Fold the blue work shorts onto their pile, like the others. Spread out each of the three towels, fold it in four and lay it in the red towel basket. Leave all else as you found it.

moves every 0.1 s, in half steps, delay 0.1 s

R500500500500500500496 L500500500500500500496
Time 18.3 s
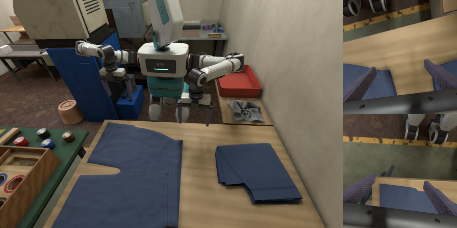C543 R418637440500600500598500479128e365583492 L523648388500600500598500479128e578591438

R498502497500504500500 L497502499500496500500
R494506494500512500490 L495502496500488500490
R490510492500520500500 L491506494500478500500
R487514487500526500487 L488508493500472500483
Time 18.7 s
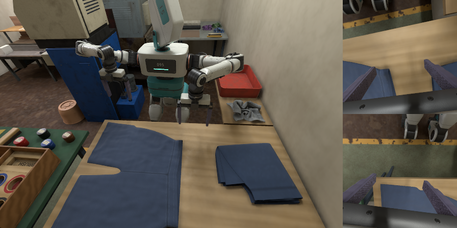C543 R417638440500600500596500473118e365583492 L522649388500600500599500485119e578591437

R486516485500530500500 L486508493500468500500
R486516485500530500493 L485508491500466500494
R486516485500530500500 L486508493500466500500
R486516485500530500494 L487508491500466500494
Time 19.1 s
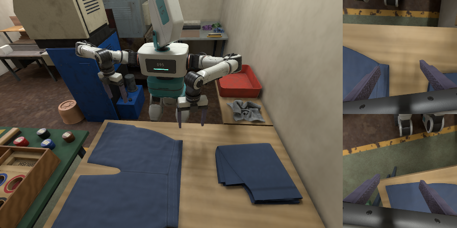C543 R414642437500600500588500453105e364584492 L519650386500600500599500510105e575591436

R486514485500530500500 L487508491500468500500
R486514485500530500494e499498503 L486508493500468500493
R484516486498530501500 L485508491500466500500
R486514485498530501493 L485508491500466500494
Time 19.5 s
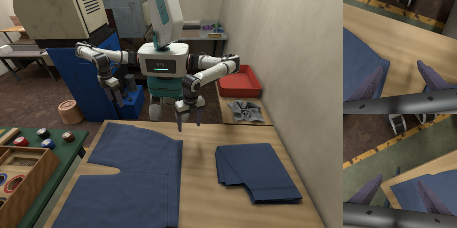C543 R411645433500600501575500434093e364585491 L516652384500600500594500535092e572591434

R486516485500530500500 L486508493498468501500
R486516485500530500494 L487508491498468501493e489494498
R486516485500530500500 L487508491500468500500
R486516485500530500493 L485506491500468500494
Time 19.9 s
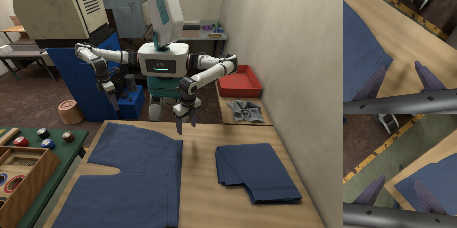C543 R407648430500600500557500418080e364586491 L513654382500600500582500557079e569591433

R486516485500530500500 L486508493500466500500
R486514485500530500494 L486508493500466500493
R486514485498530501500 L487508491500468500500
R486516485498530501493 L487508491500468500494
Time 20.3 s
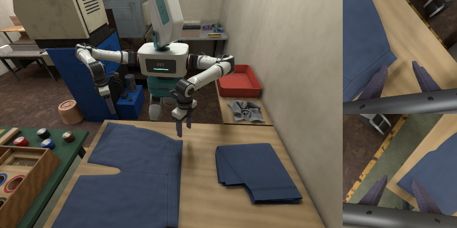C543 R404652427500600501537500407067e364587490 L510656380500600500565500576066e565591432

R486516485500530500500e502498499 L486508493500468500500
R484516486500530500494 L485508491500466500493
R486514485500530500500 L485508491500466500500
R486516485500530500493 L487508491498468501494
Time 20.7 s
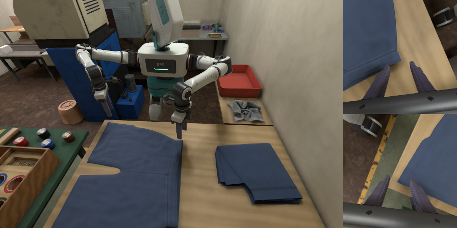C543 R401655424500600500514500401054e364587489 L506657379500600500543500590053e561591431

R486516485500530500500 L487508491498468501500
R486514485498530501500 L486508493500468500497
R487512487498526501500 L486508493500472500500
R492510491500520500500 L491506494500480500500
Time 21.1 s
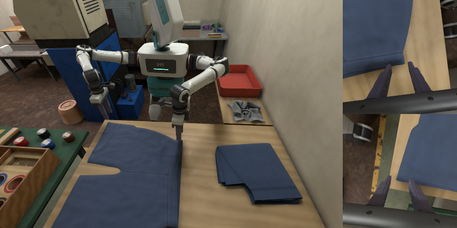C543 R398658421500600500494500400047e364588488 L504659377500600500523500597044e558592430

R497506495500510500500 L496502498500488500500
R499502498500504500497
hold
hold
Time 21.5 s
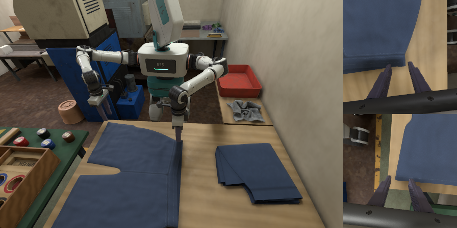C543 R397660420500600500484500401047e364589487 L502660376500600500512500599044e556592429

hold
hold
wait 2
R497510499 L500508500
R497518499 L500518500e500500500
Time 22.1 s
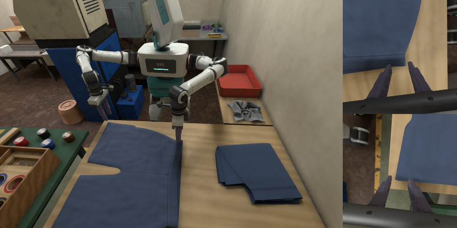C543 R397660420500600500484500401044e364589487 L503660376500600500512500599044e556592429

R496528498 L500530500
R498534497 L500534500
R496538498 L503538501
R496538498e499508498 L502538499
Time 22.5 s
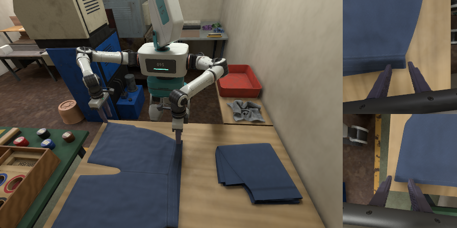C543 R396665419500600500484500401044e364591486 L503665376500600500512500599044e556594429

R496538498 L500538500
R499536498 L500536500
R500528500 L501528502
R500518500 L500518500
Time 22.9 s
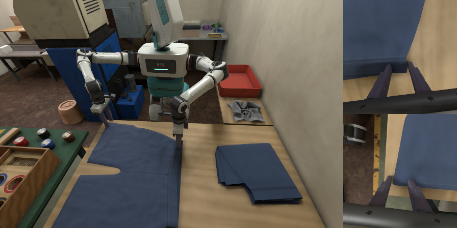C543 R396674419500600501484500401044e364594485 L503674376500600500512500599044e557598428

R500510500 L500510500
hold
hold
R500506500502500499495 L500506500502500499495
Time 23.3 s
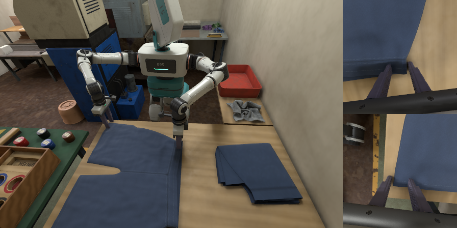C543 R396676419500600500484500401044e363595485 L503675376500600499512501599044e557598428

hold
hold
hold
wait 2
R501504502502500499495 L499506503502500499495
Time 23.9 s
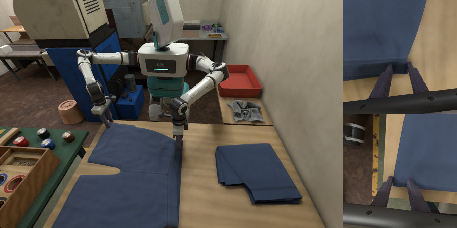C543 R396676419500600500484500401039e363595485 L503675376500600499512501599039e557598428

hold
hold
L501506502503500501500
hold
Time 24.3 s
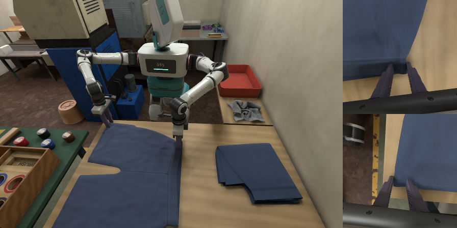C543 R396675419500600500484500401034e363595485 L503675376500600499512501599034e557598428

hold
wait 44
R499506503500500500495 L500506504502500499494
hold
hold
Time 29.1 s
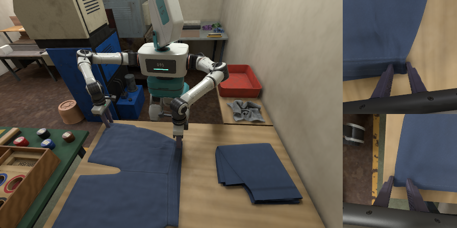C543 R396676419500600499484499401034e363595486 L503675376500600499512501599034e557598428

L501506502
R499504503503500501497
hold
hold
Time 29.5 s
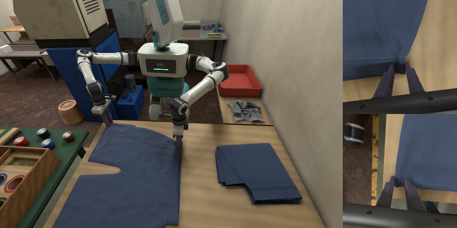C543 R396675419500600499484499401026e363595486 L503675376500600499512501599028e557598428

R501504502502500499497 L501506502502500499495
hold
hold
R498504501503500501495 L502506503502500499495
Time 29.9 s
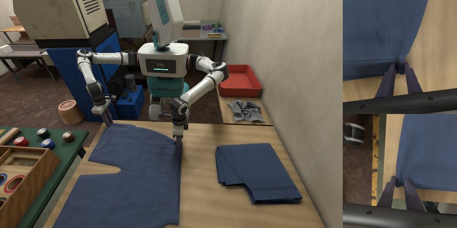C543 R396675419500600499484499401024e363595486 L503675376500600499512501599024e557598428

hold
R499504503502500499497 L502506503502500499497
hold
hold
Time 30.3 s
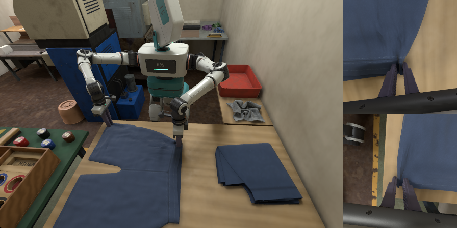C543 R396675419500600500485500401016e363595485 L503675376500600499512501599016e557598428

R500504500501500502497 L501504502502502499497
hold
hold
R499504503502500499493 L501504502503500501493
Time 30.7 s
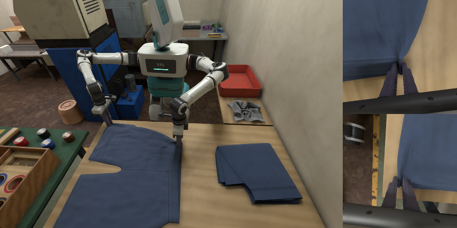C543 R396675419500600500485499401013e363595485 L503675376500600499512501599014e557598428

R499504503502500499493 L501504502503500501493
R500504500500500500495
hold
hold
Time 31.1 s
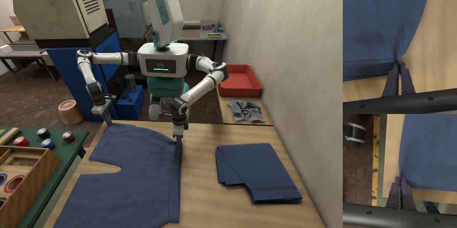C543 R396675419500600500485500401003e363595485 L503675376499600499513501599007e557598428

hold
hold
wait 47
R500486504 L502492506
R500468507 L502478511
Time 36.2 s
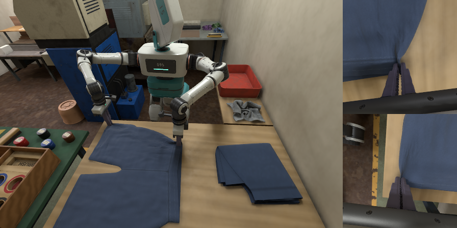C543 R396675419500600499485499401002e363595485 L503675376499600499513501599007e557598428

R501458509 L503468512502500499490
R502460511 L501468509
R502474506 L502480506
hold
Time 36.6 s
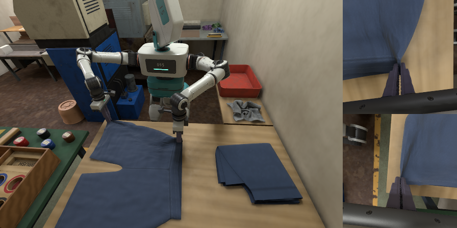C543 R396668421500600499485499401002e363592488 L503669378500600500513500599005e558596429

hold
hold
hold
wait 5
R500498514 L501498513
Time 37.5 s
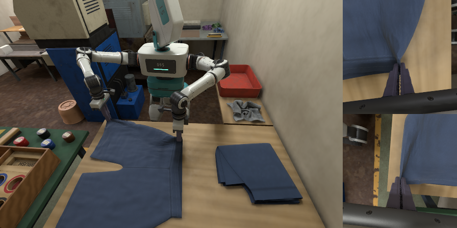C543 R396667421500600500485500401002e363592488 L503668379500600500513500599004e559595429

R503494531 L502496529
R506488546e485492533 L506492546e530480514
R507486555502500499500e481492541 L507492555
R505486561e480494543 L507492560
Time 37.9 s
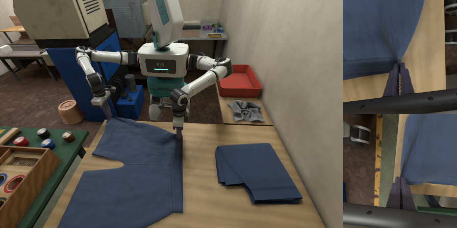C543 R397665427500600499485499401002e360591493 L504668384500600500513500599004e563593431

R505486561e480500543 L508492561
R507484562 L508492561
R507484562 L505490561
R507486560 L505492561
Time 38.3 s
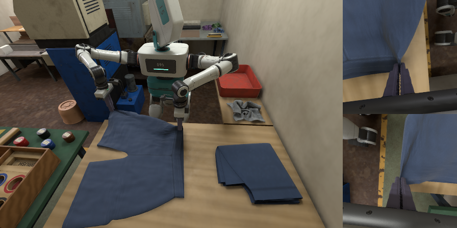C543 R398662440500600499485499401002e356591502 L505666397500600500513500599004e570589434

R505486561 L508492561
R505486561 L508492561
R507488562 L505494561
R507488562 L505494561
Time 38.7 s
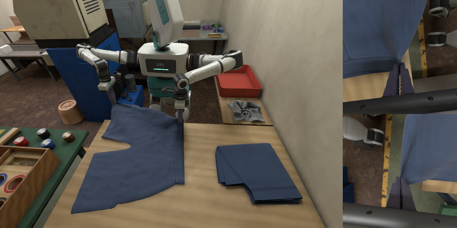C543 R400659453500600499485499401002e352594512 L507664411500600500513500599004e577588438

R507486560e491510539 L505492561e518486517
R507484560e495508537 L507492560
R504478554 L508490557
R504464536 L506484539
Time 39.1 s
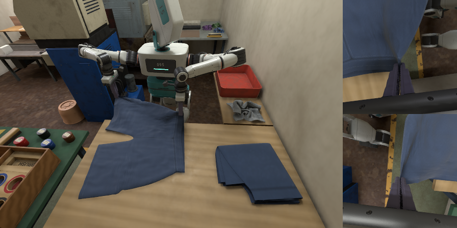C543 R401656466500600499485499401002e350597521 L508663424500600500513500599004e581585442

R501452513 L503478519
R499446491 L499476503
R498444478 L497474492
R496446472 L498474489
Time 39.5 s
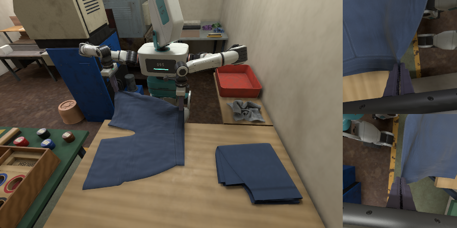C543 R402648471500600500485500401002e351595523 L509659430500600500513500599004e582584444

R496448467 L499476487
R495448465e518462479 L499478487
R495450463 L499478487
R495450463 L498476485
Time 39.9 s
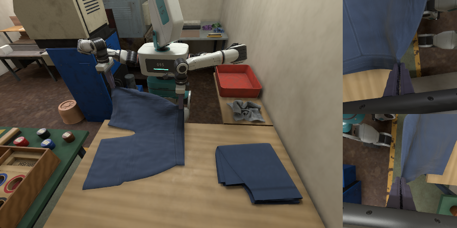C543 R401636464501600500485500401002e354588518 L508654427500600500512500599004e582582444

R494452461 L499476484
R495456458 L498480482
R495460456 L498480482
R495464451 L498482478e491488501
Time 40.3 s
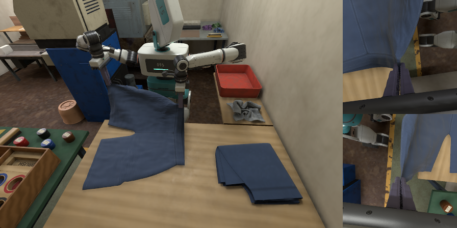C543 R400624455501600501485501401002e358581512 L508648423500600500513500599004e580581444

R493468448 L498484475
R493472445 L497486473
R495476444e530476465 L498486471
R495478444e532476465 L497486469
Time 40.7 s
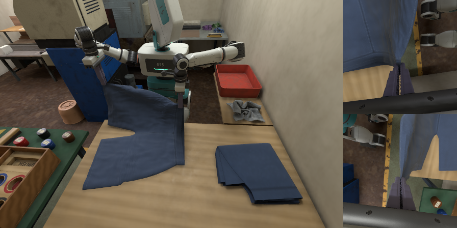C543 R398617443501600501485501401002e363576504 L507644418500600501513499599004e578579443

R494478442e535474466 L497488469497500499500
R493482440e540474465 L498490468
R495482439e540480462 L499492465
R495484439 L498492463
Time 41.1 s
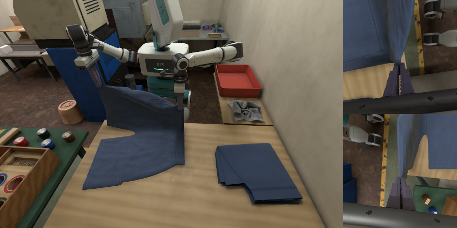C543 R397612431501600501485501401002e371571496 L507642411500600500513500599004e575579442

R495486439 L496492464
R495490439 L496492464
R495492439 L498494463
R493492440 L498494463
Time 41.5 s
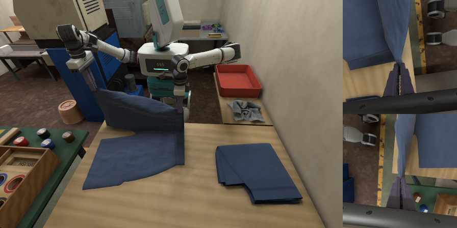C543 R396609417501600501485501401002e380570485 L506640403500600500513500599004e571579440

R493492440 L499494465
R495496451 L499496472
R497498466 L499498479
R498498485
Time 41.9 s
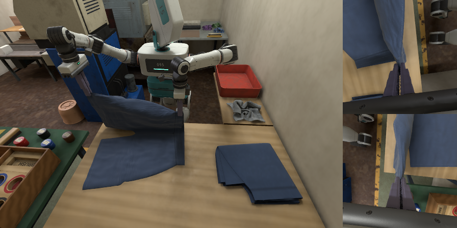C543 R395608405501600501485501401002e392572473 L506639396500600500512500599004e568580438

hold
L500500500
hold
hold
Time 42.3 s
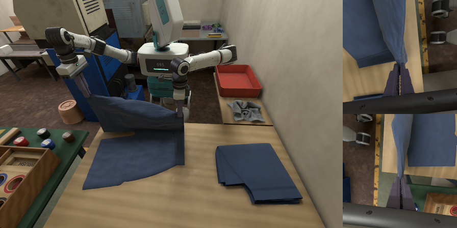C543 R394608403500600500485500401002e395573471 L505639395500600499513501599004e567580437

hold
hold
hold
hold
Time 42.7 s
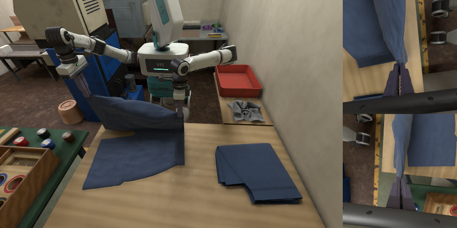C543 R394608403500600500485500401002e395573471 L505639395500600499513501599004e567580437

hold
hold
hold
hold
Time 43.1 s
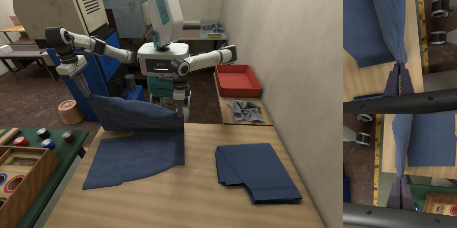C543 R394608403500600500485500401002e395573471 L505639395500600500513500599004e567580437

hold
hold
hold
hold
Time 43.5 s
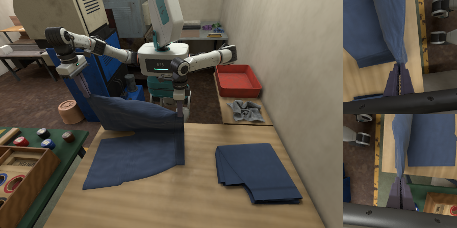C543 R394608403500600500485500401002e395573471 L505639395500600500513500599004e567580437

hold
hold
R498500501
R498500504 L498500501 B500500502
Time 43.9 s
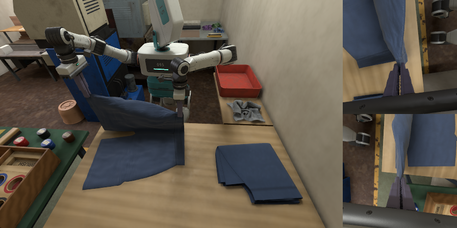C543 R394608403500600500485500401002e395573471 L505639395500600500513500599004e567580437

R496498505500502500500 L497500502 B501500504
R495498508 L495498503 B502500507
R493500512500502500500 L492500503502502499500 B503500509
R490500514500502500500 L488500503502504499500 B503500512
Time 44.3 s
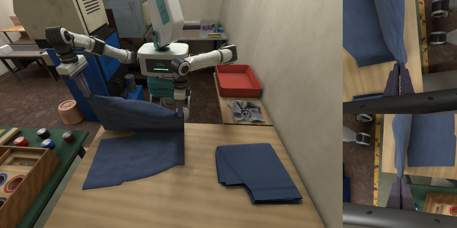C543 R395608402500600500485500401002e394572470 L506639395500600499511501599004e567580438

R486500519500504500500 L484500505500504500500 B503500514
R482500524500504500500 L482498505498504501500 B504500515
R478498528500506500500 L477500505500506500500 B505500517
R473500529502506499500 L473500506500506500500 B505500519
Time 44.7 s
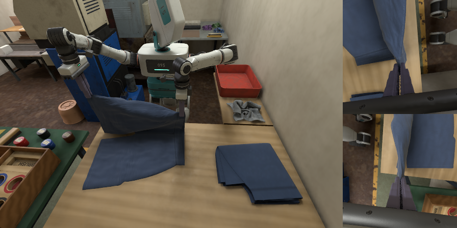C543 R397608401500600500486500401002e390571470 L508639395500600500510500599004e568580439

R473500532502506499500 L473500506500506500500 B505500520
R470500535500508500500 L470500505500506500500 B505500521
R467498538500508500500e463494538 L465500505500508500500e473492496 B506500522
R464500537501508502500 L464500507500510500500 B506500523
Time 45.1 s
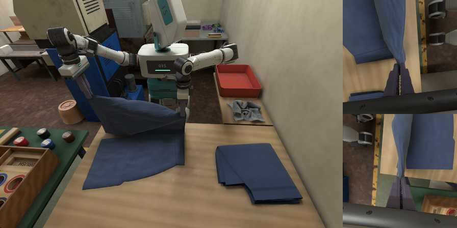C543 R398608401500600500487500401002e384571468 L509639395500600500509500600004e569580440

R465500539501508502500 L463500505500508500500 B506500523
R465500541502508499500 L463500505500508500500 B506501523
R462498541502510499500 L461498506500510500500 B506501523
R462498541500510500500 L460500504500510500500 B506500523
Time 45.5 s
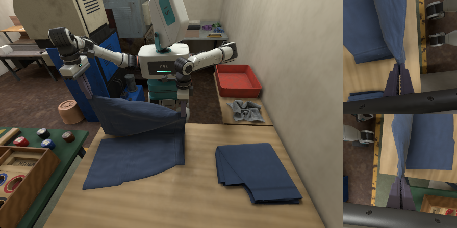C543 R398608400500600500488500401002e379571466 L509639395500600500509500600004e568579442

R462500541500508500500 L460500504500508500500 B506500522
R461500539502508499500 L460500504500508500500 B505500521
R464500537502510499500e473502536 L462500503500508500500 B505500519
R466500536501508502500e477496538 L464498504498508501500 B505500518
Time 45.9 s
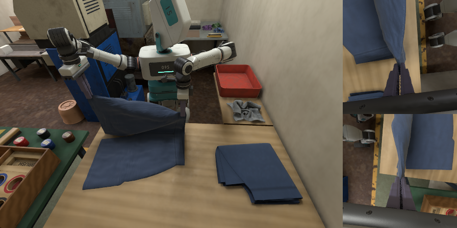C543 R398608400500600500488500401002e375573464 L509639395500600500509500600004e567579443

R468498532501508502500e479498535 L466498503498508501500 B504500516
R471498528500508500500e482500531 L471500502500508500500 B504500514
R472500527500506500500e481502529 L472500501500506500500 B503500512
R477500524500504500500e485502524 L477500501500506500500 B503500510
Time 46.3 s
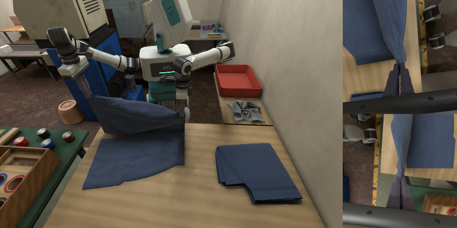C543 R397608401500600500486500401002e372573464 L508639395500600500510500599004e565579443

R481500519500504500500e489502519 L481500500 B502500508
R484498515502504499500e491502515 L483500499500504500500 B501500505
R487500513503504501500 L486500500 B500500503
R489498509 L488500500500502500500
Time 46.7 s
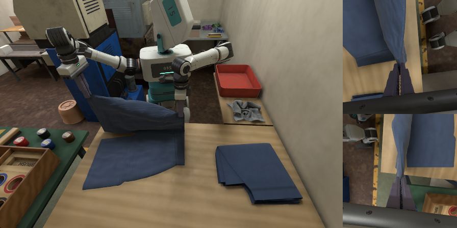C543 R395608402500600500485500401002e371574465 L506639395500600500511500599004e563579443

R493500507500502500500 L492500498500502500500
R493500504500502500500 L494500499500502500500
R497500502
hold
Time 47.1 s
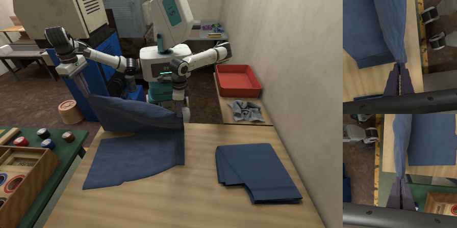C543 R393608404500600500484500401002e369574466 L504639395500600500513500599004e561579443

hold
hold
hold
hold
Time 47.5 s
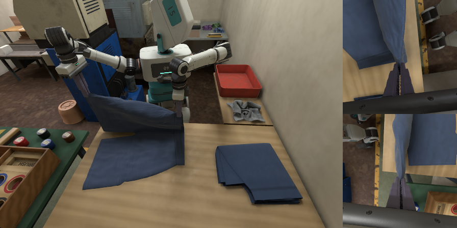C543 R393608404500600500484500401002e370574466 L504639395500600500513500599004e561579443

L500500500
hold
hold
R500500500
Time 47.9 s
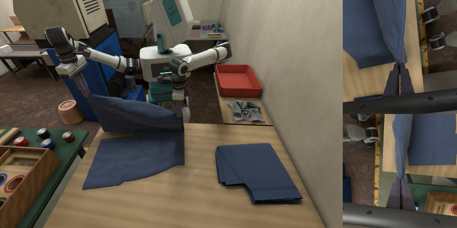C543 R393608404500600500484500401002e370574466 L504639395500600500513500599004e561579443

Re495494503 L500502500e503494498
R500502500e492490503 Le505488497
Re489490502 Le505484497
Re489488502 Le507484496
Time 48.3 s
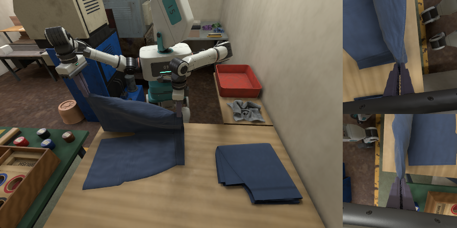C543 R394608404500600500484500401002e369573466 L504639395500600500513500599004e562578442

Re488484503 Le506482494
Re486482504 Le506478494
Re486482504 Le506476494
Re486480504 Le506476494
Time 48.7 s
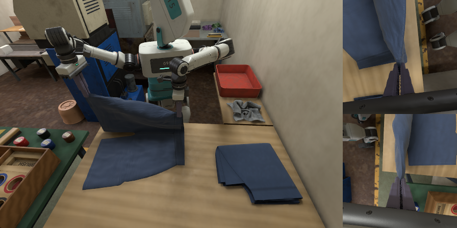C543 R394608404500600500484500401002e366570467 L504639394500600500513500599004e563574441

Re488480503 Le506476494
Re488480503 Le506476494
Re488480503 Le505476492
Re488478503 Le503476493
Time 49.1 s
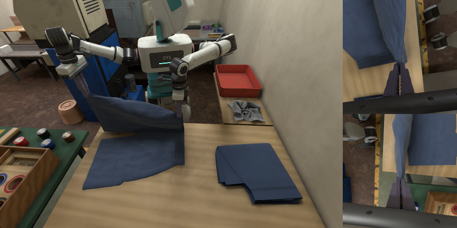C543 R394608404500600500484500401002e363565468 L504639395500600500513500599004e564568440

Re490476504 Le503476493
Re490478504 Le503478493
R500498500e492482503 Le502480496
Re494486502 L500498500e501484497
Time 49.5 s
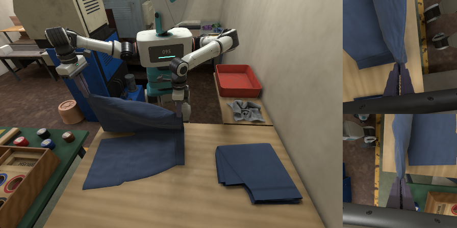C543 R394608404500600500484500401002e361560468 L504639395500600500513500599004e565563438

Re496488500 Le501486497
R500498500
Re498492501 Le501494497
hold
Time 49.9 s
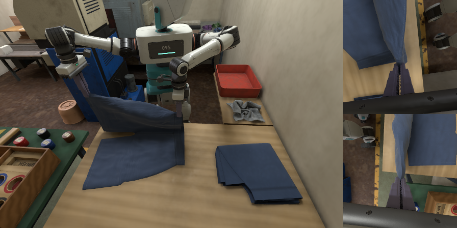C543 R394608404500600500484500401002e360558468 L504639395500600500513500599004e565560438

hold
hold
hold
hold
R499500484497500499500 L501498494
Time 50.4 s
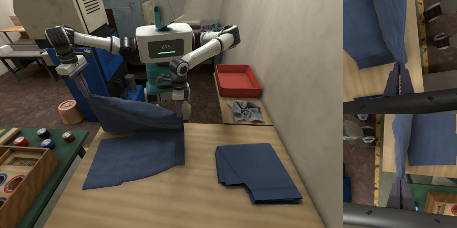C543 R394608404500600500484500401002e360557468 L504639395500600500513500599004e565560438

R499504465494498502500e506506480 L501500487
R500508448491496501500e508512469 L500502478500498500500
R500512436489496502500e513504468 L500502474
R499512432488496500500 L502502473500498500500
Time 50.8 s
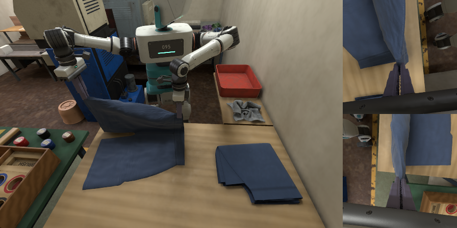C543 R393609397499600497485497401002e361558465 L504639392500600500512500599004e564561437

R501510431488496500500 L502502473
R501508431487496501500e517502470 L502502473499498498500
R501510431487496501500e516508469 L502502473497496499500
R499510432487496501500e518502469 L501500471
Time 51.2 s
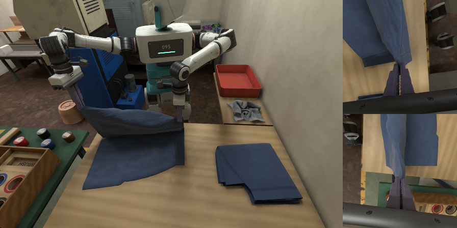C543 R393612382499599489488489401002e365558457 L505640386500600500511500599004e560563436

R499510432487496501500 L502500473
R499508446489496502500 L500502478500498500500
R501504464493498500500 L500502486
R501500483 L500500493
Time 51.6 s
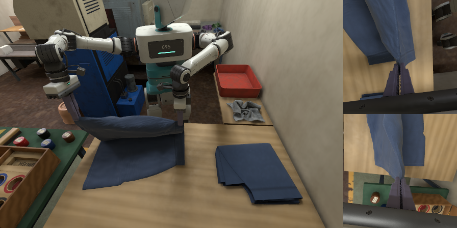C543 R393614368498598481491481402002e369558451 L505640380500600500509500600004e557565435

R500500496
hold
hold
hold
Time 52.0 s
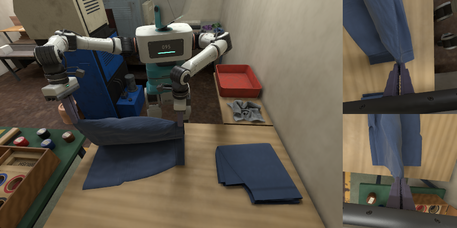C543 R393614365499598479491479403002e370558450 L505640379500600500509500600004e556565434

R497498502 L498498501
R494498506 L495498503 B501500503
R492498510 L492500505500502500500 B503500506
R490500514499502503500 L492500505 B504500509
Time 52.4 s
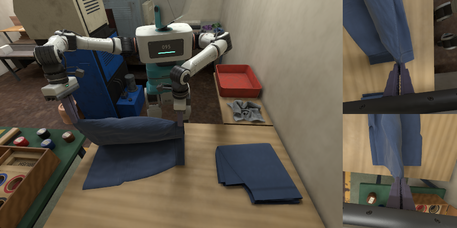C543 R393614366499598479491479403002e370558450 L505640379500600500509500600004e556565434

R486500519501504502500 L488500508500502500500 B505500512
R480500525500504500500 L481498512500504500500 B506500515
R473500529500504500500 L477500512500504500500 B507500517
R468500535500506500500 L471500511502506499500 B508500518
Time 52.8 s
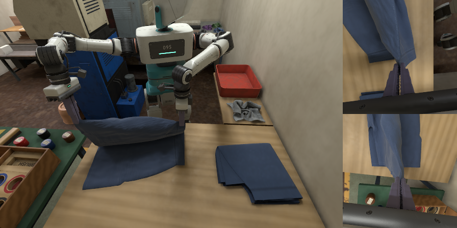C543 R395614365499598479493479402002e369560447 L506640380500600500507500600004e558565435

R463500538500506500500 L467500512502506499500 B509500520
R459500540500506500500 L464500514500506500500 B510500522
R459500543500508500500 L462500515498508501500 B510500522
R455498545501510502500 L458500513500508500500 B509501522
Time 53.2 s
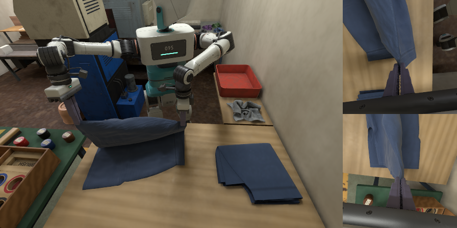C543 R397614363499598479495479402002e367564444 L508640380500600500506500600004e559565435

R452498547503510501500 L455498512500508500500 B509501522
R451500546502508499500 L456500514500508500500 B509500522
R451500543500508500500 L457500511500508500500 B509500520
R451500543501508502500 L459500510500508500500 B508500519
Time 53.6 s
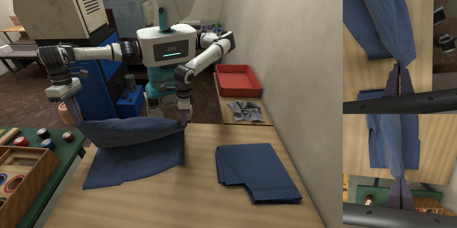C543 R398614363500598479494479402002e366572441 L509640380500600500505500600004e560565435

R455500541501508502500 L460500509500508500500 B507500517
R462500536500508500500 L465498508500508500500 B506500515
R466500532500506500500 L468498506500508500500 B506500512
R470500527501506502500 L473500503500506500500 B504500509
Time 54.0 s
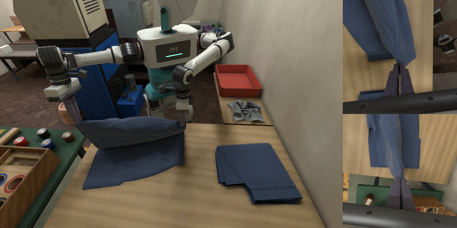C543 R396614364499598479493479403002e365581438 L507640380500600500506500600004e558565435

R475500521 L479500501500504500500 B503500507
R480500517500504500500 L482500502
R493498507500502500500 L496500500
R498498501 L499500503 B501500498
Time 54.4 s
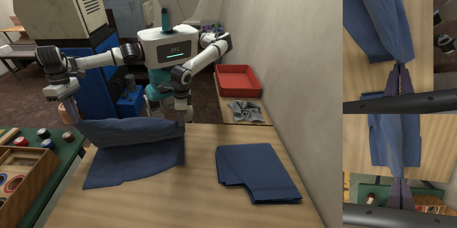C543 R394614365499598479492479403002e366586438 L505640380500600500508500600004e556566434

R499500503 L500500504 B502500496
R500500504 L500500504 B503500494
R502500503 L503500508 B504500492
R507500503500498500500 L505498511500498500500 B506500490
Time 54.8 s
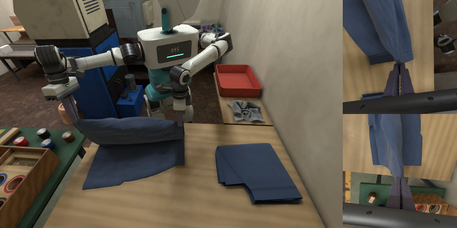C543 R393614366498598479491479403002e365586438 L504640380500600500509500600004e556566433

R509500504500496500500 L509500513 B507500488
R513500501500496500500 L511500517500496500500 B507500486
R514500500500496500500 L514500517500494500500e520484506 B508500484
R517498501500494500500 L515500519 B509500483
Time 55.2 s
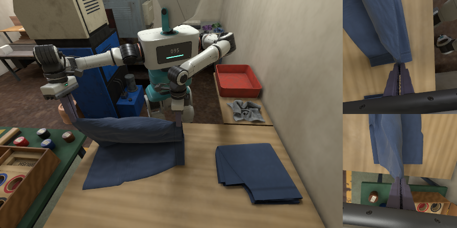C543 R391614368498598479489479403002e364586440 L503640379500600500511500599004e559564429

R521500499500494500500 L518500521503496501500 B510500482
R524500497500494500500 L520500523503492501500 B511500481
R526498496498492501500 L522500524500492500500 B511500479
R526498496498492501500 L523500525500494500500 B511499478
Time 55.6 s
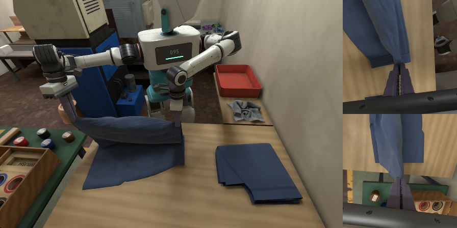C543 R390614369498598480488480403002e363584442 L501640379500600500512500599004e562561422

R527500497499492498500 L524498527500492500500 B512499478
R530500495501492497500 L527498528500492500500 B512500477
R533500493500492500500 L529500527502492499500 B512500476
R533498493498492501500 L530500528502492499500 B513500476
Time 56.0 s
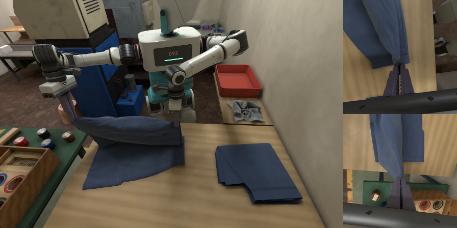C543 R388614370498598479488479403002e361582444 L500640379500600500513500599004e566558414

R532500494500490500500 L530500528502490499500 B513500477
R532500491500490500500 L532500527500490500500 B512500477
R533500493500492500500 L530500528500492500500 B512499477
R533498493500492500500 L529500527500492500500 B512499477
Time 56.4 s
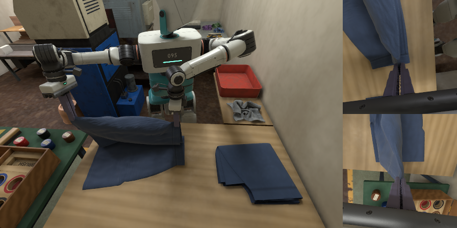C543 R388614370497598479488479403002e360579446 L500640379500600500513500599004e569556406

R531500490500490500500e505478490 L528500525502490499500 B512500478
R531500490500490500500e505476492 L529500524502490499500 B511500479
R532496491499492498500 L529500524500492500500 B511500480
R531498492499492498500 L527500523500492500500 B510500481
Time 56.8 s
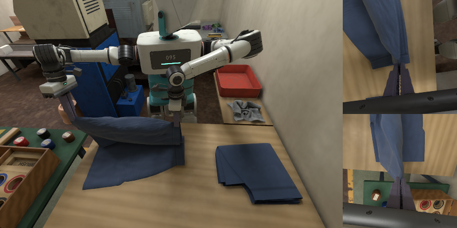C543 R388614370497598479488479403002e359574447 L500640379500600500513500599004e571554397

R529500489500492500500 L525500520502492499500e524486511 B509500483
R527500490500494500500 L525500520502494499500 B508500484
R525500491500494500500 L524498518500494500500 B508500486
R522500490498494501500 L520500516500494500500 B507500487
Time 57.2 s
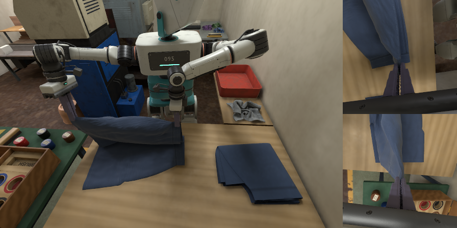C543 R389614369498598480487480403002e359570447 L501640379500600500513500599004e572552391

R520500490500494500500 L518500513500494500500 B506500489
R516500492499494498500 L516500511500496500500 B504500491
R515498493 L514498507500496500500 B503500493
R513498494500496500500 L512500507500496500500 B503500495
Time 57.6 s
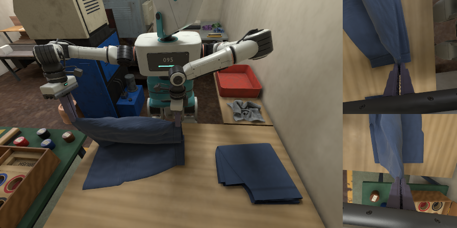C543 R390614368498598480488480403002e359568447 L502640379500600500512500599004e574551388

R512500492 L509500504
R509500492500498500500 L507500500500498500500
R506498494498498501500 L506500501
R504498495 L506500501499498498500
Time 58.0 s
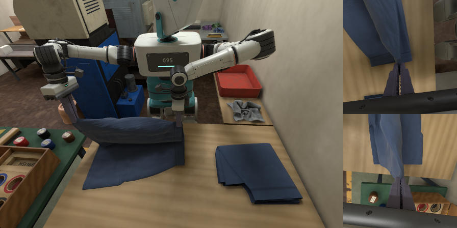C543 R392614367498598480490480403002e360566445 L503640379500600500511500599004e575551387

hold
R500500500
hold
hold
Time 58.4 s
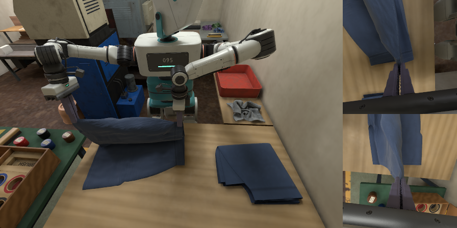C543 R392614366498598479490479403002e360566445 L504640379500600500510500600004e575551387

hold
R500500500
hold
hold
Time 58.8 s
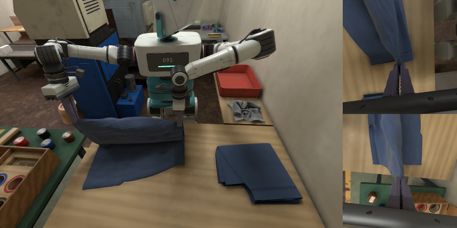C543 R392614366498598479490479403002e360566445 L504640379500600500510500600004e575551387

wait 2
R501506487 L500504493502500499500
R503516475503498501500 L501508483504500500500
R503524460504498500500 L502512473507498500500
R505530452504498500500 L501516468507498500500
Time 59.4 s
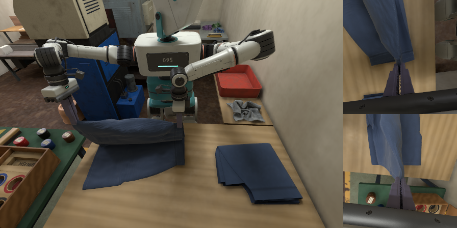C543 R393616364498598480491480402002e361565443 L504641377501600501510499600004e575552386

R504534450506496501500 L500516467507498500500
R504536450504496500500 L500518467509498499500
R505538452506498498500 L500518467509500499500
R503538453506498498500 L499520469507500500500
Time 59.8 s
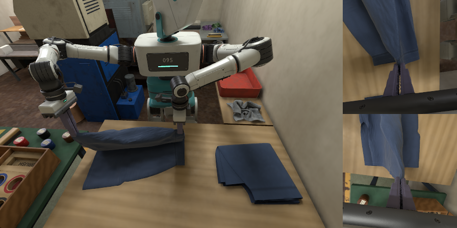C543 R394623353499599485493485401002e365561432 L504644370501600508508492599004e573557384

R504540455504496500500 L501522471507498500500
R505542456504496500500e528498451 L501522471509498499500
R505544459506498501500 L501522471509498499500
R503546460506498501500 L499524472509498499500
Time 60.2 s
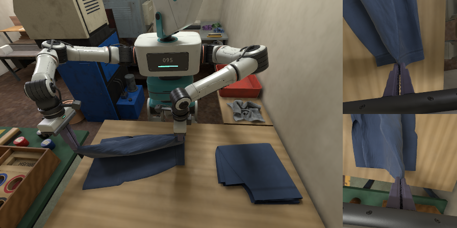C543 R394632343500600490495490401002e371561421 L504649363501599514508486599004e570563381

R502548463506496501500 L500526474509500499500
R502550466506498498500 L501526476509500499500
R503552467506498498500 L499528477509500499500
R502552470506498501500 L498528478509500499500
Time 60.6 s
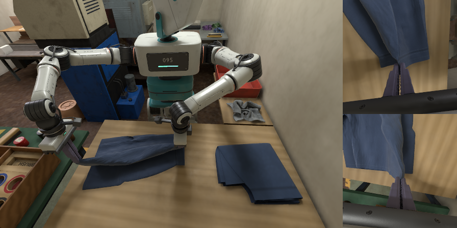C543 R395643335500600495497495400002e377564410 L504655358502598522507478597004e566569379

R503552472506498501500 L499528479509500499500
R502554473504498500500 L500528481510500501500
R501556476506498498500 L501530483509500499500
R502558477507498500500 L498532482507500500500
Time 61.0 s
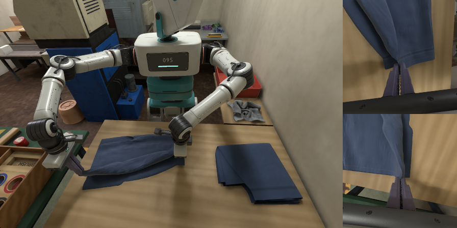C543 R396655328500600500498500400002e385571401 L504661353502596529507471595004e560576377

R501558480506498501500 L499532484509500499500
R503556482506498501500 L500530486509500499500
R500544486 L501524490506500498500
R500530493503500501500 L501518494504500500500
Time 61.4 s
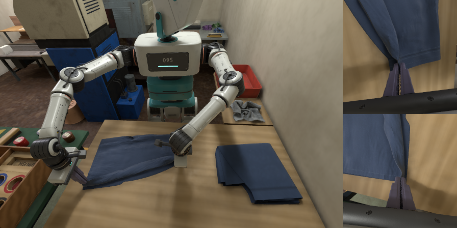C543 R396667324501600506500506400002e394582393 L504668350502593536506464593004e553584376

R500514496 L501508497
hold
R500500500
hold
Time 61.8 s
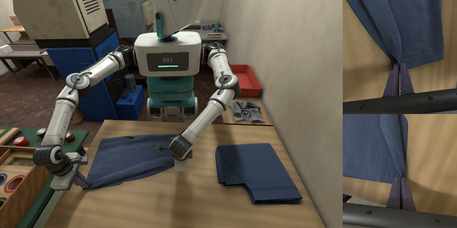C543 R396672323500600507500507400002e398586391 L504670349503593537506462592004e551586376

hold
R500500500500500500510 L500500500500500500510
R500500500500500500505 L500500500500500500503
R500500500500500500511 L500500500500500500509
L499500498
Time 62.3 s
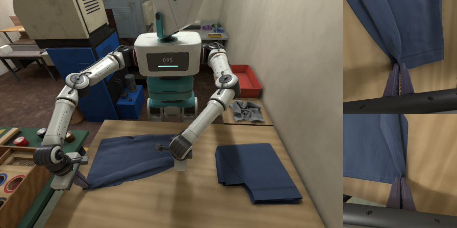C543 R396672323500600507500507400002e397585391 L504670349503593537507463593004e551586376

hold
hold
hold
hold
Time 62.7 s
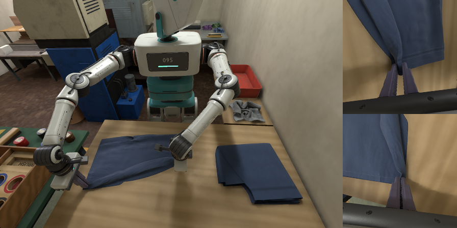C543 R396672323500600506500506400002e397585391 L504670348503593537506463593013e551586376

hold
R500500500
R500500500500498500509 L500500500500500500509
hold
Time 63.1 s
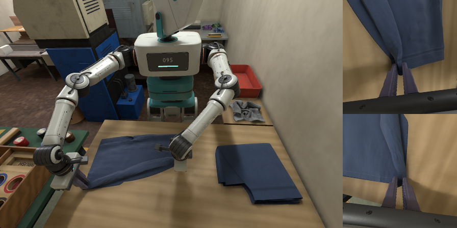C543 R396672323500600507500507400013e397585391 L504670349503593537506463593013e551586376

R500500496500500500505 L500498496500500500514
R499498487496500500500 L498498485494500502500
R500498474488500500503 L496498474487500501511
R500496462481500500500 L495494463482500502500
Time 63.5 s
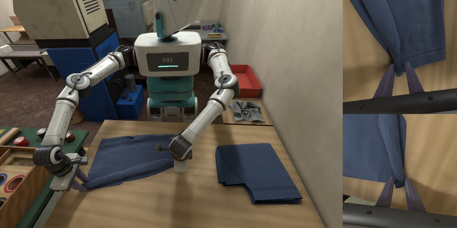C543 R396672321500600504500504400030e398586391 L503670346502594534507466594030e551586376

R503492456481500500500 L494490457481500500500
R509478470486500500500 L492478469481500500500
R519464488490500499500 L490464488484500501500
R516454499493500500500e479456516 L489458498488500500500e515456505
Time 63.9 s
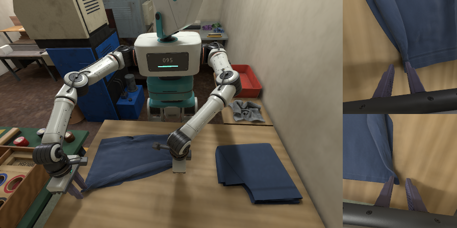C543 R397668313500600492500492400030e397584391 L502666339502598521507479597030e551582376

R515454502496500500503 L488458500491500501503
R517454504 L488458500494500502500
R515454505497500499500 L490458499494500502500
R515454505 L490458499496500500500
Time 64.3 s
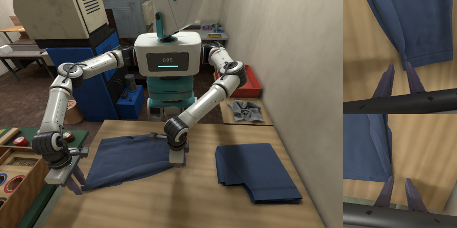C543 R401658314500599489500489401030e393575394 L499657339501599514507486599030e554574377

R516456506498500501500 L488458500494500499500
R516456506498500501500 L487458501496500500500
R516456506497500499500 L488460500496500500500
R513466506 L493470500496500500500
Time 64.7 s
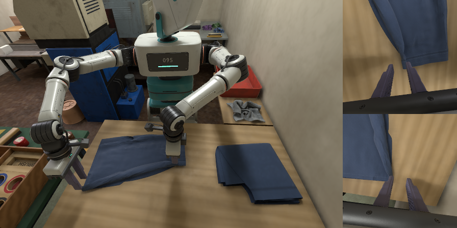C543 R404648315499599487500487401033e391569397 L496648339501599510507490599033e554568378

R510478505 L494480502
R504488502 L497490499
hold
hold
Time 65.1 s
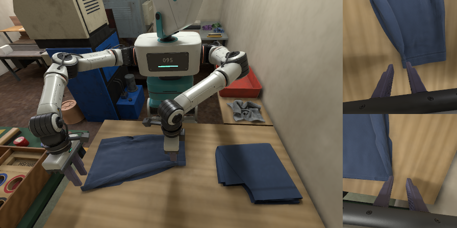C543 R406643316500599486500486401033e390566398 L495644339501600509507491599033e554566378

hold
R507502507498494501503 L502498506500498500500
R516500514499484503505 L506498513497496499500
R521498522499476503500 L509496518497492499500
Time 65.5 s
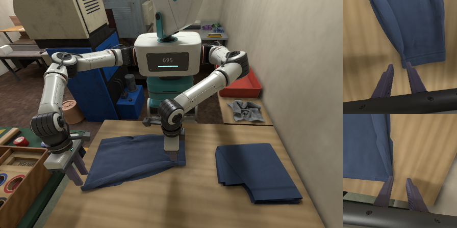C543 R407644317500599486504486401033e390566398 L496644340501600509506491599033e554565379

R526500526499470503508 L508496521497492499500
R527502528499468506500 L508496523497492499500
R527502528499468506503 L510494522497492499500
R529500527500468504500 L510494522498492501500
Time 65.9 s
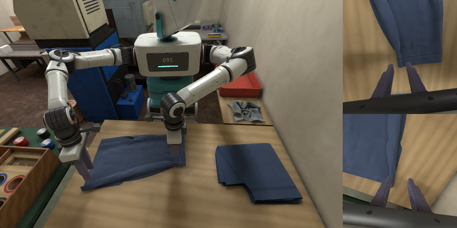C543 R413644323499599485526486405044e386564401 L498643345501600506500494600033e559562380

R528500525499468503500e493486512 L508496523498490501500
R526502526499468503500e493486512 L508496523497490499500
R526502526499468506505e492494510 L508496523497492499500
R528502525499468506500 L508498521497492499500
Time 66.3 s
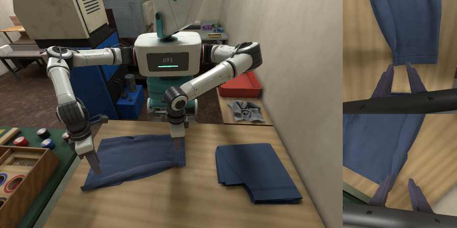C543 R419644328500599484549486414049e384562404 L499642350500600504493496600033e564559381

R527502523500468504503 L507498519497492499500
R525502524500468504500 L506498520497492499500
R525502524498468504503 L506498520497492499500
R527502523498468504500 L506498520498492501500e511482510
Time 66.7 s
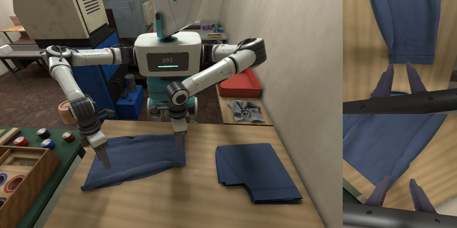C543 R425645334500599483570488429055e383562405 L501641354500600501487499599033e567556383

R527502523500470504503 L504498521498490501503e508484509
R527506523500470504500 L504500521500490500500
R529508524499468506503 L504500521500492500500
R529512524499468506500 L505500523500492500500
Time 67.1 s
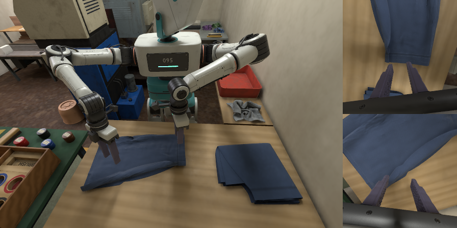C543 R431645339501598482585490448061e382561406 L502641359500600500480500598036e570554384

R529514524498468504504 L505500523500492500500
R527518523498468504500 L504500521500490500500
R526522522499468506503e506498494 L504500521502490499500
R528524522499468506500 L501500521502492499500
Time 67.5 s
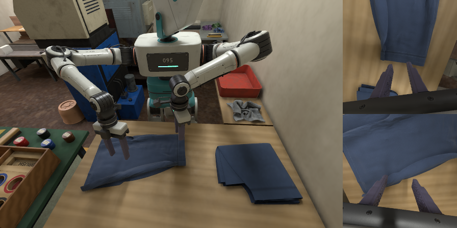C543 R437649344502598481595493470068e382562406 L503641364500600500473500596036e572552386

R528526522499468506503 L501500521500492500503
R526528522498468504500 L503500519500490500500
R527528521498468504503 L503500519500490500500
R527530521499470506500 L501500521500492500500
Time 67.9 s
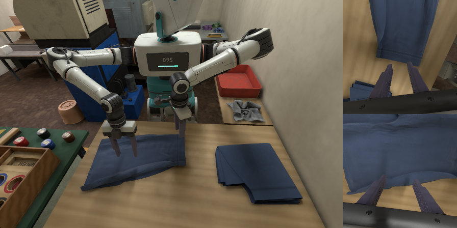C543 R442654348502598480600496492071e384563404 L503641367500600500468500595039e572550386

R526530519499470506500 L500500519500492500500
R520524516499476503500 L500500514500494500500
R514516510498484501500 L499500510500496500500
R506510506500492500500
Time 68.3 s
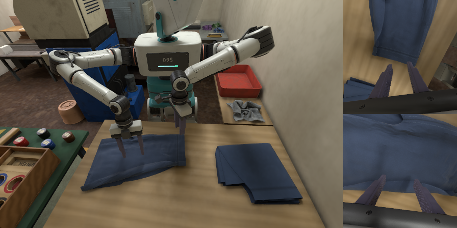C543 R448660352503598480599500515074e386565401 L504641372500600499462501592039e573549387

hold
R499500498500500500500
hold
R500500500
R501508502506500501500
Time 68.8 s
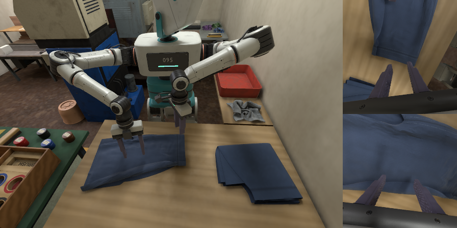C543 R448661353504598480598500517074e386565401 L504641372500600500461500592039e573549387

R499520503511498502500
R499530503514496503500
R499538503518496503500
R499540503522498505500
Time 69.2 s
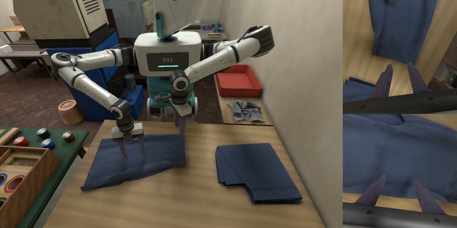C543 R448665353503599486598500519074e388568399 L504641372500600500461500592039e573549387

R499536498520498506500e533522474
R504528488511498502500e529518479
R507518477e522510486
R507508467
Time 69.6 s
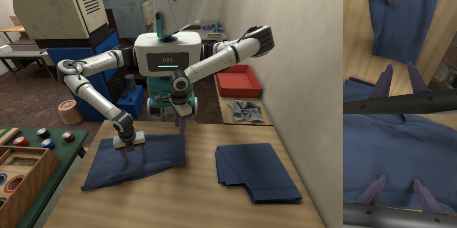C543 R448673352500600500598500521074e395573393 L504641372500600500461500592039e573549387

R507502462500500500500
R509502461
R509500461
R509498461
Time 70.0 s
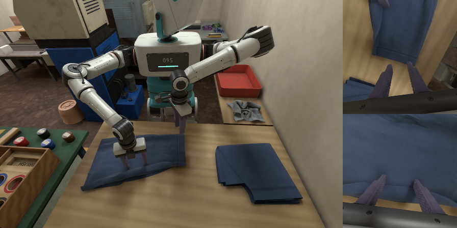C543 R450674344500600501598500521074e400575390 L504641372500600500461500592039e573549388

R509500461
R509500459
R507500460
R509500461
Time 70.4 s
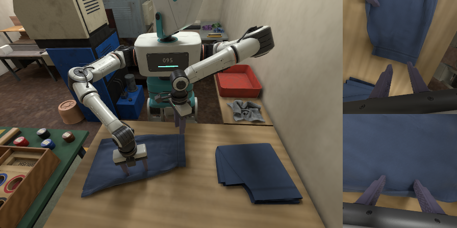C543 R452674336500600501598500521074e406578387 L504641372500600500461500592039e573549388

R509498461
R509498461
R509496461
R508488464
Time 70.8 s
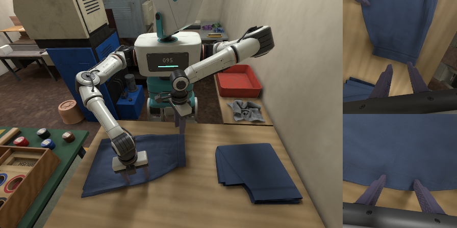C543 R454674327500600501598500521074e413581385 L504641372500600500461500592039e573549388

R507480470
R503470479
R503464486
R502460492
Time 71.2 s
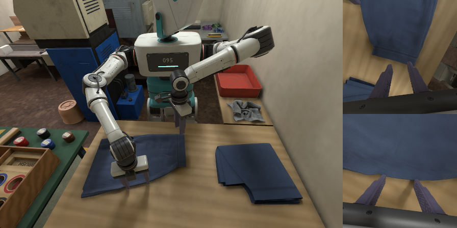C543 R455670321500600501598500521074e419582383 L504641372500600500461500592039e573549388

R501462494
R501470497
R499480498
R500490500
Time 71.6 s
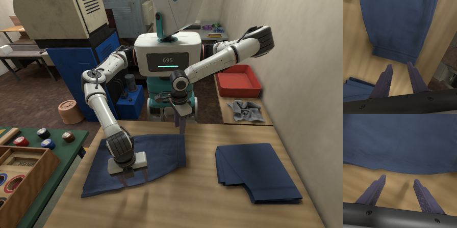C543 R455662319500600500598500521074e419579383 L504641372500600500461500592039e573549388

hold
hold
hold
R502500499 B500500499
R506500498500498500500 L497500499 B500500496
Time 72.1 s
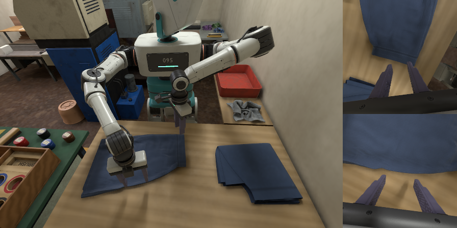C543 R455660319500600500598500521074e419578384 L504641372500600500461500592039e573549388

R511500498 L494500499 B500500492
R512500497500498500500 L490500499500502500500 B500500487
R516500495500496500500 L488500500500504500500 B500500484
R522502493500494500500 L488500500 B500500482
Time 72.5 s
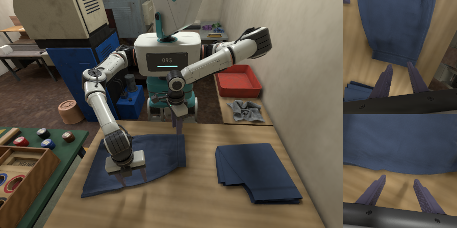C543 R453660320500600500598500519074e420578385 L499641372500600500465500594039e570549385

R529502493500494500500 L490500499500502500500 B500500480
R533500493500494500500 L494500499500502500500 B500500480
R535500492500494500500 L497500499 B500500481
R537500491500494500500 B500500482
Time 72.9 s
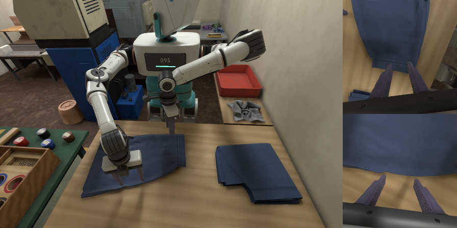C543 R451660321500600500598500518074e421580388 L492641371500600500472500596039e563549381

R536500489500494500500 L503500501 B500500484
R532500491500494500500 L504500500 B500500488
R529500493498494501500 L509500499500498500500 B500500492
R525500491498494501500 L512500500500496500500
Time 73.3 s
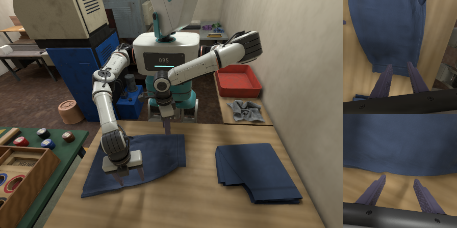C543 R452660321500600501598500518074e426583390 L488641372500600500476500597039e559549377

R519500493500496500500 L512500500500496500500
R517500496 L511500498
R511500498500498500500 L507500500500498500500
R504500500
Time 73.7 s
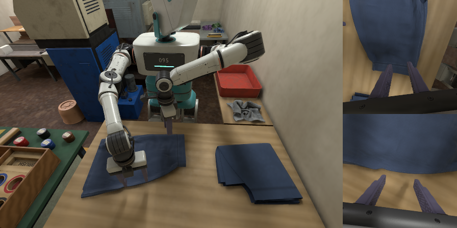C543 R456660319500600500598500521074e432584390 L490641371500600500474500597039e561549377

hold
hold
R497500502500502500500 L490504504500492500503
R496498505 L479508508498484501505
R493498507500504500500 L468512513498476501500
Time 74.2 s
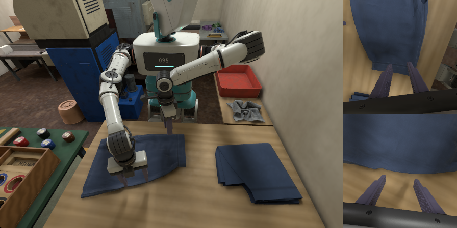C543 R456660320500600500598500521074e432584390 L490641372500600500472500596039e560549377

R491498508500506500497 L463514516498470501507
R492498510500508500500 L461514518498466501500
R490498511500508500500 L461514518498466501503
R490498511500506500500 L462516515498466501500
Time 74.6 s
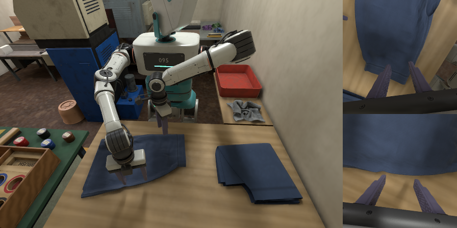C543 R454660321500600500599500517072e427582391 L482644375500600498452501588046e552548377

R490500511500506500497 L462516515498468501500
R492500510500506500500 L465514515497468502500
R492500510500506500500 L465514515497466502505
R492500510500506500500 L465516515498466501500
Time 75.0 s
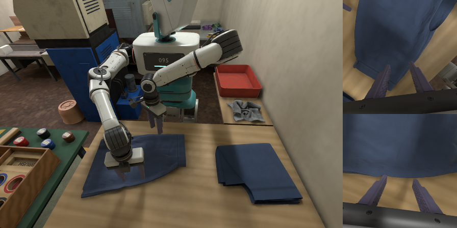C543 R452660324500600500599500512068e422580391 L474648379500600497431502573049e542548378

R492500510500506500497 L464516514498468501500
R490500511500506500500 L464518514497468502500
R490500511500506500500 L460518516497466502503e450496518
R489500512500506500500 L457520518497468502500
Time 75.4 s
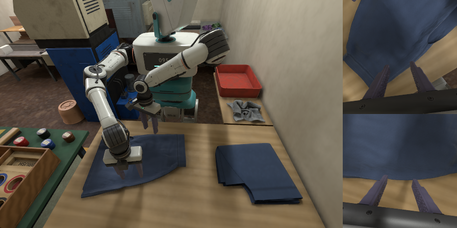C543 R450660326500600500600500507065e417578392 L466651382500600495415503553054e532548380

R490502514502506499497 L456522516498468504500
R490504514502508499500 L456522516498468504500
R491504513500506500500 L460520516497470502500e459518510
R494500509500504500500 L476512511497480502500e487536487
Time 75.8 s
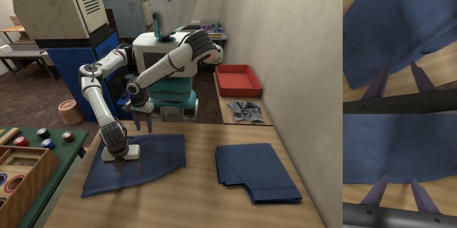C543 R448660329500600500600500502062e413577393 L456656386500600493405502530057e520549384

L493504504e514548470
Le525552465
Le523560466
Le521564470
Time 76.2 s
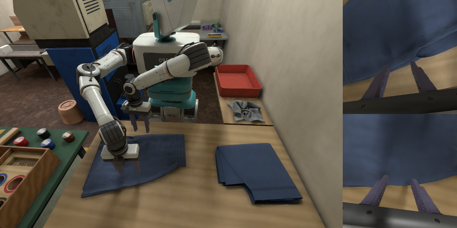C543 R447660330500600500600500500062e411577394 L453657387500600491402501521057e520558380

R500502500 Le515566476
R498502501 L496504500500496500503e506562484
R495502508500502500500 L480512506498484501500e483542499
R492504510500506500497 L470518512497474502500e469516510
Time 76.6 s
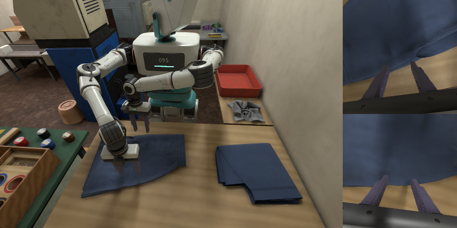C543 R447660330500600500600500500062e411577394 L453658387500600491402501520057e524572374

R491504508 L473518513497476502500
R494502506500504500500 L483512506498484501500
R499500503 L492504503
R501500502500500500500
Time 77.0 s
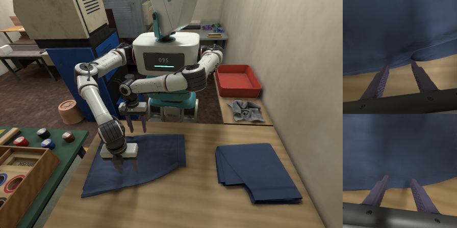C543 R446661332500600500600500496059e409576395 L448661390500599490400501504060e518575377

L498500501
hold
hold
hold
R500498496 L498504489498500501503
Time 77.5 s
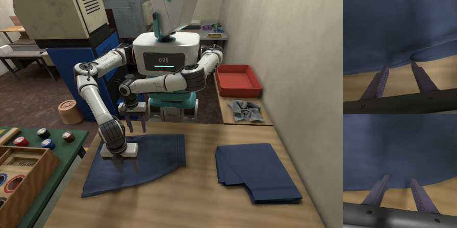C543 R446661332500600500600500496059e408576395 L447661390500599490400500504060e517575377

R499498491 L498508478497500502510
R500496486 L496514467496500500500
R500494481 L493518459494500499520
R498494482 L493524459493500500500
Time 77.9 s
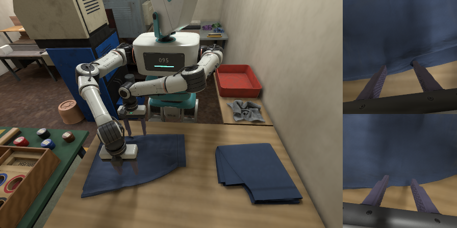C543 R446660329500600500600500497059e410577394 L446663384500599487400500504079e517576377

R499496484 L495528463491500501500
R501498487 L497534473
R500500493 L498538482
R500500496 L501534490
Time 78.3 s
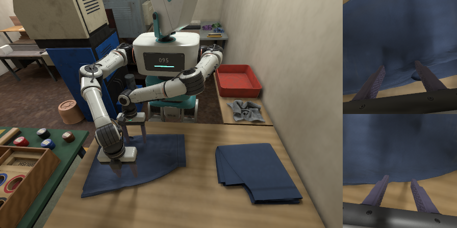C543 R446660326500600500600500496059e414578393 L445670377500599483400500504080e516579377

L500524496
L501512497
hold
L503502501
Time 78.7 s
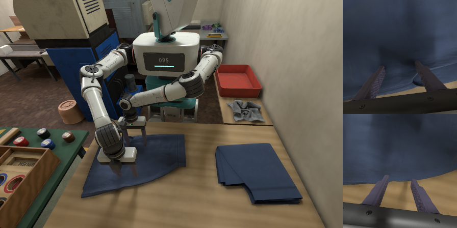C543 R446660326500600500600500497059e414578393 L445674376499599483400500504080e516583377

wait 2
L502502503
L503502508
L501502513
L502502518
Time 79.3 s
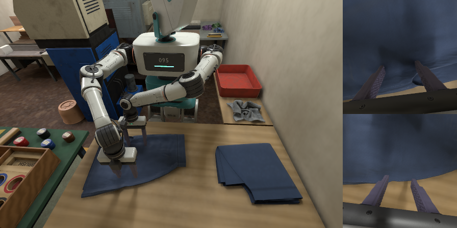C543 R446660326500600500600500497059e414578393 L445674377499598483400500503080e516582377

L501502521
L500502519
L500500519
L500500519
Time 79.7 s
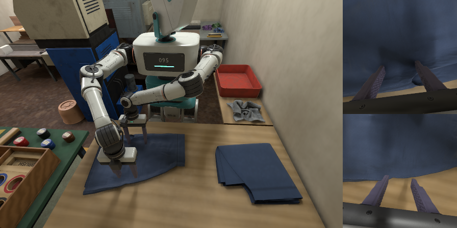C543 R446660326500600500600500496059e414578393 L446674380499598482400500503080e515582377

L501502516
L500502512
hold
hold
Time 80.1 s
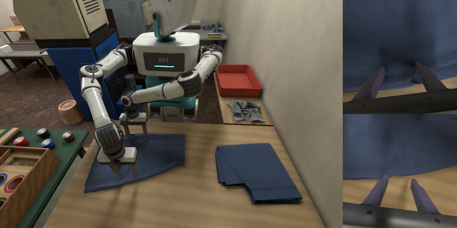C543 R446660326500600500600500496059e414578393 L446674383499598482400500503080e515582378

hold
R499506510502500499503
R499514520504500500508
R495522529506500501500
R495526537507500500507
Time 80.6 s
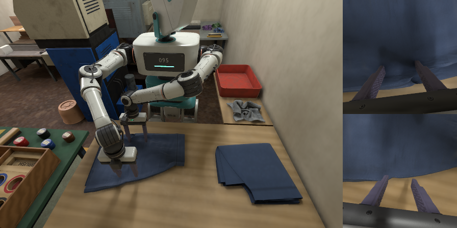C543 R445660327500600501600500497061e413579393 L446674383499598483400500504080e514582378

R496530538511500498500
R497532535512500500500
R497538525510500501500 L501502502
R497540514
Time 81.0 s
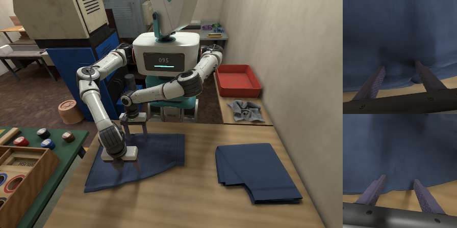C543 R445667335500600507600500497075e409581394 L446674383499598483400500504080e514582378

R497536507 L500504500
R498524504 L500504500
R499512503
hold
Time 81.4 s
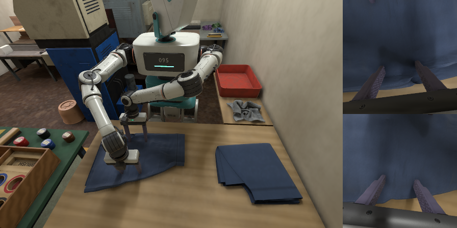C543 R444675338500599510600500497075e410585394 L446674383499598483400500504080e514582378

hold
hold
R500504500500500500490 L500504500500500500490
hold
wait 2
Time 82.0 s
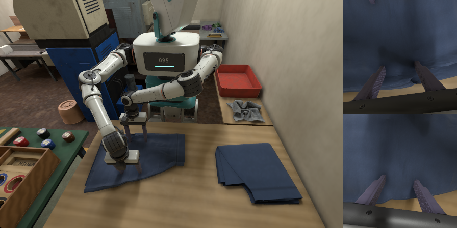C543 R444675338500600510600500497073e409585394 L446675383499598482400500504070e514582378

L500504500500500500497
hold
hold
R500504500502500499490 L500504500502500499490
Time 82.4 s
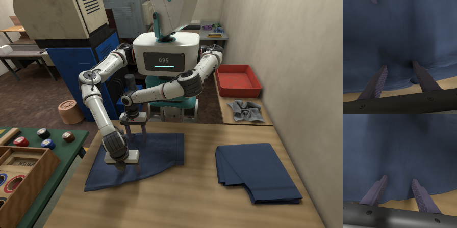C543 R444675338500599510600500497065e409585394 L446675383499598482400500504068e514582378

hold
hold
R501504502500500500490 L500504500500500500490
hold
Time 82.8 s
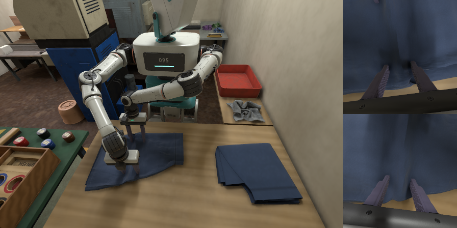C543 R444675338500599511600500496046e410585394 L446675383499599483400500504049e514582378

R500504500
R500504500500500500490 L502504499500500500490
hold
L500504500500500500497
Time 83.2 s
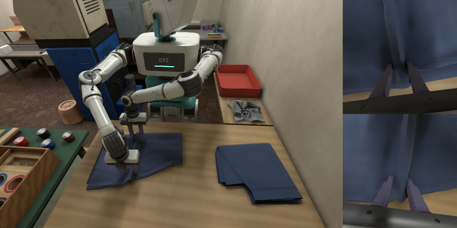C543 R444675338500599510600501496036e410585394 L446675383499598483400500504038e515582378

hold
R500504500502500499490 L500504500500500500490
hold
hold
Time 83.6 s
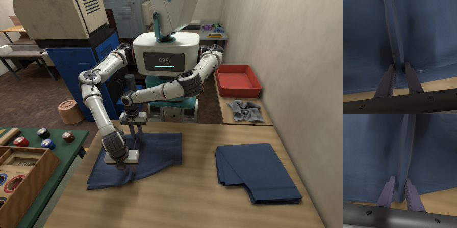C543 R444675338500599511600500496026e410585394 L446675383499598483400500504026e515582378

R500504500500500500490 L501504497500500500490
hold
L502504499
R499504498500500500491 L502504499502500499491
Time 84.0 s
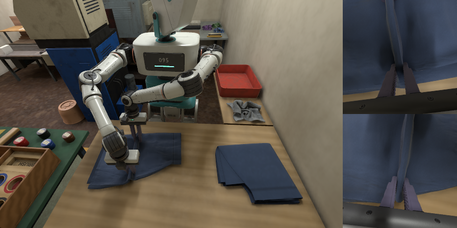C543 R444675338500599511600500496017e410585394 L446674383499598483400500504017e515582378

R499504498500500500491 L502504499502500499491
R499506498500500500494 L500504500500500500493
R499506498500500500494 L500504500499500498493
R499506498500500500494 L500504500499500498493
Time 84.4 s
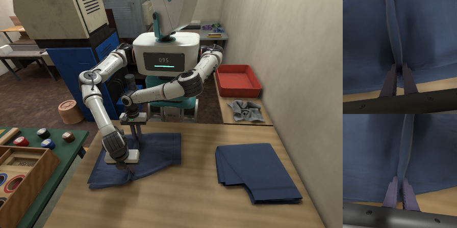C543 R444674338500599511600500496012e410585394 L446674383499598483400500504014e515582378

L502504499500500500494
R499506498499500498495 L502504499501500502494
R499506498499500498495 L500504500502500499494
R499506498500500500495
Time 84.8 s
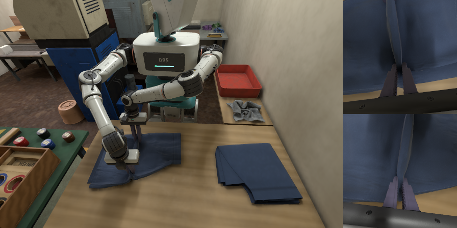C543 R444674338500599511600500496011e410585394 L446674383499598482400499504012e515582378

hold
hold
hold
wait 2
R499496498 L500492500
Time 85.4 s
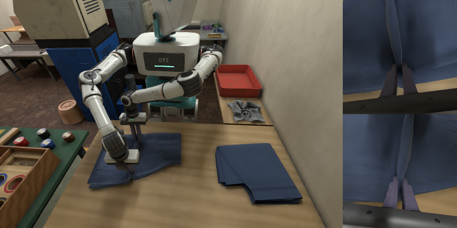C543 R444674338500599511600500496010e410585394 L446674383500598482400500504012e514582378

R499482498 L500480500
R499466498 L500466500
R501454497 L501454502
R501450497e498466504 L501450502
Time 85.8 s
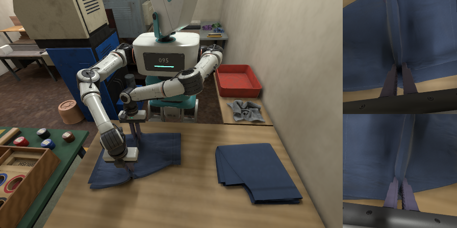C543 R444669338500599511600500496009e409583394 L446669383500598483400500504012e515580377

R500452500 L500452500
R500460500 L500462500
R499472498 L500474500
L500488500
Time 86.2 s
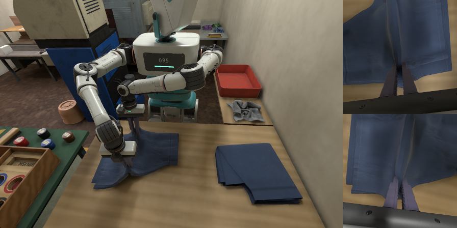C543 R444660338500599511600500496009e408577395 L446660383500598483400500504012e517574377

R499496498
hold
hold
hold
R503484498 L500484500
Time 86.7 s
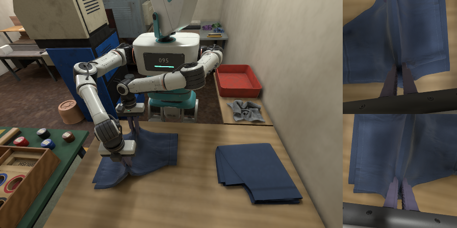C543 R444659338500599511600500496009e408576395 L446659383500598483400500504012e517574377

R507466496 L500466500
R508446495 L502446499
R507436496 L503436501
R507430496 L503432498
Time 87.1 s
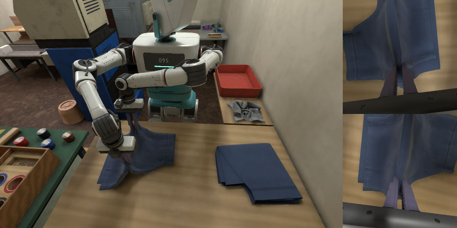C543 R445650337500599511600500496009e409573395 L446650383500598483400500504012e518570378

R507430496 L503430498
R504430495 L505430497
R501430494 L507430496
R501432494500502500500 L508434495500502500500
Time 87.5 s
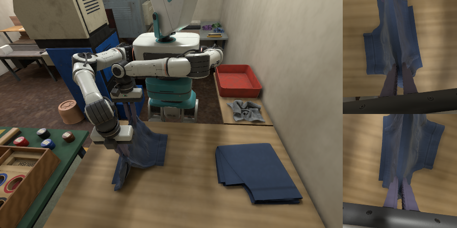C543 R446637337500599511600500496009e411566396 L447637382500598483400500504012e520563378

R501438494499508498500 L509438492499506498500
R498448497498516497500 L513448491500516496500
R494456499497522495500 L516456492498524494500
R492460498498526494500 L520458490498526494500
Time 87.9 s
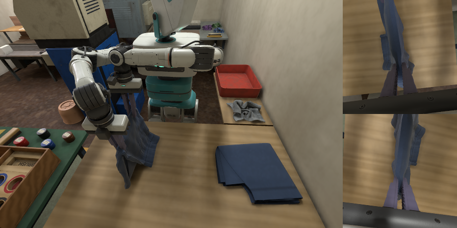C543 R446623336503600510599498488009e412561397 L449622380500598482401502513012e523557379

R490458499498528494500e489474512 L524460489498526494500
R486460500498528494500e484476512 L529462486498526494500
R486462500498526494500 L532464484497526495500
R486466500498526494500 L534466486498526494500
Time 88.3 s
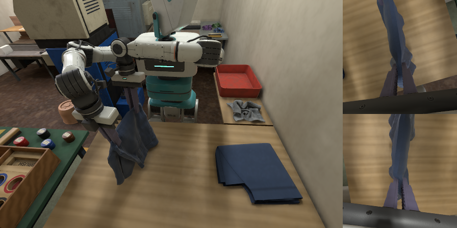C543 R443614335509599507594493468009e409556400 L455614378500598481406507532012e528553379

R486468500498526494500 L537468484498526494500
R488472500498526494500 L538470481498526494500
R493476500498526494500 L538474481497528492500
R496480498497528495500 L533480481496526493500
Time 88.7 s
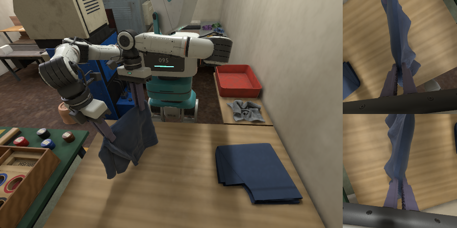C543 R441607335515599503586489450009e405554402 L463607374500598479414511551012e536551378

R496484498495528496500 L529486482497526495500
R499490498495526496500 L524490485495526496500
R502492499493526497500 L517494486493526497500
R503494501493526500500 L512494485494526499500
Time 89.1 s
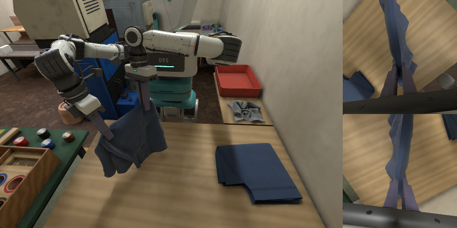C543 R440605335518598497575485435009e400552405 L468604370499597476425515565011e542550377

R501494502493526500500 L512494485494526499500
R501494502494526499500 L513494482493526500500
R502494503494526499500 L513494482493526500500
R503494505492526498500e485480521 L513494480494526499500
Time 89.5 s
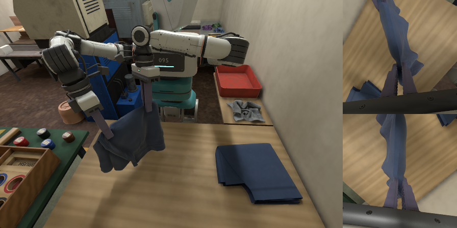C543 R441603335516598488558480421009e396549409 L471603366494596471442520579011e548551376

R504494507492526498500 L512494478493528497500
R504494507494528499500 L512494478492528498500
R506494506494528499500 L512494478493526500500
R507494507494526499500 L513494475493526500500
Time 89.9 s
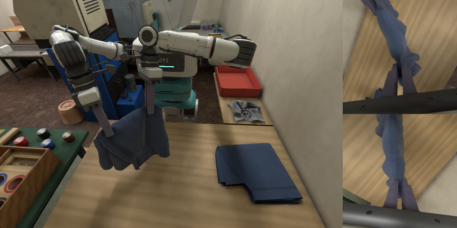C543 R441602337514597479540476412009e393546414 L474602361489594468460525588011e554553375

R506494510492526498500 L512494474493526500500
R505494511492526498500 L513494473493526500500
R506496513494526499500 L513494473493526500500
R508496512494526499500 L513494473494526499500
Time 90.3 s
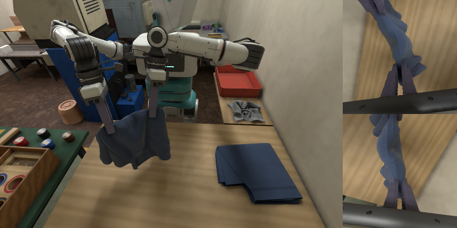C543 R443601339510595471522470407009e392542418 L477601355482592466478530593010e561556374

R509494513494526499500 L512496471493526497500
R509494513494526499500 L511496469492526498500
R509496513493526500500 L513496468493526500500
R509496513493528500500e511474517 L515496467493526500500
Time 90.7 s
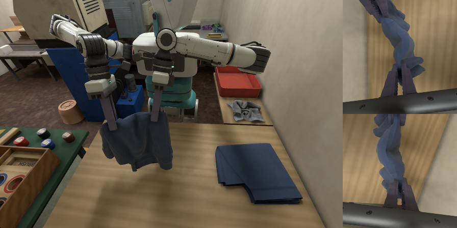C543 R445600341504594466502466406009e392538421 L479600349477591466498535594010e567559374

R510496515493528500500e515472516 L513496468493526500500
R509496518494526499500e514476515 L513494468493526500500
R509496518493526497500 L515496467493526500500
R510496515493526497500 L515496467492528498500
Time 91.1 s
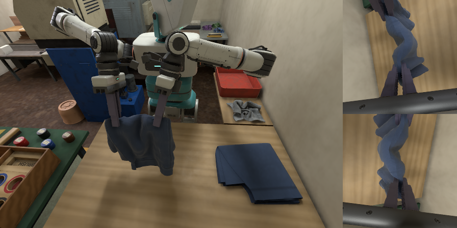C543 R447600345497592461483461410009e395533424 L482599342470589467517539590010e572562375

R511496517493526500500 L513496465492528498500
R512496519493526500500 L513498465494526499500
R512498519494528499500 L516498466493526500500
R511498517494528499500 L513498465492526498500
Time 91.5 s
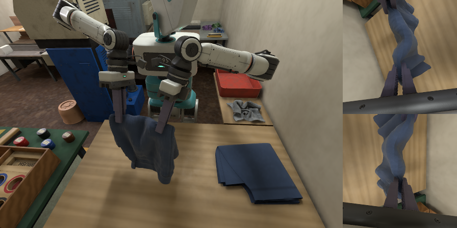C543 R449599349490590457465456417009e399528426 L485599334464588469535543583010e576566375

R509498518494526499500 L513498465492524498500
R508498516494520499500 L512498474494520499500
R508498512496514500500 L508498483496514500500
R503498505 L504498491497508499500
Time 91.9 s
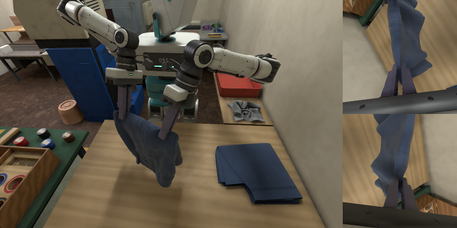C543 R451599352483588456452454426009e405525427 L488599328460587471548547574009e579569375

hold
hold
hold
hold
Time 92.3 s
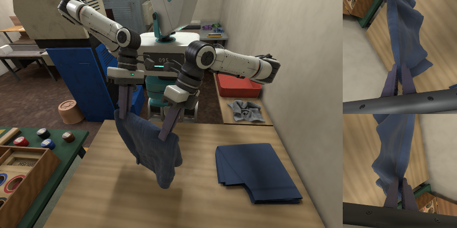C543 R451599352482588456450453428009e406524428 L488598327459587472551547572009e579569375

hold
hold
hold
hold
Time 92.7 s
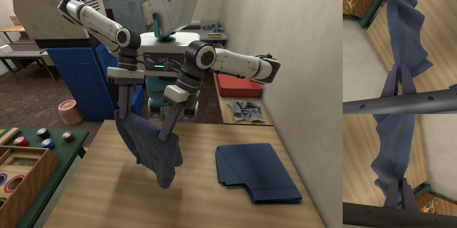C543 R451599352482588456450453427009e406524428 L488598327459587472551547572009e579569375

hold
hold
hold
hold
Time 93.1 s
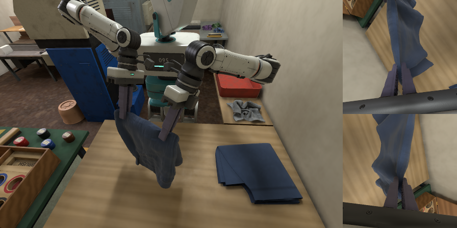C543 R451599352482588456450453427009e406524428 L488598327459587472551547572009e579569375

hold
hold
hold
hold
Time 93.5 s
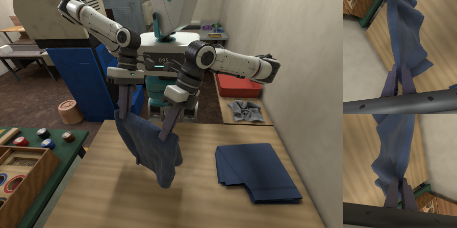C543 R451599352482588456450453427009e406524428 L488598327459587472551547572009e579569375

hold
hold
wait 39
B500500504
B500500514
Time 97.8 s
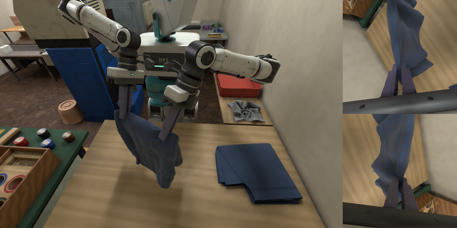C543 R452599352482588456450453427009e406524428 L488598327459587472551547572009e579569375

B500500528
L504500500 B500500540
R503498501 B500500551
L504500500 B500500560
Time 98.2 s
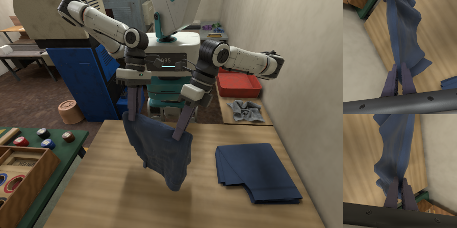C543 R463599349486588454457453423009e409524421 L502599327462587468543547577009e586569382

R503500501 L503498501500498500500 B500500567
L503498501 B500500572
B500500574
B500500574
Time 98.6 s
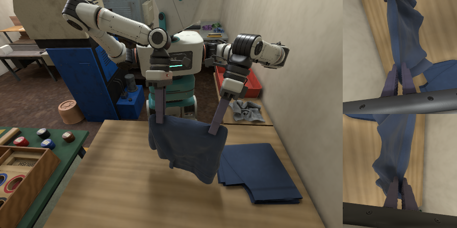C543 R489599345496588452474453416009e421524405 L532599331470587461526547584010e602569402

B500500572
B500500567
B500500560
B500500551
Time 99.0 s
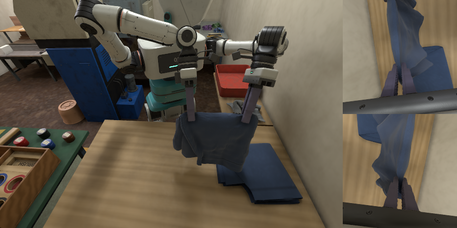C543 R516599346506588453492453412009e437524390 L561599343479587455507547588010e614569427

R497498499 B500500541
B500500529
L497500499 B500500516
R496500500 L496500498
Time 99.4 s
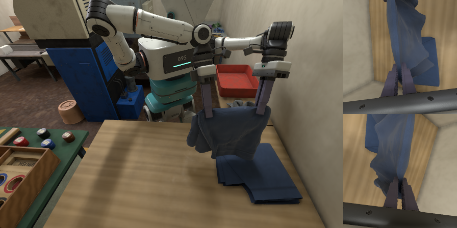C543 R529599350511588454502453412009e448524384 L574599351484587453497547588010e618569443

hold
L500498500500502500500
R500498500
hold
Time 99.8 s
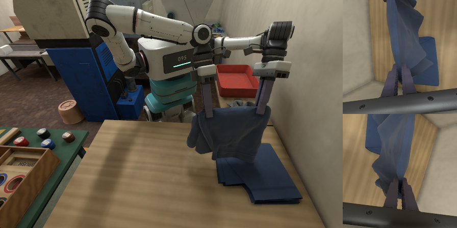C543 R529599350512588454503453412009e448524383 L574599351484587453498547588010e618569443

hold
hold
hold
hold
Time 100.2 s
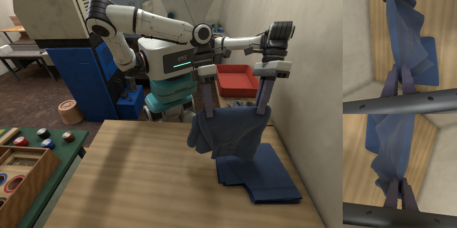C543 R529599350512588454503453412009e448524383 L574599351484587453498547588010e618569443

hold
hold
hold
hold
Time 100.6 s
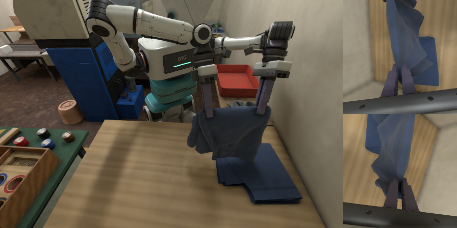C543 R529599350512588454503453412009e448524383 L574599351484587453498547588010e618569443

hold
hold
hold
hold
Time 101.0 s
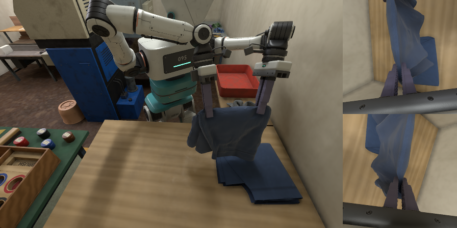C543 R529599350512588454503453412009e448524383 L574599351484587453498547588010e618569443

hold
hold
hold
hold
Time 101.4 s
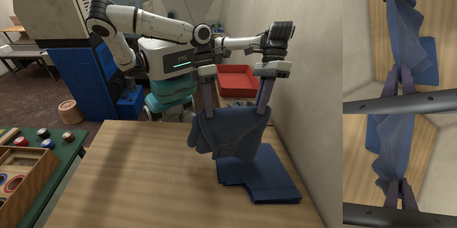C543 R529599350512588454503453412009e448524383 L574599351484587453498547588010e618569443

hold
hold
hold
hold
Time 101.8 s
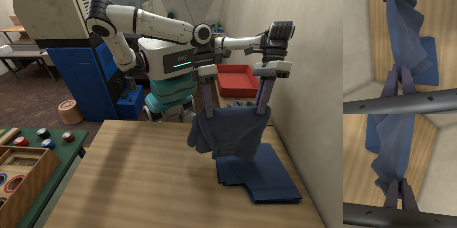C543 R529599350512588454503453412009e448524383 L574599351484587453498547588010e618569443

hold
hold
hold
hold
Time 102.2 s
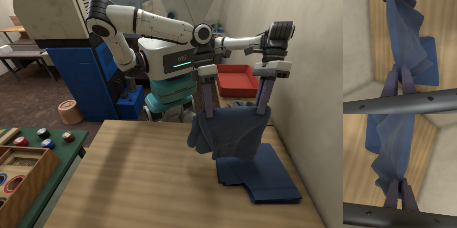C543 R529599350512588454503453412009e448524383 L574599351484587453498547588010e618569443

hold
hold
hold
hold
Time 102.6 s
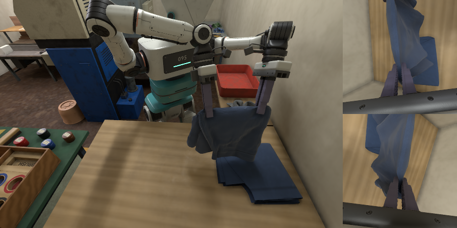C543 R529599350512588454503453412009e448524383 L574599351484587453498547588010e618569443

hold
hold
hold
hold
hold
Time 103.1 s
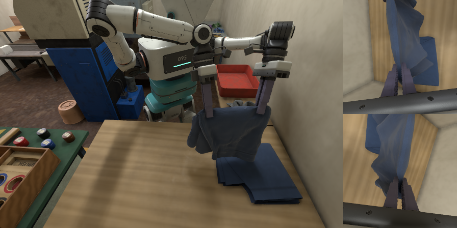C543 R529599350512588454503453412009e448524383 L574599351484587453498547588010e618569443

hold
R509500492 L510500494
R521500484497500499500 L521500484497500499500
R532500475496500500500 L532500475496500500500
R538500471494500499500 L540500470494500499500
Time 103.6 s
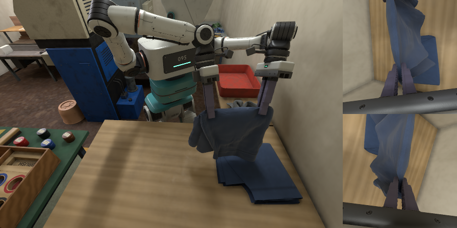C543 R531599348512588453502453412009e450524383 L576599350484587453498547588010e618570443

R542502469494500499500 L541502467494500499500
R541502467493500500500 L542502466493500500500
R541500467493500500500 L542500466493500500500
R541500467493500500500 L543500468494498499500
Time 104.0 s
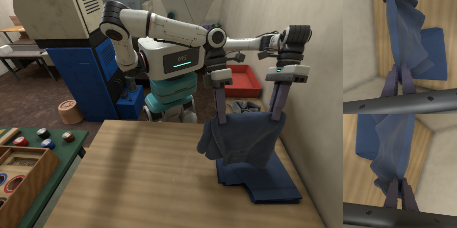C543 R540599341512586450502449414009e459527381 L585599342483585449498551586010e618571442

R540502465493500500500 L541502467494498499500
R540502465493500500500 L540502465493500500500
R540502465493500500500 L540502465492500498500
R538502464492500498500 L541502464492500498500
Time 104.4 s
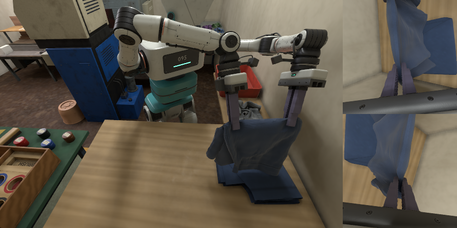C543 R549600334511583446502445416009e468531380 L594600335483582446498554584010e617573440

R537504462492500498500e538518504 L538502464492500498500
R535504461492500498500 L535504461490498499500
R532504458490500499500 L534506460490498499500
R529506456488500500500 L529506456490500499500
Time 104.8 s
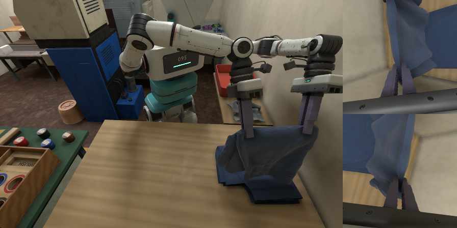C543 R557601325512580442502441419009e477535380 L602601326484579441498559580010e614574436

R521508451488500500500 L521506451488500500500
R512508448487500499500 L513508449487498499500
R504510447487500499500 L507510448487498499500
R502512447486500500500e504528481 L503512448487500499500
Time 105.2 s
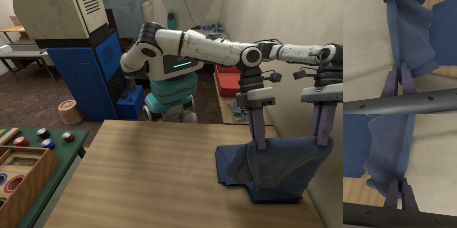C543 R562603315511575435502435424009e483541379 L607603316484574435498565576010e610576431

R500514448486500500500e503530479 L502514447487500499500
R498516449487500499500e501530480 L502514447486498500500
R499520453486500500500e501530483 L500520455483498499500
R499528461483498499500e499530479 L501528461483500499500
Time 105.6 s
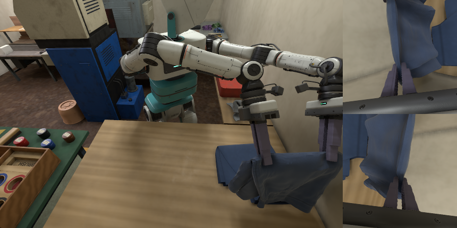C543 R562606303511569428501428431009e484547375 L607606304484568429498572569010e603578424

R499538477487500499500e499532479 L502538477488500500500
R498548494e502530485 L500546493
R499550503498500501500 L501550502
R499550506 L500550504
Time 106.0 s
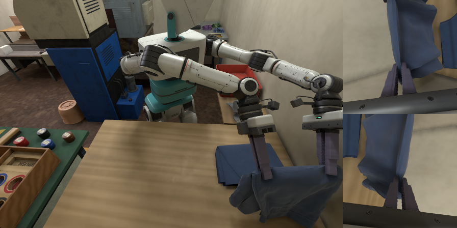C543 R562614298512563423501423437009e484554371 L607614299484562423498578563010e602585423

R499550510503500501500e504524491 L500550512502500499500
R500548519504500500500e498530485 L500548519504500500500
R499538532506500501500 L501540531507500500500
R498530542507500500500 L500530540507500500500
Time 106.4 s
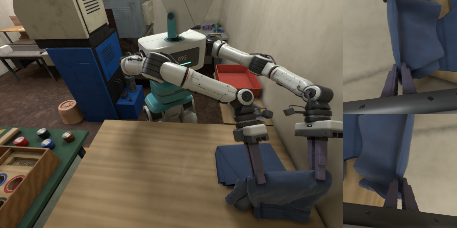C543 R562625300512564424501423436009e485560369 L607625301484563424499577564010e605591426

R498520549507500500500 L499520550507500500500
R497514552507500500500 L498514553507500500500
R497512552507500500500 L498512553507500500500
R498512553506500501500 L498512553506500501500
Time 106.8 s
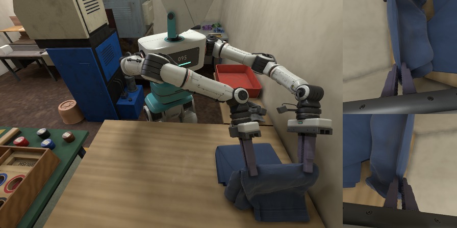C543 R562630309512567427501426432009e484559369 L607630310485566427499574567010e614593435

R498516553506500501500 L498514553506500501500
R499516550506500501500 L499516550506502501500
R499514539 L499514539506502501500
R498510527503502501500 L500510526504500500500
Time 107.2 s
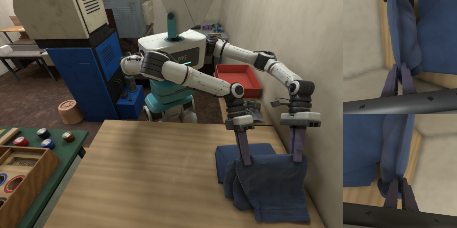C543 R562634321512571430502430429009e484558370 L607634322484570430498571571010e620594445

L501506513
R499502503
hold
L500498500
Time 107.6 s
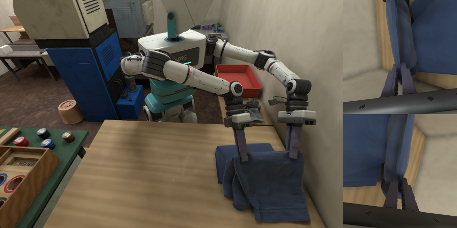C543 R562635325511572431501430428009e485558370 L607635326484571431499569572010e622595447

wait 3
R499500503 L501500502
R499506510 L501506509
R500512519 L500512519498500501500
R498520527 L499520529
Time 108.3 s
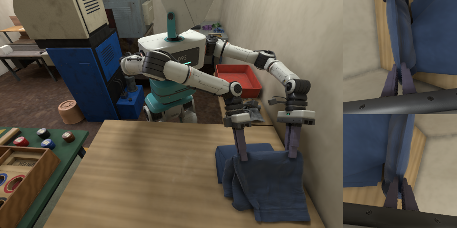C543 R562636326512571431501430428009e485558370 L607636327484571431499570572010e622595448

R498526534498500501500 L500524533
R498528537 L499528536497500499500
R499528536497500499500 L500530538
R499530536497500499500 L500530538
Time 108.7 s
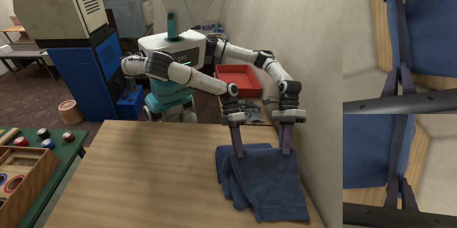C543 R561642333512571430501430429009e487559371 L606642335484569430498571571010e625597455

R499530536 L499528536498500501500
R499528536498500501500 L499530536
R498530537 L499530536497500499500
R498530534497500499500e513532499 L498530534
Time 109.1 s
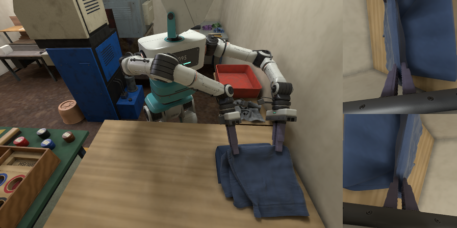C543 R561648342512570429502429430009e491562373 L606648342484568429498572569010e628600464

R498530534497500499500e513536499 L500530533
R498532534e514536500 L500530533
R498532534498500501500e511540498 L499532536497500499500
R500532533497500499500e514536503 L501532535
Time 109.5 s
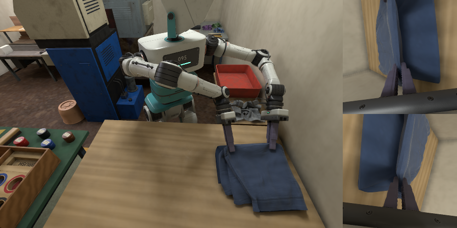C543 R561655349512568428501427431009e494568373 L606655350484568428498573569010e629602471

R500532533e515540505 L500534533
R498532534498500501500e511546502 L500532533498500501500
R499532532498500501500e514542507 L499532532
R499524524e513528509 L500526526
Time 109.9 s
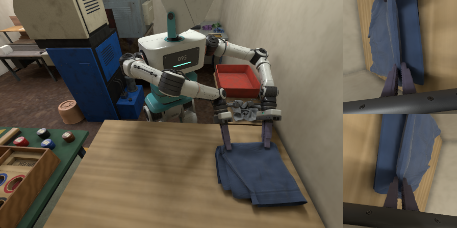C543 R561663356512567427502426432009e497578373 L606662357484566427498574567010e629603479

R499516517e504520502 L499518517500500500500
R498510508500500500500e499516498 L499508510
R499504503
L501502502
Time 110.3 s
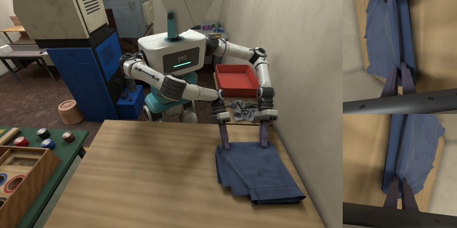C543 R561666359512567426501426433009e498583374 L606665360484566426498575567010e629604482

hold
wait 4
R499498510 L499498510
R500496519500500500510 L500496519500500500510
R501496516
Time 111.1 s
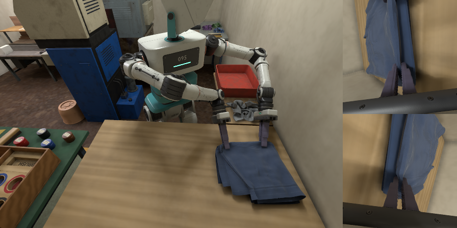C543 R561666360512567426501426433009e498583374 L606665361484566426498574567010e630603483

R500498507 L502498506500500500509
R498498501 L501498502
R498498501500500500511 L499496503500500500515
R500496500
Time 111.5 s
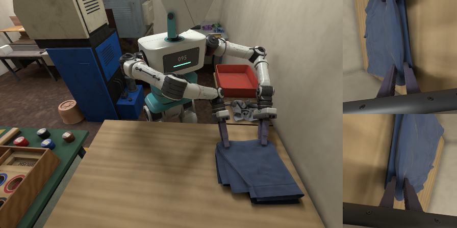C543 R561665362512567426501426433019e499583375 L606665363484566426499574567020e630603485

R500496504500500500504 L499496503500500500513
R500494514 L499492513503500501500
R499490529503500501500 L498488527
R500486538 L500486538503500501500
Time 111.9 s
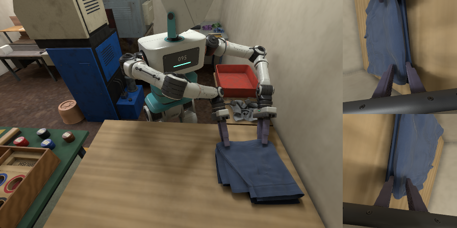C543 R561664363512567426501426433031e499582375 L606664364484566427498574567032e630602486

R500484540503500501503 L498486542
R499482539504500500500 L499482539504502500500
R499476536506500498500 L498476534507502500504
R498470527513500501500 L500470526514500500500
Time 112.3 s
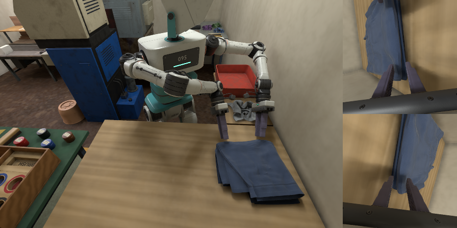C543 R561661372512569428501428431034e501581377 L606660373484568428499572569032e630598493

R500464519522500500503 L500466519522500500506
R500462512523500499500 L498460511522500500500
R499460510520500501500 L498458508520500501500
R500458507517500501500 L501458509517500501500
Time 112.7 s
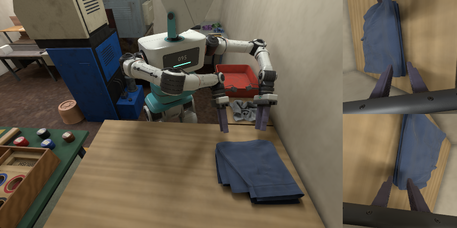C543 R561654376512576437501436423037e497576374 L606654377484575436499564577038e631595493

R500456504515500502500 L500458507517500501500e504482473
R499458506514500500500 L499458506516500499500
R499460506514500500503 L500458504514500500503
R499466503510500501500 L499466503510500501500
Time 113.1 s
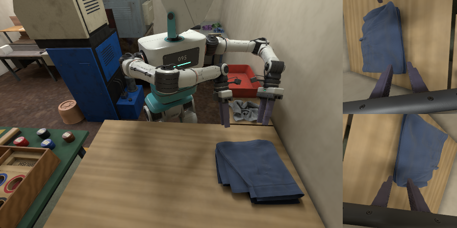C543 R561645378512584447502447415037e492572371 L606644379484583447498553585038e632591488

R501478502507502500500 L499478503507500500500
R501490502 L500490500
hold
R500500500 L500500500
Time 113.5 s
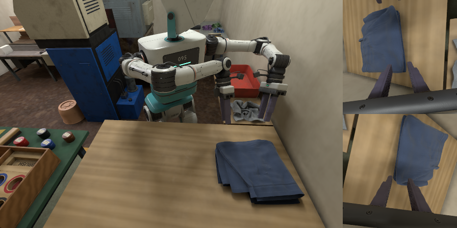C543 R561638379511588454501453412040e490570370 L606638380483587453498547588041e632590484

hold
hold
hold
B496500501
B484500506
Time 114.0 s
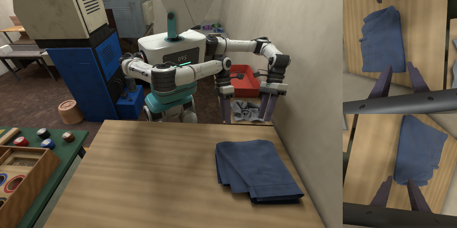C543 R561638379511588453501453412040e490570370 L606638380484587453498547588041e632590484

B469500513
B455499518
B447499520
B446499521
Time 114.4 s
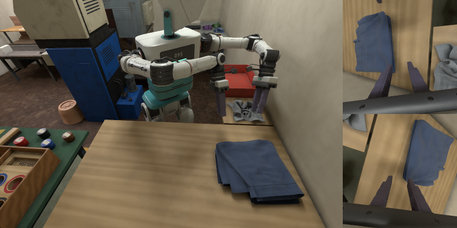C543 R558638395513588454505453412040e488570380 L603638398485587453494547588041e626590500

L501500502 B452499520
L502500499 B462499516
B476500509
B492500505
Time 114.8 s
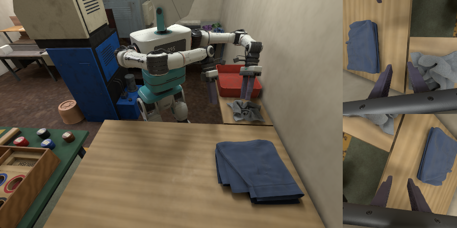C543 R552638416516588454510453413040e484570399 L597638422488587451490548587041e614590526

B501500510
L502504496 B502500523
R501500502 B501500539
R502498506500498500500 L502498506 B500500552
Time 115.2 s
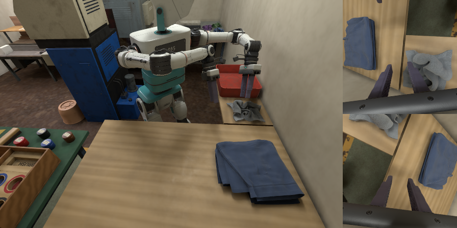C543 R556638420518588456514453413040e486570401 L601638427491587451485547587041e612590533

B499500561
B499500568
B500500571
L499500503 B500500570
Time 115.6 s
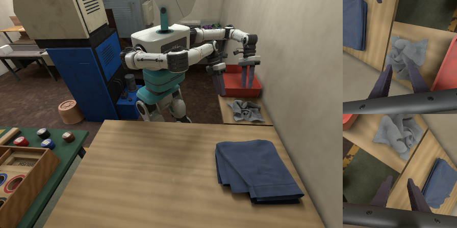C543 R570638437527588460531453417040e504570404 L612638453500587450469547582041e603590557

B500500566
B500500559
L499500498 B500500549
B500500536
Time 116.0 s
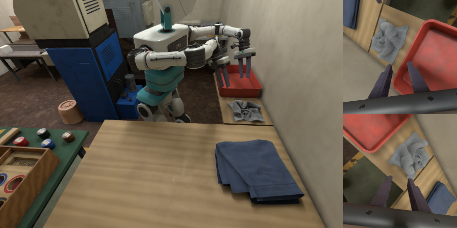C543 R581638456534588466547453425040e523570412 L619638480510587451454547575041e589590581

L501500497 B500500521
R501500497 L501500497 B500500508
R500500496 L500500496
hold
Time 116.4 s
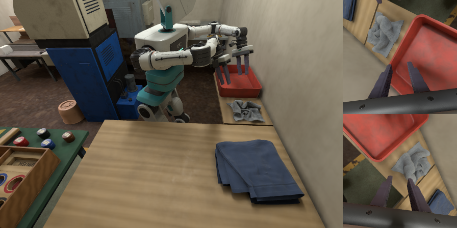C543 R583638462536588468551453428040e529570415 L620638488512587452449547572041e583590589

hold
hold
R504504491501494502500 L496504493501492502500
R506510480503486505500 L489508483502484506497
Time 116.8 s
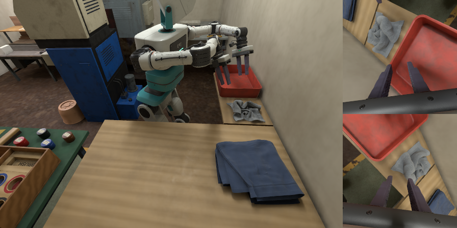C543 R583638461536588468551453428040e529570415 L620638487513587452449547572041e583590589

R509514470505478508500 L484514475503478508500
R511518465506474510497 L479516471504474510500
R511518462508472509500 L478518469505470511500
R513518461507470507500 L478518469503470512500
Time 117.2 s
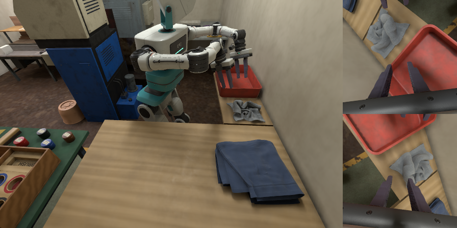C543 R585642455535591478566460436040e526572406 L616641482515589457434542562039e586591584

R513518461505470508500 L477518467502470511500
R513518461506472510500 L478518469504470510500
R513518461506472510500 L478518469505468511500
R511518462506472510500 L478518469503468512500
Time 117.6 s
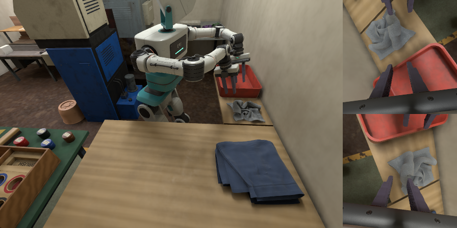C543 R588646446532594490581468451037e520576396 L611645475517591463418534546038e590592575

R511516462506470510500 L478518469503470512497
R511516462506470510497 L476518470505470511500
R510518460505472508500 L476518470504470510500
R510518460505472508500 L478518469504470510496
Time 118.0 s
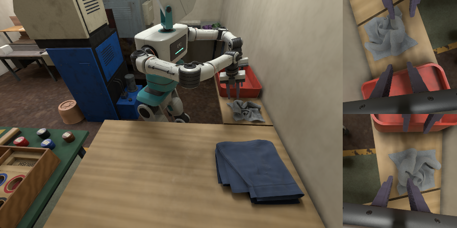C543 R590649437525597501592476469037e515580390 L606649468517594470407525526038e594594565

R509518461506470510500 L478518469503470512500
R510518460506470510497 L478518469503470512500
R510518460506472510500 L475518468504470510500
R510516460505472508500 L475518468504470510500
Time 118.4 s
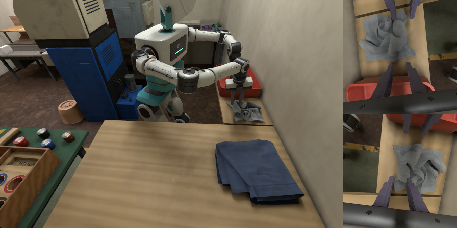C543 R592653429517598511598485489033e514584388 L601653461515596476401516505034e595596553

R510516460505470508500 L475518468503470512500
R510516463505472508500 L476516470502470511500
R507514470504478507500 L480514477503476508500e499500465
R505508478503484505500 L488510484502484506500
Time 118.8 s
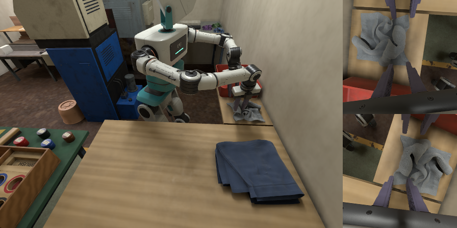C543 R594657420507598518599492508033e516588391 L595657455512598482402509482034e595598542

R502502489
L499500498500498500500
hold
hold
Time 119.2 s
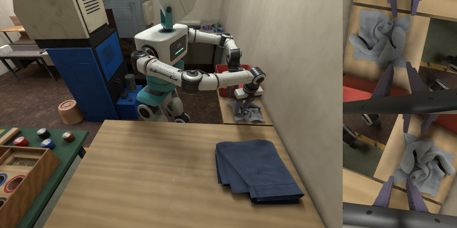C543 R595658418504598520599493514033e518589392 L594658453511598483403507477034e595598539

R500510500 L500510500
R501520502 L498520501
R499532503 L498530501
R499538503 L499536503
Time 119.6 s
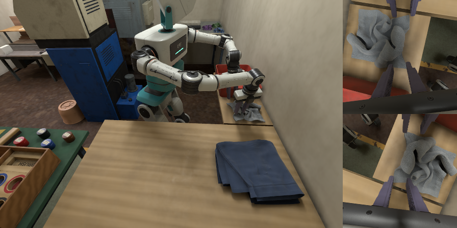C543 R595660418504598520599493513033e518590393 L594660453511598483403507477034e595599539

R501540502 L499540503
R501540502 L499540503
R501540502 L498540501
R500538500 L498538501
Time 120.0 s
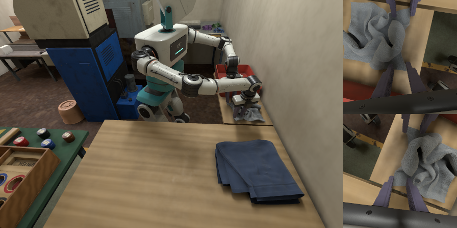C543 R595668419504598520599493514033e518594394 L594668454511598483403507477034e594603540

R500530500 L500532500
R500520500 L500520500
R500510500500498500497 L500510500500500500497
R500504500500498500496 L500504500
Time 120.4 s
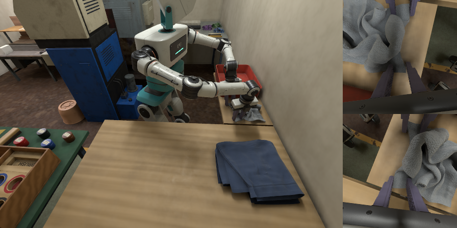C543 R595675419504598520599493513033e518597395 L594675454511598483403507477034e593606540

R500504500500500500509
hold
hold
hold
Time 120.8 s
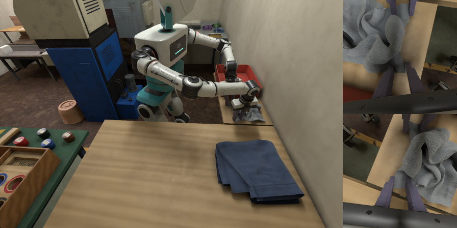C543 R595675419504598520599493514029e519597395 L594675454511598483403507477031e593606540

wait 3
R499504498500500500492 L500502500500500500493
hold
R499504498500500500492
L500502500500500500504
L500504500500500500504
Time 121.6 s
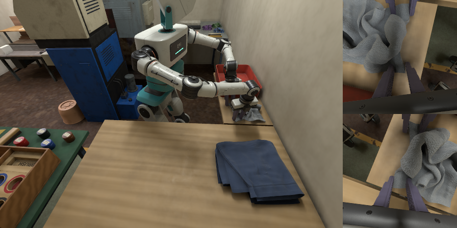C543 R595675419505598520599493514032e518597395 L594675454511598483403507477031e593606540

R500504500
R500504500501500502491 L500502500501500502492
hold
L502504499
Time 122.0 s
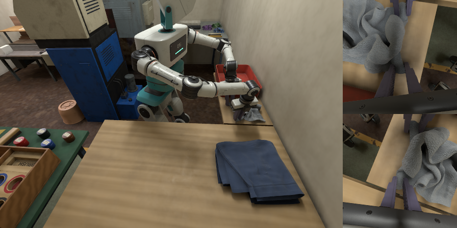C543 R595675419505598520599493514016e519597395 L594675454512598483403507477025e593606540

hold
hold
R500504500500500500492 L500504500500500500492
R500504500500500500492 L500504500500500500492
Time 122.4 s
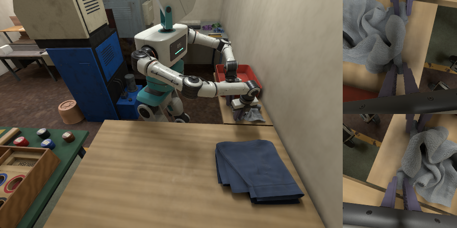C543 R595675419504598520599493514016e519597395 L594675454511598483403507477016e593606540

R497506499500500500495 L499504498500500500495
hold
hold
hold
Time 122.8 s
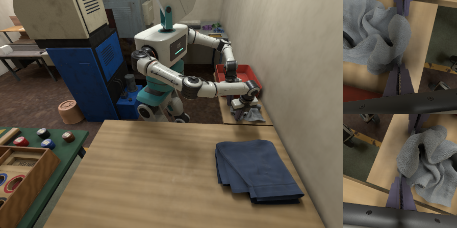C543 R595675419505598520599492514004e518597395 L594675454512598483403508477004e593606540

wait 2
R498494497 L498494504
R497482495 L495482508
R496468490 L495466508
R494458490 L494456509
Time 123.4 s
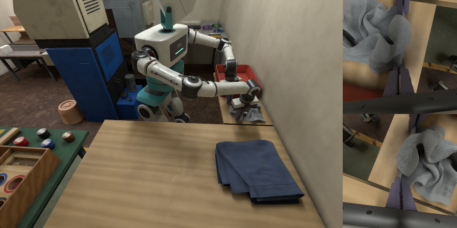C543 R594672418504598520599493514004e518596394 L593672455512598483403508477004e594605541

R495452489 L493454512
R495454489 L494456513
R496466493 L495466510
R497478495 L496476505
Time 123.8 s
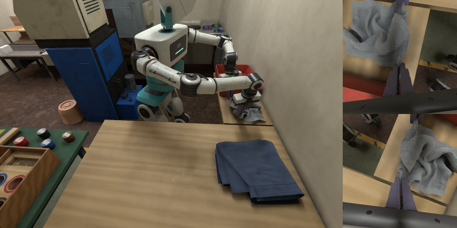C543 R593663416505598520599492514004e516592391 L592664457512598483403508477004e595601543

R498488497 L499490503
L501496502
R500500500 L500500500
hold
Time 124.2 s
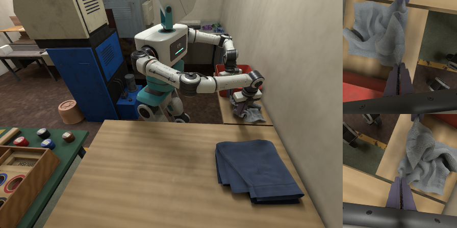C543 R593660415504598520599493514004e516590390 L592660458511598483403507477004e595600543

hold
hold
hold
R499486498499504498500 L501484502500506500500
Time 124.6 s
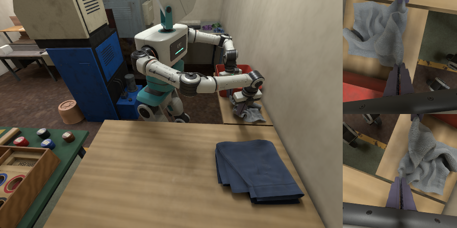C543 R593660415504598520599493514004e516590390 L591661458511598483403507477004e595600543

R498468494501508497500 L505466504499510498500
R496450490500512496500 L509448506500514496500
R494440490501514494500 L507440507500518493500
R492434488500516493500 L509434506502522492500
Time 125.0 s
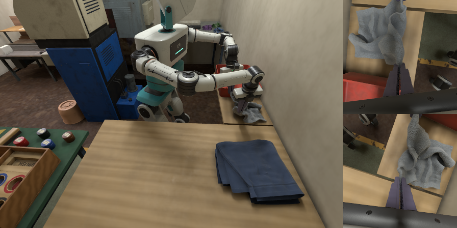C543 R592652414509598519599490507004e513587388 L593652459513598482402510485004e596597545

R492434491500516493500 L509434506500522493500
R490434492500516493500 L512434507501522494500
R490434492500516493500 L510434505500522493500
R490434492500518493500e472464482 L511434502500520493500
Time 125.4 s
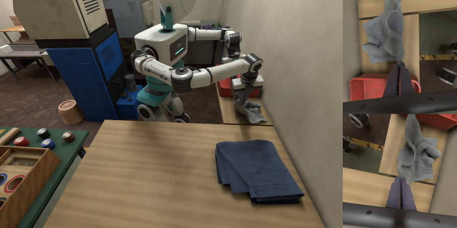C543 R590638412516597517599484495004e507581382 L595637460515597480401515502004e596589546

R488434493501518494500 L509436504502520492500
R490434495500516493500 L511434502501520490500
R490436495499516491500 L512434500499520491500
R487434494498518489500 L512434500498520489500
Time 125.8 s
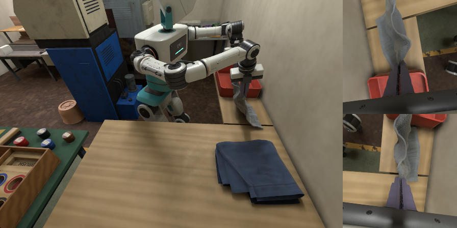C543 R588625410523596515597479484004e502573379 L597625461517596478403521515004e596582547

R485434495498518489500 L513436499497518488500
R482436495495516489500 L513436499495518489500
R481436496495516489500 L513436499495518489500
R482436497497518488500 L515436498497516488500
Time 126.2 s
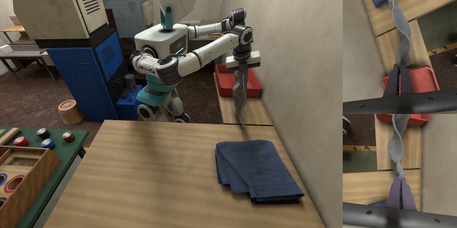C543 R585610409532594509592471473004e496567376 L600610460521594473408529527004e596576547

R479436497498518489500 L515436498497516488500
R477438498496516490500 L514436496497516488500
R478440500496516490500 L514440496495516489500
R481452500496512490500 L510454496496514490500
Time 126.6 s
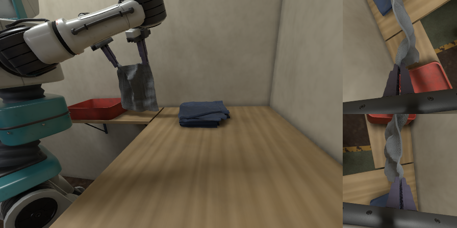C518 R464497463505591542550462578004e485463369 L417497493537591521450538422004e329472497

R500468487506508498500 L504468507507508496500
R500484494 L501484504504504499500
R500496500502502499500
R498500501 L500500500
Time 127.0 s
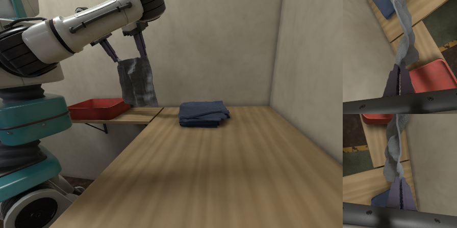C518 R464491460509589544553458574004e484460366 L417491494540589522447542427004e328469497

hold
hold
hold
hold
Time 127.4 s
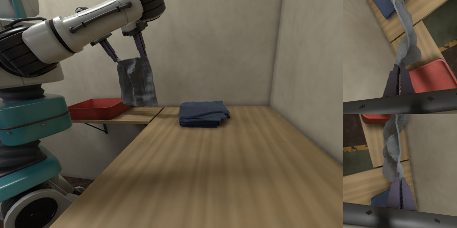C518 R464491460509589545553458573004e484460366 L417491494540589522447542427004e328469497

hold
hold
hold
B500500498
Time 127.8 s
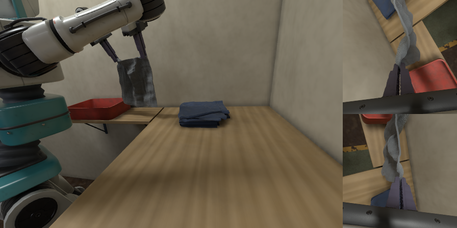C518 R464491460509589545553458573004e484460366 L417491494540589522447542427004e329469497

B500500491
B500500482
R502500499501502502500 B500500473
R503500497e499494493 L503500500 B500500464
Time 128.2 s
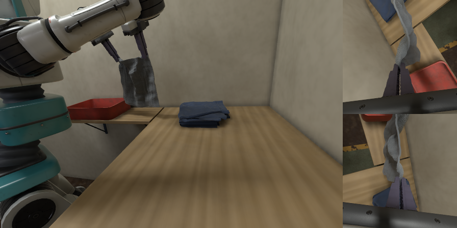C518 R467491456511589544556458571004e484460363 L422491492541589521444542429004e332469498

B500500456
L502500499 B500500448
B500500441
L502500499500502500500 B500500435
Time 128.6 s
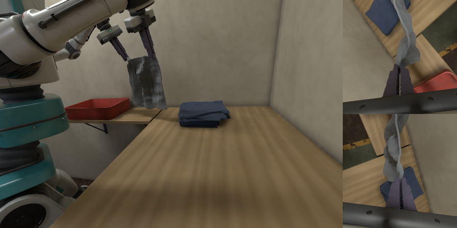C518 R478491440517589542566458562004e481459346 L438491482543589515435542437004e348469500

R502500499 B500500430
B500500426
B500500423
R499500498 B500500421
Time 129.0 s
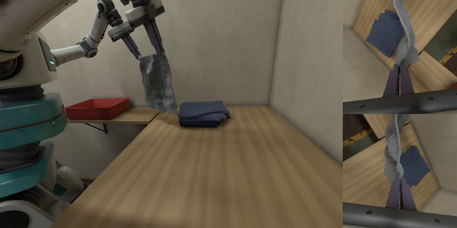C518 R489491412526589538578458546004e472459321 L460491462545589505422542453004e375470499

B500500420
B500500420
B500500422
B500500424
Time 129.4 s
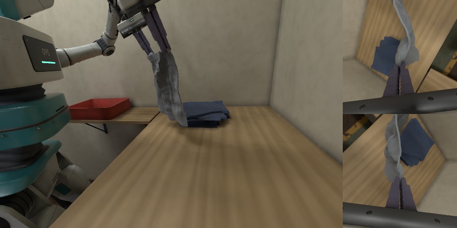C518 R494491379534589530587458526004e456459294 L478491435545589494413542474004e405470492

B500500427
B500500432
B500500437
B500500444
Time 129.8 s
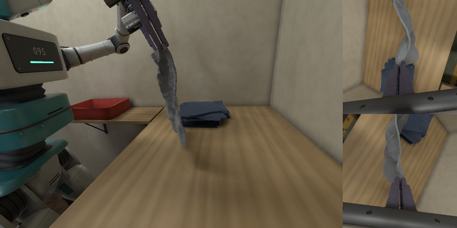C518 R493491353540589523590458509004e436459275 L487491411543589485410542491004e430470479

B500500451
B500500459
R501500502 B500500467
L498500501 B500500476
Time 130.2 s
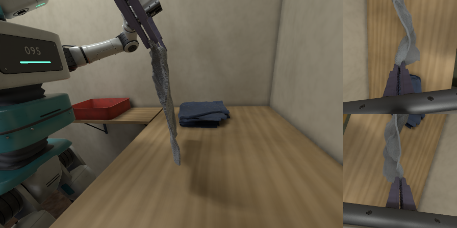C518 R488491333543589517590458495004e419459264 L491491390540589479409542505004e445470466

R500500503 L500500503 B500500485
R501500504 B500500494
L500500503
hold
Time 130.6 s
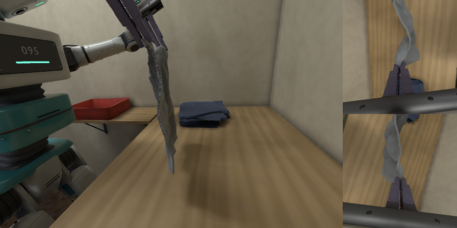C518 R486491327543589515590458490004e414459262 L492491384539589477410542510004e450470462

hold
R499498498
hold
hold
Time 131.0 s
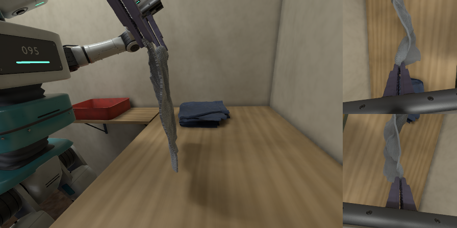C518 R486491327543589515590458490004e414459262 L492491384539589477410542510004e450470462

hold
hold
hold
R516502500500502497500 L516502500500502497500
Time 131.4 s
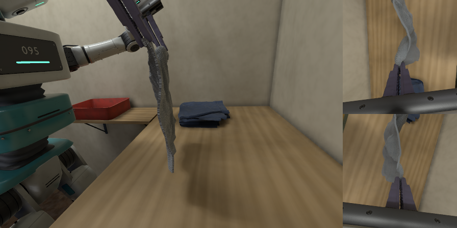C518 R486491327543589515590458490004e414459262 L492491384539589477410542510004e450470462

R534502497 L535502501499502496500
R553504497500500494500 L554504501500502494500
R563504496499500490500 L567504501501502492500
R567506495499502490500 L571504500499500490500
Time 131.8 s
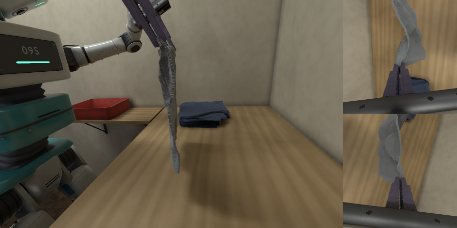C518 R494491327546588514589455490004e416460264 L501491384542588476411545510004e450470462

R570504495499502490500 L571504500498500489500
R570504495499502490500 L571504500498502489500
R568504497499502490500 L571504500499502490500
R567504495498502489500 L571504500499502490500
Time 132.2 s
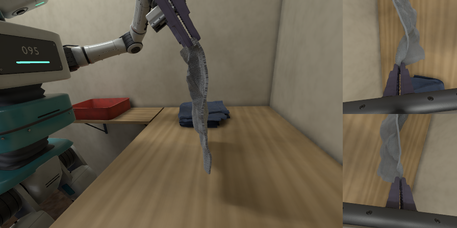C518 R509493325551585513586450490004e421461269 L516492384547585475414551510004e452472459

R567504495498502489500 L571504500498502489500
R568504497499502490500 L571504503498500489500
R568502497499502490500 L569504501499500490500
R567502495499502490500 L571504500499502490500
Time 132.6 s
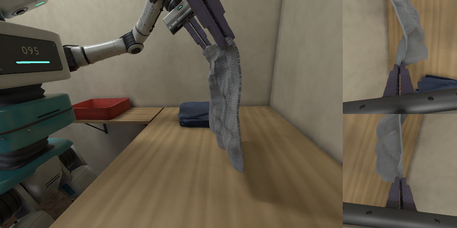C518 R523493324556582512583445490004e426463275 L530493384552582474418556510004e453473454

R569504494498502489500 L571502500498502489500
R570504495498502489500 L571502500498500489500
R568504497501502489500 L571504500499500490500
R567504495501502489500 L571504500499502490500
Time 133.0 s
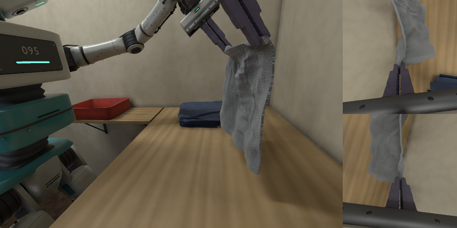C518 R539494323562577510578439489004e432465285 L548495384557577473422561511004e455473447

R564502495498500489500 L568502499498502489500
R553500497498500491500 L554500501499500490500
R537500500499502493500 L537498500499500493500
R520498499 L518498500
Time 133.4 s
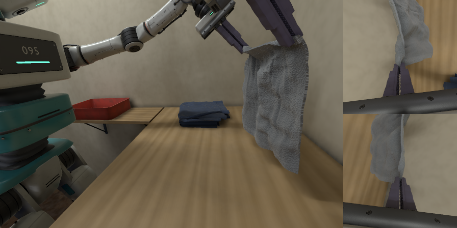C518 R551495322566574510575434490004e436467297 L560496384561574472425565511004e456472436

L507498499
hold
L499498498
R500500500
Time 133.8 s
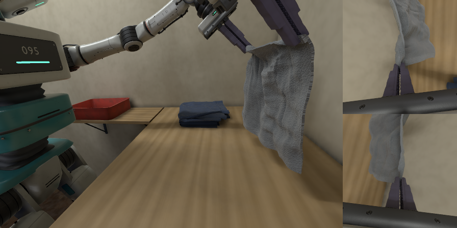C518 R553495322568573510573433489004e437467301 L562495384562573471426567511004e456472433

hold
hold
hold
hold
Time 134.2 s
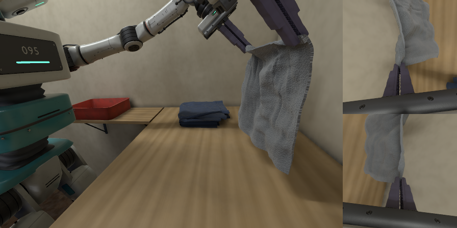C518 R553495322568573510573433489004e437467301 L562495384562573471426566511004e456472433

L500500500500498497500
hold
hold
hold
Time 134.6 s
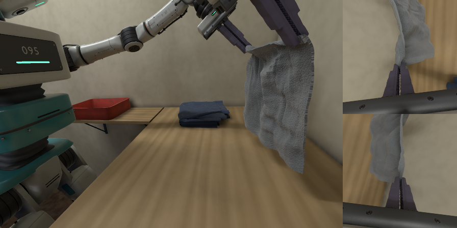C518 R553495322568573510574433489004e437467301 L562495384563573472427567510004e456472434

hold
hold
hold
hold
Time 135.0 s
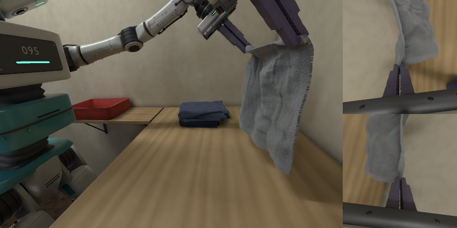C518 R553495322568573510574433489004e437467301 L562495384563573472427567510004e456472434

hold
hold
hold
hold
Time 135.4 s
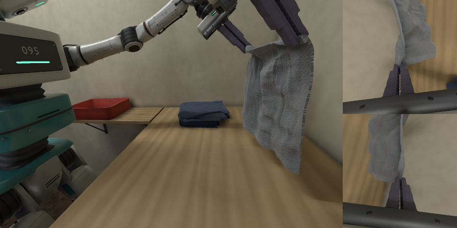C518 R553495322568573510574433489004e437467301 L562495384563573472427567510004e456472434

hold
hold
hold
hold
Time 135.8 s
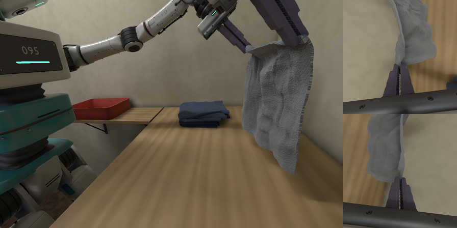C518 R553495322568573510574433489004e437467301 L562495384563573472427567510004e456472434

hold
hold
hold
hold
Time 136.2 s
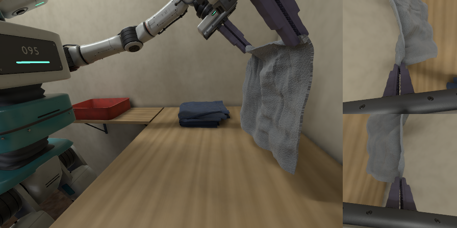C518 R553495322568573510574433489004e437467301 L562495384563573472427567510004e456472434

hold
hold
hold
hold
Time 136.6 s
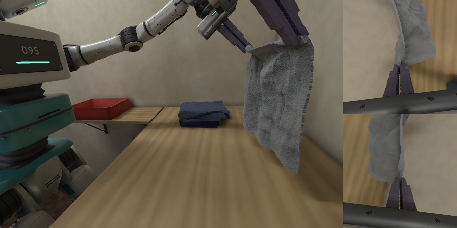C518 R553495322568573510574433489004e437467301 L562495384563573472427567510004e456472434

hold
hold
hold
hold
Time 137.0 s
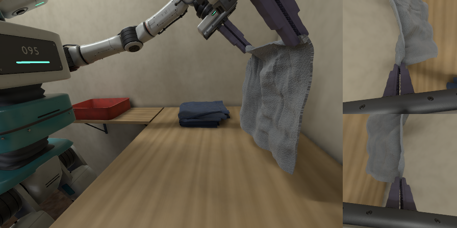C518 R553495322568573510574433489004e437467301 L562495384563573472427567510004e456472434

R502514499 L501514502
R500532497 L503532503
R497550497 L500550506
R489558496 L491556505
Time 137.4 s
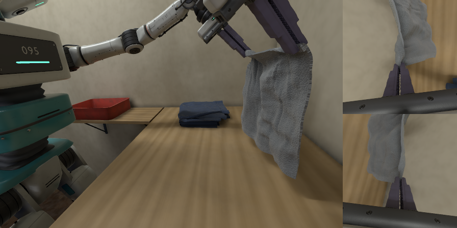C518 R553499322568573509573433489004e437469298 L562499384563573472427567510004e457474436

R470550499 L471550506500502500500
R450538503500498500500 L451538508
R440532507 L441532511
R438532508 L438532511500500503500
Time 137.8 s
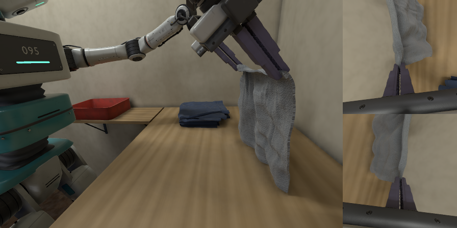C518 R547509322568573509573433489004e434474285 L556509386563573472427567511004e456482448

R438532508501500504500 L440532510
R438532508e479498460 L438532508501500504500
R440532510501500504500 L440532507
R441532508 L441532508501502504500
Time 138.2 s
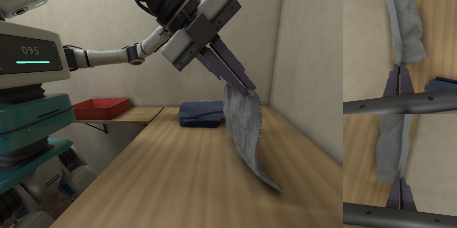C518 R532517324567574510574434489004e428475273 L541517388561574472425566510004e453487461

R444536509500500503500 L443536507
R446538507500500503500 L446538507
R446540507 L446540507
R447542509 L447542506
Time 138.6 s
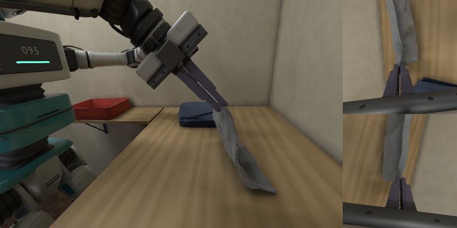C518 R519525326566575510575435489004e424477266 L529525390560575472425565511004e448491469

R448544507 L450542506
R450544506 L451544508
R450544506 L448544507
R450544506 L448544507
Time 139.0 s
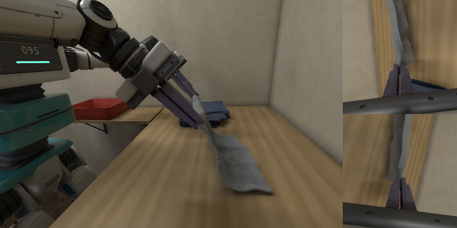C518 R509534327565575510576435489004e420480261 L519534391560575472424565511004e444495476

R450546506 L451546508
R451544508 L453546506
R451546508e490518488 L453546506
R453546506e492514491 L450546506
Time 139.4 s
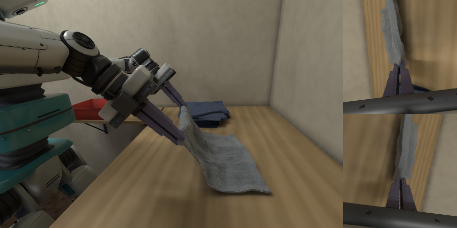C518 R497545329565575510576435489004e417485257 L506545393560575472424565511004e439499481

R453546506 L450546506
R453546506 L453546506
R453548506 L453546506
R451548505 L453548506
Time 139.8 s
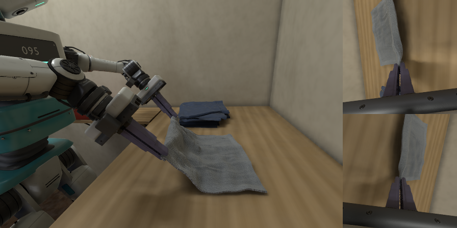C518 R487555331565575510576435489004e415490255 L496555395560575472424565511004e434504485

R451546508 L454548508
R453546506 L453546506
R453548506 L451548508
R456546507 L456546507
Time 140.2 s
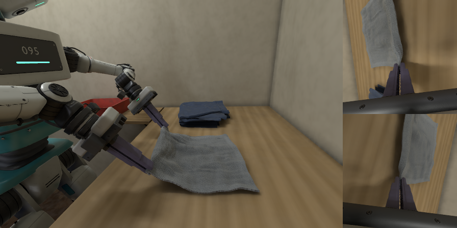C518 R476565332565575510576436489004e413497255 L485565396560575472424564511004e430508488

R464538504 L464536504
R476526502 L476524502
R487512500 L489514502
hold
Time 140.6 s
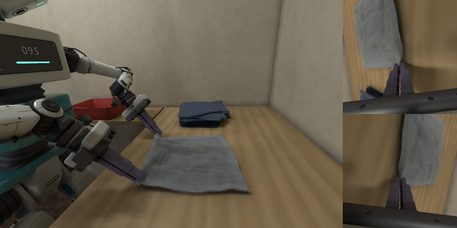C518 R469573333565575510576436489004e412503255 L478572397560575472424564511004e426512490

R500500500
L500500500
L500500500500500500500
hold
R500500500500500500510 L500498500500500500510
R500500500500500500504 L500498500500500500504
R500500500500500500512 L500500500500500500512
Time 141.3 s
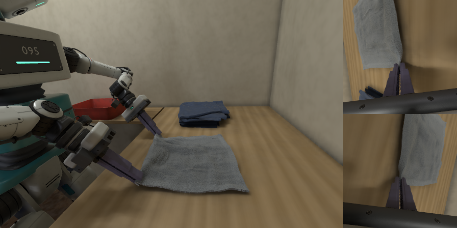C518 R469573333565575510576436489004e411503255 L478573397560575472424564511004e426512490

hold
R500498500500500500518 L497500500500500500510
R493496501 L490496501
R480492501500500503510e502490499 L480492504500500503504
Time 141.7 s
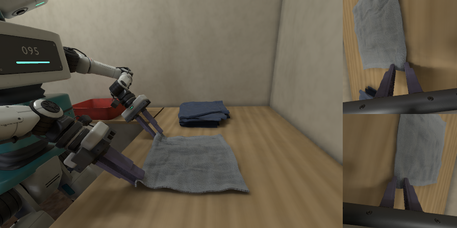C518 R469572333565575510576436489024e412503255 L478573397559575472424564511024e426512490

R476482502499500508500 L478482505502498509500
R479470503499502514503 L480470504505498515503e517474496
R494462500499502520500 L496462501508498519500
R514458498498502525500 L514458498510498523500
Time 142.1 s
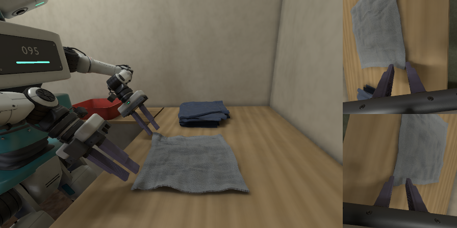C518 R464568333559580509581442489031e412499254 L473568398554580475419558512031e427509490

R520466499499502520500 L519466497506498519500
R508484501501502510500 L509484498
L502496499501500502500
R500500500
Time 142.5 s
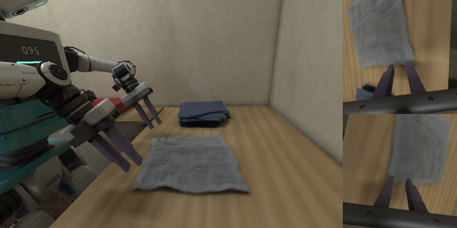C518 R467562333549587508587452488031e415492256 L476562398545587478413548513031e433505487

hold
hold
R514500498500500503500 L510500497501498504500
R529500496499500508503 L525500492502498509503
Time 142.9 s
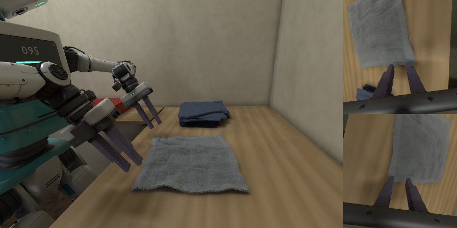C518 R467562333549587508587452488031e415492256 L476562398545587479413548513031e433505486

R544500493499500514500 L541500489503498513500
R553498491499498517505 L548500488505498515505
R556498491500498518500 L551500485504498517500
R557500490500500518503 L552500484506498519503
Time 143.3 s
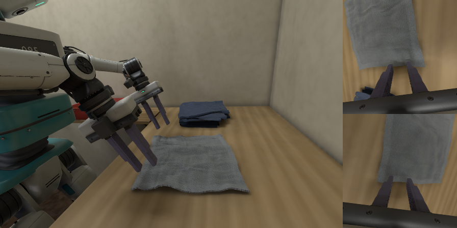C518 R477562331539592508592462489036e418490258 L485562395536592482409538513036e439504480

R557502490499500520500 L551500485507496520500
R556502491498500523503 L549500487505496522503
R552502493498500525500 L548502488507496523500
R546506492498500528500 L545508491508496525500
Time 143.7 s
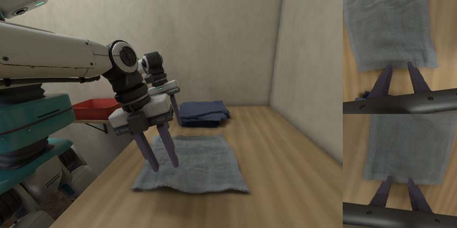C518 R490562329523597507597478489042e425489266 L496562392520597487403522512042e447503469

R542524493498500523500 L540522492508498522500
R536540496499500517500 L534540494507498518500
R526554496497500515500 L526552496505498515500
R516556497496500514500 L516558500505500512500
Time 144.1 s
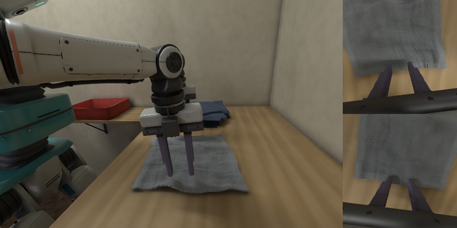C518 R498568329506600507599495490042e433491279 L504568390504600493401505511042e453502454

R507546496 L508548501504500507500
R503532497 L503532500
R500516497 L500516500
hold
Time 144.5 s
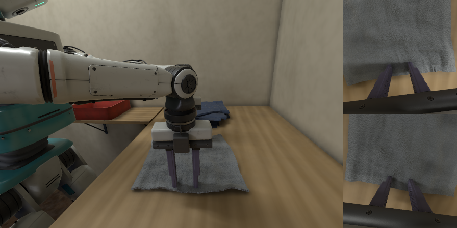C518 R499577328501600505599500490042e435497287 L506577390499600495401499511042e454506447

hold
hold
R500504500500500500490 L498504501500500500490
hold
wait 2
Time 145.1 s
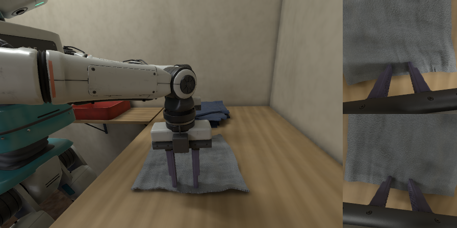C518 R499577328501600505599499490042e435497287 L506577390500600495401500511042e454506447

hold
hold
R500504500501502502492 L498504501500498500492
hold
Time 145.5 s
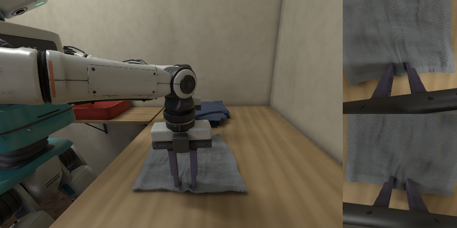C518 R499577328501600505599499490025e435497287 L506577390499600495401500511025e454506447

R499504498500500500500
R499504498500500500491 L501504502500500500491
hold
hold
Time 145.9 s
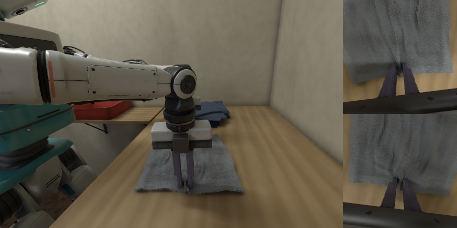C518 R499577328501600505599500489016e435497287 L506577390500600495401500511015e454506447

hold
R502504499500500500492 L498504501500500500492
R502504499500500500492 L498504501500500500492
hold
hold
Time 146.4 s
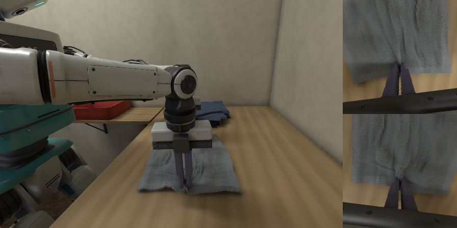C518 R499577328501600506599500489006e435497287 L506577390500600495401500511006e454506448

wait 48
R500490500499500498500 L501490502
R502474499 L501474502502500499500
R503456497499500496500 L503456500499500496500
R504442499500500494500 L504442499499500493500
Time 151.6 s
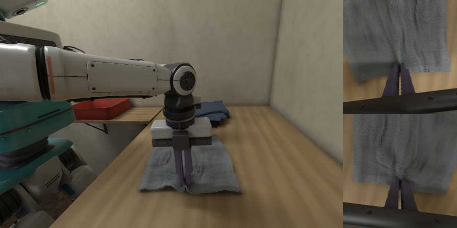C518 R499575328501600505599499490006e435495286 L506575390500600495401501511006e454505448

R506438500500500494500 L506438500
R509438498499500493500 L508438501500500494500
R510440497499500490500 L510440499499500490500
R513440500500500487500e491460484 L513440500498500486500
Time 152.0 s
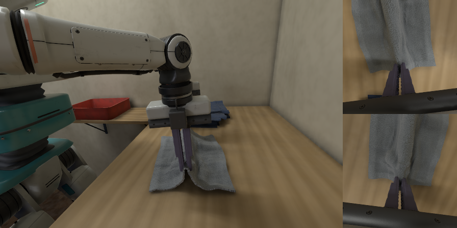C518 R501562328506600505599494490006e434489283 L507562390505600494401505511006e455499450

R517440498497502484500e494464487 L517440498497500484500
R521440497497500481500e493472485 L521442497498500483500
R524442498499500480500e490468485 L526442496499500480500
R527448495499500480500e494476490 L530448498499500480500
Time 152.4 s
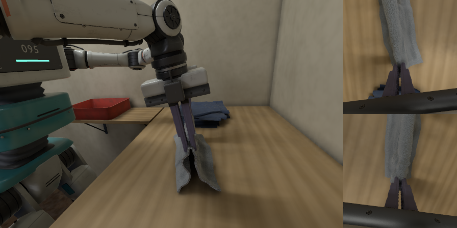C518 R504550328516599503598484489006e433481279 L510550390515599493402516511006e455493453

R539452496499500477500e492480491 L540450497498500476500
R549464495496500471500e492486491 L547464496496500471495
R557480493497500469500 L556480494497500469500
R561488495497500469500 L561490495497500469500
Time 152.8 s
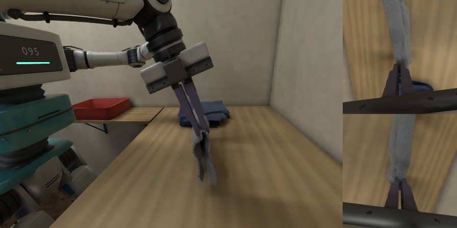C518 R512538327536593501593465490006e431477277 L519538389534593491407535510006e454490455

R550496494498500476500 L550498494498500476500
R536498498498500483500 L536498496498500483500
R517498498 L517496498
L506498500
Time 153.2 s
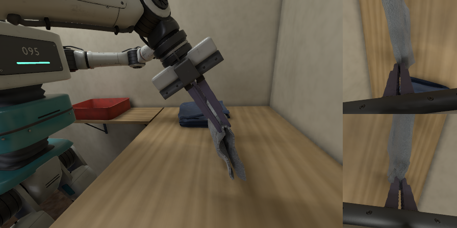C518 R523537325552585500585448491006e431478277 L530537387551586489415551509004e454491456

R500500500
L500500500500500497500
hold
hold
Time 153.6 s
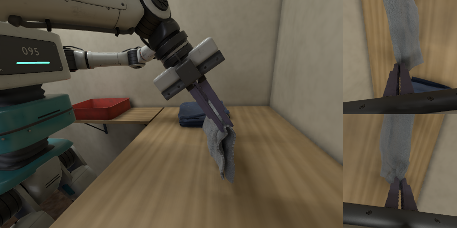C518 R524536325553585500585447491006e431478277 L531536387552585489416553509004e454491456

hold
R500500500
hold
L501502502
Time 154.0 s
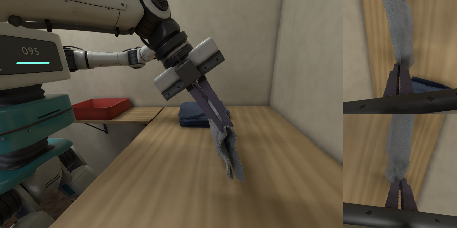C518 R524536325553585500585447491006e431478277 L531536387552585489416553509004e454492456

hold
hold
hold
hold
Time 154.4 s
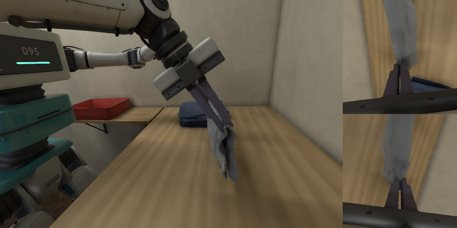C518 R524536325553585500585447491006e431478277 L531537388552585489416553509004e454492456

hold
hold
hold
hold
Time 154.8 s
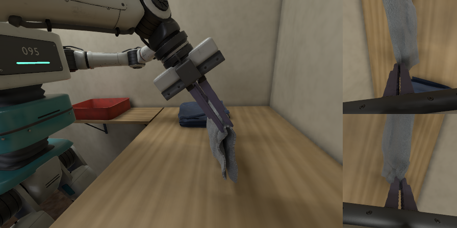C518 R524536325553585500585447491006e431478277 L531537388552585489416553509004e454492456

hold
hold
hold
hold
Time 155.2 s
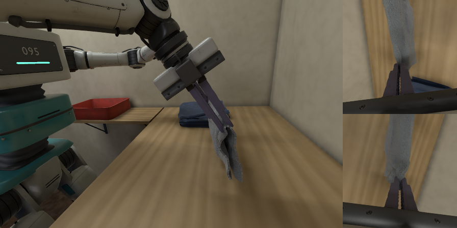C518 R524536325553585500585447491006e431478277 L531537388552585489416553509004e454492456

hold
hold
hold
hold
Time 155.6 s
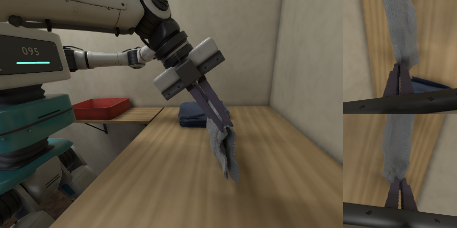C518 R524536325553585500585447491006e431478277 L531537388552585489416553509004e454492456

hold
R504514499500500497500 L504512499499500498500
R507528499499500496500 L507526499499500496500
R506544498499500496500 L506542500500500494500
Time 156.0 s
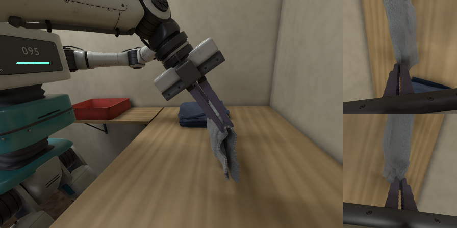C518 R524537325553584500584447491006e431479277 L531538387552585489416553509004e454492456

R501550502500500494500 L503552500499500493500
R489550502499500493500 L490552501499500493500
R476546502 L473546502
R463540503499500496500 L464540504499500496500
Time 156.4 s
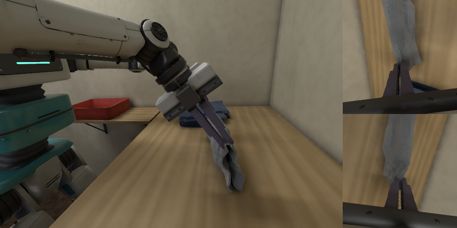C518 R524548325557582499582443491006e431484276 L531548388556582489418557509004e453498458

R457536502499500496500 L459536504499500496500
R454532505500500497500 L454532505499500496500
R451528505500500497500 L451528505499500496500
R450522503499500496500 L450522506500500494500
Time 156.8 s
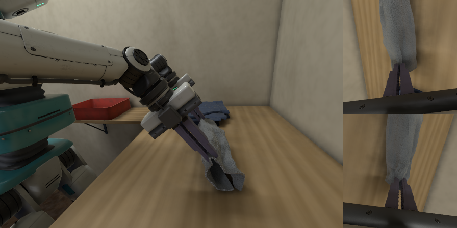C518 R515556326559581499580441491006e428487271 L522556388558581488420559509004e450502464

R449522505499500496500 L447520506
R447522506500500497500 L447522506500500497500
R449522505500500497500 L450522506500500497500
R449522505 L449522505500500497500e487508516
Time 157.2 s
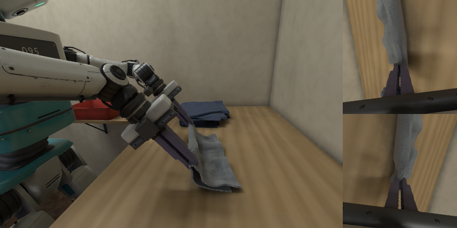C518 R504561327562579499578438492006e424490266 L511561390560579488422561509004e446506469

R449524505499500498500 L449522505500500497500
R450522506500500497500 L449522505499500496500
R447524506500500497500 L450524506
R449522505e492514494 L450522506
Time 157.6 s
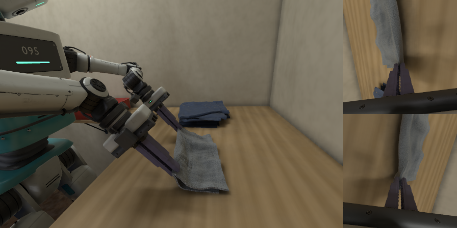C518 R493566329564577499577437492006e422494263 L499566391562577488423563509004e443508473

R449522505e495510497 L449522505
R447520506 L447522506502498499500
R449520505 L449520505
R457516502 L459514504
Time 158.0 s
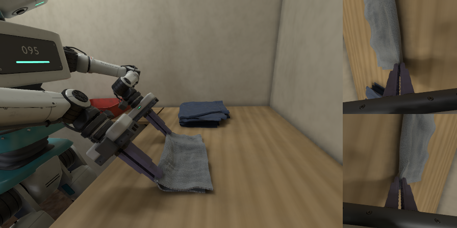C518 R481570330564577499576436492006e420497261 L488571392563577488424564508004e440512475

R471510504 L471510504
R486506502
L497502500
L500500500
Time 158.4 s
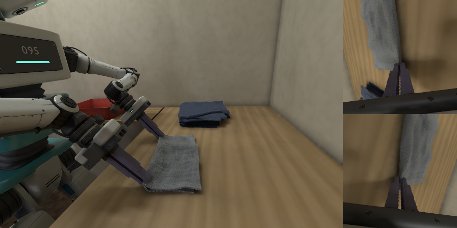C518 R474573331564577499576436492006e419499261 L481573393563577488424564508004e439514476

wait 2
L500500500499500498500
L500500500499500498510
L500500500500500500504
R500500500499500498510 L500500500500500500513
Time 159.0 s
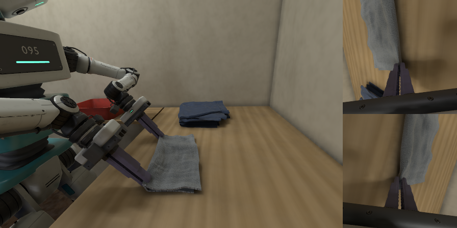C518 R474573331564577499576436492006e419499261 L481573393563577488424564508004e438514476

L500498500
R496498501500500500519 L497498500500500500511
R490494503501500502500 L491494502
R483490502500500503510 L481490503500500503504
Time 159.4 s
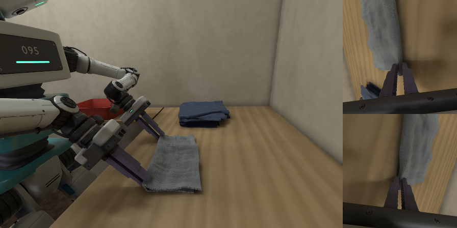C518 R474573331564577498576436492018e419499261 L481573393563577488424564508025e438514476

R473480502501500507500 L471480504500498506500
R469472500502500509500 L469474503499494508500
R476478497503500513500 L477478501496486514500
R492488494505500515504 L490486498494478518504
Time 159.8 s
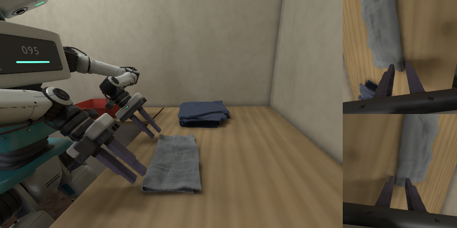C518 R469569331561579499579439492028e418497259 L475569394560579489421561506029e439513476

R501490489506498516500 L499490498493474519500
R501486483506498516500 L500488497493474519500
R501482480506498516500 L499484496494474518500
R505482478506498516504e478472477 L499482496494474518504
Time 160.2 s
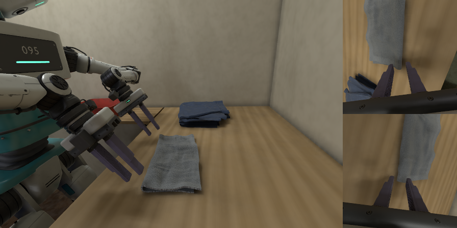C518 R468566329553585502585448490032e415492255 L474566394551586494414551491033e442512472

R506480474507500515500e477472480 L500480494492474518500
R508478472506500516500 L500478494492474518500e514488483
R508476469506498516500 L502476493493474519500
R510476465506498516505 L502474493493474519504
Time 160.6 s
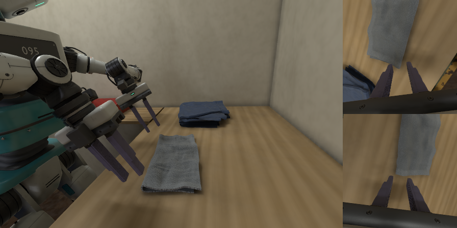C518 R469561323541591508591460488036e410486251 L474561392538592498412536468037e445511467

R510476462506498516500 L503474492493474516500e515480484
R511472464506500516500 L503472492493474516500e517468486
R511472461506500516500 L504472489493474519500e516462488
R511472461505498515503 L506472489493476519503e515460490
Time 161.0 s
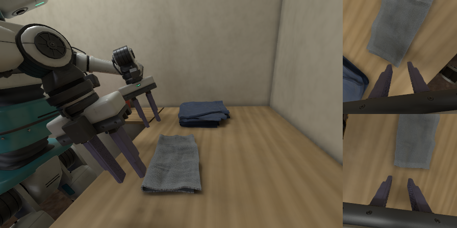C518 R471556315529595513595472488041e405483248 L474556390525597500416521450041e449506464

R510478468505498512500 L506478492495480512500e511474488
R507484478504500507500 L503484495497486508500
R504492489501500504500 L500490497
L502496499498498501500
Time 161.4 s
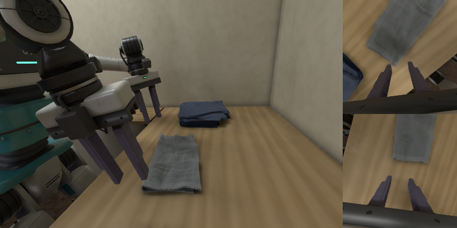C518 R473551308521596517597481488044e403482247 L475551388514599499423510437044e451501461

R501500502
hold
L500502500
L506506489500496500500
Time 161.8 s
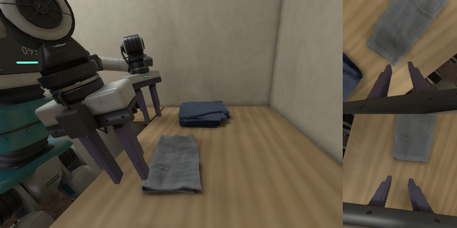C518 R473550308520597517598482488044e404482247 L476550388514599498424509436044e451501461

L515510477500488503500
L520516465500482503500
L525520455500478503500
L528520452498476504500
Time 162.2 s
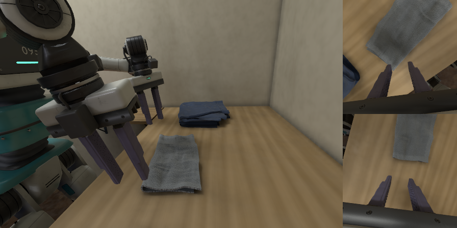C518 R473550308520597516598482488044e404482247 L478552384512599499429508430044e453501456

L528520452497476503500
L528520452497474503500
L526522451498472504500
L525524455498470504500
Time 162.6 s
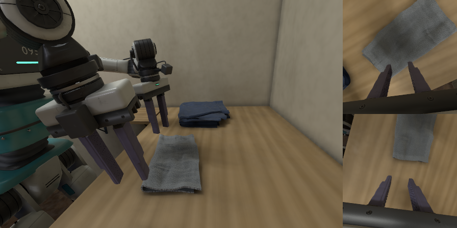C518 R473550308520597516598482488044e404482247 L484557373509600500444505418044e455503444

L523522459497470503500
L519520467497470503500
L515522474495470504500
L514532480497472505500
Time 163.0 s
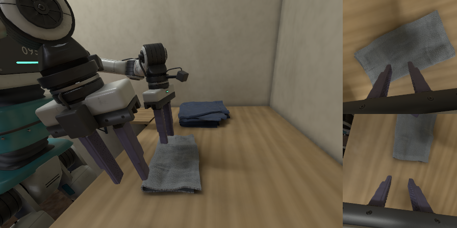C518 R473550308520597516598482488044e404482247 L489562364505600500464502407044e456504432

L514540485498474504500
L511548491500478503500
L508552493501480504500
L505544496500488503500
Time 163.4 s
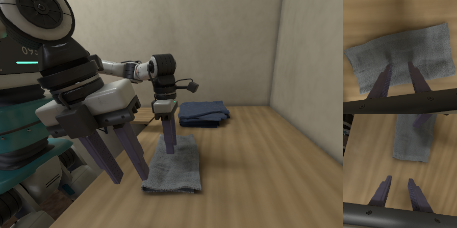C518 R473550308520597516598482488044e404482247 L492570361501600500483500401044e455508427

L502530499
L501516502
hold
hold
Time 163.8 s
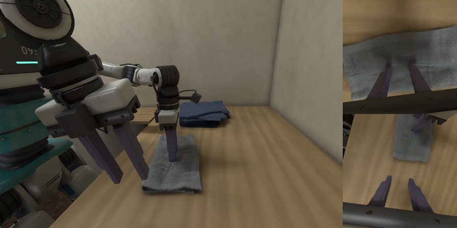C518 R473550308520597516598482488044e404482247 L492576360500600500489500401044e454510425

hold
L500508500500500500490
R502500499
L501506502
hold
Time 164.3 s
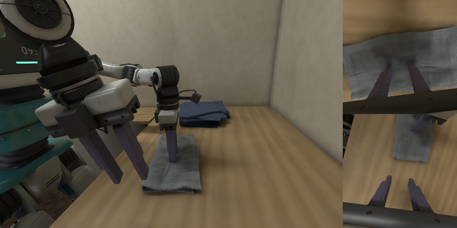C518 R473550308520597516598482488044e404482247 L492577360500600500489500401034e454510425

L500506503500500500490
hold
hold
L498506501500502500490
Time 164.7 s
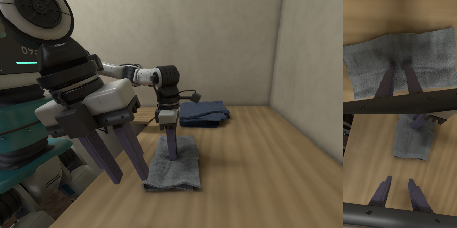C518 R473550308520597516598482488044e404482247 L493576360500600499489500401025e454510425

hold
L498506501501500502500
L498506501501500502492
L500506500500500500492
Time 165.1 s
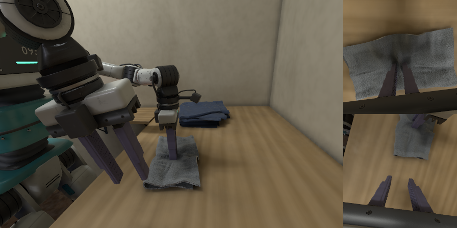C518 R473550308520597516598482488044e404482247 L492576360500600500489500401015e454510425

hold
L500506503
hold
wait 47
L500494503
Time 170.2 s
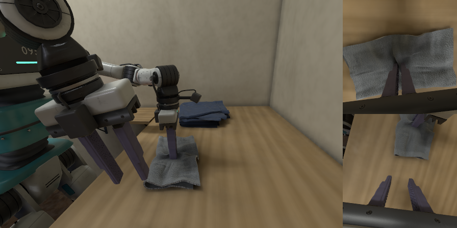C518 R473550308520597516598482488044e404482247 L492576360500600499489499401008e454510425

L500480503
L500462500
L500450500
L500446500
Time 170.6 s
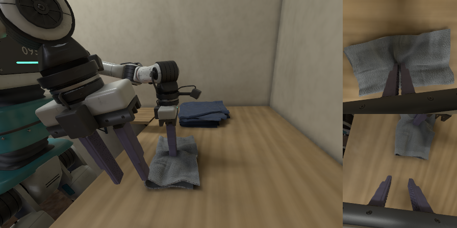C518 R473550308520597516598482488044e404482247 L492572360500600500489500401006e455508426

L500446500
L500446500
L500446500
L500446500
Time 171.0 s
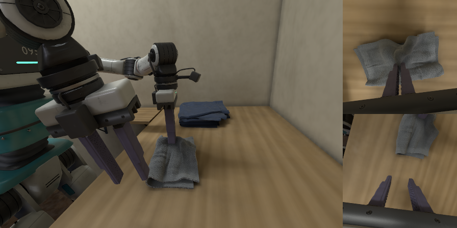C518 R473550308520597516598482488044e404482247 L492560361500600500489500401006e456503426

L498446501501498502500
L497446505
L497448508500496500500e505460512
L498450513500496500500e504454517
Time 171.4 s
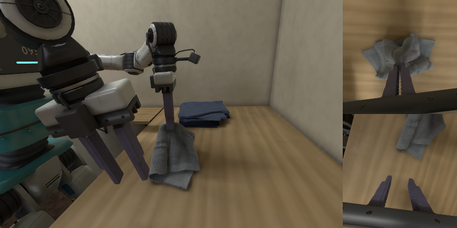C518 R473550308520597516598482488044e404482247 L492550361500600500490500401006e457497425

L496448514500496500500e505450515
Re499502498 L495450515500496500500e502452517
L495452515500496500500e500458516
L495462512e499464511
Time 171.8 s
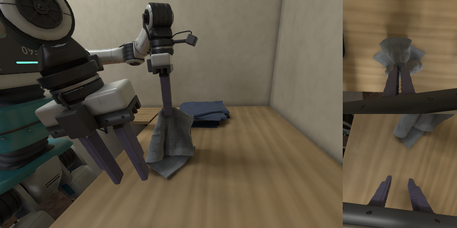C518 R473550308520597517598482488044e404482247 L491537364501600500493500400006e458486429

L497474508501498502500e498472507
L498486504
hold
hold
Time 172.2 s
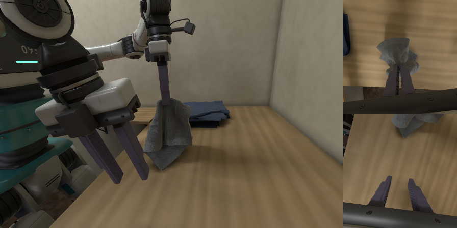C518 R473550308520597517598482488044e404482247 L490531366500600500494500400006e458480431

hold
hold
hold
hold
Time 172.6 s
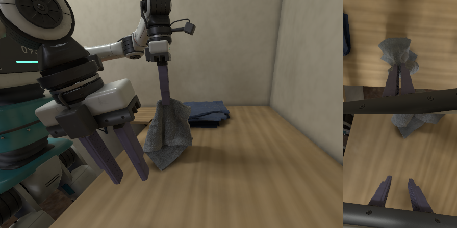C518 R473550308520597516598482488044e404482247 L490531366500600500494500400006e458480431

hold
hold
hold
hold
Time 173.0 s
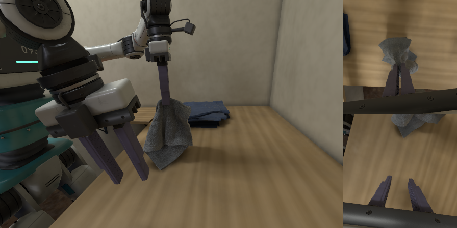C518 R473550308520597516598482488044e404482247 L490531366500600500494500400006e458480431

hold
hold
hold
hold
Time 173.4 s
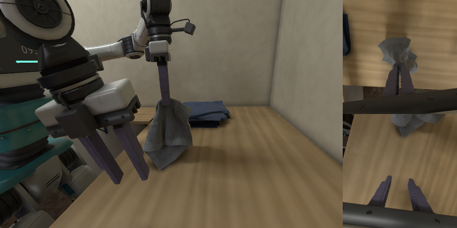C518 R473550308520597516598482488044e404482247 L490531366500600500494500400006e458480431

hold
hold
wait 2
L503500500499500498500
L514504498499502496500
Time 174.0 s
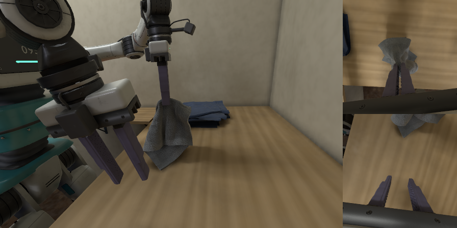C518 R473550308520597516598482488044e404482247 L491531366500600500494500400006e458480431

L529510496498504491500
L543520495500504487500
L551530495498504483500
L552536493498504483500
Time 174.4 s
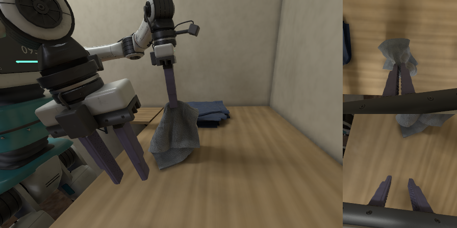C518 R473550308520597516598482488044e404482247 L496533365506600499492500400006e458481431

L550538494497504481500
L546542495497502481500
L543546498498500483500
L540548495498500483500
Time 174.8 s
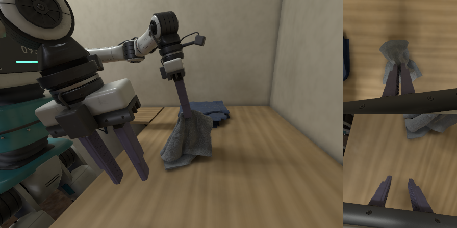C518 R473550308520597516598482488044e404482247 L508543364521598497490500401006e458485431

L537550494498500483500
L536548496500500484500
L534550497500500487500
L531552497498500491500
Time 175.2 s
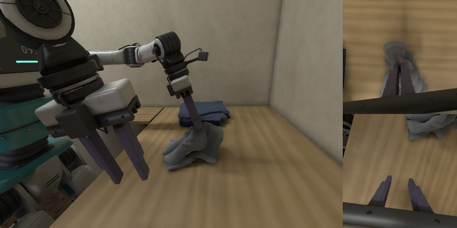C518 R473550308520597516598482488044e404482247 L516553363530595497490500401006e458490430

L530554498
L529552496
L526552496
L523548499
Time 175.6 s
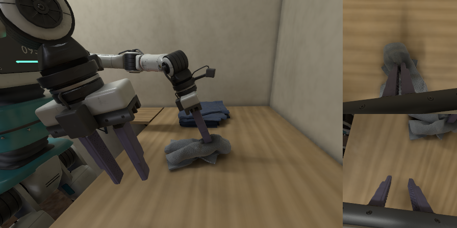C518 R473550308520597516598482488044e404482247 L523566362534594496490500401006e457496426

L518538500500502500519
L510522499
hold
hold
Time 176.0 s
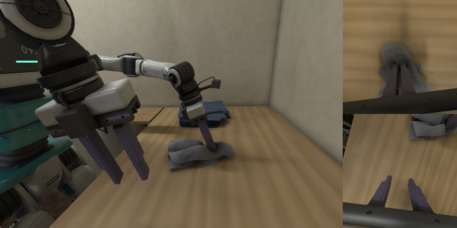C518 R473550308520597516598482488044e404482247 L526572362533594496489500401006e456500422

hold
hold
L500498500500498500519
hold
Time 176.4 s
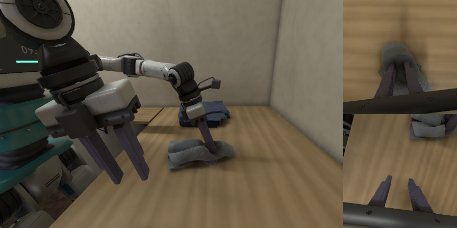C518 R473550308520597516598482488044e404482247 L526572362534594496489500401035e456500422

hold
hold
L500500500500502500516
L500498500
L500498500502506499497
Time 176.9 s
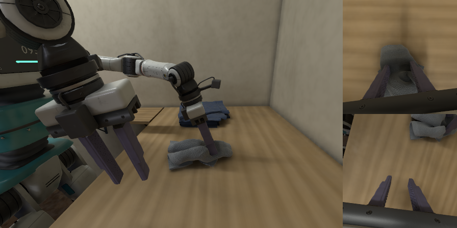C518 R473550308520597516598482488044e404482247 L526572362534594496489500401060e456500422

L498494504506516500500
L497490508508526503494
L493484514508530503500
L493480519508532503492
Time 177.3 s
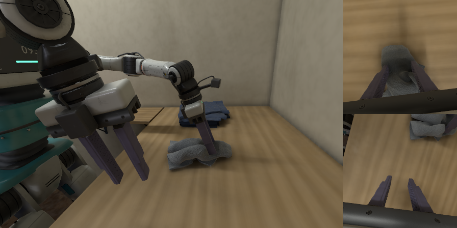C518 R473550308520597516598482488044e404482247 L526571363532595496478503403060e456499423

L491474526510532505500
L489470530510530505497
L487466537508530503500
L487462540508530503500
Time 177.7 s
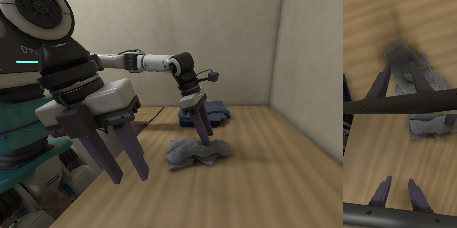C518 R473550308520597517598482488044e404482247 L524565368529596495455509411049e457496430

L486460541510528505500
L486460541510526505496
L487460543508526503500
L487458543508526503500
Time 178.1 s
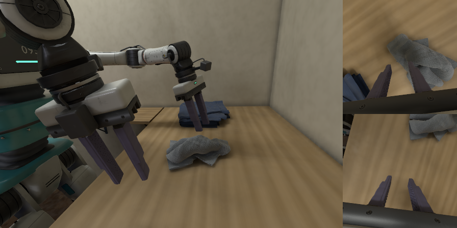C518 R473550308520597517598482488044e404482247 L521557377525597496437513424045e457491439

L486460541508524503500
L486460541508524503496
L485460544507522505500
L487460543505522503500
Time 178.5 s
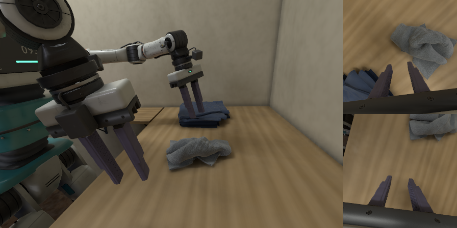C518 R473550308520597517598482488044e404482247 L518549385523597497425516436041e456486448

L489468533505518503500
L493478522504512502500
L497490508
hold
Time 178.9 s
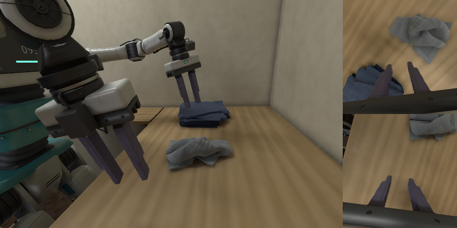C518 R473550308520597517598482488044e404482247 L515541394521598497415517450041e455483454

L500500500
hold
R500500503500500500497 L500502500
R506506513498498501500 L492508497498506501500
R514512525497494503500 L484518490497514503497
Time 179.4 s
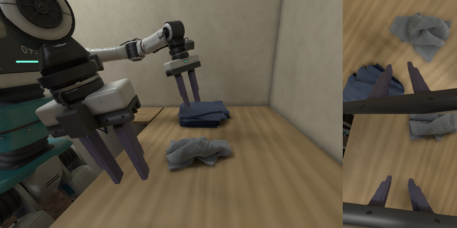C518 R473550309520597516598482488044e404482247 L515541394521598497415517450041e455483454

R520520538497492503500 L475528487494522502500
R525524547495490504496 L470534484494528502500
R526524552495488504500 L467534483494530502500
R526524552495488504497 L466536482493530504497
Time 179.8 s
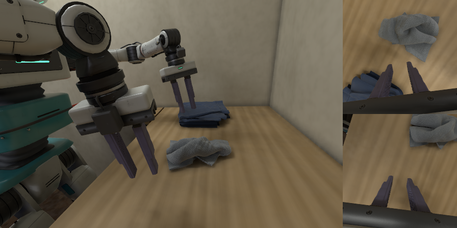C518 R478555317515598515599485495037e413483254 L509547391518598490407514466038e454486458

R527524550493488504500 L464536483493530504500
R527524550493488504500 L463536482493530504500
R527524550495490504500 L464536483493530504500
R526524552495490504495 L464534483493530504500
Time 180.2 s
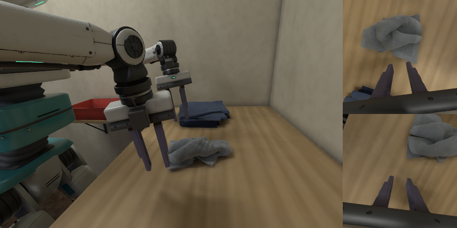C518 R484560329511599511599489505034e424484265 L502555387512598482401510487035e452491462

R526524552495488504500 L464534483493530504500
R526522549495488504500 L467534483493528504497
R521518540497492503500 L473528487495524504500
R515514527497494500500 L481518490497516503500
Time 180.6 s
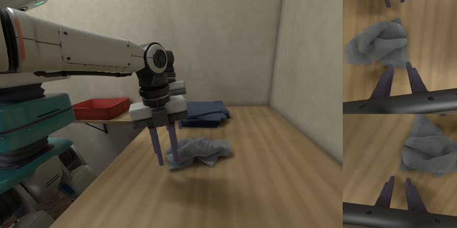C518 R490565340506599509599493514029e433487279 L494562384505597475401507509035e450496464

R508506512 L490508495498508501500
hold
hold
hold
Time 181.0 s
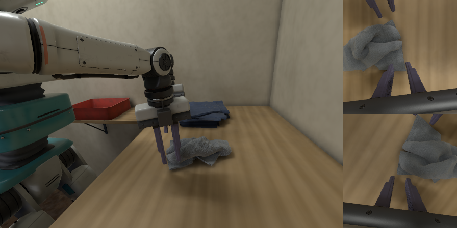C518 R491566342506600508599493516029e435488284 L492564383503596474401507514032e450498464

hold
hold
R500506500 L500504500
R501512502 L500508500
R500520500 L500512500
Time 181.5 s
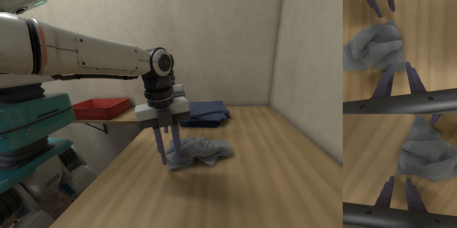C518 R491567342506599508599493515029e435489284 L492564383503596474401507514032e450498464

R500524500e502504506 L500516500
R502526499 L500518500
R500524500 L500518500
R500524500 L499520498
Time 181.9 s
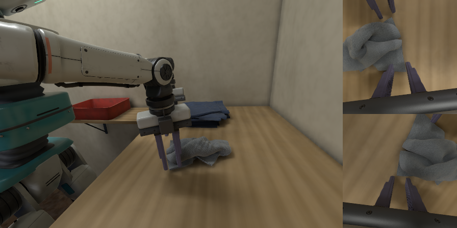C518 R491572342506600508599493515029e435490285 L492568383503596474401507514032e450498464

R501520502 L500520500
R499514508 L500520500
R497506515 L500518500
R497502521 L500514500
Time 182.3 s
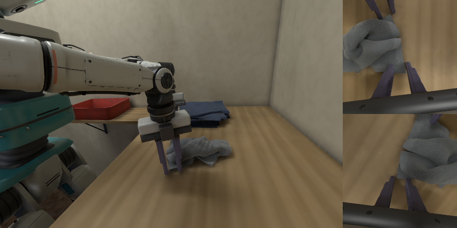C518 R491576343506599508599493515029e435492286 L492572383503596474401507514032e450500463

R495500522 L501512502
R497502518 L500514500
R499504514 L500518500
R499506508 L500516500
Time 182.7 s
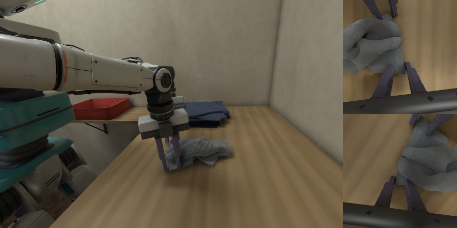C518 R491576347506600508599493515029e436493288 L492575383503596474401507514032e450502463

R500508503 L500512500
hold
L500504500
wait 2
R500502500501500502493 L500504500500500500492
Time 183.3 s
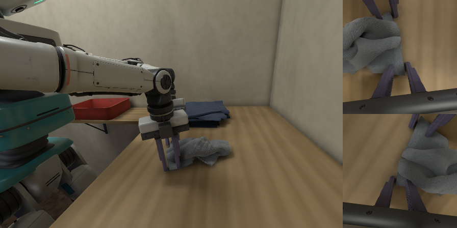C518 R491577348506599508599492515029e436493289 L492577383503596474401507514032e449503463

hold
hold
hold
hold
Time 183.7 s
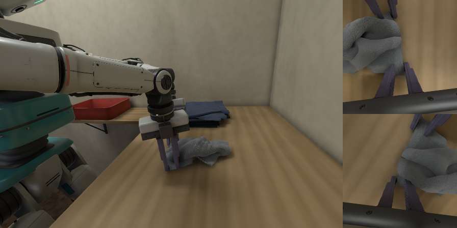C518 R491577348506599508599493515022e436493289 L493577383503596473401507514024e449503463

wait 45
R502504499500500500493 L498504501501500502492
hold
hold
hold
R500504500
hold
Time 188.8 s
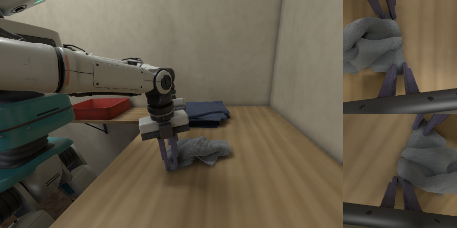C518 R491577348506599508599493515016e436494289 L493577383503596474401507514017e449503463

R500504500498500501492 L498506501498500501492
R500504500498500501492 L498506501498500501492
R500504500500500500495 L497506503501500502500
hold
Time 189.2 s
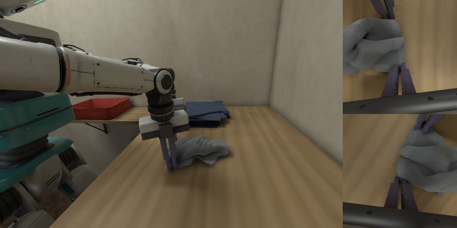C518 R491577348506600508599493515007e436493290 L493577382503596473401508514008e449503463

hold
L498506501
hold
hold
hold
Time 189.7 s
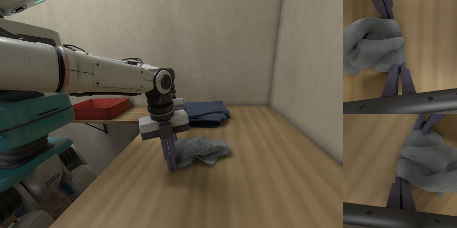C518 R491577348506599508599492515003e436493289 L493577383503596473401507514008e449503463

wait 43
R497494497503504500500 L497496503
R495484491504506499500 L495486507502498499500
R495470488506510498500 L497472508502496496495
R494458487507512496500 L498460510503494495500
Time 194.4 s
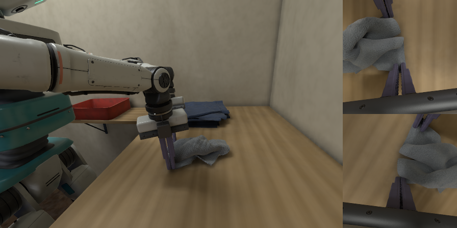C518 R490575347507599510599492512002e436493287 L492575383504596474401508513007e449502464

R494454484510514497500 L498456510503494495500
R494458484510514497500 L496458511505496496500
R494458484510514497500 L496458511503496497500
R494458487510514497500 L498460510502496496500
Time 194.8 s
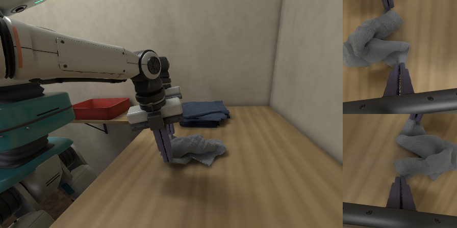C518 R489566344512598516599488501002e432489278 L491565386509597477401511510004e449498467

R495468488506512498500 L499468508502496496500
R496478493504508499500 L498480507
R499488496 L500490503502498499500
hold
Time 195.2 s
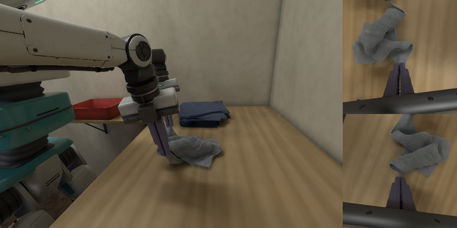C518 R488559341515597520599486493002e429486272 L491559388512597478401513508004e448495469

hold
hold
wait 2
L499500498
hold
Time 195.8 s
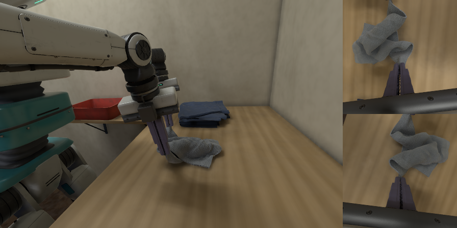C518 R488559341515597520599486493002e428486272 L491559387512597478401514507004e448494469

hold
hold
R500484494500502497500 L503482503500500497500
R502464490500502494500 L507464505500500494500
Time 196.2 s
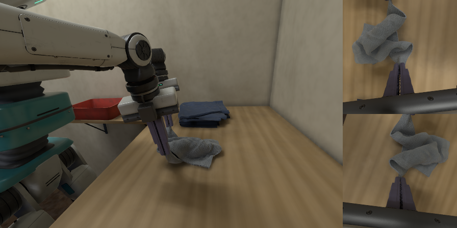C518 R488559341515597520599486493002e428486272 L491559387512597478401514507004e448494469

R505442485499504493500 L514444507499502493500
R508430482498504491500 L518432508501502492500
R513426481498504491500 L521426509501502492500
R516428481498502491500 L524426506499502490500
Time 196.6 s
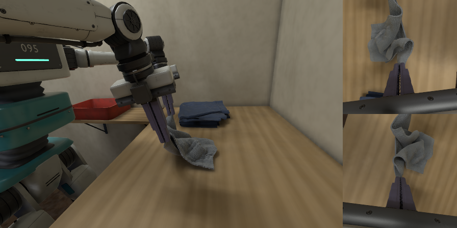C518 R489546338521596518598480491002e426481268 L494546389517596478402519509004e448490470

R518428482497502490500 L526428506501504489500
R521428482498504489500 L529428506501504489500
R524428485498504489500e492462499 L531428505501502489500
R528430487498504489500 L532430504500502487500
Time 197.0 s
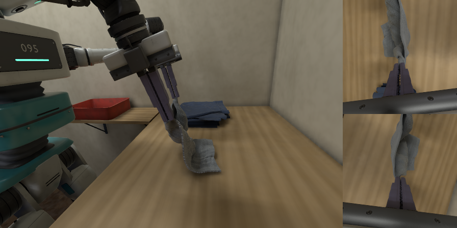C518 R493530334529594516596473489002e424474267 L500530390524594478404527511004e448483470

R529430488498504489500 L534430505500502487500
R531430490498502489500 L535430504498502489500e502468490
R533430490498500489500 L537430500498502489500e502464487
R536432490498502489500 L538432499500500487500
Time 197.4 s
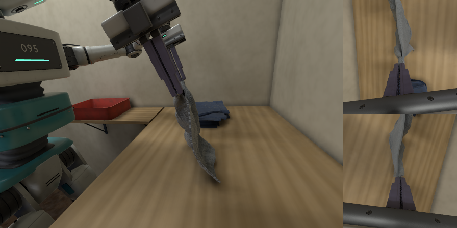C518 R500514331537592515593465488002e423467268 L507514391531592477407535512004e449477468

R539434490498502489500 L543434500498500486500
R543436489498502486500 L547436499498500486500
R551442488498500486500 L554442498498502486500
R556450486497500484500 L560452496498502486500
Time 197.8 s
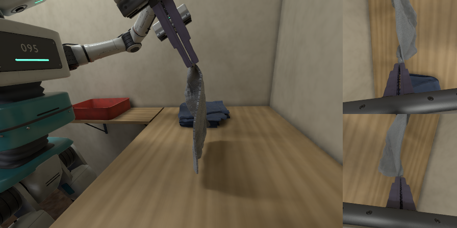C518 R509500329545588513589456488002e424461272 L517500391540588475411544512004e449470464

R565470484497502484500 L570468495497500484500
R575486483498502483500 L577486494498500483500
R578496483498502483500 L581496493498500483500
R579500485497500484500 L581500493498498483500
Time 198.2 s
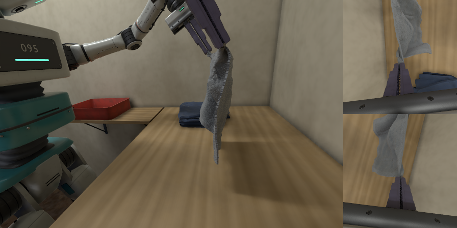C518 R523494326554583512584447488002e427460277 L532494389549583473416553512004e452468458

R579502488497500484500 L581502493498498483500
R579502488497502484500 L580504492500500484500
R579506488498502486500 L579506490498500486500
R577506489497500487500 L576506490498498486500
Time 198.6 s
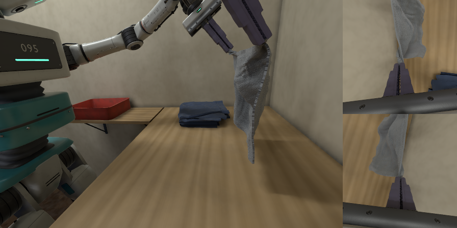C518 R540494323563577511578438489002e432463285 L550494387557577472422562512004e454469448

R560506490498500489500 L561506495500498487500
R542504493498502491500 L541506496
R522502495 L520504499
hold
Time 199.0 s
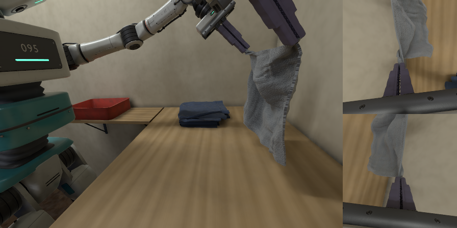C518 R552495322567573510574433490002e436466296 L561495385562573472426566511003e456470438

L501500502500500497500
hold
hold
hold
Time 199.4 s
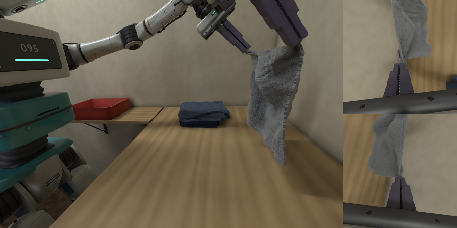C518 R552495321568573509574433489002e436466297 L561495385562573472427567511003e456470438

L500500503
hold
hold
hold
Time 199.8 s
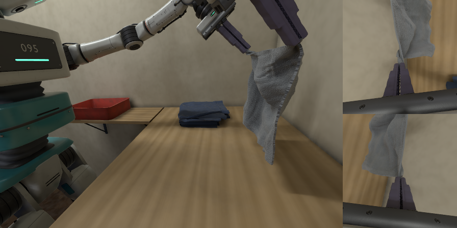C518 R552495321568573510574433489002e436466297 L561495385562573472427567511003e456470438

hold
hold
hold
hold
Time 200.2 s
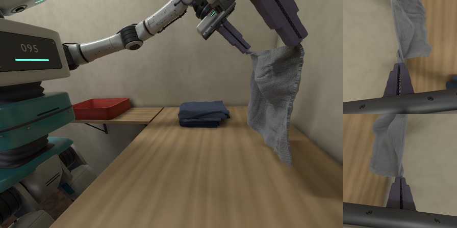C518 R552495321568573510574433489002e436466297 L561495385562573472427567511003e456470438

hold
hold
hold
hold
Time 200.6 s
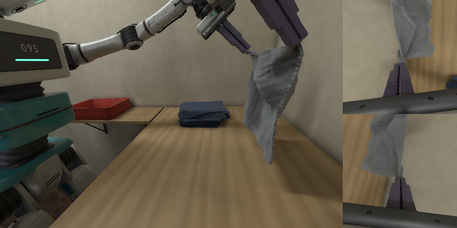C518 R552495321568573510574433489002e436466297 L561495385562573472427567511003e456470438

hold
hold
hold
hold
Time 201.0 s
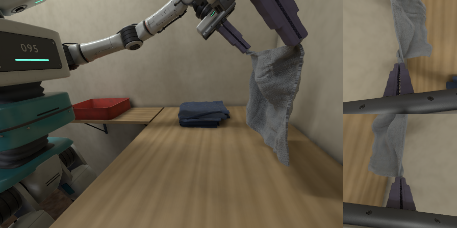C518 R552495321568573510574433489002e436466297 L561495385562573472427567511003e456470438

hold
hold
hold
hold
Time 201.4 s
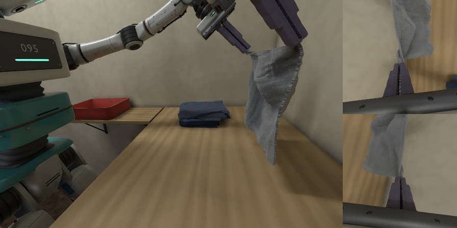C518 R552495321568573510574433489002e436466297 L561495385562573472427567511003e456470438

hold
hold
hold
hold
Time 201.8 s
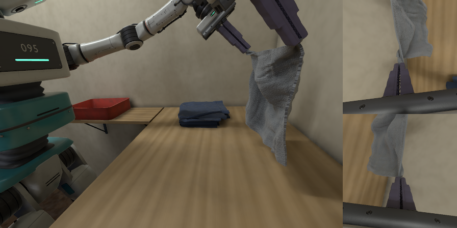C518 R552495321568573510574433489002e436466297 L561495385562573472427567511003e456470438

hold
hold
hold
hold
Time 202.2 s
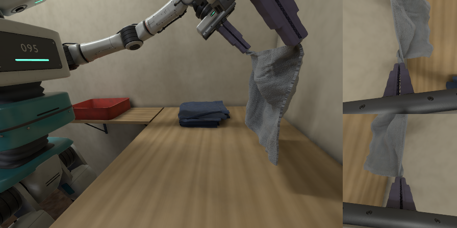C518 R552495321568573510574433489002e436466297 L561495385562573472427567511003e456470438

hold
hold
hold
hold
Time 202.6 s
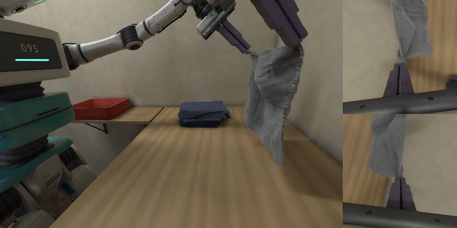C518 R552495321568573510574433489002e436466297 L561495385562573472427567511003e456470438

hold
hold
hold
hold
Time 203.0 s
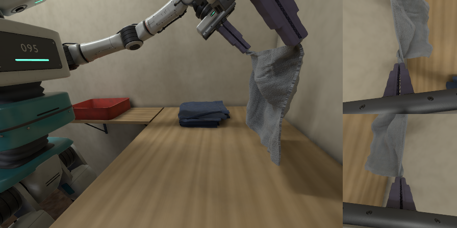C518 R552495321568573510574433489002e436466297 L561495385562573472427567511003e456470438

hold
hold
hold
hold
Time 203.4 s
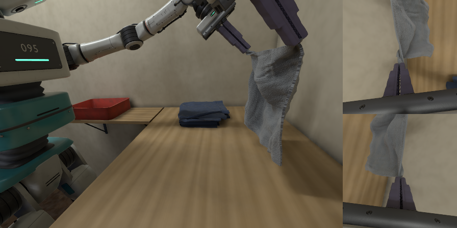C518 R552495321568573510574433489002e436466297 L561495385562573472427567511003e456470438

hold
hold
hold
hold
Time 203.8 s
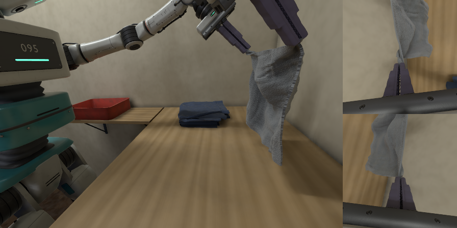C518 R552495321568573510574433489002e436466297 L561495385562573472427567511003e456470438

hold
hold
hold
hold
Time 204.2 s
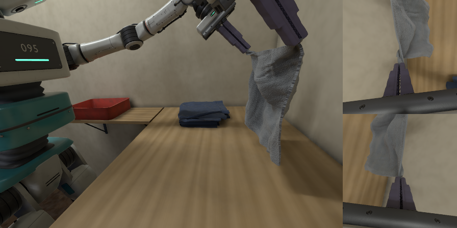C518 R552495321568573510574433489002e436466297 L561495385562573472427567511003e456470438

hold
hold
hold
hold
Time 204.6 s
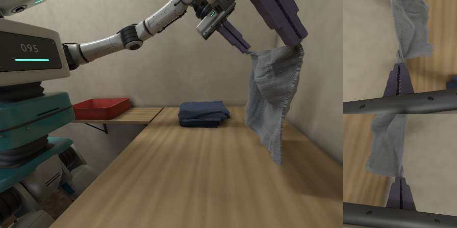C518 R552495321568573510574433489002e436466297 L561495385562573472427567511003e456470438

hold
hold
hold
R500516500 L501514502
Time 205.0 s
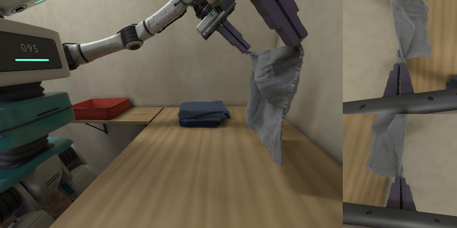C518 R552495321568573510574433489002e436466297 L561495385562573472427567511003e456470438

R501534502 L502532499
R503552500 L502552499
R497558500 L497562500
R479554503 L479554503
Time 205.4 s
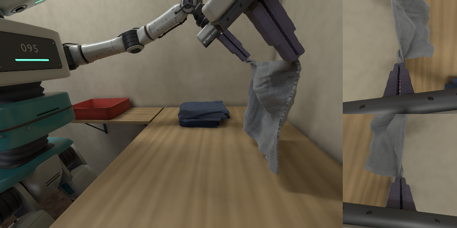C518 R552504322568573509574433489002e436469295 L561504385562573472427567511003e457474440

R457544505 L456544504
R443536507 L443536507
R438532508 L440532510
R438530508500500503500 L440532510501500504500
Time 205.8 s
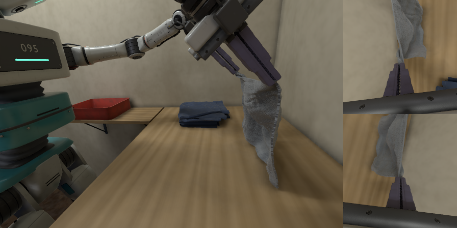C518 R543513323568573509573433489002e433473282 L552513386563572472427568511003e455480452

R440532507501500504500 L441532508
R440532507501500504500e480500464 L440532507501500504500
R441532508501500504500e481500469 L438534508500500506500
R441534508e480500470 L443534510
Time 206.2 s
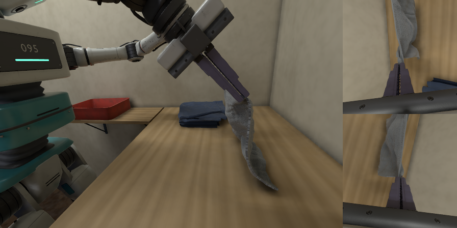C518 R530520325567574510575434489002e427473272 L539520388561574472425566511003e451483463

R443538507500500503500e481506472 L444536509
R446538507 L444540509501500502500
R447540506 L446540507
R447542506 L448542507
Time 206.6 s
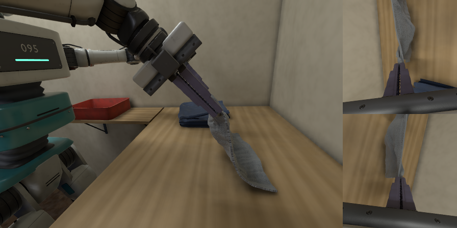C518 R517528327566575510575435489002e423475265 L526529390560575472424565511003e447486471

R448544507 L450542506
R450544506 L448544507
R450544506 L450544509
R450544506 L450544506
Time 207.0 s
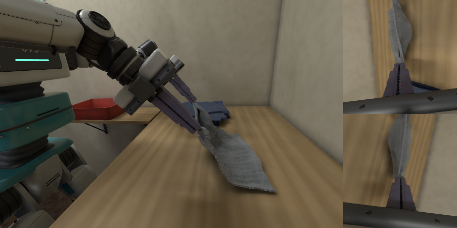C518 R506538328566575510575435489002e420479261 L515538391560575472424565511003e443490477

R450544506 L450544506
R450546506 L451544508
R450546506 L451546508e483512517
R453546506 L451546508
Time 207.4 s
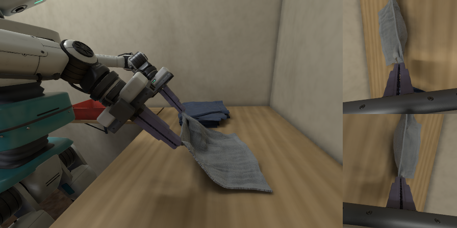C518 R495548330566575510575435489002e417484258 L504548393560575472424564511003e439495482

R453546506 L451546508
R450546506e495522497 L451546508
R450546506 L451546508
R453546506 L451546508
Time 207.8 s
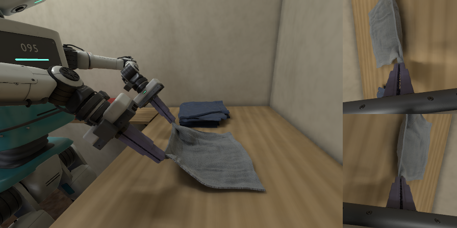C518 R484558332566575510575435489002e416489256 L493558394560575472424564511003e435498485

R451548505 L451548508
R451546505 L453546506
R453544506 L453544506
R463536506 L463536506
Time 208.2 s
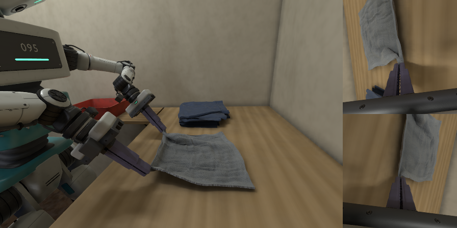C518 R474568333566575510576435489002e414496256 L483568396560575472424564511003e431504488

R474526504 L475524505
L489514502
R497502500
hold
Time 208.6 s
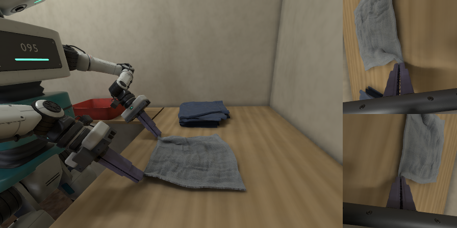C518 R469573334565575510576435489002e413501256 L478573397560575472424564511004e429507489

L500500500
R500500500500500500510 L500500500500500500510
R500500500500500500505 L500500500500500500504
R500500500500500500512 L498500501500500500511
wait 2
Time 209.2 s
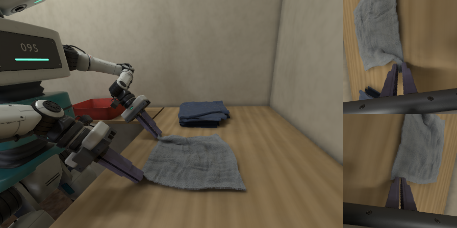C518 R469573334565575510576436489005e413501256 L478573397560575472424564511014e429507489

hold
R498500501500500500510 L499498498500500500509
R497498500
R494496500500500500503 L496496501500500500504
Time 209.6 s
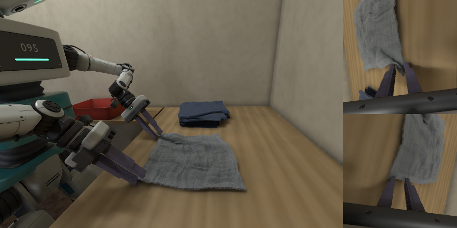C518 R469573334565575510576436489024e413501256 L478573397560575472424564511024e429507489

R477488498500500503500e499488496 L477488507501500504500
R462478499499500508503 L464478513502500509503
R476470500499500517500 L478472508505498515500
R500466497500502524503 L501466502508498522503
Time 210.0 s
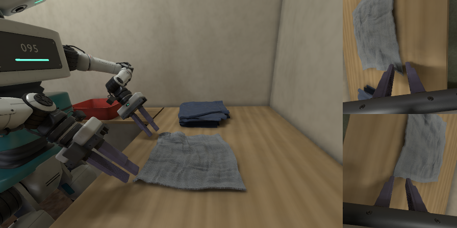C518 R463569334562578510579439489030e412499255 L473569399556578473421561511031e428505490

R519464497498504525500 L519462497508498525500e537458479
R526460499498504523500 L525460495507498520500
R524466500499502517500 L522468495506498516500
R517478498501500510500 L516478497503498510500
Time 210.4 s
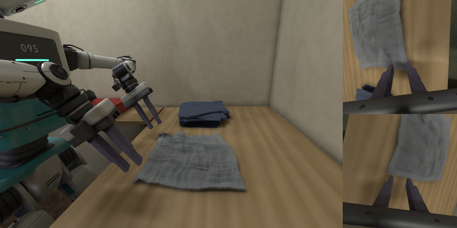C518 R467562333549587508587452488033e416489256 L476562398545587478413548513034e434498487

R508490501 L510488497
R503496500
L500500500500500500500
hold
R500502500498500501500 L502502499
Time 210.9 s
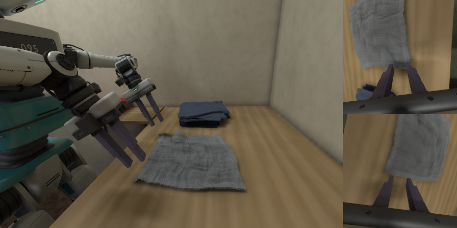C518 R469559333545589508589456487033e416486257 L478559397541589480411544513034e437496485

R511502501498500504500 L511502498501500504500
R526502499499500508503 L523502496502500509503
R539504496500502513500 L538502491505498512500
R547504496500502516505 L546504489505498515505
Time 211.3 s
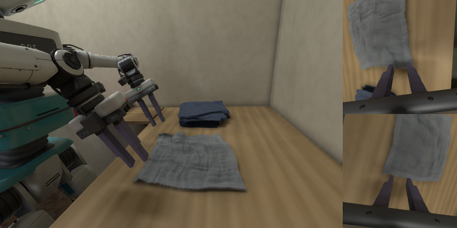C518 R472559333542590507590459488033e418486258 L481559397538590481410541513034e438496483

R550506497500500518500 L549506490504500517500
R550508497500500518500 L547508491506498519504
R549510495499500520500e530494538 L547510491507498520500e520498475
R549512495498500523504 L546512489507498520500e532496446
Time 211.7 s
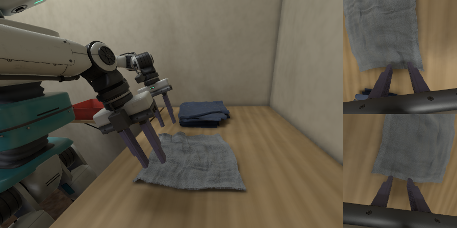C518 R482561332530595507595472487038e423486264 L491561395526595485405528513041e445495474

R547514496498500523500 L545516491507498520500
R544522496500502521500 L542522490507500520500
R539530496499502517500 L538530491506500516500
R534538497499500514500 L533538493506498513500
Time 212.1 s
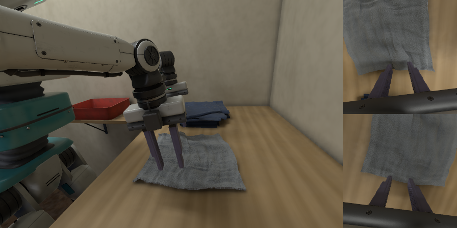C518 R492564331512599507598489487042e431487275 L500564392510599490402511514041e452495461

R524546498498500513500 L524546498506498510500
R516548497496502511500 L514548498506500510500
R506540498 L507540499
R502528499500500500500 L503528500
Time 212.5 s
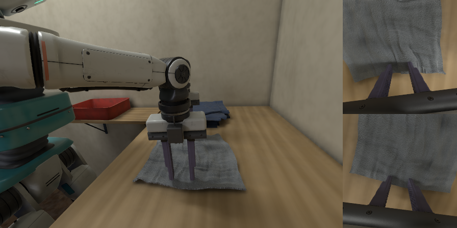C518 R498574331501600505599500487042e435493286 L506574391500600495401500514041e455499449

R500514500 L501514502
L500504500500500500500
hold
hold
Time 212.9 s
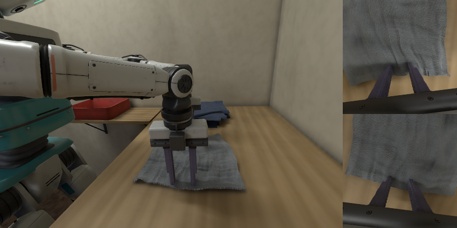C518 R498577331501600505599500487042e435495287 L506577391499600495401500514041e455500448

R502502499500500500490 L500504500500500500490
R502504499500500500490 L500504500500500500490
R500504500500500500490 L500504500500500500490
hold
L501504502500500500497
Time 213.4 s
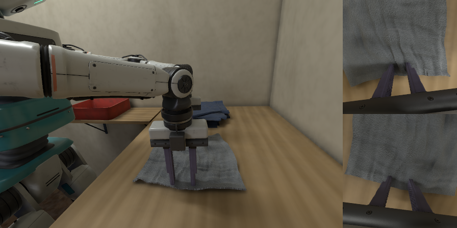C518 R498577331501600505599500487042e435495287 L506577391499600495401500514031e455500448

R502502499500500500497
hold
R500504500500500500497
L500504500
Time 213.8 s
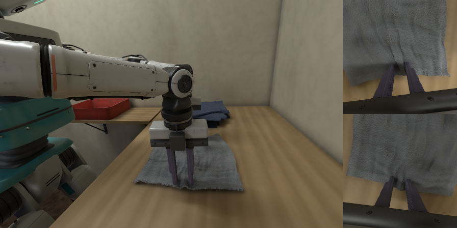C518 R498577331501600505599500487027e435494287 L506577391499600495401500514028e455500448

hold
R500502500501500502490 L500504500500498500490
L500504500500498500490
R500504500500500500497 L500504500500500500497
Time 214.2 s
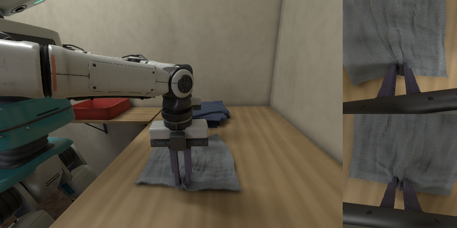C518 R498577331501600505599500487017e435495287 L506577391499600495401500513019e455500448

hold
hold
hold
hold
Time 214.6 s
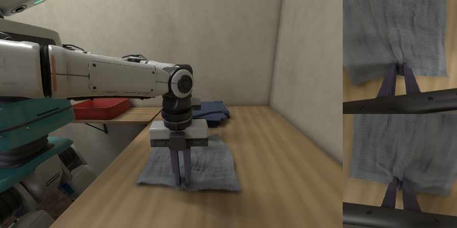C518 R498577331501600505599500487014e435495287 L506577391499600495401500514016e455500448

hold
R500504500500500500493 L500504500500500500492
R500504500500500500493 L500504500498500501492
R502504499500500500493 L500506503
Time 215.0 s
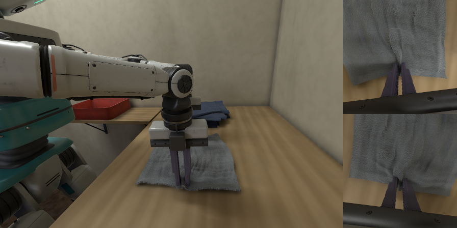C518 R498577331501600505599499487014e435495287 L506577391499600495401500514008e455500448

L500506503500500500500
hold
hold
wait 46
R500488500 L501492502
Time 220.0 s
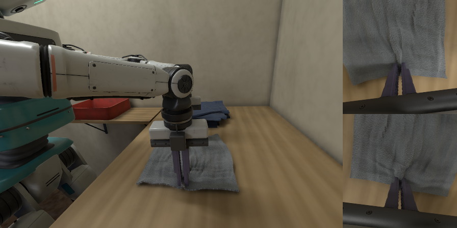C518 R498577331501600505599499487006e435495287 L506577391499600494401500514008e455500448

R502472499499502498500 L503476503500500497500
R504454499499502496500 L504456502500500494500
R504444499500500494500 L506442500499500493495
R506438498500500494500 L506438500
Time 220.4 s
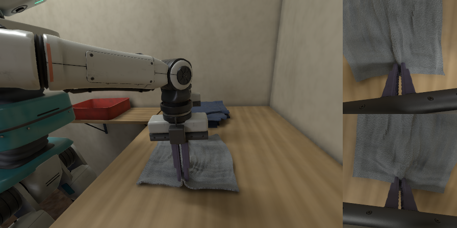C518 R498572331503600505599498486006e435492286 L507572391501600495401502514007e455498450

R507440499499500493500 L507438499499500496500
R510440497497500490500 L510440499499500490500
R513440497497500487500 L513440500498500486500
R517440498500500484500 L517440498498500483500
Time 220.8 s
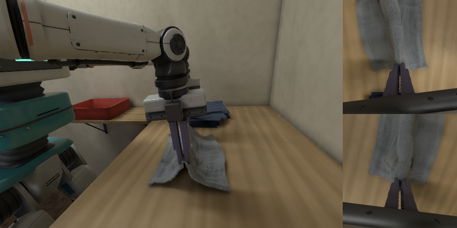C518 R500558330509600504599492487006e434485283 L508558391507600494401507514005e455492452

R521440497498500483500 L521442497497500481500
R525442495497500481500 L526442496497500481500
R530446495496500480500 L530444498497500479500
R539456493498500476500 L539454496496500474500
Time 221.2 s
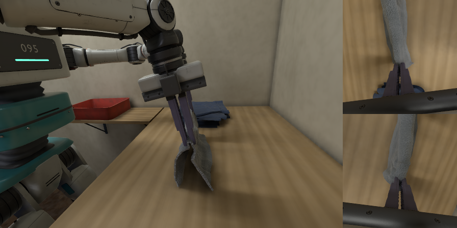C518 R505545329522598502597479487006e432478279 L513545390520598492403521514005e454486456

R547466494496500471500 L549466495495500470500
R554482493495500470500 L557484493497500469500
R560494493497500469500 L562496492497500469500
R552502493498500476500 L552502493496500474500
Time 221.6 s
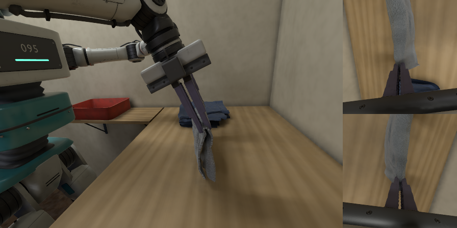C518 R514537328541591499590459488006e431475278 L523538389539591490409541513005e454484458

R536502496498500483500 L534502494497500481500
R517502498 L517500498
R504502499
hold
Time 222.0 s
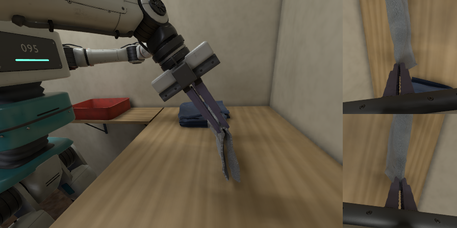C518 R523538327553585498584447488006e431477278 L531538388551585488416553512004e454486458

hold
hold
hold
hold
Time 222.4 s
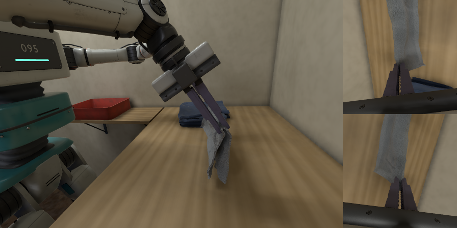C518 R523538327553585498584447488006e431477278 L531538388551585488416552512004e453486458

R503512500500500497500 L504512499499500496500
R507526499499500496500 L507526499
R504542499498500494500 L506542500499500496500
R498548501499500493500 L500548500499500493500
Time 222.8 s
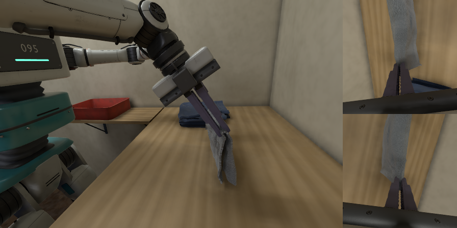C518 R523541327554584498583446489006e432478278 L531541388552584488416554512004e453487458

R484546503500500494500e494514487 L483548502499500493500
R469540503500500494500 L469540503499500493500
R458534507 L460534505
R454532505499500496500 L456532507499500496500
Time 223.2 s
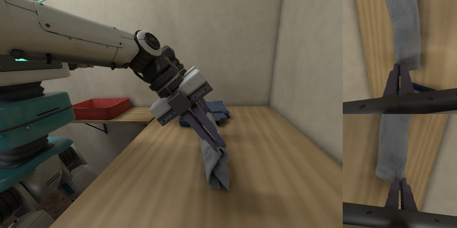C518 R520550327558581497581442489006e430482275 L528550388556582487419558511004e452492462

R454528505499500496500 L453530506499500496500
R453526506500500497500 L451526505499500496500
R451524508500500497500 L451524508500500497500
R451524505499500496500 L451524508500500497500
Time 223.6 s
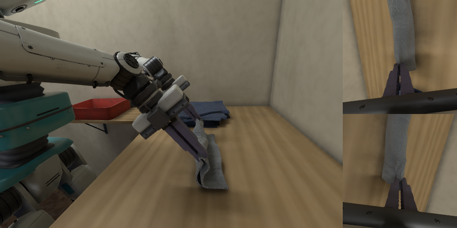C518 R510557329560580497579440489006e428485270 L518557390559580486421560511004e448496468

R451524505 L451524505499500496500e487510519
R450524506499500498500 L451522505e487510519
R450524506499500498500 L450524506500500497500e489512512
R451524508500500497500 L451524508500500497500
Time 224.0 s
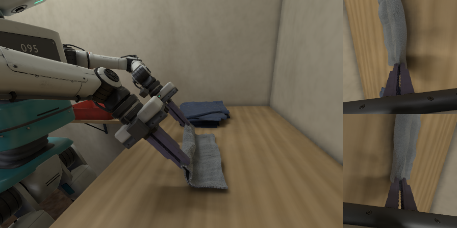C518 R499562330562578497578438489006e426488267 L507562391561578486422562511004e445499472

R450524506500500497500 L451522508500500497500
R450522506e495510494 L451524508500500497500
R450522506499500498500 L450522506
R450522506 L447522506
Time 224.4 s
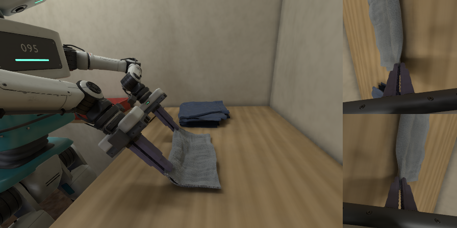C518 R488567331564577497576436489006e424491265 L496567393562577486424564511004e443502475

R448522507 L448520507
R450520506 L453518506
R461514504 L461516504
R473510502 L473510502
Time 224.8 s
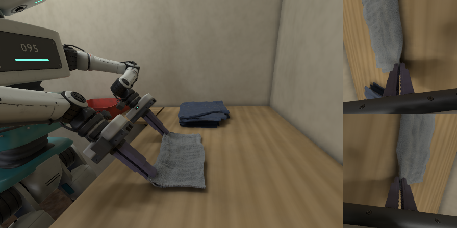C518 R478571333564576497576436490006e423495265 L486571394562577486424564511004e440506478

R486506502 L486506502
hold
hold
hold
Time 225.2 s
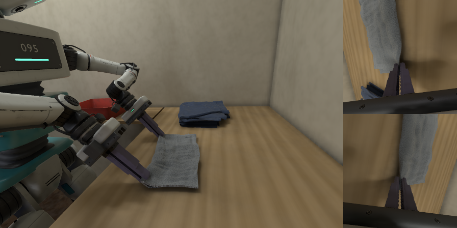C518 R473573333564576496576436490006e423497265 L481573395562577486424564511004e439507478

L500498500499500498510
L500498500499500498504
R500500500500500500511 L500500500502500499513
R500498500 L500500500
R493496501500500500520 L493496501500500500521
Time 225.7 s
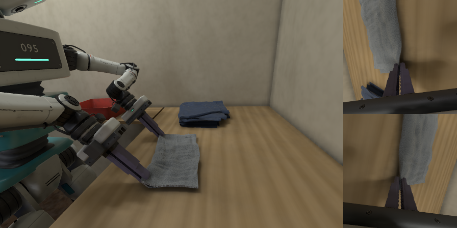C518 R473573333564577496576436490006e423497265 L481573395563577486424564510004e439507478

R484492503501500502500 L484492503500500503500
R474484504502500506500 L475484505500500506513
R470474502503498510500 L470474502501500510500
R479474497506498519500 L479474503502500517500
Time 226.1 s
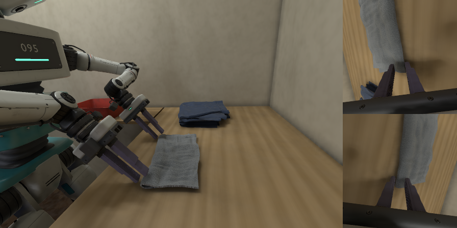C518 R470571334563578497577437489026e422496264 L478571395561578486423562511028e438506479

R497482487511498525500e478456469 L500480503501500526500
R516484479515496529503e470458465 L520484504500500531500
R528482471515496529500e469466466 L534480505500502531500
R535480467513496528500 L541476505499502530500
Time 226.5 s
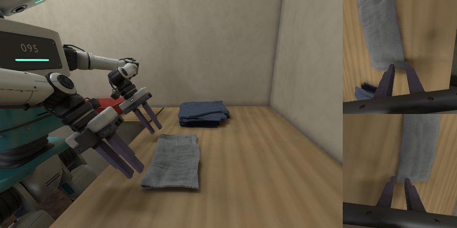C518 R469566331548587504587453487026e418488258 L477566396546588487413548511028e440500480

R540480463514498525500 L545478506498500528500
R541480462512498524500 L546478505498500525500
R541480462511496522500 L546478505500502521500
R542480464510496521500 L546478505499502520500
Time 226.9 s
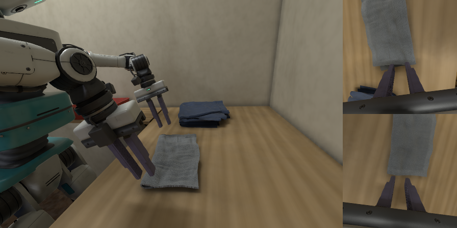C518 R476562325532594513594470485026e413484254 L486562397529595486405530511028e443495477

R543480461511498519500 L548478506499500520500
R537482466509498516500 L542480506500500516500
R527488477506498510500 L532486504502500511500e516482476
R515494487504498507500 L520490504501500507500e511488482
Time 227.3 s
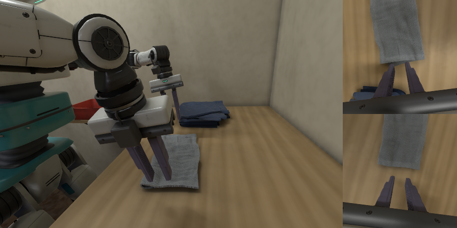C518 R486557315516596523598487485029e415483256 L497557399512598485402514512028e447492471

L507496502
hold
R500500500
hold
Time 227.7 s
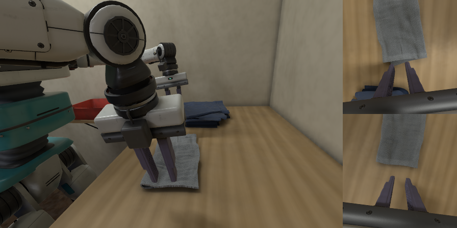C518 R488557314512596525599491486029e416484257 L500555399509599485401511513028e448491469

R505504503498500501500 L506504498501500502500
R513510510495500504500 L515512495503500503500
R523520517491500508497 L523520490505500506500
R534526524487500509500 L532526488507500508500
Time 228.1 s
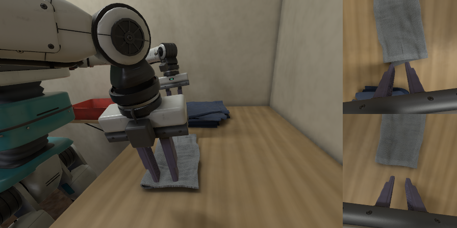C518 R489557314511597523599492486029e419484259 L501556398508599486401510513028e449491467

R539528527487500509500 L537530484508500509500
R539526527487500509500 L537532484508500509500
R539528527485500510500 L537530484508502509497
R539528527485500510500 L538530486508500509497
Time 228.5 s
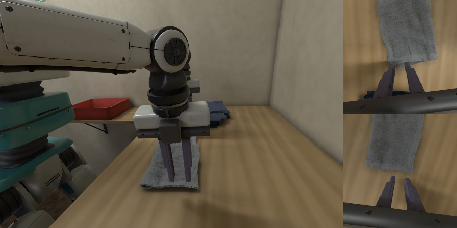C518 R497563320503599514599499486026e430486274 L508563395501600492401502513028e455493454

R535524525487500509500 L534528487507500508500
R527518516491500505500 L525522489505500503500
R516510510494500502500 L516512494503500500500
hold
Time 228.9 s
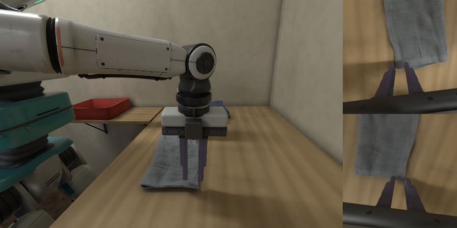C518 R504569325496600505599505487026e438489295 L515569392494600497401494514025e457495437

hold
hold
hold
hold
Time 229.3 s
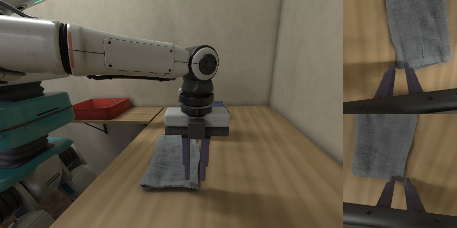C518 R505569326495600504599505487026e439490297 L516569392494600497401495514025e457495435

hold
L500498500
hold
hold
hold
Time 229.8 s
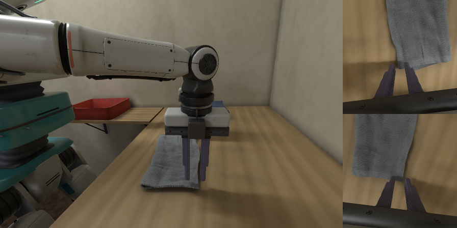C518 R505569326496600504599505487026e439490297 L516569392494600497401495514025e457495435

R498518501 L497516503
R497534500 L494534505
R497542500 L495542507
R500536500 L498538501
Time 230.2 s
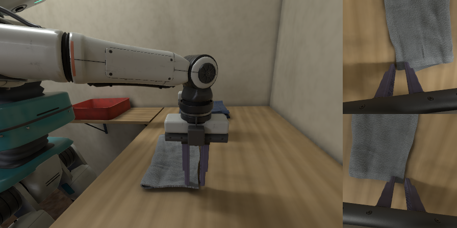C518 R505574326495600504599505487026e439492298 L515574393494600497401495514025e457496436

R500522500 L500522500
R500508500500500500497 L500508500
R500504500500500500509
hold
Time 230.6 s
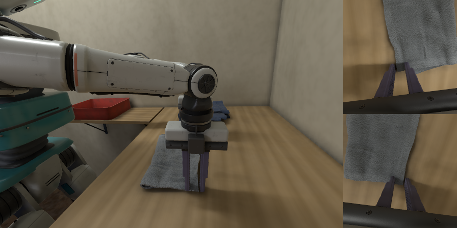C518 R505577326496600504599505487026e439494299 L515577393494600497401495514025e457499435

hold
hold
hold
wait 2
R500504500500500500491 L500506500501500502491
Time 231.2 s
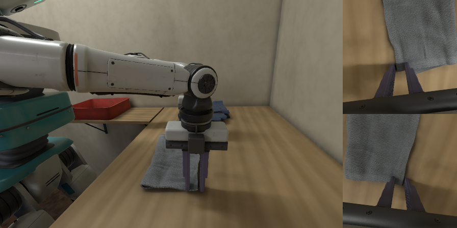C518 R505577326496600504599505487025e439494299 L515577393494600497401495514025e457499435

hold
hold
hold
hold
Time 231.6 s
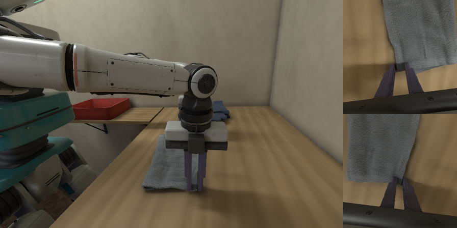C518 R505577326496600504599505487016e439494299 L515577393494600497401494514020e457499434

L501506502499500498497
R500506500500500500492 L501506502499500498492
R500506500500500500492 L501506502502500499493
R500506500
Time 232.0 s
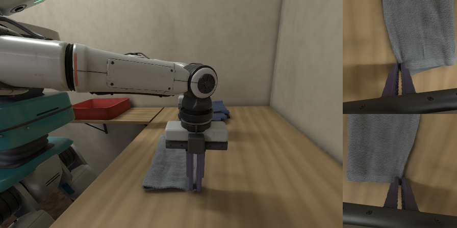C518 R505577326496600504599505487008e438494299 L515577393494600497401495514008e457499435

L500504500500500500495
hold
hold
hold
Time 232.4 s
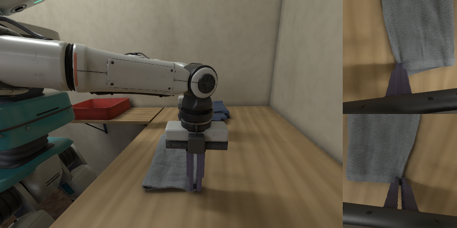C518 R505577326496600504599505487008e438494299 L515577393494600497401495514000e457499435

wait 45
R497496500 L498494501
R494484500499500498500 L496482501500500497500
R489472502499500496495 L487470500500498494500
R481464503500500494500 L479460503499498493500
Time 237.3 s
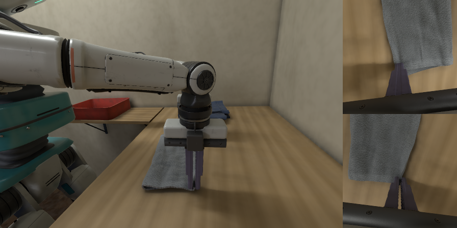C518 R504575326496600504599504487007e438493297 L515575393495600497401495514000e457498437

R477460501500502494500 L475456505499500496500
R476462502499500496500 L473460505499500498500
R473464505 L471462504499500498500
R471466506 L470464505
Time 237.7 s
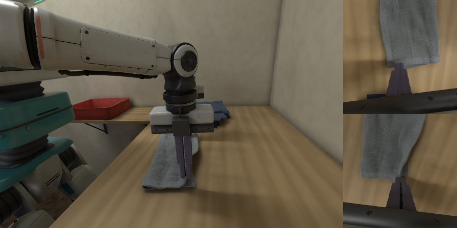C518 R499566326501600503599500487003e436487286 L509565394499600497401500513000e456494448

R468468506 L466466506
R466468506 L463466506
R464470507e488476476 L463468506
R464472507e487472479 L466470506
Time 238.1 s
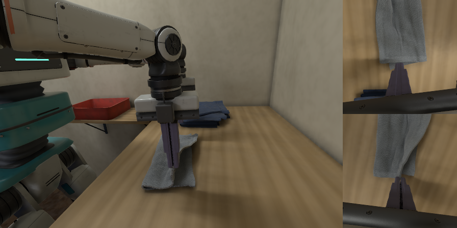C518 R492559328501600503599500487003e433482280 L501558395500600496401501513000e454490455

R471480504e490484482 L473478505
R481486503e494490490 L480484504
R491494502 L489494502
hold
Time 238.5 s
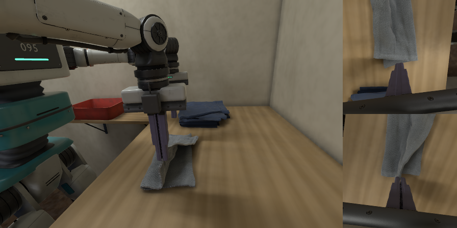C518 R486555329501600503599500487003e431478277 L496553396500600496401500513000e453488460

hold
R500500500
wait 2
L509508495500502500500
L518516490501504502510
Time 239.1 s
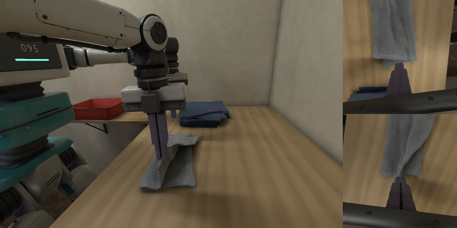C518 R486555329500600503599500487003e431477277 L495553396499600496401500513000e453488460

L527524485501504502509
L533528483500506500512
L534530481500508500500
L534530481501508502519
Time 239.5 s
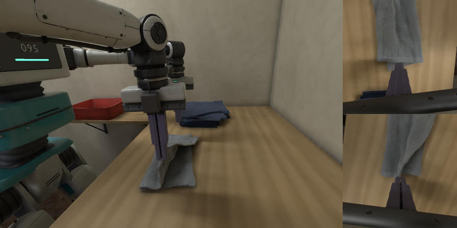C518 R486555329500600503599500487003e431477277 L500557394498600497401499516000e455490454

L534532481501506502500
L534534481498508501513
L531534481498510501500
L528536484501510502500
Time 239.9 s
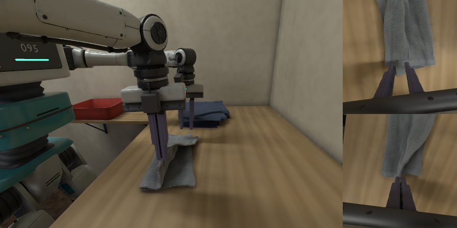C518 R486555329500600503599500487003e431477277 L508565389496600497403497523027e457493443

L521542487503506503500
L515544490501502504500
L507536496
L503526500501500502500
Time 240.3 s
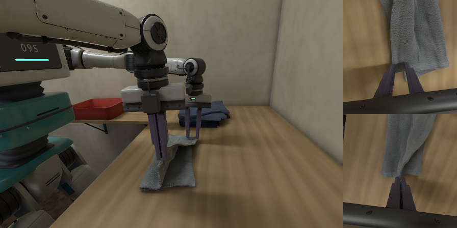C518 R486555329500600503599500487003e431477277 L513574386492600498404493527027e457497430

L501512502
hold
hold
hold
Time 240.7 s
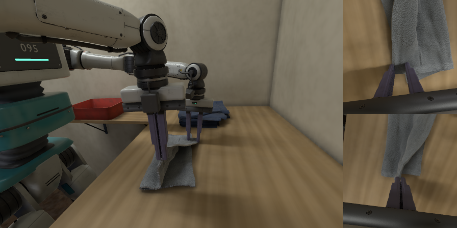C518 R486555329500600503599500487003e431477277 L513577386492600499404492527027e457499427

L500504500499500498490
hold
hold
L500504500500498500497
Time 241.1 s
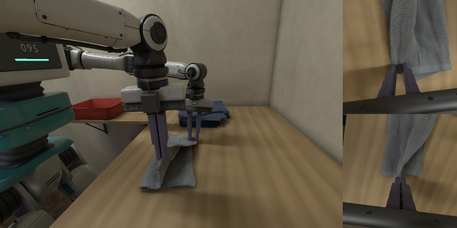C518 R486555329500600503599500487003e431477277 L513577386492600498404493528017e457499428

hold
hold
L502504499500500500493
L502504499500500500493
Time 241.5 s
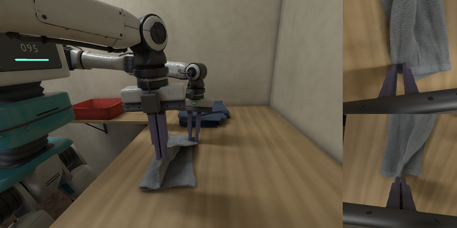C518 R486555329500600503599500487003e431477277 L513577386492600498404493527007e457499428

L500506500500500500495
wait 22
L500506500
hold
hold
hold
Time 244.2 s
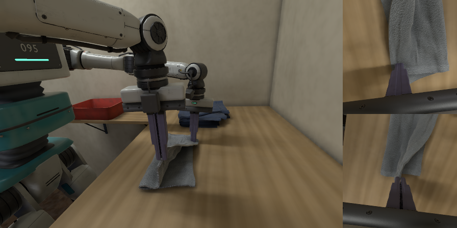C518 R486555329500600503599500487003e431477277 L513577386492600499404492527000e457499428

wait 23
L500496500
L501488502500500500509
L504482499
L509478498499500498519
L516476497
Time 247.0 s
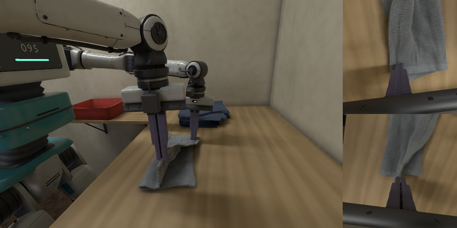C518 R486555329500600503599500487003e431477277 L514574386492600499404492527000e457498428

L523480499500500500522
L521486497
L516490497
L509494498
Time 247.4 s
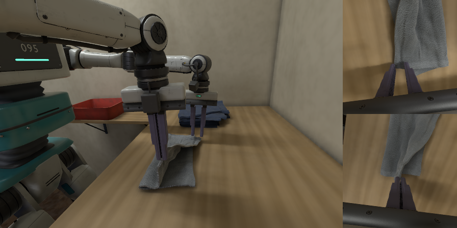C518 R486555329500600503599500487003e431477277 L518570385492600498404493527023e456495421

hold
hold
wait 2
R500498500 L500500500
Re499506498 Le501506504
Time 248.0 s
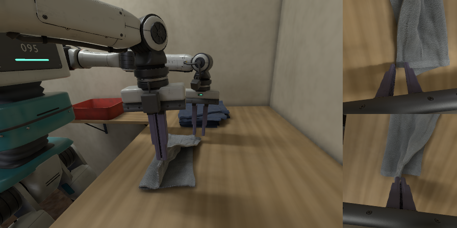C518 R486555329500600503599500487003e431477277 L519569385492600498404493527023e456494417

Re497512497 L500498500e504510507
Re496516498 Le503514510
Re497518500 Le503516510
Re497518500 Le504518507
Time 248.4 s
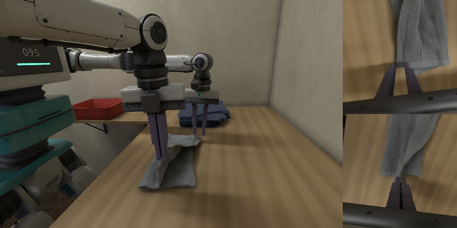C518 R486555329500600503599500487003e431480277 L519569385492600498404493527023e456496419

Re497518500 Le504518505
Re497518503 L500500500e503518503
Re497520503 Le501518502
R500500500e498518501 Le501516502
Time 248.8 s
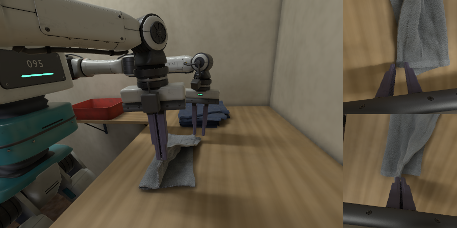C518 R486555329500600503599500487003e430484277 L519569385492600498404493527023e457500420

R500500500e498512501 L500500500e500510500
R500502500e498508501 Le499508498
hold
hold
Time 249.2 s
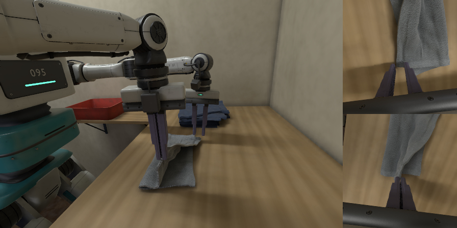C518 R486555329500600503599500487003e430487277 L519570385492600498404493527023e457503420

hold
hold
L499508498502502499500
L497514497503504500500
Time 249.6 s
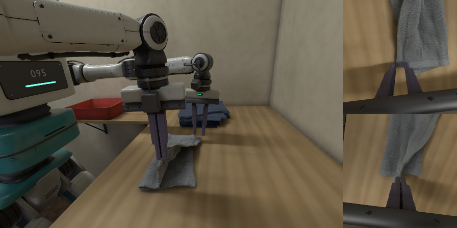C518 R486555329500600503599500487003e430487277 L519569385492600498404493527023e457503420

L496520498503506500500
L496524498503508500500
L498526501503508500500
L500524500501506502500
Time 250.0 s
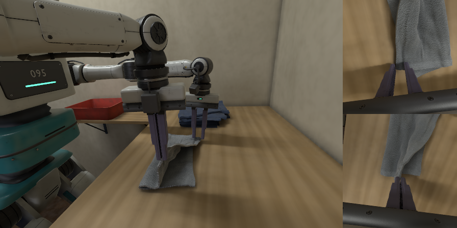C518 R486555329500600503599500487003e430487277 L518573385492600501405492531023e457505420

L500520497500504500500
L500514500
L501508502
hold
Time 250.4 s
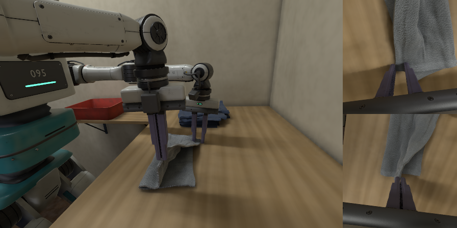C518 R486555329500600503599500487003e430487277 L518577384492600502406492535023e456507418

hold
L501506502500500500492
hold
hold
hold
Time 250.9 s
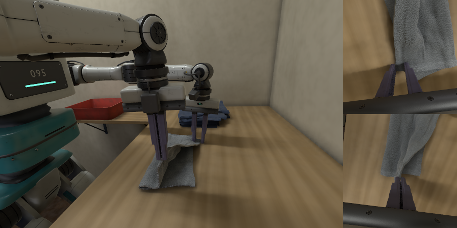C518 R486555329500600503599500487003e430487277 L518577384492600501407492535023e456507417

hold
hold
L500508500500498500492
L500508500500498500492
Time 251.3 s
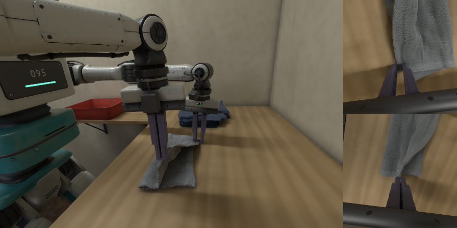C518 R486555329500600503599500487003e430487277 L518577385492600501406492534007e456507417

L500508500500500500495
hold
hold
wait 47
L498494501
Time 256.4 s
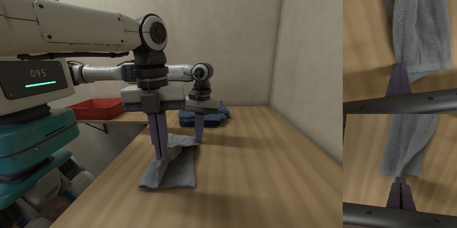C518 R486555329500600503599500487003e430487277 L518577385492600502406492534000e456507417

L497480503
L494472502
L494468502
L497480503
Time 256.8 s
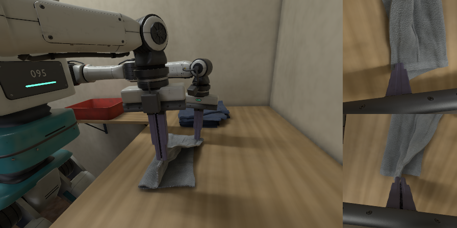C518 R486555329500600503599500487003e430487277 L517573385492600502406492534000e457505421

hold
hold
L500500497500500500509
L502500496500500500520
L505502496
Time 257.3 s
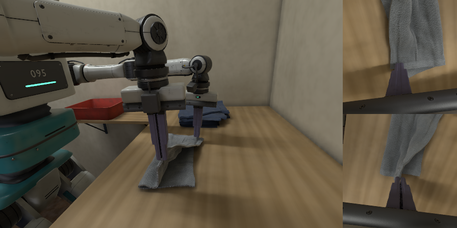C518 R486555329500600503599500487003e430487277 L517571385492600501406492534000e457504422

L506504495500500500533
L505506496
L503506497500500500524
L503508497
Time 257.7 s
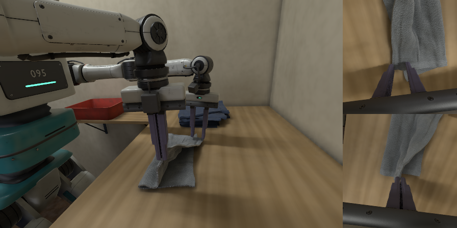C518 R486555329500600503599500487003e430487277 L518572384492600501406492534033e457504418

L503510497
L502518499501500502500
L500524500
L500522500
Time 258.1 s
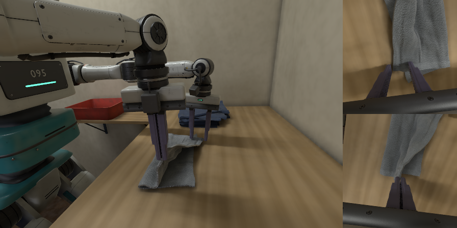C518 R486555329500600503599500487003e430487277 L518574384491600501406491534045e456505414

L501516502
hold
hold
hold
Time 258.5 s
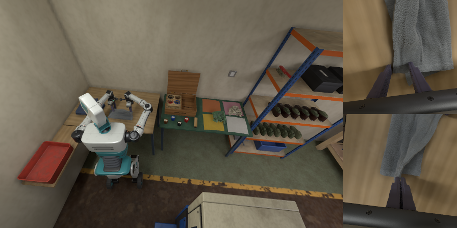C550 R402836535497600500496500600003e463768488 L343858557500600491482491402045e326788490

hold
L501506502500500500490
L501506502500500500490
L498506501503500501490
hold
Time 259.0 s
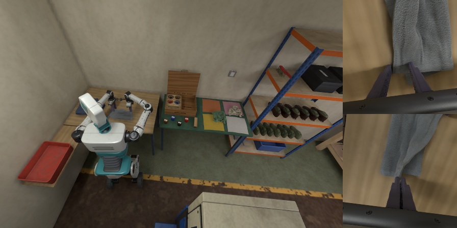C550 R402836535497600500496500600003e463768488 L343858557500600490482491402045e328788490

L499506503500500500495
hold
hold
L499506503502500499500
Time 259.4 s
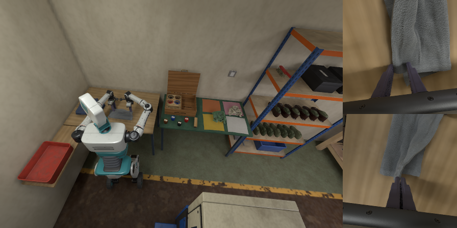C550 R403836535497600500496500600003e463768488 L343858557499600490482490402030e327788490

L499506503502500499490
L499508503502500499490
L499508503500500500495
hold
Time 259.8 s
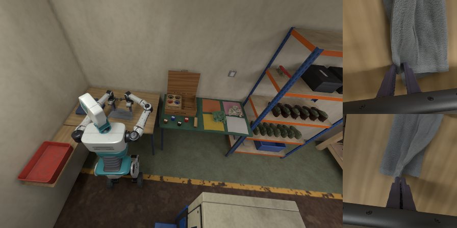C550 R402836535497600500496500600003e463768488 L343858557500600491482491402021e324788490

hold
hold
L501508502502500499492
L501508502502500499492
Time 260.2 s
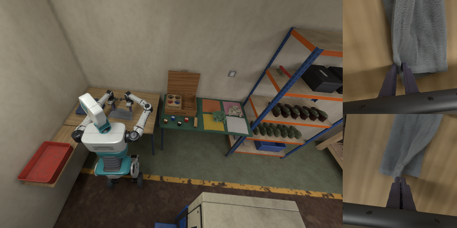C550 R402836535497600500496500600003e463768488 L343858557500600490482491402016e326788490

L499510503
hold
hold
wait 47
L498502501503498501500
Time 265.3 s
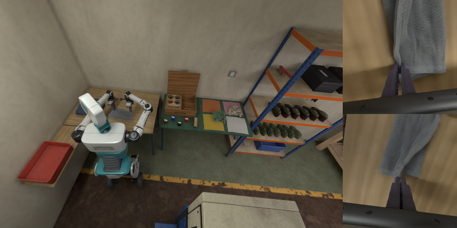C550 R402836535497600500496500600003e463768488 L343858557500600491482491402008e324788490

L498492497504494500500
L496482489505492497500
L494470483507492496495
L496464481508490498500
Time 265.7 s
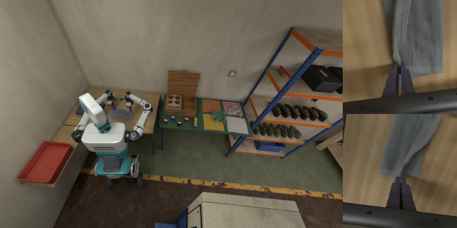C550 R402836535497600500496500600003e463768488 L343856556501600493485493401007e314787491

L498466480508490498500
L498474485505492497500
L497482490
L500492496500498500500
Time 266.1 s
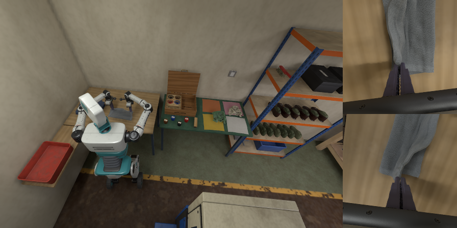C550 R402836535497600500496500600003e463768488 L342849552503600500492500400004e300784489

R500500500 L501498497500498500500
L500500500
hold
hold
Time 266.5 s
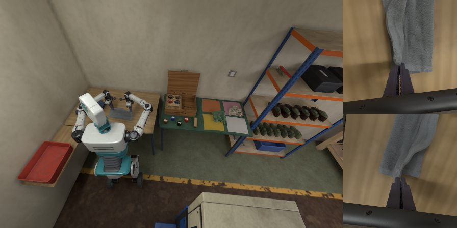C550 R402836535497600500496500600003e463768488 L342848551503600499493500400004e299784488

R500500500500502500500 L498490497
R500498500500504500500 L495476491
R500496496500504500500 L491464485
R500496493501504502500 L491458477
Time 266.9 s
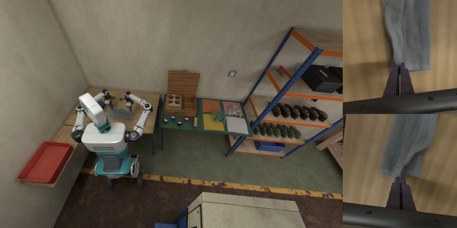C550 R402836535497600500498500600003e463768488 L341844550503600500493500400004e298783488

R501494490501506502500 L491458470
R502490487500506500500 L493462465
R502488480500506500500 L492468460
R502486473 L494474455
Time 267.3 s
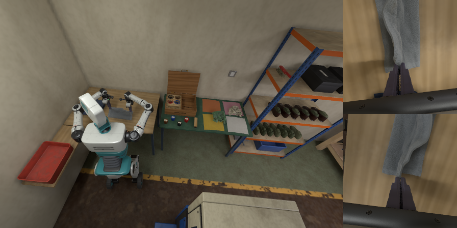C550 R403834532496600500502500600003e465767487 L339836543503600500493500400004e291779486

R502484464500504500500 L496478451
R502482457 L498482450
R502482452499504498500 L498486450
R502488452 L500490449
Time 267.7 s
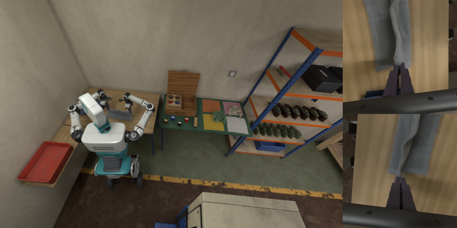C550 R403830524496600501504499600003e469765485 L338831532503600500493500400004e283777482

R501496455498502501500 L500498449
R500506458498502501500 L500508449
R499514459 L499518452
R499520463500502500500 L499524456
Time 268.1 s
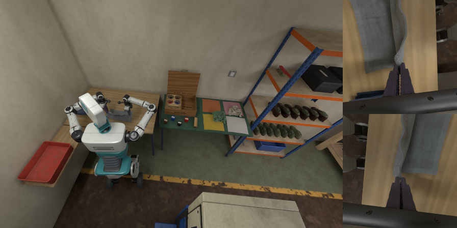C550 R403830514496600501506500600003e473764483 L338832521503600500493500400004e277778478

R501520474500504500500 L501524467
R501516483 L501520478
R499510491
hold
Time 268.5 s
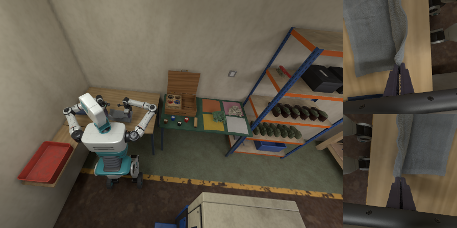C550 R403834509496600501507500600003e475765482 L338836515503600500493500400004e273780476

L500500500
hold
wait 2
R499494510 L499498510
R499488522500502500500 L496496521
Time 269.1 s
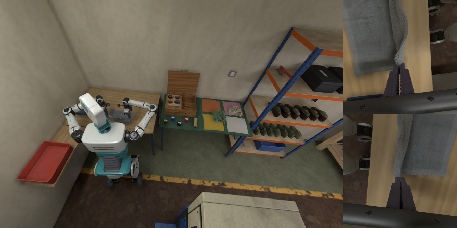C550 R403834509496600500507500600003e475765482 L338836515503600499493500400004e273781476

R497488534500504500500 L493496532502502499500
R498488543500504500500e481490507 L493496539502504499500
R497492546500504500500 L492498542500504500500
R497496549500504500500 L492500545
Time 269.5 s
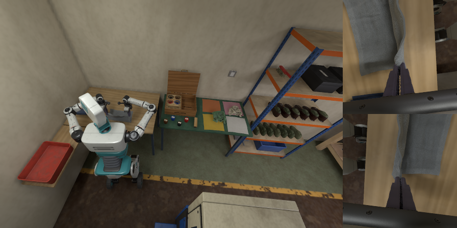C550 R402832516496600500509501600003e473764483 L337835521504600499491500400004e275780477

R497506546 L492506545498502501500
R496512544498502501500 L492510542
R498518543496500500500 L493516539497500502500
R497520542496500500500 L494518536496500500500
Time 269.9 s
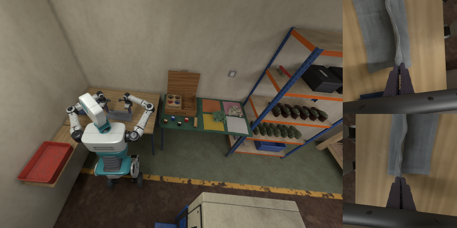C550 R402832526496600499511502599003e467765486 L335836530503600497489498401004e280780480

R498524539496500500500 L494522536496500500500
R498526539496500500500 L493524535497498502500
R498530536496502500500 L493526532497498502500
R498534532 L493526532497500499500
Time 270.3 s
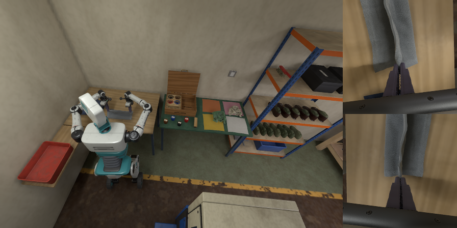C550 R401838535496600494511506599003e461770489 L334841538502600493490493401004e286782484

R497536530498500501500 L494528529497500499500
R497536530496500500500 L495530526497500502500
R499538529496500500500 L497530525497500502500
R499538529496500500500 L495530526496500500500
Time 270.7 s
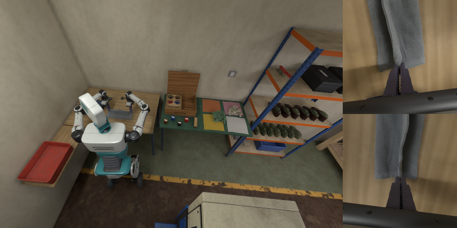C550 R401845541495599491511510599003e454775492 L333847545502599490489491401004e293784486

R499538529496500500500 L494532525494500501500
R498536524496500500500 L496532524494500501500
R500530519496500500500 L497526518497500502500
R500520512 L497516511497498502500
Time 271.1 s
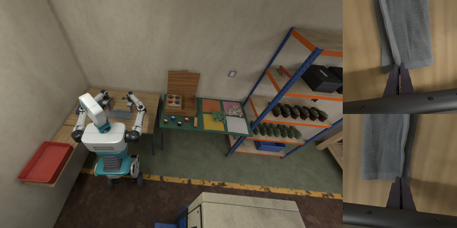C550 R400854547495599487511514598003e445781493 L332854550502599486489486402004e304787489

R500510504 L496508505
hold
hold
hold
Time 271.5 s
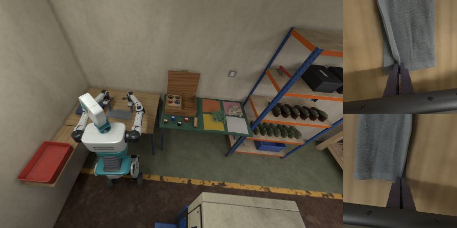C550 R400856549495599486511515598003e441783494 L331856552502599484490485402004e309788490

hold
R500500500499500498510 L500500500500502500510
R500500500499500498512
R500500500500500500500 L499500498
R501500502503500501518 L500500500503500501516
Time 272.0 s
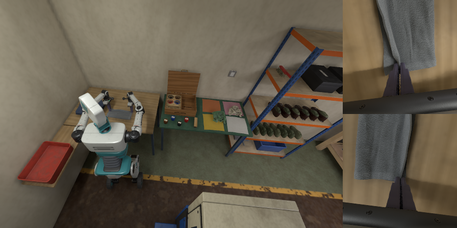C550 R400856549495599485511515598003e440783494 L331856552502599485489485402004e309788490

R500498504504500500500 L501500506507500500500
R501498509509500499500 L502500515511500498500
R502500522512500500500 L505498532515500498500
R502500531513500499503 L507498547520498498503
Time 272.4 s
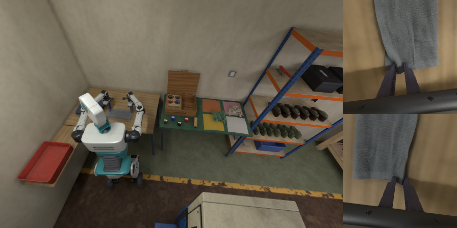C550 R400856550495599489511511599021e443782493 L331856553502599489489490401020e305788489

R502496531516500500500 L505496548524496497500
R505492525517500501505 L500492539524494497505
R514480508516500507500 L498480520519490496500
R521468492515500510500 L498470504513486495503
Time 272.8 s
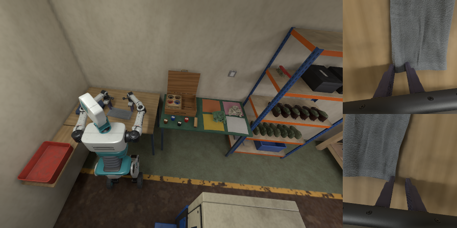C550 R401855556495600501511500599029e446781493 L332855563504600506492506401028e302787489

R524460481512500509500 L495464496510486497500
R522460478507498508505 L493466492507488496500
R523464479506498506500 L493468492505490497500
R525464480506500506500 L493468492503492498504
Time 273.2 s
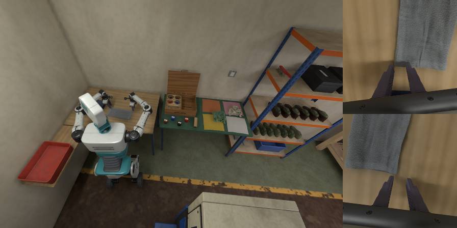C550 R406847553489599510510491599034e463776489 L332848562506599514502514401031e293785486

R524464478505500504500 L495466491503494498500
R524462478503500505504e542476477 L496466489503492498500
R524464478503500505500 L493466488503492498500
R524464478505500504500 L493466488503494498504
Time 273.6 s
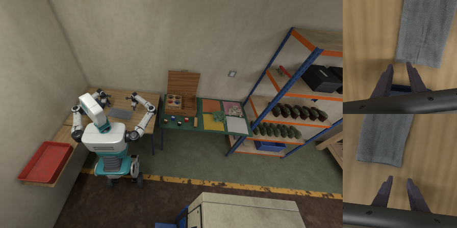C550 R411839549485598515511487599038e473771484 L330841560506598518508517402035e287782484

R523464477505498504500 L493468488503494498500
R523466477504498502500 L493470488503494498500
R519472481502500503500 L497476490502494499500
R513482487501500502503 L498482492
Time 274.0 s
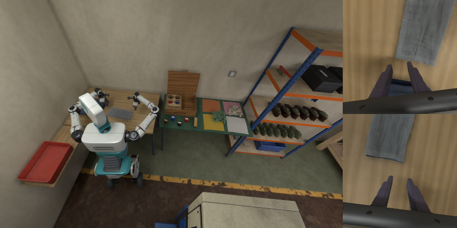C550 R417831544482597519511483598038e482768478 L329834558507597521513520403039e282779482

R506492494
R502496499500500500500
hold
L500500500
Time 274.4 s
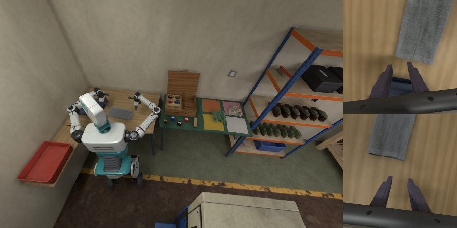C550 R419829542481596519511482598041e485768476 L328831557507597522515520403039e282778481

L500500500502500499500
hold
hold
hold
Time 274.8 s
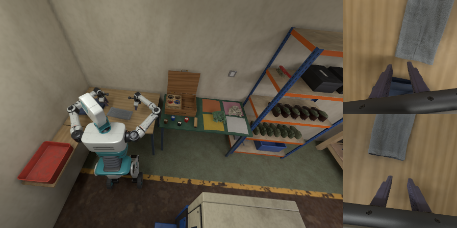C550 R419829542481596519511483598041e485768476 L328831557507597522515521403039e281778481

L509502495497492499504
L520504490496484500509
L531506486495478499500
L538508482495472499514
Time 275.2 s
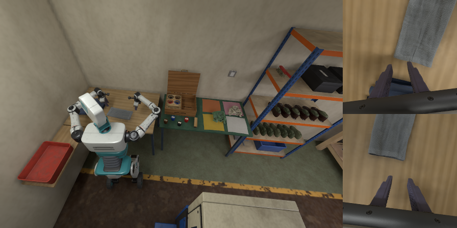C550 R418829542481596519511483598041e485768476 L330832556506598521521519404039e283778482

L539510479493468497500
L537510480493468497506e523494512
L536512483492470498500
L536510483492470498505
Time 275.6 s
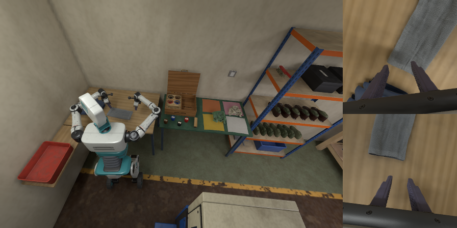C550 R419829542481596519511483598041e485768476 L337834552504598518540515409060e287778484

L535510481493470497500
L532510483495470499505
L531512486495470499500
L529512487493468497506
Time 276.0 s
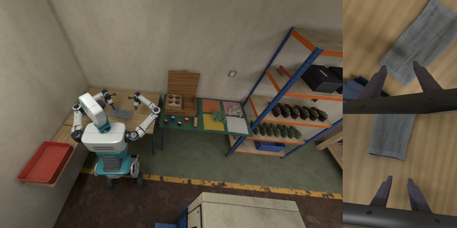C550 R418829542481596519511483598041e485768476 L346836548501599513562509422069e293778486

L527512486492468498500
L525512487492470498505
L524514490493470497500
L527516491493470497504
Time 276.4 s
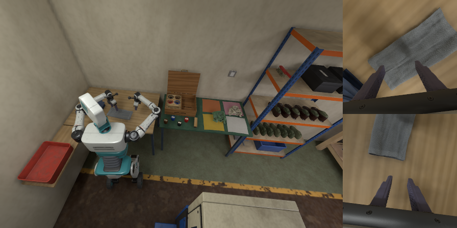C550 R419829542481596519511483598041e485768476 L352839545500600507579504439080e298779488

L533526489495470499500
L541536487496472500504
L542544489496472500500
L538546489496472500504
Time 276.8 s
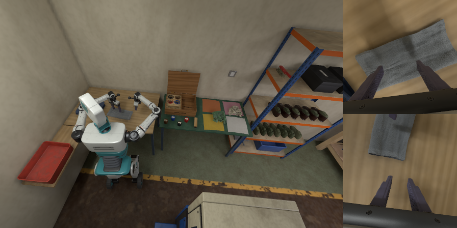C550 R419829542481596519511483598041e485768476 L358843543500600503590501456088e304782489

L525546492497474499500
L516544495497478499500
L506538499497486499500
L502530499
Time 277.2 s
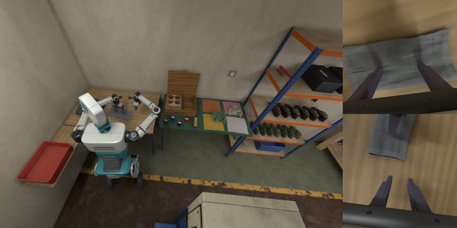C550 R419829542481596519511483598041e485768476 L365855541500600500597500477092e310787490

L500516500
hold
hold
L500508500500500500490
L500508500500500500490
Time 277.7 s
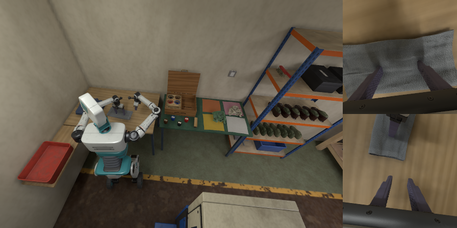C550 R418829542481596519511482598041e485768476 L366858540500600500598500479092e310788490

L500506500500500500490
hold
L500508500500500500490
L500508500500500500490
hold
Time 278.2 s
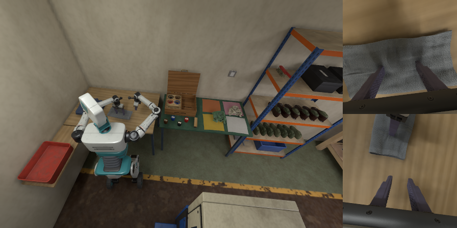C550 R419829542481596519511483598041e485768476 L366858540500600500598500479083e310788490

hold
hold
hold
L497506499500502500490
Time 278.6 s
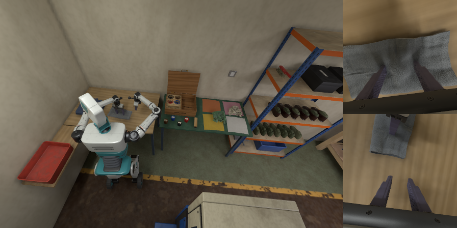C550 R419829542481596519511482598041e485768476 L366858541500600500598500479073e310788490

L497506499500502500490
L497508499498500501490
hold
hold
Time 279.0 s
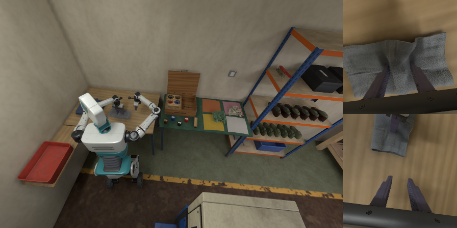C550 R419829542481596519511482598041e485768476 L366858541500600500598500479053e310788490

hold
L500506500500500500490
L500508500500500500490
L499508498500502500490
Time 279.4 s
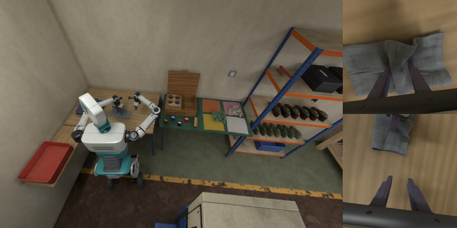C550 R419829542481596519511482598041e485768476 L366858541500600500598500479044e310788490

hold
hold
hold
L497508499498500501490
L497508499498500501490
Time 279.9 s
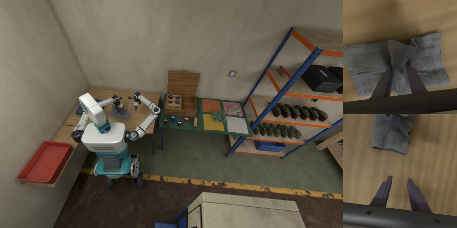C550 R419829542481596519511482598041e485768476 L366858541500600500598500479034e310788490

L497508499500500500490
hold
hold
hold
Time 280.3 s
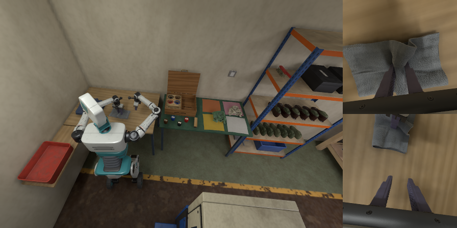C550 R419829542481596519511483598041e485768476 L366858541500600500598500479025e310788490

hold
L500508500
L500508500498500501492
L499508498498502501492
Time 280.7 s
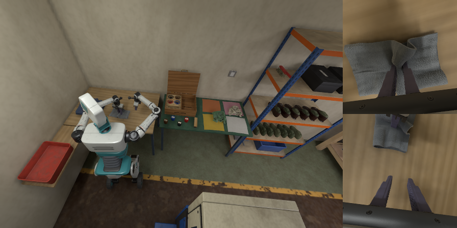C550 R419829542481596519511482598041e485768476 L366858541500600500598500479013e310788490

L499510498500502500493
L497510499499500498493
L497510499499500498494
L498510501498500501494
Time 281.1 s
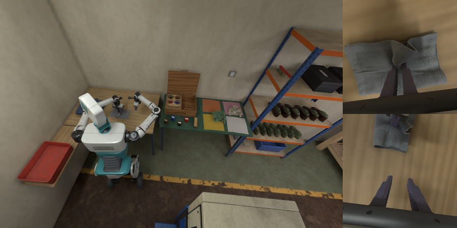C550 R419829542481596519511482598041e485768476 L366857541501600500598499479012e310788490

L498510501499500503494
hold
hold
L497500499
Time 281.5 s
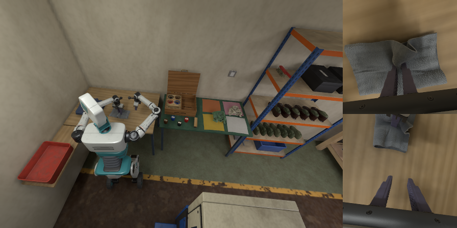C550 R419829542481596519511482598041e485768476 L366857541500600500598500479011e311788490

L497490499
L498476501
L498464501
R500500500 L500456500
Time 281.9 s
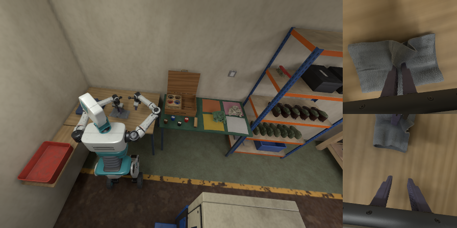C550 R419829542481596519511483598041e485768476 L366854541500600500598500479010e310787490

L500458500
L500468500
L500478500
hold
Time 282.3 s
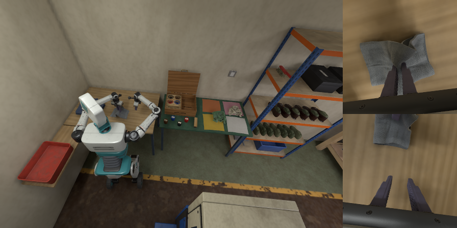C550 R419829542481596519511483598041e485768476 L366846540500600500598500479010e310783490

L500496500
hold
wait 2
L500488500
L500474500
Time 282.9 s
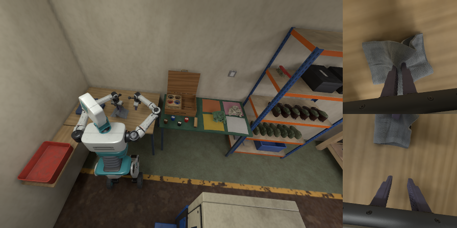C550 R419829542481596519511483598041e485768476 L366845540500600500598500479010e310782490

L500458500
L500450500
L500446500
L500448500
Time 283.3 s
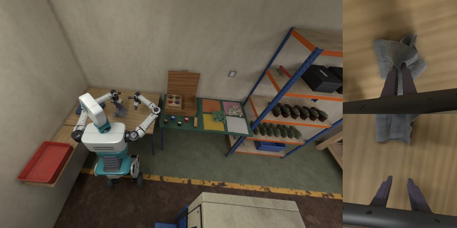C550 R419829542481596519511483598041e485768476 L366836541500600500598500479010e311778490

L500446500
L500448500
L502458499
L500472500
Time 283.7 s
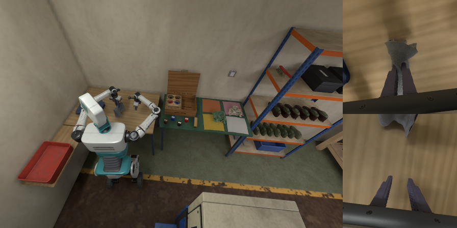C550 R419829542481596519511483598041e485768476 L366826541500600500598500479010e313772490

L500488500
L500496500
hold
hold
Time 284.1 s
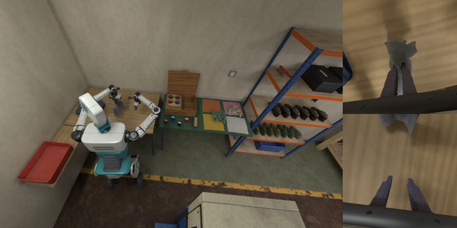C550 R419829542481596519511483598041e485768476 L366821540500600500598500479010e314770489

hold
hold
hold
hold
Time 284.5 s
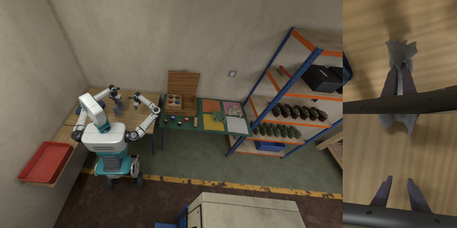C550 R419829542481596519511483598041e485768476 L366821540500600500598500479010e314770489

hold
L496490498502496499500
L490478495503492498500
L485464490504490500500
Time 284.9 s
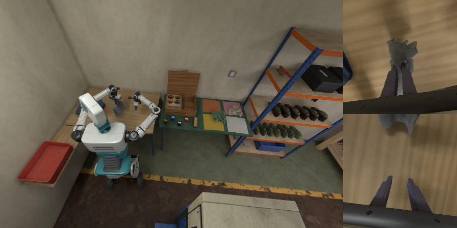C550 R419829542481596519511483598041e485768476 L366820540500600500598500480010e313769489

L482456490504486500500
L482452490504484500500
L482454490504486500500e478468487
L485466490504488500500e481468488
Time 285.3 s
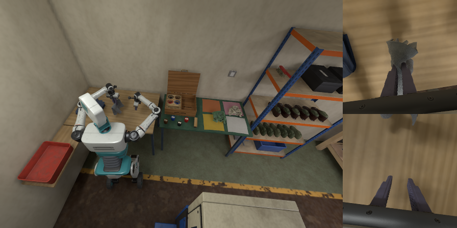C550 R419829542481596519511483598041e485768476 L362811538501600504599500489010e308765488

L491476493503490501500e489476490
L496488498e497486495
hold
hold
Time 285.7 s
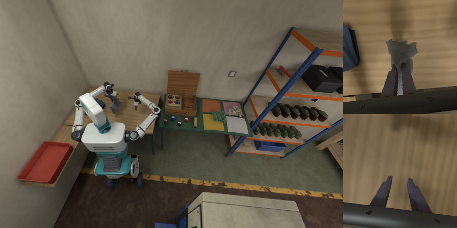C550 R419829542481596519511483598041e485768476 L360806537500600506600500496010e305760486

hold
hold
hold
hold
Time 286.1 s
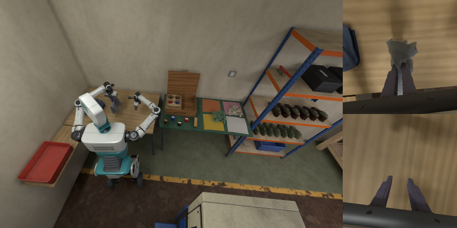C550 R419829542481596519511483598041e485768476 L360806537500600506600500496010e305760486

B500500502
B500500508
B500500517
B500500528
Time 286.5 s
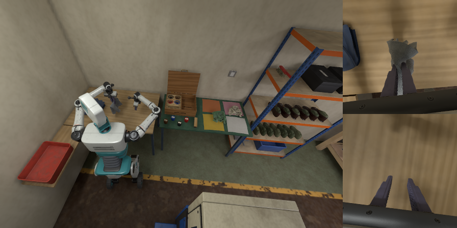C550 R417829542481596519510483598041e484768478 L359806537500600506600500497010e304760485

R497500499 L497500499 B500500537
R496500500 B500500545
L497500499 B500500553
L497500499500498500500 B500500561
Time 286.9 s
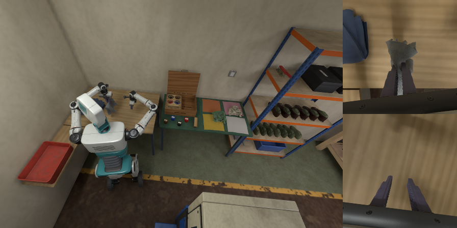C550 R402829546479596517499483598041e475768488 L344806534499600506600500507010e296760476

B500500567
B500500571
L500498500 B500500575
B500500578
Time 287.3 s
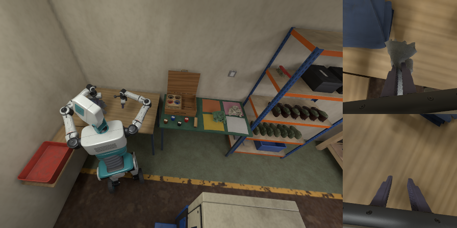C550 R372829547476596512480483596041e456768506 L318806524498600506596500528010e282760458

B500500580
B500500580
B500500579
B500500576
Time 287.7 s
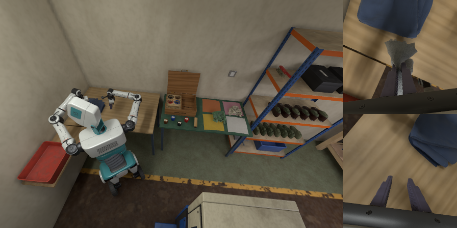C550 R338829541474596506457483589041e428768521 L290806506497600505587500550010e271760433

B500500573
B500500569
B500500563
B500500556
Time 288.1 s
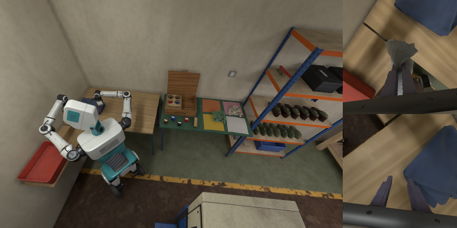C550 R307829528473596500438483577041e400768529 L269806483496600505573500568010e267760408

B500500549
L501500502 B500500541
B500500532
R501500502 B500500523
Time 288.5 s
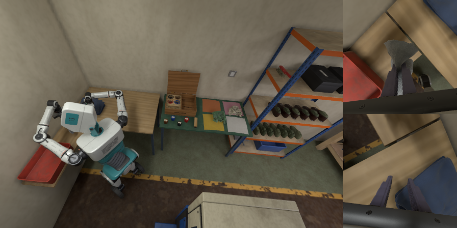C550 R290829517474596497428483567041e381768531 L259806467495600504563500578010e268760391

L501500502 B500500513
R501500502
L501500502
hold
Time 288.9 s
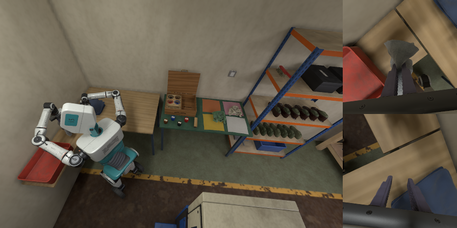C550 R284829512474596495424483563041e375768531 L256806460495600504558500581010e268760386

hold
hold
hold
hold
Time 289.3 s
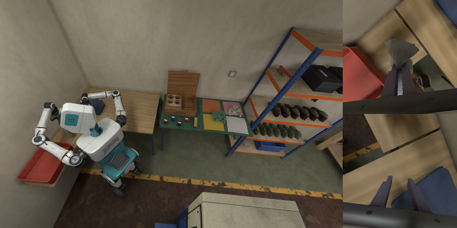C550 R284829512474596495424483563041e375768531 L256806460495600503558500581010e268760386

hold
hold
hold
hold
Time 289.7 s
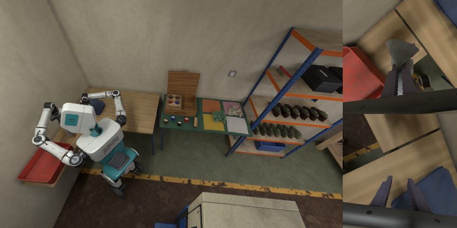C550 R284829512474596495424483563041e375768531 L256806460495600503558500581010e268760386

hold
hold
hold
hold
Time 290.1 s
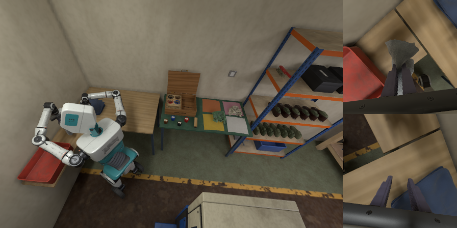C550 R284829512474596495424483563041e375768531 L256806460495600503558500581010e268760386

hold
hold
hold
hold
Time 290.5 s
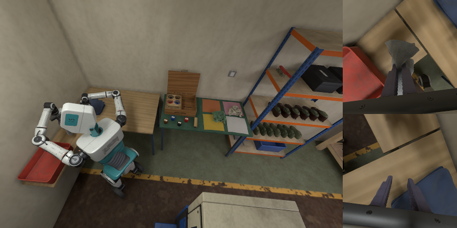C550 R284829512474596495424483563041e375768531 L256806460495600503558500581010e268760386

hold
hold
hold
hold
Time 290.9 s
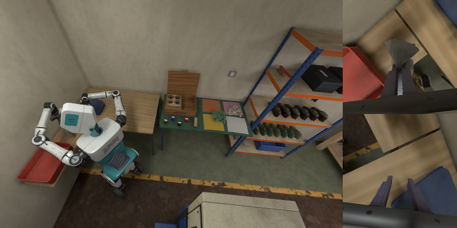C550 R284829512474596495424483563041e375768531 L256806460495600503558500581010e268760386

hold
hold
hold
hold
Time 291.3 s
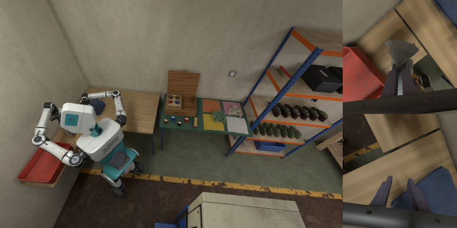C550 R284829512474596495424483563041e375768531 L256806460495600503558500581010e268760386

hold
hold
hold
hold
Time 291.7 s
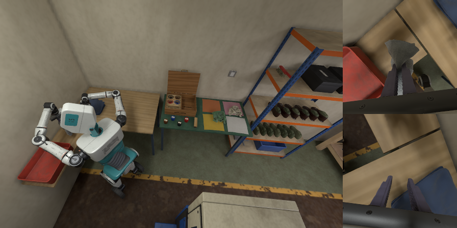C550 R284829512474596495424483563041e375768531 L256806460495600503558500581010e268760386

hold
L495500487500496500500
L489500474502492499500
L483500459502490496500
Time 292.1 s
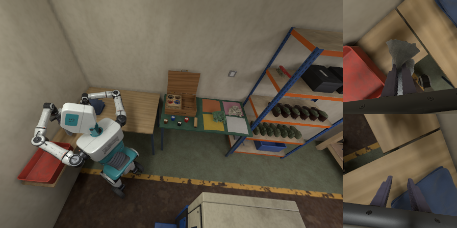C550 R284829512474596495424483563041e375768531 L255806459495600503557500582010e268760385

L477500451502486496500
L475500447502486496500
L478500448502486496500
L478502448502484496500
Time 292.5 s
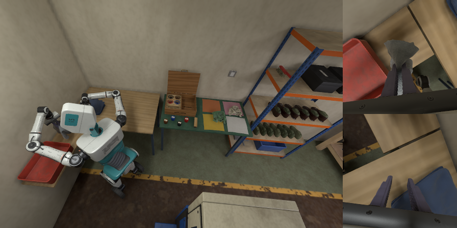C550 R284829512474596495424483563041e375768531 L251806449497600505550497586010e264761375

L475502447502484496500
L475502447502484496500
L478502448502482496500
L478502448503482498500
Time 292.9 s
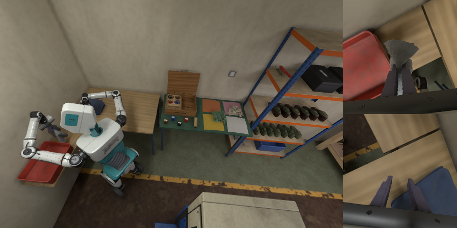C550 R284829512474596495424483563041e375768531 L245806436499600508538493592010e262763363

L477504446502482496500
L477504446504480495500
L479506450504476495500
L483506452506474494500
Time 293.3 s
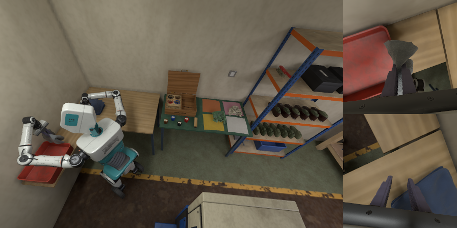C550 R284829512474596495424483563041e375768531 L240807424500599511524490596010e261765351

L486508453508474493500
L489516455511482496500
L493526457515492498500
L498538466518498499500
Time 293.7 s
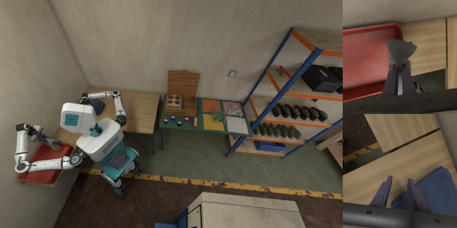C550 R284829512474596495424483563041e375768531 L237810414502598518509482598010e262769339

L500548477520500498500
L500554488519500496500
L498554497518500499500
L500556500518500499500
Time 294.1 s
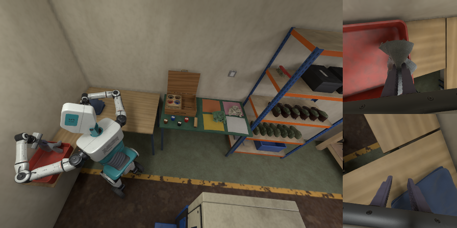C550 R284829512474596495424483563041e375768531 L237821410503595531509469595009e266777325

L499554498518500499500
L498546485518498499500
L498538469516498500500
L498530457513500499500
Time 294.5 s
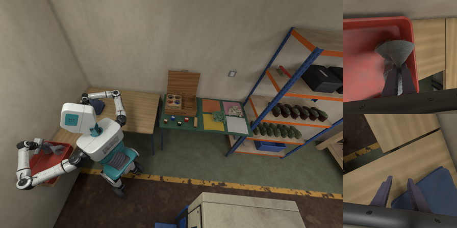C550 R284829512474596495424483563041e375768531 L236832408504591542508458590009e271783317

L497526453511500498500
L496526451508500498500
L495526449506502499500
L495526449506500499500
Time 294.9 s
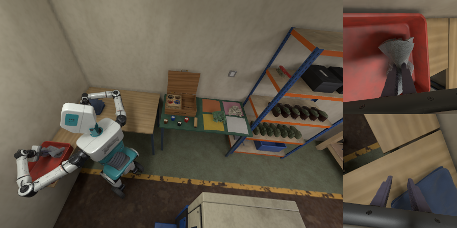C550 R284829512474596495424483563041e375768531 L236838397505587548508452587009e278785307

L495526449506500499500
L496528451504500500500
L496530451504500500500
L496528451504500500500
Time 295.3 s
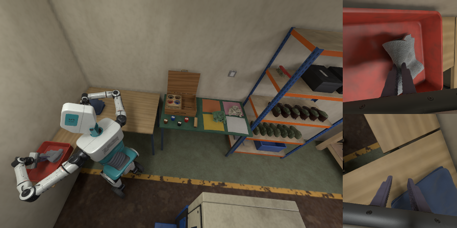C550 R284829512474596495424483563041e375768531 L235844386505586551508449585009e284785300

L495528449504500500500
L495528449504500500500
L495526452
L498520462503500501500
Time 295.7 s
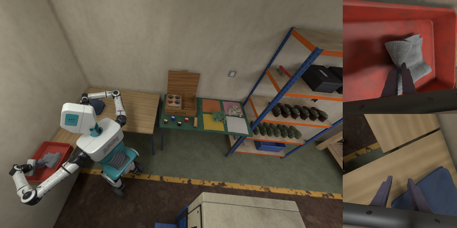C550 R284829512474596495424483563041e375768531 L233851375505584554508446584009e290785295

L498514473
L500508488
hold
hold
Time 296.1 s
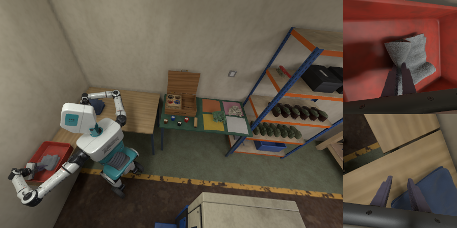C550 R284829512474596495424483563041e375768531 L233853370505584554508446584009e292784294

L500500500
L500500500502500499506
hold
L500500500500500500510
L500500500500500500505
L500498500500500500504
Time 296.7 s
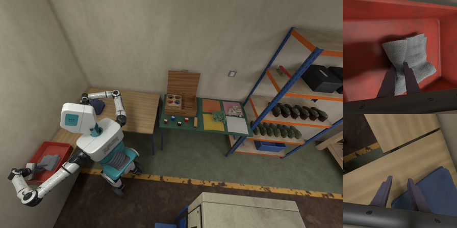C550 R284829512474596495424483563041e375768531 L233853370505584554508446584020e292784294

L500496500
L500496500500500500514
L500496500
L498494497500500500521
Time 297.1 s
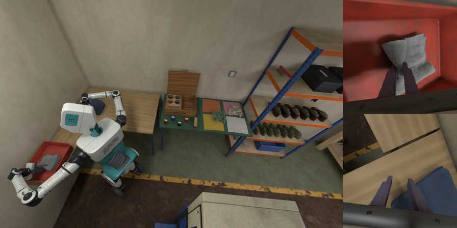C550 R284829512474596495424483563041e375768531 L233853370505584554508446584027e292784294

L499488487
L499484475497500499500
L497478467496500500500
L497474464496500500500
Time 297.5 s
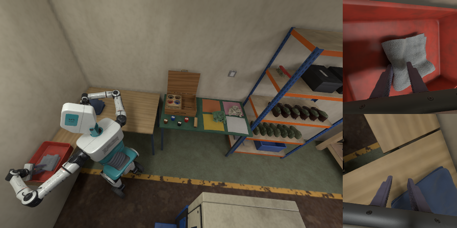C550 R284829512474596495424483563041e375768531 L233850366505585553508447584037e293784293

L497470464494500501500
L496464470494500501503
L498460478493500500500
L499458482493500500500
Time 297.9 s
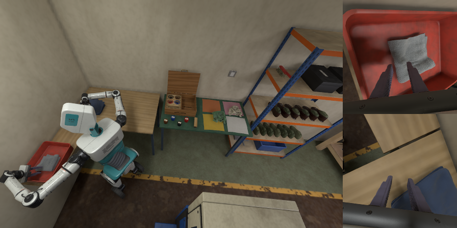C550 R284829512474596495424483563041e375768531 L232842359504587549508450586037e296783291

L498456489491500501500
L499456494488500500500
L501456497488500500500
L499456498489500502500
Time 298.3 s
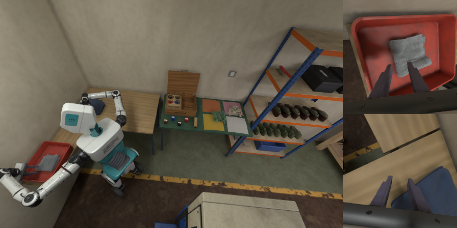C550 R284829512474596495424483563041e375768531 L232833357504590543508457590040e295782292

L499454498489500502500
L500454500488502500500
L500456500490500499500
L500456500491500501500
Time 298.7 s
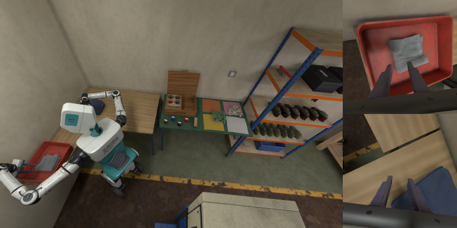C550 R284829512474596495424483563041e375768531 L232823357503594535509465593040e291782295

L502464499
L500476500496500500500
L500490500
hold
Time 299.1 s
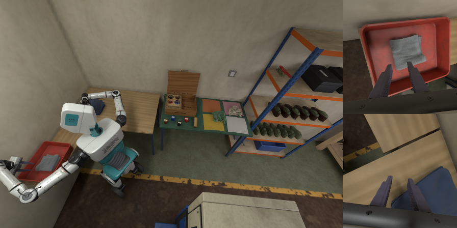C550 R284829512474596495424483563041e375768531 L232816356503595531509469595040e287782297

hold
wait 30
R499488505502508503500
R498472513505516509500
R497458518507522512500
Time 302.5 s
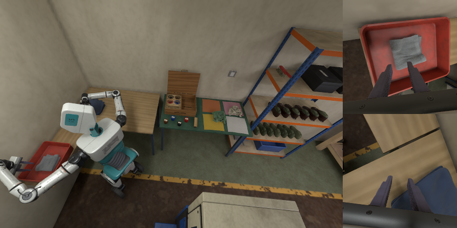C550 R284828512473596496426482565041e375767531 L232816356503595531509469595040e287782298

R496450524509528515500
R495444526509532515500
R497442525511532514500
R499442526511530514500
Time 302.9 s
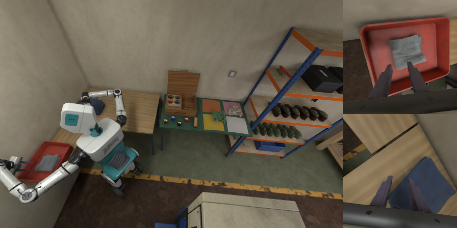C550 R283817517463593509443470576041e380763532 L232816356503595531509469595040e287782298

R499442526510530517500
R500440528510532517500
R502438527511532514500
R502438527511530514500e502466487
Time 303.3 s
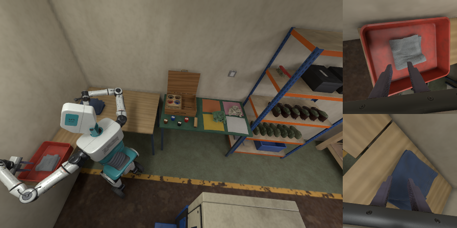C550 R283806522457587523463459584041e382758531 L232816356503595531509469595040e287782298

R502440527509530515500
R502440527509530518500
R501442525506526522504
R501446521502520527500
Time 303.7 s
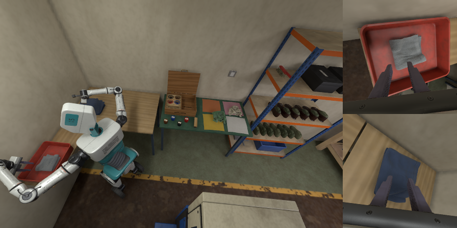C550 R283793528454579540489450586041e383752528 L232816356503595531509469595040e287782298

R501450518500518531507
R500452516498516532500
R501452518497514534504
R502450520497514534500
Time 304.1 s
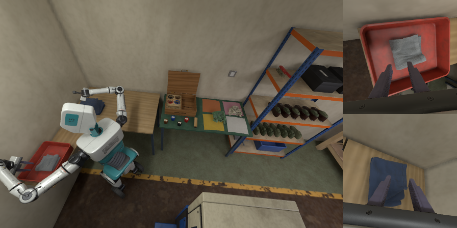C550 R283779533445567550516450585048e388751529 L232816356503595531509469595040e287782297

R504448519497514534503
R503448517498514532500e524500502
R506450517498516532504e522498501
R506448517499516533500
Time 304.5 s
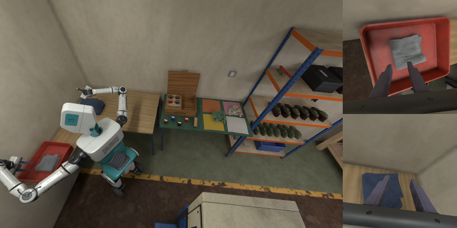C550 R284768537435552555537459583055e394752530 L232816356503595531509469595040e287782298

R507446519497516534503
R510448520496514533500
R510448520498514532504
R511446519499516533500
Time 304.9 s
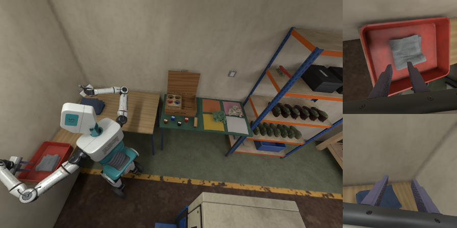C550 R286758541431538562554470579062e397753531 L232816356503595531509469595040e287782298

R511446519499516533503
R511446519499516533500e503496498
R511448519498514532500
R511456514498510524500
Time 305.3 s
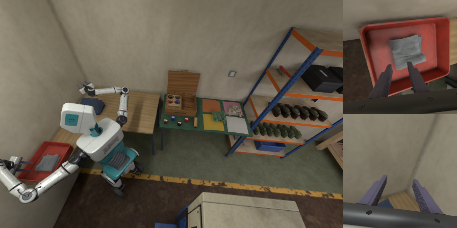C550 R289745545431519570570489571069e399754531 L232816356503595531509469595040e287782298

R507472512499508517500
R503486505499506510500
R500496500
hold
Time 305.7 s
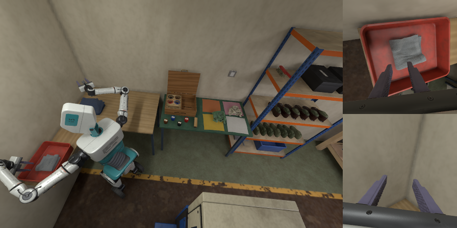C550 R290738548434511574575500566069e398753531 L232816356503595531509469595040e287782298

hold
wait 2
B500500498
B500500495
B500500492
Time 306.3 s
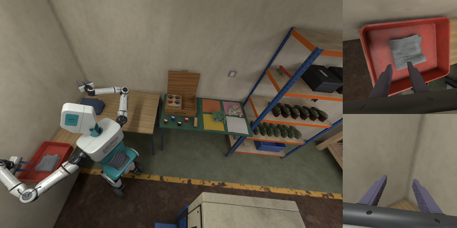C550 R290738548434511575575500566069e398753531 L232816357503595531509469595040e287782298

B500500489
B500500486
B500500485
B500500484
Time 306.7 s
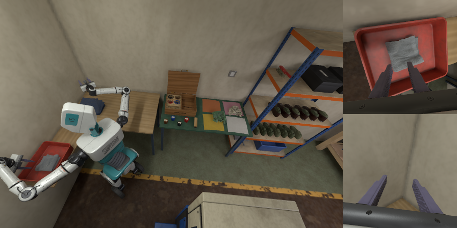C550 R295738551437511577577500564069e402753530 L230816361504595531512469594040e284782301

B500500484
B500500485
B500500487
B500500490
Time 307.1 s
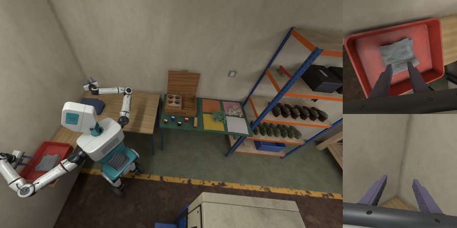C550 R302738554440511579580500560069e409753529 L229816368505595531516469594040e279782305

B500500493
B500500495
hold
B500500499
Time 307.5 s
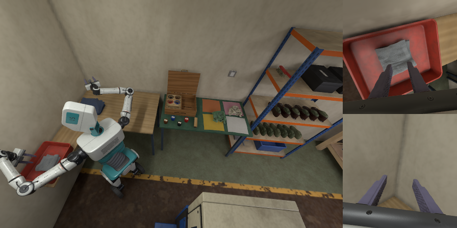C550 R306738556442511581581500558069e412753528 L228816372506595530519469593040e277782308

B500500498
B500500496
B500500494
B500500493
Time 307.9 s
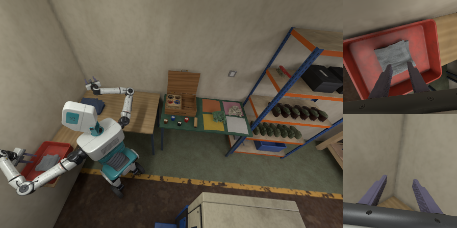C550 R307738557443511581582500557069e413753528 L228816373506595530519469593040e276782309

B500500492
B500500492
B500500492
B500500493
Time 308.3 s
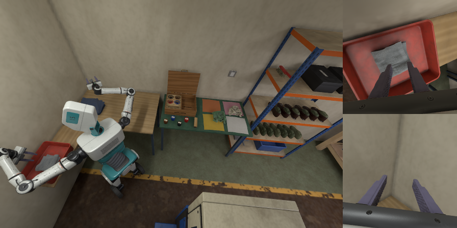C550 R311738558445511583583500555069e415753527 L227816377507595530522469593040e274782311

B500500493
B500500494
B500500495
hold
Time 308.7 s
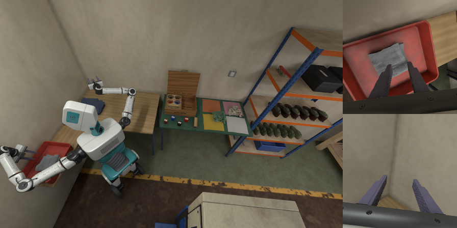C550 R314738560447511584584500554069e418753526 L226816380508595530524469592040e272782313

B500500499
hold
hold
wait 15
L509498515499506503500
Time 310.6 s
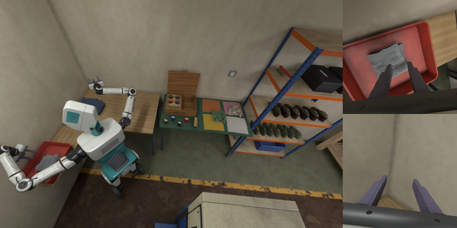C550 R315738560447511584585500553069e419753526 L226816381508595530524469592040e271782314

L521496534498512508500
L532492553496518512500
L538490563495522515500
L541490569495524515500
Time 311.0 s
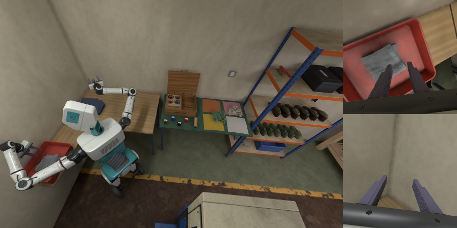C550 R315738560447511584585500553069e419753526 L232815390504596527535473590040e270782316

L541490569495526515500
L541490569497526514500
L539490570497524514500
L539488570495524515500
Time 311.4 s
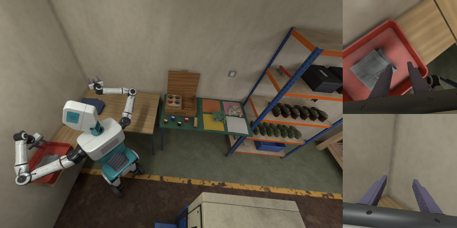C550 R315738560447511584585500553069e419753526 L240813403499597524552480583040e264782324

L541488569495526515500
L541490569497526514500e475486559
L539490570497524514500
L540490571496524516500
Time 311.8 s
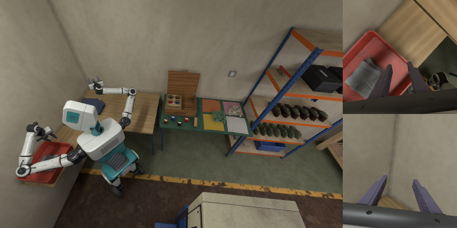C550 R315738560447511584585500553069e419753526 L250810420491597521571492570040e257780338

L540490567495524515500e484474563
L532490553497518511500e492470549
L520494537500512507500e498474532
L509498518499508503500
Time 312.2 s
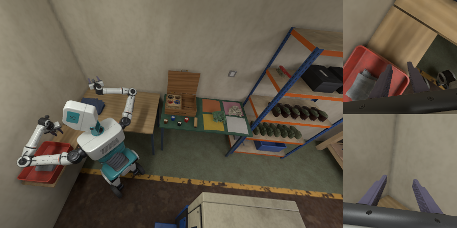C550 R315738560447511584585500553069e419753526 L257808433484597520581502559040e254775352

L503498505
hold
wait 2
B500500497
B500500491
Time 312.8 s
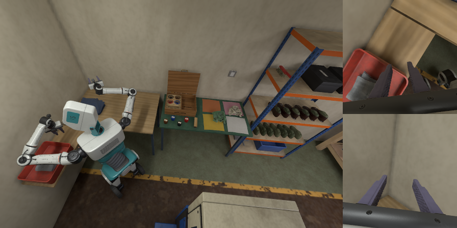C550 R315738560447511584585500553069e419753526 L258808434484597520582502557040e254773354

B500500484
B500500478
R503500501 B500500472
B500500466
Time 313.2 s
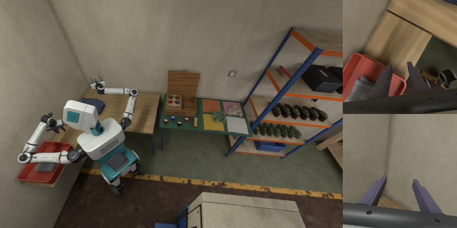C550 R321738562450511586586500550069e424753524 L259808438485597520584502554040e252773360

L501500502 B500500460
B500500454
B500500449
R501500502 B500500444
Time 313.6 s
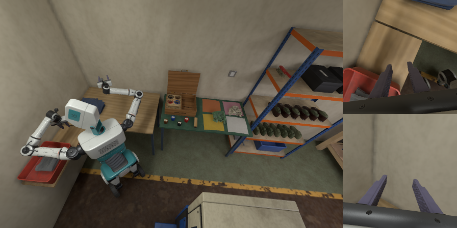C550 R339738568460511591591500540069e439754518 L264808452487597522590502544040e248773375

B500500439
L501500502 B500500435
R502500499 B500500431
B500500428
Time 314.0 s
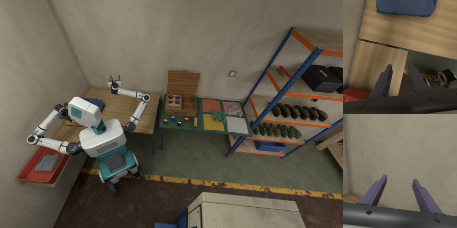C550 R373738573479511597598500521069e459754505 L277808474492597524597502525040e245773400

B500500425
R500500500 B500500422
B500500420
B500500418
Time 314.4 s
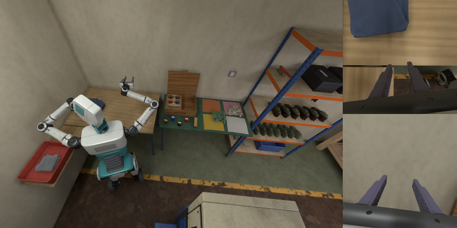C550 R408738570499511599600500501069e481754484 L293808493497597525600502506040e248773431

B500500417
B500500416
B500500416
B500500416
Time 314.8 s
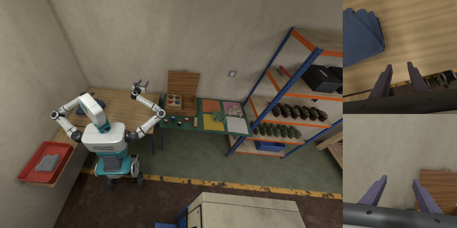C550 R454738555527511596596500473069e498754456 L322808514504597525597502477040e260773463

B500500417
B500500418
B500500420
B500500423
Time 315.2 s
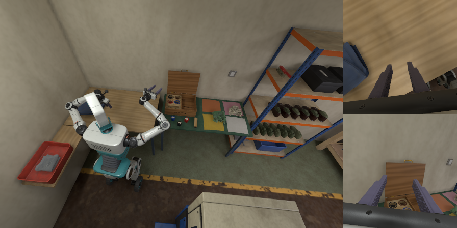C550 R490738531550511586586500450069e508754424 L352808524510597523588502453040e279773491

B500500426
B500500429
B500500432
B500500436
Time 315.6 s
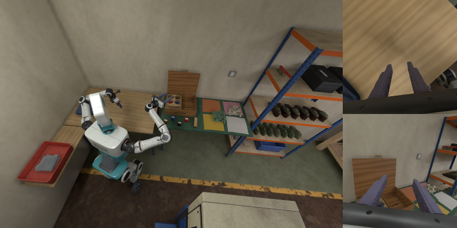C550 R517738503568511572573500431069e509754394 L381808527515597520575502434040e302773512

B500500440
B500500445
B500500450
R498500501 L498500501 B500500456
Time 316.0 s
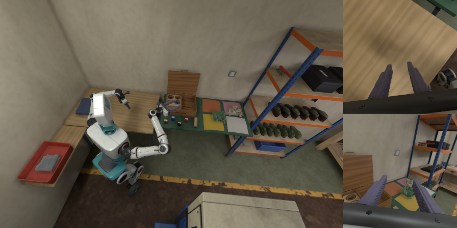C550 R533738475581511558559500419069e506754370 L404808525519597517562502421040e324773524

B500500461
R499500503 B500500467
B500500473
B500500480
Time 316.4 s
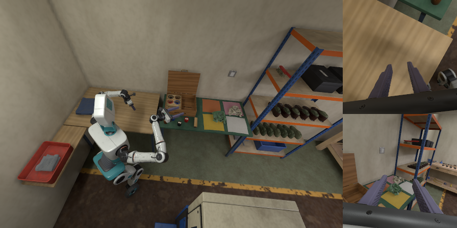C550 R541738456587511548548500412069e501754355 L419808521521597515552502414040e339773530

L498500501 B500500486
R499500503 B500500493
hold
hold
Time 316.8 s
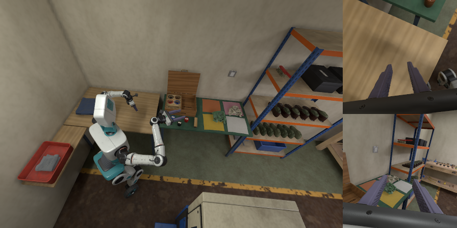C550 R543738449589511544544500410069e498754349 L424808519521597514548502412040e345773532

hold
hold
R498508501493496500500 L507496500503504501500
R497518502484492500497 L513492502504510502500e511486498
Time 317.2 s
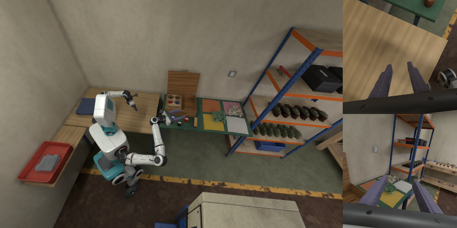C550 R543738449589511544544500410069e499754350 L424808519521597514547502412040e345773532

R495530503476490503500 L520490502505516504500
R490536503471488501500 L524488502507520503500
R489538504468486501500 L525486503508522502500e521482497
R489538504469486502500 L525486503508522502500e513472495
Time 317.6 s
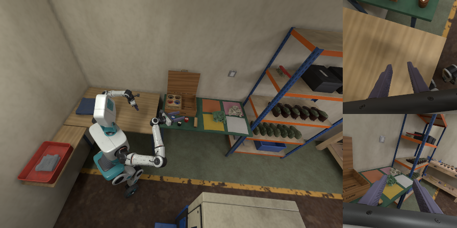C550 R542745450585520548552483416065e498754348 L429805519521597516536507407040e349771531

R485536507469486502495 L527486502507522503500
R485536507467486503492 L527486502507520503500
R484536508467486503500 L526488501507520503500
R481536507468486501497 L524488502508522502500
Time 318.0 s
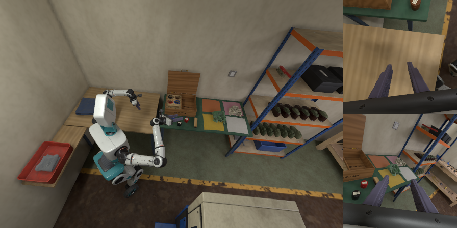C550 R539753451579534550561465428058e498754347 L434802520521596517520513403040e353766530

R481536507468486501500 L524488502508522502500
R480536510469486502500 L525488499508520502497
R479534508469488502500 L525488499507520503500
R479534508469488502495e496482516 L525488499508522505500
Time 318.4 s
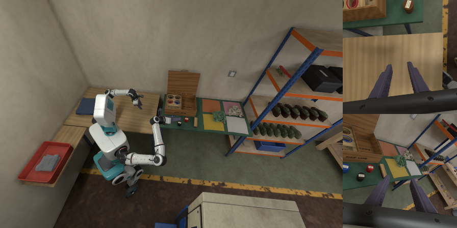C550 R534761453574547549568450446055e498752349 L440800520522596519504519402040e359765529

R477534509471484501500 L525490499508522502500
R479532508471482501500 L524490497507522500500
R477530512475478501500 L526490496509522499500
R474530515480474502496 L526490496509522499500
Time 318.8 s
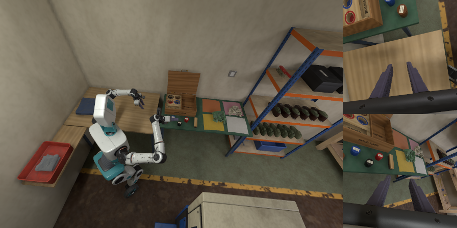C550 R529768455567558545574441467050e497749353 L445797519524595521487525404037e363763528

R474530518480472502500 L524490497508524498500
R470530520480470502500 L523490496510524497500
R468528524480470502500 L523492496510524497500
R468528524480472502497 L524492497508522498500
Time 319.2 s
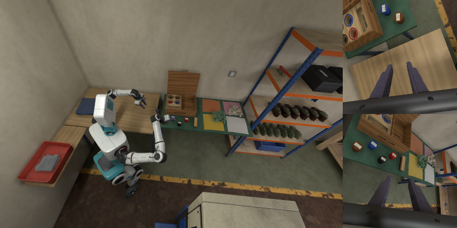C550 R524774459557566549579439489046e498750354 L450795519528593523472531409037e366762527

R465530528480472502500 L524492497508522498500
R464528529482472501500 L523494496508524498500
R462526530482472501500 L523492496509524499500
R461528528480470502496 L524492497509524499500
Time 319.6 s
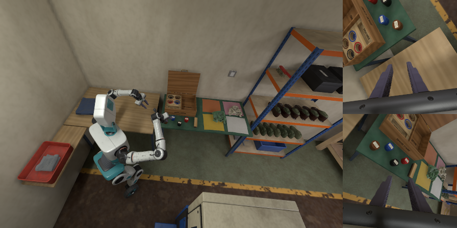C550 R515781465544575550579441519043e499750360 L456793518534591523455537419037e368762527

R460528531480470502500e496490535 L524492497510522497500
R458528532480472502500e495490543 L523494496510522497500
R457526533479472501500e495494550 L522494494508524498500
R458526532482472501500 L522494494508524498500
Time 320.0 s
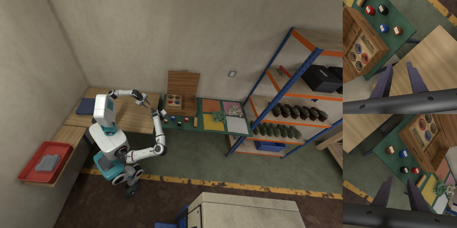C550 R508786471534582547574446541039e498749368 L460792517539589523444543429037e370762526

R467520527487478501500 L519494496506518499500
R478512518491486501497 L512494497503512498500
R489506509496492500500 L506498499502506499500
R497502502498498501500
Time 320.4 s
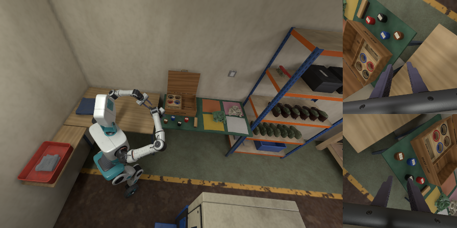C550 R500791477525587542565453559039e497749377 L464791516544588521435547440037e371762526

R500500500
hold
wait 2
B500500497
B500500489
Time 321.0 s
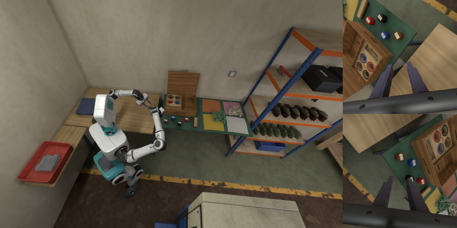C550 R500791477525587542565453560036e497749377 L465791516544587521435547440037e371762526

B500500476
R501500497 L502500499 B500500464
R502500496 B500500453
L502500499 B500500443
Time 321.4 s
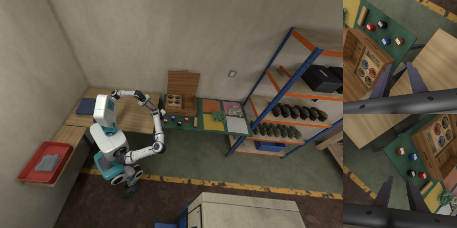C550 R505791469528587540569453555036e495749370 L472791510545587518431547445037e379762526

B500500435
L501500497 B500500430
R501500497 B500500426
B500500424
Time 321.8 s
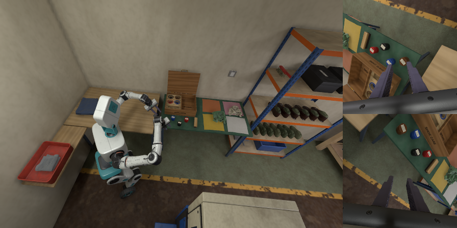C550 R515791444535587534578453541036e487749348 L491791490547588509422547459037e403762524

B500500425
B500500428
L500498500 B500500432
B500500439
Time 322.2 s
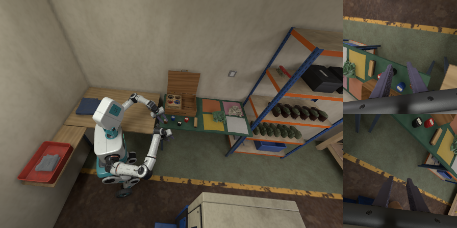C550 R521791411542587525585453522036e472749324 L508791462548588498414547478037e430762515

R499500503 L500500500 B500500448
B500500458
L499500503 B500500469
L499500503 B500500481
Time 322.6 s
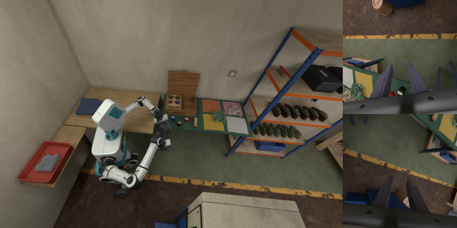C550 R521791388545587518588453508036e458749310 L516791440547588491412547492037e448762505

R501500502 L499500503 B500500492
R500500504 L499500503 B503500499
B508500501
B513500500
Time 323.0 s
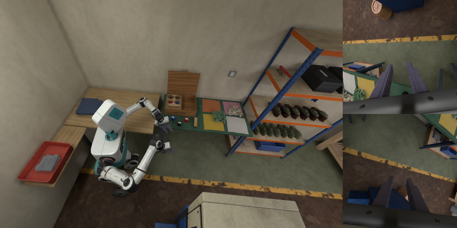C550 R520791383546587517588453504036e455749308 L518791436547587489412547495037e452762503

B518500500
B524500500
B529500499
B533500499
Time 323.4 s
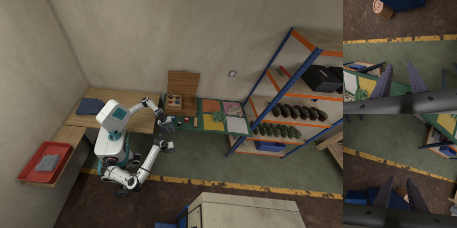C550 R528791384546587516588453505036e463749308 L525790436547587489412547495037e459762503

B537500499
B542500500
B546500500
B550500499
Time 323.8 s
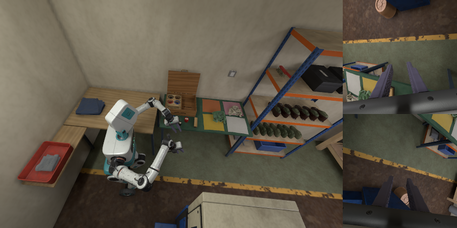C550 R544791385546587516588453504036e479749309 L541791437547587489412547495037e476762504

B554500499
B557500499
B560500499
B563500499
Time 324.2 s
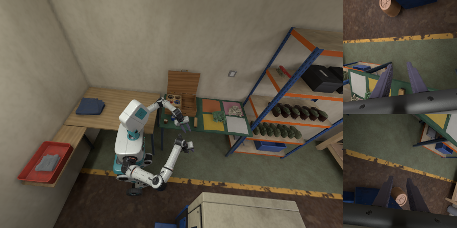C550 R564791385546587516588453504036e502749310 L562791438547587489412547496037e499762505

B566500499
B568500499
B570500499
B571500499
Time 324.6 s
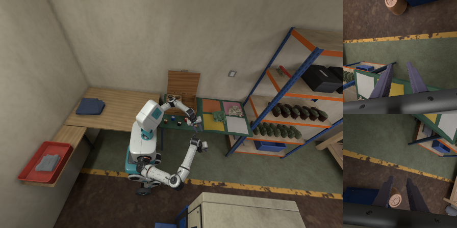C550 R596791386546587516588453504036e530749311 L594791439547587488412547496037e528762506

B572500499
B573500499
B574500499
B574500499
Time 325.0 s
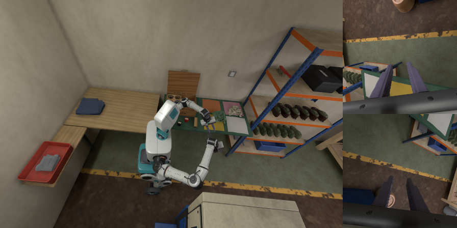C550 R628791387546587516588453504036e562749313 L626791440547587488412547496037e560762507

B573500499
B572500499
B572499499
B570499499
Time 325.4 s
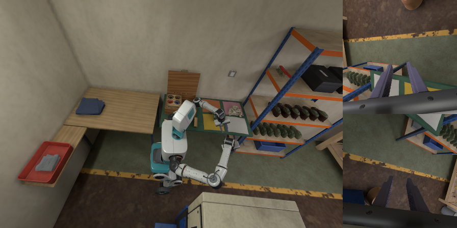C550 R657791388546587516588453503036e594749314 L654791441547588488412547496037e593762509

B568500499
B566500499
B564500499
B561500499
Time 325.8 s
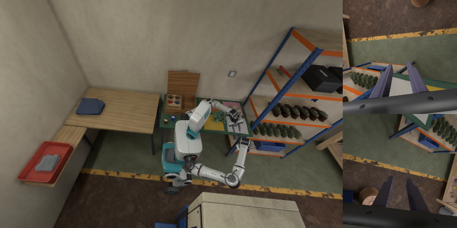C550 R691791389546587516588453503036e624749314 L689791441547588488412547497037e624762509

B558500499
B555500499
B551500499
B547500500
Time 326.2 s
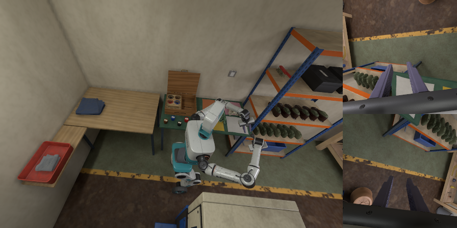C550 R717791389546587516588453503036e650749315 L715791442547588488412547497037e650762510

B543500500
B539500499
B534500499
B529500500
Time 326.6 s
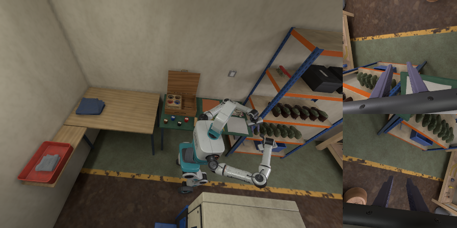C550 R734791390546587515588453503036e669749316 L732791442547588488412547497037e670762511

B524500500
B519500500
B515500500
B510500500
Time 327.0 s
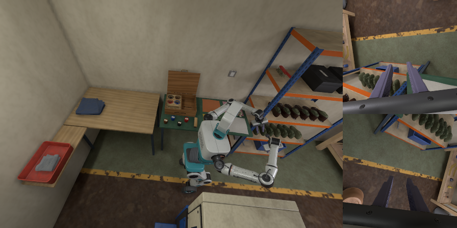C550 R747791390546587515588453503036e680749316 L745791442547588488412547497037e681762511

hold
B501500503
B501500510
B502500519
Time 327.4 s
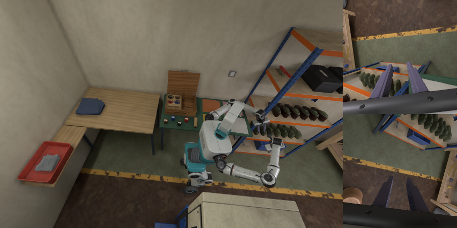C550 R750791391546587516588453503036e683749316 L748791443547588488412547497037e683762511

B503500529
L499500503 B504500537
B505500545
R501500502 B506501552
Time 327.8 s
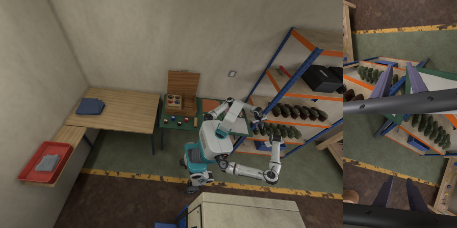C550 R752791402545587519588453510036e692749323 L746791454548587492412547490037e676762517

L501500502 B507501559
R499500503 L499500503 B507500564
B508500569
B508500574
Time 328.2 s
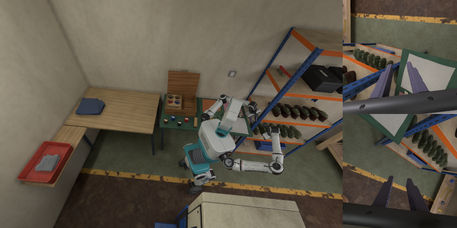C550 R754791428540587527585453525036e709749339 L739791479548587500415547474037e659762528

R499500503500498500500 B509501577
L499500503 B509501579
B509501580
B508501581
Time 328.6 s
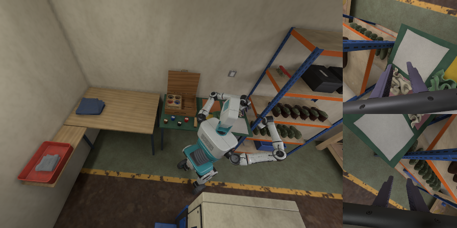C550 R750791463533588536576453545036e727749365 L724791508547587511424547455037e634762537

B508501580
B509500578
B509500576
R502500499 B508500572
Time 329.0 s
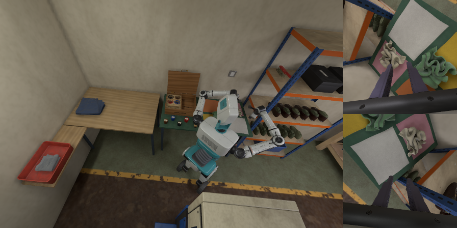C550 R739791492524588542565453560036e738749396 L704791531544587521435547440037e607763540

B507501567
B507501562
L502500499 B506500556
R502500499 B505500549
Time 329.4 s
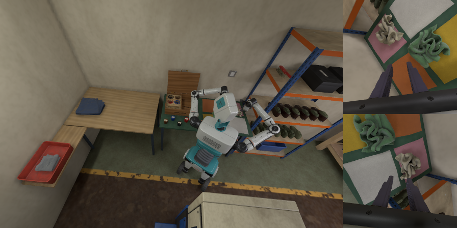C550 R723791519515588546550453573036e742749424 L679791549538587530449547428037e583763537

B504500541
B504500533
L502500499 B503500525
R502500499 B502500516
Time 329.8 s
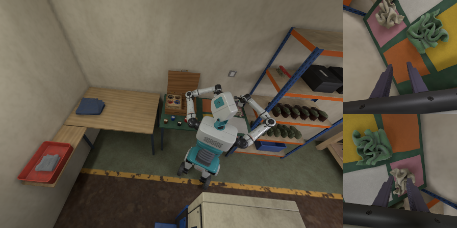C550 R707791535508588548538453580036e742749441 L660791558533587535461547421037e569762533

R503500498500502500500 L502500499 B501500507
hold
hold
hold
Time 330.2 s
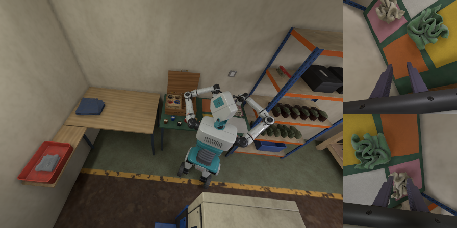C550 R705791538507588548537453580036e741749445 L657791560532587536464547420037e567762532

hold
R507506503497500499500 L501508483500506504500
R515512505 L503516463503510510500
R521518508495500499500 L508524446505516516500
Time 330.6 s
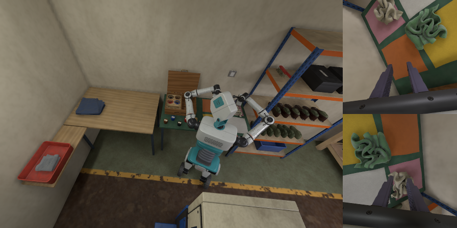C550 R706792538507588547537454581036e741749445 L657792557531588536460546421037e567762532

R527520510492502498500 L512528434505520520500
R528524511492502498500 L513532429506522522500
R526526512493500497500 L514534431507524524500
R525528511493500497500 L515536435507524524500
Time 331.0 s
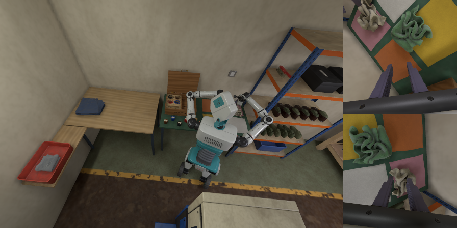C550 R711796540508590543537458583036e741751447 L659797545524590536445544429037e572761532

R525528511491500496500 L518538440504524523500
R525528511491502496500 L521538445504524523500e554484489
R522528510492502498500 L524536451506524522500e552472483
R520530509493500497500 L526536458506524522500e556476480
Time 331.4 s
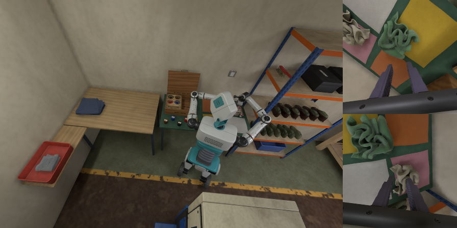C550 R716802542511593536536462585036e740753451 L663806531515592538426535443037e583759530

R518530510493500497500 L529538464504524523500e561496485
R514534512493500500500 L535542469502526520500e558510488
R514538512492498502500 L541546471499528517500
R514540512493498504500 L544548469498530515500
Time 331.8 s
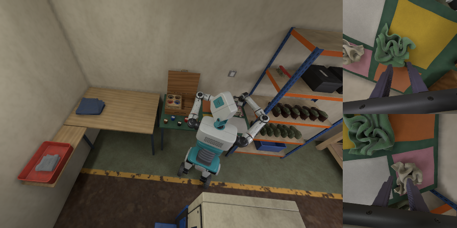C550 R720810545511595530536468588036e738756454 L670815522506592539410522462037e596757526

R514542512493498504500 L548550471497530514500
R513542511492498502500 L552550474497530514500
R511544510492498502500 L553552475498530515500
R510544508492498502500 L554552477499530514500
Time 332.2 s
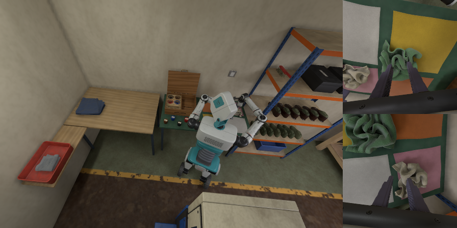C550 R723818547508596525535473590036e737761458 L680825517504593536403512481037e608762523

R508542509495498503500 L554548481498528513500
R505534509497498502500 L544538488498522508500
R503524505497498502500 L531526493499516505500
R499510503 L514514496499508503500
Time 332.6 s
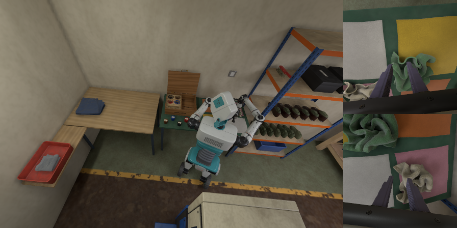C550 R725827549506598520534479592036e736766462 L692836512501594534400501502037e620767517

hold
R500500500
hold
R501500502500502500500
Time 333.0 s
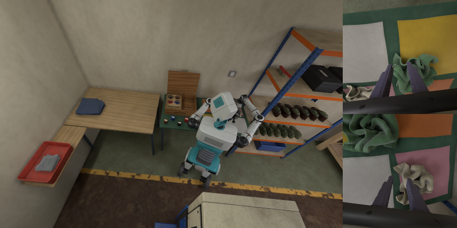C550 R725828549505598520534479592036e735767462 L693837512501594534400500504037e622769516

R501500502500508500500 L501500502
R498502501501518502503 L501500502497500499500
R499504503500526504500 L501502502496500500500
R499504505501532506505 L501504502494500501500
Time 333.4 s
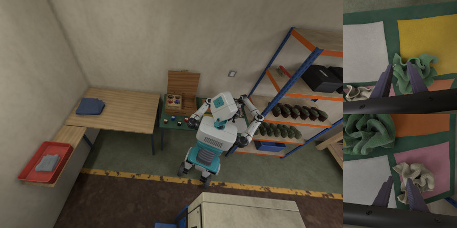C550 R725829550506598520543479588036e735766463 L693837512501594533400500504037e622769516

R498506504501534506500 L501504502494500501500
R498506504501534506500 L501502502496500500500
R498506504500534504500 L501504502495500499500
R498506504500534504504 L501504502495500499500
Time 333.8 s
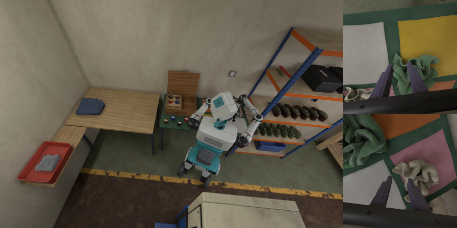C550 R724830551506598519565481574041e734767464 L693838513501596529400500504037e621770517

R498508504501536506500 L499504503496500500500
R499508503501536506500 L501504502494500501500
R499506503501534506500 L501504502494500501500
R498506504501534506504 L499504503496500500500
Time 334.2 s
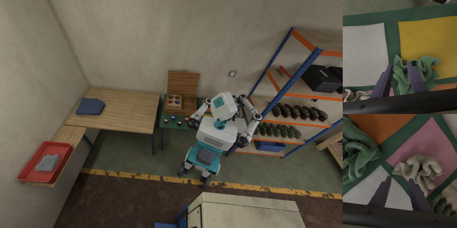C550 R724831551507598518583484554045e732767465 L693839513501597525400500504037e621771518

R499508503501534506500 L501504502496500500500
R499508503500534504500 L501506502495500499497
R498508501500534504500 L501506502495500499497
R498510501501534506504 L500504500494500501500
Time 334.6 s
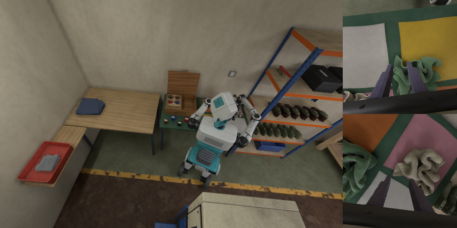C550 R724833552507598517594487533049e731768467 L693840513501598522400500504037e620772518

R498510501501534506500e496496500 L502504499494500501500
R498510501501534506500 L500506500
R498512501503534505500 L499508503
R500518500502536503500 L499510503
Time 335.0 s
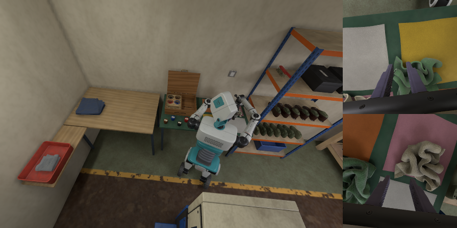C550 R723835552507599516600492504053e730768467 L693841514500598518400500504034e620773519

R500520500502536503500 L501512502
R498520501503534505504 L502514503
R497520499503534505500 L501514502
R499522498502534503505 L501514502
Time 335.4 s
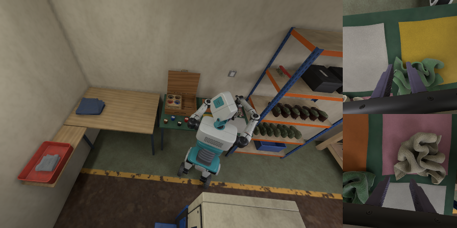C550 R723840552508598515597496477053e730770468 L694844514500598518400500504034e620775519

R500524500502534503500 L499514503
R500524500503534505500 L499516503
R500520500502526503500 L500514500
R500514500501518502500 L500508500
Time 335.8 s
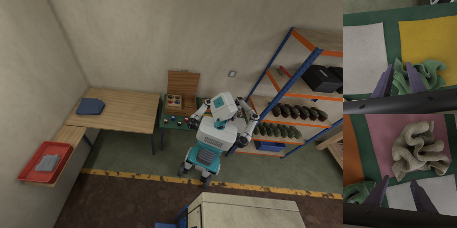C550 R723845552509598515588499453058e730772468 L694847515500598518400500504034e620776519

R500506500501510502500 L500504500
R500502500
hold
hold
R501506502 L500504500
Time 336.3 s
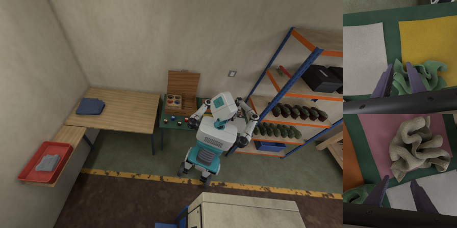C550 R723846552509598515585500448058e730772468 L694848515500598518400500504034e620777519

R501514502 L501510502
R501522502 L502516503
R501526502 L501520506
R502530503 L501522506
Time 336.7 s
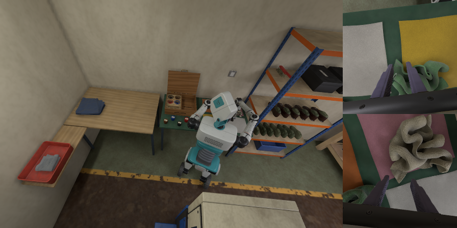C550 R723848552509598515585500448058e730774469 L694849515501598518400500504034e620778519

R502530503 L501522506
R500528504 L500524504
R502526503 L500526504
R502522503 L500520504
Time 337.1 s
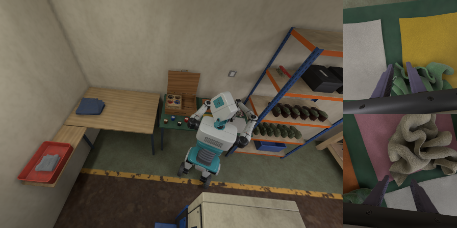C550 R724854553509598515585500448058e729777470 L694854516500598518400500504034e620781519

R502514503 L501514502
R501506502 L501508502
hold
hold
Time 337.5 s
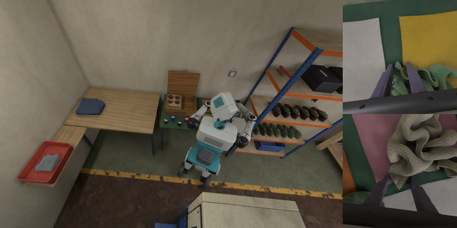C550 R724858554509598515585500448058e728779470 L694858517500598518400500504034e621783519

hold
R500500500500500500479 L500500500499500498490
hold
hold
hold
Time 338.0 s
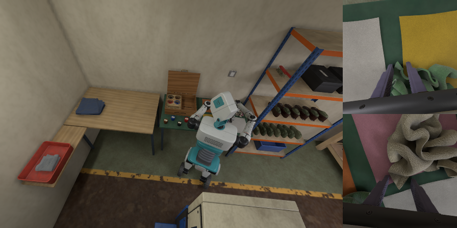C550 R724858554509598515585500448058e728779470 L694858517501598517400500504026e620783519

hold
hold
R500500500500500500490 L500500500501500502491
R500500500500500500490
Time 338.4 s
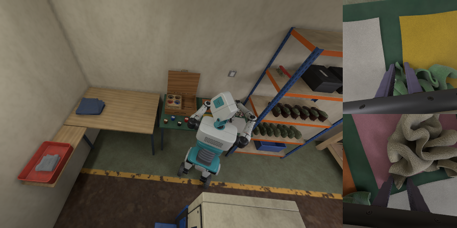C550 R724858554509598515585500448037e728779470 L694858517501598517400500504024e620783519

R500500500500500500490
hold
R500500500500500500497
hold
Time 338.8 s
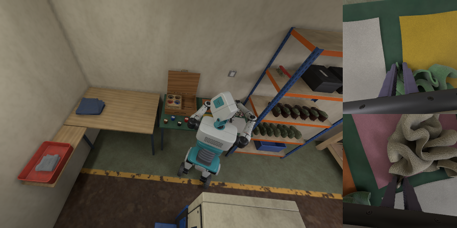C550 R724858554509598515585500448017e728779470 L694858517500598518400500504015e621783519

hold
hold
R500500500500500500493 L500500500498500501492
R500500500500500500493 L500500500498500501492
L500500500500500500492
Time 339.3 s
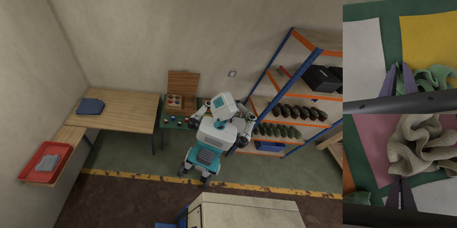C550 R724858554509598515585500448005e728779470 L694858517500598518400499504015e621783519

hold
L500500500500500500494
hold
hold
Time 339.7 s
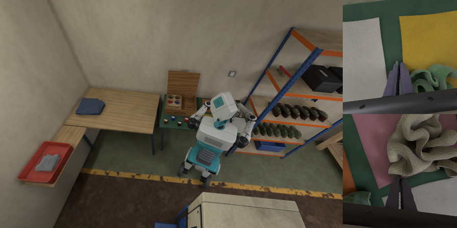C550 R724858554509598515585500448005e728779470 L694858517500598517400499504004e621783519

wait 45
R503490501 L498490501
R504478502 L498478504
R506466506 L495466508
R507458508 L493460511
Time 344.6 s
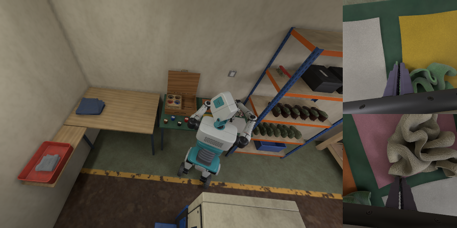C550 R724856554509598515585500448005e728778470 L694856517500598517400500504004e620781519

R509456507 L490458515
R511456510503498498500 L488458514502498499500
R512460512507496496500 L487458517504498500500
R515460514509494495500 L486460520506496499500
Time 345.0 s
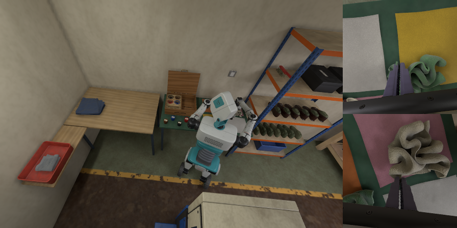C550 R726847556509598516586500448005e727774470 L692847520501598518400500504004e617777521

R516462516510494494500 L484462524506496499500
R518462515510494494500 L482464525504496500500
R518464515509496495500 L481464523504496500500
R518466515507496496500 L481466523504498500500
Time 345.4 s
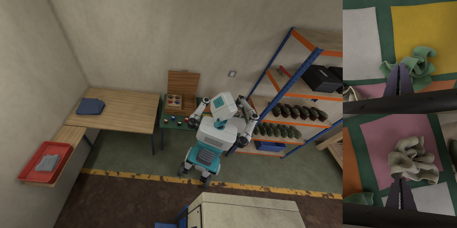C550 R730838559513596523588500452005e729770468 L688838525501598522400501501004e614772523

R517464517507496496500 L480466526504498500500
R519464516510496497500 L480464526504496500500
R518466515510496497500 L481464523504496500500
R518468515507496496500 L481468523
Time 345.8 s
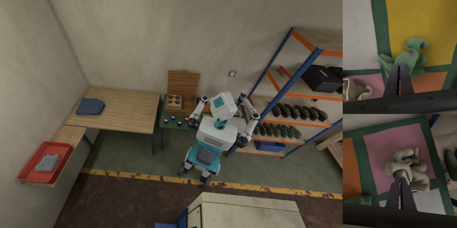C550 R733831562515595528589500454005e730768467 L685832530501597525400501499004e609767524

R514474512505496497500 L484476519503498501500
R510482508 L488482514
R507490503502500499500 L497490507
R501498502
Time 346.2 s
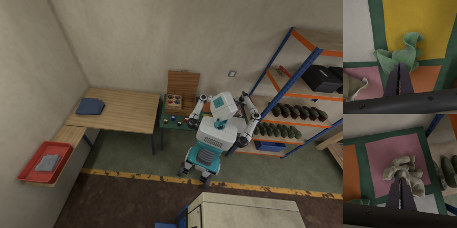C550 R737825565516593533590500457005e729766467 L681825534501596527400502497004e606764525

L500500500
hold
hold
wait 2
R500496500 L500498500
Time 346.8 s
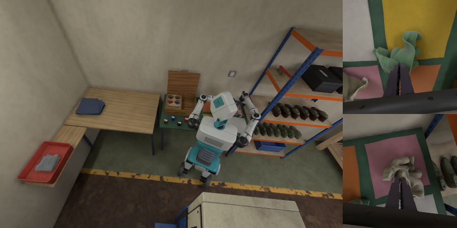C550 R737824565516593534590500457005e729766467 L681824535501596527400501498004e606764525

R500486500e498482501 L500486500e498488501
R500472500e498466501 L500472500e498472501
R500458500e498458501 L500458500e498460501
R500448500e498454501 L500450500e499454498
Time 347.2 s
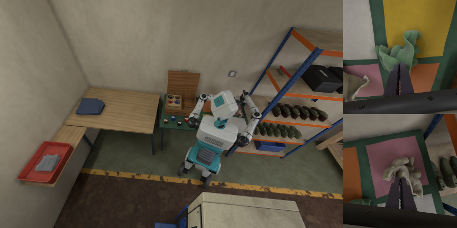C550 R737821565516593534590500457005e729762467 L681821535501596527400501498004e606761525

R500448500e498454501 L500450500e499454498
R500456500e500460500 L500458500e498458501
R500460500e500460500 L500458500e498458501
R500462500e500458500 L500460500e498458501
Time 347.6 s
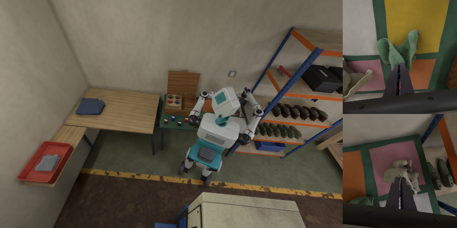C550 R737810565516593534590500457005e729753467 L681811535501596527400501498004e606751525

R500456500e500456500 L500456500e498456501
R500454500e500456500 L500456500e498456501
R500456500e500456500 L500456500e498456501
R500462500e500458500 L500460500e498458501
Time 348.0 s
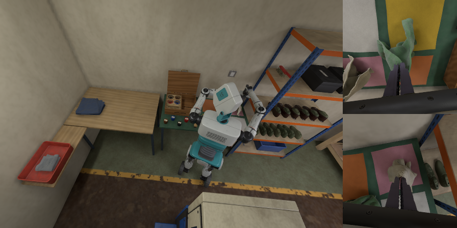C550 R737801565516593534590500457005e729743467 L681801535501596527400501498004e606742525

R500470500e502462499 L500470500e499464503
R500484500e502478499 L500486500e499480503
L500496500
hold
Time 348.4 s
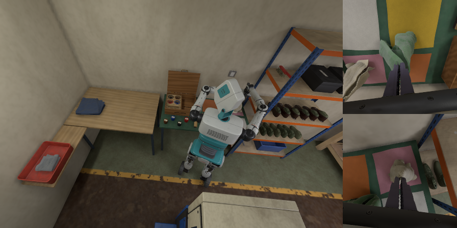C550 R737795565516593534590500457005e729735467 L681795535501596527400501497004e606734525

hold
hold
hold
hold
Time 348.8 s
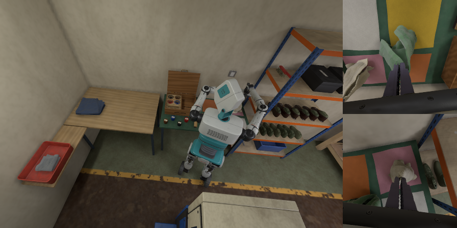C550 R737795565516593534590500457005e729736467 L681794535501596527400501497004e606734525

hold
hold
hold
hold
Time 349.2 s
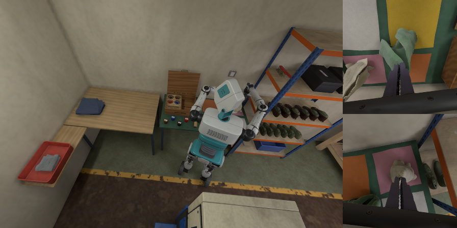C550 R737795565516593534590500457005e729736467 L681794535501596527400501497004e606734525

hold
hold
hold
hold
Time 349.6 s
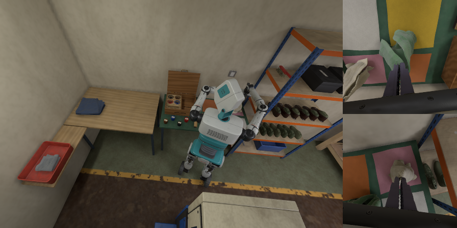C550 R737795565516593534590500457005e729736467 L681794535501596527400501498004e606734525

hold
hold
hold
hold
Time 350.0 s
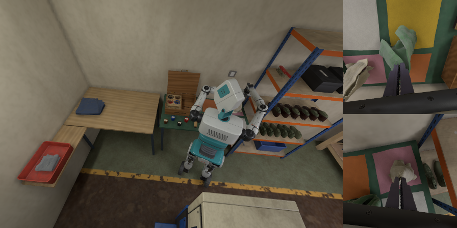C550 R737794565516593534590500457005e729736467 L681794535501596527400501498004e606734525

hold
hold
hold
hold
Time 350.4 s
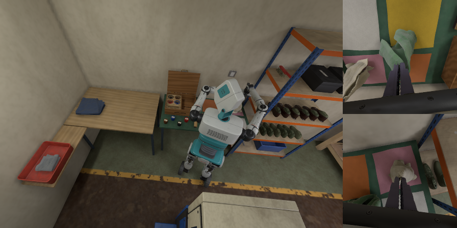C550 R737794565516593534590500457005e729736467 L681794535501596527400501497004e606734525

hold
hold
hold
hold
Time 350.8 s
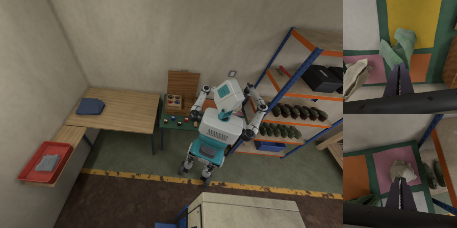C550 R737794565516593534590500457005e729736467 L681794535501596527400501497004e606734525

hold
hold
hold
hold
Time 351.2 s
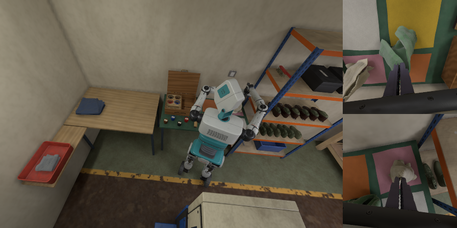C550 R737794565516593534590500457005e729736467 L681794535501596527400501497004e606734525

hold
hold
R500484500 L500484500502500499500
R500468500502498499500 L500468500503500498500
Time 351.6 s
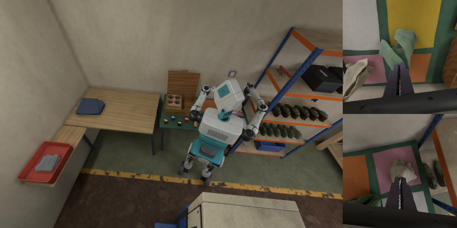C550 R737794565516593534590500457005e729736467 L681794535501596527400501497004e606734525

R500450500503498498500 L499450498505498497500
R499440498505498497500 L500440500508498498500
R498434501506498499500 L500436500508500498500
R500434500506500499500 L500436500508500498500
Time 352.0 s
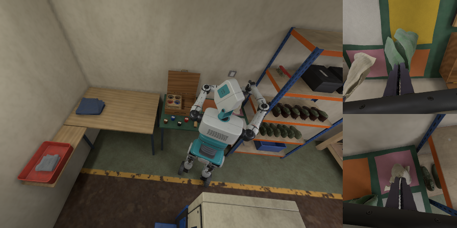C550 R737783565517591537591500458005e729731466 L681783535502595532400504497004e605729524

R497436499505500497500 L498436501507498496500
R497436499505498497500 L498434501507498496500
R497434499505498497500 L498434501510498497500
R496434498506498499500 L498436501510498497500
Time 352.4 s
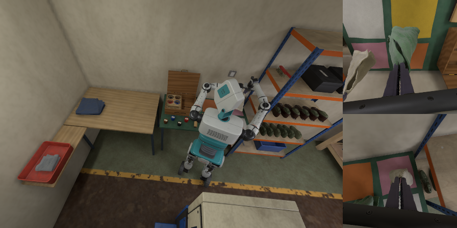C550 R737769565518589541591500459005e727725464 L680768535505593537400507496004e604722521

R496436498506498499500 L498436501510500497500e493454476
R498436497507498496500 L498434504510500497500e490448471
R495436496509498495500 L497434502511498496500
R494434494510498497500 L495436503513498495500
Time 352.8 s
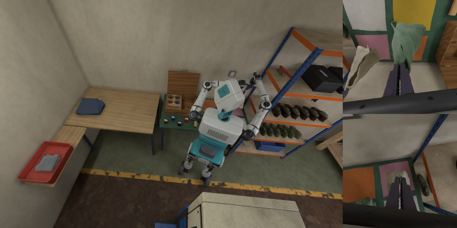C550 R736754564520587545592500460005e725720463 L680754535507590544401510496004e603713516

R490436492510496497500 L494436506515498493500
R487440487509496495500 L489438509514498492500
R481448476504496495500 L479448512508498490500
R474456464501494495500 L468458517503498489500
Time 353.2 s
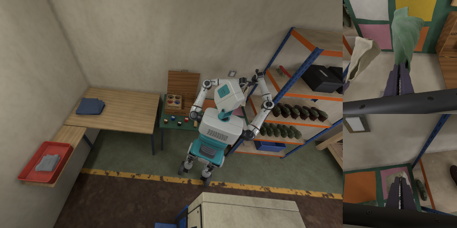C550 R734741562521583552593499463005e726714459 L678741537511584552401515496004e600706512

R468466458500494496500 L460466522498498489500
R467474452498496497500 L457472526499498491500
R466478451498496497495 L455478527500498493500
R465482449498496497500 L454482528500498493500
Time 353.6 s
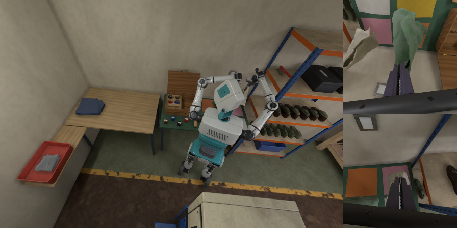C550 R727734552522582552594496466005e728709452 L669734542517583552403523495004e590705515

R465486449e511480463 L452486529500498493500
R465488449499498498500 L450488530500498496500
R466490448498496497500 L450490530500498496500
R465492446 L453492531499498494500
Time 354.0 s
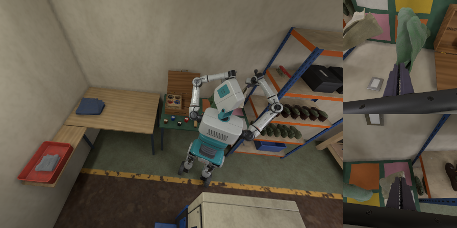C550 R720731543523582552594494468003e731705444 L660731547520583553404527494004e578706518

R464494447499496498500 L451494532499500494500
R465496449 L452494529500500496500
R473496458499498498500 L462496523501498497500
R481498472 L474500515501498497500
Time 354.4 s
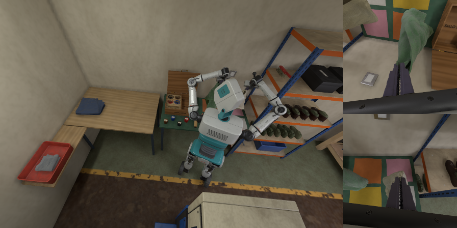C550 R711729530524582553595492470003e734703437 L648729555523582552405532493004e567709521

R490500487 L488500507
L495500503
L500500500
hold
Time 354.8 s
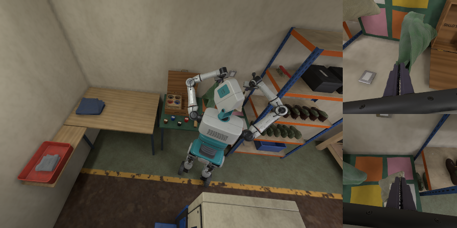C550 R709729527523582552595492471003e734702435 L646729556524582552406533492004e564711521

hold
hold
hold
hold
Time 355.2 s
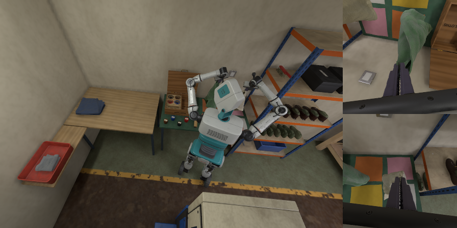C550 R709729527523582552595491471003e734702435 L646729556524582552406532492004e564711521

hold
hold
hold
B500500496
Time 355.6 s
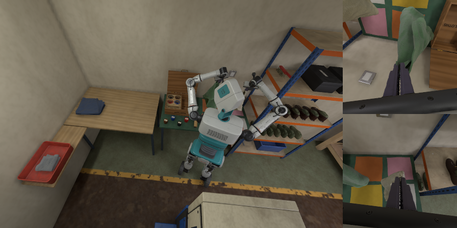C550 R709729527523582552595491471003e734702435 L646729556524582552406532492004e564711521

B500500488
R502500499 B500500478
R503500498 B500500469
B500500461
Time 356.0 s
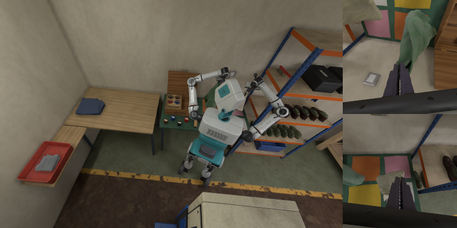C550 R714729523526582551594491466003e734702431 L652729555526582551405532497004e567711523

L502498499 B500500453
R502500499 B500500445
L503500498502502499500 B500500439
B500500434
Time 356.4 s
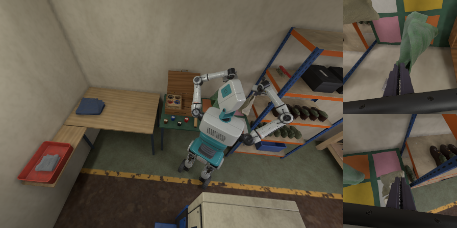C550 R729729508533582547588491453003e735703415 L672729549534582547406532511004e582710530

B500500429
B500500424
R501500497 B500500421
B500500420
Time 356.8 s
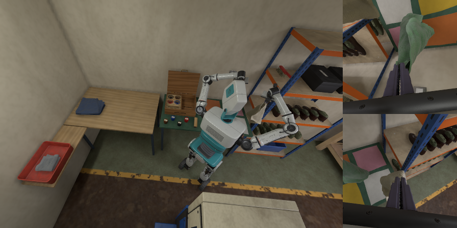C550 R746729482543582538575492435003e731703391 L700729535544581538411533532004e607711536

B500500420
B500500421
R498498501497502499500 B500500422
B500500424
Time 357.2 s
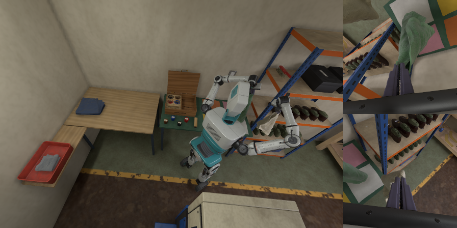C550 R757729450551582527557491418003e720703366 L725729513552581526422533553004e635711537

B500500428
B500500433
B500500439
B500500445
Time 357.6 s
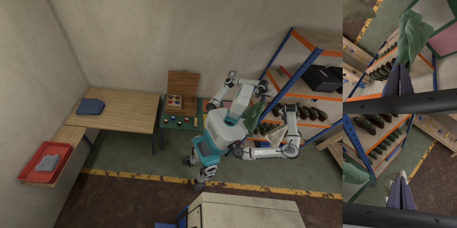C550 R760729424555582515540491409003e706702346 L741729491556581516433533567004e660711531

B500500453
B500500461
R501500502500500500500 L499498503 B500500469
B500500477
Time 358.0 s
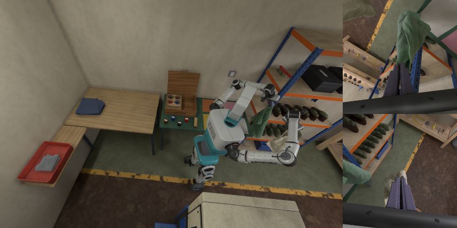C550 R759729402557582506525491404003e694702335 L750729471558581507445533577004e676711524

R499500503 L499500503 B500500487
L499500503
B497500500
B492500500
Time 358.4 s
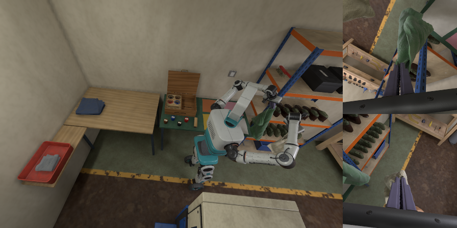C550 R758729398557582505522491403003e690702332 L752729468558581505448533579004e681711522

L497498499500500500500 B486500500
R497498499502500499500 B481500500
B477500499
B472500499
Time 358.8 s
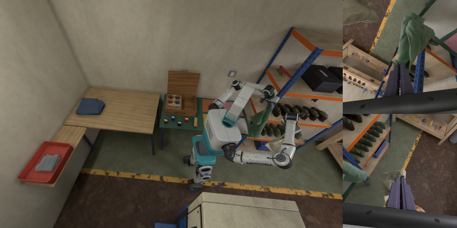C550 R753729398557582505522491403003e684702331 L746729467558582505448533579004e675711522

B468500499
B463500500
B459500500
R497498499 B454500499
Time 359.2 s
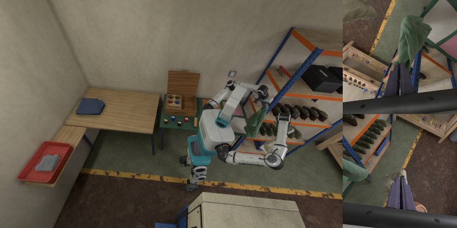C550 R739729396557582505521491403003e670702330 L733729466558582505448533579004e662711520

B451500499
B447500499
B444500499
B441500499
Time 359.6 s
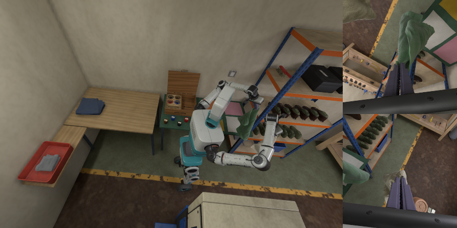C550 R714729394557582505521491403003e649702328 L708729463558582504448533579004e640711518

B438500499
B435500499
B433500499
B431500499
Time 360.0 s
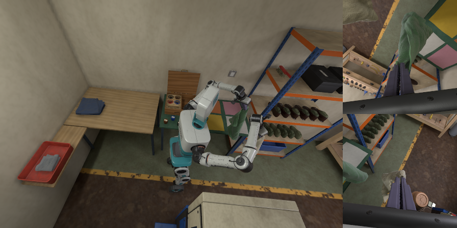C550 R686729391557582505521491403003e621702325 L681729461558581504448533579004e614711516

B429500499
B428500499
B427500499
B426500499
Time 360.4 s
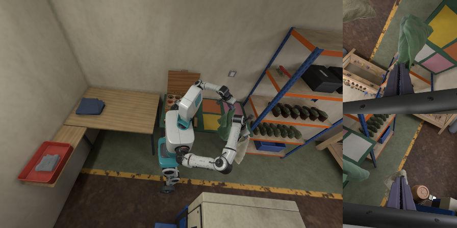C550 R655729388557582505521491403003e590702323 L649729458558581504448533579004e583711513

B426500499
B426500499
B427501499
B428501499
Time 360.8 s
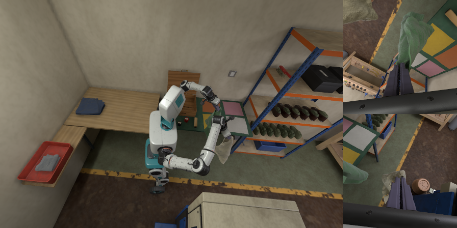C550 R626729385557582504520491402003e557702320 L621729455558581504449533579004e551711510

B429500499
B430500499
B432500499
B434500498
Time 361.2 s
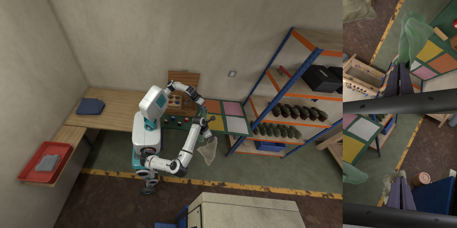C550 R591729382557582504520491402003e525702318 L586729452558581504449533580004e519711508

B436500499
B439500499
B442500499
B445500499
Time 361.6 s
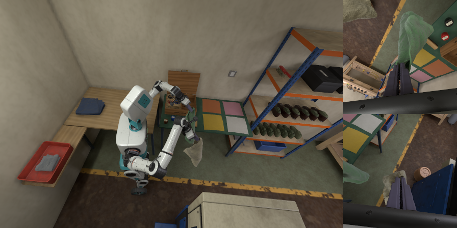C550 R566729380557582504520491402003e497702315 L561729450558581504449533580004e492711506

B449500499
B453500499
B456500500
B460500500
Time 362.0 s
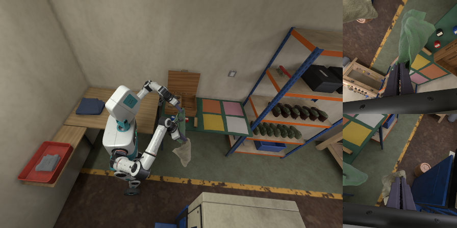C550 R541729378557582504519491402003e474702314 L536729448558581503450533580004e469711504

B465500499
B470500499
B475500500
B479500500
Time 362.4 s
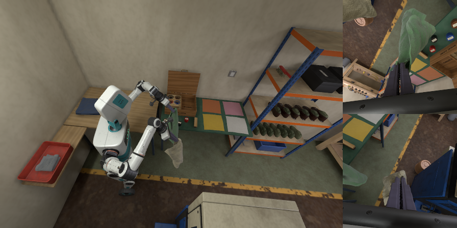C550 R526729377557582504519491402003e458702312 L522729447558581503450533580004e453711503

B484500500
B489500500
B494500500
B498500501
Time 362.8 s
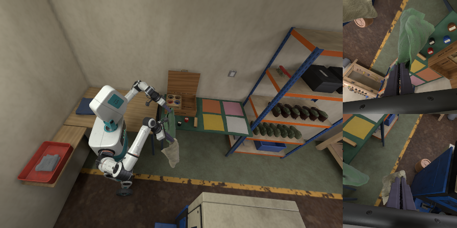C550 R520729377557582504519491402003e450702312 L515729447558581503450533580004e446711503

B500500505
B500500512
B500500520
R499500503 L498500501 B500500527
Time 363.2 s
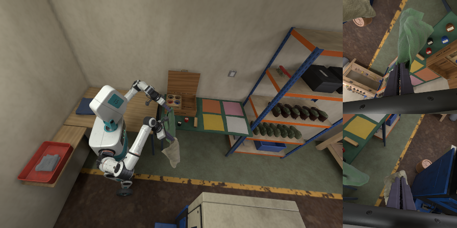C550 R520729380557582505522491403003e451702313 L514729450558581505448533579004e444711504

B500500534
L499500503 B500500540
B500500546
B500500552
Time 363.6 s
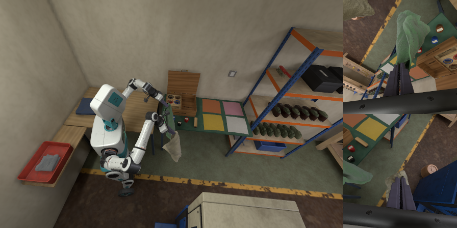C550 R522729395556582511532491406003e460702320 L508729464557581511439533572004e433711509

R499498503500498500500 L498500501500498500500 B500500558
B500500563
B500500567
B500500570
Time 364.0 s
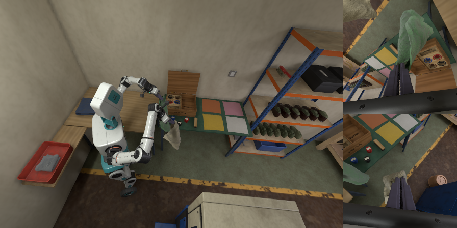C550 R522729417553582520547491412003e474702335 L497729482554581520428533562004e414711516

B500500574
B500500577
B500500580
B500500582
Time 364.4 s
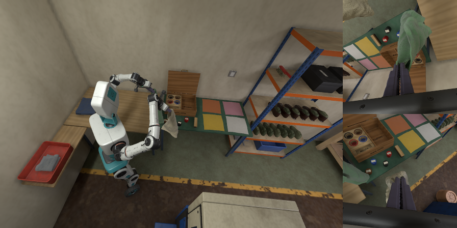C550 R514729451546582533567491427003e487702356 L473729508548581533415533541004e388711520

B500500583
B500500583
B500500583
B500500582
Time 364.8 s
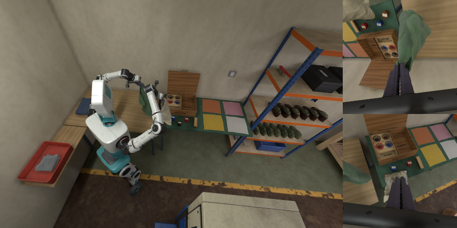C550 R497729482537582544584491446003e495702384 L444729527538581544407533518004e359711517

R498500501502498499500 B500500581
B500500579
B500500576
B500500573
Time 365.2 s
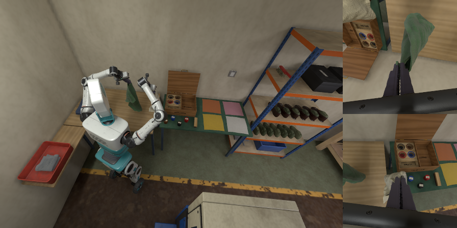C550 R475729507525582552595491469003e497702411 L412729538526581552406533495004e332711507

R502498499 B500500570
B500500566
B500500561
R501500497500500500500 B500500556
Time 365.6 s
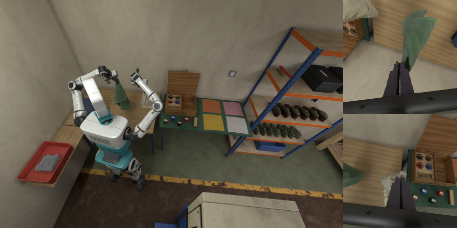C550 R451729524513582556599491489003e492702435 L383729540514581556409533476004e311711493

B500500551
B500500545
B500500538
L503500501 B500500532
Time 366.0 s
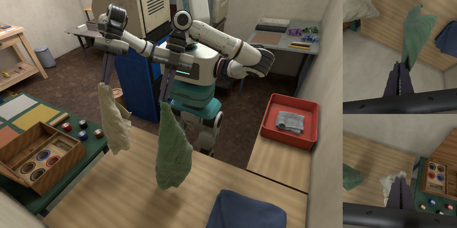C542 R423607419471582451408491539003e409580515 L484607384470581450594533497004e567589409

R497500501 B500500525
B500500518
B500500511
R499500502 L499498502 B500500505
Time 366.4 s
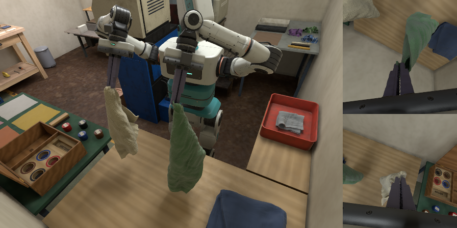C542 R430607413474582449406491533003e409580506 L492607381474581448594533503004e576589413

hold
hold
L500500500
R500500500500500500500
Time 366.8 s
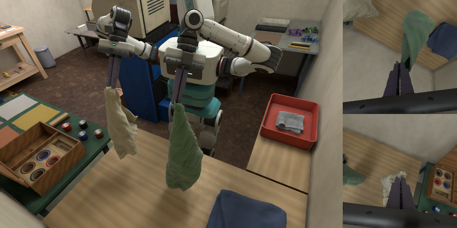C542 R430607413475582448406491532003e409581505 L493607381474581448594533504004e576589414

hold
hold
hold
hold
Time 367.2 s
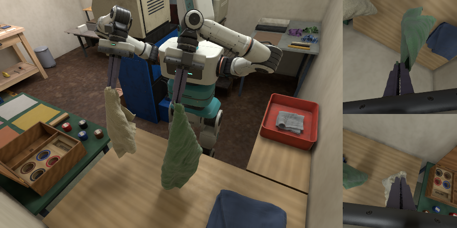C542 R430607413475582449406491532003e409581505 L493607381474581448594533504004e576589414

hold
hold
hold
hold
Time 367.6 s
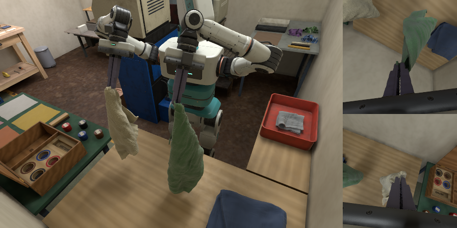C542 R430607413475582449406491532003e409581505 L493607381474581448594533504004e576589414

hold
hold
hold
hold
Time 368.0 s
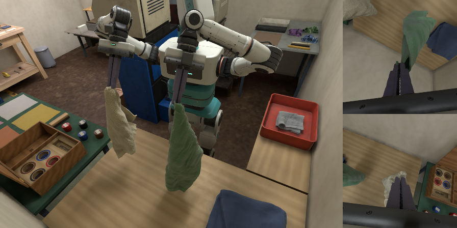C542 R430607413475582449406491532003e409581505 L493607381474581448594533504004e576589414

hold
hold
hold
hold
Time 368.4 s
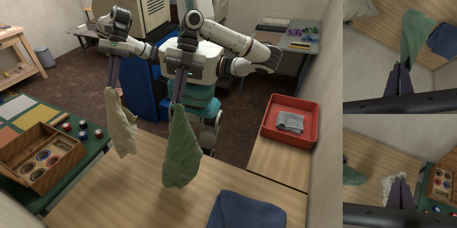C542 R430607413475582449406491532003e409581505 L493607381474581448594533504004e576589414

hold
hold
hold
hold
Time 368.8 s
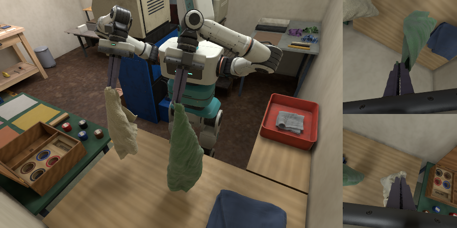C542 R430607413475582449406491532003e409581505 L493607381474581448594533504004e576589414

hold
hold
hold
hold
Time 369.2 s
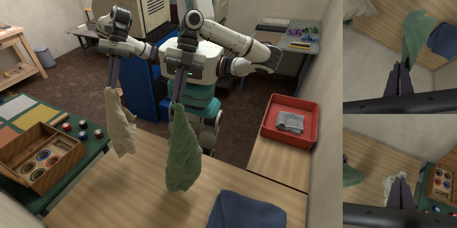C542 R430607413475582449406491532003e409581505 L493607381474581448594533504004e576589414

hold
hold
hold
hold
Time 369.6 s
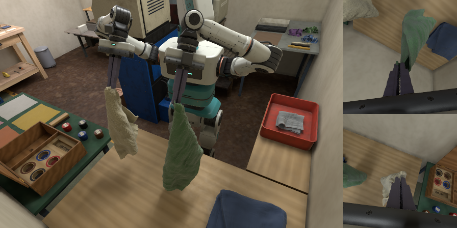C542 R430607413475582449406491532003e409581505 L493607381474581448594533504004e576589414

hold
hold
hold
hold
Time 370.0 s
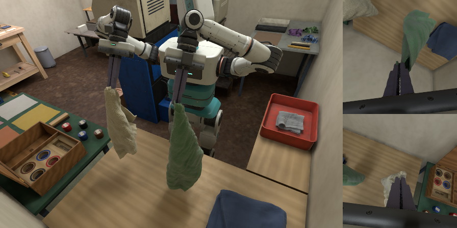C542 R430607413475582449406491532003e409581505 L493607381474581448594533504004e576589414

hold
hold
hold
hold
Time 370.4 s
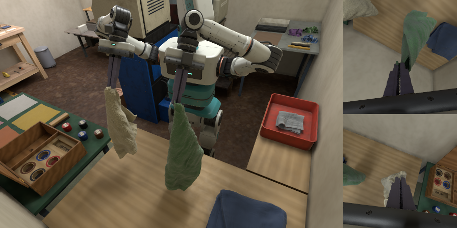C542 R430607413475582449406491532003e409581505 L493607381474581448594533504004e576589414

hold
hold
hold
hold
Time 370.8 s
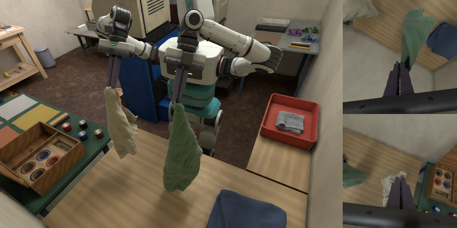C542 R430607413475582449406491532003e409581505 L493607381474581448594533504004e576589414

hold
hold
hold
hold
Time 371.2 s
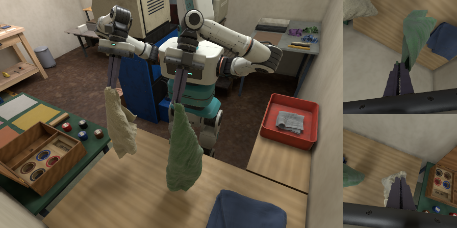C542 R430607413475582449406491532003e409581505 L493607381474581448594533504004e576589414

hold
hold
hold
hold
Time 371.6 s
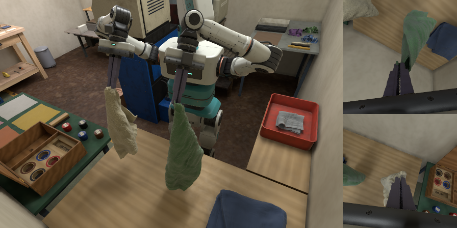C542 R430607413475582449406491532003e409581505 L493607381474581448594533504004e576589414

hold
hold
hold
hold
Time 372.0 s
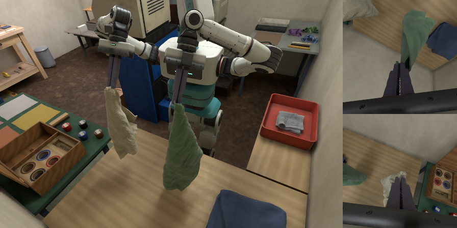C542 R430607413475582449406491532003e409581505 L493607381474581448594533504004e576589414

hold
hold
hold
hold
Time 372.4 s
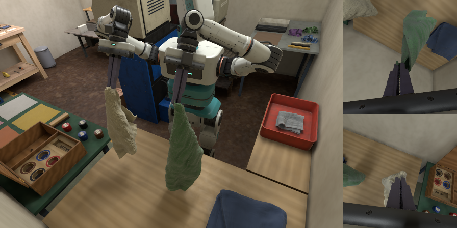C542 R430607413475582449406491532003e409581505 L493607381474581448594533504004e576589414

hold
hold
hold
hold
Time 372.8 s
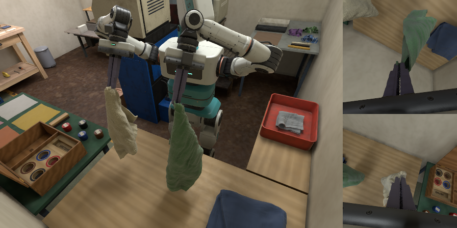C542 R430607413475582449406491532003e409581505 L493607381474581448594533504004e576589414

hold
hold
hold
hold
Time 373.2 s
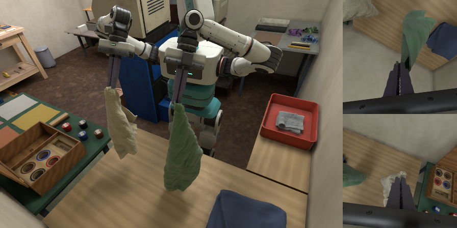C542 R430607413475582449406491532003e409581505 L493607381474581448594533504004e576589414

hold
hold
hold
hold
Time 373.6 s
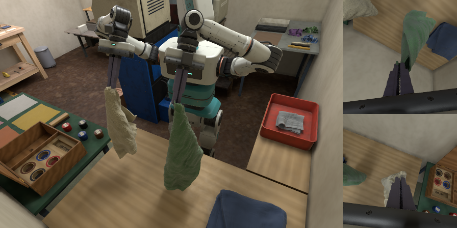C542 R430607413475582449406491532003e409581505 L493607381474581448594533504004e576589414

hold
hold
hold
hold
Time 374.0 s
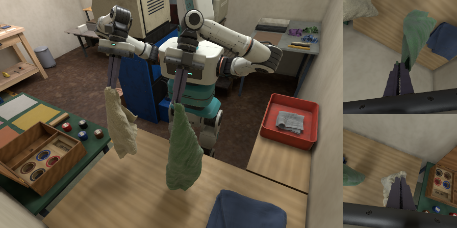C542 R430607413475582449406491532003e409581505 L493607381474581448594533504004e576589414

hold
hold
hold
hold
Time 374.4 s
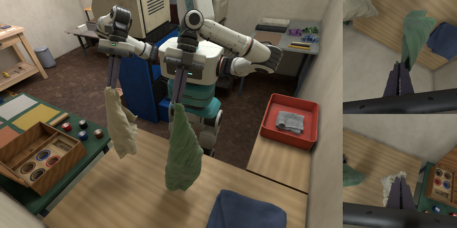C542 R430607413475582449406491532003e409581505 L493607381474581448594533504004e576589414

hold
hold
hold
L492496487501494506500
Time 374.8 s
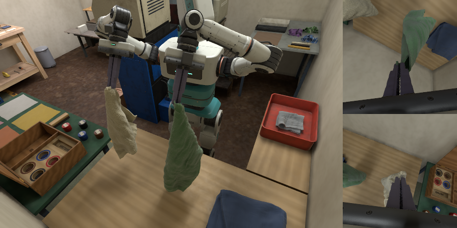C542 R430607413475582449406491532003e409581505 L493607381474581448594533504004e576589414

L482490473504488512500
L471488461505484518500
L463484451506480523500
L463484447506478523500
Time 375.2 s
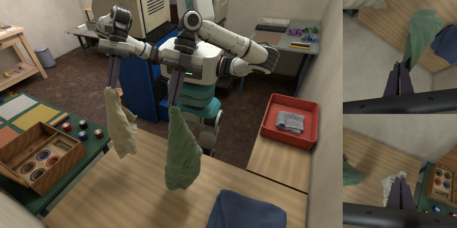C542 R430607413475582449406491532003e409581505 L488605375471580448590542514004e573589413

L463486447506478523500
L464488450505478525500
L465488452505478525500
L466490451505478525500
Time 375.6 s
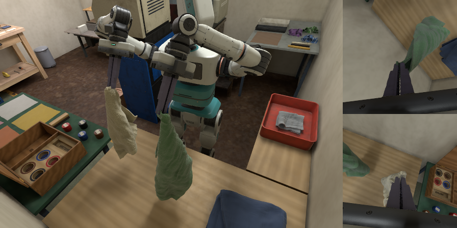C542 R430607413475582449406491532003e409581505 L480602363466578447577555532004e567590412

L466494451507480526500
L464496450507480526500
L462496448507480526500
L459498446507482526500
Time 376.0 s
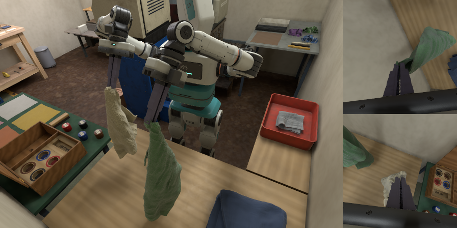C542 R430607413475582449406491532003e409581505 L472601352460574446559566546004e560591412

L458500443506482528500
L461502443506482528500
L463502447506482528500
L468502455506482528500
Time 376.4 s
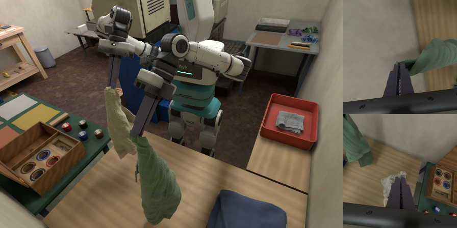C542 R430607413475582449406491532003e409581505 L463602340453568444538573557004e551594412

L474504463507482526500
L483518474509486523500
L491534484509490518500
L498556492508496510500
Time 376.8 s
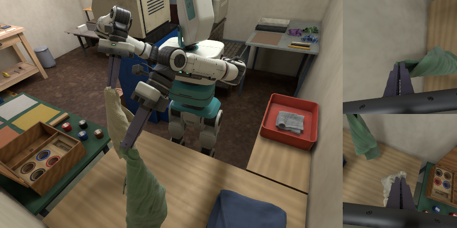C542 R430607413475582449406491532003e409581505 L458605333448563443517574565004e546598412

L502574497507502504500
L504582501508504503500
L508580506509504501500
L517576511508504498500
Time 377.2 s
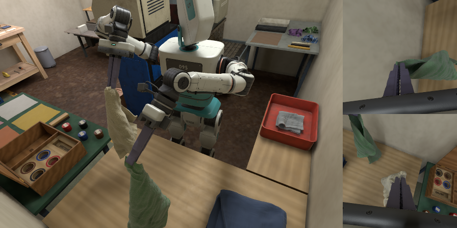C542 R430607412475582449406491532003e409581505 L459621333445564447515570570004e553606406

L524574518509502497500
L529572522509502497500
L531572526508502498500
L533572527508502498500
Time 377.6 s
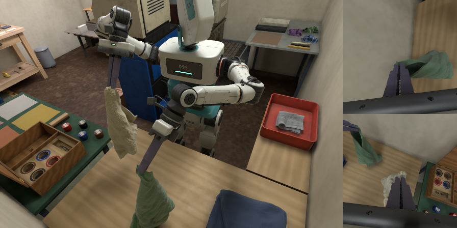C542 R430607413475582449406491532003e409581505 L464637337445568452517566573004e563614402

L534570528509502497500
L536566529508502496500
L538564530505502496500
L541564532503500495500
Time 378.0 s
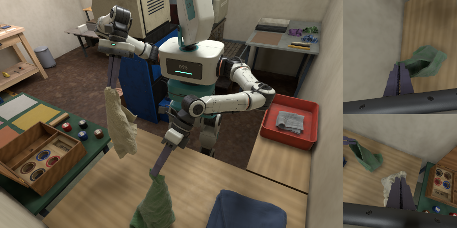C542 R430607413475582449406491532003e409581505 L472652343446572456519561576004e574621401

L543562533503500495500e547514505
L543562533505500496500
L543558533505500496500
L542560535503500495500
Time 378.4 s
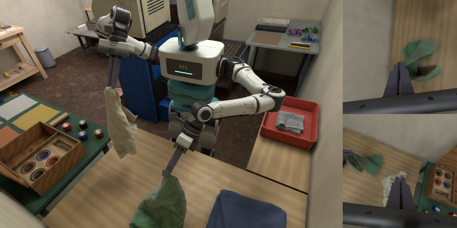C542 R430607413475582449406491532003e409581505 L481666350448574457521559578004e585625402

L543560536503500495500
L543560536505502496500
L543560536505502496500
L543560536503500495500
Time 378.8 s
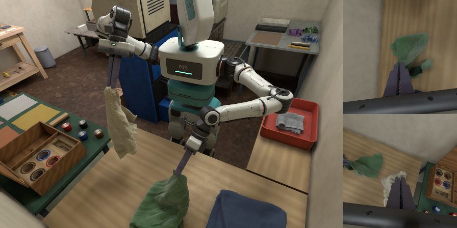C542 R430607413475582449406491532003e409581505 L491679358450577460523556579004e595630404

L543558536503500495500
L544558534506500494500
L546556536506500494500
L545556537503500495500
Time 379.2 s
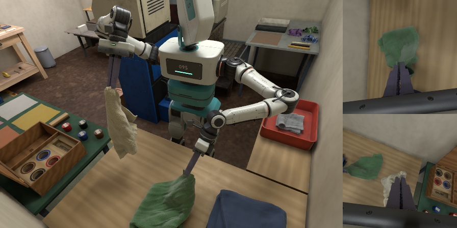C542 R430607413475582449406491532003e409581505 L500692365453580462525553581004e604635408

L544556539503500495500
L545556540505500496500e533506522
L547554538505500496500
L548552539503500495500
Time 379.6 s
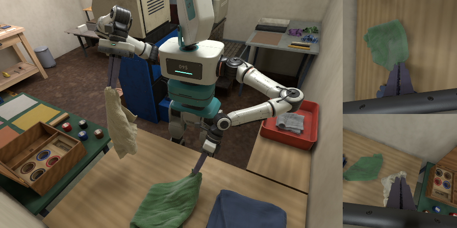C542 R430607413475582449406491532003e409581505 L511704374456582464526550582004e612637413

L548552539503500495500
L550554540506500494500
L550552540506500494500
L550550540504500493500
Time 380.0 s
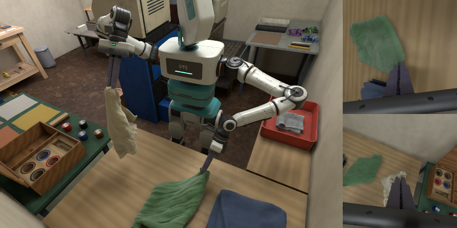C542 R430607413475582449406491532003e409581505 L521716382459585466528547584004e620639419

L552550542503500495500
L552548542505500496500
L550544540506500494500
L538534533
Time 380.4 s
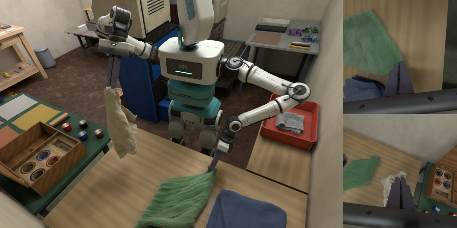C542 R430607413475582449406491532003e409581505 L533726391462587469530543585004e626640425

L528524523502500497500
L516514513
hold
L500500500
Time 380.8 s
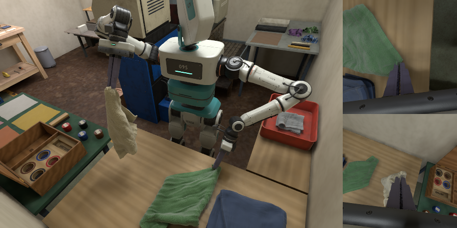C542 R430607413475582449406491532003e409580505 L538731396464588470531542586004e629640429

hold
hold
L500500500500500500504
hold
L500500500500500500513
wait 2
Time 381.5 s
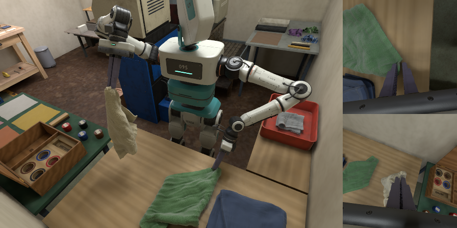C542 R430607413475582449406491532003e409580505 L538731396464588470531541586017e629640429

hold
L502500501500500500510
L504496505
L509490508500500500504
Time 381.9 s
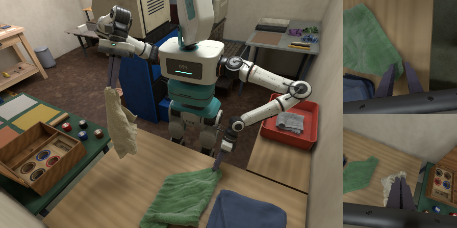C542 R430607413475582449406491532003e409580505 L538731396464588470531541586027e629640429

L514474512501498503500
L514458514501496506500
L503446509502494508500
L490442501504492512503
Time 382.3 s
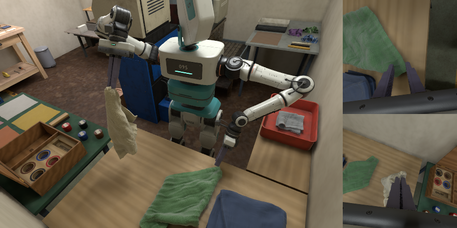C542 R430607413475582449406491532003e409580505 L541724398462587470528542587031e633637434

L483442493504492512500
L482444491502492511500
L484456494502494508500
L489470495501496506500
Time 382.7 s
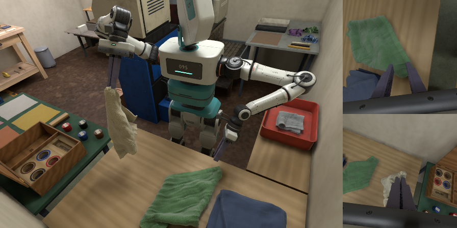C542 R430607413475582449406491532003e409580505 L537711397456585469519542589034e636634438

L495486497
L498496499
hold
hold
R499500497498502499500 L493486500501498506500
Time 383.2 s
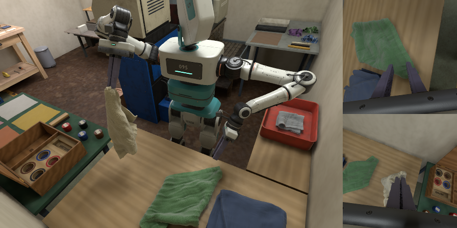C542 R430607413475582449406491532003e409580505 L536709397455584469517542589034e636634438

R497500493498506499500 L486470500503496509500
R497500491499512497500 L477454502506492513500
R496500488498514496500 L469446503508490517500
R496500488496514495500 L463444504508490520500
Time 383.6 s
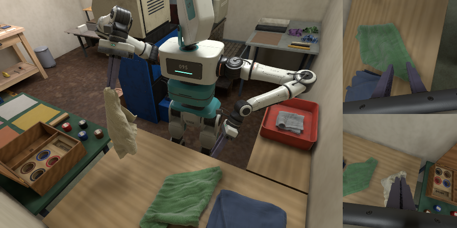C542 R430607412473582449407492536003e410580504 L534704397452582469513541590034e637633439

R496498488496516495500 L458444506508490520500
R494498487498516496500 L453446505507490519500
R494500487498516496500 L451446506507490519500
R494500487496516495500 L448448506507490519500
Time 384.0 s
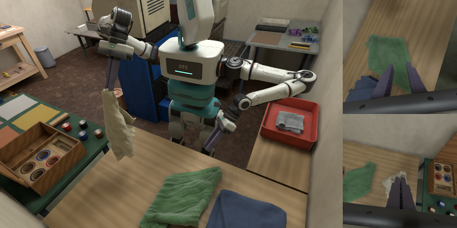C542 R429607409470582451412496548003e413579501 L524690398442576470498536593034e636633437

R494498487496516495500 L447450508508492520500
R496500488498516496500 L445452507508492520500
R497500486497516498500e510498492 L443454506508492520500e476494467
R496500488497514498500e515496488 L440456508507494519500
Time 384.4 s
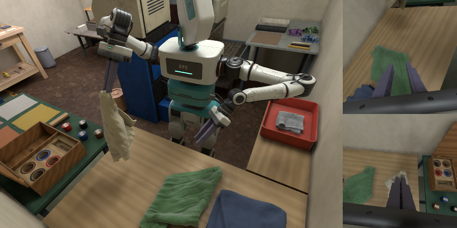C542 R428607406467582453418500558003e416579498 L513679400434569470487529595034e632634431

R496500488498514496500 L438458509507496519500
R496498488496514495500 L438462509509496518500
R496500488497514498500 L437464508508496517500
R495500489497514498500 L435466512506498516500
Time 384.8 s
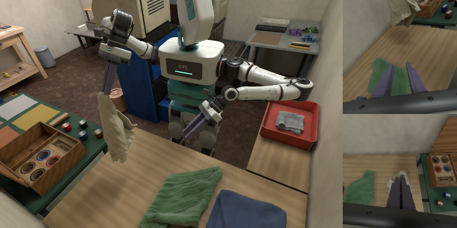C542 R427607403464582455425504566003e418578496 L499670402426561472480520596034e624633423

R497500491497512498500 L435470512506498516500e450496460
R497500491497510498500 L436470510507498514500e451496462
R497500491498512499500 L435470512507498514500
R497500491499512497500 L433474513507498514500
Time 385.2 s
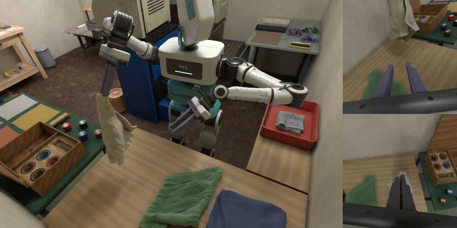C542 R426607401462582457432507573003e421578493 L485663404420554473476513596034e613633413

R498500489498510496500 L435474512507496514500
R497500491497510498500 L433476511507496514500
R498500492497510498500 L435476512506498513500
R499498494498508499500 L448482509505498511500
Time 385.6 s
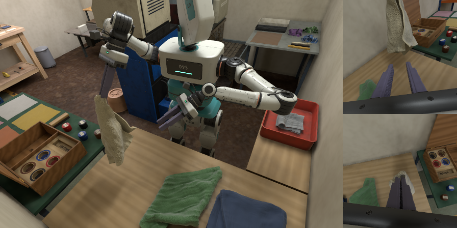C542 R425607399460582459438509578003e423578490 L470657407415547474473504596034e599635406

R499498494498506499500 L465488506502498508500e472504488
L483494503e484496494
R500500500 Le494500498
hold
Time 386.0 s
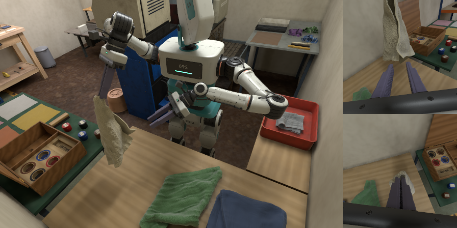C542 R425607397459582460441510580003e425578489 L462654408413542474472501596034e591636403

hold
hold
hold
hold
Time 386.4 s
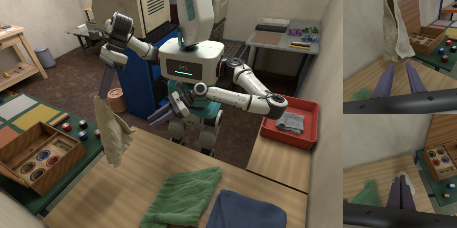C542 R425607397459582460441510580003e425579489 L462654408413542474472501596034e591637403

hold
hold
hold
hold
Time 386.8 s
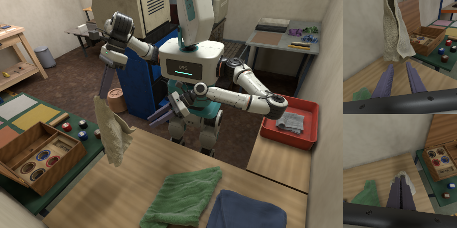C542 R425607397459582460441510580003e425579489 L462655408413542474472501596034e591637403

hold
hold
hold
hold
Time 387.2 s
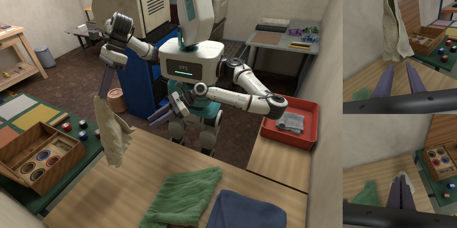C542 R425607397459582460441510580003e425579489 L462655408413542474472501596034e591637403

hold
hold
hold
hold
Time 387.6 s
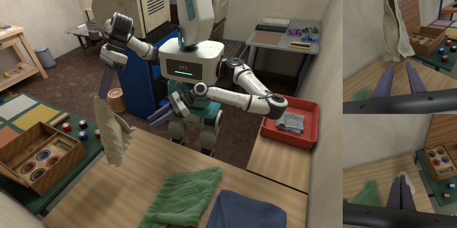C542 R425607397459582460441510580003e425579489 L462655408413542474472501596034e591637403

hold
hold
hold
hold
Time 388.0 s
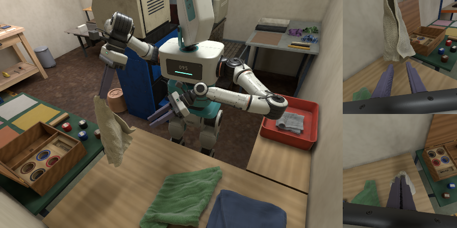C542 R425607397459582460441510580003e425579489 L462655408413542474472501596034e591637403

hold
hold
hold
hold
L488500497508498503500
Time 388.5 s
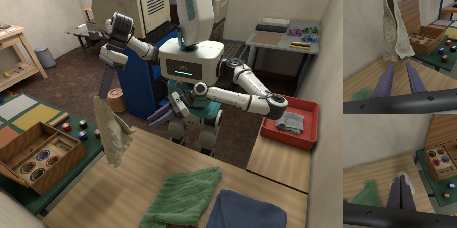C542 R425607397459582460441510580003e425579489 L462655408413542474472501596034e591637403

L474502495516494506500
L461504493523490506500
L452506492524488507500
L449510490522488507500
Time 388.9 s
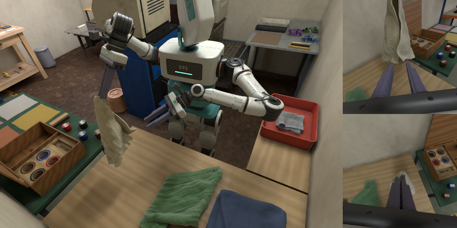C542 R425607397459582460441510580003e425579489 L457655407413542475468490594034e586639402

L450512488516490506500
L451514487509496504500
L454520486e462506499
L465518488500500500500e468506501
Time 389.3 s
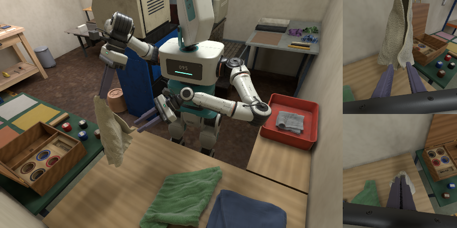C542 R425607397459582460441510580003e425579489 L445658405413542475463477590034e575643401

L477512492e478504500
L489508495
hold
hold
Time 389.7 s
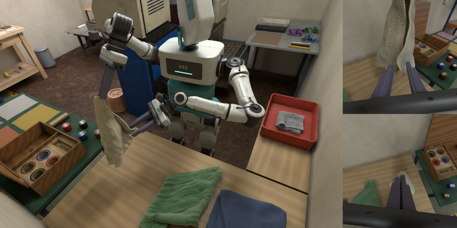C542 R425607397459582460441510580003e425578489 L440661403413543475463476590034e570644401

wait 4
L500500500500500500491
hold
hold
hold
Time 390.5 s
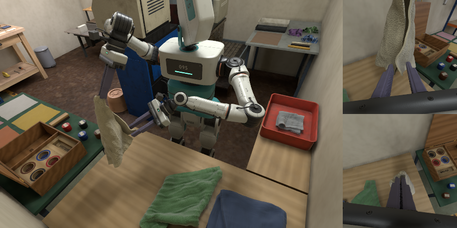C542 R425607397459582460441510580003e425578489 L440661403413542475463477590034e570644401

hold
hold
L500500500500500500491
hold
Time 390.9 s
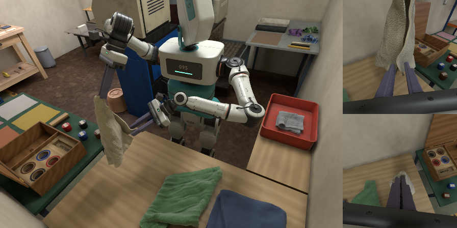C542 R425607397459582460441510580003e425578489 L440661403413542475463477590016e570644401

L500500500500500500484
hold
hold
hold
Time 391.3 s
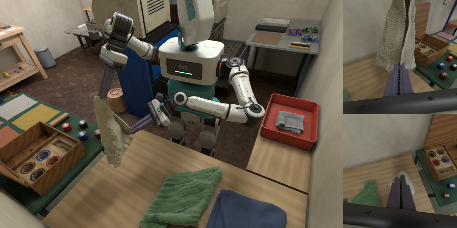C542 R425607397459582460441510580003e425578489 L440661403413542475462477590003e570644401

hold
hold
hold
hold
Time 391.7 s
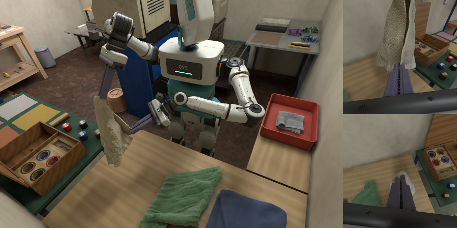C542 R425607397459582460441510580003e425578489 L440661403413542475462477590003e570644401

hold
hold
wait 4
R500500500500502500500
R494502501498504496500 L501498498495502497500
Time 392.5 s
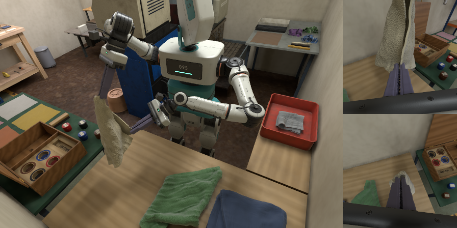C542 R425607397459582460441510580003e425578489 L440661403413542475462477590003e570644401

R491504503496508492500 L503496495491504492500
R485508504492512487500 L504496491488508489500
R482510505489516483500 L504496486486510486500
R479510506489516483500 L506494484482510483500
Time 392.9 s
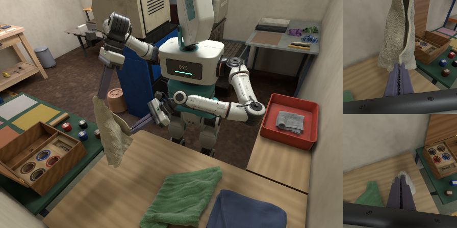C542 R423608398461583459447516583002e422579491 L440660402414545475464484592003e570640400

R481512507489516483500 L507492486482510483500
R481512507489516483500 L507492486484510484500
R481512507491518482500 L506492484483510486500
R478512507491518482500 L506492484481510485500
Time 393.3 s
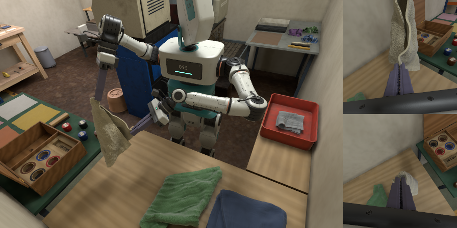C542 R419611399467584457460529587002e416581494 L442658398418552475470499596003e570633400

R478514507489516483500 L508490484482510483500
R479514510488516482500 L508488484482510483500
R479514510488516482500 L509488482484510484500e498462503
R477516509489516483500 L509488482484510484500e498466503
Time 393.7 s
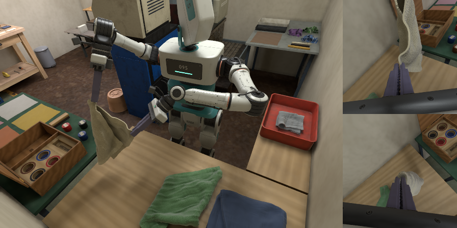C542 R414614401472584454476541588002e410584499 L443656395423558474479515596003e569626400

R477518509489516483500 L511486481482510483500
R477518509489516483500 L507488483482510483500
R480518508489516483500 L506486484483510486500
R482520509489518483500 L506484484483510486500
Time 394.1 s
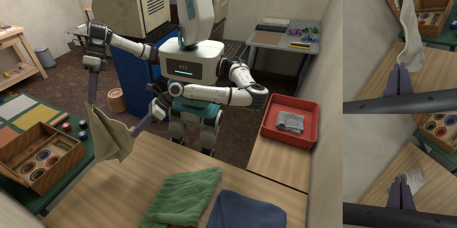C542 R409617403477583449492550586002e404588504 L445654391428563472489530595003e568620401

R483522508489518483500 L504482483482510483500
R483524508489516483500 L504482483482510483500
R483524508491516482500 L501480484481512485500
R486524507491516482500 L501478484483512486500
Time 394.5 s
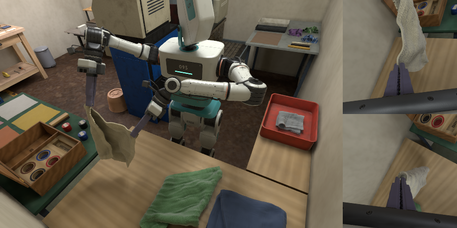C542 R405622405481582445510557582002e398592510 L446650387433567469500542591003e565615402

R487524506489516483500 L501478484484510484500
R488524504489516483500 L499480487482510483500
R489524505488516482500e485516526 L498482489481510485500
R489522505488516482500 L496482488483510486500
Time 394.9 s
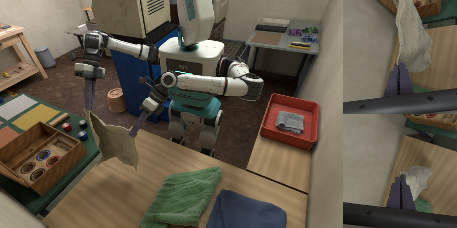C542 R402628406485579441527561575002e394597515 L446645384438571465513553584003e562610403

R491520503489516483500 L496480488484510484500
R492522502489516483500 L495482489482510483500
R492522502489518483500 L492482490481510485500
R494522501489518483500 L492484490481510485500
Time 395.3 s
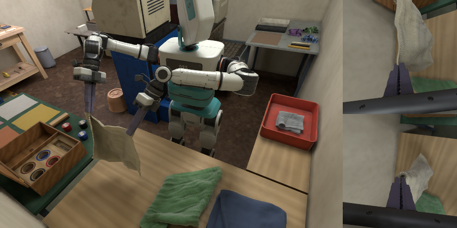C542 R400633407487576436544562565002e391601520 L445641382444573460526561575003e557606405

R496520499489516483500 L494482491483510486500
R496516499492512487500 L494488494488508489500
R497510501494508491500 L495492497491504492500
hold
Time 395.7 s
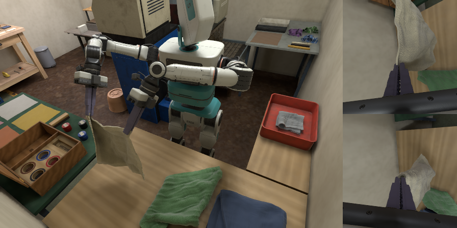C542 R399637407488572432558561555002e389605524 L444638380448573455537566565003e552603408

R500502500
L500500500
L500500500500502500500
hold
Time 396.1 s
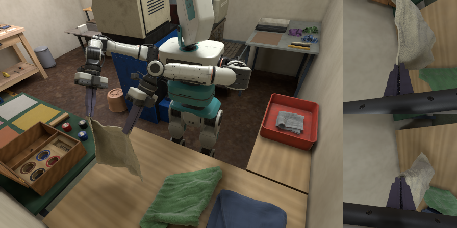C542 R399637407488572431560560553002e389606524 L443637379450573454539567564003e551602408

L500500500
hold
hold
hold
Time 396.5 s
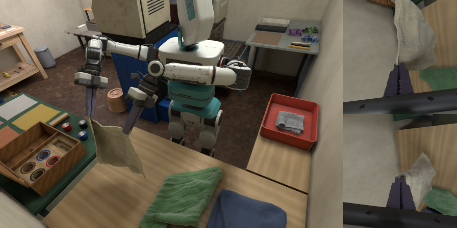C542 R399637407488572431559561553002e389606524 L443637379449573454539567563003e551602408

hold
hold
hold
hold
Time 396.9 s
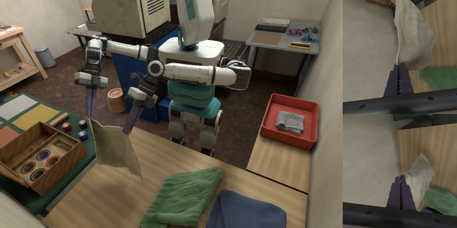C542 R399637407488572431559561553002e389606524 L443637379449573454539567563003e551602408

hold
hold
hold
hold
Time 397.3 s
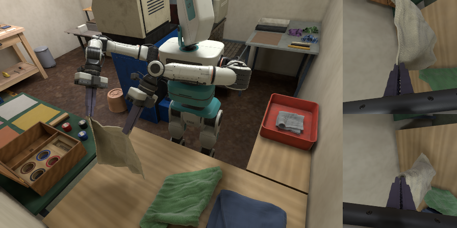C542 R399637407488572431559561553002e389606524 L443637379449573454539567563003e551602408

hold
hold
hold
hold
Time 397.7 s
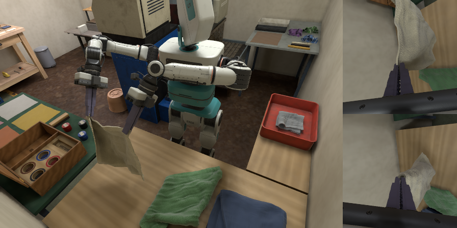C542 R399637407488572431559561553002e389606524 L443637379449573454539567563003e551602408

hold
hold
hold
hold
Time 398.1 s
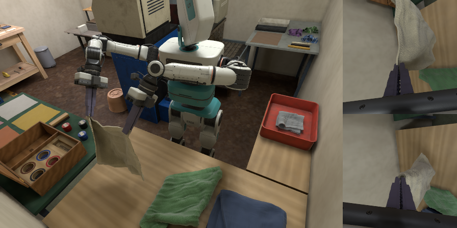C542 R399637407488572431559561553002e389606524 L443637379449573454539567563003e551602408

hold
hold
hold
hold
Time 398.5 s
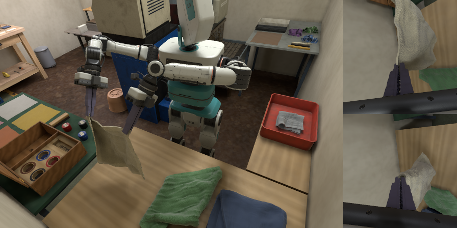C542 R399637407488572431559561553002e389606524 L443637379449573454539567563003e551602408

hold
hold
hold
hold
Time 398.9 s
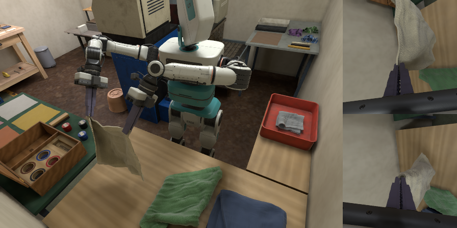C542 R399637407488572431559561553002e389606524 L443637379449573454539567563003e551602408

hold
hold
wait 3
R491500489 L492500487497500501500
R481500475497502501500 L483500472
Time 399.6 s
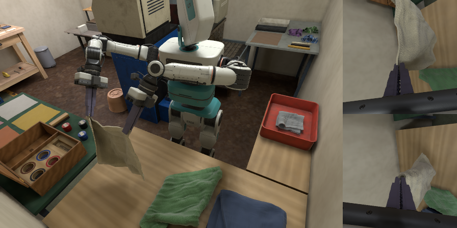C542 R399637407488572431559561553002e389606524 L443637379449573454539567563003e551602408

R472500460 L474502456497502501500
R466500451496500502500 L468500447496502502500
R463500447495500504500 L466500443495502504500
R461498447495502504500e509496465 L466498443495502504500
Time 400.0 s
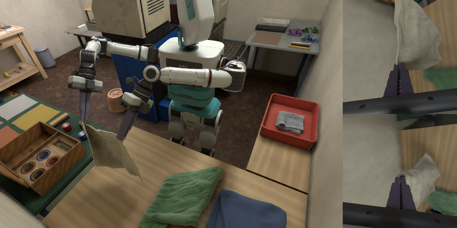C542 R393638399487571431559561552002e390606518 L438638371449572454539568562003e546604409

R462498448495502504500e510496463 L466498443493500503500
R466500451495502504500e510500463 L466500446493500503500
R472500460 L473500458
R479498474496500502500 L481498471496502502500
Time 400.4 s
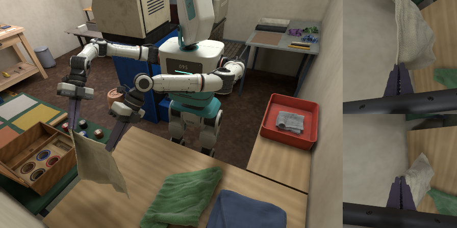C542 R385638388485568429558565550002e392605510 L430638359447570452538571560003e537607411

R489498488 L491496484
hold
hold
R500500500
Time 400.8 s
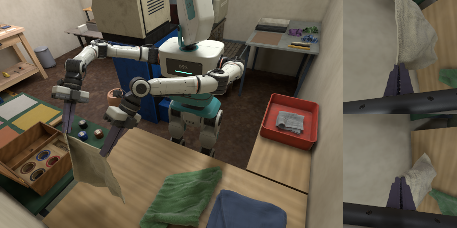C542 R382637384485567427557566549002e392606507 L428637355446568451538572558003e533609413

hold
L500502500
R500510500e500508500 L500510500e502508501
R500524500e500524500 L500524500e502522501
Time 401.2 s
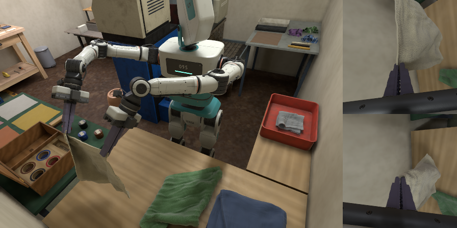C542 R382637384485567428557566549002e392606507 L428638355446568451538572558003e533609413

R500540500e500538500 L500538500e503536499
R500550500e499544502 L500550500e504544498
R500550500e499546502 L500552500e502546497
R500546500e500544500 L500546500e501544498
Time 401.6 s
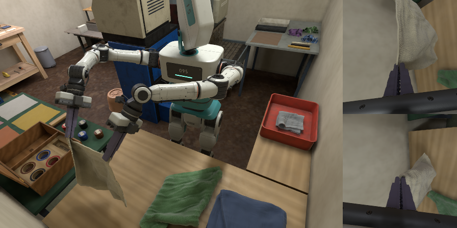C542 R382646384485567428557566549002e392613507 L428646355446568451538572558003e534616412

R500542500e500542500 L500540500e500542500
R500538500e500540500 L500538500e500540500
R500536500e500538500 L500538500e500540500
R500534500e501538498 L500536500e499538502
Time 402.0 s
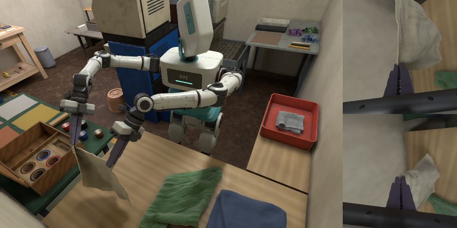C542 R382656384485567428557566549002e392623507 L428655355446568451538572558003e534625412

R500526500e502536497 L500528500e498536503
R500512500
hold
hold
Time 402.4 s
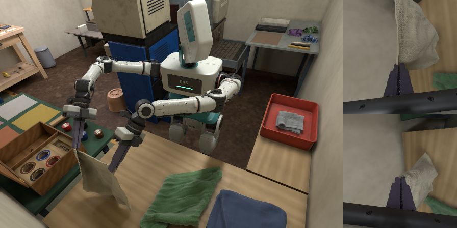C542 R382661384485567428557566549002e392630507 L428661355446568451538572558003e533632413

hold
hold
L500502500
hold
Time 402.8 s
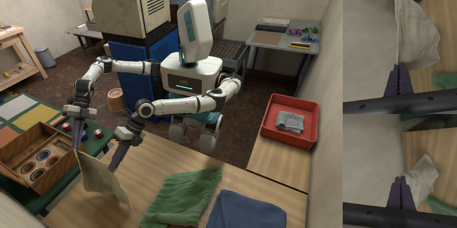C542 R382661384485567428557566549002e392629507 L428661355446568451538572558003e533632413

R500502500 L500502500
R500514500500502500500 L500514500500500500500
R501530503503502499500 L501530503501500498500
R507542512503500499500 L507542512504500498500
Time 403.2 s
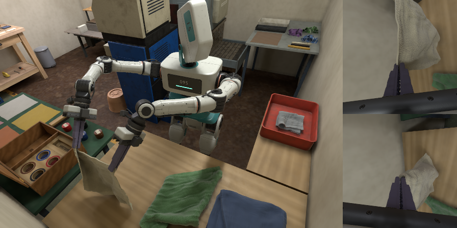C542 R383662384484567428557566549002e392630507 L428662355446568451538572559003e534633412

R513548523504498501500 L513550523504500498500
R522546536504496501500 L523546534504500498500
R528540545506496499500 L529540543505500496500
R530534549506496502500 L533534548505500496500
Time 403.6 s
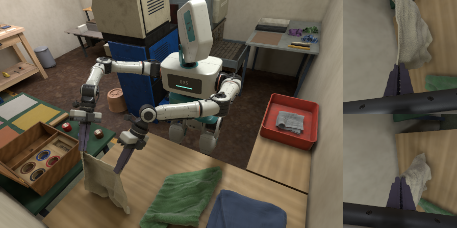C542 R385672389485569430556564552002e390633511 L431672359447570453539570560003e539635409

R532532550508494503500 L533532551505500496500
R533532551506494502500 L532530550505500496500
R532532550506494502500 L531532552505500496500
R532532550508492503500e494504534 L532532550505500496500
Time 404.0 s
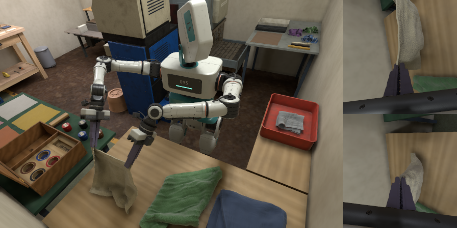C542 R392679400487572432553563556002e387635519 L438679370449573455540567563003e547635406

R531534547507492504500 L531534547505500496500
R531536547505492503500 L531538547506502494500
R529540546508492503500 L528540548508502496500
R528540545507492504500 L528540545507500497500
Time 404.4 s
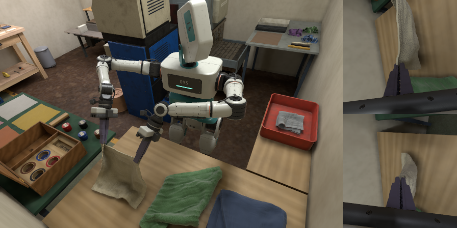C542 R399687410488575434548562562002e386637527 L445687381451576458542564565003e553636404

R529542543507492504500 L529542543505500496500
R528542545505492503500 L528544545505500496500
R528544545506492502500 L528542545505500496500
R528544545508492503500e499510523 L528542545505500496500
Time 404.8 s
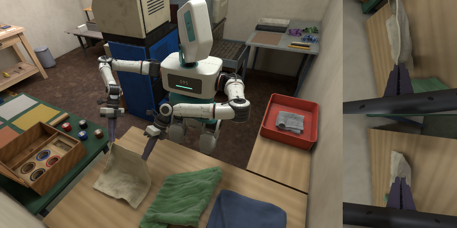C542 R406696420490577437543561567002e385641533 L451696391452578460543560567003e557638403

R527544542508492503500e500508522 L527544542505500496500e507506497
R526542541506492502500 L527546542505500496500
R527546542506494502500 L527544542505502496500
R527546542506494502500 L527546542505502496500
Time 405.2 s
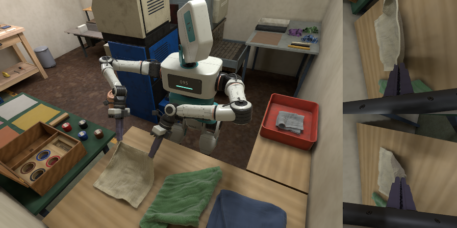C542 R412705430492580440538558572002e385644538 L457705400454580463544557569003e559641402

R527544542506492502500 L526544541505500496500
R527546542506492502500 L527546542505500496500
R527546542506494502500 L527546542505500496500
R527544542506494502500 L527546542507500497500
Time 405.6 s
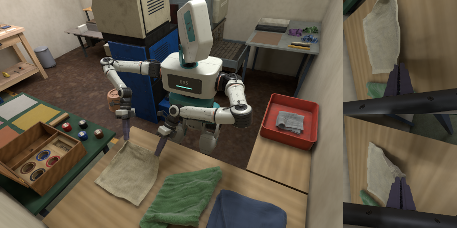C542 R417715439494582443533556576002e385648542 L463715410455583466546554571003e560645401

R527546542507494500500 L527546542507500497500
R526546541507492500500 L527546542506500494500
R524544540504492501500 L526544541506500494500e494516498
R521536533504494501500e501520510 L519536532
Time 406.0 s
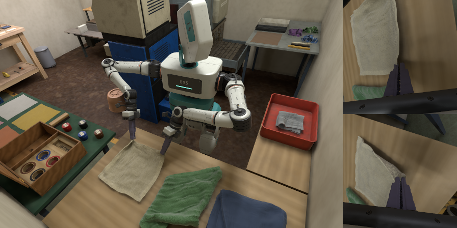C542 R423725448496584446529553580002e385652545 L469725419457585469547550573003e560651401

R514526522504496501500e499518504 L513524523504500498500
R505516511 L508514513
hold
hold
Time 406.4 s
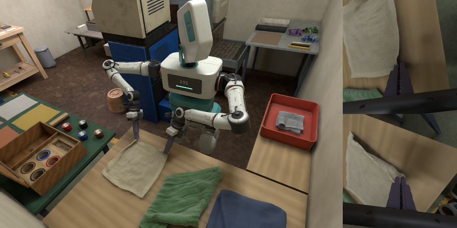C542 R426731453497585448527551582002e385655547 L472731424459586471547547574003e559653401

L500500500
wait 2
R501500513507500497500 L506502509
R504502527513500492500 L511504519503500499500
R504502534521500487500 L517504526504500498500
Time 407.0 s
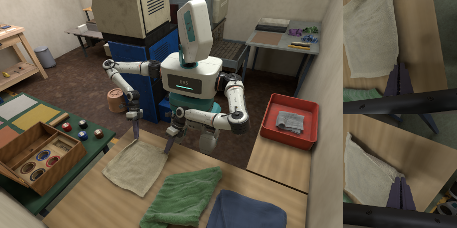C542 R427731455498587451528548583002e385655547 L473732425459587471547547574003e559653401

R504502534523500487510 L517504526505500496510
R502502523517500489507 L511504517504500498507
R499502512509500494516 L506502506502500497518
R498500506506500499500 L503500502
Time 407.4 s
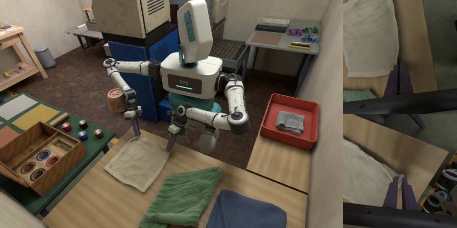C542 R427732461506592462532534588012e386655550 L476732430460588474548545576012e558654401

R499500502503500499500
R500500500
hold
hold
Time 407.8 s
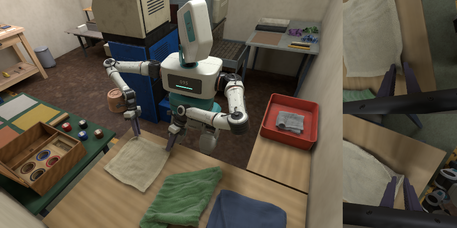C542 R427732461507593464532533589018e386655550 L476732430461588474549544576021e558654401

R499500502500500500505 L500500500500500500505
R489500509 L506498506
R479498520503500499500 L511496512503500499500
R471498526504500498500 L515492517
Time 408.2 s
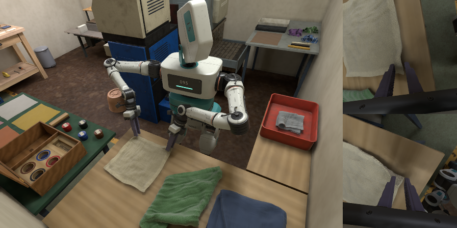C542 R426732463507593464532532589023e386655552 L477732431461588474549543576026e558654401

R467496528504498498505 L516488520504500498505
R472490524503494499500 L514480514506500494500
R481482514503488502500 L512472508509500494500
R491470503503482502500 L506468499512500493500
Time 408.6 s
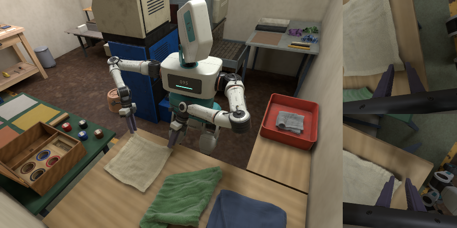C542 R420730468509594466529530591028e390657561 L480728434463590478550539577031e559652400

R495460497503480502505 L501466491512500493503e519468501
R496454492503480502500 L498464489509500494500
R498456489502482504500 L498464489508500496500
R498466492502488504500 L498472489508500496500
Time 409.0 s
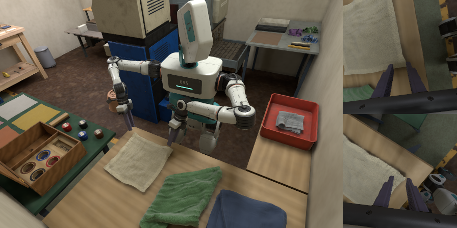C542 R418721467512595470515528595033e389656560 L480721433467593485551531580034e563646401

R499476494502492501500 L497482491
R499488497 L496490495
hold
hold
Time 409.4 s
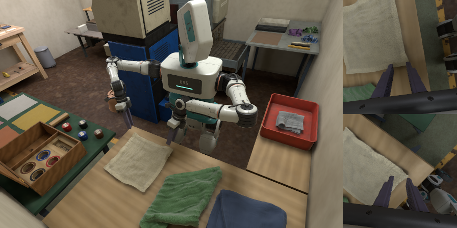C542 R418717466513595472509527596033e388654557 L480717431469594487552528581034e564644401

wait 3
L500502500
hold
L500502500
hold
hold
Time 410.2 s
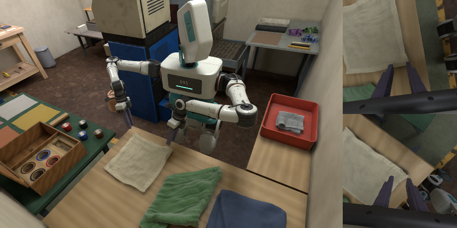C542 R418717466513595472510527596033e388654557 L480717431469594487552528581034e564644401

R501506498503506502500 L500504500502498497500
R504510498506512502500 L500510500503498495500
R507516497509518501500 L497516501506496494500
R507520497510524499500 L496520502509496494500
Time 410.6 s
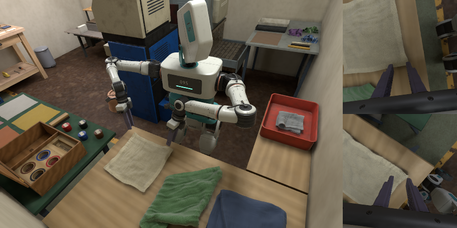C542 R419718466510596474515525596033e388654555 L480719431471595488551525582034e563645401

R507520497512526501500 L497522501508496491500
R505520496512526501500e492480461 L497522501508494491500
R507520497512526501500e492480461 L497520501507494493500
R508518496512524501500e494488455 L497520501507496493500
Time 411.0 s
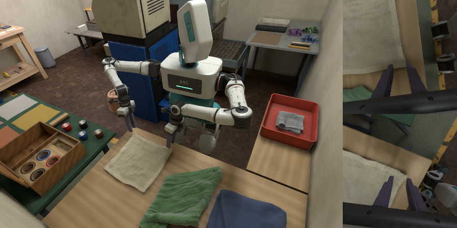C542 R420723465506598481534516593033e386651547 L479724431478597494549517585034e560647401

R509520497512524501500 L497520501507496493500
R507518497512524501500 L496520499509494494500
R506514499509520501500 L497516501506496494500
R506510499504514501500 L498510499505498496500
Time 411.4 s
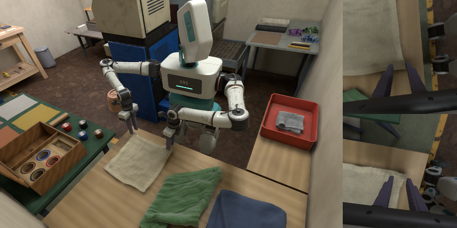C542 R422727465502599489550508586033e384649538 L478728431483599499547509588034e557650401

L500504500
L500502500
R500500500500500500500
hold
R500502500
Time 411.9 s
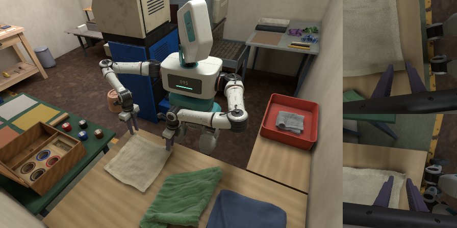C542 R422728464502599490554508584033e384649536 L478729431484599500546507588034e557651401

R500506500 L500504500
R500514500 L500512500
R500522500 L500518500
R500526500 L500522500
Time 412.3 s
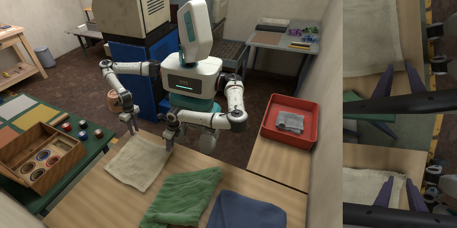C542 R422730465502599490554508584033e384649535 L478731431484599500546507588034e557652401

R498526499 L500524500
R500526500 L500522500
R500522500 L500518500
R500516500 L500512500
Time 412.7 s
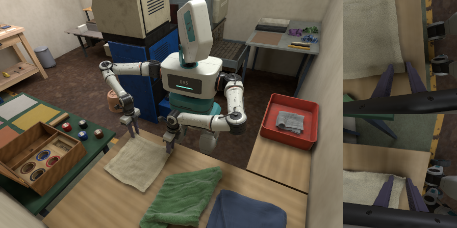C542 R422736464502599490554507584033e384651534 L478736431484599500546507588034e556654401

L500506500
hold
hold
R500502500500500500495 L500502500500500500494
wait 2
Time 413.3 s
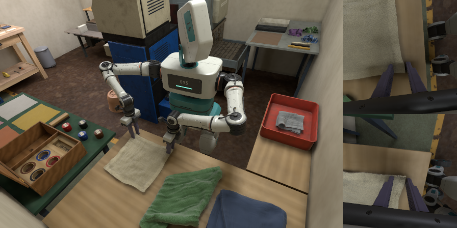C542 R422737464501599490554508584033e384651534 L478736431484599500546507588034e556655401

hold
hold
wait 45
R500502500503500499493 L500502500501500498494
hold
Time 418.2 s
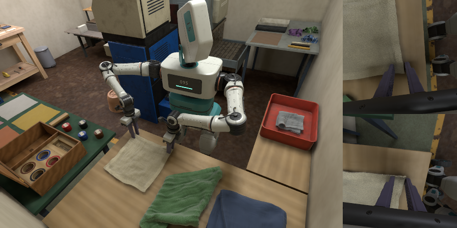C542 R422737464501599490554508584028e384652534 L478736431484599500546508588028e556655401

hold
R500502500500500500504
hold
hold
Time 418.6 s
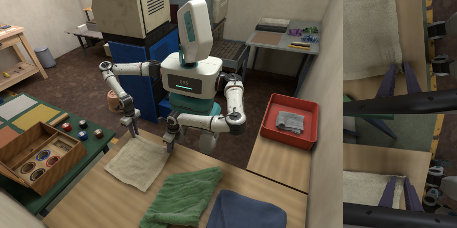C542 R422737464501600490554508584022e384651533 L478736431484599500546507588022e556655401

R502502501501500498494 L500504500500500500494
hold
hold
R500504500500500500504
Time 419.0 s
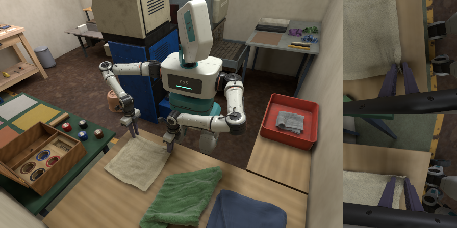C542 R422737464502600490554507584023e384651533 L478736431484599500546508588016e556655401

hold
hold
R501504503501498498492 L501504503500500500492
R501504503501498498492 L501504503500500500492
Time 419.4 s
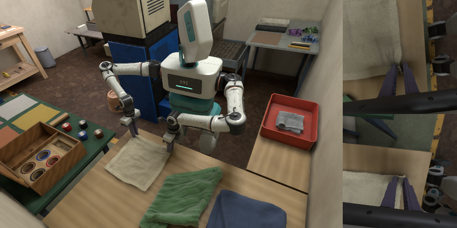C542 R422737464501599490554508584017e384651533 L478736431484599500546508588016e556655401

R499502502500500500492 L502504501501500498492
hold
R501504503503500499495 L501504503503500499495
hold
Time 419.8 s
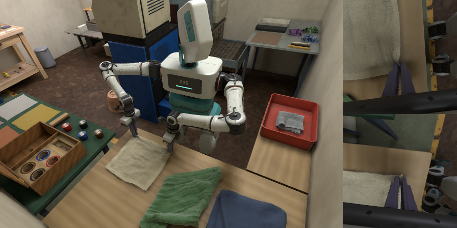C542 R422737464501599489554508584007e384652534 L478736431484599500546508588007e556655401

hold
hold
hold
L500504500500500500500
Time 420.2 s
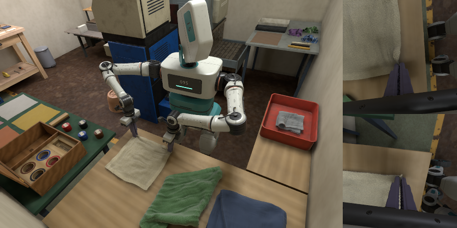C542 R422737464502600490554507584004e384651534 L478736431484599500546507588003e556655401

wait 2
R500494500 L498494499
R499482497 L498484496
R497468491 L495472489
R493460486 L493464486
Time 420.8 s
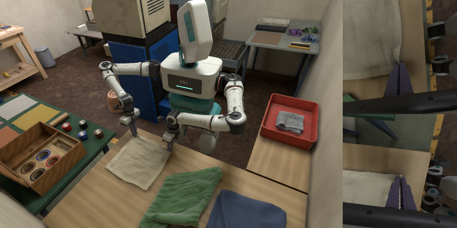C542 R422734464502600491554507584004e384651534 L478734431484599500546507588003e556654401

R489460483 L491462482
R487462479e502478489 L487462479499502502500
R487464477 L488464478
R486466474 L486466474501502503500
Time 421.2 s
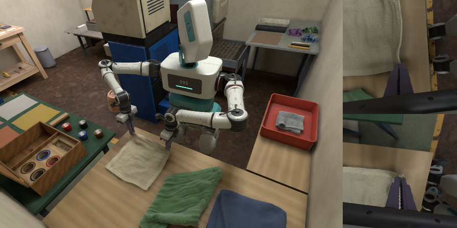C542 R419725460502600491554507584004e384648532 L475726427484599500547508588003e556651401

R484470473 L486468471
R484472470 L484470470499500502500
R485474468 L482474469499500502500
R483476467 L482478466501502503500
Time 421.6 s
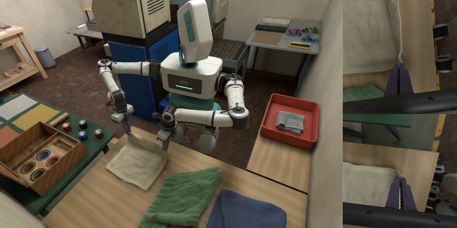C542 R416718453502600491554507584004e384645529 L472719421482598500547508588003e557648401

R480480465501502498500 L481480463499502504500e496488502
R478484464 L479484462
R478488464500500500500 L478488464499502502500
R479490462 L478490464499502502500
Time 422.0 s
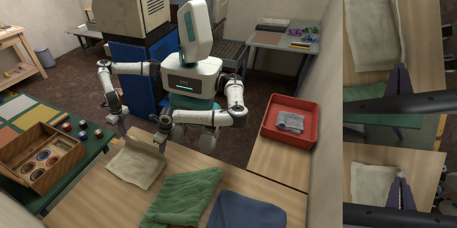C542 R412714446503600491554506584004e385643523 L468715412481598501548509587003e556646402

R481492461500500500500 L478492461499502504500
R479496460 L479496460
R478500461 L479500460
R478506461 L478504461499502502500
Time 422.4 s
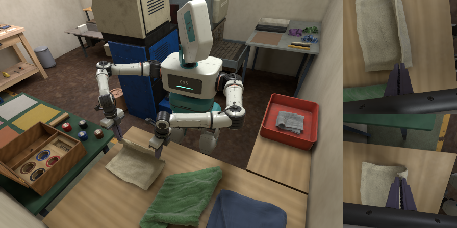C542 R407713437503600492554505584004e386642516 L463713404479598501549509587003e553647402

R479510462500500500500 L479510462498502503500
R479512462e509498468 L479514462499502504500
R480516465 L479516462
R480518465 L481518463498502503500
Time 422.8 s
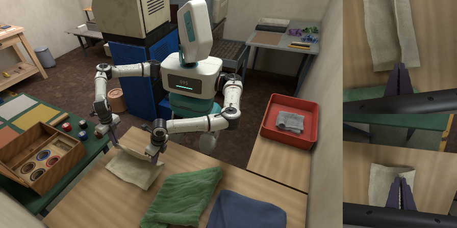C542 R402715429503600492554505584004e388642509 L458715396477597502550510586003e549649403

R480522465 L480520465498502503500
R482522466500500500500 L482524466
R482526469 L482526469499502502500
R484528470 L484528470
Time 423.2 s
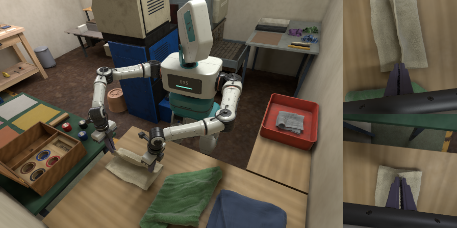C542 R398720421503600492554505584004e390644502 L454720388476597502551511585003e544653404

R484530470500502500500 L484530470499500504500
R484528473 L484528470
R488522478 L488522478499502502500
R493516486 L491514484
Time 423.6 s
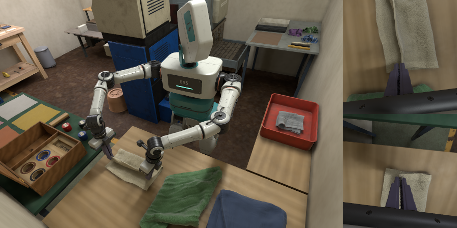C542 R395726415503600493554504584004e393648495 L451727382474597502551512585003e540657406

R496508492500500500500 L496508492
hold
L500500500
hold
hold
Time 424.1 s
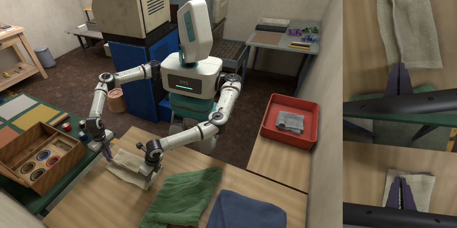C542 R394728414503600493554504584004e394649493 L450728381474597502552512585003e537658407

hold
R497508498 L498508496
R496516492 L496516492
R493524488503500499500 L493524488
R493526486502500501510 L493526486501502503510
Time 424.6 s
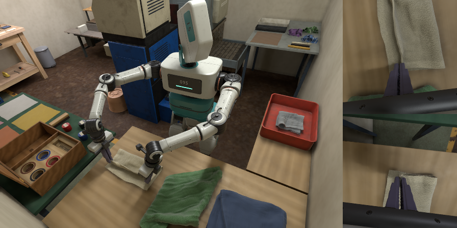C542 R393730413503600493554504584004e394650492 L449730379474597502552512585003e536659407

R497518491500500500508 L495518489
L496506495500500500500
L497498501
R500500500
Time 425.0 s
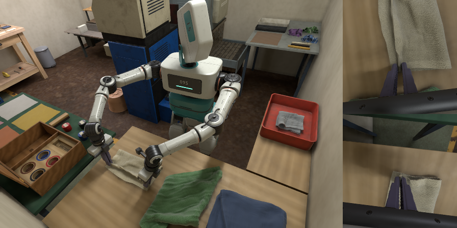C542 R393733411504600493554504584004e396652489 L448733378473596503552512584013e534662409

hold
hold
hold
R500500500500500500511 L500500500500500500511
hold
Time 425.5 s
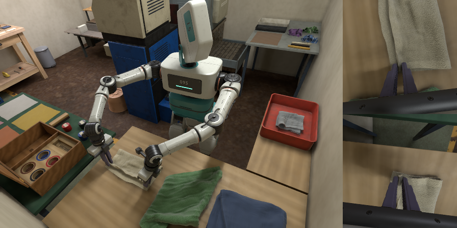C542 R393733411503600493554504584012e396652489 L448733378473596502552512584013e534662409

hold
L499500497
R498500496 L498500496499500502500
R491498484496500502500 L491498484495500504500
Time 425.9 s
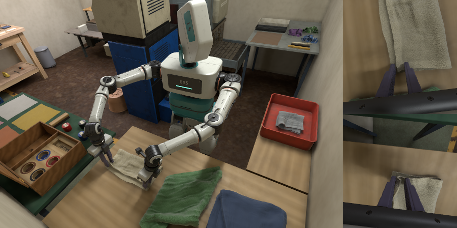C542 R392733411503600493554504584023e396652489 L448733377473596502552512584024e534662409

R486496471491500506500 L486496471491500506500
R480494465490500508500 L482494466489500505500
R481490468491500506506 L481490468491500506506
R488480478492500504500 L486480478491500506500
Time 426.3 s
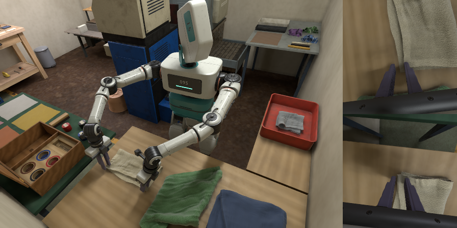C542 R390732406500599488554510584023e397653487 L446732372470595497552518584024e532662410

R493468488492500504508 L493470488492500504508
R498460496493500503500 L498466496493500503500
R500460500496500502500 L502466501496500502500
R502462504 L502466504496500502500
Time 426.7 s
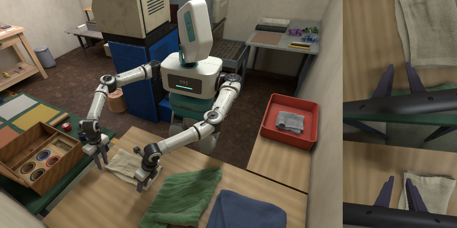C542 R388725403497598483553516583031e397650488 L444726369467594492551525582032e533659409

R502464504499500502503 L502466504
R502472504 L502474504499500502500
R502480504 L502482504499500502503
L502492501
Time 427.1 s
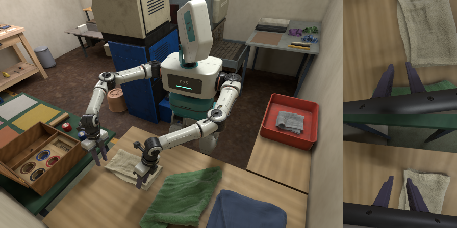C542 R388718403496598482553517583034e396646490 L444719370465593490550528582032e536655407

hold
R500500500
R500500500
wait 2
R501492506499494502500 L502500501501492498500
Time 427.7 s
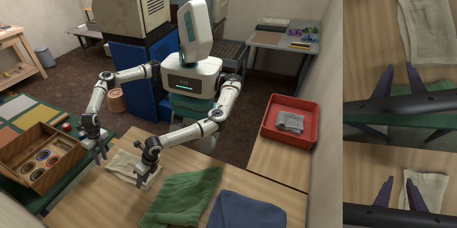C542 R388717404496598482553517583034e396646491 L444719370465593490550528582035e537655407

R502484511499488504500 L502498504502482497505
R503476517498482506500 L504494505505474496500
R506474523500478507500 L507494504506468494509
R507470526502476508500e491478525 L508496506506464494500
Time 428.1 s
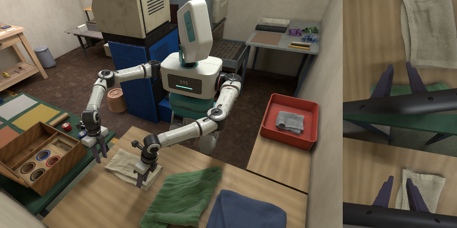C542 R389714406495598481546519587034e394644494 L445718371468594488541525588035e536653407

R508470524502474508500e492476526 L507496507506464494503
R509470526500474507500 L507496507506464494500
R508470527500476507500 L507496507506464494503
R510470528500476507500 L507498507506466494500
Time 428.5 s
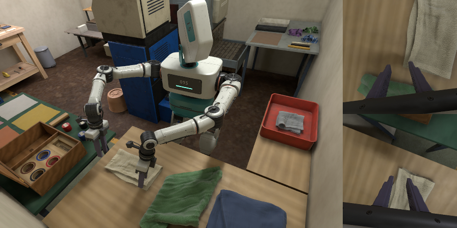C542 R391707411492598480527521594034e392640500 L446717372476596485516519597047e533651409

R509472530502476508500 L509498508506466494504
R509472530502476508500 L509498508506464494500
R512472529502476508500 L509500508507464493503
R512472532503476507500 L509500508507464493500
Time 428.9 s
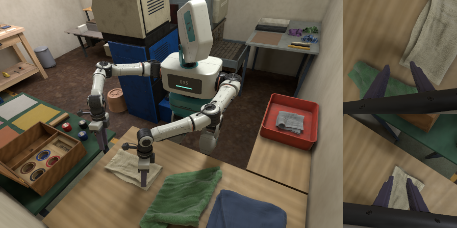C542 R392702417490597479510522597034e390637507 L448717374483597484494515599054e529650411

R512472532501474506500 L508500510506466494504
R512472532500474507500 L509500508505466496500
R514472533502474508500 L509500508505464496505
R514472536502472508500 L508500510505464496500
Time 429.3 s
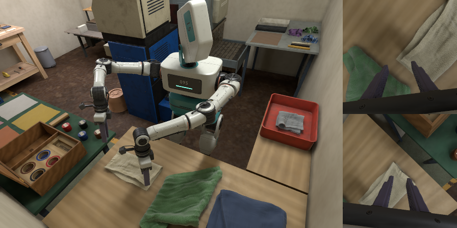C542 R395695425488597477488522597034e388635514 L450717376493599486465511593061e524650414

R515472539502468508500 L509500511504464501505
R516472542502468511500 L511502509503464502500
R520472542502468511500 L512504508503466502505
R519472544503468509500 L511506509506466502500
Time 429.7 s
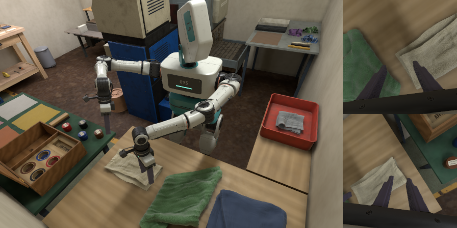C542 R398689432487596475467520592034e387635522 L452717378496599488443508582071e524649415

R521472545503468509500 L511506512506464502505
R521472548502466511500e501494539 L512506511503464502500
R521472548502466511500 L513506509503464502504
R523474549503468509500 L514508507503464502500
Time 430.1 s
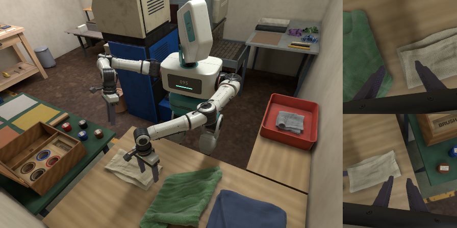C542 R403682443485595472441514579034e387634530 L455718380498600491421504561081e526650413

R523474549503468509500 L515510510504464501505
R523474552503468509500 L515510510504464501500
R523476552503468509500 L513508509503466502500
R520482542502474508500 L512508508503472502500
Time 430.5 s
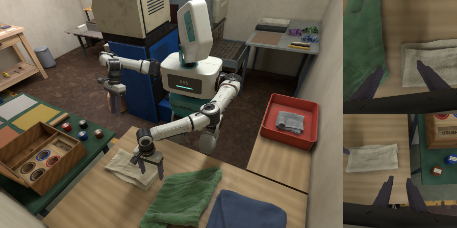C542 R408676454485594470422507562034e387635538 L458720382499600493407502537090e529650411

R516486527501484506500 L508506506503480502500
R507494514503492502500
L500500500501498498503
hold
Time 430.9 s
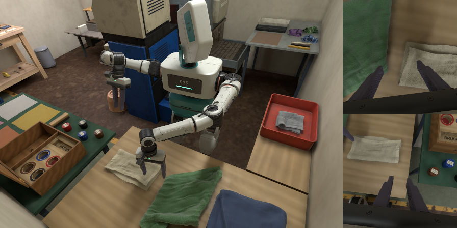C542 R412673461484594469414502551034e387637543 L460721383499600495403500523090e532650409

L500502500500500500500
hold
hold
hold
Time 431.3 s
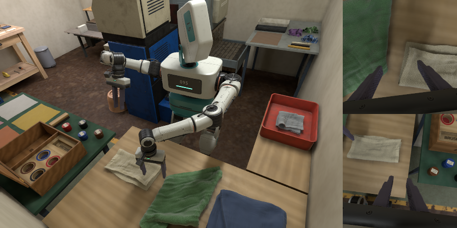C542 R412673461485594469414502551034e387637542 L460721383499600495403500522093e532651410

B500500499
B500500490
B500500473
R499500502 L498498503 B500500456
R498500503 B500500445
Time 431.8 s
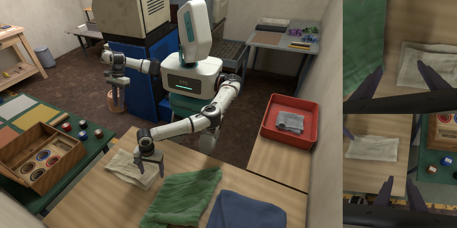C542 R410673465483594470416502554034e388636547 L455721385499600495403500526093e528651409

B500500440
L498500499 B500500442
B500500451
B500500465
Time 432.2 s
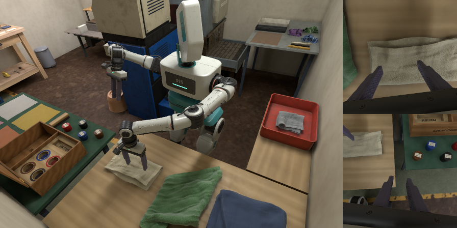C542 R403673483479594473425503566034e396637570 L436721398498600495409500540093e509651410

L503500499 B500500484
R502500497 L504500498
hold
hold
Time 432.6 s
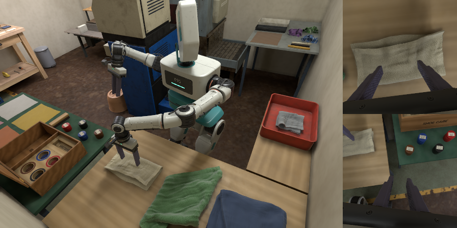C542 R401673493477594474431503572034e399637578 L426721405498600495412501548093e502650411

hold
L500508500
L500518500
L500526500
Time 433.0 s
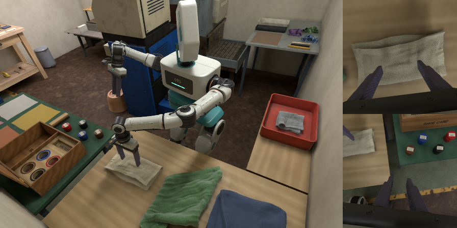C542 R401673492477594475431502572034e399636578 L426722405498600495412500548093e503651411

L500530500501502498500
L500534500
L499534502
L502534501
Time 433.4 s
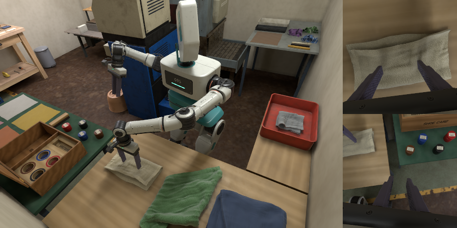C542 R401673492477594475431502572034e399636578 L426728405499600496413501549093e502654411

L500532500502502501500
L500526500
L500518500
hold
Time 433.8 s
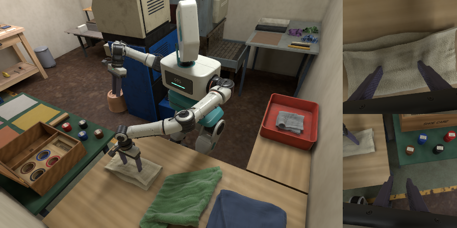C542 R401673492477594475431502572034e399636578 L426735405498600497413500550093e502658411

hold
hold
L499506502500500500490
L499506502500500500490
L502506501500500500490
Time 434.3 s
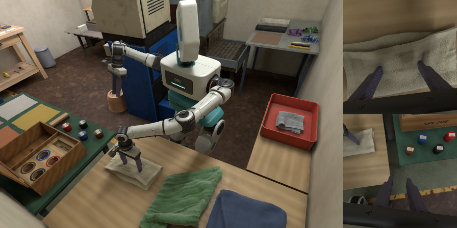C542 R401673493477594475431502572034e399636578 L426736405498600497413500550093e502658411

L502504501501500498494
hold
hold
L502506501500500500500
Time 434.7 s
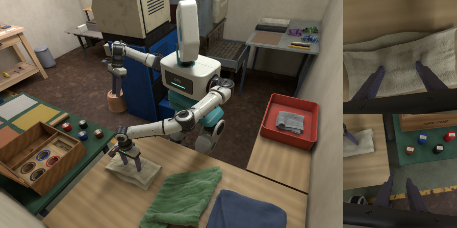C542 R401673493477594475431502572034e399636578 L426735405498600497413500550083e502658411

hold
L502504501500500500497
hold
hold
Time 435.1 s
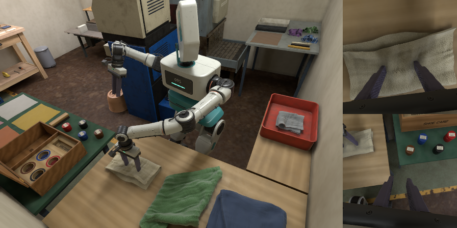C542 R401673493477594475431502572034e399636578 L426735405498600497413500550075e502658411

L502506501501500498490
L500506500501500498490
L500504500500500500497
hold
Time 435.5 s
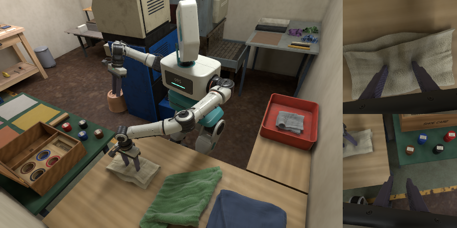C542 R401673493477594475431502572034e399636578 L426736405498600497413500550065e502658411

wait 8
L502506501
hold
hold
hold
L502504501501500498490
L502504501501500498490
L502506501500500500490
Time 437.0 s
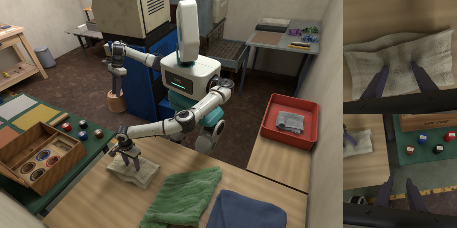C542 R401673493477594475431502572034e399636578 L426735405498600497413500550062e502658411

L502506501500500500494
hold
hold
L500506500501500498490
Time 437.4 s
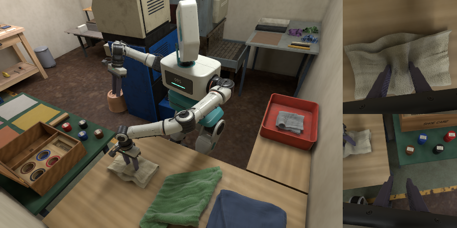C542 R401673493477594475431502572034e399636578 L426736405498600496413500550046e502658411

L500504500501500498490
L502504501500500500495
hold
hold
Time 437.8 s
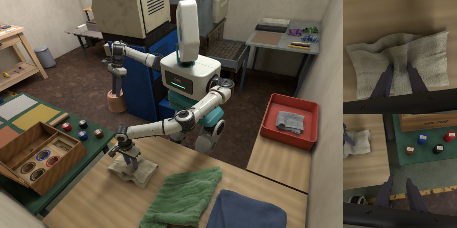C542 R401673493477594475431502572034e399636578 L426735405498600497413500550037e502658411

L500506500501500498497
L500506500501500498490
L502504501500500500490
L502506501500500500493
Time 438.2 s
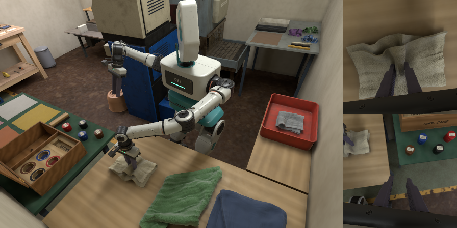C542 R401673493477594475431502572034e399636578 L426736405498600497413500550023e502658412

hold
L502506501500500500490
L502506501500500500490
L500508500501500498493
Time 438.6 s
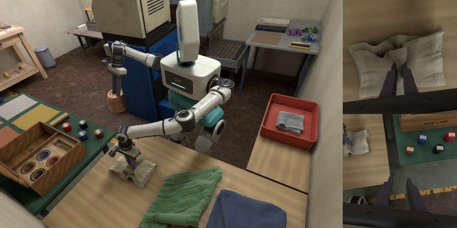C542 R401673493477594475431502572034e399636578 L426735405498600497413500550014e502658411

L500506500501500498493
L502506501500498500494
L502508501500498500494
L500506500501500498494
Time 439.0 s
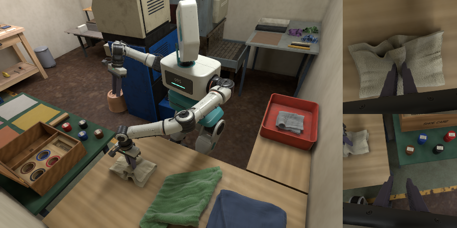C542 R401673493477594475431502572034e399636578 L426735405498600497413500550012e502658411

hold
hold
L502492501
L502474501
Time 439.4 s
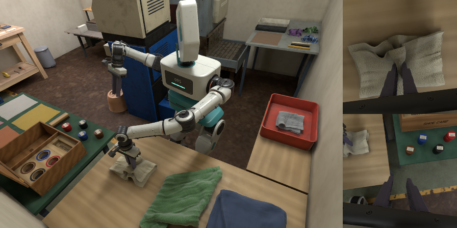C542 R401673493477594475431502572034e399636578 L426735405498600497413500550012e502658411

L503452499
L504438498
L506434499498498499500
L507434500498496499500
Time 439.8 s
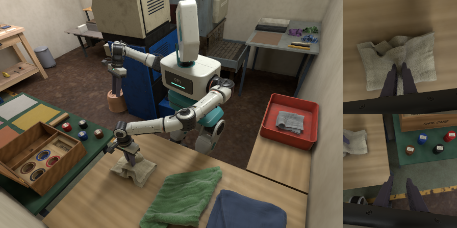C542 R401673492477594475431502572034e399636578 L427726405498600497413500550012e503653410

L513434499501494498500
L520436499501494498500
L526440498500494500500
L529442500500494500500
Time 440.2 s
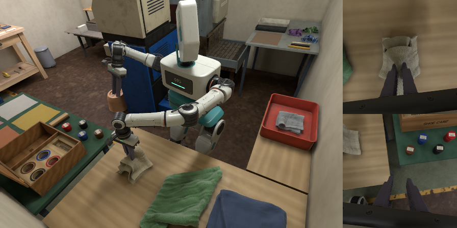C542 R401673492477594475431502572034e399636578 L429712405498600497412500547012e506646408

L533444498501494498500
L537444498501494498500
L542448499501492498500
L546452499500488500500
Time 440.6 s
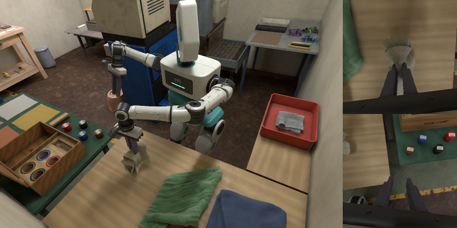C542 R401673492477594475431503572034e399636578 L436699405498600497410500544012e513639404

L548458501500488500500
L552462501501490498500
L555464501501490498500
L558468500501490498500
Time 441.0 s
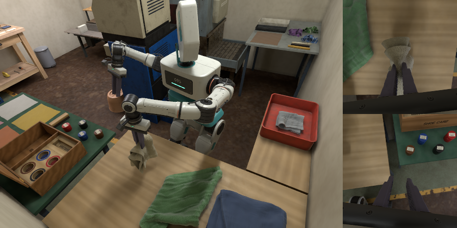C542 R401673492477594475431503572034e399636578 L447690404498600497407499538012e522634400

L559470501501490498500
L558472500501490498500
L546478499500492500500
L532486499
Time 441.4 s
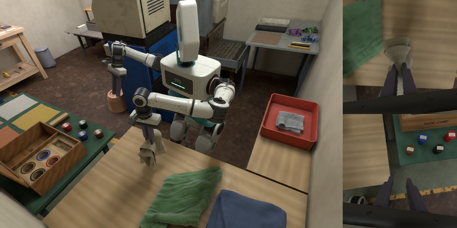C542 R401673492477594475431503572034e399636578 L458684405498600497406499533012e534631396

L516494501501496498500
hold
hold
hold
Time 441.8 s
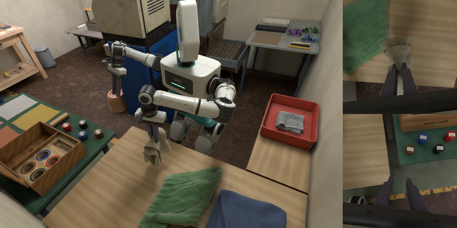C542 R401673492477594475431502572034e399636578 L464681405498600497405499530012e538630395

hold
hold
hold
hold
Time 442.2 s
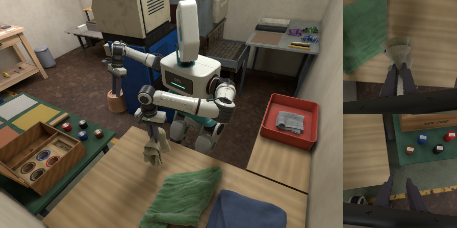C542 R401673492477594475431502572034e399636578 L464681405498600497405499530012e538630395

L500500500500496500500
hold
hold
hold
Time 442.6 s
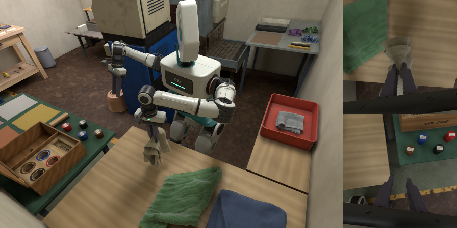C542 R401673492477594475431502572034e399636578 L464681405498600497404499529012e538630395

hold
hold
hold
hold
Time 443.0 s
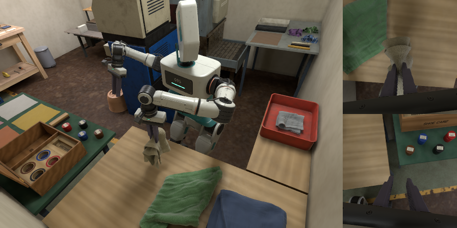C542 R401673492477594475431502572034e399636578 L464681405498600497404499529012e538630395

hold
hold
hold
hold
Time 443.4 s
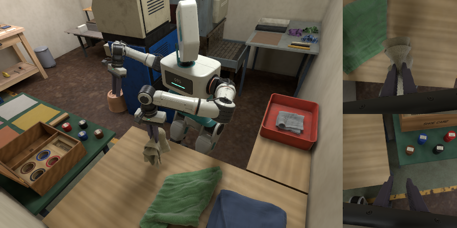C542 R401673492477594475431502572034e399636578 L464681405498600497404499529012e538630395

hold
hold
hold
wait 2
B500500503
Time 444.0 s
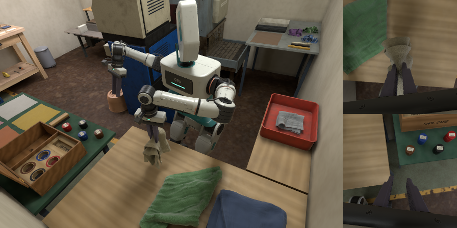C542 R401673492477594475431502572034e399636578 L464681405498600497404499529012e538630395

B500500509
B500500516
B500500524
R501500498 L501498498 B500500532
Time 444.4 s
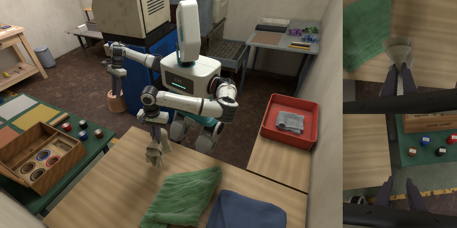C542 R402673488478594474428502570034e398636575 L468681403498600497403499526012e541630395

B500500539
L501500498 B500500546
B500500552
R501500498 B500500558
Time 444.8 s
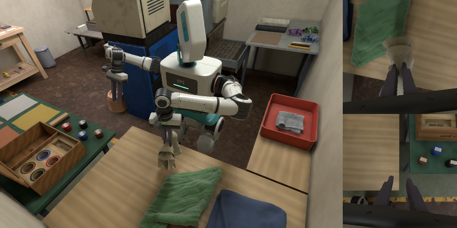C542 R407673473481594471420502560034e392636560 L483681397499600497401499514012e555630399

L502500501 B500500563
B500500568
B500500572
B500500576
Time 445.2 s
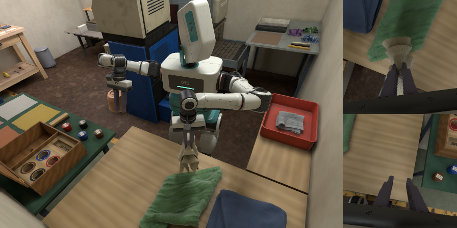C542 R417673451487594468410502543034e386636534 L507681392499600497400499494012e576630407

L503500499 B500500578
B500500580
B500500582
B500500583
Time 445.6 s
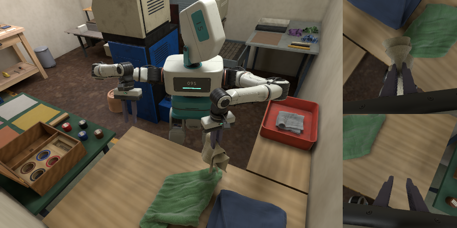C542 R436673428495594466402502520034e385636501 L538681392500600496405499470012e601630423

B500500582
B500500581
B500500580
B500500578
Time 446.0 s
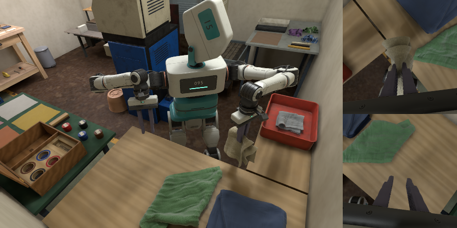C542 R460673410504594466400502495034e393636468 L568681400501600497415499447012e621630446

L500498500501498498500 B500500574
B500500570
B500500566
B500500561
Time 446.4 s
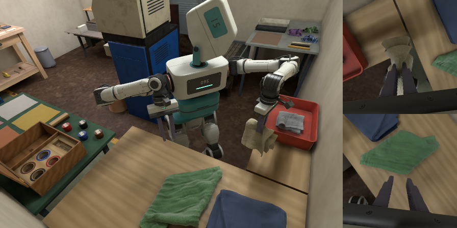C542 R485673399511594468404502473034e407636440 L593681413502600497429499429012e634630471

L498500499 B500500555
B500500549
B500500543
B500500536
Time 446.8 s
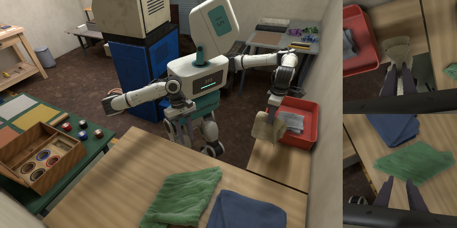C542 R505673395516594470410502457034e422636421 L608681426502600498442499419011e640630491

B500500528
R498500499 B500500521
L498500499 B500500513
R497500501 B500500506
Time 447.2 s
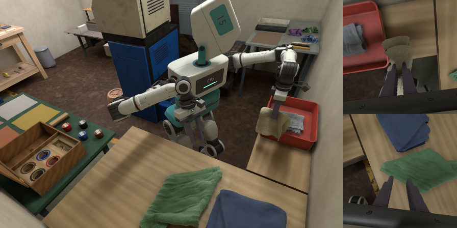C542 R515673394519594471413502450034e431636413 L615681434502600498448499414011e642630502

L498500499
hold
hold
hold
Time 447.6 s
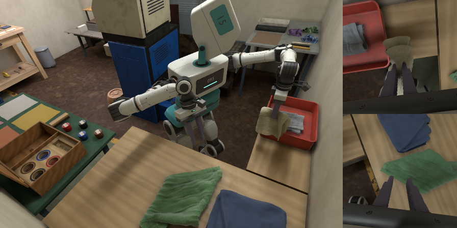C542 R515673394519594472413502450034e432636412 L615681434503600498449499414011e642630503

hold
hold
hold
hold
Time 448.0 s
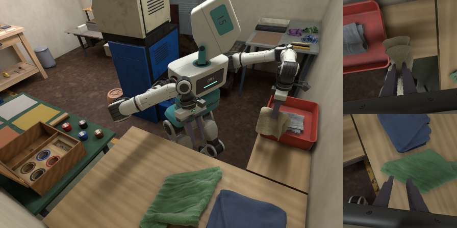C542 R515673394519594472414502450034e432636412 L615681434503600498449499414011e642630503

hold
hold
hold
hold
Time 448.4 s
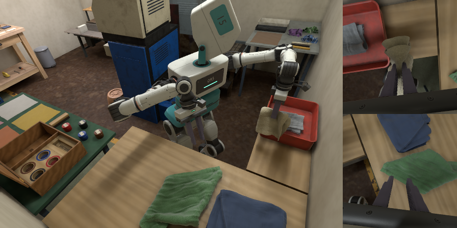C542 R515673394519594472414502450034e432636412 L615681434503600498449499414011e642630503

hold
hold
hold
hold
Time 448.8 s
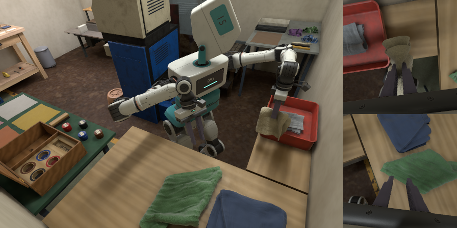C542 R515673394519594472414502450034e432636412 L615681434503600498449499414011e642630503

hold
hold
hold
hold
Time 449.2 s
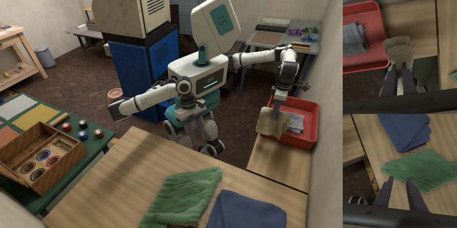C542 R515673394519594472414502450034e432636412 L615681434503600498449499414011e642630503

L512500508
L524500514
L538500523
L547498527502498501500
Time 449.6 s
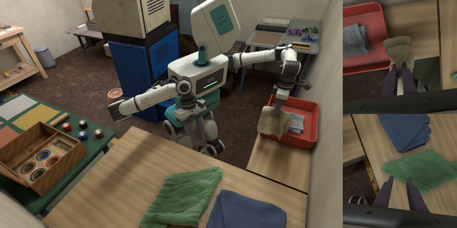C542 R515673394519594472414502450034e432636412 L619681436503600498449499414011e643631505

L550498529
L551500532
L551500532
L549500531503498499500
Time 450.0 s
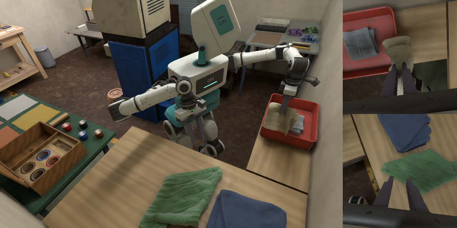C542 R515673394519594472414502450034e432636412 L628681442502600498449499414011e647633513

L549500531
L548500532502498501500
L548498532
L548498532
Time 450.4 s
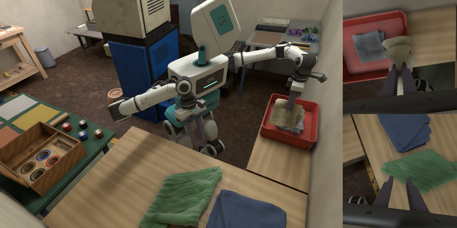C542 R515673394519594472414503450034e432636412 L641681449501600499449500414011e650635520

L547500534
L548500537503498499500
L544500539
L543500540502498501500
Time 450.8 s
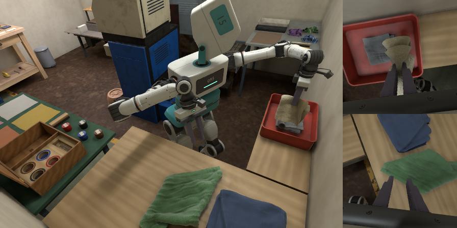C542 R515673394519594472414502450034e432637412 L651681457501600500449500414011e652636528

L542500542503498499500
L542500542507498497500e499492533
L540502544e498484532
L539502545505498496500e499492531
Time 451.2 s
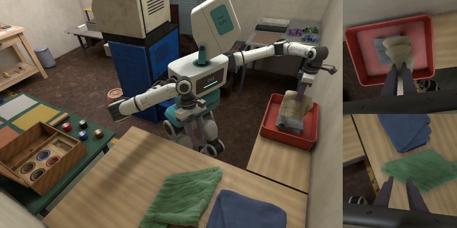C542 R515673394519594472414502450034e432636412 L660681466501600502449502414011e653637535

L539504545508498496500
L539506545508498496500
L539506545508498496500
L541506547508498496500
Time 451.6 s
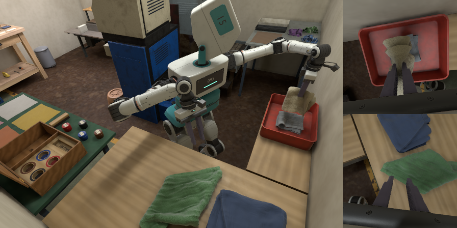C542 R515673394519594472414502450034e432637412 L669682476503600506449507414011e653637542

L539510545509498494500
L537514546510498492500
L532522545516500491500
L526532544519500489500
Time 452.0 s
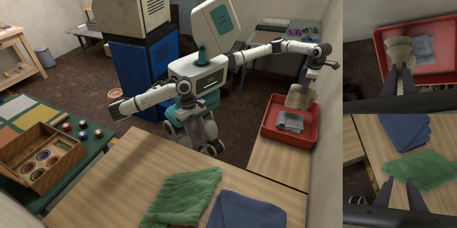C542 R515673394519594472414502450034e432636412 L676684485507599511450512414011e653639547

L520542535521500487500
L514548526521500487500
L507552512519500489500
L502556501518500491500
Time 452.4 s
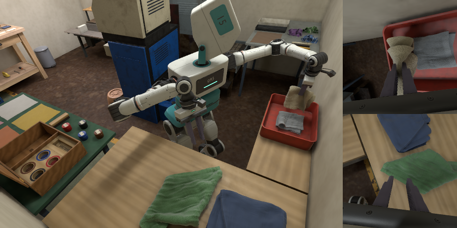C542 R515673394519594472414502450034e432636412 L681694493515595526451530418011e654642548

L498554496517500489500
L494552491516500491500e502502468
L487542477513500492500
L480534465513500492500
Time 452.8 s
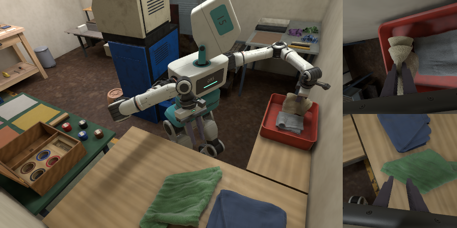C542 R515673394519594471414502450034e432636412 L680706491521591537454542422011e654644542

L476530460511500495500e496490445
L476530460508500496500e494490448
L476528457505498496500e493498450
L476528457505500496500
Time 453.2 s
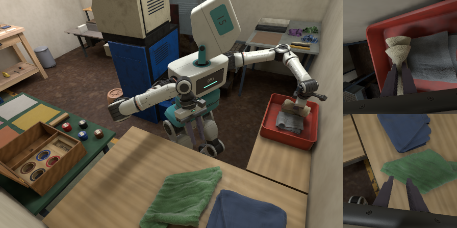C542 R515673394519594471414502450034e432636412 L676712484525587542455548425011e654643530

L476528457505500496500
L474528459505500496500
L476528457504500498500
L476528457504500498500
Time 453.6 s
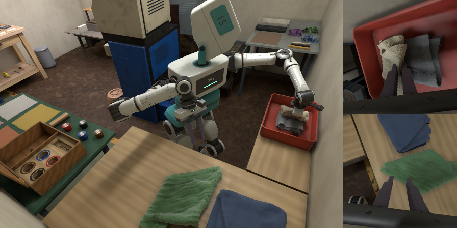C542 R515673394519594471413502450034e432636412 L670719473527585545457552427011e652645518

L474526456504500498500
L474524459504502498500
L481520468
L487514477
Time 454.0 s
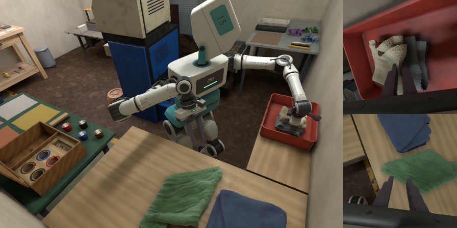C542 R515673394519594471413502450034e432636412 L665724465527584547457554428011e648649506

L493508488501500498500
hold
hold
hold
hold
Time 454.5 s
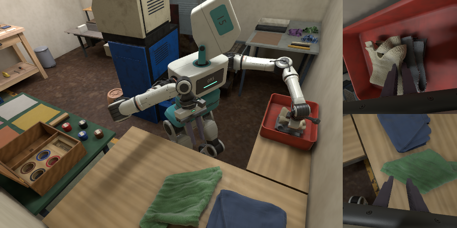C542 R515673394519594472414502450034e432636412 L663726462528584547457554428011e646650503

hold
L502498501
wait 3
L500500500503500499505
hold
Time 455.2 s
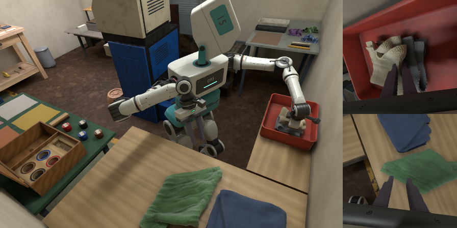C542 R515673394519594472414502450034e432636412 L663726462528584547457554428011e646650503

L500500500500500500510
L500498500500500500506
L500496500500500500509
L499496497
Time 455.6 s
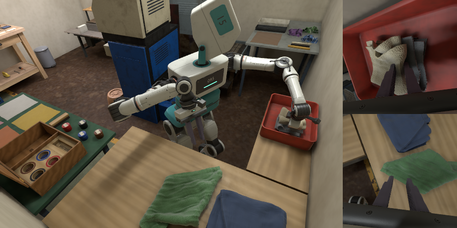C542 R515673394519594472414502450034e432637412 L663726462528584547457554428021e646650503

L496494492498500499515
L491488484497500501500
L485482476496500502519
L480476465496500502500
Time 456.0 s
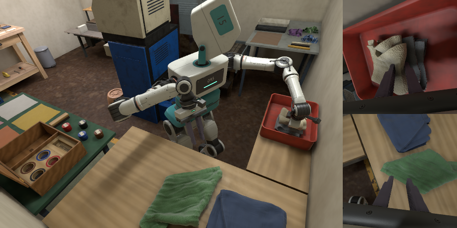C542 R515673394519594472414502450034e432636412 L662725461528584546457554428025e646649502

L478470464495500504500e482472473
L481462468494500506500e484462484
L486454474492500504500
L489452481492500504500
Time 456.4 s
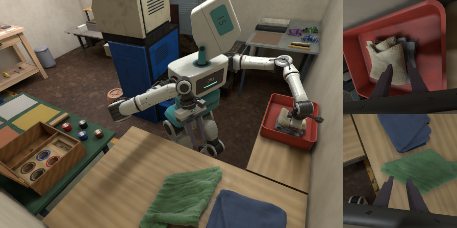C542 R515673394519594472413502450034e432637412 L658718453525587543455550426038e643644498

L488450485489500505500e498462511
L486452486486500507500e501458520
L482452488483500511500e505466525
L479452491486500510500
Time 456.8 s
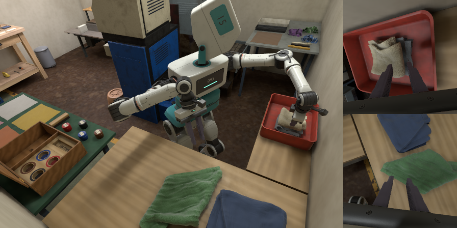C542 R515673394519594472414502450034e432636412 L655708450523590537454543423038e642636500

L478452493487500508500
L477452494487500508500
L479450496488498507500
L478452497490498508500
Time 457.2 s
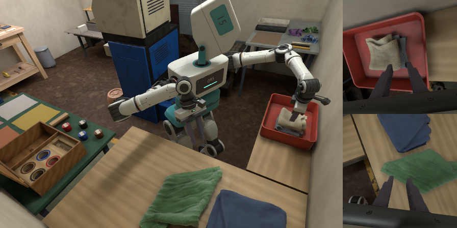C542 R515673394519594472414502450034e432637412 L651698448516595526451531419038e643631506

L481458497491500506500
L487468498492500504500
L491480499
hold
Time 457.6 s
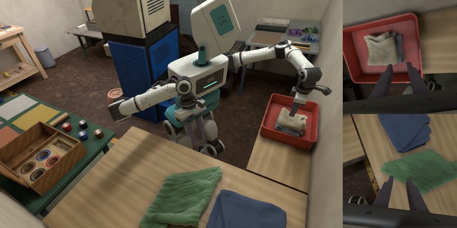C542 R515673394519594472414502450034e432637412 L646688447512598519450522416038e644628509

hold
hold
R513504502499492502500 L499504502500506500500
R528508504499482502500 L497506505499512502500
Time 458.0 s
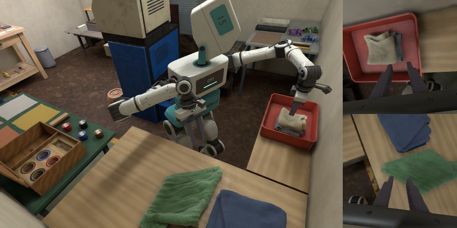C542 R515673394519594472414502450034e432637412 L646686447511598518450521416038e644627509

R540514508498474503500 L496508507498518503500
R549518509498468503500 L493510510496522502500
R554518509498464503500 L493510510497524501500
R554518509498464503500 L493510510499524502500
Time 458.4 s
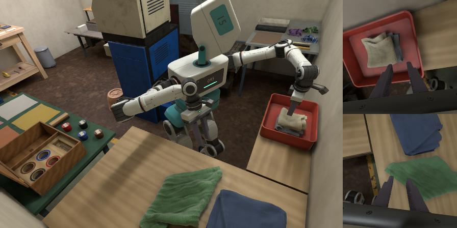C542 R523676395522594474424500435034e437635409 L644688448512598515440519423038e645628513

R554518509498464503500 L492512509499524502500
R554518509498464503500 L493512510498524503500
R554516509498464503500e539488485 L493512510498524503500
R554518509498464503500 L492510509496524502500
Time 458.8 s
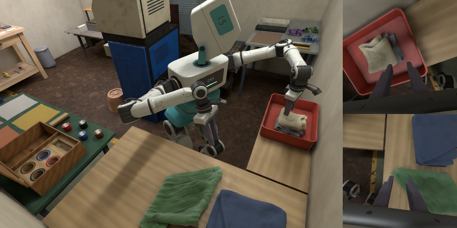C542 R534680397525594479442497419034e445633405 L643690450513598512428518433038e647630517

R554518509498464503500 L491510511497524501500
R553518511498464503500 L491510511499522502500
R553516511498466503500 L492512509498522503500
R554518509498466503500 L493512510498524503500
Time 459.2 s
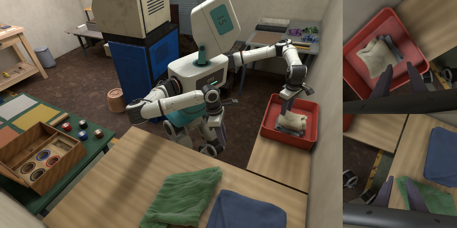C542 R547684399527595485470494405034e455632401 L641692453514599507415515449038e649631521

R554518509499464502500 L493510510497524501500
R551518510499464502500 L492510509497524501500
R551518510498464503500 L491510511498524503500
R551518510498464503500 L492510509498522503500
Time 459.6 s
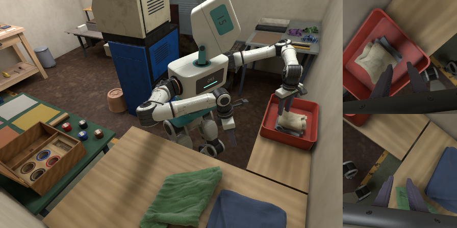C542 R557688401528596491493492401034e466633398 L640695454513599503408513463038e651633525

R553518511498466503500e553500497 L492512509498522503500
R551518510498466503500 L491512511499524502500e504504522
R552516508496464502500 L492510512497524501500e503502521
R552516508496464502500 L492510509496524502500
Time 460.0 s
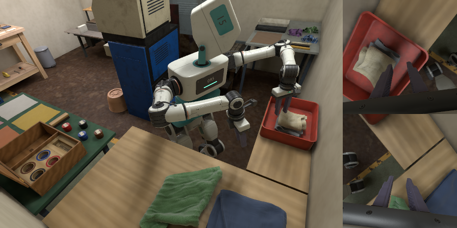C542 R570692404526597497524491403034e478633397 L637697457511599498402511482038e652635530

R551518510498464503500 L492510509498524503500
R551518510498464503500 L492510509498524503500
R551518510498466503500 L491512511499522502500
R551518510498466503500 L491512511499522502500
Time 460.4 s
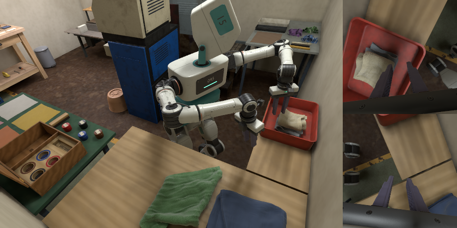C542 R581696406523597503550491414034e491636398 L636699459509599494400509500038e653637534

R551518510498464503500 L491510511496524502500
R550518507496464502500 L491510511496524502500
R550518507496464502500 L491510511499524502500
R550518507498466503500 L492510509499524502500
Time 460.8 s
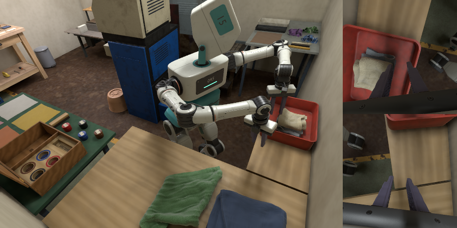C542 R591700408519598507569491428034e505639401 L634702461507599491402508515038e654640539

R552518508498466503500 L492512509498524503500
R549516509496466502500 L492510509498522503500
R539514507496472502500 L492508509497518501500
R527510503497480501500 L494506506497512501500
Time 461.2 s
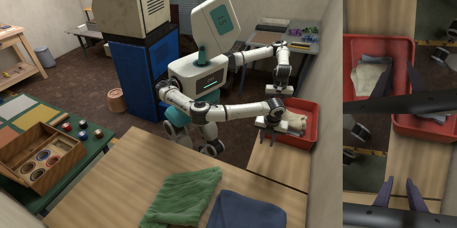C542 R604704410513599510587493452034e520643407 L632704463503599489407507535038e654642542

hold
R503502499 L499500502502502501500
R501500498500500500500
L500500500500500500500
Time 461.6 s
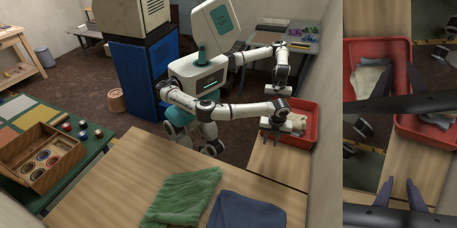C542 R607705410512599510591493460034e524644410 L631705464502599488409507540038e654643544

hold
hold
B500500495
B500500486
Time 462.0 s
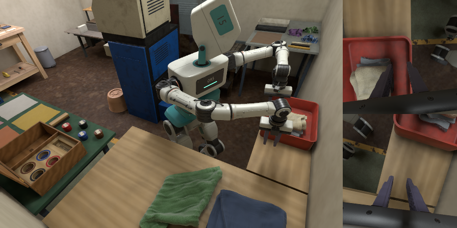C542 R607705410512599510592493460034e525644411 L631705464502599487409507540038e654643544

B500500476
R498500499 B500500466
L499500497 B500500457
R498500499 B500500449
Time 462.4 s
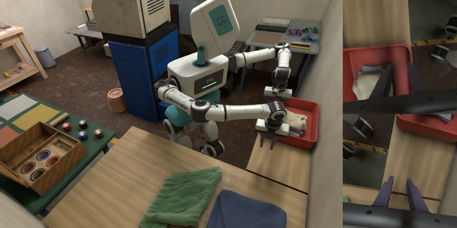C542 R600705404513599509589493454034e517644410 L627705457501599487412507546038e656643534

L498500499 B500500442
R498500499 B500500436
B500500430
B500500426
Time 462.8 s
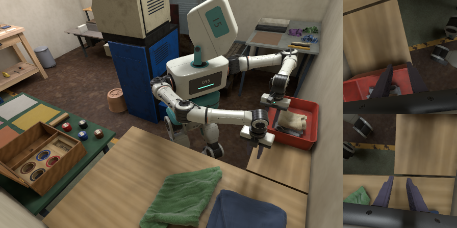C542 R579705392514599507579493439034e499644413 L615705439499599487421507561038e657643510

L498500499 B500500423
B500500421
B500500421
R497500501 B500500422
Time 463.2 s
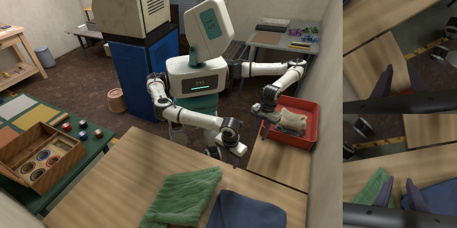C542 R549705382515599503563493423034e475644420 L595705419496599488437507578038e652643479

B500500423
B500500426
B500500431
B500500438
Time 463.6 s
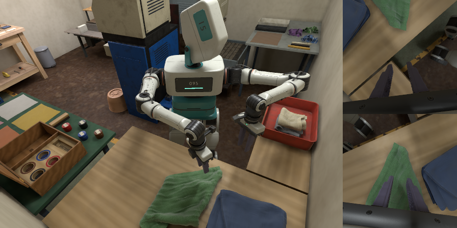C542 R516705379516599500543493410034e454644434 L570705404494599489457507590038e640643449

R503500499 B500500444
B500500451
L503500499 B500500459
B500500469
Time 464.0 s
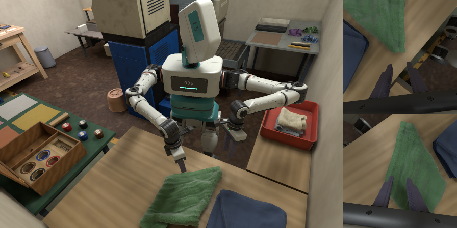C542 R493705382516599497527493404034e441644447 L550705398492599491474507596038e626643429

B500500479
R503500499 L502500501 B500500488
hold
hold
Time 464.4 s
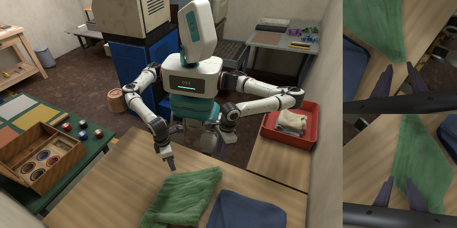C542 R484705384515599496520493402034e437644452 L542705396491599491481507598038e620643422

hold
hold
hold
R499510502 L500512500
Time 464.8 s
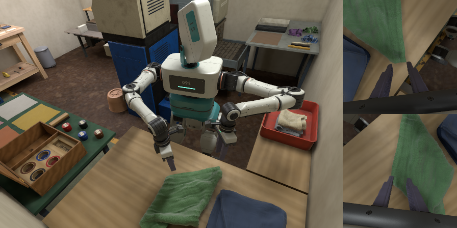C542 R484705384515599496520493402034e437644452 L542705396491599491481507598038e620643422

R496524502 L500524500
R493536503 L498536499
R492542502 L496542499
R491546503 L496546499
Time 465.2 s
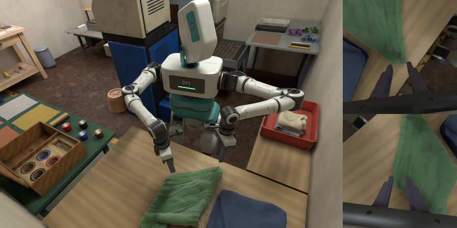C542 R483711385515599496520493402034e435646453 L541711396491599491481507598038e620644422

R492548504500502500500 L497548501
R492548504 L498548499500502500500
R492546504500500500503 L498546499
R492546502500500500500 L498546499
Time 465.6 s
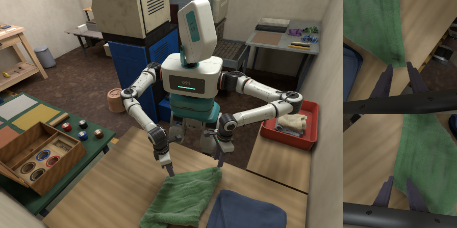C542 R481721386515599496519493402034e433651453 L541721396491599491482507598038e619648421

R494546501500502500500 L497548501
R497548501 L498548499
R500546500 L500544500e493508496
R500536500 L502536501
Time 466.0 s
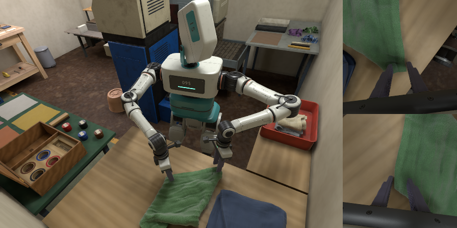C542 R480732386515599496518493402037e432656453 L540732395491599491482507598038e618652420

R500524500 L500524500
L500512500
hold
L500500500
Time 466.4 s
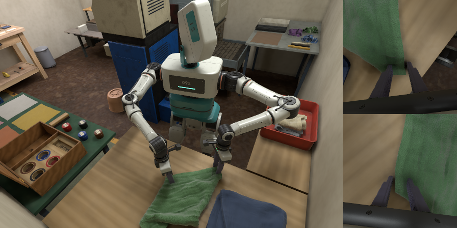C542 R480736386515599496518493402037e432659453 L540736395491599491482507598038e618653419

R500502500
hold
hold
R500502500500500500493 L500500500500500500492
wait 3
R499502502500500500497
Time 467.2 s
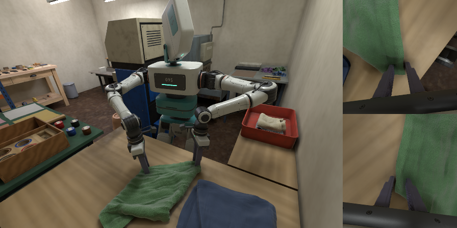C529 R464651385515599495515493401030e418574454 L525651394491599491484507598030e603567415

hold
R500502500502500501495 L500502500500500500493
hold
hold
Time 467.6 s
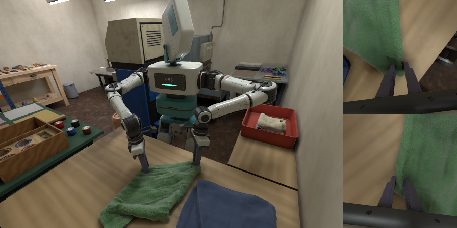C529 R464651386514599495515493401023e418574454 L525651393491599491484507598023e603567415

hold
R500502500501500498493 L500500500500500500493
hold
R500502500500500500500 L500502500
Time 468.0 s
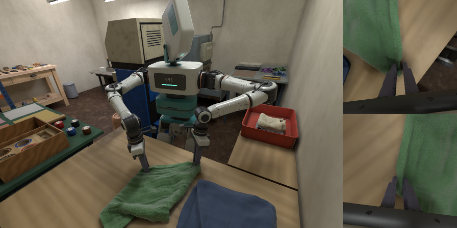C529 R464651385515599495515493401016e418574454 L525651394491599491484507598016e603567415

hold
R500502500500500500492 L500502500500500500492
R500502500500500500492 L500500500502500501492
R499502502500500500494 L500502500502500501495
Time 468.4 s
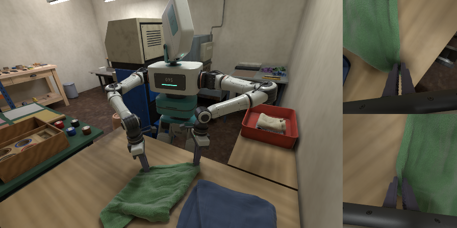C529 R464651385515599495515493401011e418574454 L525651394491599491484507598007e603567415

R499502502502500501494 L500502500500500500500
hold
R500504500
hold
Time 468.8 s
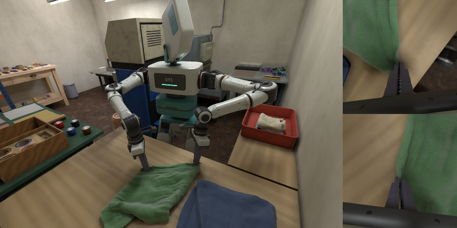C529 R464651386514599495516493401005e418574454 L525651394490599491484507599003e603567415

R500504500501500498490
hold
hold
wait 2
R501488498499500502500 L501486498
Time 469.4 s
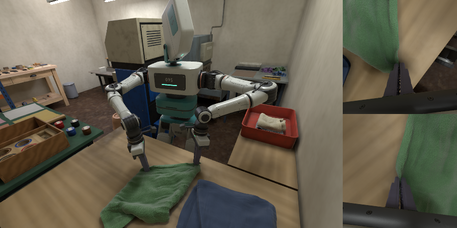C529 R464651385515599495515493401004e418574454 L524651394490599491484507599003e603567415

R501470494 L500468496500502500500
R501448491497502501500 L500450493497502501500
R499436490 L496438491496502500500
R496430491497502501500 L494432491497502501500
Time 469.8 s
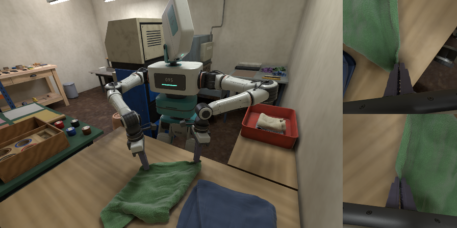C529 R464646385514599495515492401004e418571454 L525646393490599491485507599003e604566416

R496430491496504500500 L494432491497502501500
R493432493494504501500 L492432490494504501500
R492432495493506500500 L488432490493506500500e491468499
R485434498491508499500 L483434489491508499500
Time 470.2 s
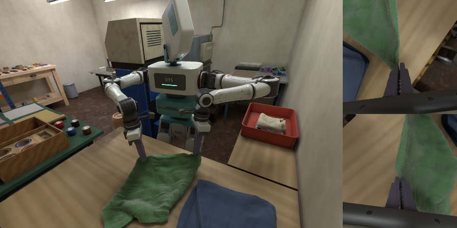C529 R463629383514599491513489401004e417563455 L523629391489599488487511599003e604561416

R477436502492508497500 L478436491491510499500
R475436506492508497500 L475438491491508499500
R471438508491508499500 L472438492492508502500
R469440511491508499500 L469440493492508502500
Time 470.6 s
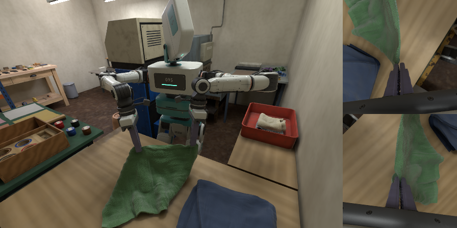C529 R459615383514598484507483402004e411556458 L519615389488598482493517598003e600555415

R466440512492508497500 L469442493491508499500
R465442514492508497500 L467442493491508499500
R465444514491506499500e471468531 L465442495493508500500
R464444515493508500500 L463444495492508502500
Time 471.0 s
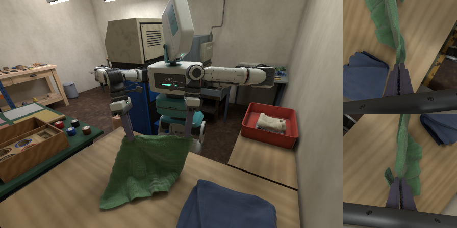C529 R451602386514596477501476403004e404550465 L512602387487596477499524597003e594549413

R463446517493510500500 L461446494490508501500
R458448518491512499500 L458448495490510501500e466466498
R456450522490512501500 L454450497490512501500
R455452523492512502500 L451454500491512504500
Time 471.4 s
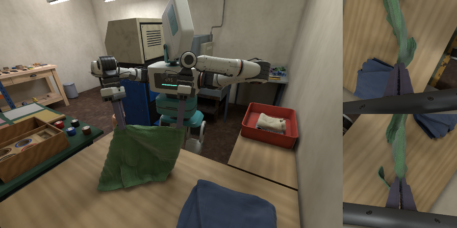C529 R443590389512594470494470405004e397544473 L503590386484595471505530595003e587542412

R455456523492512502500 L450456501492512502500
R452458524492510502500 L450456501492512502500
R450458527493510500500 L448458503492510502500
R451458528493512500500 L447460505492510502500
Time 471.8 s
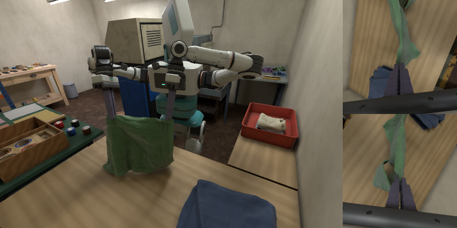C529 R433580395508592462487464408004e391541481 L492580386481592467513536592003e578537412

R451462528492512502500 L445462505490512501500
R449464529492512502500 L445464505490512501500
R448464531492512502500 L444464507492510502500
R449466532492512502500 L443466509491512504500
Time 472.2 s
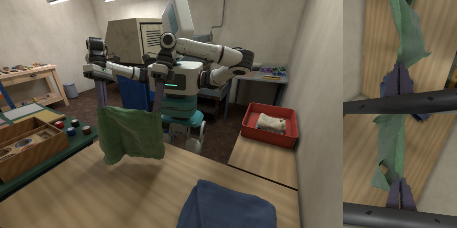C529 R422571401504590456480458412004e385540491 L480571388477590463520542589003e568532412

R448468534492512502500 L444468510491512504500
R447470535494512501500 L443470512492512502500e457478513
R446474537496510502500 L441472515494510501500
R448474538496510502500 L440476517496510502500
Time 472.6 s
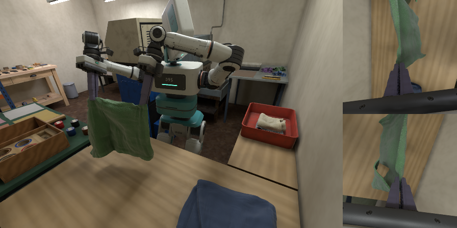C529 R411564409499587451473453416004e381540501 L468564390472587460527547584003e558528414

R448474538496510502500 L442476518496510502500
R448476538497510501500e488502545 L441476519494510501500
R448478541497512501500 L440476521494512501500
R447482542494512501500 L438480523495512504500
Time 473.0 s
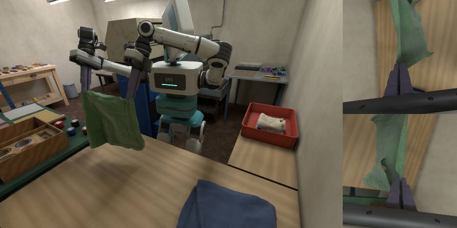C529 R399559417494586449468450419004e378541510 L455559394469586460533549581003e547525418

R450486542496512502500 L441486522495510504500
R460490534496510502500 L452492520496508502500
R473494523497506501500 L466496516497508501500
R486498510 L485498509
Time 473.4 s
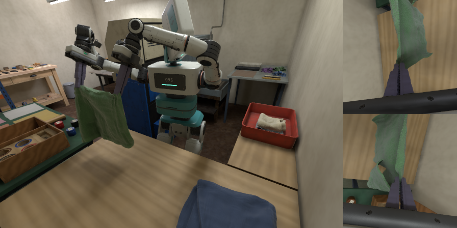C529 R389556425490584447462448424004e375543519 L443556398465584460537552577003e537524421

R496500502500502500500
hold
hold
L500500500
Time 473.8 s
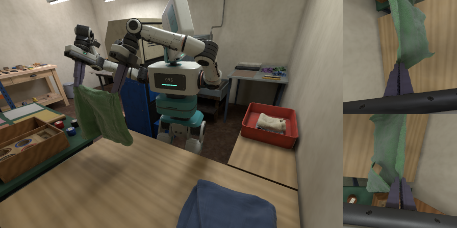C529 R387555427488584447461447425004e375544520 L440555400463584460539553575003e536524422

hold
hold
hold
hold
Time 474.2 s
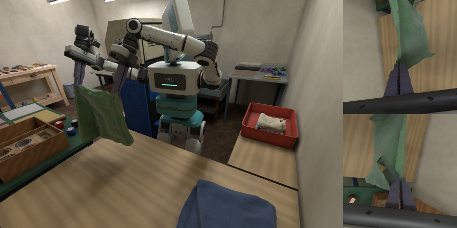C529 R387555427488584447461447425004e375544520 L440555400464584460539553575003e535524422

hold
hold
hold
hold
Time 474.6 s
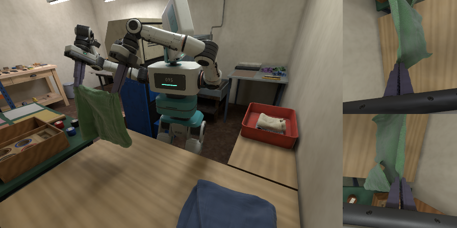C529 R387555427488584447461447425004e375544520 L440555400464584460539553575003e535524422

hold
hold
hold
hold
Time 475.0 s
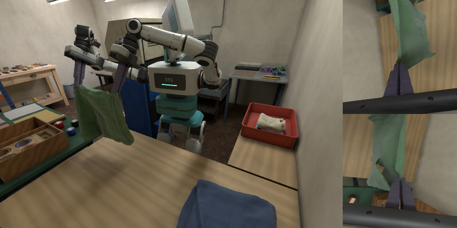C529 R387555427488584447461447425004e375544520 L440555400464584460539553575003e535524422

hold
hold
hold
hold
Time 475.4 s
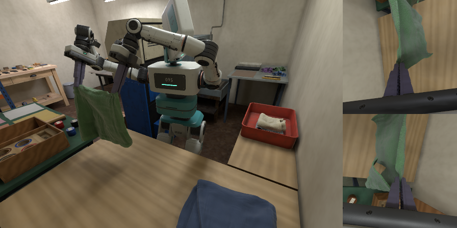C529 R387555427488584447461447425004e375544520 L440555400464584460539553575003e535524422

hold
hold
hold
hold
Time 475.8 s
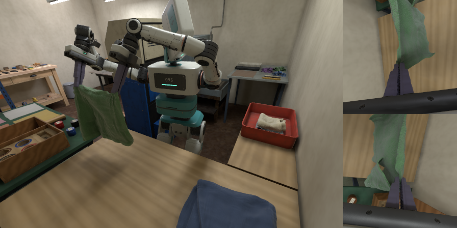C529 R387555427488584447461447425004e375544520 L440555400464584460539553575003e535524422

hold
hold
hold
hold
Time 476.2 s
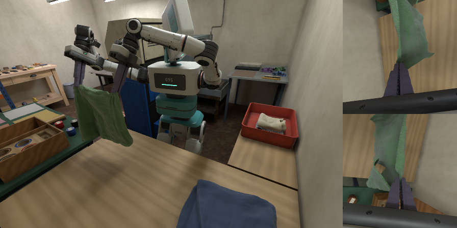C529 R387555427488584447461447425004e375544520 L440555400464584460539553575003e535524422

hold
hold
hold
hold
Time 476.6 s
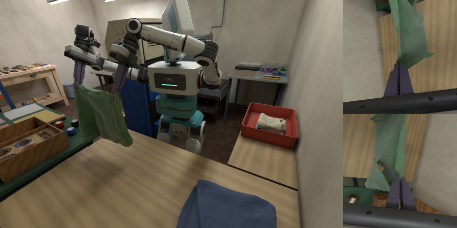C529 R387555427488584447461447425004e375544520 L440555400464584460539553575003e535524422

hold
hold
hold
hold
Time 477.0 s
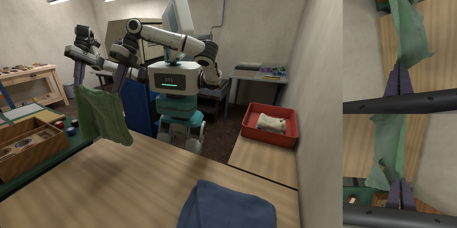C529 R387555427488584447461447425004e375544520 L440555400464584460539553575003e535524422

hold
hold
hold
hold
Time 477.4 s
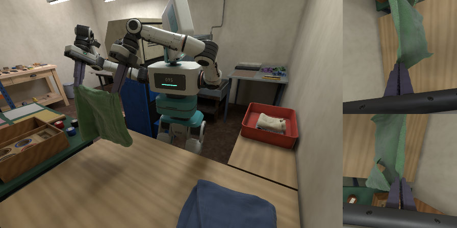C529 R387555427488584447461447425004e375544520 L440555400464584460539553575003e535524422

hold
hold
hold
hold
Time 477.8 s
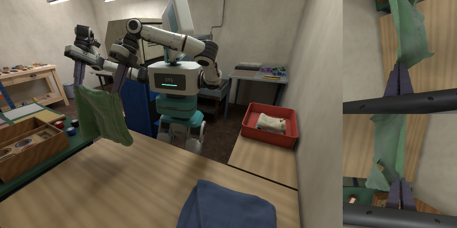C529 R387555427488584447461447425004e375544520 L440555400464584460539553575003e535524422

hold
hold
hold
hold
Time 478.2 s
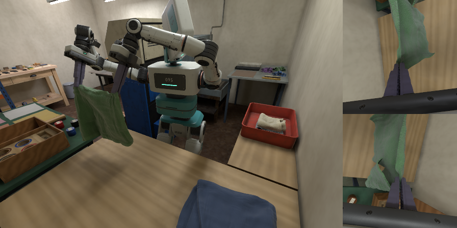C529 R387555427488584447461447425004e375544520 L440555400464584460539553575003e535524422

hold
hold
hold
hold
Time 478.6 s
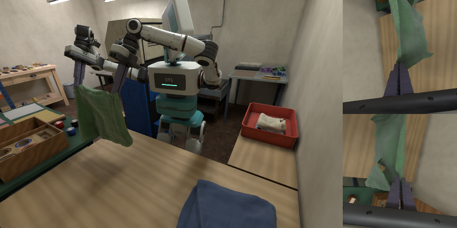C529 R387555427488584447461447425004e375544520 L440555400464584460539553575003e535524422

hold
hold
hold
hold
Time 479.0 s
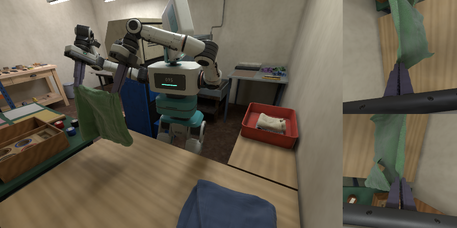C529 R387555427488584447461447425004e375544520 L440555400464584460539553575003e535524422

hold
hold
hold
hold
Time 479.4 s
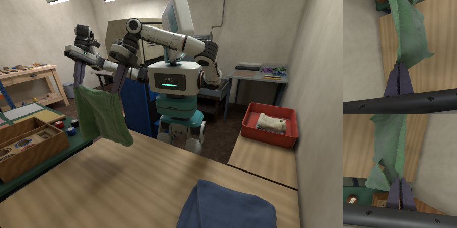C529 R387555427488584447461447425004e375544520 L440555400464584460539553575003e535524422

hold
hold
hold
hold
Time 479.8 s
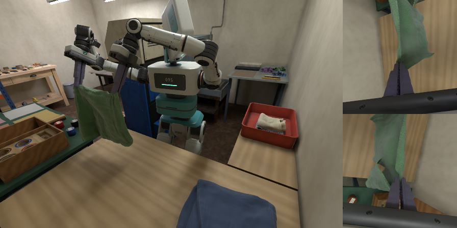C529 R387555427488584447461447425004e375544520 L440555400464584460539553575003e535524422

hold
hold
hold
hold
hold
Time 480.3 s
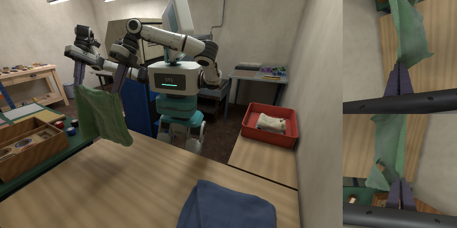C529 R387555427488584447461447425004e375544520 L440555400464584460539553575003e535524422

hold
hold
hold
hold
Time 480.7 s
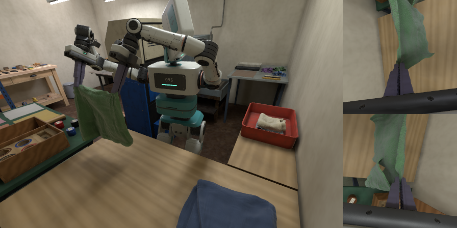C529 R387555427488584447461447425004e375544520 L440555400464584460539553575003e535524422

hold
R501504498499498494500 L501492498497498498500
R504510498496494488500 L502484497494496499500
R508516495493490484500 L502478497490496496500
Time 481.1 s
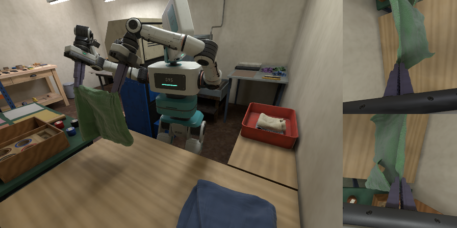C529 R387556427492584447461448424004e375544520 L441554400465584458539554575003e535523422

R514520492493488481500 L503472495488494497500
R517524492495488478500 L506470494486492496500
R518524490493488477500 L507472493486494496500
R520524487493488477500 L507472493486494496500
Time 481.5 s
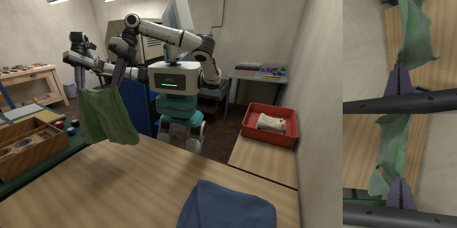C529 R390561426509582443460450423004e373550523 L441548399469581450537559572003e533520426

R523524486493488477500 L507472493486492496500
R523526486493488477500 L507476493489492495500
R523526486495490478500 L507478493490494496500
R528526482496490476500 L507478493490494496500
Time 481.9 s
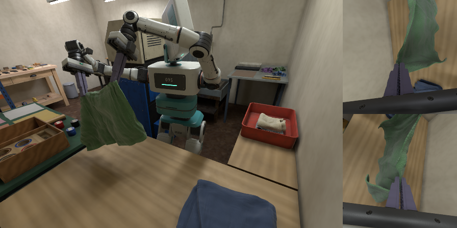C529 R395566423528575441459453422004e372555526 L443543397474577441535564568003e531517431

R532526480496490476500 L508480491492494495500
R533528478496490476500 L508480491493494496500
R537528476494490475500 L509482489493494496500
R541528472496490476500e499512487 L510482488492494497500
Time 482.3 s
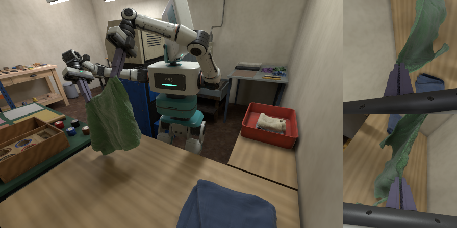C529 R402572418545567441458458420004e371559525 L445538395479574436534567566003e529515434

R540526473497490479500e499510483 L510484488492494497500
R532520480496492483500e499510490 L508488491495496497500
R523516486497496486500 L504492493497498498500
R511508493
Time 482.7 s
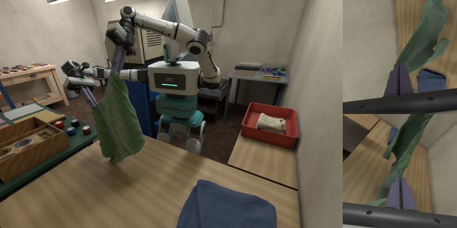C529 R410577413558558443457462418004e371562523 L447535393483572432533569564003e528514436

hold
hold
hold
hold
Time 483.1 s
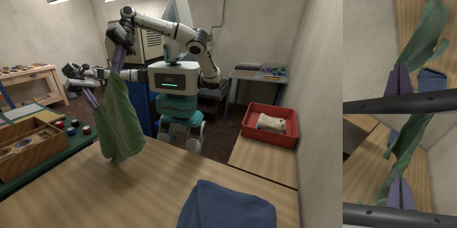C529 R411578412559557443457462418004e370563522 L447535392484571432533569564003e528514436

hold
hold
hold
hold
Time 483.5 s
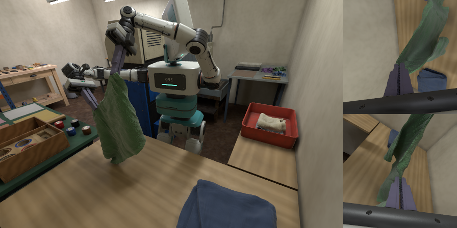C529 R411578412559557443457462418004e370563522 L447535393484571432533569564003e528514436

hold
hold
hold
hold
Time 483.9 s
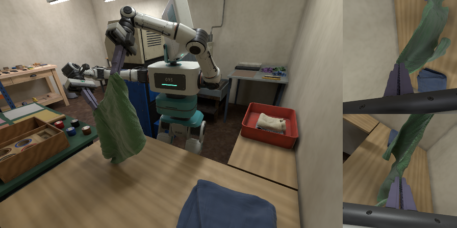C529 R411578412559557443457462418004e370563522 L447535392484571432533569564003e528514436

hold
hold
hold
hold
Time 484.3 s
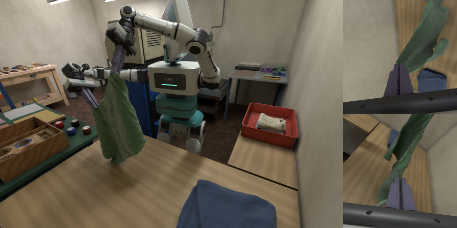C529 R411578412559557443457462418004e370563522 L447535392484571432533569564003e528514436

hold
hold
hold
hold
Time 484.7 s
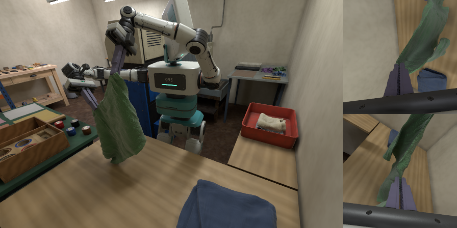C529 R411578412559557443457462418004e370563522 L447535392484571432533569564003e528514436

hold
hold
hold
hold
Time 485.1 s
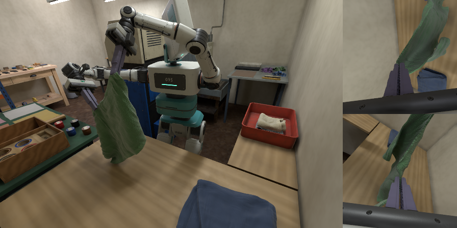C529 R411578412559557443457462418004e370563522 L447535392484571432533569564003e528514436

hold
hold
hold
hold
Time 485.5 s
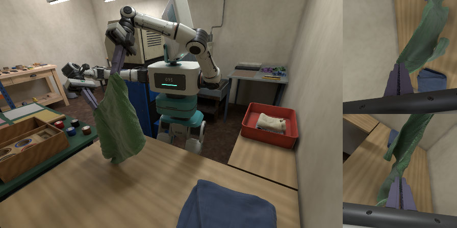C529 R411578412559557443457462418004e370563522 L447535392484571432533569564003e528514436

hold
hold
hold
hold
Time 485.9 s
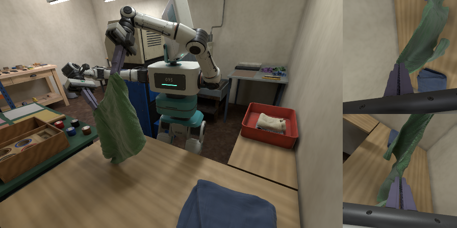C529 R411578412559557443457462418004e370563522 L447535392484571432533569564003e528514436

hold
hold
R489490495499500502500 L493496493497500501500
R473480490497500505500 L481494486496502502500
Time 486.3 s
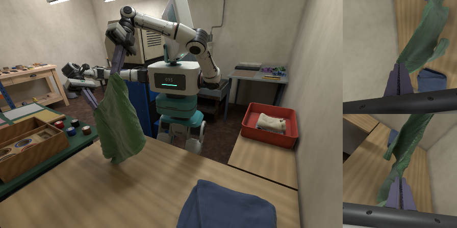C529 R410578412559557443457462418004e370563522 L447535392484571431533569564003e528514436

R460472484493502507500 L470494476494504506500
R450466478491504511500 L464494470493504507500
R445466475490504512500 L461496468492504509500
R442472473487504513500 L459496464492506509500
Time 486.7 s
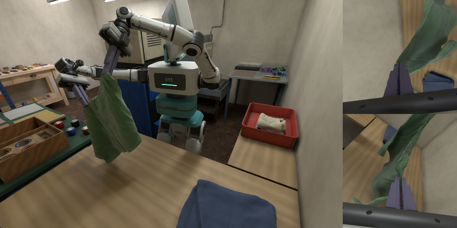C529 R401571408555557439459455421004e371561519 L440534387479568429532573561003e524516437

R439482469487504513500 L457498459494508510500
R439488466487504513500 L459502456495508511500
R440494464487504513500 L460512454495508511500
R442496464487506513500 L460520454496510510500
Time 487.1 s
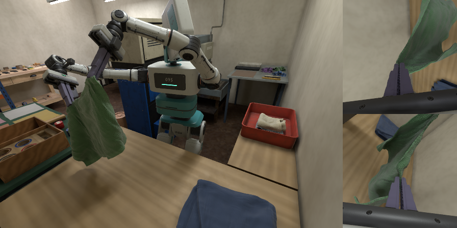C529 R389568402549557434462445425004e372560514 L432534379472564428529577557003e520520436

R447496464485506512500 L462530459495512511500
R456498472486506515500 L471538467497512512500
R481510488493506512500 L493548484505510508500
R501524506497506508500 L515558502511508502500
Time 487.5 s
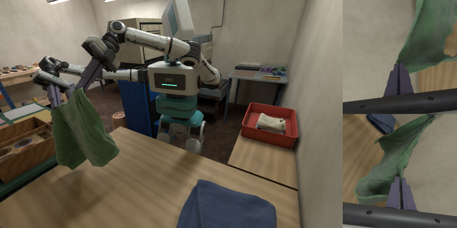C529 R378567395540554426466434433004e372560511 L424542370460560430528580553003e520525430

R514534516500506504500 L528560513513506499500
R519536522501504506500 L532558517511504497500
R523536527504504505500e495504542 L534558521511502497500
R524534529505504503500 L534556524511502497500
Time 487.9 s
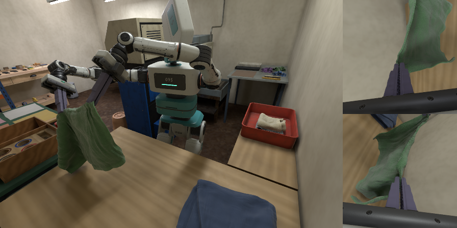C529 R381575398534557425466433434004e371562517 L430555373458565437530576558003e530528421

R528530534506502501500 L536550530512502496500
R531528536506502501500 L536546537510502495500
R532524539504502500500 L537542540509502496500
R534522543504502500500 L538542541508500498500
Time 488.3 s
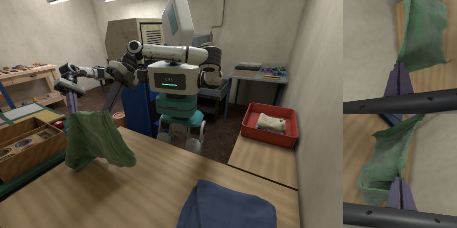C529 R386581405532560427465435432004e370563526 L436564379458570442532571562003e539529417

R534524543506502501500 L538540541508500498500e536500495
R534524543506502501500 L538538541507502497500
R534522543504502500500 L540538542507502497500
R534522543504502500500 L540540542509500496500
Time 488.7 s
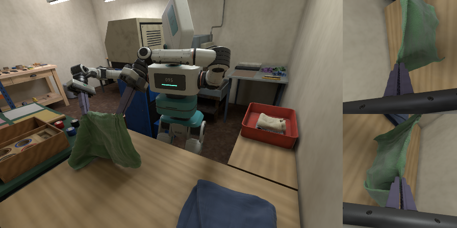C529 R395587415529563428464438430004e371566534 L446574389458573446534567566003e547529415

R537524542506502501500 L538540541509500496500
R537526542507502500500 L538540541509502496500
R537526540509502501500 L542540538509502496500
R538528538509502501500 L543540537509500496500
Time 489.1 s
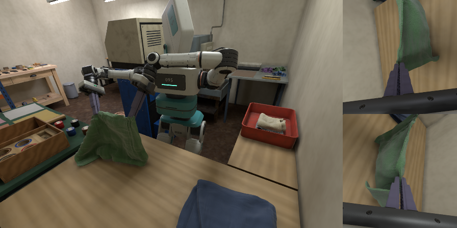C529 R402591423528566430463440429004e372567542 L453582396459577450536563569003e554531413

R541528536512504500500 L544540535510500495500
R544528535513504501500 L545540533510500495500
R546528531513504501500 L549540531510500495500
R547528530513504501500 L550540529511500493500
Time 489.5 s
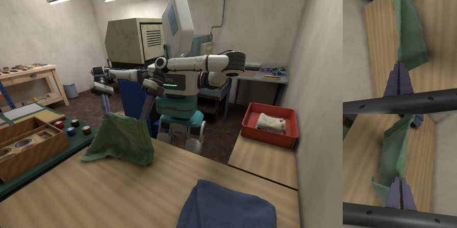C529 R412598432525572436461446425004e373568545 L465592405461581457538557573003e561534411

R550530526513504501500 L551540525511500493500e534510498
R551532520515504502500 L551542520510500495500e539512498
R551536516515504502500e493486458 L551544516510500495500
R550538510513504501500e495484452 L549546509509500494500
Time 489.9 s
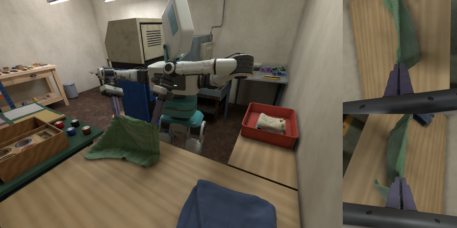C529 R422604437521578441460452422004e372567541 L474599410464585462540551577003e569537410

R548538502510504504500e495486445 L548546502508500495500
R549538498508504505500 L550546496
R550538491507504507500 L550544491504500498500
R550538489507504507500 L550544489505500496500
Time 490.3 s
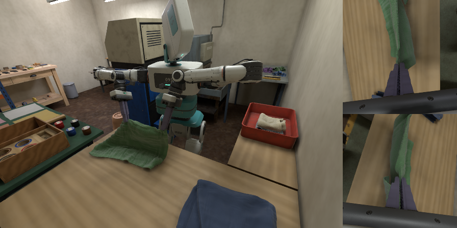C529 R434613438516583447459457420004e370564529 L487611410467588467541545579003e579543410

R548540488506504506500 L549544486505500496500
R547540485506504506500 L549544486504500498500
R547542485507504507500 L547546485504498498500
R546542484507504507500 L546548484504500498500
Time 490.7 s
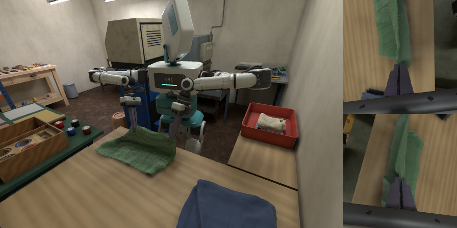C529 R444622434510587451458459419004e372563509 L497621407468590469542542581003e590550411

R541544483506504506500 L542548482
R539546482504504505500e536508424 L542548482e544526520
R539548482503502507500 L539550482
R538548484503502507500 L538552481
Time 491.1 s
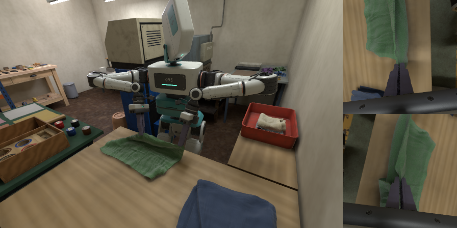C529 R453632430504589454458460419004e379564489 L507631403469590471542541581003e601558415

R535548482504504505500 L536554480
R532548482504504505500 L534550484
R526540485502502504500 L526540485
R516528489502502504500 L516528489
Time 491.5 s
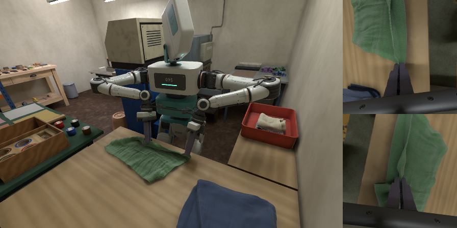C529 R460642427499590456458460419004e389569475 L514641400469590471542541581003e608564419

R508514495 L508514495
hold
R499500502 L500500500
hold
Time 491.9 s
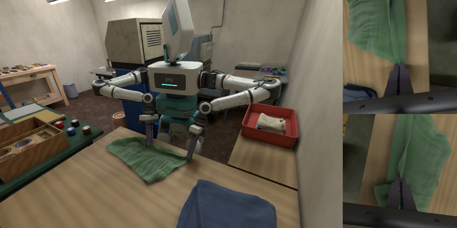C529 R463645425497590456458459419004e392571471 L516645398469590471542541581003e610566420

hold
R500500500500500500510 L500500500500500500510
R500500500500500500504 L500500500500500500506
R500500500500500500515 L500500500500500500515
hold
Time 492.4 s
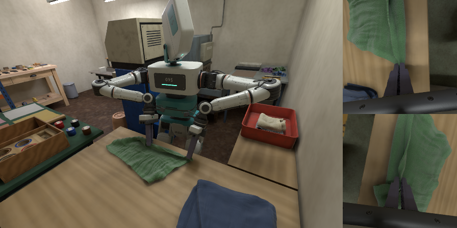C529 R462645425497590456458459419014e392571471 L516645398469590470542541581011e610566420

hold
hold
R500498500500500500510 L500498500501500498510
R500488500501500498500 L500490500503500499500
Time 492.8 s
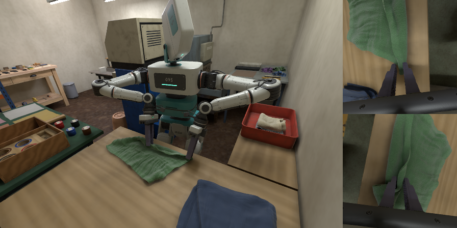C529 R462645425497590456458459419019e392571471 L516645398469590470542541581018e610566420

R499476502504500498504 L498476499503500499505
R496456502 L497458498503500499500
R490440501506500499500 L493444493505500496500e493468496
R475448503512500496500 L479452484511498493500
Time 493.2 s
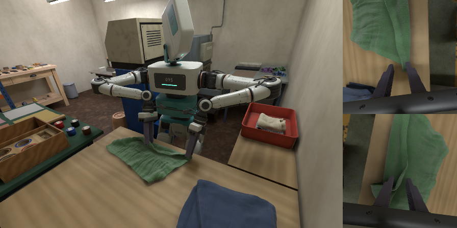C529 R462640426498591458458461418033e391568472 L515640398470591472543539582033e610564421

R456466506516500493500 L463466477515498491503
R443480504516500493500 L449480473514500492500
R437486506515500495503e465488551 L442486468511500493500
R435490506512500496500 L442490468511500493500
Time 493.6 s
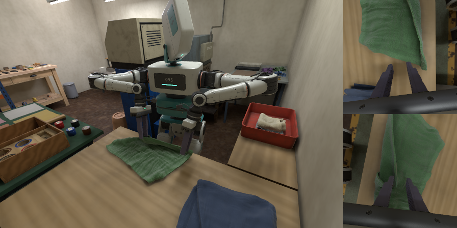C529 R455632427501594466456470415033e385564481 L510632394475595480544530585036e599557414

R433492505511500497500 L439490469510500495500
R430494506511502497500 L439494469508500495500
R430494506511502497500 L440494467508500495500
R430498506512504496500 L442498468510504492500
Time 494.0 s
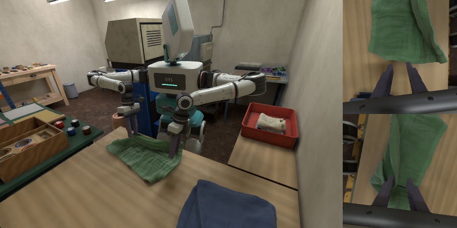C529 R439629428504597476455480413036e378563492 L495630386480597489545519587036e582554407

R430502506513510494500 L442500468510512492500
R430506506513516494500 L444506469510518492500
R431510504513520494500 L445510470510522492500
R431516504513520494500 L446514473508524491500
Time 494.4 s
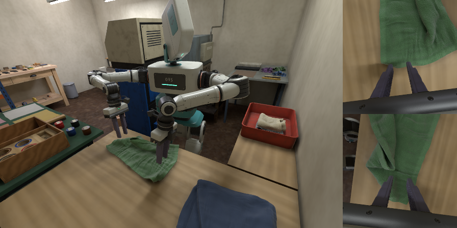C529 R424629430508599485448491415036e374565501 L482630380486599499553509584036e563556403

R431520504512520496500 L449518473508526491500
R434524503512522496500 L452522475508526491500
R439524504512520496500e499500506 L456524477508524491500
R451522502509516496500e499500506 L465520480506518494500
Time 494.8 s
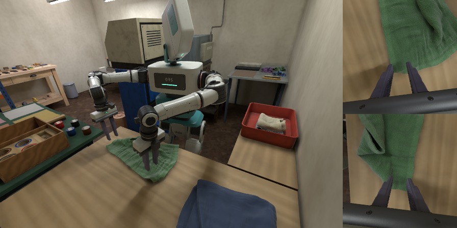C529 R409634430511599493435501424036e373567505 L471634375494599509569498573036e541562404

R467516500507510497500 L478514486504512498500
R483508501503506499500 L489506491501506498500
hold
hold
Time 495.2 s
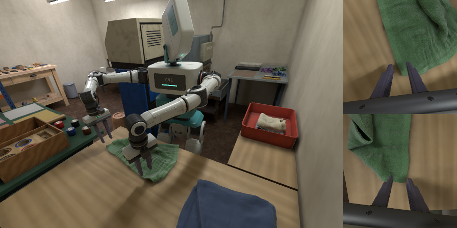C529 R401637431513599497429507430036e373567505 L465637372498599514576492565036e525567410

hold
L501500498
hold
R501502498 L506502499500496500500
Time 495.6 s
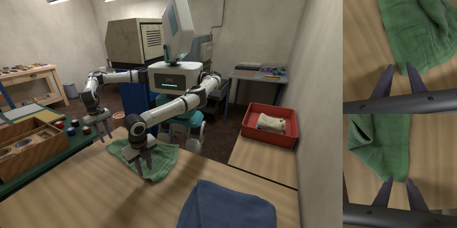C529 R401637431512599497429507430036e373567505 L465637372499599513576493565036e525567410

R501508498502502501500 L511508497500492500500
R501518498502504501500 L519516496498486499500
R502524497500506500500 L526524493498478499500
R502526497500508500500 L528528494498474499500
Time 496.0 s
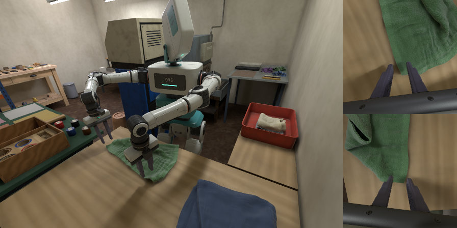C529 R401639431512599498428507431036e373568505 L467639371498599512572493569036e529567408

R501528498502508501500 L525528494500472500500
R501530498502506501500 L518530495500474500500
R500534500502506501500 L509534496499484497500
R499534502 L501532498499492497500
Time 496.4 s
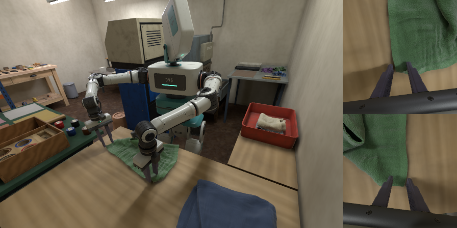C529 R401645430511599498424507435036e373570503 L472645370496599511556493582036e536569405

R500526500 L497526501
R500514500 L500516500
R500506500
hold
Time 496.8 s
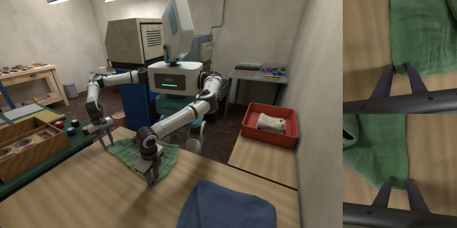C529 R401651430511599498423507436036e373572503 L473651370497599511553493584036e535572405

hold
R500502500500500500493 L500502500502500501494
hold
hold
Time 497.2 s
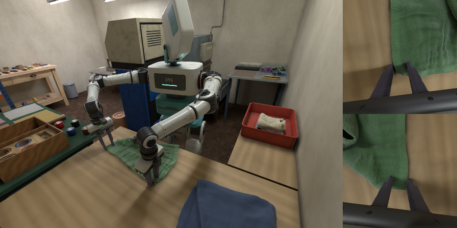C529 R401651430511599498423507436036e373572503 L473651370497599511553492584036e535572405

R500502500500500500504
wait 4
R500502500500500500497
hold
hold
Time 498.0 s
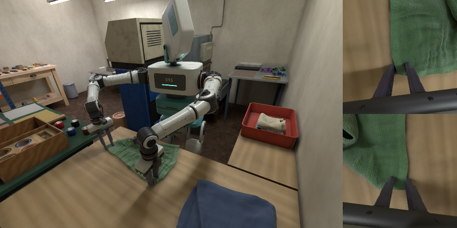C529 R401651430510599498423507436030e373572503 L473651370497599511553492584030e535572405

R500502500501500498509
hold
R500502500500500500500
hold
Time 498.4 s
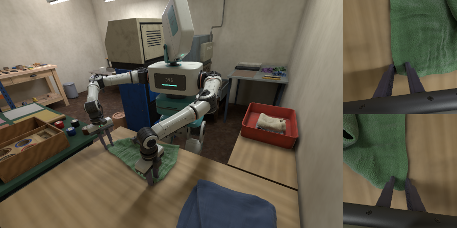C529 R401651430511599498423507436027e373572503 L473651370497599511553492584030e535572405

hold
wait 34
R500502500500500500494 L500502500497500501493
hold
L500502500500500500500
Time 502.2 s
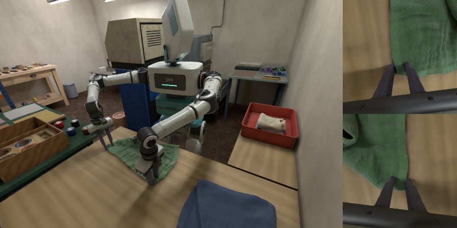C529 R401651430511599498423507436029e373572503 L473651370496599511553493584030e536572405

L500502500500500500504
hold
hold
hold
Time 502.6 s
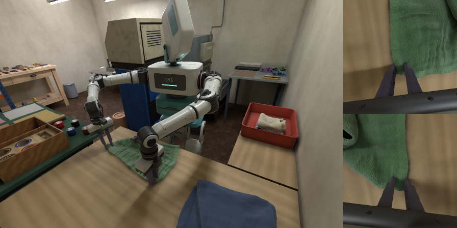C529 R401651430511599498423507436023e373572503 L473651370496599510553493584024e536572405

hold
L498502499500500500497
L498502499500500500509
hold
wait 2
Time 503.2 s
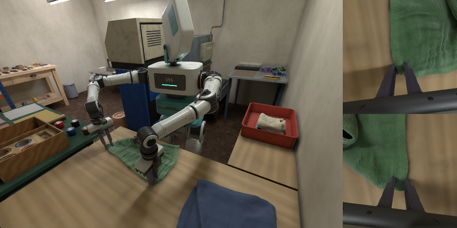C529 R401651430511599498423507436023e373572503 L473651370497599510553493584021e536572405

hold
hold
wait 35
R498502499500500500493 L500502500502500501493
hold
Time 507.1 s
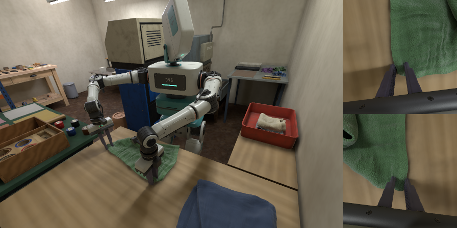C529 R401651430511599498423507436023e373572503 L473651370496599510553493584023e536572405

L500502500500500500500
hold
hold
R501502498500500500492 L501502498500500500492
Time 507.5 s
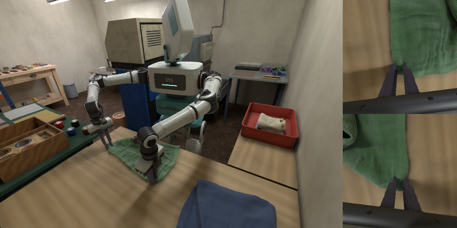C529 R401651430511599498423507436016e373572503 L473651370496599511553493584016e536572405

R501502498500500500492 L500502500500500500492
R500502500500500500495 L498504499500500500495
L498502499500500500495
L500502500500500500495
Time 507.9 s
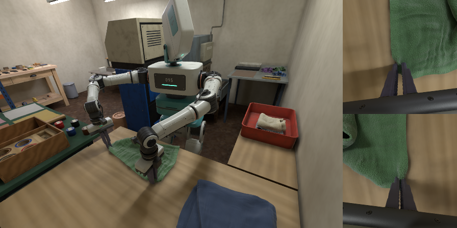C529 R401651430511599498423507436004e373572503 L473651370497599511553493584011e536572405

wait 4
L500502500500500500490
hold
hold
hold
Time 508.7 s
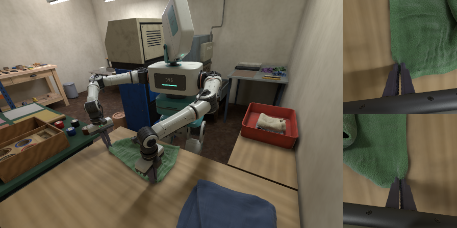C529 R401651430511599498423507436004e373572503 L473651370497599511553493584006e536572405

hold
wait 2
R502486501496496502500e500498500 L502488501496502502500e517480496
R503468502494490506500e495486511 L503470502492506505500
R502450504493486507500e497478512 L507450504490508508500
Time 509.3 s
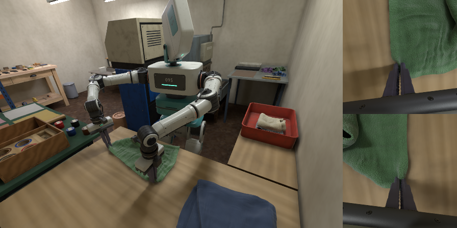C529 R402649430510599496425505434004e373572504 L473649370496599509554495584005e537570405

R501440503492484509500 L507440507490508508500
R503434499489484510500 L508434505490508508500
R502434497489484510500 L507432504490508508500
R502434497490486508500 L507432504490506508500
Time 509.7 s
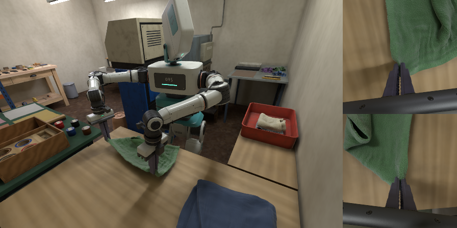C529 R402635431504599490433495426004e372567507 L475636371490599502559505580005e547561403

R501434494492486509500 L508434503489504507500
R504434490490490508500 L512434500489500507500
R504434486487492509500e502472504 L513434499489496510500
R505434484487494509500 L515434495489494510500
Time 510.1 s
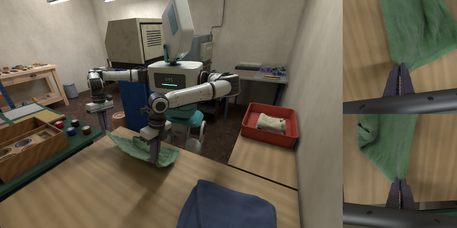C529 R403621429499598483440485422004e372563508 L477621372484599493560515579005e556553404

R507434478487494509500 L516434493489496510500
R508436476489494507500 L518436490489496507500
R506436475489494507500 L521436489489494507500
R507436474487494509500 L519436488489494510500
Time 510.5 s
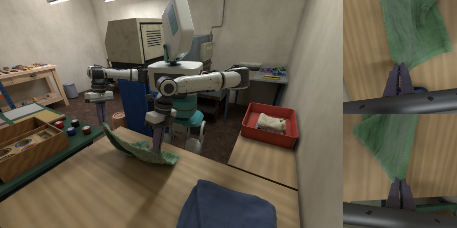C529 R404606424494596474444475421004e373557507 L480606370478596484556525579005e565547405

R508438472487494509500 L519436488489496510500
R507438469486494508500 L518438486489496510500
R506438468486494508500 L518438483487494509500
R505438465486494508500e513472487 L516438479487494509500e524476515
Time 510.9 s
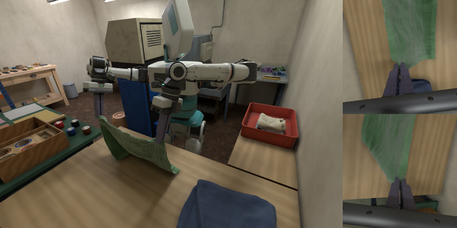C529 R406593418490593464450464421004e375552504 L485593367472593476551536578005e573543408

R505440463486494508500 L514440478486494508500
R502444459486494508500 L513444475486494508500
R502446456484494507500 L511446471485494509500
R500446451484494507500 L510446466486494510500
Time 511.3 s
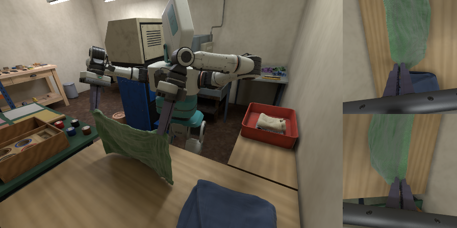C529 R406580410487588455456454423004e378547501 L488580362468588465545546576005e577538411

R499448450486494508500 L508448465487494509500
R497452448486494508500 L506452464486494508500
R496452446486494508500 L506454464486494508500
R495452445486494508500 L507454462486494508500
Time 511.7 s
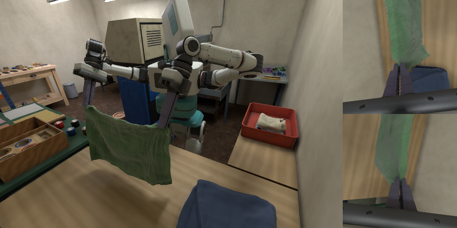C529 R406569398485582445461444427004e381544496 L489569355464582456539556573005e579537412

R496456446486494508500 L506456461487494509500
R497468456487494506500 L503466469491496506500
R498478470491496504500 L502476478493498503500
R498488485 L500488488494498501500
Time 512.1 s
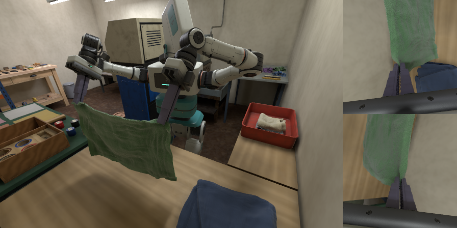C529 R405560388484577438467436430004e385541490 L491560347462577449533563570004e579535413

hold
hold
hold
hold
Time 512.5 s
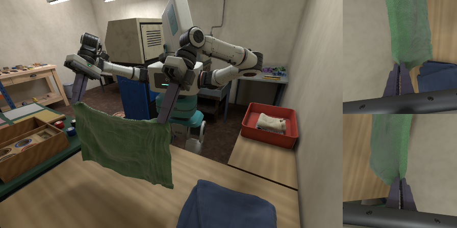C529 R405559387484576437467435431004e385541490 L490559346462576447533564569004e579535413

B500500498
B500500486
B500500468
R496500502 L496500502500500500500 B500500453
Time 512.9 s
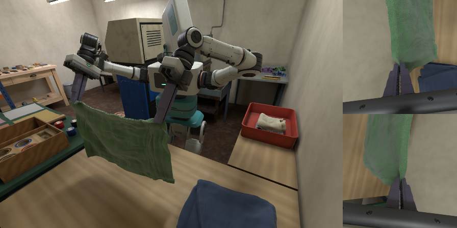C529 R402559390482576437466436432004e385541492 L486559347460576448535564568004e578535412

R495500504 B500500449
L497498501 B500500456
B500500472
R501500498500502500500 L503500499
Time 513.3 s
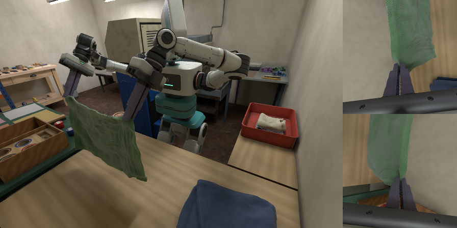C529 R385559406474576440457435437004e383541510 L462559352454576454544564563004e562535403

R502500497 L506500499
hold
L500500500
hold
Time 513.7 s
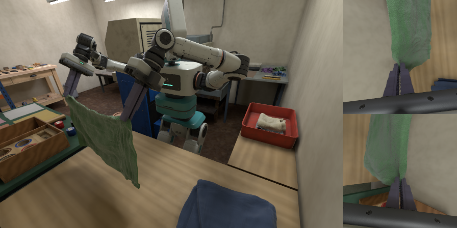C529 R385559406473576441456436438004e383541511 L462559352453576455544564563004e561535402

hold
hold
hold
hold
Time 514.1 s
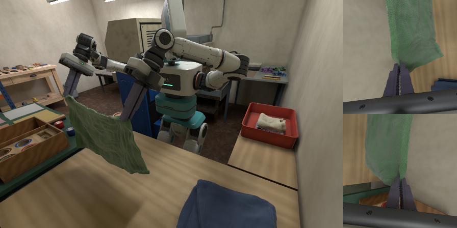C529 R384559407473576441456436438004e383541511 L462559352453576455544564563004e561535402

hold
hold
hold
hold
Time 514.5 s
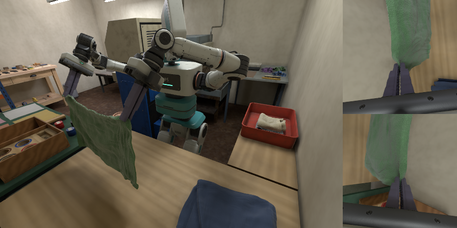C529 R384559407473576441456436438004e383541511 L462559352453576455544564563004e561535402

hold
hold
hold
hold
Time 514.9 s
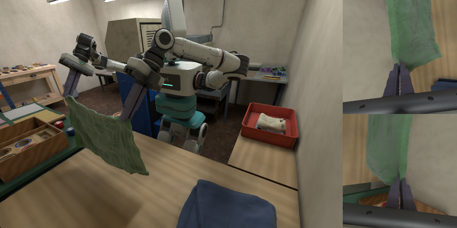C529 R384559407473576441456436438004e383541511 L462559352453576455544564563004e561535402

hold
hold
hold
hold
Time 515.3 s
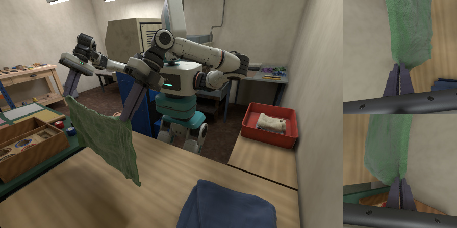C529 R384559407473576441456436438004e383541511 L462559352453576455544564563004e561535402

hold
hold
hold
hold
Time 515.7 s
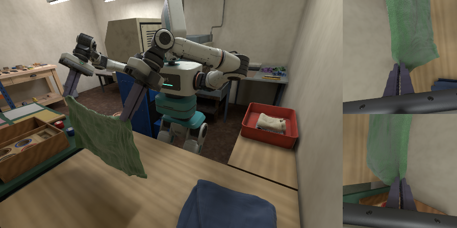C529 R384559407473576441456436438004e383541511 L462559352453576455544564563004e561535402

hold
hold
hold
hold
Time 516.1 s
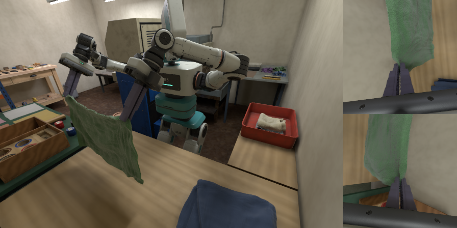C529 R384559407473576441456436438004e383541511 L462559352453576455544564563004e561535402

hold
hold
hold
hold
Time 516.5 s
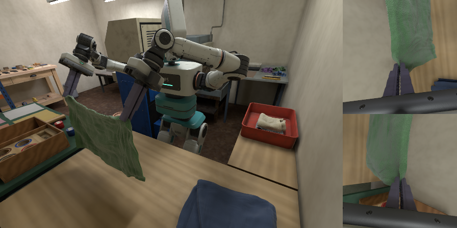C529 R384559407473576441456436438004e383541511 L462559352453576455544564563004e561535402

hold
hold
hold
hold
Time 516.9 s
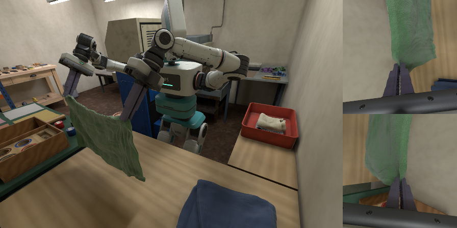C529 R384559407473576441456436438004e383541511 L462559352453576455544564563004e561535402

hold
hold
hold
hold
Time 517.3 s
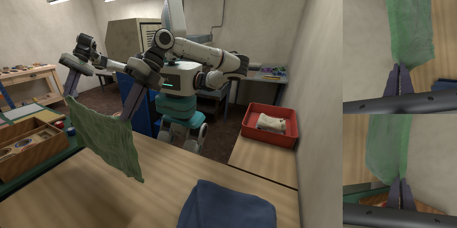C529 R384559407473576441456436438004e383541511 L462559352453576455544564563004e561535402

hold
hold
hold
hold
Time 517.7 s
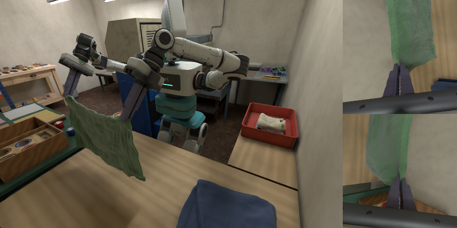C529 R384559407473576441456436438004e383541511 L462559352453576455544564563004e561535402

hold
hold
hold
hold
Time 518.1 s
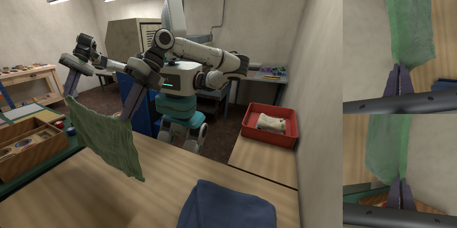C529 R384559407473576441456436438004e383541511 L462559352453576455544564563004e561535402

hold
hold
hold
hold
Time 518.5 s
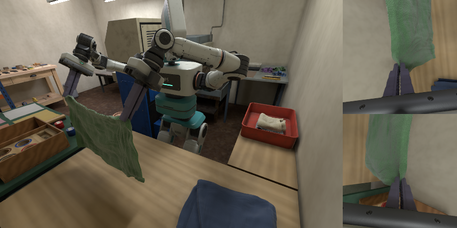C529 R384559407473576441456436438004e383541511 L462559352453576455544564563004e561535402

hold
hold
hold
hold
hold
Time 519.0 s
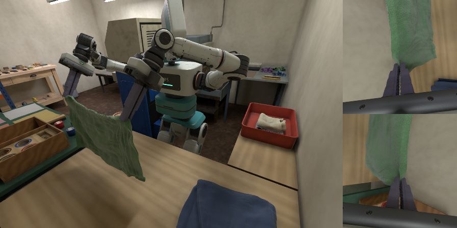C529 R384559407473576441456436438004e383541511 L462559352453576455544564563004e561535402

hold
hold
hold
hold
R499500487 L499500490
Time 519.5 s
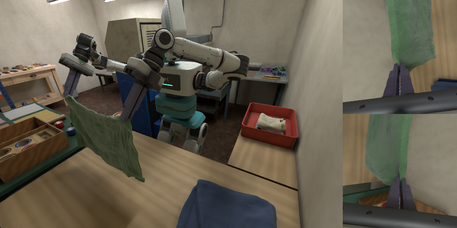C529 R384559407473576441456436438004e383541511 L462559352453576455544564563004e561535402

R496502472497500501500 L500502477497500501500
R495506459496498502500 L501506465496498502500
R493506451496498502500 L501506458496498502500
R494506446496498502500 L500506455496498502500
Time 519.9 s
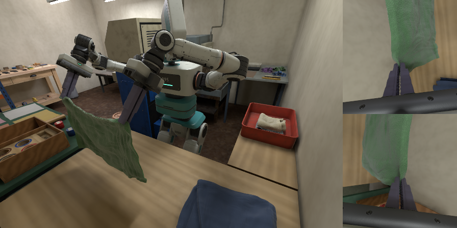C529 R384560401473575440457435438004e384541508 L462560348453575454543565562004e560536402

R493508444495498504500 L500508455495498504500
R494510446493498503500 L500512455493496503500
R494514449493498503500 L500516455493496503500
R492524457493496503500 L497524463495496504500
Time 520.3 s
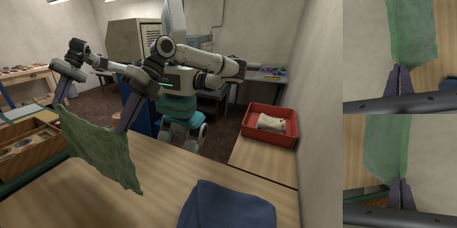C529 R382562389473573438459433439004e388542499 L462562338453573451541568561004e558539400

R492534467495496504500 L498534473495498504500
R496544481 L498542485496498502500
R498550492 L497550493
R498554499 L498554496500500500500
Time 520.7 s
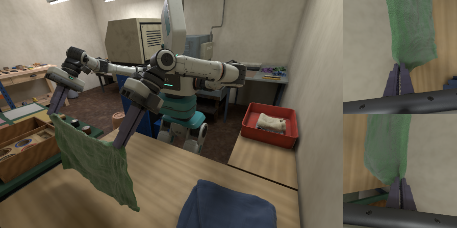C529 R381569382473571435462430440004e389546496 L461569332452571448538570560004e558543399

R501554503501500498500 L502554501503500499500
R508546514502500497500 L510546514503500499500
R518538528504500498500 L518538528504500498500
R523530538 L523530538504500498500e533500504
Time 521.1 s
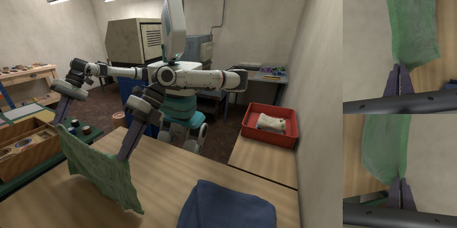C529 R381581383474572436461431439004e386552498 L462581332453572449539569561004e561547397

R524528541504500498500 L526526542504500498500
R524528541505500496500 L526526542504500498500
R526528542505500496500 L527530540505500496500
R526528542504500498500 L527528540505500496500
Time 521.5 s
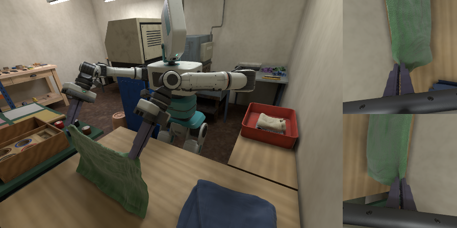C529 R387587391475574438460433437004e382553504 L467587341454574451540567563004e568548398

R526526542507500497500 L526526542505500496500
R527526540507500497500 L526526542507500497500
R527528540505500496500 L525528539507500497500
R524530541505500496500 L524530541507500497500
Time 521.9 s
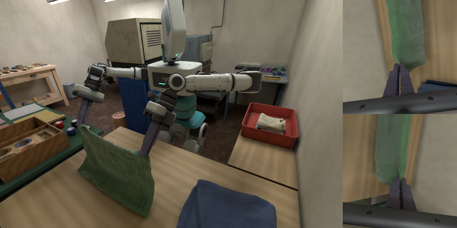C529 R392592400476576440459436435004e379555509 L472592349456576453541564565004e575550400

R524530541507500497500e494502517 L524532541505500496500
R525532539507500497500e495502516 L525532539505500496500
R524532537508500495500e495502516 L526534538508500495500
R524536537508500495500 L523536538508500495500
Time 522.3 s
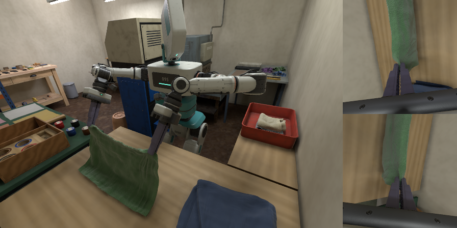C529 R398600409478579443457440433004e378556513 L478600359458579456542560567004e581552401

R523536538506500494500 L522536537508500495500e519504507
R523536538505500496500 L523536538507500497500
R522536537507500497500 L523534538507500497500
R523536535508500495500 L523536535506502494500
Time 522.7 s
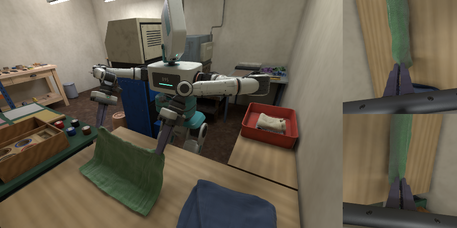C529 R403607417480582446455443431004e376558517 L483607366460582459544556570004e585554403

R523536535508500495500 L523538535508500495500
R522538537508500495500 L522538537508500495500
R523538535508500495500 L523536535508500495500
R523536535508500495500 L523536535509500494500
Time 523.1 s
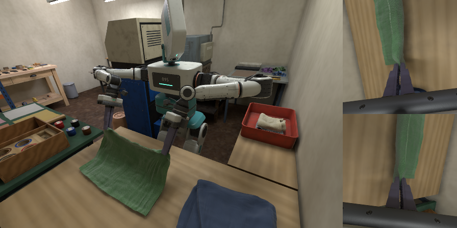C529 R408615425483585450454448428004e375561520 L488615374462585463545552572004e589557404

R523538535508500495500 L523538535509500494500
R523538535508500495500 L523538535508500495500
R523538535508500495500 L523538535508500495500
R523538535508500495500 L523538535508500495500e513506506
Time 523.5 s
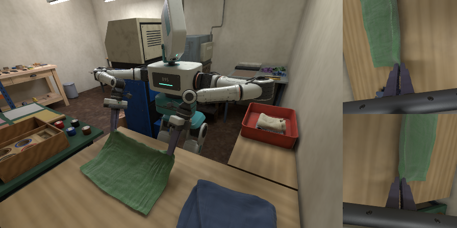C529 R413624433486588455452454425004e375564521 L493624383465588468547546575004e592560405

R523538535508500495500 L523538535508500495500e508506505
R523540535509500494500 L523538535508500495500e513510506
R523540535509500494500 L523540535509500494500e508512503
R521538534508500495500 L521540534509500494500e506510501
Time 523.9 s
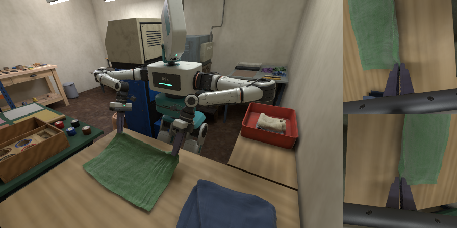C529 R418632441489591459451459423004e374567523 L498632390468591472549541577004e595562406

R521538534508500495500 L521540534508500495500e505510503
R522540537510500495500 L523540535508500495500
R521538534508500495500 L521536534509500494500
R516530527508498495500 L516530527508500495500
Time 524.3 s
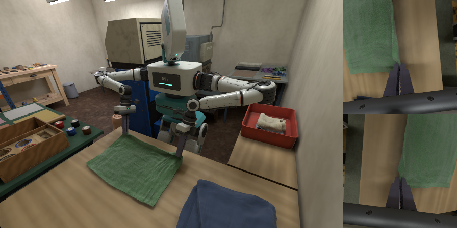C529 R423641449492593465449466421004e374571524 L503641398471593477550535579004e596564407

R512520519 L512520519507500497500
R506510509504500498500 L505510510
L502504504
R500500500
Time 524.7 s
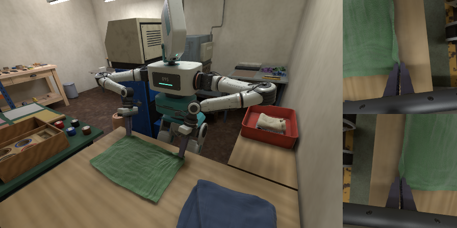C529 R426646453494594468449469420004e374573524 L506646402473594481551531581004e597566407

hold
hold
hold
R498504503503500499509 L504504500501500498508
R497508508503500499511 L509506501501500498510
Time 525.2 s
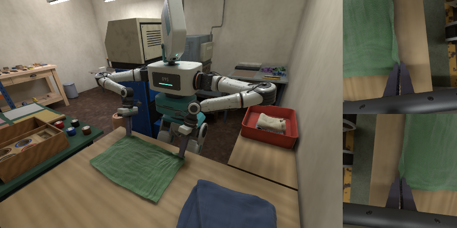C529 R426646453494595468449470419004e374573524 L506646402473595481551530581004e597566408

R497506508 L507506500503500499500
hold
hold
hold
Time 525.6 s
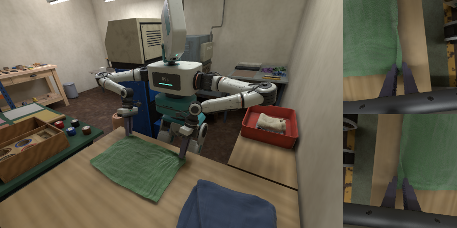C529 R425647454495595469449471419015e374573525 L507647402474595482551529581014e598567408

R500500500
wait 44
R500500500500500500511 L502500501500500500512
hold
R502500504502500497512 L502500504502500497513
R512500519509500494500 L512498519509500494500
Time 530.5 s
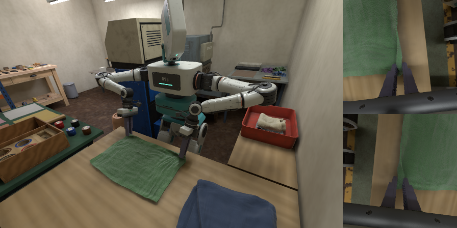C529 R425647454495595469449471419015e374573525 L507647403474595482551529581014e598567408

R518496535515500491511e499486502 L522496533515500491500
R522490537518500490500 L525490535516500489500
R516482531518500490504 L519482526516500489506
R505472515514500492500 L510472511513500491500
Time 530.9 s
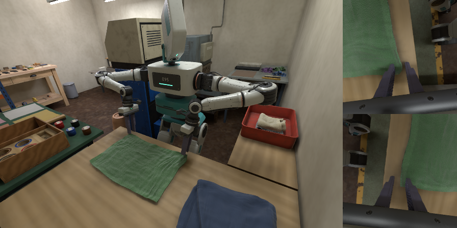C529 R429645461501598480447484417034e374571526 L512645409481598492552517583034e598566409

R496462500509500496500 L502462497507500493500
R491458492 L497458489e489476495
R489460488503500499500 L493460484502500497503
R490470489503500499500 L494470487
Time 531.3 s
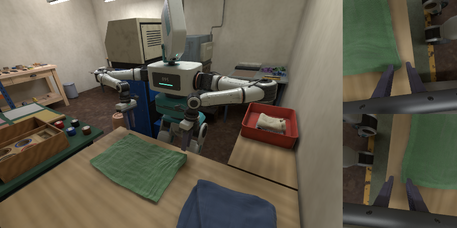C529 R428637461504599486447490416033e374567525 L512637408485599497553510584036e597562408

R494480491503500499503 L496480491503500499500
R498490496
L499496497
L500500500
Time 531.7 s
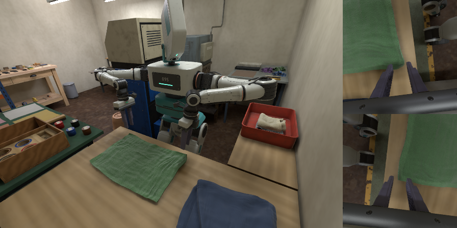C529 R427633460505599487447492416034e374565524 L511633406486599499553509584036e596560407

hold
hold
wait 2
R500510496 L498510499499498497500
R501520491502502501500 L497520498
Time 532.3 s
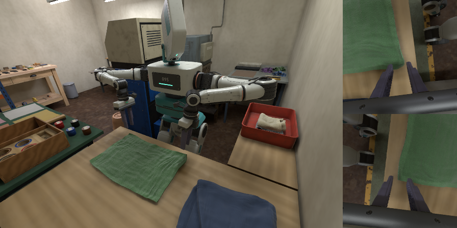C529 R427633460504599487447491416036e374565524 L511633406486599498553509584036e596560407

R503528488 L494528499501494498500
R505534484 L494534499501492498500
R504538486502502501500 L494538499501492498500
R502540489 L497540498501492498500
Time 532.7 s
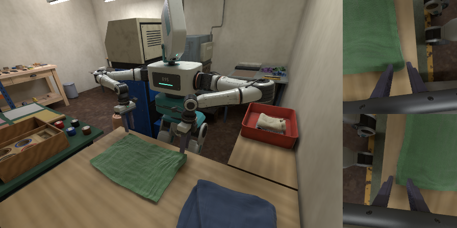C529 R428640457504599488446492416036e375568521 L510640406488599498549507587036e593561405

R500542493502502501500 L498540499500494500500
R499540497 L500540500498496499500
R500530500 L500532500
R500520500 L500522500
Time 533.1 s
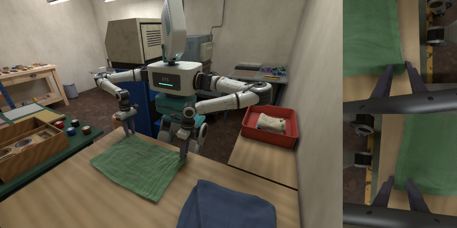C529 R428649455503599490445493417036e375572517 L510649406490599498546507589036e590564403

R500512500 L500510500
R500504500
hold
hold
R502502501501500498493 L500500500502500501493
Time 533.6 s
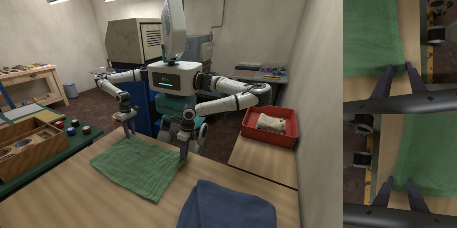C529 R428651455503599490445493417036e375573517 L510651406489599498546507589036e590565403

hold
L500500500500500500500
L500500500500500500504
hold
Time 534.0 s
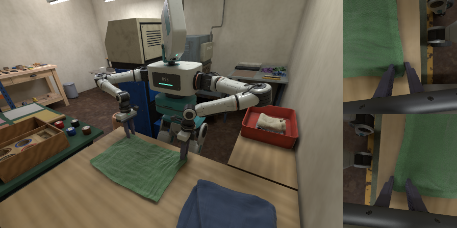C529 R428651456504599490445494417029e375573517 L510651406489599498546507589029e590565403

hold
R498502499500500500493 L500502500500500500493
hold
hold
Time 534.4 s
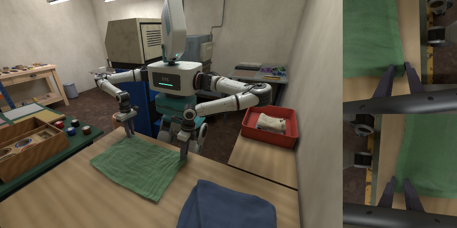C529 R428651455504599490445494417023e375573517 L510651406489599498546507589030e590565403

hold
hold
hold
R500502500499500502493 L500500500500500500493
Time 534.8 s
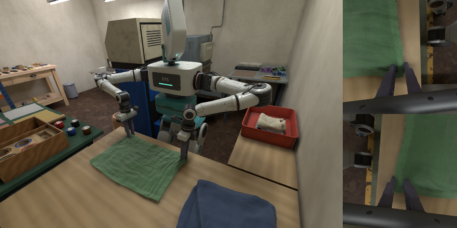C529 R428651455504599490445494417023e375573517 L510651406489599498546507589023e590565403

hold
hold
R500502500500500500504
hold
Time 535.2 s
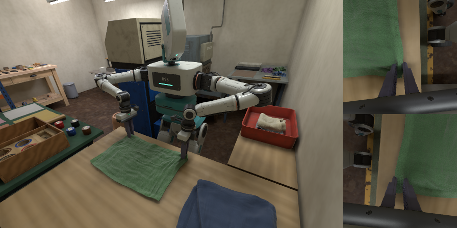C529 R428651455503599490445493417016e375573517 L510651406489599498546507589016e590565403

hold
R497502501500500500492 L500502500500500500492
R499502502500500500492e499494502 L500502500500500500492
R500502500500500500492 L500502500500500500492
hold
R499502502501500498495 L500500500501500498494
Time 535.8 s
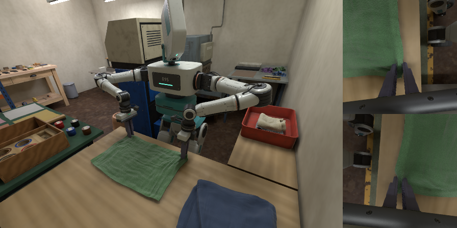C529 R428651455503599489445493417006e375573517 L510651406489599498546507589012e590565403

hold
R500502500500500500500
L500502500
L500502500500500500490
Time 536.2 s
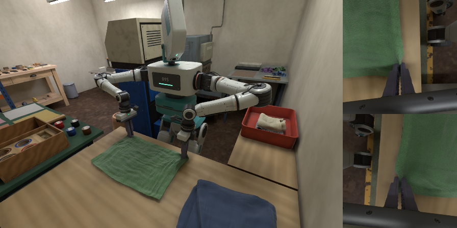C529 R428651455504599489445493417007e375573517 L510651406489599498546507589006e590565403

hold
hold
hold
R498492499 L498492499
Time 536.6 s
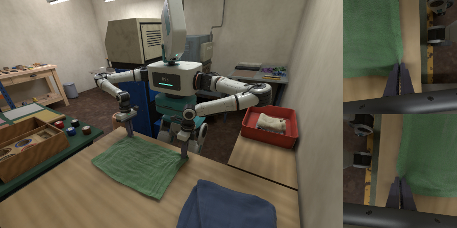C529 R428651455503599489445493417004e375573517 L510651406489599498546507588005e590565403

R497480498 L498480496e497486501
R494468491 L494468491
R491460487 L491460485
R488460481 L488460481
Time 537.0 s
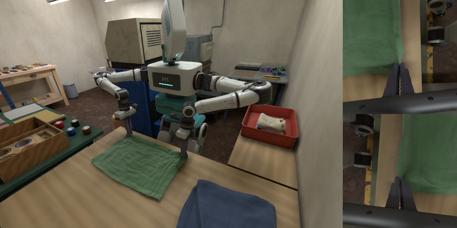C529 R427646454503599489445493417004e375571517 L509646405489599498546507588005e590563403

R487462480 L487462480
R486464477 L486464477
R484466476 L485466474
R481468474 L484468473502500501500
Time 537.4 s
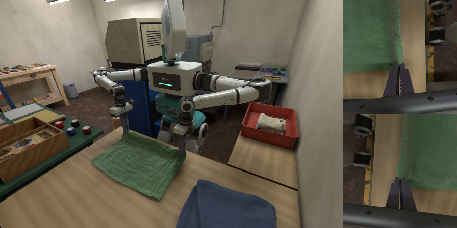C529 R424637450504599490445493417004e376567516 L506637400489599498546507588005e588560403

R480470471 L482470472
R480474468501500498500 L481474469500502500500
R480478468 L481478467
R478482467 L479482466
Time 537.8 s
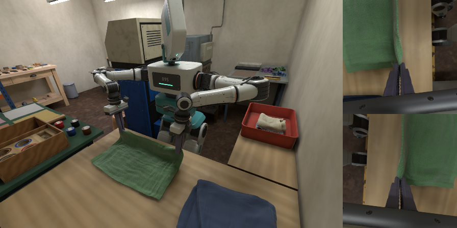C529 R420631443505599490445494417004e376565514 L502631393489599499547506588005e585558401

R476484466 L478484463501500498500e470486491
R476486463e508488479 L478488463e470486491
R474490462 L477490462
R476492463 L478494463
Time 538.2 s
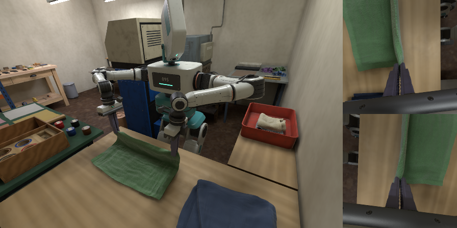C529 R415628437505599491445495417004e378563510 L498628386490599500547505588005e579555399

R476498463502500501500 L478496463500502500500
R476502463 L477500462
R476506463 L477506462
R474510462 L477512462
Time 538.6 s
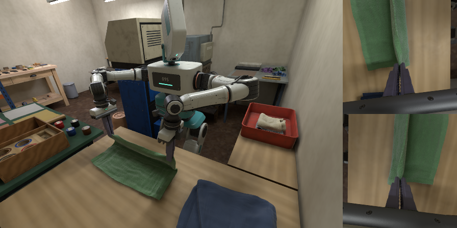C529 R409627427504600492445495417004e380563504 L492627377490600500548505587005e572555397

R476514463 L478514463500502500500
R476518466500500500500 L480516464
R478518467 L479518466
R478520467 L480522468
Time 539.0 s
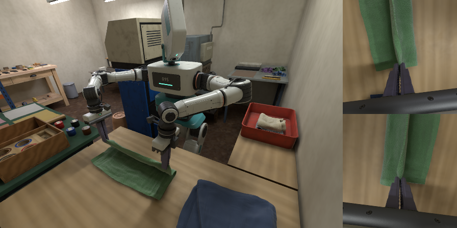C529 R404631420505600492445496417004e383565499 L487630369490599501549504587005e565557396

R478524467 L482524468
R479528470500500500500 L482528468
R480530471 L481530469500502500500
R480530471 L482530472
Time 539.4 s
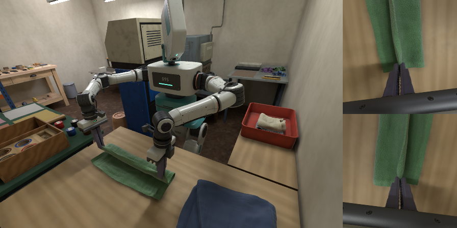C529 R399636413505600492445496417004e386567493 L483636362490599501549504587005e558560394

R481530474 L484528473
R485522479 L488522478
R491516487500500500500 L492516486
R496508495 L497508493
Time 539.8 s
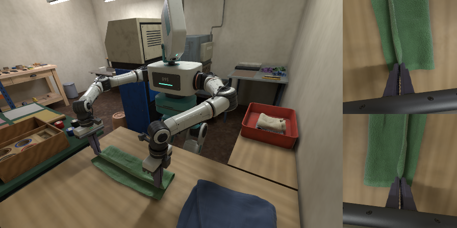C529 R396642407505600492445496417004e389571488 L480642357490600501550504587005e551564394

L499502497
R498498499 L500500500501500498500
hold
hold
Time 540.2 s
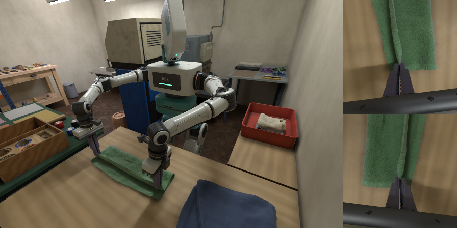C529 R395642407505600492445496417004e390571487 L479642357490600501550504587005e550564394

R498508499 L499508497
R496516495500500500509 L499516494500500500509
R495522492 L497520493
R495520492502500501510 L497520493500500500510e488504500
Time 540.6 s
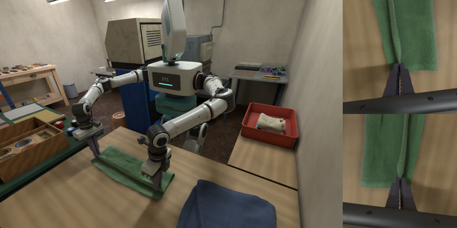C529 R395645406505600492445496417004e390572487 L479645356490600501550504587005e549565394

R496512495 L499512494
R499504497500500500500
hold
R500500500500500500511 L499500502500500500510
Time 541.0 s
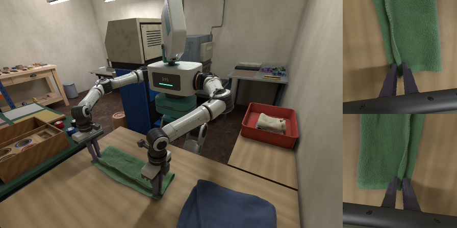C529 R394647405505600493445497417014e392574485 L479647355490600501550504587015e548566394

hold
R499500497 L498500496
R492498486496500502500 L491498485496502502500
R484498476491500504500 L484498476492502505503
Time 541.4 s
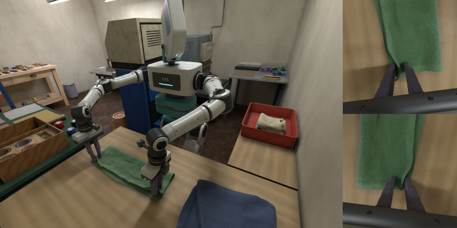C529 R394647405505600492445496417025e392574485 L478647354490600501550504586025e547566394

R480496471490500505500 L481498469491500504500
R479494470491500506506 L480494468491500504503
R485486474491500506500 L484486476491500506500
R491476485492500505508 L492476483491500506503
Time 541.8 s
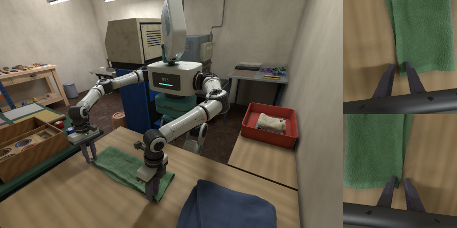C529 R390646399501599486445489417025e394574483 L474646348487599495551511586031e544567394

R496468495495500504500 L497468493
R497466501496500502500 L500464500496500502500
R501464503 L502464504
R504464505497500501503 L502464504497500501500
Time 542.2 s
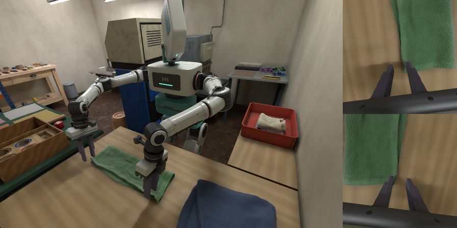C529 R389640397499598482446484418033e392571485 L473640347484598491550516585034e546564394

R505472503 L502474504
R501482503 L502482504500500500503
R502492501
L500498500
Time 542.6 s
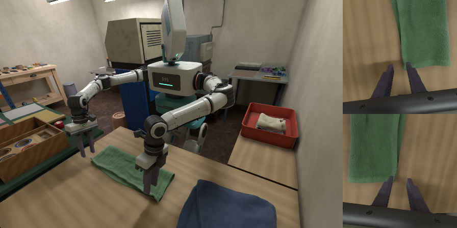C529 R389633398498598481446483418036e391568486 L474633348484598490550517585034e548561394

hold
hold
hold
hold
R497492512499500502500 L493498507500492500500
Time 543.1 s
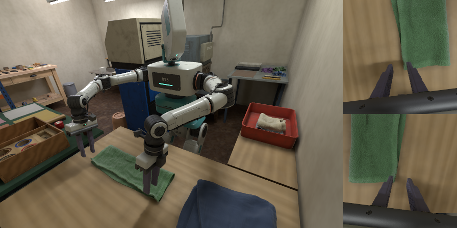C529 R390633398498598481446483418036e391568486 L474633348484598490550517585037e548561394

R495484527500502504500 L486496515503482499507
R491474541500504504500 L479492522503474499500
R491468549498504503500 L474492526504468498505
R491464551498504503500e470474552 L472492530504466498500
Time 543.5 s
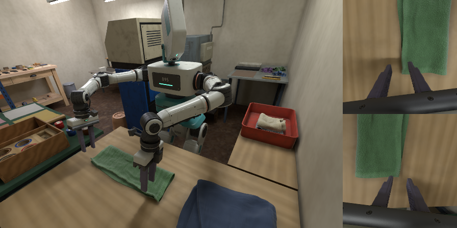C529 R388629405495598480445481419036e387566492 L470632351486598489537515592049e546560394

R493464552 L471494531506468499505
R495466553501504503500 L472496530506468499500
R495466553500504504500 L473496528506466499505
R496466552500504504500 L472496530506466499500e469484509
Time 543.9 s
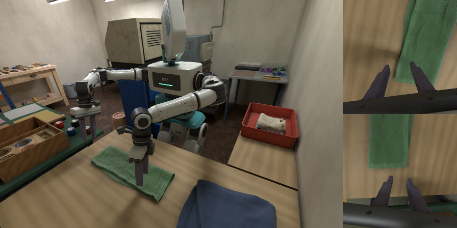C529 R387621416492597479443478421036e381561503 L464631358490599490513511599059e540558395

R498466553501504503500 L474498531504466498505e469488509
R499466554501504503500 L474498531504466498500e469494509
R501466555500504504500 L474500531506466499504
R502466553 L475498529506466499500
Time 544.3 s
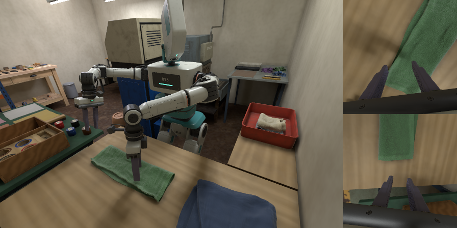C529 R386615427488597479442476422036e377557514 L459631364493599491490508599064e533556397

R504464554499502502500 L474500531504468500505
R505466555499504502500 L474504531503468499500
R506466554497504501500 L474504533503466499504
R508466555497504501500 L474506533502466501500
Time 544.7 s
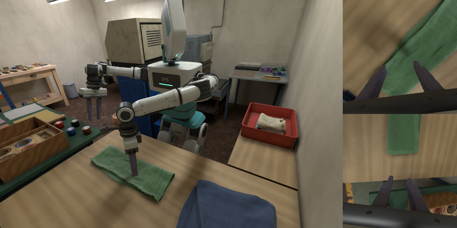C529 R388606440485596477440473425036e375555525 L453631371496600493462505592077e527555399

R510466556497504501500 L475506532503466502505
R512464557497504501500 L475508532504466500500
R509466557497504501500 L475510532503466499504
R512466557497504501500 L474512533502466501500
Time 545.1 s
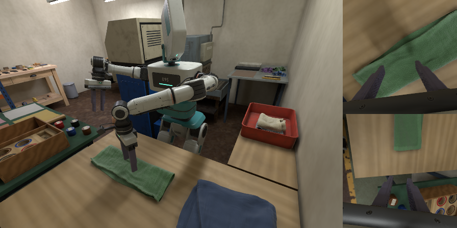C529 R390598453484595474438470427036e375555536 L447632379498600495439503579086e522555401

R513466558497504501500e505492548 L475512532503466502504
R516464557497504501500 L477514533503466502500
R516468557 L477514533502468501500
R515476545498502499500 L481512526502476501500
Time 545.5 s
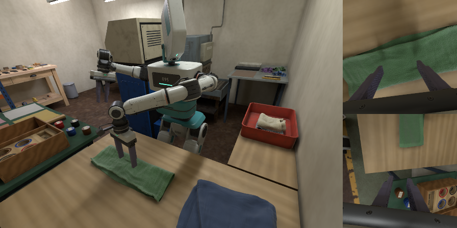C529 R393590465482594472437467430036e376554547 L442635386498600496421501561090e517556403

R510482530 L487508518502482501500
R505490515500502500500 L495504508
L499502502500498500503
L500500500
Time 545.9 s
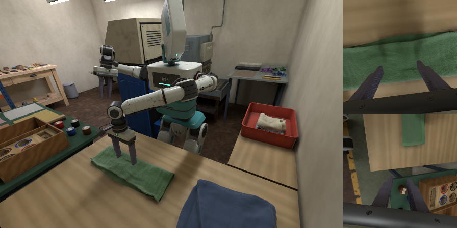C529 R395587471482594471436466431036e376554552 L440637389498600497414500552090e514557405

hold
hold
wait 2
L500508500
L500516500
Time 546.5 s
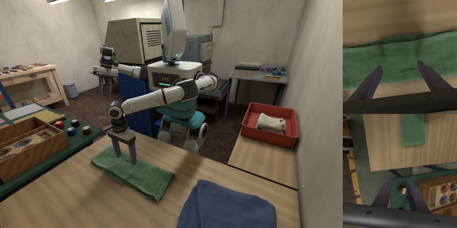C529 R395587471482594471436466431036e376554552 L440637389498600497415500552093e514557405

L500524500
L500528500
L500532500
L500532500
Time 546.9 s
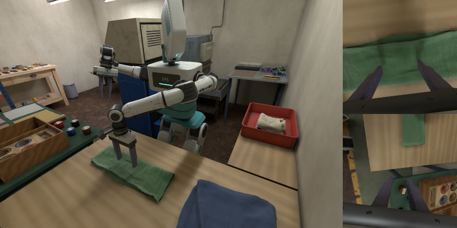C529 R395587471482594471436466431036e376554552 L440642389498600497415500552093e514559405

L500532500
L500530500
L502524501
L500516500
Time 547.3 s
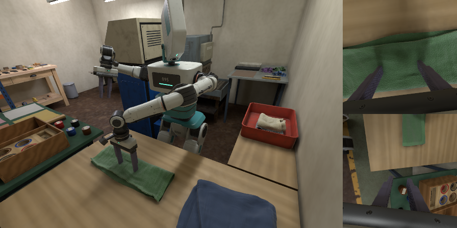C529 R395587471482594471436466431036e376554552 L440649389498600497415500552093e513563405

L500508500
hold
hold
L500506500501500498490
L500506500501500498490
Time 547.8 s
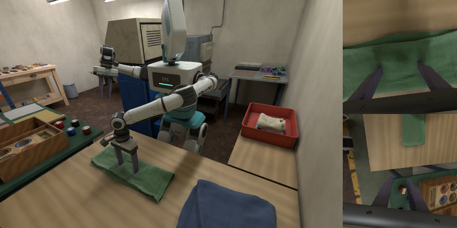C529 R395587471482594471436466431036e376554552 L440650389498600496415500552093e513564404

L500506500500500500490
hold
hold
L502506501500500500494
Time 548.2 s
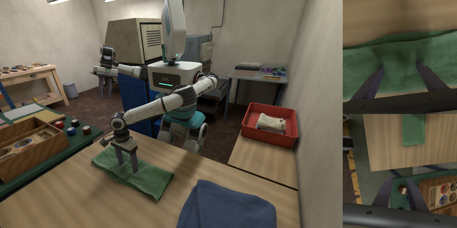C529 R395587471482594471436466431036e376554552 L440650389498600497415500552083e512564405

hold
hold
L503506499501500498490
L503506499501500498490
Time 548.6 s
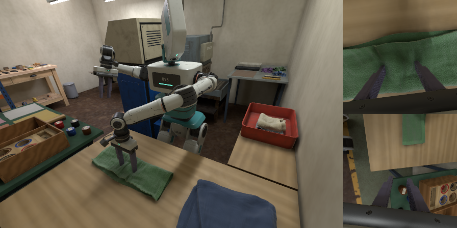C529 R395587471482594471436466431036e376554552 L440650389498600496415500552077e513564404

L500506500500500500494
hold
hold
L502506501501500498490
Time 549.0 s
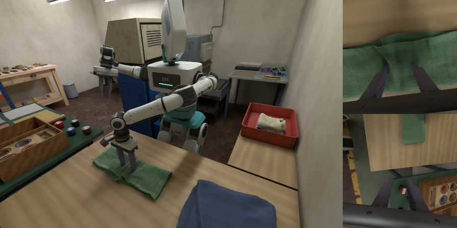C529 R395587471482594471436466431036e376554552 L440650389498600497414500552061e513564405

L502506501501500498490
L500506500500500500495
hold
hold
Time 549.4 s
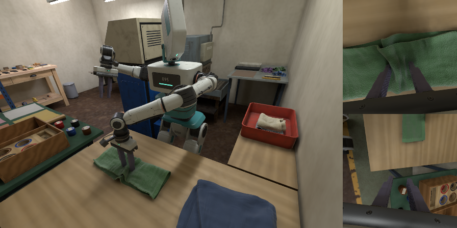C529 R395587471482594471436466431036e376554552 L440650389498600497414500552047e512564405

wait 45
L502506501500500500490
L502506501500500500490
L501506498500500500490
hold
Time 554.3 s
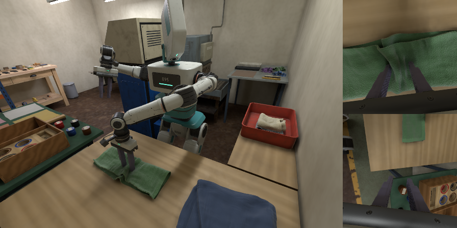C529 R395587471482594471436466431036e376554552 L440650389498600496414500552047e513564404

hold
L502506501501500498494
hold
hold
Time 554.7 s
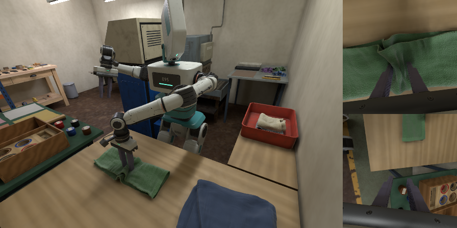C529 R395587471482594471436466431036e376554552 L440650389498600497414500552037e513564405

hold
hold
L502506501500500500490
L502506501500500500490
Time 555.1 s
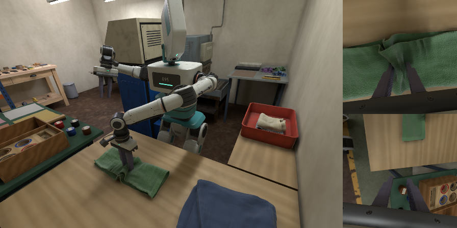C529 R395587471482594471436466431036e376554552 L440650389498600497414500552023e512564405

L500506500500500500493
hold
hold
hold
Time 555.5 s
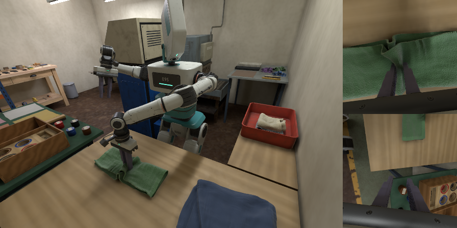C529 R395587471482594471436466431036e376554552 L440650389498600496414500552018e513564405

L502506501502502501491
L502506501502500501491
L500506500501500498493
L500506500501500498493
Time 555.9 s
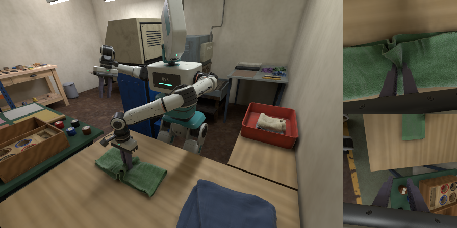C529 R395587471482594471436466431036e376554552 L440650389498600497414500552013e513564404

L500506500500500500493
hold
L503506499500500500494
L500506500500500500494
L500506500500502500494
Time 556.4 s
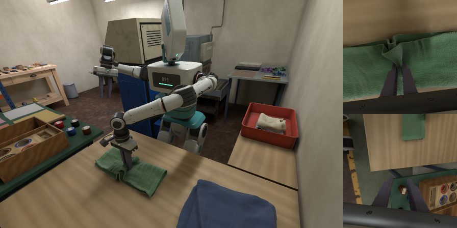C529 R395587471482594471436466431036e376554552 L440650389498600497414500552012e513564405

hold
hold
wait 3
L501492498
L501476498
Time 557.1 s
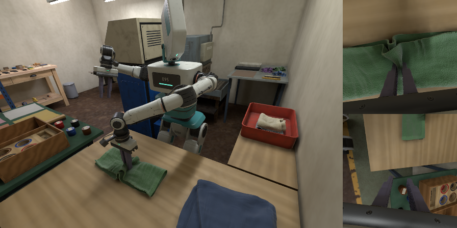C529 R395587471482594471436466431036e376554552 L440650389498600497415500552012e512564405

L500458500
L499444502
L500440500
L500440500
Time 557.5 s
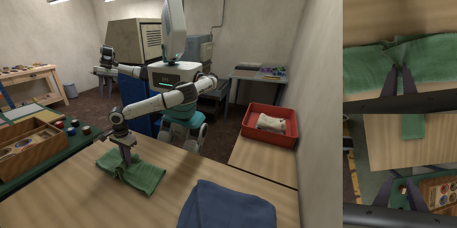C529 R395587471482594471436466431036e376554552 L440642389498600497415500552012e514559405

L500440500500498500500
L502440501e503464507
L504440500500498500500
L506442501500496500500
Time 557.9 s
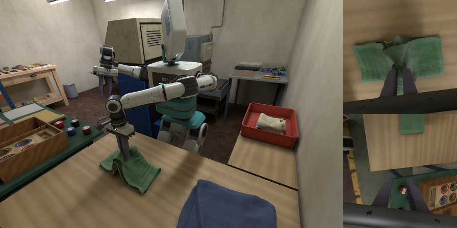C529 R395587471482594471436466431036e376554552 L440630389498600496414500551012e515552405

L509442501
L511442502500496500500
L511442502499494502500
L512442503
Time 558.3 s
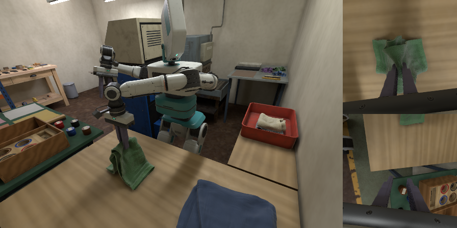C529 R395587471482594471436466431036e376554552 L442616390498600496413500549012e517546406

L514442504500494500500
L517444503500492500500
L522446502499488502500
L527448503499482502500
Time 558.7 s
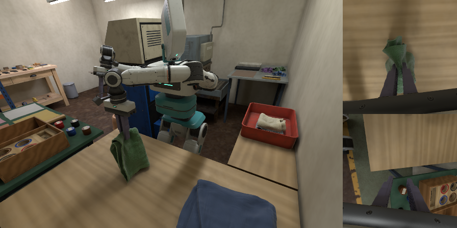C529 R395587471482594471436467431036e376554552 L445603390497600495411500546012e520539407

L531450503499480502500
L536452503499482502500
L541456502499482502500
L542460501499482502500
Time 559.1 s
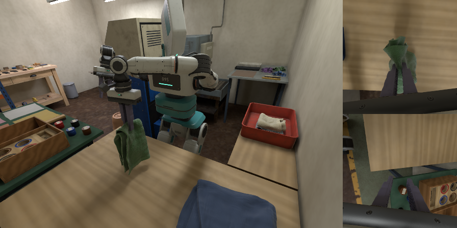C529 R395587471482594471436467431036e376554552 L451592391496600493406499534012e528533407

L542460501497484501500
L544460502497484501500
L546462503499484502500e542476508
L546466503500486500500e542478508
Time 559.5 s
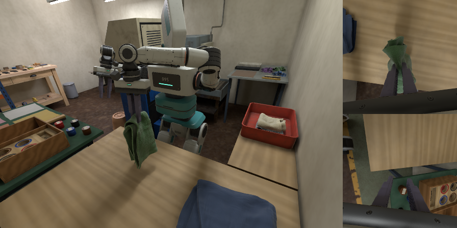C529 R395587471482594471435467431036e376554552 L461583391496599491403498523012e537528407

L537474502500488500500
L525482502500490500500
L512490500
hold
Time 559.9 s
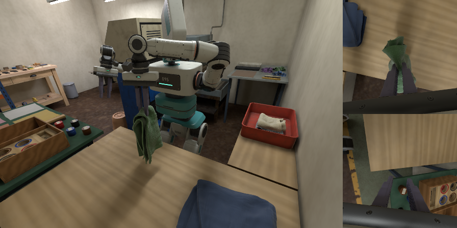C529 R395587471482594471436466431036e376554552 L469577392496599490401497516012e545525408

hold
L500500500500496500500
hold
hold
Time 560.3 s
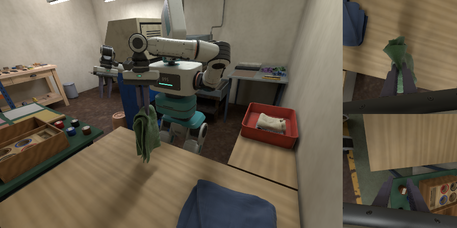C529 R395587471482594471436466431036e376554552 L469577392496599490401498515012e545525409

hold
hold
hold
hold
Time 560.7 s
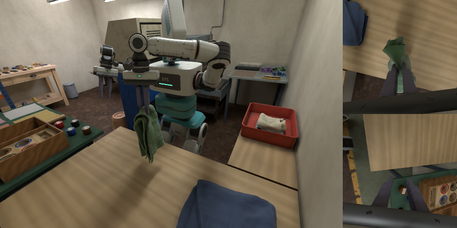C529 R395587471482594471436466431036e376554552 L469577392496599490401498515012e545525409

hold
hold
hold
hold
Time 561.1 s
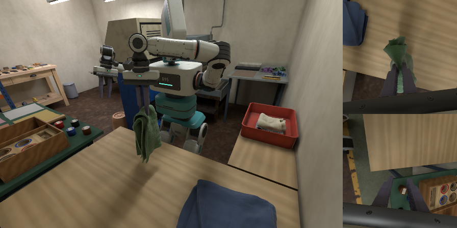C529 R395587471482594471436466431036e376554552 L469577392496599490401498515012e545525409

hold
hold
L500500500
hold
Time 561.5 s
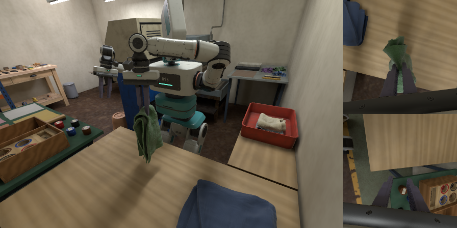C529 R395587471482594471436466431036e376554552 L469577392496599490401498515012e545525409

hold
hold
hold
hold
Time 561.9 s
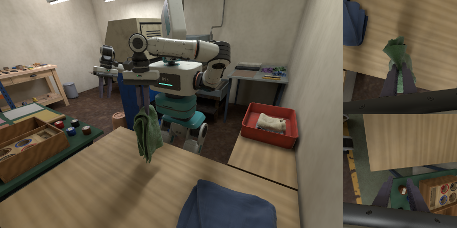C529 R395587471482594471436466431036e376554552 L469577392496599490401498515012e545525409

hold
hold
hold
hold
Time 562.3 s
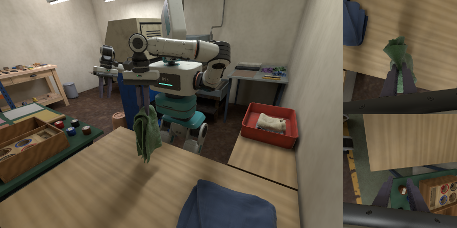C529 R395587471482594471436466431036e376554552 L469577392496599490401498515012e545525409

hold
hold
hold
hold
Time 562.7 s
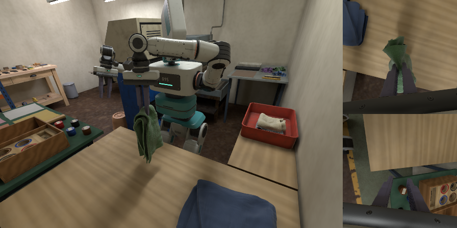C529 R395587471482594471436466431036e376554552 L469577392496599490401498515012e545525409

hold
hold
hold
hold
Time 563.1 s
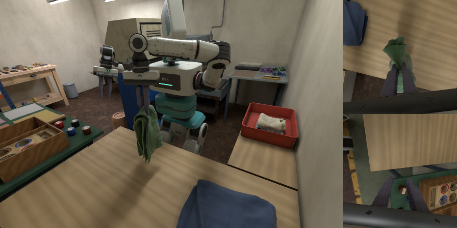C529 R395587471482594471436466431036e376554552 L469577392496599490401498515012e545525409

hold
hold
B500500503
B500500511
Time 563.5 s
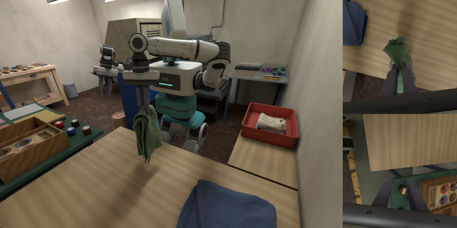C529 R395587471482594471436466431036e376554552 L469577392496599490401498515012e545525409

B500500520
B500500529
L503500499 B500500537
R501500498 B500500544
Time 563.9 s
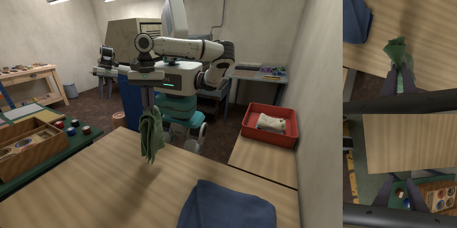C529 R397587466483594470438466429036e374554545 L474577390497599490401498510012e551525411

B500500552
B500500559
B500500564
R500500500500498500500 L503500499 B500500569
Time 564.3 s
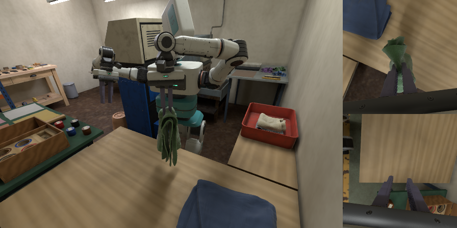C529 R405587450488594468449467420036e371554523 L493577387498599490400498496012e567525419

B500500574
R503500499 B500500577
B500500579
B500500580
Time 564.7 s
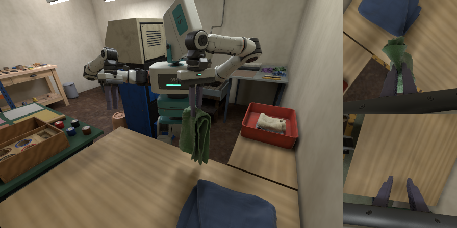C529 R424587427496594466471467410036e373554493 L525577387500599489404497472012e587525434

B500500581
B500500580
B500500579
B500500576
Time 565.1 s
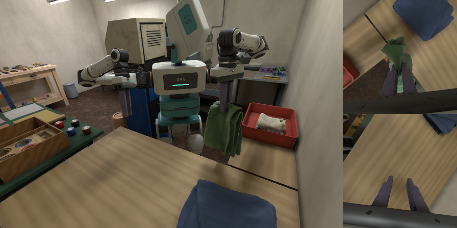C529 R448587409504594467494467406036e382554460 L556577395503599490414497449012e604525456

B500500572
B500500568
B500500563
B500500556
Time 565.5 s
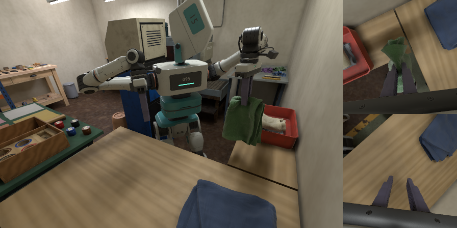C529 R473587398512594468515467407036e397554433 L581577408505599491428497431012e614525478

R497500501 L498498499 B500500549
B500500542
B500500534
B500500526
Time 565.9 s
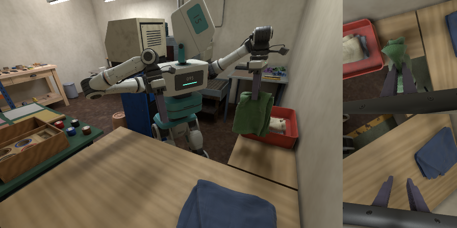C529 R489587394516594470528467410036e411554417 L595577419506599492438497422012e618525495

B500500517
R498500499500502500500 L498500499 B500500508
hold
hold
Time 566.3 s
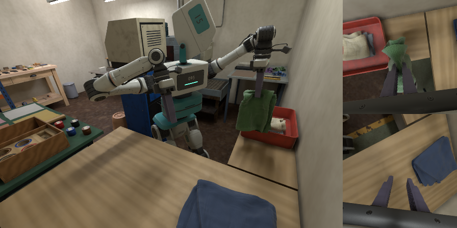C529 R498587393518594471534467412036e417554412 L602577426507599492444497417012e619525501

hold
hold
hold
hold
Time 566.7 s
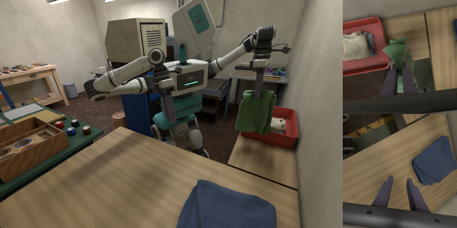C529 R497587393518594471534467412036e417554412 L601577426507599492444497417012e619525501

hold
hold
hold
hold
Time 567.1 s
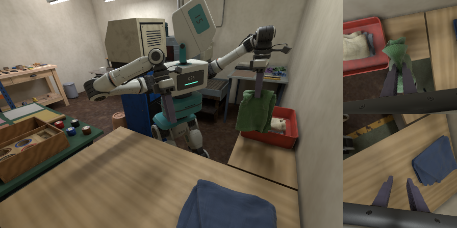C529 R497587393518594471534467412036e417554412 L601577426507599492444497417012e619525501

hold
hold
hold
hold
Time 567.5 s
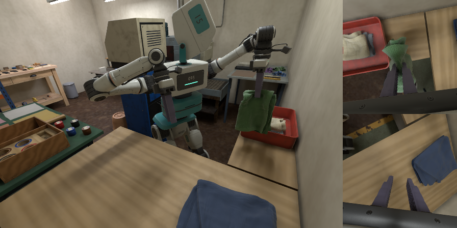C529 R497587393518594471534467412036e417554412 L601577426507599492444497417012e619525501

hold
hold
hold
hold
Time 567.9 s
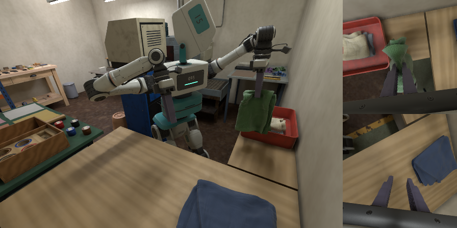C529 R497587393518594471534467412036e417554412 L601577426507599492444497417012e619525501

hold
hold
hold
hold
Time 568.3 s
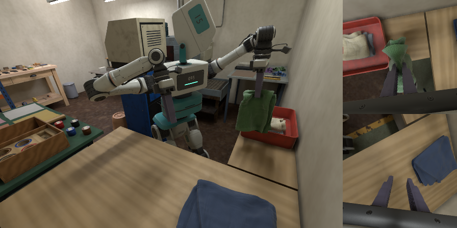C529 R497587393518594471534467412036e417554412 L601577426507599492444497417012e619525501

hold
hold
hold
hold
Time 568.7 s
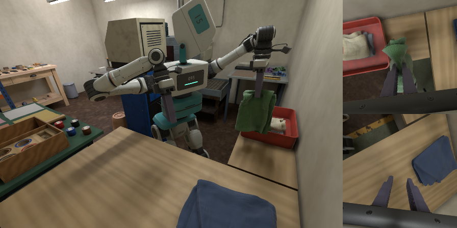C529 R497587393518594471534467412036e417554412 L601577426507599492444497417012e619525501

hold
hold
L510500504
L524500508
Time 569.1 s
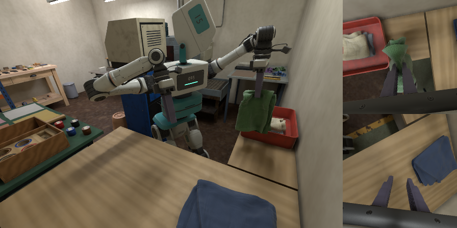C529 R497587393518594471534467412036e417554412 L601577426507599492444497417012e619525501

L536502511501498503500
L544502513500496504500
L548502514500496504500
L547502515
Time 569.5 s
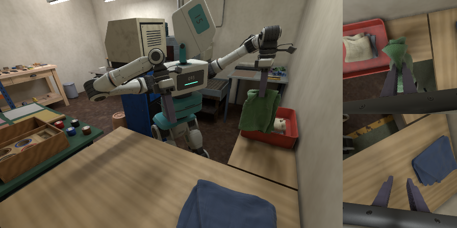C529 R497587393518594471534467412036e417554412 L608577428505600492444496417012e622526504

L545502514501498503500
L546502513500496504500
L548504514
L547504515500498504500
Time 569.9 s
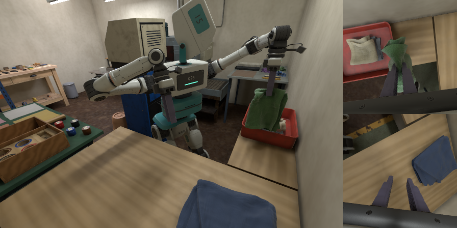C529 R497587393518594471534467412036e417554412 L619577431502600492445495417012e626529508

L545504514500498504500
L545506514500496504500
L544508516500496504500
L543510518499496506500
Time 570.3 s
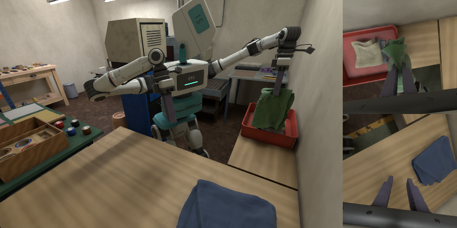C529 R497587393518594471534467412036e417554412 L629579434499600492446493416012e630532512

L536518518495498508500
L526526519488498511500
L515534517485498512500
L506542513484498511500
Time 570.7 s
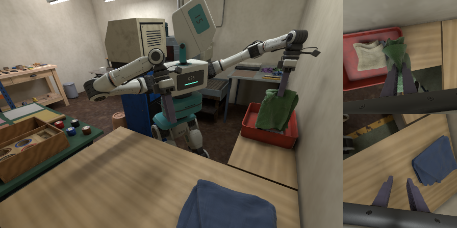C529 R497587393518594471534467412036e417554412 L637583438493599488447486416011e634537518

L503546507484500511500e520530551
L502544504484500511500
L502546504484500511500
L502546504484500511500
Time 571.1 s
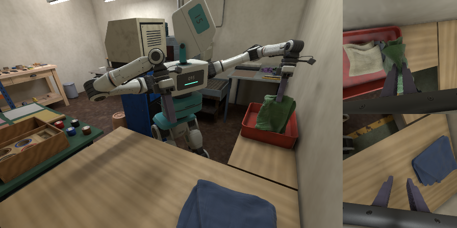C529 R497587393518594471534467412036e417554412 L638591440487597478449475418011e639544528

L505542508485500509500
L508538517486500508500
L515532526489500507500
L520526532491500506500
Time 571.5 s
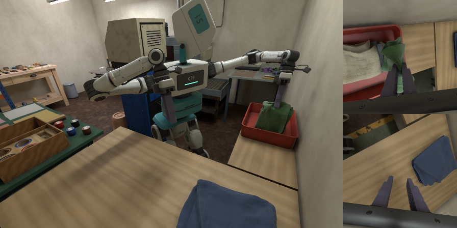C529 R497587393518594471534467412036e417554412 L639602442480592467451461422011e642552538

L521524534492500505500
L521524534492500505500
L523522535494500506500
L523522535495500504500
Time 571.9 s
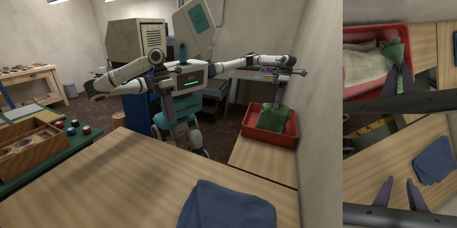C529 R497587393518594471534467412036e417554412 L644608449477589462453455424011e642558548

L523524535495500504500
L522524537495502504500
L522524537496502502500
L521526534496500502500
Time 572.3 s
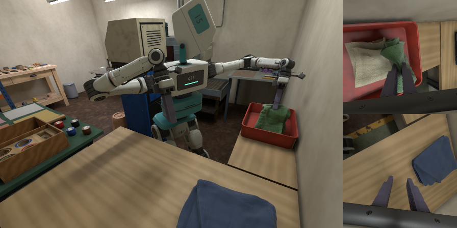C529 R497587393518594471534467412036e417554412 L649613457474587459454451426011e641562555

L522526533496500502500
L521526534496500502500
L521526534496500502500
L522528533496500502500
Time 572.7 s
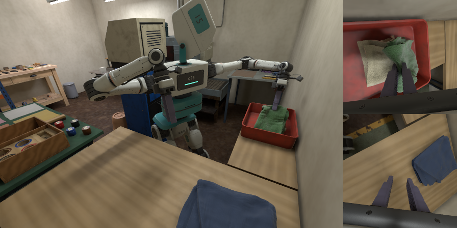C529 R497587393518594471534467412036e417554412 L654619465473586457454449427011e639566561

L522528533
L521528534497500501500
L521528534497500501500
L521528534
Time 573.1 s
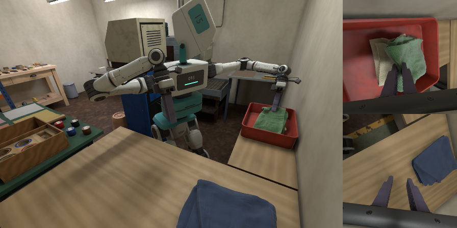C529 R497587393518594471534467412036e417554412 L659625472472585456454448428011e637568566

L521528534496500502500
L519528533
L516522527
L511514516
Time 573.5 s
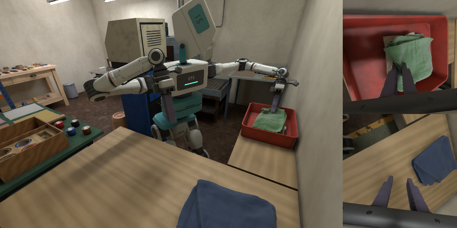C529 R497587393518594471534467412036e417554412 L663630479471584454455446429011e636570569

L506506509
hold
L500500500
hold
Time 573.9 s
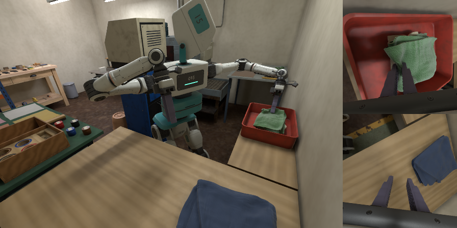C529 R497587393518594471534467412036e417554412 L665633482471584454455446429011e635570570

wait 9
L500500500499500502505
hold
L500500500500500500510
L500498500500500500507
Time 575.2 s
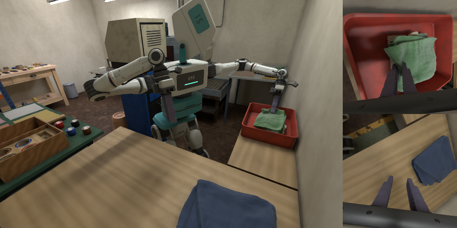C529 R497587393518594471534467412036e417554412 L665633482471584454455446429011e635570570

L502496501497500501519
L501496503
L503494507500500500515
L508492514503500499500
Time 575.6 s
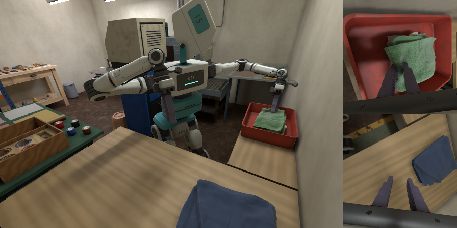C529 R497587393518594471534467412036e417554412 L665632483471584454455445429019e635570570

L516488524504500498511
L521482534504500498500
L523474538504500498500
L522468537507500497500
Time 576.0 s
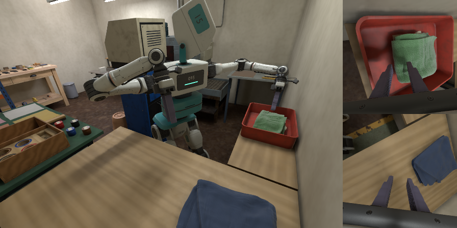C529 R497587393518594471534467412036e417554412 L669629489472585456454448428038e635570572

L518464532508500495500
L513458525508500495500
L507454519509500494500
L500450514511500493500
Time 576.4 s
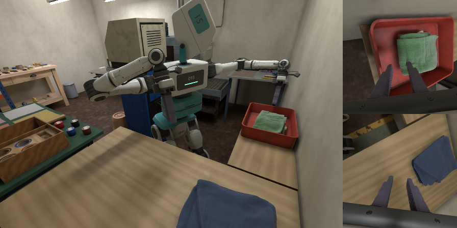C529 R497587393518594471534467412036e417554412 L672620495475588460453453425038e634570573

L494452513514500492500
L490452512514500492500
L486452515514500492500
L484452514511500493500
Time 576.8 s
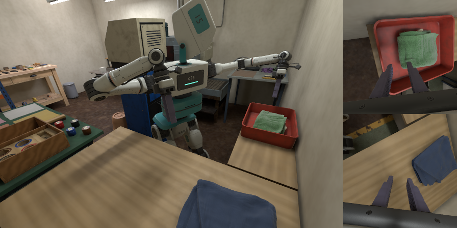C529 R497587393518594471534467412036e417554412 L671610498481593469450464421038e634569572

L484454514511502493500
L486454515510502495500
L487458513509500496500
L489468510507500497500
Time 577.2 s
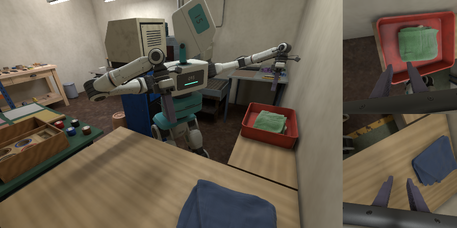C529 R497587393518594471534467412036e417554412 L668599501486596477449473419038e635567570

L493480507504500498500
L496492502503500499500
hold
hold
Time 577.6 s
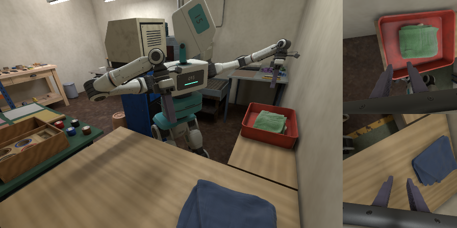C529 R497587393518594471534467412036e417554412 L666595503487597479448476418038e636566569

hold
hold
hold
hold
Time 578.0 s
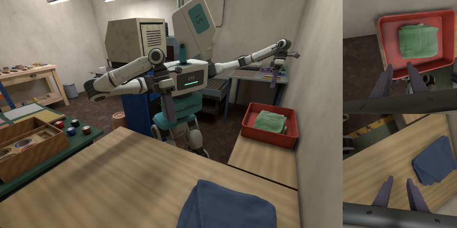C529 R497587393518594471534467412036e417554412 L666596502487597480448476418038e636566569

hold
hold
hold
hold
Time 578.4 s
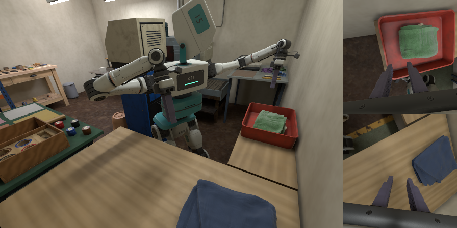C529 R497587393518594471534467412036e417554412 L666596502487597480448476418038e636566569

done
